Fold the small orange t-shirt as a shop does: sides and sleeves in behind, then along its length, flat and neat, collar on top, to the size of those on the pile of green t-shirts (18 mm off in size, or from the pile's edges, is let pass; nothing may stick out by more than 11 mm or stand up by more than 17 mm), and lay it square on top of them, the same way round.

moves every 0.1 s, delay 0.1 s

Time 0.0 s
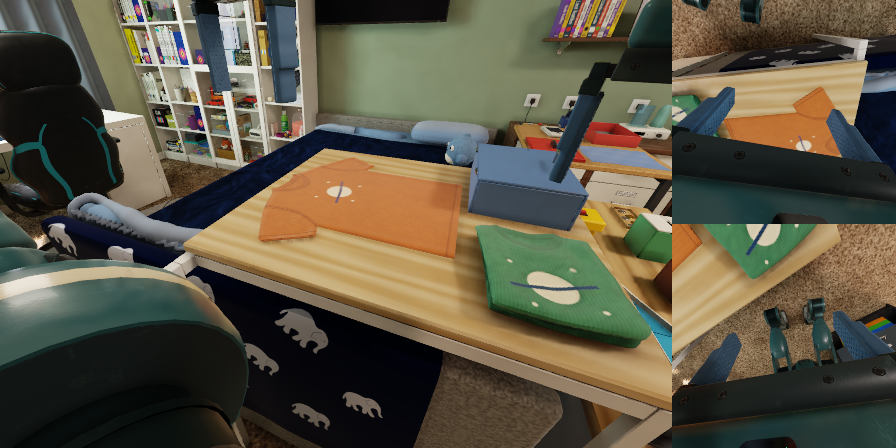C534 R563530300500600500574500433110e583489228 L477515332500600500425500566110e418486292 E542533

hold
E495510
E482535
E465569
E450597
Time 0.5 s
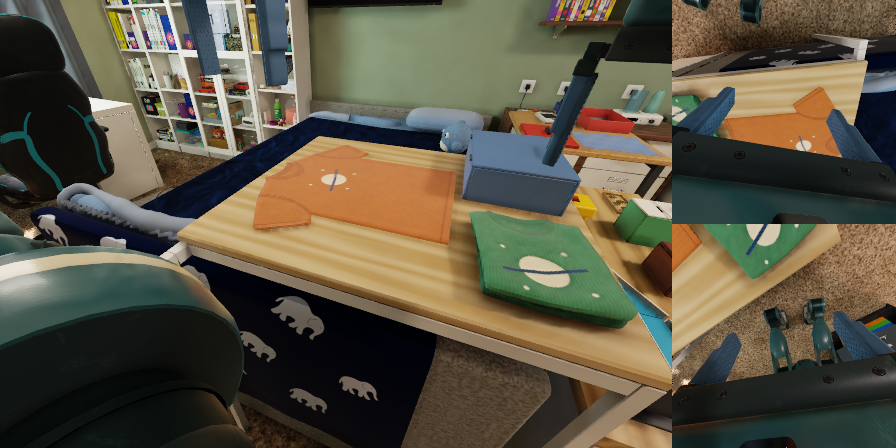C537 R560528302500600500576500435110e583487232 L473513331500600500423500564110e416485289 E540537

E444609
E449599
E464570
hold
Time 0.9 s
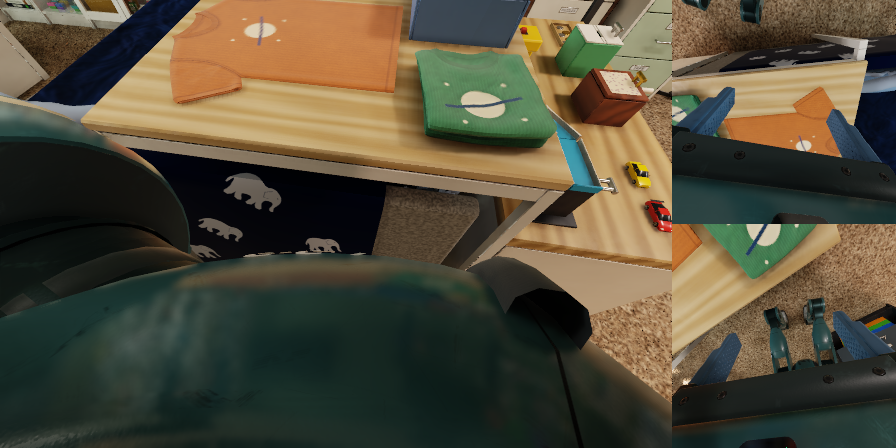C562 R543519318500600500588500453110e580478254 L451504327500600500411500545110e404475274 E528561

hold
hold
hold
hold
hold
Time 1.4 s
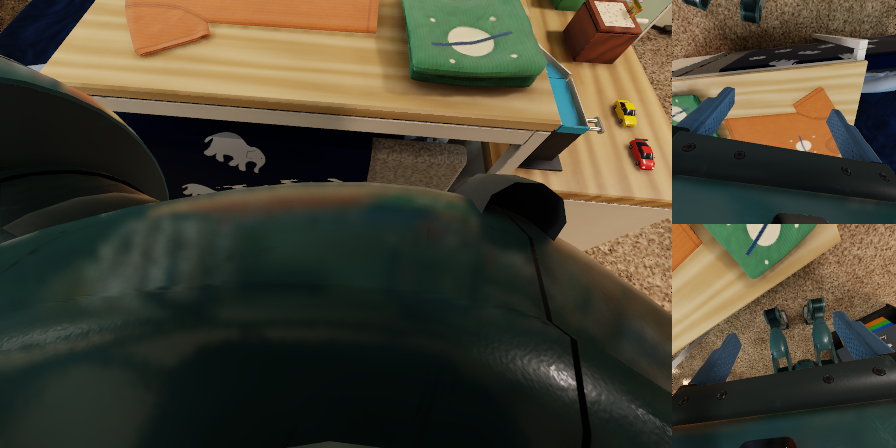C567 R538517321500600500590500457110e579476259 L446502326500600500409500541110e402474271 E525566

hold
R500498500 L500498500
R500493500e500493500 L500493500e500493500
R500487500e500486500 L500487500e500486500
R500481500e500480500 L500481500e500480500
R500476500e499479500 L500476500e501478500
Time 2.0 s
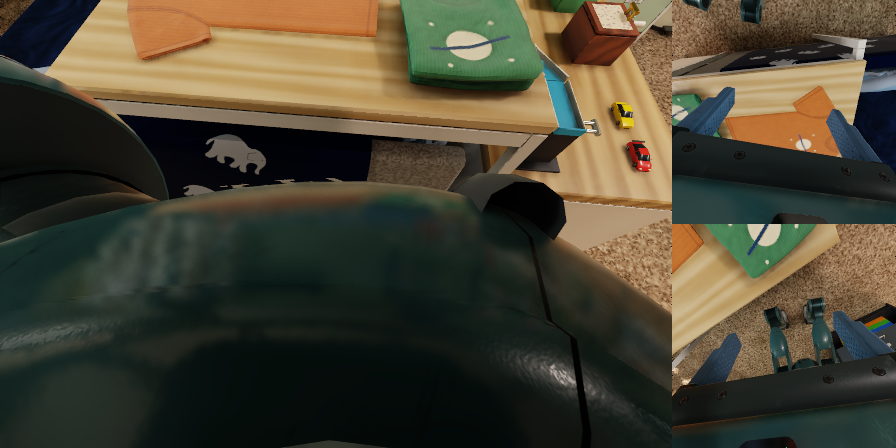C567 R538517321500600500590500457110e578476259 L446502326500600500409500541110e402474271 E525566

R500473500e498478500 L500473500e502477500
R500475500e499479500 L500476500e501478500
R500478500e500479500 L500478500e500479500
R500480500e500479500 L500479500e500479500
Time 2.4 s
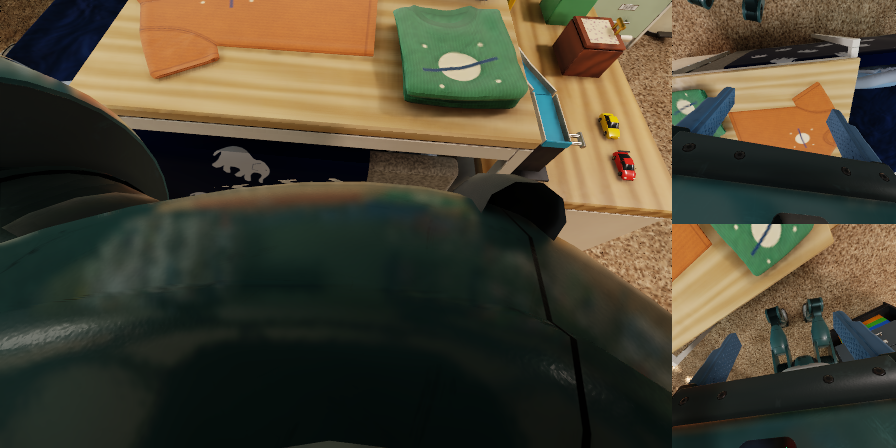C567 R539515321500600500590500457110e578476259 L446500326500600500409500541110e403473271 E525566

R500481500e500479500 L500480500e499479500
R500480500e501479500 L500480500e499479500
R500479500e500478500 L500479500e500478500
R500478500e500478500 L500479500e500478500
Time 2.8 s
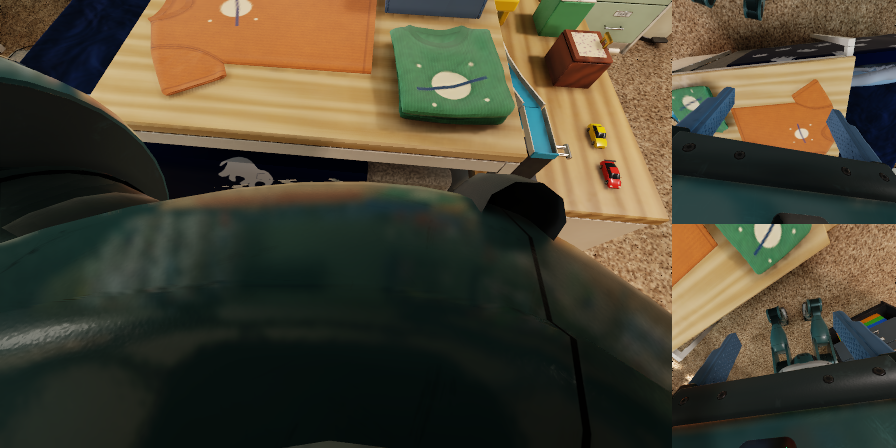C567 R538516321500600500590500457110e578476259 L446501326500600500409500541110e403473271 E525566

R500477500e500478500 L500477500e500478500
R500478500e500478500 L500478500e500478500
R500479500e500478500 L500479500e500478500
R500479500e500478500 L500479500e500479500
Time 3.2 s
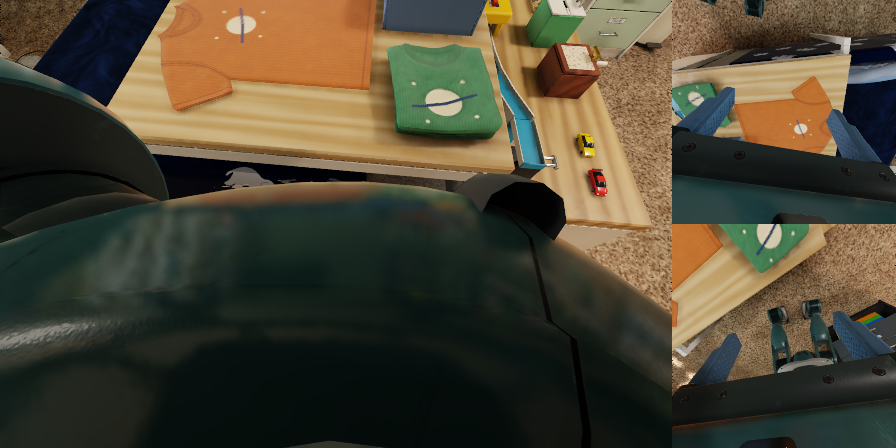C567 R539516321500600500590500457110e578476259 L446500326500600500409500541110e403473271 E525566

R500479500e500479500 L500479500e500479500
R500480500e501479500 L500480500e499480500
R500484500e502479500 L500484500e498480500
R500490500e502485500 L500490500e498486500
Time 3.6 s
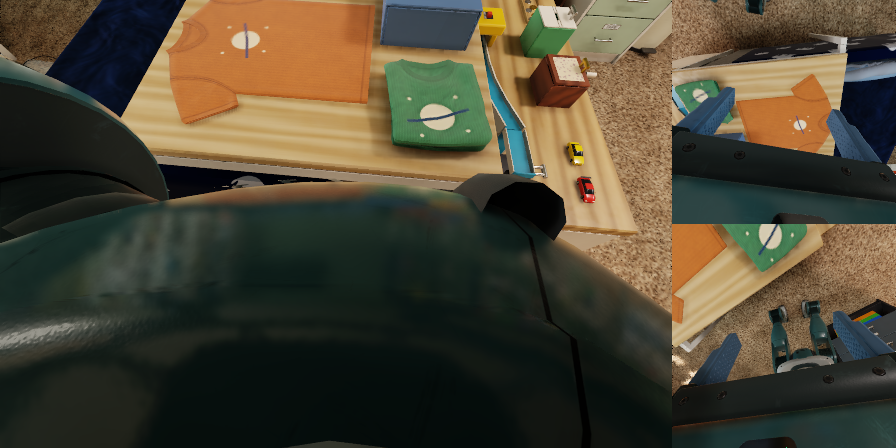C567 R538516321500600500590500457110e578476259 L446501326500600500409500541110e403473271 E525566

hold
hold
hold
B500502501
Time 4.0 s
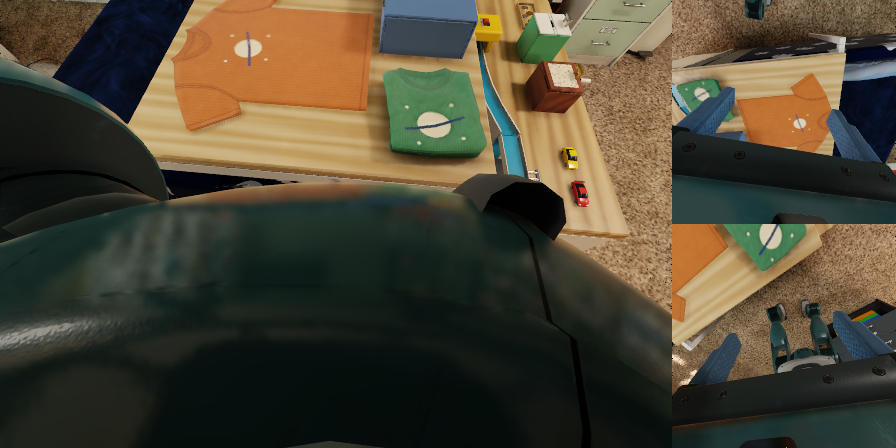C567 R539518321500600500590500457110e579476259 L446502326500600500409500541110e402474271 E525566

B501505504
B503510508
B504516513
B505521517
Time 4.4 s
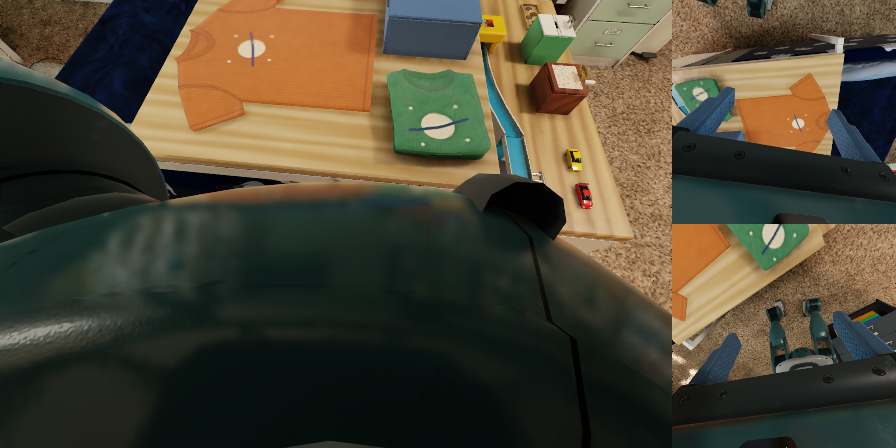C567 R538517321500600500590500457110e578476259 L446502326500600500409500541110e402474271 E525566

B506525520
B507529522
B507532525
B508535527
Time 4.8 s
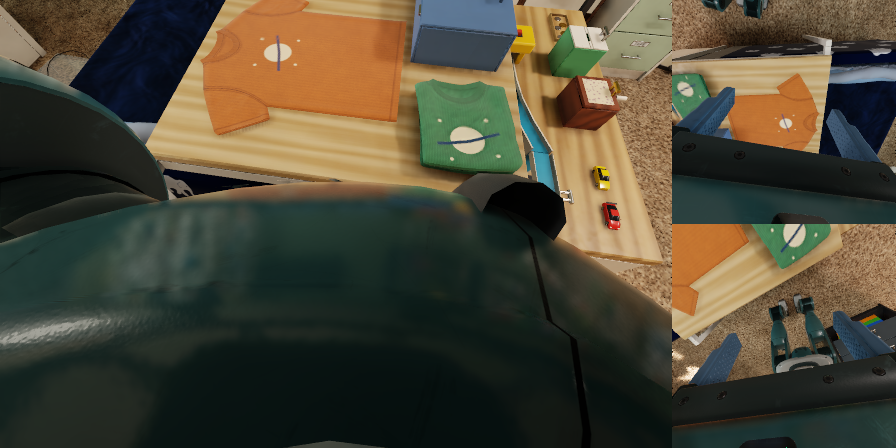C567 R538517321500600500590500457110e578476259 L446502326500600500409500541110e402474271 E525566

B508537529
B509538530
B509539531
B509539531
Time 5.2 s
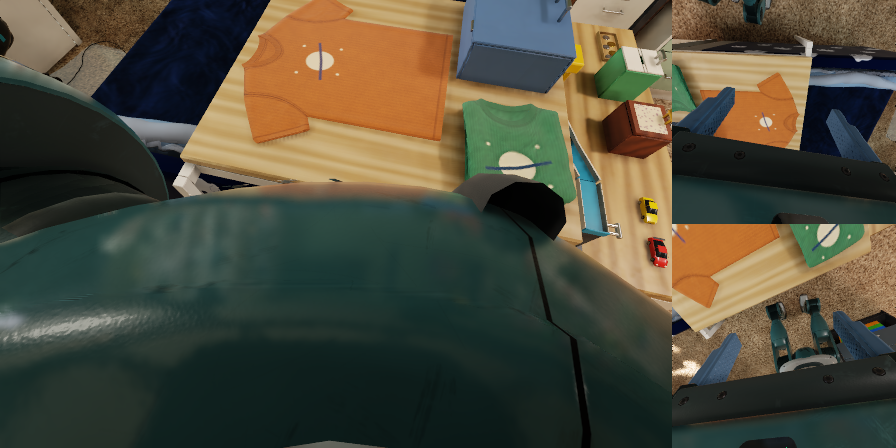C567 R538517321500600500590500457110e579476259 L446502326500600500409500541110e402474271 E525566

B508538530
B508536529
B508534527
B507531525
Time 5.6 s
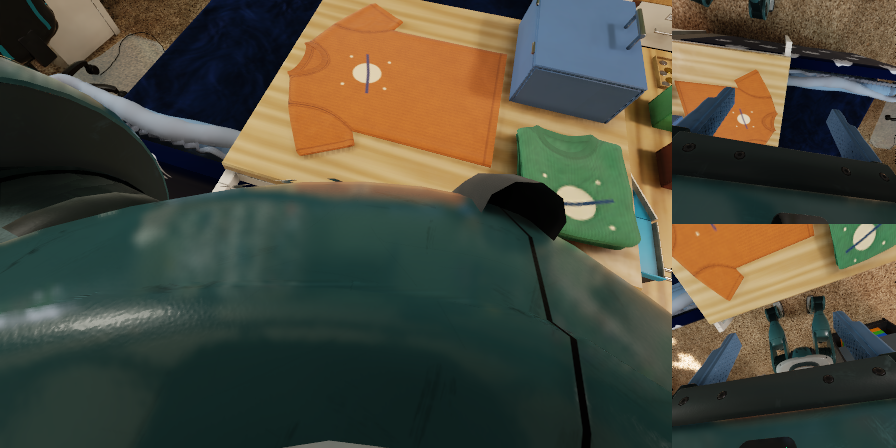C567 R539517321500600500590500457110e579476259 L446502326500600500409500541110e402474271 E525566

B506528522
B505524519
B505520515
B504515512
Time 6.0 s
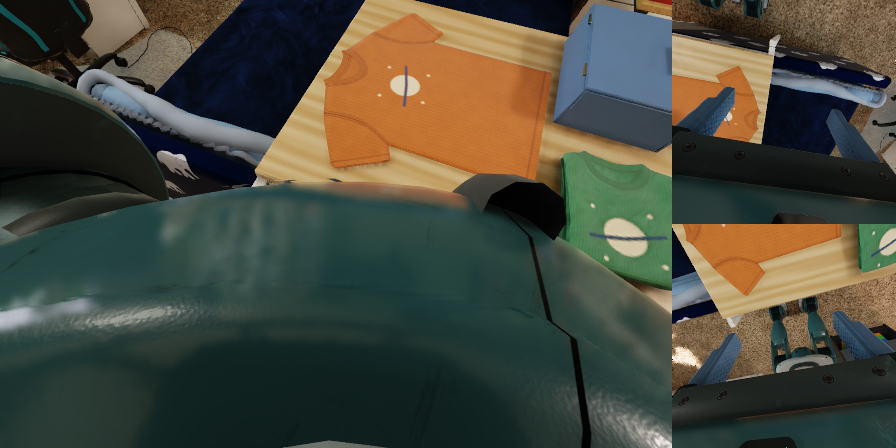C567 R539517321500600500590500457110e579476259 L446502326500600500409500541110e402474271 E525566

B503509508
B501504504
hold
hold
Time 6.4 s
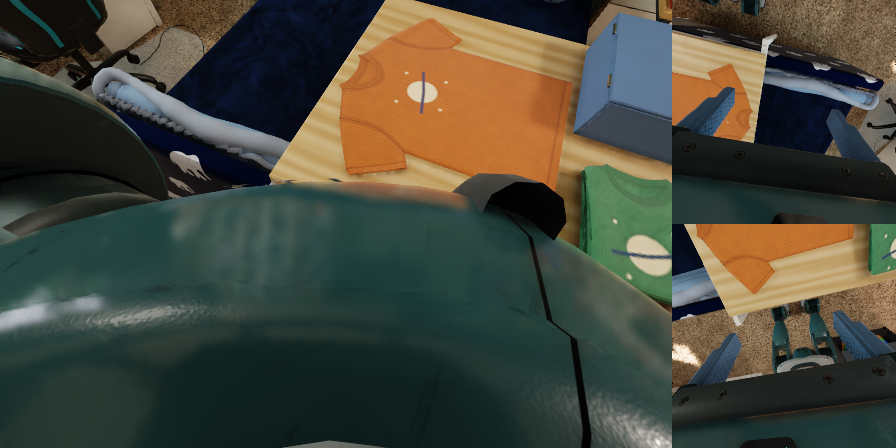C567 R539517321500600500590500457110e579476258 L446502326500600500409500541110e402474271 E525566

hold
hold
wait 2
E494495
E473475
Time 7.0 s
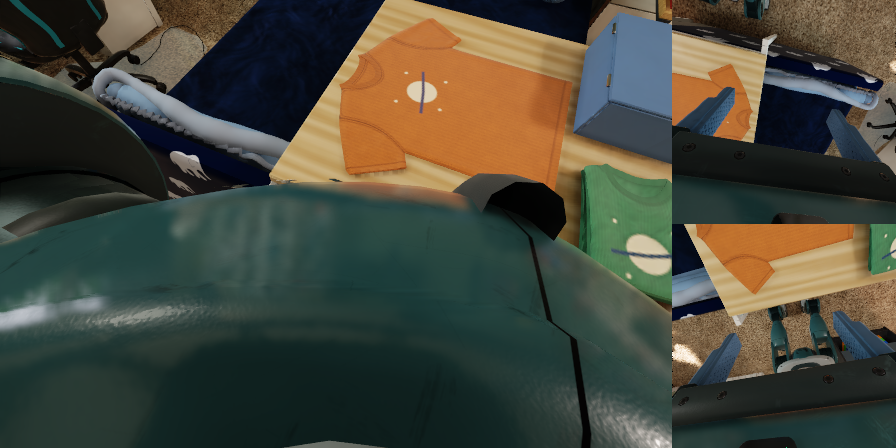C567 R538517321500600500590500457110e579476259 L446502326500600500409500541110e402474271 E525566

E443446
E418421
E410413
E426428
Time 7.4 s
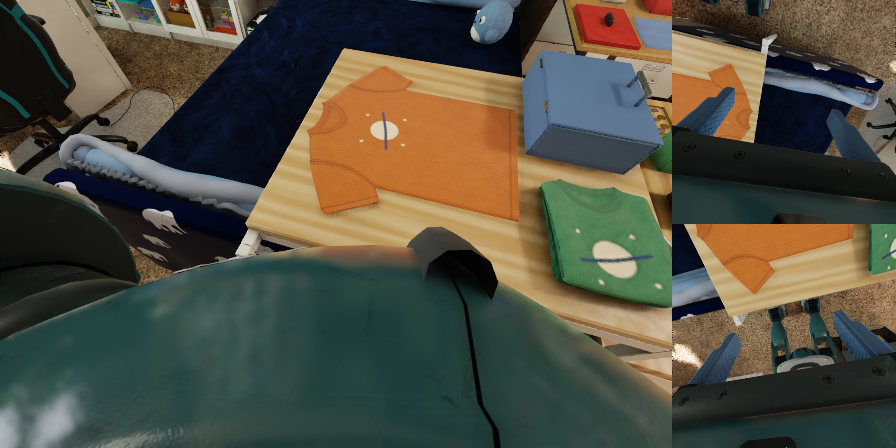C557 R522520324500600500597500474110e573479270 L431505313500600500403500525110e397477250 E515556

hold
hold
hold
hold
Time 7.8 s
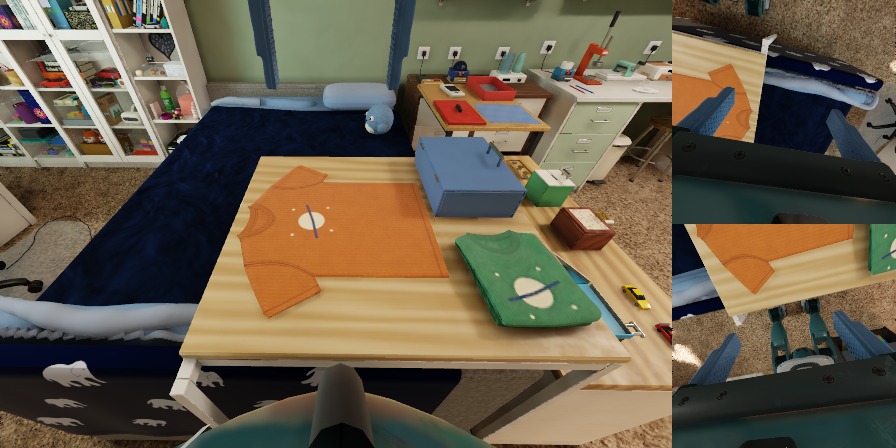C543 R498526324500600500600500499110e560485284 L412511290500600500400500500110e395482221 E500542

hold
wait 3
L497501500500500499500
L493502499501500498500
L487504498501499496500
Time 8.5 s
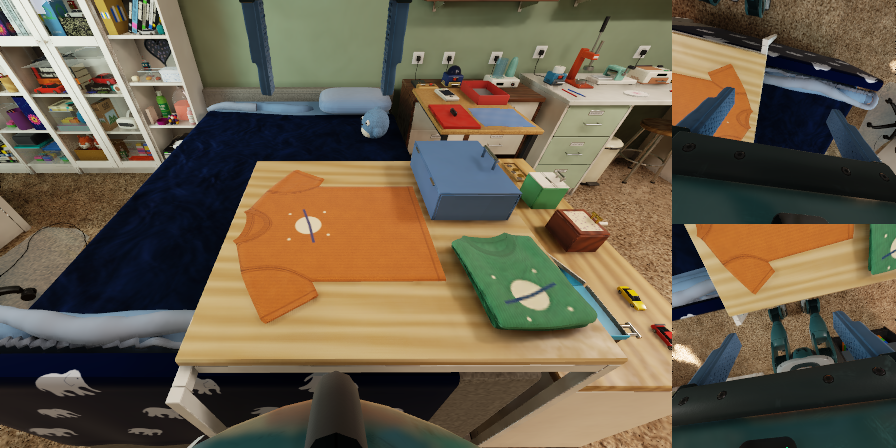C543 R497526323500600500600500500110e560485284 L411511289500600500400500499110e395483220 E500542

L482507497502499495500e489511493
L477510497502499494500e486515491
L474514496502499492500e482520491
L471518496502500490500e479525492
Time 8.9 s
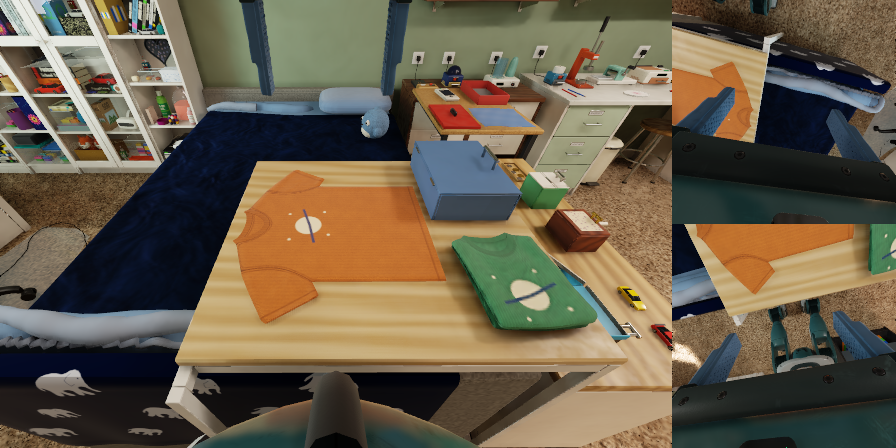C543 R497526323500600500600500500110e560485284 L404514288507600503400507498110e390488218 E500542

L469524497502501489500e477530492
L470530499502502489500e476535495
L473536501502503488500e475539498
L477541504502505487500
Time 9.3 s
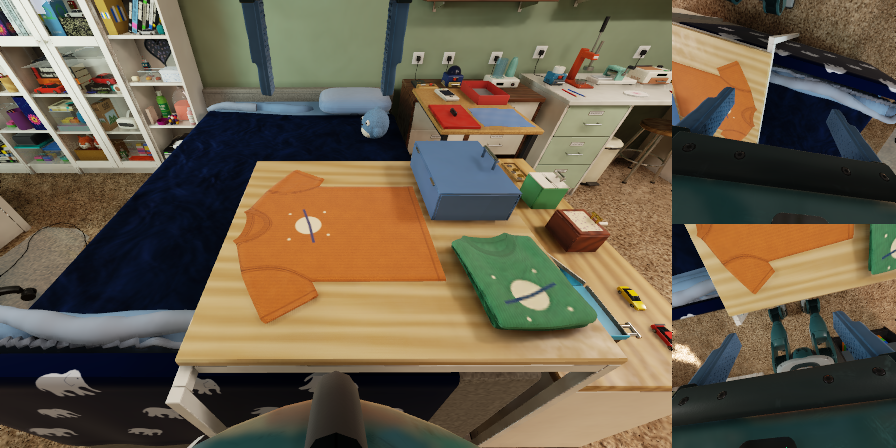C543 R497526324500600500600500500110e560485284 L392523287523597506403523499110e380500215 E500542

L483547508501507486500
L491551513501510487500e479547514
L499554517501512487500e481549520
L508554521501515488500e485547526
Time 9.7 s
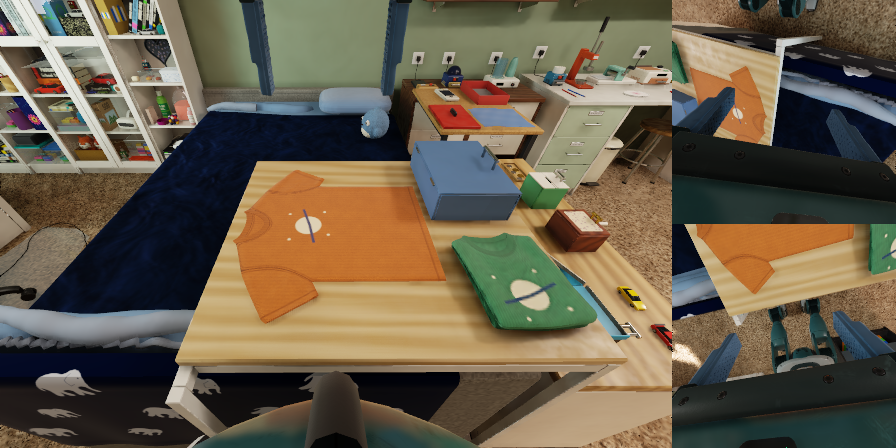C543 R497526323500600500600500500110e560485284 L385543290542591505409541509110e371519217 E500542

L518553525500518490500e489544534
L528551528500520492500e492541541
L536547531501522493500e498538546
Re500499499 L539542536504523495500e504531550
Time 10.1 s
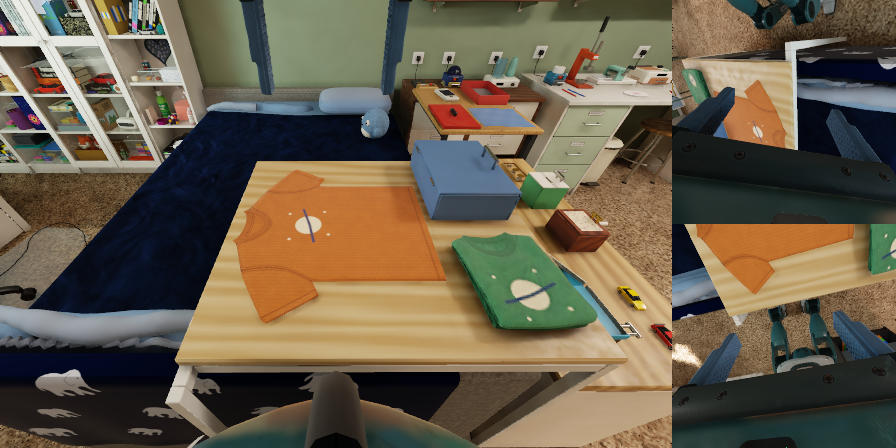C543 R497526323500600500600500500110e560485284 L391565300556583493422555531110e366537231 E500542

L539537542507522498500e508523553
L541532549511522501500e514517558
L542528550511521503500e518509556
L541523546512520505500e521503552
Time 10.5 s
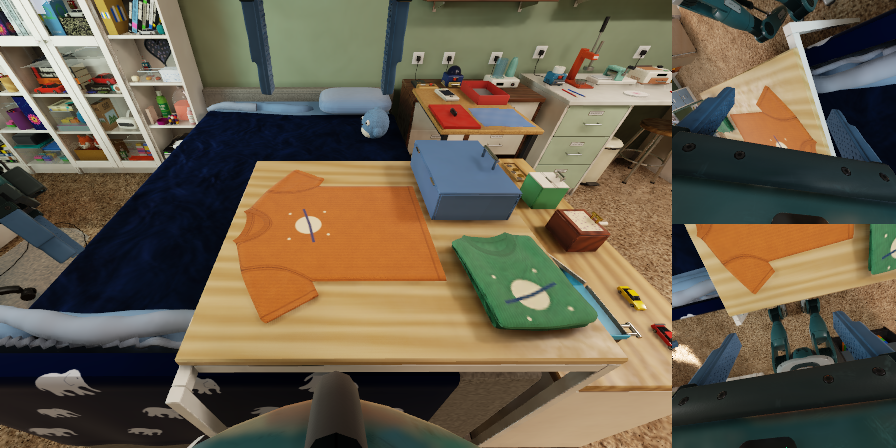C543 R497526323500600500600500500110e560485284 L408581317555582482439554558110e369548253 E500542

L541518543512521507500e524498548
L540515540512521508500e527492547
L537511537512520510500e528488542
L533507534512519511500e529485538
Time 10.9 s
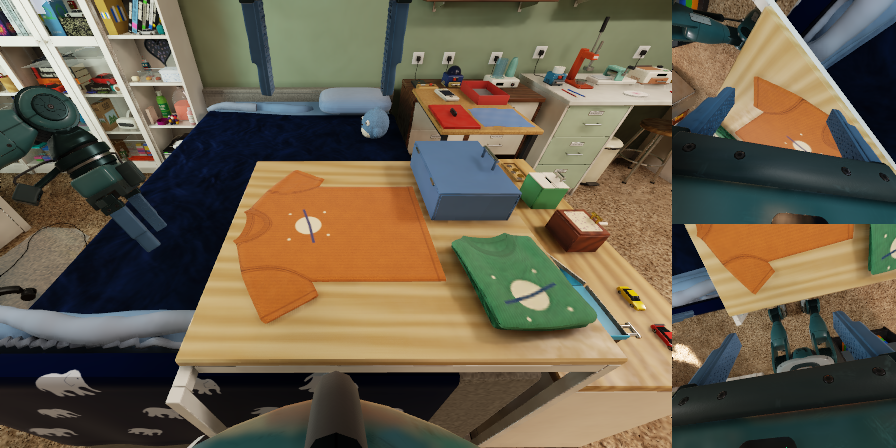C543 R497526323500600500600500500110e560485284 L425589335541589481457538582110e379548275 E500542

L529503531511518511500e528485532
Re499499500 L525500528511517511500e528483527
L521499525510516512500e526482522
L518497523510514511500e524484519
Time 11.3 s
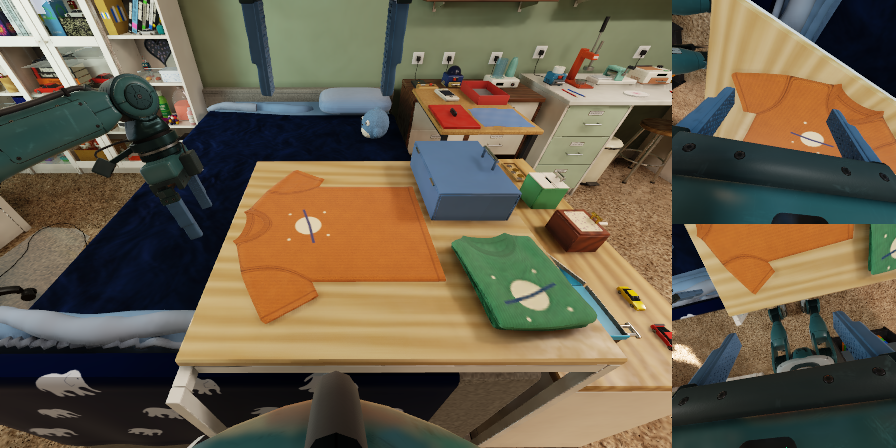C543 R497526323500600500600500500110e560485284 L437591348522597487477518596110e391541289 E500542

L515495519508512510500e521485514
L511495516507510508500e517486510
L508495513506508507500e514489508
L506496509504505505500e510491505
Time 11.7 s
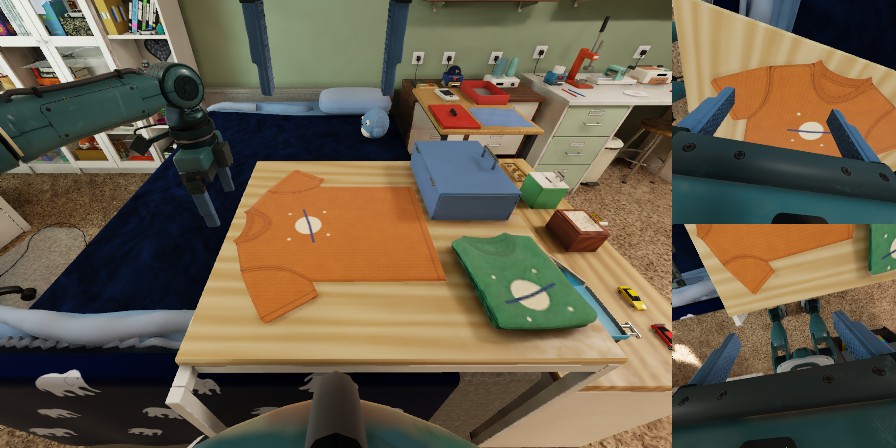C543 R497526324500600500600500500110e560484284 L443589357505600496494504600110e400534296 E500542

L504497505502503503500
L501499503
hold
hold
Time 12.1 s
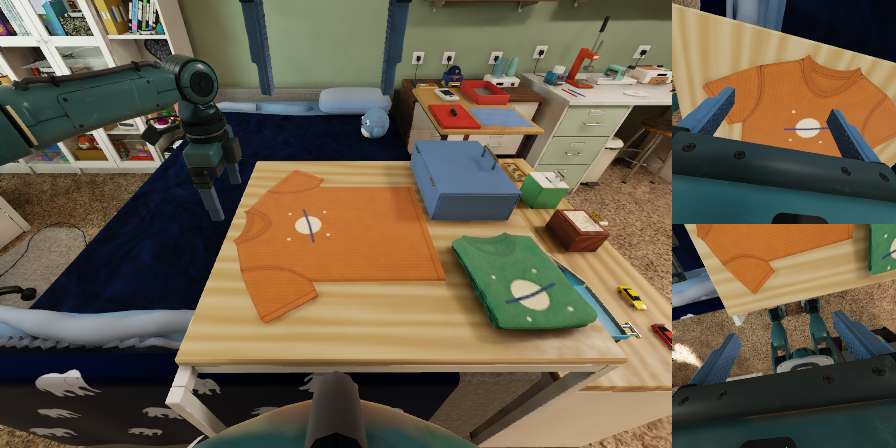C543 R497526323500600500600500500110e560484284 L445588359500600500499500600110e403532297 E500542

L501500499501500500500
hold
L500500500500500500500
R497502500499498502500
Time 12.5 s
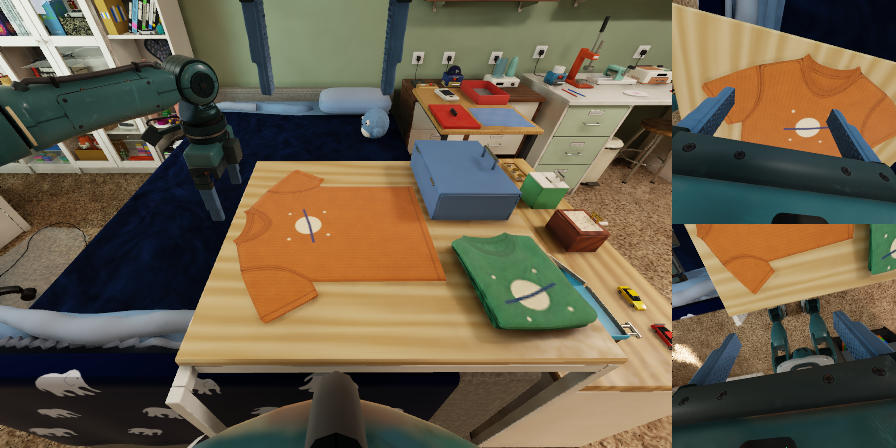C543 R497526323500600500600500500110e560484284 L445588359500600500499500600110e403532297 E500542

R494504499498496504500
R490507498497494507500e504503503 L500500500
R486508496497492509500e504502503
R483509495496489512500e505504504
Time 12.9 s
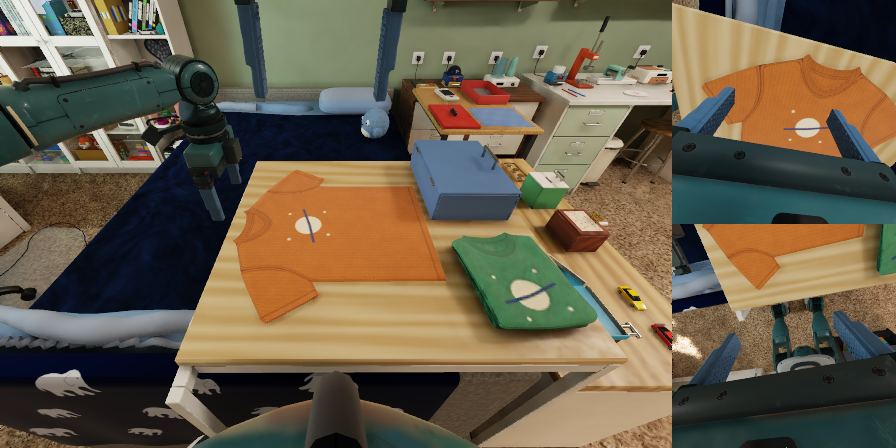C543 R495528323495600497600505505110e560486285 L445588359500600500499500600110e403532297 E500542

R479510495495487515500e507506505
R476510495495487518500e508507506
R473509493496487521500e509507506
R470506493496487524500e511508506
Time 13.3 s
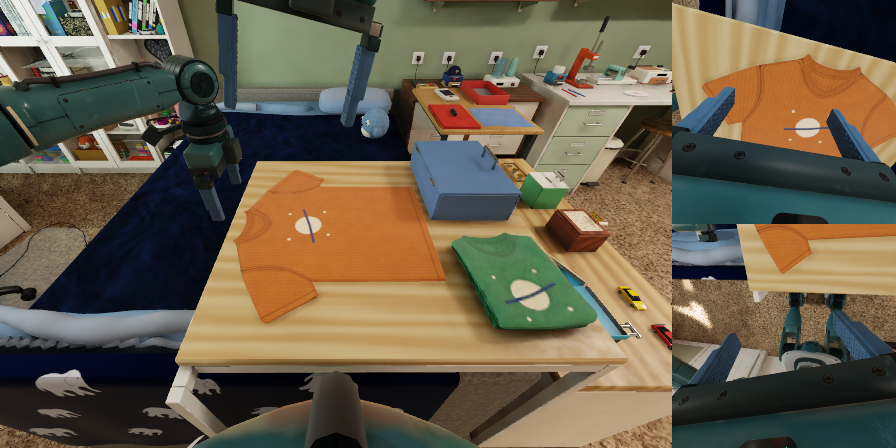C543 R486532321476596488594526520110e563488287 L445588359500600500499500600110e403532297 E500542

R468502494496490527500e511509507
R464487495490503530500e513511508
R461467497480518531500e515512507
R462449501470527531500e516512507
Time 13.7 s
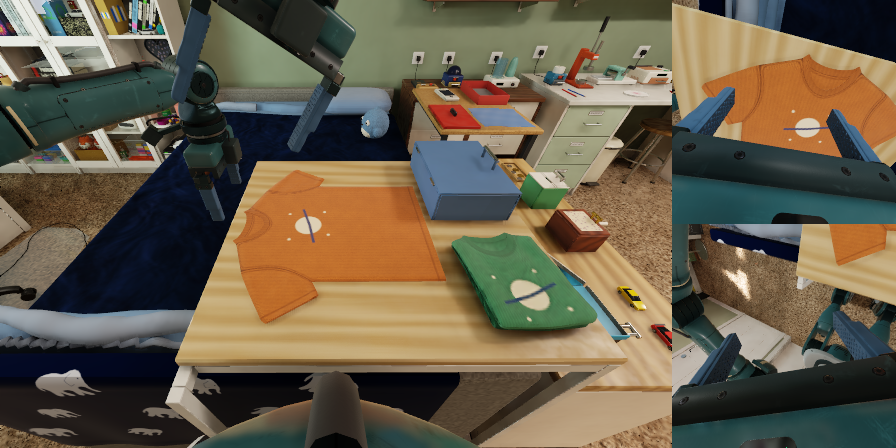C543 R473531318443579477575561525110e567491290 L445588359500600500499500600110e403532297 E500542

R469439509462530531500e517513507
R479435519456530532500e518514507
R491434531451530531500e519515506
R503437542447530530500e520516505
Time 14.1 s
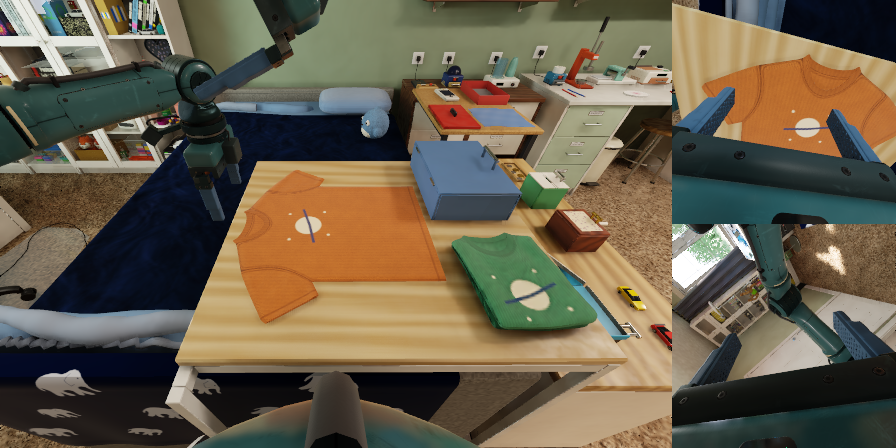C543 R460509322408534480539584462110e574496293 L445588359500600500499500600110e403532297 E500542

R515445552442528529500e520517505
R526457559439526529500e520518505
R536472564436524529500e520519504
R543491565435522528500e520519502
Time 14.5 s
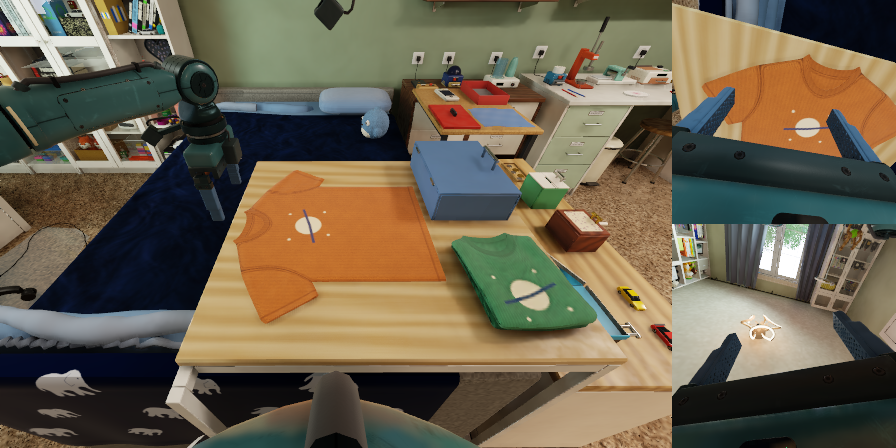C543 R465486342401489513484530406110e581503295 L445588359500600500499500600110e403532297 E500542

R547509561434520527500
R548525553434519526500e519519501
R548540543433517526500e519521501
R548557540436518522500
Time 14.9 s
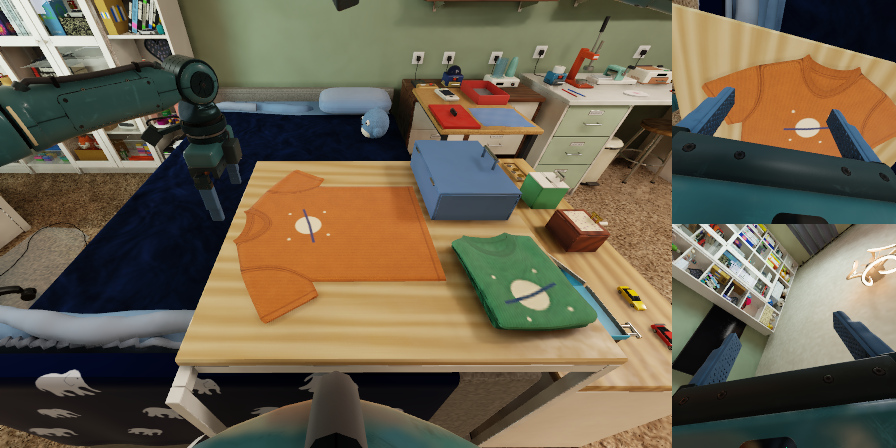C543 R483488367418488556464435433110e589510295 L445588359500600500499500600110e403532297 E500542

R550577541446523510500
R553591538454525498500
R555596528459524493500
R556592514462522492500
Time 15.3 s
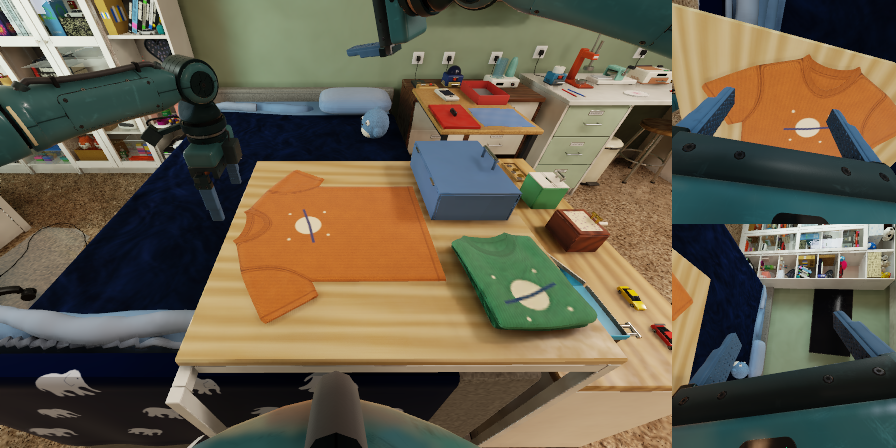C543 R504518383440529574470405513110e594517296 L445588359500600500499500600110e403532297 E500542

R555587501463521491500
R552578490465520491500
R548569482467518491500
R544560477470517492500
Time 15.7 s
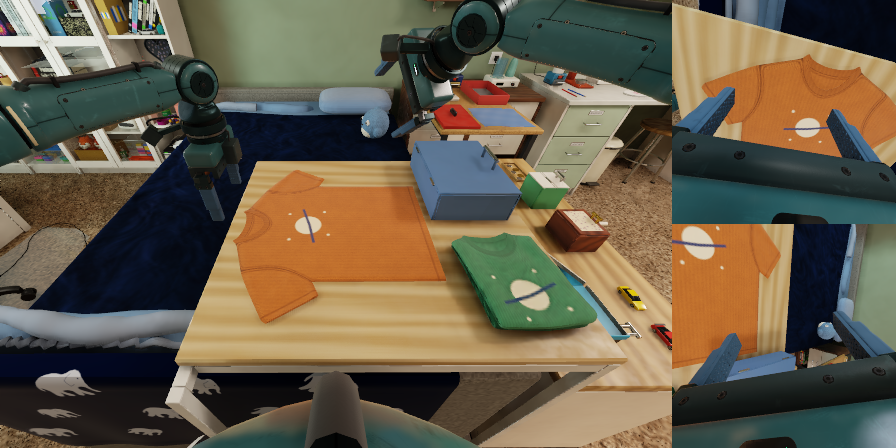C543 R526554385467572561473431567110e596522297 L445588359500600500499500600110e403532297 E500542

R540551473472515493500
R535543471475513493500
R530535471477511493500
R526528473480510494500
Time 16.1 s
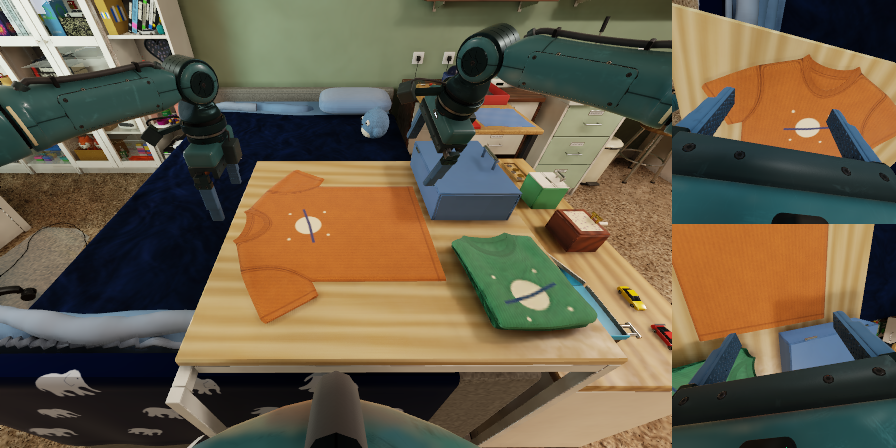C543 R544576374487594532485466593110e597526297 L445588359500600500499500600110e403532297 E500542

R522522475483508495500
R518516479486507495500
R513511483489505496500
R509508488492503497500
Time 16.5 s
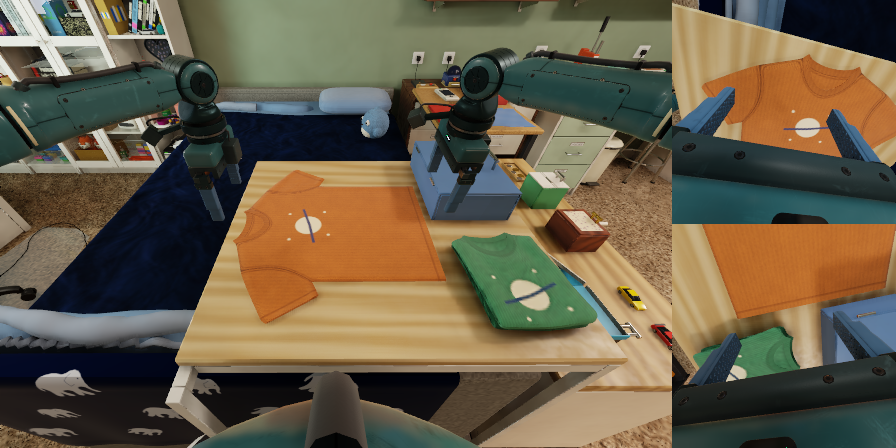C543 R553586364497600508496492600110e598529297 L445588359500600500499500600110e403532297 E500542

R506505492495502499500
hold
hold
hold
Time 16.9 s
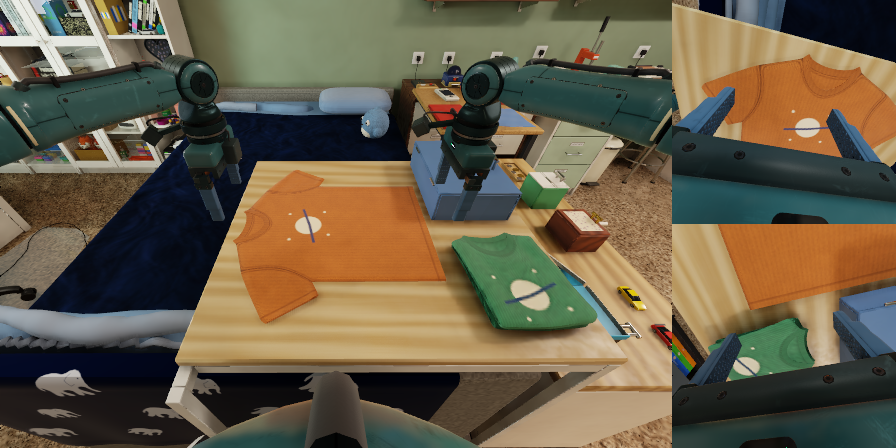C543 R556588360500600500499500600110e598529297 L445588359500600500499500600110e403532297 E500542

R500505500500500500490 L500505500500500500490
R500512500500500500480 L500512500500500500480
R500521500 L500521500
R500528501500500500481 L500528501500500500480
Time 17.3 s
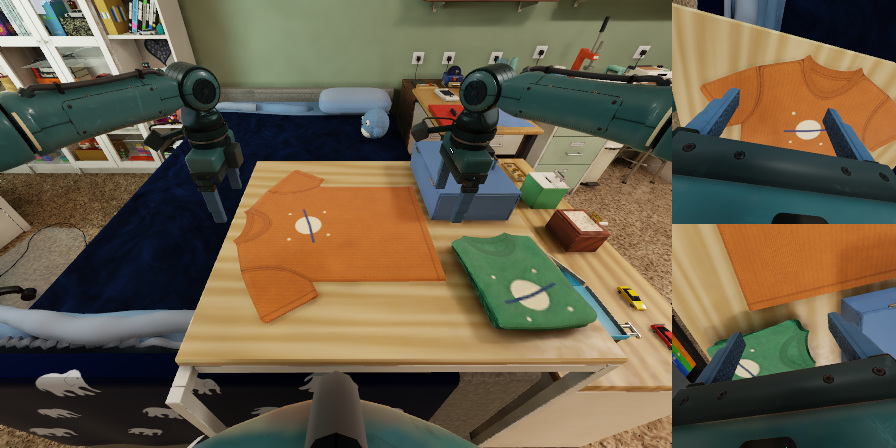C543 R556591360500600500499500600094e598531297 L445591359500600500499500600095e403533297 E500542

R500534500 L500533500
R500536501500500500488 L500536500500500500488
R499534500 L500535500
R500531500500500500489 L500532501500500500489e502511502
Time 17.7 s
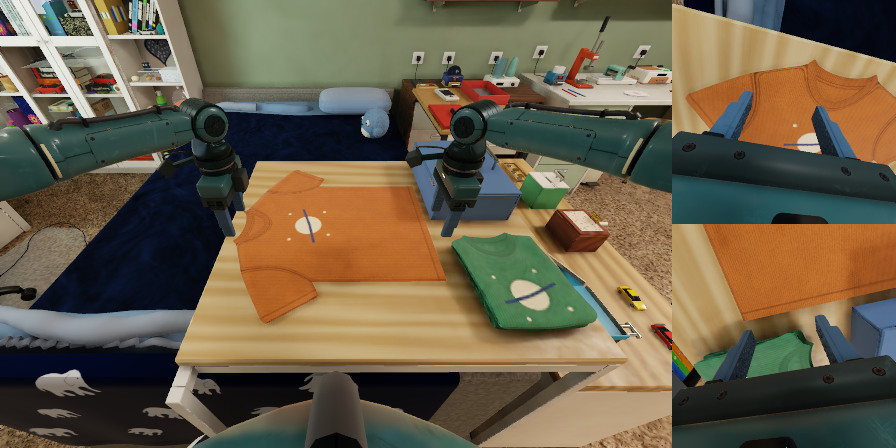C543 R556605360500600500499500600069e598537298 L445605359500600500499500600070e403540298 E500542

R500524500 L500524500
R501516500 L500515500
R500508500 L500508500
hold
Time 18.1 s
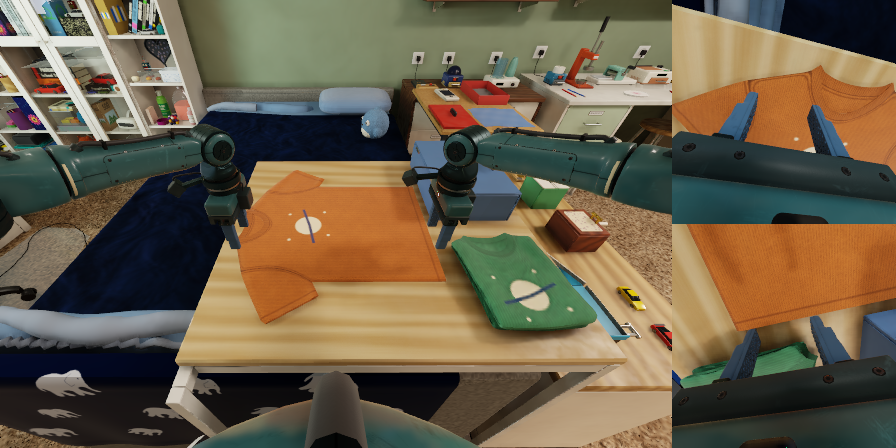C543 R556614360500600500499500600060e597542299 L445614359500600500499500600060e404544299 E500542

hold
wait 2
R500503500500500500496 L499503500500500500496
R500508500500500500493 L499508500500500500493
R499514499 L499514500
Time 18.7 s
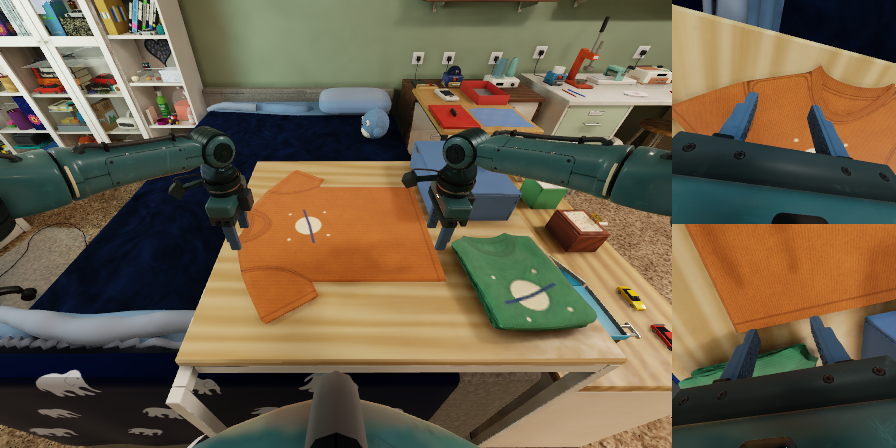C543 R556616360500600500499500600055e597543299 L445615359500600500500500600055e404544299 E500542

R499518499500500500496 L499519501500500500496
R499521499 L499521501
R499520500500500500497 L499520501500500500497
R500516499 L499516500
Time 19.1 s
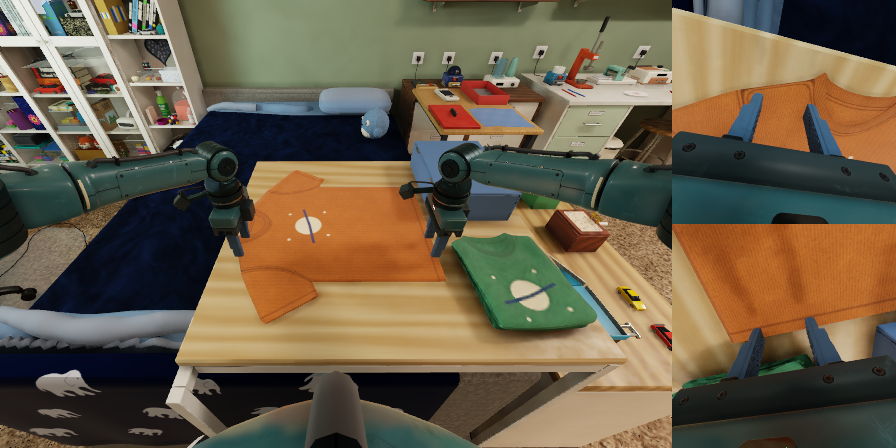C543 R555623360500600500499500600046e596546300 L445623360500600500500500600046e405548299 E500542

R500511499 L500511500
R500506499 L500505500
R500502500
hold
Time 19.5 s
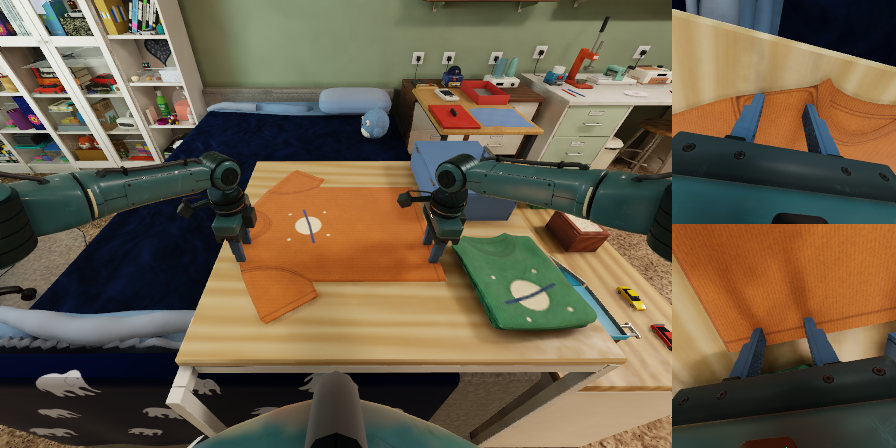C543 R555627359500600500499500600046e595549300 L444627360500600500500500600046e406551299 E500542

L500500500
hold
R500501500 L500501500
R500502500 L500502500
L500502500
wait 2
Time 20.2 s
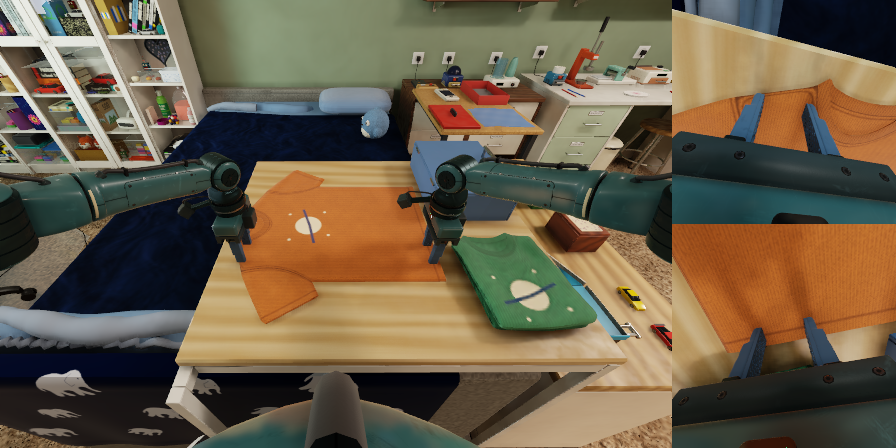C543 R555628359500600500499500600046e595549300 L444628360500600500500500600046e406551299 E500542

R500501500 L500501500
R500503500 L500502500
L500502500
hold
hold
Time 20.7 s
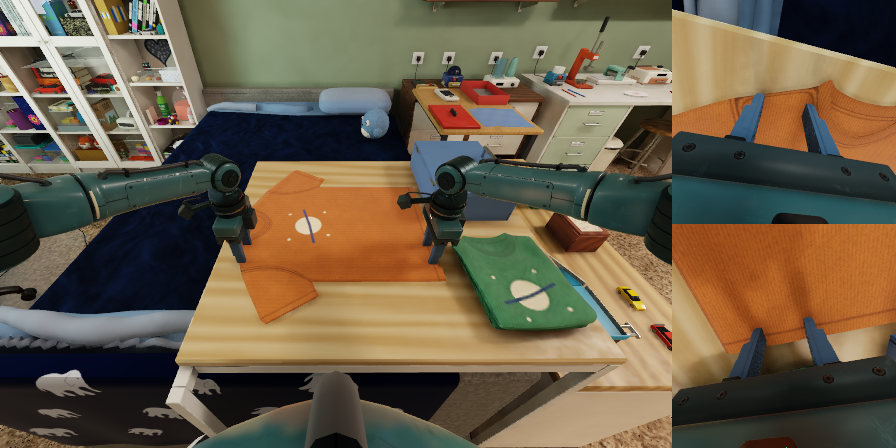C543 R555628359500600500499500600046e595550300 L444628360500600500500500600046e406551299 E500542

R500502500 L500502500
R500503500
Re498499502 L500502500
R500503500
hold
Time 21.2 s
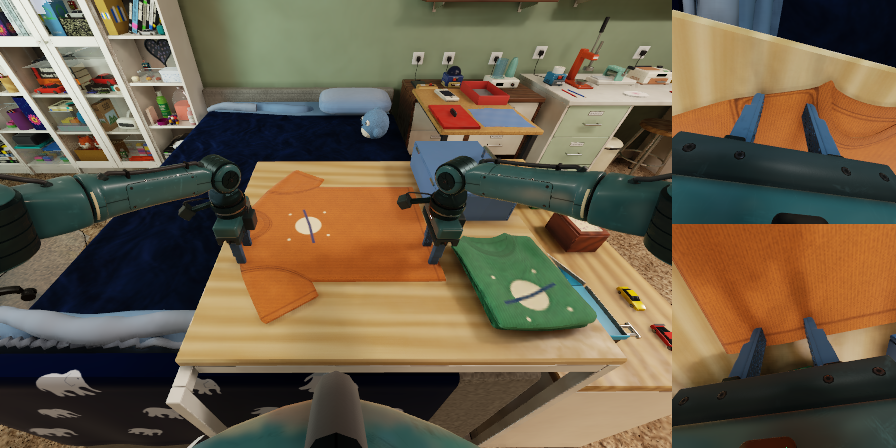C543 R555628360500600500499500600046e595549300 L444629360500600500500500600046e406552299 E500542

hold
L500502500
L500503500
L500503500500500500500
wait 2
R500503500500500500495 L500503500500500500495
hold
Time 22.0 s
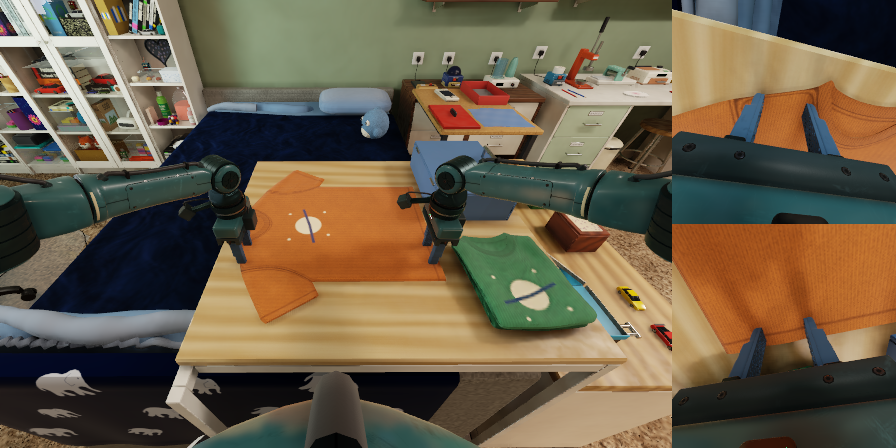C543 R555628360500600500499500600046e595549300 L444629360500600500499500600046e406552299 E500542

hold
R500503500500500500497
hold
hold
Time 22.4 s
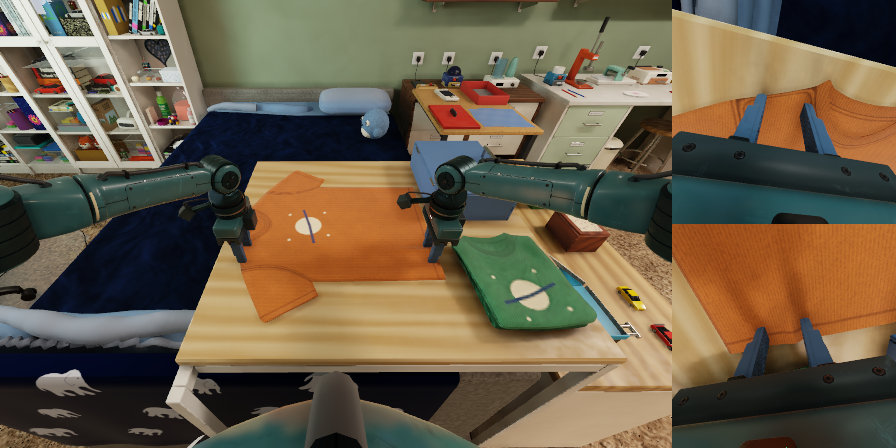C543 R555628360500600500499500600039e595549300 L444629360500600501500499600042e406552299 E500542

R500503501500500500497 L500503500499500500494
hold
R500503500
hold
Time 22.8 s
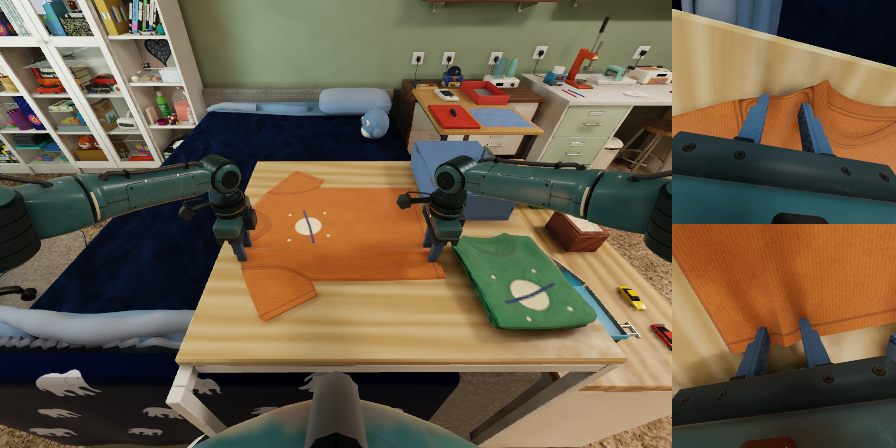C543 R555628360500600500499500600036e595549300 L444629360500600500499500600036e406552299 E500542

R500503500500500500495 L499503500500500500495
hold
hold
hold
R500503500500500500494 L499503499499500501495
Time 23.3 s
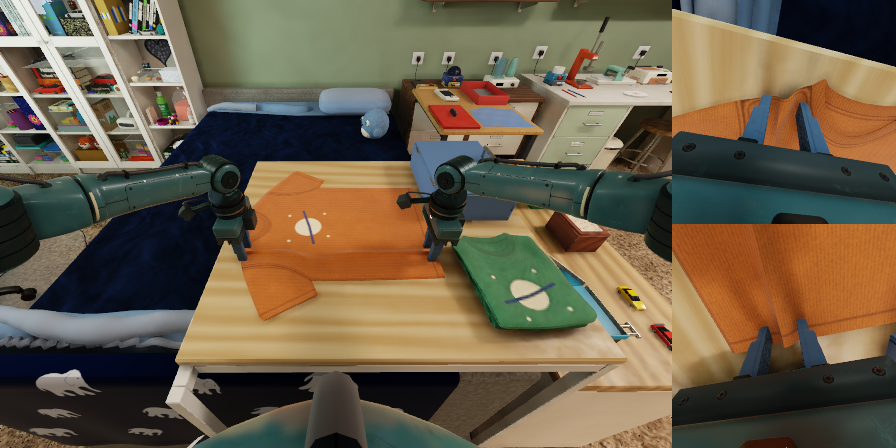C543 R555628360500600500499500600031e595549300 L444629360501600501500499600031e406552299 E500542

hold
L500503500500500501497
L500503500500500500500
R500503500500500500495 L500503500500500500497
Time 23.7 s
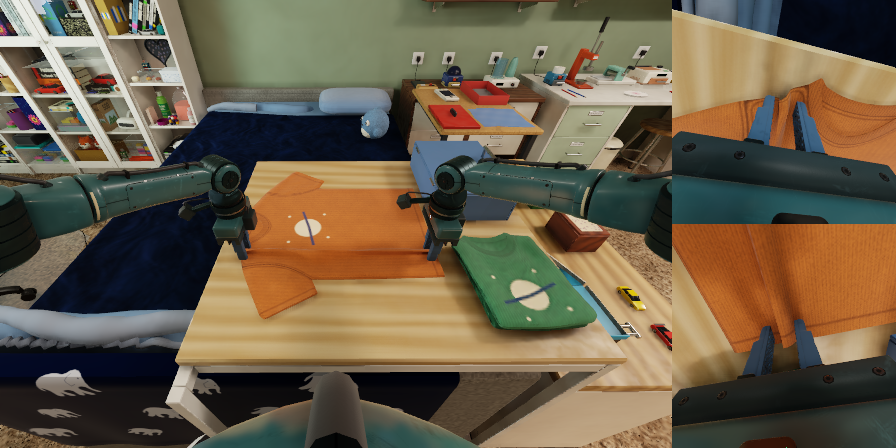C543 R555628360500600500499500600025e595549300 L444629360500600500500500600024e406552299 E500542

hold
hold
hold
R500503500500500500495 L499503500499500500494
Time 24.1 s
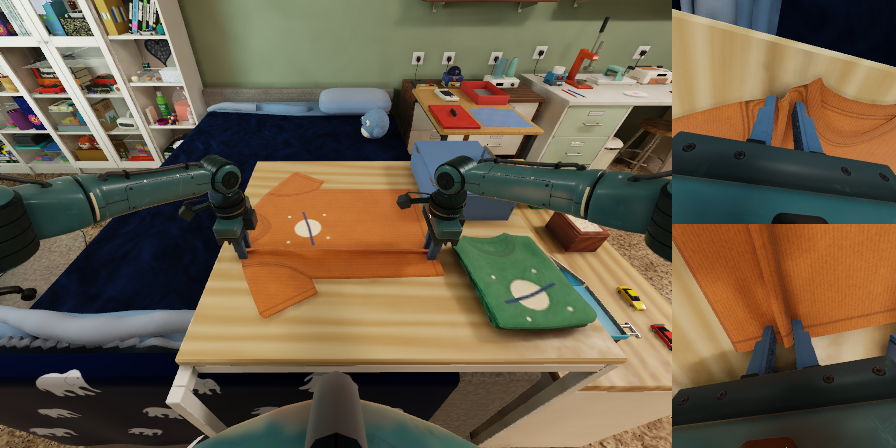C543 R555628360500600500499500600021e595549300 L444629360500600501500499600021e406552299 E500542

hold
R500503500500500500497
hold
R500503500500500500497 L500503499500500500495
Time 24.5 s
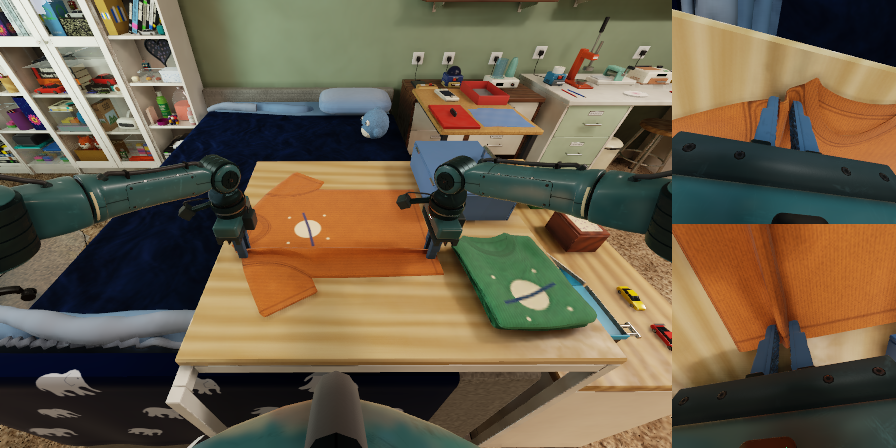C543 R555628360500600500499500600014e595549300 L444629360500600500500500600015e406552299 E500542

hold
R500503500500500500497
hold
R501503500499500500497 L500503500499500501497
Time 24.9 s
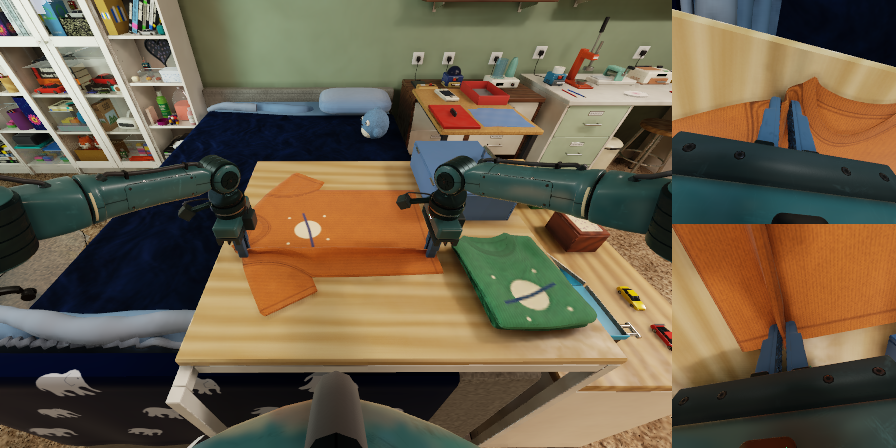C543 R555628360500600501499499600007e595549300 L444629360501600501500499600011e406552299 E500542

L500503500499500501497
R500503500500500500503
hold
R500503500500500500495
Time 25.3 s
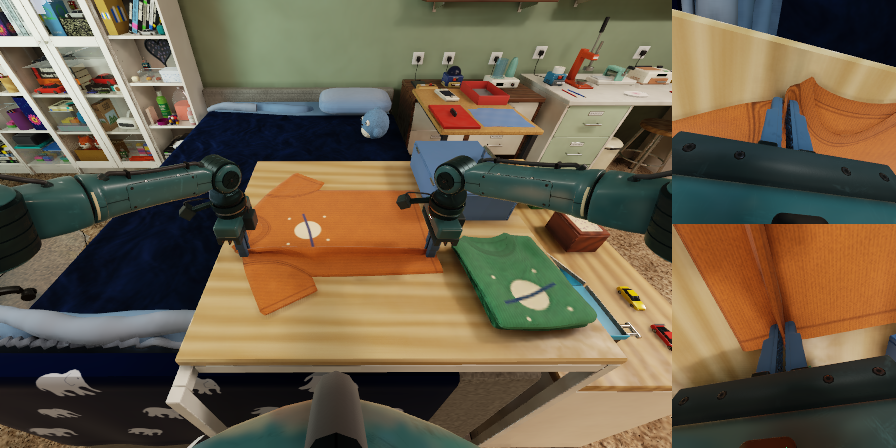C543 R555628360500600500499500600006e595549300 L444629360500600500500500600007e406552299 E500542

hold
hold
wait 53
R501499500 L499499500
R501494500 L499494500
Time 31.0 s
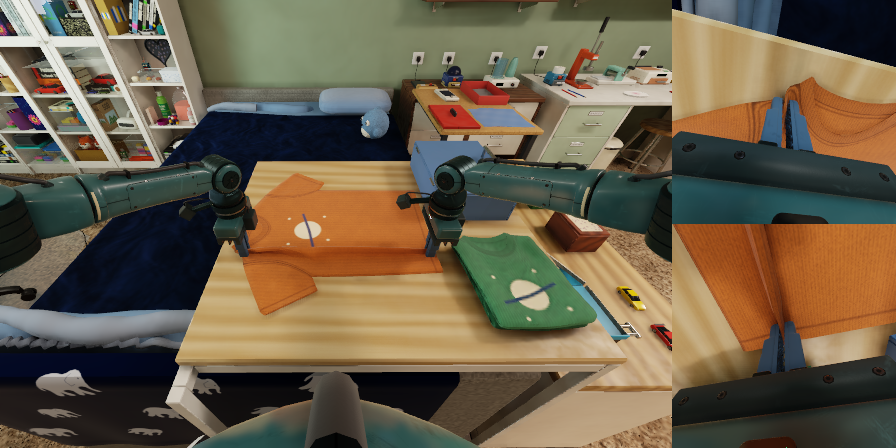C543 R555628360500600500499500600004e595549300 L444629360500600500500500600007e406552299 E500542

R501486500 L499485500500500500495e497490500
R500479500 L500478499e495485498
R500476500 L500473499
R500474500 L500473500
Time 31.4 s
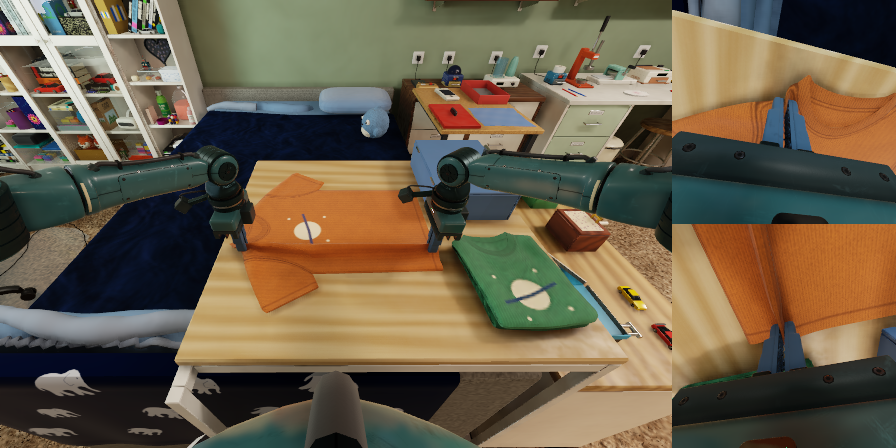C543 R555623359500600500499500600004e596546300 L444623360500600500500500600004e405548299 E500542

R500474499 L499474500
R500473500501500500500 L499472500501500500500
R500472500e504483496 L498471499
R499469499501500500500 L498469499501500500500e495483496
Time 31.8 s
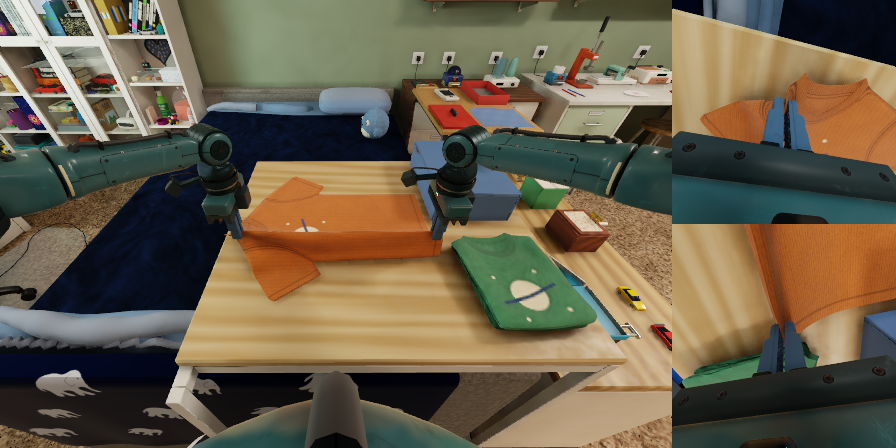C543 R555612359500600501499499600004e598542299 L444612360500600501500499600004e403543298 E500542

R499467498 L498468498501500500500
R498466497501500500500 L498466498501500500500
R498466497 L498466497501500500500
R497466497501500500500 L498466497501500500500
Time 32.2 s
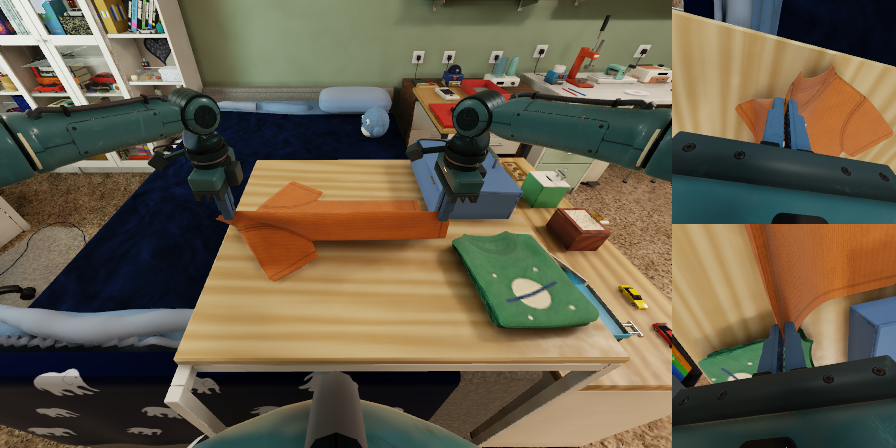C543 R555597359500600502499498600004e599533297 L443597359500600502500498600004e401535296 E500542

R497466497501500500500 L498466497501500500500
R498467497501500500500e501484497 L497467496501500500500
R498467496501500500500e501482496 L497468496501500500500
R497469496502500500500 L497469495502500500500
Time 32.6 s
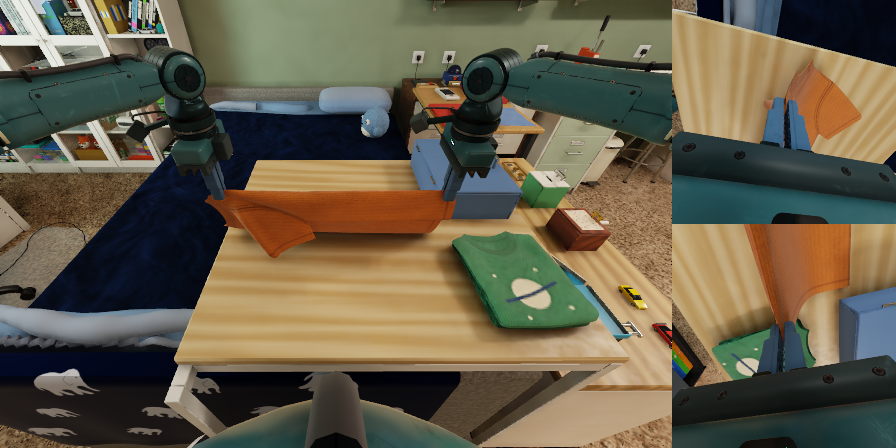C543 R554584357500600504499496600004e600528296 L442584358500600504500496600004e399530294 E500542

R497471494502500500500 L496471494502500500500
R496470492503500500500 L496470492503500500500
R495469488503500500500 L495470489503500500500
R494470485504500500500 L495470485504500501500
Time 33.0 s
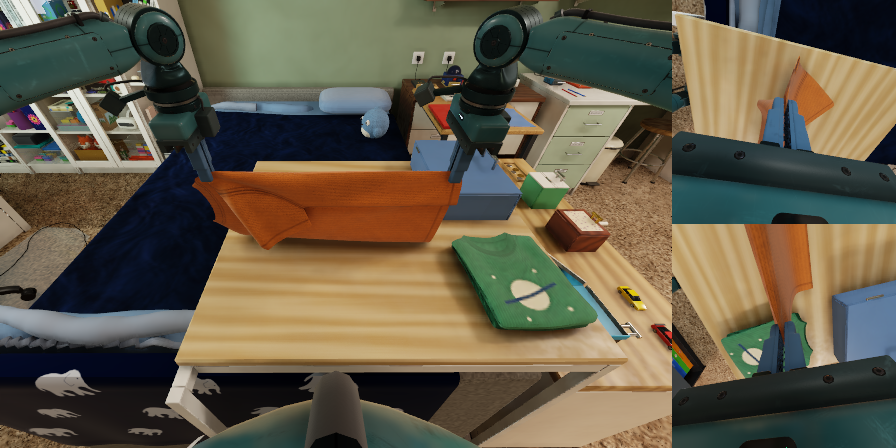C543 R553571355500600507499493600004e601523293 L441572355500600507500493600004e397526291 E500542

R494470482504500500500 L493471482504500501500
R494471480504500500500e506484489 L493471480504500500500e486487483
R493472478503500500500 L493471478503500500500
R493473477503500500500 L493473476503500500500
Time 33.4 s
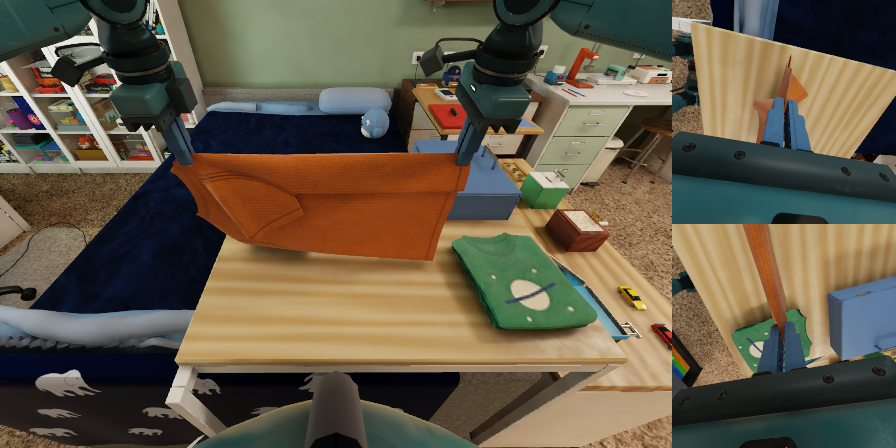C543 R550559348500599513499487599004e604517289 L438559348500599513500487599004e391521285 E500542

R493475476503500500500 L493475476503500500500
R493477476503500500500 L493477477503500500500
R493480477503500500500 L493480477503500500500
R494483478503500500500 L494483478504500500500
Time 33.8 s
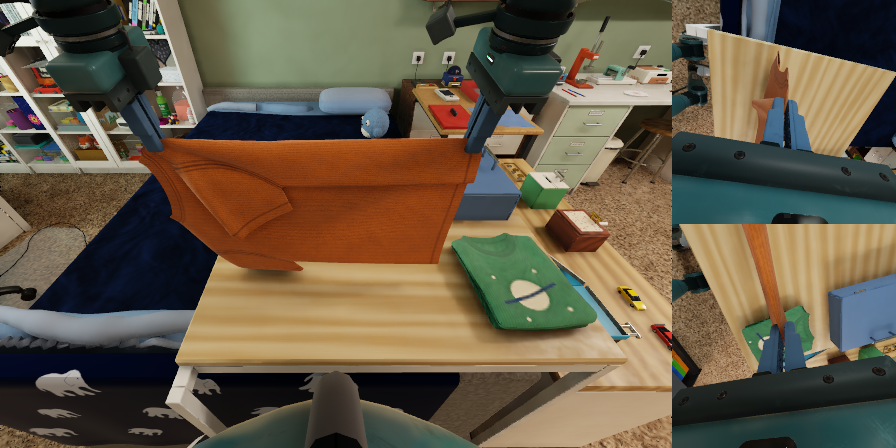C543 R547549338500598518499482598004e606513285 L436548339500598518500482598004e386518278 E500542

R495485479503500500500 L495486478503500500500
R495486478503500500500e504490489 L495487478502500500500
R495488477 L494488477502500500500
R495488475502500500500 L494488475502500500500
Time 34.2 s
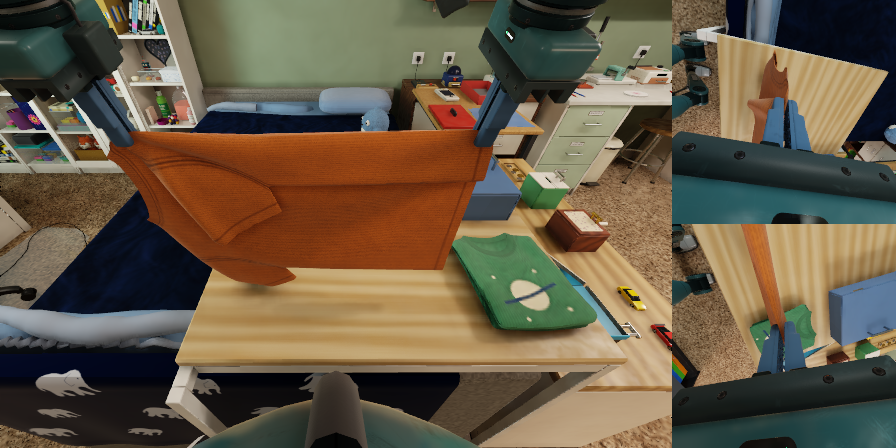C543 R545542329500597522499478597004e608509281 L434542329500598522500478598004e381518272 E500542

R495489474502500500500 L495489474502500500500e491498483
R494489473502500500500 L495489473502500500500e491498482
R494489472502500500500 L495490473502500500500
R495489472502500500500 L494490473502500500500
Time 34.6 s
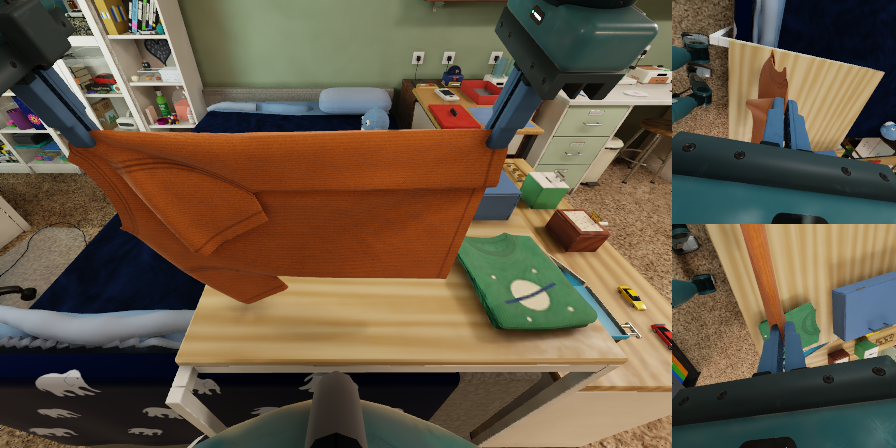C543 R543537318500597525499475597004e609506277 L431537319500597525499475597004e377518265 E500542

R495491473 L494491473
R495492474502500500500 L495491474502500501500
R495492476502500500500 L496492475
R496492477502500500500e501491490 L496493477502500500500
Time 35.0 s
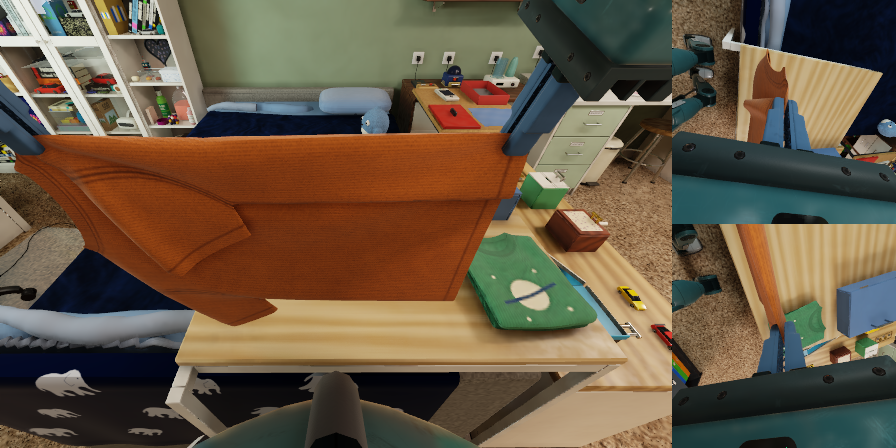C543 R541533307500596528499472596004e610504274 L429533307500596528500472596004e374519258 E500542

R497493479502500500500e501491490 L496494479502500500500
R497494481502500500500e501493492 L496494481502500500500
R497496484502500500500e500495494 L497495484502500500500
R498497488502500500500 L498496488502500500500
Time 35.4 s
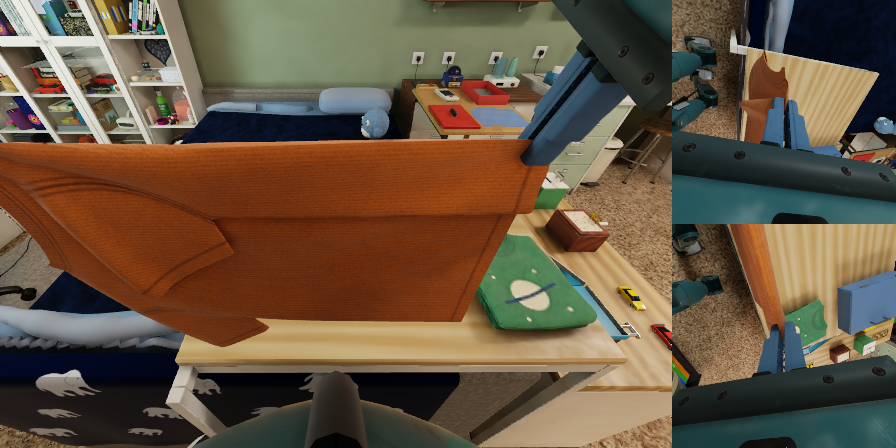C543 R539530298500595531499469595004e611500270 L428530298500595531500469595004e372520254 E500542

R498497491502500500500 L498498492502500500500
R499498495 L499498495502500500500
R499499498501500500500
hold
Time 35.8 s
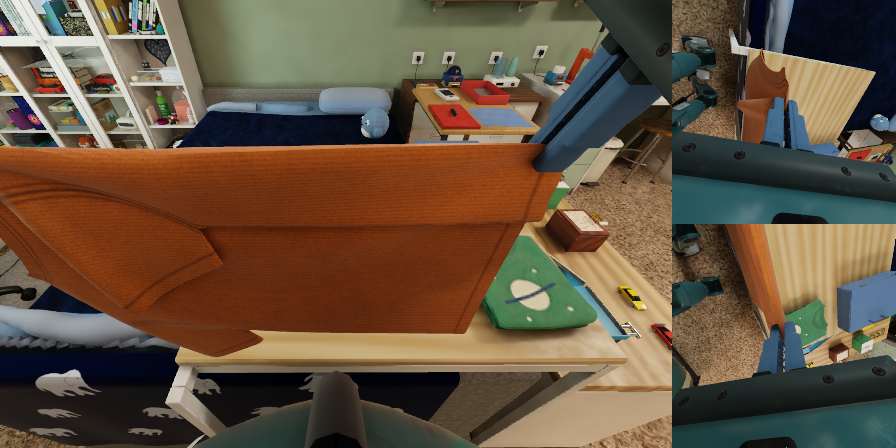C543 R539529294500594534500466594004e610499269 L427529294500594534500466594004e371521251 E500542

R500500500 L500500500
hold
hold
hold
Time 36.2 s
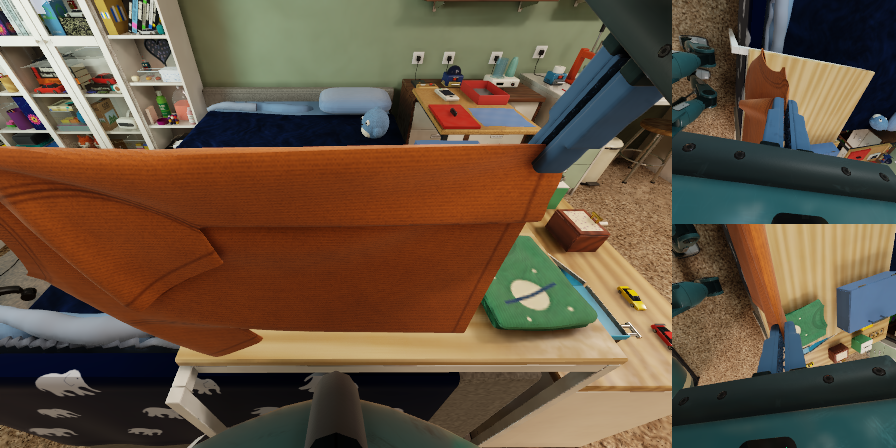C543 R538529294500594534500466594004e610499269 L427529294500594534499466594004e371521251 E500542

hold
hold
hold
hold
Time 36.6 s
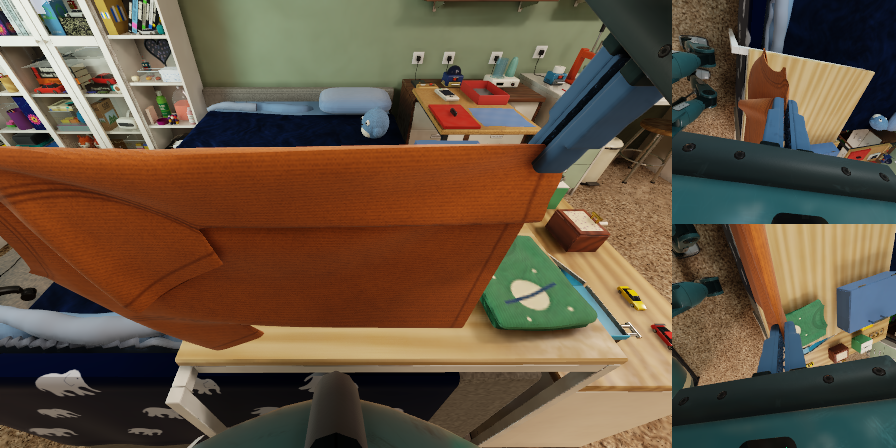C543 R538529294500594534500466594004e610499269 L427529294500594534499466594004e371521251 E500542

hold
hold
hold
hold
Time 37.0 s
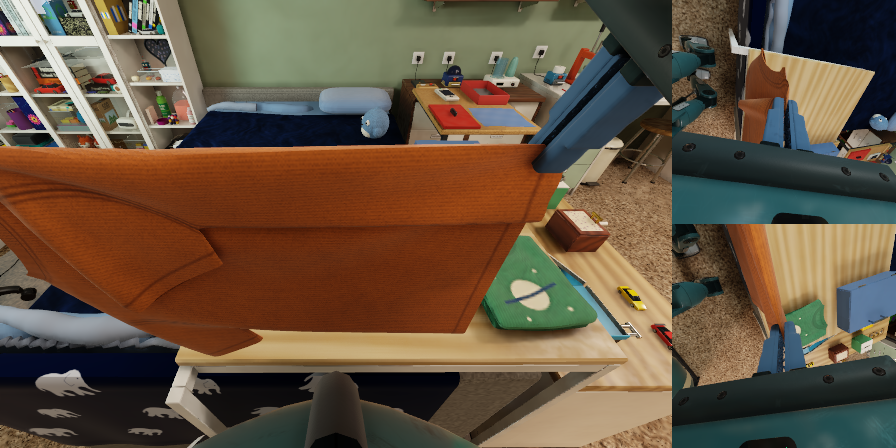C543 R538529294500594534500466594004e610499269 L427529294500594534499466594004e371521251 E500542

hold
hold
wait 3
R500501498 L500501498
R500503496499500500500 L500503496499500500500
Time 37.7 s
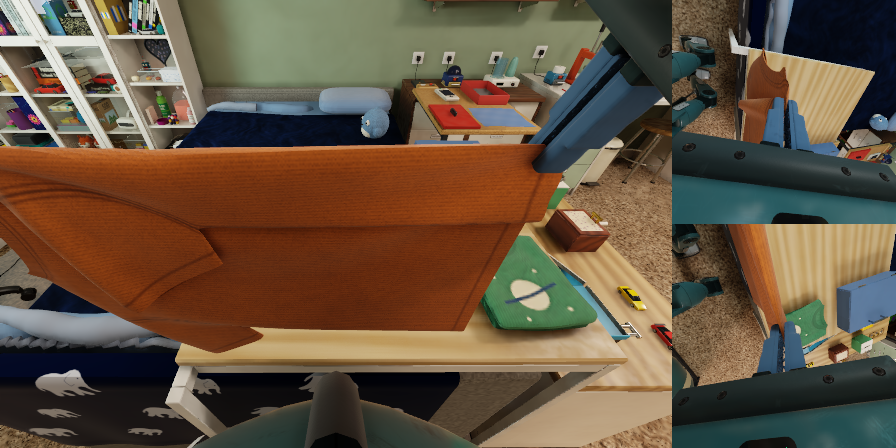C543 R538529294500594534500466594004e610499269 L427529294500594534500466594004e371521251 E500542

R500505493498500500500 L499506493498500500500
R500507491497500500500 L499508491497500500500
R500510490497500500500 L500509490497500500500
R500511490497500500500 L500510490
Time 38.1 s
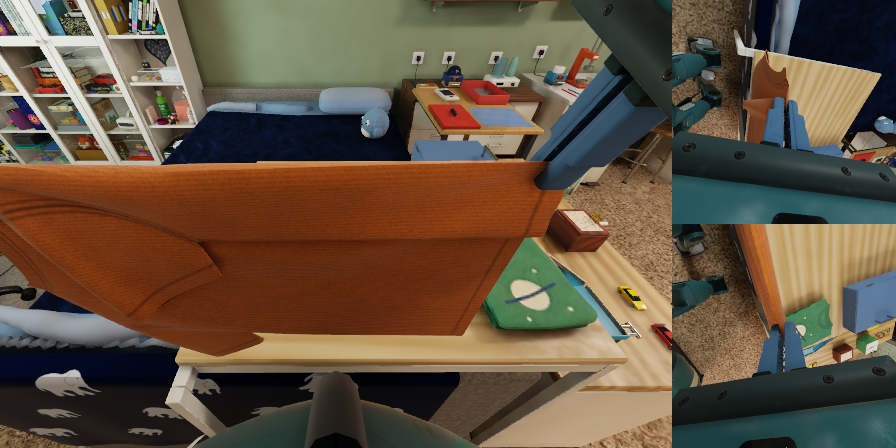C543 R538531291500595531500469595004e611499268 L427532291500595531500469595004e371522250 E500542

R501512491 L500512492498500500500
R500512494498500500500 L500513494497500500500
R500514497497500500500 L500514497497500500500
R500516500497500500500 L500515499498500500500
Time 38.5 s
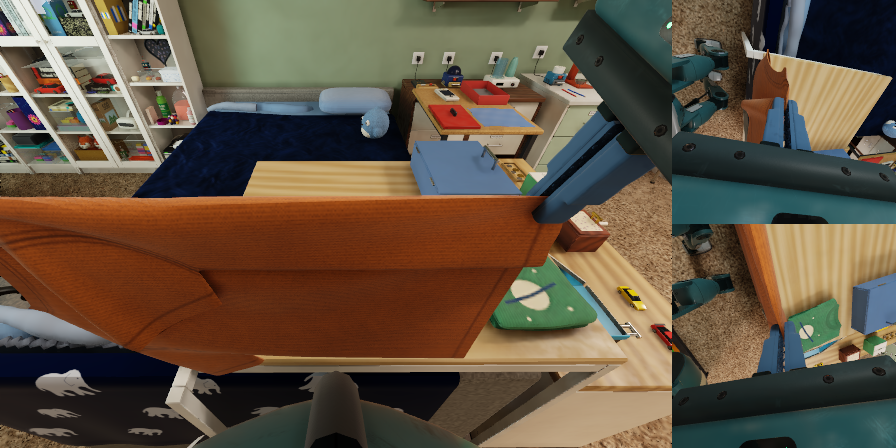C543 R538536288500596528500472596004e612501269 L427537288500596527500473596004e369524248 E500542

R500518501498500500500 L500517501498500500500
R500519501498500500500e502505502 L500519501498500500500
R500520501498500500500e502505502 L500521502498500500500
R500521502498500500500e502507504 L500521502498500500500
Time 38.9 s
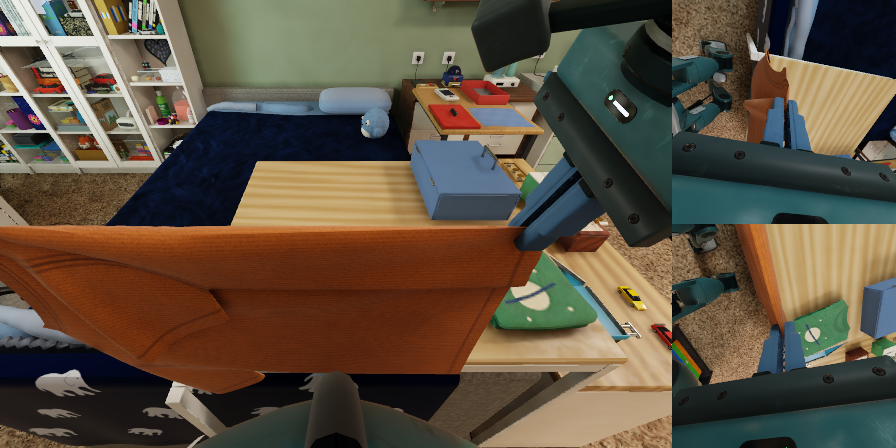C543 R538544288500597524500476597004e612503270 L427544288500597524499476597004e368528247 E500542

R500521503497500500500e502508505 L500521502497500500500
R501520503 L500519503
R500518505498500500500 L500518505498500500500
R500516507 L500516507
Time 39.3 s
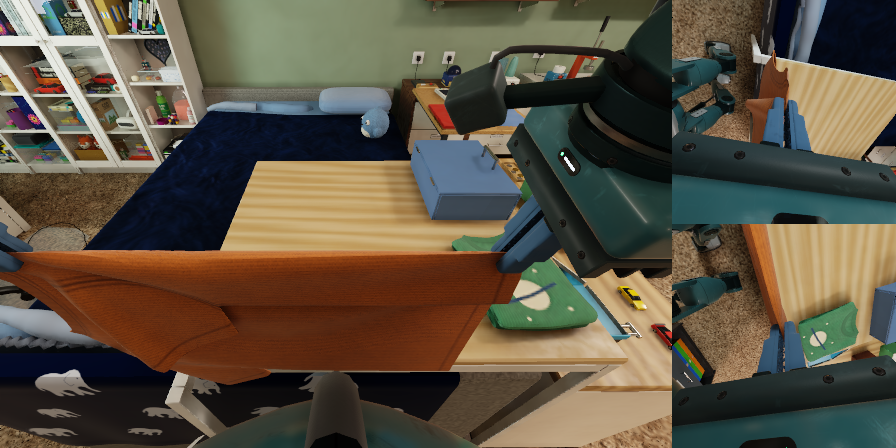C543 R539553289500598521499479598004e613506272 L427552289500598521500479598004e368531245 E500542

R500515511 L500516511
R500515515 L500515515
R500515518499500500500 L500514518499500500500
R500515521 L500514520e502498508
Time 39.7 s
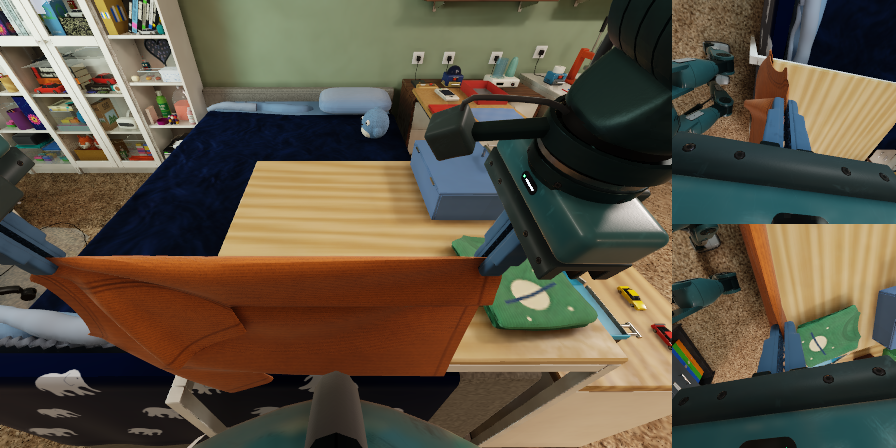C543 R538559294500598520499480598004e613509275 L427559294500598520500480598004e367533246 E500542

R500514523 L500514522e502497508
R501514523500500500500 L500514523500500500500e503497510
R501514523 L500514524
R500514524499500500500 L500514524
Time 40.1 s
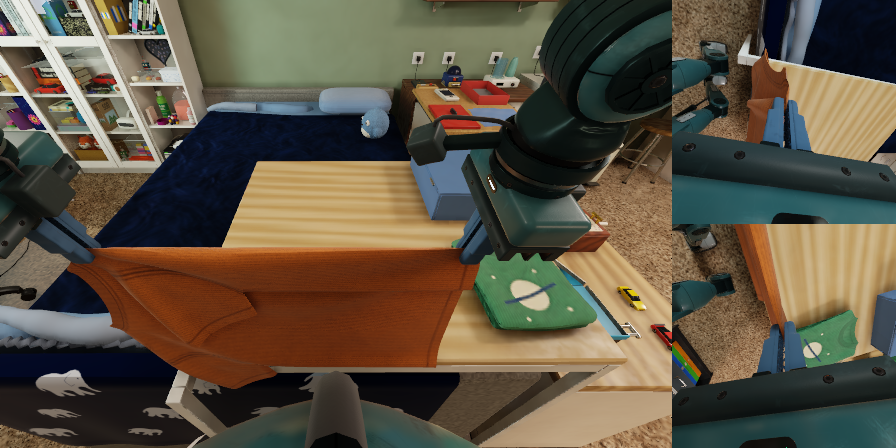C543 R539566303500598518499482598004e613513279 L427566303500598518499482598004e368532250 E500542

R500514523 L500514523499500500500
R500514522 L500514522
R500515521500500500500 L500514521
R500515520 L500515520500500500500
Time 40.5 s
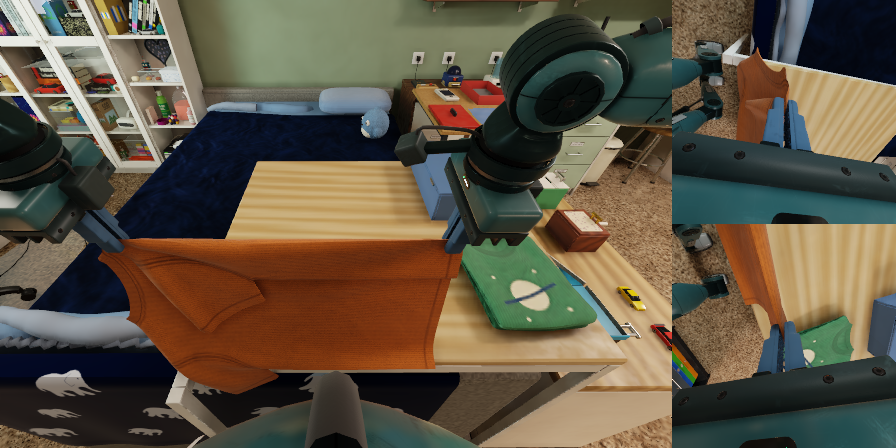C543 R538572313500598517499483598004e611517282 L427572313500599517499483599004e370532256 E500542

R500515520499500500500e495505507 L500515520
R500515520e494504507 L500515520499500500500
R500515520 L500515520
R501515520500500500500 L500515520e506497512
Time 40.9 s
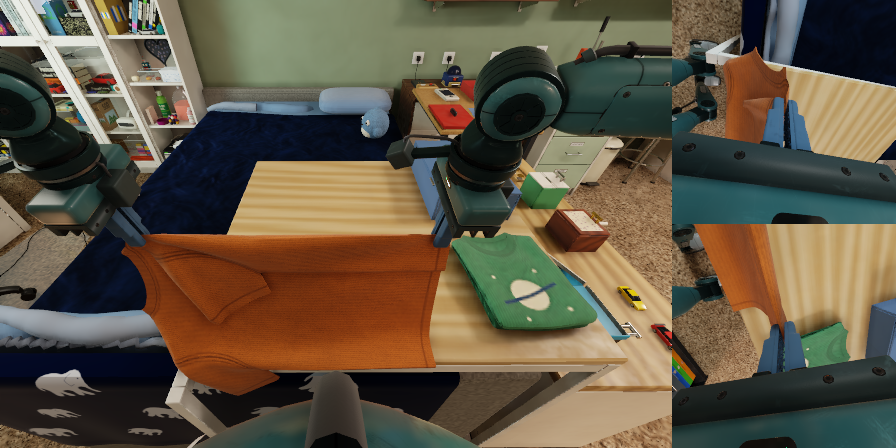C543 R538578321500599516499484599004e609520286 L427578321500599516499484599004e372532261 E500542

R501516520499500500500 L500515520500500500500e506498512
R500516520 L500515520
R500516520 L500516520499500500500
R500515520500500500500 L500516520
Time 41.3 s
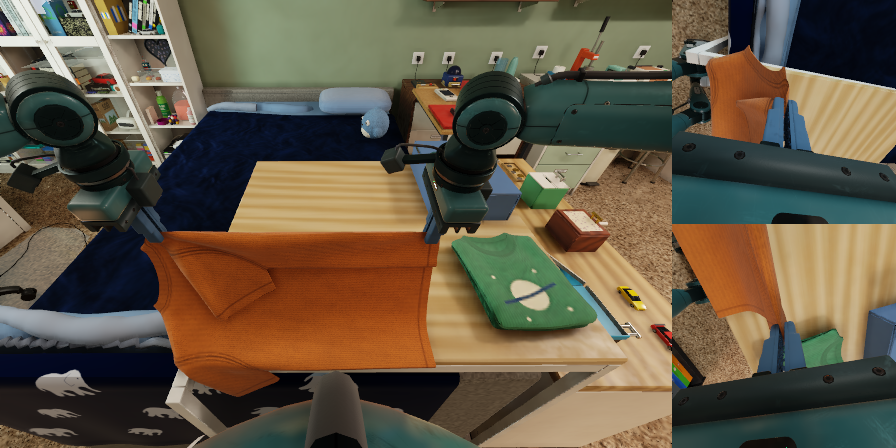C543 R538585329500599515499485599004e607523289 L427585330500599515500485599004e374532266 E500542

R501516520 L500516520
R500516520499500500500 L500516520500500500500
R500517520 L500516520
R500517520 L500517520
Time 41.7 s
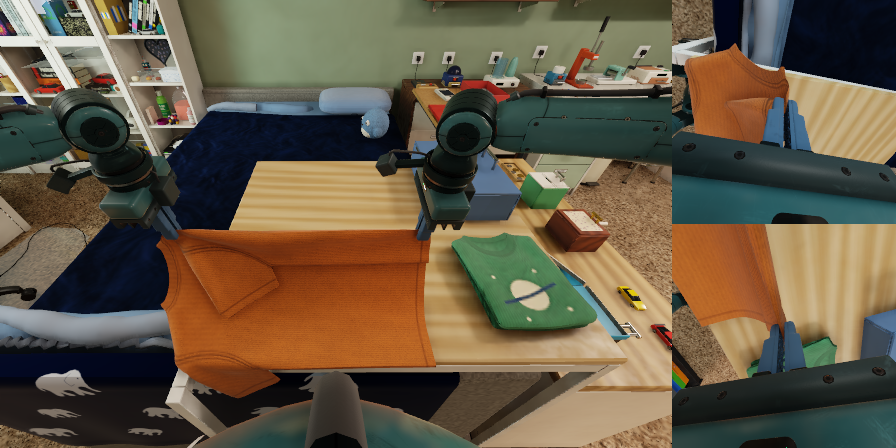C543 R538591338500599514499486599004e604527293 L427592338500599514500486599004e378534272 E500542

R500517521 L500517521500500500500
R500517521 L500518521
R500519521500500500500e488506509 L500518522500500500500
R500519521e488508509 L500518521
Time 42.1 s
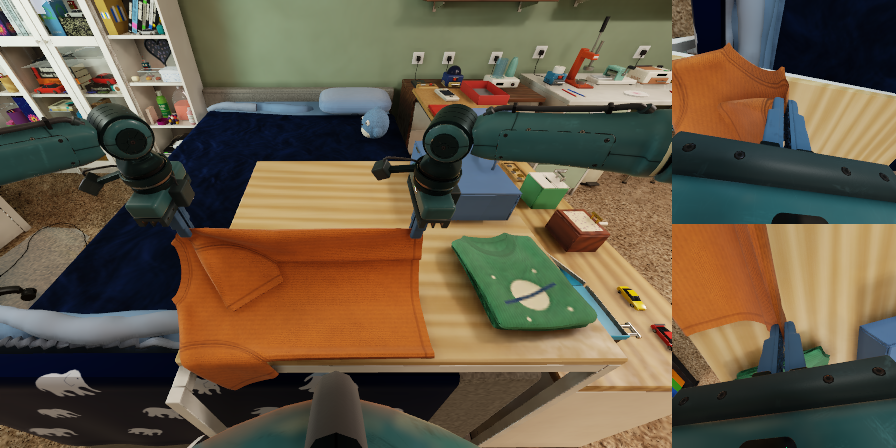C543 R538599346500599514499486599004e600531296 L427599347500599514500486599004e381536278 E500542

R501518521e488510509 L500517521
R501517521499500500500 L500517521500500500500
R500517520 L501517520499500500500
R500516519 L500516519
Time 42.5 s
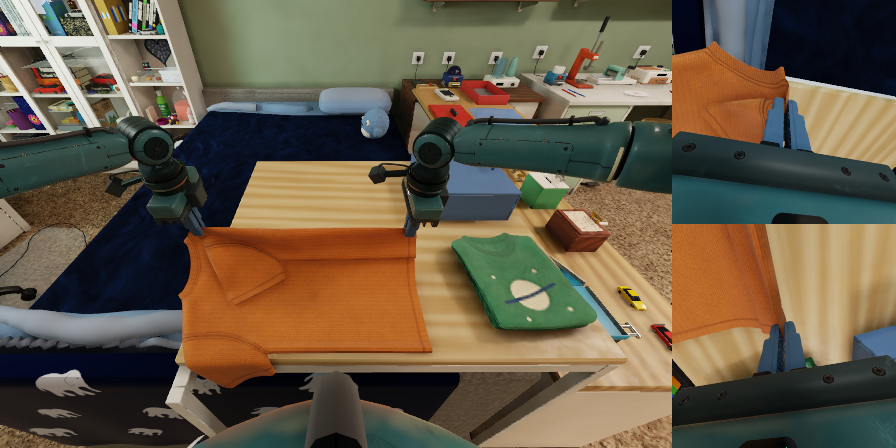C543 R538607355500599512499488599004e595535300 L427607355500599513500487599004e386539285 E500542

R500515518 L500515518e514503513
R500513517 L500513518e514503513
R500512517 L500512517
R500512517 L500512516
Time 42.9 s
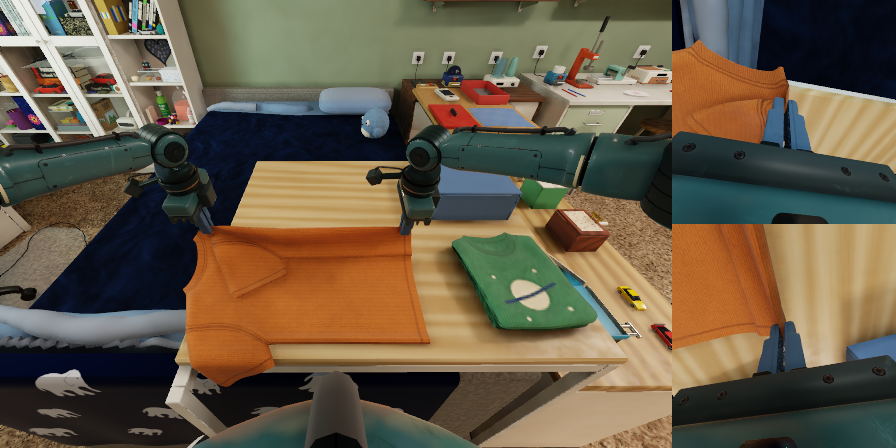C543 R538613363500599512499488599004e589539303 L427613363500599512500488599004e392541290 E500542

R500512517 L500512516
R501512517 L500512517
R501512516 L500512517
R500512516 L500511517
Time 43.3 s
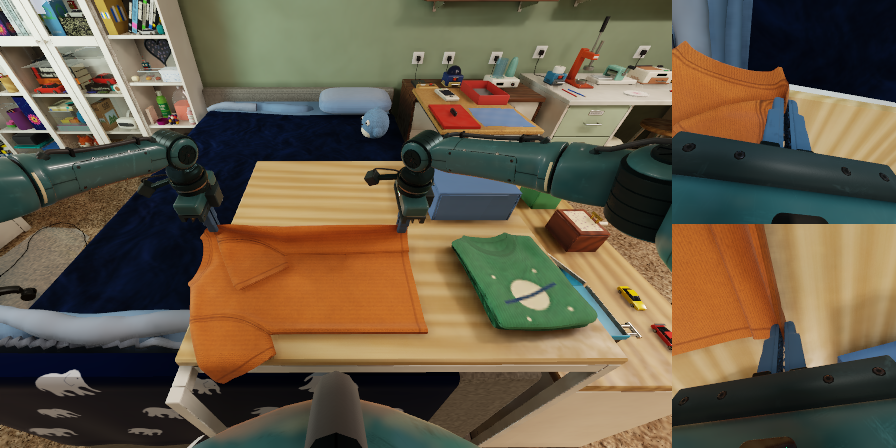C543 R538618370500599512499488599004e584544305 L426618370500599512500488599004e398545295 E500542

R500511516 L500511517
R500510516 L500510516
R500509515 L500510514
R500509513 L500508513
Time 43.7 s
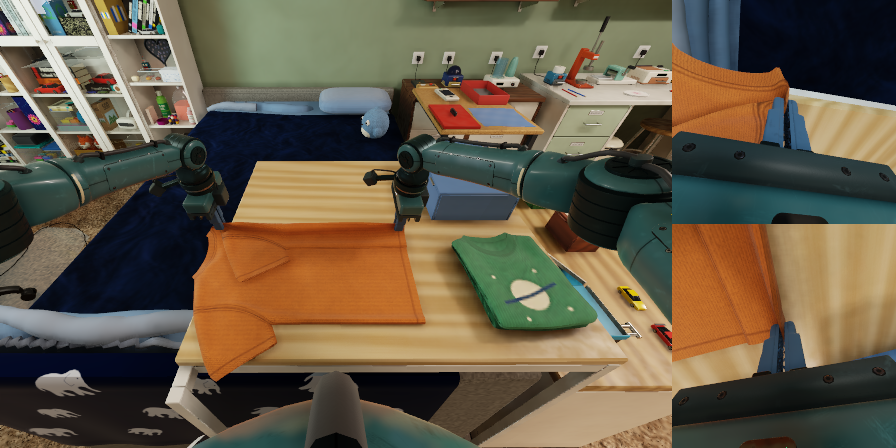C543 R538622376500599512499488599004e577548307 L426622377500599512500488599004e406549299 E500542

R500507511 L500507511
R500506509 L500505509
R501504506 L500504506
R500503503 L501503504
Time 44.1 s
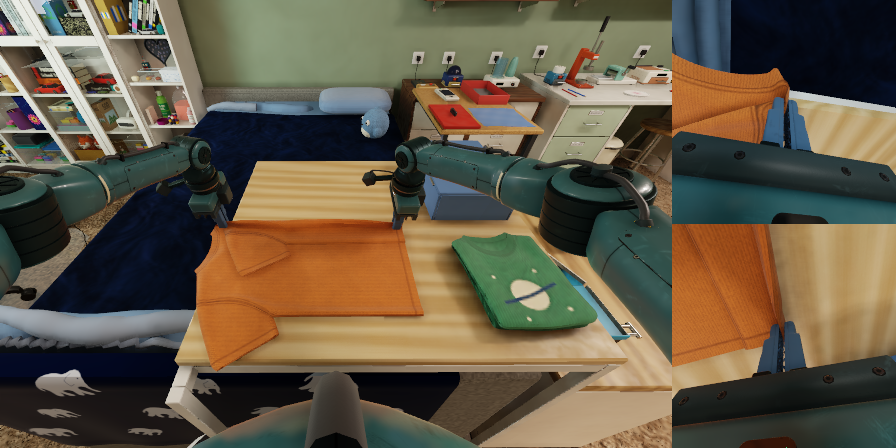C543 R538625381500599512499488599004e570552308 L426625381500599512500488599004e412552302 E500542

R500501502
hold
hold
hold
hold
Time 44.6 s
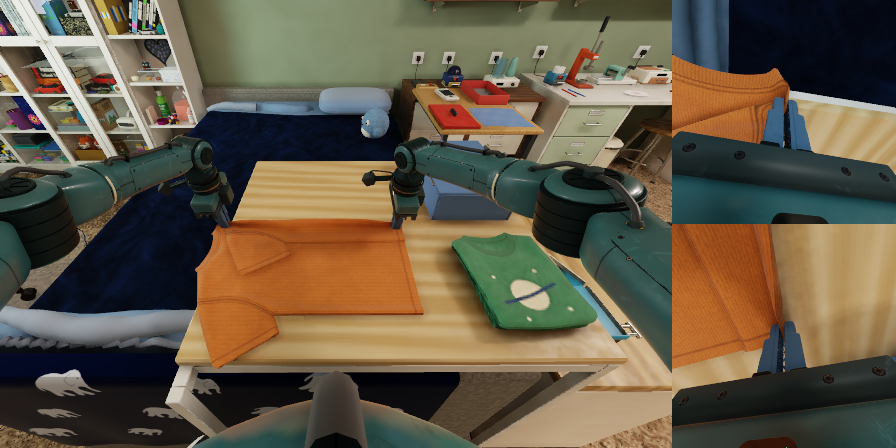C543 R538626381500599513499487599004e569552308 L427626382500599513500487599004e414553303 E500542

hold
R500500501500500500510 L499500501501500500510
R500500502501500500514 L499500502501500500514
R500500504502500500500 L500500504502500500500
R501499505503500500511 L501500505502500500509
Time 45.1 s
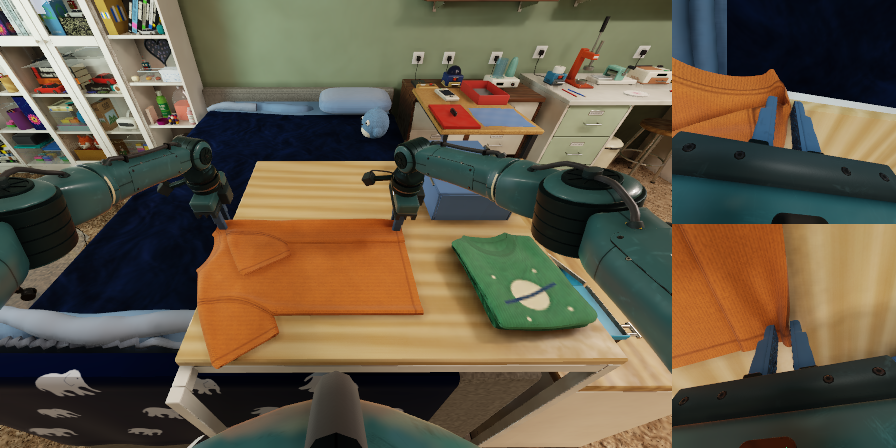C543 R538626382500599514499486599018e569553308 L426625382500599514500486599018e414553303 E500542

R500499506503500500500 L501499506503500500500
R500499506503500500509 L500499506503500500510
R500499507 L500499506
R500499506502501500500 L500499507502500500500
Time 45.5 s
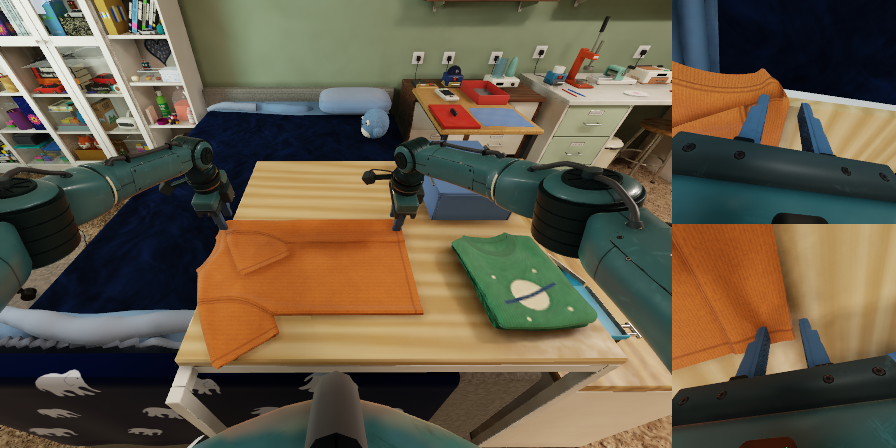C543 R538625384500598518499482598036e569553308 L426625384500598517500483598037e414553303 E500542

R500497506502500500500 L500497507503500500500
R500494506503500500503 L499493506503500500500
R500488506503500500500e501490501 L500488506502500500500
R500485506503500500500 L500485506502500500504
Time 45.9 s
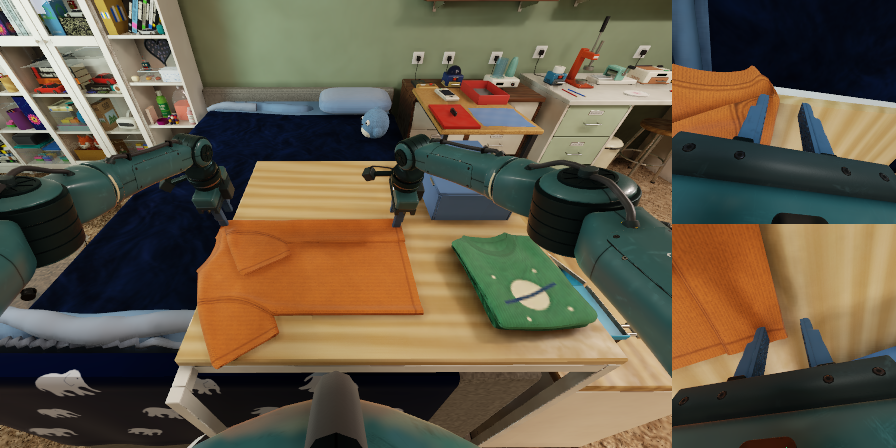C543 R538623387500598521499479598039e568552309 L426623387500598521500479598036e415553303 E500542

R501483506 L500484505503500500500
R500484503502500500500 L500484503
R500488502 L500489502
L500495500501500500500
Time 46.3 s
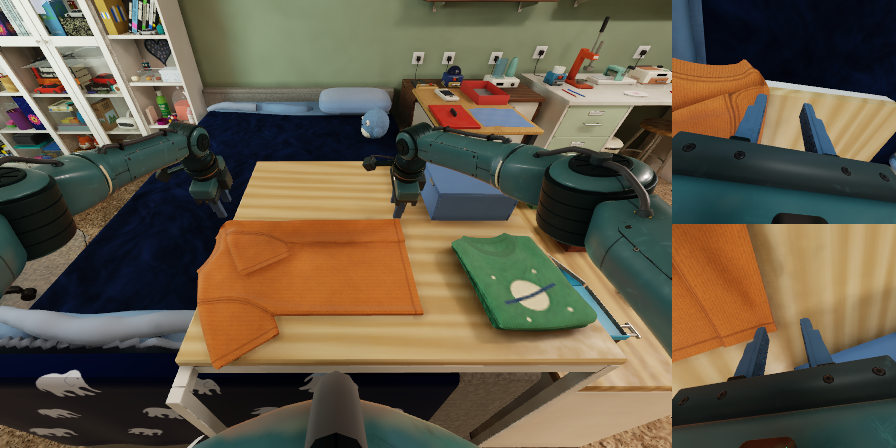C543 R538617389500597524499476597039e569548309 L426617389500597524500476597040e414550303 E500542

hold
hold
R499490496499500500500 L501490496498500500500
R500479492497500500500 L503479492497500500500e494484499
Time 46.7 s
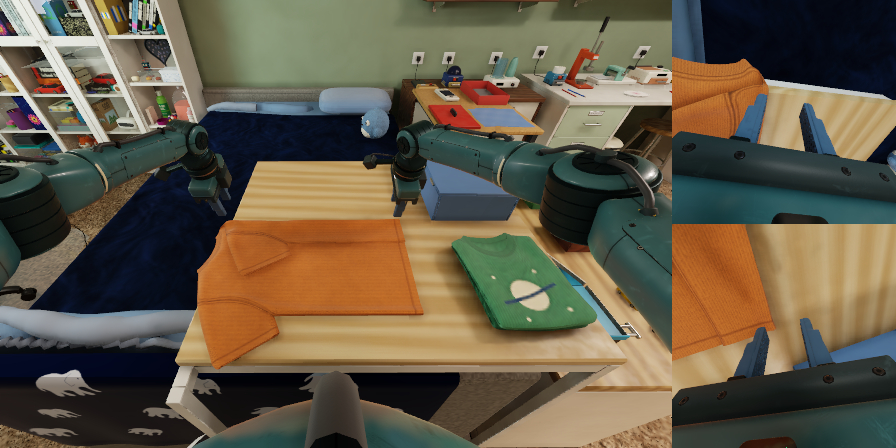C543 R538616389500597524499476597039e569548309 L426616389500597524500476597040e413549303 E500542

R500470486497500500500 L504470486497500500500
R500470481497500500497 L504471480497500500500
R500475479497500500500 L505476476496500500500
R500483477496500500500 L506483474496500500500
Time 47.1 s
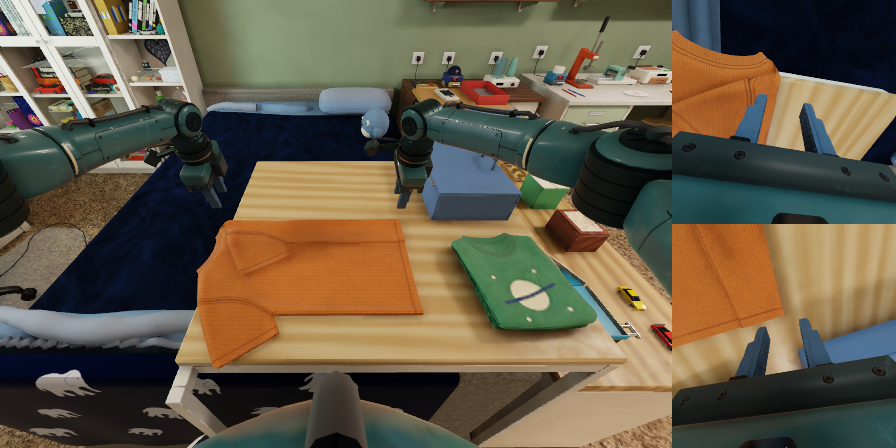C543 R538605383500598520499480598036e575541308 L428605383500598520500480598040e408542301 E500542

R499492475496500500500e518488493 L507492471497500500500
R499497472497500500500e518490494 L507497468497500500500
R500499468497500500500e521492492 L508500461496500500500
R500500465496500500500e522493490 L510500455496500500500
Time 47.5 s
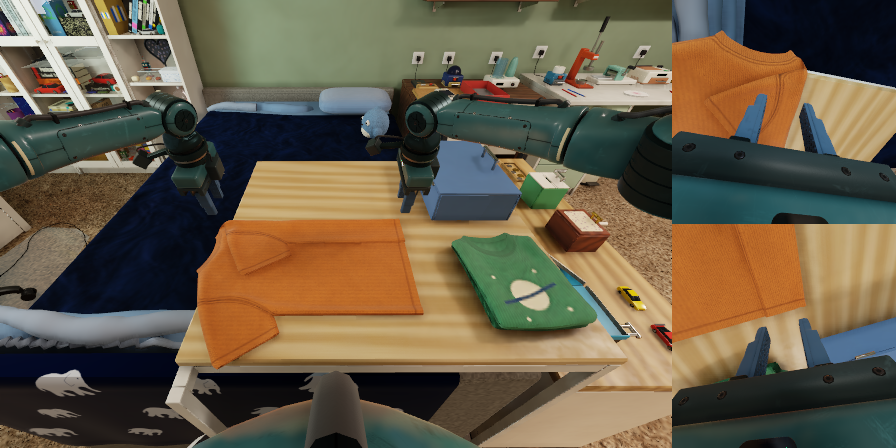C543 R538601372500599516499484599036e583536305 L431601370500599516500484599040e399538295 E500542

R500500461496500501500e523493489 L511501449497500500500
R499501458497500501500 L511501444497500500500
R500500457497500500500 L511500442496500500500
R500500456496500500500 L512500441496500500500e481495479
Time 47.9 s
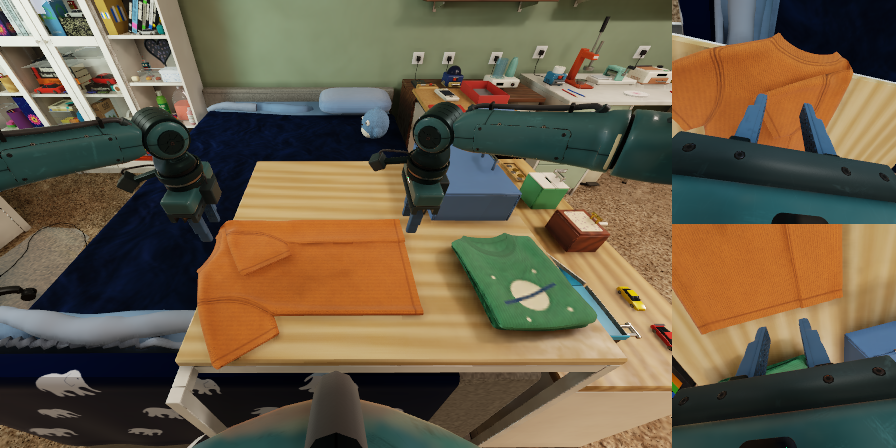C543 R538602355500599512499488599036e593533301 L436601348500599512499488599040e389536287 E500542

R500500457496500500500 L511501442496500500500
R500501458496500500497e515494489 L511501443496500500500
R500500461497500500500 L511501447496500500500
R500500464497500500500 L510501452497500500500
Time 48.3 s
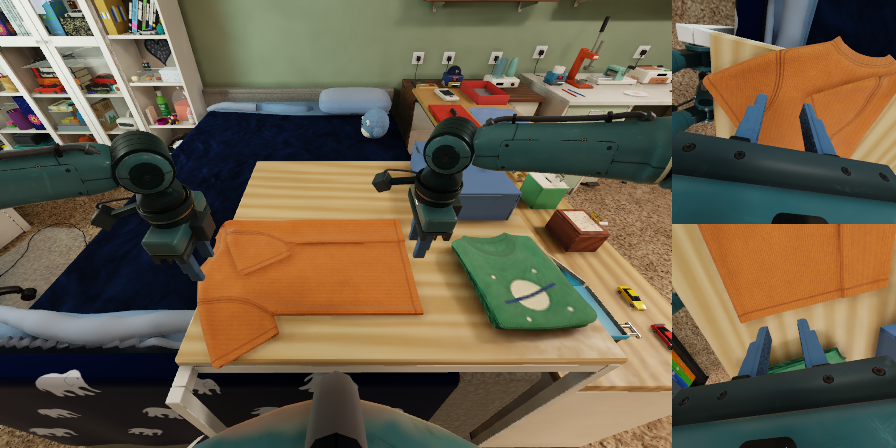C543 R538601337500600507500493600033e601531296 L441601324499600507499493600040e381535278 E500542

R500500470496500500500 L508500458497500500500
R499501475496500500500 L507500465496500499500
R499501482496500500500 L505501475496500499500
R500500488497500500500 L503501484496500500500
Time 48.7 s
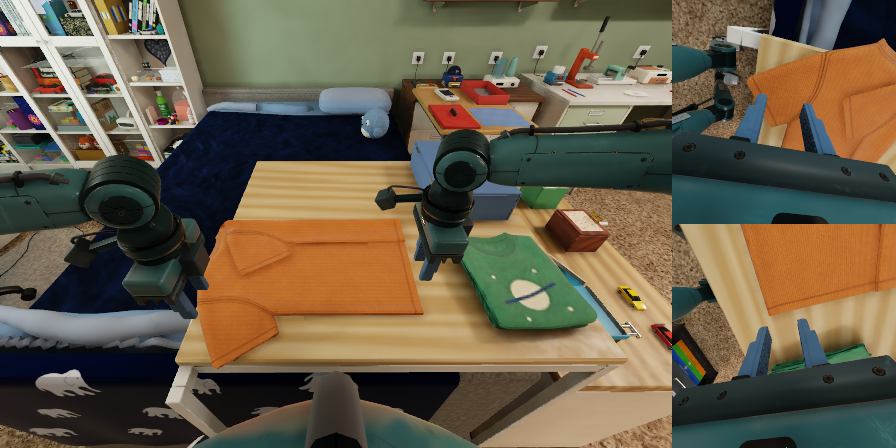C543 R538601325500600502500498600033e605531293 L444601308500600503499497600040e378536273 E500542

R500500494 L501500492
R500500498
hold
hold
R500504501 L503504501500494500500e503497504
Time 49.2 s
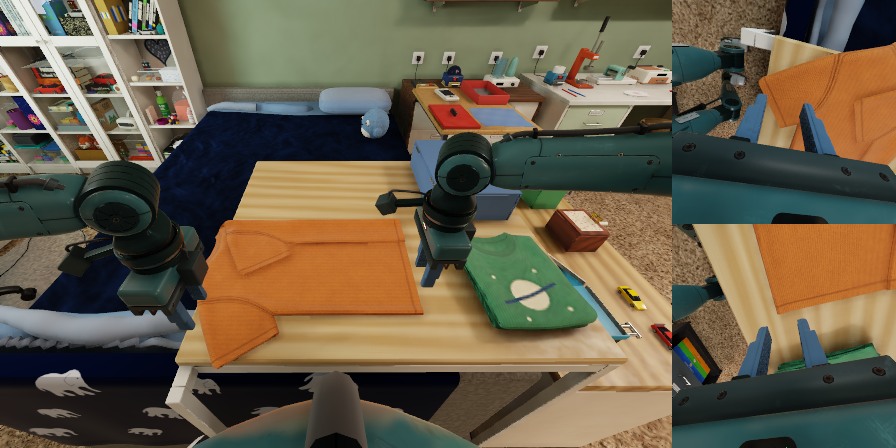C543 R538601323500600500500500600033e605531292 L445601305500600500499500600040e378536273 E500542

R500508501 L506509501500487500497
R501515502 L510515501500484500500
R501520502 L513521501500484500500
R501525502 L515525502500484500500
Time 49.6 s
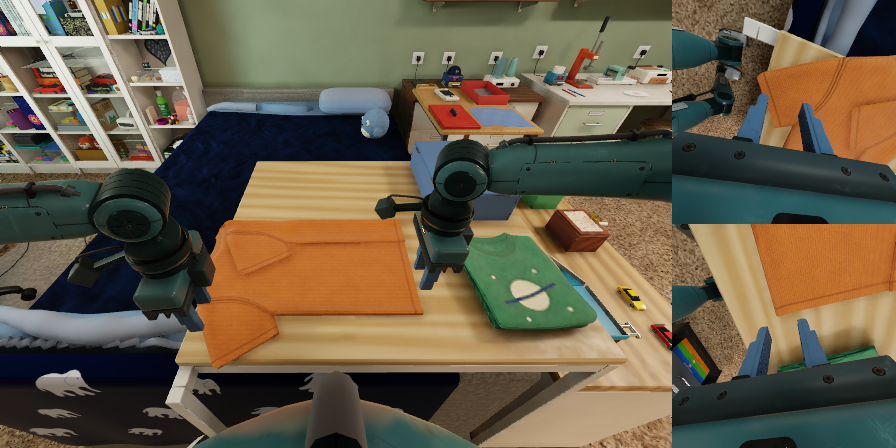C543 R538605323500600501500499600033e605532293 L447605305500600500485500599037e379537276 E500542

R500526502 L517527502500484500500
R500527502e496510504 L517527501500485500500
R501526502e495509504 L515526501501485500497
R501522502 L510523501501484499500e510509511
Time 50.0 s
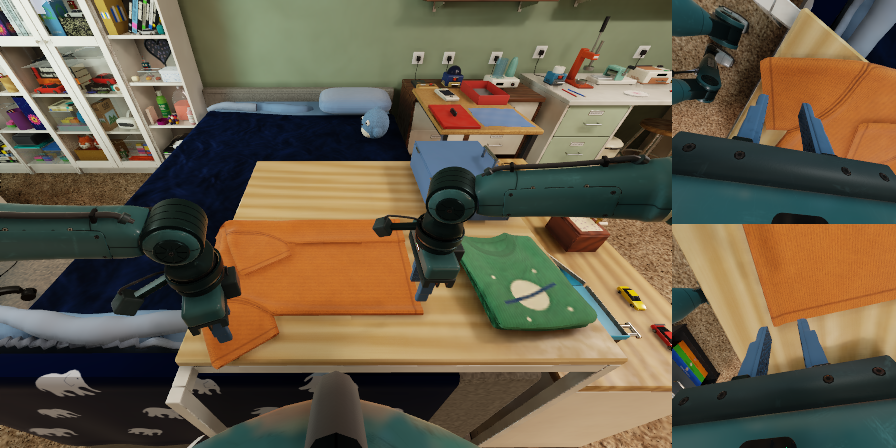C543 R539615324500600500500500600033e604537294 L454615306500600500463500593037e385541283 E500542

R500517501e499505502 L507518501500485499500e507507507
R500513501e498508502 L504513501500490500500
R500511500e499507501 L502510500
R500509500 L500509500
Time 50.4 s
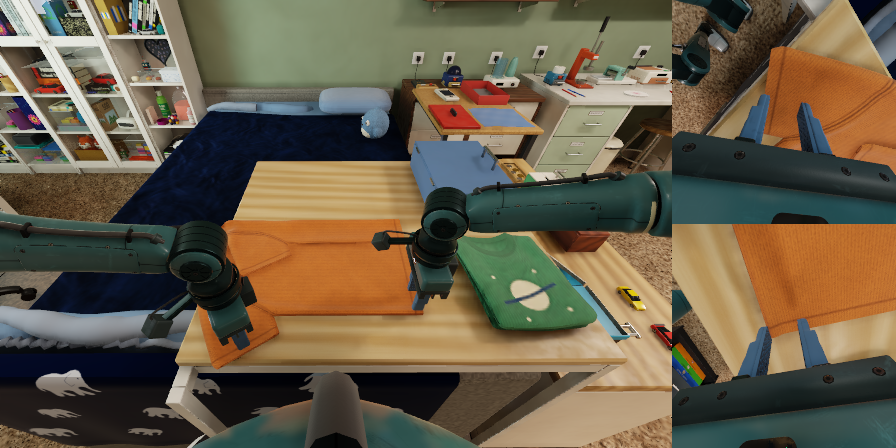C543 R539623325500600500500500600033e603541295 L457624306500600500445500584034e389545287 E500542

R500506501 L499507500
R500505500 L499505500
R500504500 L500503500
hold
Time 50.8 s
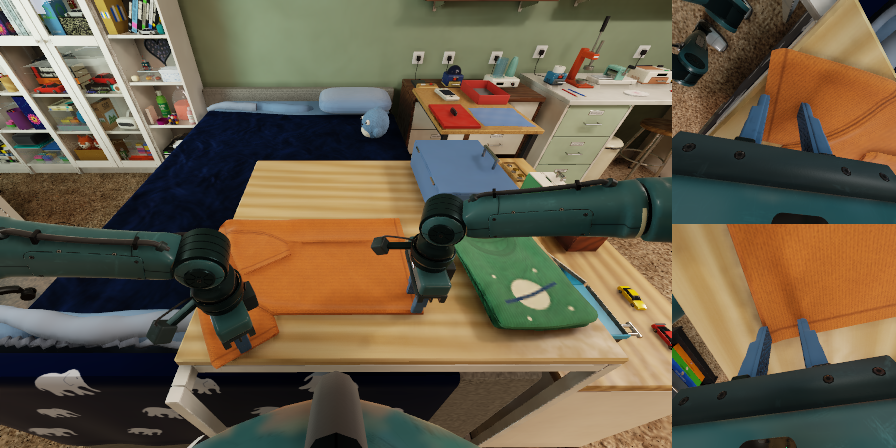C543 R539626325500600500500500600033e602542296 L457626306500600500445500583034e389547287 E500542

hold
L500500500
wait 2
R500502500 L500502500
R500504500 L500504500
R500505500 L500505500
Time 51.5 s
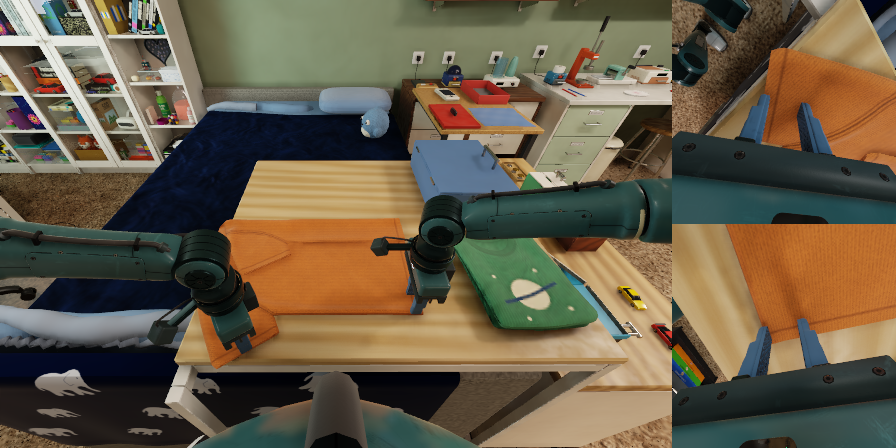C543 R539626325500600501500499600033e602542296 L457627306500600500445500583034e389547287 E500542

R500504500 L500504500
L500503500
R500502500
hold
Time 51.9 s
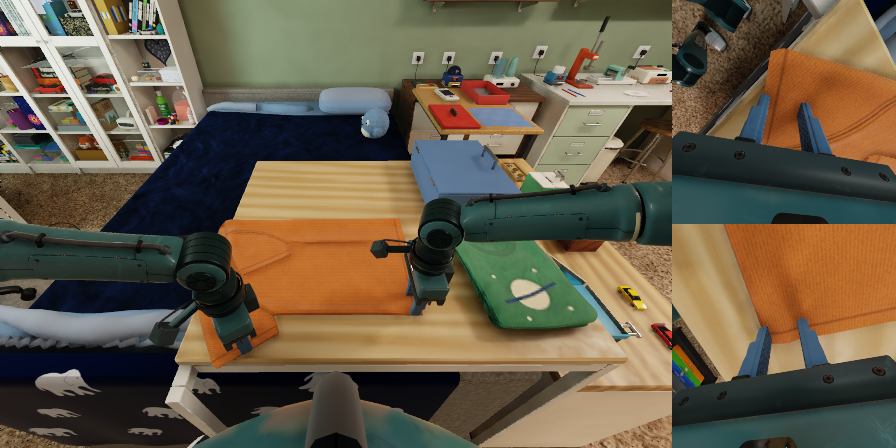C543 R539628325500600501500499600032e602543296 L457628306500600500445500583034e389547287 E500542

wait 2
R500502501499500500497 L499503501500500500495
R500502502499500500493 L499503502500500500490
R500502502 L498503503
R500502502500500500495 L498503503500500500497
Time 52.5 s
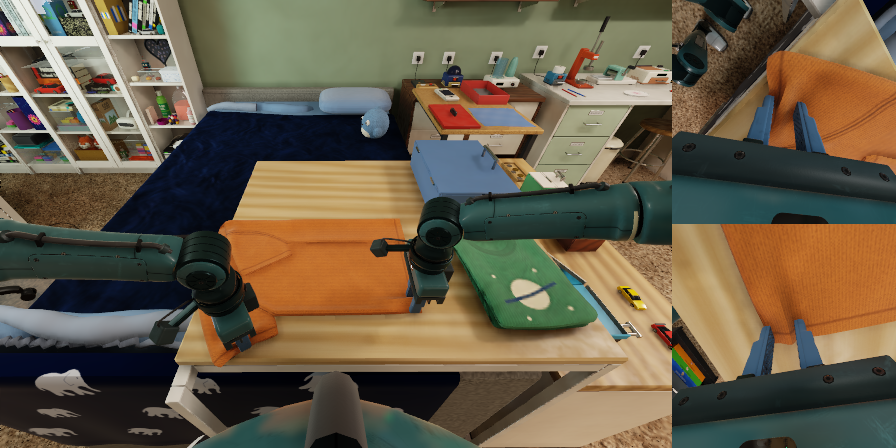C543 R539628325500600500500500600026e602543296 L457628307500600500445500584025e389547287 E500542

R500502503 L498503503
R500502503500500500496 L498503503500500500495
R500502503 L498503503
R500502503500500500496 L498503503500500500495
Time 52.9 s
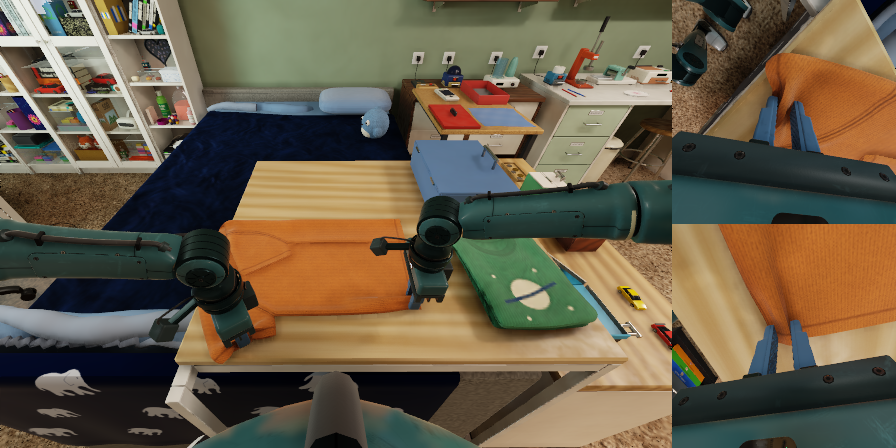C543 R539628326500600500500500600017e601543297 L457628307500600500445500584017e389547287 E500542

R500502503 L497503503
R500502503500500500496 L497503503500500501497
R500502503 L497503503
R500502502500500500497 L498503503500500500497
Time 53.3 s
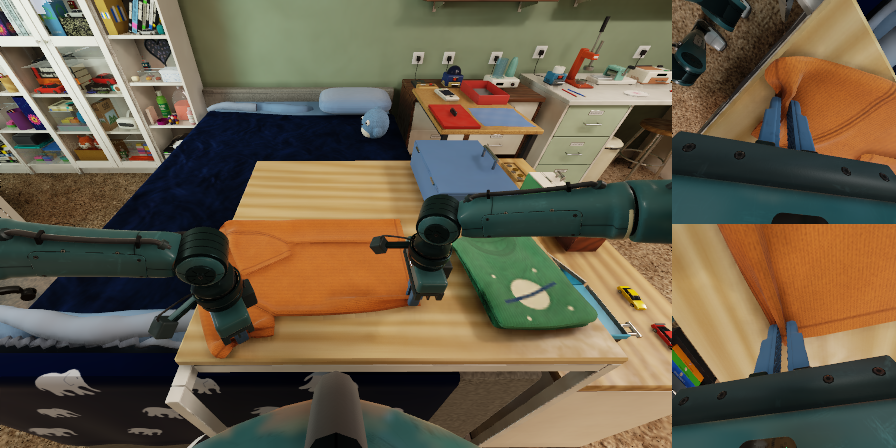C543 R539628328500600500500500600009e601543297 L456628308500600500445500584010e388547287 E500542

R500502503 L497503503
R500502503
hold
hold
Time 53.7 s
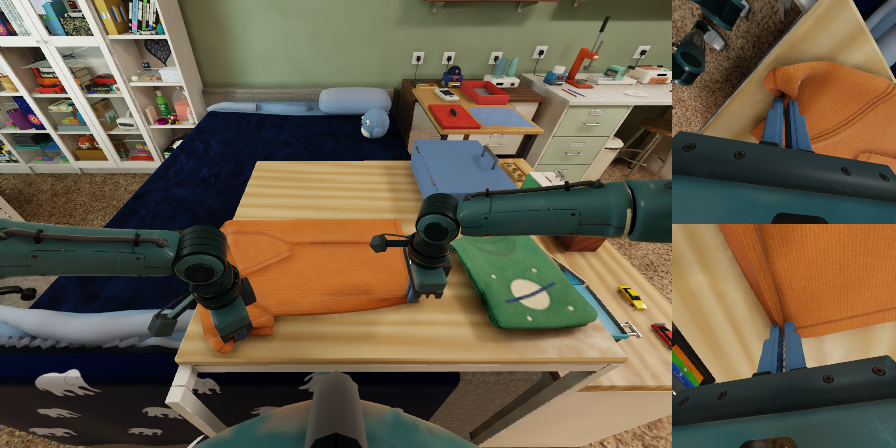C543 R539628328500600500500500600004e601543297 L455628309501600500446500584005e388547286 E500542

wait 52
R500500501499499500500 L499498501500501501500
R500498502 L500494501500502501500e502494502
R500497502498500500500 L501491502499504501500e502490503
R500496501 L500489502499504500500e501492501
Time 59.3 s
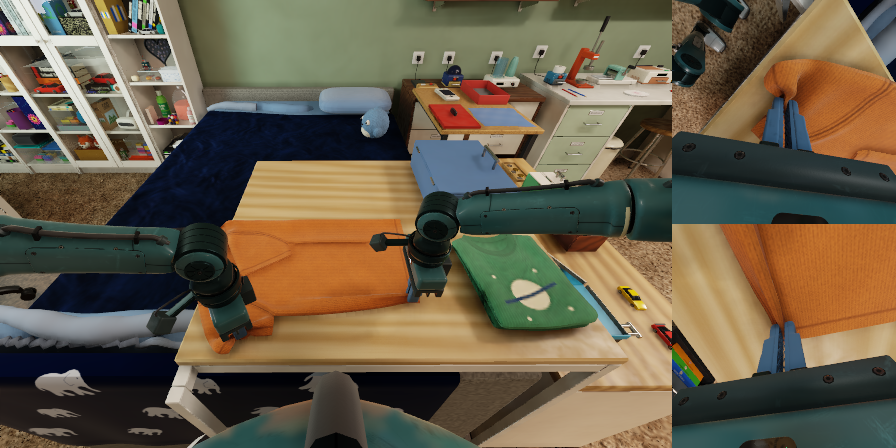C543 R539627329500600499499501600004e601543297 L455627309500600500447500585005e388547286 E500542

R500496500498500500500 L500489502499505500500
R500495501 L500488503500505500500
R500495502498500500500 L500487504499506501500
R500496502498500500500 L500487505499506501500
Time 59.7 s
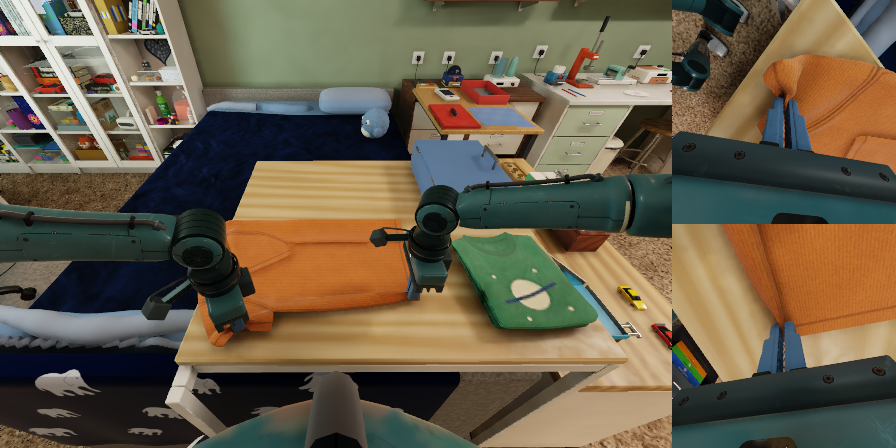C543 R539625329500600497499503600004e600543297 L455621310500600499453501588005e389543287 E500542

R500496502498500500500 L500487506499507501500
R500495502498500500500 L500486508499507500500
R500495503497500500500 L500486510499507500500
R500495504497500500500 L500486511499508501500
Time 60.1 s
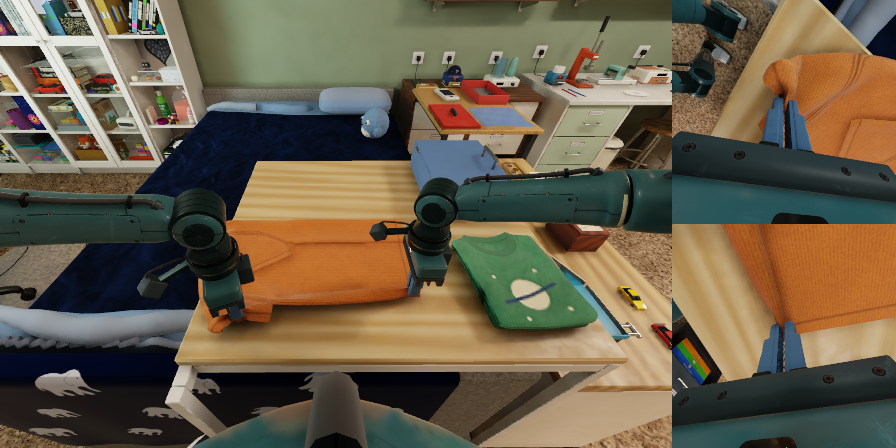C543 R539623330500600494499506600004e600542297 L455616313499600497462502593005e389541287 E500542

R500495505497500500500 L500486513499508501500
R500495506498500500500 L500486515499508500500
R500495506497500500500 L500487517499508500500
R500496506497500500500 L500488518498509500500
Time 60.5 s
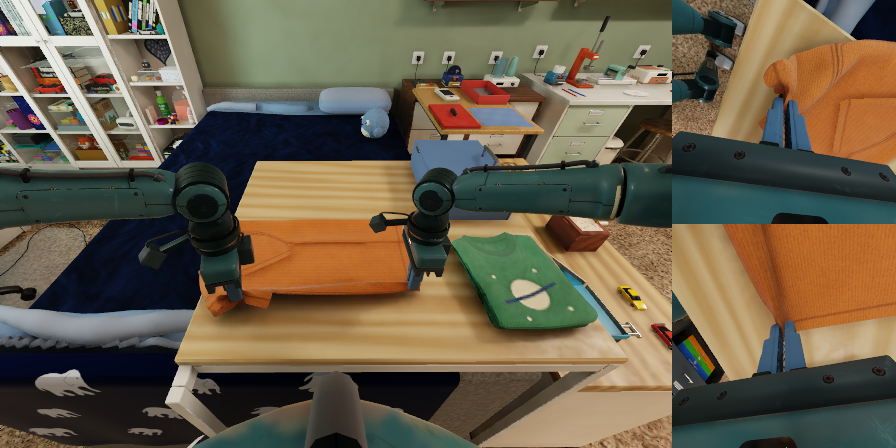C543 R539621332500599490499510599004e598542298 L455610319498600496473503596005e391538289 E500542

R500496507497500500500 L500489520498509501500
R500496507497500500500 L500490522499509501500
R500497507497500500500 L500492523499509500500e511493508
R500498508497500500500 L501493523499509500500e511495508
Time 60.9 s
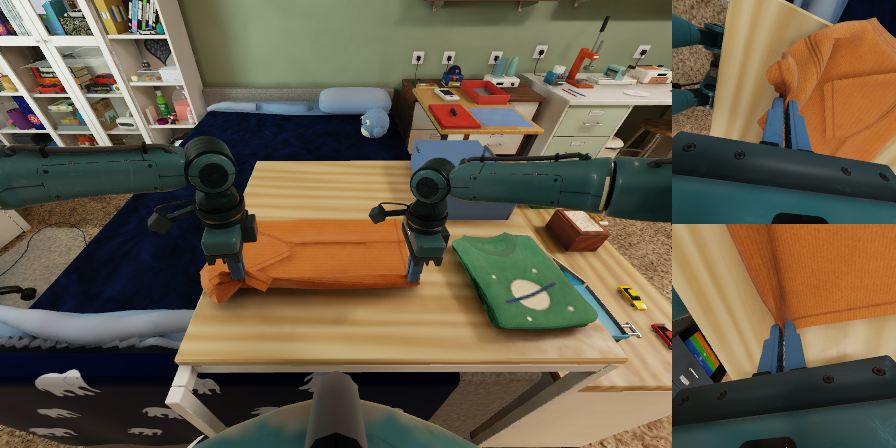C543 R539619335500599485499515599004e596542300 L455605328496600494486505599005e394537291 E500542

R500498508497500500500 L501495524499509500500e512499509
R500498509497500500500 L500497525498509500500e514501510
R500499509497500500500 L500498525498509500500e515500510
R501500509497500500500 L500500525499509500500
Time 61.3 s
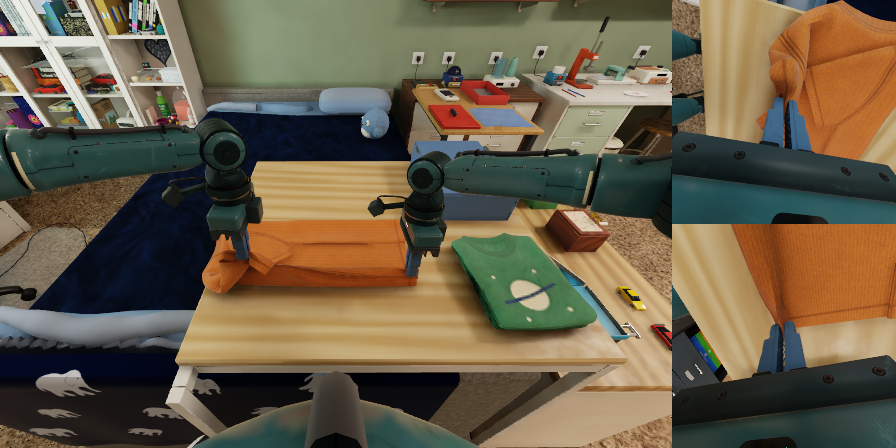C543 R539619338500598481499519598004e593542301 L455604338495600492499508600005e399536295 E500542

R500500508497500500500 L500501524499509500500
R500501508497500500500 L500504524499509500500
R500501508497500500500 L500505523499509500500
R500502508497500500500 L500507522499509500500
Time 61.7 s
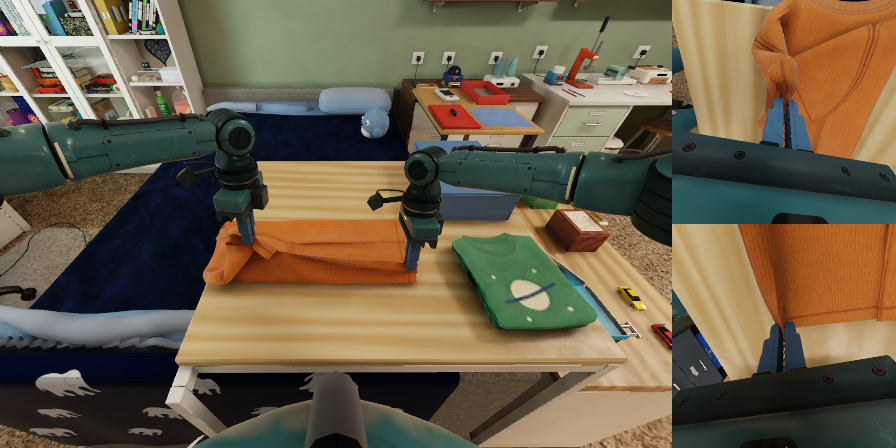C543 R539619342500597476499524597004e590544303 L455605348494599491512510599005e406537299 E500542

R500503507497500500500 L500508521499509500500
R500503507497500500500 L500509520499509500500
R501503506 L500510518499509500500
R500503505498500499500 L501511516499508500500
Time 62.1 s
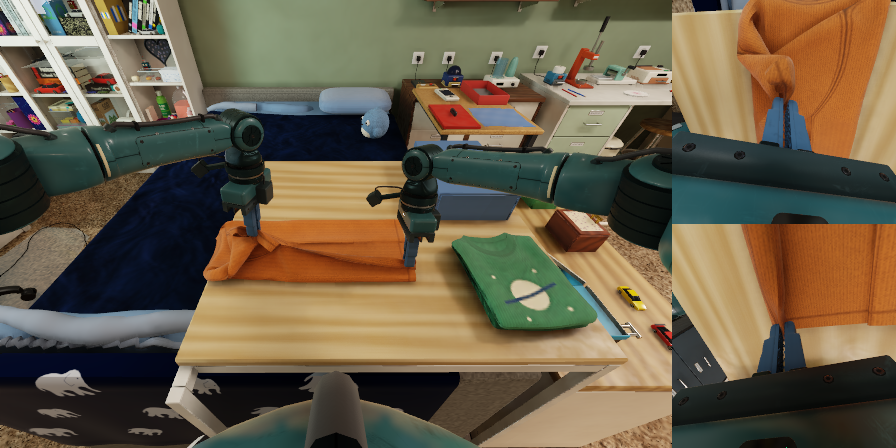C543 R539620345500596472499528596004e586546305 L455608357493599489525512596005e413540303 E500542

R500504504497500499500 L501512514498508500500
R500504504497500500500 L500511513499508500500
R500504504498500500500 L500512511499507500500
R500503504498500500500 L500512509499507500500
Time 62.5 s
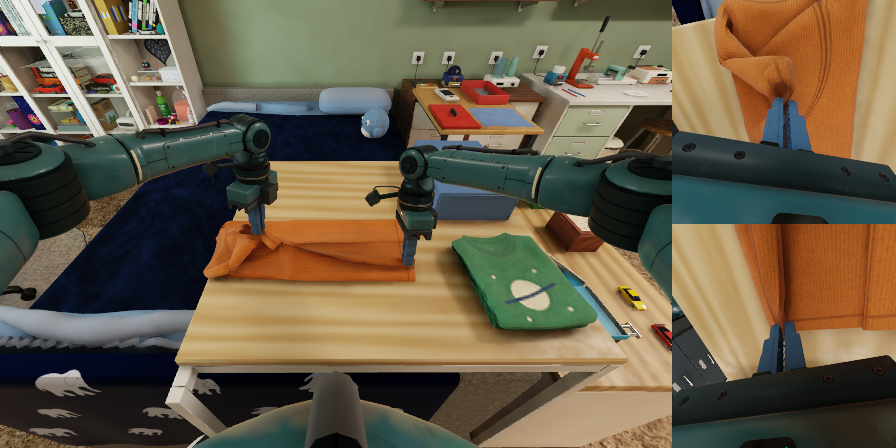C543 R539621347500595469500531595004e582548306 L455613362492599488536514592005e420544306 E500542

R500504502498500500500 L500512507499507499500
R500504502498500500500 L500512506499506499500
R500504502498500500500 L500511505499506500500
R500503501498500500500 L501510504499506500500
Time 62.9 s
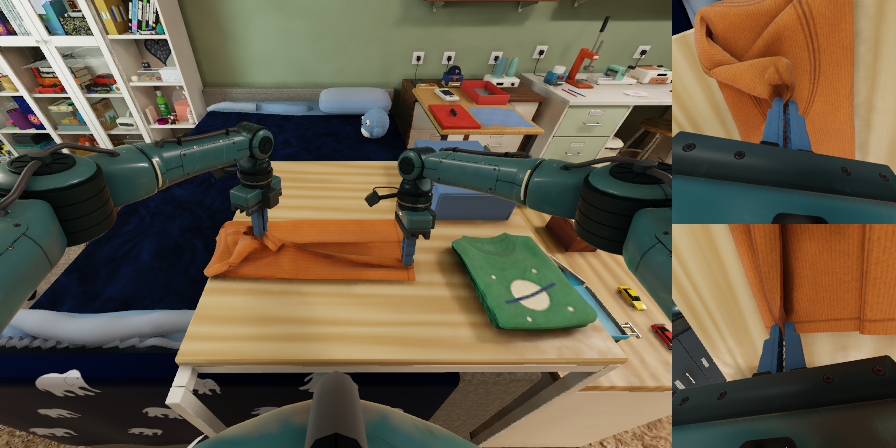C543 R539623348500594466500534594004e579549307 L455618365492599487545516588005e425548307 E500542

R500503501498500500500 L500510503499505500500
R500503501498500500500 L500509502499504500500
R500503500 L500508501499504500500
R500502500499500500500 L500507500500503500500
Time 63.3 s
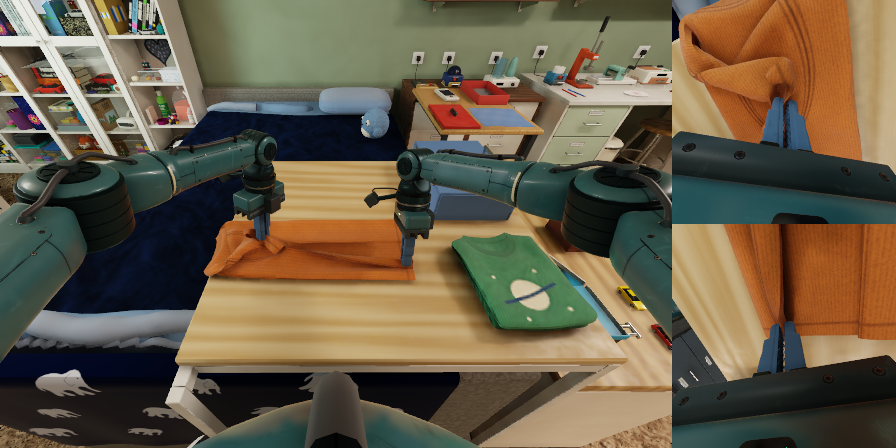C543 R539624348500593463500537593004e576551307 L455622366491599486551517584005e430551307 E500542

L500504500500502500500
R500500500
hold
hold
hold
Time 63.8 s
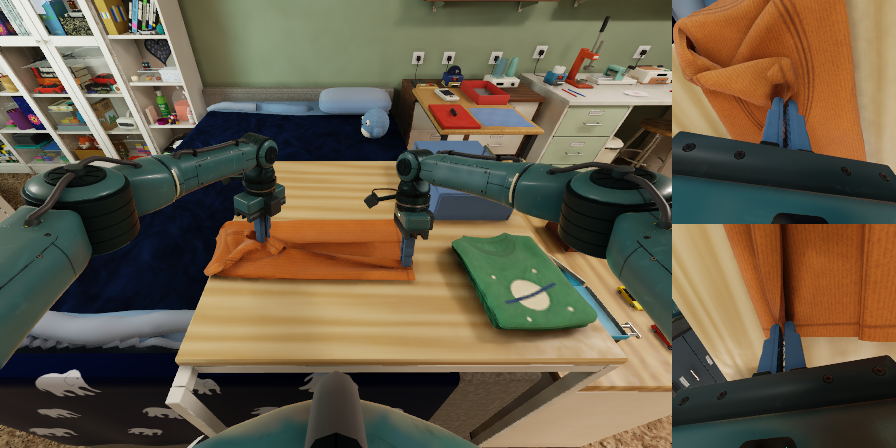C543 R539625348500593463500537593004e576552307 L455623366490598486553517583005e430552308 E500542

hold
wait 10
R500500501502500500505 L501500501501499499504
R500500502504500500511 L502500502502499498511
R500500503505500500500e506493499 L502500503503498498500e495495499
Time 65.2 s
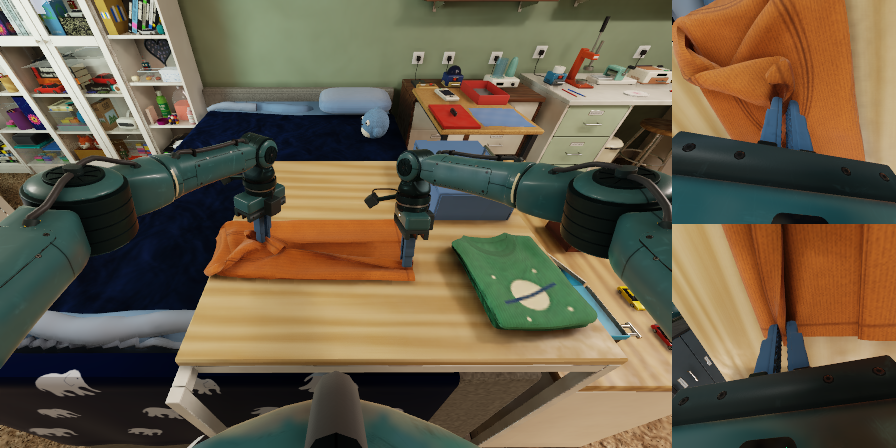C543 R539625349500593464500536593013e576551307 L455623367491599486552516584011e430552307 E500542

R500500503505500500507 L502500503503498498507
R500500504504500500500 L502500504503498498500
R500499505504500500508 L502500505503498498508
R500499506505500500500 L502500506503498498500
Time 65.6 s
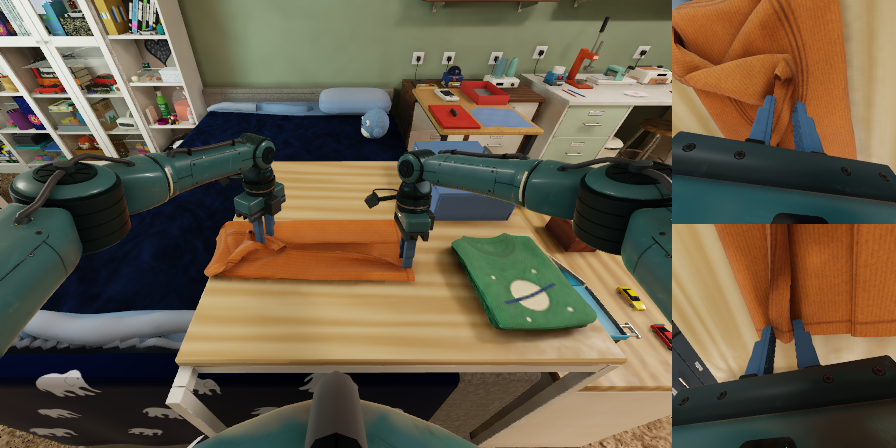C543 R539625350500596470500530596026e578549307 L456624368494599490551511585026e428551307 E500542

R500499506505500500500 L501500506504498498500
R500500507505500500500 L501500507505497499500
R500500509505500500500 L501500508506495499500
R500499511506500500500 L500499510507494498500
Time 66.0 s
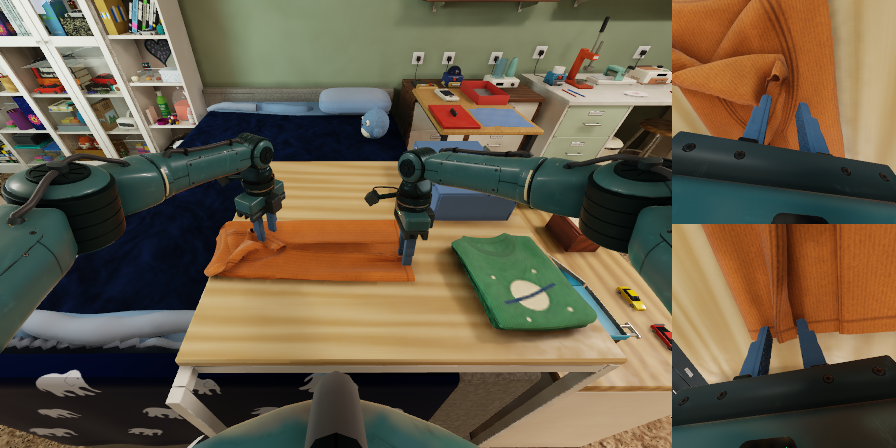C543 R539625353500597478500522597030e580548306 L457624371497600497547505588031e427551307 E500542

R500499513506500500500 L500499512507494498500
R500499514506500500500 L500499513507494498500
R500500514505500500500 L501499512507494499500
R500500512505500500500 L500498511507494499500
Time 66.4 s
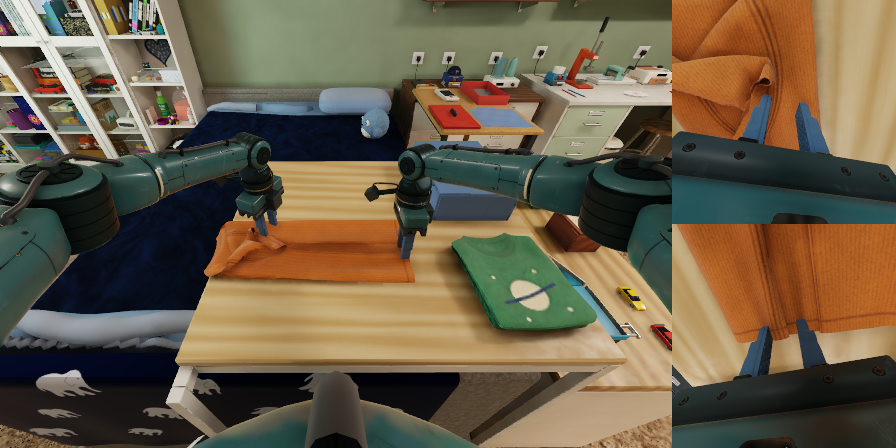C543 R539624358500599486500514599030e579548307 L457623376499600506539494592031e425551307 E500542

R500499511505500500500 L499497510507495498500
R500495510505500500500 L499495508506497499500
R500492509505500500500 L498491506504499500500
R501487507504500500500 L498486504503500500500
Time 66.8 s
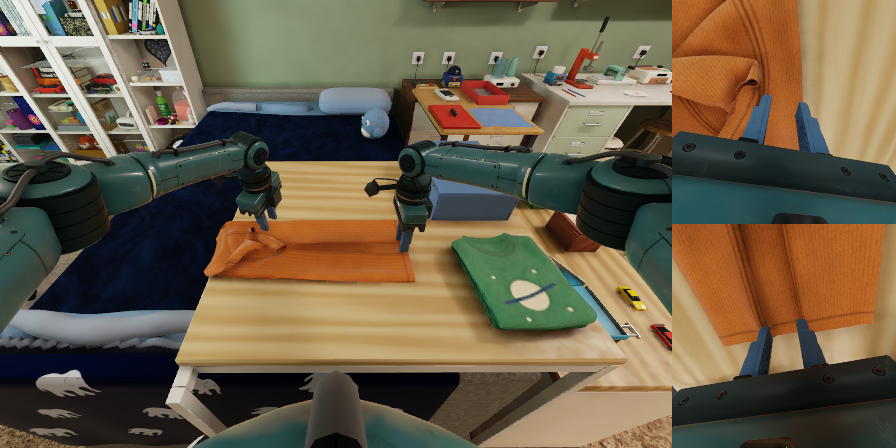C543 R539623363500600493500507600030e579548307 L457622379500599515534486593031e423550306 E500542

R502484506504500500500e504488500 L496481504503500500500
R502480505504500500500e507486498 L496479503503500500500
R503479503504500500500e508485497 L495478502503500500500
R505476500 L494476499501500500500
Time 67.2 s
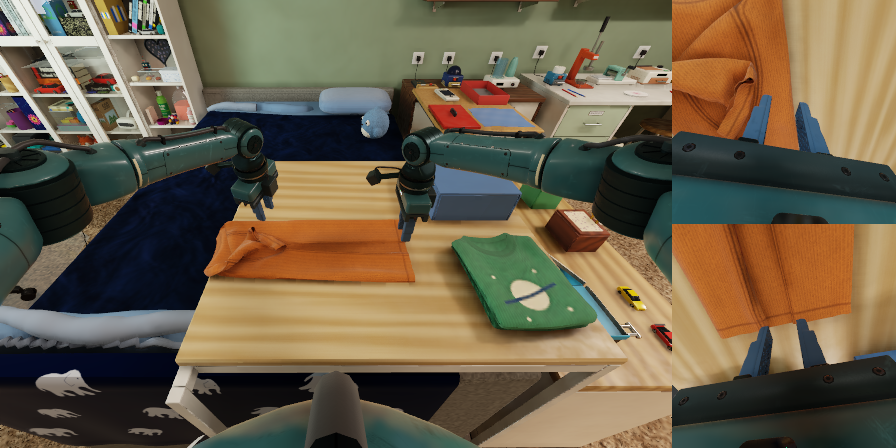C543 R539616365500600499499501600030e581543306 L455614381500598520534482592031e420546306 E500542

R506473496 L490474496499500500500
R509469492 L487472493498500500500e489482497
R511466489 L485470491497500500500
R512466488 L485470490497500500500
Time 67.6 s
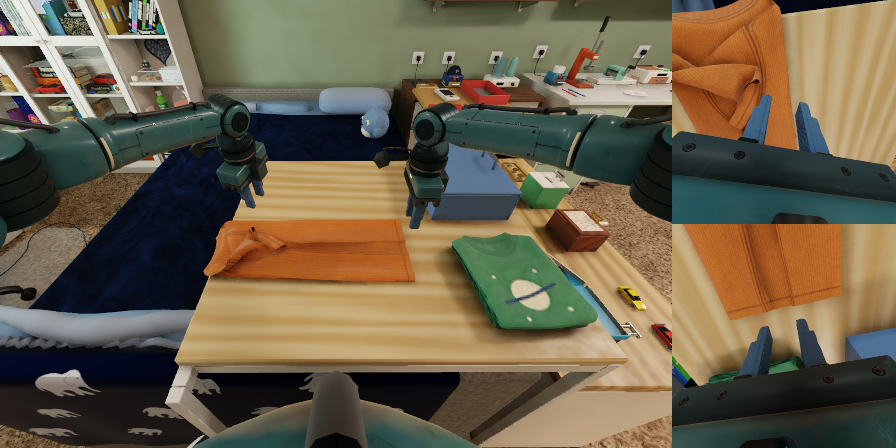C543 R542604363500600500500500600030e586537304 L451602379500598519534483593031e415540304 E500542

R511469488500500500500 L485473490497500500500
R509477490 L488480492497500500500
R506484493 L492487494
R503493496 L497494497
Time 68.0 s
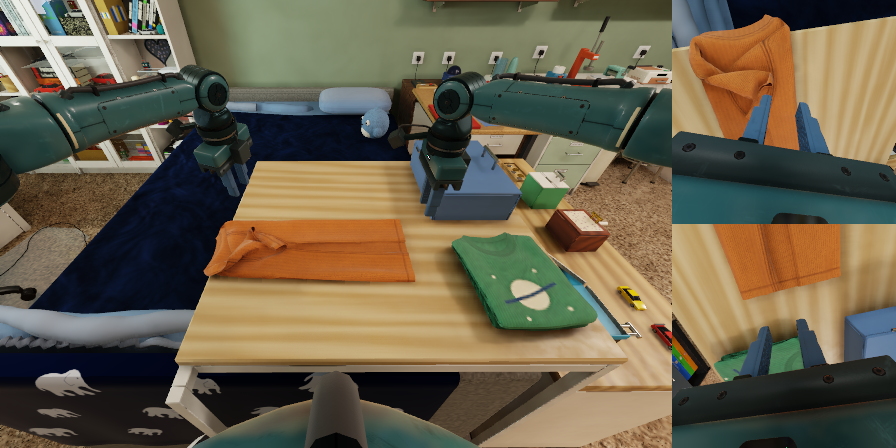C543 R547592359500600500499500600030e593531300 L445592376500599515534486593031e410534301 E500542

Re500494499 L499498499499500500500
R500500500
hold
hold
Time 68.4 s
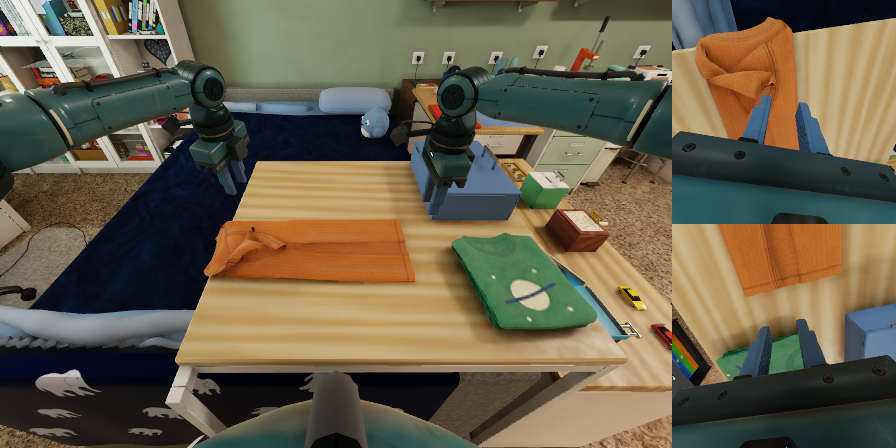C543 R547591358500600500500500600030e594529299 L444591375500599514534487593031e409534301 E500542

hold
L501506500500497500500
L502512499499494499500
L503522498499492499500
L503528498499492499500
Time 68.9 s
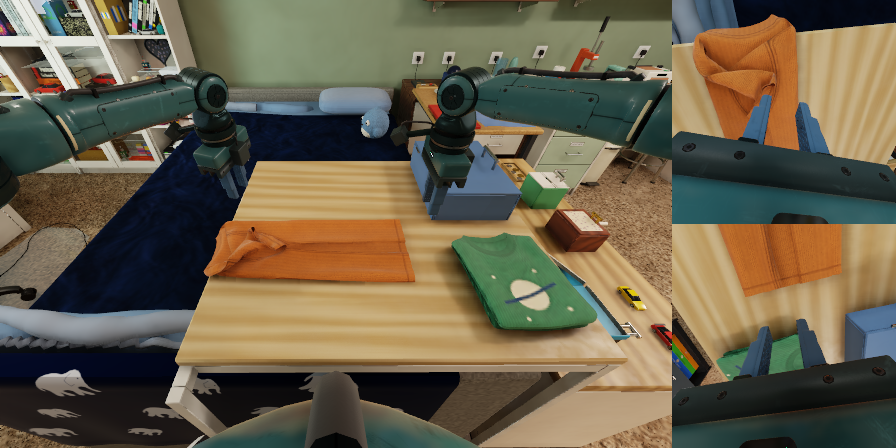C543 R547591358500600500500500600030e594529299 L445595375500599513528487595031e410535301 E500542

L504533498499492499500e504511503
L504534498499492499500
L503532498499492499500
L502529499499493499500
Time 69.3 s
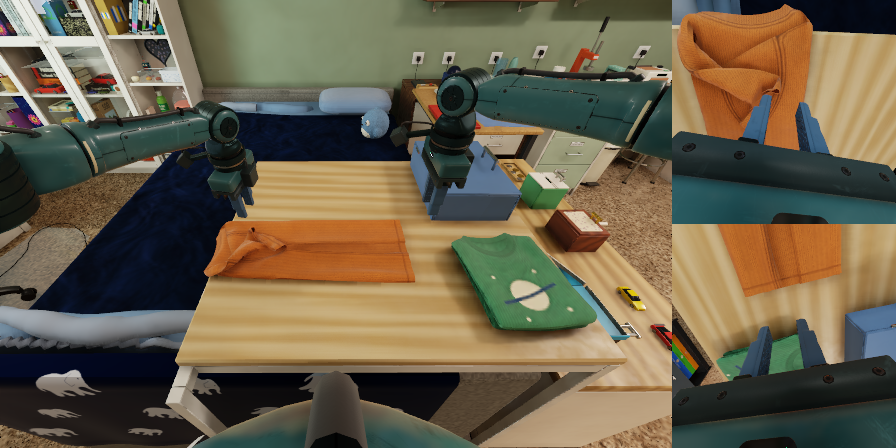C543 R547592358500600500500500600030e594529300 L447608374500599512517489598031e411540302 E500542

L501523500
L501519500
L500516500500500500500
L499516500
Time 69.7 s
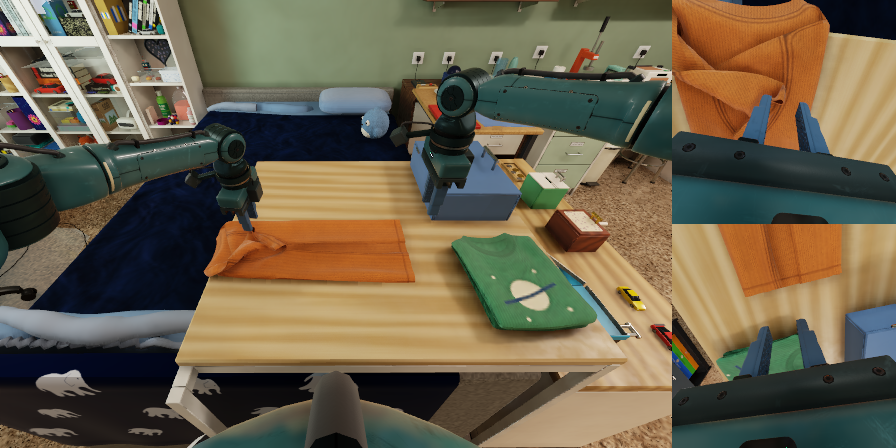C543 R547592358500600500499500600030e594529300 L447618373500599511512489599031e413546303 E500542

L499514500
L500513500
L501509500
L501505500
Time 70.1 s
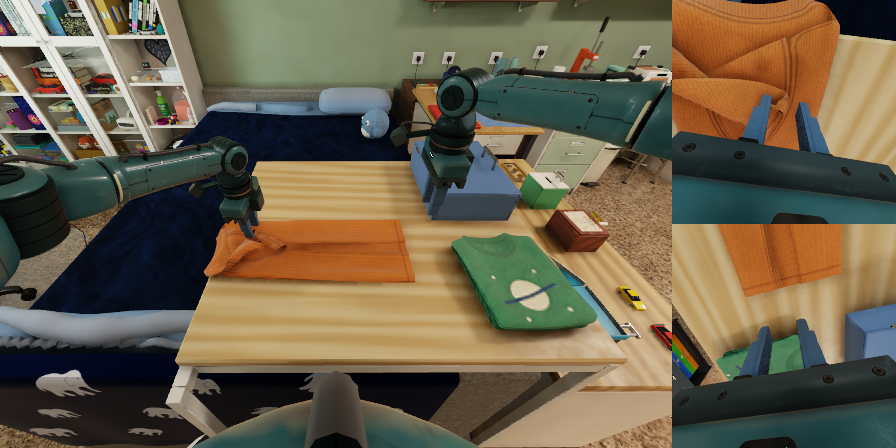C543 R547592358500600500500500600030e594529300 L447624373500599511512489599031e414549303 E500542

L500502500
hold
L500501500500500500470
hold
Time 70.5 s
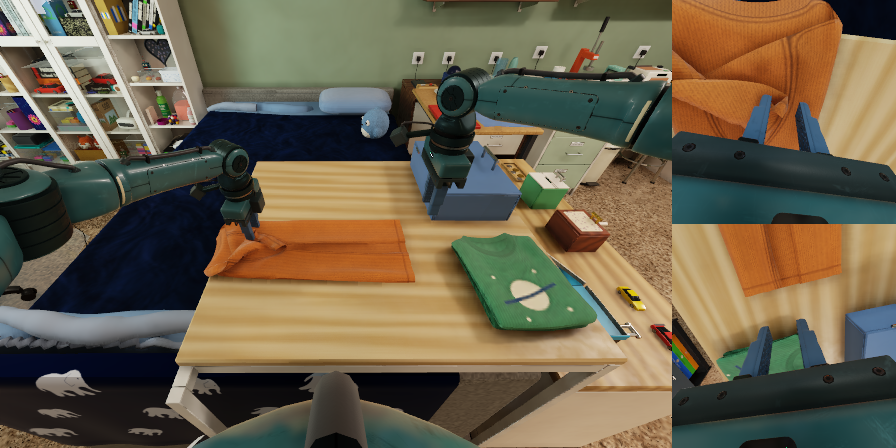C543 R547592358500600500500500600030e594529300 L447625373500599511512489599031e414550303 E500542

L500500500
hold
hold
hold
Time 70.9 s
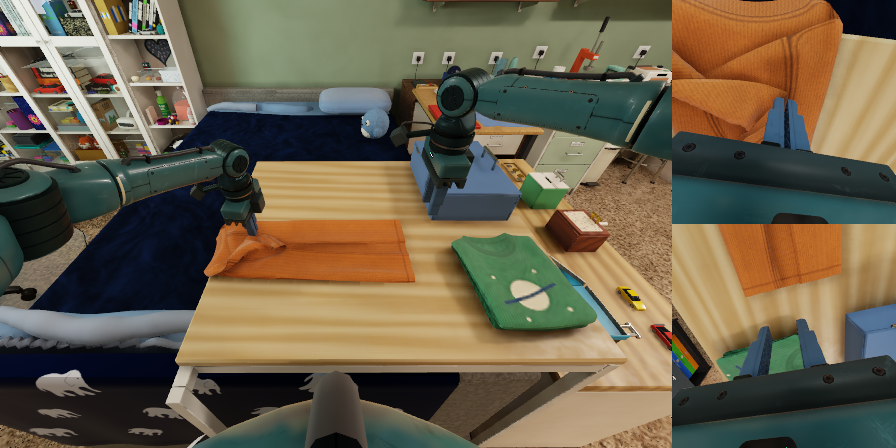C543 R547592358500600500500500600030e594529300 L447625373500599511512489599003e414550303 E500542

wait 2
L499496500
L499492500500502500500
L499487501
L499484501500502501500
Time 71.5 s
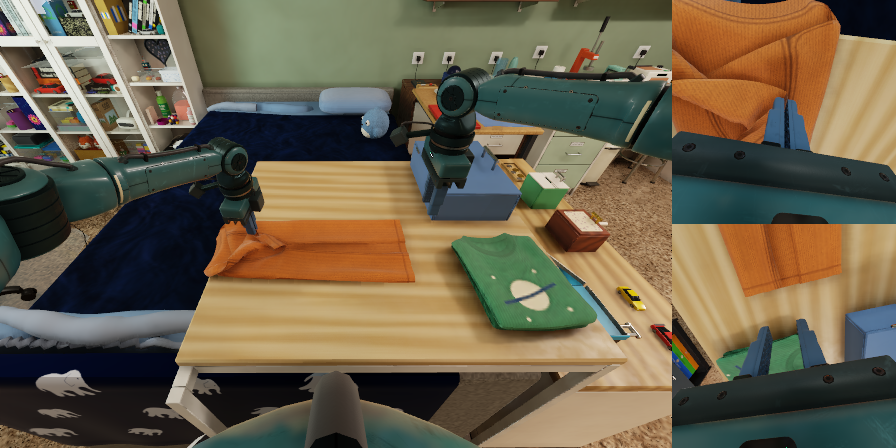C543 R547592358500600500500500600030e594529299 L447623373500599511513489599003e413549303 E500542

L498484501500502501500
L498488501500503500500
L498493502500503500500
L498496503500502500500e501494500
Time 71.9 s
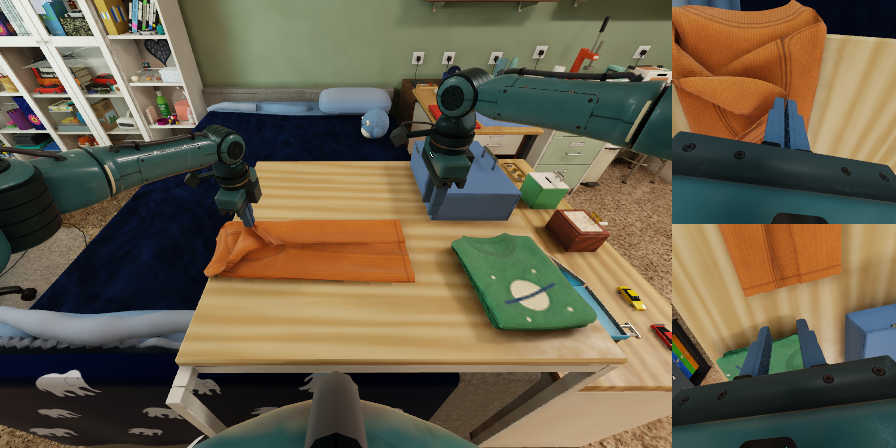C543 R547592358500600500500500600030e594529300 L446617374500599511516489598003e412547303 E500542

L498498504501502500500
L497498505501502500500
L497499506501503500500
L498499506501503501500
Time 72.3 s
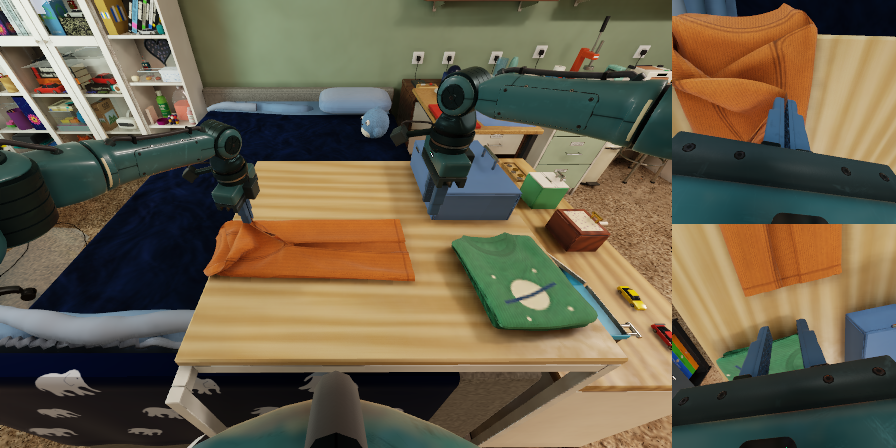C543 R547591358500600500500500600030e594529299 L445615375500599512519489597003e413545303 E500542

L499499506501503501500
L498499505501502500500
L498500504501502500500
L499500503502502500500
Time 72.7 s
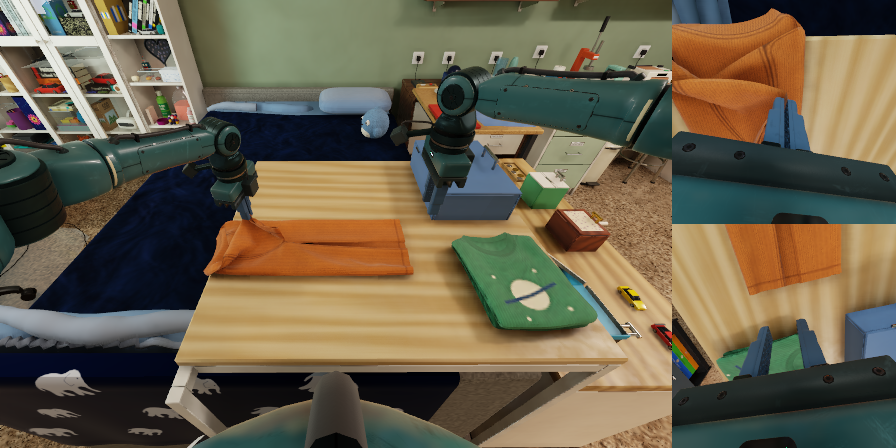C543 R547591358500600500500500600030e594529299 L444615378500599513523488596003e414545304 E500542

hold
hold
hold
hold
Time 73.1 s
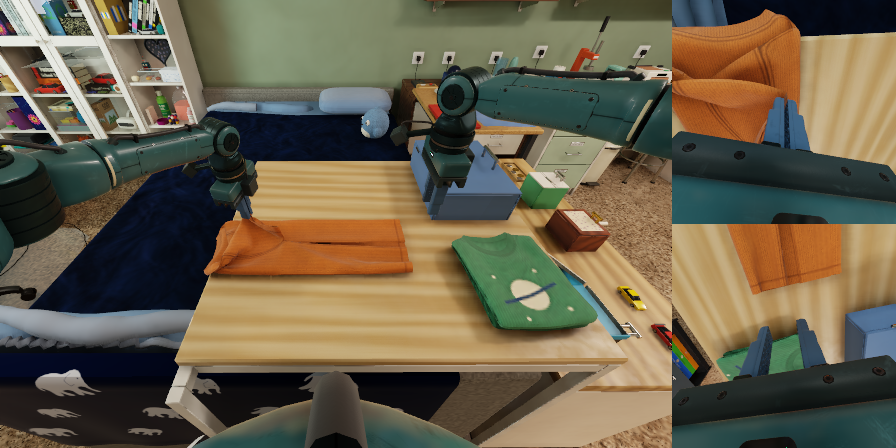C543 R547591358500600500500500600030e594529299 L444615379500599514525486596003e414545303 E500542

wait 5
L500500499499502501500
L501501497498504501500
L503501496497505500500
L504502495497505500500
L505502494498505501500
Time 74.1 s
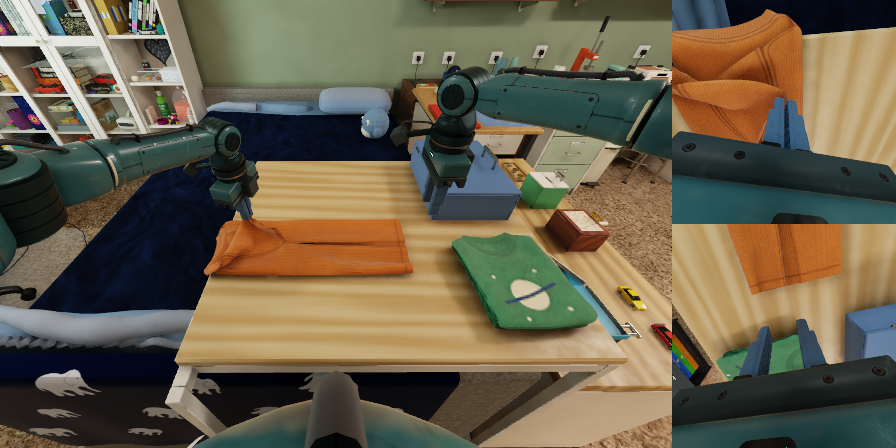C543 R547591358500600500500500600030e594529299 L445615378500599512529489595003e415545304 E500542

L505503494498505501500
L505503494497505500500
L505503494497505500500
L504503496498505500500
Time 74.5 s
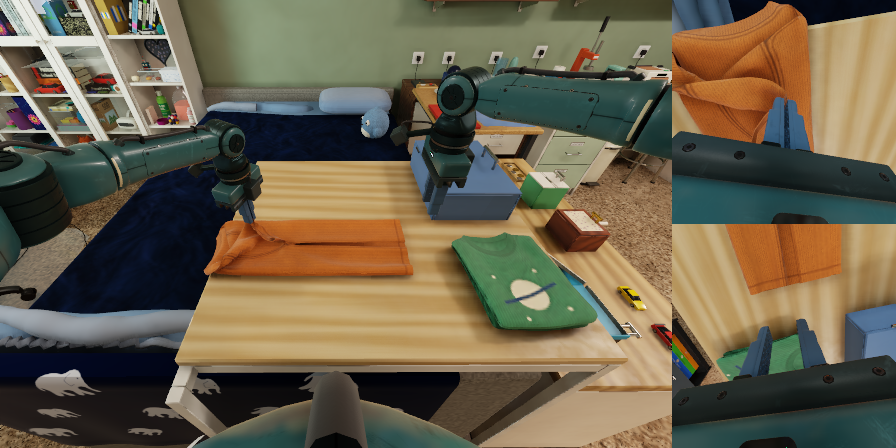C543 R547591358500600500500500600030e594529300 L447616375500600508536492593003e415546304 E500542

L503504497498505501500
L502505499498504501500
L502506501499503500500
L501507502499503500500
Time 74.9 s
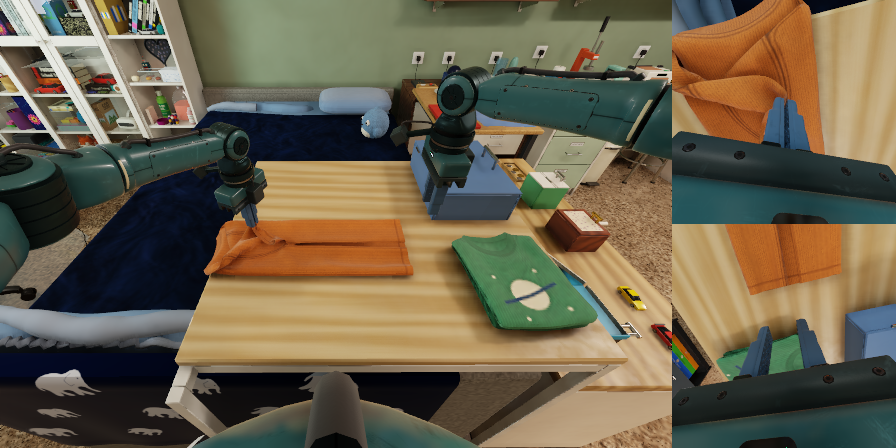C543 R547591358500600500500500600030e594529299 L448618374500600505542496591003e417547305 E500542

L501508502500503500500
L501509503500503500500
L500508503500503500500
L500506503499503500500
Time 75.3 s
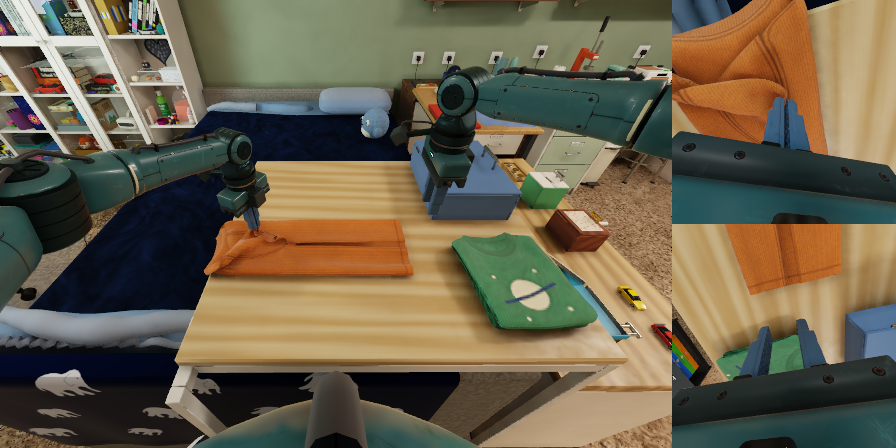C543 R547591358500600500500500600030e594529299 L448621375500600504546496589003e419549305 E500542

L500504502499503500500
L501503501
hold
hold
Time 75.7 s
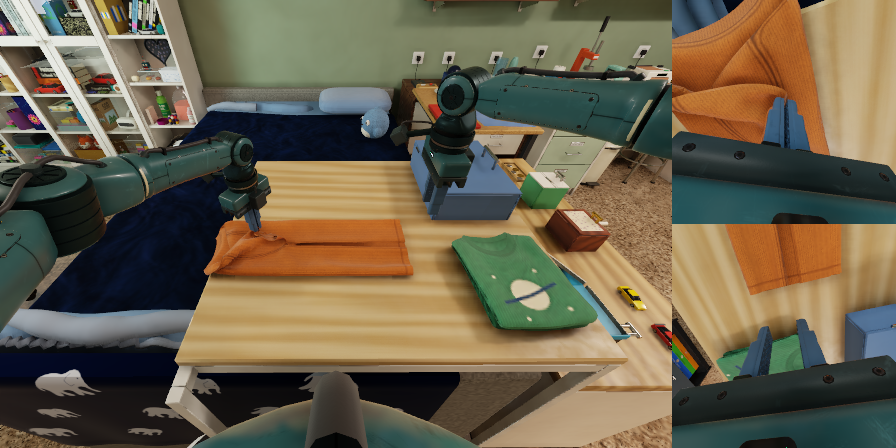C543 R547591358500600500500500600030e594529299 L449623376500600503549497587003e422551306 E500542

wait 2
L500500501501500500500
L500500503501499500500
L500500506501499500500
L502501508501499500500
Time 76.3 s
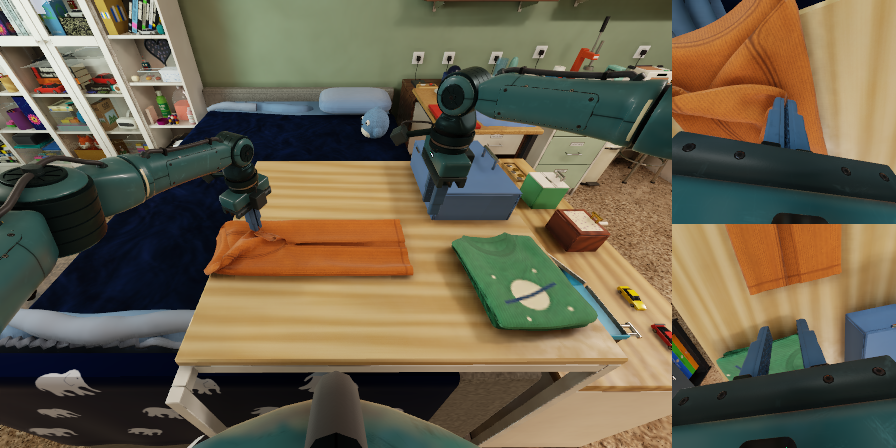C543 R547591358500600500500500600030e594529300 L449623376500600504548496587003e422551306 E500542

L502501508501499500500
L502501508501499500500
L501500507502499500500
L501501505
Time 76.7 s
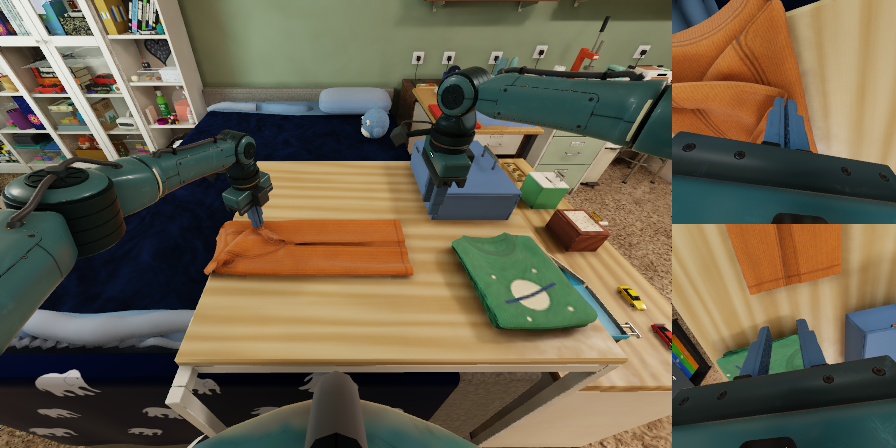C543 R547591358500600500500500600030e594529299 L449624380500600506547495588003e426552307 E500542

L500500503501499500500
L500500501
hold
hold
hold
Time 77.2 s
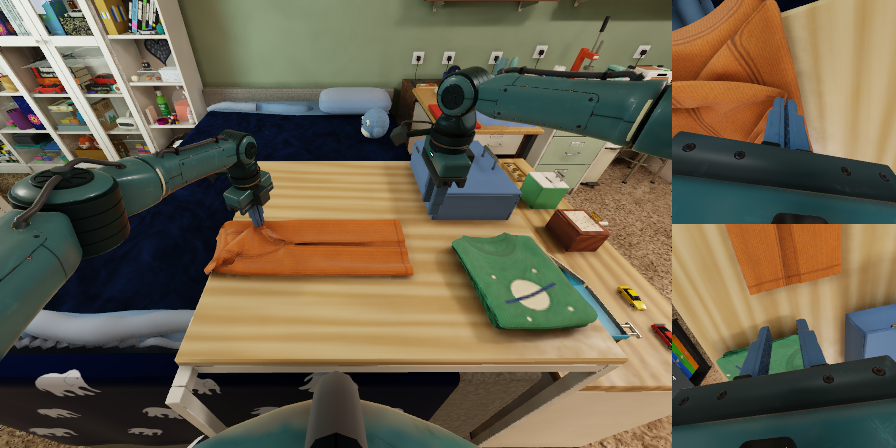C543 R547591358500600500500500600030e594529299 L449624381500600507546494588003e427552307 E500542

hold
L500501501501500500510
L501501502503499500514
L502501504503498500500
L502500505503498500511
L503500506503499500500
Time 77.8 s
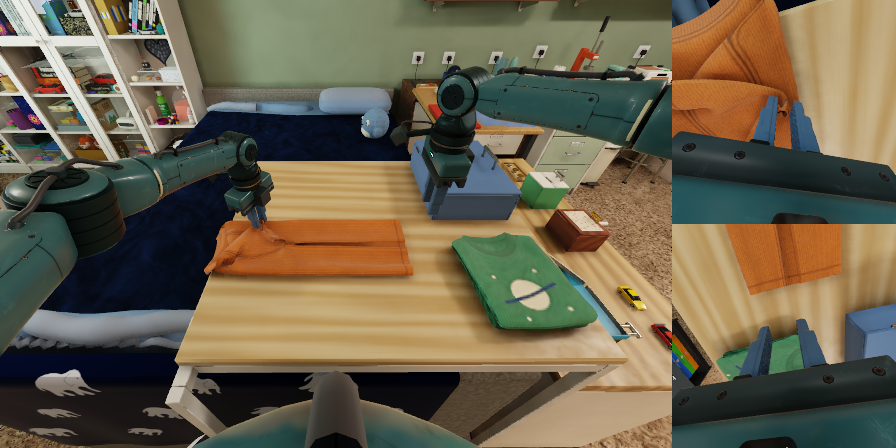C543 R547591358500600500500500600030e594529299 L450624382500600510545491589017e426552307 E500542

L502500506503499500500
L502500507504498500500
L502499508504497499500
L502499509504497499500
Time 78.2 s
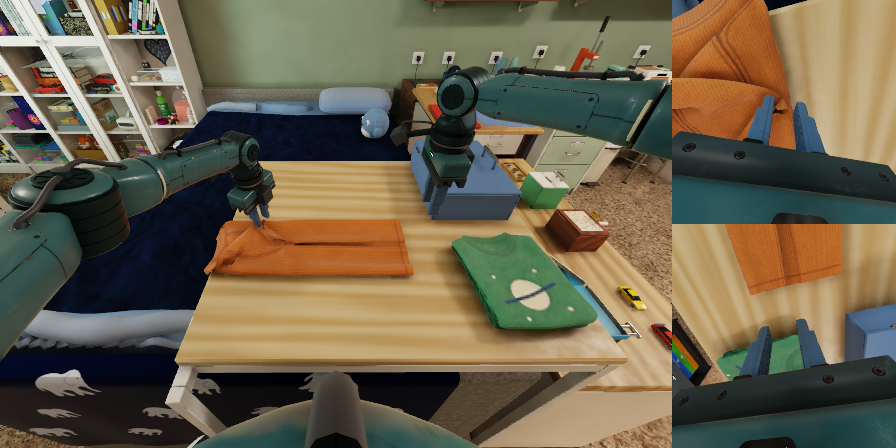C543 R547591358500600500500500600030e594529299 L451624384500599515543487589025e427552307 E500542

L502498510504497499500
L502497508504497500500
L501495506504496500500
L500491503502497499500
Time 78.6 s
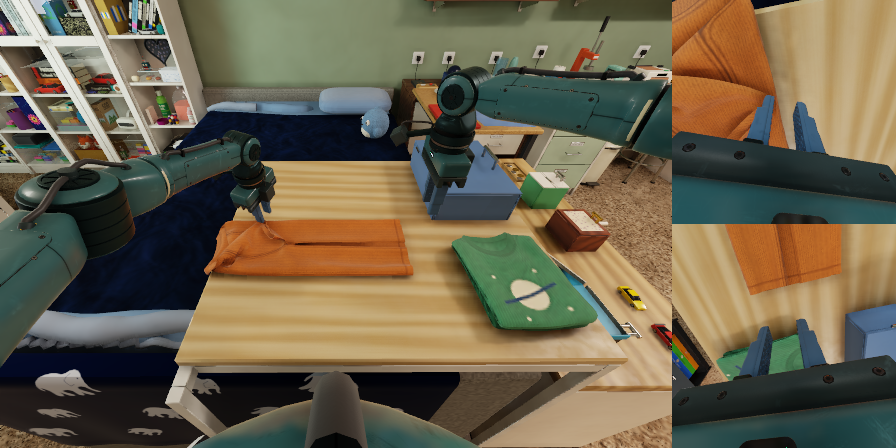C543 R547591358500600500500500600030e594529299 L451623388500598520539482590025e429553307 E500542

L500487500500497499500e497489501
L500482499500497499500
L500479498500497500500
L499480497499497499500
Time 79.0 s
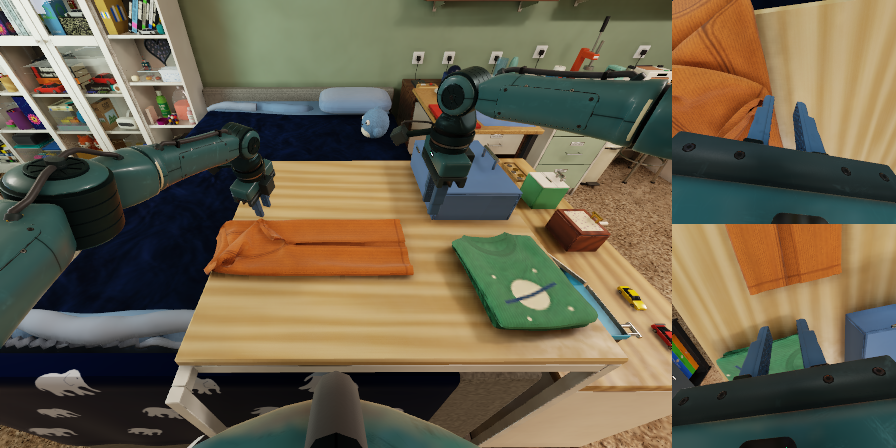C543 R547591358500600500500500600030e594528299 L452618388500598522534479592025e427549307 E500542

L500483496498497499500
L500488491497496499500
L500493484495496500500
L499495474494496500500
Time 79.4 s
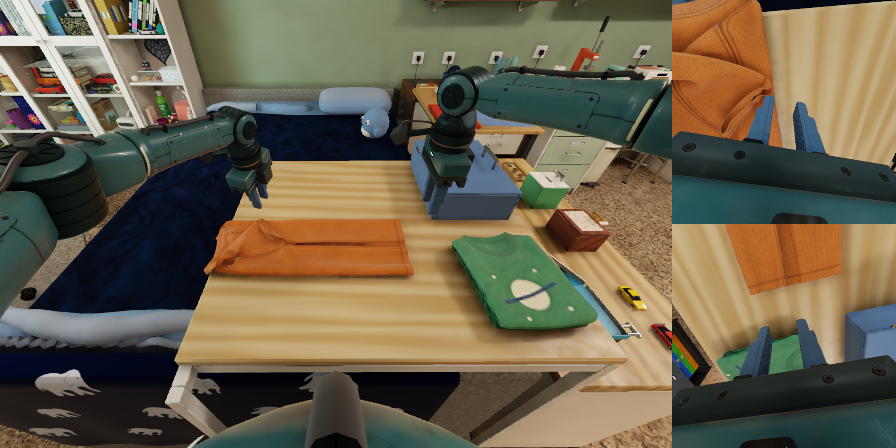C543 R547591358500600500500500600030e594528299 L451611386500598520530481594025e424545307 E500542

L499495467494496500500
L498495461494496500500
Re500499500 L498496458494497499500e471489488
L499497459494497499500
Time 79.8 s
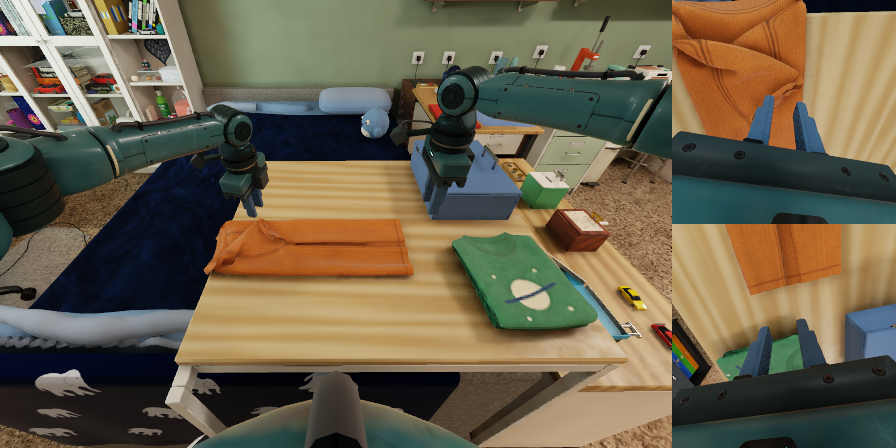C543 R547591358500600500499500600030e594528299 L451609374499599512524489596025e414541303 E500542

L499498463494496500500
L499499472493496500500
L499499481494496499500
L500500490496498499500
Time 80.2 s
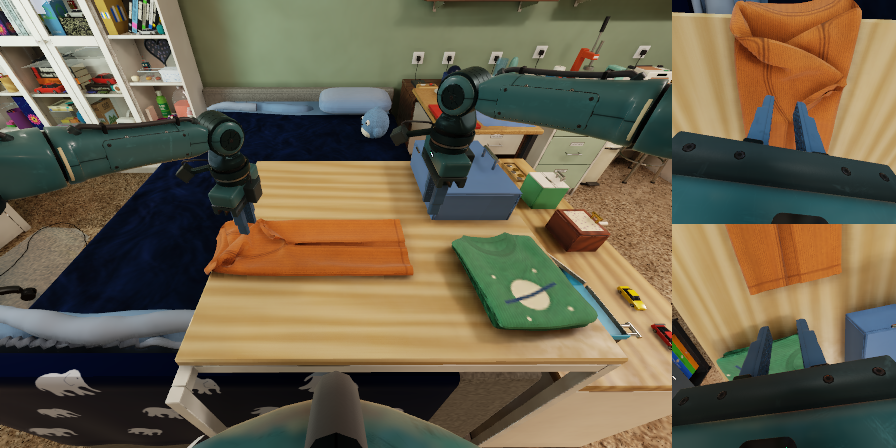C543 R547591358500600500500500600030e594528300 L451607359499600504519497598025e405539299 E500542

hold
hold
hold
hold
L499505499500499500500
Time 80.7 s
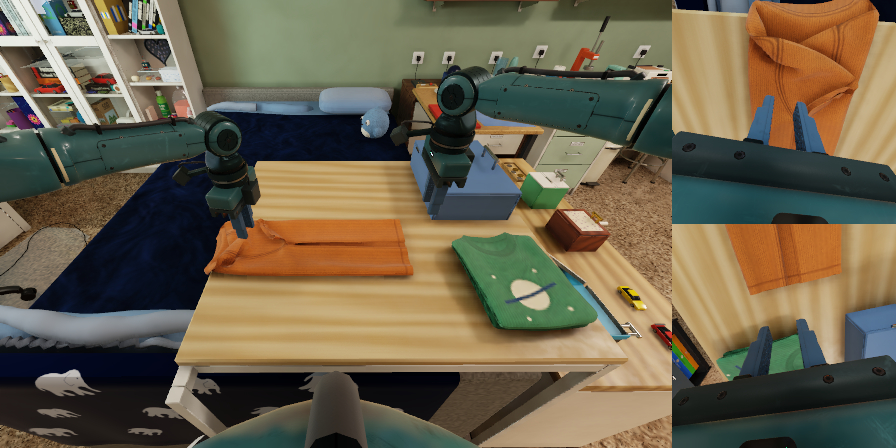C543 R547591358500600500500500600030e594528299 L451607356500600500517500599025e404539299 E500542

L499510498500497500500
L498518497500497500500
L497523496500497500500
L495526495500497500500e497507499
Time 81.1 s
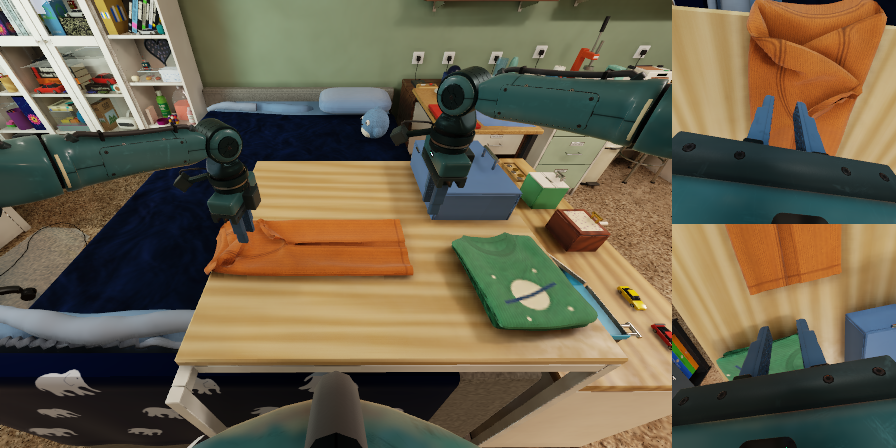C543 R547591358500600500500500600030e594528299 L451611356500600500514500599025e404541298 E500542

L495526495500497500500e498507499
Re500502501 L495521496500497500500e498508499
L494516497500497500500
L493509498
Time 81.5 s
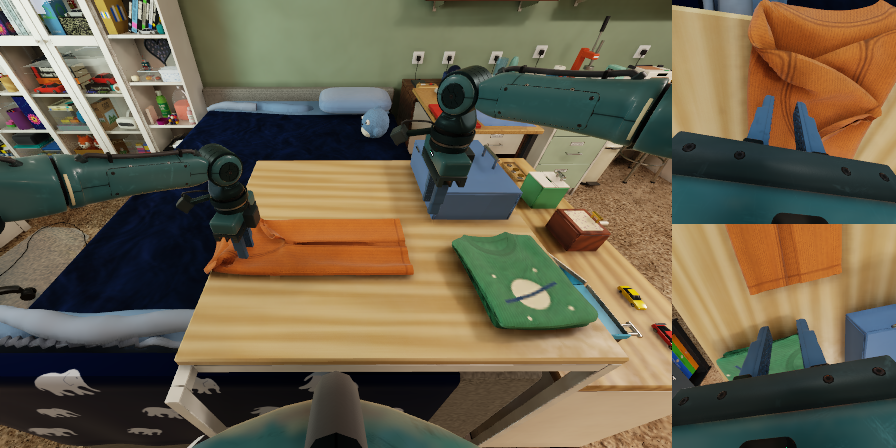C543 R547591358500600500499500600030e594529299 L448621353500600500510500600025e403544298 E500542

L491506498
L490502499
L488501499
L487501499
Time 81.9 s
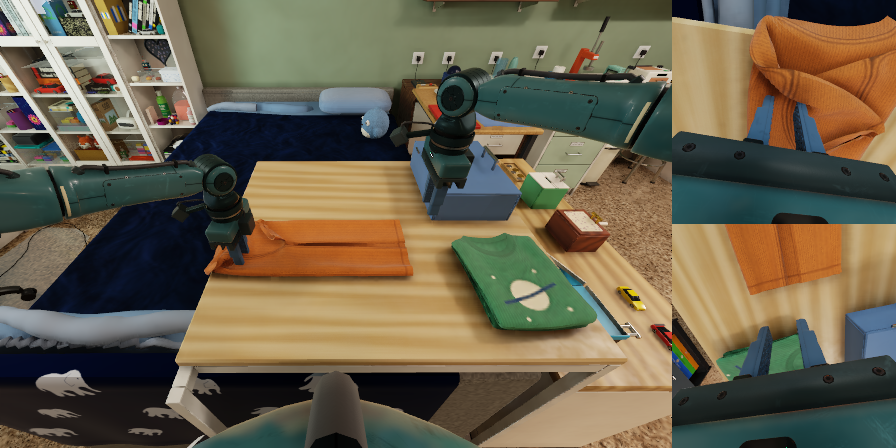C543 R547592358500600500500500600030e594529300 L445625353500600500508500600025e401546296 E500542

L485502499
L485502499
L486501499
L487501499
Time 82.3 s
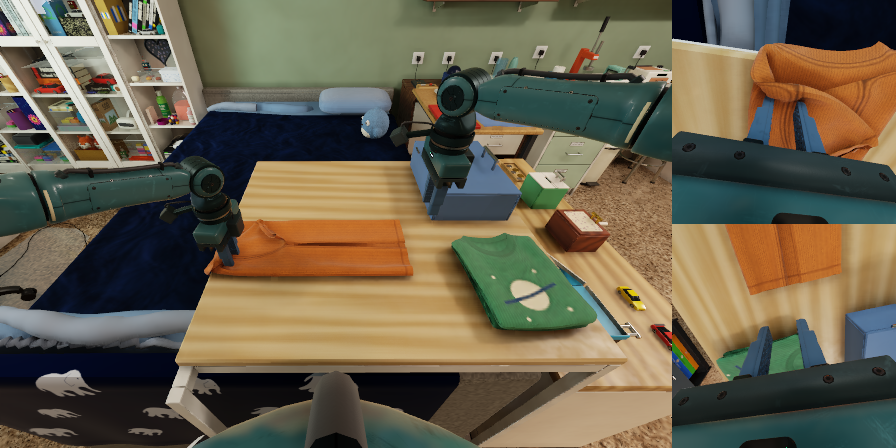C543 R547592358500600500500500600030e594529300 L439625352500600500508500600025e397546294 E500542

L488501498
L488502498
L487502498
L487502499
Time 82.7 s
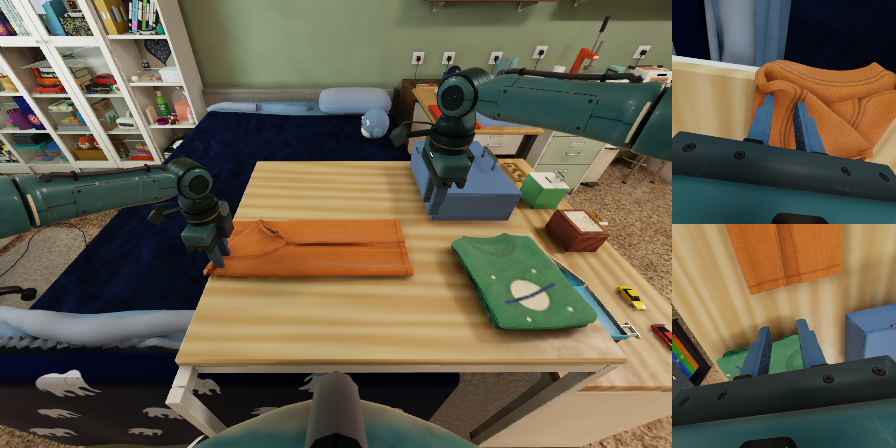C543 R547592358500600500500500600030e594529300 L434626351500600500508500600024e395547292 E500542

L488502499
L490502499
L491501498
L492501499
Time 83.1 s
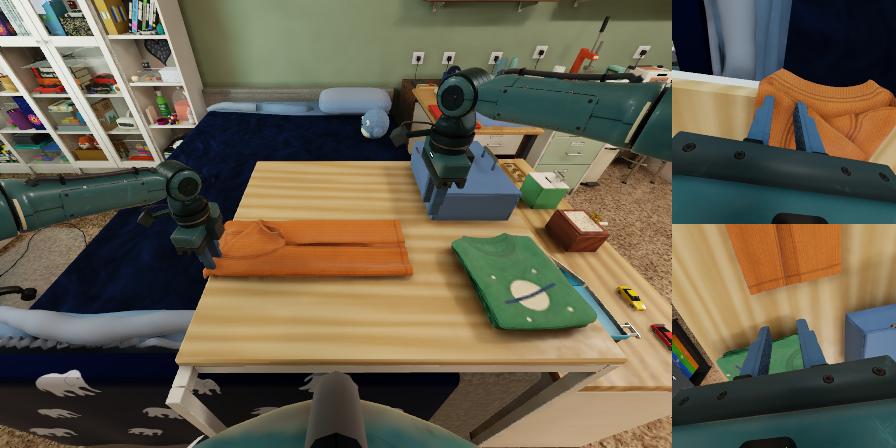C543 R547592358500600500500500600030e594529300 L429627351500600500508500600024e392547290 E500542

L493501499
L495501499
L496500499
L498495500e500494501
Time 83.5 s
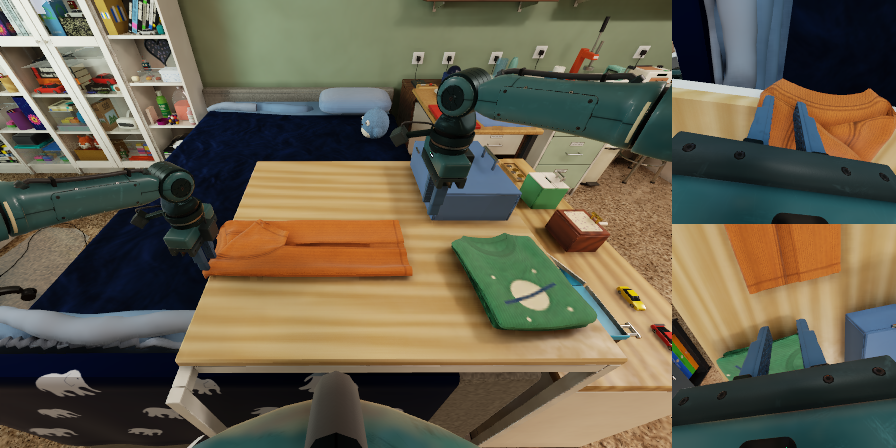C543 R547592358500600500500500600030e594529300 L426627350500600500508500600024e391547289 E500542

L498488500
L499480500
L499475500
L500475500
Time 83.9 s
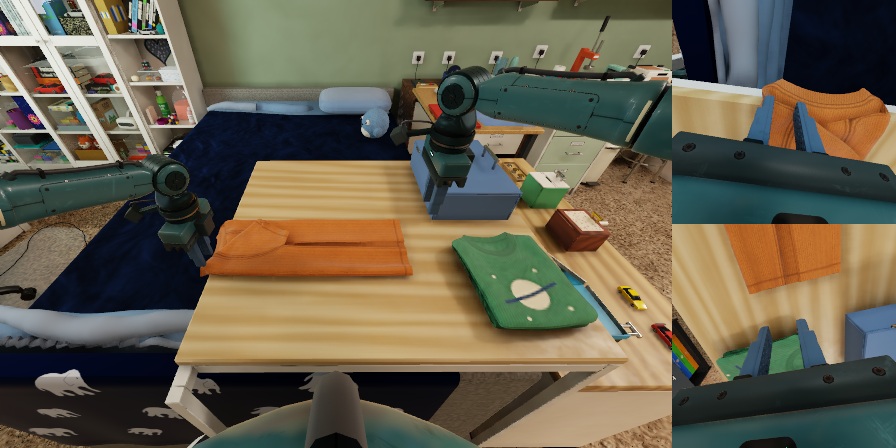C543 R547591358500600500500500600030e594529299 L425622350500600500508500600025e390544288 E500542

L501478500
L506484501500501500500
L513489504500502500500
L524491506
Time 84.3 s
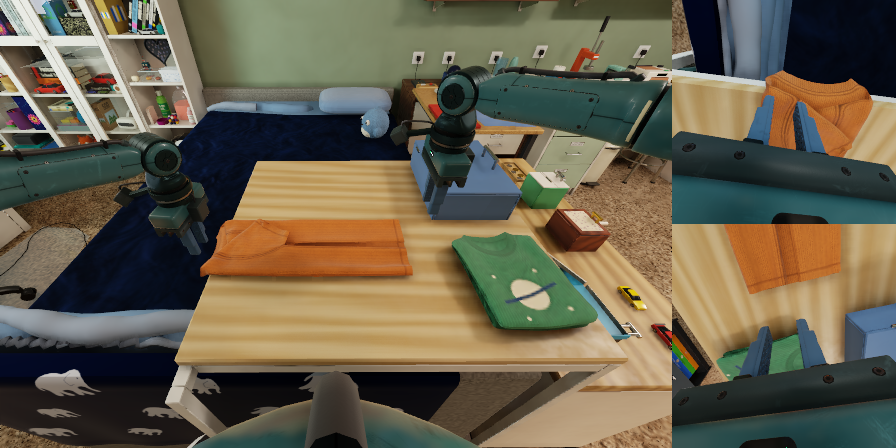C543 R547591358500600500500500600030e594529300 L426613351500600500509500600025e389541287 E500542

L533491509500502500500
L539492511500503500500e526496521
L542494511e529495521
L541495511500502500500e529497519
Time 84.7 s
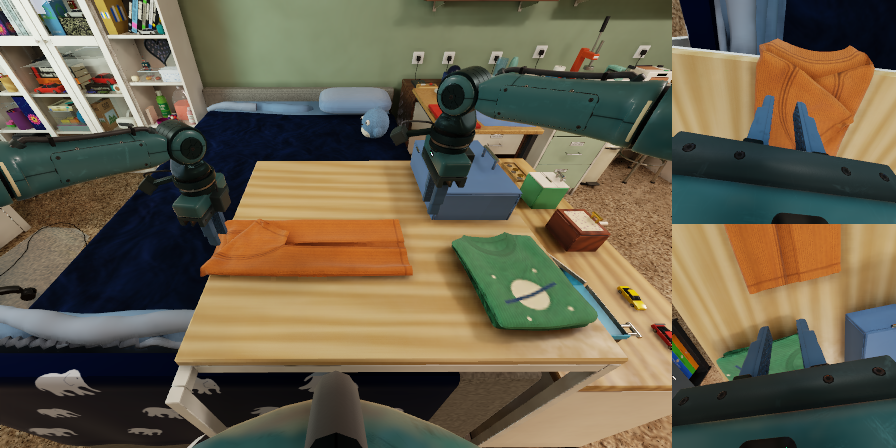C543 R547591358500600500500500600030e594529300 L438610354500600500512500599025e396540293 E500542

L537496509500502500500e526499515
L528497507500503500500
L519498505
L509499503500501500500
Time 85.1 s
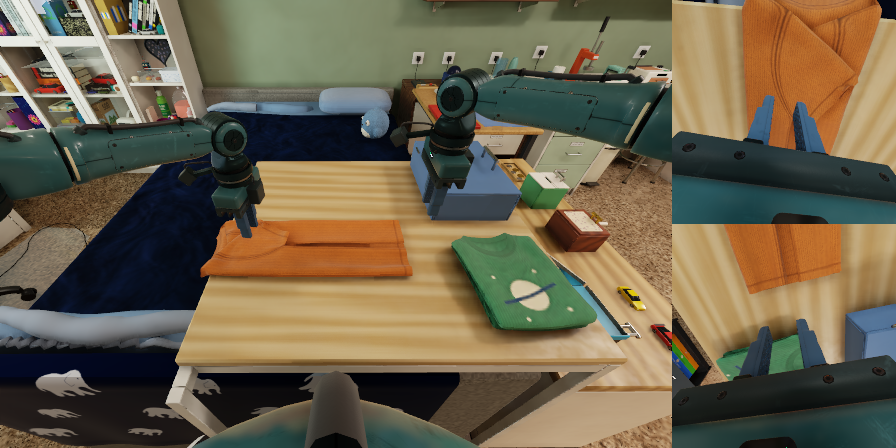C543 R547592358500600500500500600030e594529300 L453608358500600500515500599025e407539300 E500542

hold
L500500500
hold
hold
B500500498
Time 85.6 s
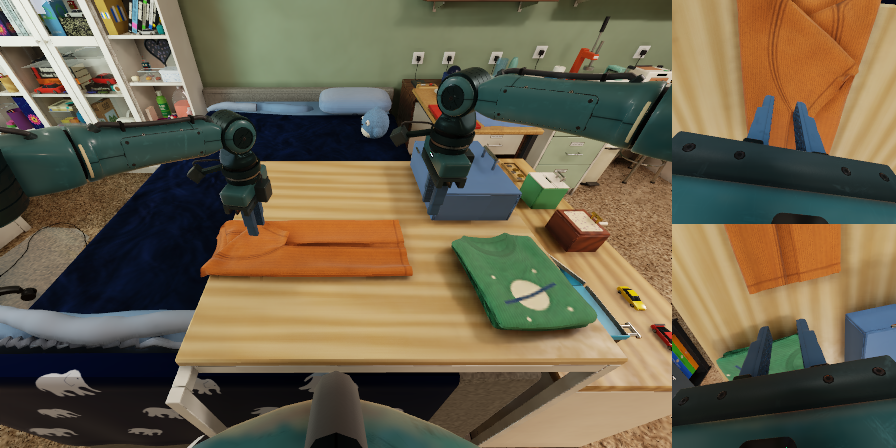C543 R547591358500600500499500600030e594529300 L456608359500600500516500599025e409539301 E500542

B500500496
B499500493
B499501490
B499501487
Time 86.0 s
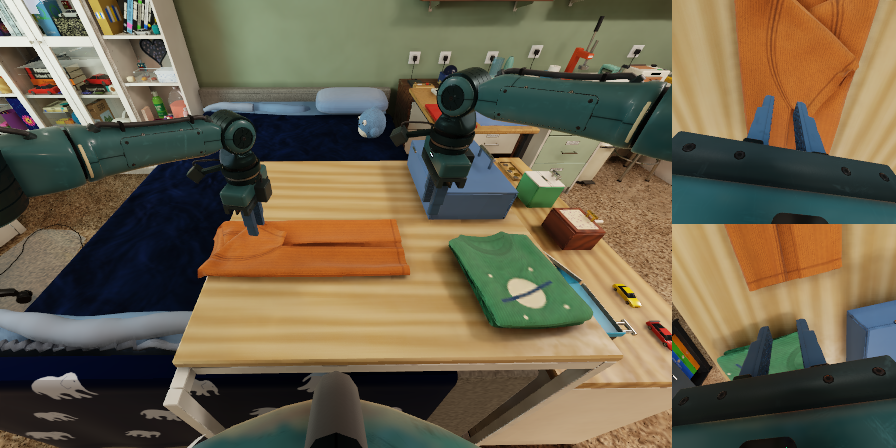C543 R547591358500600500500500600030e594529300 L456608359500600500516500599025e409539301 E500542

B500501485
B499501484
B499501483
B499501483
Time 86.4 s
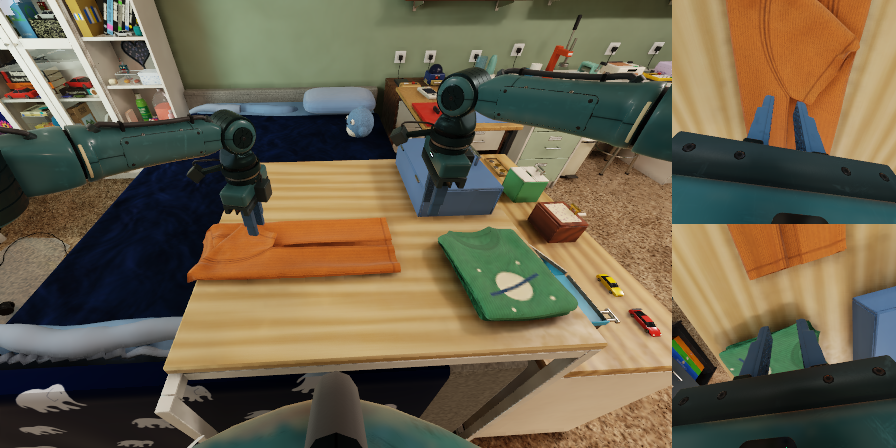C543 R547592358500600500500500600030e593529300 L456608359500600500516500599025e409539301 E500542

B499501483
B499501484
B499501486
B500500488
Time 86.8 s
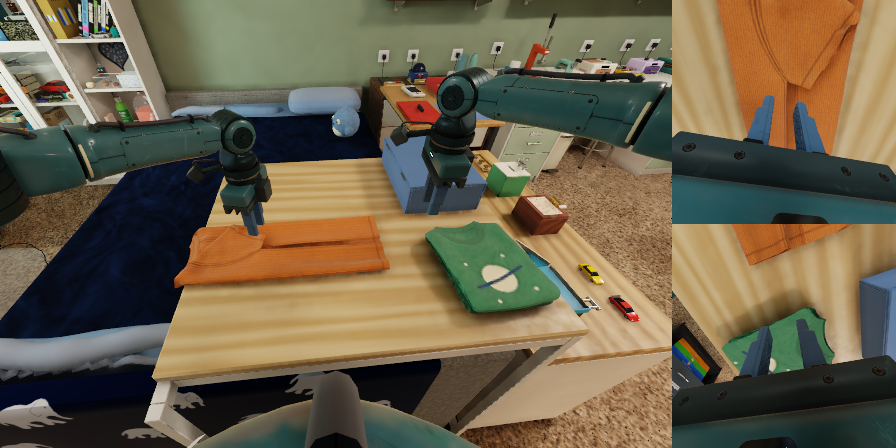C543 R547591358500600500500500600030e593529300 L456608359500600500516500599025e409539301 E500542

B500500491
B500500494
hold
B500500499
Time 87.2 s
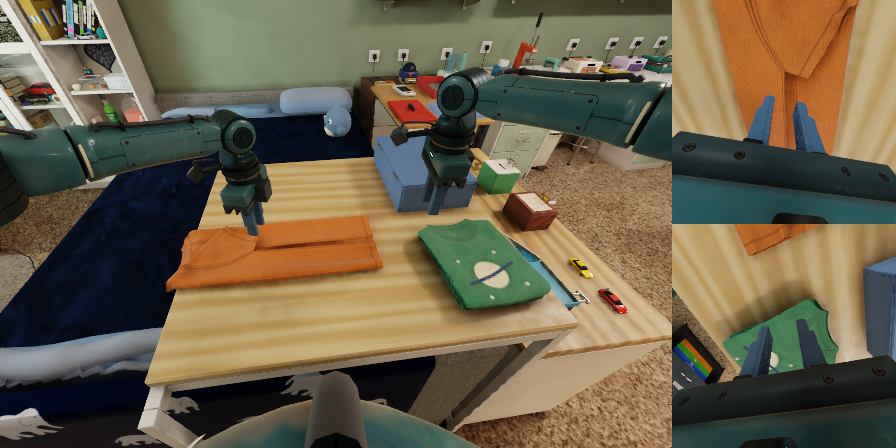C543 R547591358500600500500500600030e594529300 L456608359500600500516500599025e409539301 E500542

hold
B500500498
hold
B499501497
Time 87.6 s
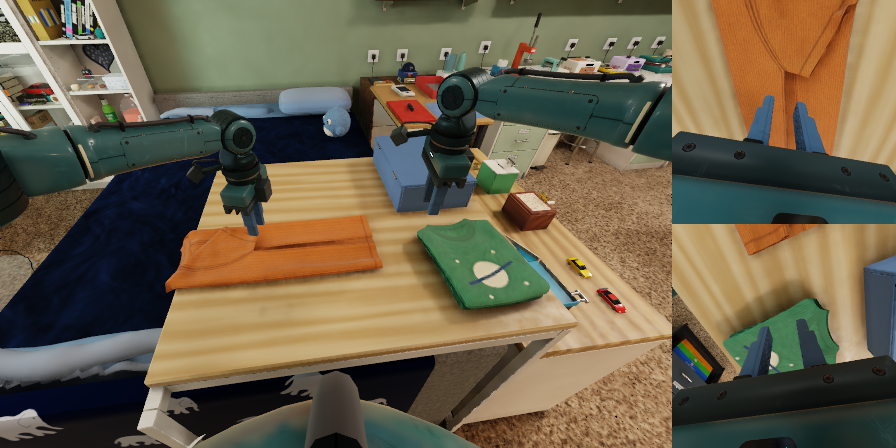C543 R547591358500600500500500600030e594529300 L456608359500600500516500599025e409539301 E500542

B499501497
B500500496
B500500496
B500500495
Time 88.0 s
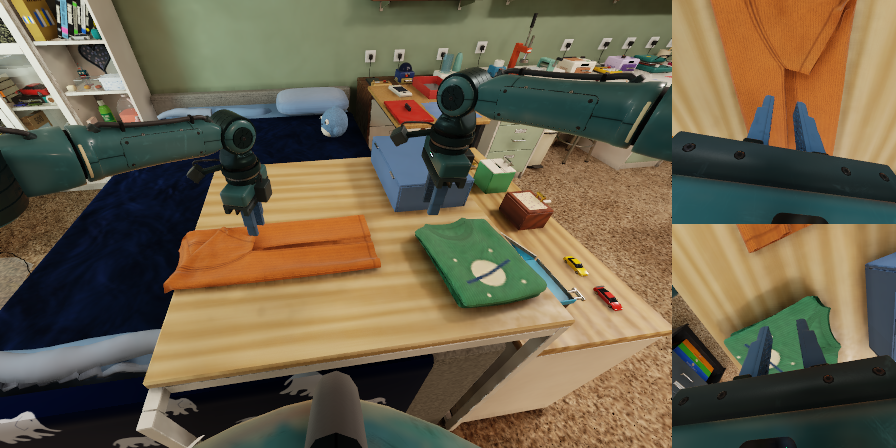C543 R547591358500600500500500600030e594529300 L456608359500600500516500599025e409539301 E500542

B500500494
B500500494
B499501494
B499501493
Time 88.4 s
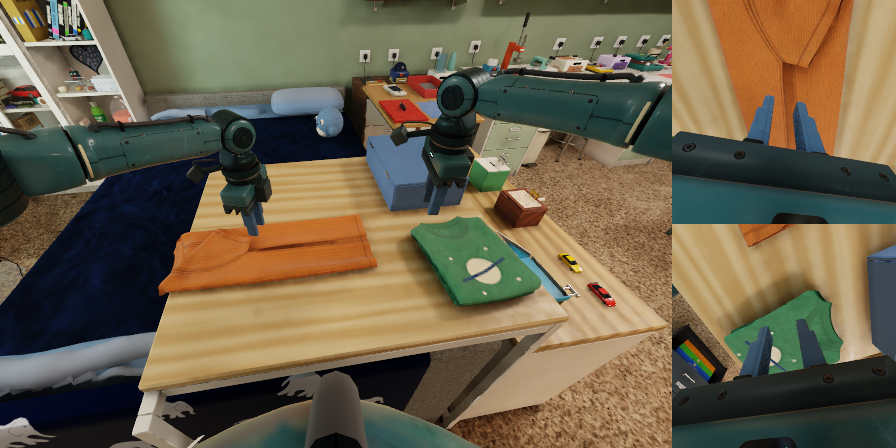C543 R547591358500600500499500600030e594529300 L456608359500600500516500599025e409539301 E500542

B500501493
B500500492
B500500492
B499500492
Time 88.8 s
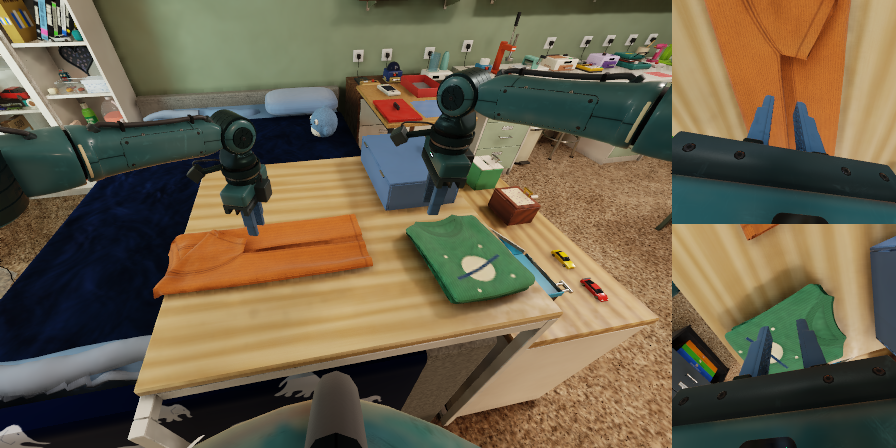C543 R547591358500600500500500600030e594529300 L456608359500600500516500599025e409539301 E500542

B499501492
B499501491
B500501491
B500500491
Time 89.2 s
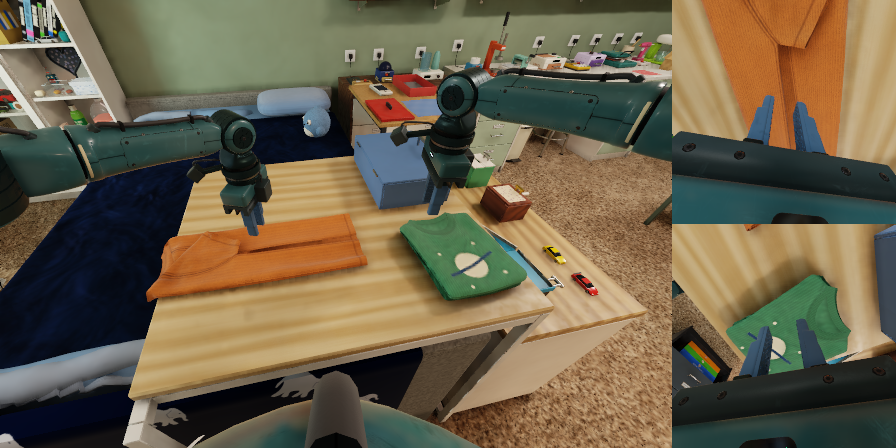C543 R547591358500600500500500600030e594529300 L456608359500600500516500599025e409539301 E500542

B500500491
B499500490
B499501490
B499501491
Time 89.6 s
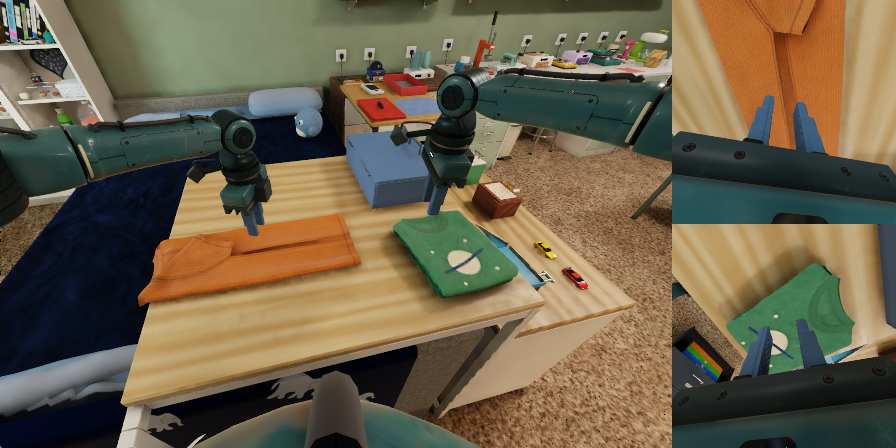C543 R547591358500600500500500600030e594529300 L456608359500600500516500599025e409539301 E500542

B500501491
B500500491
B500500491
B499500491
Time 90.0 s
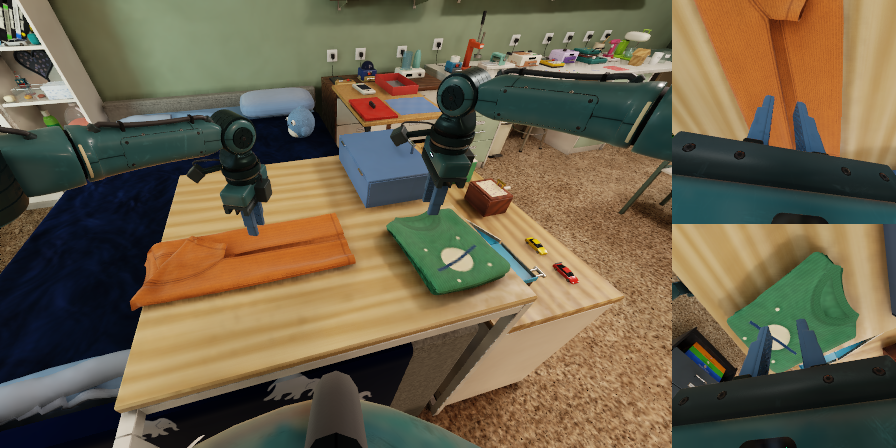C543 R547591358500600500500500600030e594529300 L456608359500600500516500599025e409539301 E500542

B499501491
B499501492
B500501492
B500500492
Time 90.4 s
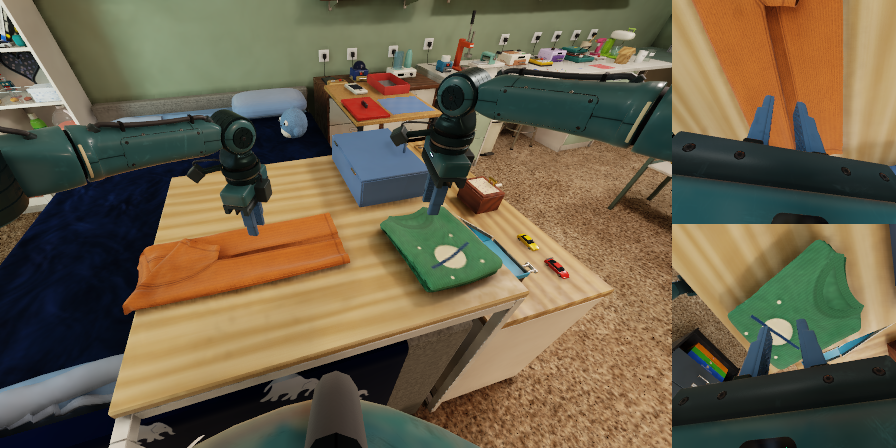C543 R547591358500600500500500600030e594529300 L456608359500600500516500599025e409539301 E500542

B500500493
B500500494
B500501494
B499501494
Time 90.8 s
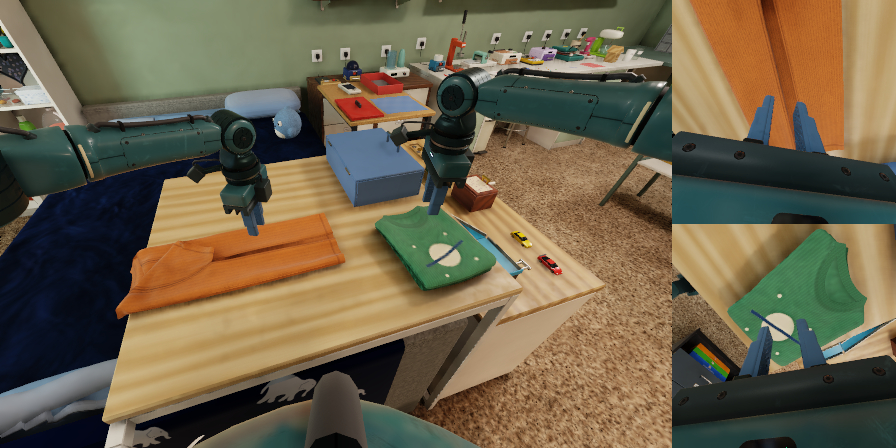C543 R547591358500600500500500600030e594529300 L456608359500600500516500599025e409539301 E500542

B499500494
B500500495
B500500496
B500500496
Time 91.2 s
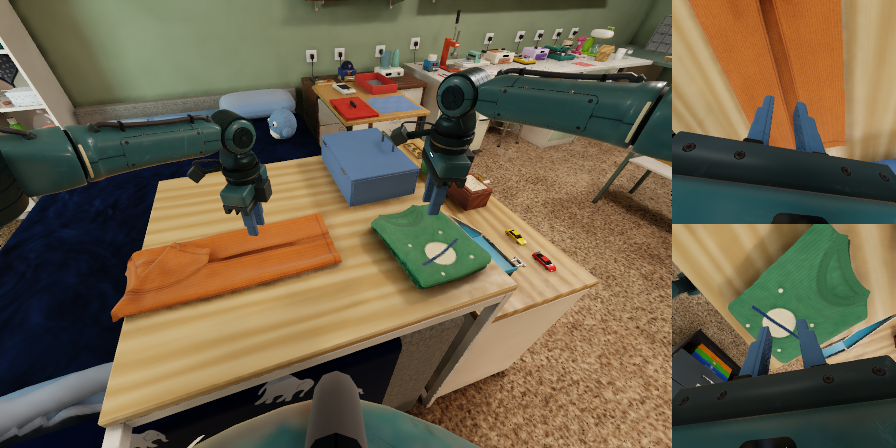C543 R547591358500600500500500600030e594529300 L456608359500600500516500599025e409539301 E500542

hold
B500500497
hold
hold
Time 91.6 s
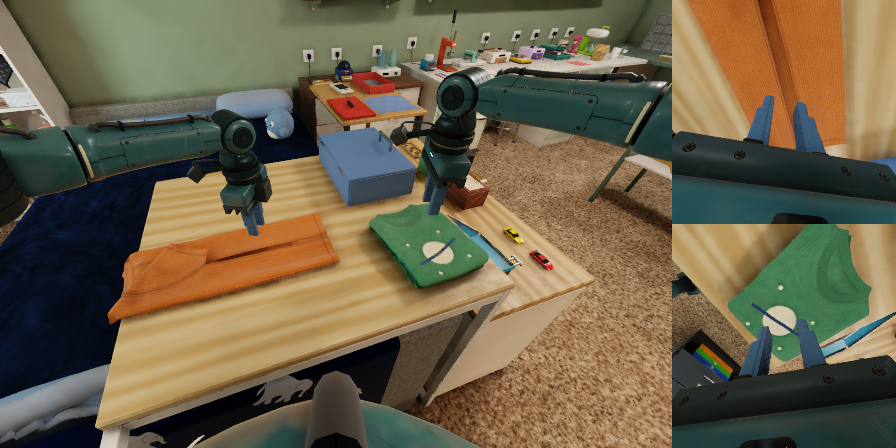C543 R547591358500600500500500600030e594529300 L456608359500600500516500599025e409539301 E500542

hold
B500500499
B500501497
B499501494
B499501491
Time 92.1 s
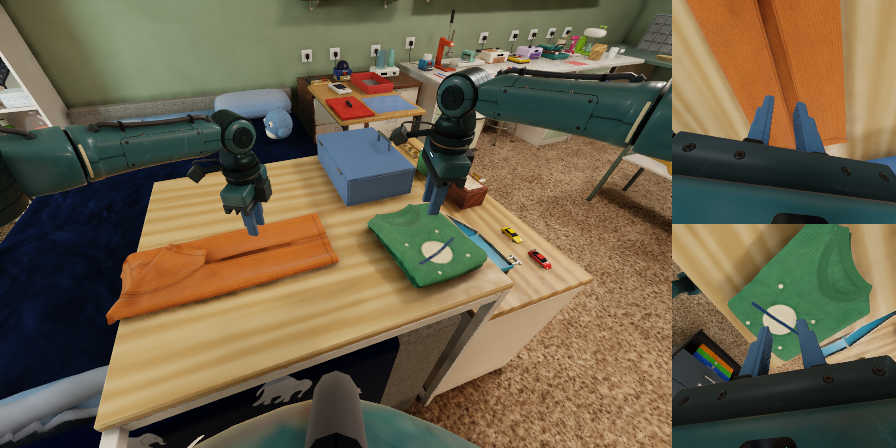C543 R547591358500600500500500600030e594529300 L456608359500600500516500599025e409539301 E500542

B499500489
B500500487
B500501486
B499501484
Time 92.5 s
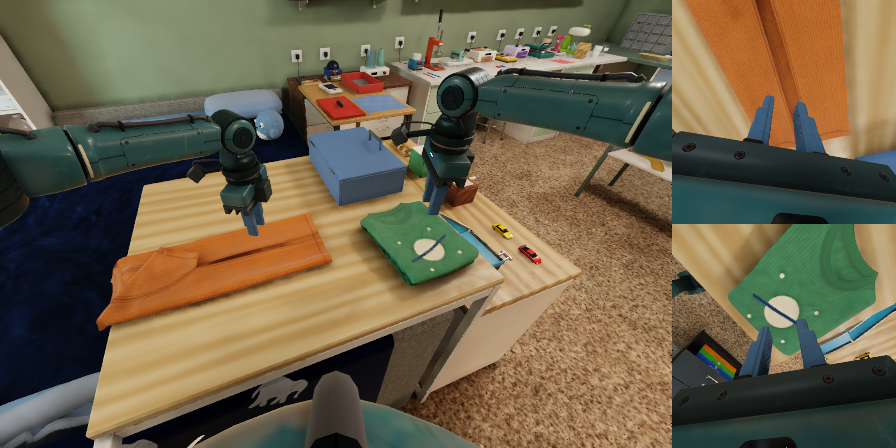C543 R547591358500600500499500600030e593529300 L456608359500600500516500599025e409539301 E500542

B499501483
B499501482
B499501483
B499501483
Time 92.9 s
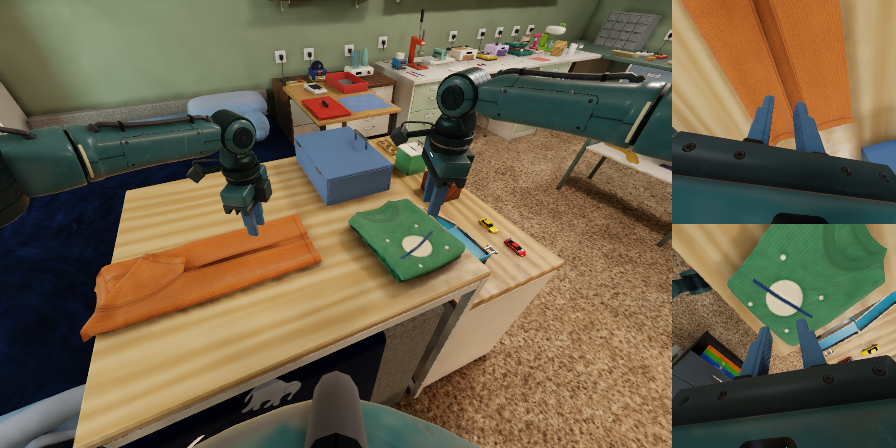C543 R547591358500600500500500600030e593529300 L456608359500600500516500599025e409539301 E500542

B499501484
B499501485
B499501487
B499501489
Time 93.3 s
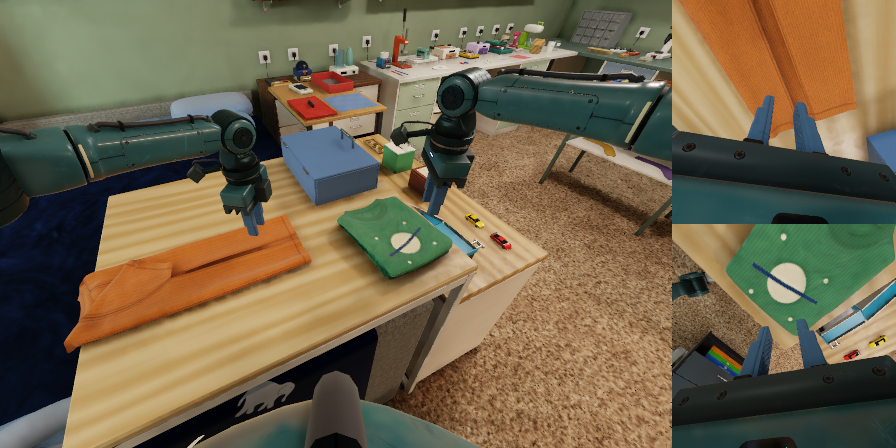C543 R547591358500600500500500600030e593529300 L456608359500600500516500599025e409539301 E500542

B500501491
B500500493
hold
hold
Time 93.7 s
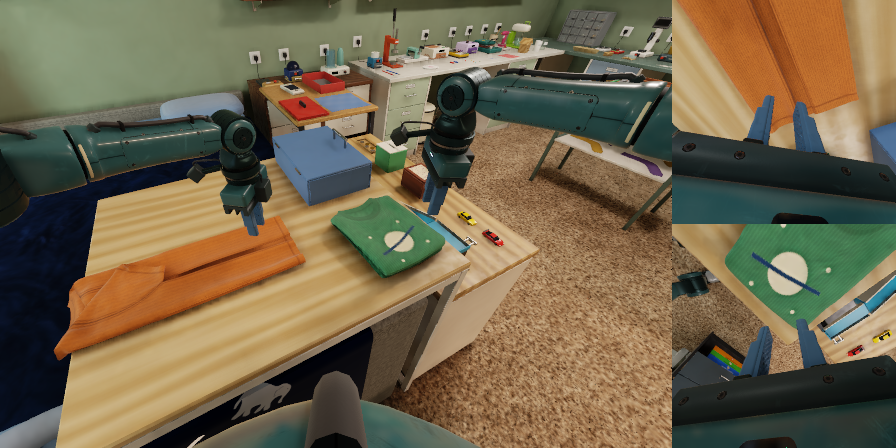C543 R547591358500600500500500600030e594529300 L456608359500600500516500599025e409539301 E500542

hold
hold
hold
hold
E505500
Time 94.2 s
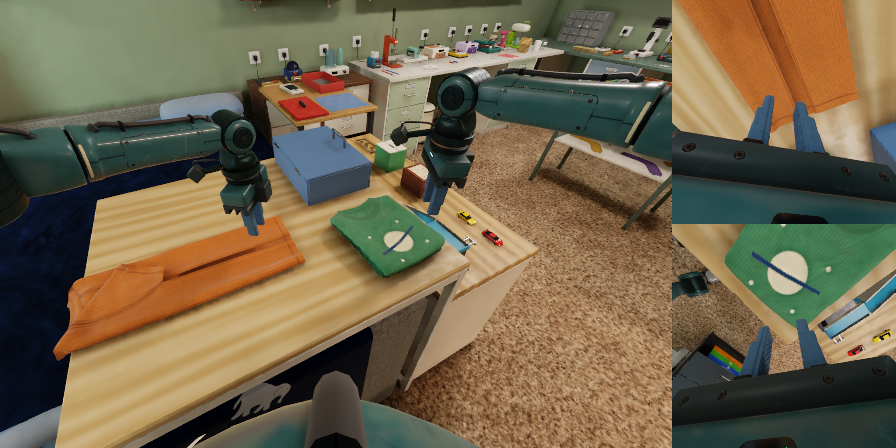C543 R547591358500600500500500600030e594529300 L456608359500600500516500599025e409539301 E500542

E526500
E556500
E581500
E587500
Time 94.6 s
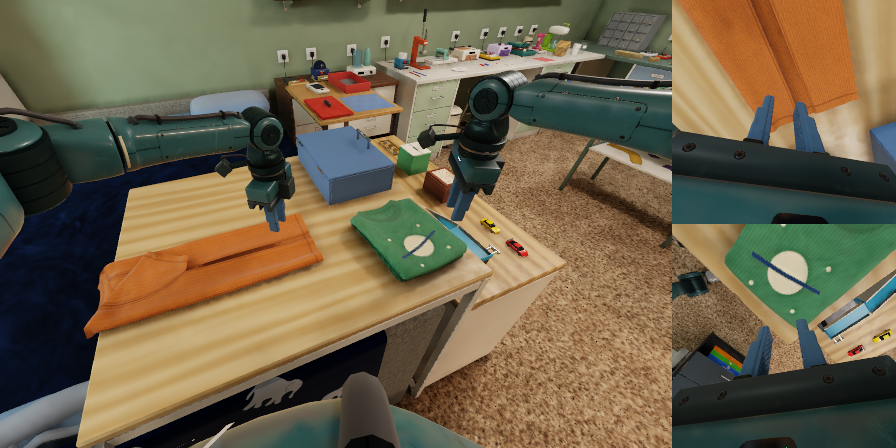C543 R563591351500600500512500599030e602529287 L473608363500600500529500596025e420539312 E507542

E570500
hold
hold
hold
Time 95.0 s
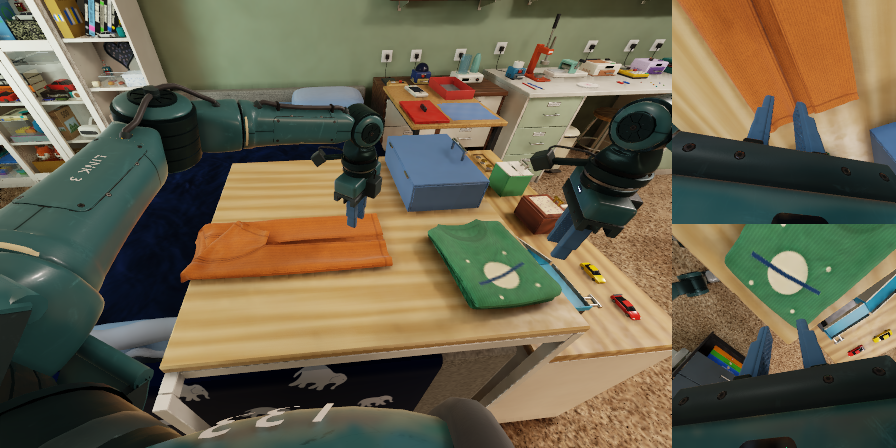C543 R595591329500600500539500592030e615529257 L512608366500600500554500584025e446539331 E523542

hold
hold
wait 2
R497501501501505501500 L500500501501504501500
R494502503502510501500 L501501502502508501503
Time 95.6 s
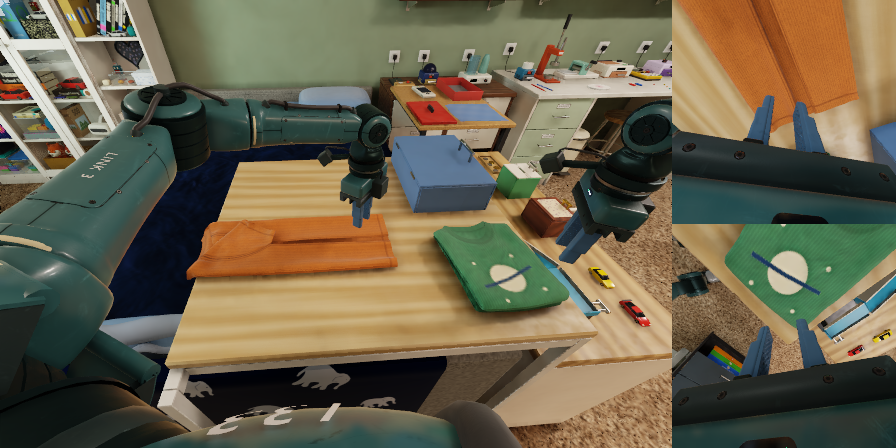C543 R596591328500600500540500592030e615529255 L513608365500600500555500584025e448539332 E524542

R489504504502512502500 L502501504502511501500
R483505506502512502500 L503502505502511501500
R478507508502513502500 L503502507502510501500
R474508510502513501503 L504502508502510501500
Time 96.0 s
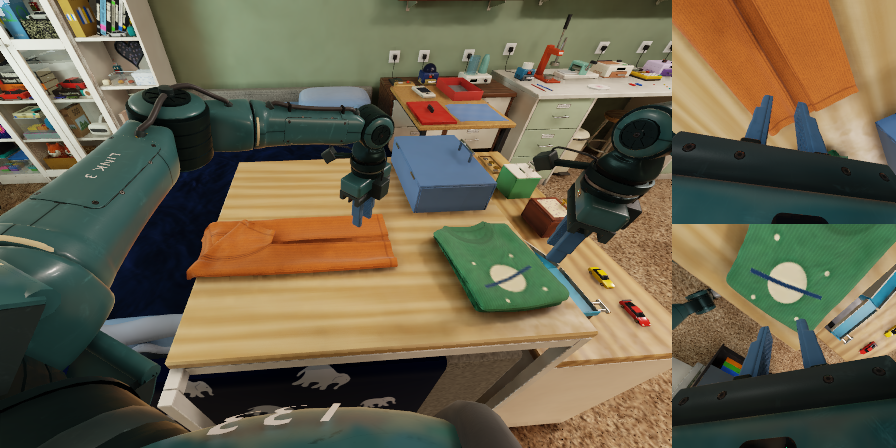C543 R592593329498600503554499584030e615530256 L514608367498600503566499575028e449539332 E524542

R470510511502512501500e488500514 L505502510502511501500
R467511512502512502500 L506503510503511501500
R464511512502512502500 L506503511503510501503
R462512513502512502500 L506503512502510501504
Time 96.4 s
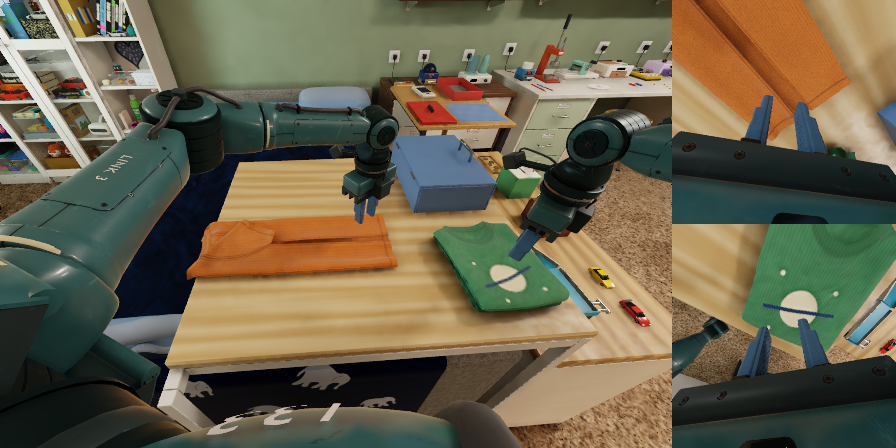C543 R580597334497600506568497573033e610531262 L516609371498600506576498564028e452540332 E524542

R460513514502512502500 L507504513502510501500
R460514514502513502500e477503520 L507504513502511502500
R460513515502513502500 L507504512503511502500
R460512515503512501503 L507503512503510501500
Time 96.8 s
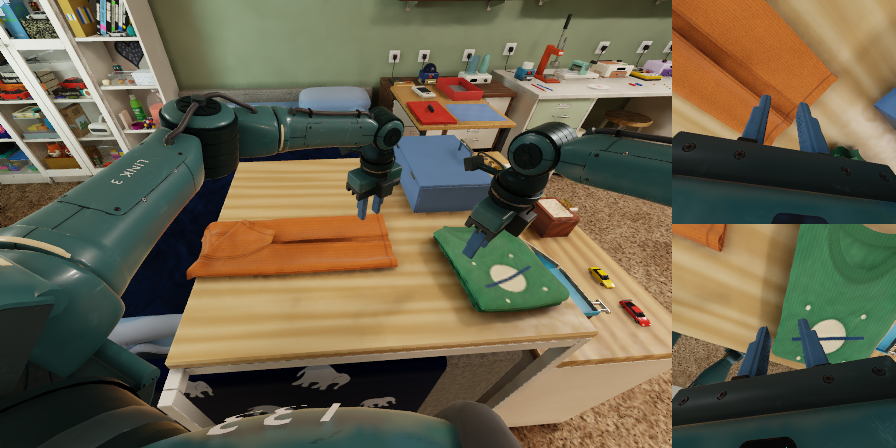C543 R564602339496599509580498559033e602533270 L519611376497600509585498552032e458542331 E524542

R460513514502512501500 L507504513502510501500
R461513513502512502500 L507503512502510501503
R464512513502512502500 L507503511502510501500
R466511512503512502500 L506503511503510501504
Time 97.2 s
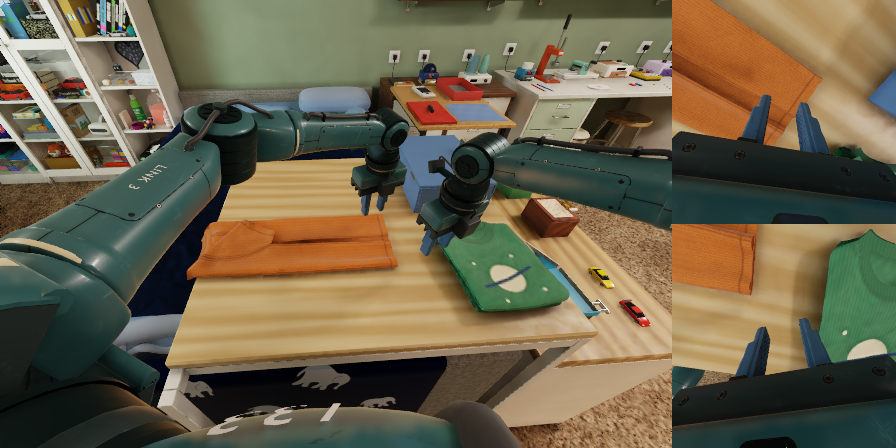C543 R547608345497599513590497544036e590536277 L521612381496599513592498539032e463544331 E524542

R469510511503512502500e474505512 L506503510503511501500
R472509510502513502500e474502510 L504503509502511501500
R477507509502513502500e478503508 L504502508502510501500
R481506507502512501500 L504501506502510501503
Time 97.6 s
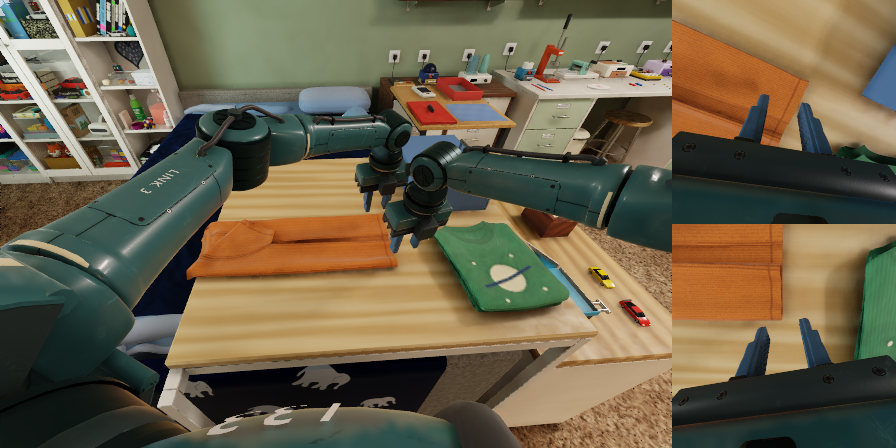C543 R534612350497599517596499527036e579538282 L524613385497599517597499524036e467545330 E524542

R487504505502512501500 L503501505503510501500
R492503503502511502500 L502501503502510501500
R497501502502507501500 L500500502501506501500
hold
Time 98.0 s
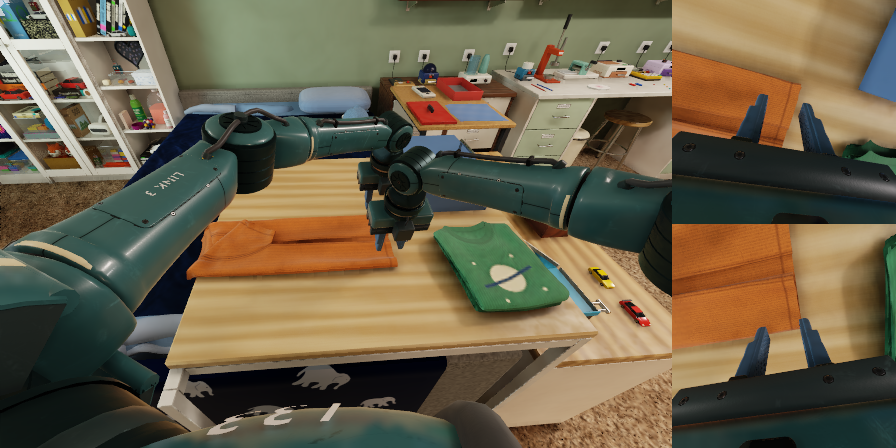C543 R528614352498598520600500510036e574540284 L525614387498598520600500510039e469546330 E524542

L500500500
R500500500
L500501500
R500503500 L500504500
R500507500 L500507500
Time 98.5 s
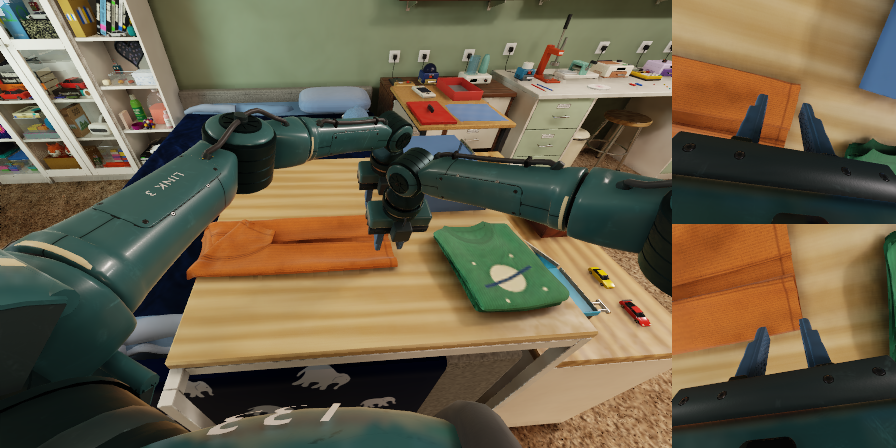C543 R528614352499598521600500508036e574540284 L525614387498598520600500508039e469546330 E524542

R500513500 L500512500e503502499
R500517500 L500517500
R500519500 L501519500
R501518501 L500519500
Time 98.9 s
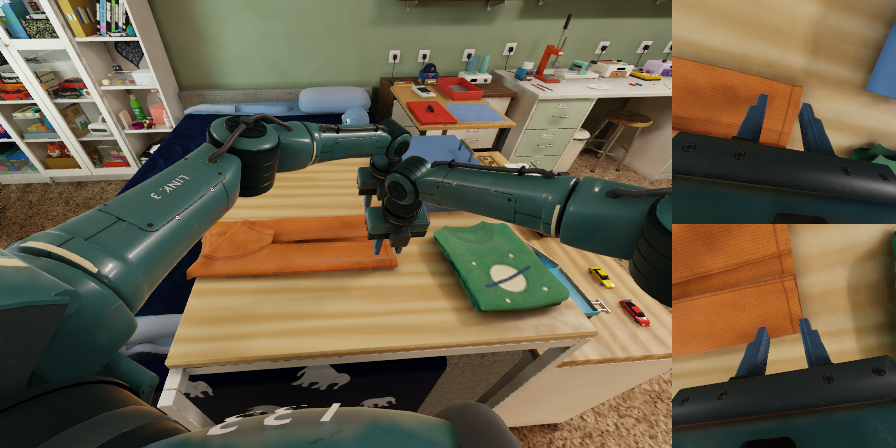C543 R528619352499598521600500508036e573543284 L525619388498598520600500508039e470547329 E524542

R501514501 L500514500
R500510500 L500510500
R500505500
L500502500
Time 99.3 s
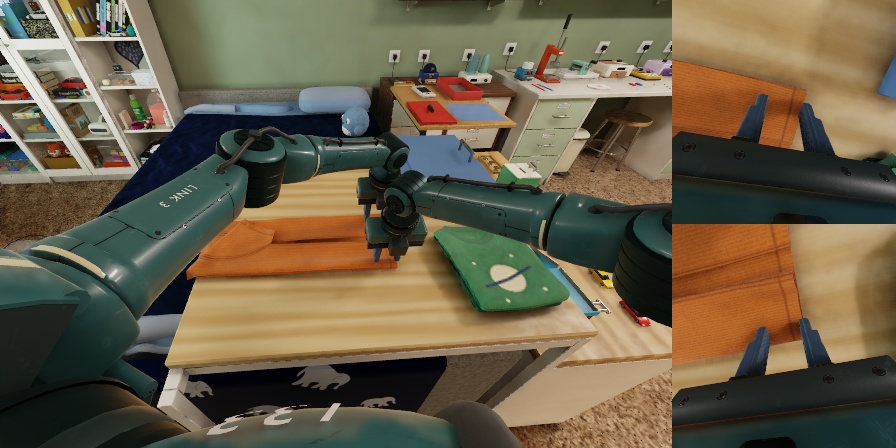C543 R528625352499598521600500508036e572547284 L525625387498598520600500508039e471551328 E524542

hold
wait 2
R500502500 L500502500
R500505500 L500504500
R500506500 L500506500
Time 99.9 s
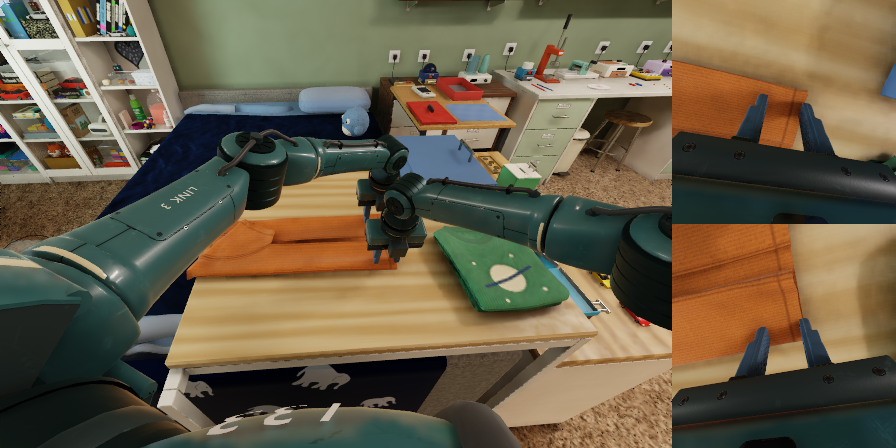C543 R528626352499598521600500508036e572547284 L525626387498598520600500508039e471552328 E524542

R500506500 L500506500
hold
hold
hold
hold
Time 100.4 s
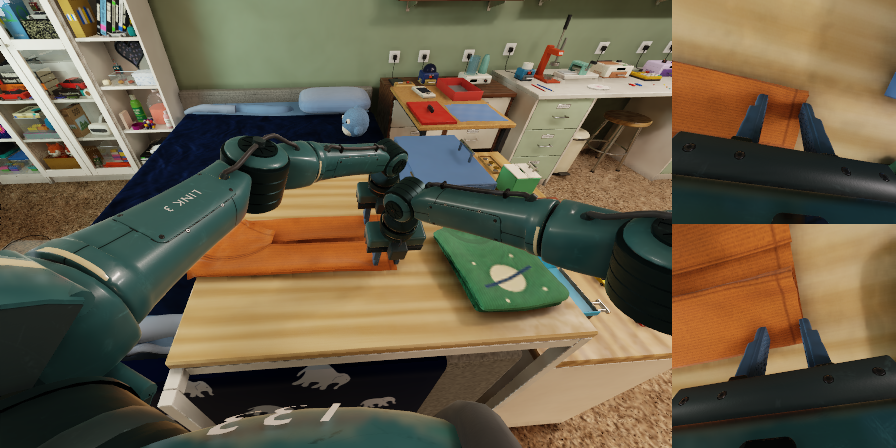C543 R528627353499598521600500508036e572548284 L525627387498598520600500508039e472553328 E524542

L500501500
hold
L500502500
R499503500499500500496 L500503500500500500495
L499502500
R498502499500500500493 L498502500500500500495
R498502499 L497502500
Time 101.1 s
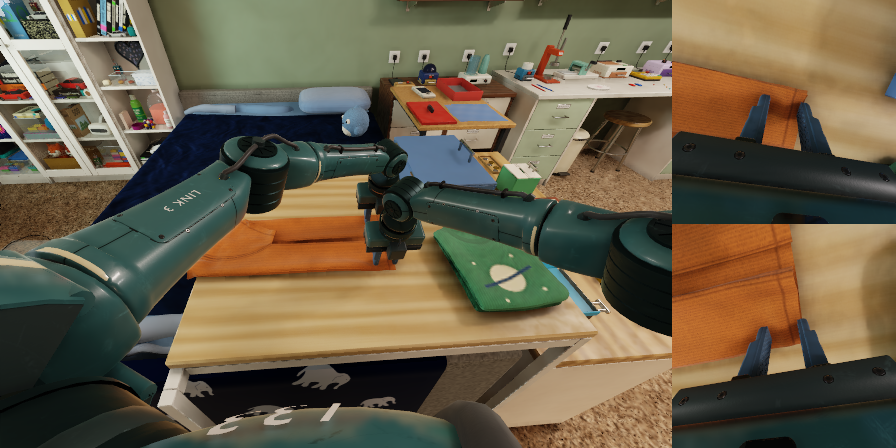C543 R528627353499598521600500508029e571549284 L525628388498598521600500508030e472553328 E524542

R498503500500500500496 L497502500500500500495
R497503500 L496502500
R497502499499500501496 L497502501500500500496
R497503499 L497502501
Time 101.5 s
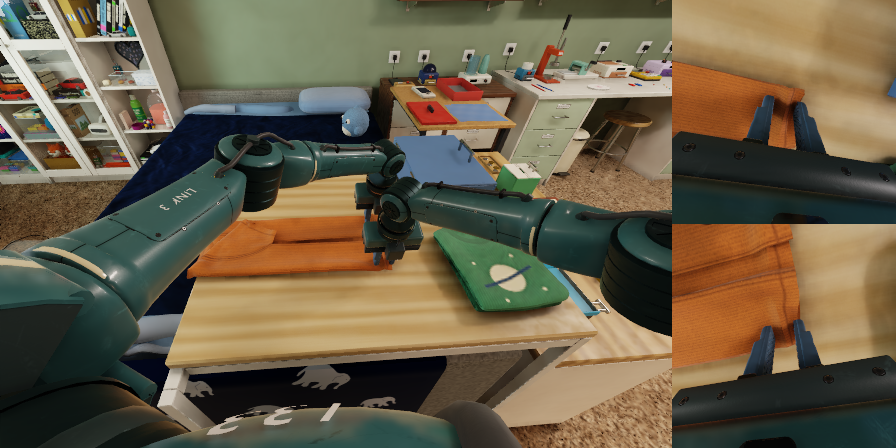C543 R527627353499598521600500508021e571549285 L524628387499598521600500508022e470553329 E524542

R498503500500501500496 L497502500500500501495
R497503500 L496502500
R497503500500500500495 L497502501500500500495
R497503499 L496502501
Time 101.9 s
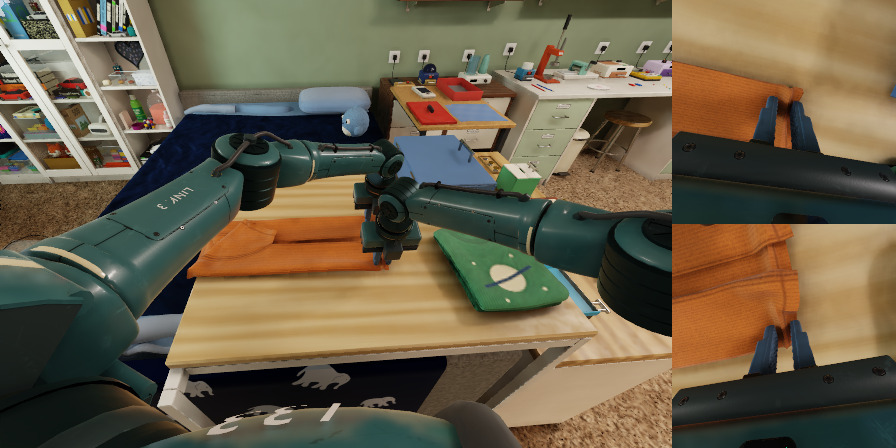C543 R526627353499598521600500507013e570549285 L523628387498598521600500508014e469553329 E524542

R497503499499500500496 L497502500500500500496
R496503499 L496502500
hold
hold
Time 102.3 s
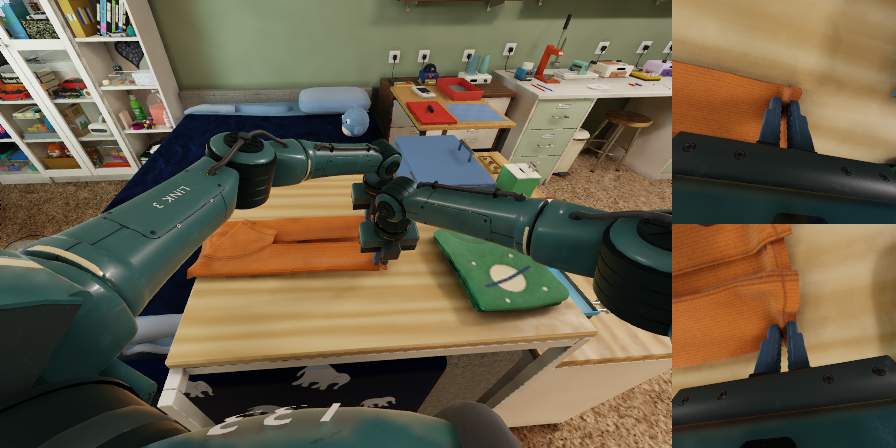C543 R525627352499598521600499507009e569549285 L522628387499598521600499508009e467552330 E524542

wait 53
R498500500 L498499501
R498496499e500493500 L498495501
R497491499 L498489501
R497485500500500501495 L498484500
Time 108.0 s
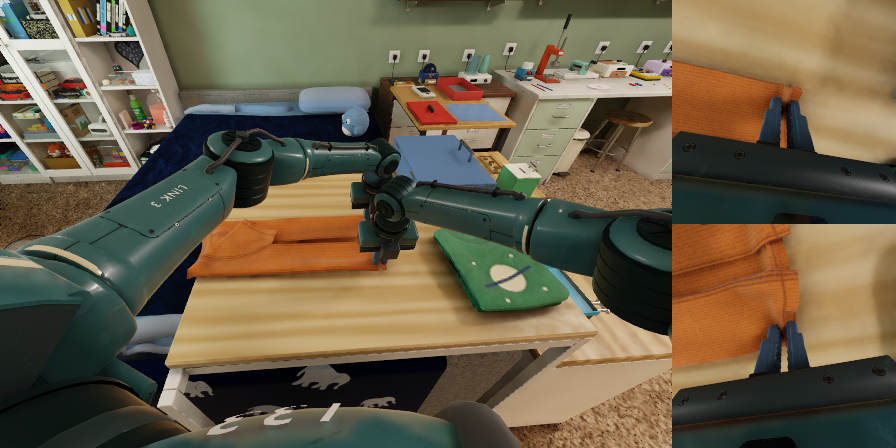C543 R524626352499598521600500507009e569548285 L521627387499598521600500508009e466552330 E524542

R497483499 L497482500
R497482499500500500500 L497481500
R495481500 L496480501
R493481500 L494480500
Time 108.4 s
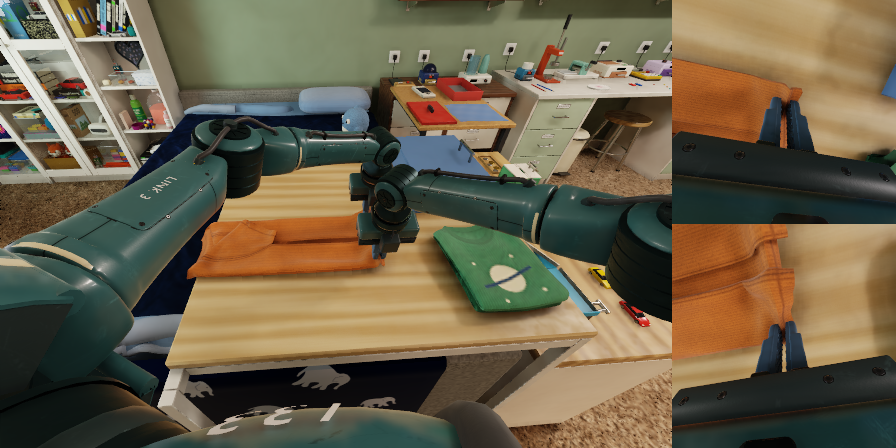C543 R523620352498598521600500507006e570544285 L520620387499598521600500508009e464548330 E524542

R491480500 L491479501
R490477500 L490478501
R488477501 L489477501
R488478501 L488478500e486485501
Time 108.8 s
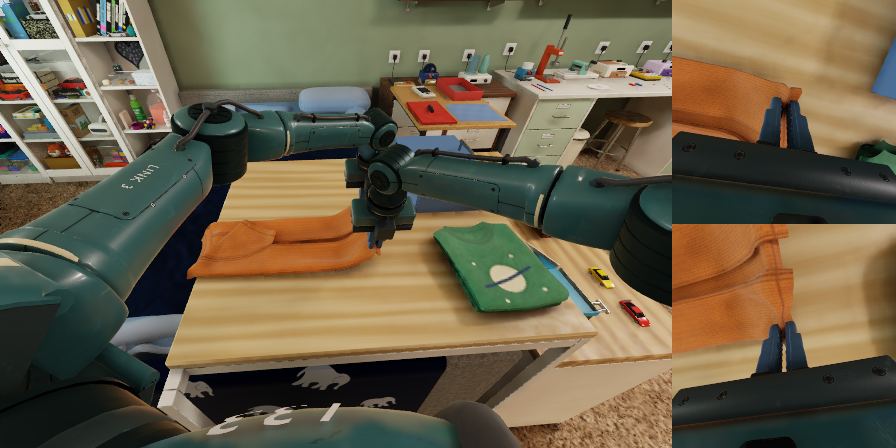C543 R520611352498598521600500507006e568540285 L517611387499598521600500508009e459543331 E524542

R489480501e491487500 L488480501e489484501
R491482501 L490483501e490489500
R493486501 L493487500e492494500
R495492500 L495491500e494496500
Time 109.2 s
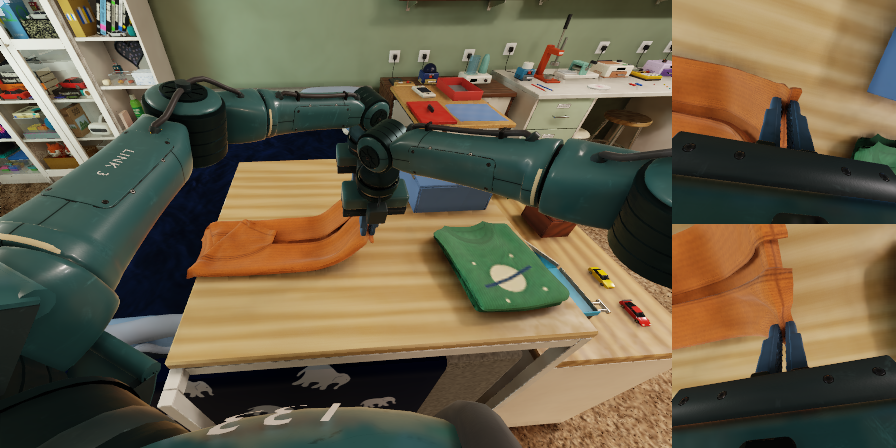C543 R515602352499598521600500507006e565535285 L512602388499598521600500508009e454537332 E524542

R498496500
R499499500
hold
hold
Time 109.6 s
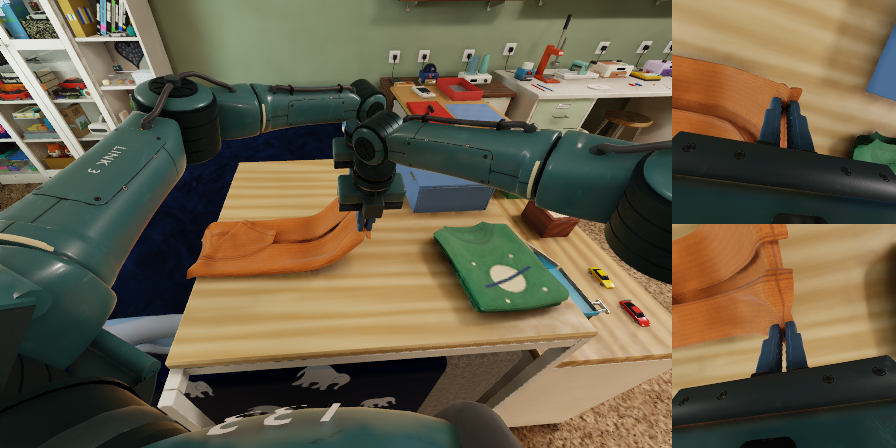C543 R514600352499598521600500507006e564534285 L511600388499598521600500508009e452536332 E524542

hold
B497504500
B493510500
B487518500
B483525500
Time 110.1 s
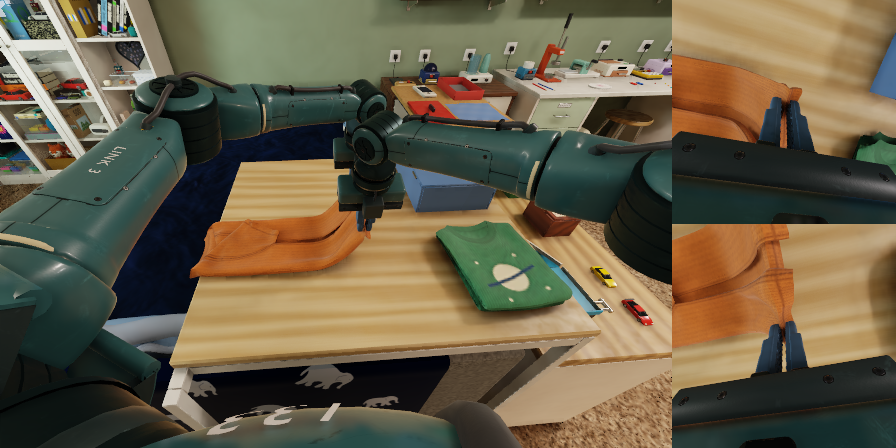C543 R514600352498598521600500507006e564534285 L511600388498598521600500508009e453537332 E524542

B479530500
B477533500
B475535500
B476534500
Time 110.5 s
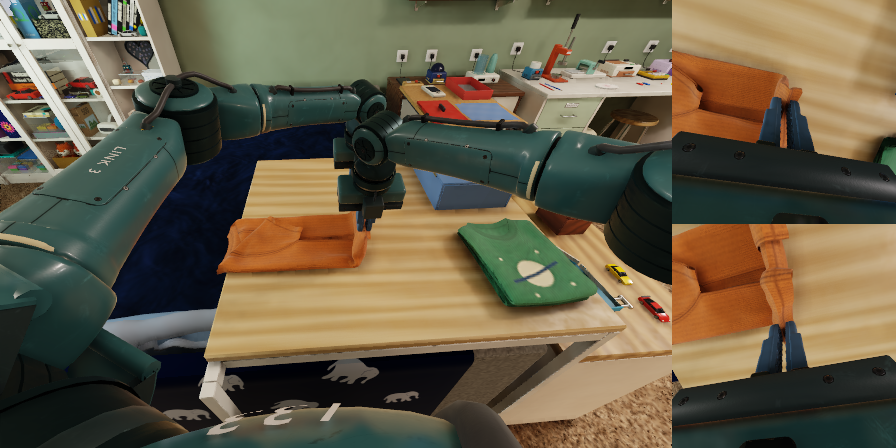C543 R514600352498598521600500507006e566534286 L511600388499598521600500508009e454537332 E524542

B478532500
B481527500
B484522500
B489515500
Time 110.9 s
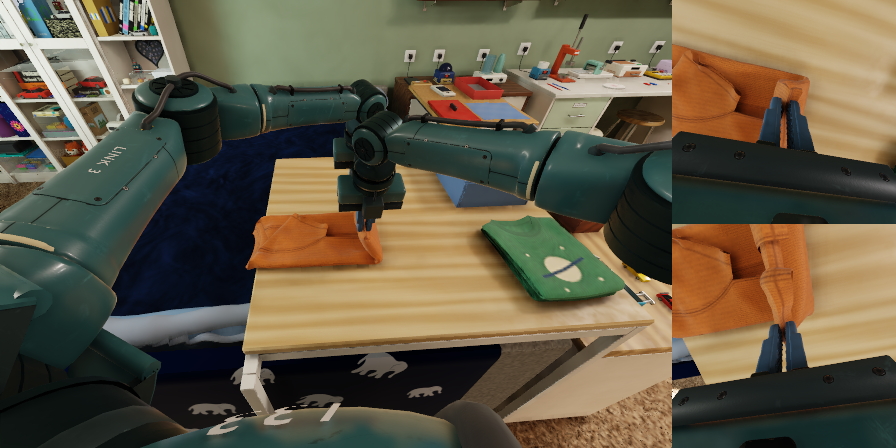C543 R514600352499598521600500507006e565534285 L511600388499598521600500508009e454537332 E524542

B495507500
hold
B500500500
hold
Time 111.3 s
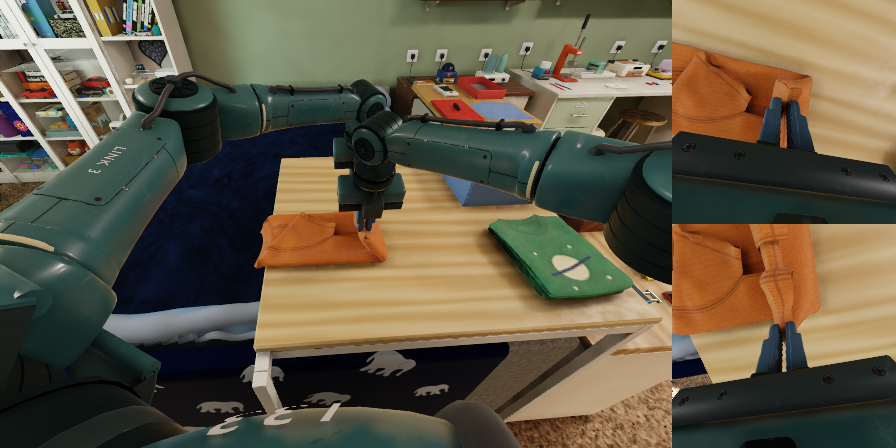C543 R514600352499598521600500507006e563534285 L511600388499598521600500508009e452537332 E524542

hold
hold
hold
hold
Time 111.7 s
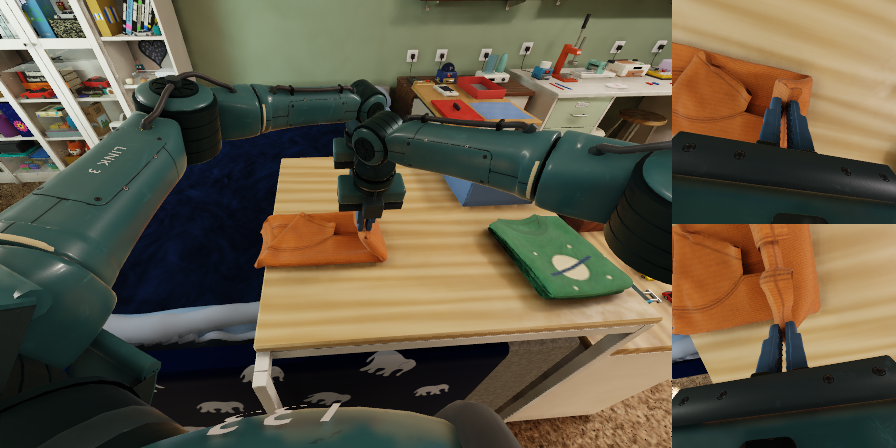C543 R514600352499598521600500507006e563534285 L511600388499598521600500508009e452537332 E524542

hold
hold
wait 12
R499500503502500500500 L499500503502500500500
R498500506505500500500 L498500506505500500500
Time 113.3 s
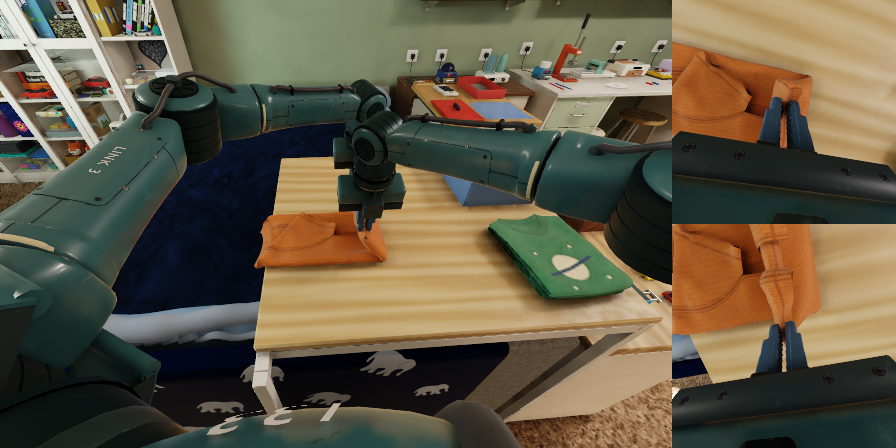C543 R514600352499598521600500507006e564534285 L511600388499598521600500508009e452537332 E524542

R497501509506500501500 L497501510506500501500
R497501512506500501500 L496501512506500501500
R497501513506500500500 L496502513506500501500
R496501513506500500500 L495502513506500500500
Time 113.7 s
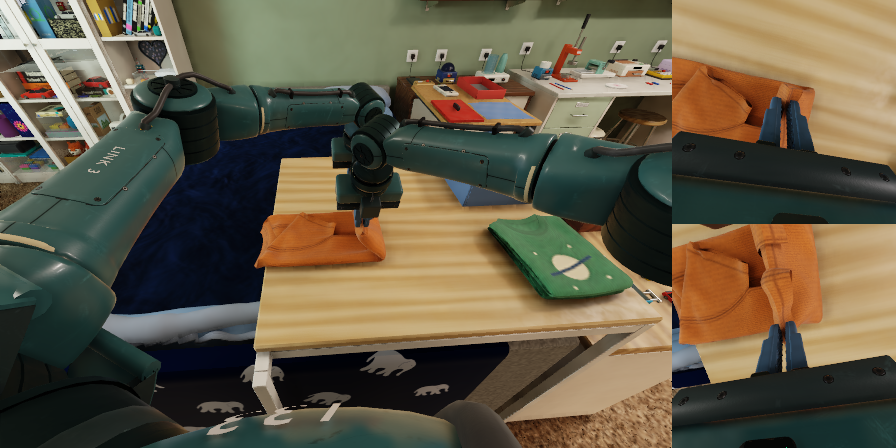C543 R513601357498596529600500507006e563534285 L510601392498596529600500508009e451537332 E524542

R496501511506500500500 L496501511506500500500
R497501508506500501500 L497500509506500500500
R498500504504499501500 L499500504504500500500
hold
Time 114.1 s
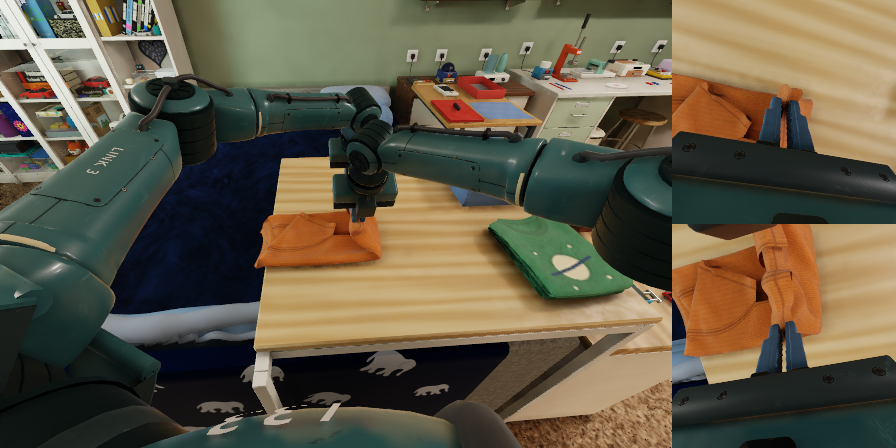C543 R511601360497593537600500507006e562535285 L508601396497593537600500508009e451537332 E524542

hold
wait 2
B498500500
B489498500
R500500499 B478496500
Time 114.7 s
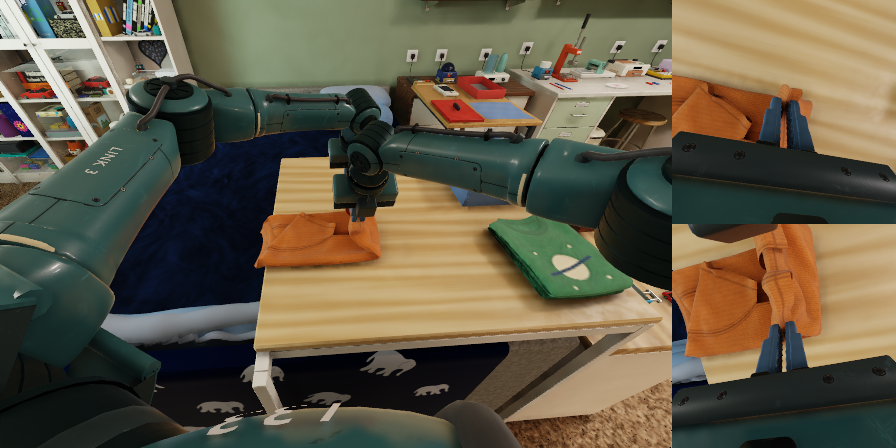C543 R511601361497593537600500508006e562535285 L508601396497593537600500508009e450537332 E524542

B473495500
B480496501
B491500501
L501503504 B497507500
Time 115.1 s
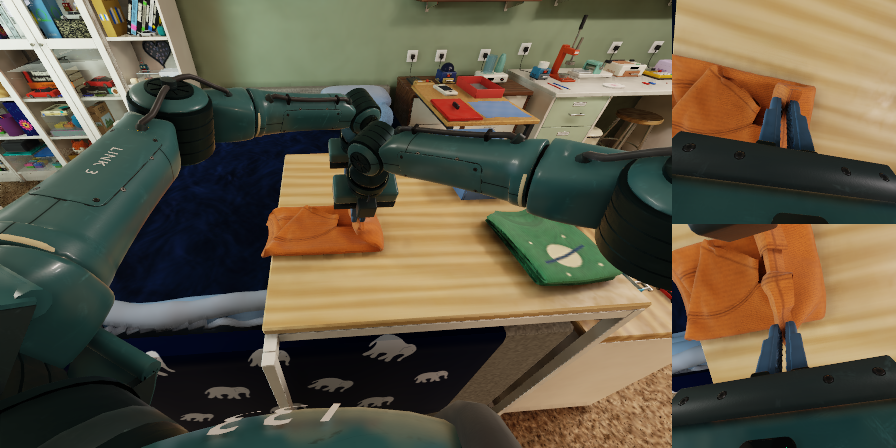C543 R511601361497593537600500508006e563535287 L509601396498593538600500508009e450537333 E524542

B494516499
B489523500
B485529501
B483532501
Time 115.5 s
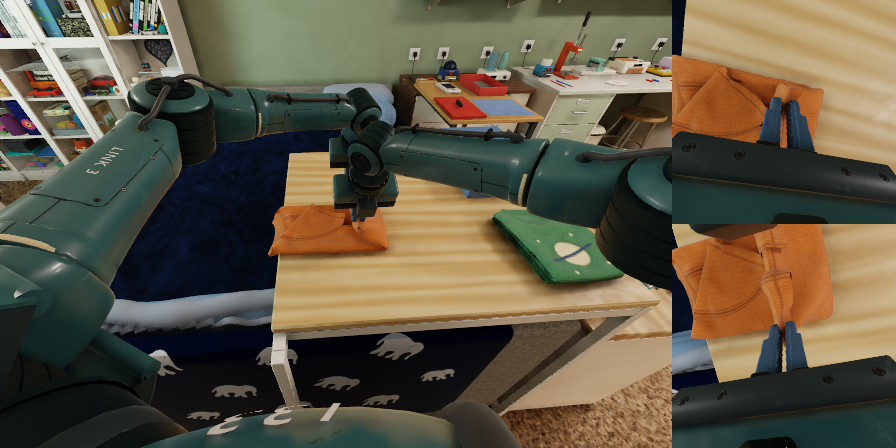C543 R511601361497593537600501508006e562535285 L508601396497593537600500508009e450537332 E524542

B482533500
B483531500
B485527500
B489521500
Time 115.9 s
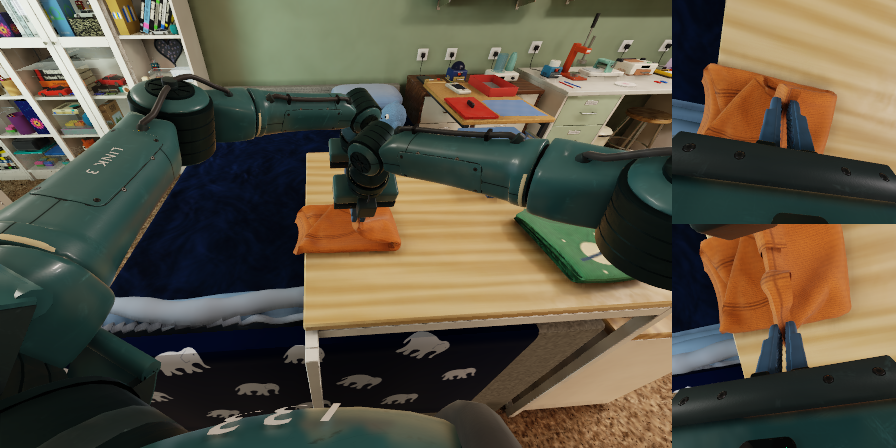C543 R511601361497593537600500508006e563535285 L509601396497593537600500508009e451537332 E524542

B493514500
hold
hold
hold
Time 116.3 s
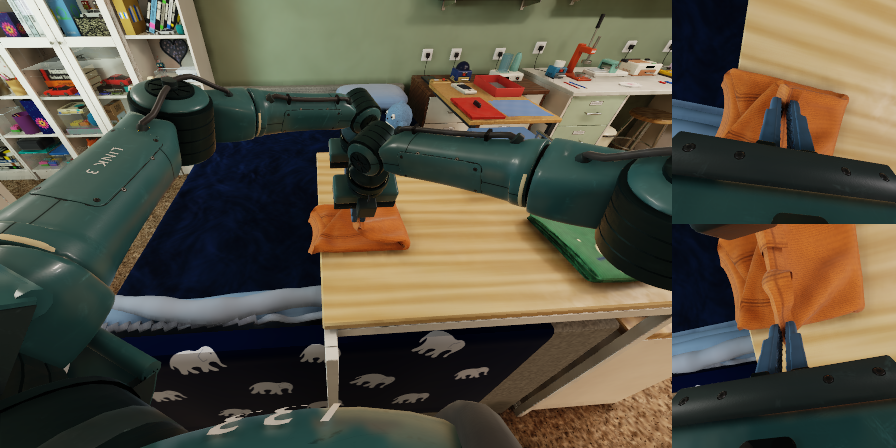C543 R511601361497593537600500508006e563535285 L509601396498593537600499508009e451537332 E524542

hold
L499500500
hold
hold
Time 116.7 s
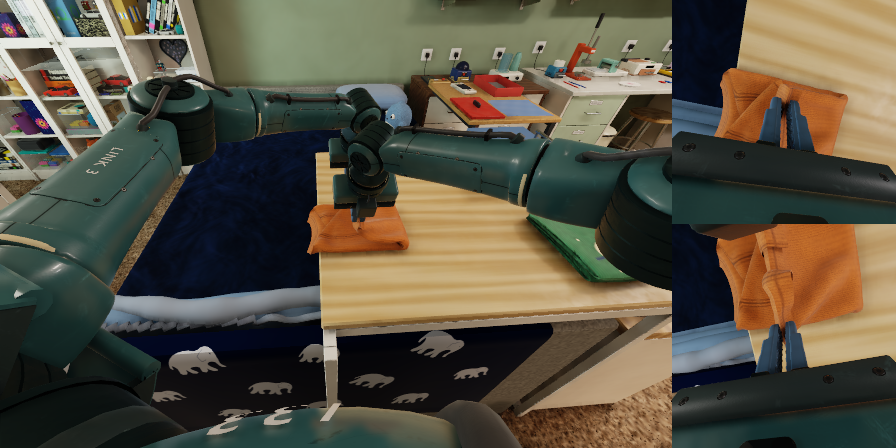C543 R511601361497593537600500508006e562535285 L509601396497593537600500508009e450537332 E524542

hold
R498502501501500498500 L498502501501500498500
R496505502501500496500 L496505502501500496500
R493509504501500494500 L493509504501500495500
R492511505502500494500 L491511506502500494500
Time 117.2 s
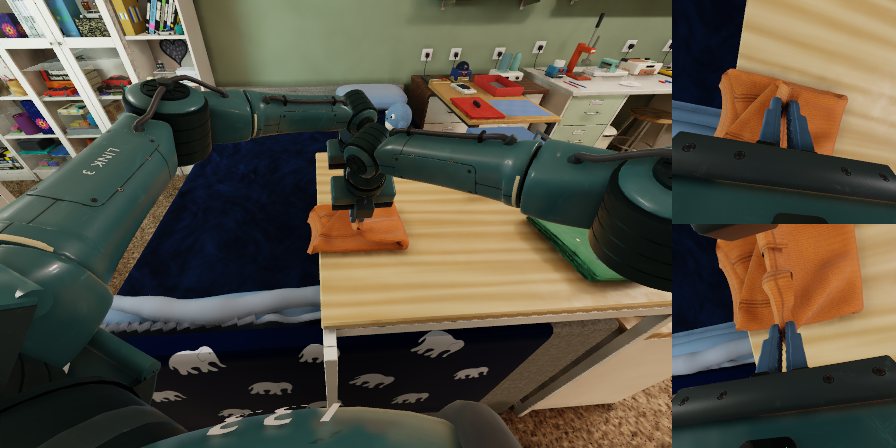C543 R510602361499593538600498508006e560535286 L508602396500593538600497508009e448537332 E524542

R490512506502500494500 L491512506502500494500
R491512505502500495500e480513501 L491512505502500495500
R492509503501500496500 L493510505502500495500
R497505502501500497500 L495507504502500495500
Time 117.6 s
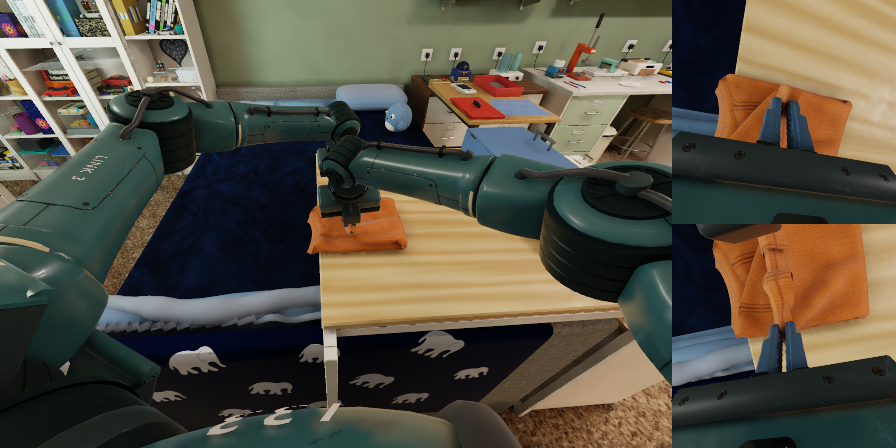C543 R507607363507591540599489508006e551540286 L504607399507591540599489507009e442541332 E524542

R500502502501500497500e500525500 Le493503500
L499500500500500499495
R502501500500501500500
hold
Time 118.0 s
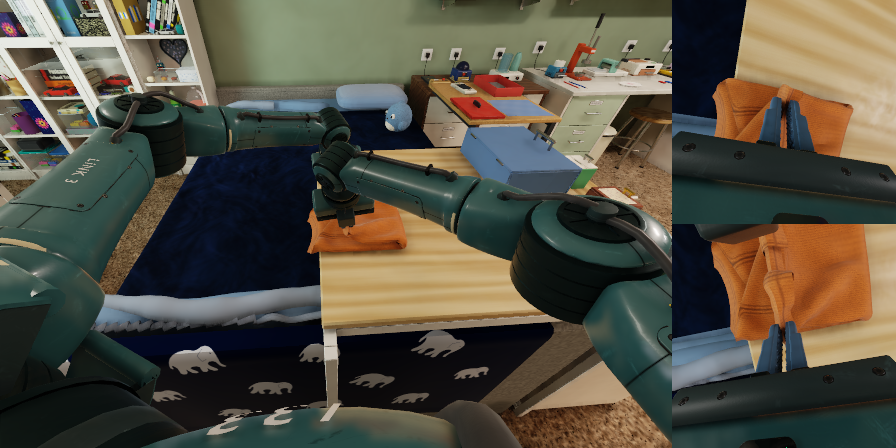C543 R506608364510591541599486508006e550547286 L503608399511590542598484507007e439541331 E524542

hold
hold
hold
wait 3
R502500500 L502501501
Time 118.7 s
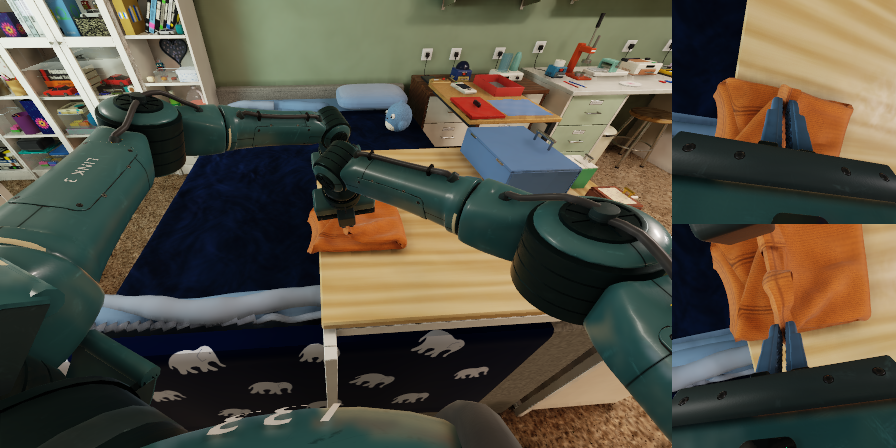C543 R506608364510591541599486507006e550546286 L503608399511590542599484507006e439541331 E524542

R504500500 L504501500 B499502501
R507499500 L507500500 B498505501
R508499499 L508499500 B497508501
R510500499 L510500499 B497509501
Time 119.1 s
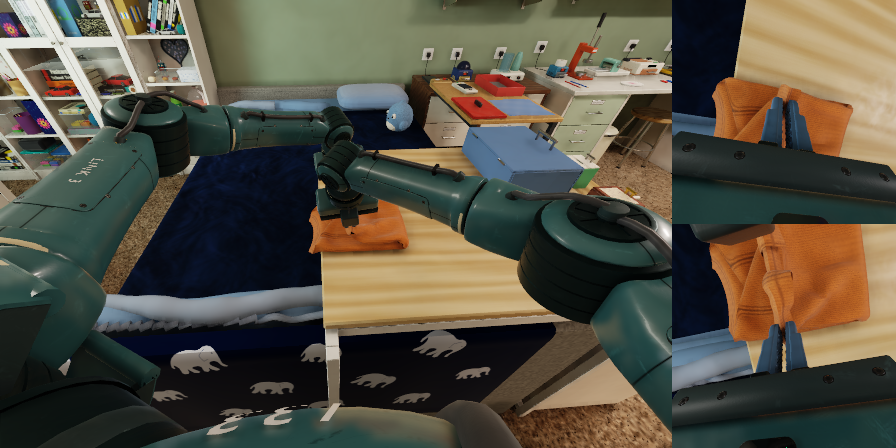C543 R508608364510591541599486507006e552546286 L505608400511590542599485507006e441541331 E524542

R511500499500501500500 L512501499500501500500 B497509502
R512500499 L513500499 B497509502
R511500499 L512499499 B497509502
R510500499 L510499500 B497508502
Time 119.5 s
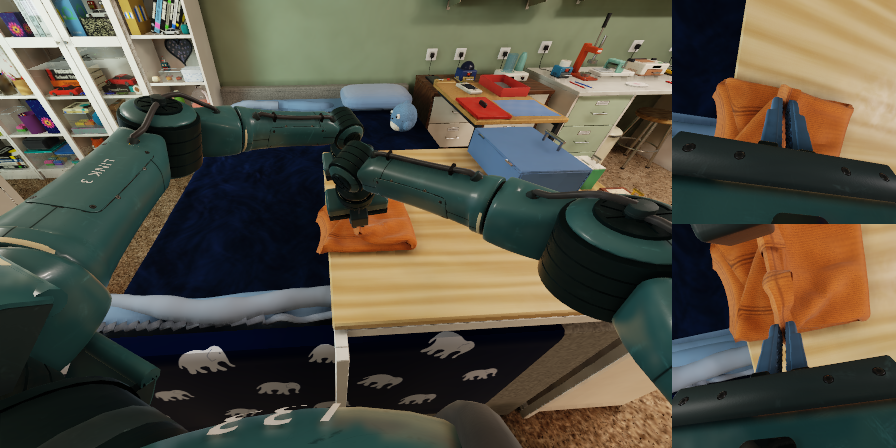C543 R512608363510591541599486507006e557546286 L510608399511590541599485506006e445542332 E524542

R507500500 L507500500 B498506501
R505500500 L505500500 B498504501
hold
R501500499
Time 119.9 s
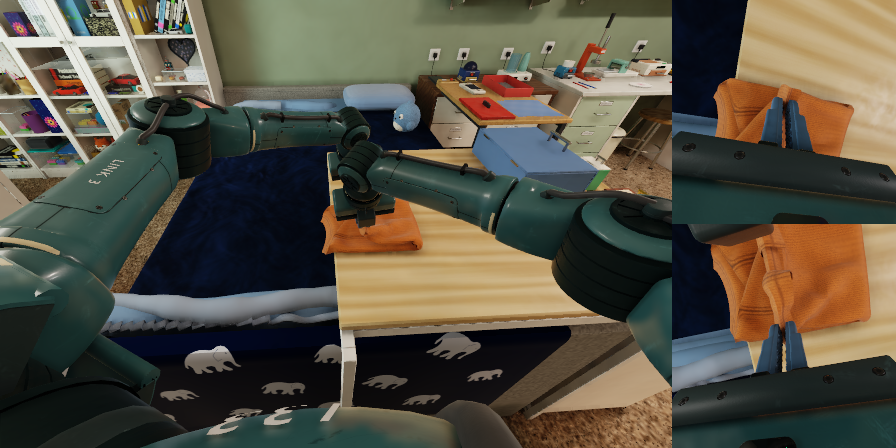C543 R515608363510591541599486507006e560546286 L512608399511590541599485506006e448542332 E524542

L501500500
R502500500 B500501500
L502500500
R501500500 L502500500 B499502500
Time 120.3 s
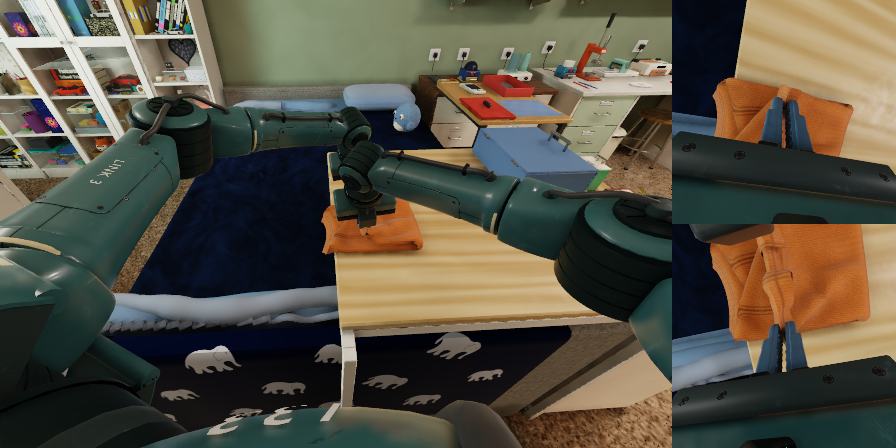C543 R516608363510591541599486506006e560546286 L513608399511590541599485506006e448542332 E524542

R502500500 L503500500
R504500499 L503500500 B499503500
R504500499 L503500500 B499503501
R504500500 L503500500 B499503501
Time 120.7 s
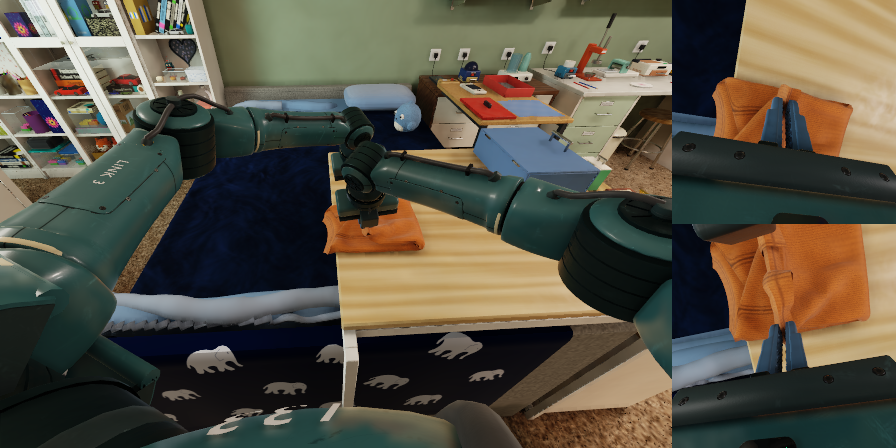C543 R516608363510591541599486507006e561546286 L514608399511590541599485506006e449542332 E524542

R504500500 L504500500 B499503501
R505500500500501500500 L506500499 B499504500
R505500500 L506500499 B499504501
R505500499 L505500500 B498504501
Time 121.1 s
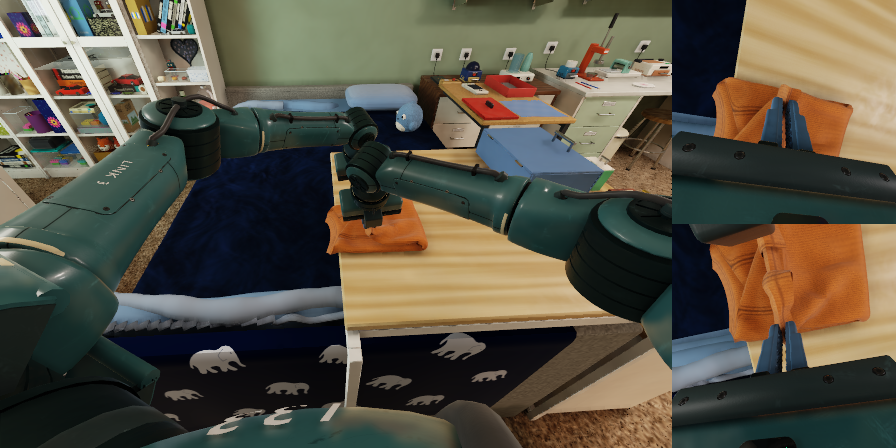C543 R518608363510591541599486506006e563546286 L516608399511590541599485506006e451543332 E524542

R505499499 L505500500500501500500 B498504501
R506499499 L506500500 B498505500
R506500500 L506500500 B499505501
R506501500 L506501499 B498505501
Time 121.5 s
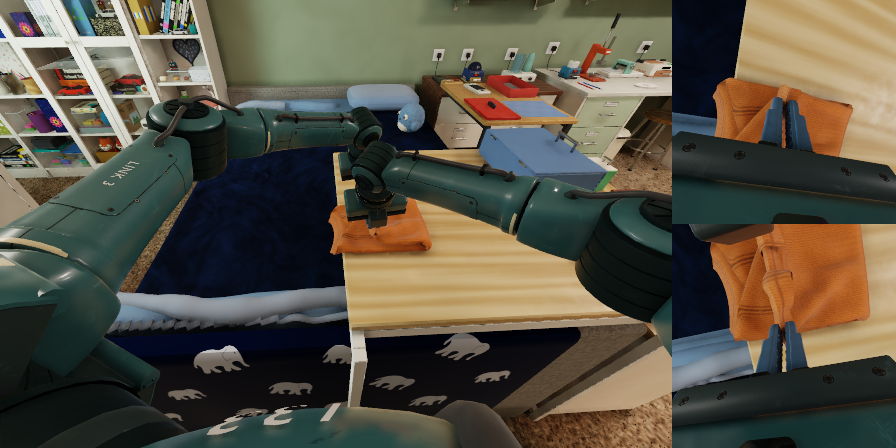C543 R521608363510591541599486506006e565545286 L518608399512590541599485506006e453543332 E524542

R506500499 L506500499 B498505501
R507500499 L507500499 B498505501
R507499499 L507500500 B498505501
R506500500 L507501500 B498505501
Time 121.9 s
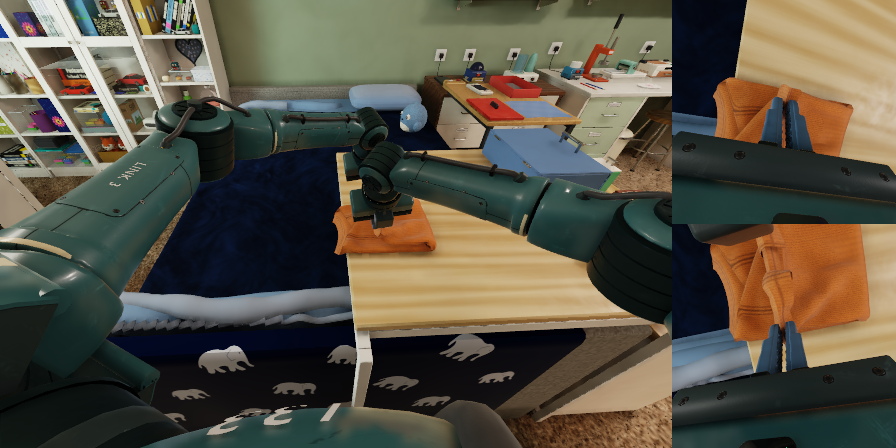C543 R524608363510591541599486506006e568545285 L521608398512590541599485506006e455543332 E524542

R506500499 L507499500 B498506501
R506500499 L507499499 B498506501
R507500499500501500500 L507500499 B498505501
R507500500 L507500500 B498505501
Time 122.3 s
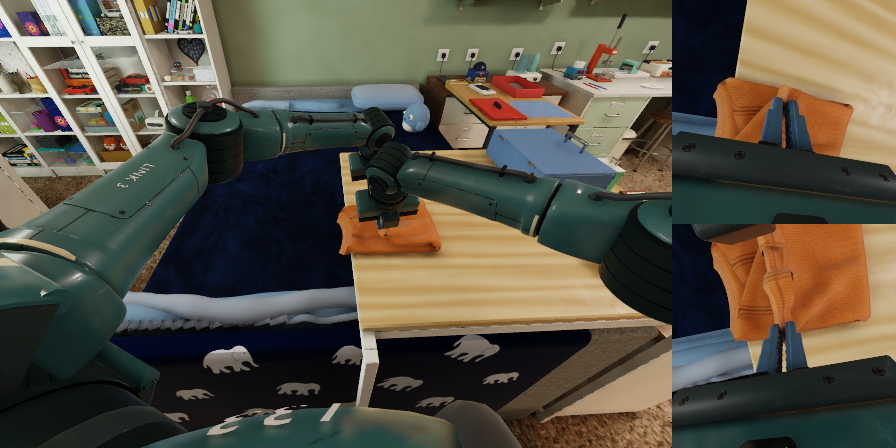C543 R526608362511591541599486506006e570545285 L524608398512590541599485505006e458544331 E524542

R507500499 L507500500 B498505501
R506500499 L507500499500501500500 B498505501
R506500499 L506500499 B499505501
R506500500 L506500500 B499505501
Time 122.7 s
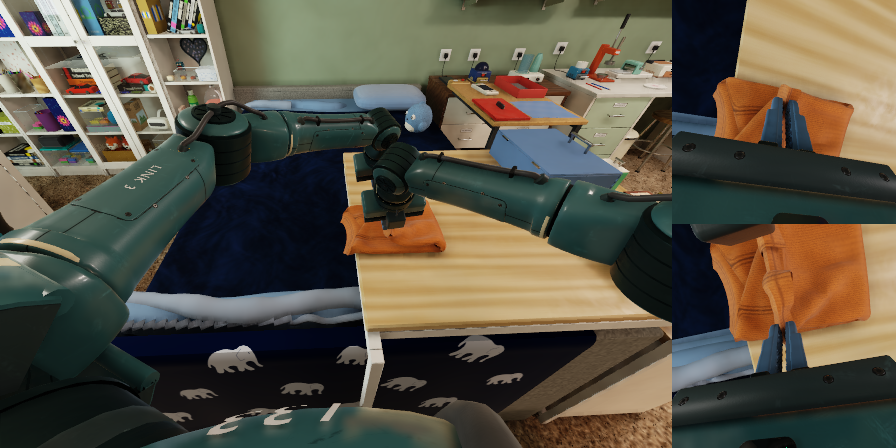C543 R529608362511591541599486505006e572545284 L527608398512590541599485505006e461544331 E524542

R506500500 L506500500 B498505501
R505500499e503497500 L506500500 B498504501
R505499499e504497499 L505499499 B498504501
R505500500e502497500 L505500500e504496498 B499504501
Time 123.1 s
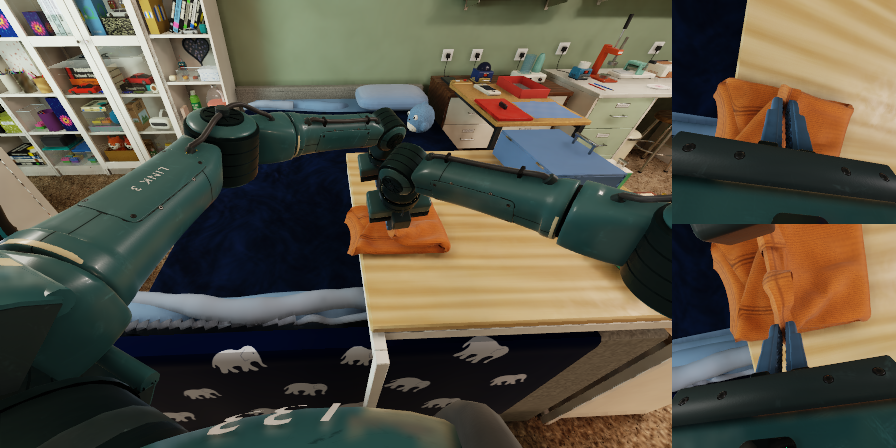C543 R531608362511591541599486505006e574545284 L529608398512590541599485505006e464545331 E524542

R505501500 L504501500e505497499 B499504501
R504499499 L504499500 B499503500
R504500499 L504501499 B499502500
R504499500 L504499500 B499502500
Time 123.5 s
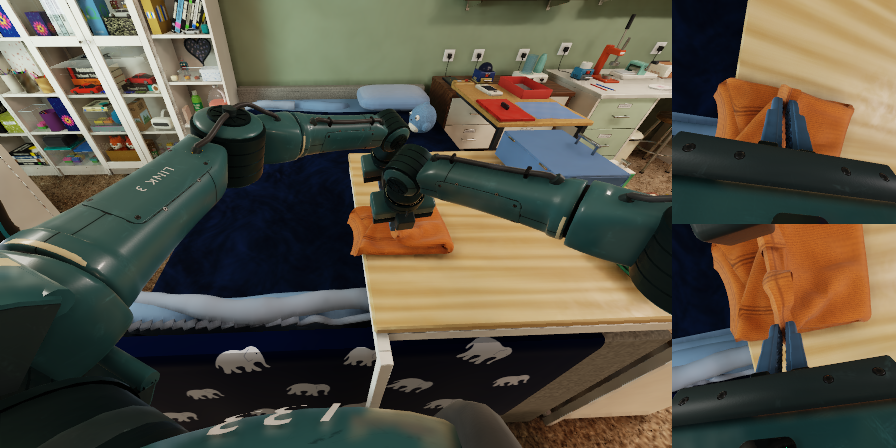C543 R533608362511591541599486505006e576545283 L531609397512590541599485505006e466544330 E524542

R503500500 L503500500 B499502501
B499502501
R501500500 L501500500
R502500500 L502500500 B500501500
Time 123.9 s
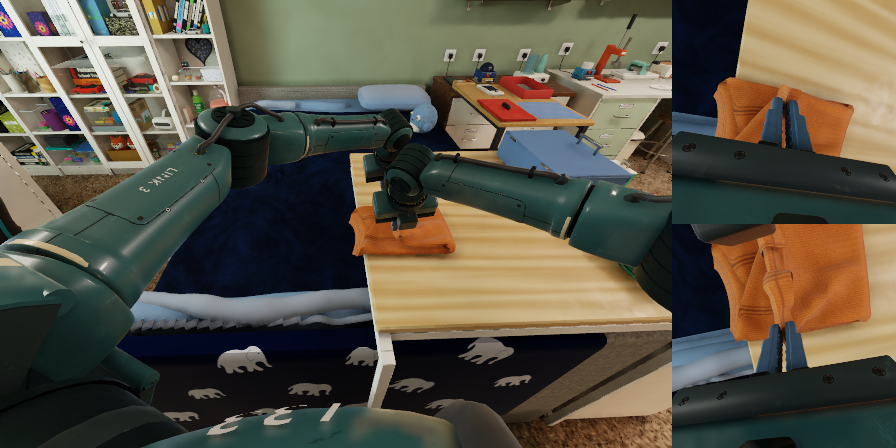C543 R534608362511591541599486505006e576545283 L532608397512590541599485505006e467544330 E524542

hold
hold
R500500499 B500501500
L501500500
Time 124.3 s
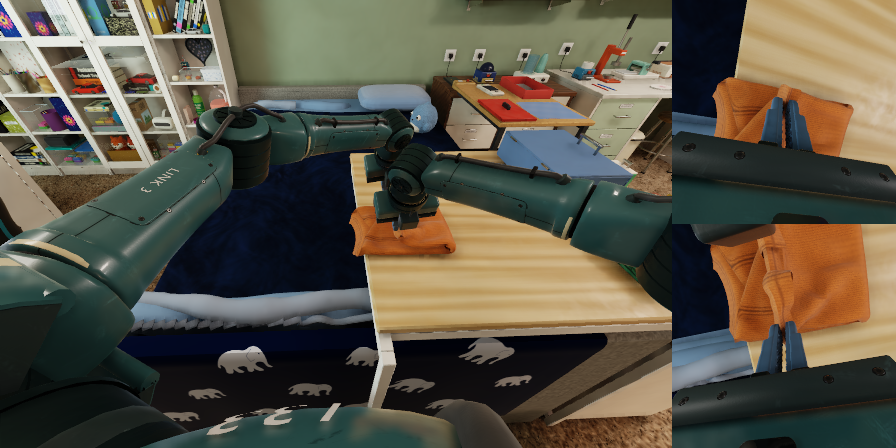C543 R534608362511591541599486505006e577545283 L532609397512590541599485505006e467544330 E524542

R501500499500501500500 L501500500
R501500499 L502500499 B500501500
R503500499 L502500499 B500502501
R503500499 L503500499
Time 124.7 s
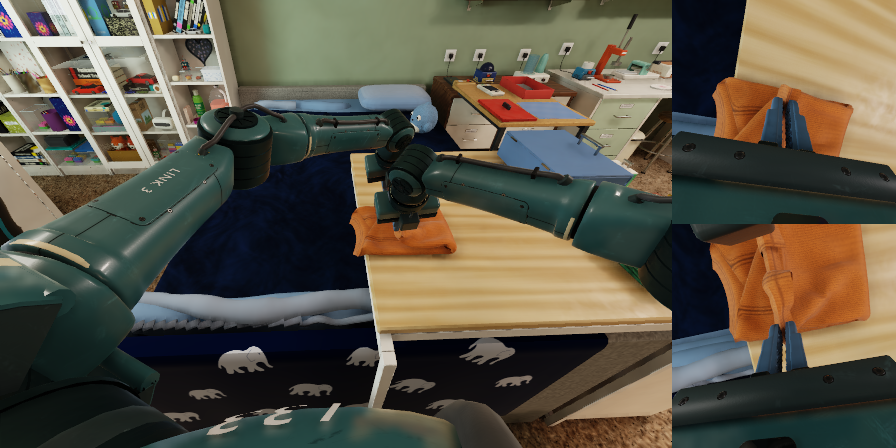C543 R535608361511591541599486504006e577545283 L533609397512590541599485505006e468545330 E524542

R502500499 L502500499500501499500 B500502501
R503499498 L504500498 B500503500
R504499498 L503500498 B500504501
R504500498 L504500498 B501504501
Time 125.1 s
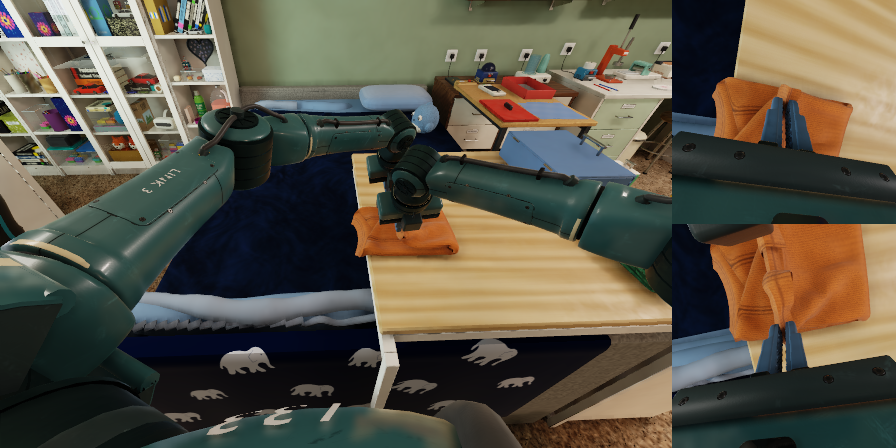C543 R536608361511591541599486504006e578544282 L534609397513590541599484504006e468545330 E524542

R504500498 L504500498 B501504501
R505500498 L505500498 B501504501
R505500497 L505500498 B500504501
R505500497 L506500497 B500504501
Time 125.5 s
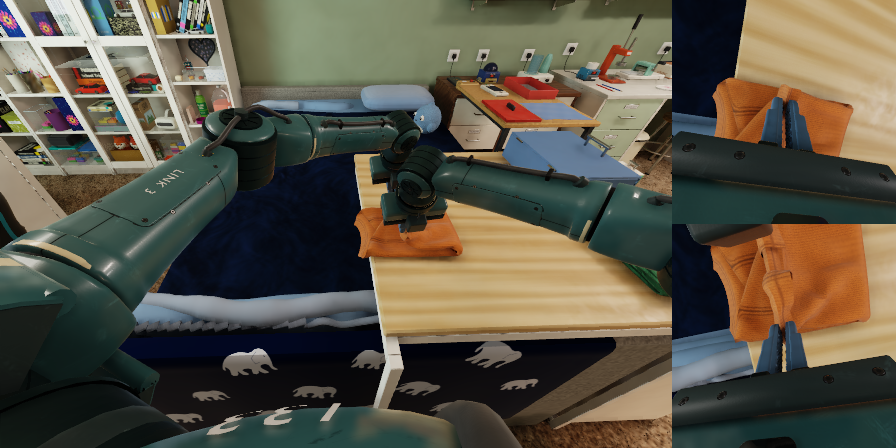C543 R538608360511591541599486504006e580544282 L536609396513590541599484504006e469545329 E524542

R505500497 L507500497 B500504501
R506500497500501500500 L506500497 B501505502
R506500497 L506500498 B501505502
R506500497 L506500498500501500500 B501506502
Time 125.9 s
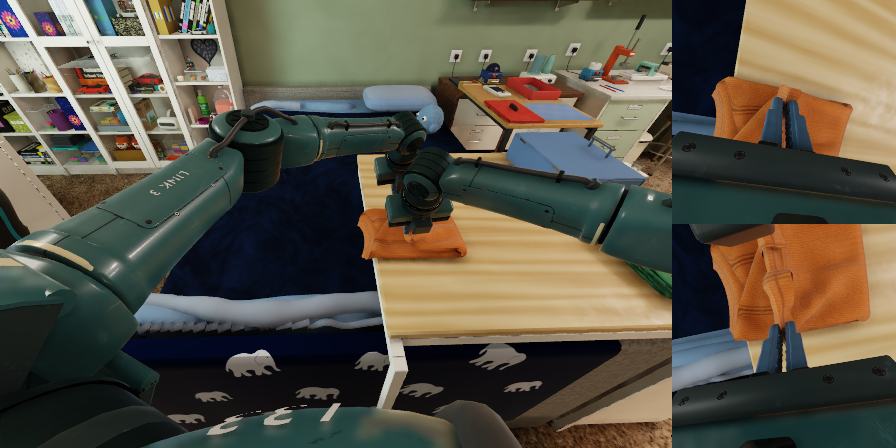C543 R540608359511591541599486503006e583544281 L539608394513590541599484504006e471545329 E524542

R506500497 L507500497 B500506501
R507500497 L507500496 B500506501
R506500496 L506500497 B500505501
R506500496 L507500497 B501505502
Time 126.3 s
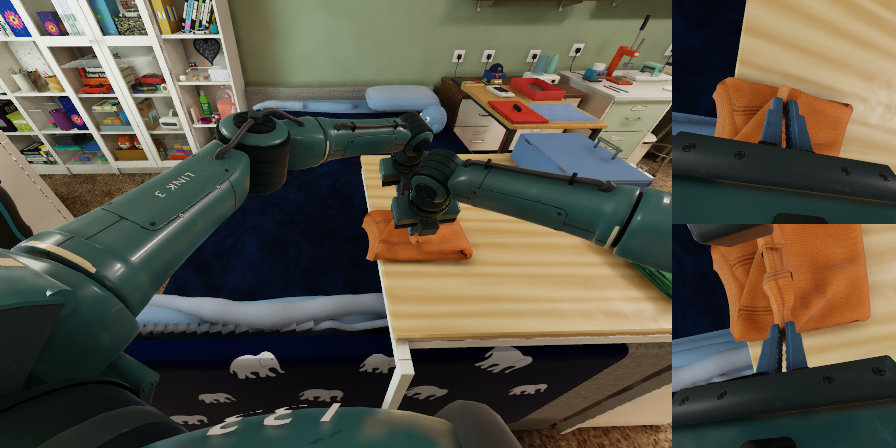C543 R543608357511591541599486503006e586544280 L541608393513590541599484503006e474545328 E524542

R507500497 L507500497 B501505502
R507500497500501499500 L507500497 B501506502
R506500496 L506500497501501500500 B500506501
R506500496 L507500496 B500506501
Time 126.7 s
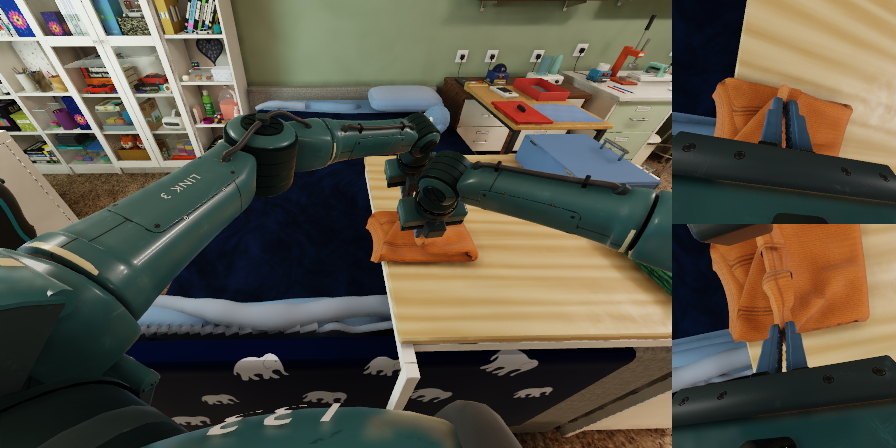C543 R545608356512590541599486502006e588544278 L544608392513590541599484503006e476546327 E524542

R507500497 L507500496 B501505501
R506500497 L507500497 B501505502
R506500497e505496498 L506501497 B501505502
R505500497 L506500497 B500505502
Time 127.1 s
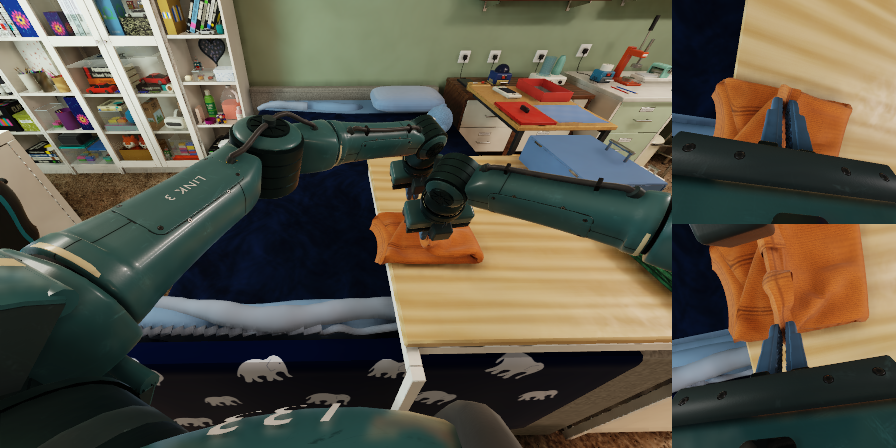C543 R548608355512591541599486502006e591544277 L547609390514590541599484502006e478546326 E524542

R505499497 L506500497 B500505501
R505500497500501500500 L506500497 B500505501
R505500497 L505500497 B501505501
R505500497 L504500498500501500500 B501504501
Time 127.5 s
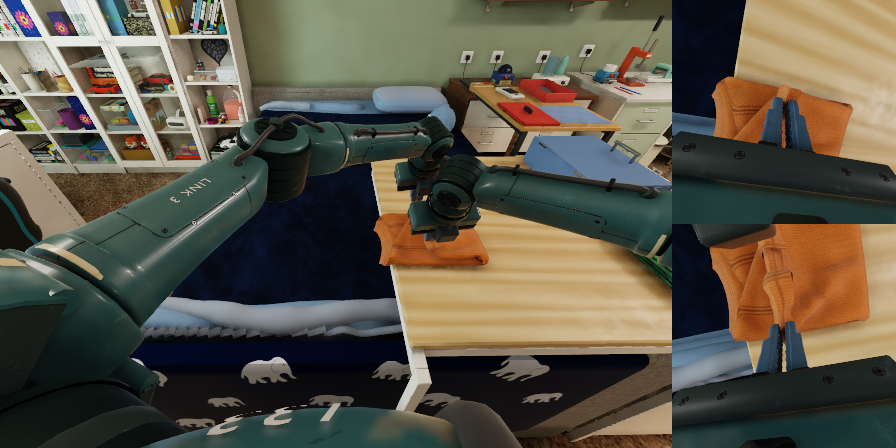C543 R550608353513590541599486501006e593543276 L550609389514590541599484502006e480546326 E524542

R505500498 L505500498 B501504501
R505500498 L505500498 B500503501
R503500498 L504499498 B500503501
R503500498 L503500499 B500503501
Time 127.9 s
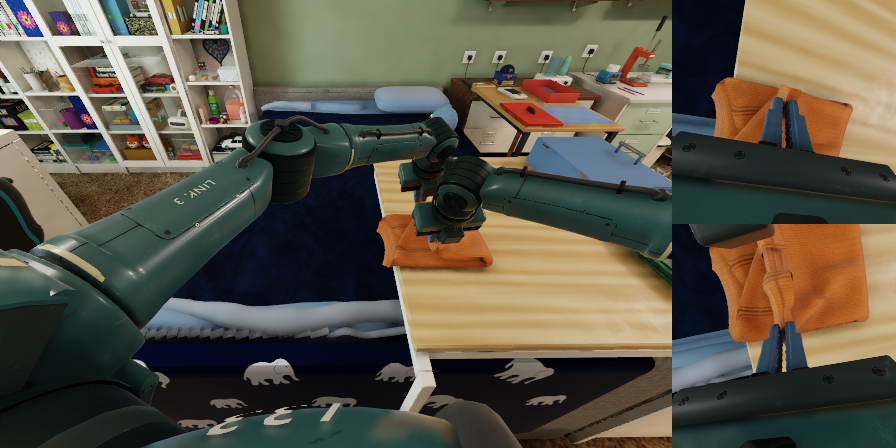C543 R552608352513591541599486501006e594542275 L551609388514590541599484501006e482546325 E524542

R503500498 L503500498 B500503501
L503500499 B500502501
R502499499 L502500499 B500502500
R502499499 L502500499
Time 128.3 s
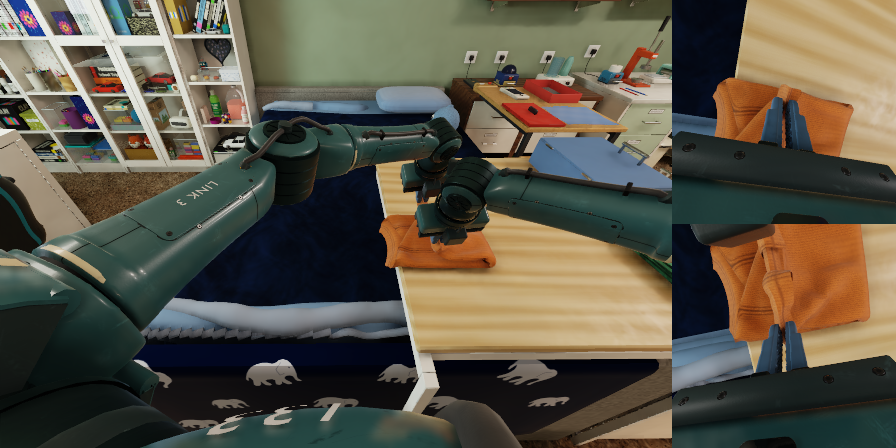C543 R553608352513590541599486501006e596542275 L553608388514590541599484501006e483546324 E524542

R502500499 B500501500
L501500500
B501501501
R502500498 L503500499 B501502501
R505500497 L506500497 B501504501
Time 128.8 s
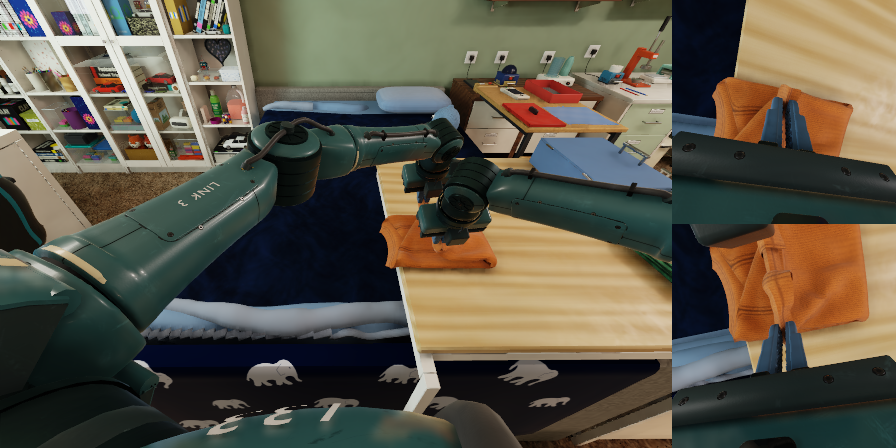C543 R554608352513590541599486501006e596542274 L553609387514590541599484501006e483547324 E524542

R509500495500501500500 L510500495500501500500 B500508502
R512500493 L513499493 B501511503
R514500492500501500500 L514500492 B501513504
R515500492 L515500492 B502514504
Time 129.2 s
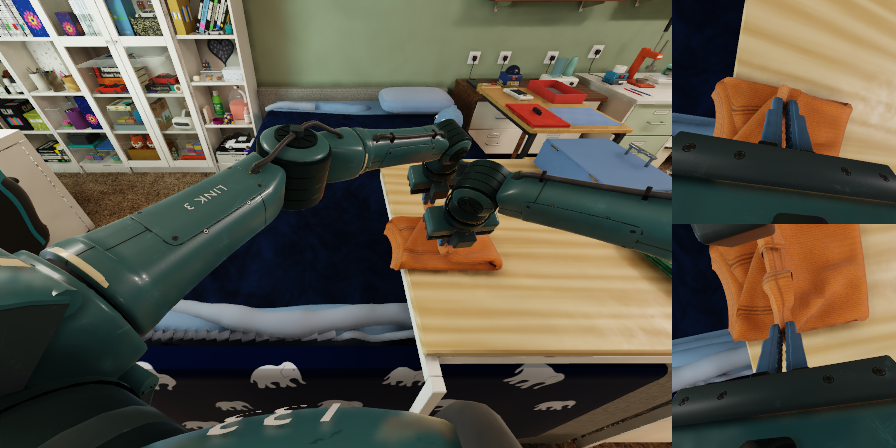C543 R557608350513591541599486500006e599542272 L557608386514590541599484500006e487547322 E524542

R515500492e512497491 L516501492500501500500 B501514503
R513499493500501500500e510496492 L515500493 B501512503
R511500494e508495493 L512500494 B501510503
R509500495e506499495 L508500495 B501507502
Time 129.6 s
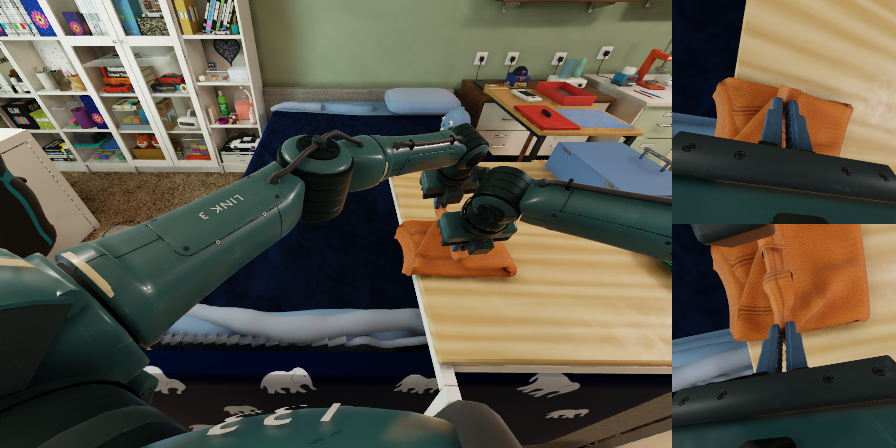C543 R563609346513591541599486500006e604542269 L563609382515590541599484499006e494549318 E524542

L504500498
hold
hold
hold
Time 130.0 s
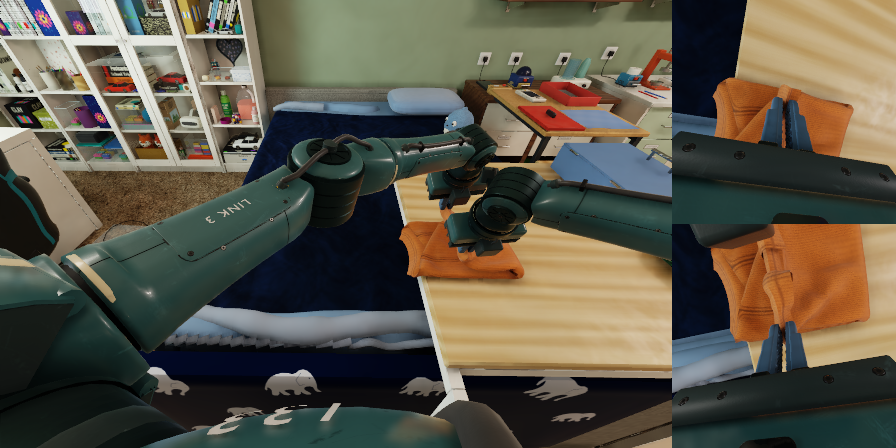C543 R565608345513591540599486499006e606541267 L565609381515590541599484499006e496549317 E524542

hold
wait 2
L500500500 E495500
E474500
E444500
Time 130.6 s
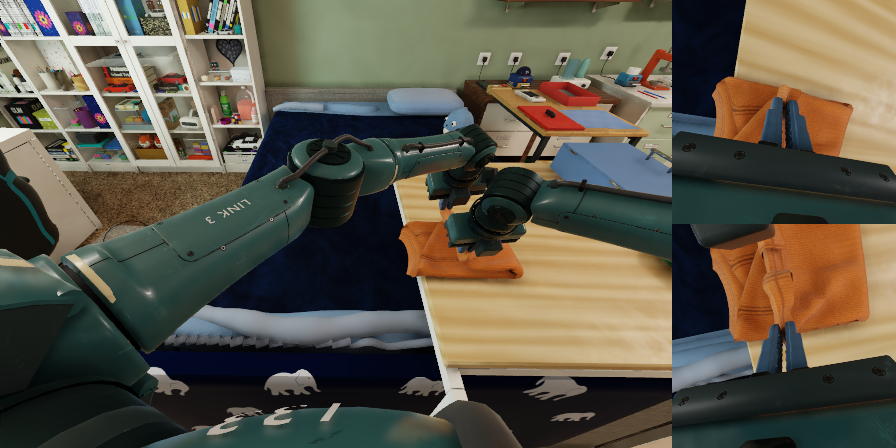C543 R565608345513591540599486499006e606541268 L565609381514590541599484500006e496549317 E524542

E419500
E413500
E430500
hold
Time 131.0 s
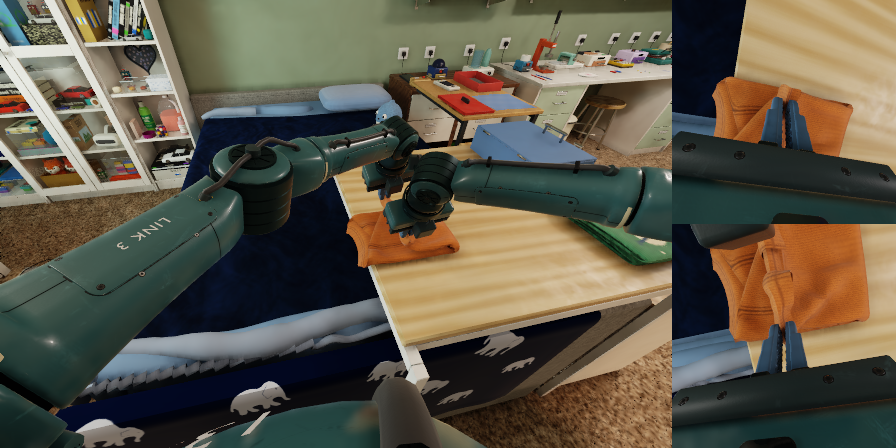C543 R531608358502591542596486526006e591541294 L521609393503590543595484526006e472549312 E508542

hold
hold
hold
hold
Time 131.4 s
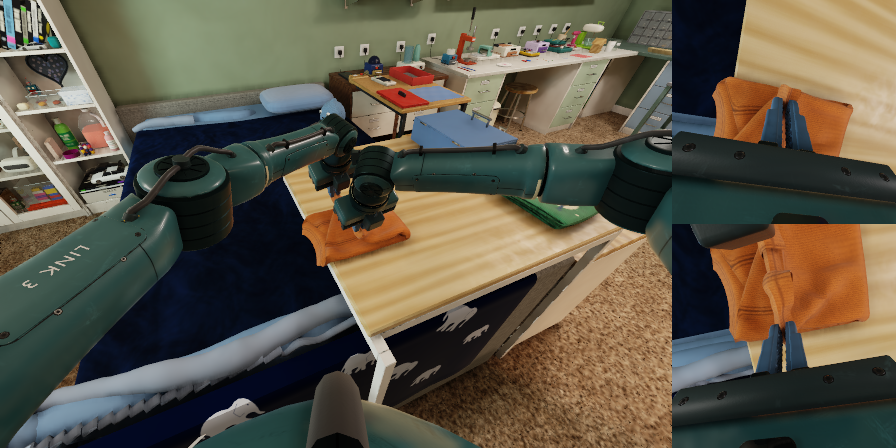C543 R512608361496591542591486539006e580541306 L497609394497590543591484539006e460549307 E500542

hold
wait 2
R499502499500500497500 L499502499500500497500
R497504498500501494500 L497504498500501494500
R492507497500501492500 L493507498499501492500
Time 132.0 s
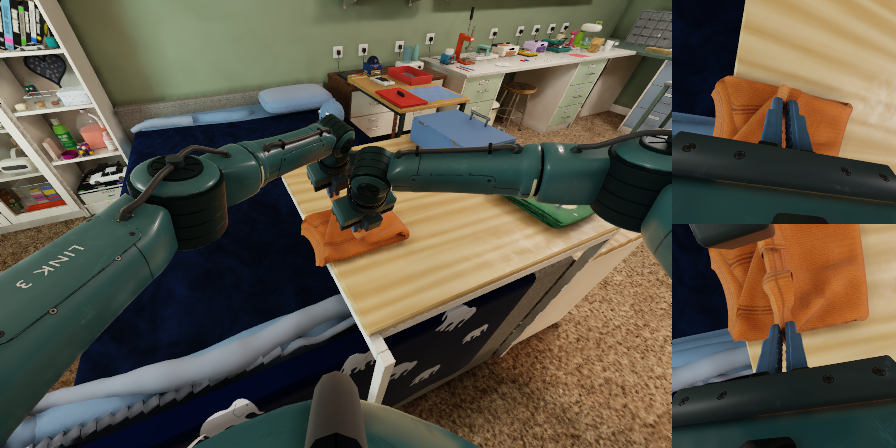C543 R511609361498591542591484539006e579541307 L497609394499590543590482539006e458549307 E500542

R489510496499501491500 L490509496499501492500
R488513495499501492500 L489511495499501492500
R487513494500501492500 L488512495499501492500
R488512495500501492500 L488512496499501493500
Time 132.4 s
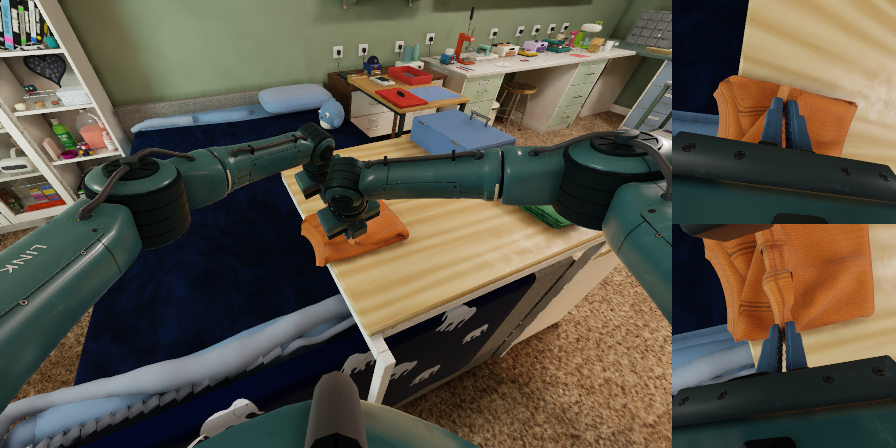C543 R507613360509591541589474538006e570542309 L493613392510590542588472538006e446550309 E500542

R489512495500501492500 L489511496499501493500
R491512496500501492500 L490511496500502492500
R491511496500501492500 L492511496500502492500
R492511497500501492500 L492511497500501492500
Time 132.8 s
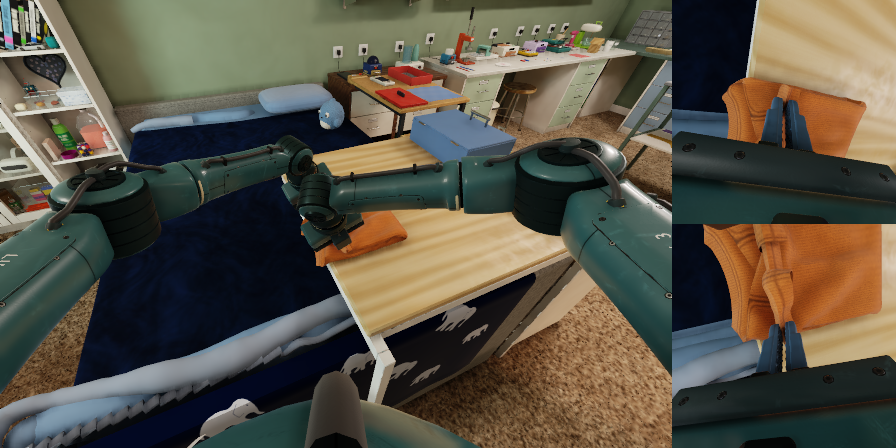C543 R503618358520589541585463537006e560545310 L488618390520589541585463537006e436554308 E500542

R492511497500501492500 L492511497500501492500
R493511497500501492500 L493511498501501492500
R494510497500501493500 L494509498501502492500
R496507498501501493500 L496507498500502492500
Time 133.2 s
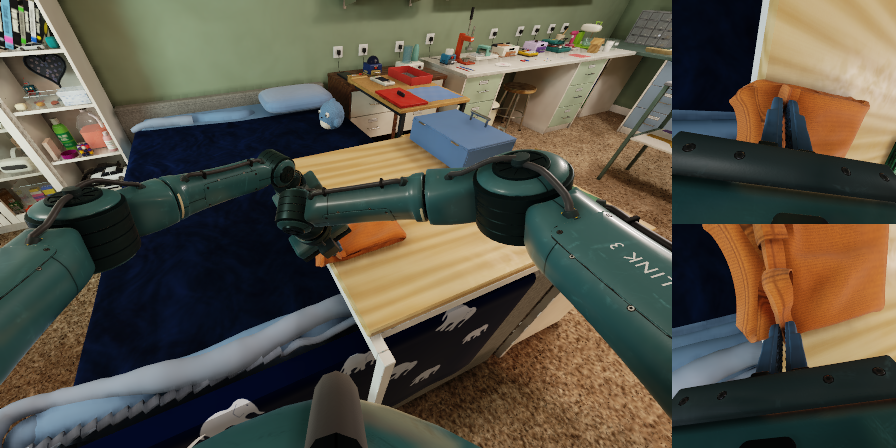C543 R500622356531586541581454535006e550548309 L485623389531586542581454535006e428558306 E500542

R498505499501502493500 L498504499500501493500
R499502499500501495500
L500501500
hold
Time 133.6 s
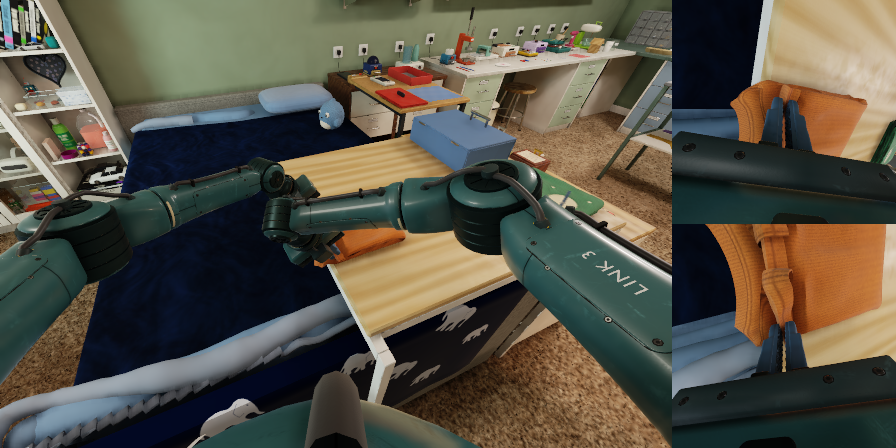C543 R499624356539583541578447534006e543551308 L485624389538583541578447534006e425561304 E500542

hold
L499500500500500499500
hold
hold
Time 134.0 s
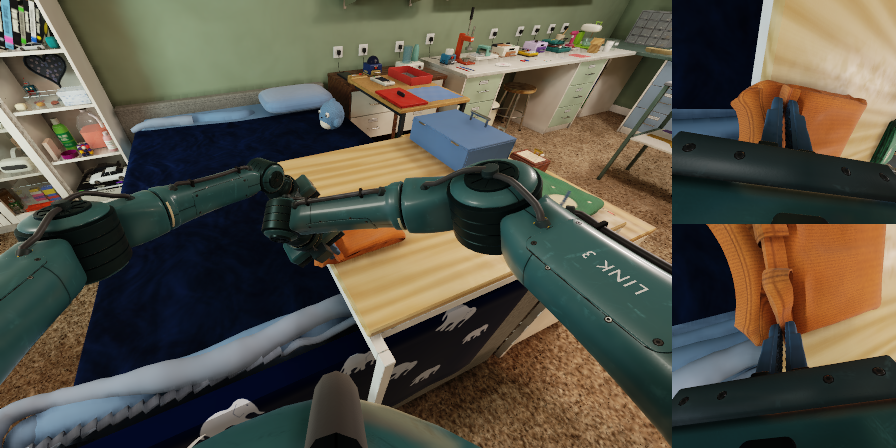C543 R499624356538583541578447534006e543550308 L484624389538583541578447534006e424562304 E500542

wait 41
L500500500500500500510
hold
R499500500500500500510 L500500500500500500505
R499500500500500500505 L499500499
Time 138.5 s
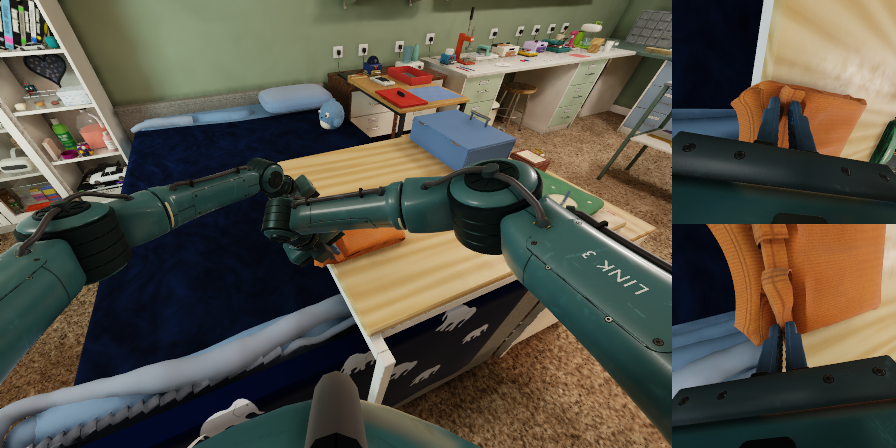C543 R499624356538583541578447534006e543550308 L484624389538583541578447534016e424562304 E500542

R498501499500500500505 L498500499500500500506
R498500499 L497500499
R497500499500500500506 L498500499500501500511
R497500499 L497501499
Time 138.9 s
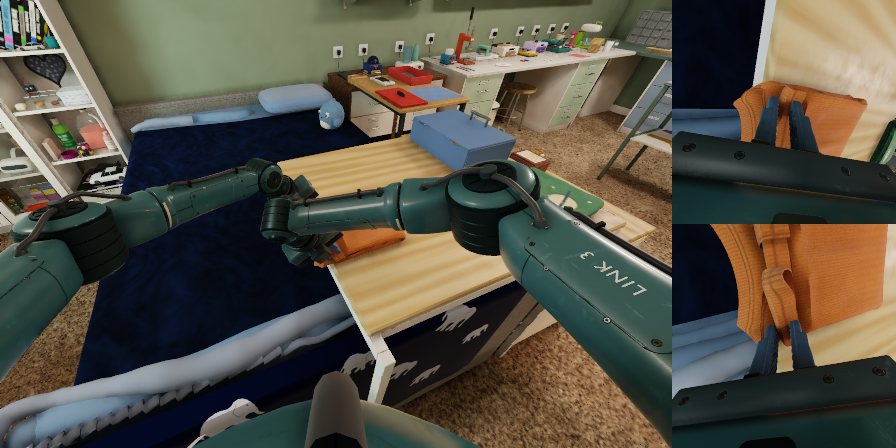C543 R498624356538583541578447534016e542551308 L484624388538583541578447534017e423562304 E500542

R496500498 L497501498500500500500
R496500498 L496500498
R495501498501500500500e494498499 L495500498501499500500
R494501498 L493500498
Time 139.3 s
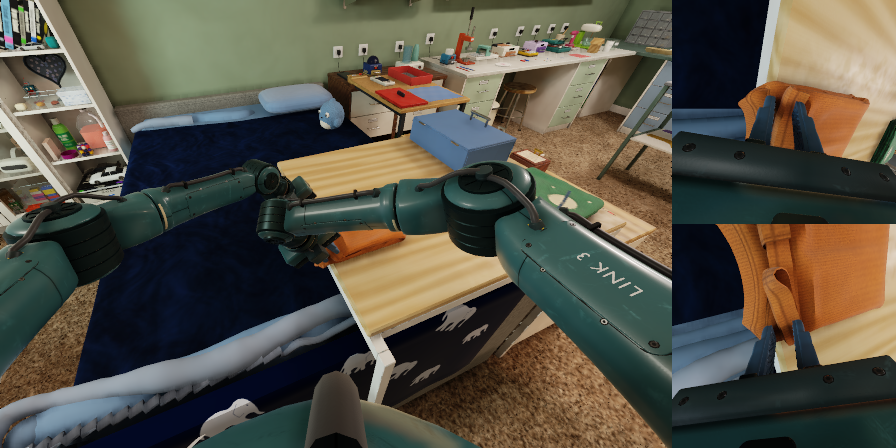C543 R497624355538583541578447534022e541551308 L483624388539583541578447534022e422562304 E500542

R492501497501499499500 L492502496501500499500
R491501496501499499500 L491502496501500499500e488499496
R490502496 L490502496e488497496
R490502496501500500500 L490501496501499500500
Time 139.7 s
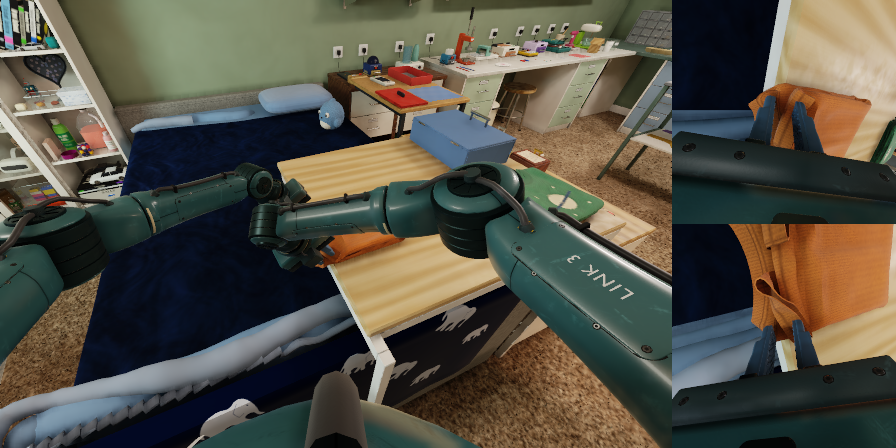C543 R494625354539582543577446534022e538551307 L479625386539582543577446533022e417562302 E500542

R491502495502500499500 L490501496
R491502495 L491502496501500499500
R491501496501499499505 L492502496501500499505
R492499497501499499500 L493500497502499499500
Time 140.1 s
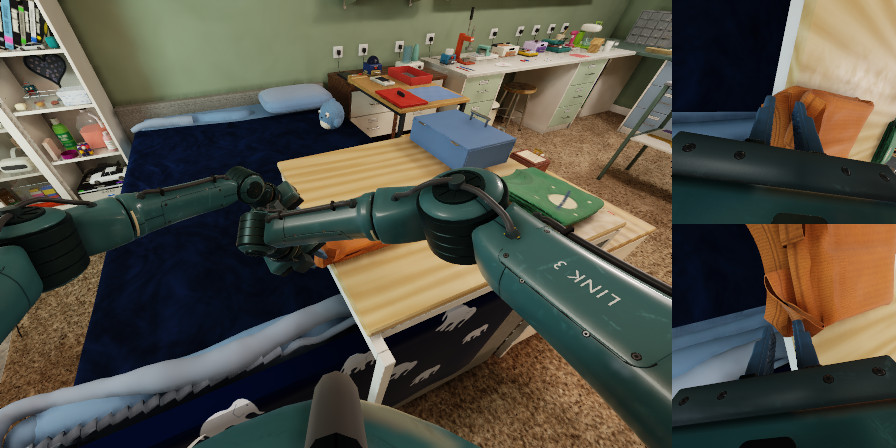C543 R489625352539580544576445533022e534552306 L475625385539581544577445533022e413561300 E500542

R493496497502499498509 L493497497503499498506
R494494498503499498500 L493494497503499497500
R494492498503499497504 L493492497502499497505
R494491497503499497500 L494490498502499497500
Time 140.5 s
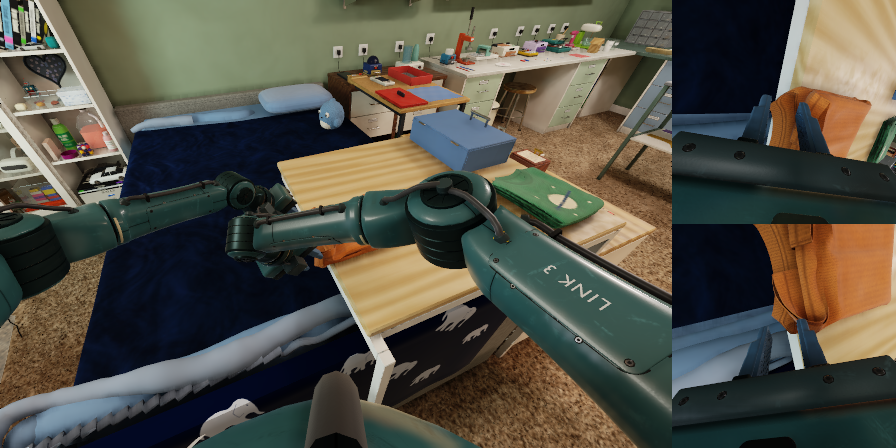C543 R487624351540578547575442532031e531552305 L472624383541578547574441532031e408561298 E500542

R494490497503499497505 L495490498503499497504
R496492498503499497500 L496492498503499497500
R497494499503499497500 L498494499503499498500
R499496500 L498496500502499498500
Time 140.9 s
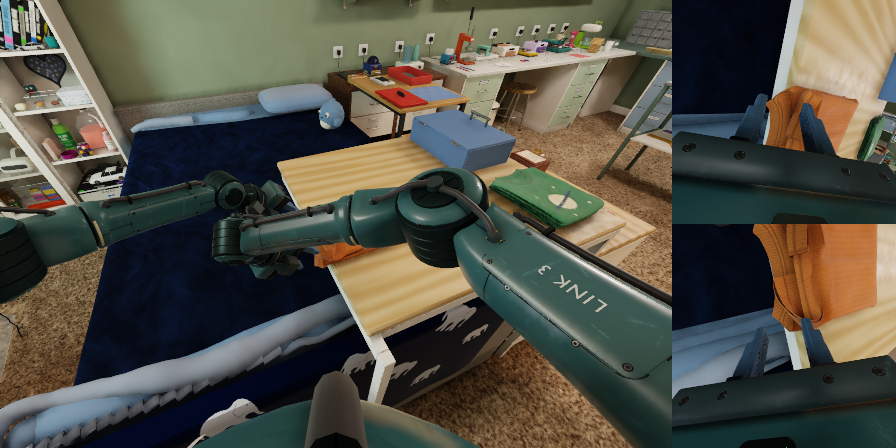C543 R484620350543574551572437531040e528551304 L470620382543574551571437531040e403561296 E500542

hold
L500500500
hold
R500500500500500500491 L500501500500500501491
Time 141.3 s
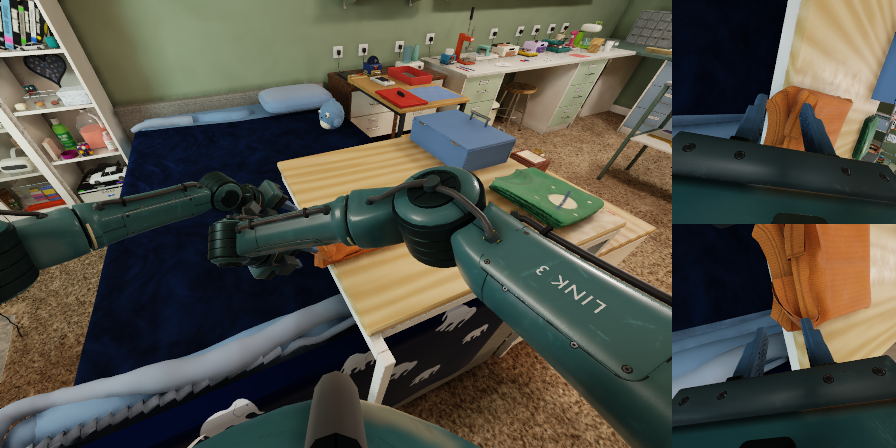C543 R484619349544573553571436530040e527550303 L470619382544573553570435530040e402561295 E500542

R501498501499499503500 L501498500499500503500
R502494502498499506483 L503494500498499506484
R506489505498499509500 L508489501498499509500
R509486507498499510489 L512486501498499510490
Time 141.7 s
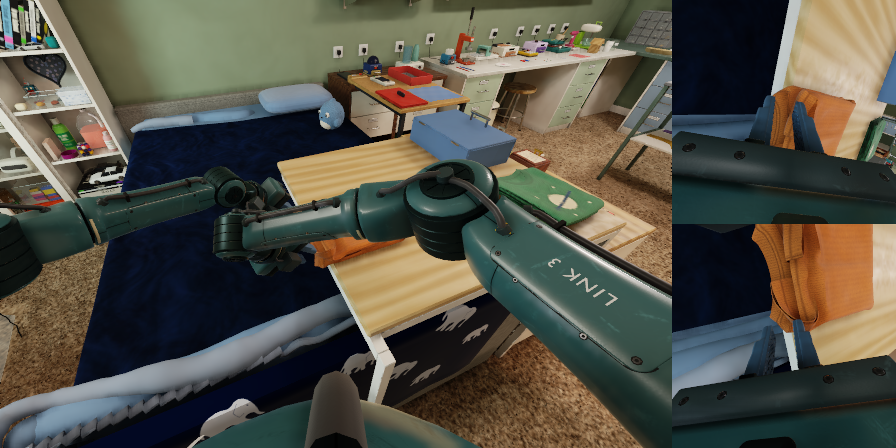C543 R484618350539576552574440532021e530549305 L471618382539576552573440532022e403559296 E500542

R512486508497499510500 L514486502497499510500
R513489507497499509500 L515489503497499509497
R516494508497499509500 L517494505497499509500
R519498509497500509500 L519498507497500509500
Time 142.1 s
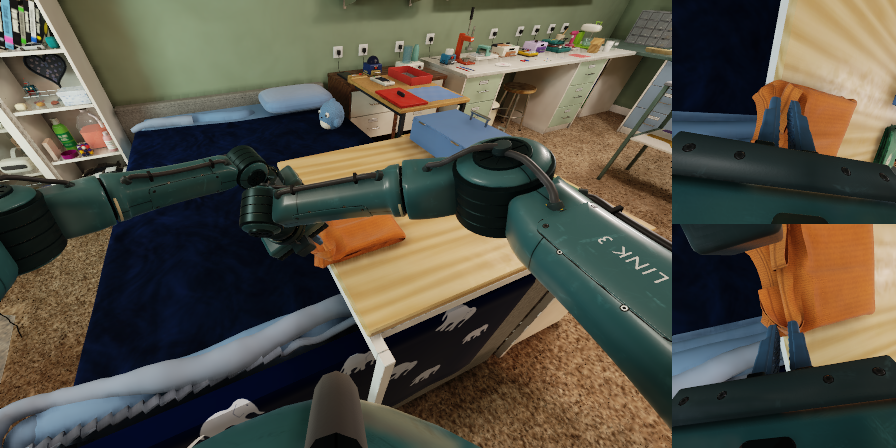C543 R489612353527583549581452535012e542544308 L476613383528583549580452535010e410554301 E500542

R523501510497500509500 L523501509497500509500
R525502511497500509497 L526501511497500509500e544493513
R526502511497500509500 L527502511497499510500
R526502511497500509500 L525501511497499510497
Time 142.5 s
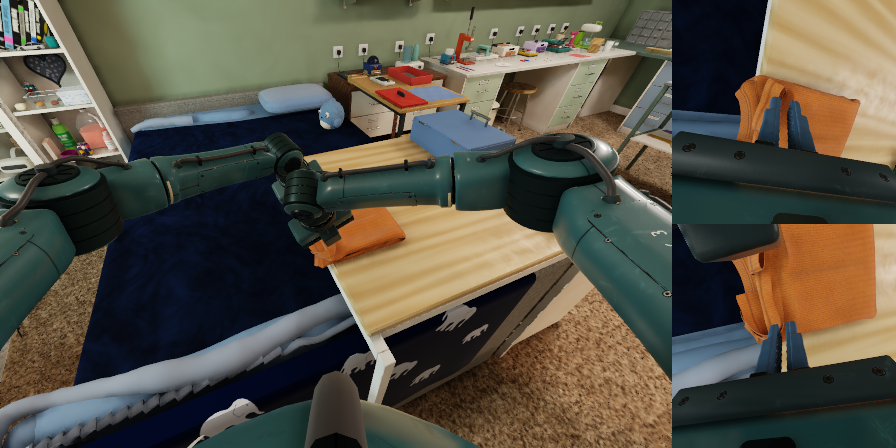C543 R499612358516588545586465537007e557544310 L486613388517588545586465537010e426551307 E500542

R521502509497500509500 L520502509497500509500
R515503506497499509500 L515502506497500508500
R509505504497499506500 L509506503497500506500
R505509502498500502503 L505510502
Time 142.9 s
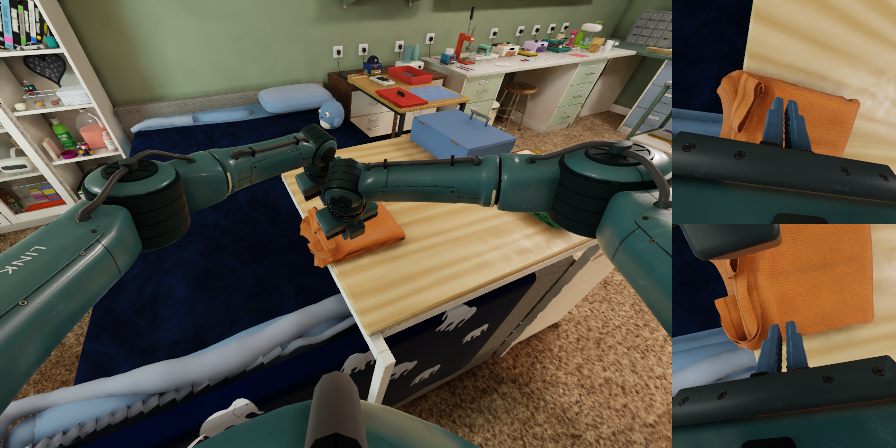C543 R507613361504591541589478539007e570545309 L494613391505591541589478539005e446551309 E500542

R502515501498501500503 L502515501499500500500
R501520501498501499503e495509500 L501519501499500499500
R501519501499500499497e495508500 L501519501498500499500
R501516500499500499500e496506500 L502516501
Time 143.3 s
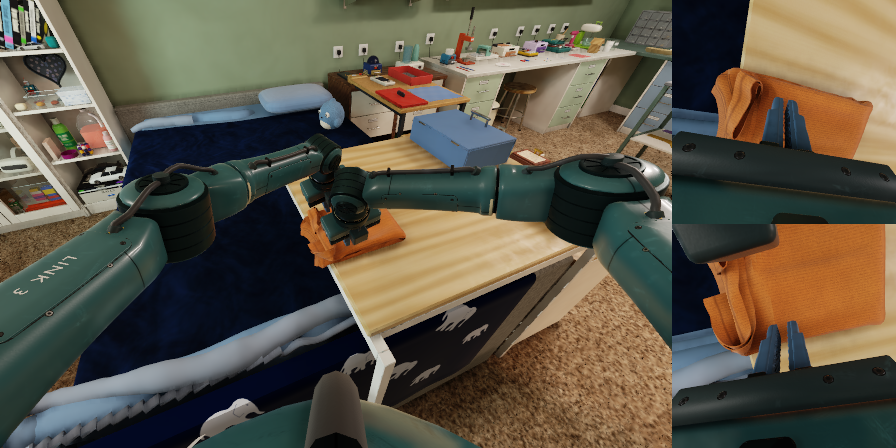C543 R508621361505592538590479539010e571549308 L495620391504592539590479539005e453555308 E500542

R500510500499500500500e498503500 L500510500499501500500
R497505499498500501500 L497505499499501501500
R494501498 L494501498498500501500
R491501496498501502500 L491501496498500501500
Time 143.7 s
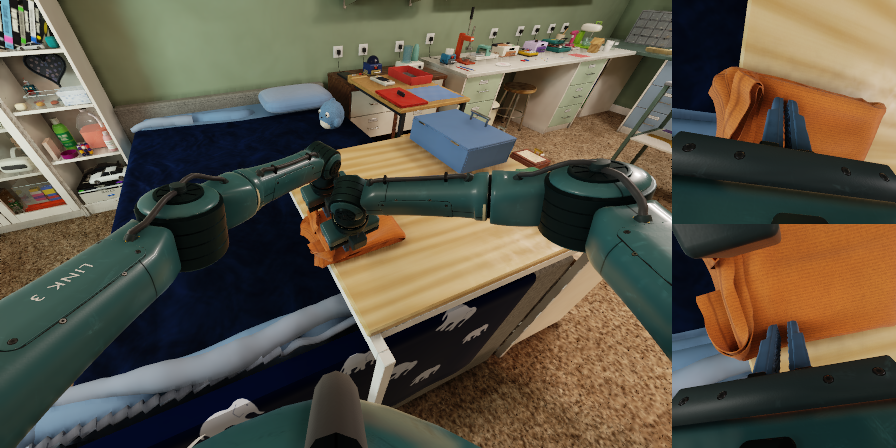C543 R507624361504593537590480539010e569550309 L494624391504593537590480539005e457557307 E500542

R489501495 L489500496499500501500
R488500494498500501500 L487500495499500502500
R487500494498500501500 L487500494498500502500
R486501494498500502500 L486501494
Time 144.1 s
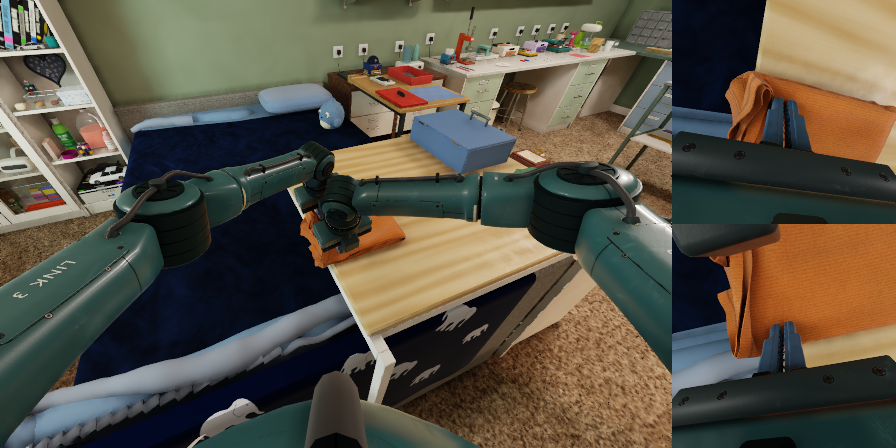C543 R503624359503594534590483539004e567551309 L490624389502594535590483539005e451556307 E500542

R486501495 L486501495498500501500
R488500495499500502500 L487501495498500502500
R489500496499500501500 L490500495
R490502496499500500500 L491501496499500500500
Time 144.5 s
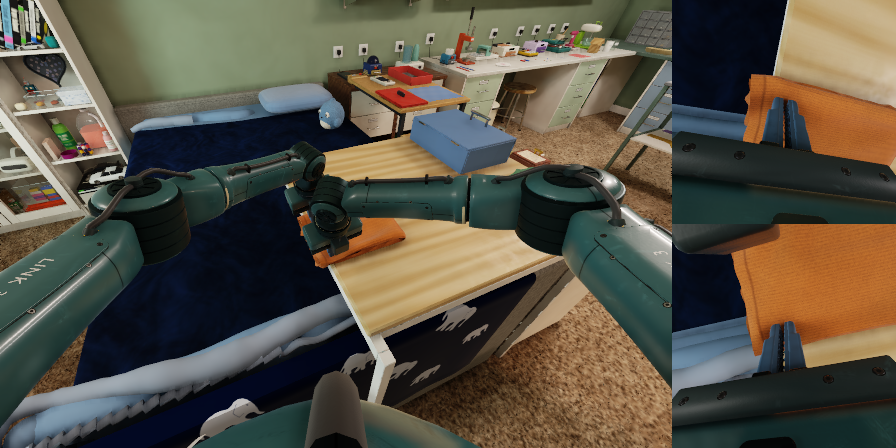C543 R498624357501595532591486539004e564552309 L484624387500595532591486540005e444556308 E500542

R491503496499500500500 L490502497
R492503496499500500500 L491503496499501499500
R492503497 L492503496499501500500
R491503497499500499500 L492504496499500500500
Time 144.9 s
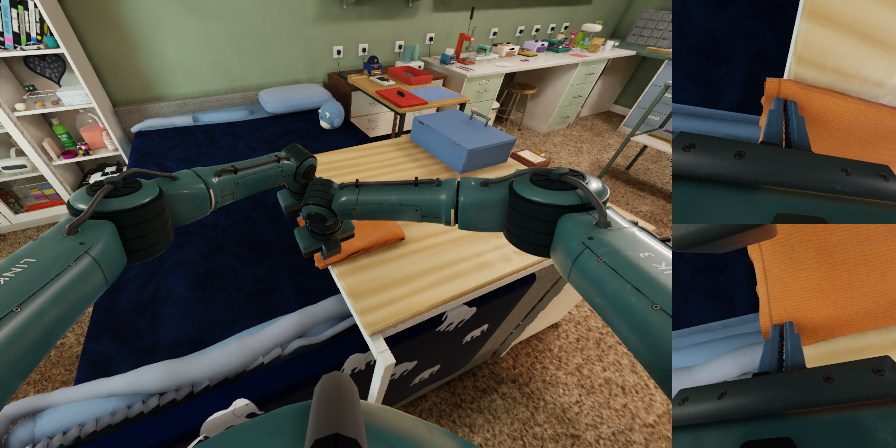C543 R494625355501595531591486540004e560553309 L481625385501595531591486539005e439556308 E500542

R492504496 L492504497499500500500e493498500
R492504496499500500500 L492504497
R492504497499501500500 L492503497499500499500
R491503497 L492504496
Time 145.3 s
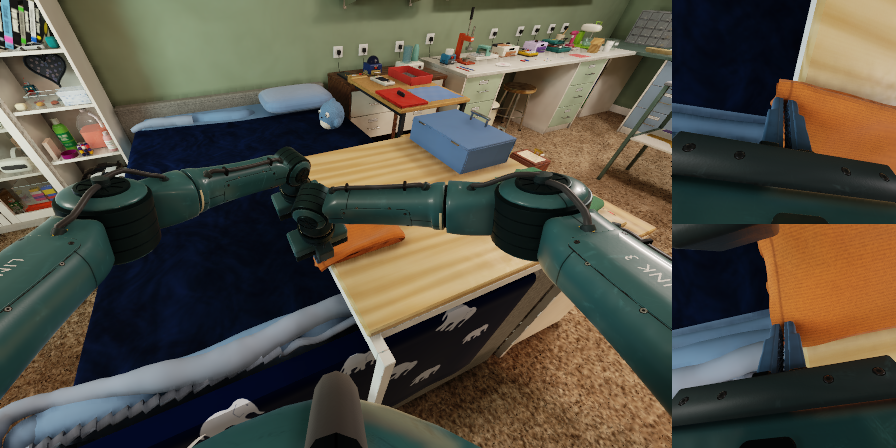C543 R490627354502595530591486539004e557554309 L477627384501595530591486539005e435556308 E500542

R492504496500500498500 L492504497500500498500
R493504497501500495500 L493503497501500496500
R493503497502500493500 L493502497502500494500
R493502497503500493507 L493502497503500493507
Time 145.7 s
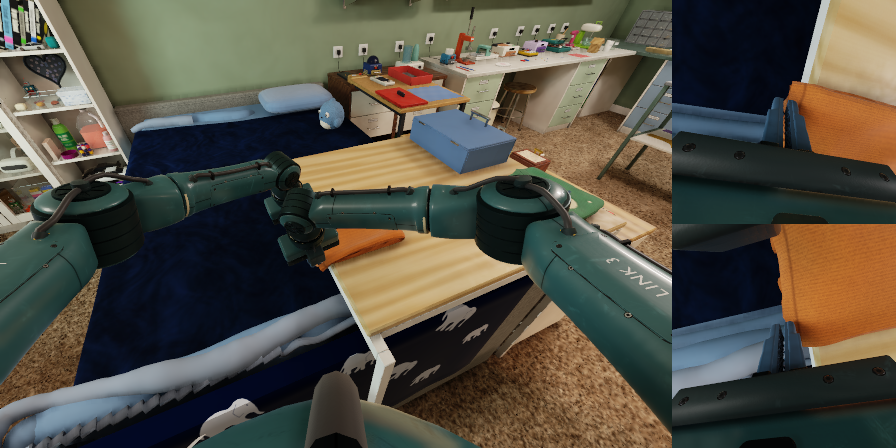C543 R487628352506595530590482539004e552555309 L474628382505595531590482539005e430556307 E500542

R494500497504500493500 L493501497504500492500
R494498497505500491513 L494499497505500491514
R493496497506499490500e476493497 L493496497505499490500
R492494497506499490507 L492494497505499490521
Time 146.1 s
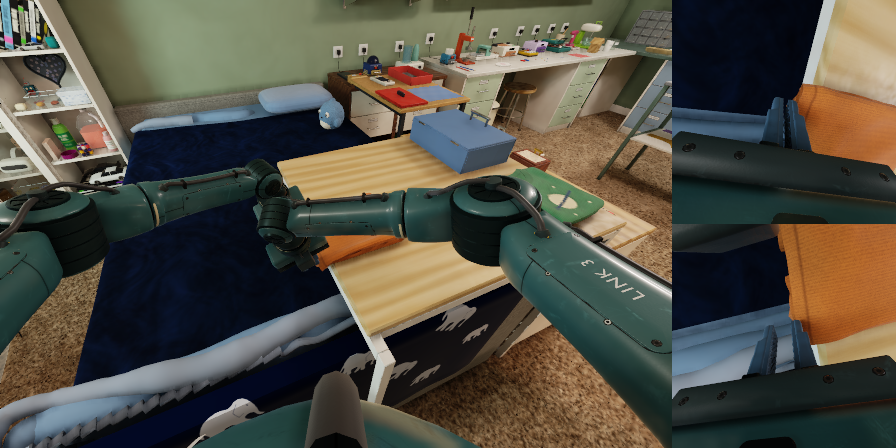C543 R484628351517592536587469538018e544555308 L471628381517592537587469538005e420558304 E500542

R493493497505499490500 L492493497506500490500
R493493496505500490507 L493494497506500490518
R493493497506500490500 L494493498506499489500
R494493498506499490507 L495493498506499489508
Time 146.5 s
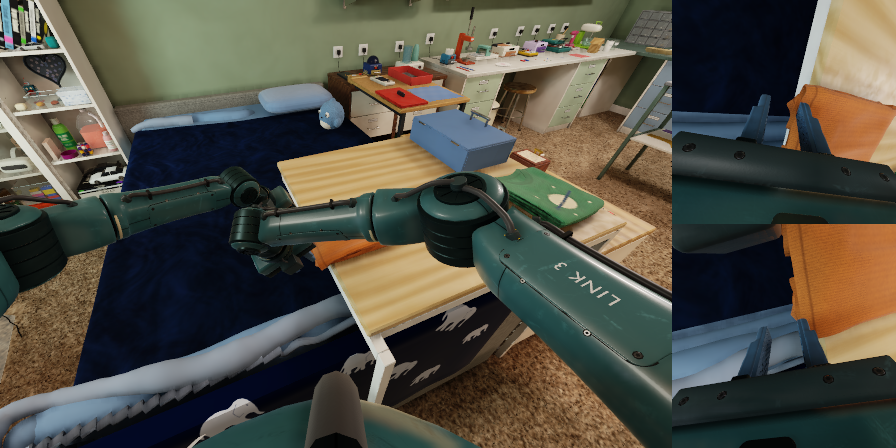C543 R481625350529585544581454535032e534553306 L468625380529585544581454535033e409559299 E500542

R496494498506499490500 L496495498505500490500
R499496499505499490500 L498496500505500490500
R500498500504500492500 L500497500504500493500
R500499500
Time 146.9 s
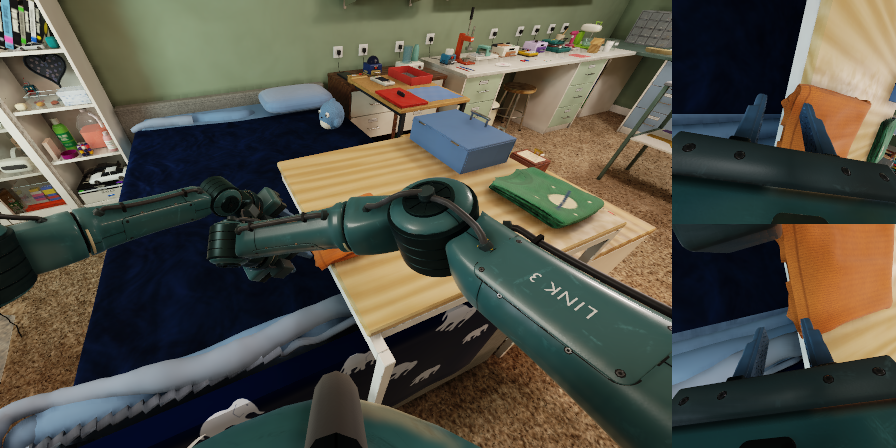C543 R480623349540576551573440532040e526553302 L467623379540576551573440532041e401562294 E500542

hold
hold
hold
hold
R502499500498500504492 L501499501498500504491
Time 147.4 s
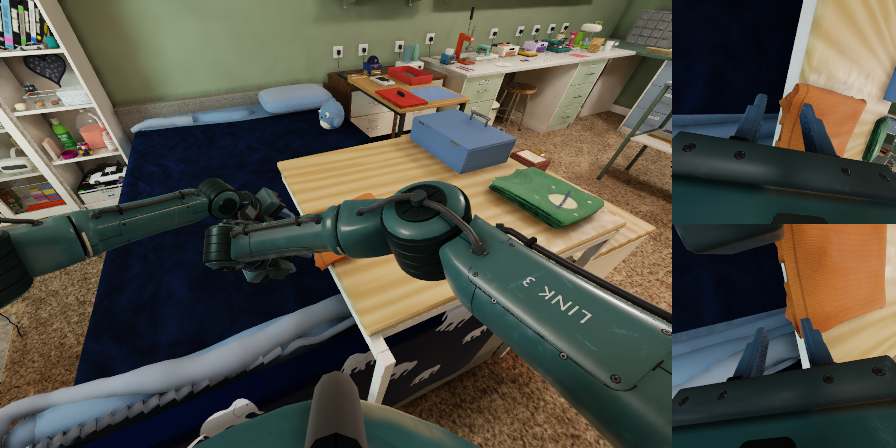C543 R480623349542575552572438531040e524553302 L467623379541575551573439531041e400562293 E500542

R504497501496500508483 L503497503496500508483
R508494503495500510500 L507494506496500509500e517486514
R512492503495500510486 L510493507495500510488e521485515
R514491504496500510500 L512491508495500510500
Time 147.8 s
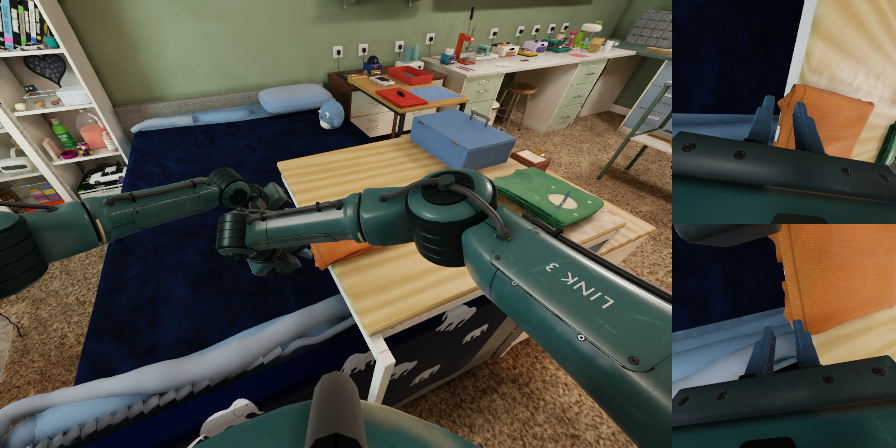C543 R482621350533581547578448534019e531552305 L469622381533581548578448534020e404559297 E500542

R516491505495500510494 L514491509495500510493
R516492506495501510500 L514493509496500510500
R516495505495501510500 L514496508495500510500
R516499506496500509500 L515499508496500509500
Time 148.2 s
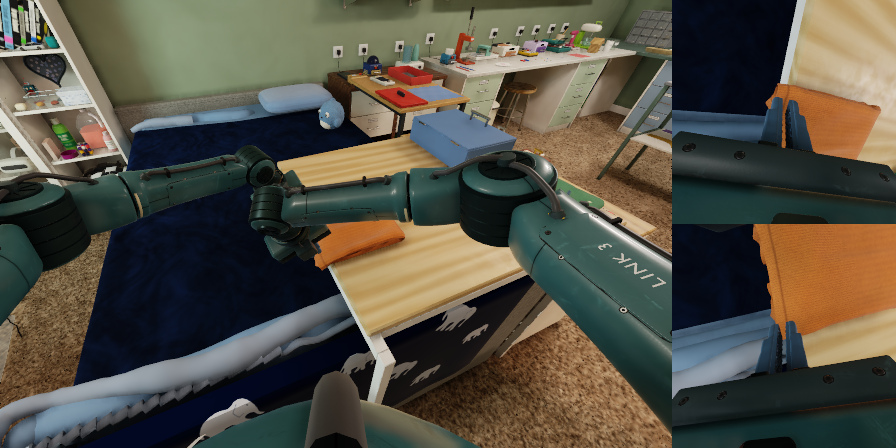C543 R489618352521589541585462537007e545548309 L475618385521588541585462537006e416554303 E500542

R517501507496500509500 L517501507496500509500
R518504508496500509500 L518503507496500509500
R518505508496500509500 L518504508496500509500
R515506506497500509500 L515506507497500509500
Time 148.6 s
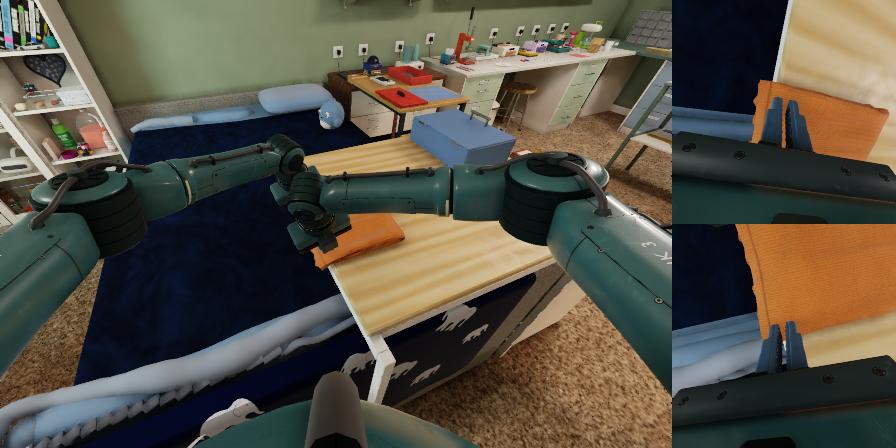C543 R496618355509593536589476538007e558549310 L481619388510593536589476539006e432553308 E500542

R510505504497500508500 L510506504497500508500
R505506502498500505500 L505506502498500505500
R502508501 L502507501
R501510501 L501510500
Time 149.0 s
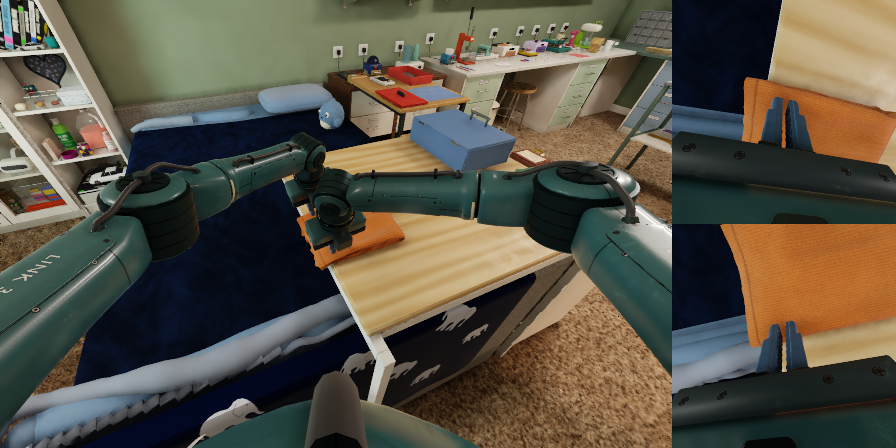C543 R499621356500595532591486539007e566551309 L485621389501595532591486540006e447554308 E500542

R501509501 L501510500
R501508500500500500497 L501508500
R500506500 L500505501
hold
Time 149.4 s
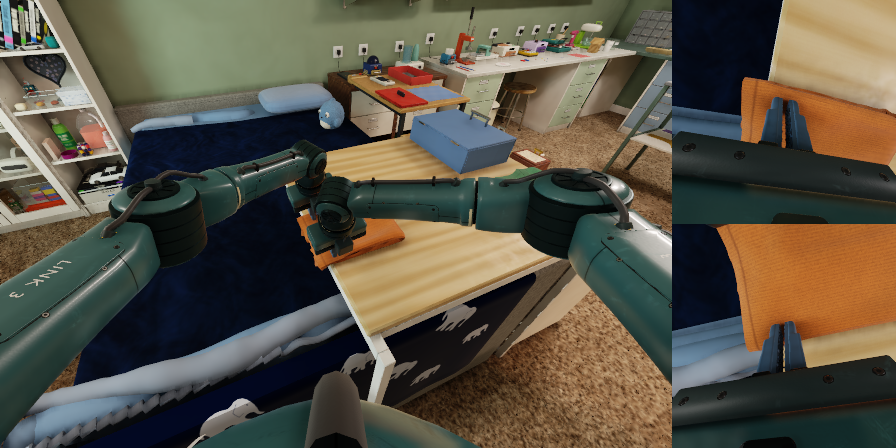C543 R500625356500595532591486539000e566553309 L485625389501595532591486540006e449556308 E500542

R500501500500500500508
L500501500
hold
hold
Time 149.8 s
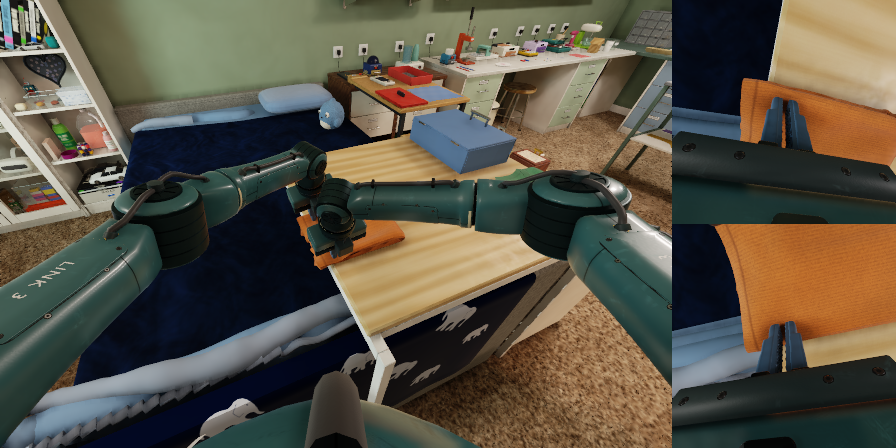C543 R500625357500595532591486539006e566554309 L486625390501595532591486539006e450557307 E500542

L500500500
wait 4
L501500500
R501500501 L502500501
R503500501 L503500501
R504500502 L504500501
R505500502 L505500502
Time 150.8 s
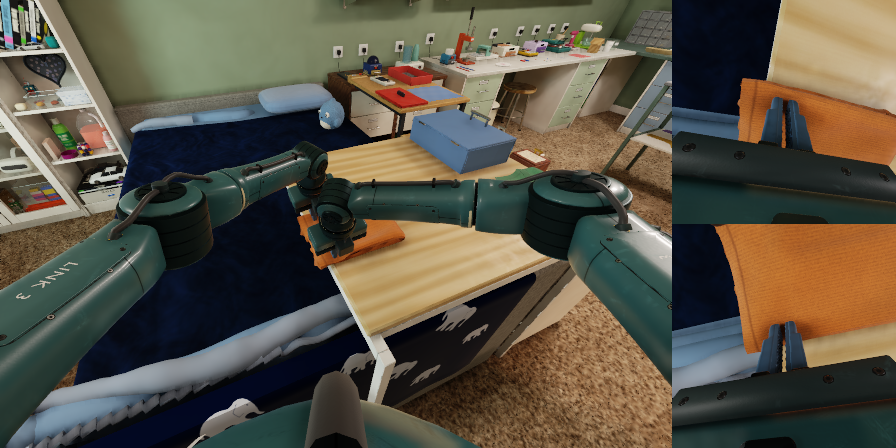C543 R501625357501595532591486539006e566554309 L486625390501595532591486540006e452557307 E500542

R505500502 L505500502
R505500502 L505501502
R505500502 L505500502
R504500502 L504500502
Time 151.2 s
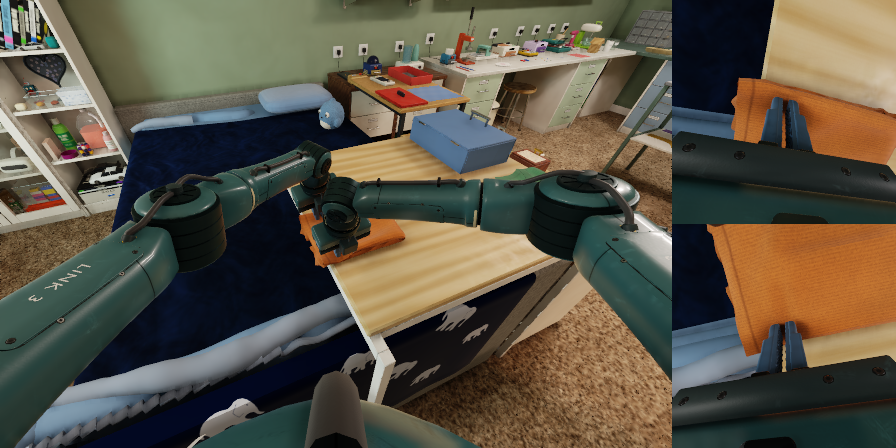C543 R502625358500595532591486539006e568554308 L488625391501595532591486539006e456557306 E500542

hold
R501500501
L500500500
hold
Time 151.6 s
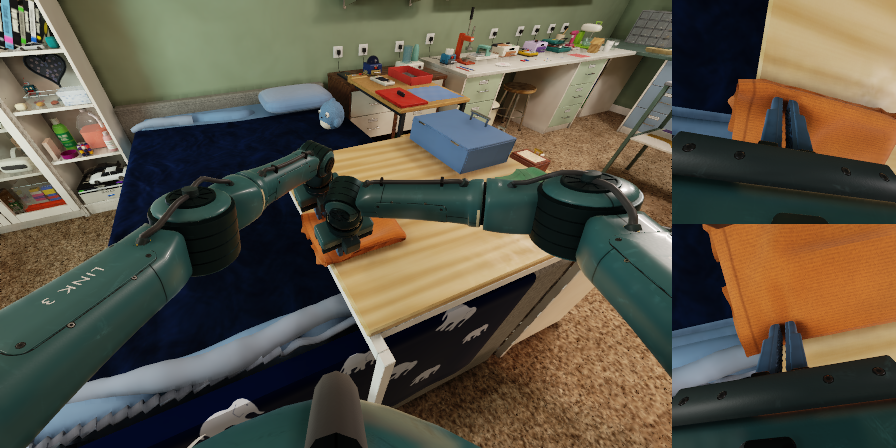C543 R504625358500595532591486539006e569554308 L489625391501595532591486540006e460558306 E500542

hold
hold
R501500500 L501499502
R501499500500500499506 L502498503500500500506e520498494
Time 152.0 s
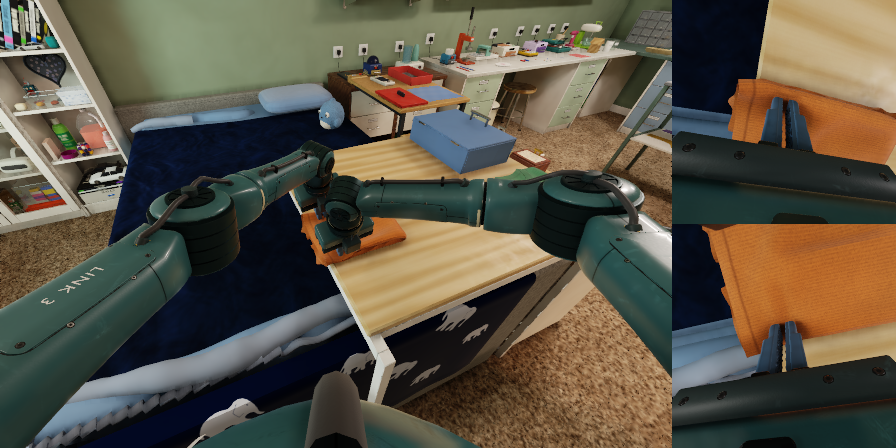C543 R504625358500595532591486539006e569554308 L489625391501595532591486540006e460558306 E500542

R501495500501500498500 L502495503501500498500e495497501
R500490500503500496512 L499490502503500496511
R498487500503500494500 L496486500504500494500
R496485499503499494507 L496485498503500494507
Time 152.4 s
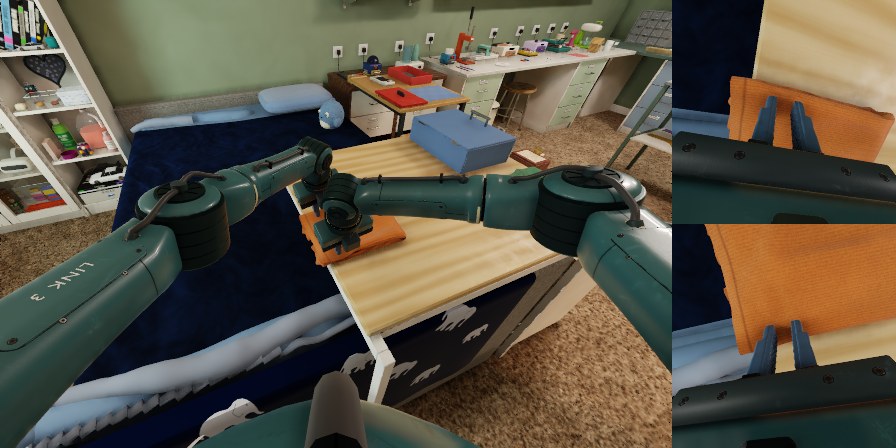C543 R504622358504594535590482539018e568552308 L489623392504594534590482539018e457556307 E500542

R496485499503500495500 L496485498503500494500
R495488498504500494511 L496489497503500494511
R493492498505500491500 L493493498505499491500
R490496497506499488514 L491495497506499488514
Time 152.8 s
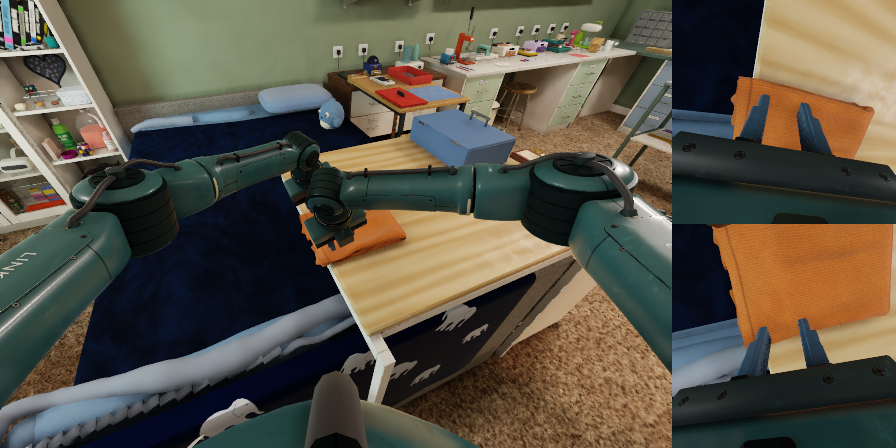C543 R502617358512591539588472538037e564549309 L488617391512591539588472538037e441553308 E500542

R488498495506499486500e466494501 L487497496507500486500
R485497494507500486514 L485497495507500486514
R484497494507500486500 L484497494507500486500
R484498494507499486513 L484498494507500486514
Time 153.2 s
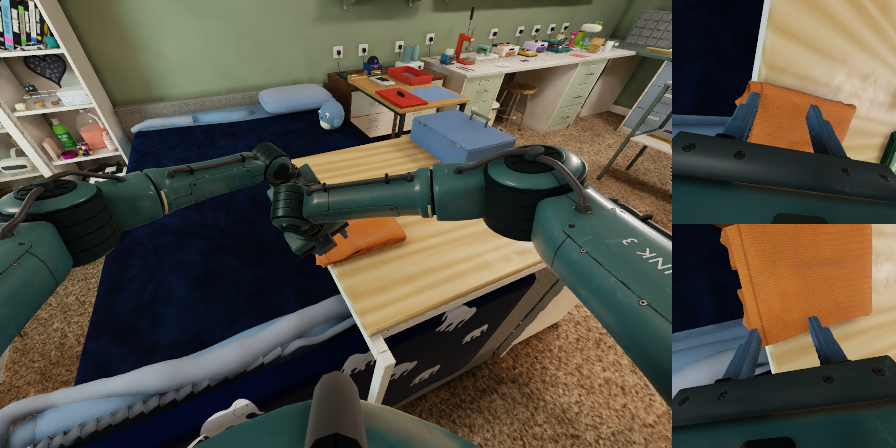C543 R497616356529583548580452535059e552547310 L482616389529583548580452535059e423555305 E500542

R486497495507499486500 L486498495507499486500
R489497495507500486511 L489498496506499486511
R492500496506500488500 L492500496505500488500
R494504497505499490509 L494503497505500490509
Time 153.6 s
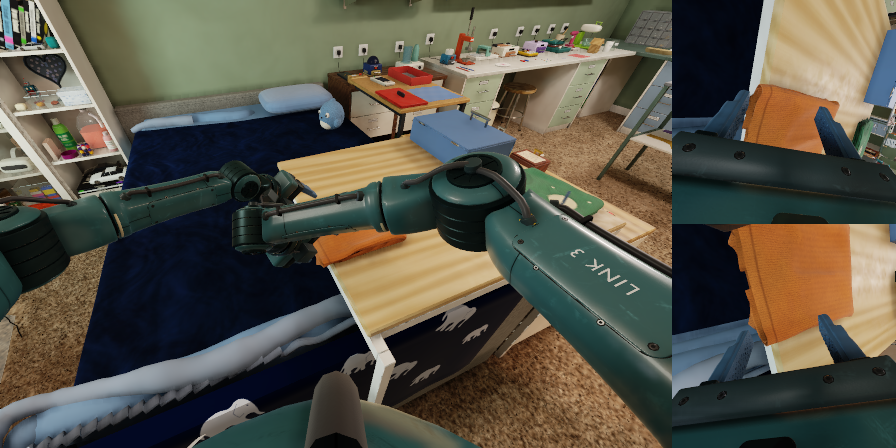C543 R492615354544570556568433529079e537548307 L477615387544570556568433530079e409560299 E500542

R495507498504499491500 L495507498505500491500
R495510498504500491509 L496510498504500491508
R496512498504500491500 L496512499504499491500
R497514499504499492508e485522490 L496513499504499491509
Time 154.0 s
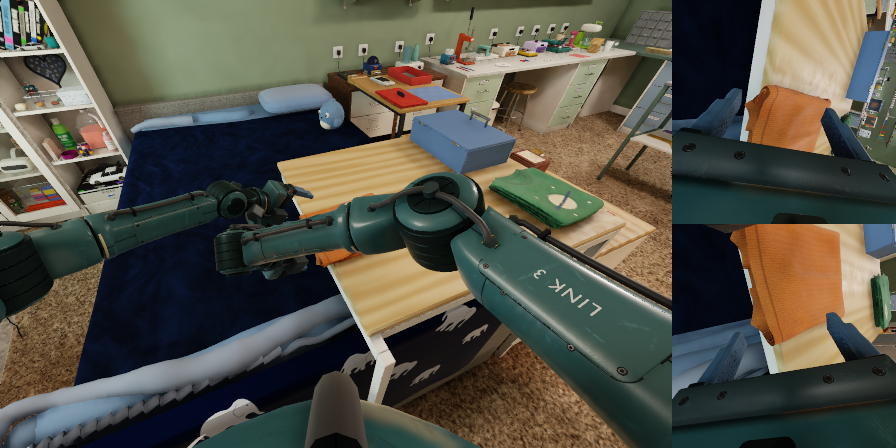C543 R489618353552560561559423525096e528552303 L475618386552560560559423525095e404565295 E500542

R498513500504499492500e490529489 L499513499504500491500
R500513500504500492500e492532488 L500513500504500492500
R502513500e495524491 L501513501e504513497
R504514501501500498500 L503514501501500498500e506509500
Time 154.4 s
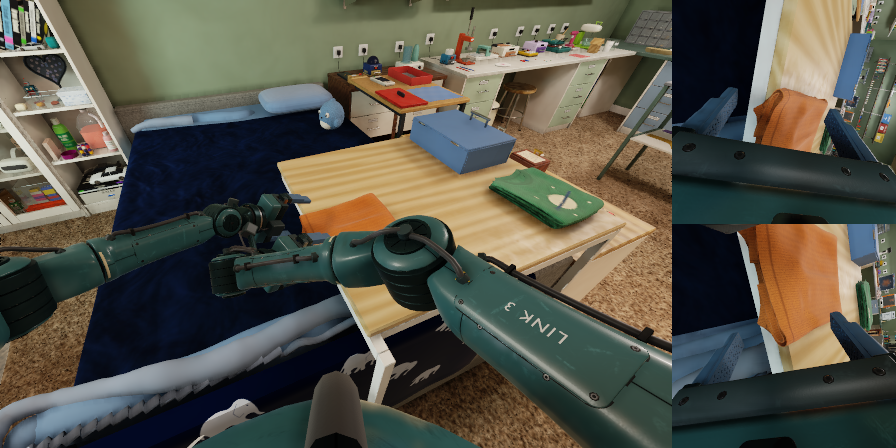C543 R489623353558550564549416521103e522562299 L474623386558550564549416521104e403572291 E500542

R506513502 L507513503e510508502
R507514503500499500503 L508514503500500500503e512510502
R508511504 L508510504
R509508504500500500500 L509508504
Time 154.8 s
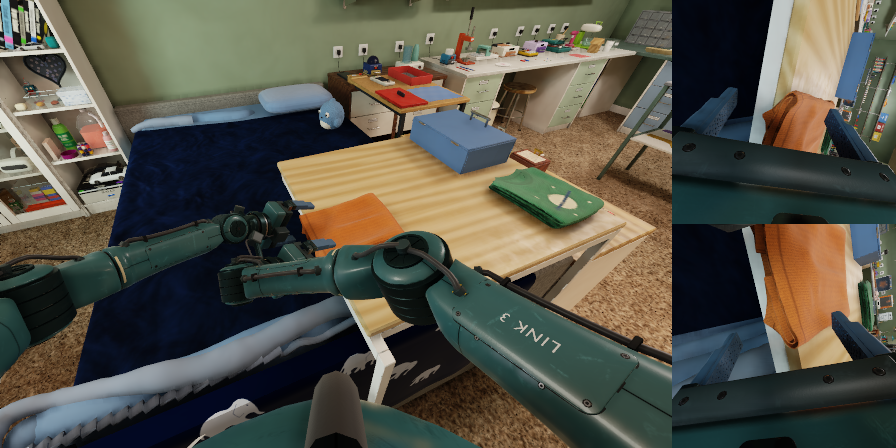C543 R491629353558550565549415521106e523567297 L477629387559549564548415521107e407576291 E500542

R510504504 L510504504
R510501504 L509501504
R510499504 L510499504
R510499504 L510499505
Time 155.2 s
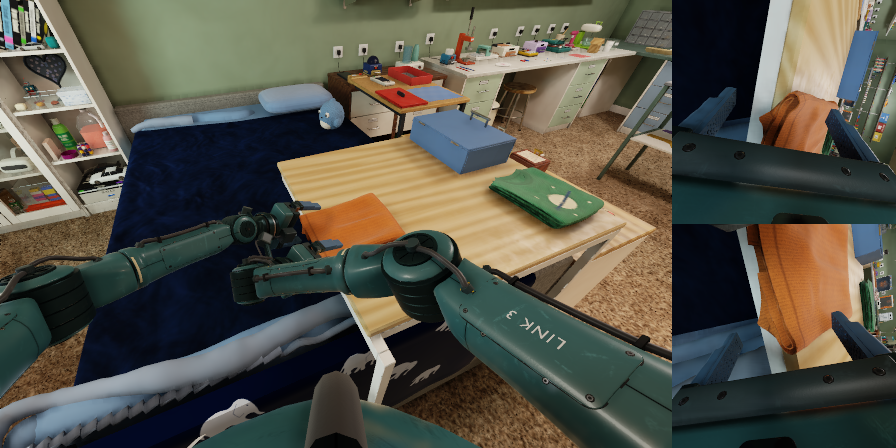C543 R495630355558550564549415521106e526568298 L481630388559549564549415521107e411578293 E500542

R510499504 L510500504
R509500504 L508500504
R507500503 L507500503
R505500502 L505499502
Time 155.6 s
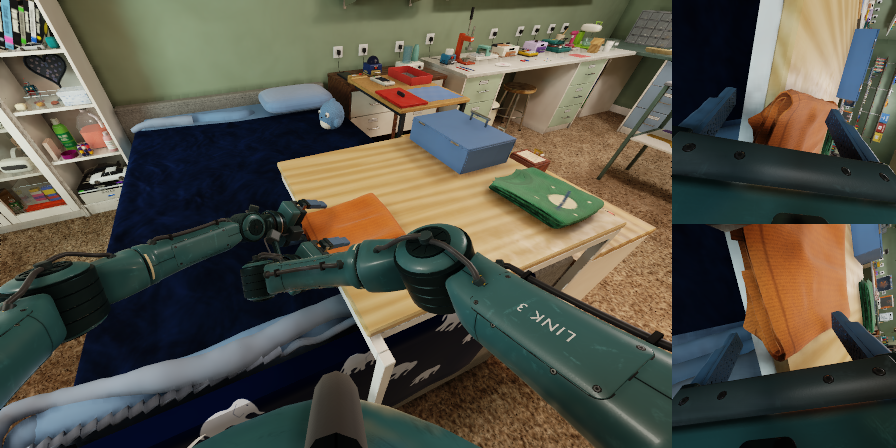C543 R499630357558550564549415521106e530567300 L485630390559549564549415521107e415578295 E500542

hold
hold
hold
R499498500500500500492 L500499500500500500492
R498497500500500500485 L499497500500500500484
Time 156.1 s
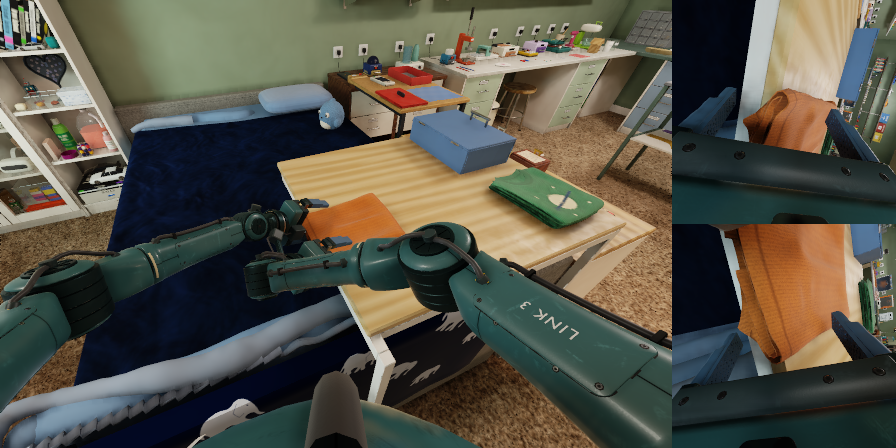C543 R500630357558550564549415521106e531567301 L485630390559549564549415521107e416578295 E500542

R498496499 L498496500
R498497499500500500488 L498497499500500500490
R499497500 L498497499
R499497500500500500494 L498497499500500500494
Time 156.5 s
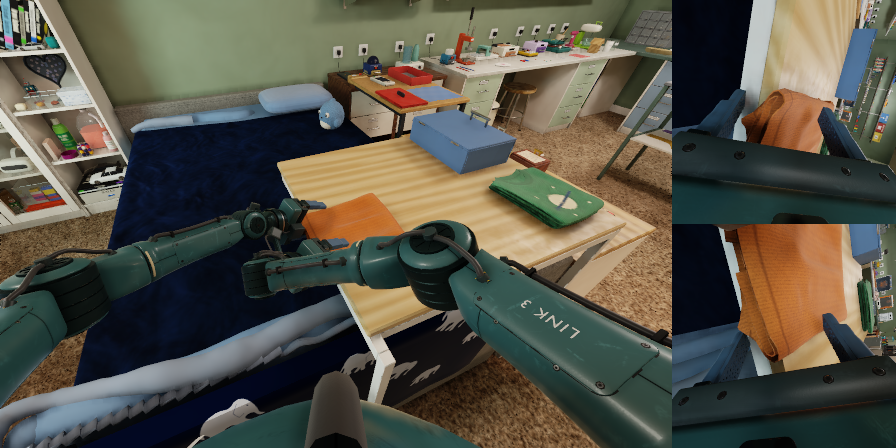C543 R499628357558550564549415521084e531567301 L485629390559549564549415521084e415577295 E500542

R498497499 L498497499
R498497499500500500493 L499498499500500500493
R498497499 L499497500
R498497499500500500494 L498497500500500500494
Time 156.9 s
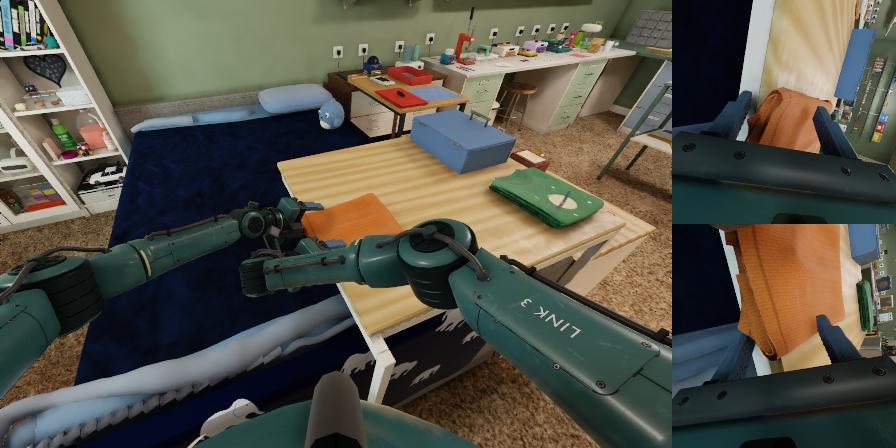C543 R499627357558550564549415521071e531566301 L484628390559549564549415521071e413576295 E500542

L498498499
R498498499500500500494 L498498499500500500494
R498498499 L498498499
R498498500500500500494 L498497499500500500494
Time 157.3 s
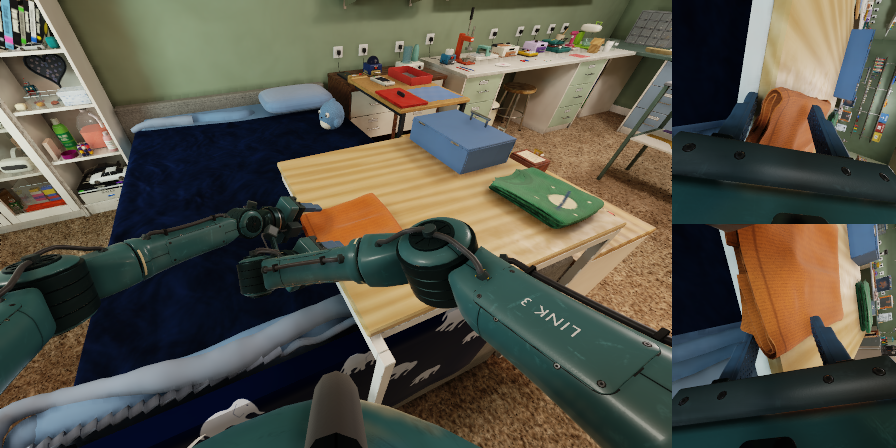C543 R498626356558550564549415521059e530565301 L483627390559549564549415521059e412575295 E500542

R499498500 L498498499
R499498499500500500493 L498498499500500500493
R498498499 L499498499
R498498499 L499498499
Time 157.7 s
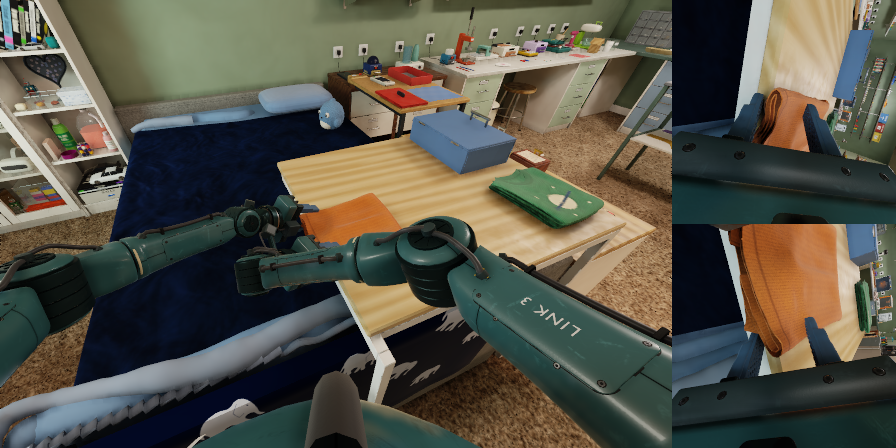C543 R497625356558550564549415521045e530565301 L483626389558549564549415521046e411574295 E500542

hold
hold
R500500500500500500495 L500500500500500500496
L499499500
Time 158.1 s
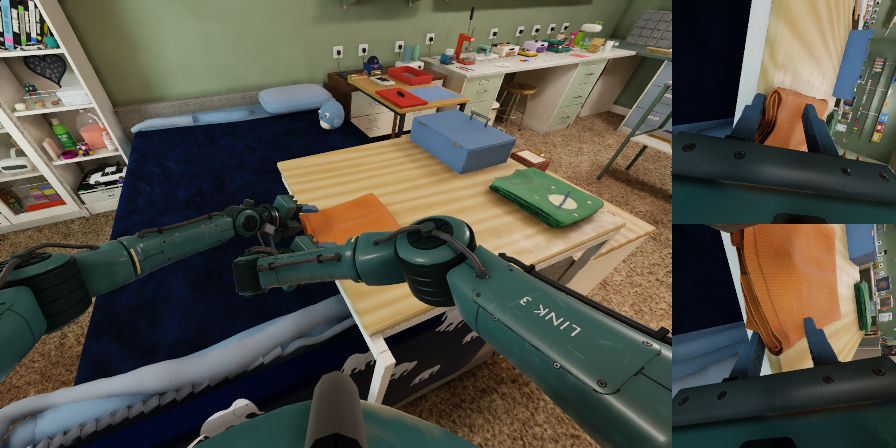C543 R497625356558550564549415521046e530565301 L482625389559549564549415521046e411574295 E500542

R500499500500500500495 L499499500500500500494
hold
R500499500 L500499500
hold
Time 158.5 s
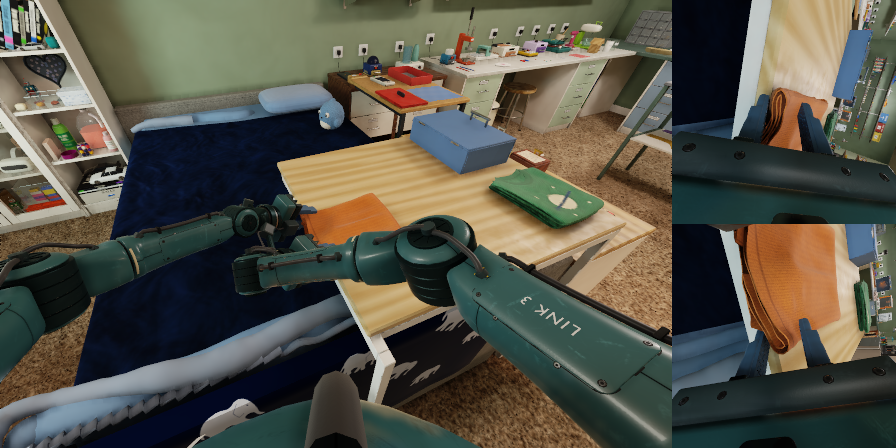C543 R497625356558550564549415521036e530565301 L482625389559549564549415521036e410574295 E500542

hold
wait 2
R500501500500500500495 L500501500500500500495
R499502500500500500490 L500502500500500500490
R499503500 L499503500
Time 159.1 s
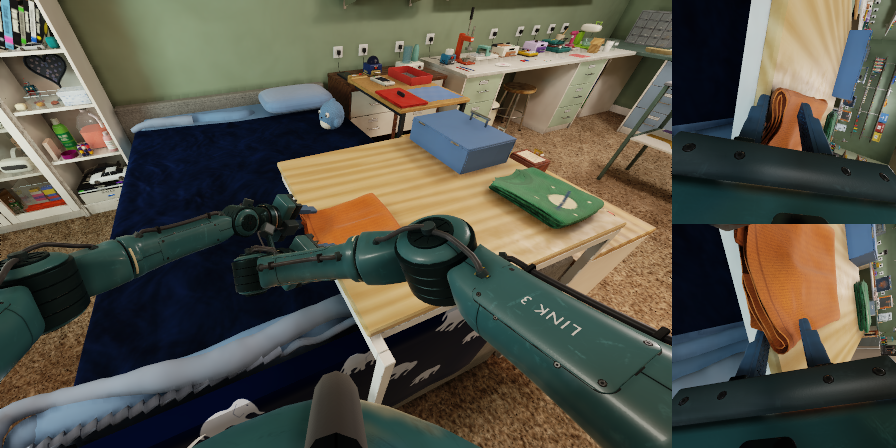C543 R497625356558550564549415521034e530565301 L482625389558549564549415521031e410573295 E500542

R499502500500500500494 L499503500500500500494
R499502499 L499503499
R499502499500500500495 L500502499500500500495
R499503500 L499502500
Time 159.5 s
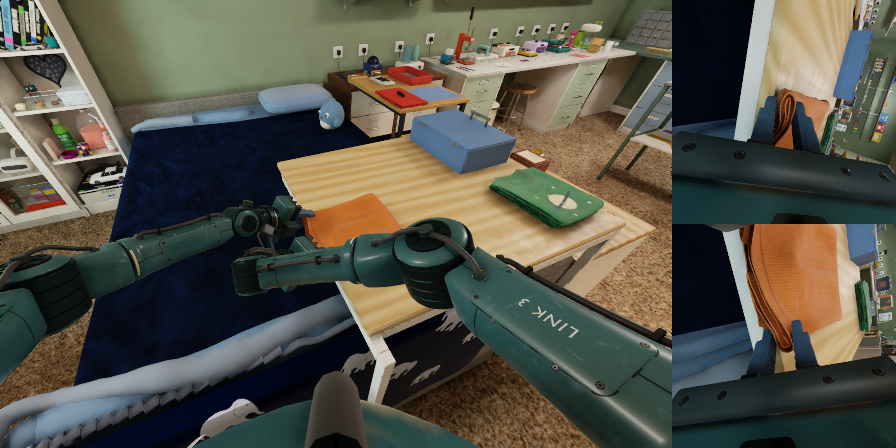C543 R496626356558550564549415521020e529565301 L482626389559549564549415521020e410574294 E500542

R499503500500500500495 L499503500500500500495
R499503499 L499503500
R499502499 L499502499
hold
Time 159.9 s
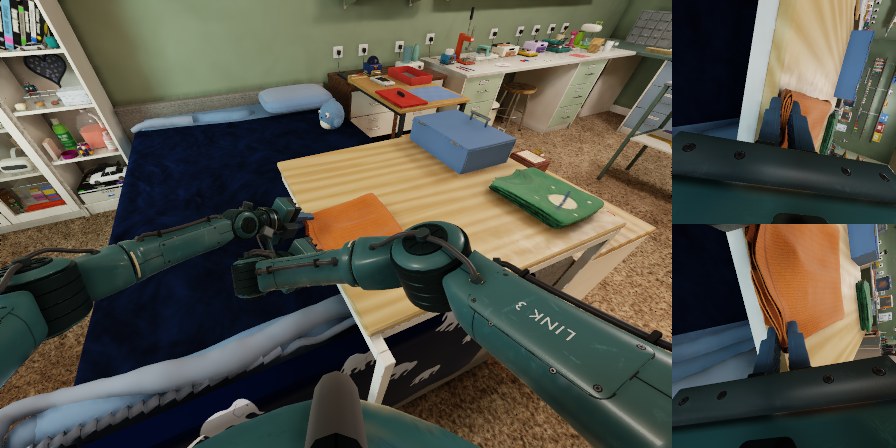C543 R496627355558550564549415521010e528566300 L481627389559549564549415521010e411575294 E500542

L500501500
R500501500
R500501500500500500495 L500500500500500500495
R500501500500500500495 L500500500500500500495
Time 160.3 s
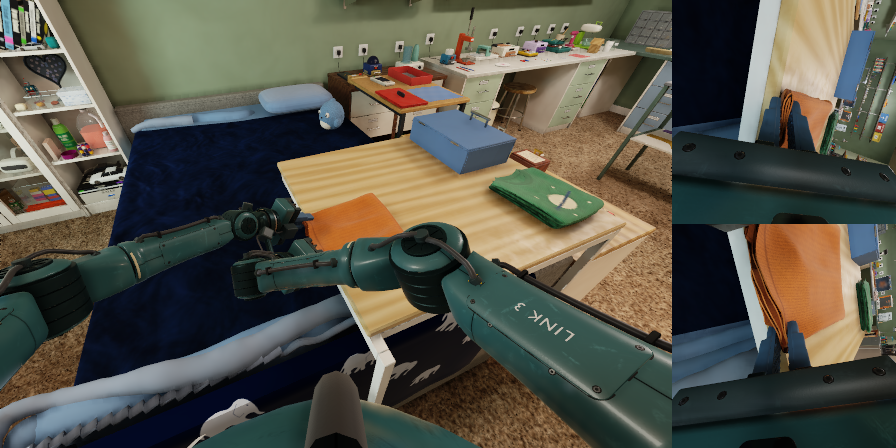C543 R496627355558550564549415521010e528566300 L481627389559549564549415521010e411576294 E500542

L500500500500500500495
hold
hold
hold
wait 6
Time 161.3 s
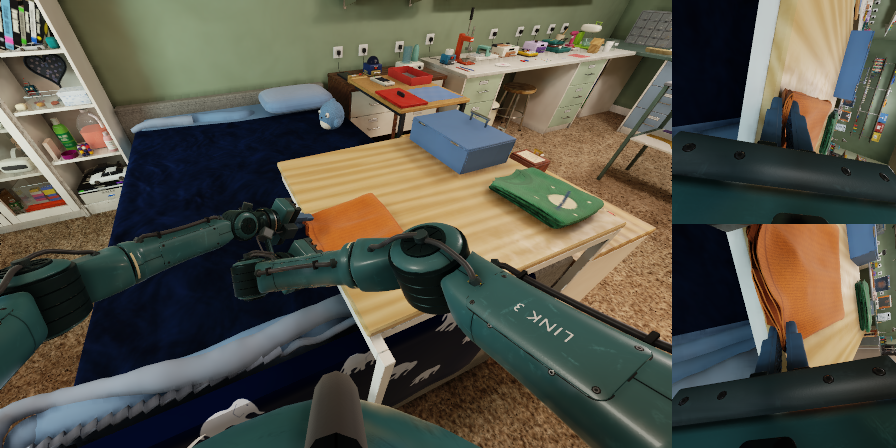C543 R496627355559549565548415521007e528567300 L481627389559549564548415521007e410576294 E500542

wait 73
R500498500499500502500 L500499501499500502500
R500495500498500503500 L501496501498500503500e499485507
R501491501498500505500e510488508 L502490501498500505500e499479509
R502487501497500507500 L501487501497500506500e499478509
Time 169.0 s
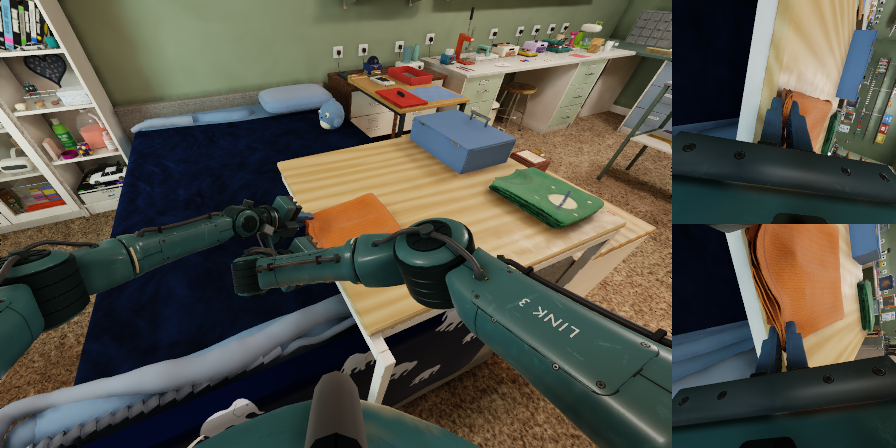C543 R496625355557551564550417522007e529565301 L482626389557552564551417522007e410573295 E500542

R503484502497500508500 L502483501497500507500e501480508
R503483502497500508500 L503482501497500508500
R504481502497500508500 L505480502497500509500
R506480502496500508500 L506480502496500509500
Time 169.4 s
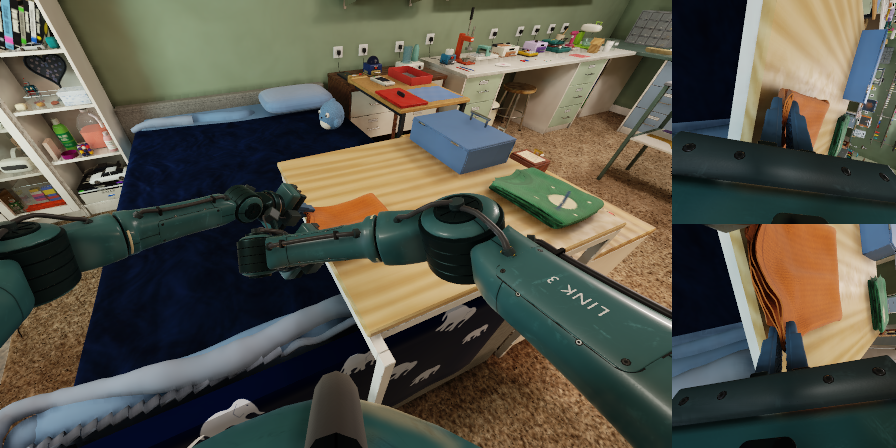C543 R497619356551560561559424526007e536559305 L482619389551560561559424525007e410565298 E500542

R508478503496500509500 L508478503496500509500
R509476504496500510500 L509476503496500510500
R510474504495500511500 L510474503495500511500
R510473503495500511500 L511474502495500511500
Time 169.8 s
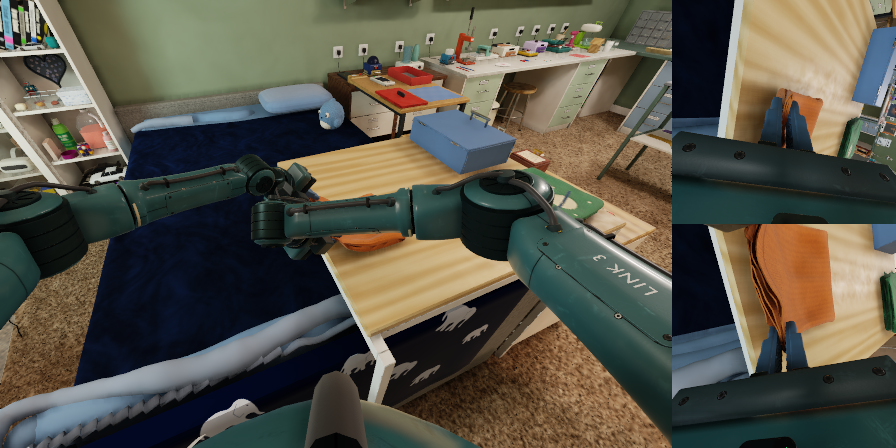C543 R500610357542570558569434530007e547553308 L486610391542570557569434530007e414557302 E500542

R510474503496500510500 L510474502496500511500
R509476502496500510500 L508476502496500510500
R507477502496500509500e522487500 L507477502496500509500
R506479502496500508500e517488500 L507479501496500508500
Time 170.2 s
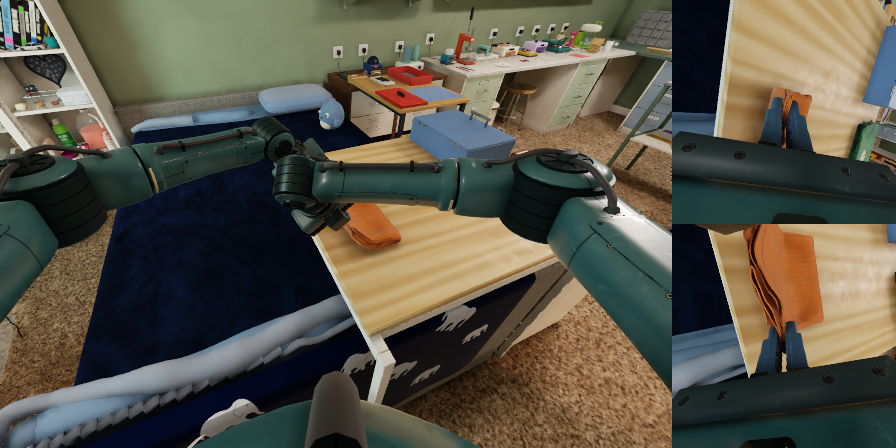C543 R504599358531579553578447534007e558548310 L489600392531579553578447534007e422548306 E500542

R506480501497501508500e515490500 L506480501497500508500
R506482501497500508500 L506482500497500508500e520485504
R506481501497500508500 L506480500497500508500
R506481500497500507500 L506481500497500508500
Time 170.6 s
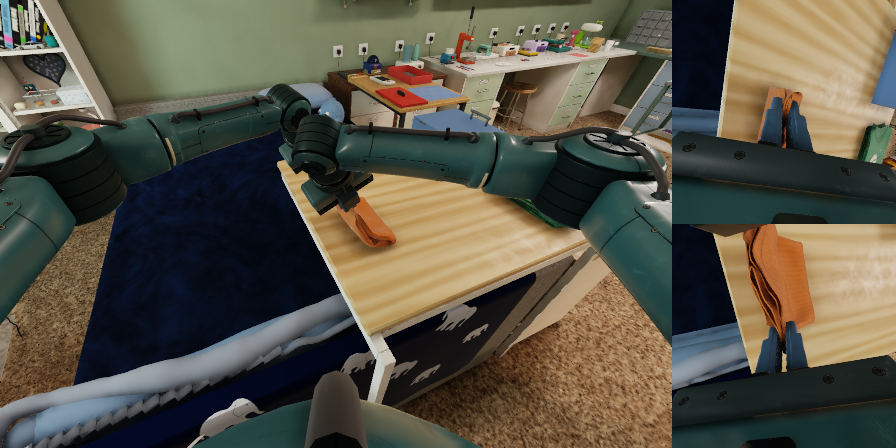C543 R507591359521585549583458536007e566544309 L492591392522585549583458536007e430542308 E500542

R505483499497500507500 L505484499497500507500
R504481499497500507500 L504482499497500507500
R504481498497500506500 L503480498497500506500
R503480498497500506500 L503480498497500506500
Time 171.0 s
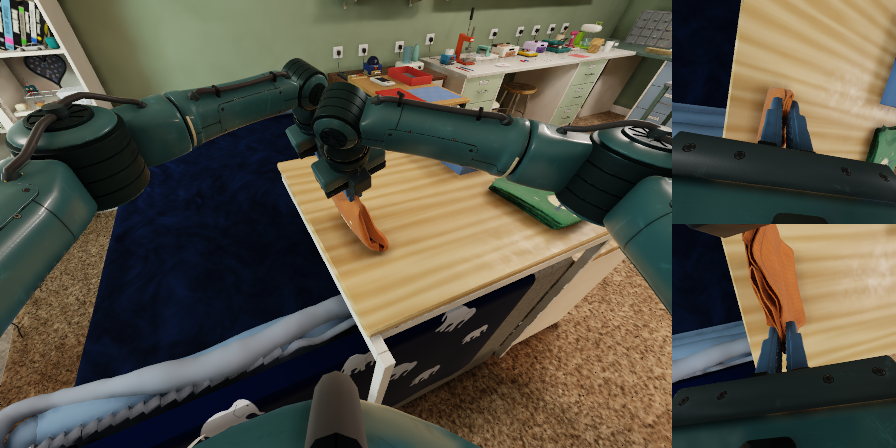C543 R509584358513589545587468538007e572541308 L494584392513589545587468538007e439536309 E500542

R502479497498500506500 L502478497498499506500
R501477496498499505500 L501477496498499506500
R502474495498498505500 L499474494498498505500
R502473495497498505500 L498474493498498505500
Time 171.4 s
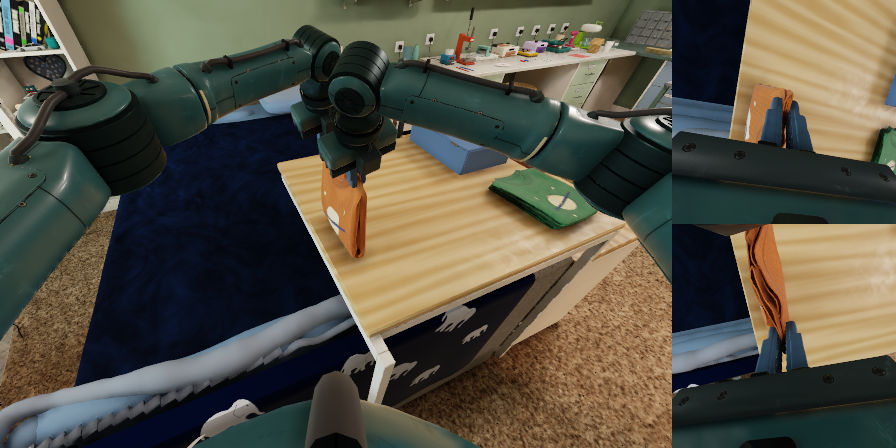C543 R509575357505591542589476540007e575539308 L495575390505591542589477540007e445531308 E500542

R502474494498497505500 L498474492498497505500
R502477493498496504500 L499477491498496505500
R503482493498496504500 L498482491498496504500
R502487493498496503500 L497487490498496503500
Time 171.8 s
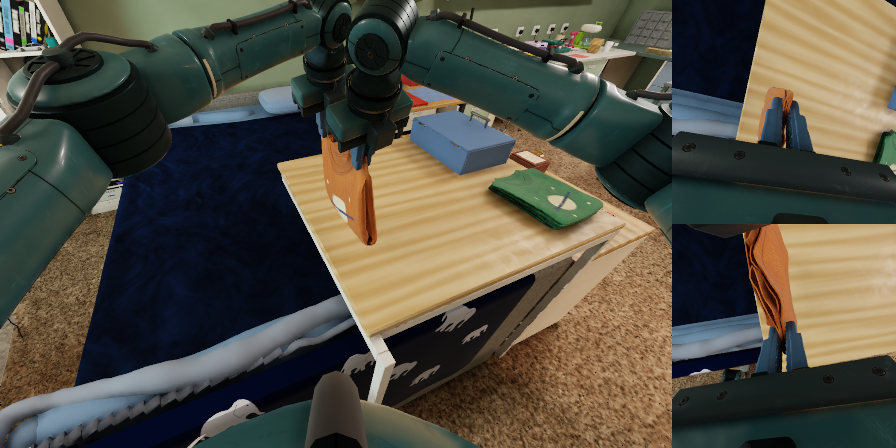C543 R510564355497592539588484544007e578535307 L494565387497592539588484544007e450525307 E500542

R502492493499495502500 L496492490498495503500e501490496
R503496492499494502500 L495496489499494503500
R503498491499493502500 L495498487499493502500
R503498491499492502500 L494498485498491502500
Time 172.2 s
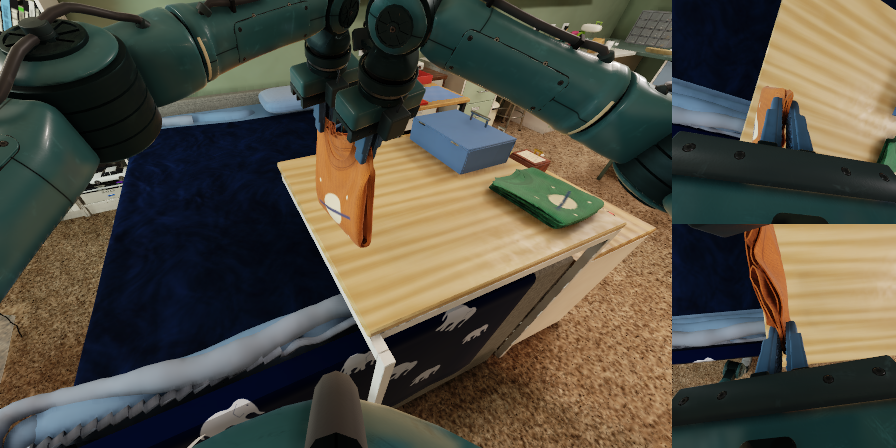C543 R511560351491593537585488551007e582534306 L493561383491592537585488551007e450521306 E500542

R503498491498490502500 L492498483498490502500
R503498490498489502500 L492498482499489502500
R503498490499488502500 L491498480499488502500
R502498489499487502500 L490498479498487502500
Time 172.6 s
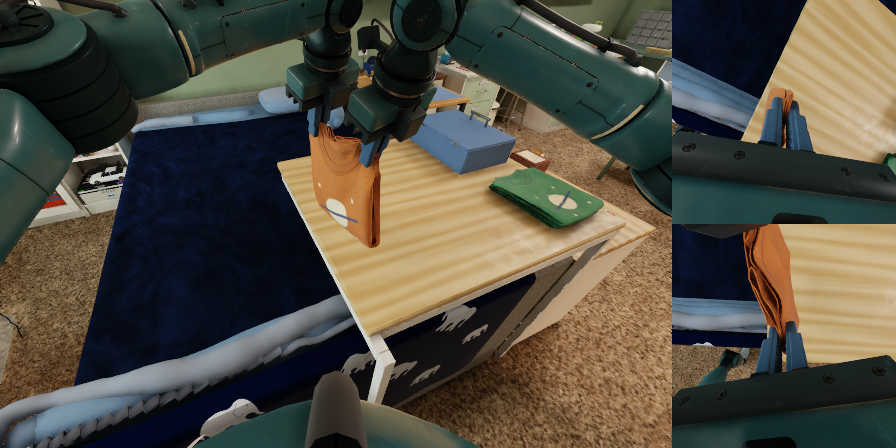C543 R513560347484593533577491563007e586536304 L490560375484593534577491563007e446519305 E500542

R503498490498486501500 L490498477498486501500
R503499490498486501500 L490499477498485501500
R502499490499485501500 L490499476498485501500
R501499490499485501500 L490499475498485502500e491492496
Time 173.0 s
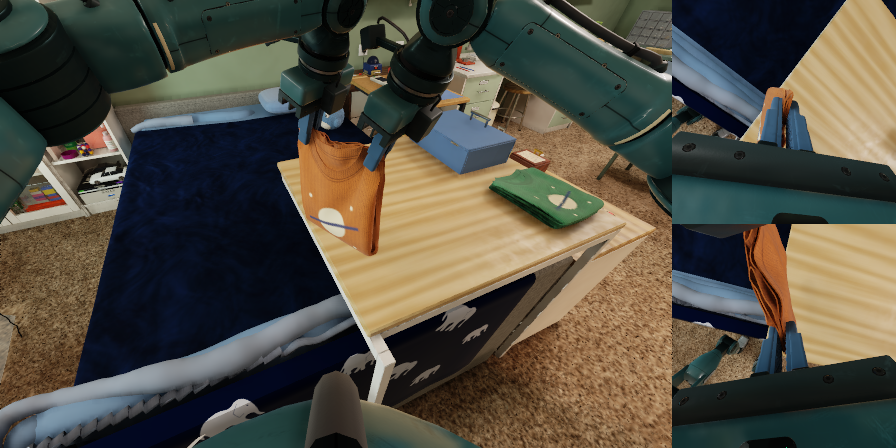C543 R514559343476593527563494577007e590538302 L485559366476593527563494578007e441517305 E500542

R501499491499484501500e506501497 L491499474499485501500
R501499491498484501500e506501497 L490498474499484501500
R500499491498484500500 L491499474498484501500e492492496
R500499492499485500500 L492499474498484501500e494488494
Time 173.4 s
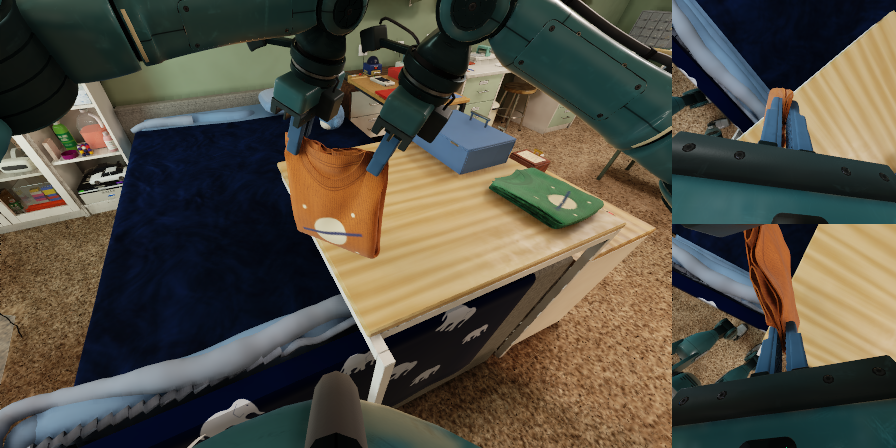C543 R514559339469593519544497590007e593539301 L482559355469593520544496590007e436514303 E500542

R499499493499485500500 L492499475498485501500e494485492
R499499493499486501500 L493499476498485500500e494484491
R498499493499486500500 L494500477498486500500e496484491
R498499494499487500500 L494499478499486500500e496484491
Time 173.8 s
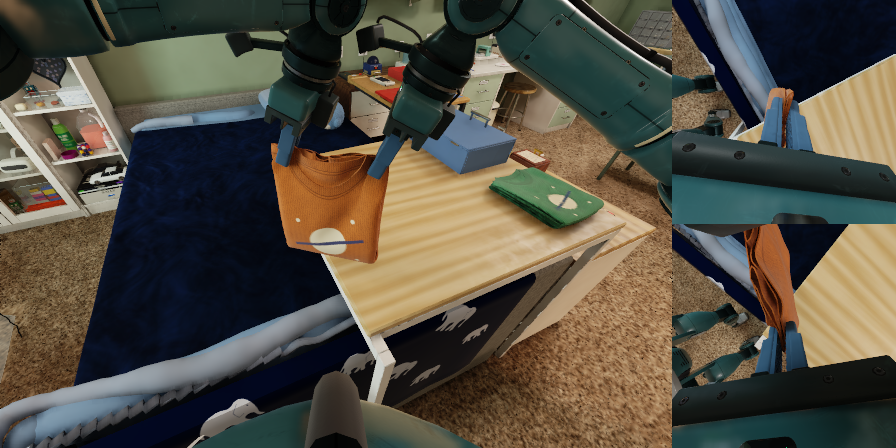C543 R514558336465593510524498597007e593540301 L479558345466593510524498597007e434508300 E500542

R498499494499488500500 L495499479499487500500e495488492
R498500495499489500500 L496499481499489500500
R497500496499490500500 L497500483499490500500
R497500496499491500500 L497500485499491501500
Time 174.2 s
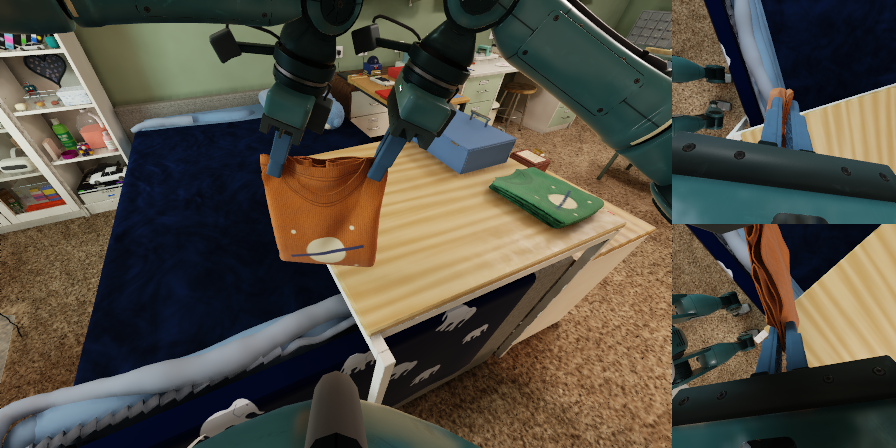C543 R513558334464593503507499600007e592540302 L477558336464593503507499600007e432503297 E500542

R498500496500492500500 L497500487499492500500
R499499497500494500500 L498500490499494500500
R499499499500496500500 L499499493499496500500
R499500499500497500500 L500500495500497500500
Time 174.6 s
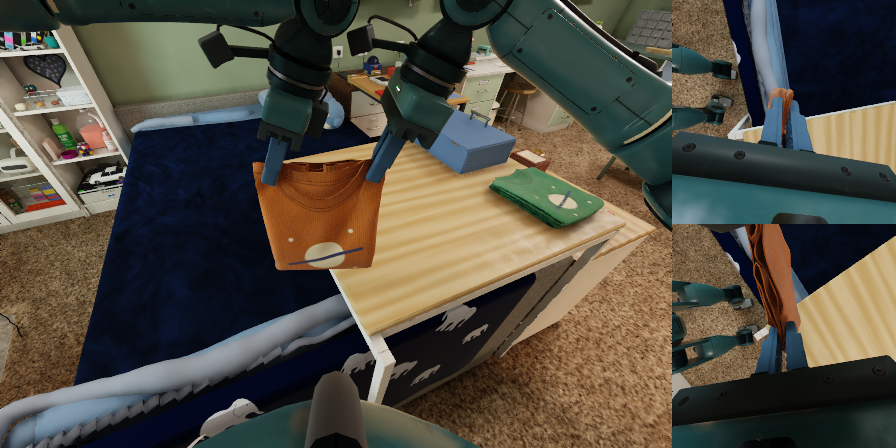C543 R512558333464593499497500600007e591541302 L476558331464593499497500600007e430502296 E500542

L500500498
hold
hold
hold
hold
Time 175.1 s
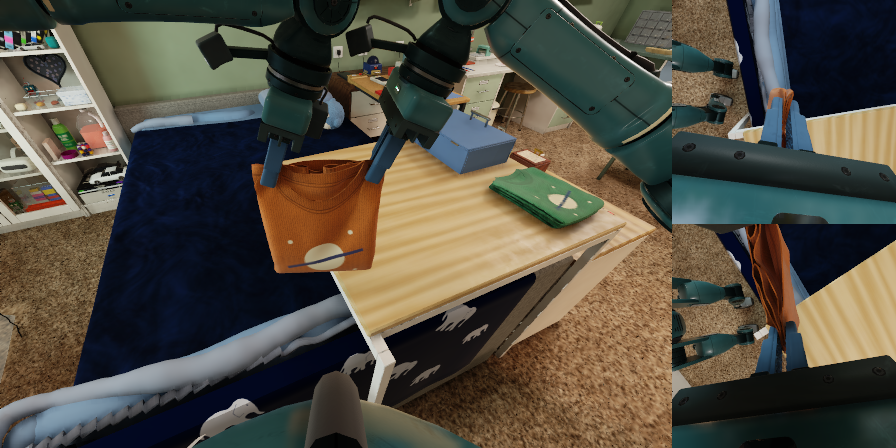C543 R512558332464593498495500600007e591541302 L476558331464593498495500600007e429502296 E500542

hold
hold
hold
B498496502
B495489505
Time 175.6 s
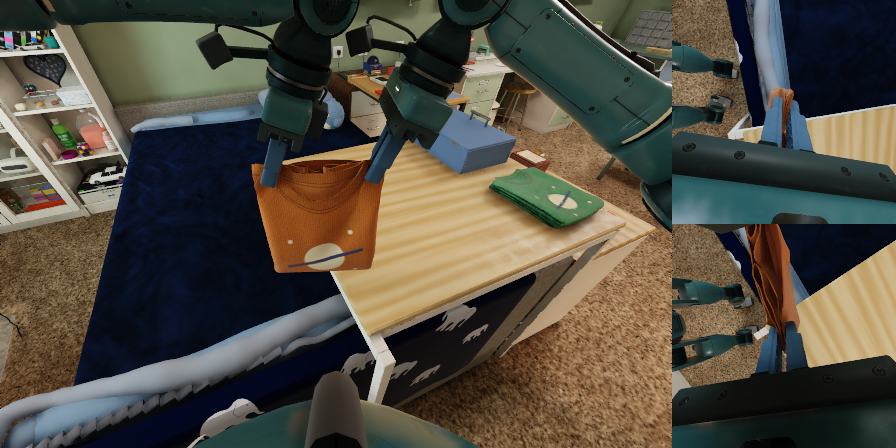C543 R512558332464593498495500600007e591541302 L476558331464593498495500600007e429502296 E500542

B492481509
B489475512
B487470514
B486467516
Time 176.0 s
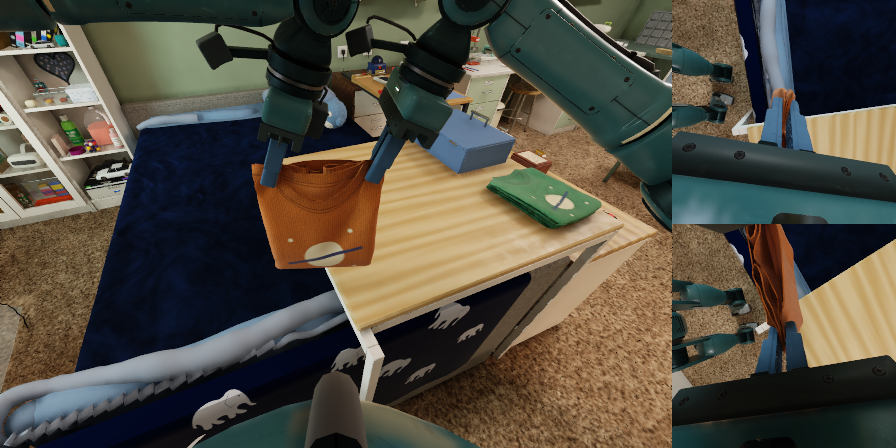C543 R512558332464593498495500600007e590541303 L476558331464593498495500600007e428502297 E500542

B486467516
B487470515
B489474512
B492481509
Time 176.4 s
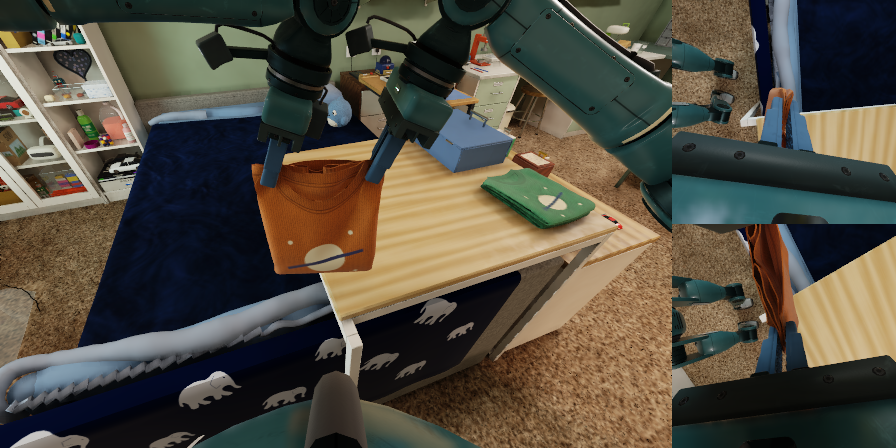C543 R512558332464593498495500600007e590541303 L476558331464593498495500600007e428502297 E500542

B496489506
hold
B501497501
B501495502
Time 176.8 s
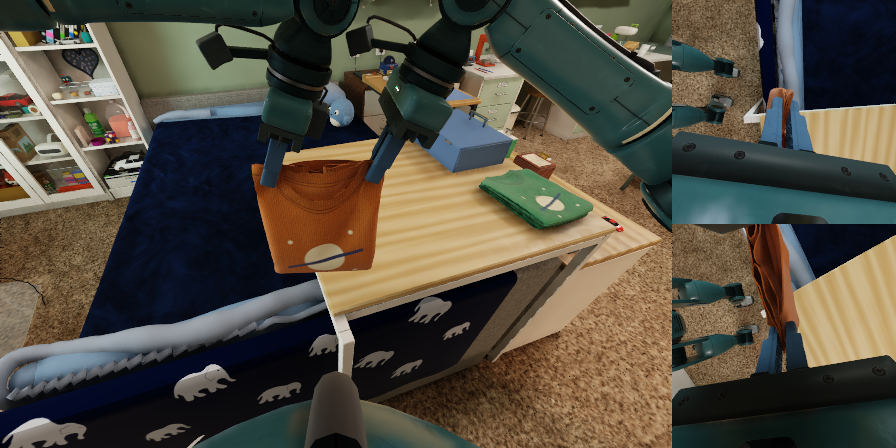C543 R512558332464593498495500600007e591541302 L476558331464593498495500600007e429502296 E500542

B502490503
B502486505
L500500500 B503482506
B504480507
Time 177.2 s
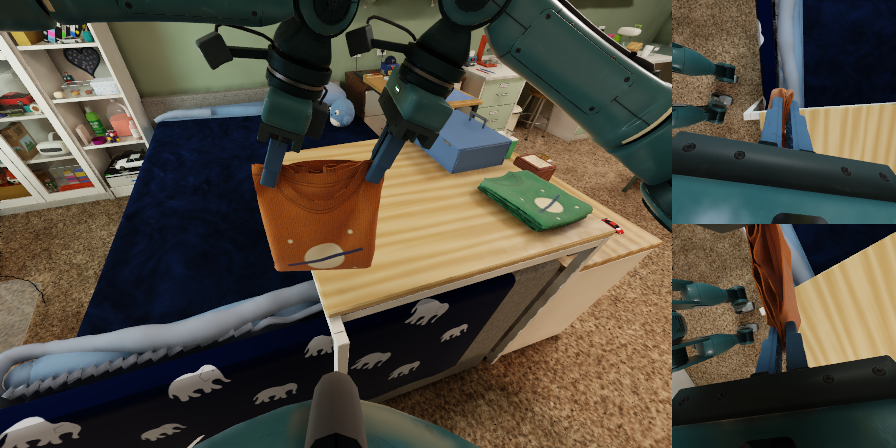C543 R512558332464593498495500600007e590541302 L476558331464593498495500600007e429502296 E500542

B505477508
B505474510
B506470511
B506468512
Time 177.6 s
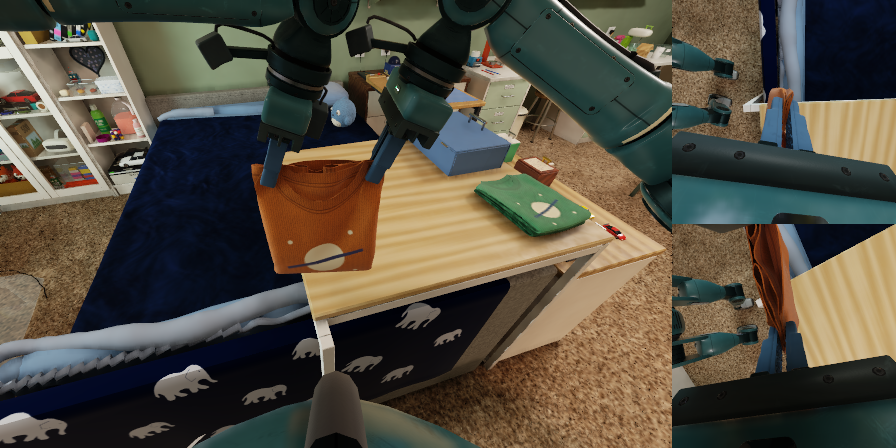C543 R512558332464593498495500600007e590541302 L476558331464593498495500600007e428502296 E500542

B507466512
B507465513
B508463513
B508461514
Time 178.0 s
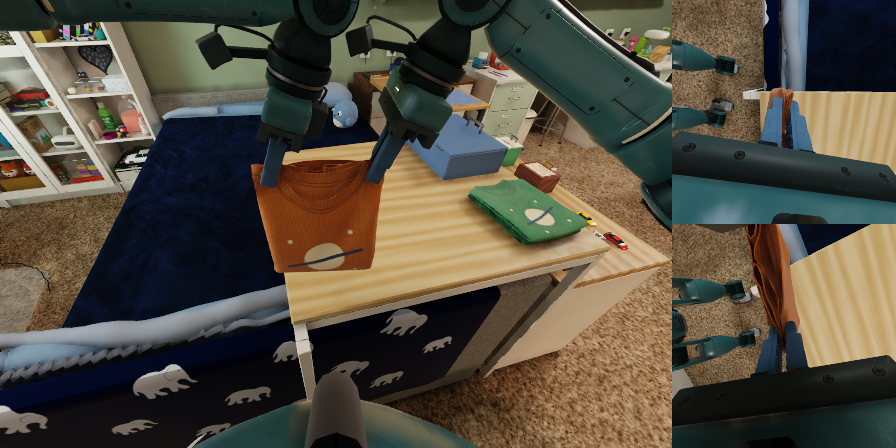C543 R512558332464593498495500600007e589541302 L476558331464593498495500600007e428502296 E500542

B508460514
B508460515
B509460515
B509459515
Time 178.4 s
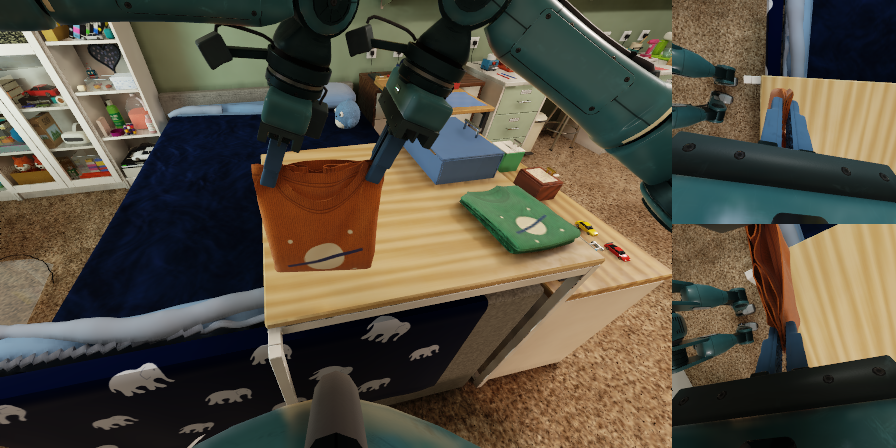C543 R512558332464593498495500600007e589541301 L476558331464593498495500600007e428502296 E500542

B509460514
B508460514
B508461514
B507463514
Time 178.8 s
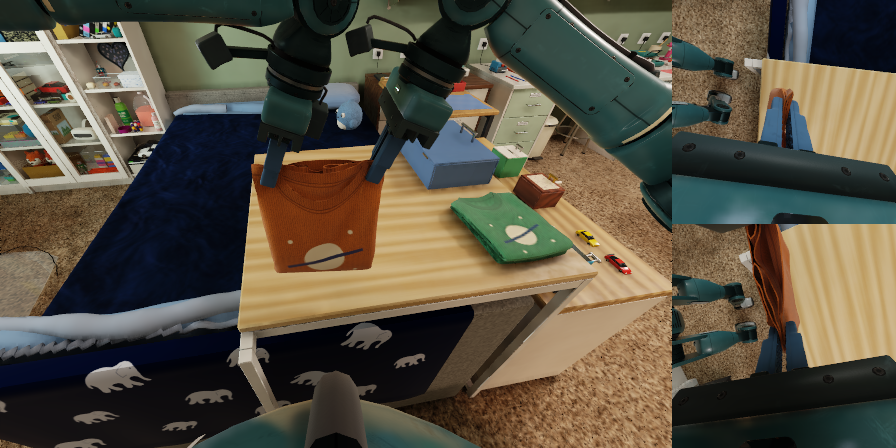C543 R512558332464593498495500600007e589541301 L476558331464593498495500600007e428502296 E500542

B507465513
B507467512
B507468511
B506471511
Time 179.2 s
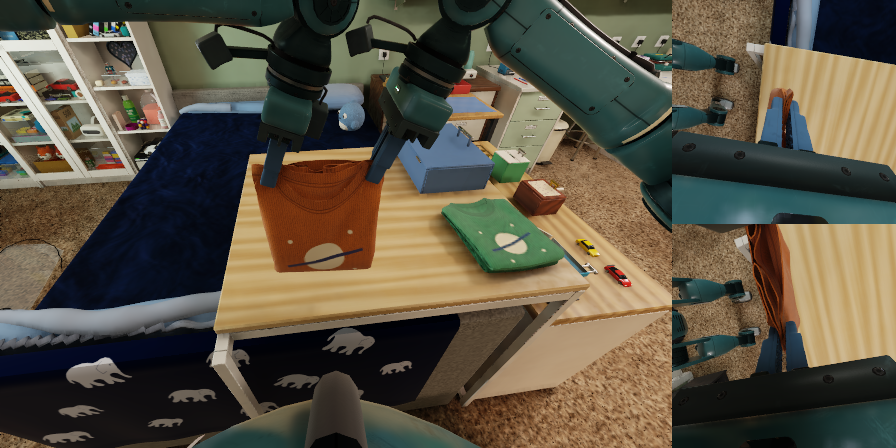C543 R512558332464593498495500600007e589541302 L476558331464593498495500600007e428502296 E500542

B505474510
B505477509
B504480507
B503483506
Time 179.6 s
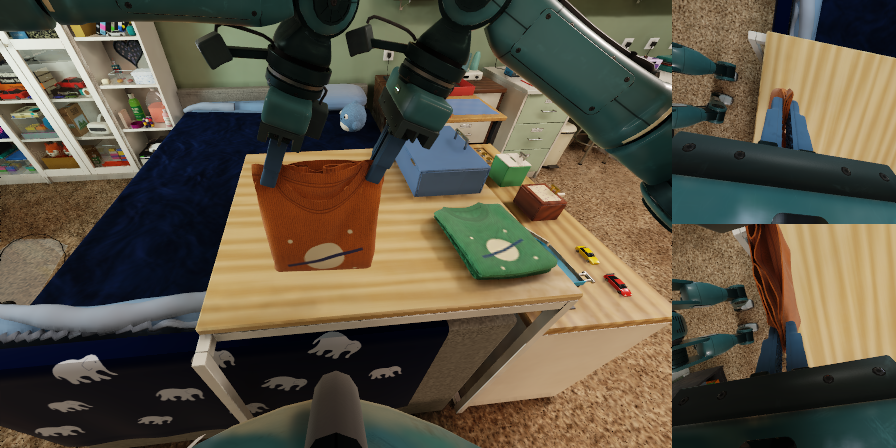C543 R512558332464593498495500600007e590541302 L476558331464593498495500600007e428502296 E500542

B502486505
B502490504
B502494502
hold
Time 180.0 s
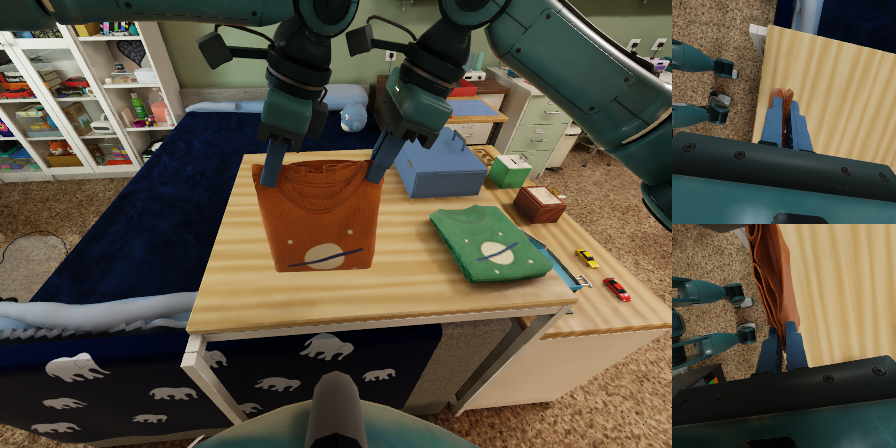C543 R512558332464593498495500600007e590541302 L476558331464593498495500600007e429502296 E500542

B500498500
B501495501
B502491502
B503487502
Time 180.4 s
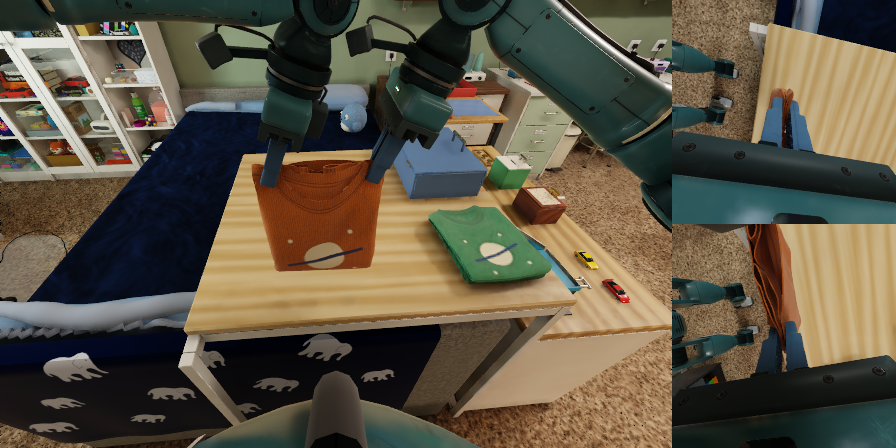C543 R512558332464593498495500600007e591541302 L476558331464593498495500600007e429502296 E500542

B504483502
B505479503
B506476504
B507473505
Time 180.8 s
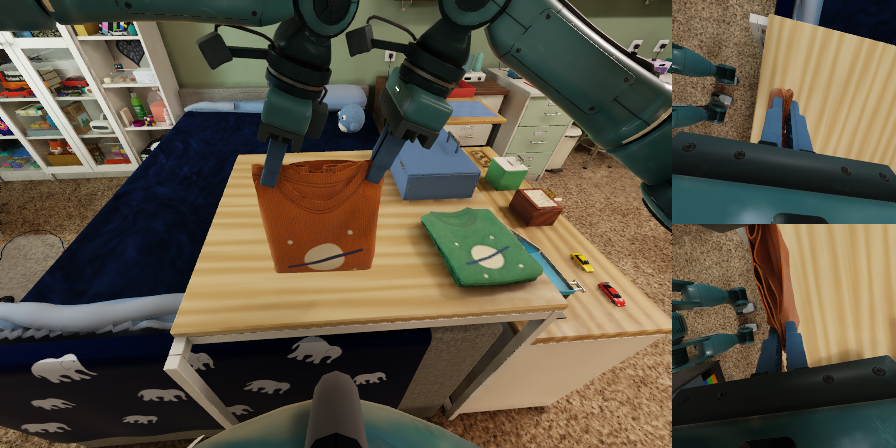C543 R512558332464593498495500600007e590541302 L476558331464593498495500600007e428502296 E500542

B508470505
B508468505
B508466505
B509464506
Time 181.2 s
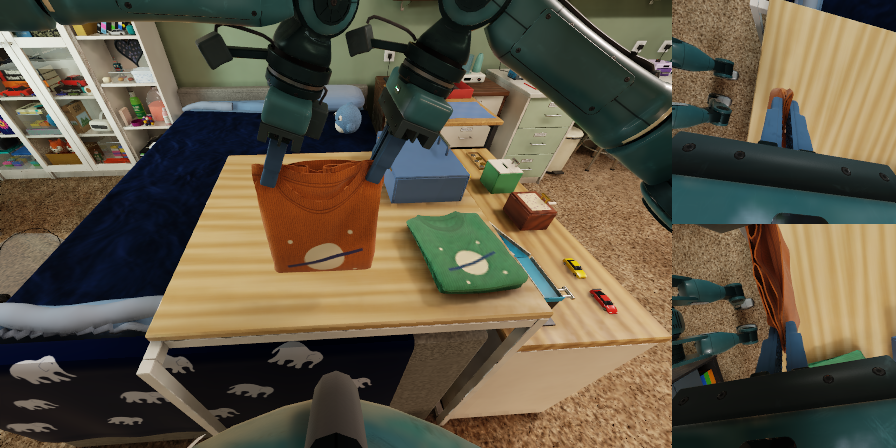C543 R512558332464593498495500600007e589541302 L476558331464593498495500600007e428502296 E500542

B510462506
B510461506
B510460506
B510459507
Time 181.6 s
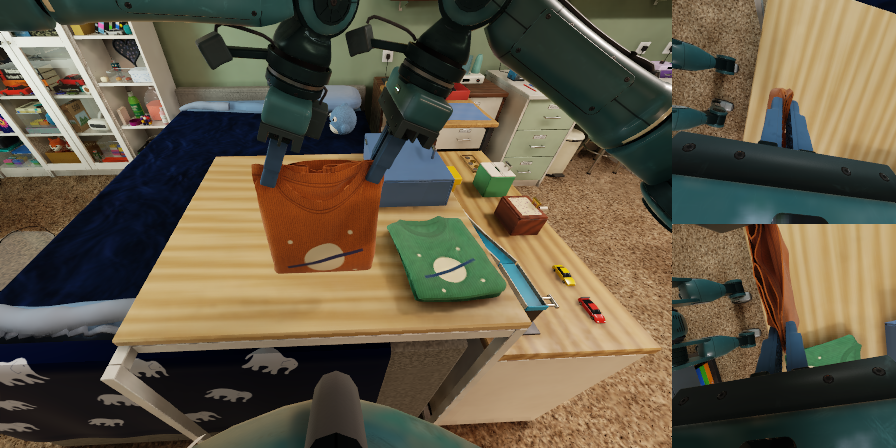C543 R512558332464593498495500600007e589541302 L476558331464593498495500600007e427502296 E500542

B510459507
B510460507
B510461506
B509462506
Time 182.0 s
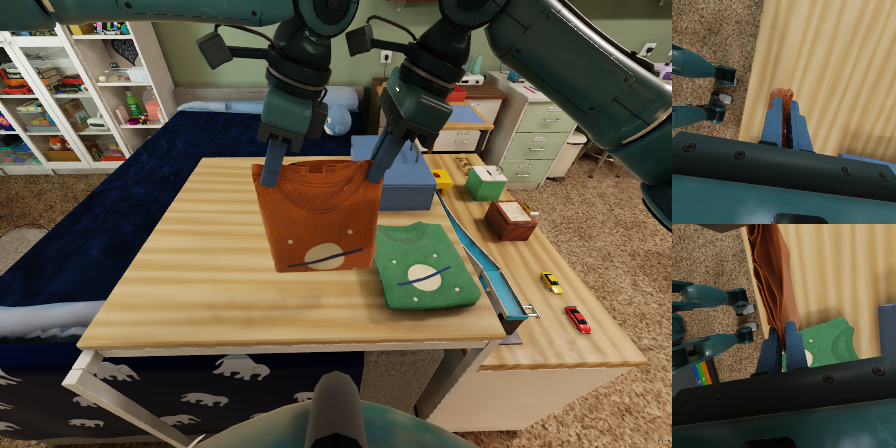C543 R512558332464593498495500600007e589541302 L476558331464593498495500600007e427502296 E500542

B509463506
B509465506
B508467505
B508470505
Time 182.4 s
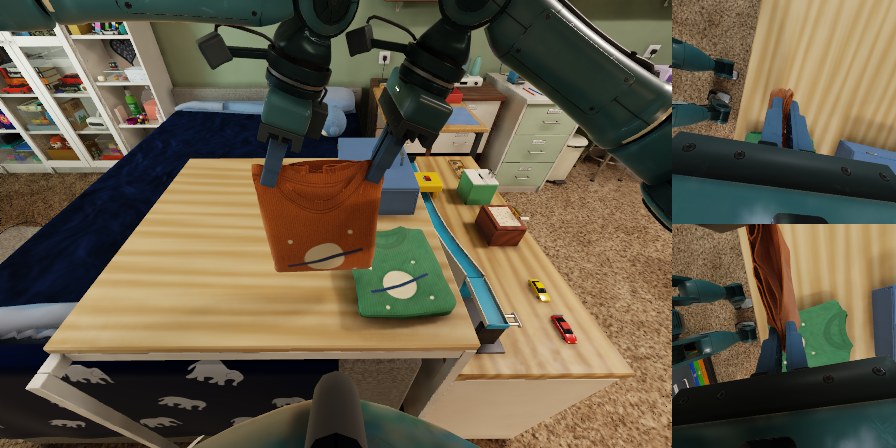C543 R512558332464593498495500600007e589541302 L476558331464593498495500600007e428502296 E500542

B507472504
B506475504
B505478503
B505482503
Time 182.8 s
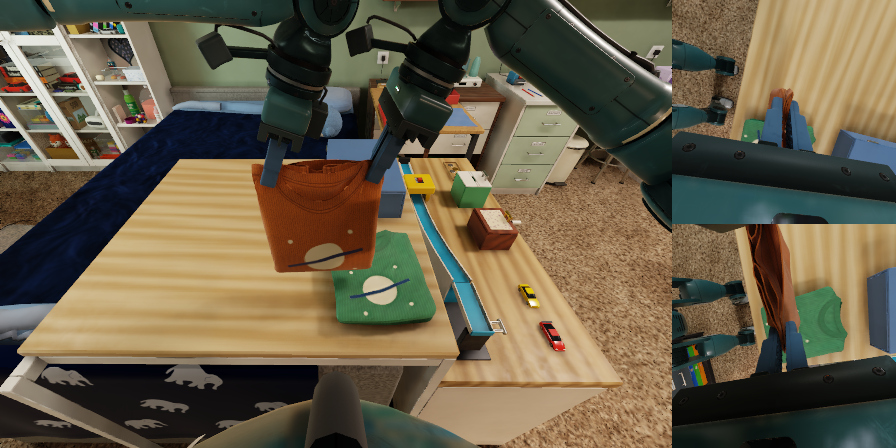C543 R512558332464593498495500600007e590541302 L476558331464593498495500600007e428502296 E500542

B504486502
B502489502
B501493501
hold
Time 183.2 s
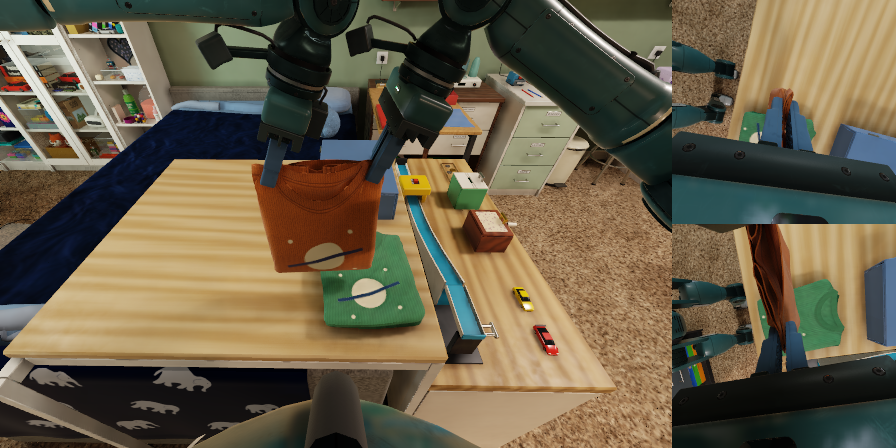C543 R512558332464593498495500600007e590541302 L476558331464593498495500600007e429502296 E500542

hold
B501499500
B501498501
B501496501
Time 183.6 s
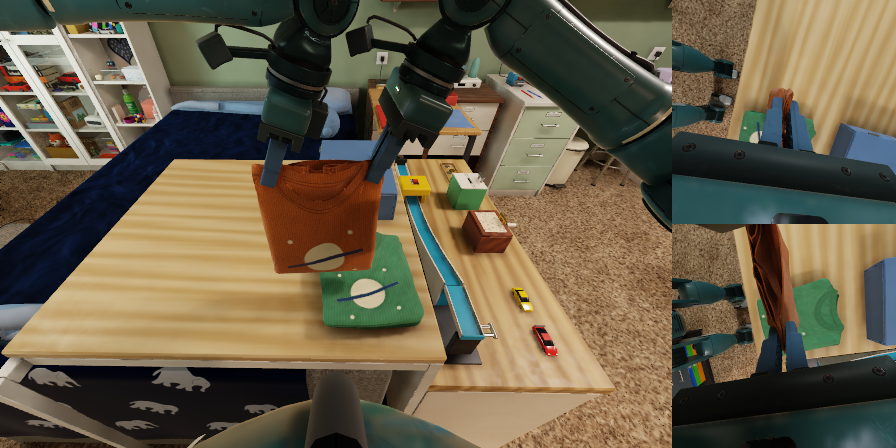C543 R512558332464593498495500600007e591541302 L476558331464593498495500600007e429502296 E500542

B501496501
B501495501
B501494501
B501493501
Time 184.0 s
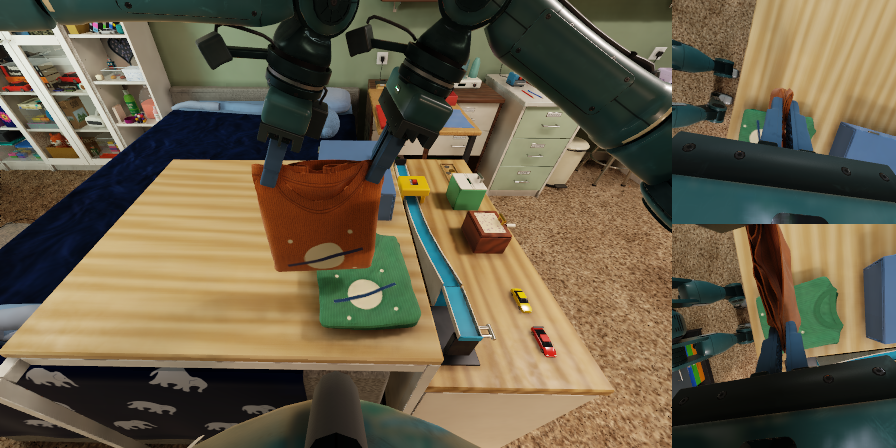C543 R512558332464593498495500600007e591541302 L476558331464593498495500600007e429502296 E500542

B502493501
B502492501
B502491501
B502491501
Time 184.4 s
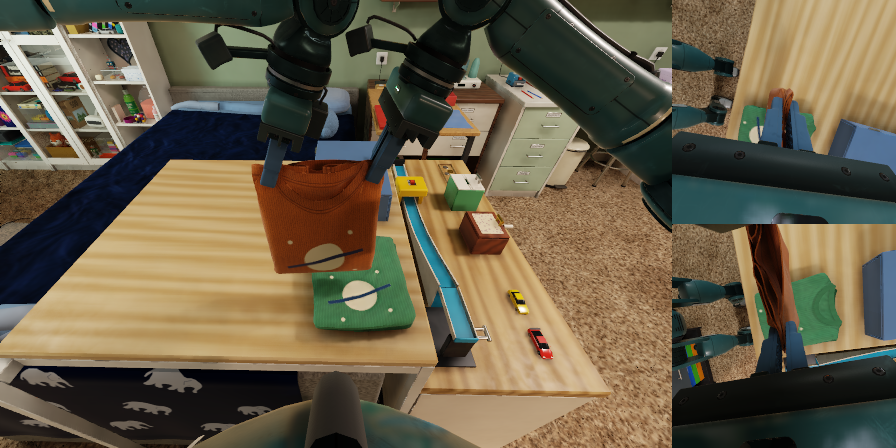C543 R512558332464593498495500600007e591541302 L476558331464593498495500600007e429502296 E500542

B503490502
B503490502
B503490502
B502490501
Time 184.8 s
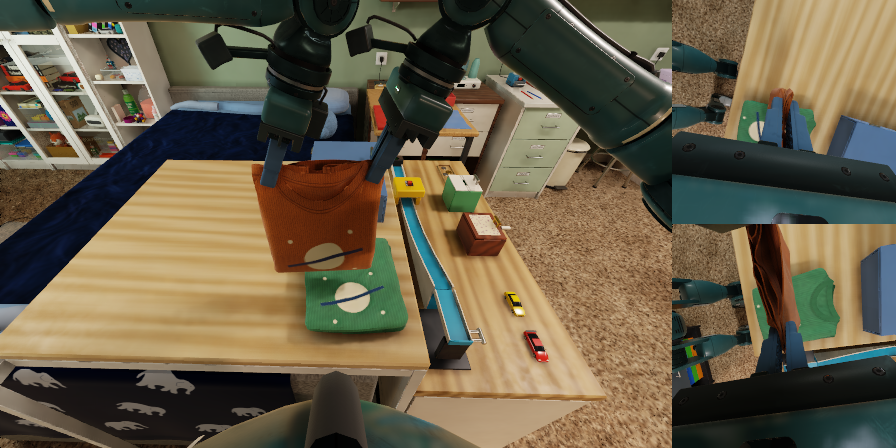C543 R512558332464593498495500600007e590541302 L476558331464593498495500600007e429502296 E500542

B502489502
B503489502
B503489502
B503489501
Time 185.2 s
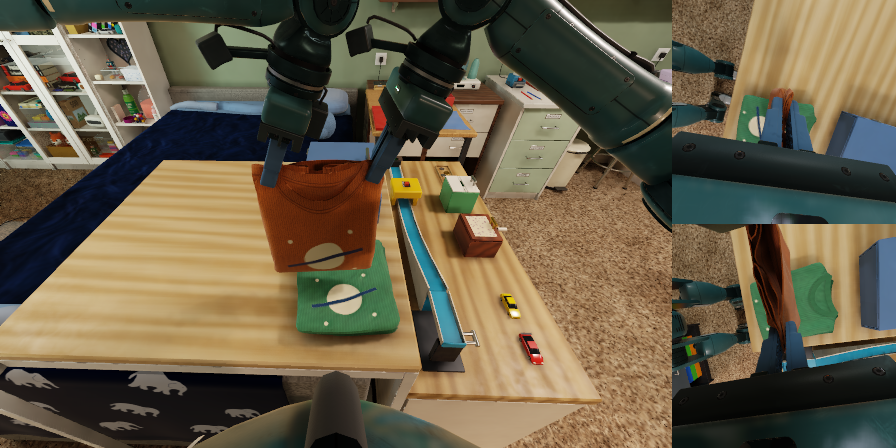C543 R512558332464593498495500600007e590541302 L476558331464593498495500600007e429502296 E500542

B502489502
B502489502
B502490502
B503491501
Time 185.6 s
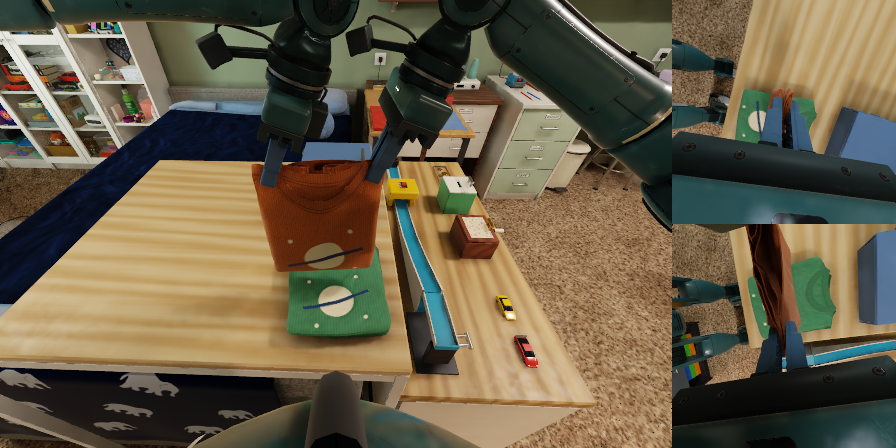C543 R512558332464593498495500600007e590541302 L476558331464593498495500600007e429502296 E500542

B503491501
B502491501
B502492502
B502493501
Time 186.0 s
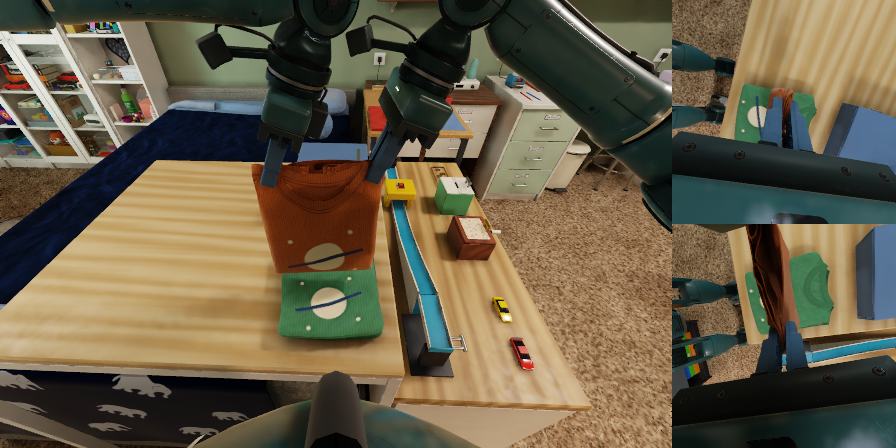C543 R512558332464593498495500600007e590541302 L476558331464593498495500600007e429502296 E500542

B502493501
B501494501
B501495501
B501496501
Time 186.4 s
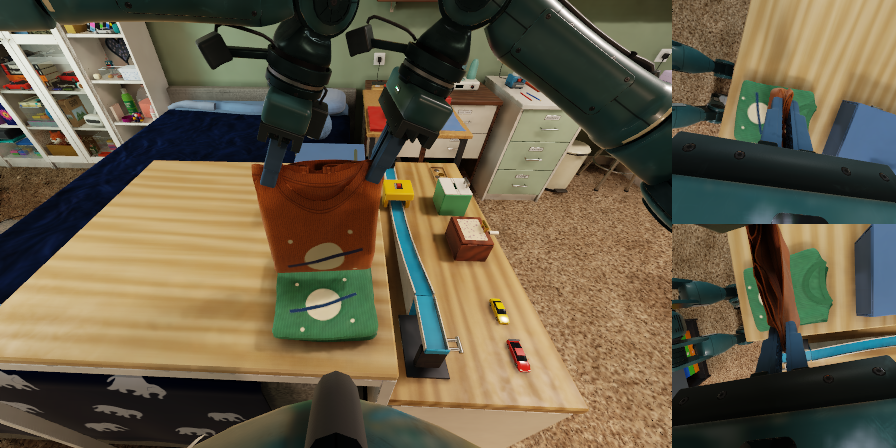C543 R512558332464593498495500600007e590541302 L476558331464593498495500600007e429502296 E500542

B501497500
B500498500
hold
hold
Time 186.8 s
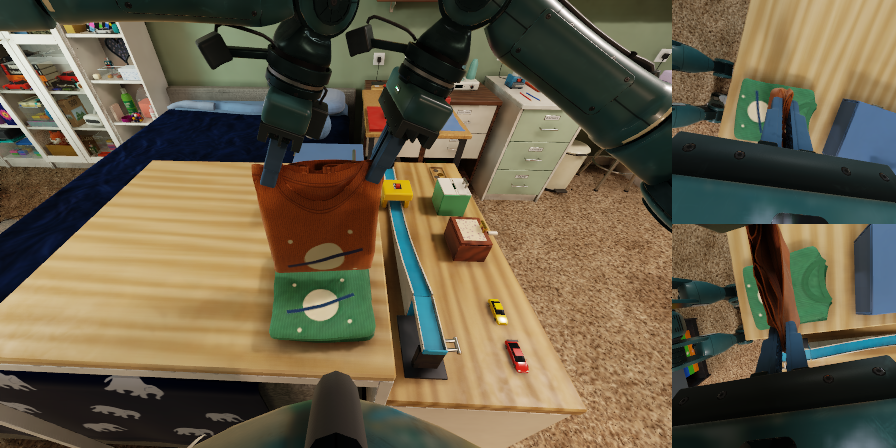C543 R512558332464593498495500600007e591541302 L476558331464593498495500600007e429502296 E500542

hold
hold
hold
hold
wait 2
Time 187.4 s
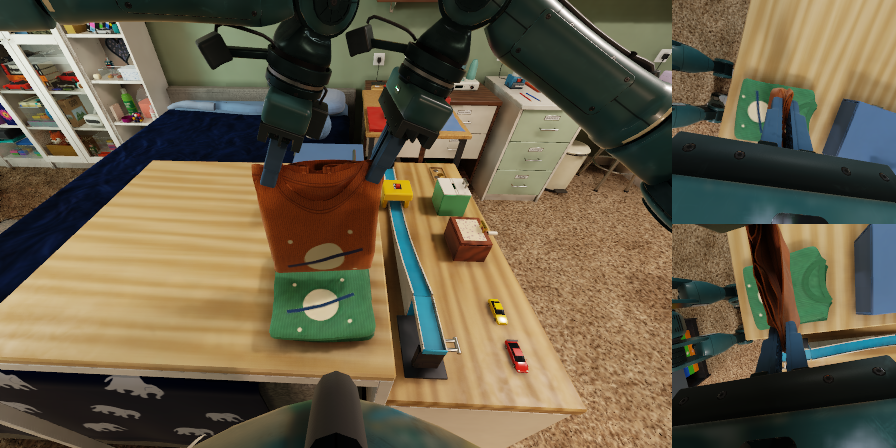C543 R512558332464593498495500600007e591541302 L476558331464593498495500600007e429502296 E500542

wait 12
R500500498 L500500498
R500500496 L500500496e500494496
R500500493 L500500492e500490494
R500500489499500500500 L500500489499500500500e499490493
R500501486 L500501485e497494495
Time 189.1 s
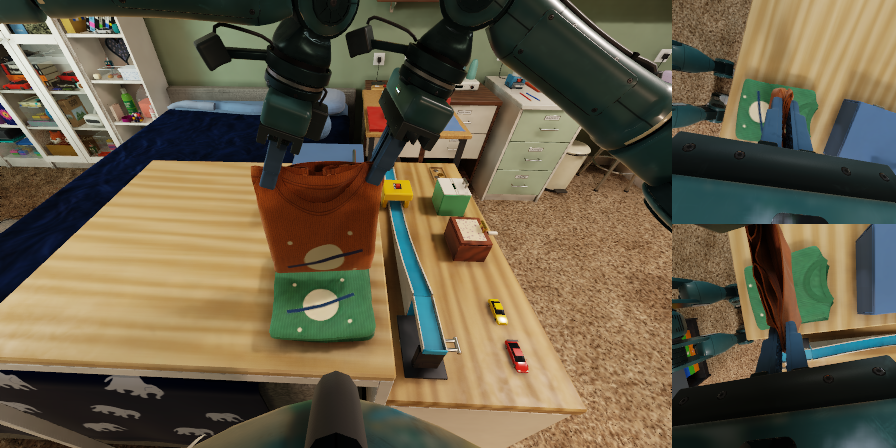C543 R512558331464593498495500600007e591541302 L476558329464593498495500600007e429500295 E500542

R499502483499500500500 L499502483499500500500e495496496
R499502481499499500500 L499502481499500500500e494497496
R499501479498499500500 L499502480498499500500e494497496
R500502479 L500502479
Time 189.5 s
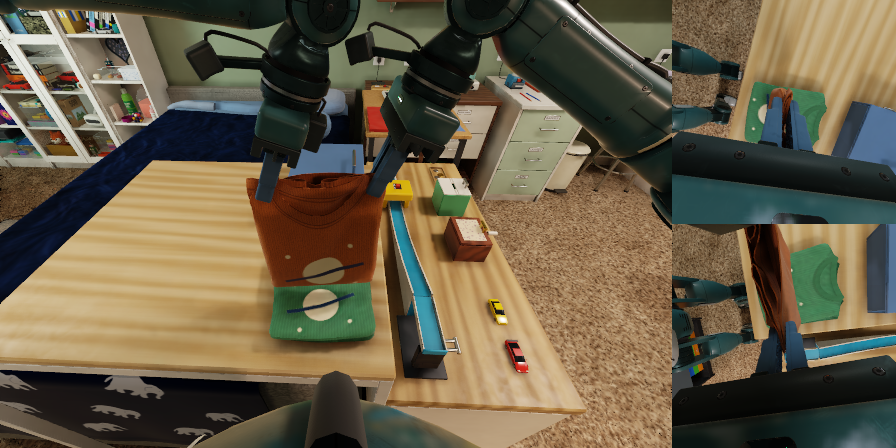C543 R512558324464593497495501600007e593542301 L476559322464593497495501600007e427498293 E500542

R500502479498500500500 L500502478498500500500
R500502479498500500500 L500502478498500500500
R499502479497499500500 L499502479498500500500
R499503480 L499503480497500500500
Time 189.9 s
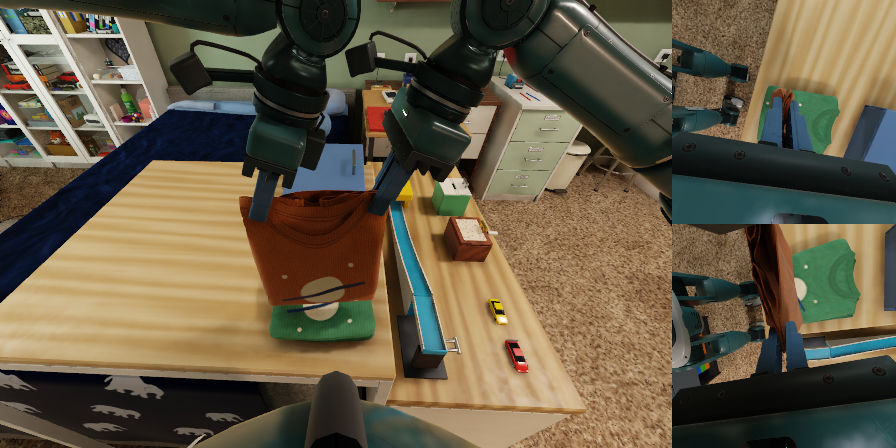C543 R512559315464593495495504600007e595543300 L476559313464593495495504600007e425497291 E500542

R500503482498500500500 L500503482497499500500
R500503484497500500500 L500504485497499500500
R500504487 L500504487e499498498
R500504491497499500500 L500504491497500500500e500498499
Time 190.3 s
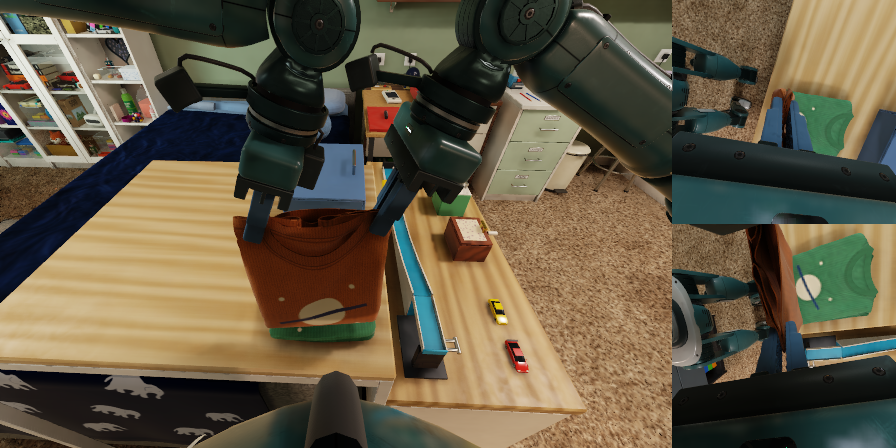C543 R512560308464593492495507600007e597544299 L476561306465593491494507600007e424497291 E500542

R500504494497499500500 L500503494497500500500
R500505498496500500500 L500505498496500500500
R500508501496500499500 L500508500496500500500
R500510503496500499500 L500510503495500500500
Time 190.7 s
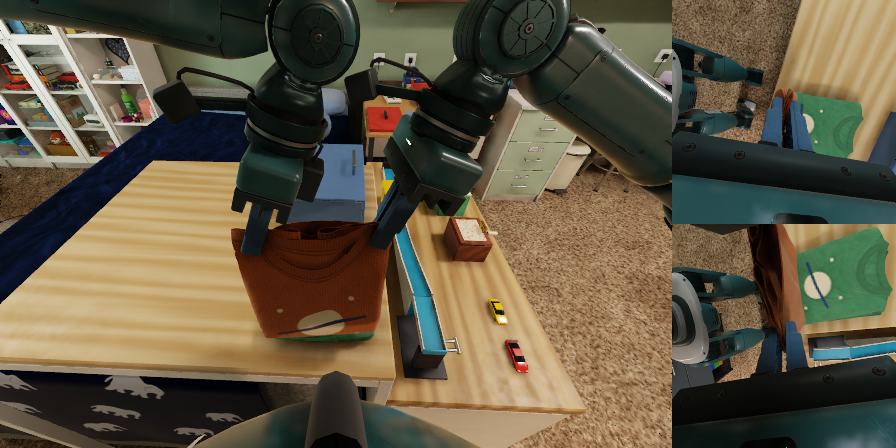C543 R512562305464593487494511599007e597545299 L475563303465593488495511599007e424497291 E500542

R500512503495500500500 L500512504495500499500
R500513504494500500500 L500513504495500499500
R499514505494500500500 L499514505495499500500
R499514505495500500500 L499513506495500500500
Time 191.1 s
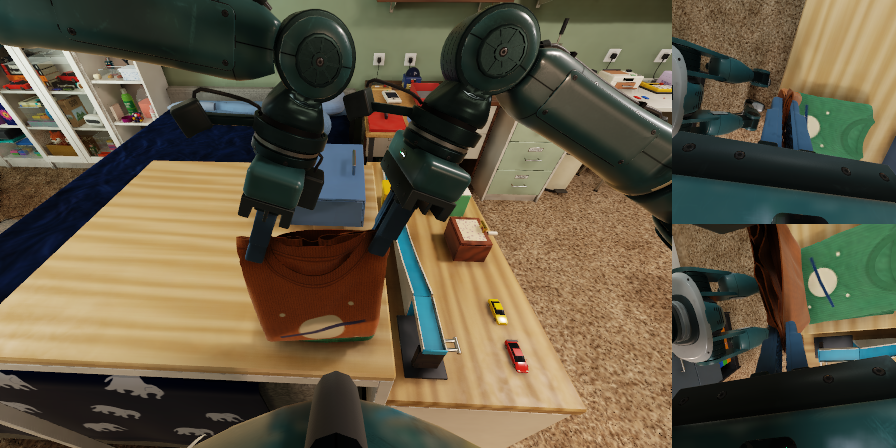C543 R512567306465592481495518598007e597549299 L475567304465592481495518598007e424501294 E500542

R500513506496500500500 L500513506495500500500
R500512507497500500500 L500512506496500500500
R500512508497500500500 L500512507497500500500
R500511509497500500500 L500512509497500500500
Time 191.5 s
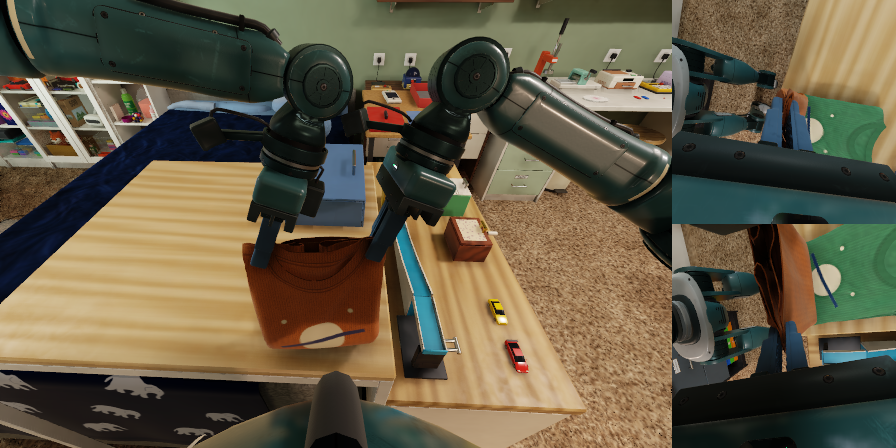C543 R511573309465590475495525597007e596552299 L475573307465590475495525597007e425506297 E500542

R500511511497500499500 L500511511497500500500
R499511512497500499500 L499511512497500500500e503507504
R499512513497500500500 L499511513497500499500e504507504
R499511513498500500500 L499511514
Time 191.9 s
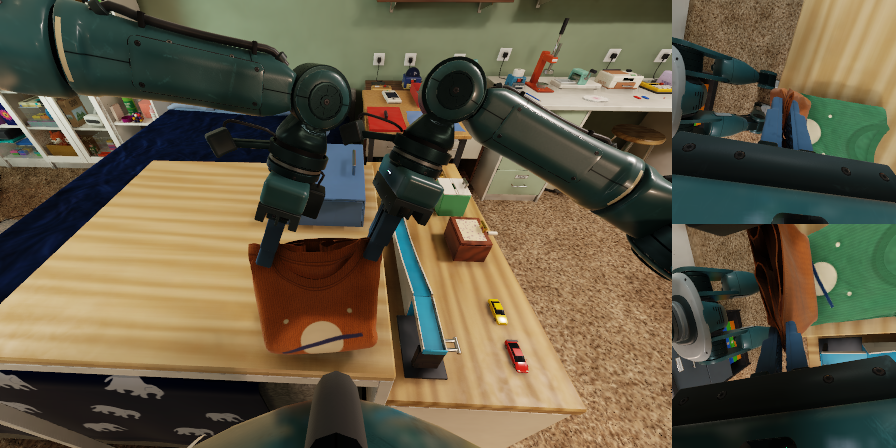C543 R511577313466589471495529596007e594554300 L475578311465589471495529596007e426509300 E500542

R500511514498500500500 L500511514498500500500
R500512514 L500511513
R500513514499500500500 L499512513499500500500
R499513514499500500500 L499513514499500500500
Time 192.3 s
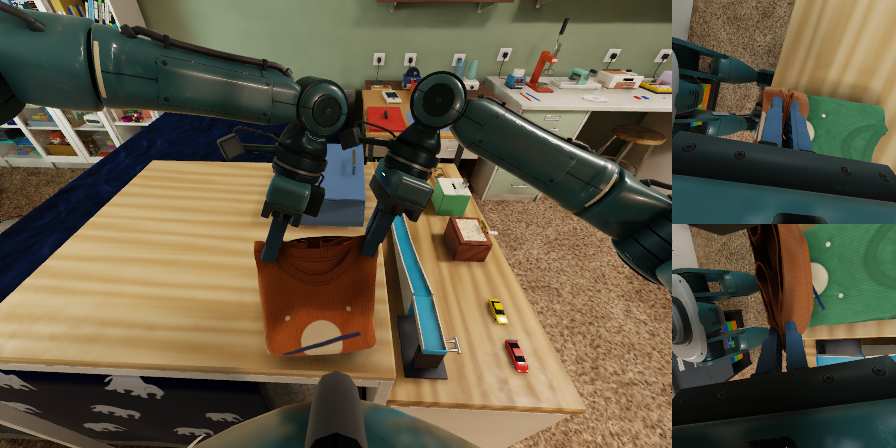C543 R511582319466589468495532595007e592557300 L475582316466588468495532595007e429513302 E500542

R499514514 L499514515
R499516516499500500500 L500516516499500500500
R499516517e493501503 L499517517
R500517517 L499517517
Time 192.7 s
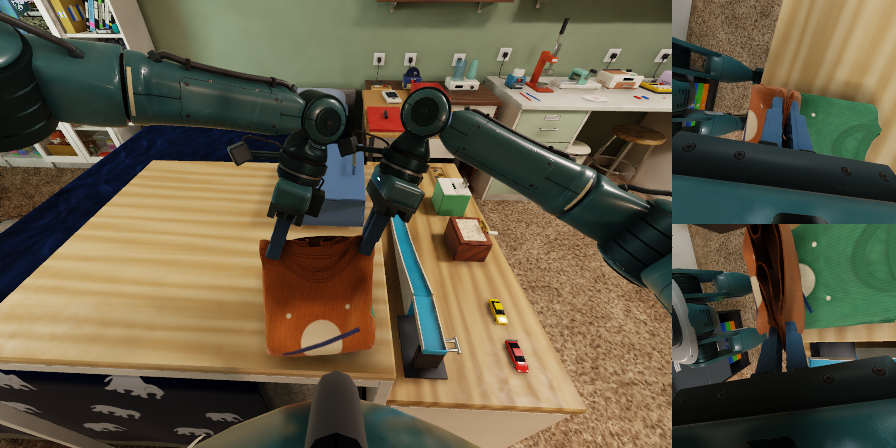C543 R510588325466588467495533594007e589559301 L474588323466588467495533594007e431518304 E500542

R500516516500500500500 L499516516
R499515514 L500514514499500500500
R499512513 L500512513e508507502
R499509510 L499509510
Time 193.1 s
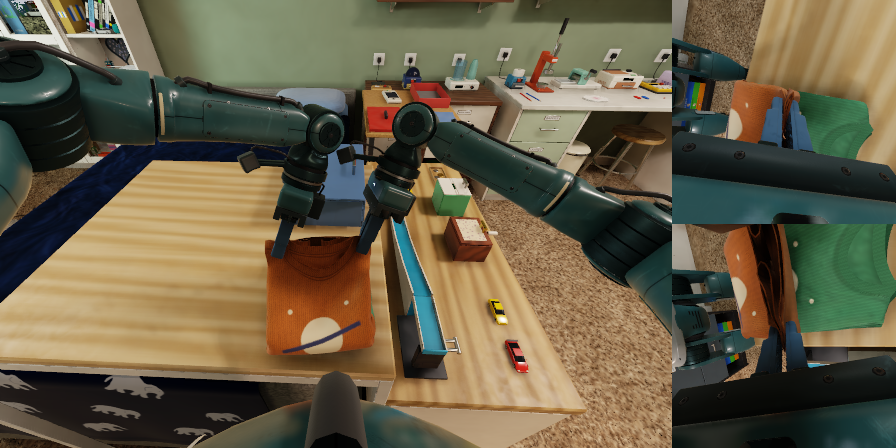C543 R510595331466588466495534594007e586560302 L474595329466588466495534594007e434524306 E500542

R500506506 L500506506
R500503503 L500504503
hold
R500500500 L500500500
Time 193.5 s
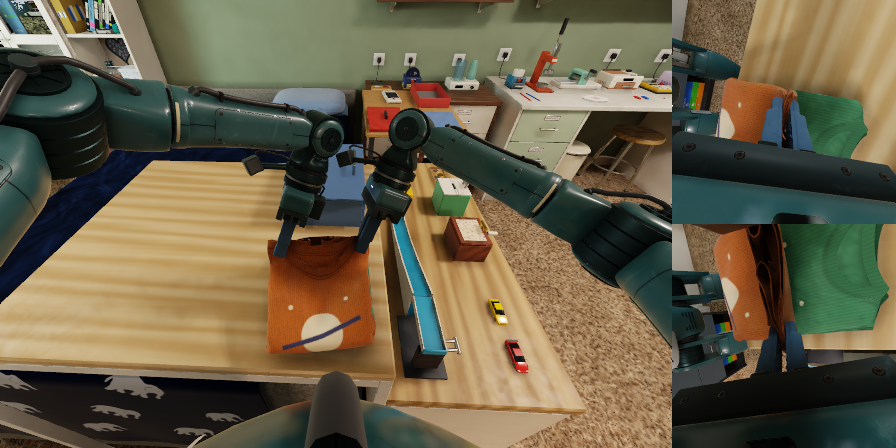C543 R510598334466588467495534594007e584561303 L474598332466588466495534594007e436526307 E500542

hold
R500500500499500500500
R500500500
hold
hold
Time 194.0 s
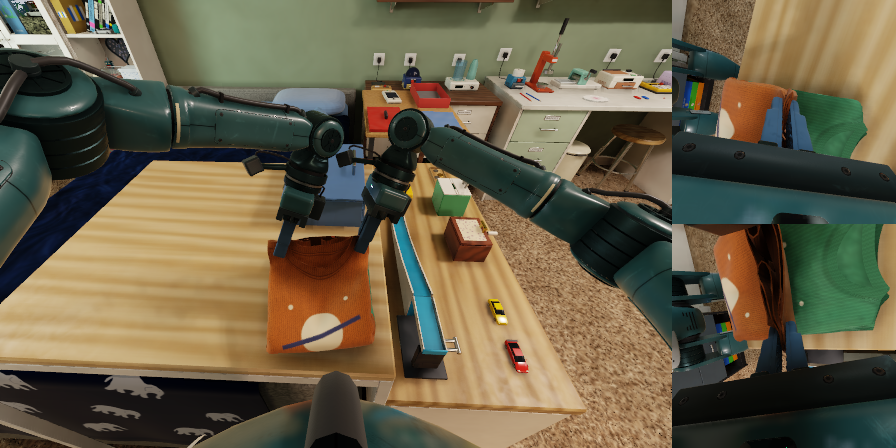C543 R510598334466588466495534594007e584561303 L474598332466588466495534594007e436526307 E500542

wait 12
R500498500 L500498501
R500496501 L500496501
R500492502 L500492502
R500489503 L500489503
R500486504 L500486504
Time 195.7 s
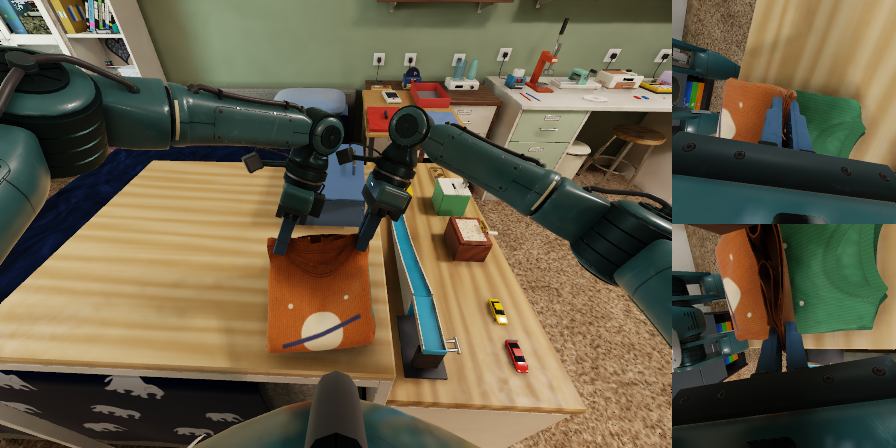C543 R510596335466588466495534594007e584560303 L474596333466588466495534594007e436525307 E500542

R500485504 L500486504
R499485504 L500485504
R499485505 L499485504
R500486504 L500486504
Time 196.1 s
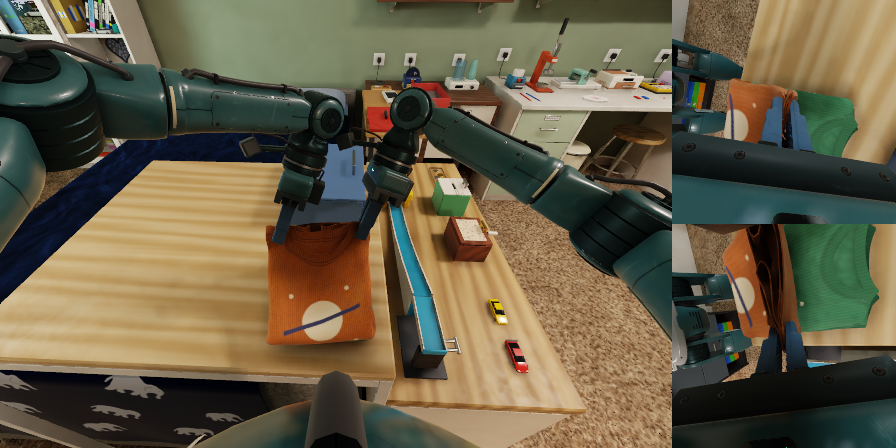C543 R510590336466588466495534594007e582557304 L474591335466588466495534594007e437523306 E500542

R500488503 L500488503
R500491503 L500491503
R500494502 L500494502
L500497501
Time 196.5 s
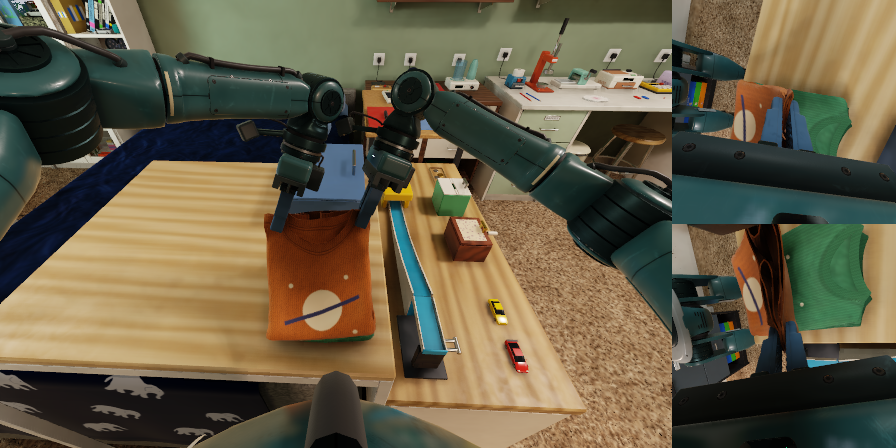C543 R510585338466588466495534594007e581554305 L474586336466588466495534594007e437521306 E500542

R500499500
hold
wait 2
R500502502 L500502501
R500505503 L500505503
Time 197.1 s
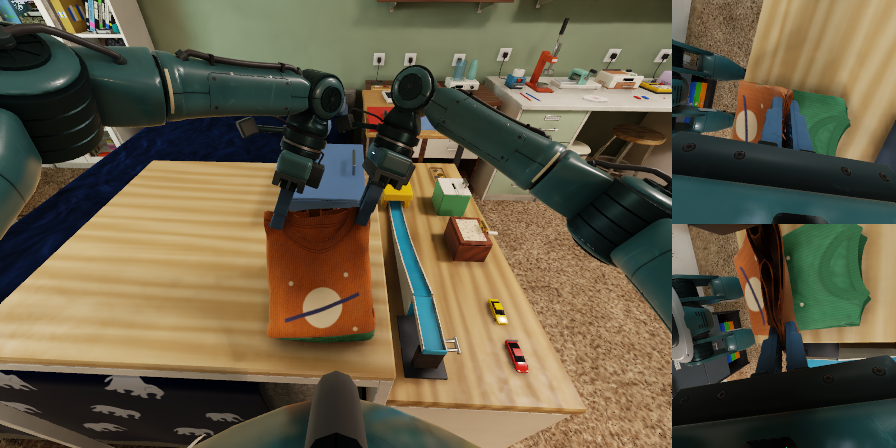C543 R510584338466588466495534594007e581554306 L474585336466588466495534594007e438521306 E500542

R500509505 L499508506
R500512507499500500500 L499511507499500500500e506507502
R500514509 L499514509e508508502
R499515510 L500515509499500500500
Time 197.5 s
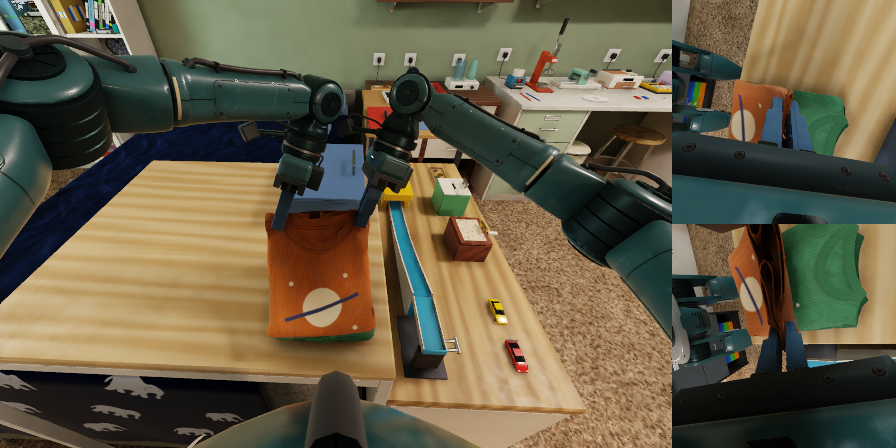C543 R510587340466587466495535594007e579555306 L473588338466588466495535594007e439523307 E500542

R499515509 L500515509
R500515509499500500500 L500515509499500500500
R500514508 L500514508
R500514507 L500514507
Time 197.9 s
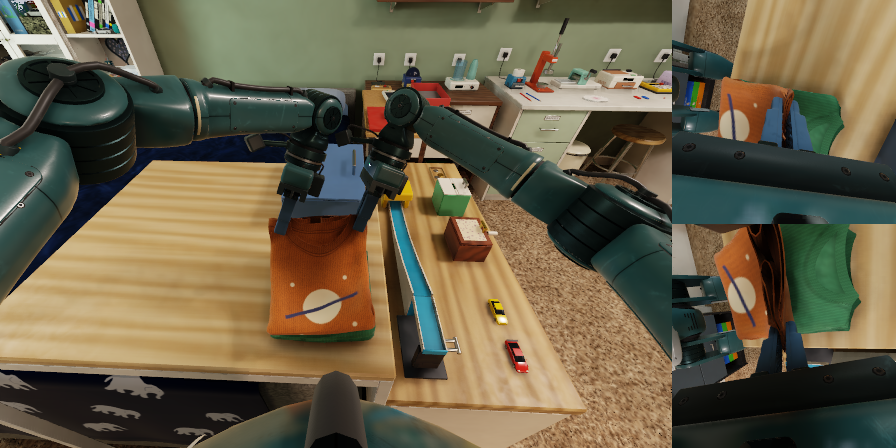C543 R509594344466587465495536593007e576557306 L473594342466587465495536593007e443528308 E500542

R500513506 L499513507499500499500
R499513506499500499500 L500514507
R499514507 L500514506
R500514506499500500500 L500514506
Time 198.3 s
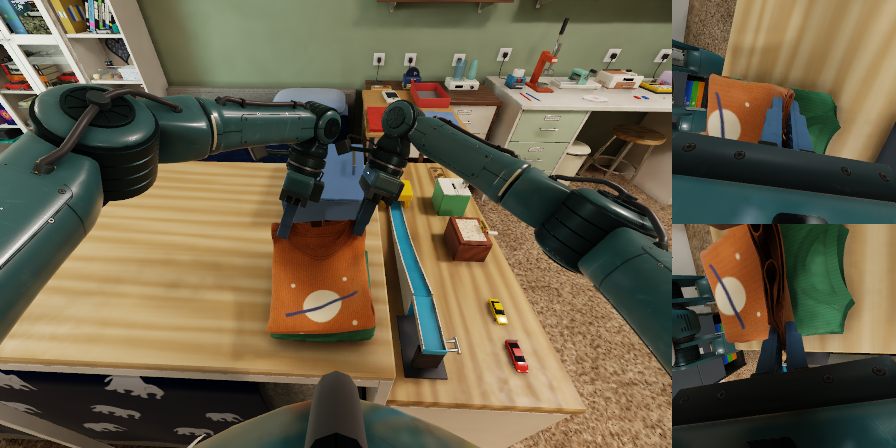C543 R509599347466587464495536593007e573559307 L473600345466587464495537593007e445533309 E500542

R500513505 L500513505
R500513505 L500513505
R500513505 L499513505
R500513504 L499513504
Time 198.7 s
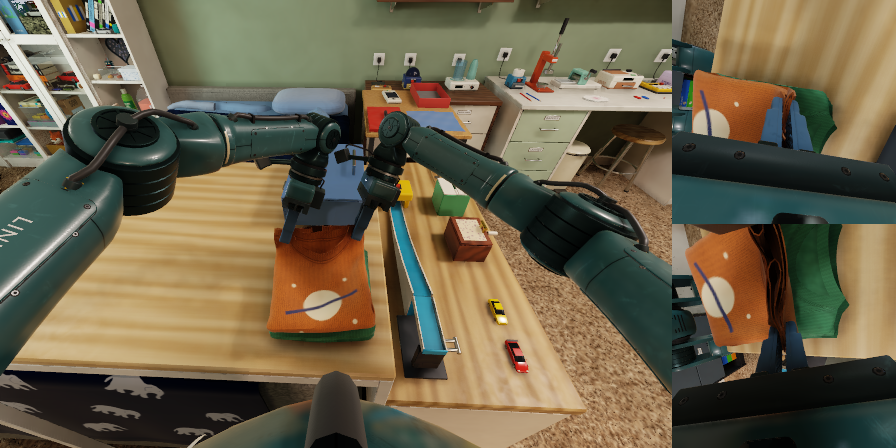C543 R509605349466587463495537593007e569560307 L473605347466587464495537593007e448538309 E500542

R500513504 L500512503
R500513504 L500513504
R500513503 L500513504
R500512503 L500513503499500500500
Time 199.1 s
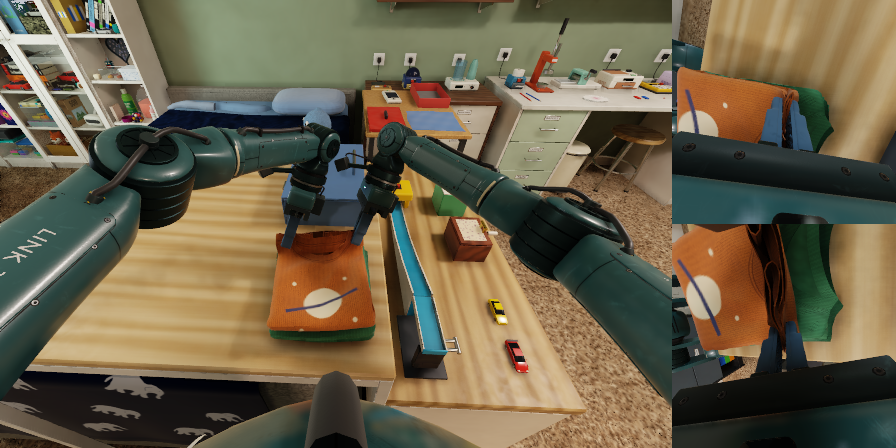C543 R509610351466587463495537593007e567562307 L473611349466587464495537593007e451543309 E500542

R500511503 L500510503
R500510503 L500509503
R500508502 L500508502
R500506502 L500507501
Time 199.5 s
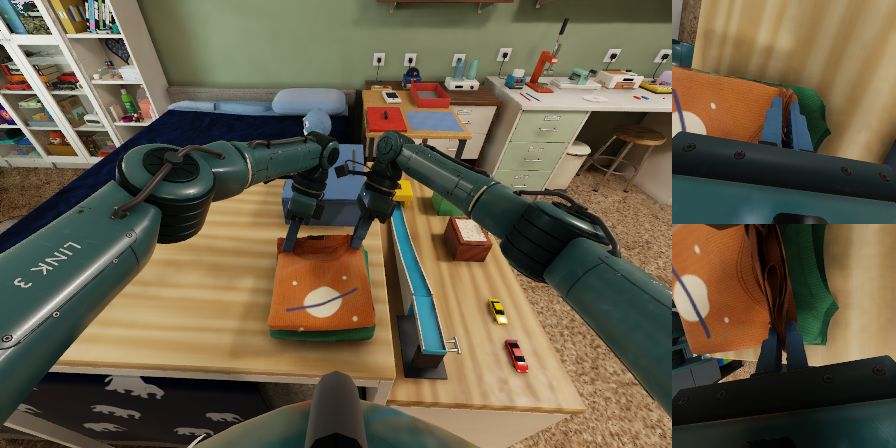C543 R509614352466586463495537593007e564563307 L473615350466587463495538592007e455547308 E500542

R500505501
hold
hold
hold
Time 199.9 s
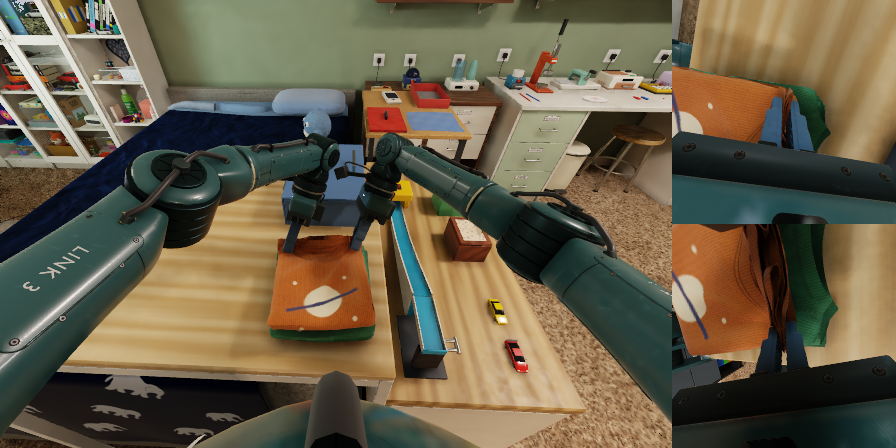C543 R509615353466586463494538593007e563563307 L473615351466586463495538592007e456548308 E500542

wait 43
L500504501
R500502502501500499505 L500503502501500500505
R500500503501500499509 L500501502502500500509
R500498503501500500500 L500498502
R500495503502500500506 L500495503502500500506
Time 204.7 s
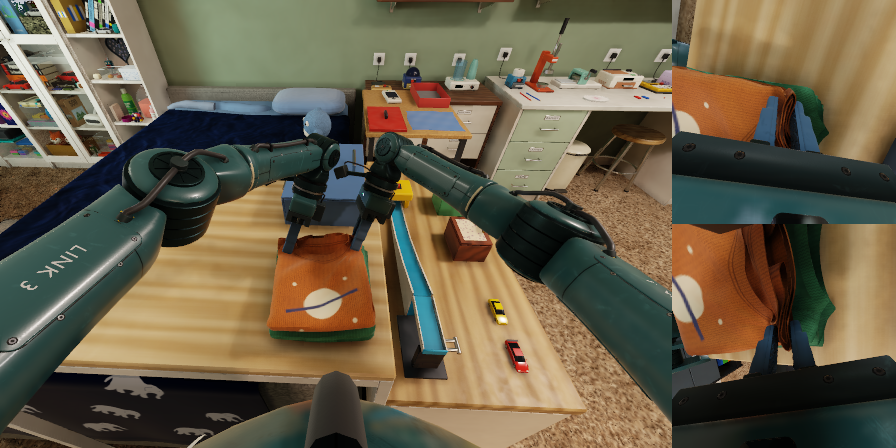C543 R509615353466587463495537593016e563563307 L473615351466587464495537593016e455548308 E500542

R500496503504500499500e506494501 L500497504504499499500e495490501
R500498504506500498506 L500499504506499498506
R500499504507499498500 L499499504506499497500
R499499504507499498505 L500500503506499497506
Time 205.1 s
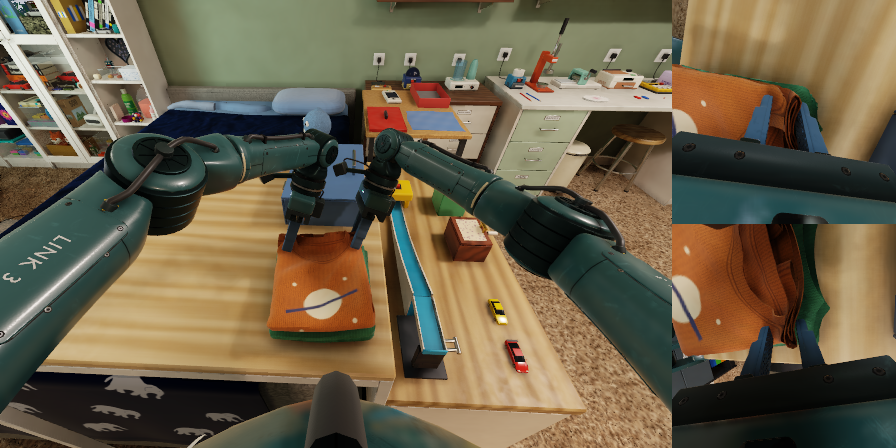C543 R509614354468589469495531595029e565561307 L473614352468589469495531595028e453544308 E500542

R500500504507499497500 L500499504507499497500
R500500504507499497506 L500500504507499498506
R499500505507499497500 L500500505507499498500
R499500505506500498500 L500501505506500497500
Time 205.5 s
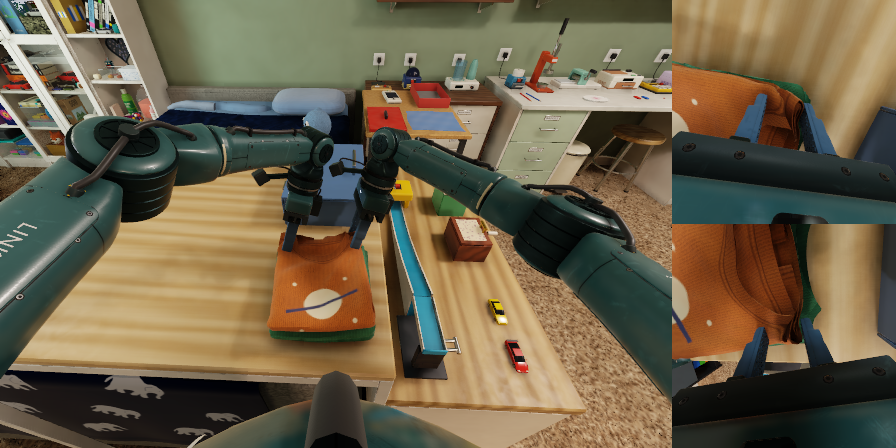C543 R509614356472593478494522597040e568561307 L473614354471593477494522597040e446540309 E500542

R500501506505500497500 L499501506505500496500
R500501507504499497500 L499501507504499496500
R499501508504499496500 L499501508504499497500
R500502509504500496500 L500501509504500497500
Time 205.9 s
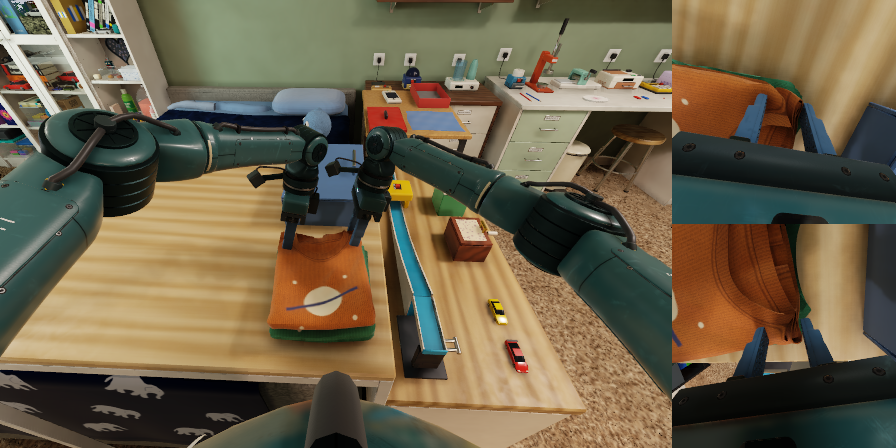C543 R509614359476596484494515599040e568560307 L472615357476596484494515599040e442538309 E500542

R499502510504500496500 L500501511504500496500
R499501511503499497500 L500502511504499496500
R499501511503499496500 L499502511503499496500
R500502510504500496500 L499502510503500496500
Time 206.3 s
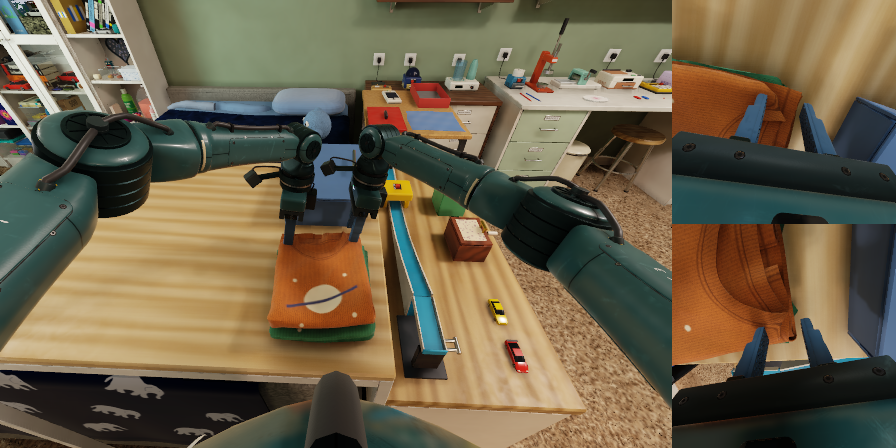C543 R508614363481598489494510599040e564559308 L472615361481598489494510599040e440538309 E500542

R500502508504500496500 L499501509504500496500
R500501507504500497500 L500501506504500497500
R500497505503500497500 L500497505503500497500
R501493504503500497500 L499494503503500497500
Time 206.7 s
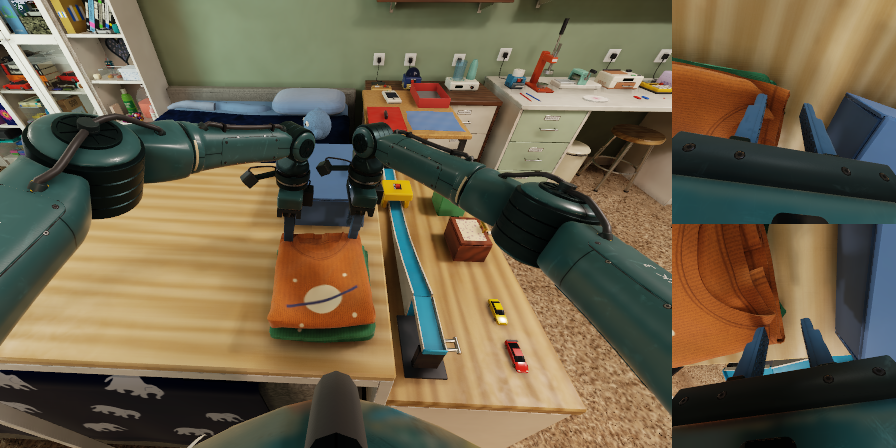C543 R508615366486599494495505600040e560557308 L472615364486599494495505600040e438539309 E500542

R500488503502500497500 L499489503503500497500e491488498
R500485502502500497500 L499485502503500497500
R501484502503500497500 L499482502502500497500
R502483501503500497500 L499483501502500497500
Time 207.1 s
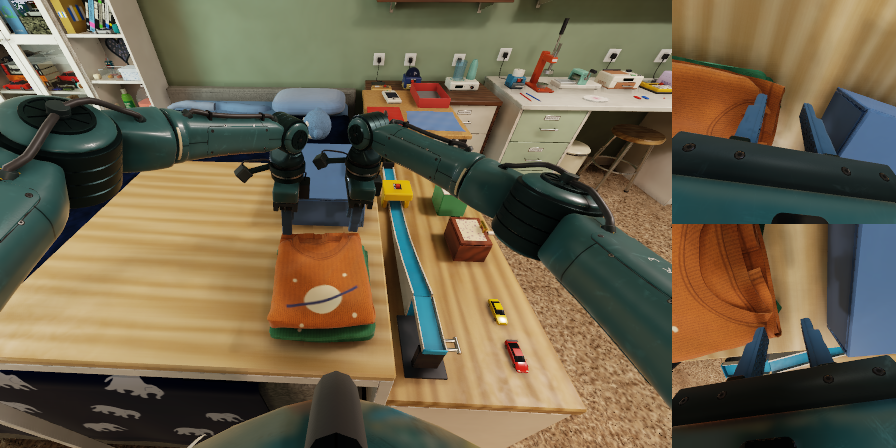C543 R508610367490600498495502600040e559555309 L472610365491600498495501600040e435535308 E500542

R502483497501500497500 L498483497501500497500
R503483493500500497500 L496483492
R506482486e519490499 L494483485500499498500
R509482481500500498500 L493482480500500498500
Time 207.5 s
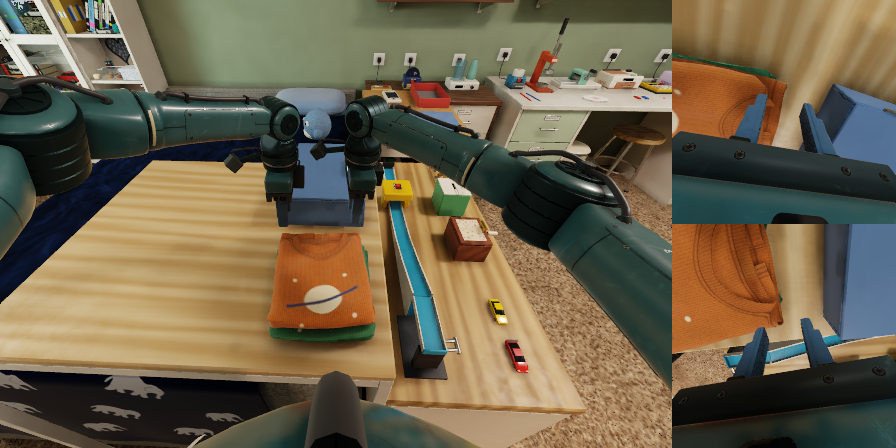C543 R510603366495600500495500600040e561551309 L471603363494600500495500600040e429530307 E500542

R510482477 L492482476500500498500e474481489
R510482475500500498500 L492482474500500498500e475481488
R510484476 L492484475500500498500e476484487
R509486478500500498500 L493487477500500498500e479487488
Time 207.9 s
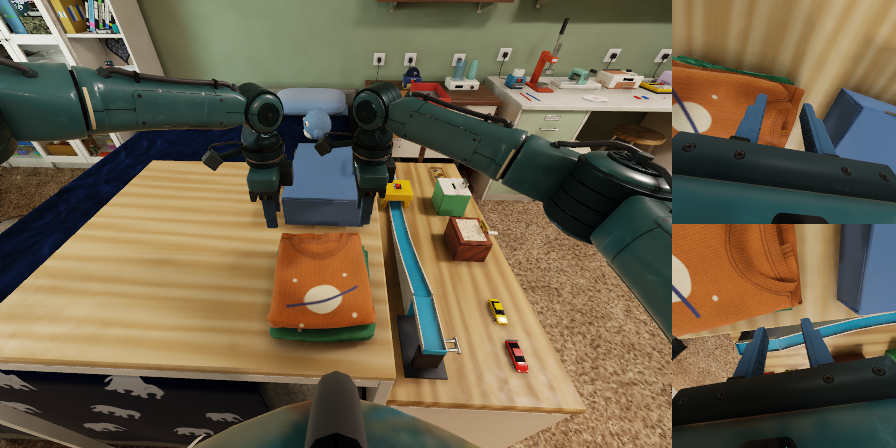C543 R514595356497600500495499600040e572548308 L467596353497600500494499600040e419523302 E500542

R507490483499500498500 L495491483499500498500e484493491
R505493489499500498500 L497494489499500498500
R503498495 L498497494
hold
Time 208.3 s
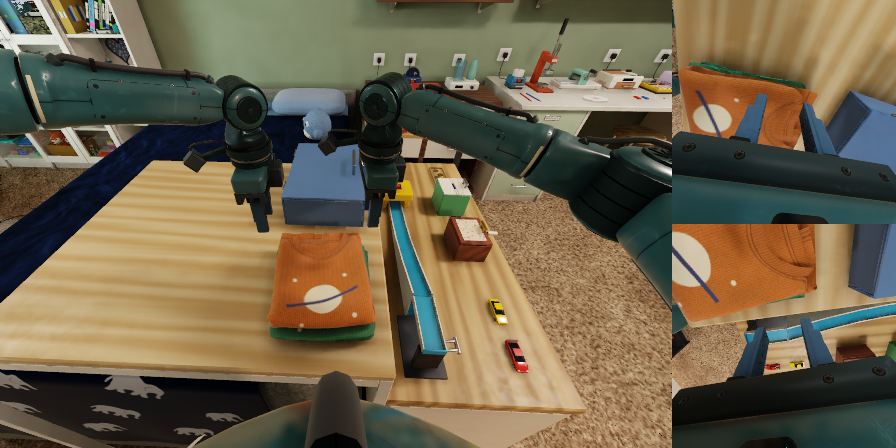C543 R517591350500600500495500600040e578546307 L465592347500600500495500600040e411519298 E500542

hold
hold
R497505499500500500492 L503505500500500500491
R493510498500500500483 L506510499500500500483
R489517496 L510517498
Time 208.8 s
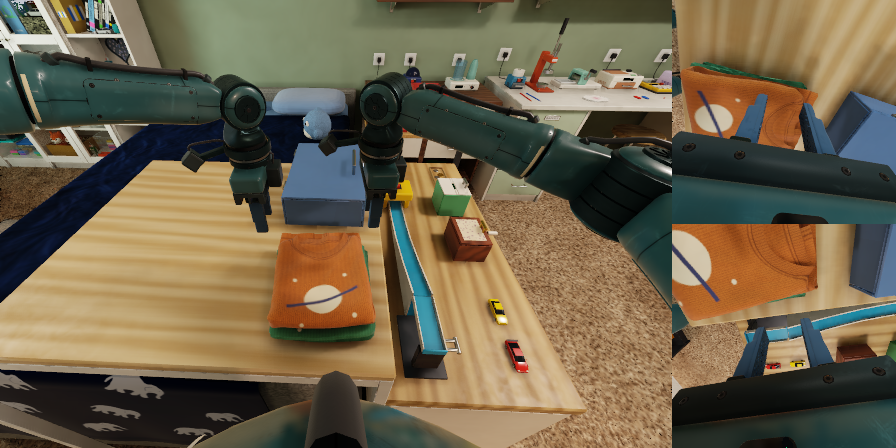C543 R516592350500600500495500600036e578546307 L466592347500600500495500600036e411519298 E500542

R487522496500500500488 L513523497500500500488
R486526495 L514527497
R486527496500500500493 L514527497500500500493e513510508
R488525497 L511524498
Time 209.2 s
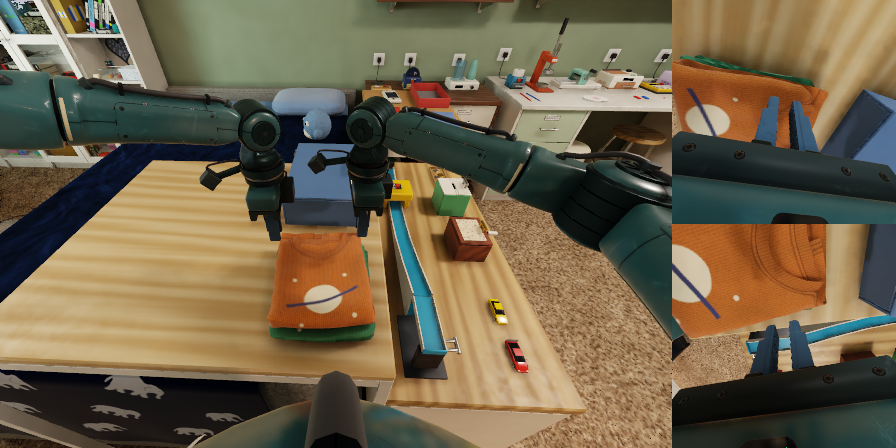C543 R511600348500600500495500600015e575551308 L471601346500600500495500600015e414523301 E500542

R491521498 L508521498
R496516498 L504516499
R499513499 L501513499
R500510500 L500510500
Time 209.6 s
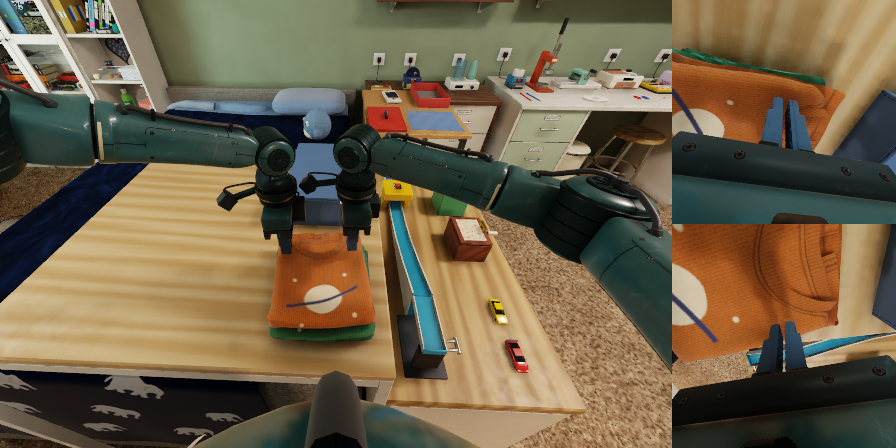C543 R508609347500600500495500600005e572555307 L474610345500600500495500600006e418527303 E500542

R500509500 L500509500
R500507500 L500507500
R500505500 L500505500
hold
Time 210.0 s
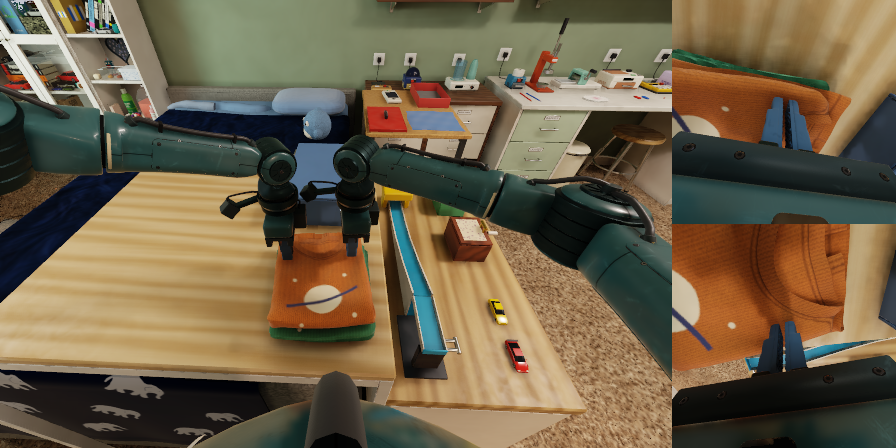C543 R508613347500600500495500600005e572557307 L474614345500600500495500600006e418529304 E500542

hold
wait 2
R500502500 L500502501
R500504500 L500504501
R500506500 L500506500
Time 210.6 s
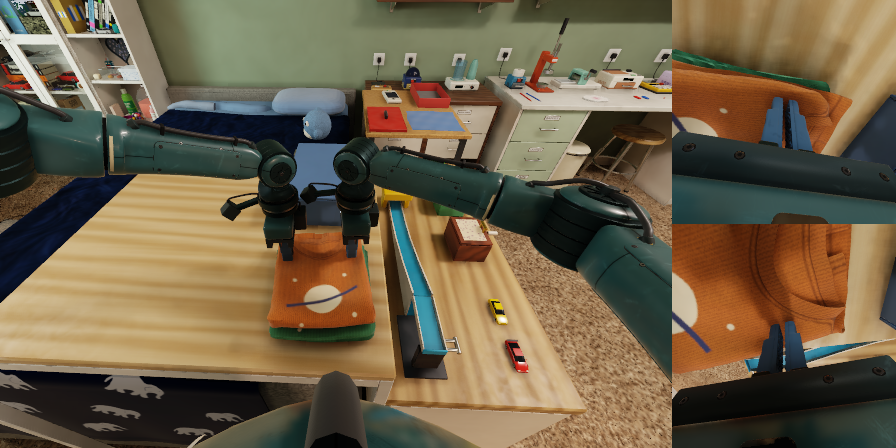C543 R508614347500600500495500600005e572558307 L474615345500600500495500600006e418530304 E500542

R500505500 L500505499
R500504500 L500504500
L500502500
hold
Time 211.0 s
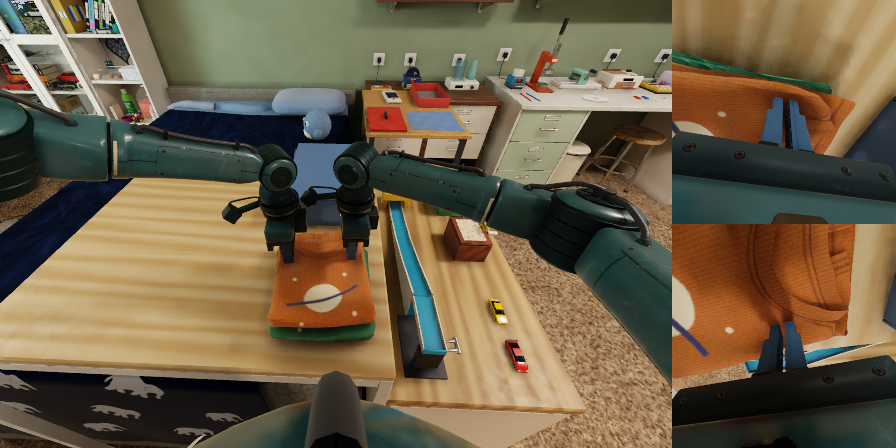C543 R508616347500600500495500600005e571558307 L474616345500600500495500600006e419531304 E500542

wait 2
R500500501 L500500501
R500500502 L500500502
R500500504 L500500504
R500501505 L499501505
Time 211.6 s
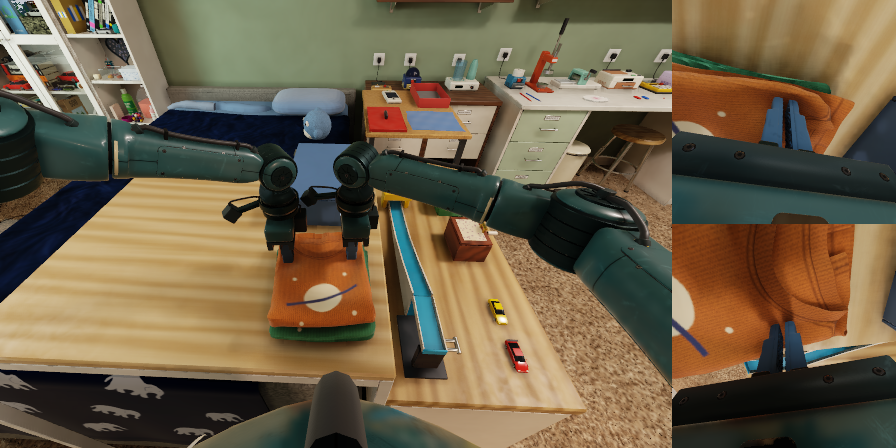C543 R508616347500600500495500600005e571558307 L474616345500600500495500600006e419531304 E500542

R500501506 L499501505
R500500505 L500500505
R500500504 L500500505
R500501503
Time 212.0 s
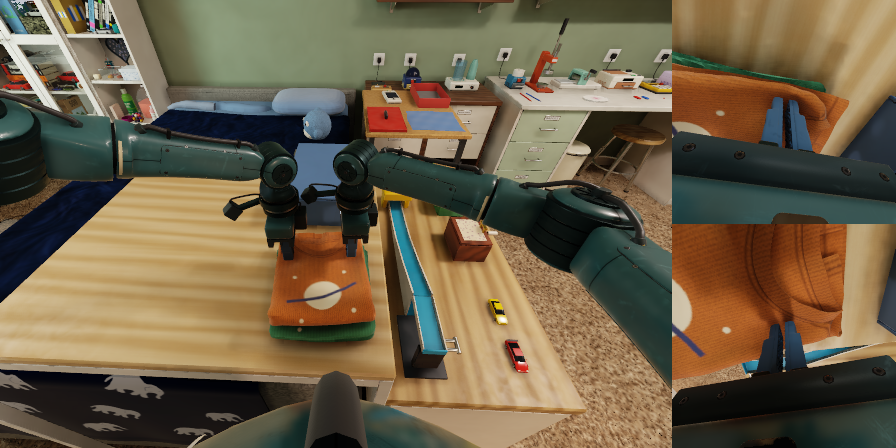C543 R508616349500600500495500600005e570558307 L474616347500600500495500600006e419532305 E500542

R500501502
hold
hold
hold
hold
L500500501
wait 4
R501495501 L499495501e500494499
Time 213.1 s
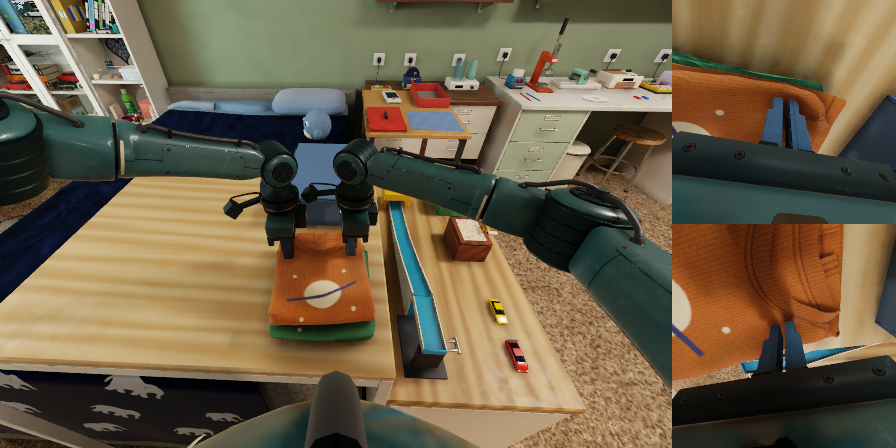C543 R508616350500600500495500600005e570558307 L474616348500600500495500600006e420532305 E500542

R502489502 L499490501
R502486503 L499486502
R502487504 L498488503
R501492507 L498492507
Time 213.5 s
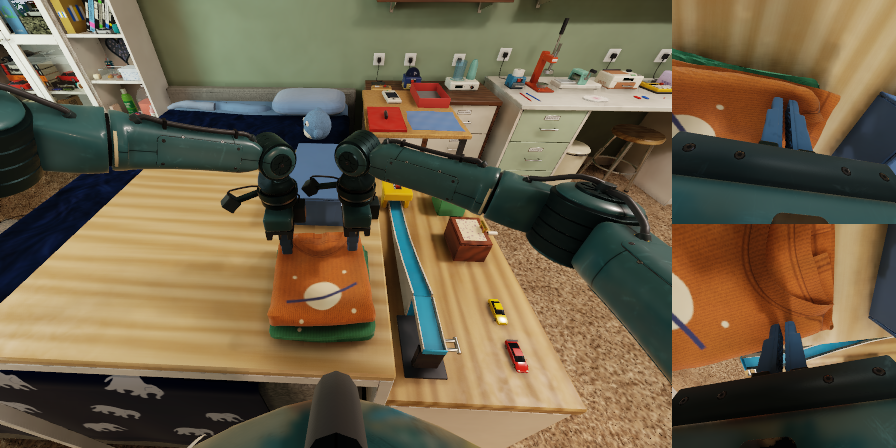C543 R508612350500600500495500600005e570557308 L474612348500600500495500600006e419530304 E500542

R500497509 L498497509
R500500512 L499500512
R499501514 L500500515
R499501513e490496502 L500501513
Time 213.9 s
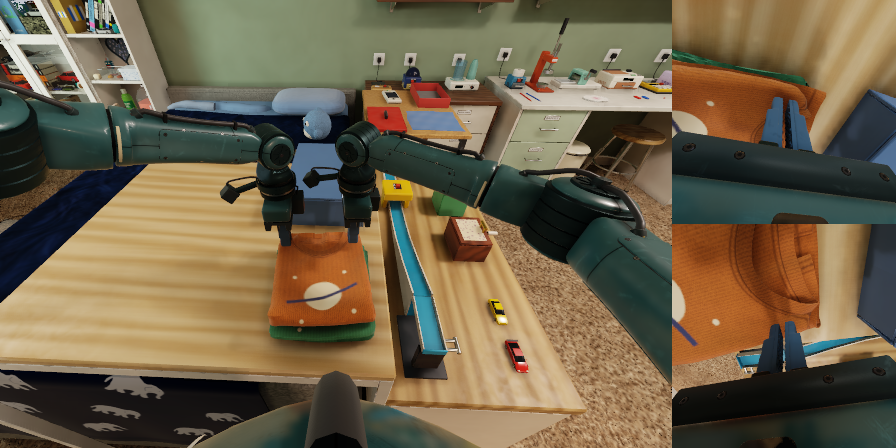C543 R508610355500600500495500600005e568555308 L473611353500600500494500600006e420530305 E500542

R499501511e491495502 L500502510
R500503506 L500504506
R500506503 L500506503
R500510501 L500510501
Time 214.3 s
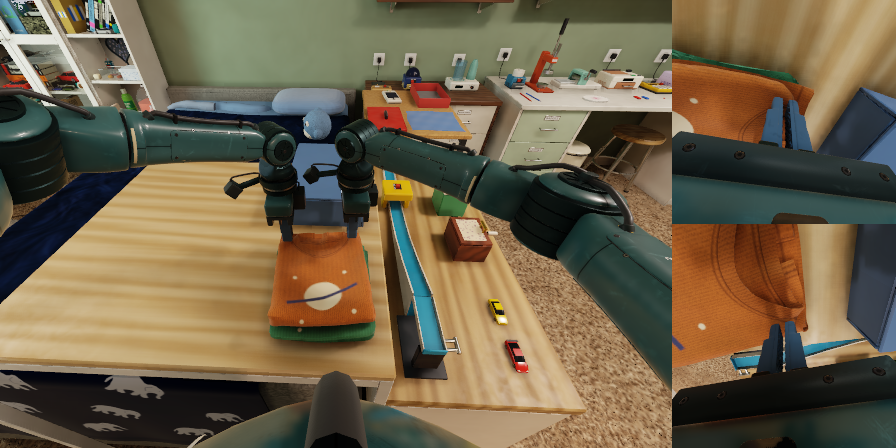C543 R508611358500600500495500600005e565554309 L473612356500600500495500600006e423532306 E500542

R500512501 L500512501
R500511501 L500511501
R500508500 L500508501
R500505500
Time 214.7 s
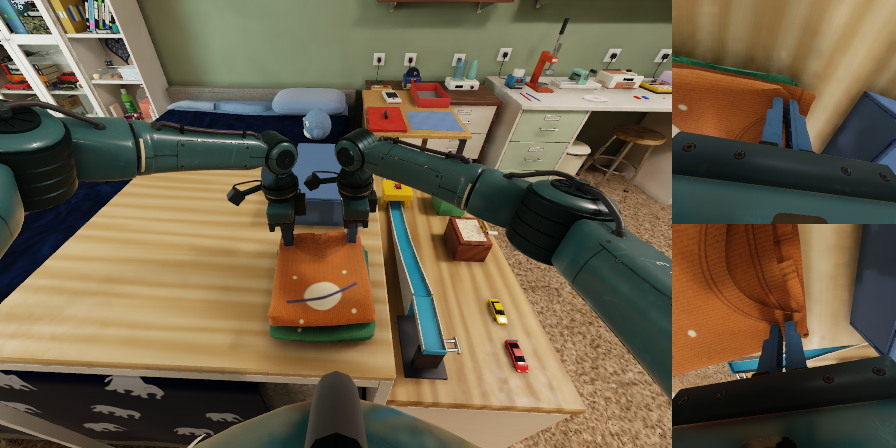C543 R508616359500600500495500600005e564556308 L473616357500600500495500600006e424535306 E500542

hold
R500501500
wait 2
R500501501 L500501501
R500501502 L500501502
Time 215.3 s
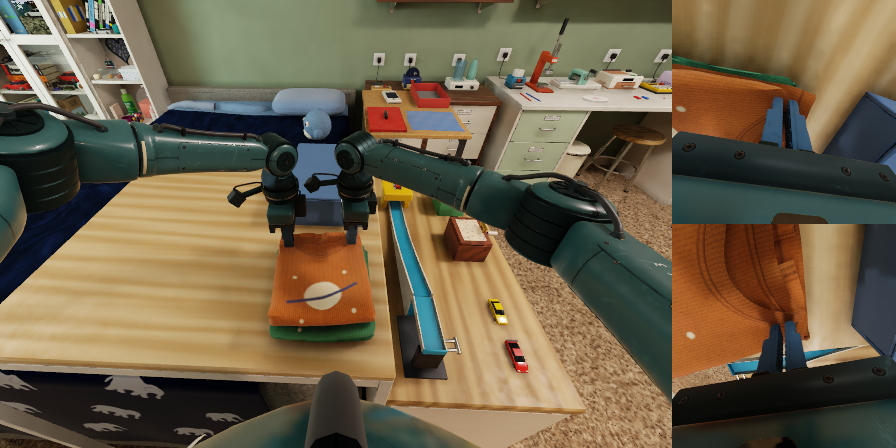C543 R508616359500600500495500600005e564557308 L473617357500600500495500600006e424535306 E500542

R499501504 L500501504
R500500505 L500500505
R500500506 L499500505e504499501
R500501505 L500501505e505498501
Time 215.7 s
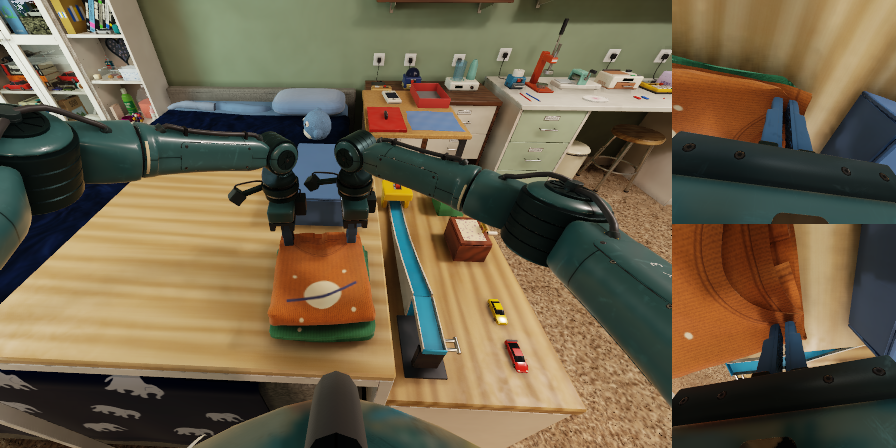C543 R508616360500600500495500600005e562557309 L473617358500600500495500600006e425536307 E500542

R500501504 L500500505
R499501503
R499501502 L500501501
hold
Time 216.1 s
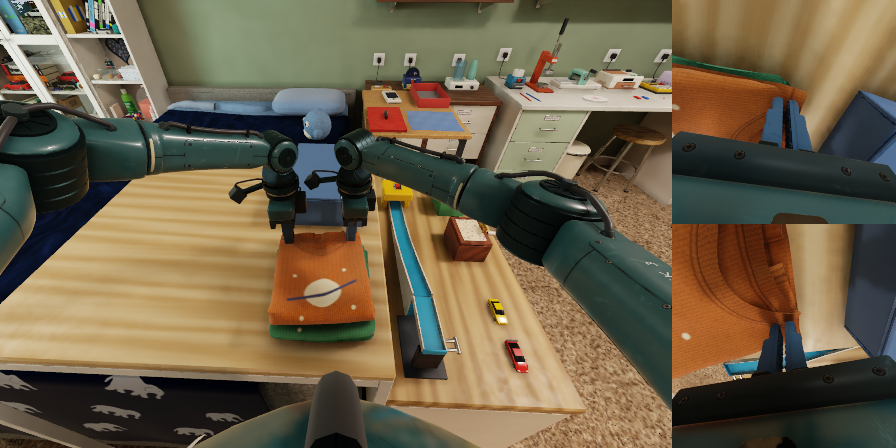C543 R508617362500600500495500600005e561557309 L473617360500600500495500600006e426535307 E500542

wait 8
L500501501
R500502500 L500502501
R500503500
R500503501 L500502500
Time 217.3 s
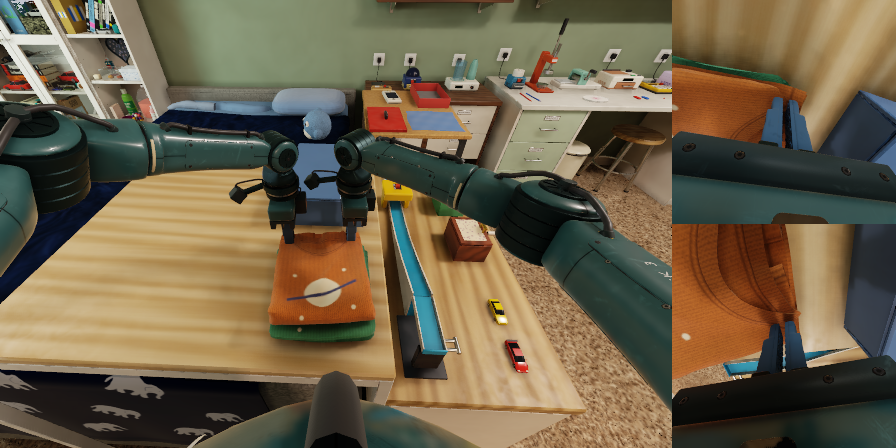C543 R508617362500600500495500600005e561557309 L473617360500600500495500600006e426536307 E500542

L500502501
R500502502 L500502502
R500502504 L500502504
R500502505 L499502505
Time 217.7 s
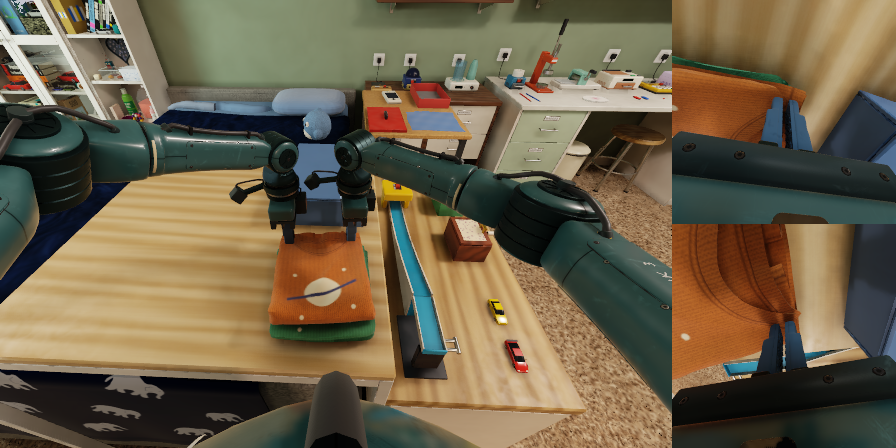C543 R508617362500600500495500600005e560557309 L473617360500600500495500600006e426536307 E500542

R500502506 L499501506
R500502506 L500501505
R500502505 L501502504
R500502504 L501501503
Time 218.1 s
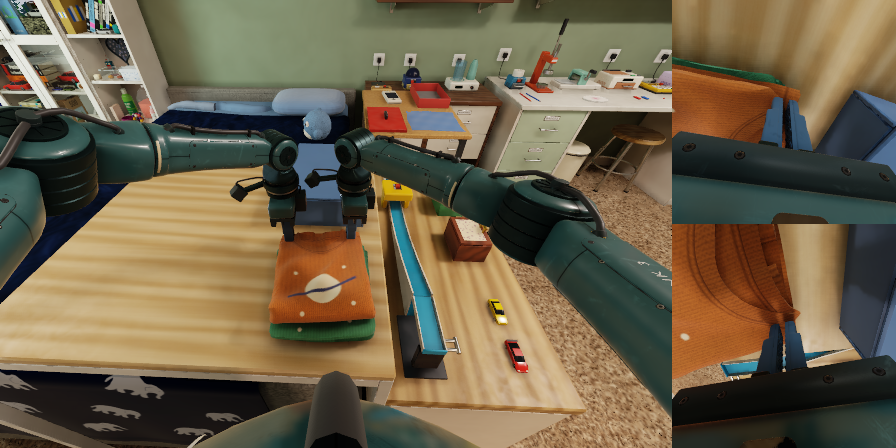C543 R508617364500600499495501600005e559557309 L472617362500600500495500600006e427537307 E500542

L500501502
hold
hold
L500501501
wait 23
R500498501 L500497501
R500494501 L500493501
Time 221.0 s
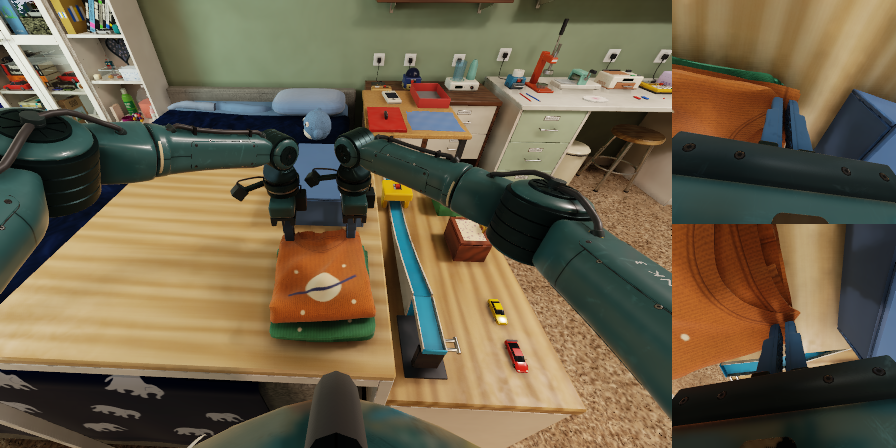C543 R508617364500600500495500600005e558556309 L473617362500600500495500600006e428537308 E500542

R500488501 L500487500
R500483499 L500483499
R500480499 L500481499
R500482498 L500482498
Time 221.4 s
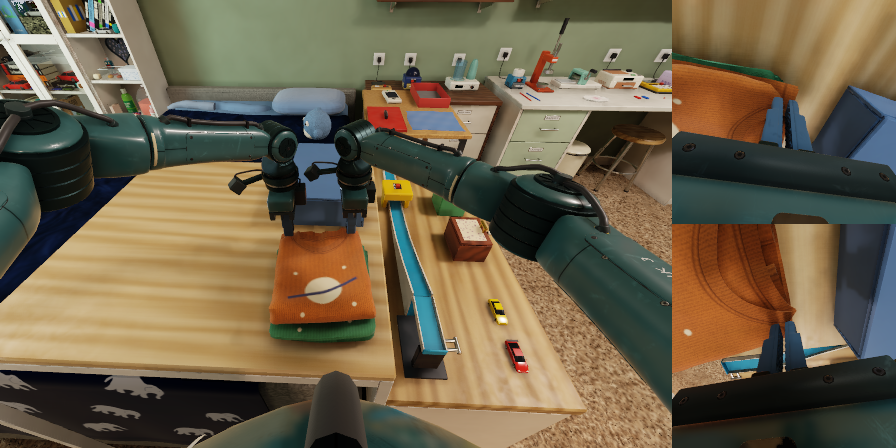C543 R508612364500600500495500600005e559554309 L472613362500600500495500600006e427535307 E500542

R501484495 L499484494
R502486490 L498486489
R504486483 L497487482e487484494
R506487476e527494497 L496487476
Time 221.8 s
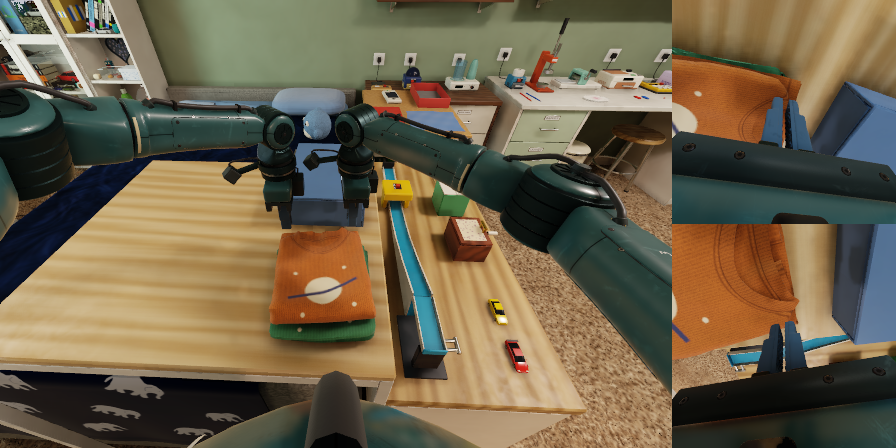C543 R508605362500600500495500600005e562552309 L472606360500600500495500600006e424531306 E500542

R508487471 L495487470
R508487467 L494488467
R508488466 L494489466
R509489467 L495490466
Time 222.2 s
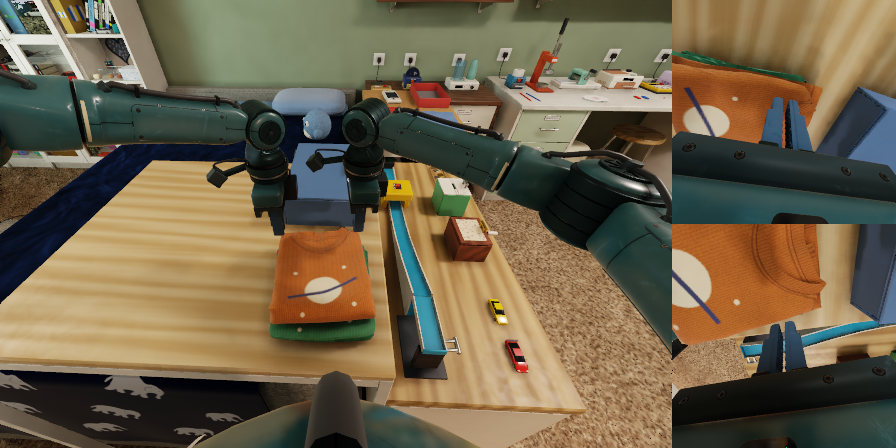C543 R511600351500600500495500600005e573550308 L470600348500600500495500600006e416523301 E500542

R509491470 L495491469e484487488
R507493474 L496492474
R505495481 L496495481
R503497487 L498497487
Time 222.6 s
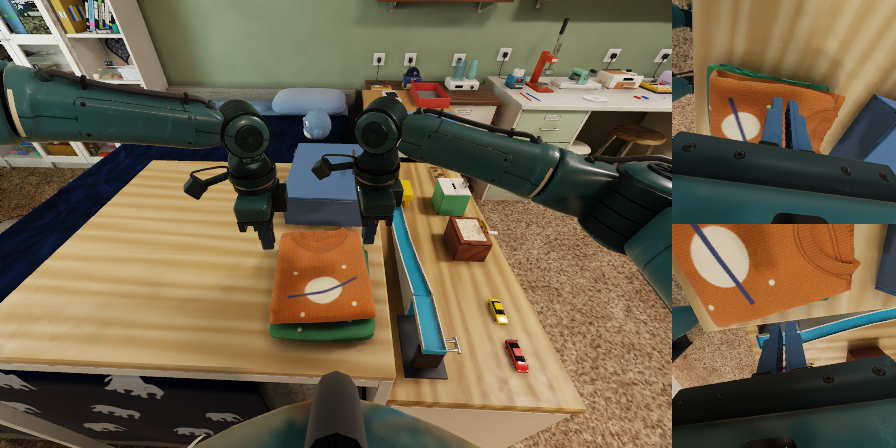C543 R515596338500600500495500600005e582550306 L469596336500600500494500600006e408518296 E500542

R501499493 L499499493
hold
L500500500
hold
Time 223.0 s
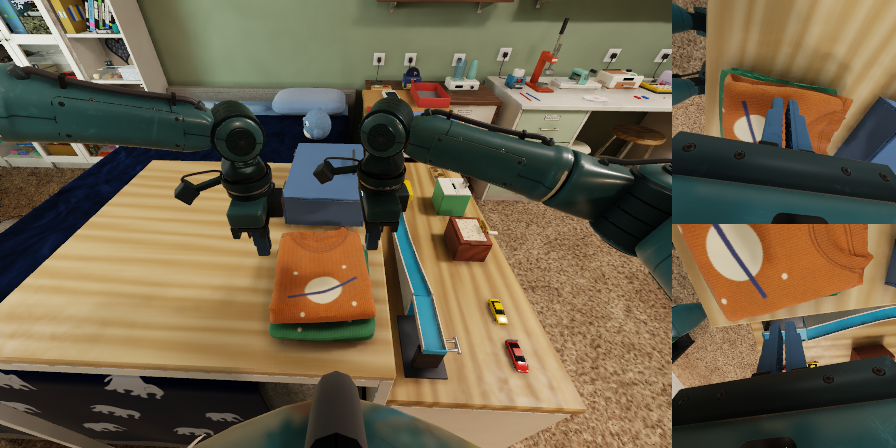C543 R516595334500600500495500600005e584550305 L468595332500600500495500600006e406517295 E500542

B499500500
B490501500
B475502500
B460504500
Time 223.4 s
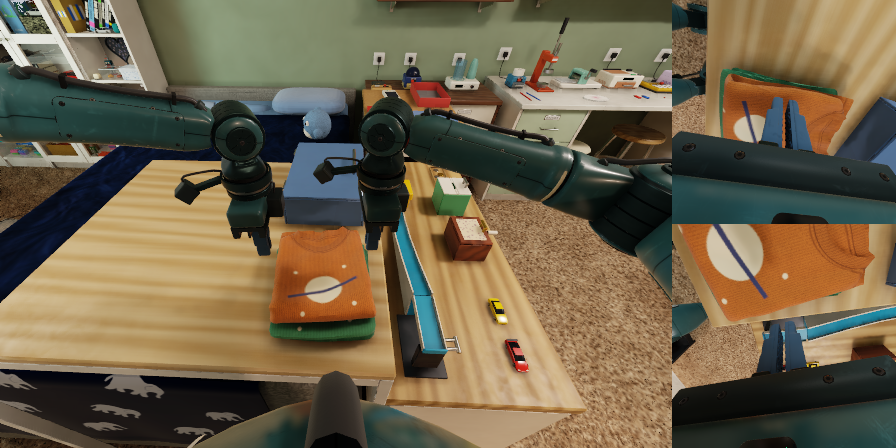C543 R516595334500600500495500600005e584550304 L468595332500600500495500600006e406517294 E500542

B452505500
B452505499
B462504499
B479502500
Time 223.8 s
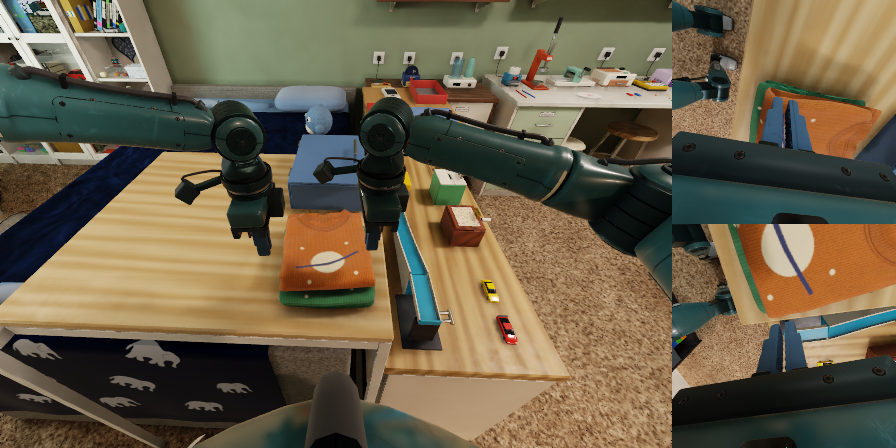C543 R516595335500600500495500600005e584550305 L468595332500600500495500600006e407517296 E500542

hold
hold
L500501502
hold
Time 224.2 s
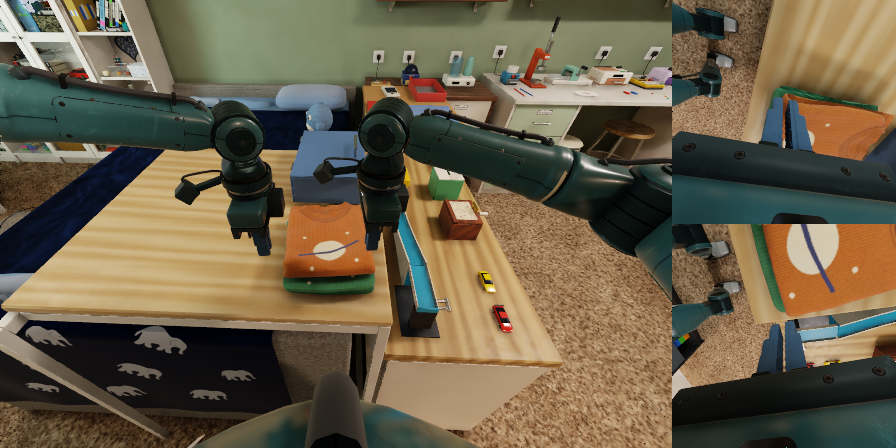C543 R516595334500600500495500600005e584550305 L468595332500600500495500600006e406517295 E500542

R500499499
hold
hold
hold
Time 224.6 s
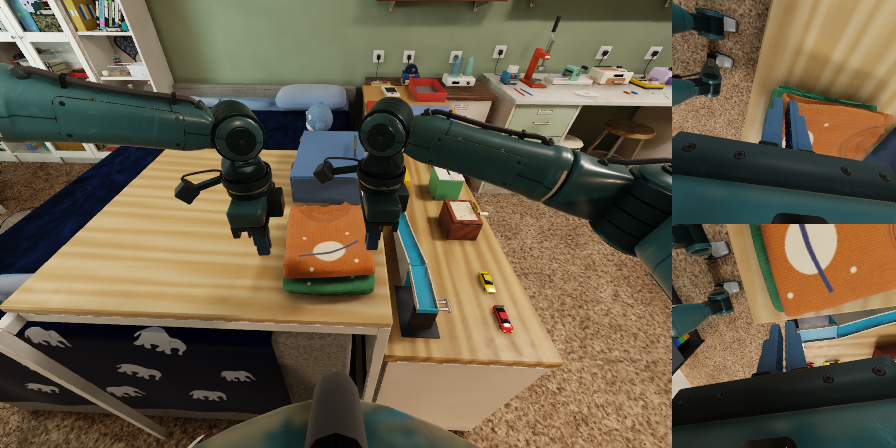C543 R516595335500600500495500600005e584550305 L468595332500600500495500600006e406517295 E500542

R500500500501500500507 L500500500501500500507
R499501500506500500500 L501501501507500500500
R499503500512500501513 L503503501513500501511
R498505498516500501500 L506505498515500501500
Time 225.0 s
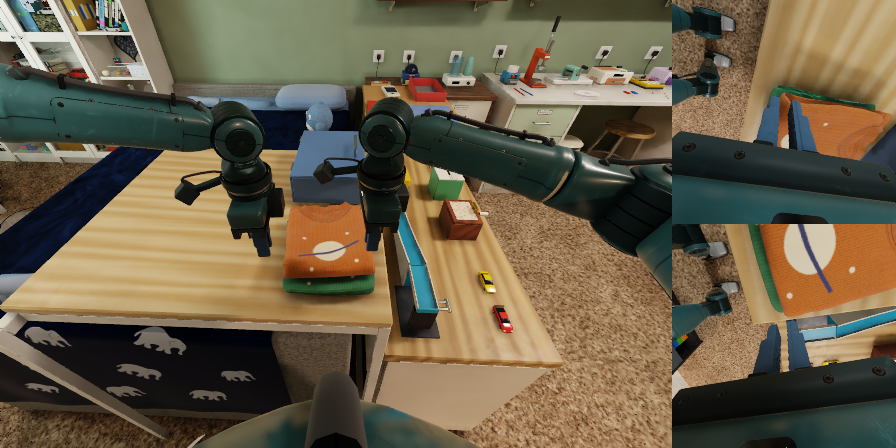C543 R515595335500600503495497600012e585550305 L468595332500600504494496600013e406517295 E500542

R498507497517500501506 L508507497516500501506
R497510495516500500500 L510510496516500501500
R496511493516500500507 L511511495516500501506
R495512493516500501500 L512511494516500501500e517494506
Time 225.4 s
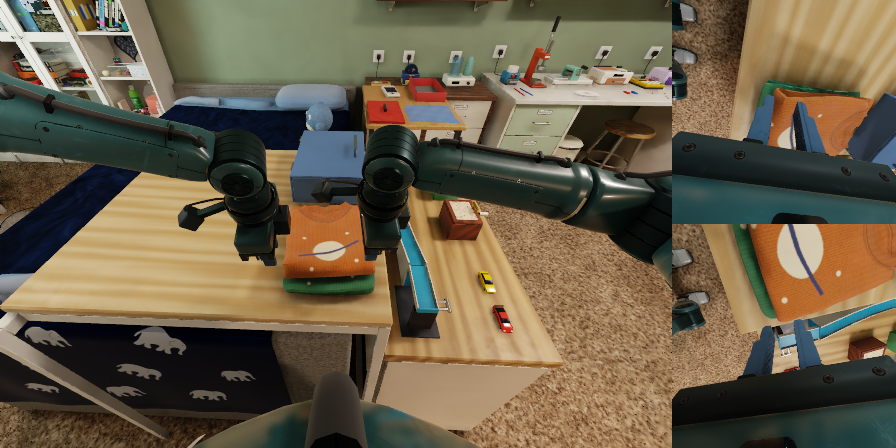C543 R515598334499597526495474596025e588551303 L471598331498597526495474596025e407515294 E500542

R496512493516500501506 L512512494516500501507e520498509
R497512494516500501500 L512512495516500501500
R497511495516500501506 L510511496516499500506
R497510497515500501500 L507510498517499500500
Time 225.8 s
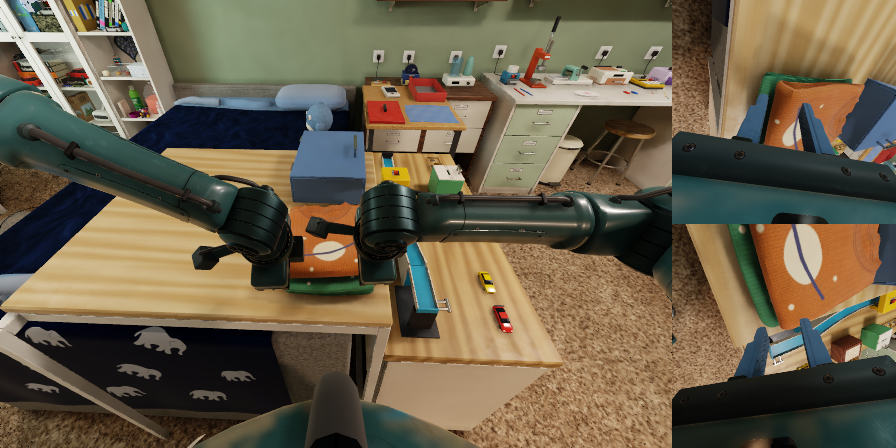C543 R513603331498588548495452588038e589555302 L476603329497588547496453588038e415514298 E500542

R498509498514499501500 L505509499516500500500
R499509500510499500500 L503509500510500500500
R500510501504500500500 L501510501
R499511502 L500510502
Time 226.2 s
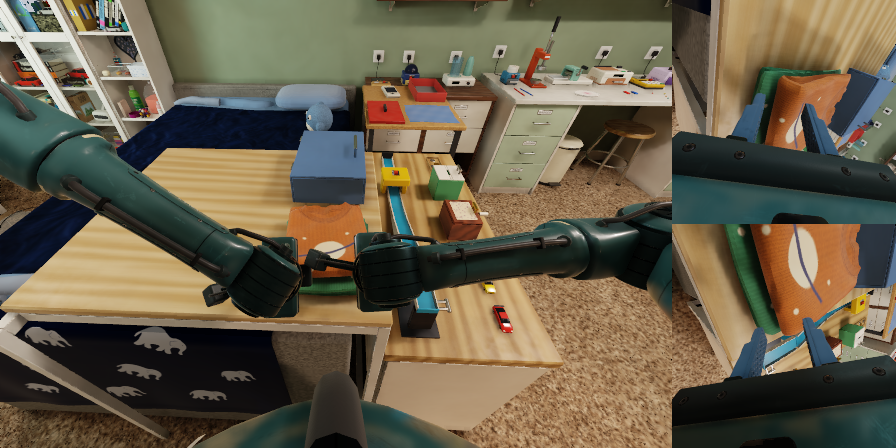C543 R512607330496577564495436577044e589559301 L479607328496577564495436577044e421520302 E500542

R500511501 L499510502
R500510501 L500509502
R501508502 L500509502e498511502
R500507502e499500501 L500507501e496512502
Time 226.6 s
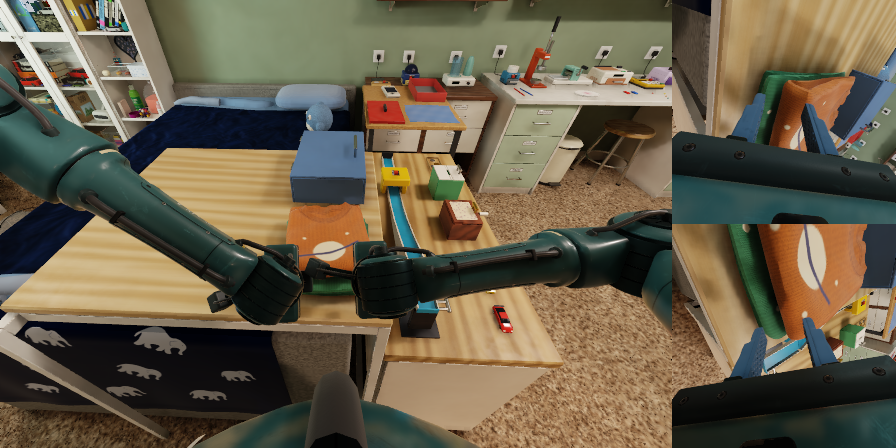C543 R512611330496577564496436576044e589562301 L479612329496577564495436576044e422523304 E500542

R500505501 L500504501e494511501
Le496507501
L500501500
hold
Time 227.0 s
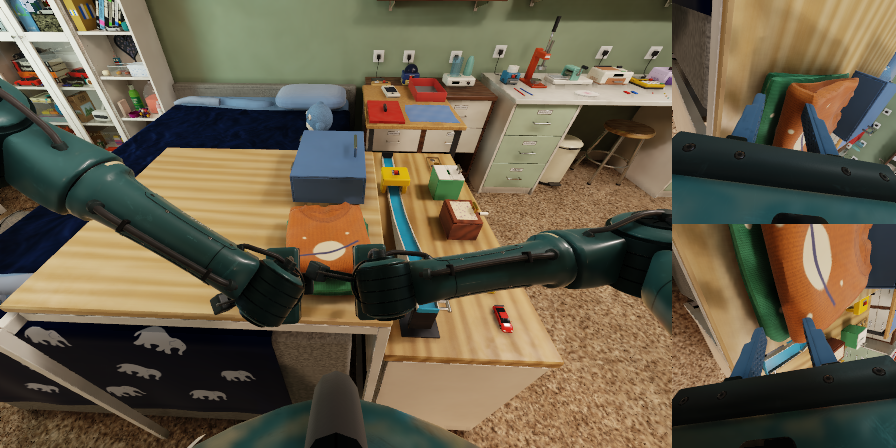C543 R512613331496577564496436576044e589562301 L479613329496577564495436576044e421527304 E500542

hold
R500500503 L500500503
R500500505500500500496 L500500505500500500496
R500501505 L499501505
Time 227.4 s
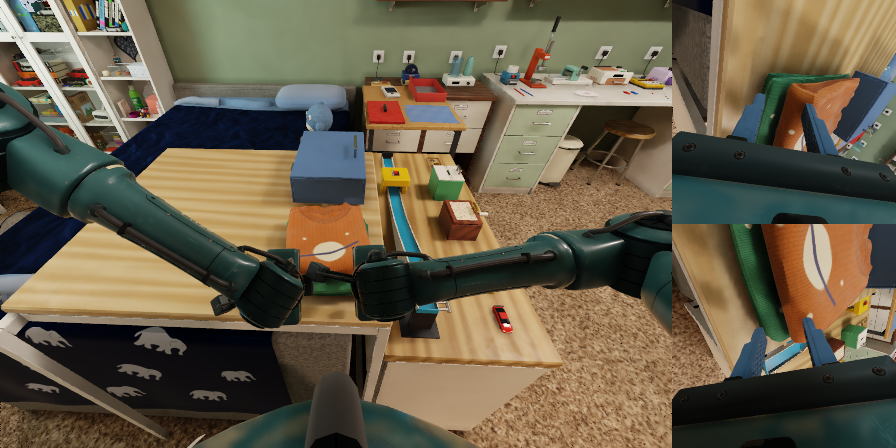C543 R512614331496577564496436577044e589562301 L479614329496577564495436576044e420528304 E500542

R500502504500500500493 L500502503500500500495
R500502503 L500502502
R500502502500500500496 L500502503500501500496
R499502502 L500502503
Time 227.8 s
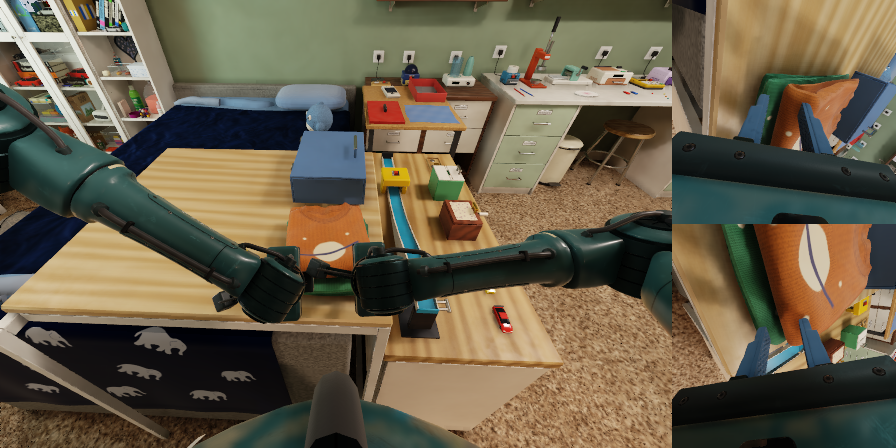C543 R512614333496577564496436577036e589562301 L479615331496577564495436576036e420528304 E500542

R499502503500500500496 L500502503500500500496
R500501503 L500501503
R500501503500500500496 L500501503500500500496
R500501503 L500502502
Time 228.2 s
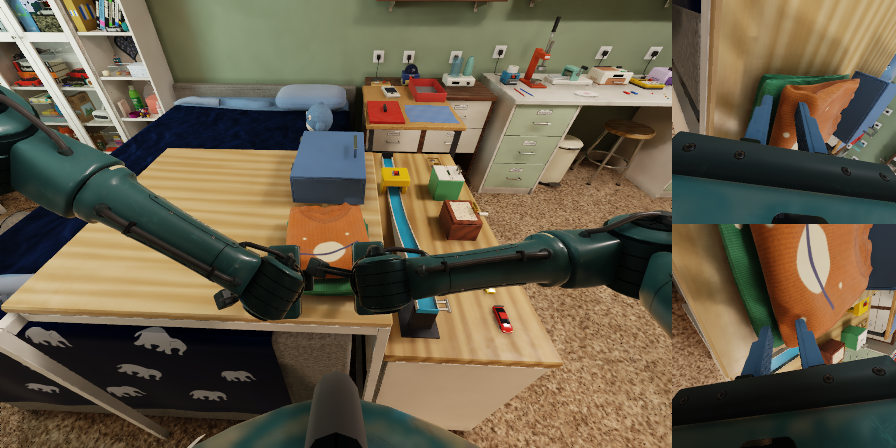C543 R512615334496577564496436577028e588562301 L478615332496577564496436576028e420529304 E500542

R500502503500500500496 L500502502500500500496
R500502503 L500502503
R500502503500500500496 L500502503500500500496
R500502503 L499502503
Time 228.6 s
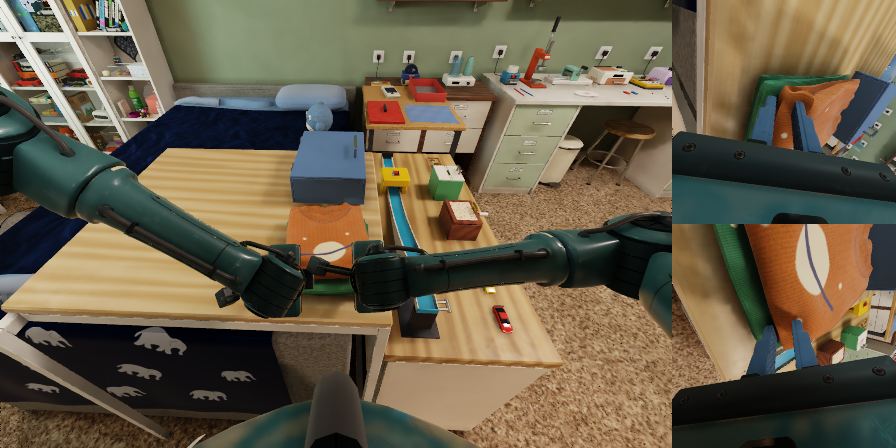C543 R512616335496577564496436577020e588562301 L478616333496577564496436576020e420529304 E500542

R500502503500500500496 L499502503500500500496
R500502503 L500502504
R500502503500500500497 L500502503500500500497e499506500
R500502503 L500502503e498506500
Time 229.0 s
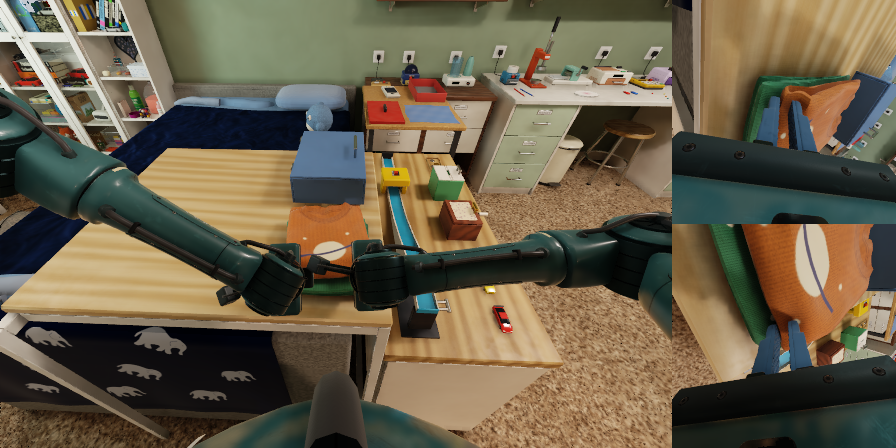C543 R512616336496577564496436576012e588562301 L478617334497577564496436576013e420530305 E500542

R500502503 L499502503500500500497e498503500
Le501502500
R500501501500500500497 L500501501500500500503
L500501501500500500495
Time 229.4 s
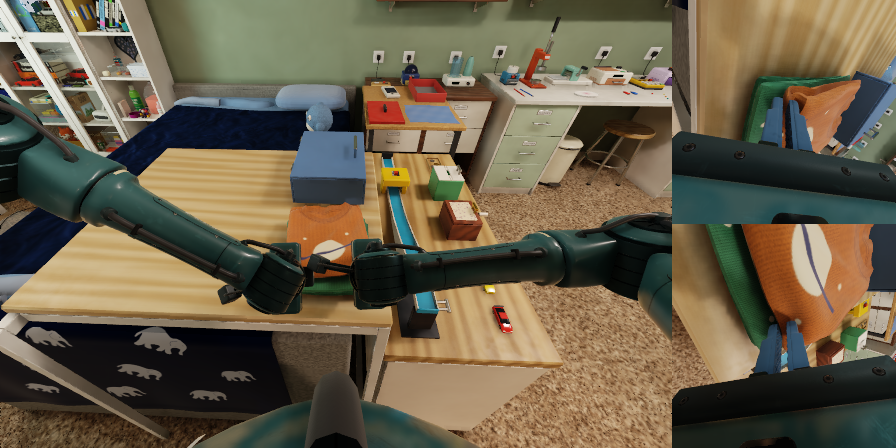C543 R512617337496577564496436576009e588563301 L478617335497576564496436576006e419531305 E500542

hold
hold
hold
R500501500500500500490
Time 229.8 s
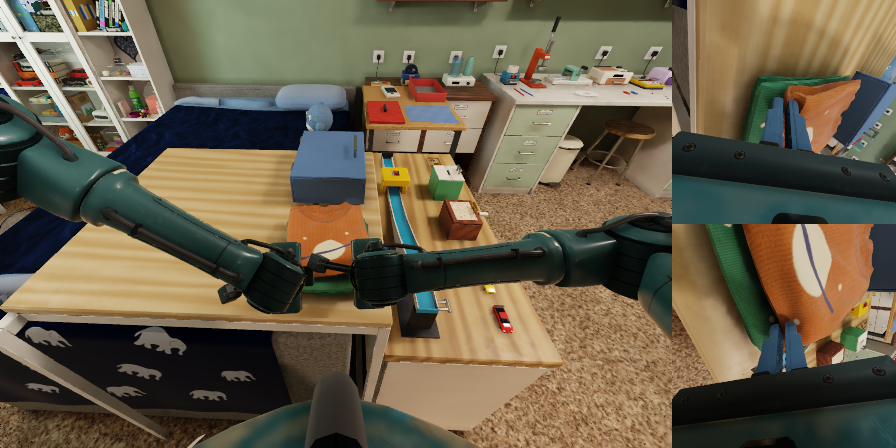C543 R512617337496577564496436576005e588562301 L478617335497576564496435576005e419531305 E500542

hold
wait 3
L500501500
R500500500 L500501499
R500500499 L500501498
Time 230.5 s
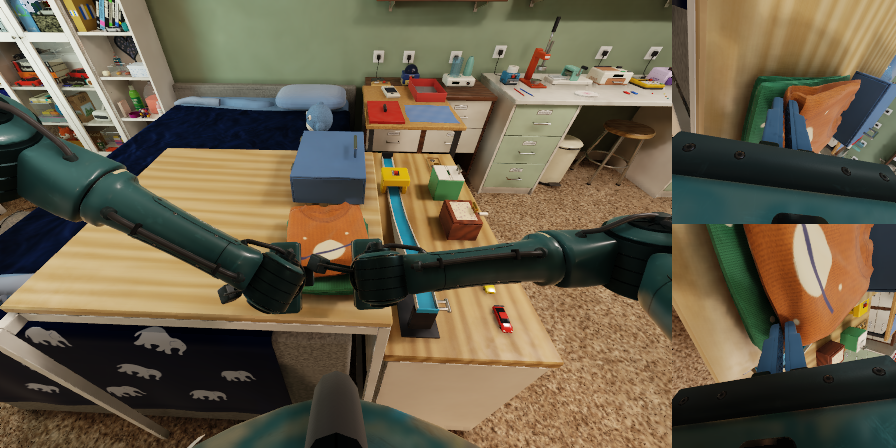C543 R512617337496576564496436576005e588563301 L478617335497576565496435576005e419531305 E500542

R500500497 L500500497
R500500496 L500500496
R500500496 L500500496
R500500496 L500500495
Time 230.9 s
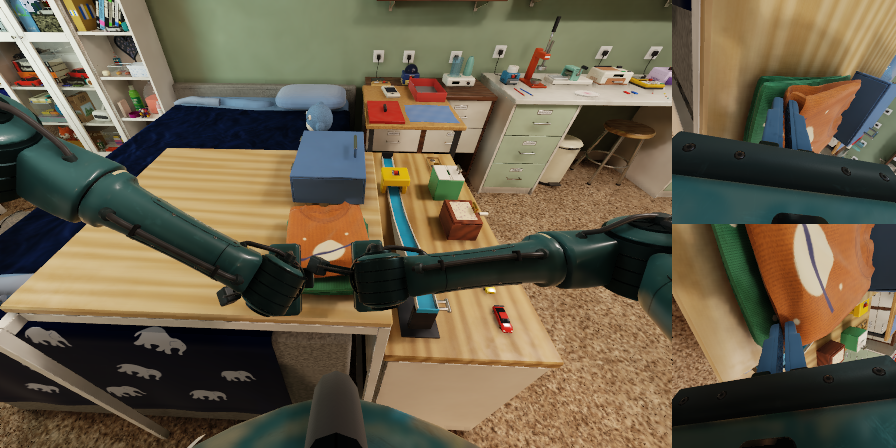C543 R512616336496576564496436576005e588563301 L478617334497576565496435576005e419531304 E500542

R501500495 L500500495
R501499495 L500500495
R500499496 L500500496
R500500496 L500500496
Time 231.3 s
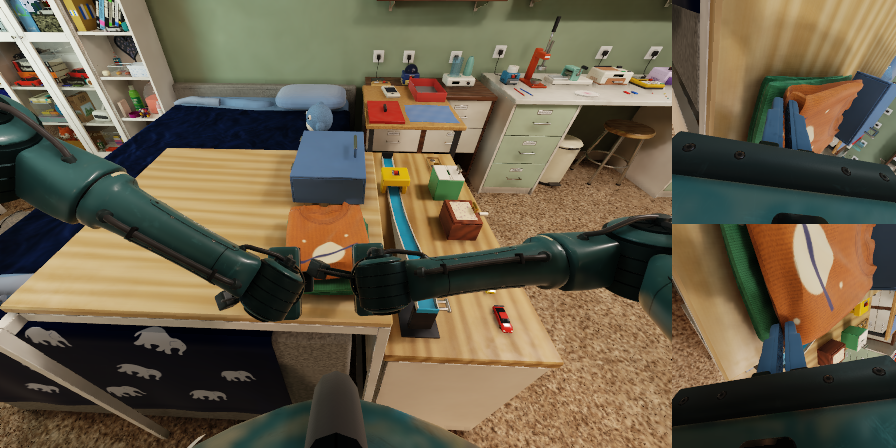C543 R512616334496576564496436576005e589563300 L478617332497576564496435576005e419531304 E500542

R500500497 L500500497
R500500498 L500500497
R500500499
R500500499 L500500499
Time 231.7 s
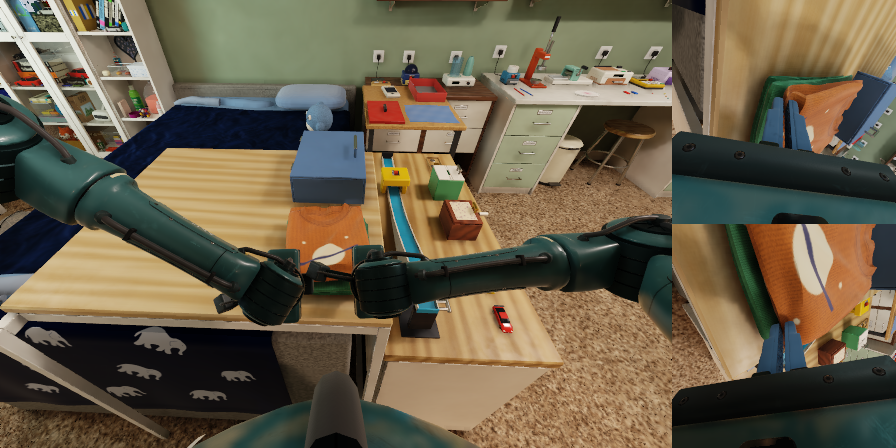C543 R512616333496577564496436576005e588563300 L478616331497576564496435576005e419531304 E500542

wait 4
R500500499499500500500 L500500500499500500500
R500499499498500500500 L500499499497500500500
R500498499497500500500 L500498499497500500500
R501498499497500499500 L500498498497500500500
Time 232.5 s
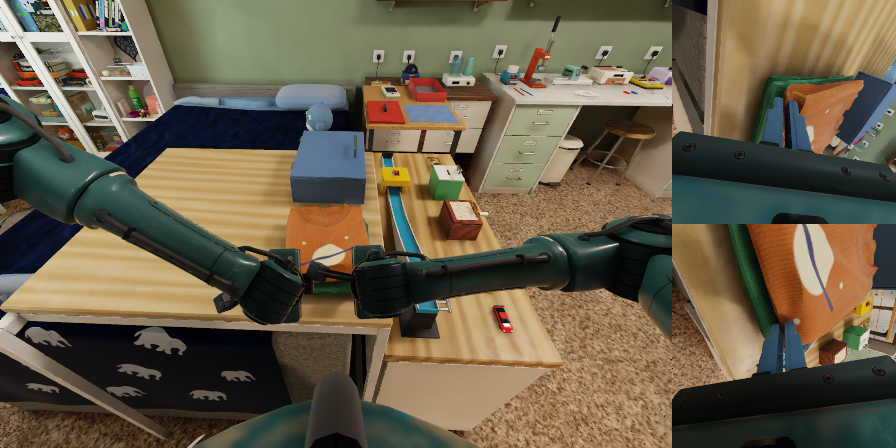C543 R512616333496577563496437577005e589563300 L479616331497577563496437577005e419531304 E500542

R501497498497500499500 L500498498497500500500
R500496498497500500500 L500497498497500500500
R500496497497500500500 L500496498497500500500
R500497497497500500500 L500496497497500500500
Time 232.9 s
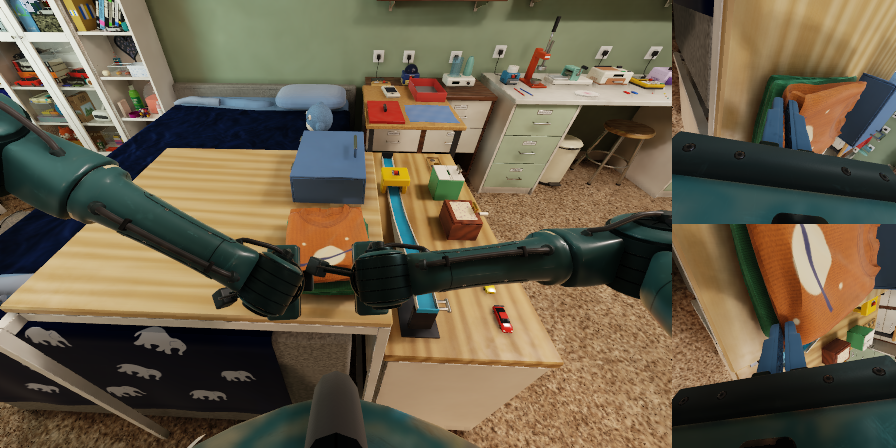C543 R512615332497580560495440580005e589562301 L479615330497580560496440580005e418529304 E500542

R500496498497500500500 L500497497497500500500
R500496498 L500497498498500500500
R500497498498500500500 L500497498498500500500
R500498498497500500500 L500497498497500500500
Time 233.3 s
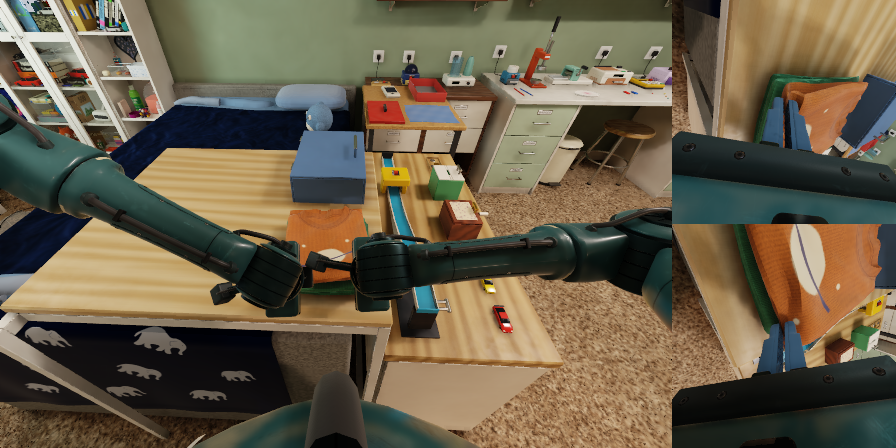C543 R512613331497582557495443582005e589561301 L479614329497582557495443582005e417528303 E500542

R500498499497500500500 L500498498497500500500
R500499499497500500500 L500499499497500500500
hold
hold
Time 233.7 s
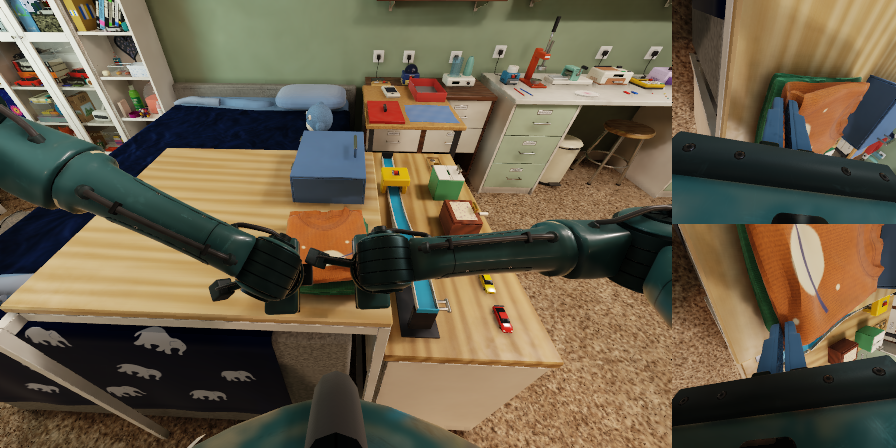C543 R512613330496585553495447584005e589560301 L479613328497585553495447584005e417527303 E500542

L500500500
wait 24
R501500500502500500500 L500500500502500500500
R500501499504500500500 L500501499504500500500
R500503499505500500500 L500503499505500500500
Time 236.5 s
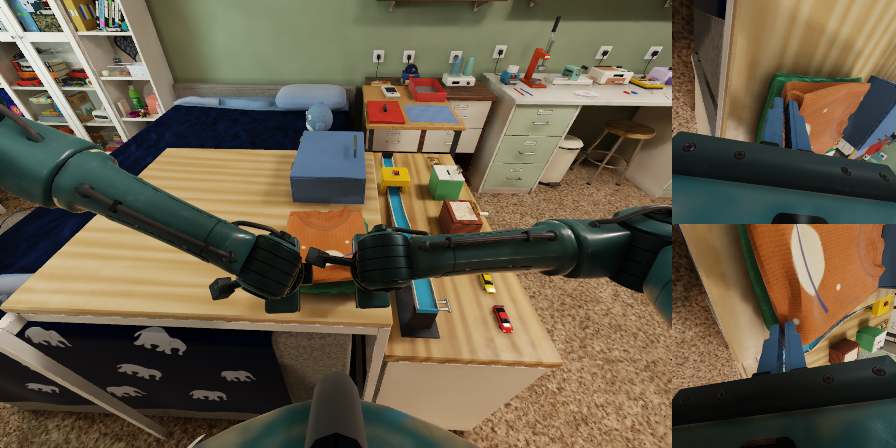C543 R512613330496584554495446584005e589560301 L479613328497584554495446584005e417527303 E500542

R500504498505500500500 L500505498505500500500
R500505498504500500500 L500505498505500501500
R500506497504500500500 L500505497505500501500
R500506497505500500500 L500505498505500500500
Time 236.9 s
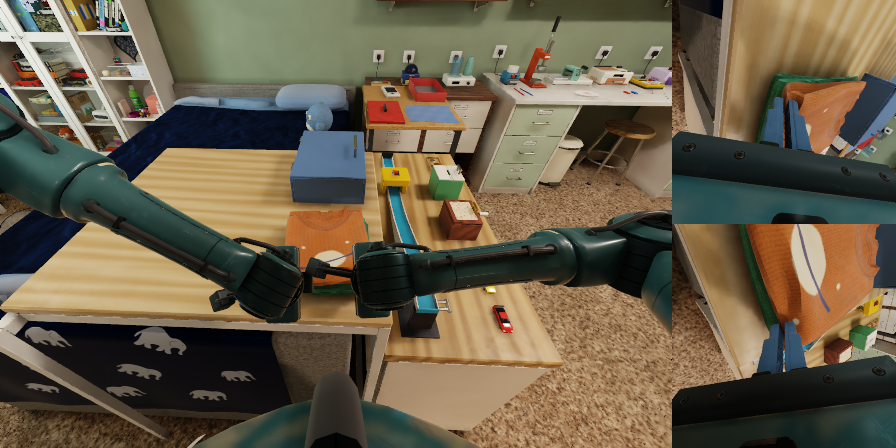C543 R512614330496580559495441580005e589562301 L479615328497580560495440580005e418529304 E500542

R501505497505500500500 L500505498505500500500
R500503498505500500500 L500504498504500500500
R500502499504500500510 L500503498504500500510
R500501499503500500505 L500501499503500500505
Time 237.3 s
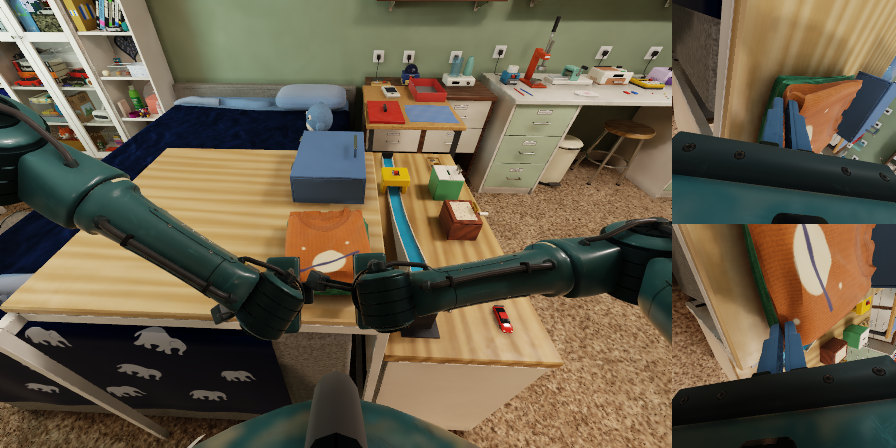C543 R512616329496576565495435576005e589564300 L479616327496576565496435576005e420532305 E500542

hold
hold
R500500500500500500497 L500500500500500500497
hold
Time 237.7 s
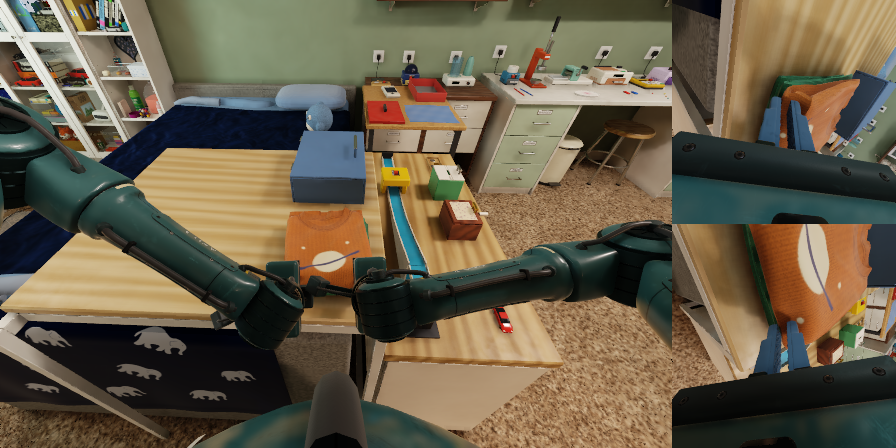C543 R512616328496574567495433574009e588565300 L479617327496574567496433574010e421533305 E500542

R500500500500500500513 L500500500500500500513
hold
hold
hold
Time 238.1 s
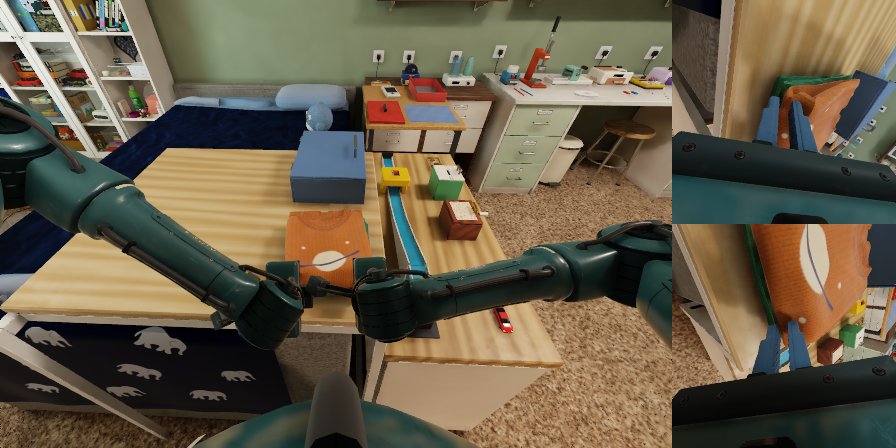C543 R512616328496574567495433574016e588565300 L479617327496574567496433574018e421533305 E500542

R500500500500500500509 L500500500500500500508
hold
R500500499 L500499499
R500499496499500500500 L500499496499500500500e503496500
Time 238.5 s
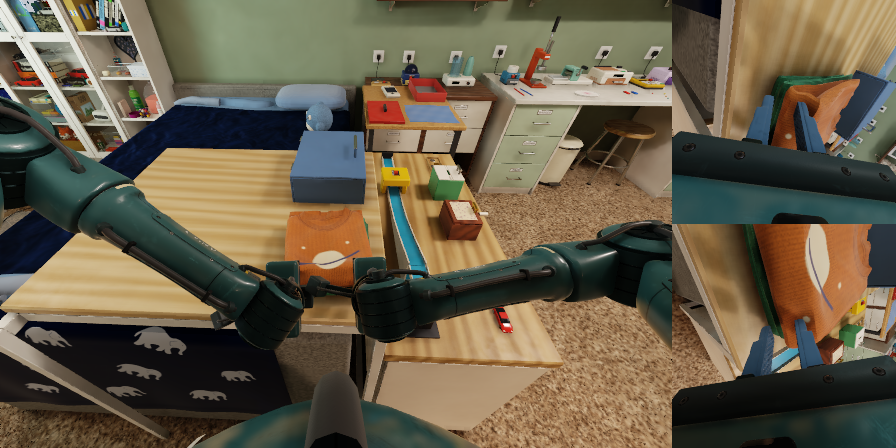C543 R512616328496574567495433574026e588565300 L479617327496574567496433574026e421533305 E500542

R501499493 L501499492498500500500
R501498489498500500500e500497501 L501499489
R501498486 L501498487498500500500
R500497488498500500500 L500497488
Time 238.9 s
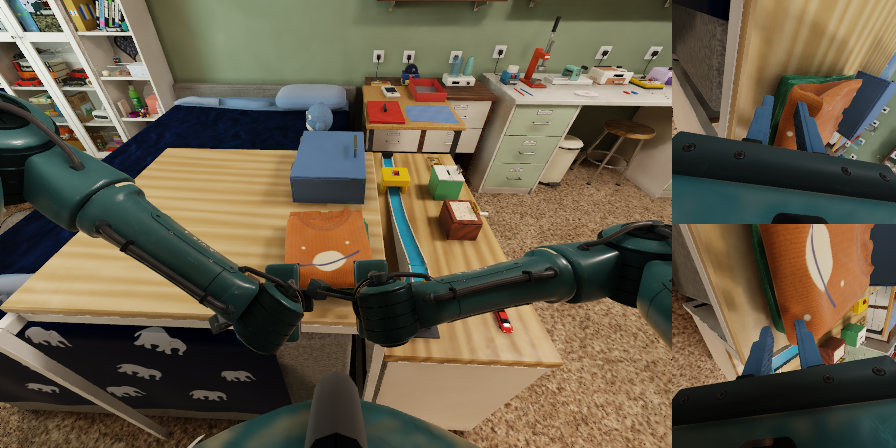C543 R512616326496575566495434575026e588565300 L479616324496575566496434575026e422532305 E500542

R500497491498500500497 L500496491498500500500
R500494495496500500500 L500494494496500500500
R500491497493500500500 L500491497493500500497
R500485499492500500500 L500486499492500500500
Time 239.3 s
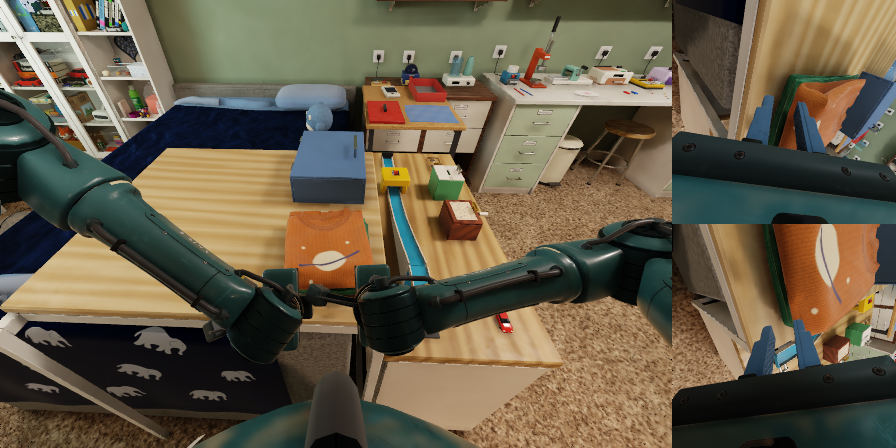C543 R513614321496578563495437578023e588564300 L479614320496578563496437577026e421531305 E500542

R500482499491500499500 L500482499491500500496
R500480499491500499500 L500480499491500499500
R500480500492500500497 L500480500491500499500
R500482501492500500500 L500483500492500500500
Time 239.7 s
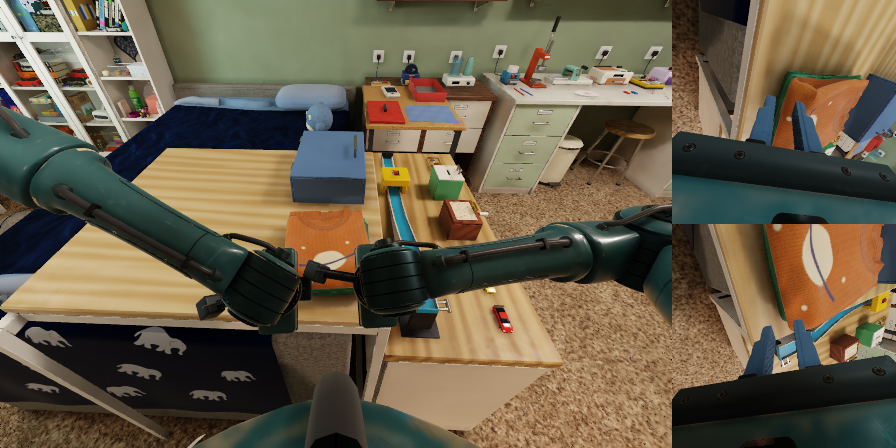C543 R513607321497585553495447585023e589559301 L479607319497585553495447585022e416524302 E500542

R500486501492500499500 L500486501492500500497e494486493
R501490504491500499500 L499490504491500500500
R501492509491500500496 L498492509491500499500
R503493517491500500500 L497493516491500499500
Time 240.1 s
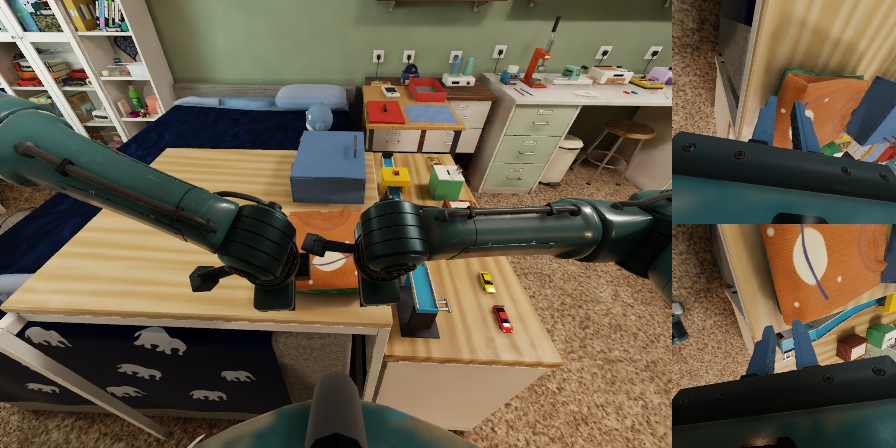C543 R513601322498591542494458590020e589555302 L479601320497591542495458590019e413519299 E500542

R503493524491500500500 L495493523491500499496
R504494531491500499500 L493494529491500500500
R504495535492500499496 L492495534491500499500
R505495537492500500500 L492495536491500499500
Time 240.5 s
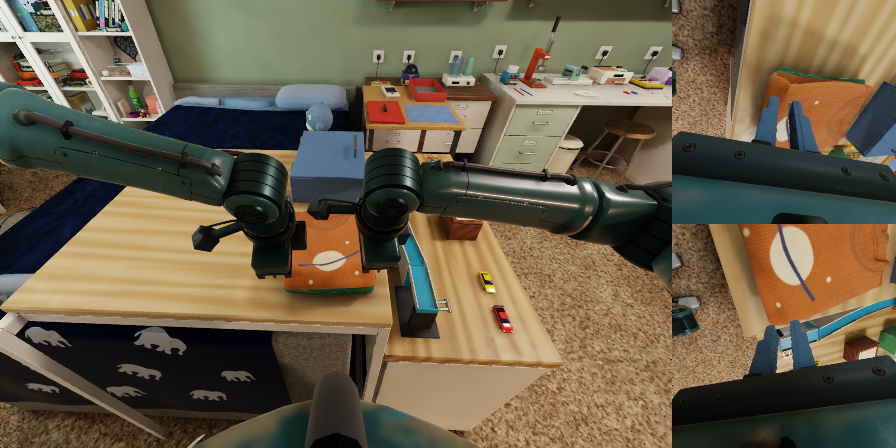C543 R514598331498595530494470595016e589553303 L477599329498595530495470595015e409519297 E500542

R505495538491500500500 L491495537491500500496e505505504
R505496537491500500500 L492495536491500500500e509506506
R505496536492500499497 L492496535492500500500e511507507
R505497532492500499500 L493497531492500499500
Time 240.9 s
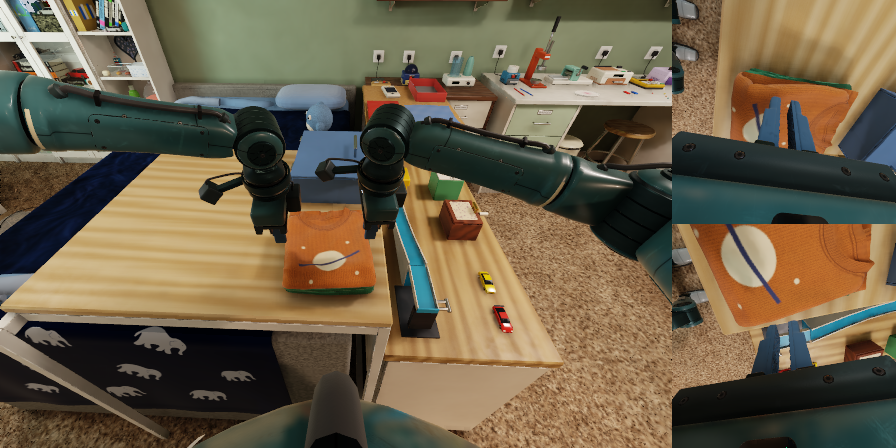C543 R516596346499599517494483598012e584550305 L473596344499599517494483598011e411522299 E500542

R504497527492500499500 L494498526492500500500
R504499519492501499500 L495498519491500500500
R502499511492501500500 L497499511492500500503
R501500505495500500500 L499499505495500499500
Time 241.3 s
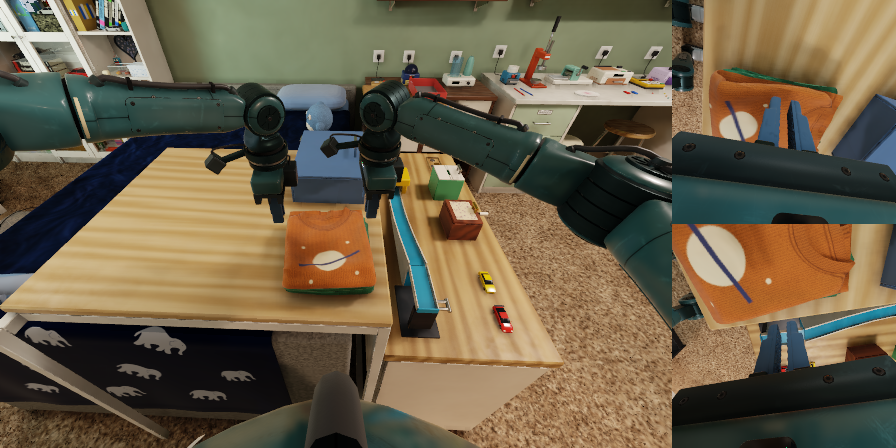C543 R517595358500600504494496600009e575548308 L470595355499600504494496600011e417526302 E500542

R500500501498500500503
R501500500500500500503 L500500500500500500495
R500500500501500500496
hold
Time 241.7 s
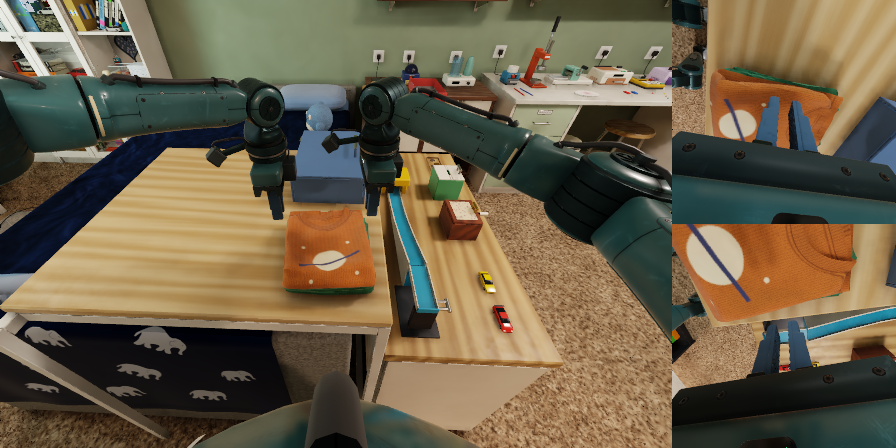C543 R517595359500600499494501600012e572548308 L470595356500600500494500600010e418527303 E500542

hold
hold
R500501504503500500500 L501501503503500500500
R498503508505500500500 L502503508506500500500
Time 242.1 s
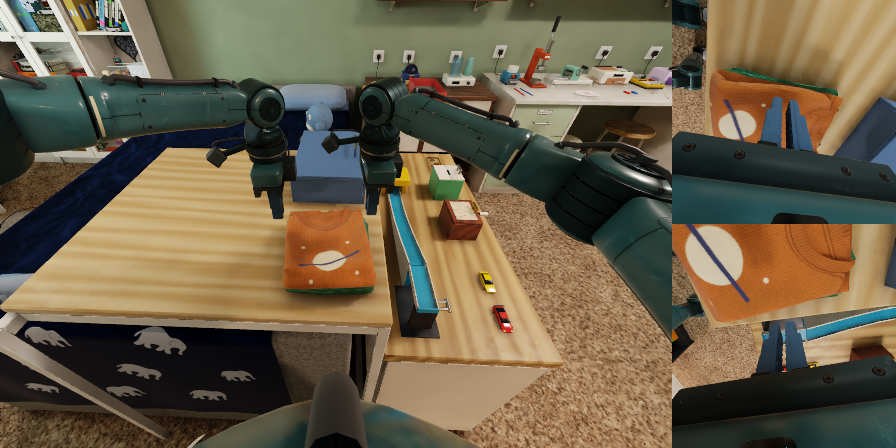C543 R517595359500600500494500600006e573548308 L470595356500600500494500600007e418527303 E500542

R496507513507500500500 L502506513507500501500
R494510518507500500500 L503509518507500501500
R493512522507500501500e490501502 L504512521508500500500e509504504
R493513525507500501500 L505514523508500500500
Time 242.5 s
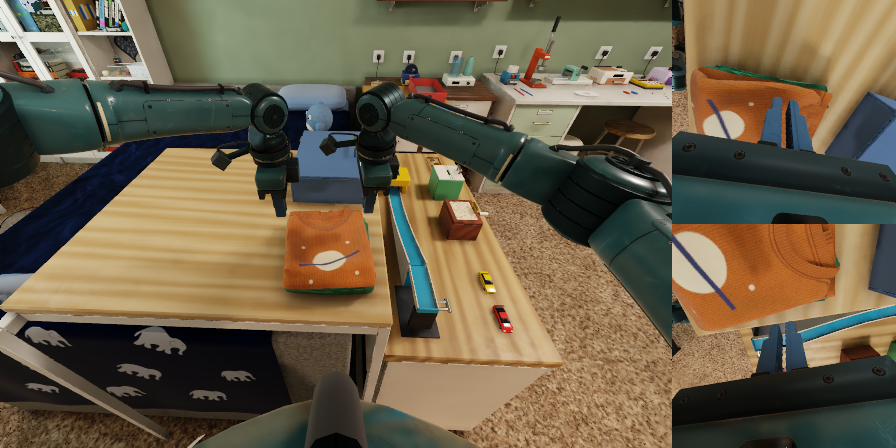C543 R516597364500600509494491599006e571549308 L471598361499600509494491599007e420528304 E500542

R493514526508500500500 L505515525508500500500
R492516526508500500500 L505515525507500500500
R492516524508500500500 L505516523507500500500
R494515521508500501500 L504515520508500501500
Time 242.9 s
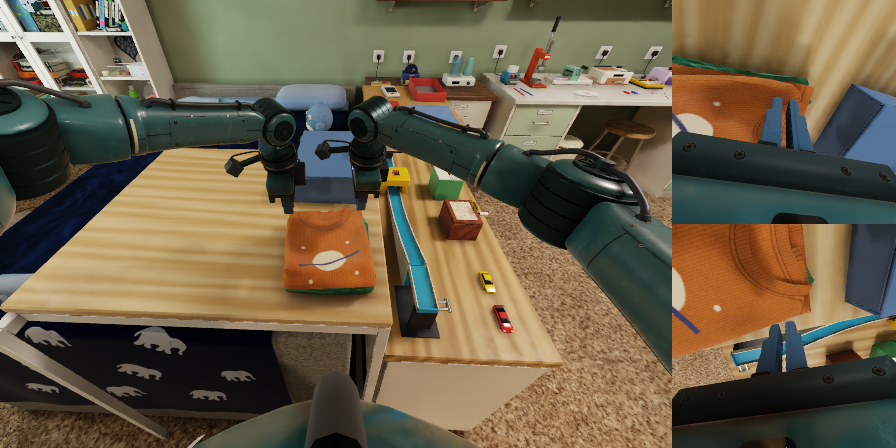C543 R513604375499598519494481598006e565551309 L473604371499598519494481598007e425532306 E500542

R495514516507500501500 L503514516508500501500
R497512512507500500500 L502512512507500500500
R498512507505500500500 L501513506504500500500
R500512503 L500512502
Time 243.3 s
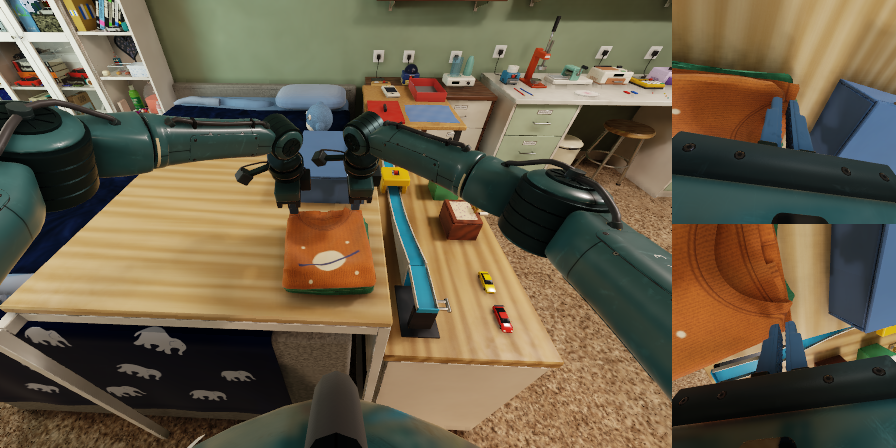C543 R510609382498596529494471596006e561554309 L474610378498596529495471595007e428536307 E500542

R501512501 L500512501
R500511501 L500511501e503502500
R499510501 L500509501
R500507501 L500506501
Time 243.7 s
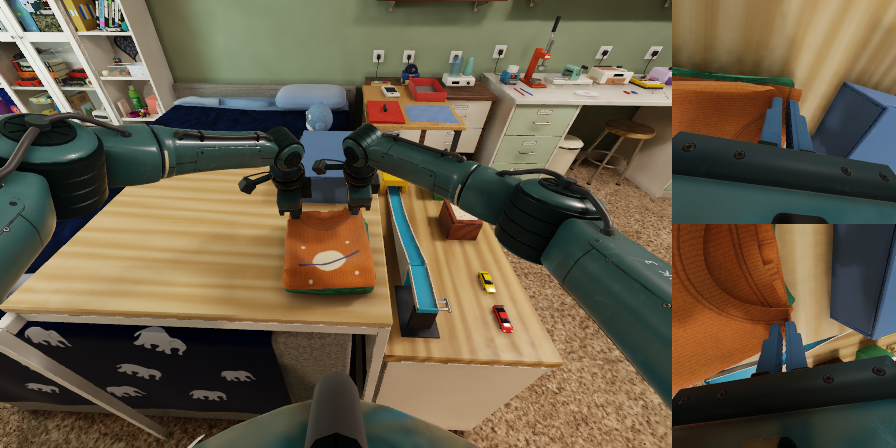C543 R510614383498595531494469595006e560556309 L474615379498595531495469595007e429538308 E500542

hold
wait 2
L500502501
R500502501 L500502502
R500502503 L500502503
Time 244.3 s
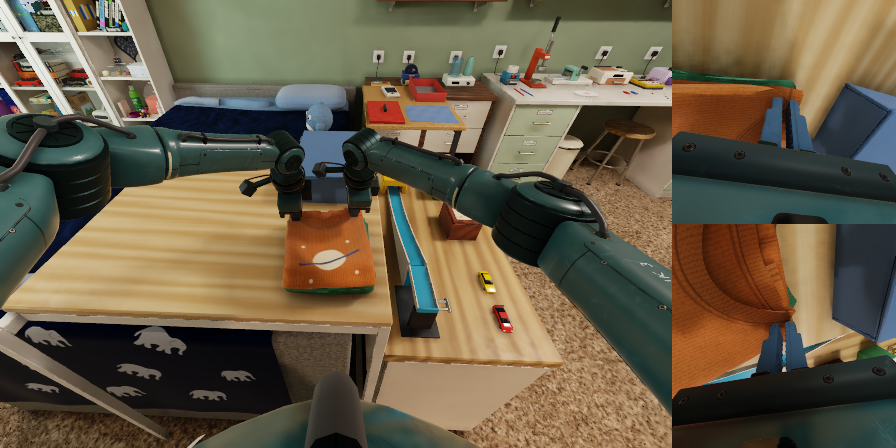C543 R510615383498595531495469595006e560557309 L474616379498595531495469595007e430539308 E500542

R499502503 L500502504
R499502504 L500502505
R500502504 L500501505
R500502504 L499501506
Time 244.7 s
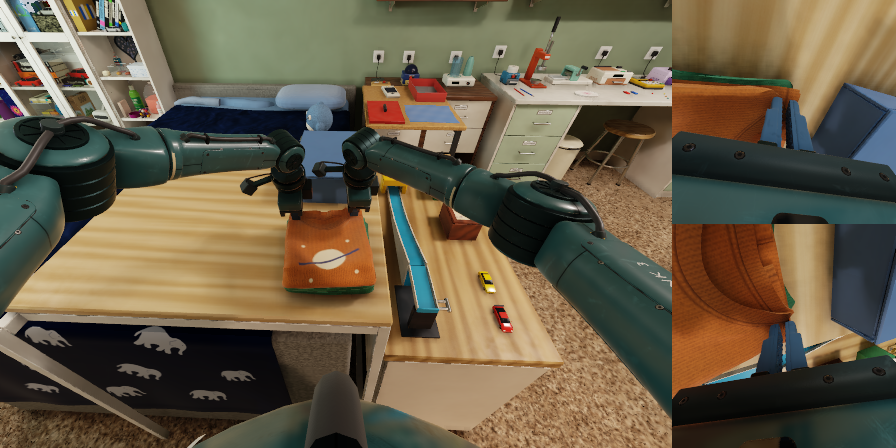C543 R510616384498595531495469595006e558557309 L474616381498595531495469595007e431539308 E500542

R500502503 L499501506
R500501503 L500501505
R500501503 L500501505
R500501503 L500501505
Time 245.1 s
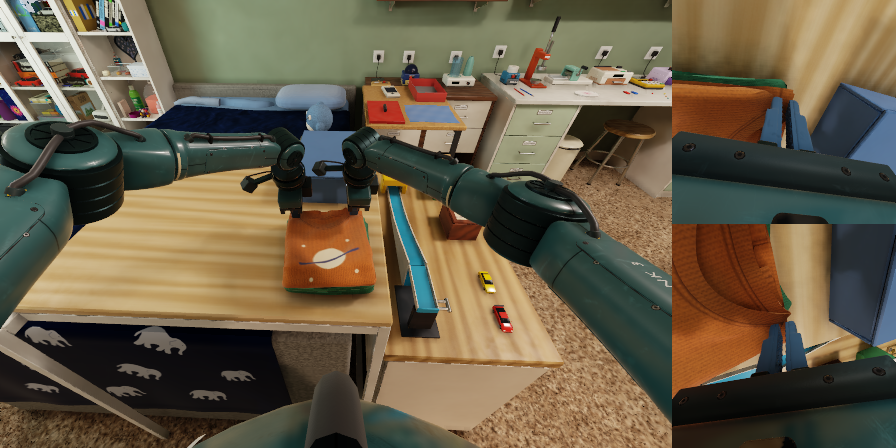C543 R510616385498595531495469595006e557557309 L474616382498595530495469595007e432541309 E500542

R500501503 L500501504
R500501503
L500501502
hold
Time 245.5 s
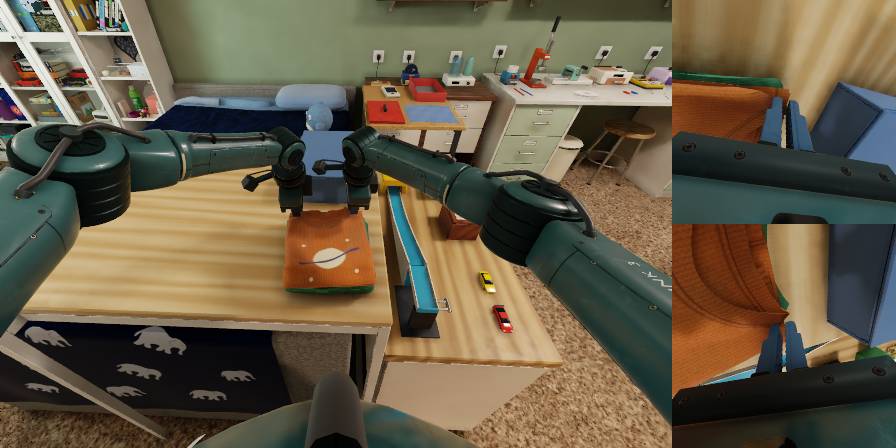C543 R510616386498595531495469595006e556557309 L474616384498595531495469595007e433541309 E500542

hold
hold
hold
hold
L499501501
hold
L500501501
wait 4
R500496501 L500496501
R499491501499500500500 L500490501499500500500
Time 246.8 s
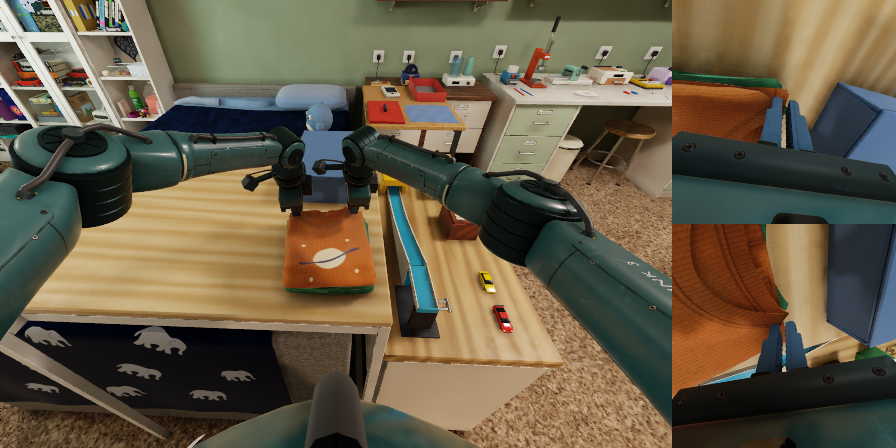C543 R510616386498595531495469595006e555557309 L474616384498595531495469595007e434542309 E500542

R499487501 L500487501
R499487500498500500500 L501487500499500500500
R500491497496500500500 L501492497497500500500
R500497493494500500500 L501497493494500499500
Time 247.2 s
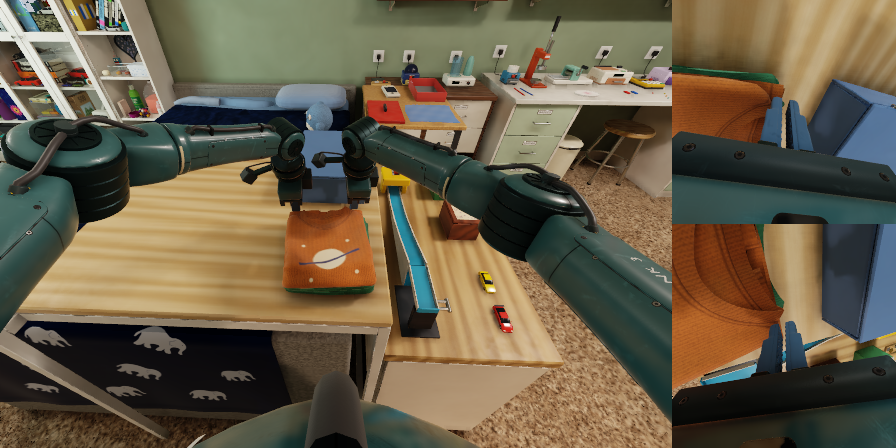C543 R510611386498596529495471595006e555554309 L474612384498596530495470595007e434540308 E500542

R500500489494500499500 L501500489493500499500
R501500486494500499500 L501500486493500500500
R501500484493500500500 L500500484494500500500
R501501485493500500500 L500500485494500500500
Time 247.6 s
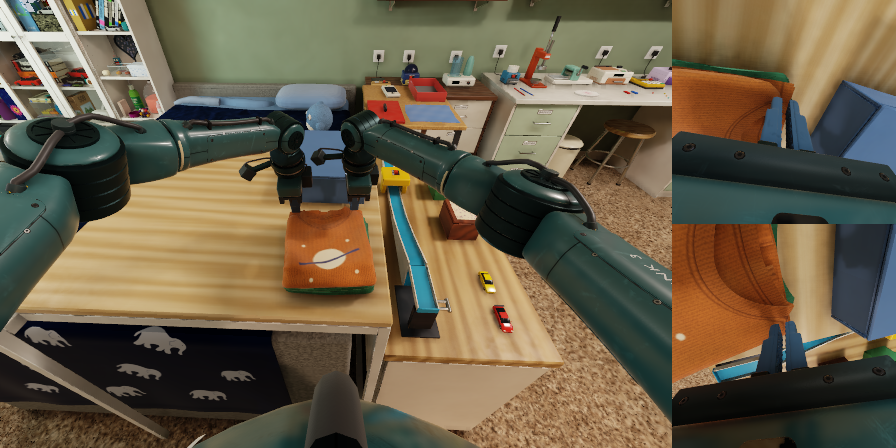C543 R510610382499598521494479598006e554554309 L475611380499598521494479598007e434540308 E500542

R500501488493500500500 L500500488493500500500
R500501490494500500500 L501500491493500499500
R500500494496500500500 L501500494
L500500498
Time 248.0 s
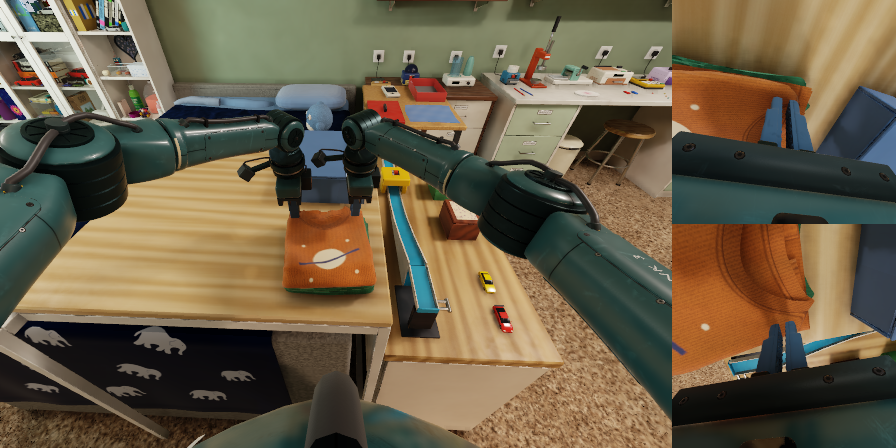C543 R510611377499599512494488599006e555554309 L475611375499599512494488599007e433540308 E500542

L500500500
hold
hold
hold
R500502501 L500502500
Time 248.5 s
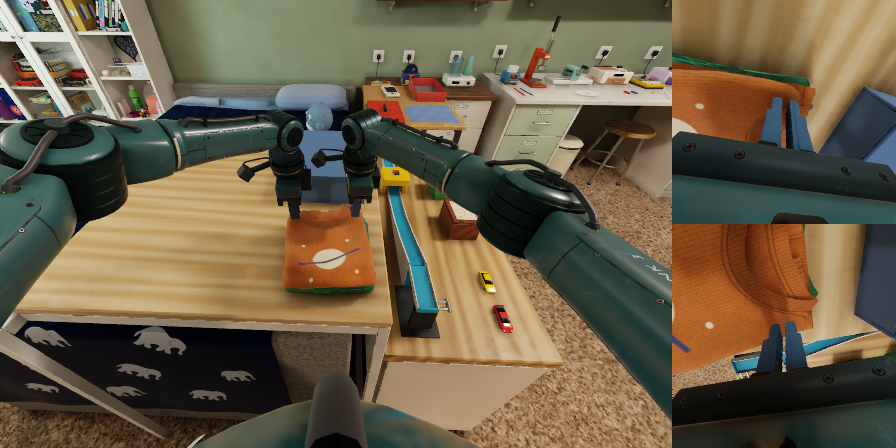C543 R510610376499599510494490599006e554554309 L475611374500599511494489599007e433540308 E500542

R500504501 L500504500
R500508501 L499507500e503501501
R500509502e496500500 L499509501e504502500
R501510502 L500509500
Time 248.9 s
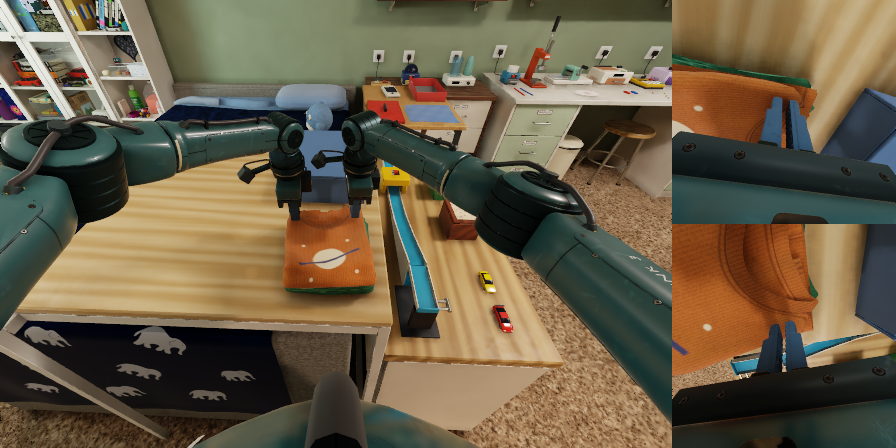C543 R510611377499599511494489599006e554554309 L475612374500599511494489599007e433539308 E500542

R501507503 L500509500500500500500
R500510501 L499510499
R500506503 L499506501500500500497
R500504502
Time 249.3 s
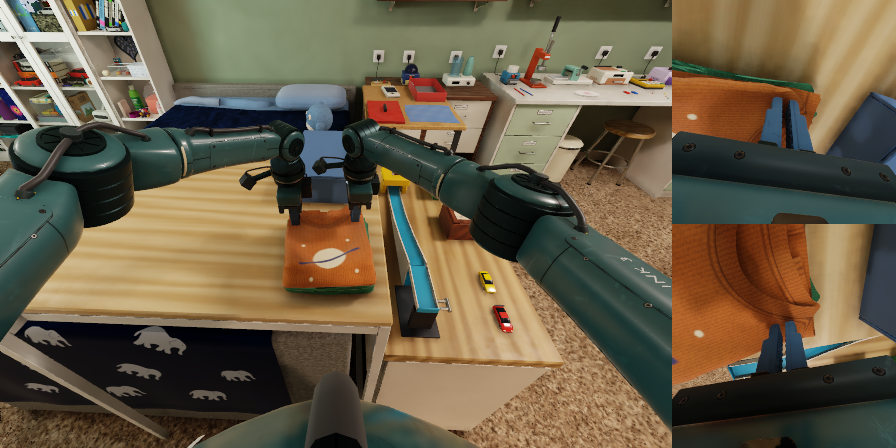C543 R511616377499599510494490599006e552555309 L475616374500599511494489599007e434542309 E500542

R501503503 L500503502500500500506
R501503504 L500502503
R501503504 L500502504
R501503504 L501502503
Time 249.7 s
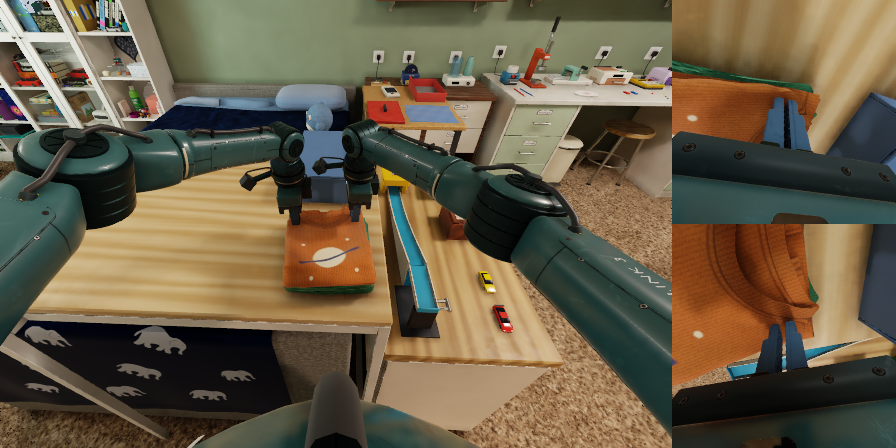C543 R511616378499599510494490599006e550555309 L474616375500599511494489599006e434542309 E500542

R501503504 L501502504
R502503505 L501503505
R502503505 L500503506
L500502505
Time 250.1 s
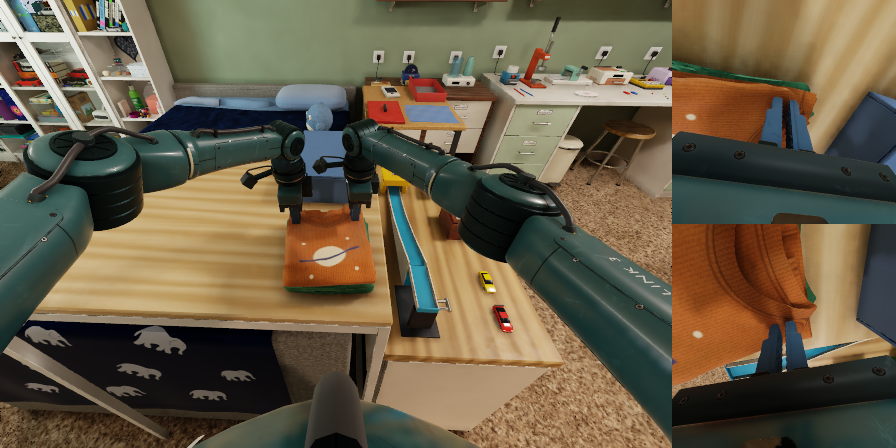C543 R511616379499599510494490599006e548555309 L475616376500599511494489599007e436543309 E500542

R501503504 L500502505500500500497
hold
L500502503500500500505
L500502502
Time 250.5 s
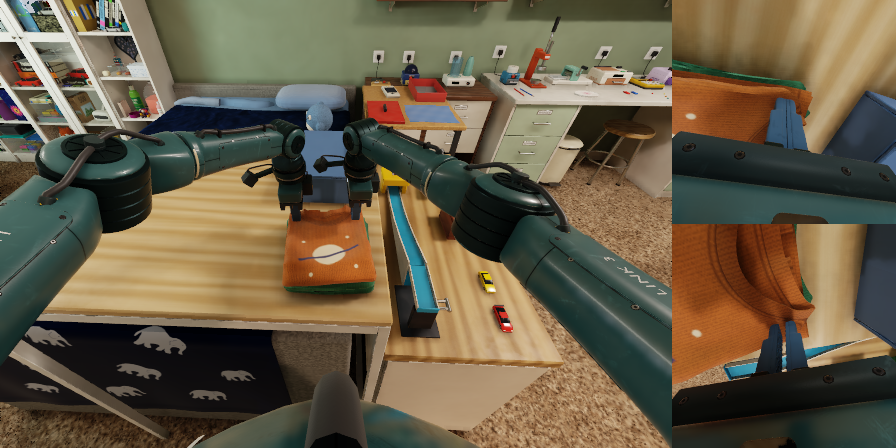C543 R511616380499599510494490599007e546554309 L475616378500599511494489599000e438544309 E500542

hold
hold
L500502500500500500497
hold
hold
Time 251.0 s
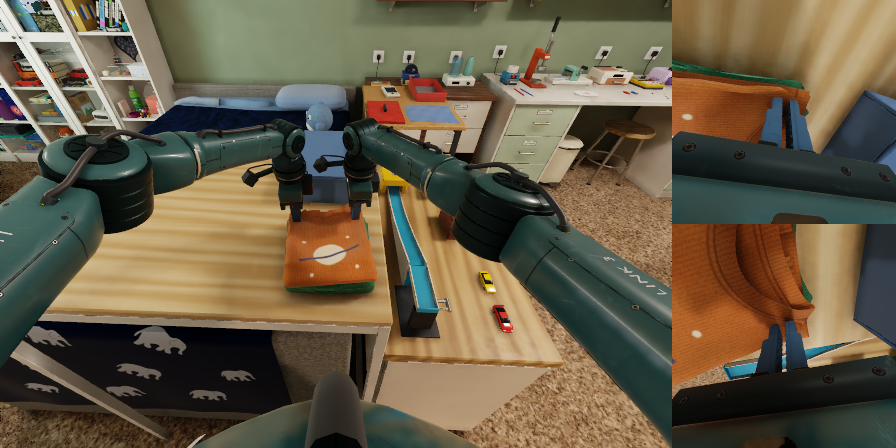C543 R511616380499599510494490599006e546554308 L475616378500599511494489599006e438544309 E500542

L500502501500500500508
hold
hold
hold
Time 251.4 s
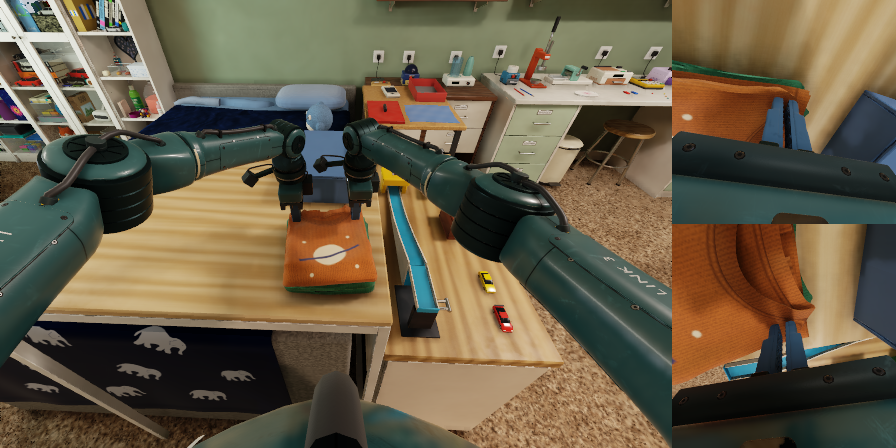C543 R511616380499599510494490599006e546554308 L475616378500599511494489599006e438544309 E500542

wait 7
L500502500499500500500
L500503500498500500500
hold
L500503500498500500500
R501503502 L500503501
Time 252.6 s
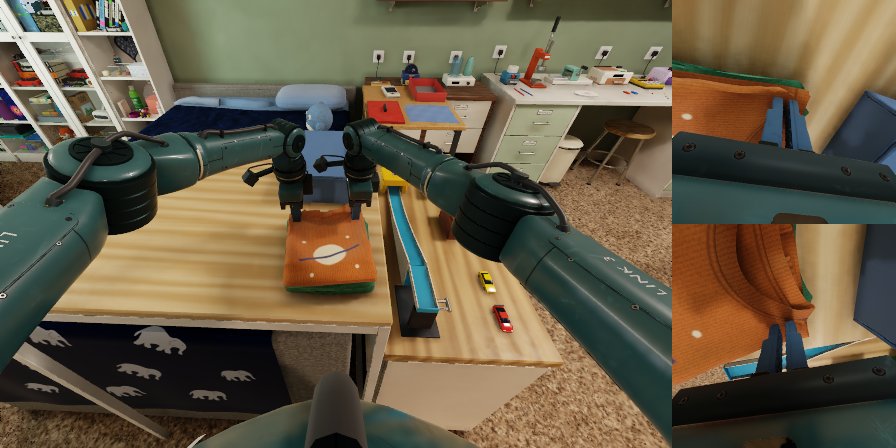C543 R511616380499599510494490599006e546554308 L475617378500600510494490599006e439545309 E500542

hold
L500503502
R501503503 L500503503
L500503504
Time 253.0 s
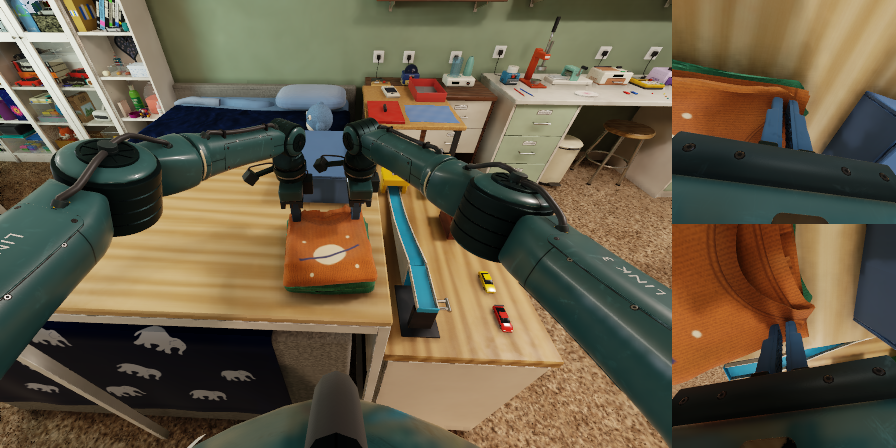C543 R511616380499599510494490599006e546554309 L475617379500600509494491599006e441545309 E500542

R502503503 L500503504
R502503503 L500503504
R501503503
R501503503 L499503503
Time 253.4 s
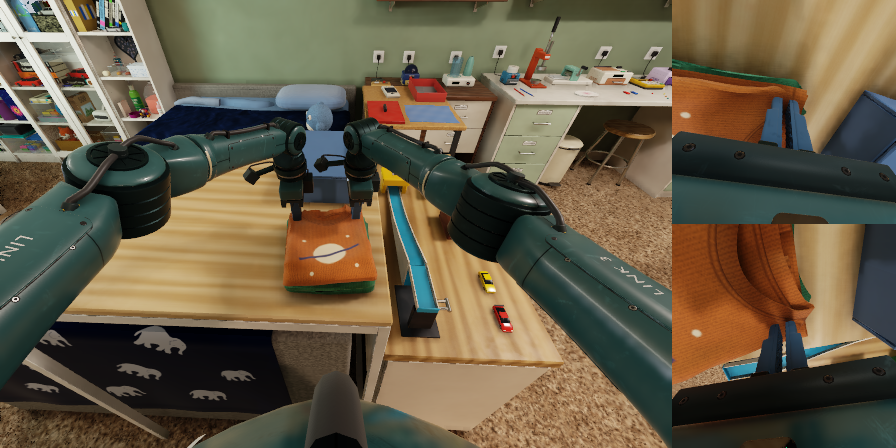C543 R511616381499599510494490599006e545554308 L475617380500600508494492599006e443546309 E500542

L499503503
hold
hold
hold
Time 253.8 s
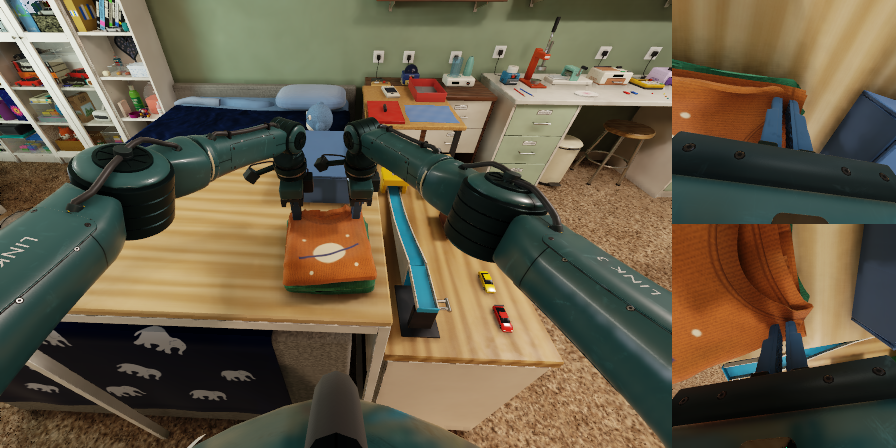C543 R511616381499599510494490599006e544554308 L475617380500600508494492599007e444547309 E500542

hold
hold
hold
hold
R501503502
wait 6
R501501502 L499500502501500500500
R501498502501500499500 L499498502
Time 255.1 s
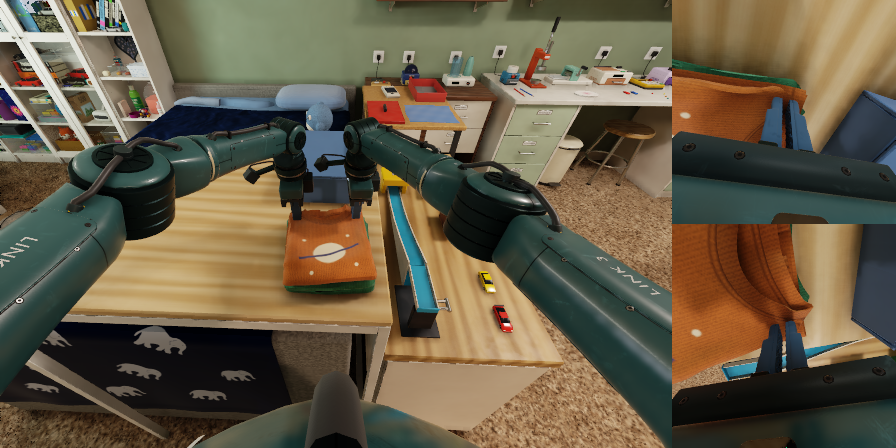C543 R511616381499599510494490599006e544554308 L475617380500600508494492599006e444547309 E500542

R501494501 L499494502501500500500
R501491500501500500500 L500490500501500500500
R500488500 L500487500
R500487499501500500500 L499486499501500500500
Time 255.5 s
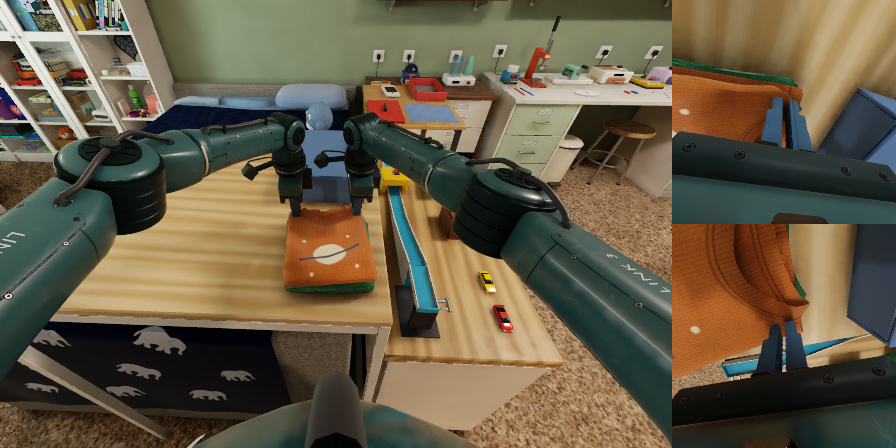C543 R512613381499599511494489599006e546553308 L474614380499600510494490599006e442545309 E500542

R500487497 L498486497
R503487494499500500500 L497487493
R505486490 L496486489e482483498
R506486487 L494486485499500500500
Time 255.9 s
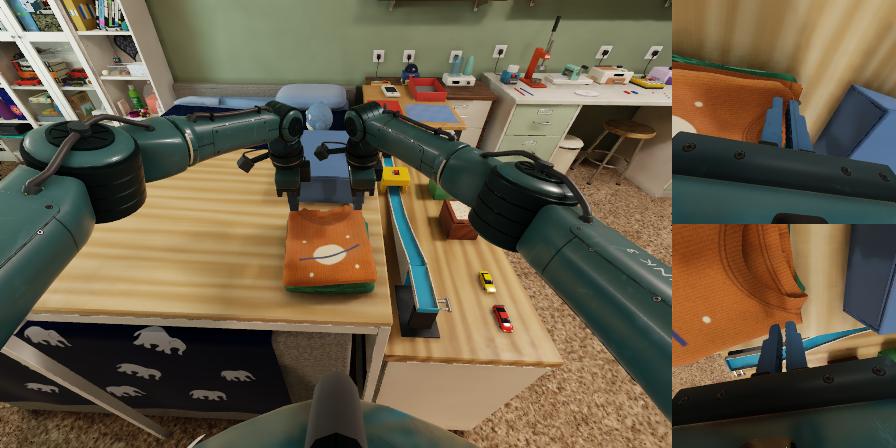C543 R512607379499599511494489599006e551551309 L474608378499599510494490599006e437541309 E500542

R507486486499500500500 L493486484
R507488487498500500500 L494488484
R505491490 L495491488499500500500
R503494493 L496494491
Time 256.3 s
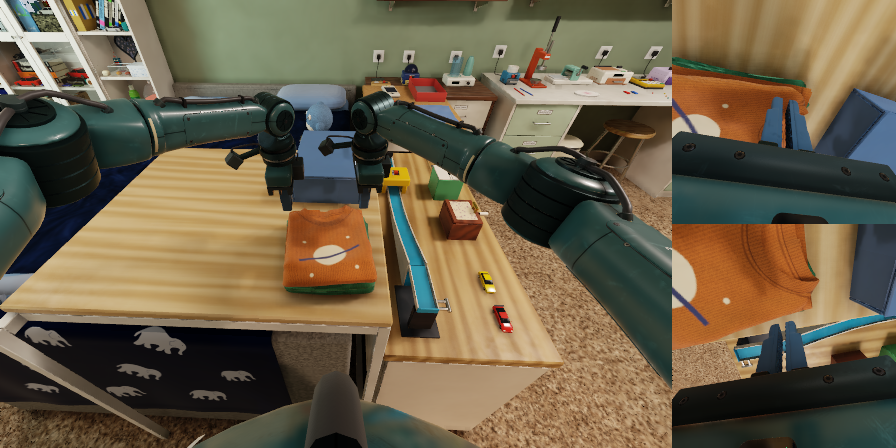C543 R515602374500600510494490599006e561550309 L471603372500600510494490599006e428534307 E500542

R501497496499500500500 L498497495
hold
R500500500
hold
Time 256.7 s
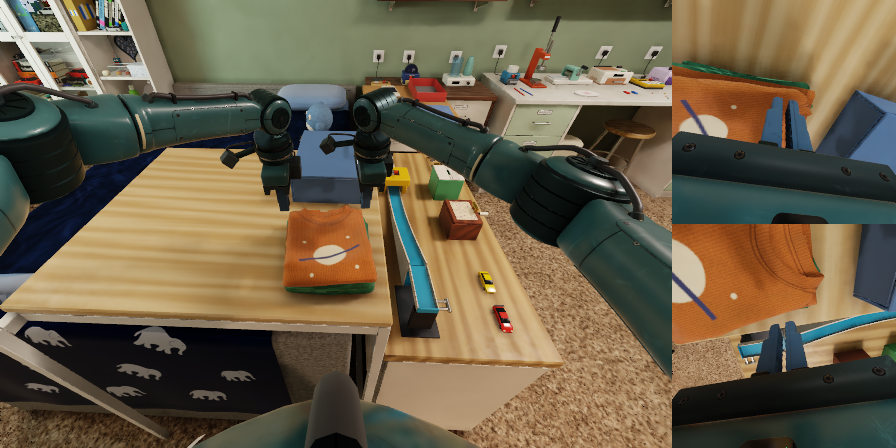C543 R516601373500600509494491599006e563550309 L470601370500600509494491599006e426533306 E500542

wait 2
R500500496499500500500 L500500496499500500500
R500500491 L501500491498500500500
R501500484498500500500 L501500484
R500500478 L502500478498500500500
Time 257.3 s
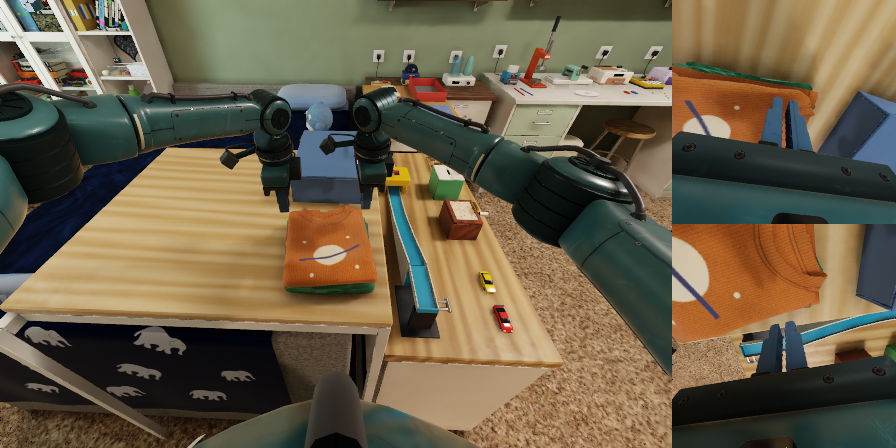C543 R516601371500600508494492600006e564550309 L471602368500600508494492600006e425532306 E500542

R500500472498500500500e522501496 L502500472e484491494
R500500467498500500500 L503500468498500500500e485490494
R500500465498500500500 L503500465498500500500e482491492
R500501464498500500500 L502501464498500500500e484493493
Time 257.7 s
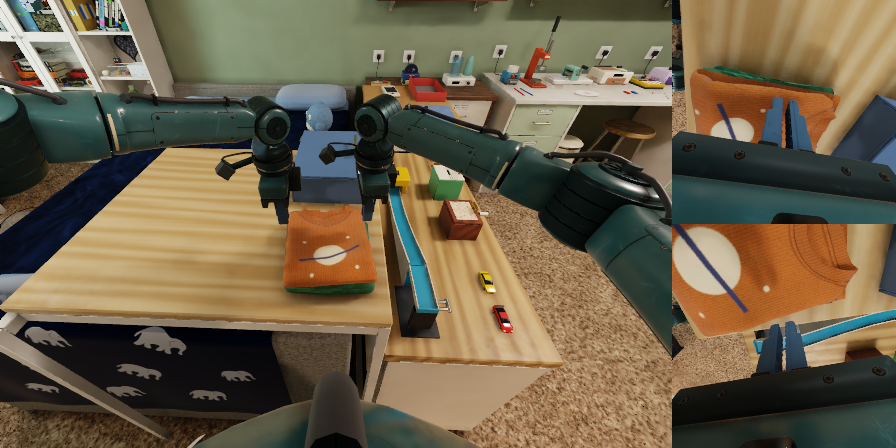C543 R516601360500600506494494600006e573551308 L472602358500600506494494600006e419529304 E500542

R500500465498500500500 L502501465498500500500e486493493
R500500466497500500500 L503501466498500500500
R500500470 L503500470498500500500
R500500474498500500500 L502500475498500500500
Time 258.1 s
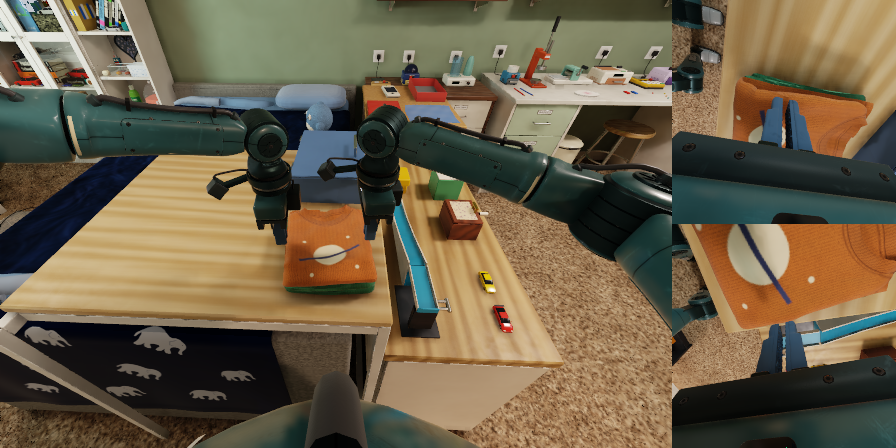C543 R516601345500600503494497600006e581553306 L473602343500600503494497600006e413526301 E500542

R500500481498500500500 L501500481497500500500
R500500488498500500500 L501500487
R500501494498500500500
hold
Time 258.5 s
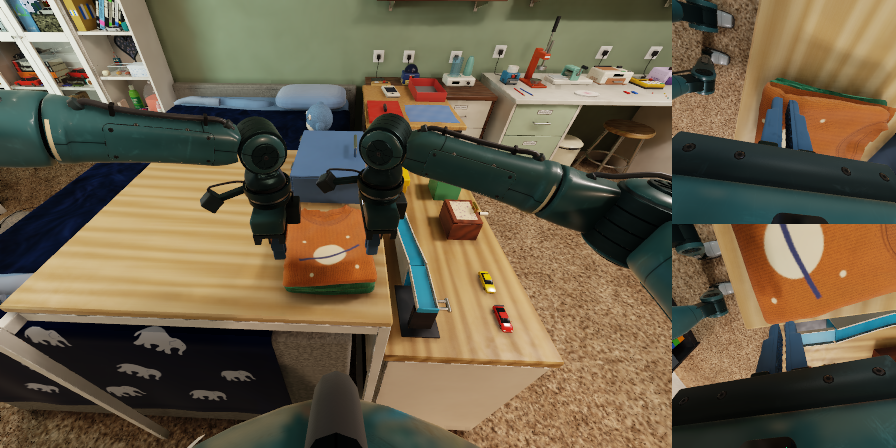C543 R516601337500600501494499600006e584554304 L474601334500600501494499600006e410526300 E500542

R500500500
L500500500
hold
hold
hold
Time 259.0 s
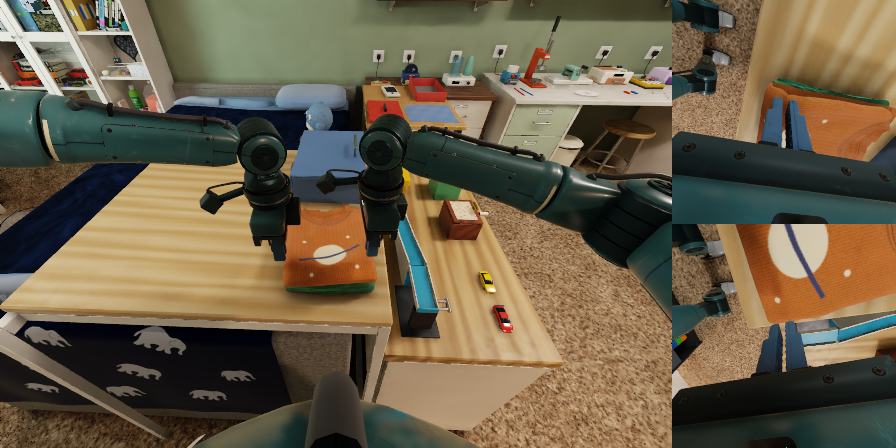C543 R516601336500600500494500600006e584554304 L474601334500600500494500600006e410526300 E500542

L500499500
hold
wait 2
R499503498 L502503498
R498507496 L504507496
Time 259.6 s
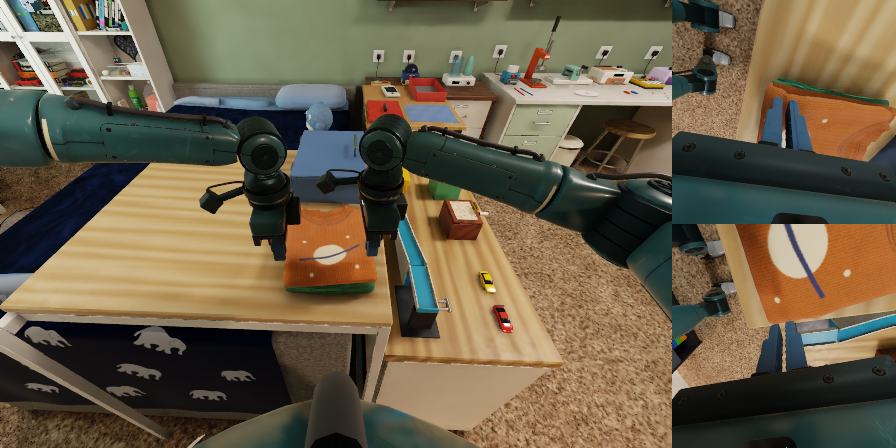C543 R516601336500600500494500600006e584554304 L474601334500600500494500600006e410526300 E500542

R497512493 L505512494
R497515492 L506515493
R497516493 L505516493e505503503
R498514495 L504514494
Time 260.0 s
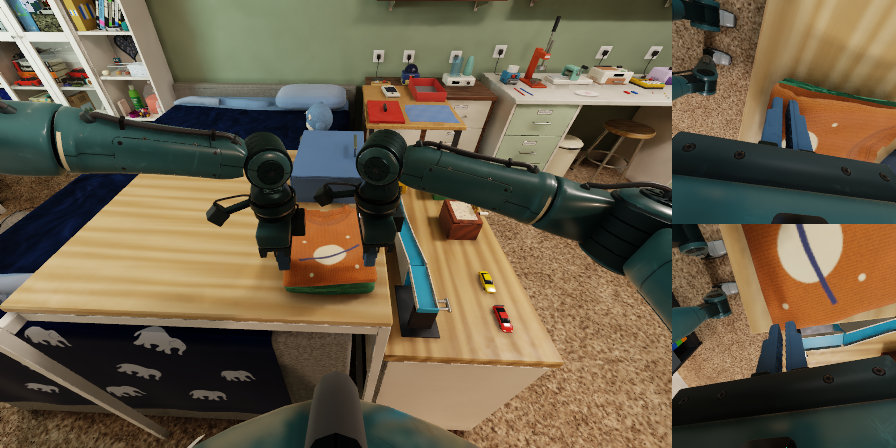C543 R515606333500600500494500600006e584556304 L476606331500600500494500600006e411527301 E500542

R499512497 L502512497
R500511498 L501511499
R500511500 L500511500
R500510500 L500510500
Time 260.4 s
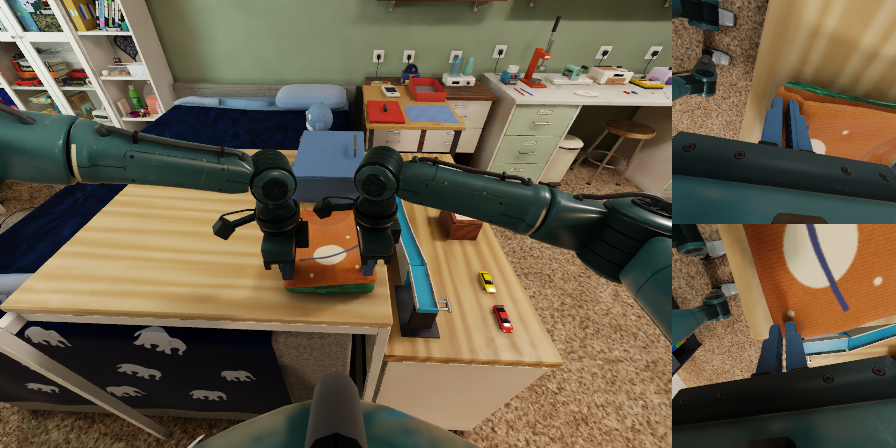C543 R515611332500600500494500600006e584559303 L477612330500600500494500600006e413529302 E500542

R500509500 L500509500
R500509500 L500509500
R500508500 L500508500
R500507500 L500507500
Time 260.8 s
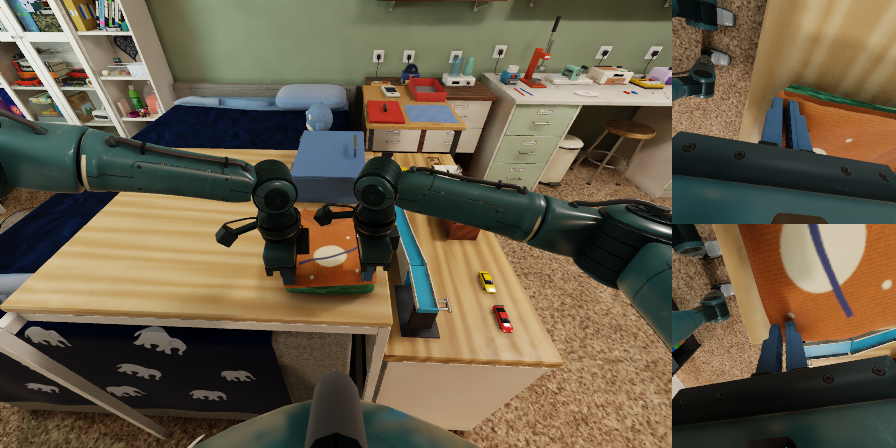C543 R515615332500600500494500600006e584561303 L477615330500600500494500600006e413531302 E500542

R500505500 L500505500
R500504500 L500505500
hold
hold
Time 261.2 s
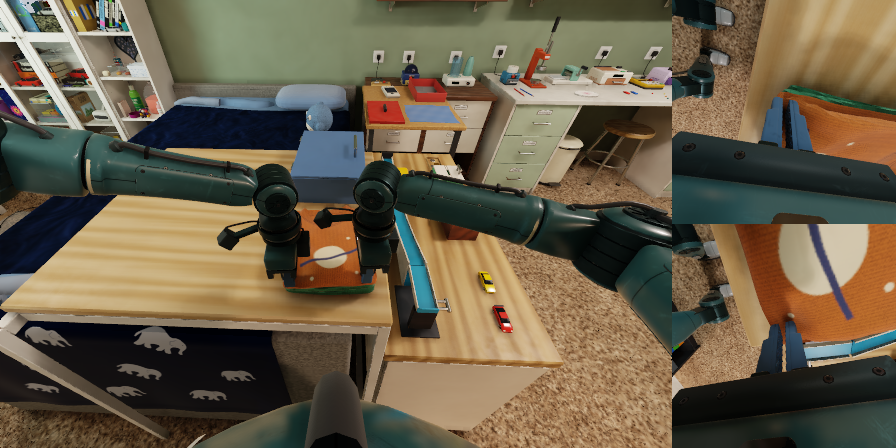C543 R515616333500600500494500600006e584562303 L477617331500600501494499600006e413532303 E500542

L499503499
hold
hold
R500503500
R500504500 L499504500
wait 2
R501501500 L499501500
R501497500 L499497499
R500491500 L499491499
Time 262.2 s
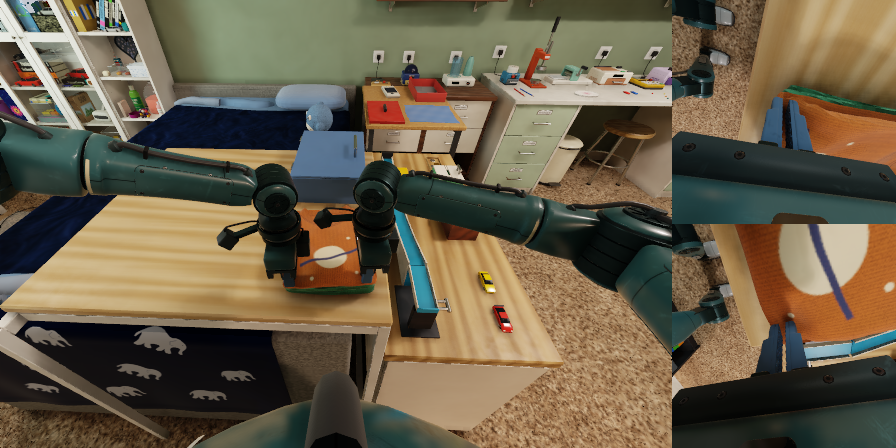C543 R515616332500600500494500600006e584562303 L477616330500600501494499600006e413532303 E500542

R500485500e501490502 L500486500
R500482500e502488502 L500482500
R500482500 L500482500
R500486500 L500486500
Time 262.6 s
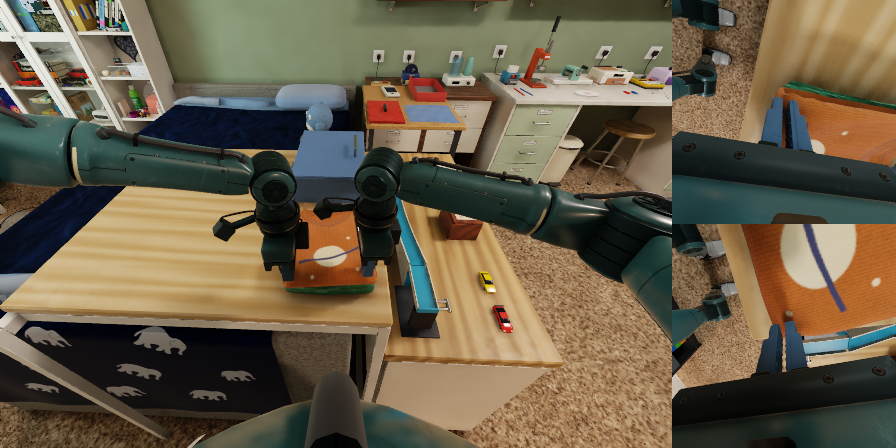C543 R515610332500600500494500600006e584559303 L477610330500600500494500600006e412530302 E500542

R500490500 L500490500
R500495500
L500498500
R500500500
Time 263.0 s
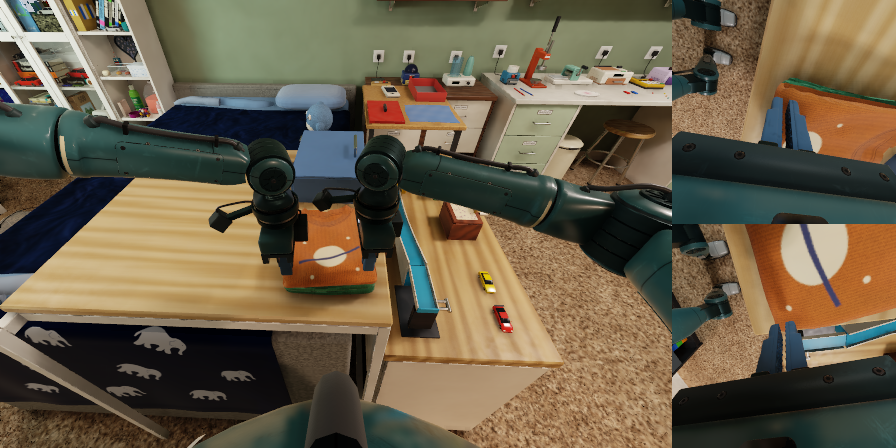C543 R515606332500600500494500600006e584557304 L477607330500600500494500600006e412528301 E500542

hold
R499501499 L499500500
R491501499 L492500499e495497497
R482502498 L484499498e487496493
R478502498 L478498498e481497490
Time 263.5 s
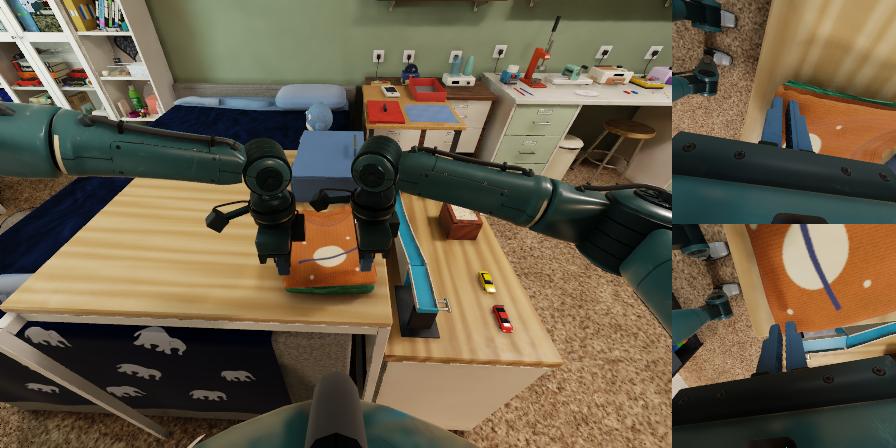C543 R512607332500600500494500600006e583557304 L475607330500600500494500600006e411527300 E500542

R479503498 L477497498e482498490
R487506499 L484498498
R494508499 L491500499
R499511500 L495501500
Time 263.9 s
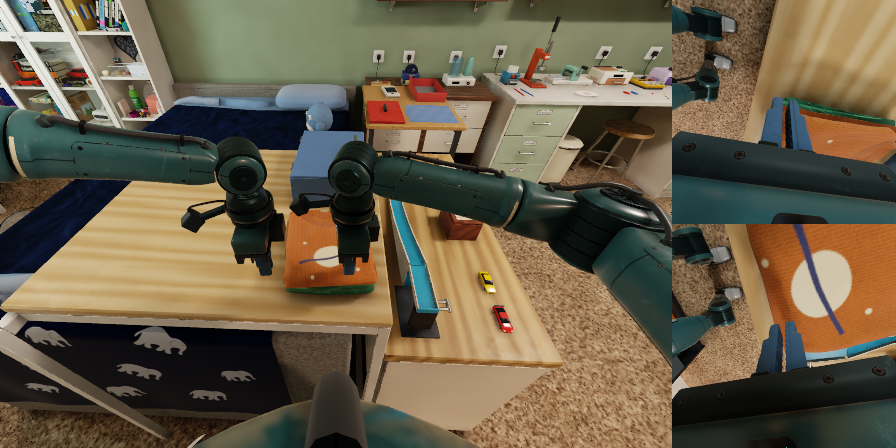C543 R506609331500600500494500600006e577558306 L467606329500600500494500600006e404526297 E500542

R500514500 L496500500
R500515500 L496500500
R500514500
R500512500 L498500500
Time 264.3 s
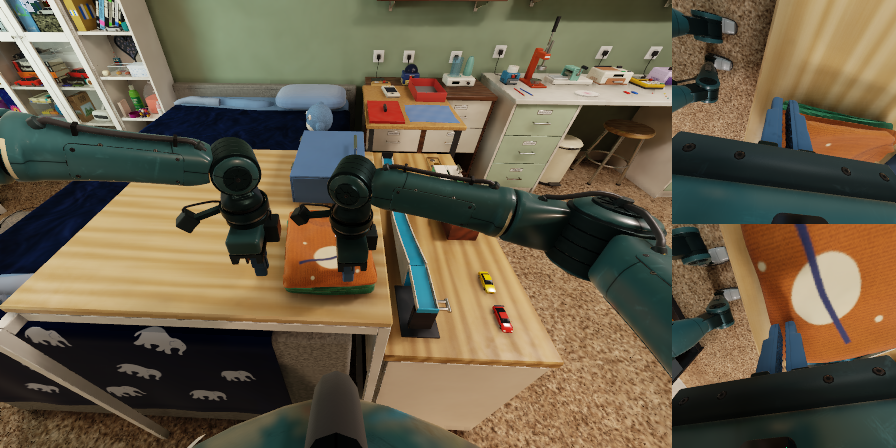C543 R505614331500600500494500600006e576560306 L465606329500600500494500600006e403527296 E500542

R500509500 L498500500
R500505500 L498500500
L498500500
R500500500
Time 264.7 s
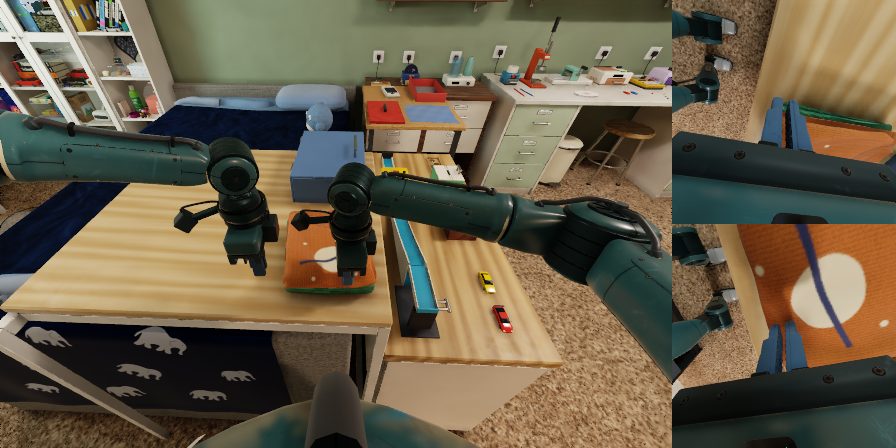C543 R505617331500600500494500600006e576562305 L465606329500600500494500600006e402527296 E500542

R500494500 L498500501
R500487500 L497500501
R500482500 L497500500
R500482500 L497500499
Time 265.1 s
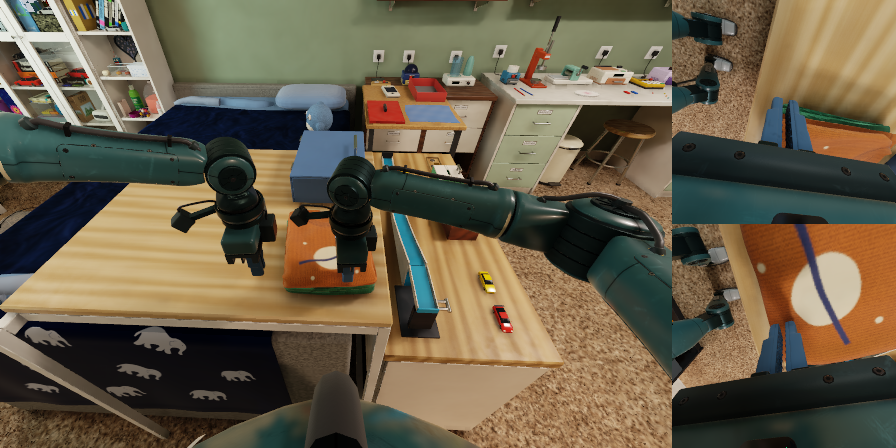C543 R505613331500600500494500600006e576561305 L464606329500600500494500600006e401527295 E500542

R498486500 L496500500
R490492499 L493500500
R482497499 L491500499
R479499499 L491500499
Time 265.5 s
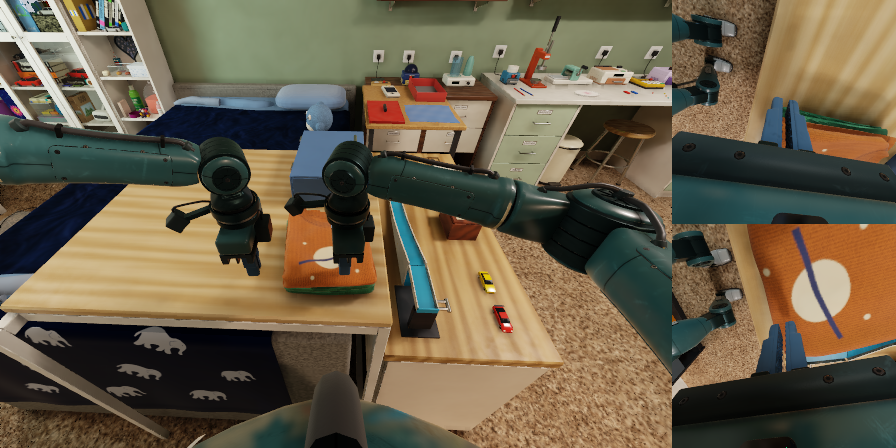C543 R503608331500600500494500600006e574558306 L461606329500600500494500600006e400527294 E500542

R480500499 L492500500
R487503499
R495506500
R500510500
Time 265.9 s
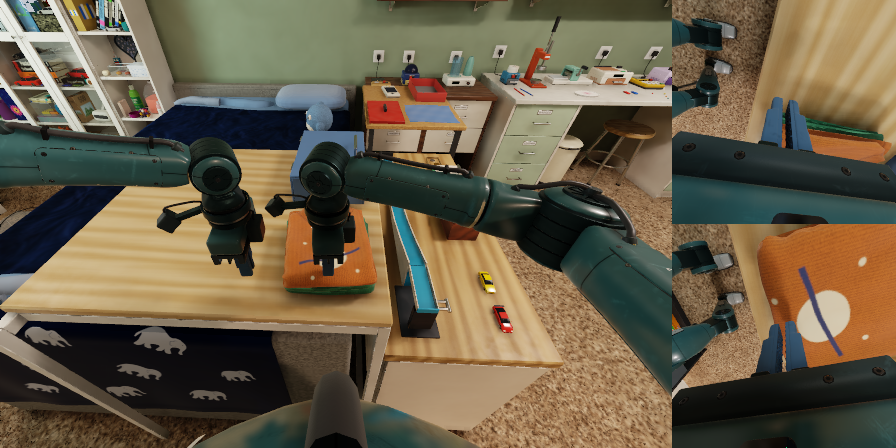C543 R496609331500600500494500600006e568558308 L459606329500600500494500600006e398527292 E500542

R500513500
R500515500
R500515500 L500501500
R500513500
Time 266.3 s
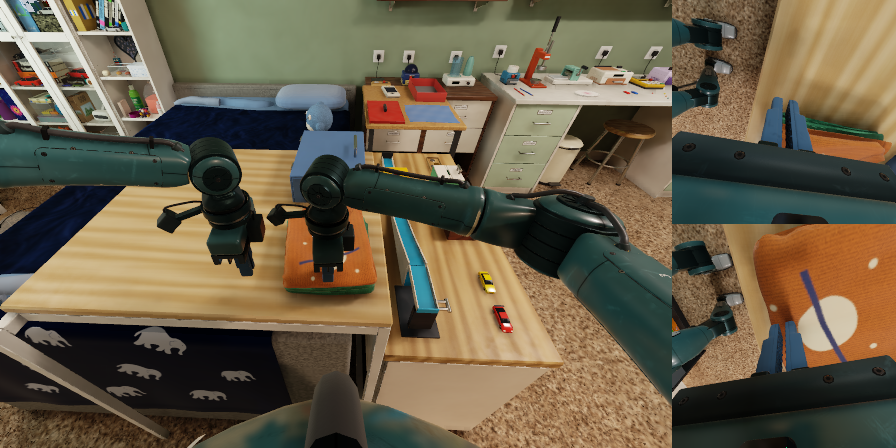C543 R496614331500600500494500600006e567561307 L459606329500600500494500600006e397527292 E500542

R500509500e500501500
R499505500
R500502500
R500498500 L501500500
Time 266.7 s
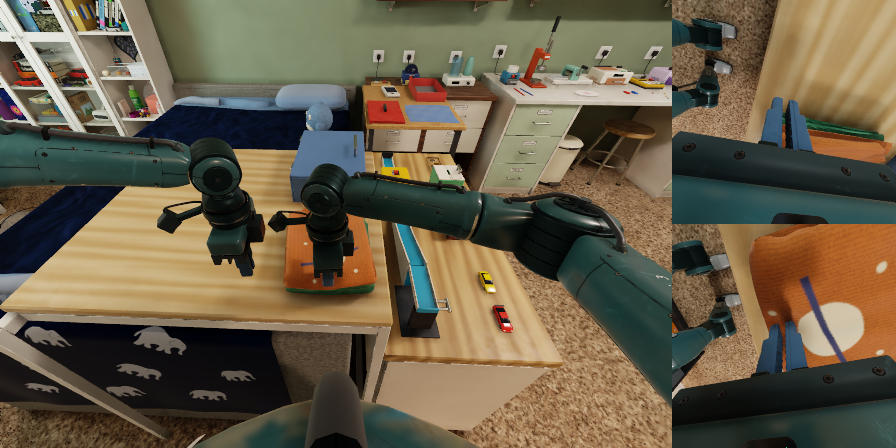C543 R496617331500600500494500600006e567562307 L459606329500600500494500600006e397527293 E500542

R500494500
R500487500
R500482500 L500501500
R501481500
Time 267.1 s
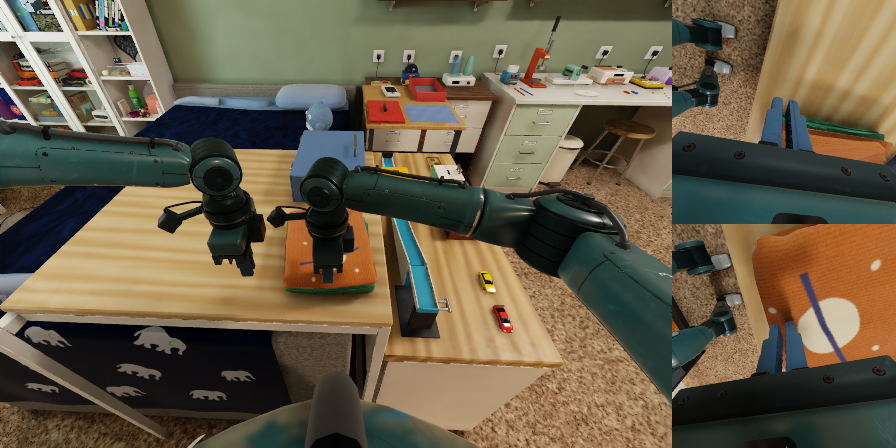C543 R496613331500600500494500600006e567560307 L459606329500600500494500600006e398527292 E500542

R502484500 L502501500
R509488501 L509501500
R517491502 L518501501
R528493503 L530501502e524497515
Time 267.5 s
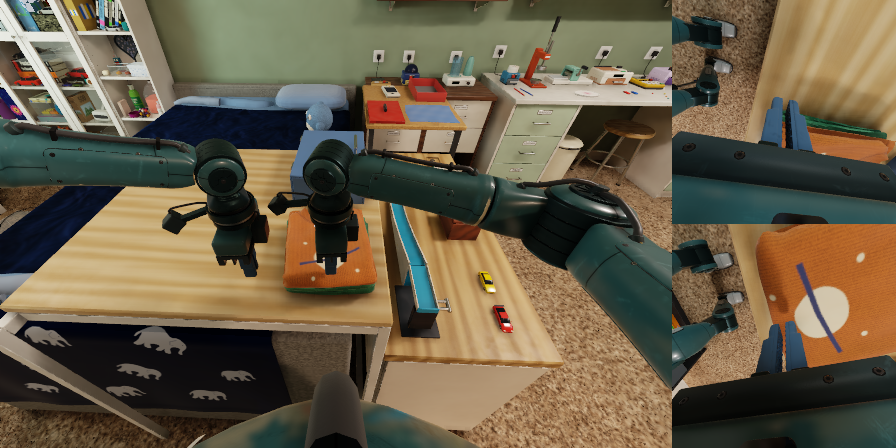C543 R498607331500600500494500600006e569557308 L462607329500600500494500600006e399527293 E500542

R537494504 L539501502e532497518
R542495505 L543502502e537500519
R541496505 L542502502e534503516
R533496505 L534502501e528503512
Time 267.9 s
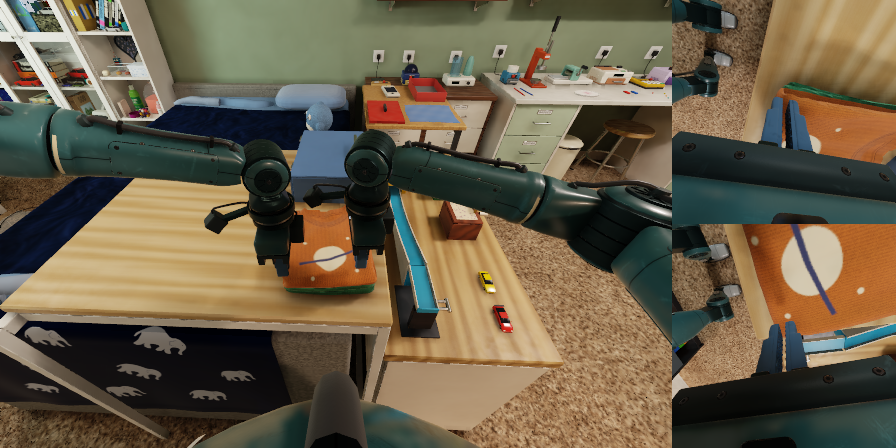C543 R513605333500600500494500600006e581556305 L477607330500600500494500600006e411527300 E500542

R523497504 L524503501e521503508
R513497504 L513505501e513503505
R505497503 L505508501
R502498502 L500511500
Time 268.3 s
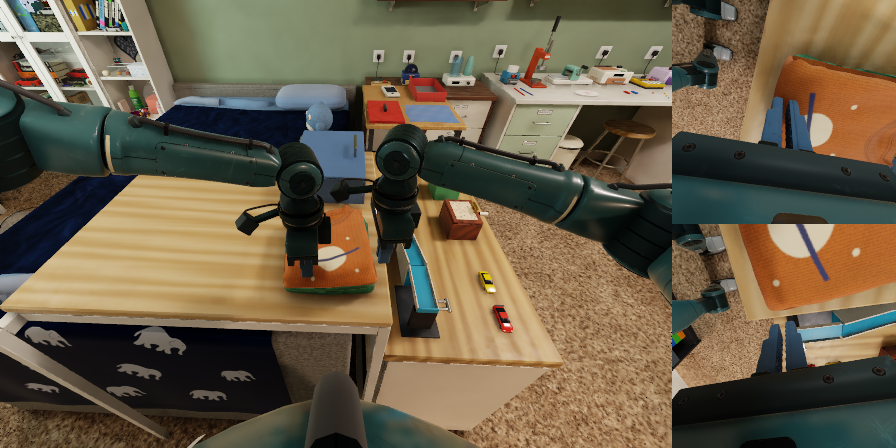C543 R522603334500600500494500600006e589555302 L486609330500600500494500600006e420528304 E500542

R501498502 L500514500
R501498502 L500514500
R501498502 L500514500
R501498502 L500512500
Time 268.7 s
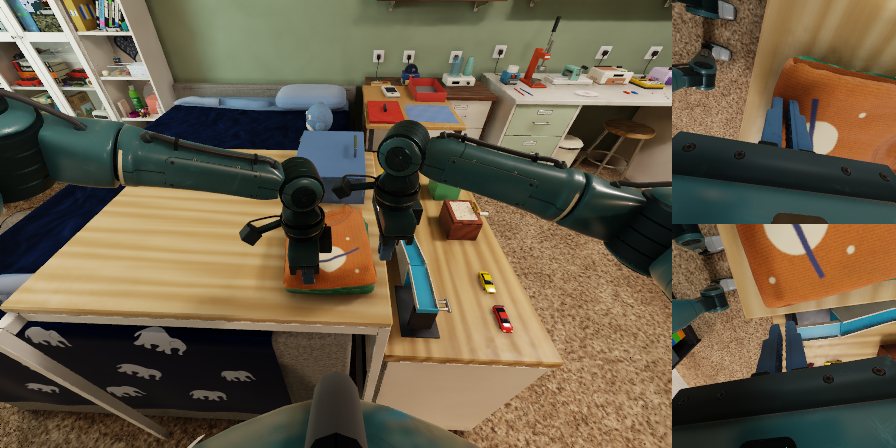C543 R522603335500600500494500600006e589555302 L486614330500600500494500600006e421531305 E500542

R501498502 L500509500
R501499502 L500505500
R500499502
R500499502 L500499500
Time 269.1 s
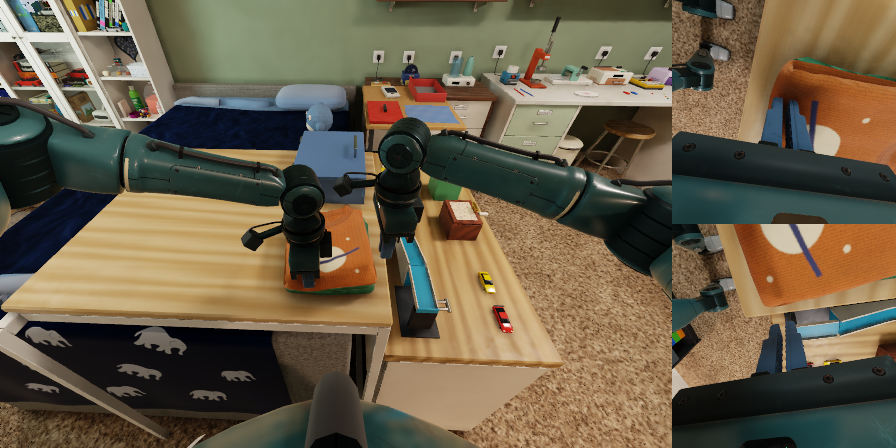C543 R523602336500600500494500600006e590554302 L486617330500600501494499600006e421533306 E500542

L499493500
R501499501 L499485500
L499480500e497487497
L500481499
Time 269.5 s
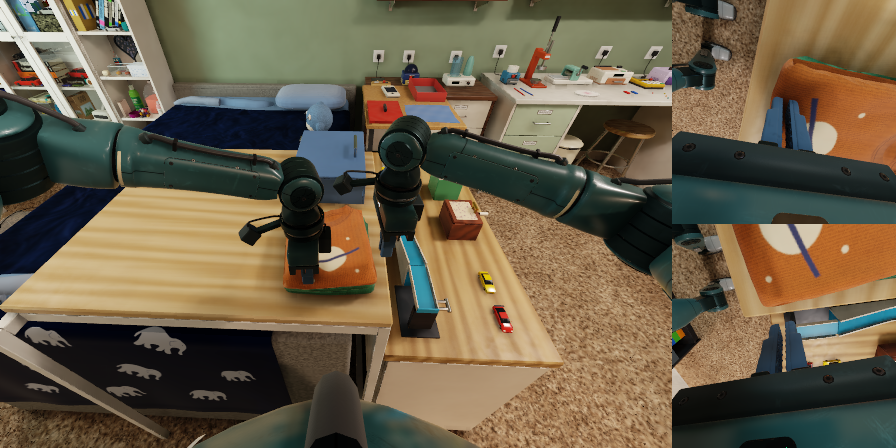C543 R523601337500600500494500600006e589554302 L486613330500600500494500600006e421532305 E500542

R500500501 L500485499
R500500501 L500492500
hold
L500500500
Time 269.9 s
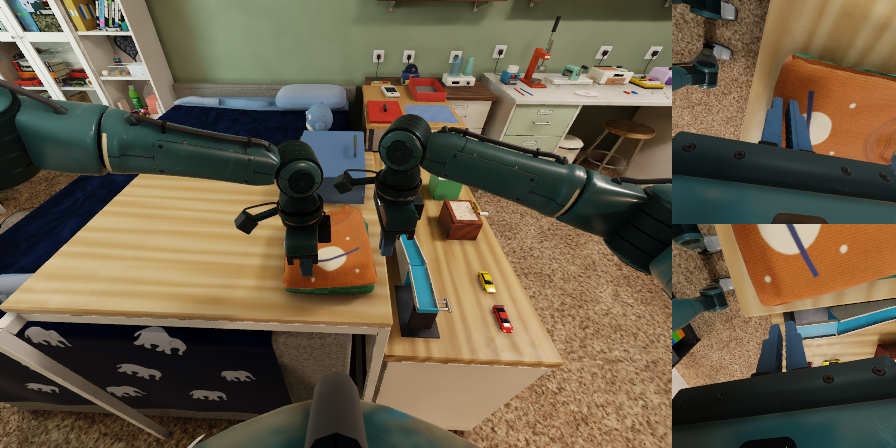C543 R523601337500600500494500600006e589554302 L486608330500600500494500600006e420528304 E500542

hold
R500500500500500500512 L500500500500500500512
R500499502 L497498502
R501498504500500500522 L494497505500500500521
R501496506 L490494508
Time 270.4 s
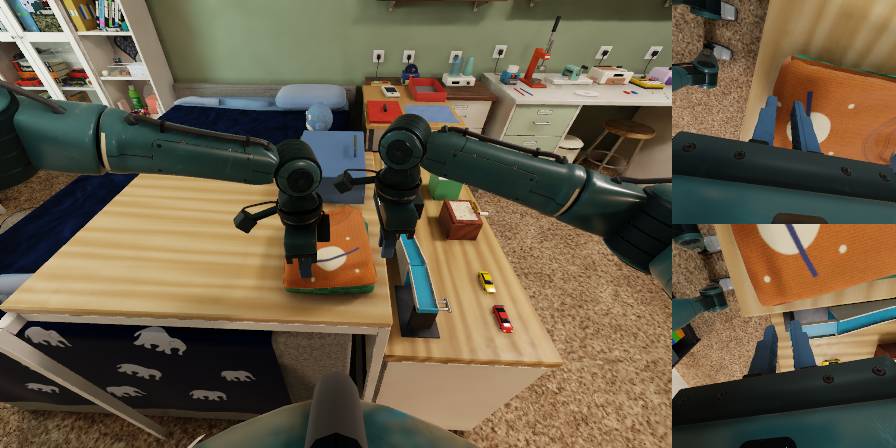C543 R523601337500600500494500600022e589554302 L485607331500600500494500600022e420528304 E500542

R501495509500500500516 L486492511500500500516
R502494512 L483489515
R502494514500500500515 L480488517500500500515
R502493514 L478487517
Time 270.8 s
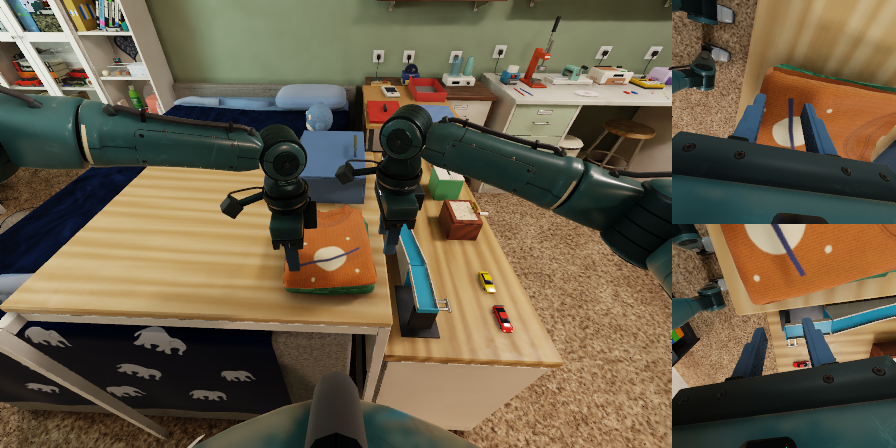C543 R524599341500600500494500600046e588553303 L479603336500600500494500600047e416527303 E500542

R502493515500500500515 L477486518500500500515
R502492515 L478486518e490494494
R502493514501500500516 L479487518500500500516e493493495
R502494512 L482489515
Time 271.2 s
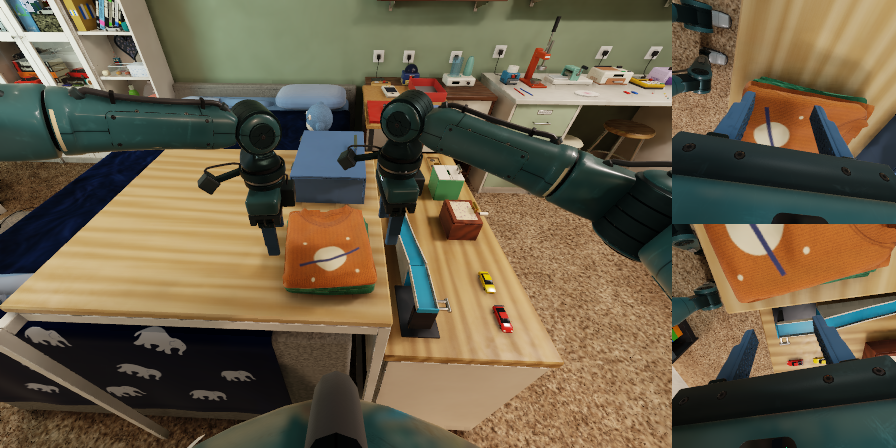C543 R524596348500600500494500600070e586551304 L470598343500600500494500600070e411526300 E500542

R502495510500500500516 L484491513500500500515
R501496508 L488493509
R501497505 L492496506
L497498503
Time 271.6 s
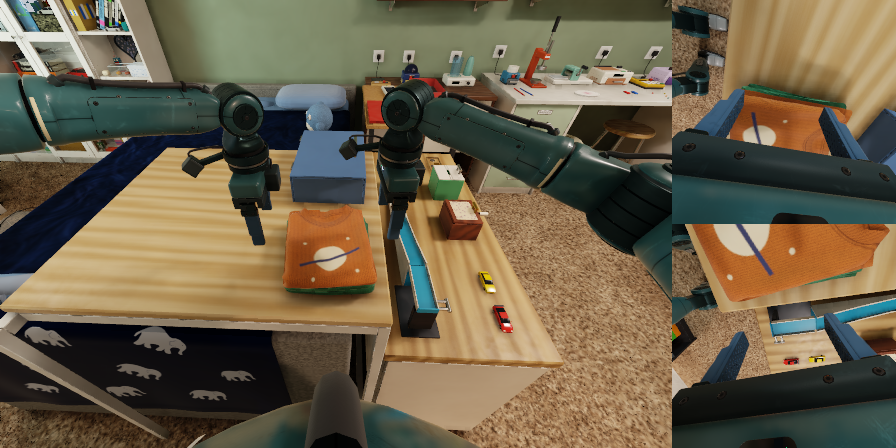C543 R525594351500600500494500600090e584549305 L464594348500600500494500600090e409525299 E500542

R500500501
L500500500
hold
R500500500500500500487 L500500500500500500488
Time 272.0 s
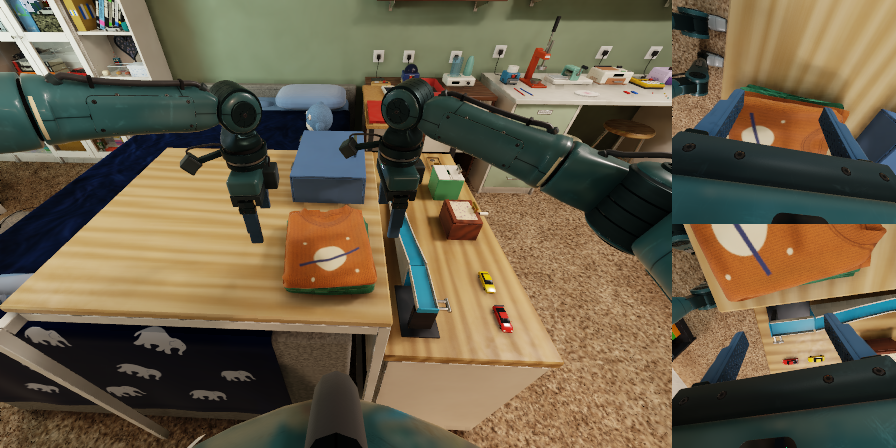C543 R525594352500600500494500600090e583549305 L463594348500600500494500600090e409525299 E500542

R499501502 L502501502
R497503504500500500479 L504503505500500500481
R494506507 L506507508
R491509510500500500483 L508509511500500500483
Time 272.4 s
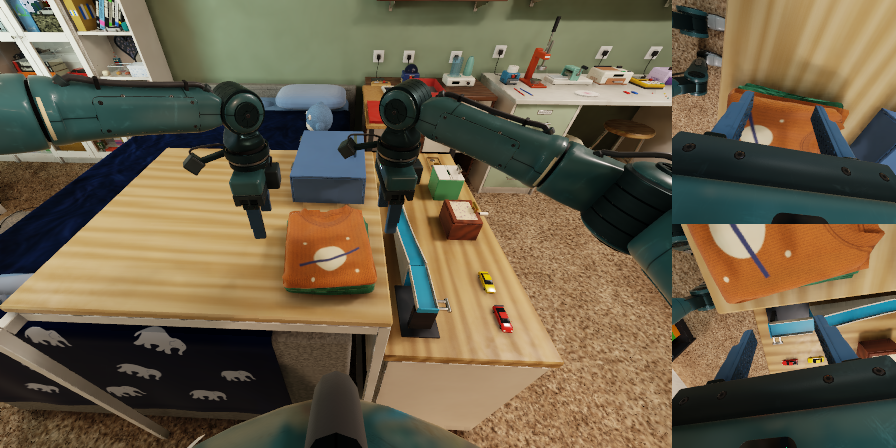C543 R524594353500600500494500600065e582549306 L464595350500600500494500600065e409525299 E500542

R489511513 L511511514
R488513514500500500483 L513512515500500500483
R488515515 L513514516
R488515515501500500483 L512515516500500500482
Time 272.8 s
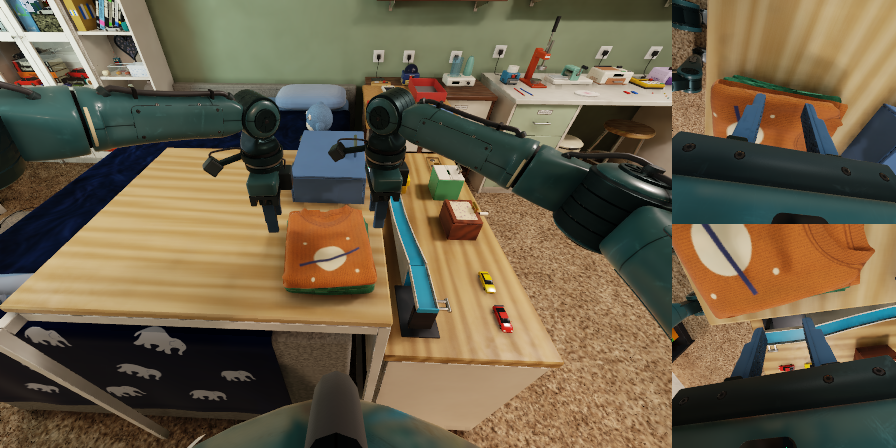C543 R520599358500600499494501600039e576551307 L469599355500600500494500600040e416528303 E500542

R488515514 L511515515
R490515511500500500483 L510515513500500500482
R493514509500500500500 L507514510
R496513506 L505513507
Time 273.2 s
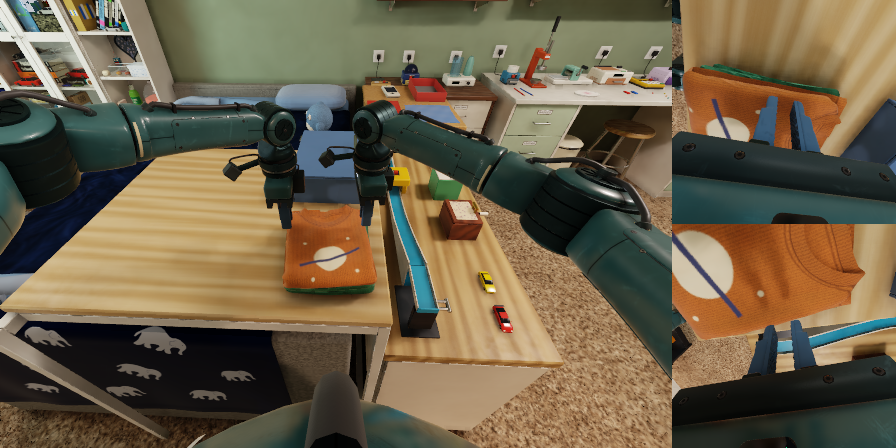C543 R515606363500600499494501600014e567553309 L473606361500600499494501600013e424534306 E500542

R497513503 L502512503
R499513501e498502500 L501512501e503503501
R500512501 L499513501
R500512501 L500513501
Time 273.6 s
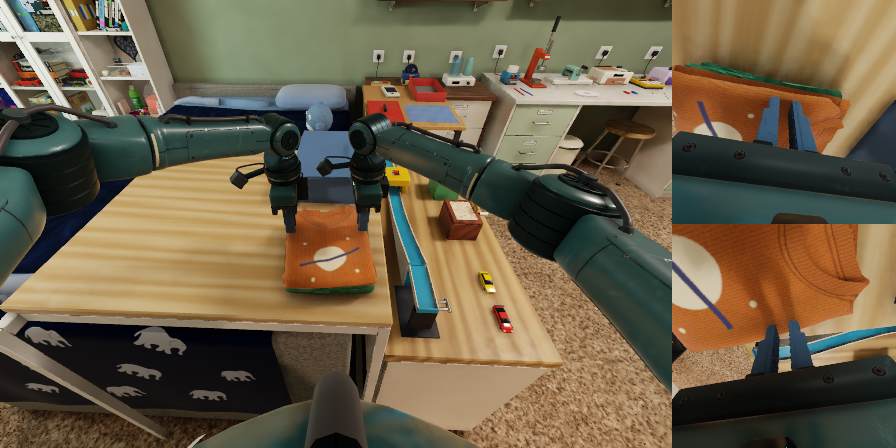C543 R514611365500600500494500600013e564555309 L474611363500600500494500600013e427537307 E500542

R500513500 L500513500
R500511500 L500511500
R500508500 L500509500
R500506500 L500506500
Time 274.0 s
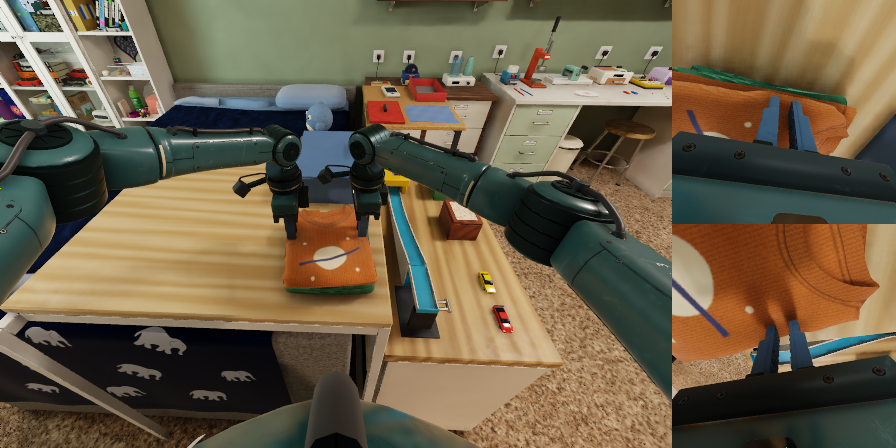C543 R514616365500600500494500600013e564557308 L474616363500600500494500600013e428540308 E500542

R500505500 L500504501
R500503500
R500499500 L500498500
R500493500 L500493500
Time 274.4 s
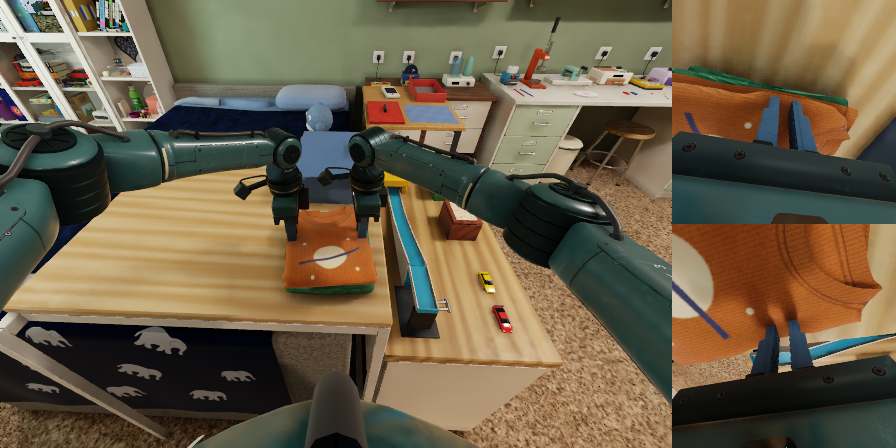C543 R514617365500600500494500600013e563557309 L474617363500600500494500600013e428541308 E500542

R500486500 L500486500
R500481500 L501481500
R500482500 L500481499
R500486498 L500486497
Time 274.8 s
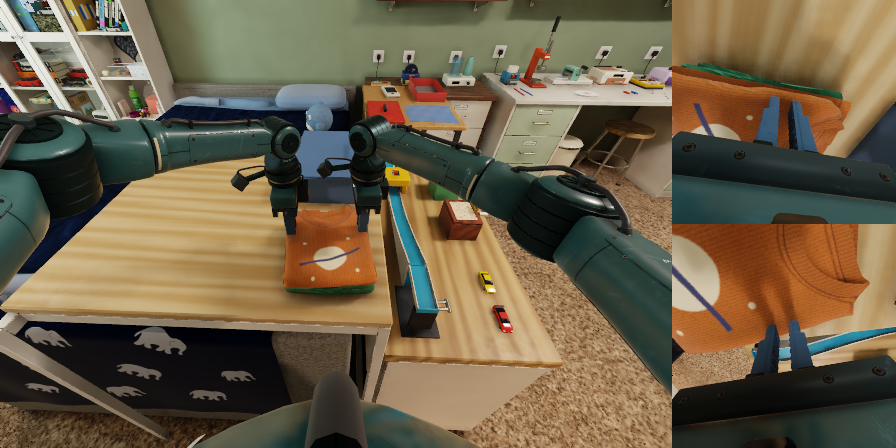C543 R514611365500600500494500600013e564555309 L474611363500600500494500600013e427538307 E500542

R500492489 L500492489e492489497
R501496479 L501497479
R502499474 L501499474
R502500475e520501496 L501500475
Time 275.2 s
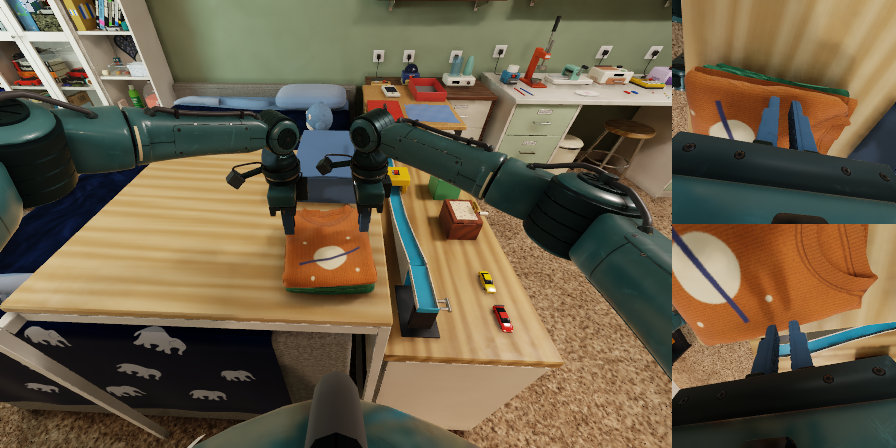C543 R514607359500600500494500600013e568554308 L474608357500600500494500600013e424534306 E500542

R501503484 L500503485500500500500
R500506494 L500506494
R499511499 L500511499
R500514500 L500514500
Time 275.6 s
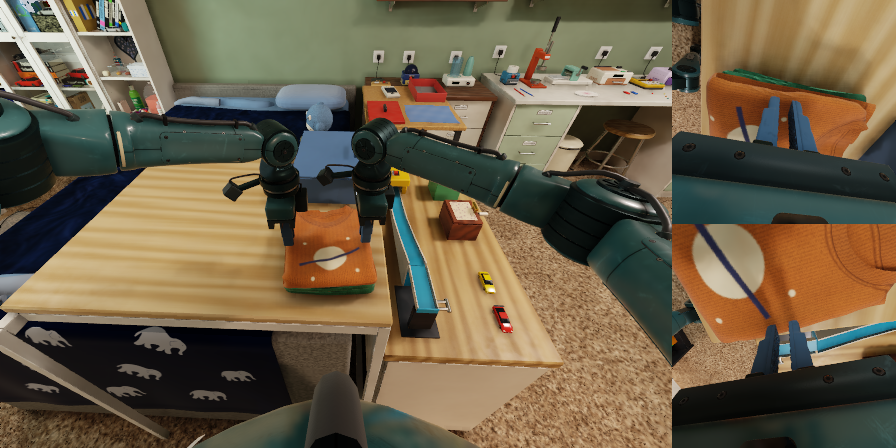C543 R515609354500600500494500600013e574555307 L475609351500600500494500600013e419533305 E500542

R500516500 L500515500
R500515500 L500515500
R500512500 L500513500
R500510500 L500509500
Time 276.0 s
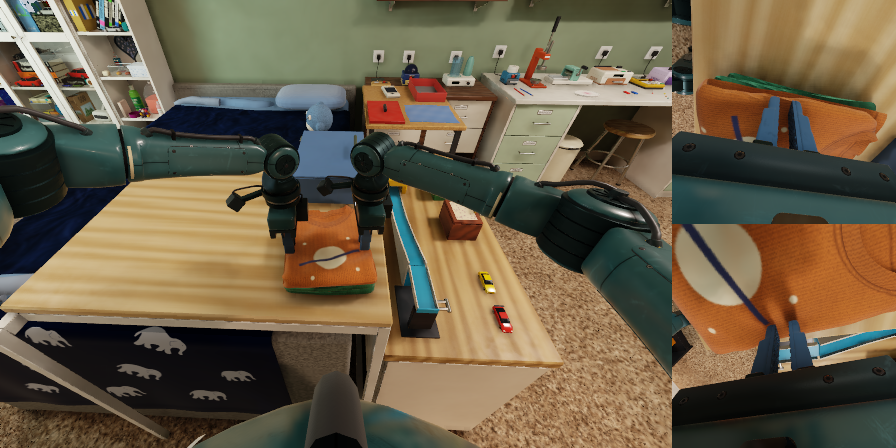C543 R515615354500600500494500600013e574558307 L474616351500600500494500600013e420536305 E500542

R500506500 L500506500
L500504500
R500500500 L500500500
R500494500 L500494500
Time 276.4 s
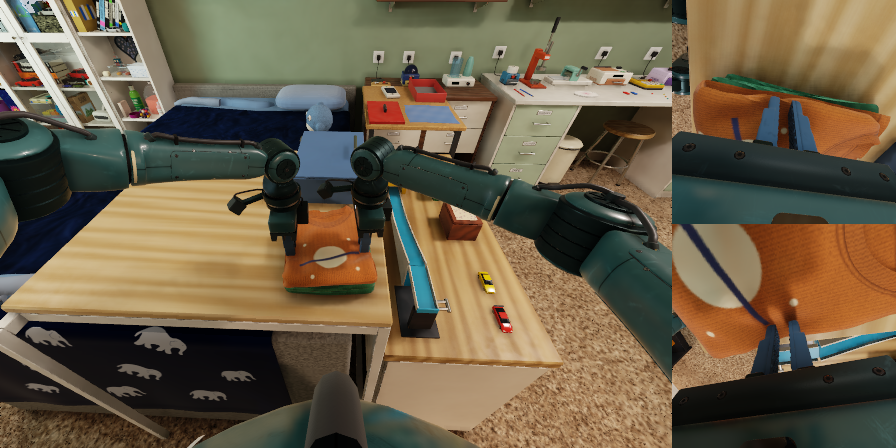C543 R515616354500600500494500600013e573559307 L475617352500600500494500600013e420537306 E500542

R500487500 L500487500e500490499
R500481500 L500481499
R500482499 L500481499
R500485497 L500486497
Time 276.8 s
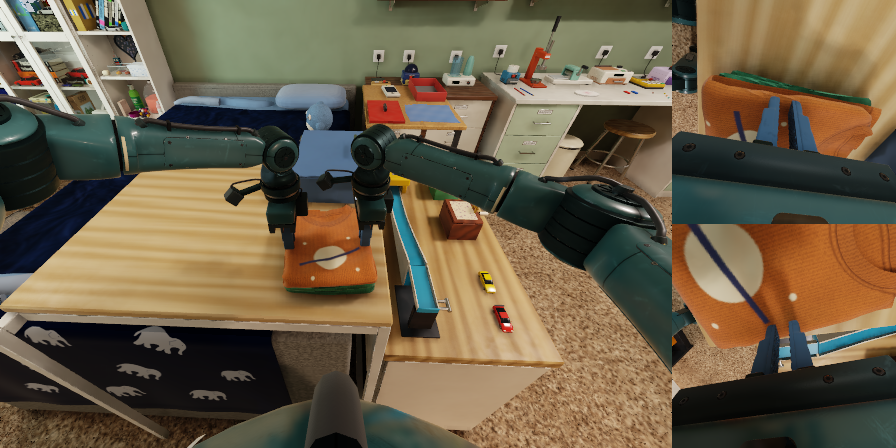C543 R515610354500600500494500600013e574557307 L475611351500600500494500600013e420534305 E500542

R501492489 L500492489
R501497480 L501497480
R502500474e517500495 L501499474
R501500475 L501500475
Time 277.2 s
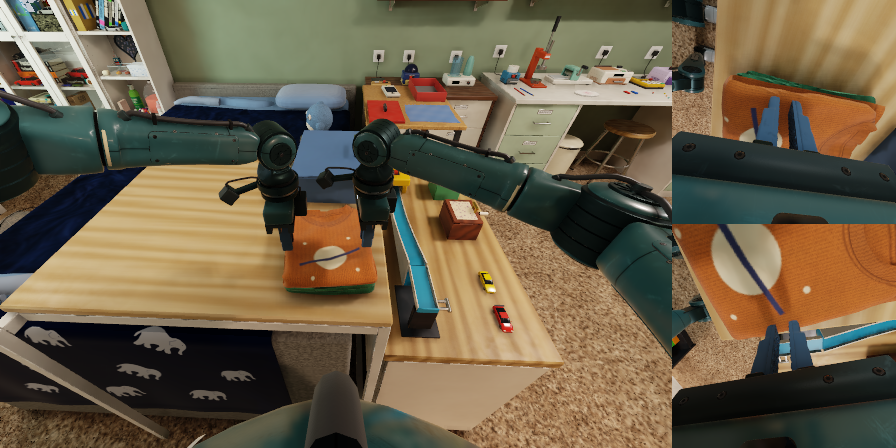C543 R515607348500600500494500600013e577556306 L475608345500600500494500600013e417531304 E500542

R501502484 L501503484
R500506493 L501507494
R500511499 L500511500
R500514500 L500514500
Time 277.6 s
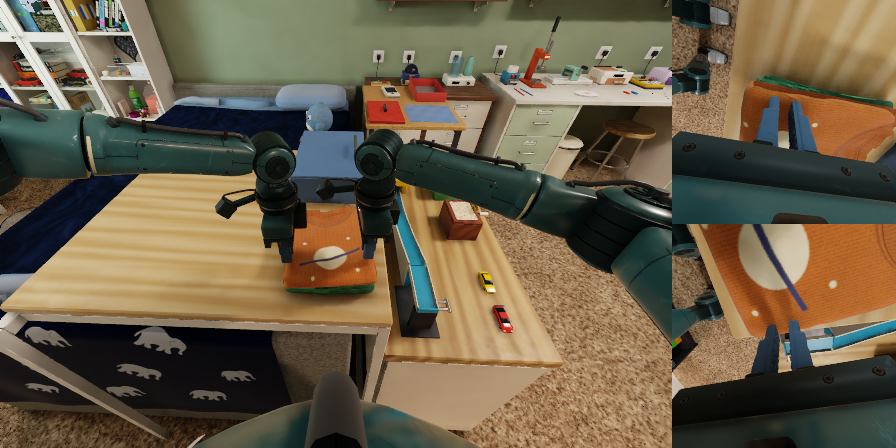C543 R515609342500600500494500600013e581556305 L475609340500600500494500600013e414530303 E500542

R500515500 L500515500e503505502
R500515500 L500515500
R500513500 L500513500
R500510500 L500510500
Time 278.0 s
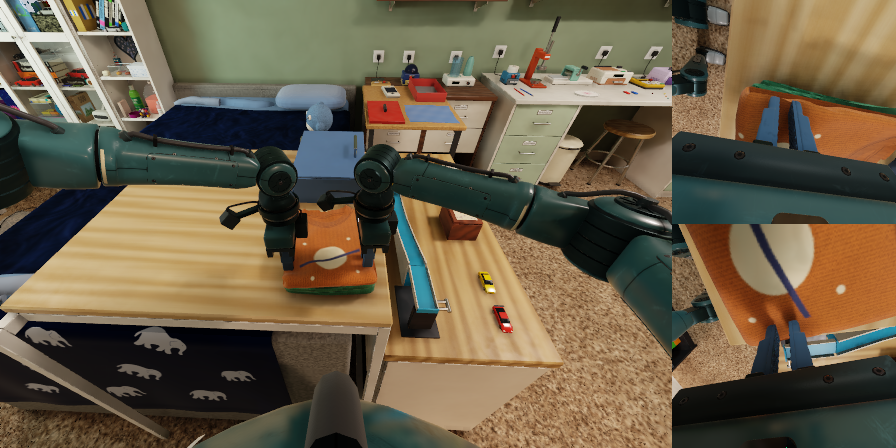C543 R515615342500600500494500600013e581559304 L475616340500600500494500600013e415533303 E500542

R500506500 L500505500
R500503500
R500499500 L500498500
R500492500 L500492500
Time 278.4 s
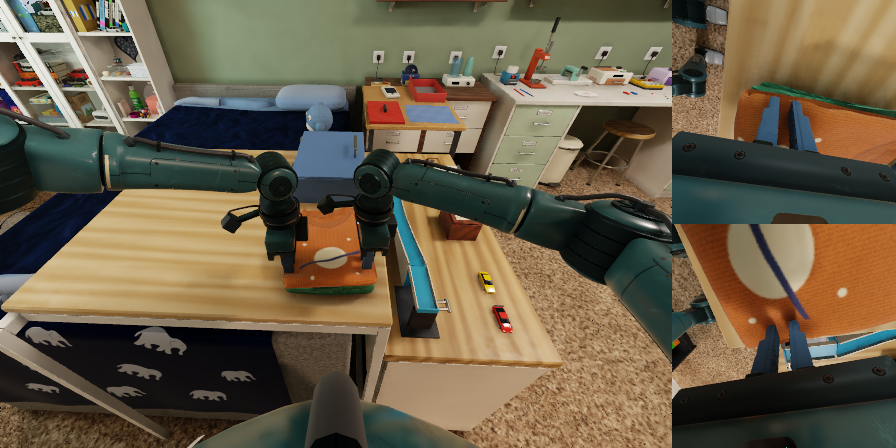C543 R515616342500600500494500600013e581560304 L475617340500600500494500600013e415534304 E500542

R500485500 L500484500
R500479500 L500479500
R500479500 L500480499
R500484500 L499485499
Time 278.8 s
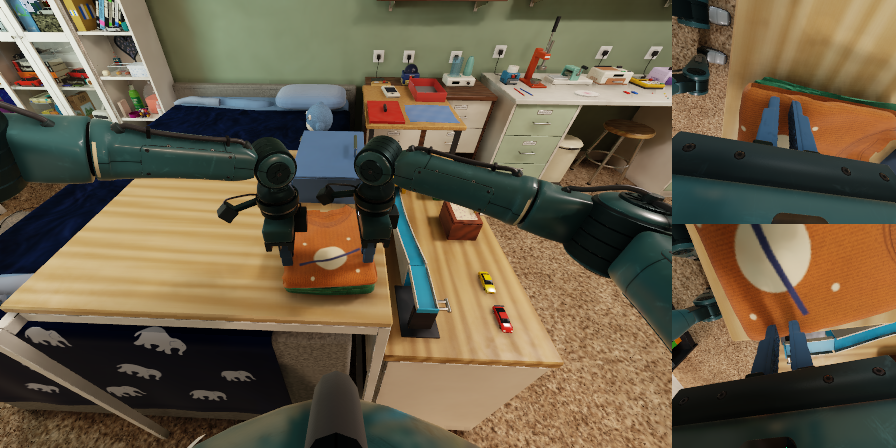C543 R515610342500600500494500600013e581558305 L475610340500600500494500600013e415532303 E500542

R500492500 L500492500
hold
hold
L500500500
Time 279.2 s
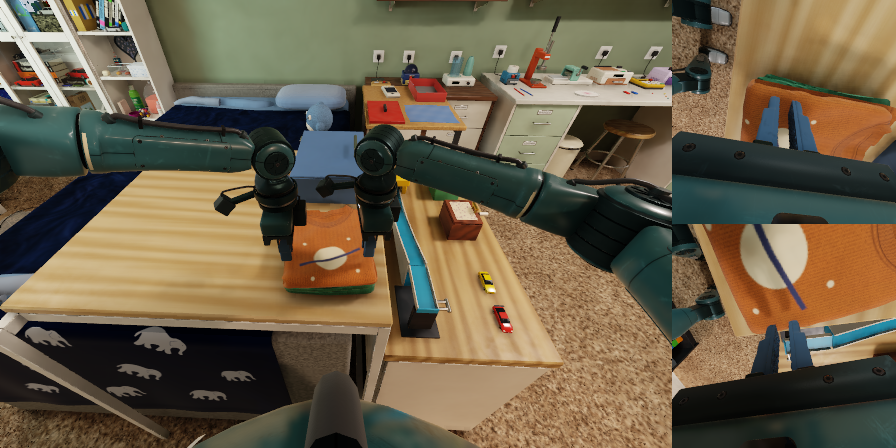C543 R515607342500600500494500600013e581556305 L475607340500600500494500600013e414530302 E500542

R500500500500500500512 L499499500500500500512
R501499501 L499498501
R502496503500500500523 L498496503500500500524
R504493505 L495493504e499493498
R506490506500500500517 L493490505500500500518
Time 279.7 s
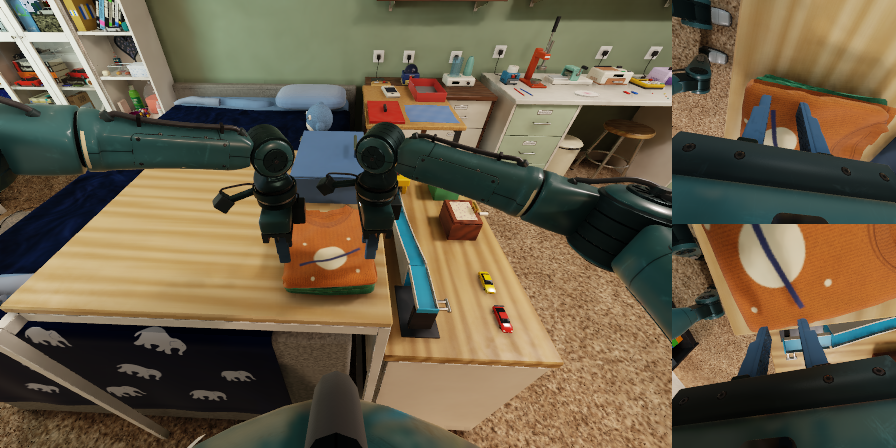C543 R516606343500600500494500600037e581556305 L475606340500600500494500600036e414530302 E500542

R508487507 L491487507
R509485509500500500515 L490485508500500500516
R509484510 L489483509
R510483511500500500515 L488483509500500500516
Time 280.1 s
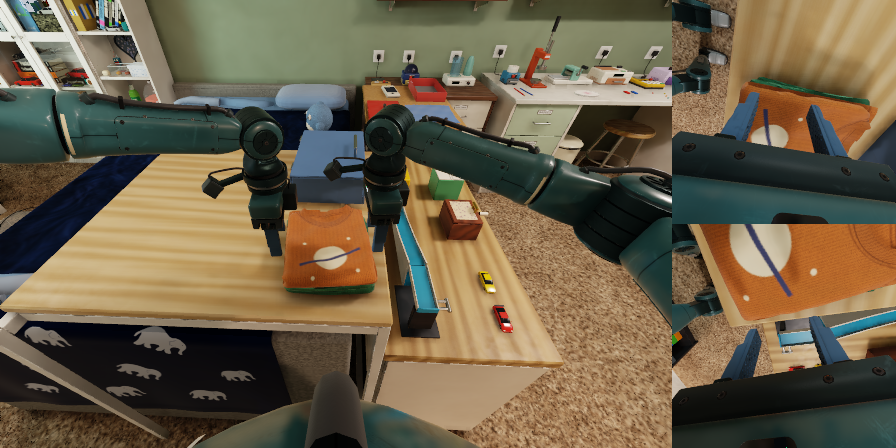C543 R519600346500600500494500600061e582553305 L471600343500600500494500600062e412527301 E500542

R510482511 L488483510
R510482511500500500516 L488482510500500500516
R510483510e501487501 L489482509
R509484509500500500516 L489484508500500500516
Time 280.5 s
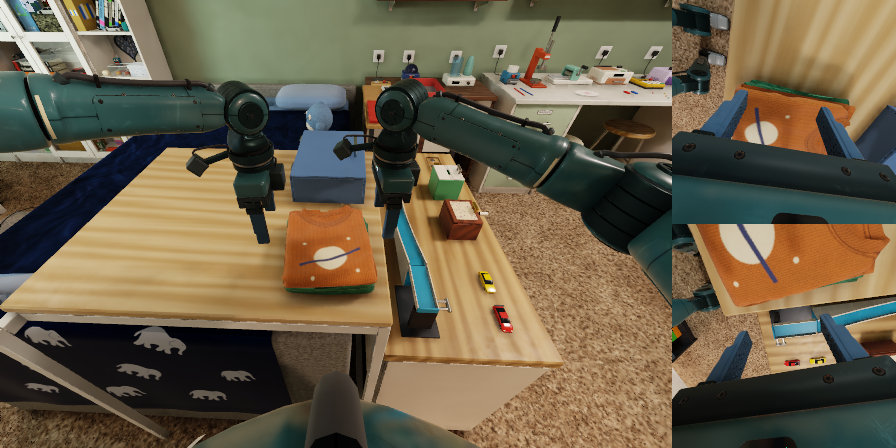C543 R523593351500600500494500600085e582549305 L466593347500600500494500600086e410524299 E500542

R508486508 L491487507
R506489507500500500516 L492489506500500500515
R504492505 L495492505
R503494503 L496494503
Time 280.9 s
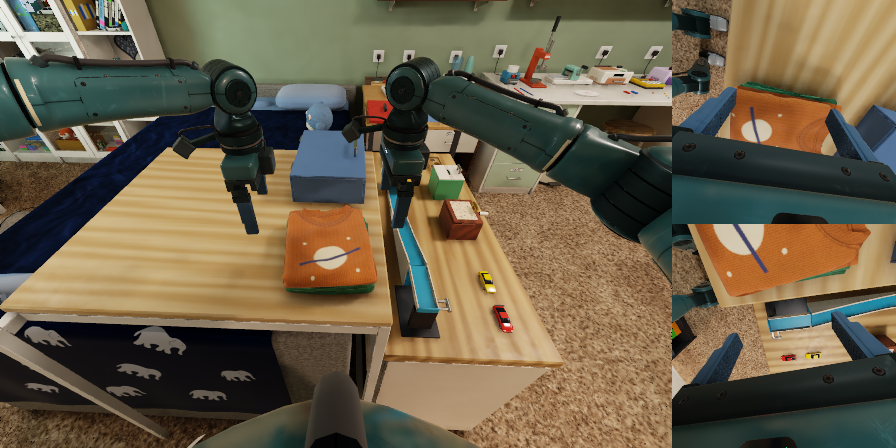C543 R526587354500600500494500600110e583545306 L462587350500600500494500600110e408523298 E500542

hold
L499499501
hold
hold
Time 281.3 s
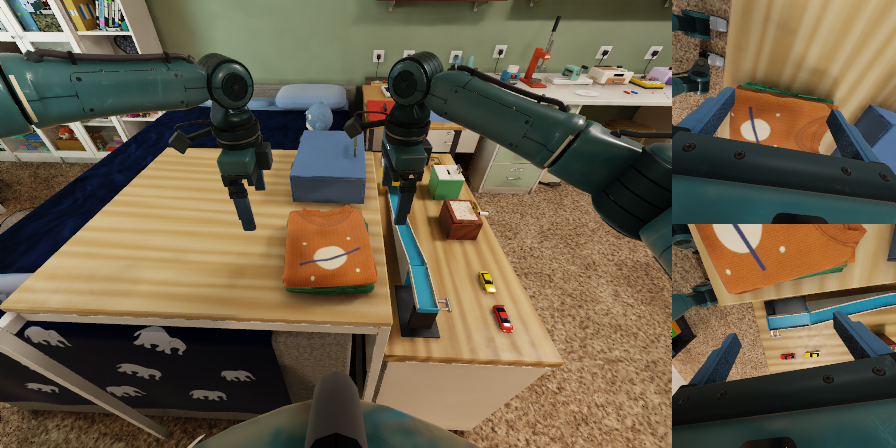C543 R527586354500600500494500600110e583544306 L461586351500600500494500600110e408522298 E500542

L502502502501500500487
L505503505502500501474e505496501
L508505509503500501500
L511507513503500500473
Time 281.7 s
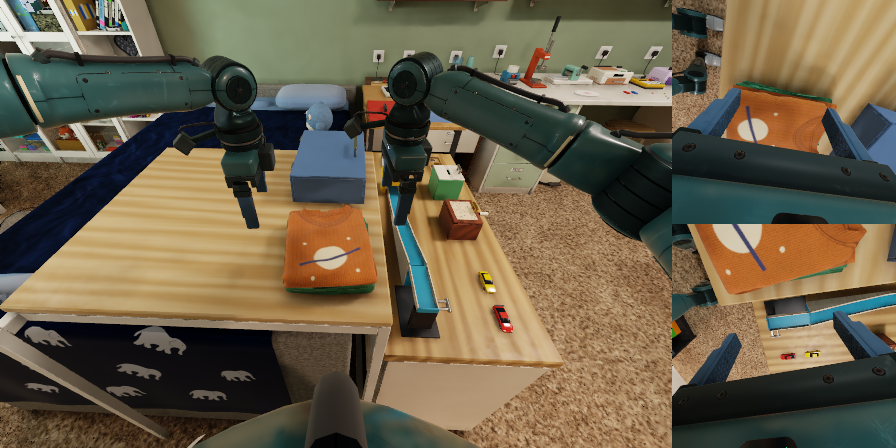C543 R527586354500600500494500600110e583545306 L463587352500600502494498600093e409522298 E500542

L514510516503500500500
L517511519503500500478
L519513521504500500500
L520515522504500500483
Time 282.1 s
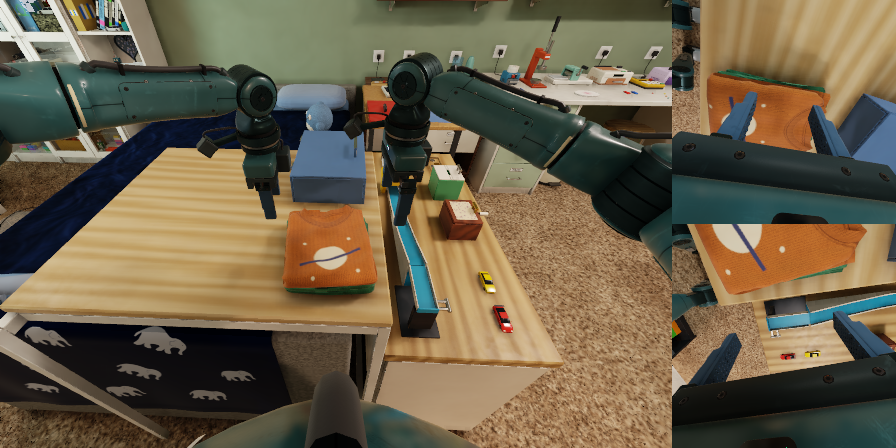C543 R527586354500600500494500600110e583545306 L469591359500600506494494600058e416524302 E500542

L520515522503500500500
L520515523503500500483
L520516522503500500500
L519517521504500500483
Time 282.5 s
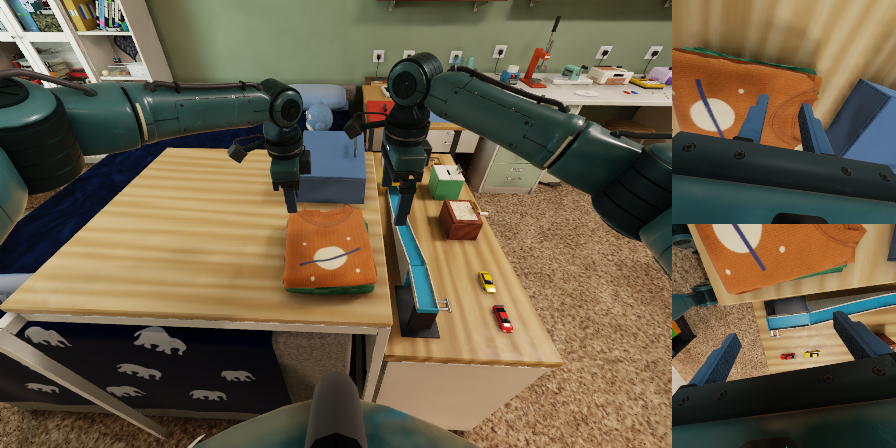C543 R527586354500600500494500600110e583545306 L477598369499599510494490599033e427530306 E500542

L516517520504500500500
L513516518504500500485
L510515514503500500500
L508515511503500500500
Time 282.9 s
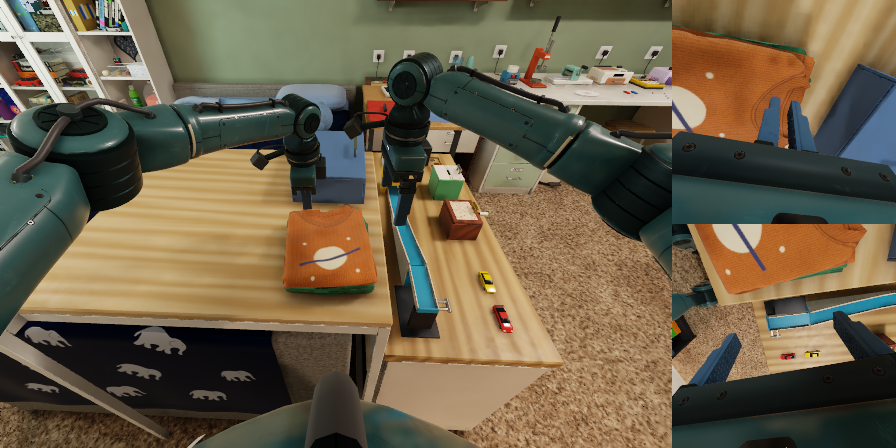C543 R527586354500600500494500600110e583545306 L483605376499599515494485599007e438536309 E500542

L505515508e512509500
L502516506e509508499
L501514504
L501511502
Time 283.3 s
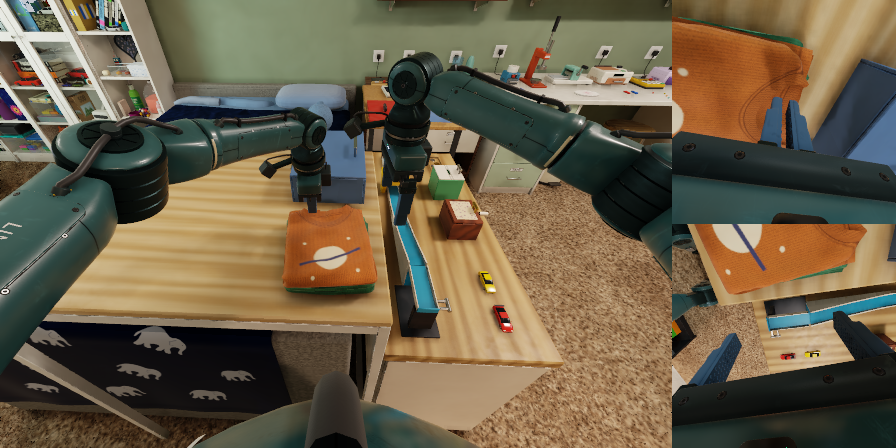C543 R527586354500600500494500600110e583545306 L485611380499599517494483598007e444541309 E500542

L501507501
hold
hold
hold
L499501499
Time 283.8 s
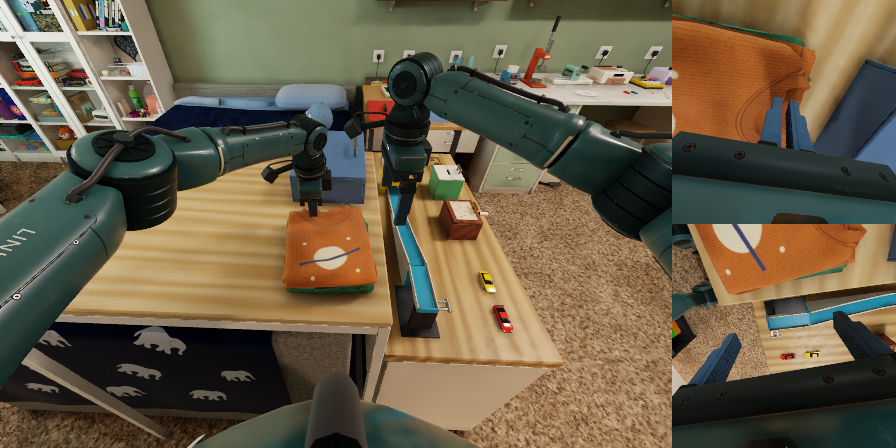C543 R527586354500600500494500600110e583544306 L485614380499599517494483598007e446543309 E500542

L500504499
L500507499
L501509499
L500508499
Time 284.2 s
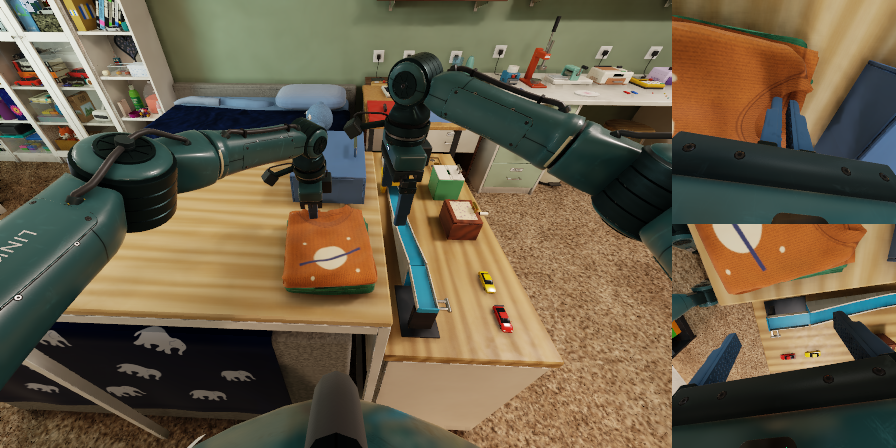C543 R527586354500600500494500600110e583545306 L485615380499599517494483598007e445544309 E500542

L500506500
L500503500500500500497
L500502501
L500502502
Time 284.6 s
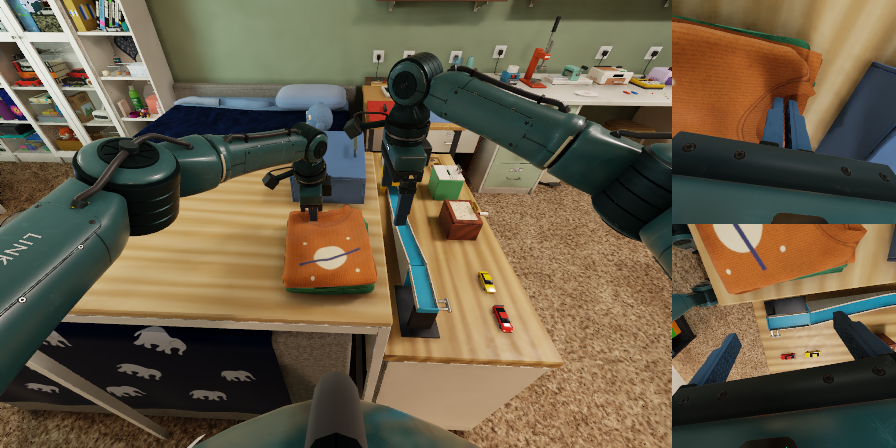C543 R527586354500600500494500600110e583545306 L485617380499599517494483598000e446545309 E500542

L500502503500500500508
L499502504
L499502504
L499502503
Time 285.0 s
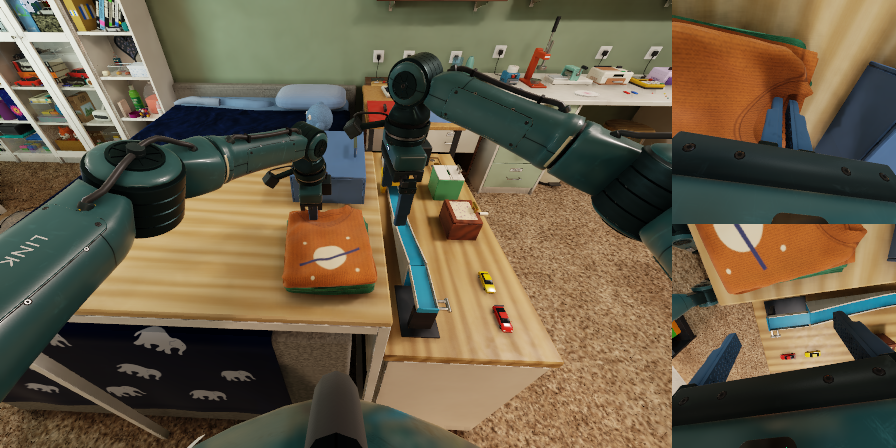C543 R527586354500600500494500600110e583545306 L485617381499599517494483598006e447546309 E500542

L499502503
L499502503
hold
L499502502
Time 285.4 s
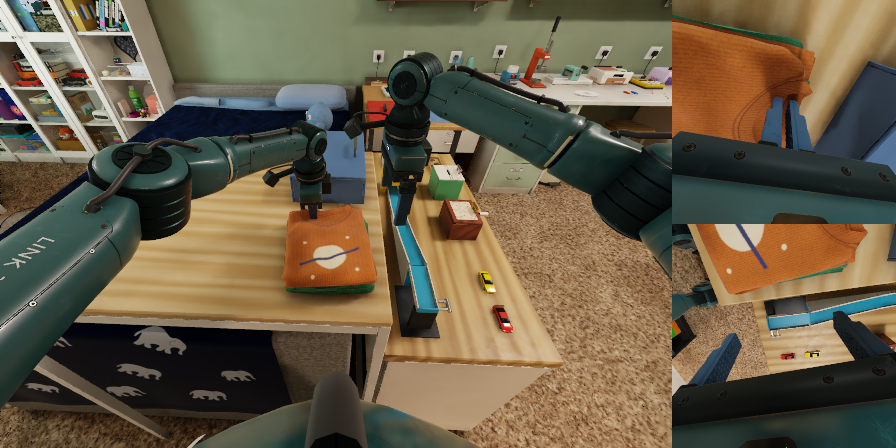C543 R527586354500600500494500600110e583545306 L485617382499599517494483598006e448546309 E500542

hold
hold
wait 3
L500502502
L500502503
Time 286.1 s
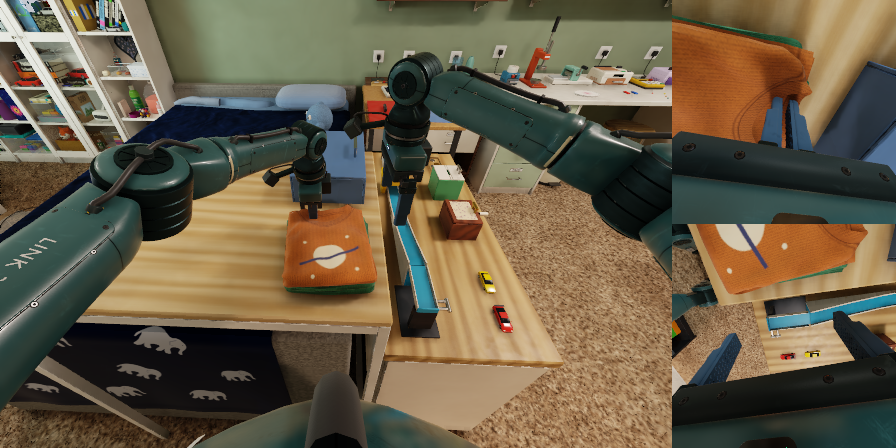C543 R527586354500600500494500600110e583545306 L485617382499599517494483598006e449547309 E500542

L500502503
hold
L499501502
L499500502
L500499502
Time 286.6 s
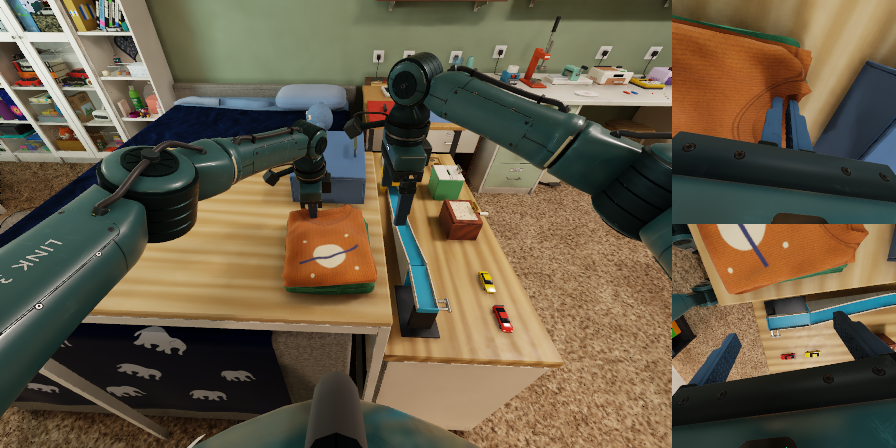C543 R527586354500600500494500600110e583545306 L485617383499599517494483598006e450547309 E500542

L500495501
L499491500
L499488499
L500487498
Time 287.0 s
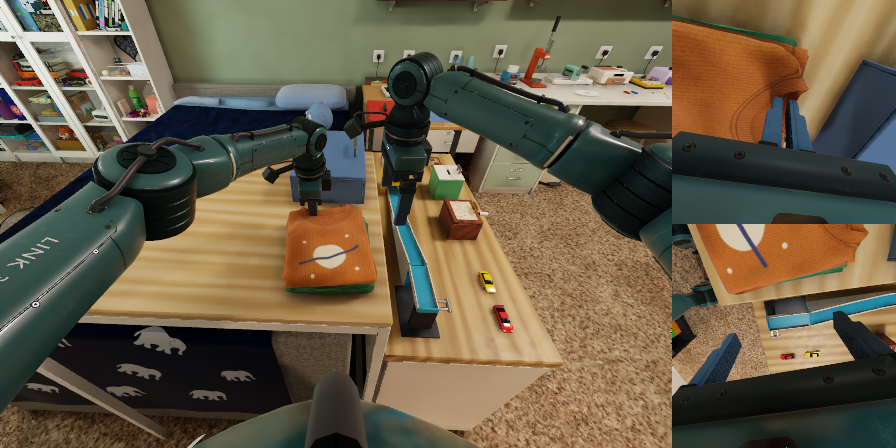C543 R527586354500600500494500600110e583544306 L484615383499599517494483598006e449546309 E500542

L500489499
L500492499
L500496499
hold
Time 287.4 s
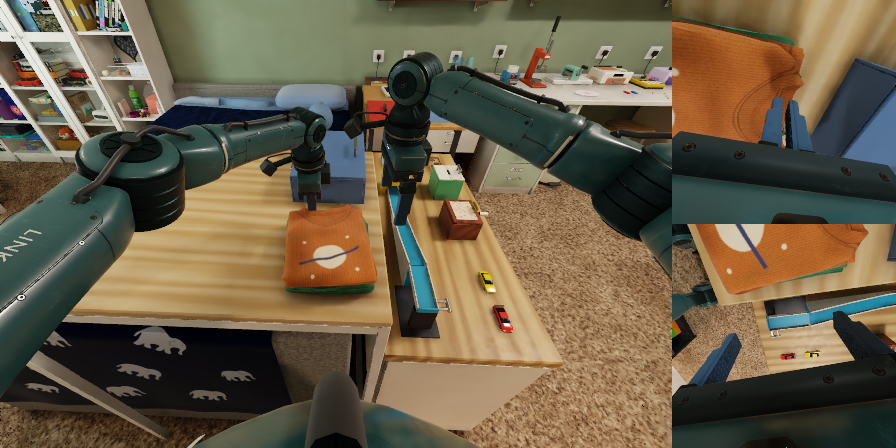C543 R527586354500600500494500600110e583545306 L484611382499599517494483598006e448543309 E500542

L500500500
hold
R500500501500500500487
R499502503501500500500 L499500500
R497503505502500500477 L498500499
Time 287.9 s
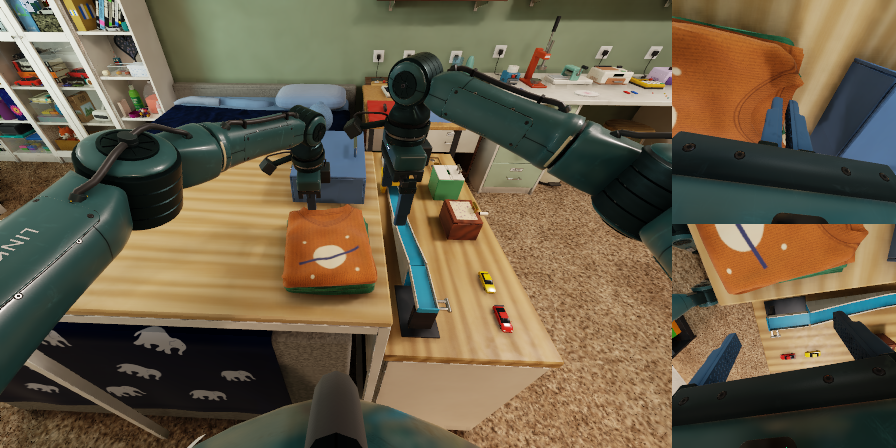C543 R527586354500600500494500600107e583544306 L484610382499599517494483598006e447543309 E500542

R495506508502500500500 L496500498499500500500
R494509512502500500482 L495500498
R492512516502500500500 L493499498
R490514518502500500483 L492499498499500500500
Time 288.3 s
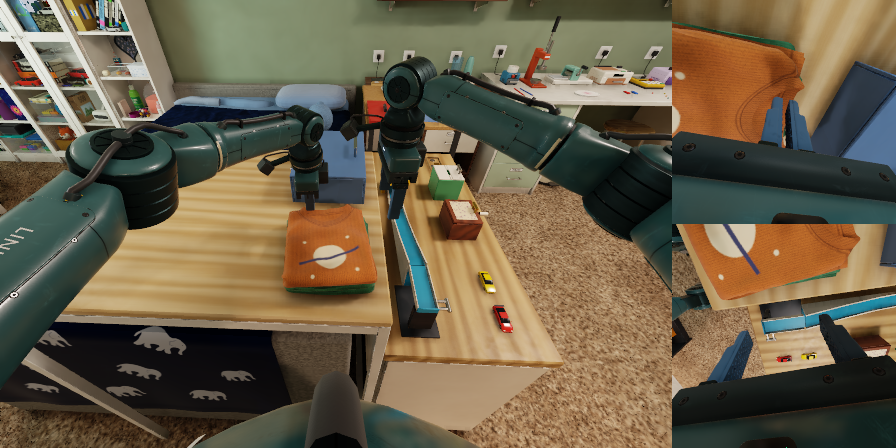C543 R525588358500600502494498600075e580545306 L483610381499599516494484599006e446543309 E500542

R489515520503500500500 L491499497e491495500
R489517521503500500483 L491500496e490494501
R488518522 L490499496499500500500
R487518522502500500482 L491500496
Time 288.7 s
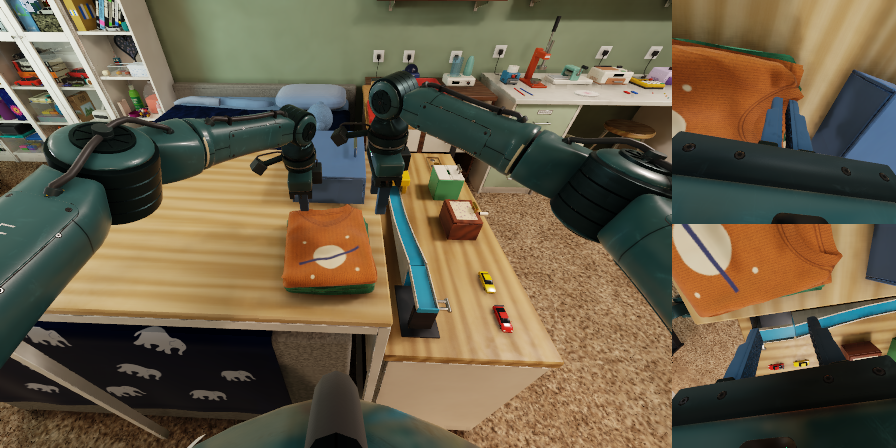C543 R521595366500600506494494600050e572547308 L479610380499599515494484599006e441541309 E500542

R488518521503500500500 L490500497
R490518519503500500482 L492499497499500500500
R491518517503500500500 L492499497
R492516515503500500485 L494499498499500500500
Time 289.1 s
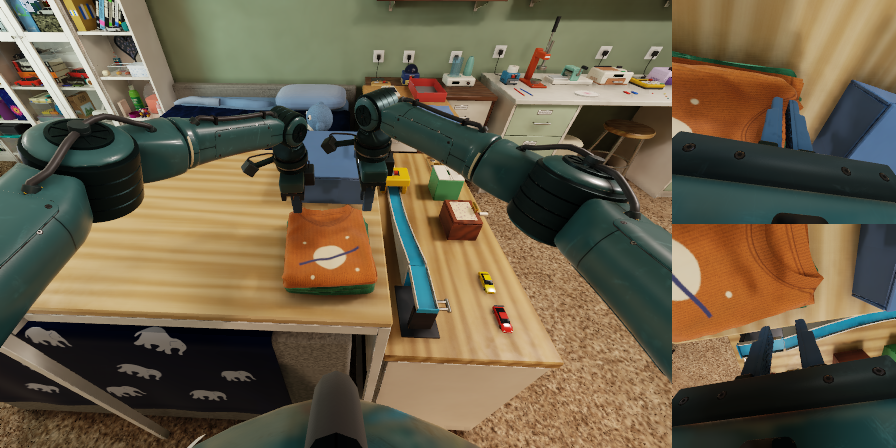C543 R516603374499600508494492599023e561550309 L476610379499599514494486599006e437540309 E500542

R494514511 L495500499499500500500
R496513507502500500500 L497500499
R498513504 L498503499499500500500
R499512502 L499505499499500500500
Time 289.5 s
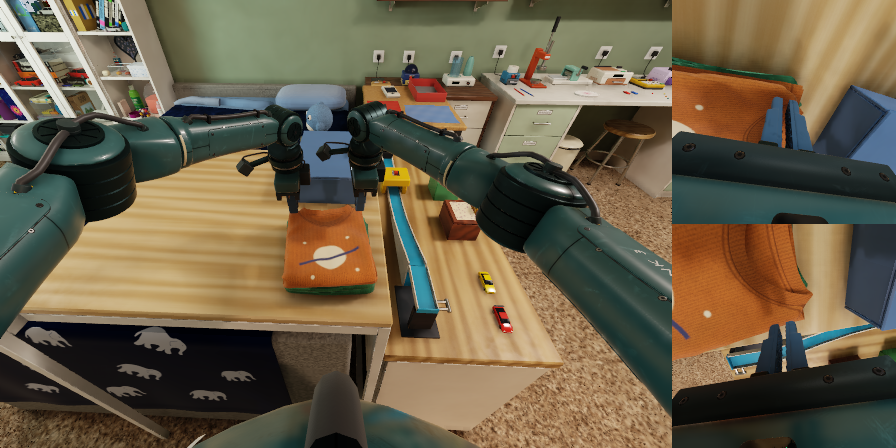C543 R513609379499599511494489599007e553552309 L473610378499599513494487599006e435540309 E500542

R499512501 L500508500
R500512501 L500511500499500500500
R499511501 L500513500
R500509501 L500513501
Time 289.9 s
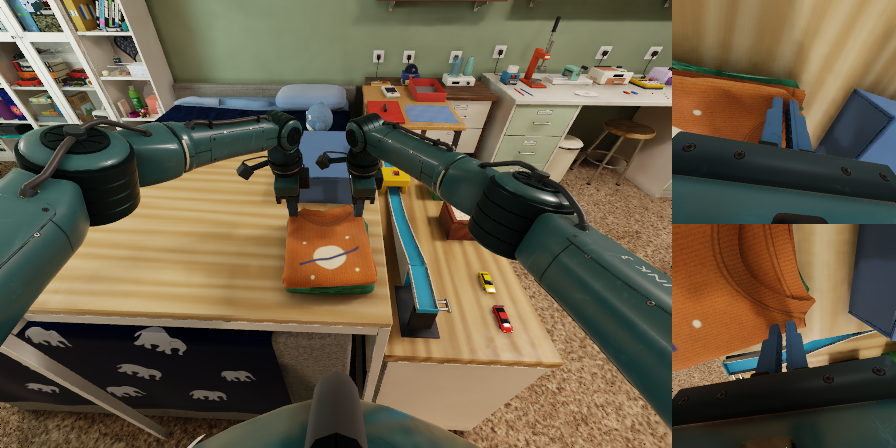C543 R513614380499599512494488599007e551554309 L473613378499599512494488599006e436542309 E500542

R500507500500500500497 L500510501
R500505501 L499507501499500500500
L499504501
R501503502500500500508 L499503502
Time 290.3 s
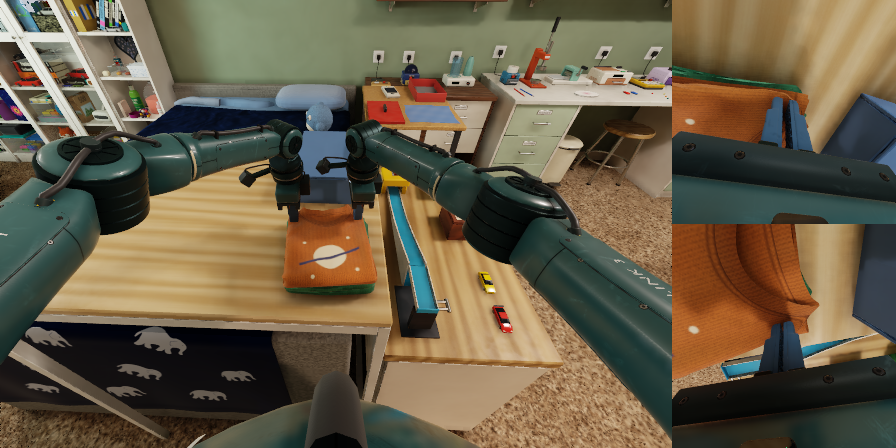C543 R512616380499599512494488599000e550555309 L473617378499599511494489599006e437545309 E500542

R502503503 L498502503
R502503504 L498502503
R502503503 L497502503
R503502502 L497501503
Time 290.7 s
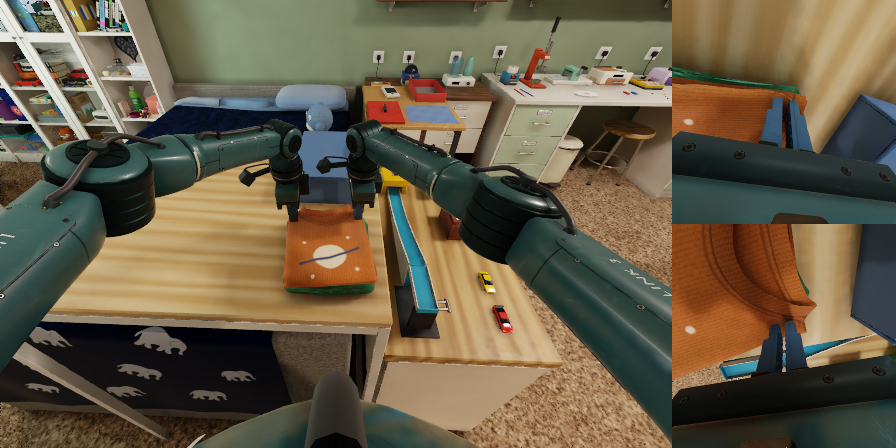C543 R513616381499599512494488599006e548555309 L473617379499599510494490599006e438545309 E500542

R503499502 L498498502
R503494501501500500500 L499493501501500500500
R502488500 L499487500
R501483500 L499483500501500500500
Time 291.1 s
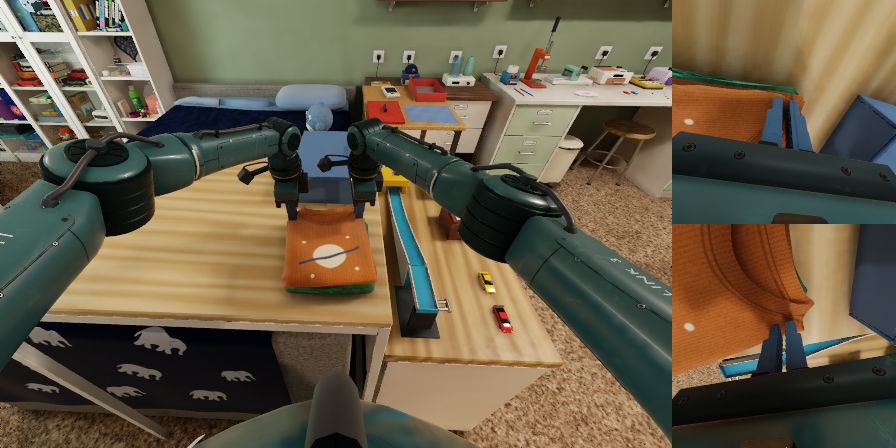C543 R513615381499599512494488599006e549555308 L472616379499599510494489599006e438545309 E500542

R500484499501500500500 L500485499501500500500
R501488499 L499489500e497490499
R501494500 L500494500
hold
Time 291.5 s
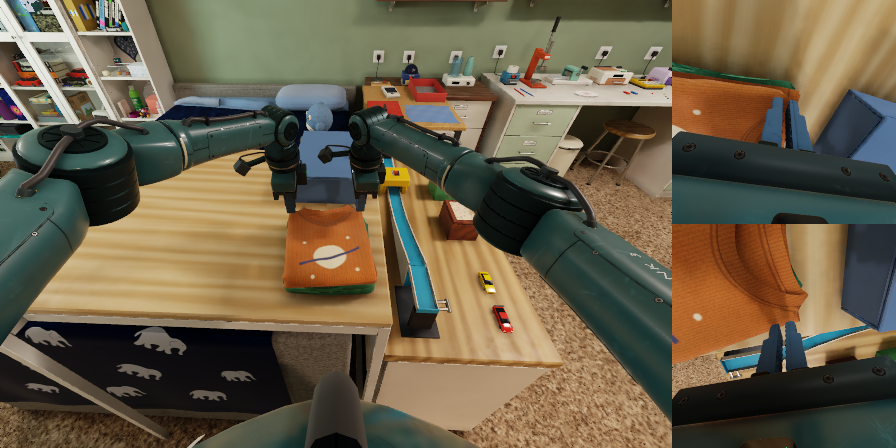C543 R514609381499599514494486599006e553553309 L472610379499599512494488599006e435541309 E500542

hold
hold
R500500494499500500500 L500500494499500500500
R500500487497500500503 L501499487498500500503
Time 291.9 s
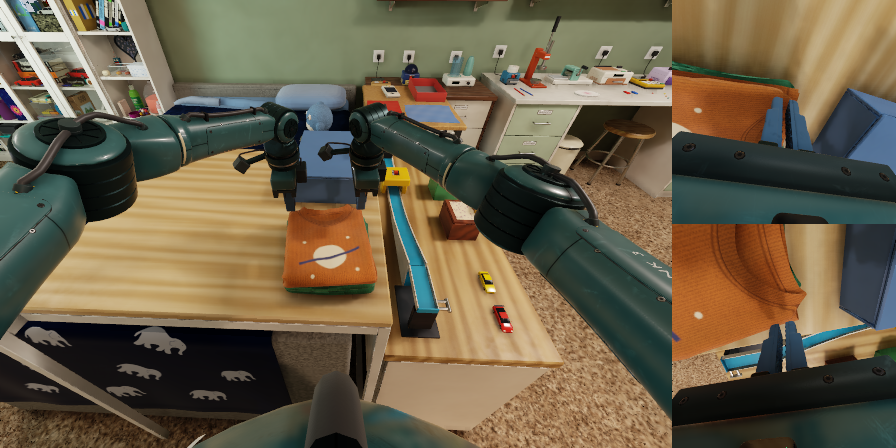C543 R514609381499599514494486599006e553552309 L472609379499599512494488599006e435540309 E500542

R500499479496500500500e520501500 L502498479497500500500
R500498472496500500504e526501500 L503499472496500500500
R501498467496500500500e531500498 L503499466496500500500
R501499464496500500500e529502497 L503498464497500500504
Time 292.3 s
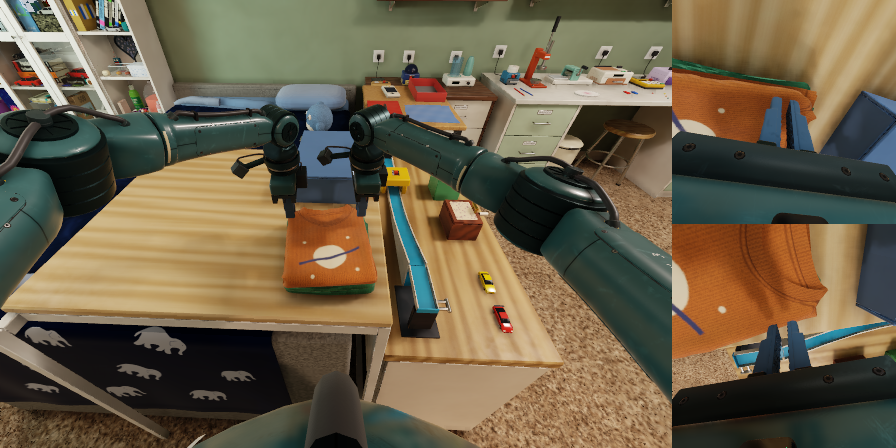C543 R514608373499600509494491599010e561553309 L473609371499600508494492600008e430537308 E500542

R500498465496500500500e524504496 L503498465497500500500
R500499468496500500503 L502499468496500500500
R500499475495500500500 L502500474495500500500
R501500483495500499500 L501500482496500499500
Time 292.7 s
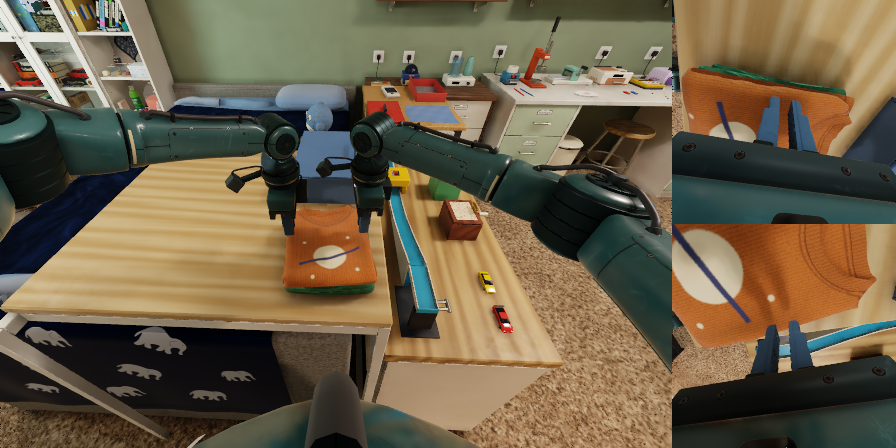C543 R514608359499600504494496600013e572554308 L474608357499600504494496600012e421533305 E500542

R501502491 L501502491
R500506497499500500500 L500506497499500500500
R500511500 L500511500
R500514500 L500514500e503503501
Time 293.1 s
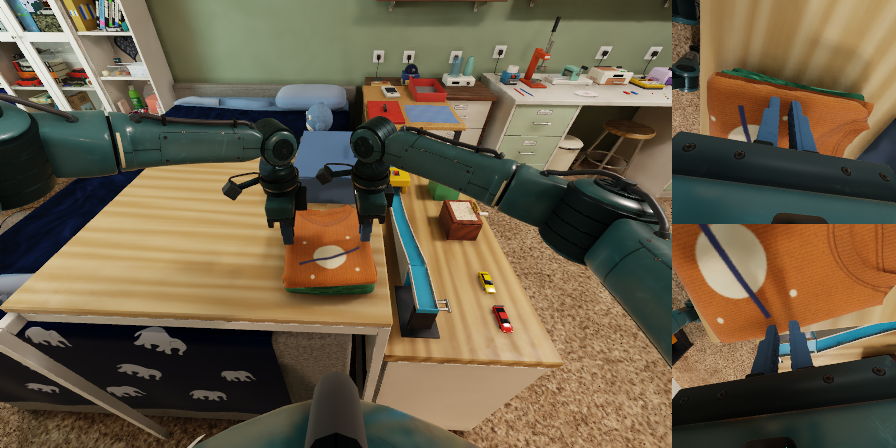C543 R515609354500600500494500600013e573555307 L475609352500600500494500600012e419534305 E500542

R500516500 L500515500
R500515500 L500515500
R500513500 L500513500
R501510500 L499510500
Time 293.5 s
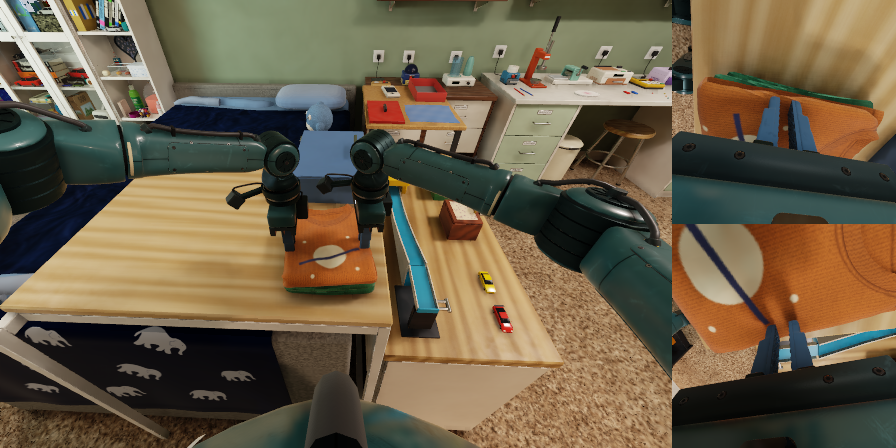C543 R515614354500600500494500600013e573558307 L474615352500600500494500600012e420536305 E500542

R501506500 L499506500
hold
R501500500 L499500500
R501494500 L499494499
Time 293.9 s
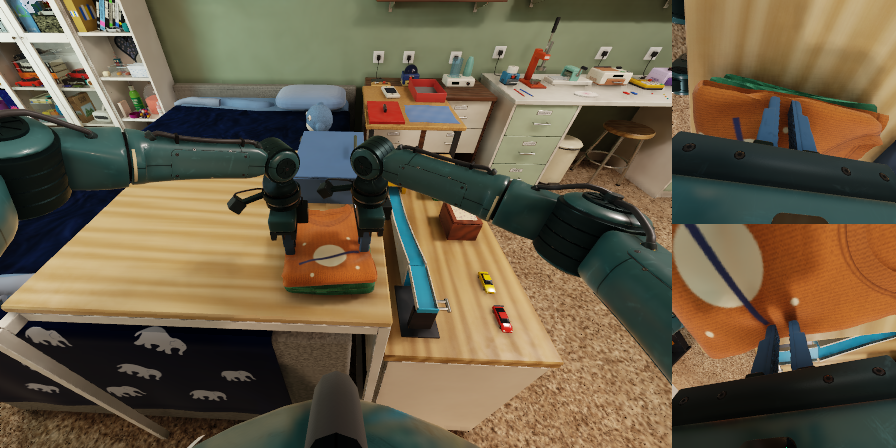C543 R515616354500600500494500600013e573559307 L474617352500600500494500600012e421537306 E500542

R501487500 L499487499
R501481499 L499482500
R500481499 L500481500
R500486498 L500486497
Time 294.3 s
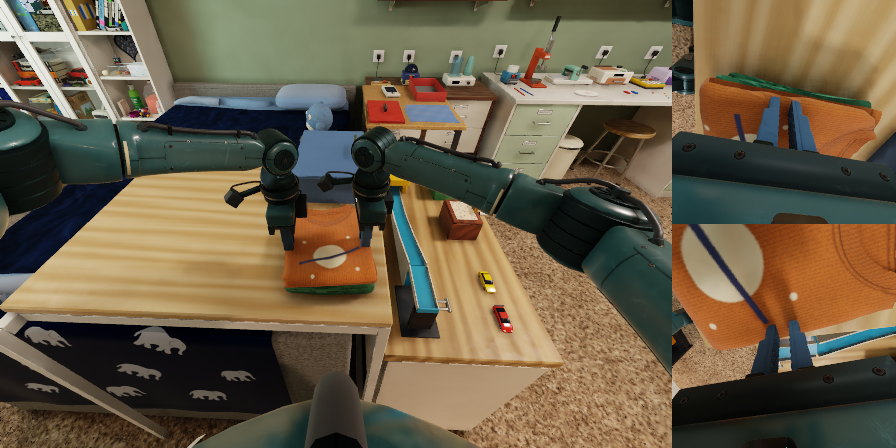C543 R515611354500600500494500600013e574557307 L474612352500600500494500600012e420534305 E500542

R500492490e508494499 L501492489
R500497480 L502497480e492491496
R500499474 L502499475
R500500475 L502500476
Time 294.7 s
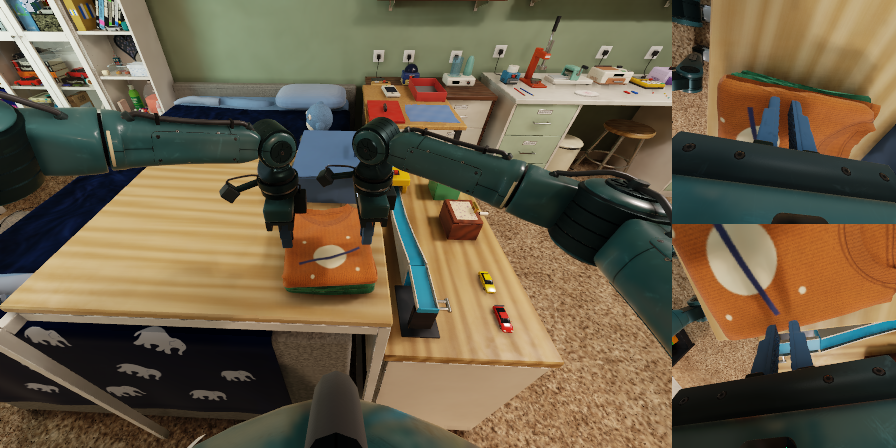C543 R515607350500600500494500600013e577555306 L475608347500600500494500600012e417531304 E500542

R500503485 L501503485
R500506494 L501506494
R501511499 L500510499
R501514500 L500514500
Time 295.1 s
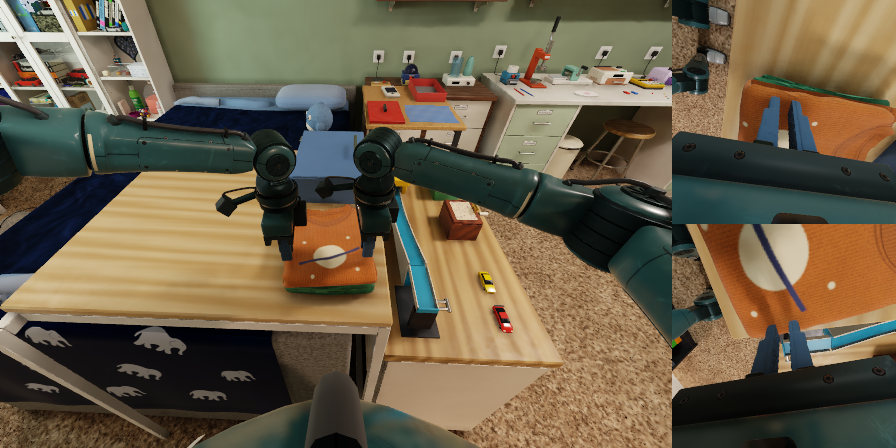C543 R515609343500600500494500600013e580557305 L475609341500600500494500600012e415530303 E500542

R500515500 L499516500
R500515500 L499515500
R500513500 L500513500
R500510500 L500510500
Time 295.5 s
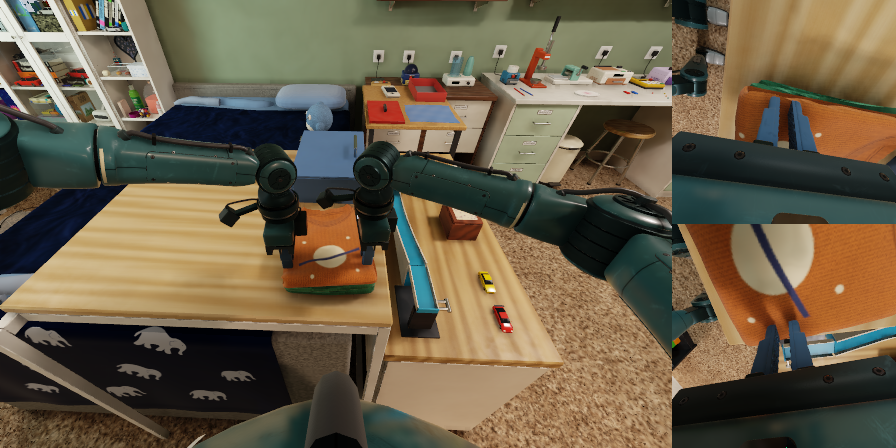C543 R515614343500600500494500600013e580559305 L475615341500600500494500600012e415534303 E500542

R501506500 L499506500
hold
R501499500 L499499500
R501493500 L499492499e500492499
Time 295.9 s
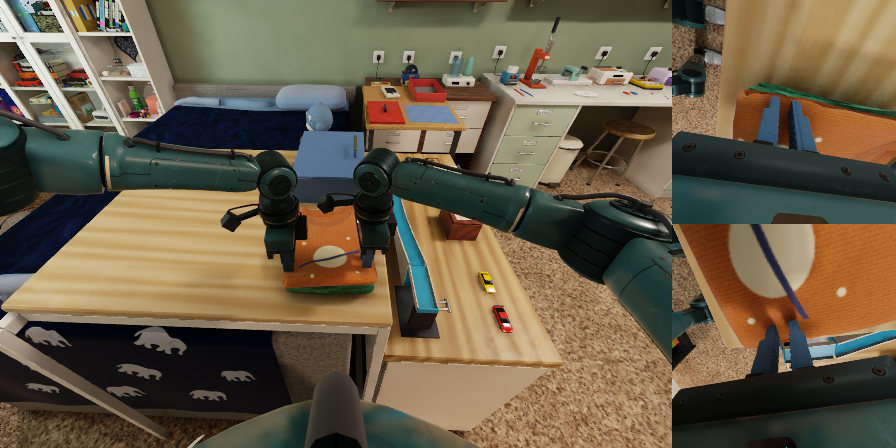C543 R515616343500600500494500600013e580561305 L475617341500600500494500600012e415535304 E500542

R501485500 L499484499
R501478500 L500478500
R500479500 L500480500
R499485500 L500485500
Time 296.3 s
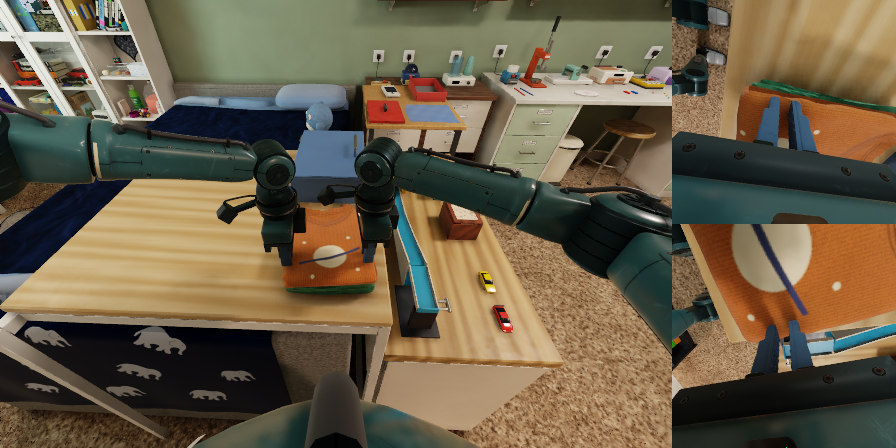C543 R516611343500600500494500600013e581558305 L475611340500600500494500600012e415531303 E500542

R500492500 L500492500
L500497500
hold
hold
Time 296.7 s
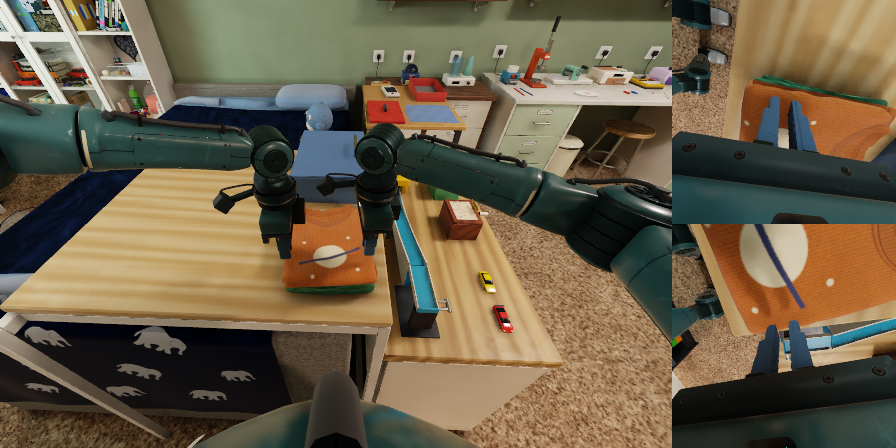C543 R516607343500600500494500600013e581556305 L475607340500600500494500600012e414529302 E500542

R501498502500500500512 L499498501500500500513
R502495503500500500524 L497495503500500500525
R504491506 L494490506
R506487508500500500523 L492487508500500500528
R509483510 L490483509
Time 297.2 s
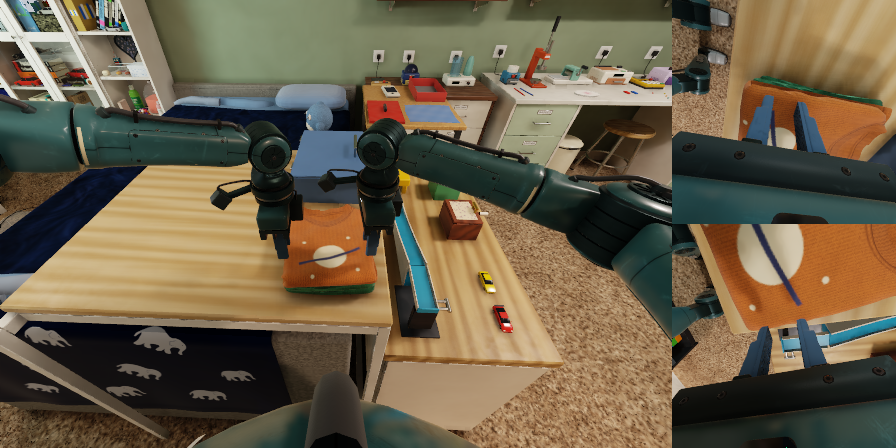C543 R517605344500600500494500600035e581555305 L473605342500600500494500600031e413529302 E500542

R510481512500500500517 L489481511500500500522
R511479514 L487478512e496490496
R512477514500500500516 L486477513500500500516e497489496
R512476515 L486477513
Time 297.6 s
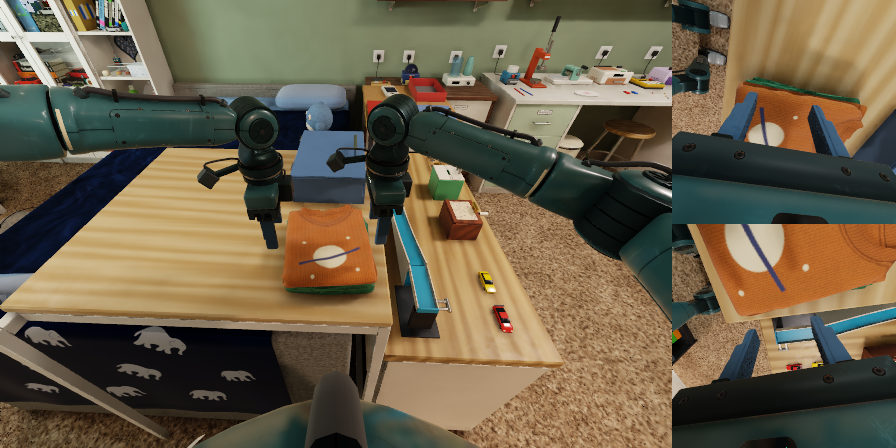C543 R520597349500600500494500600061e581551306 L469597346500600500494500600062e411526300 E500542

R512477514500500500516 L487477513500500500516
R511478514e499485501 L487478513
R510479513500500500515e499484501 L487479512500500500516
R509482511 L489482510
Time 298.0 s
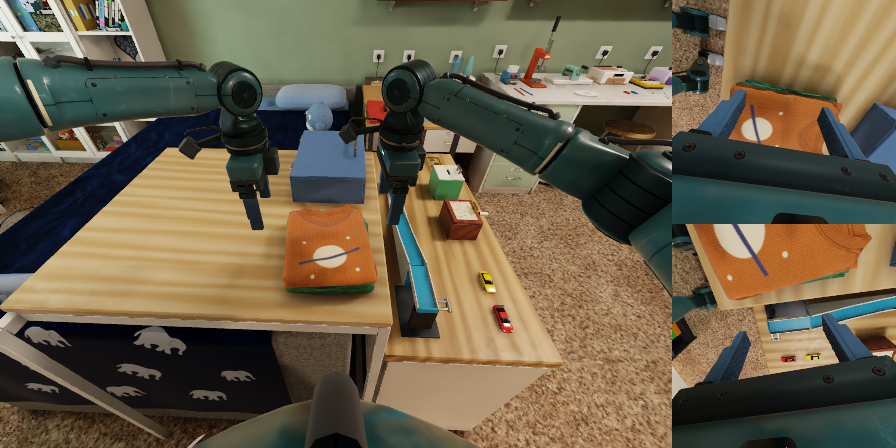C543 R525587355499600500494500600086e581546306 L463588352500600500494500600086e410523299 E500542

R508485509500500499516 L491485508500500500516
R506489507 L494489506
R503493505 L496493504
R502497502 L498497502
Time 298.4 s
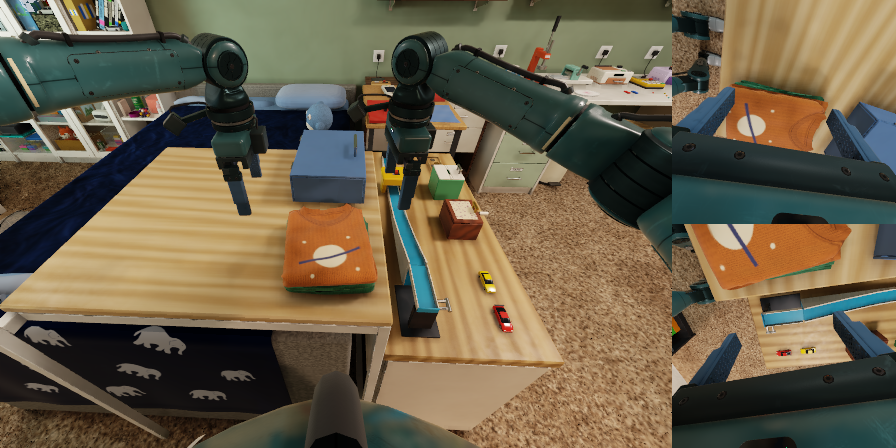C543 R529580359500600500494500600110e580541307 L459581355500600500494500600110e410521298 E500542

hold
hold
hold
hold
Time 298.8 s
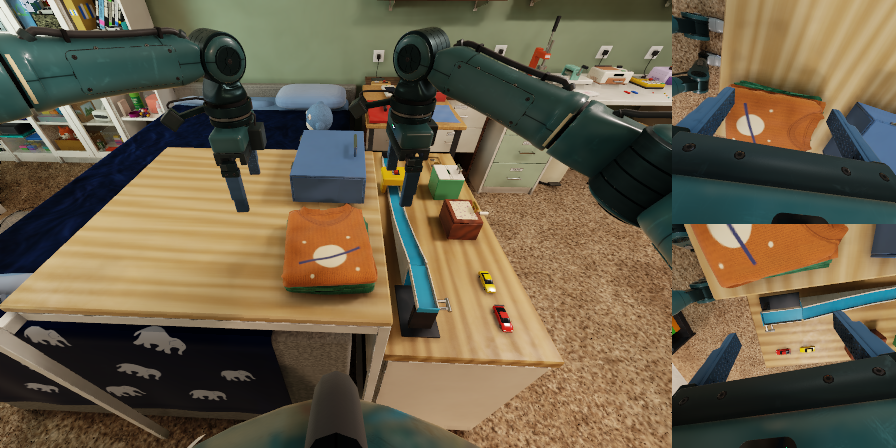C543 R529579360500600500494500600110e580540307 L459580356500600500494500600110e410520298 E500542

hold
hold
hold
hold
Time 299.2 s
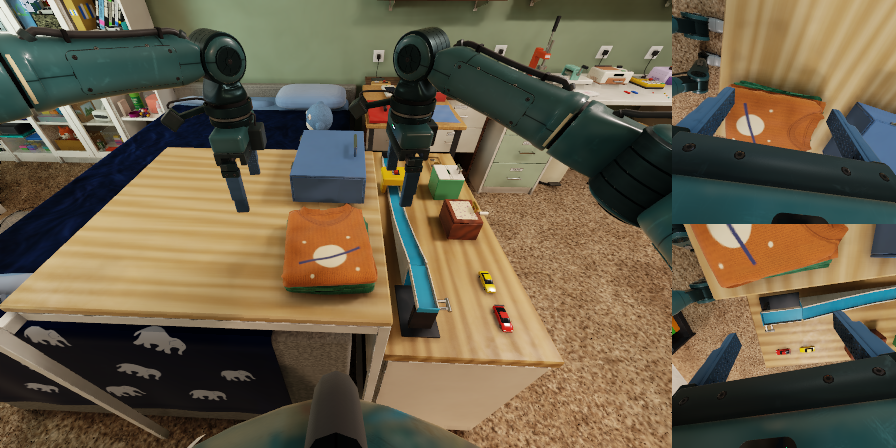C543 R529579360500600500494500600110e580540307 L459580356500600500494500600110e410520298 E500542

hold
hold
hold
hold
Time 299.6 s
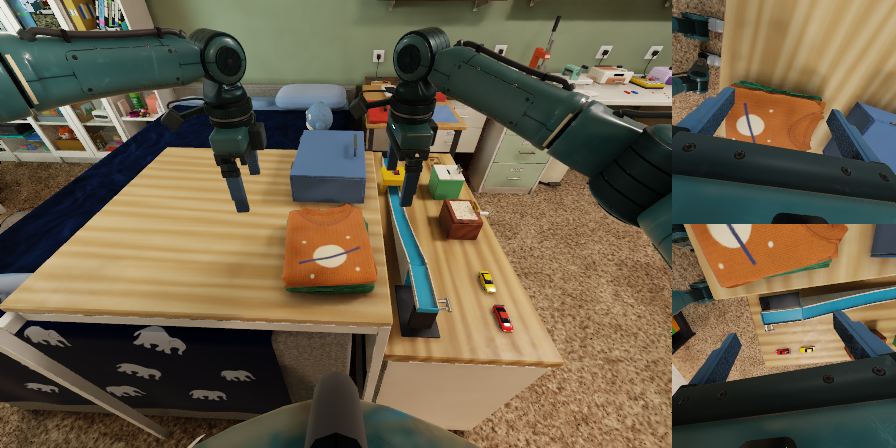C543 R529579360500600500494500600110e580540307 L459580356500600500494500600110e410520298 E500542

done
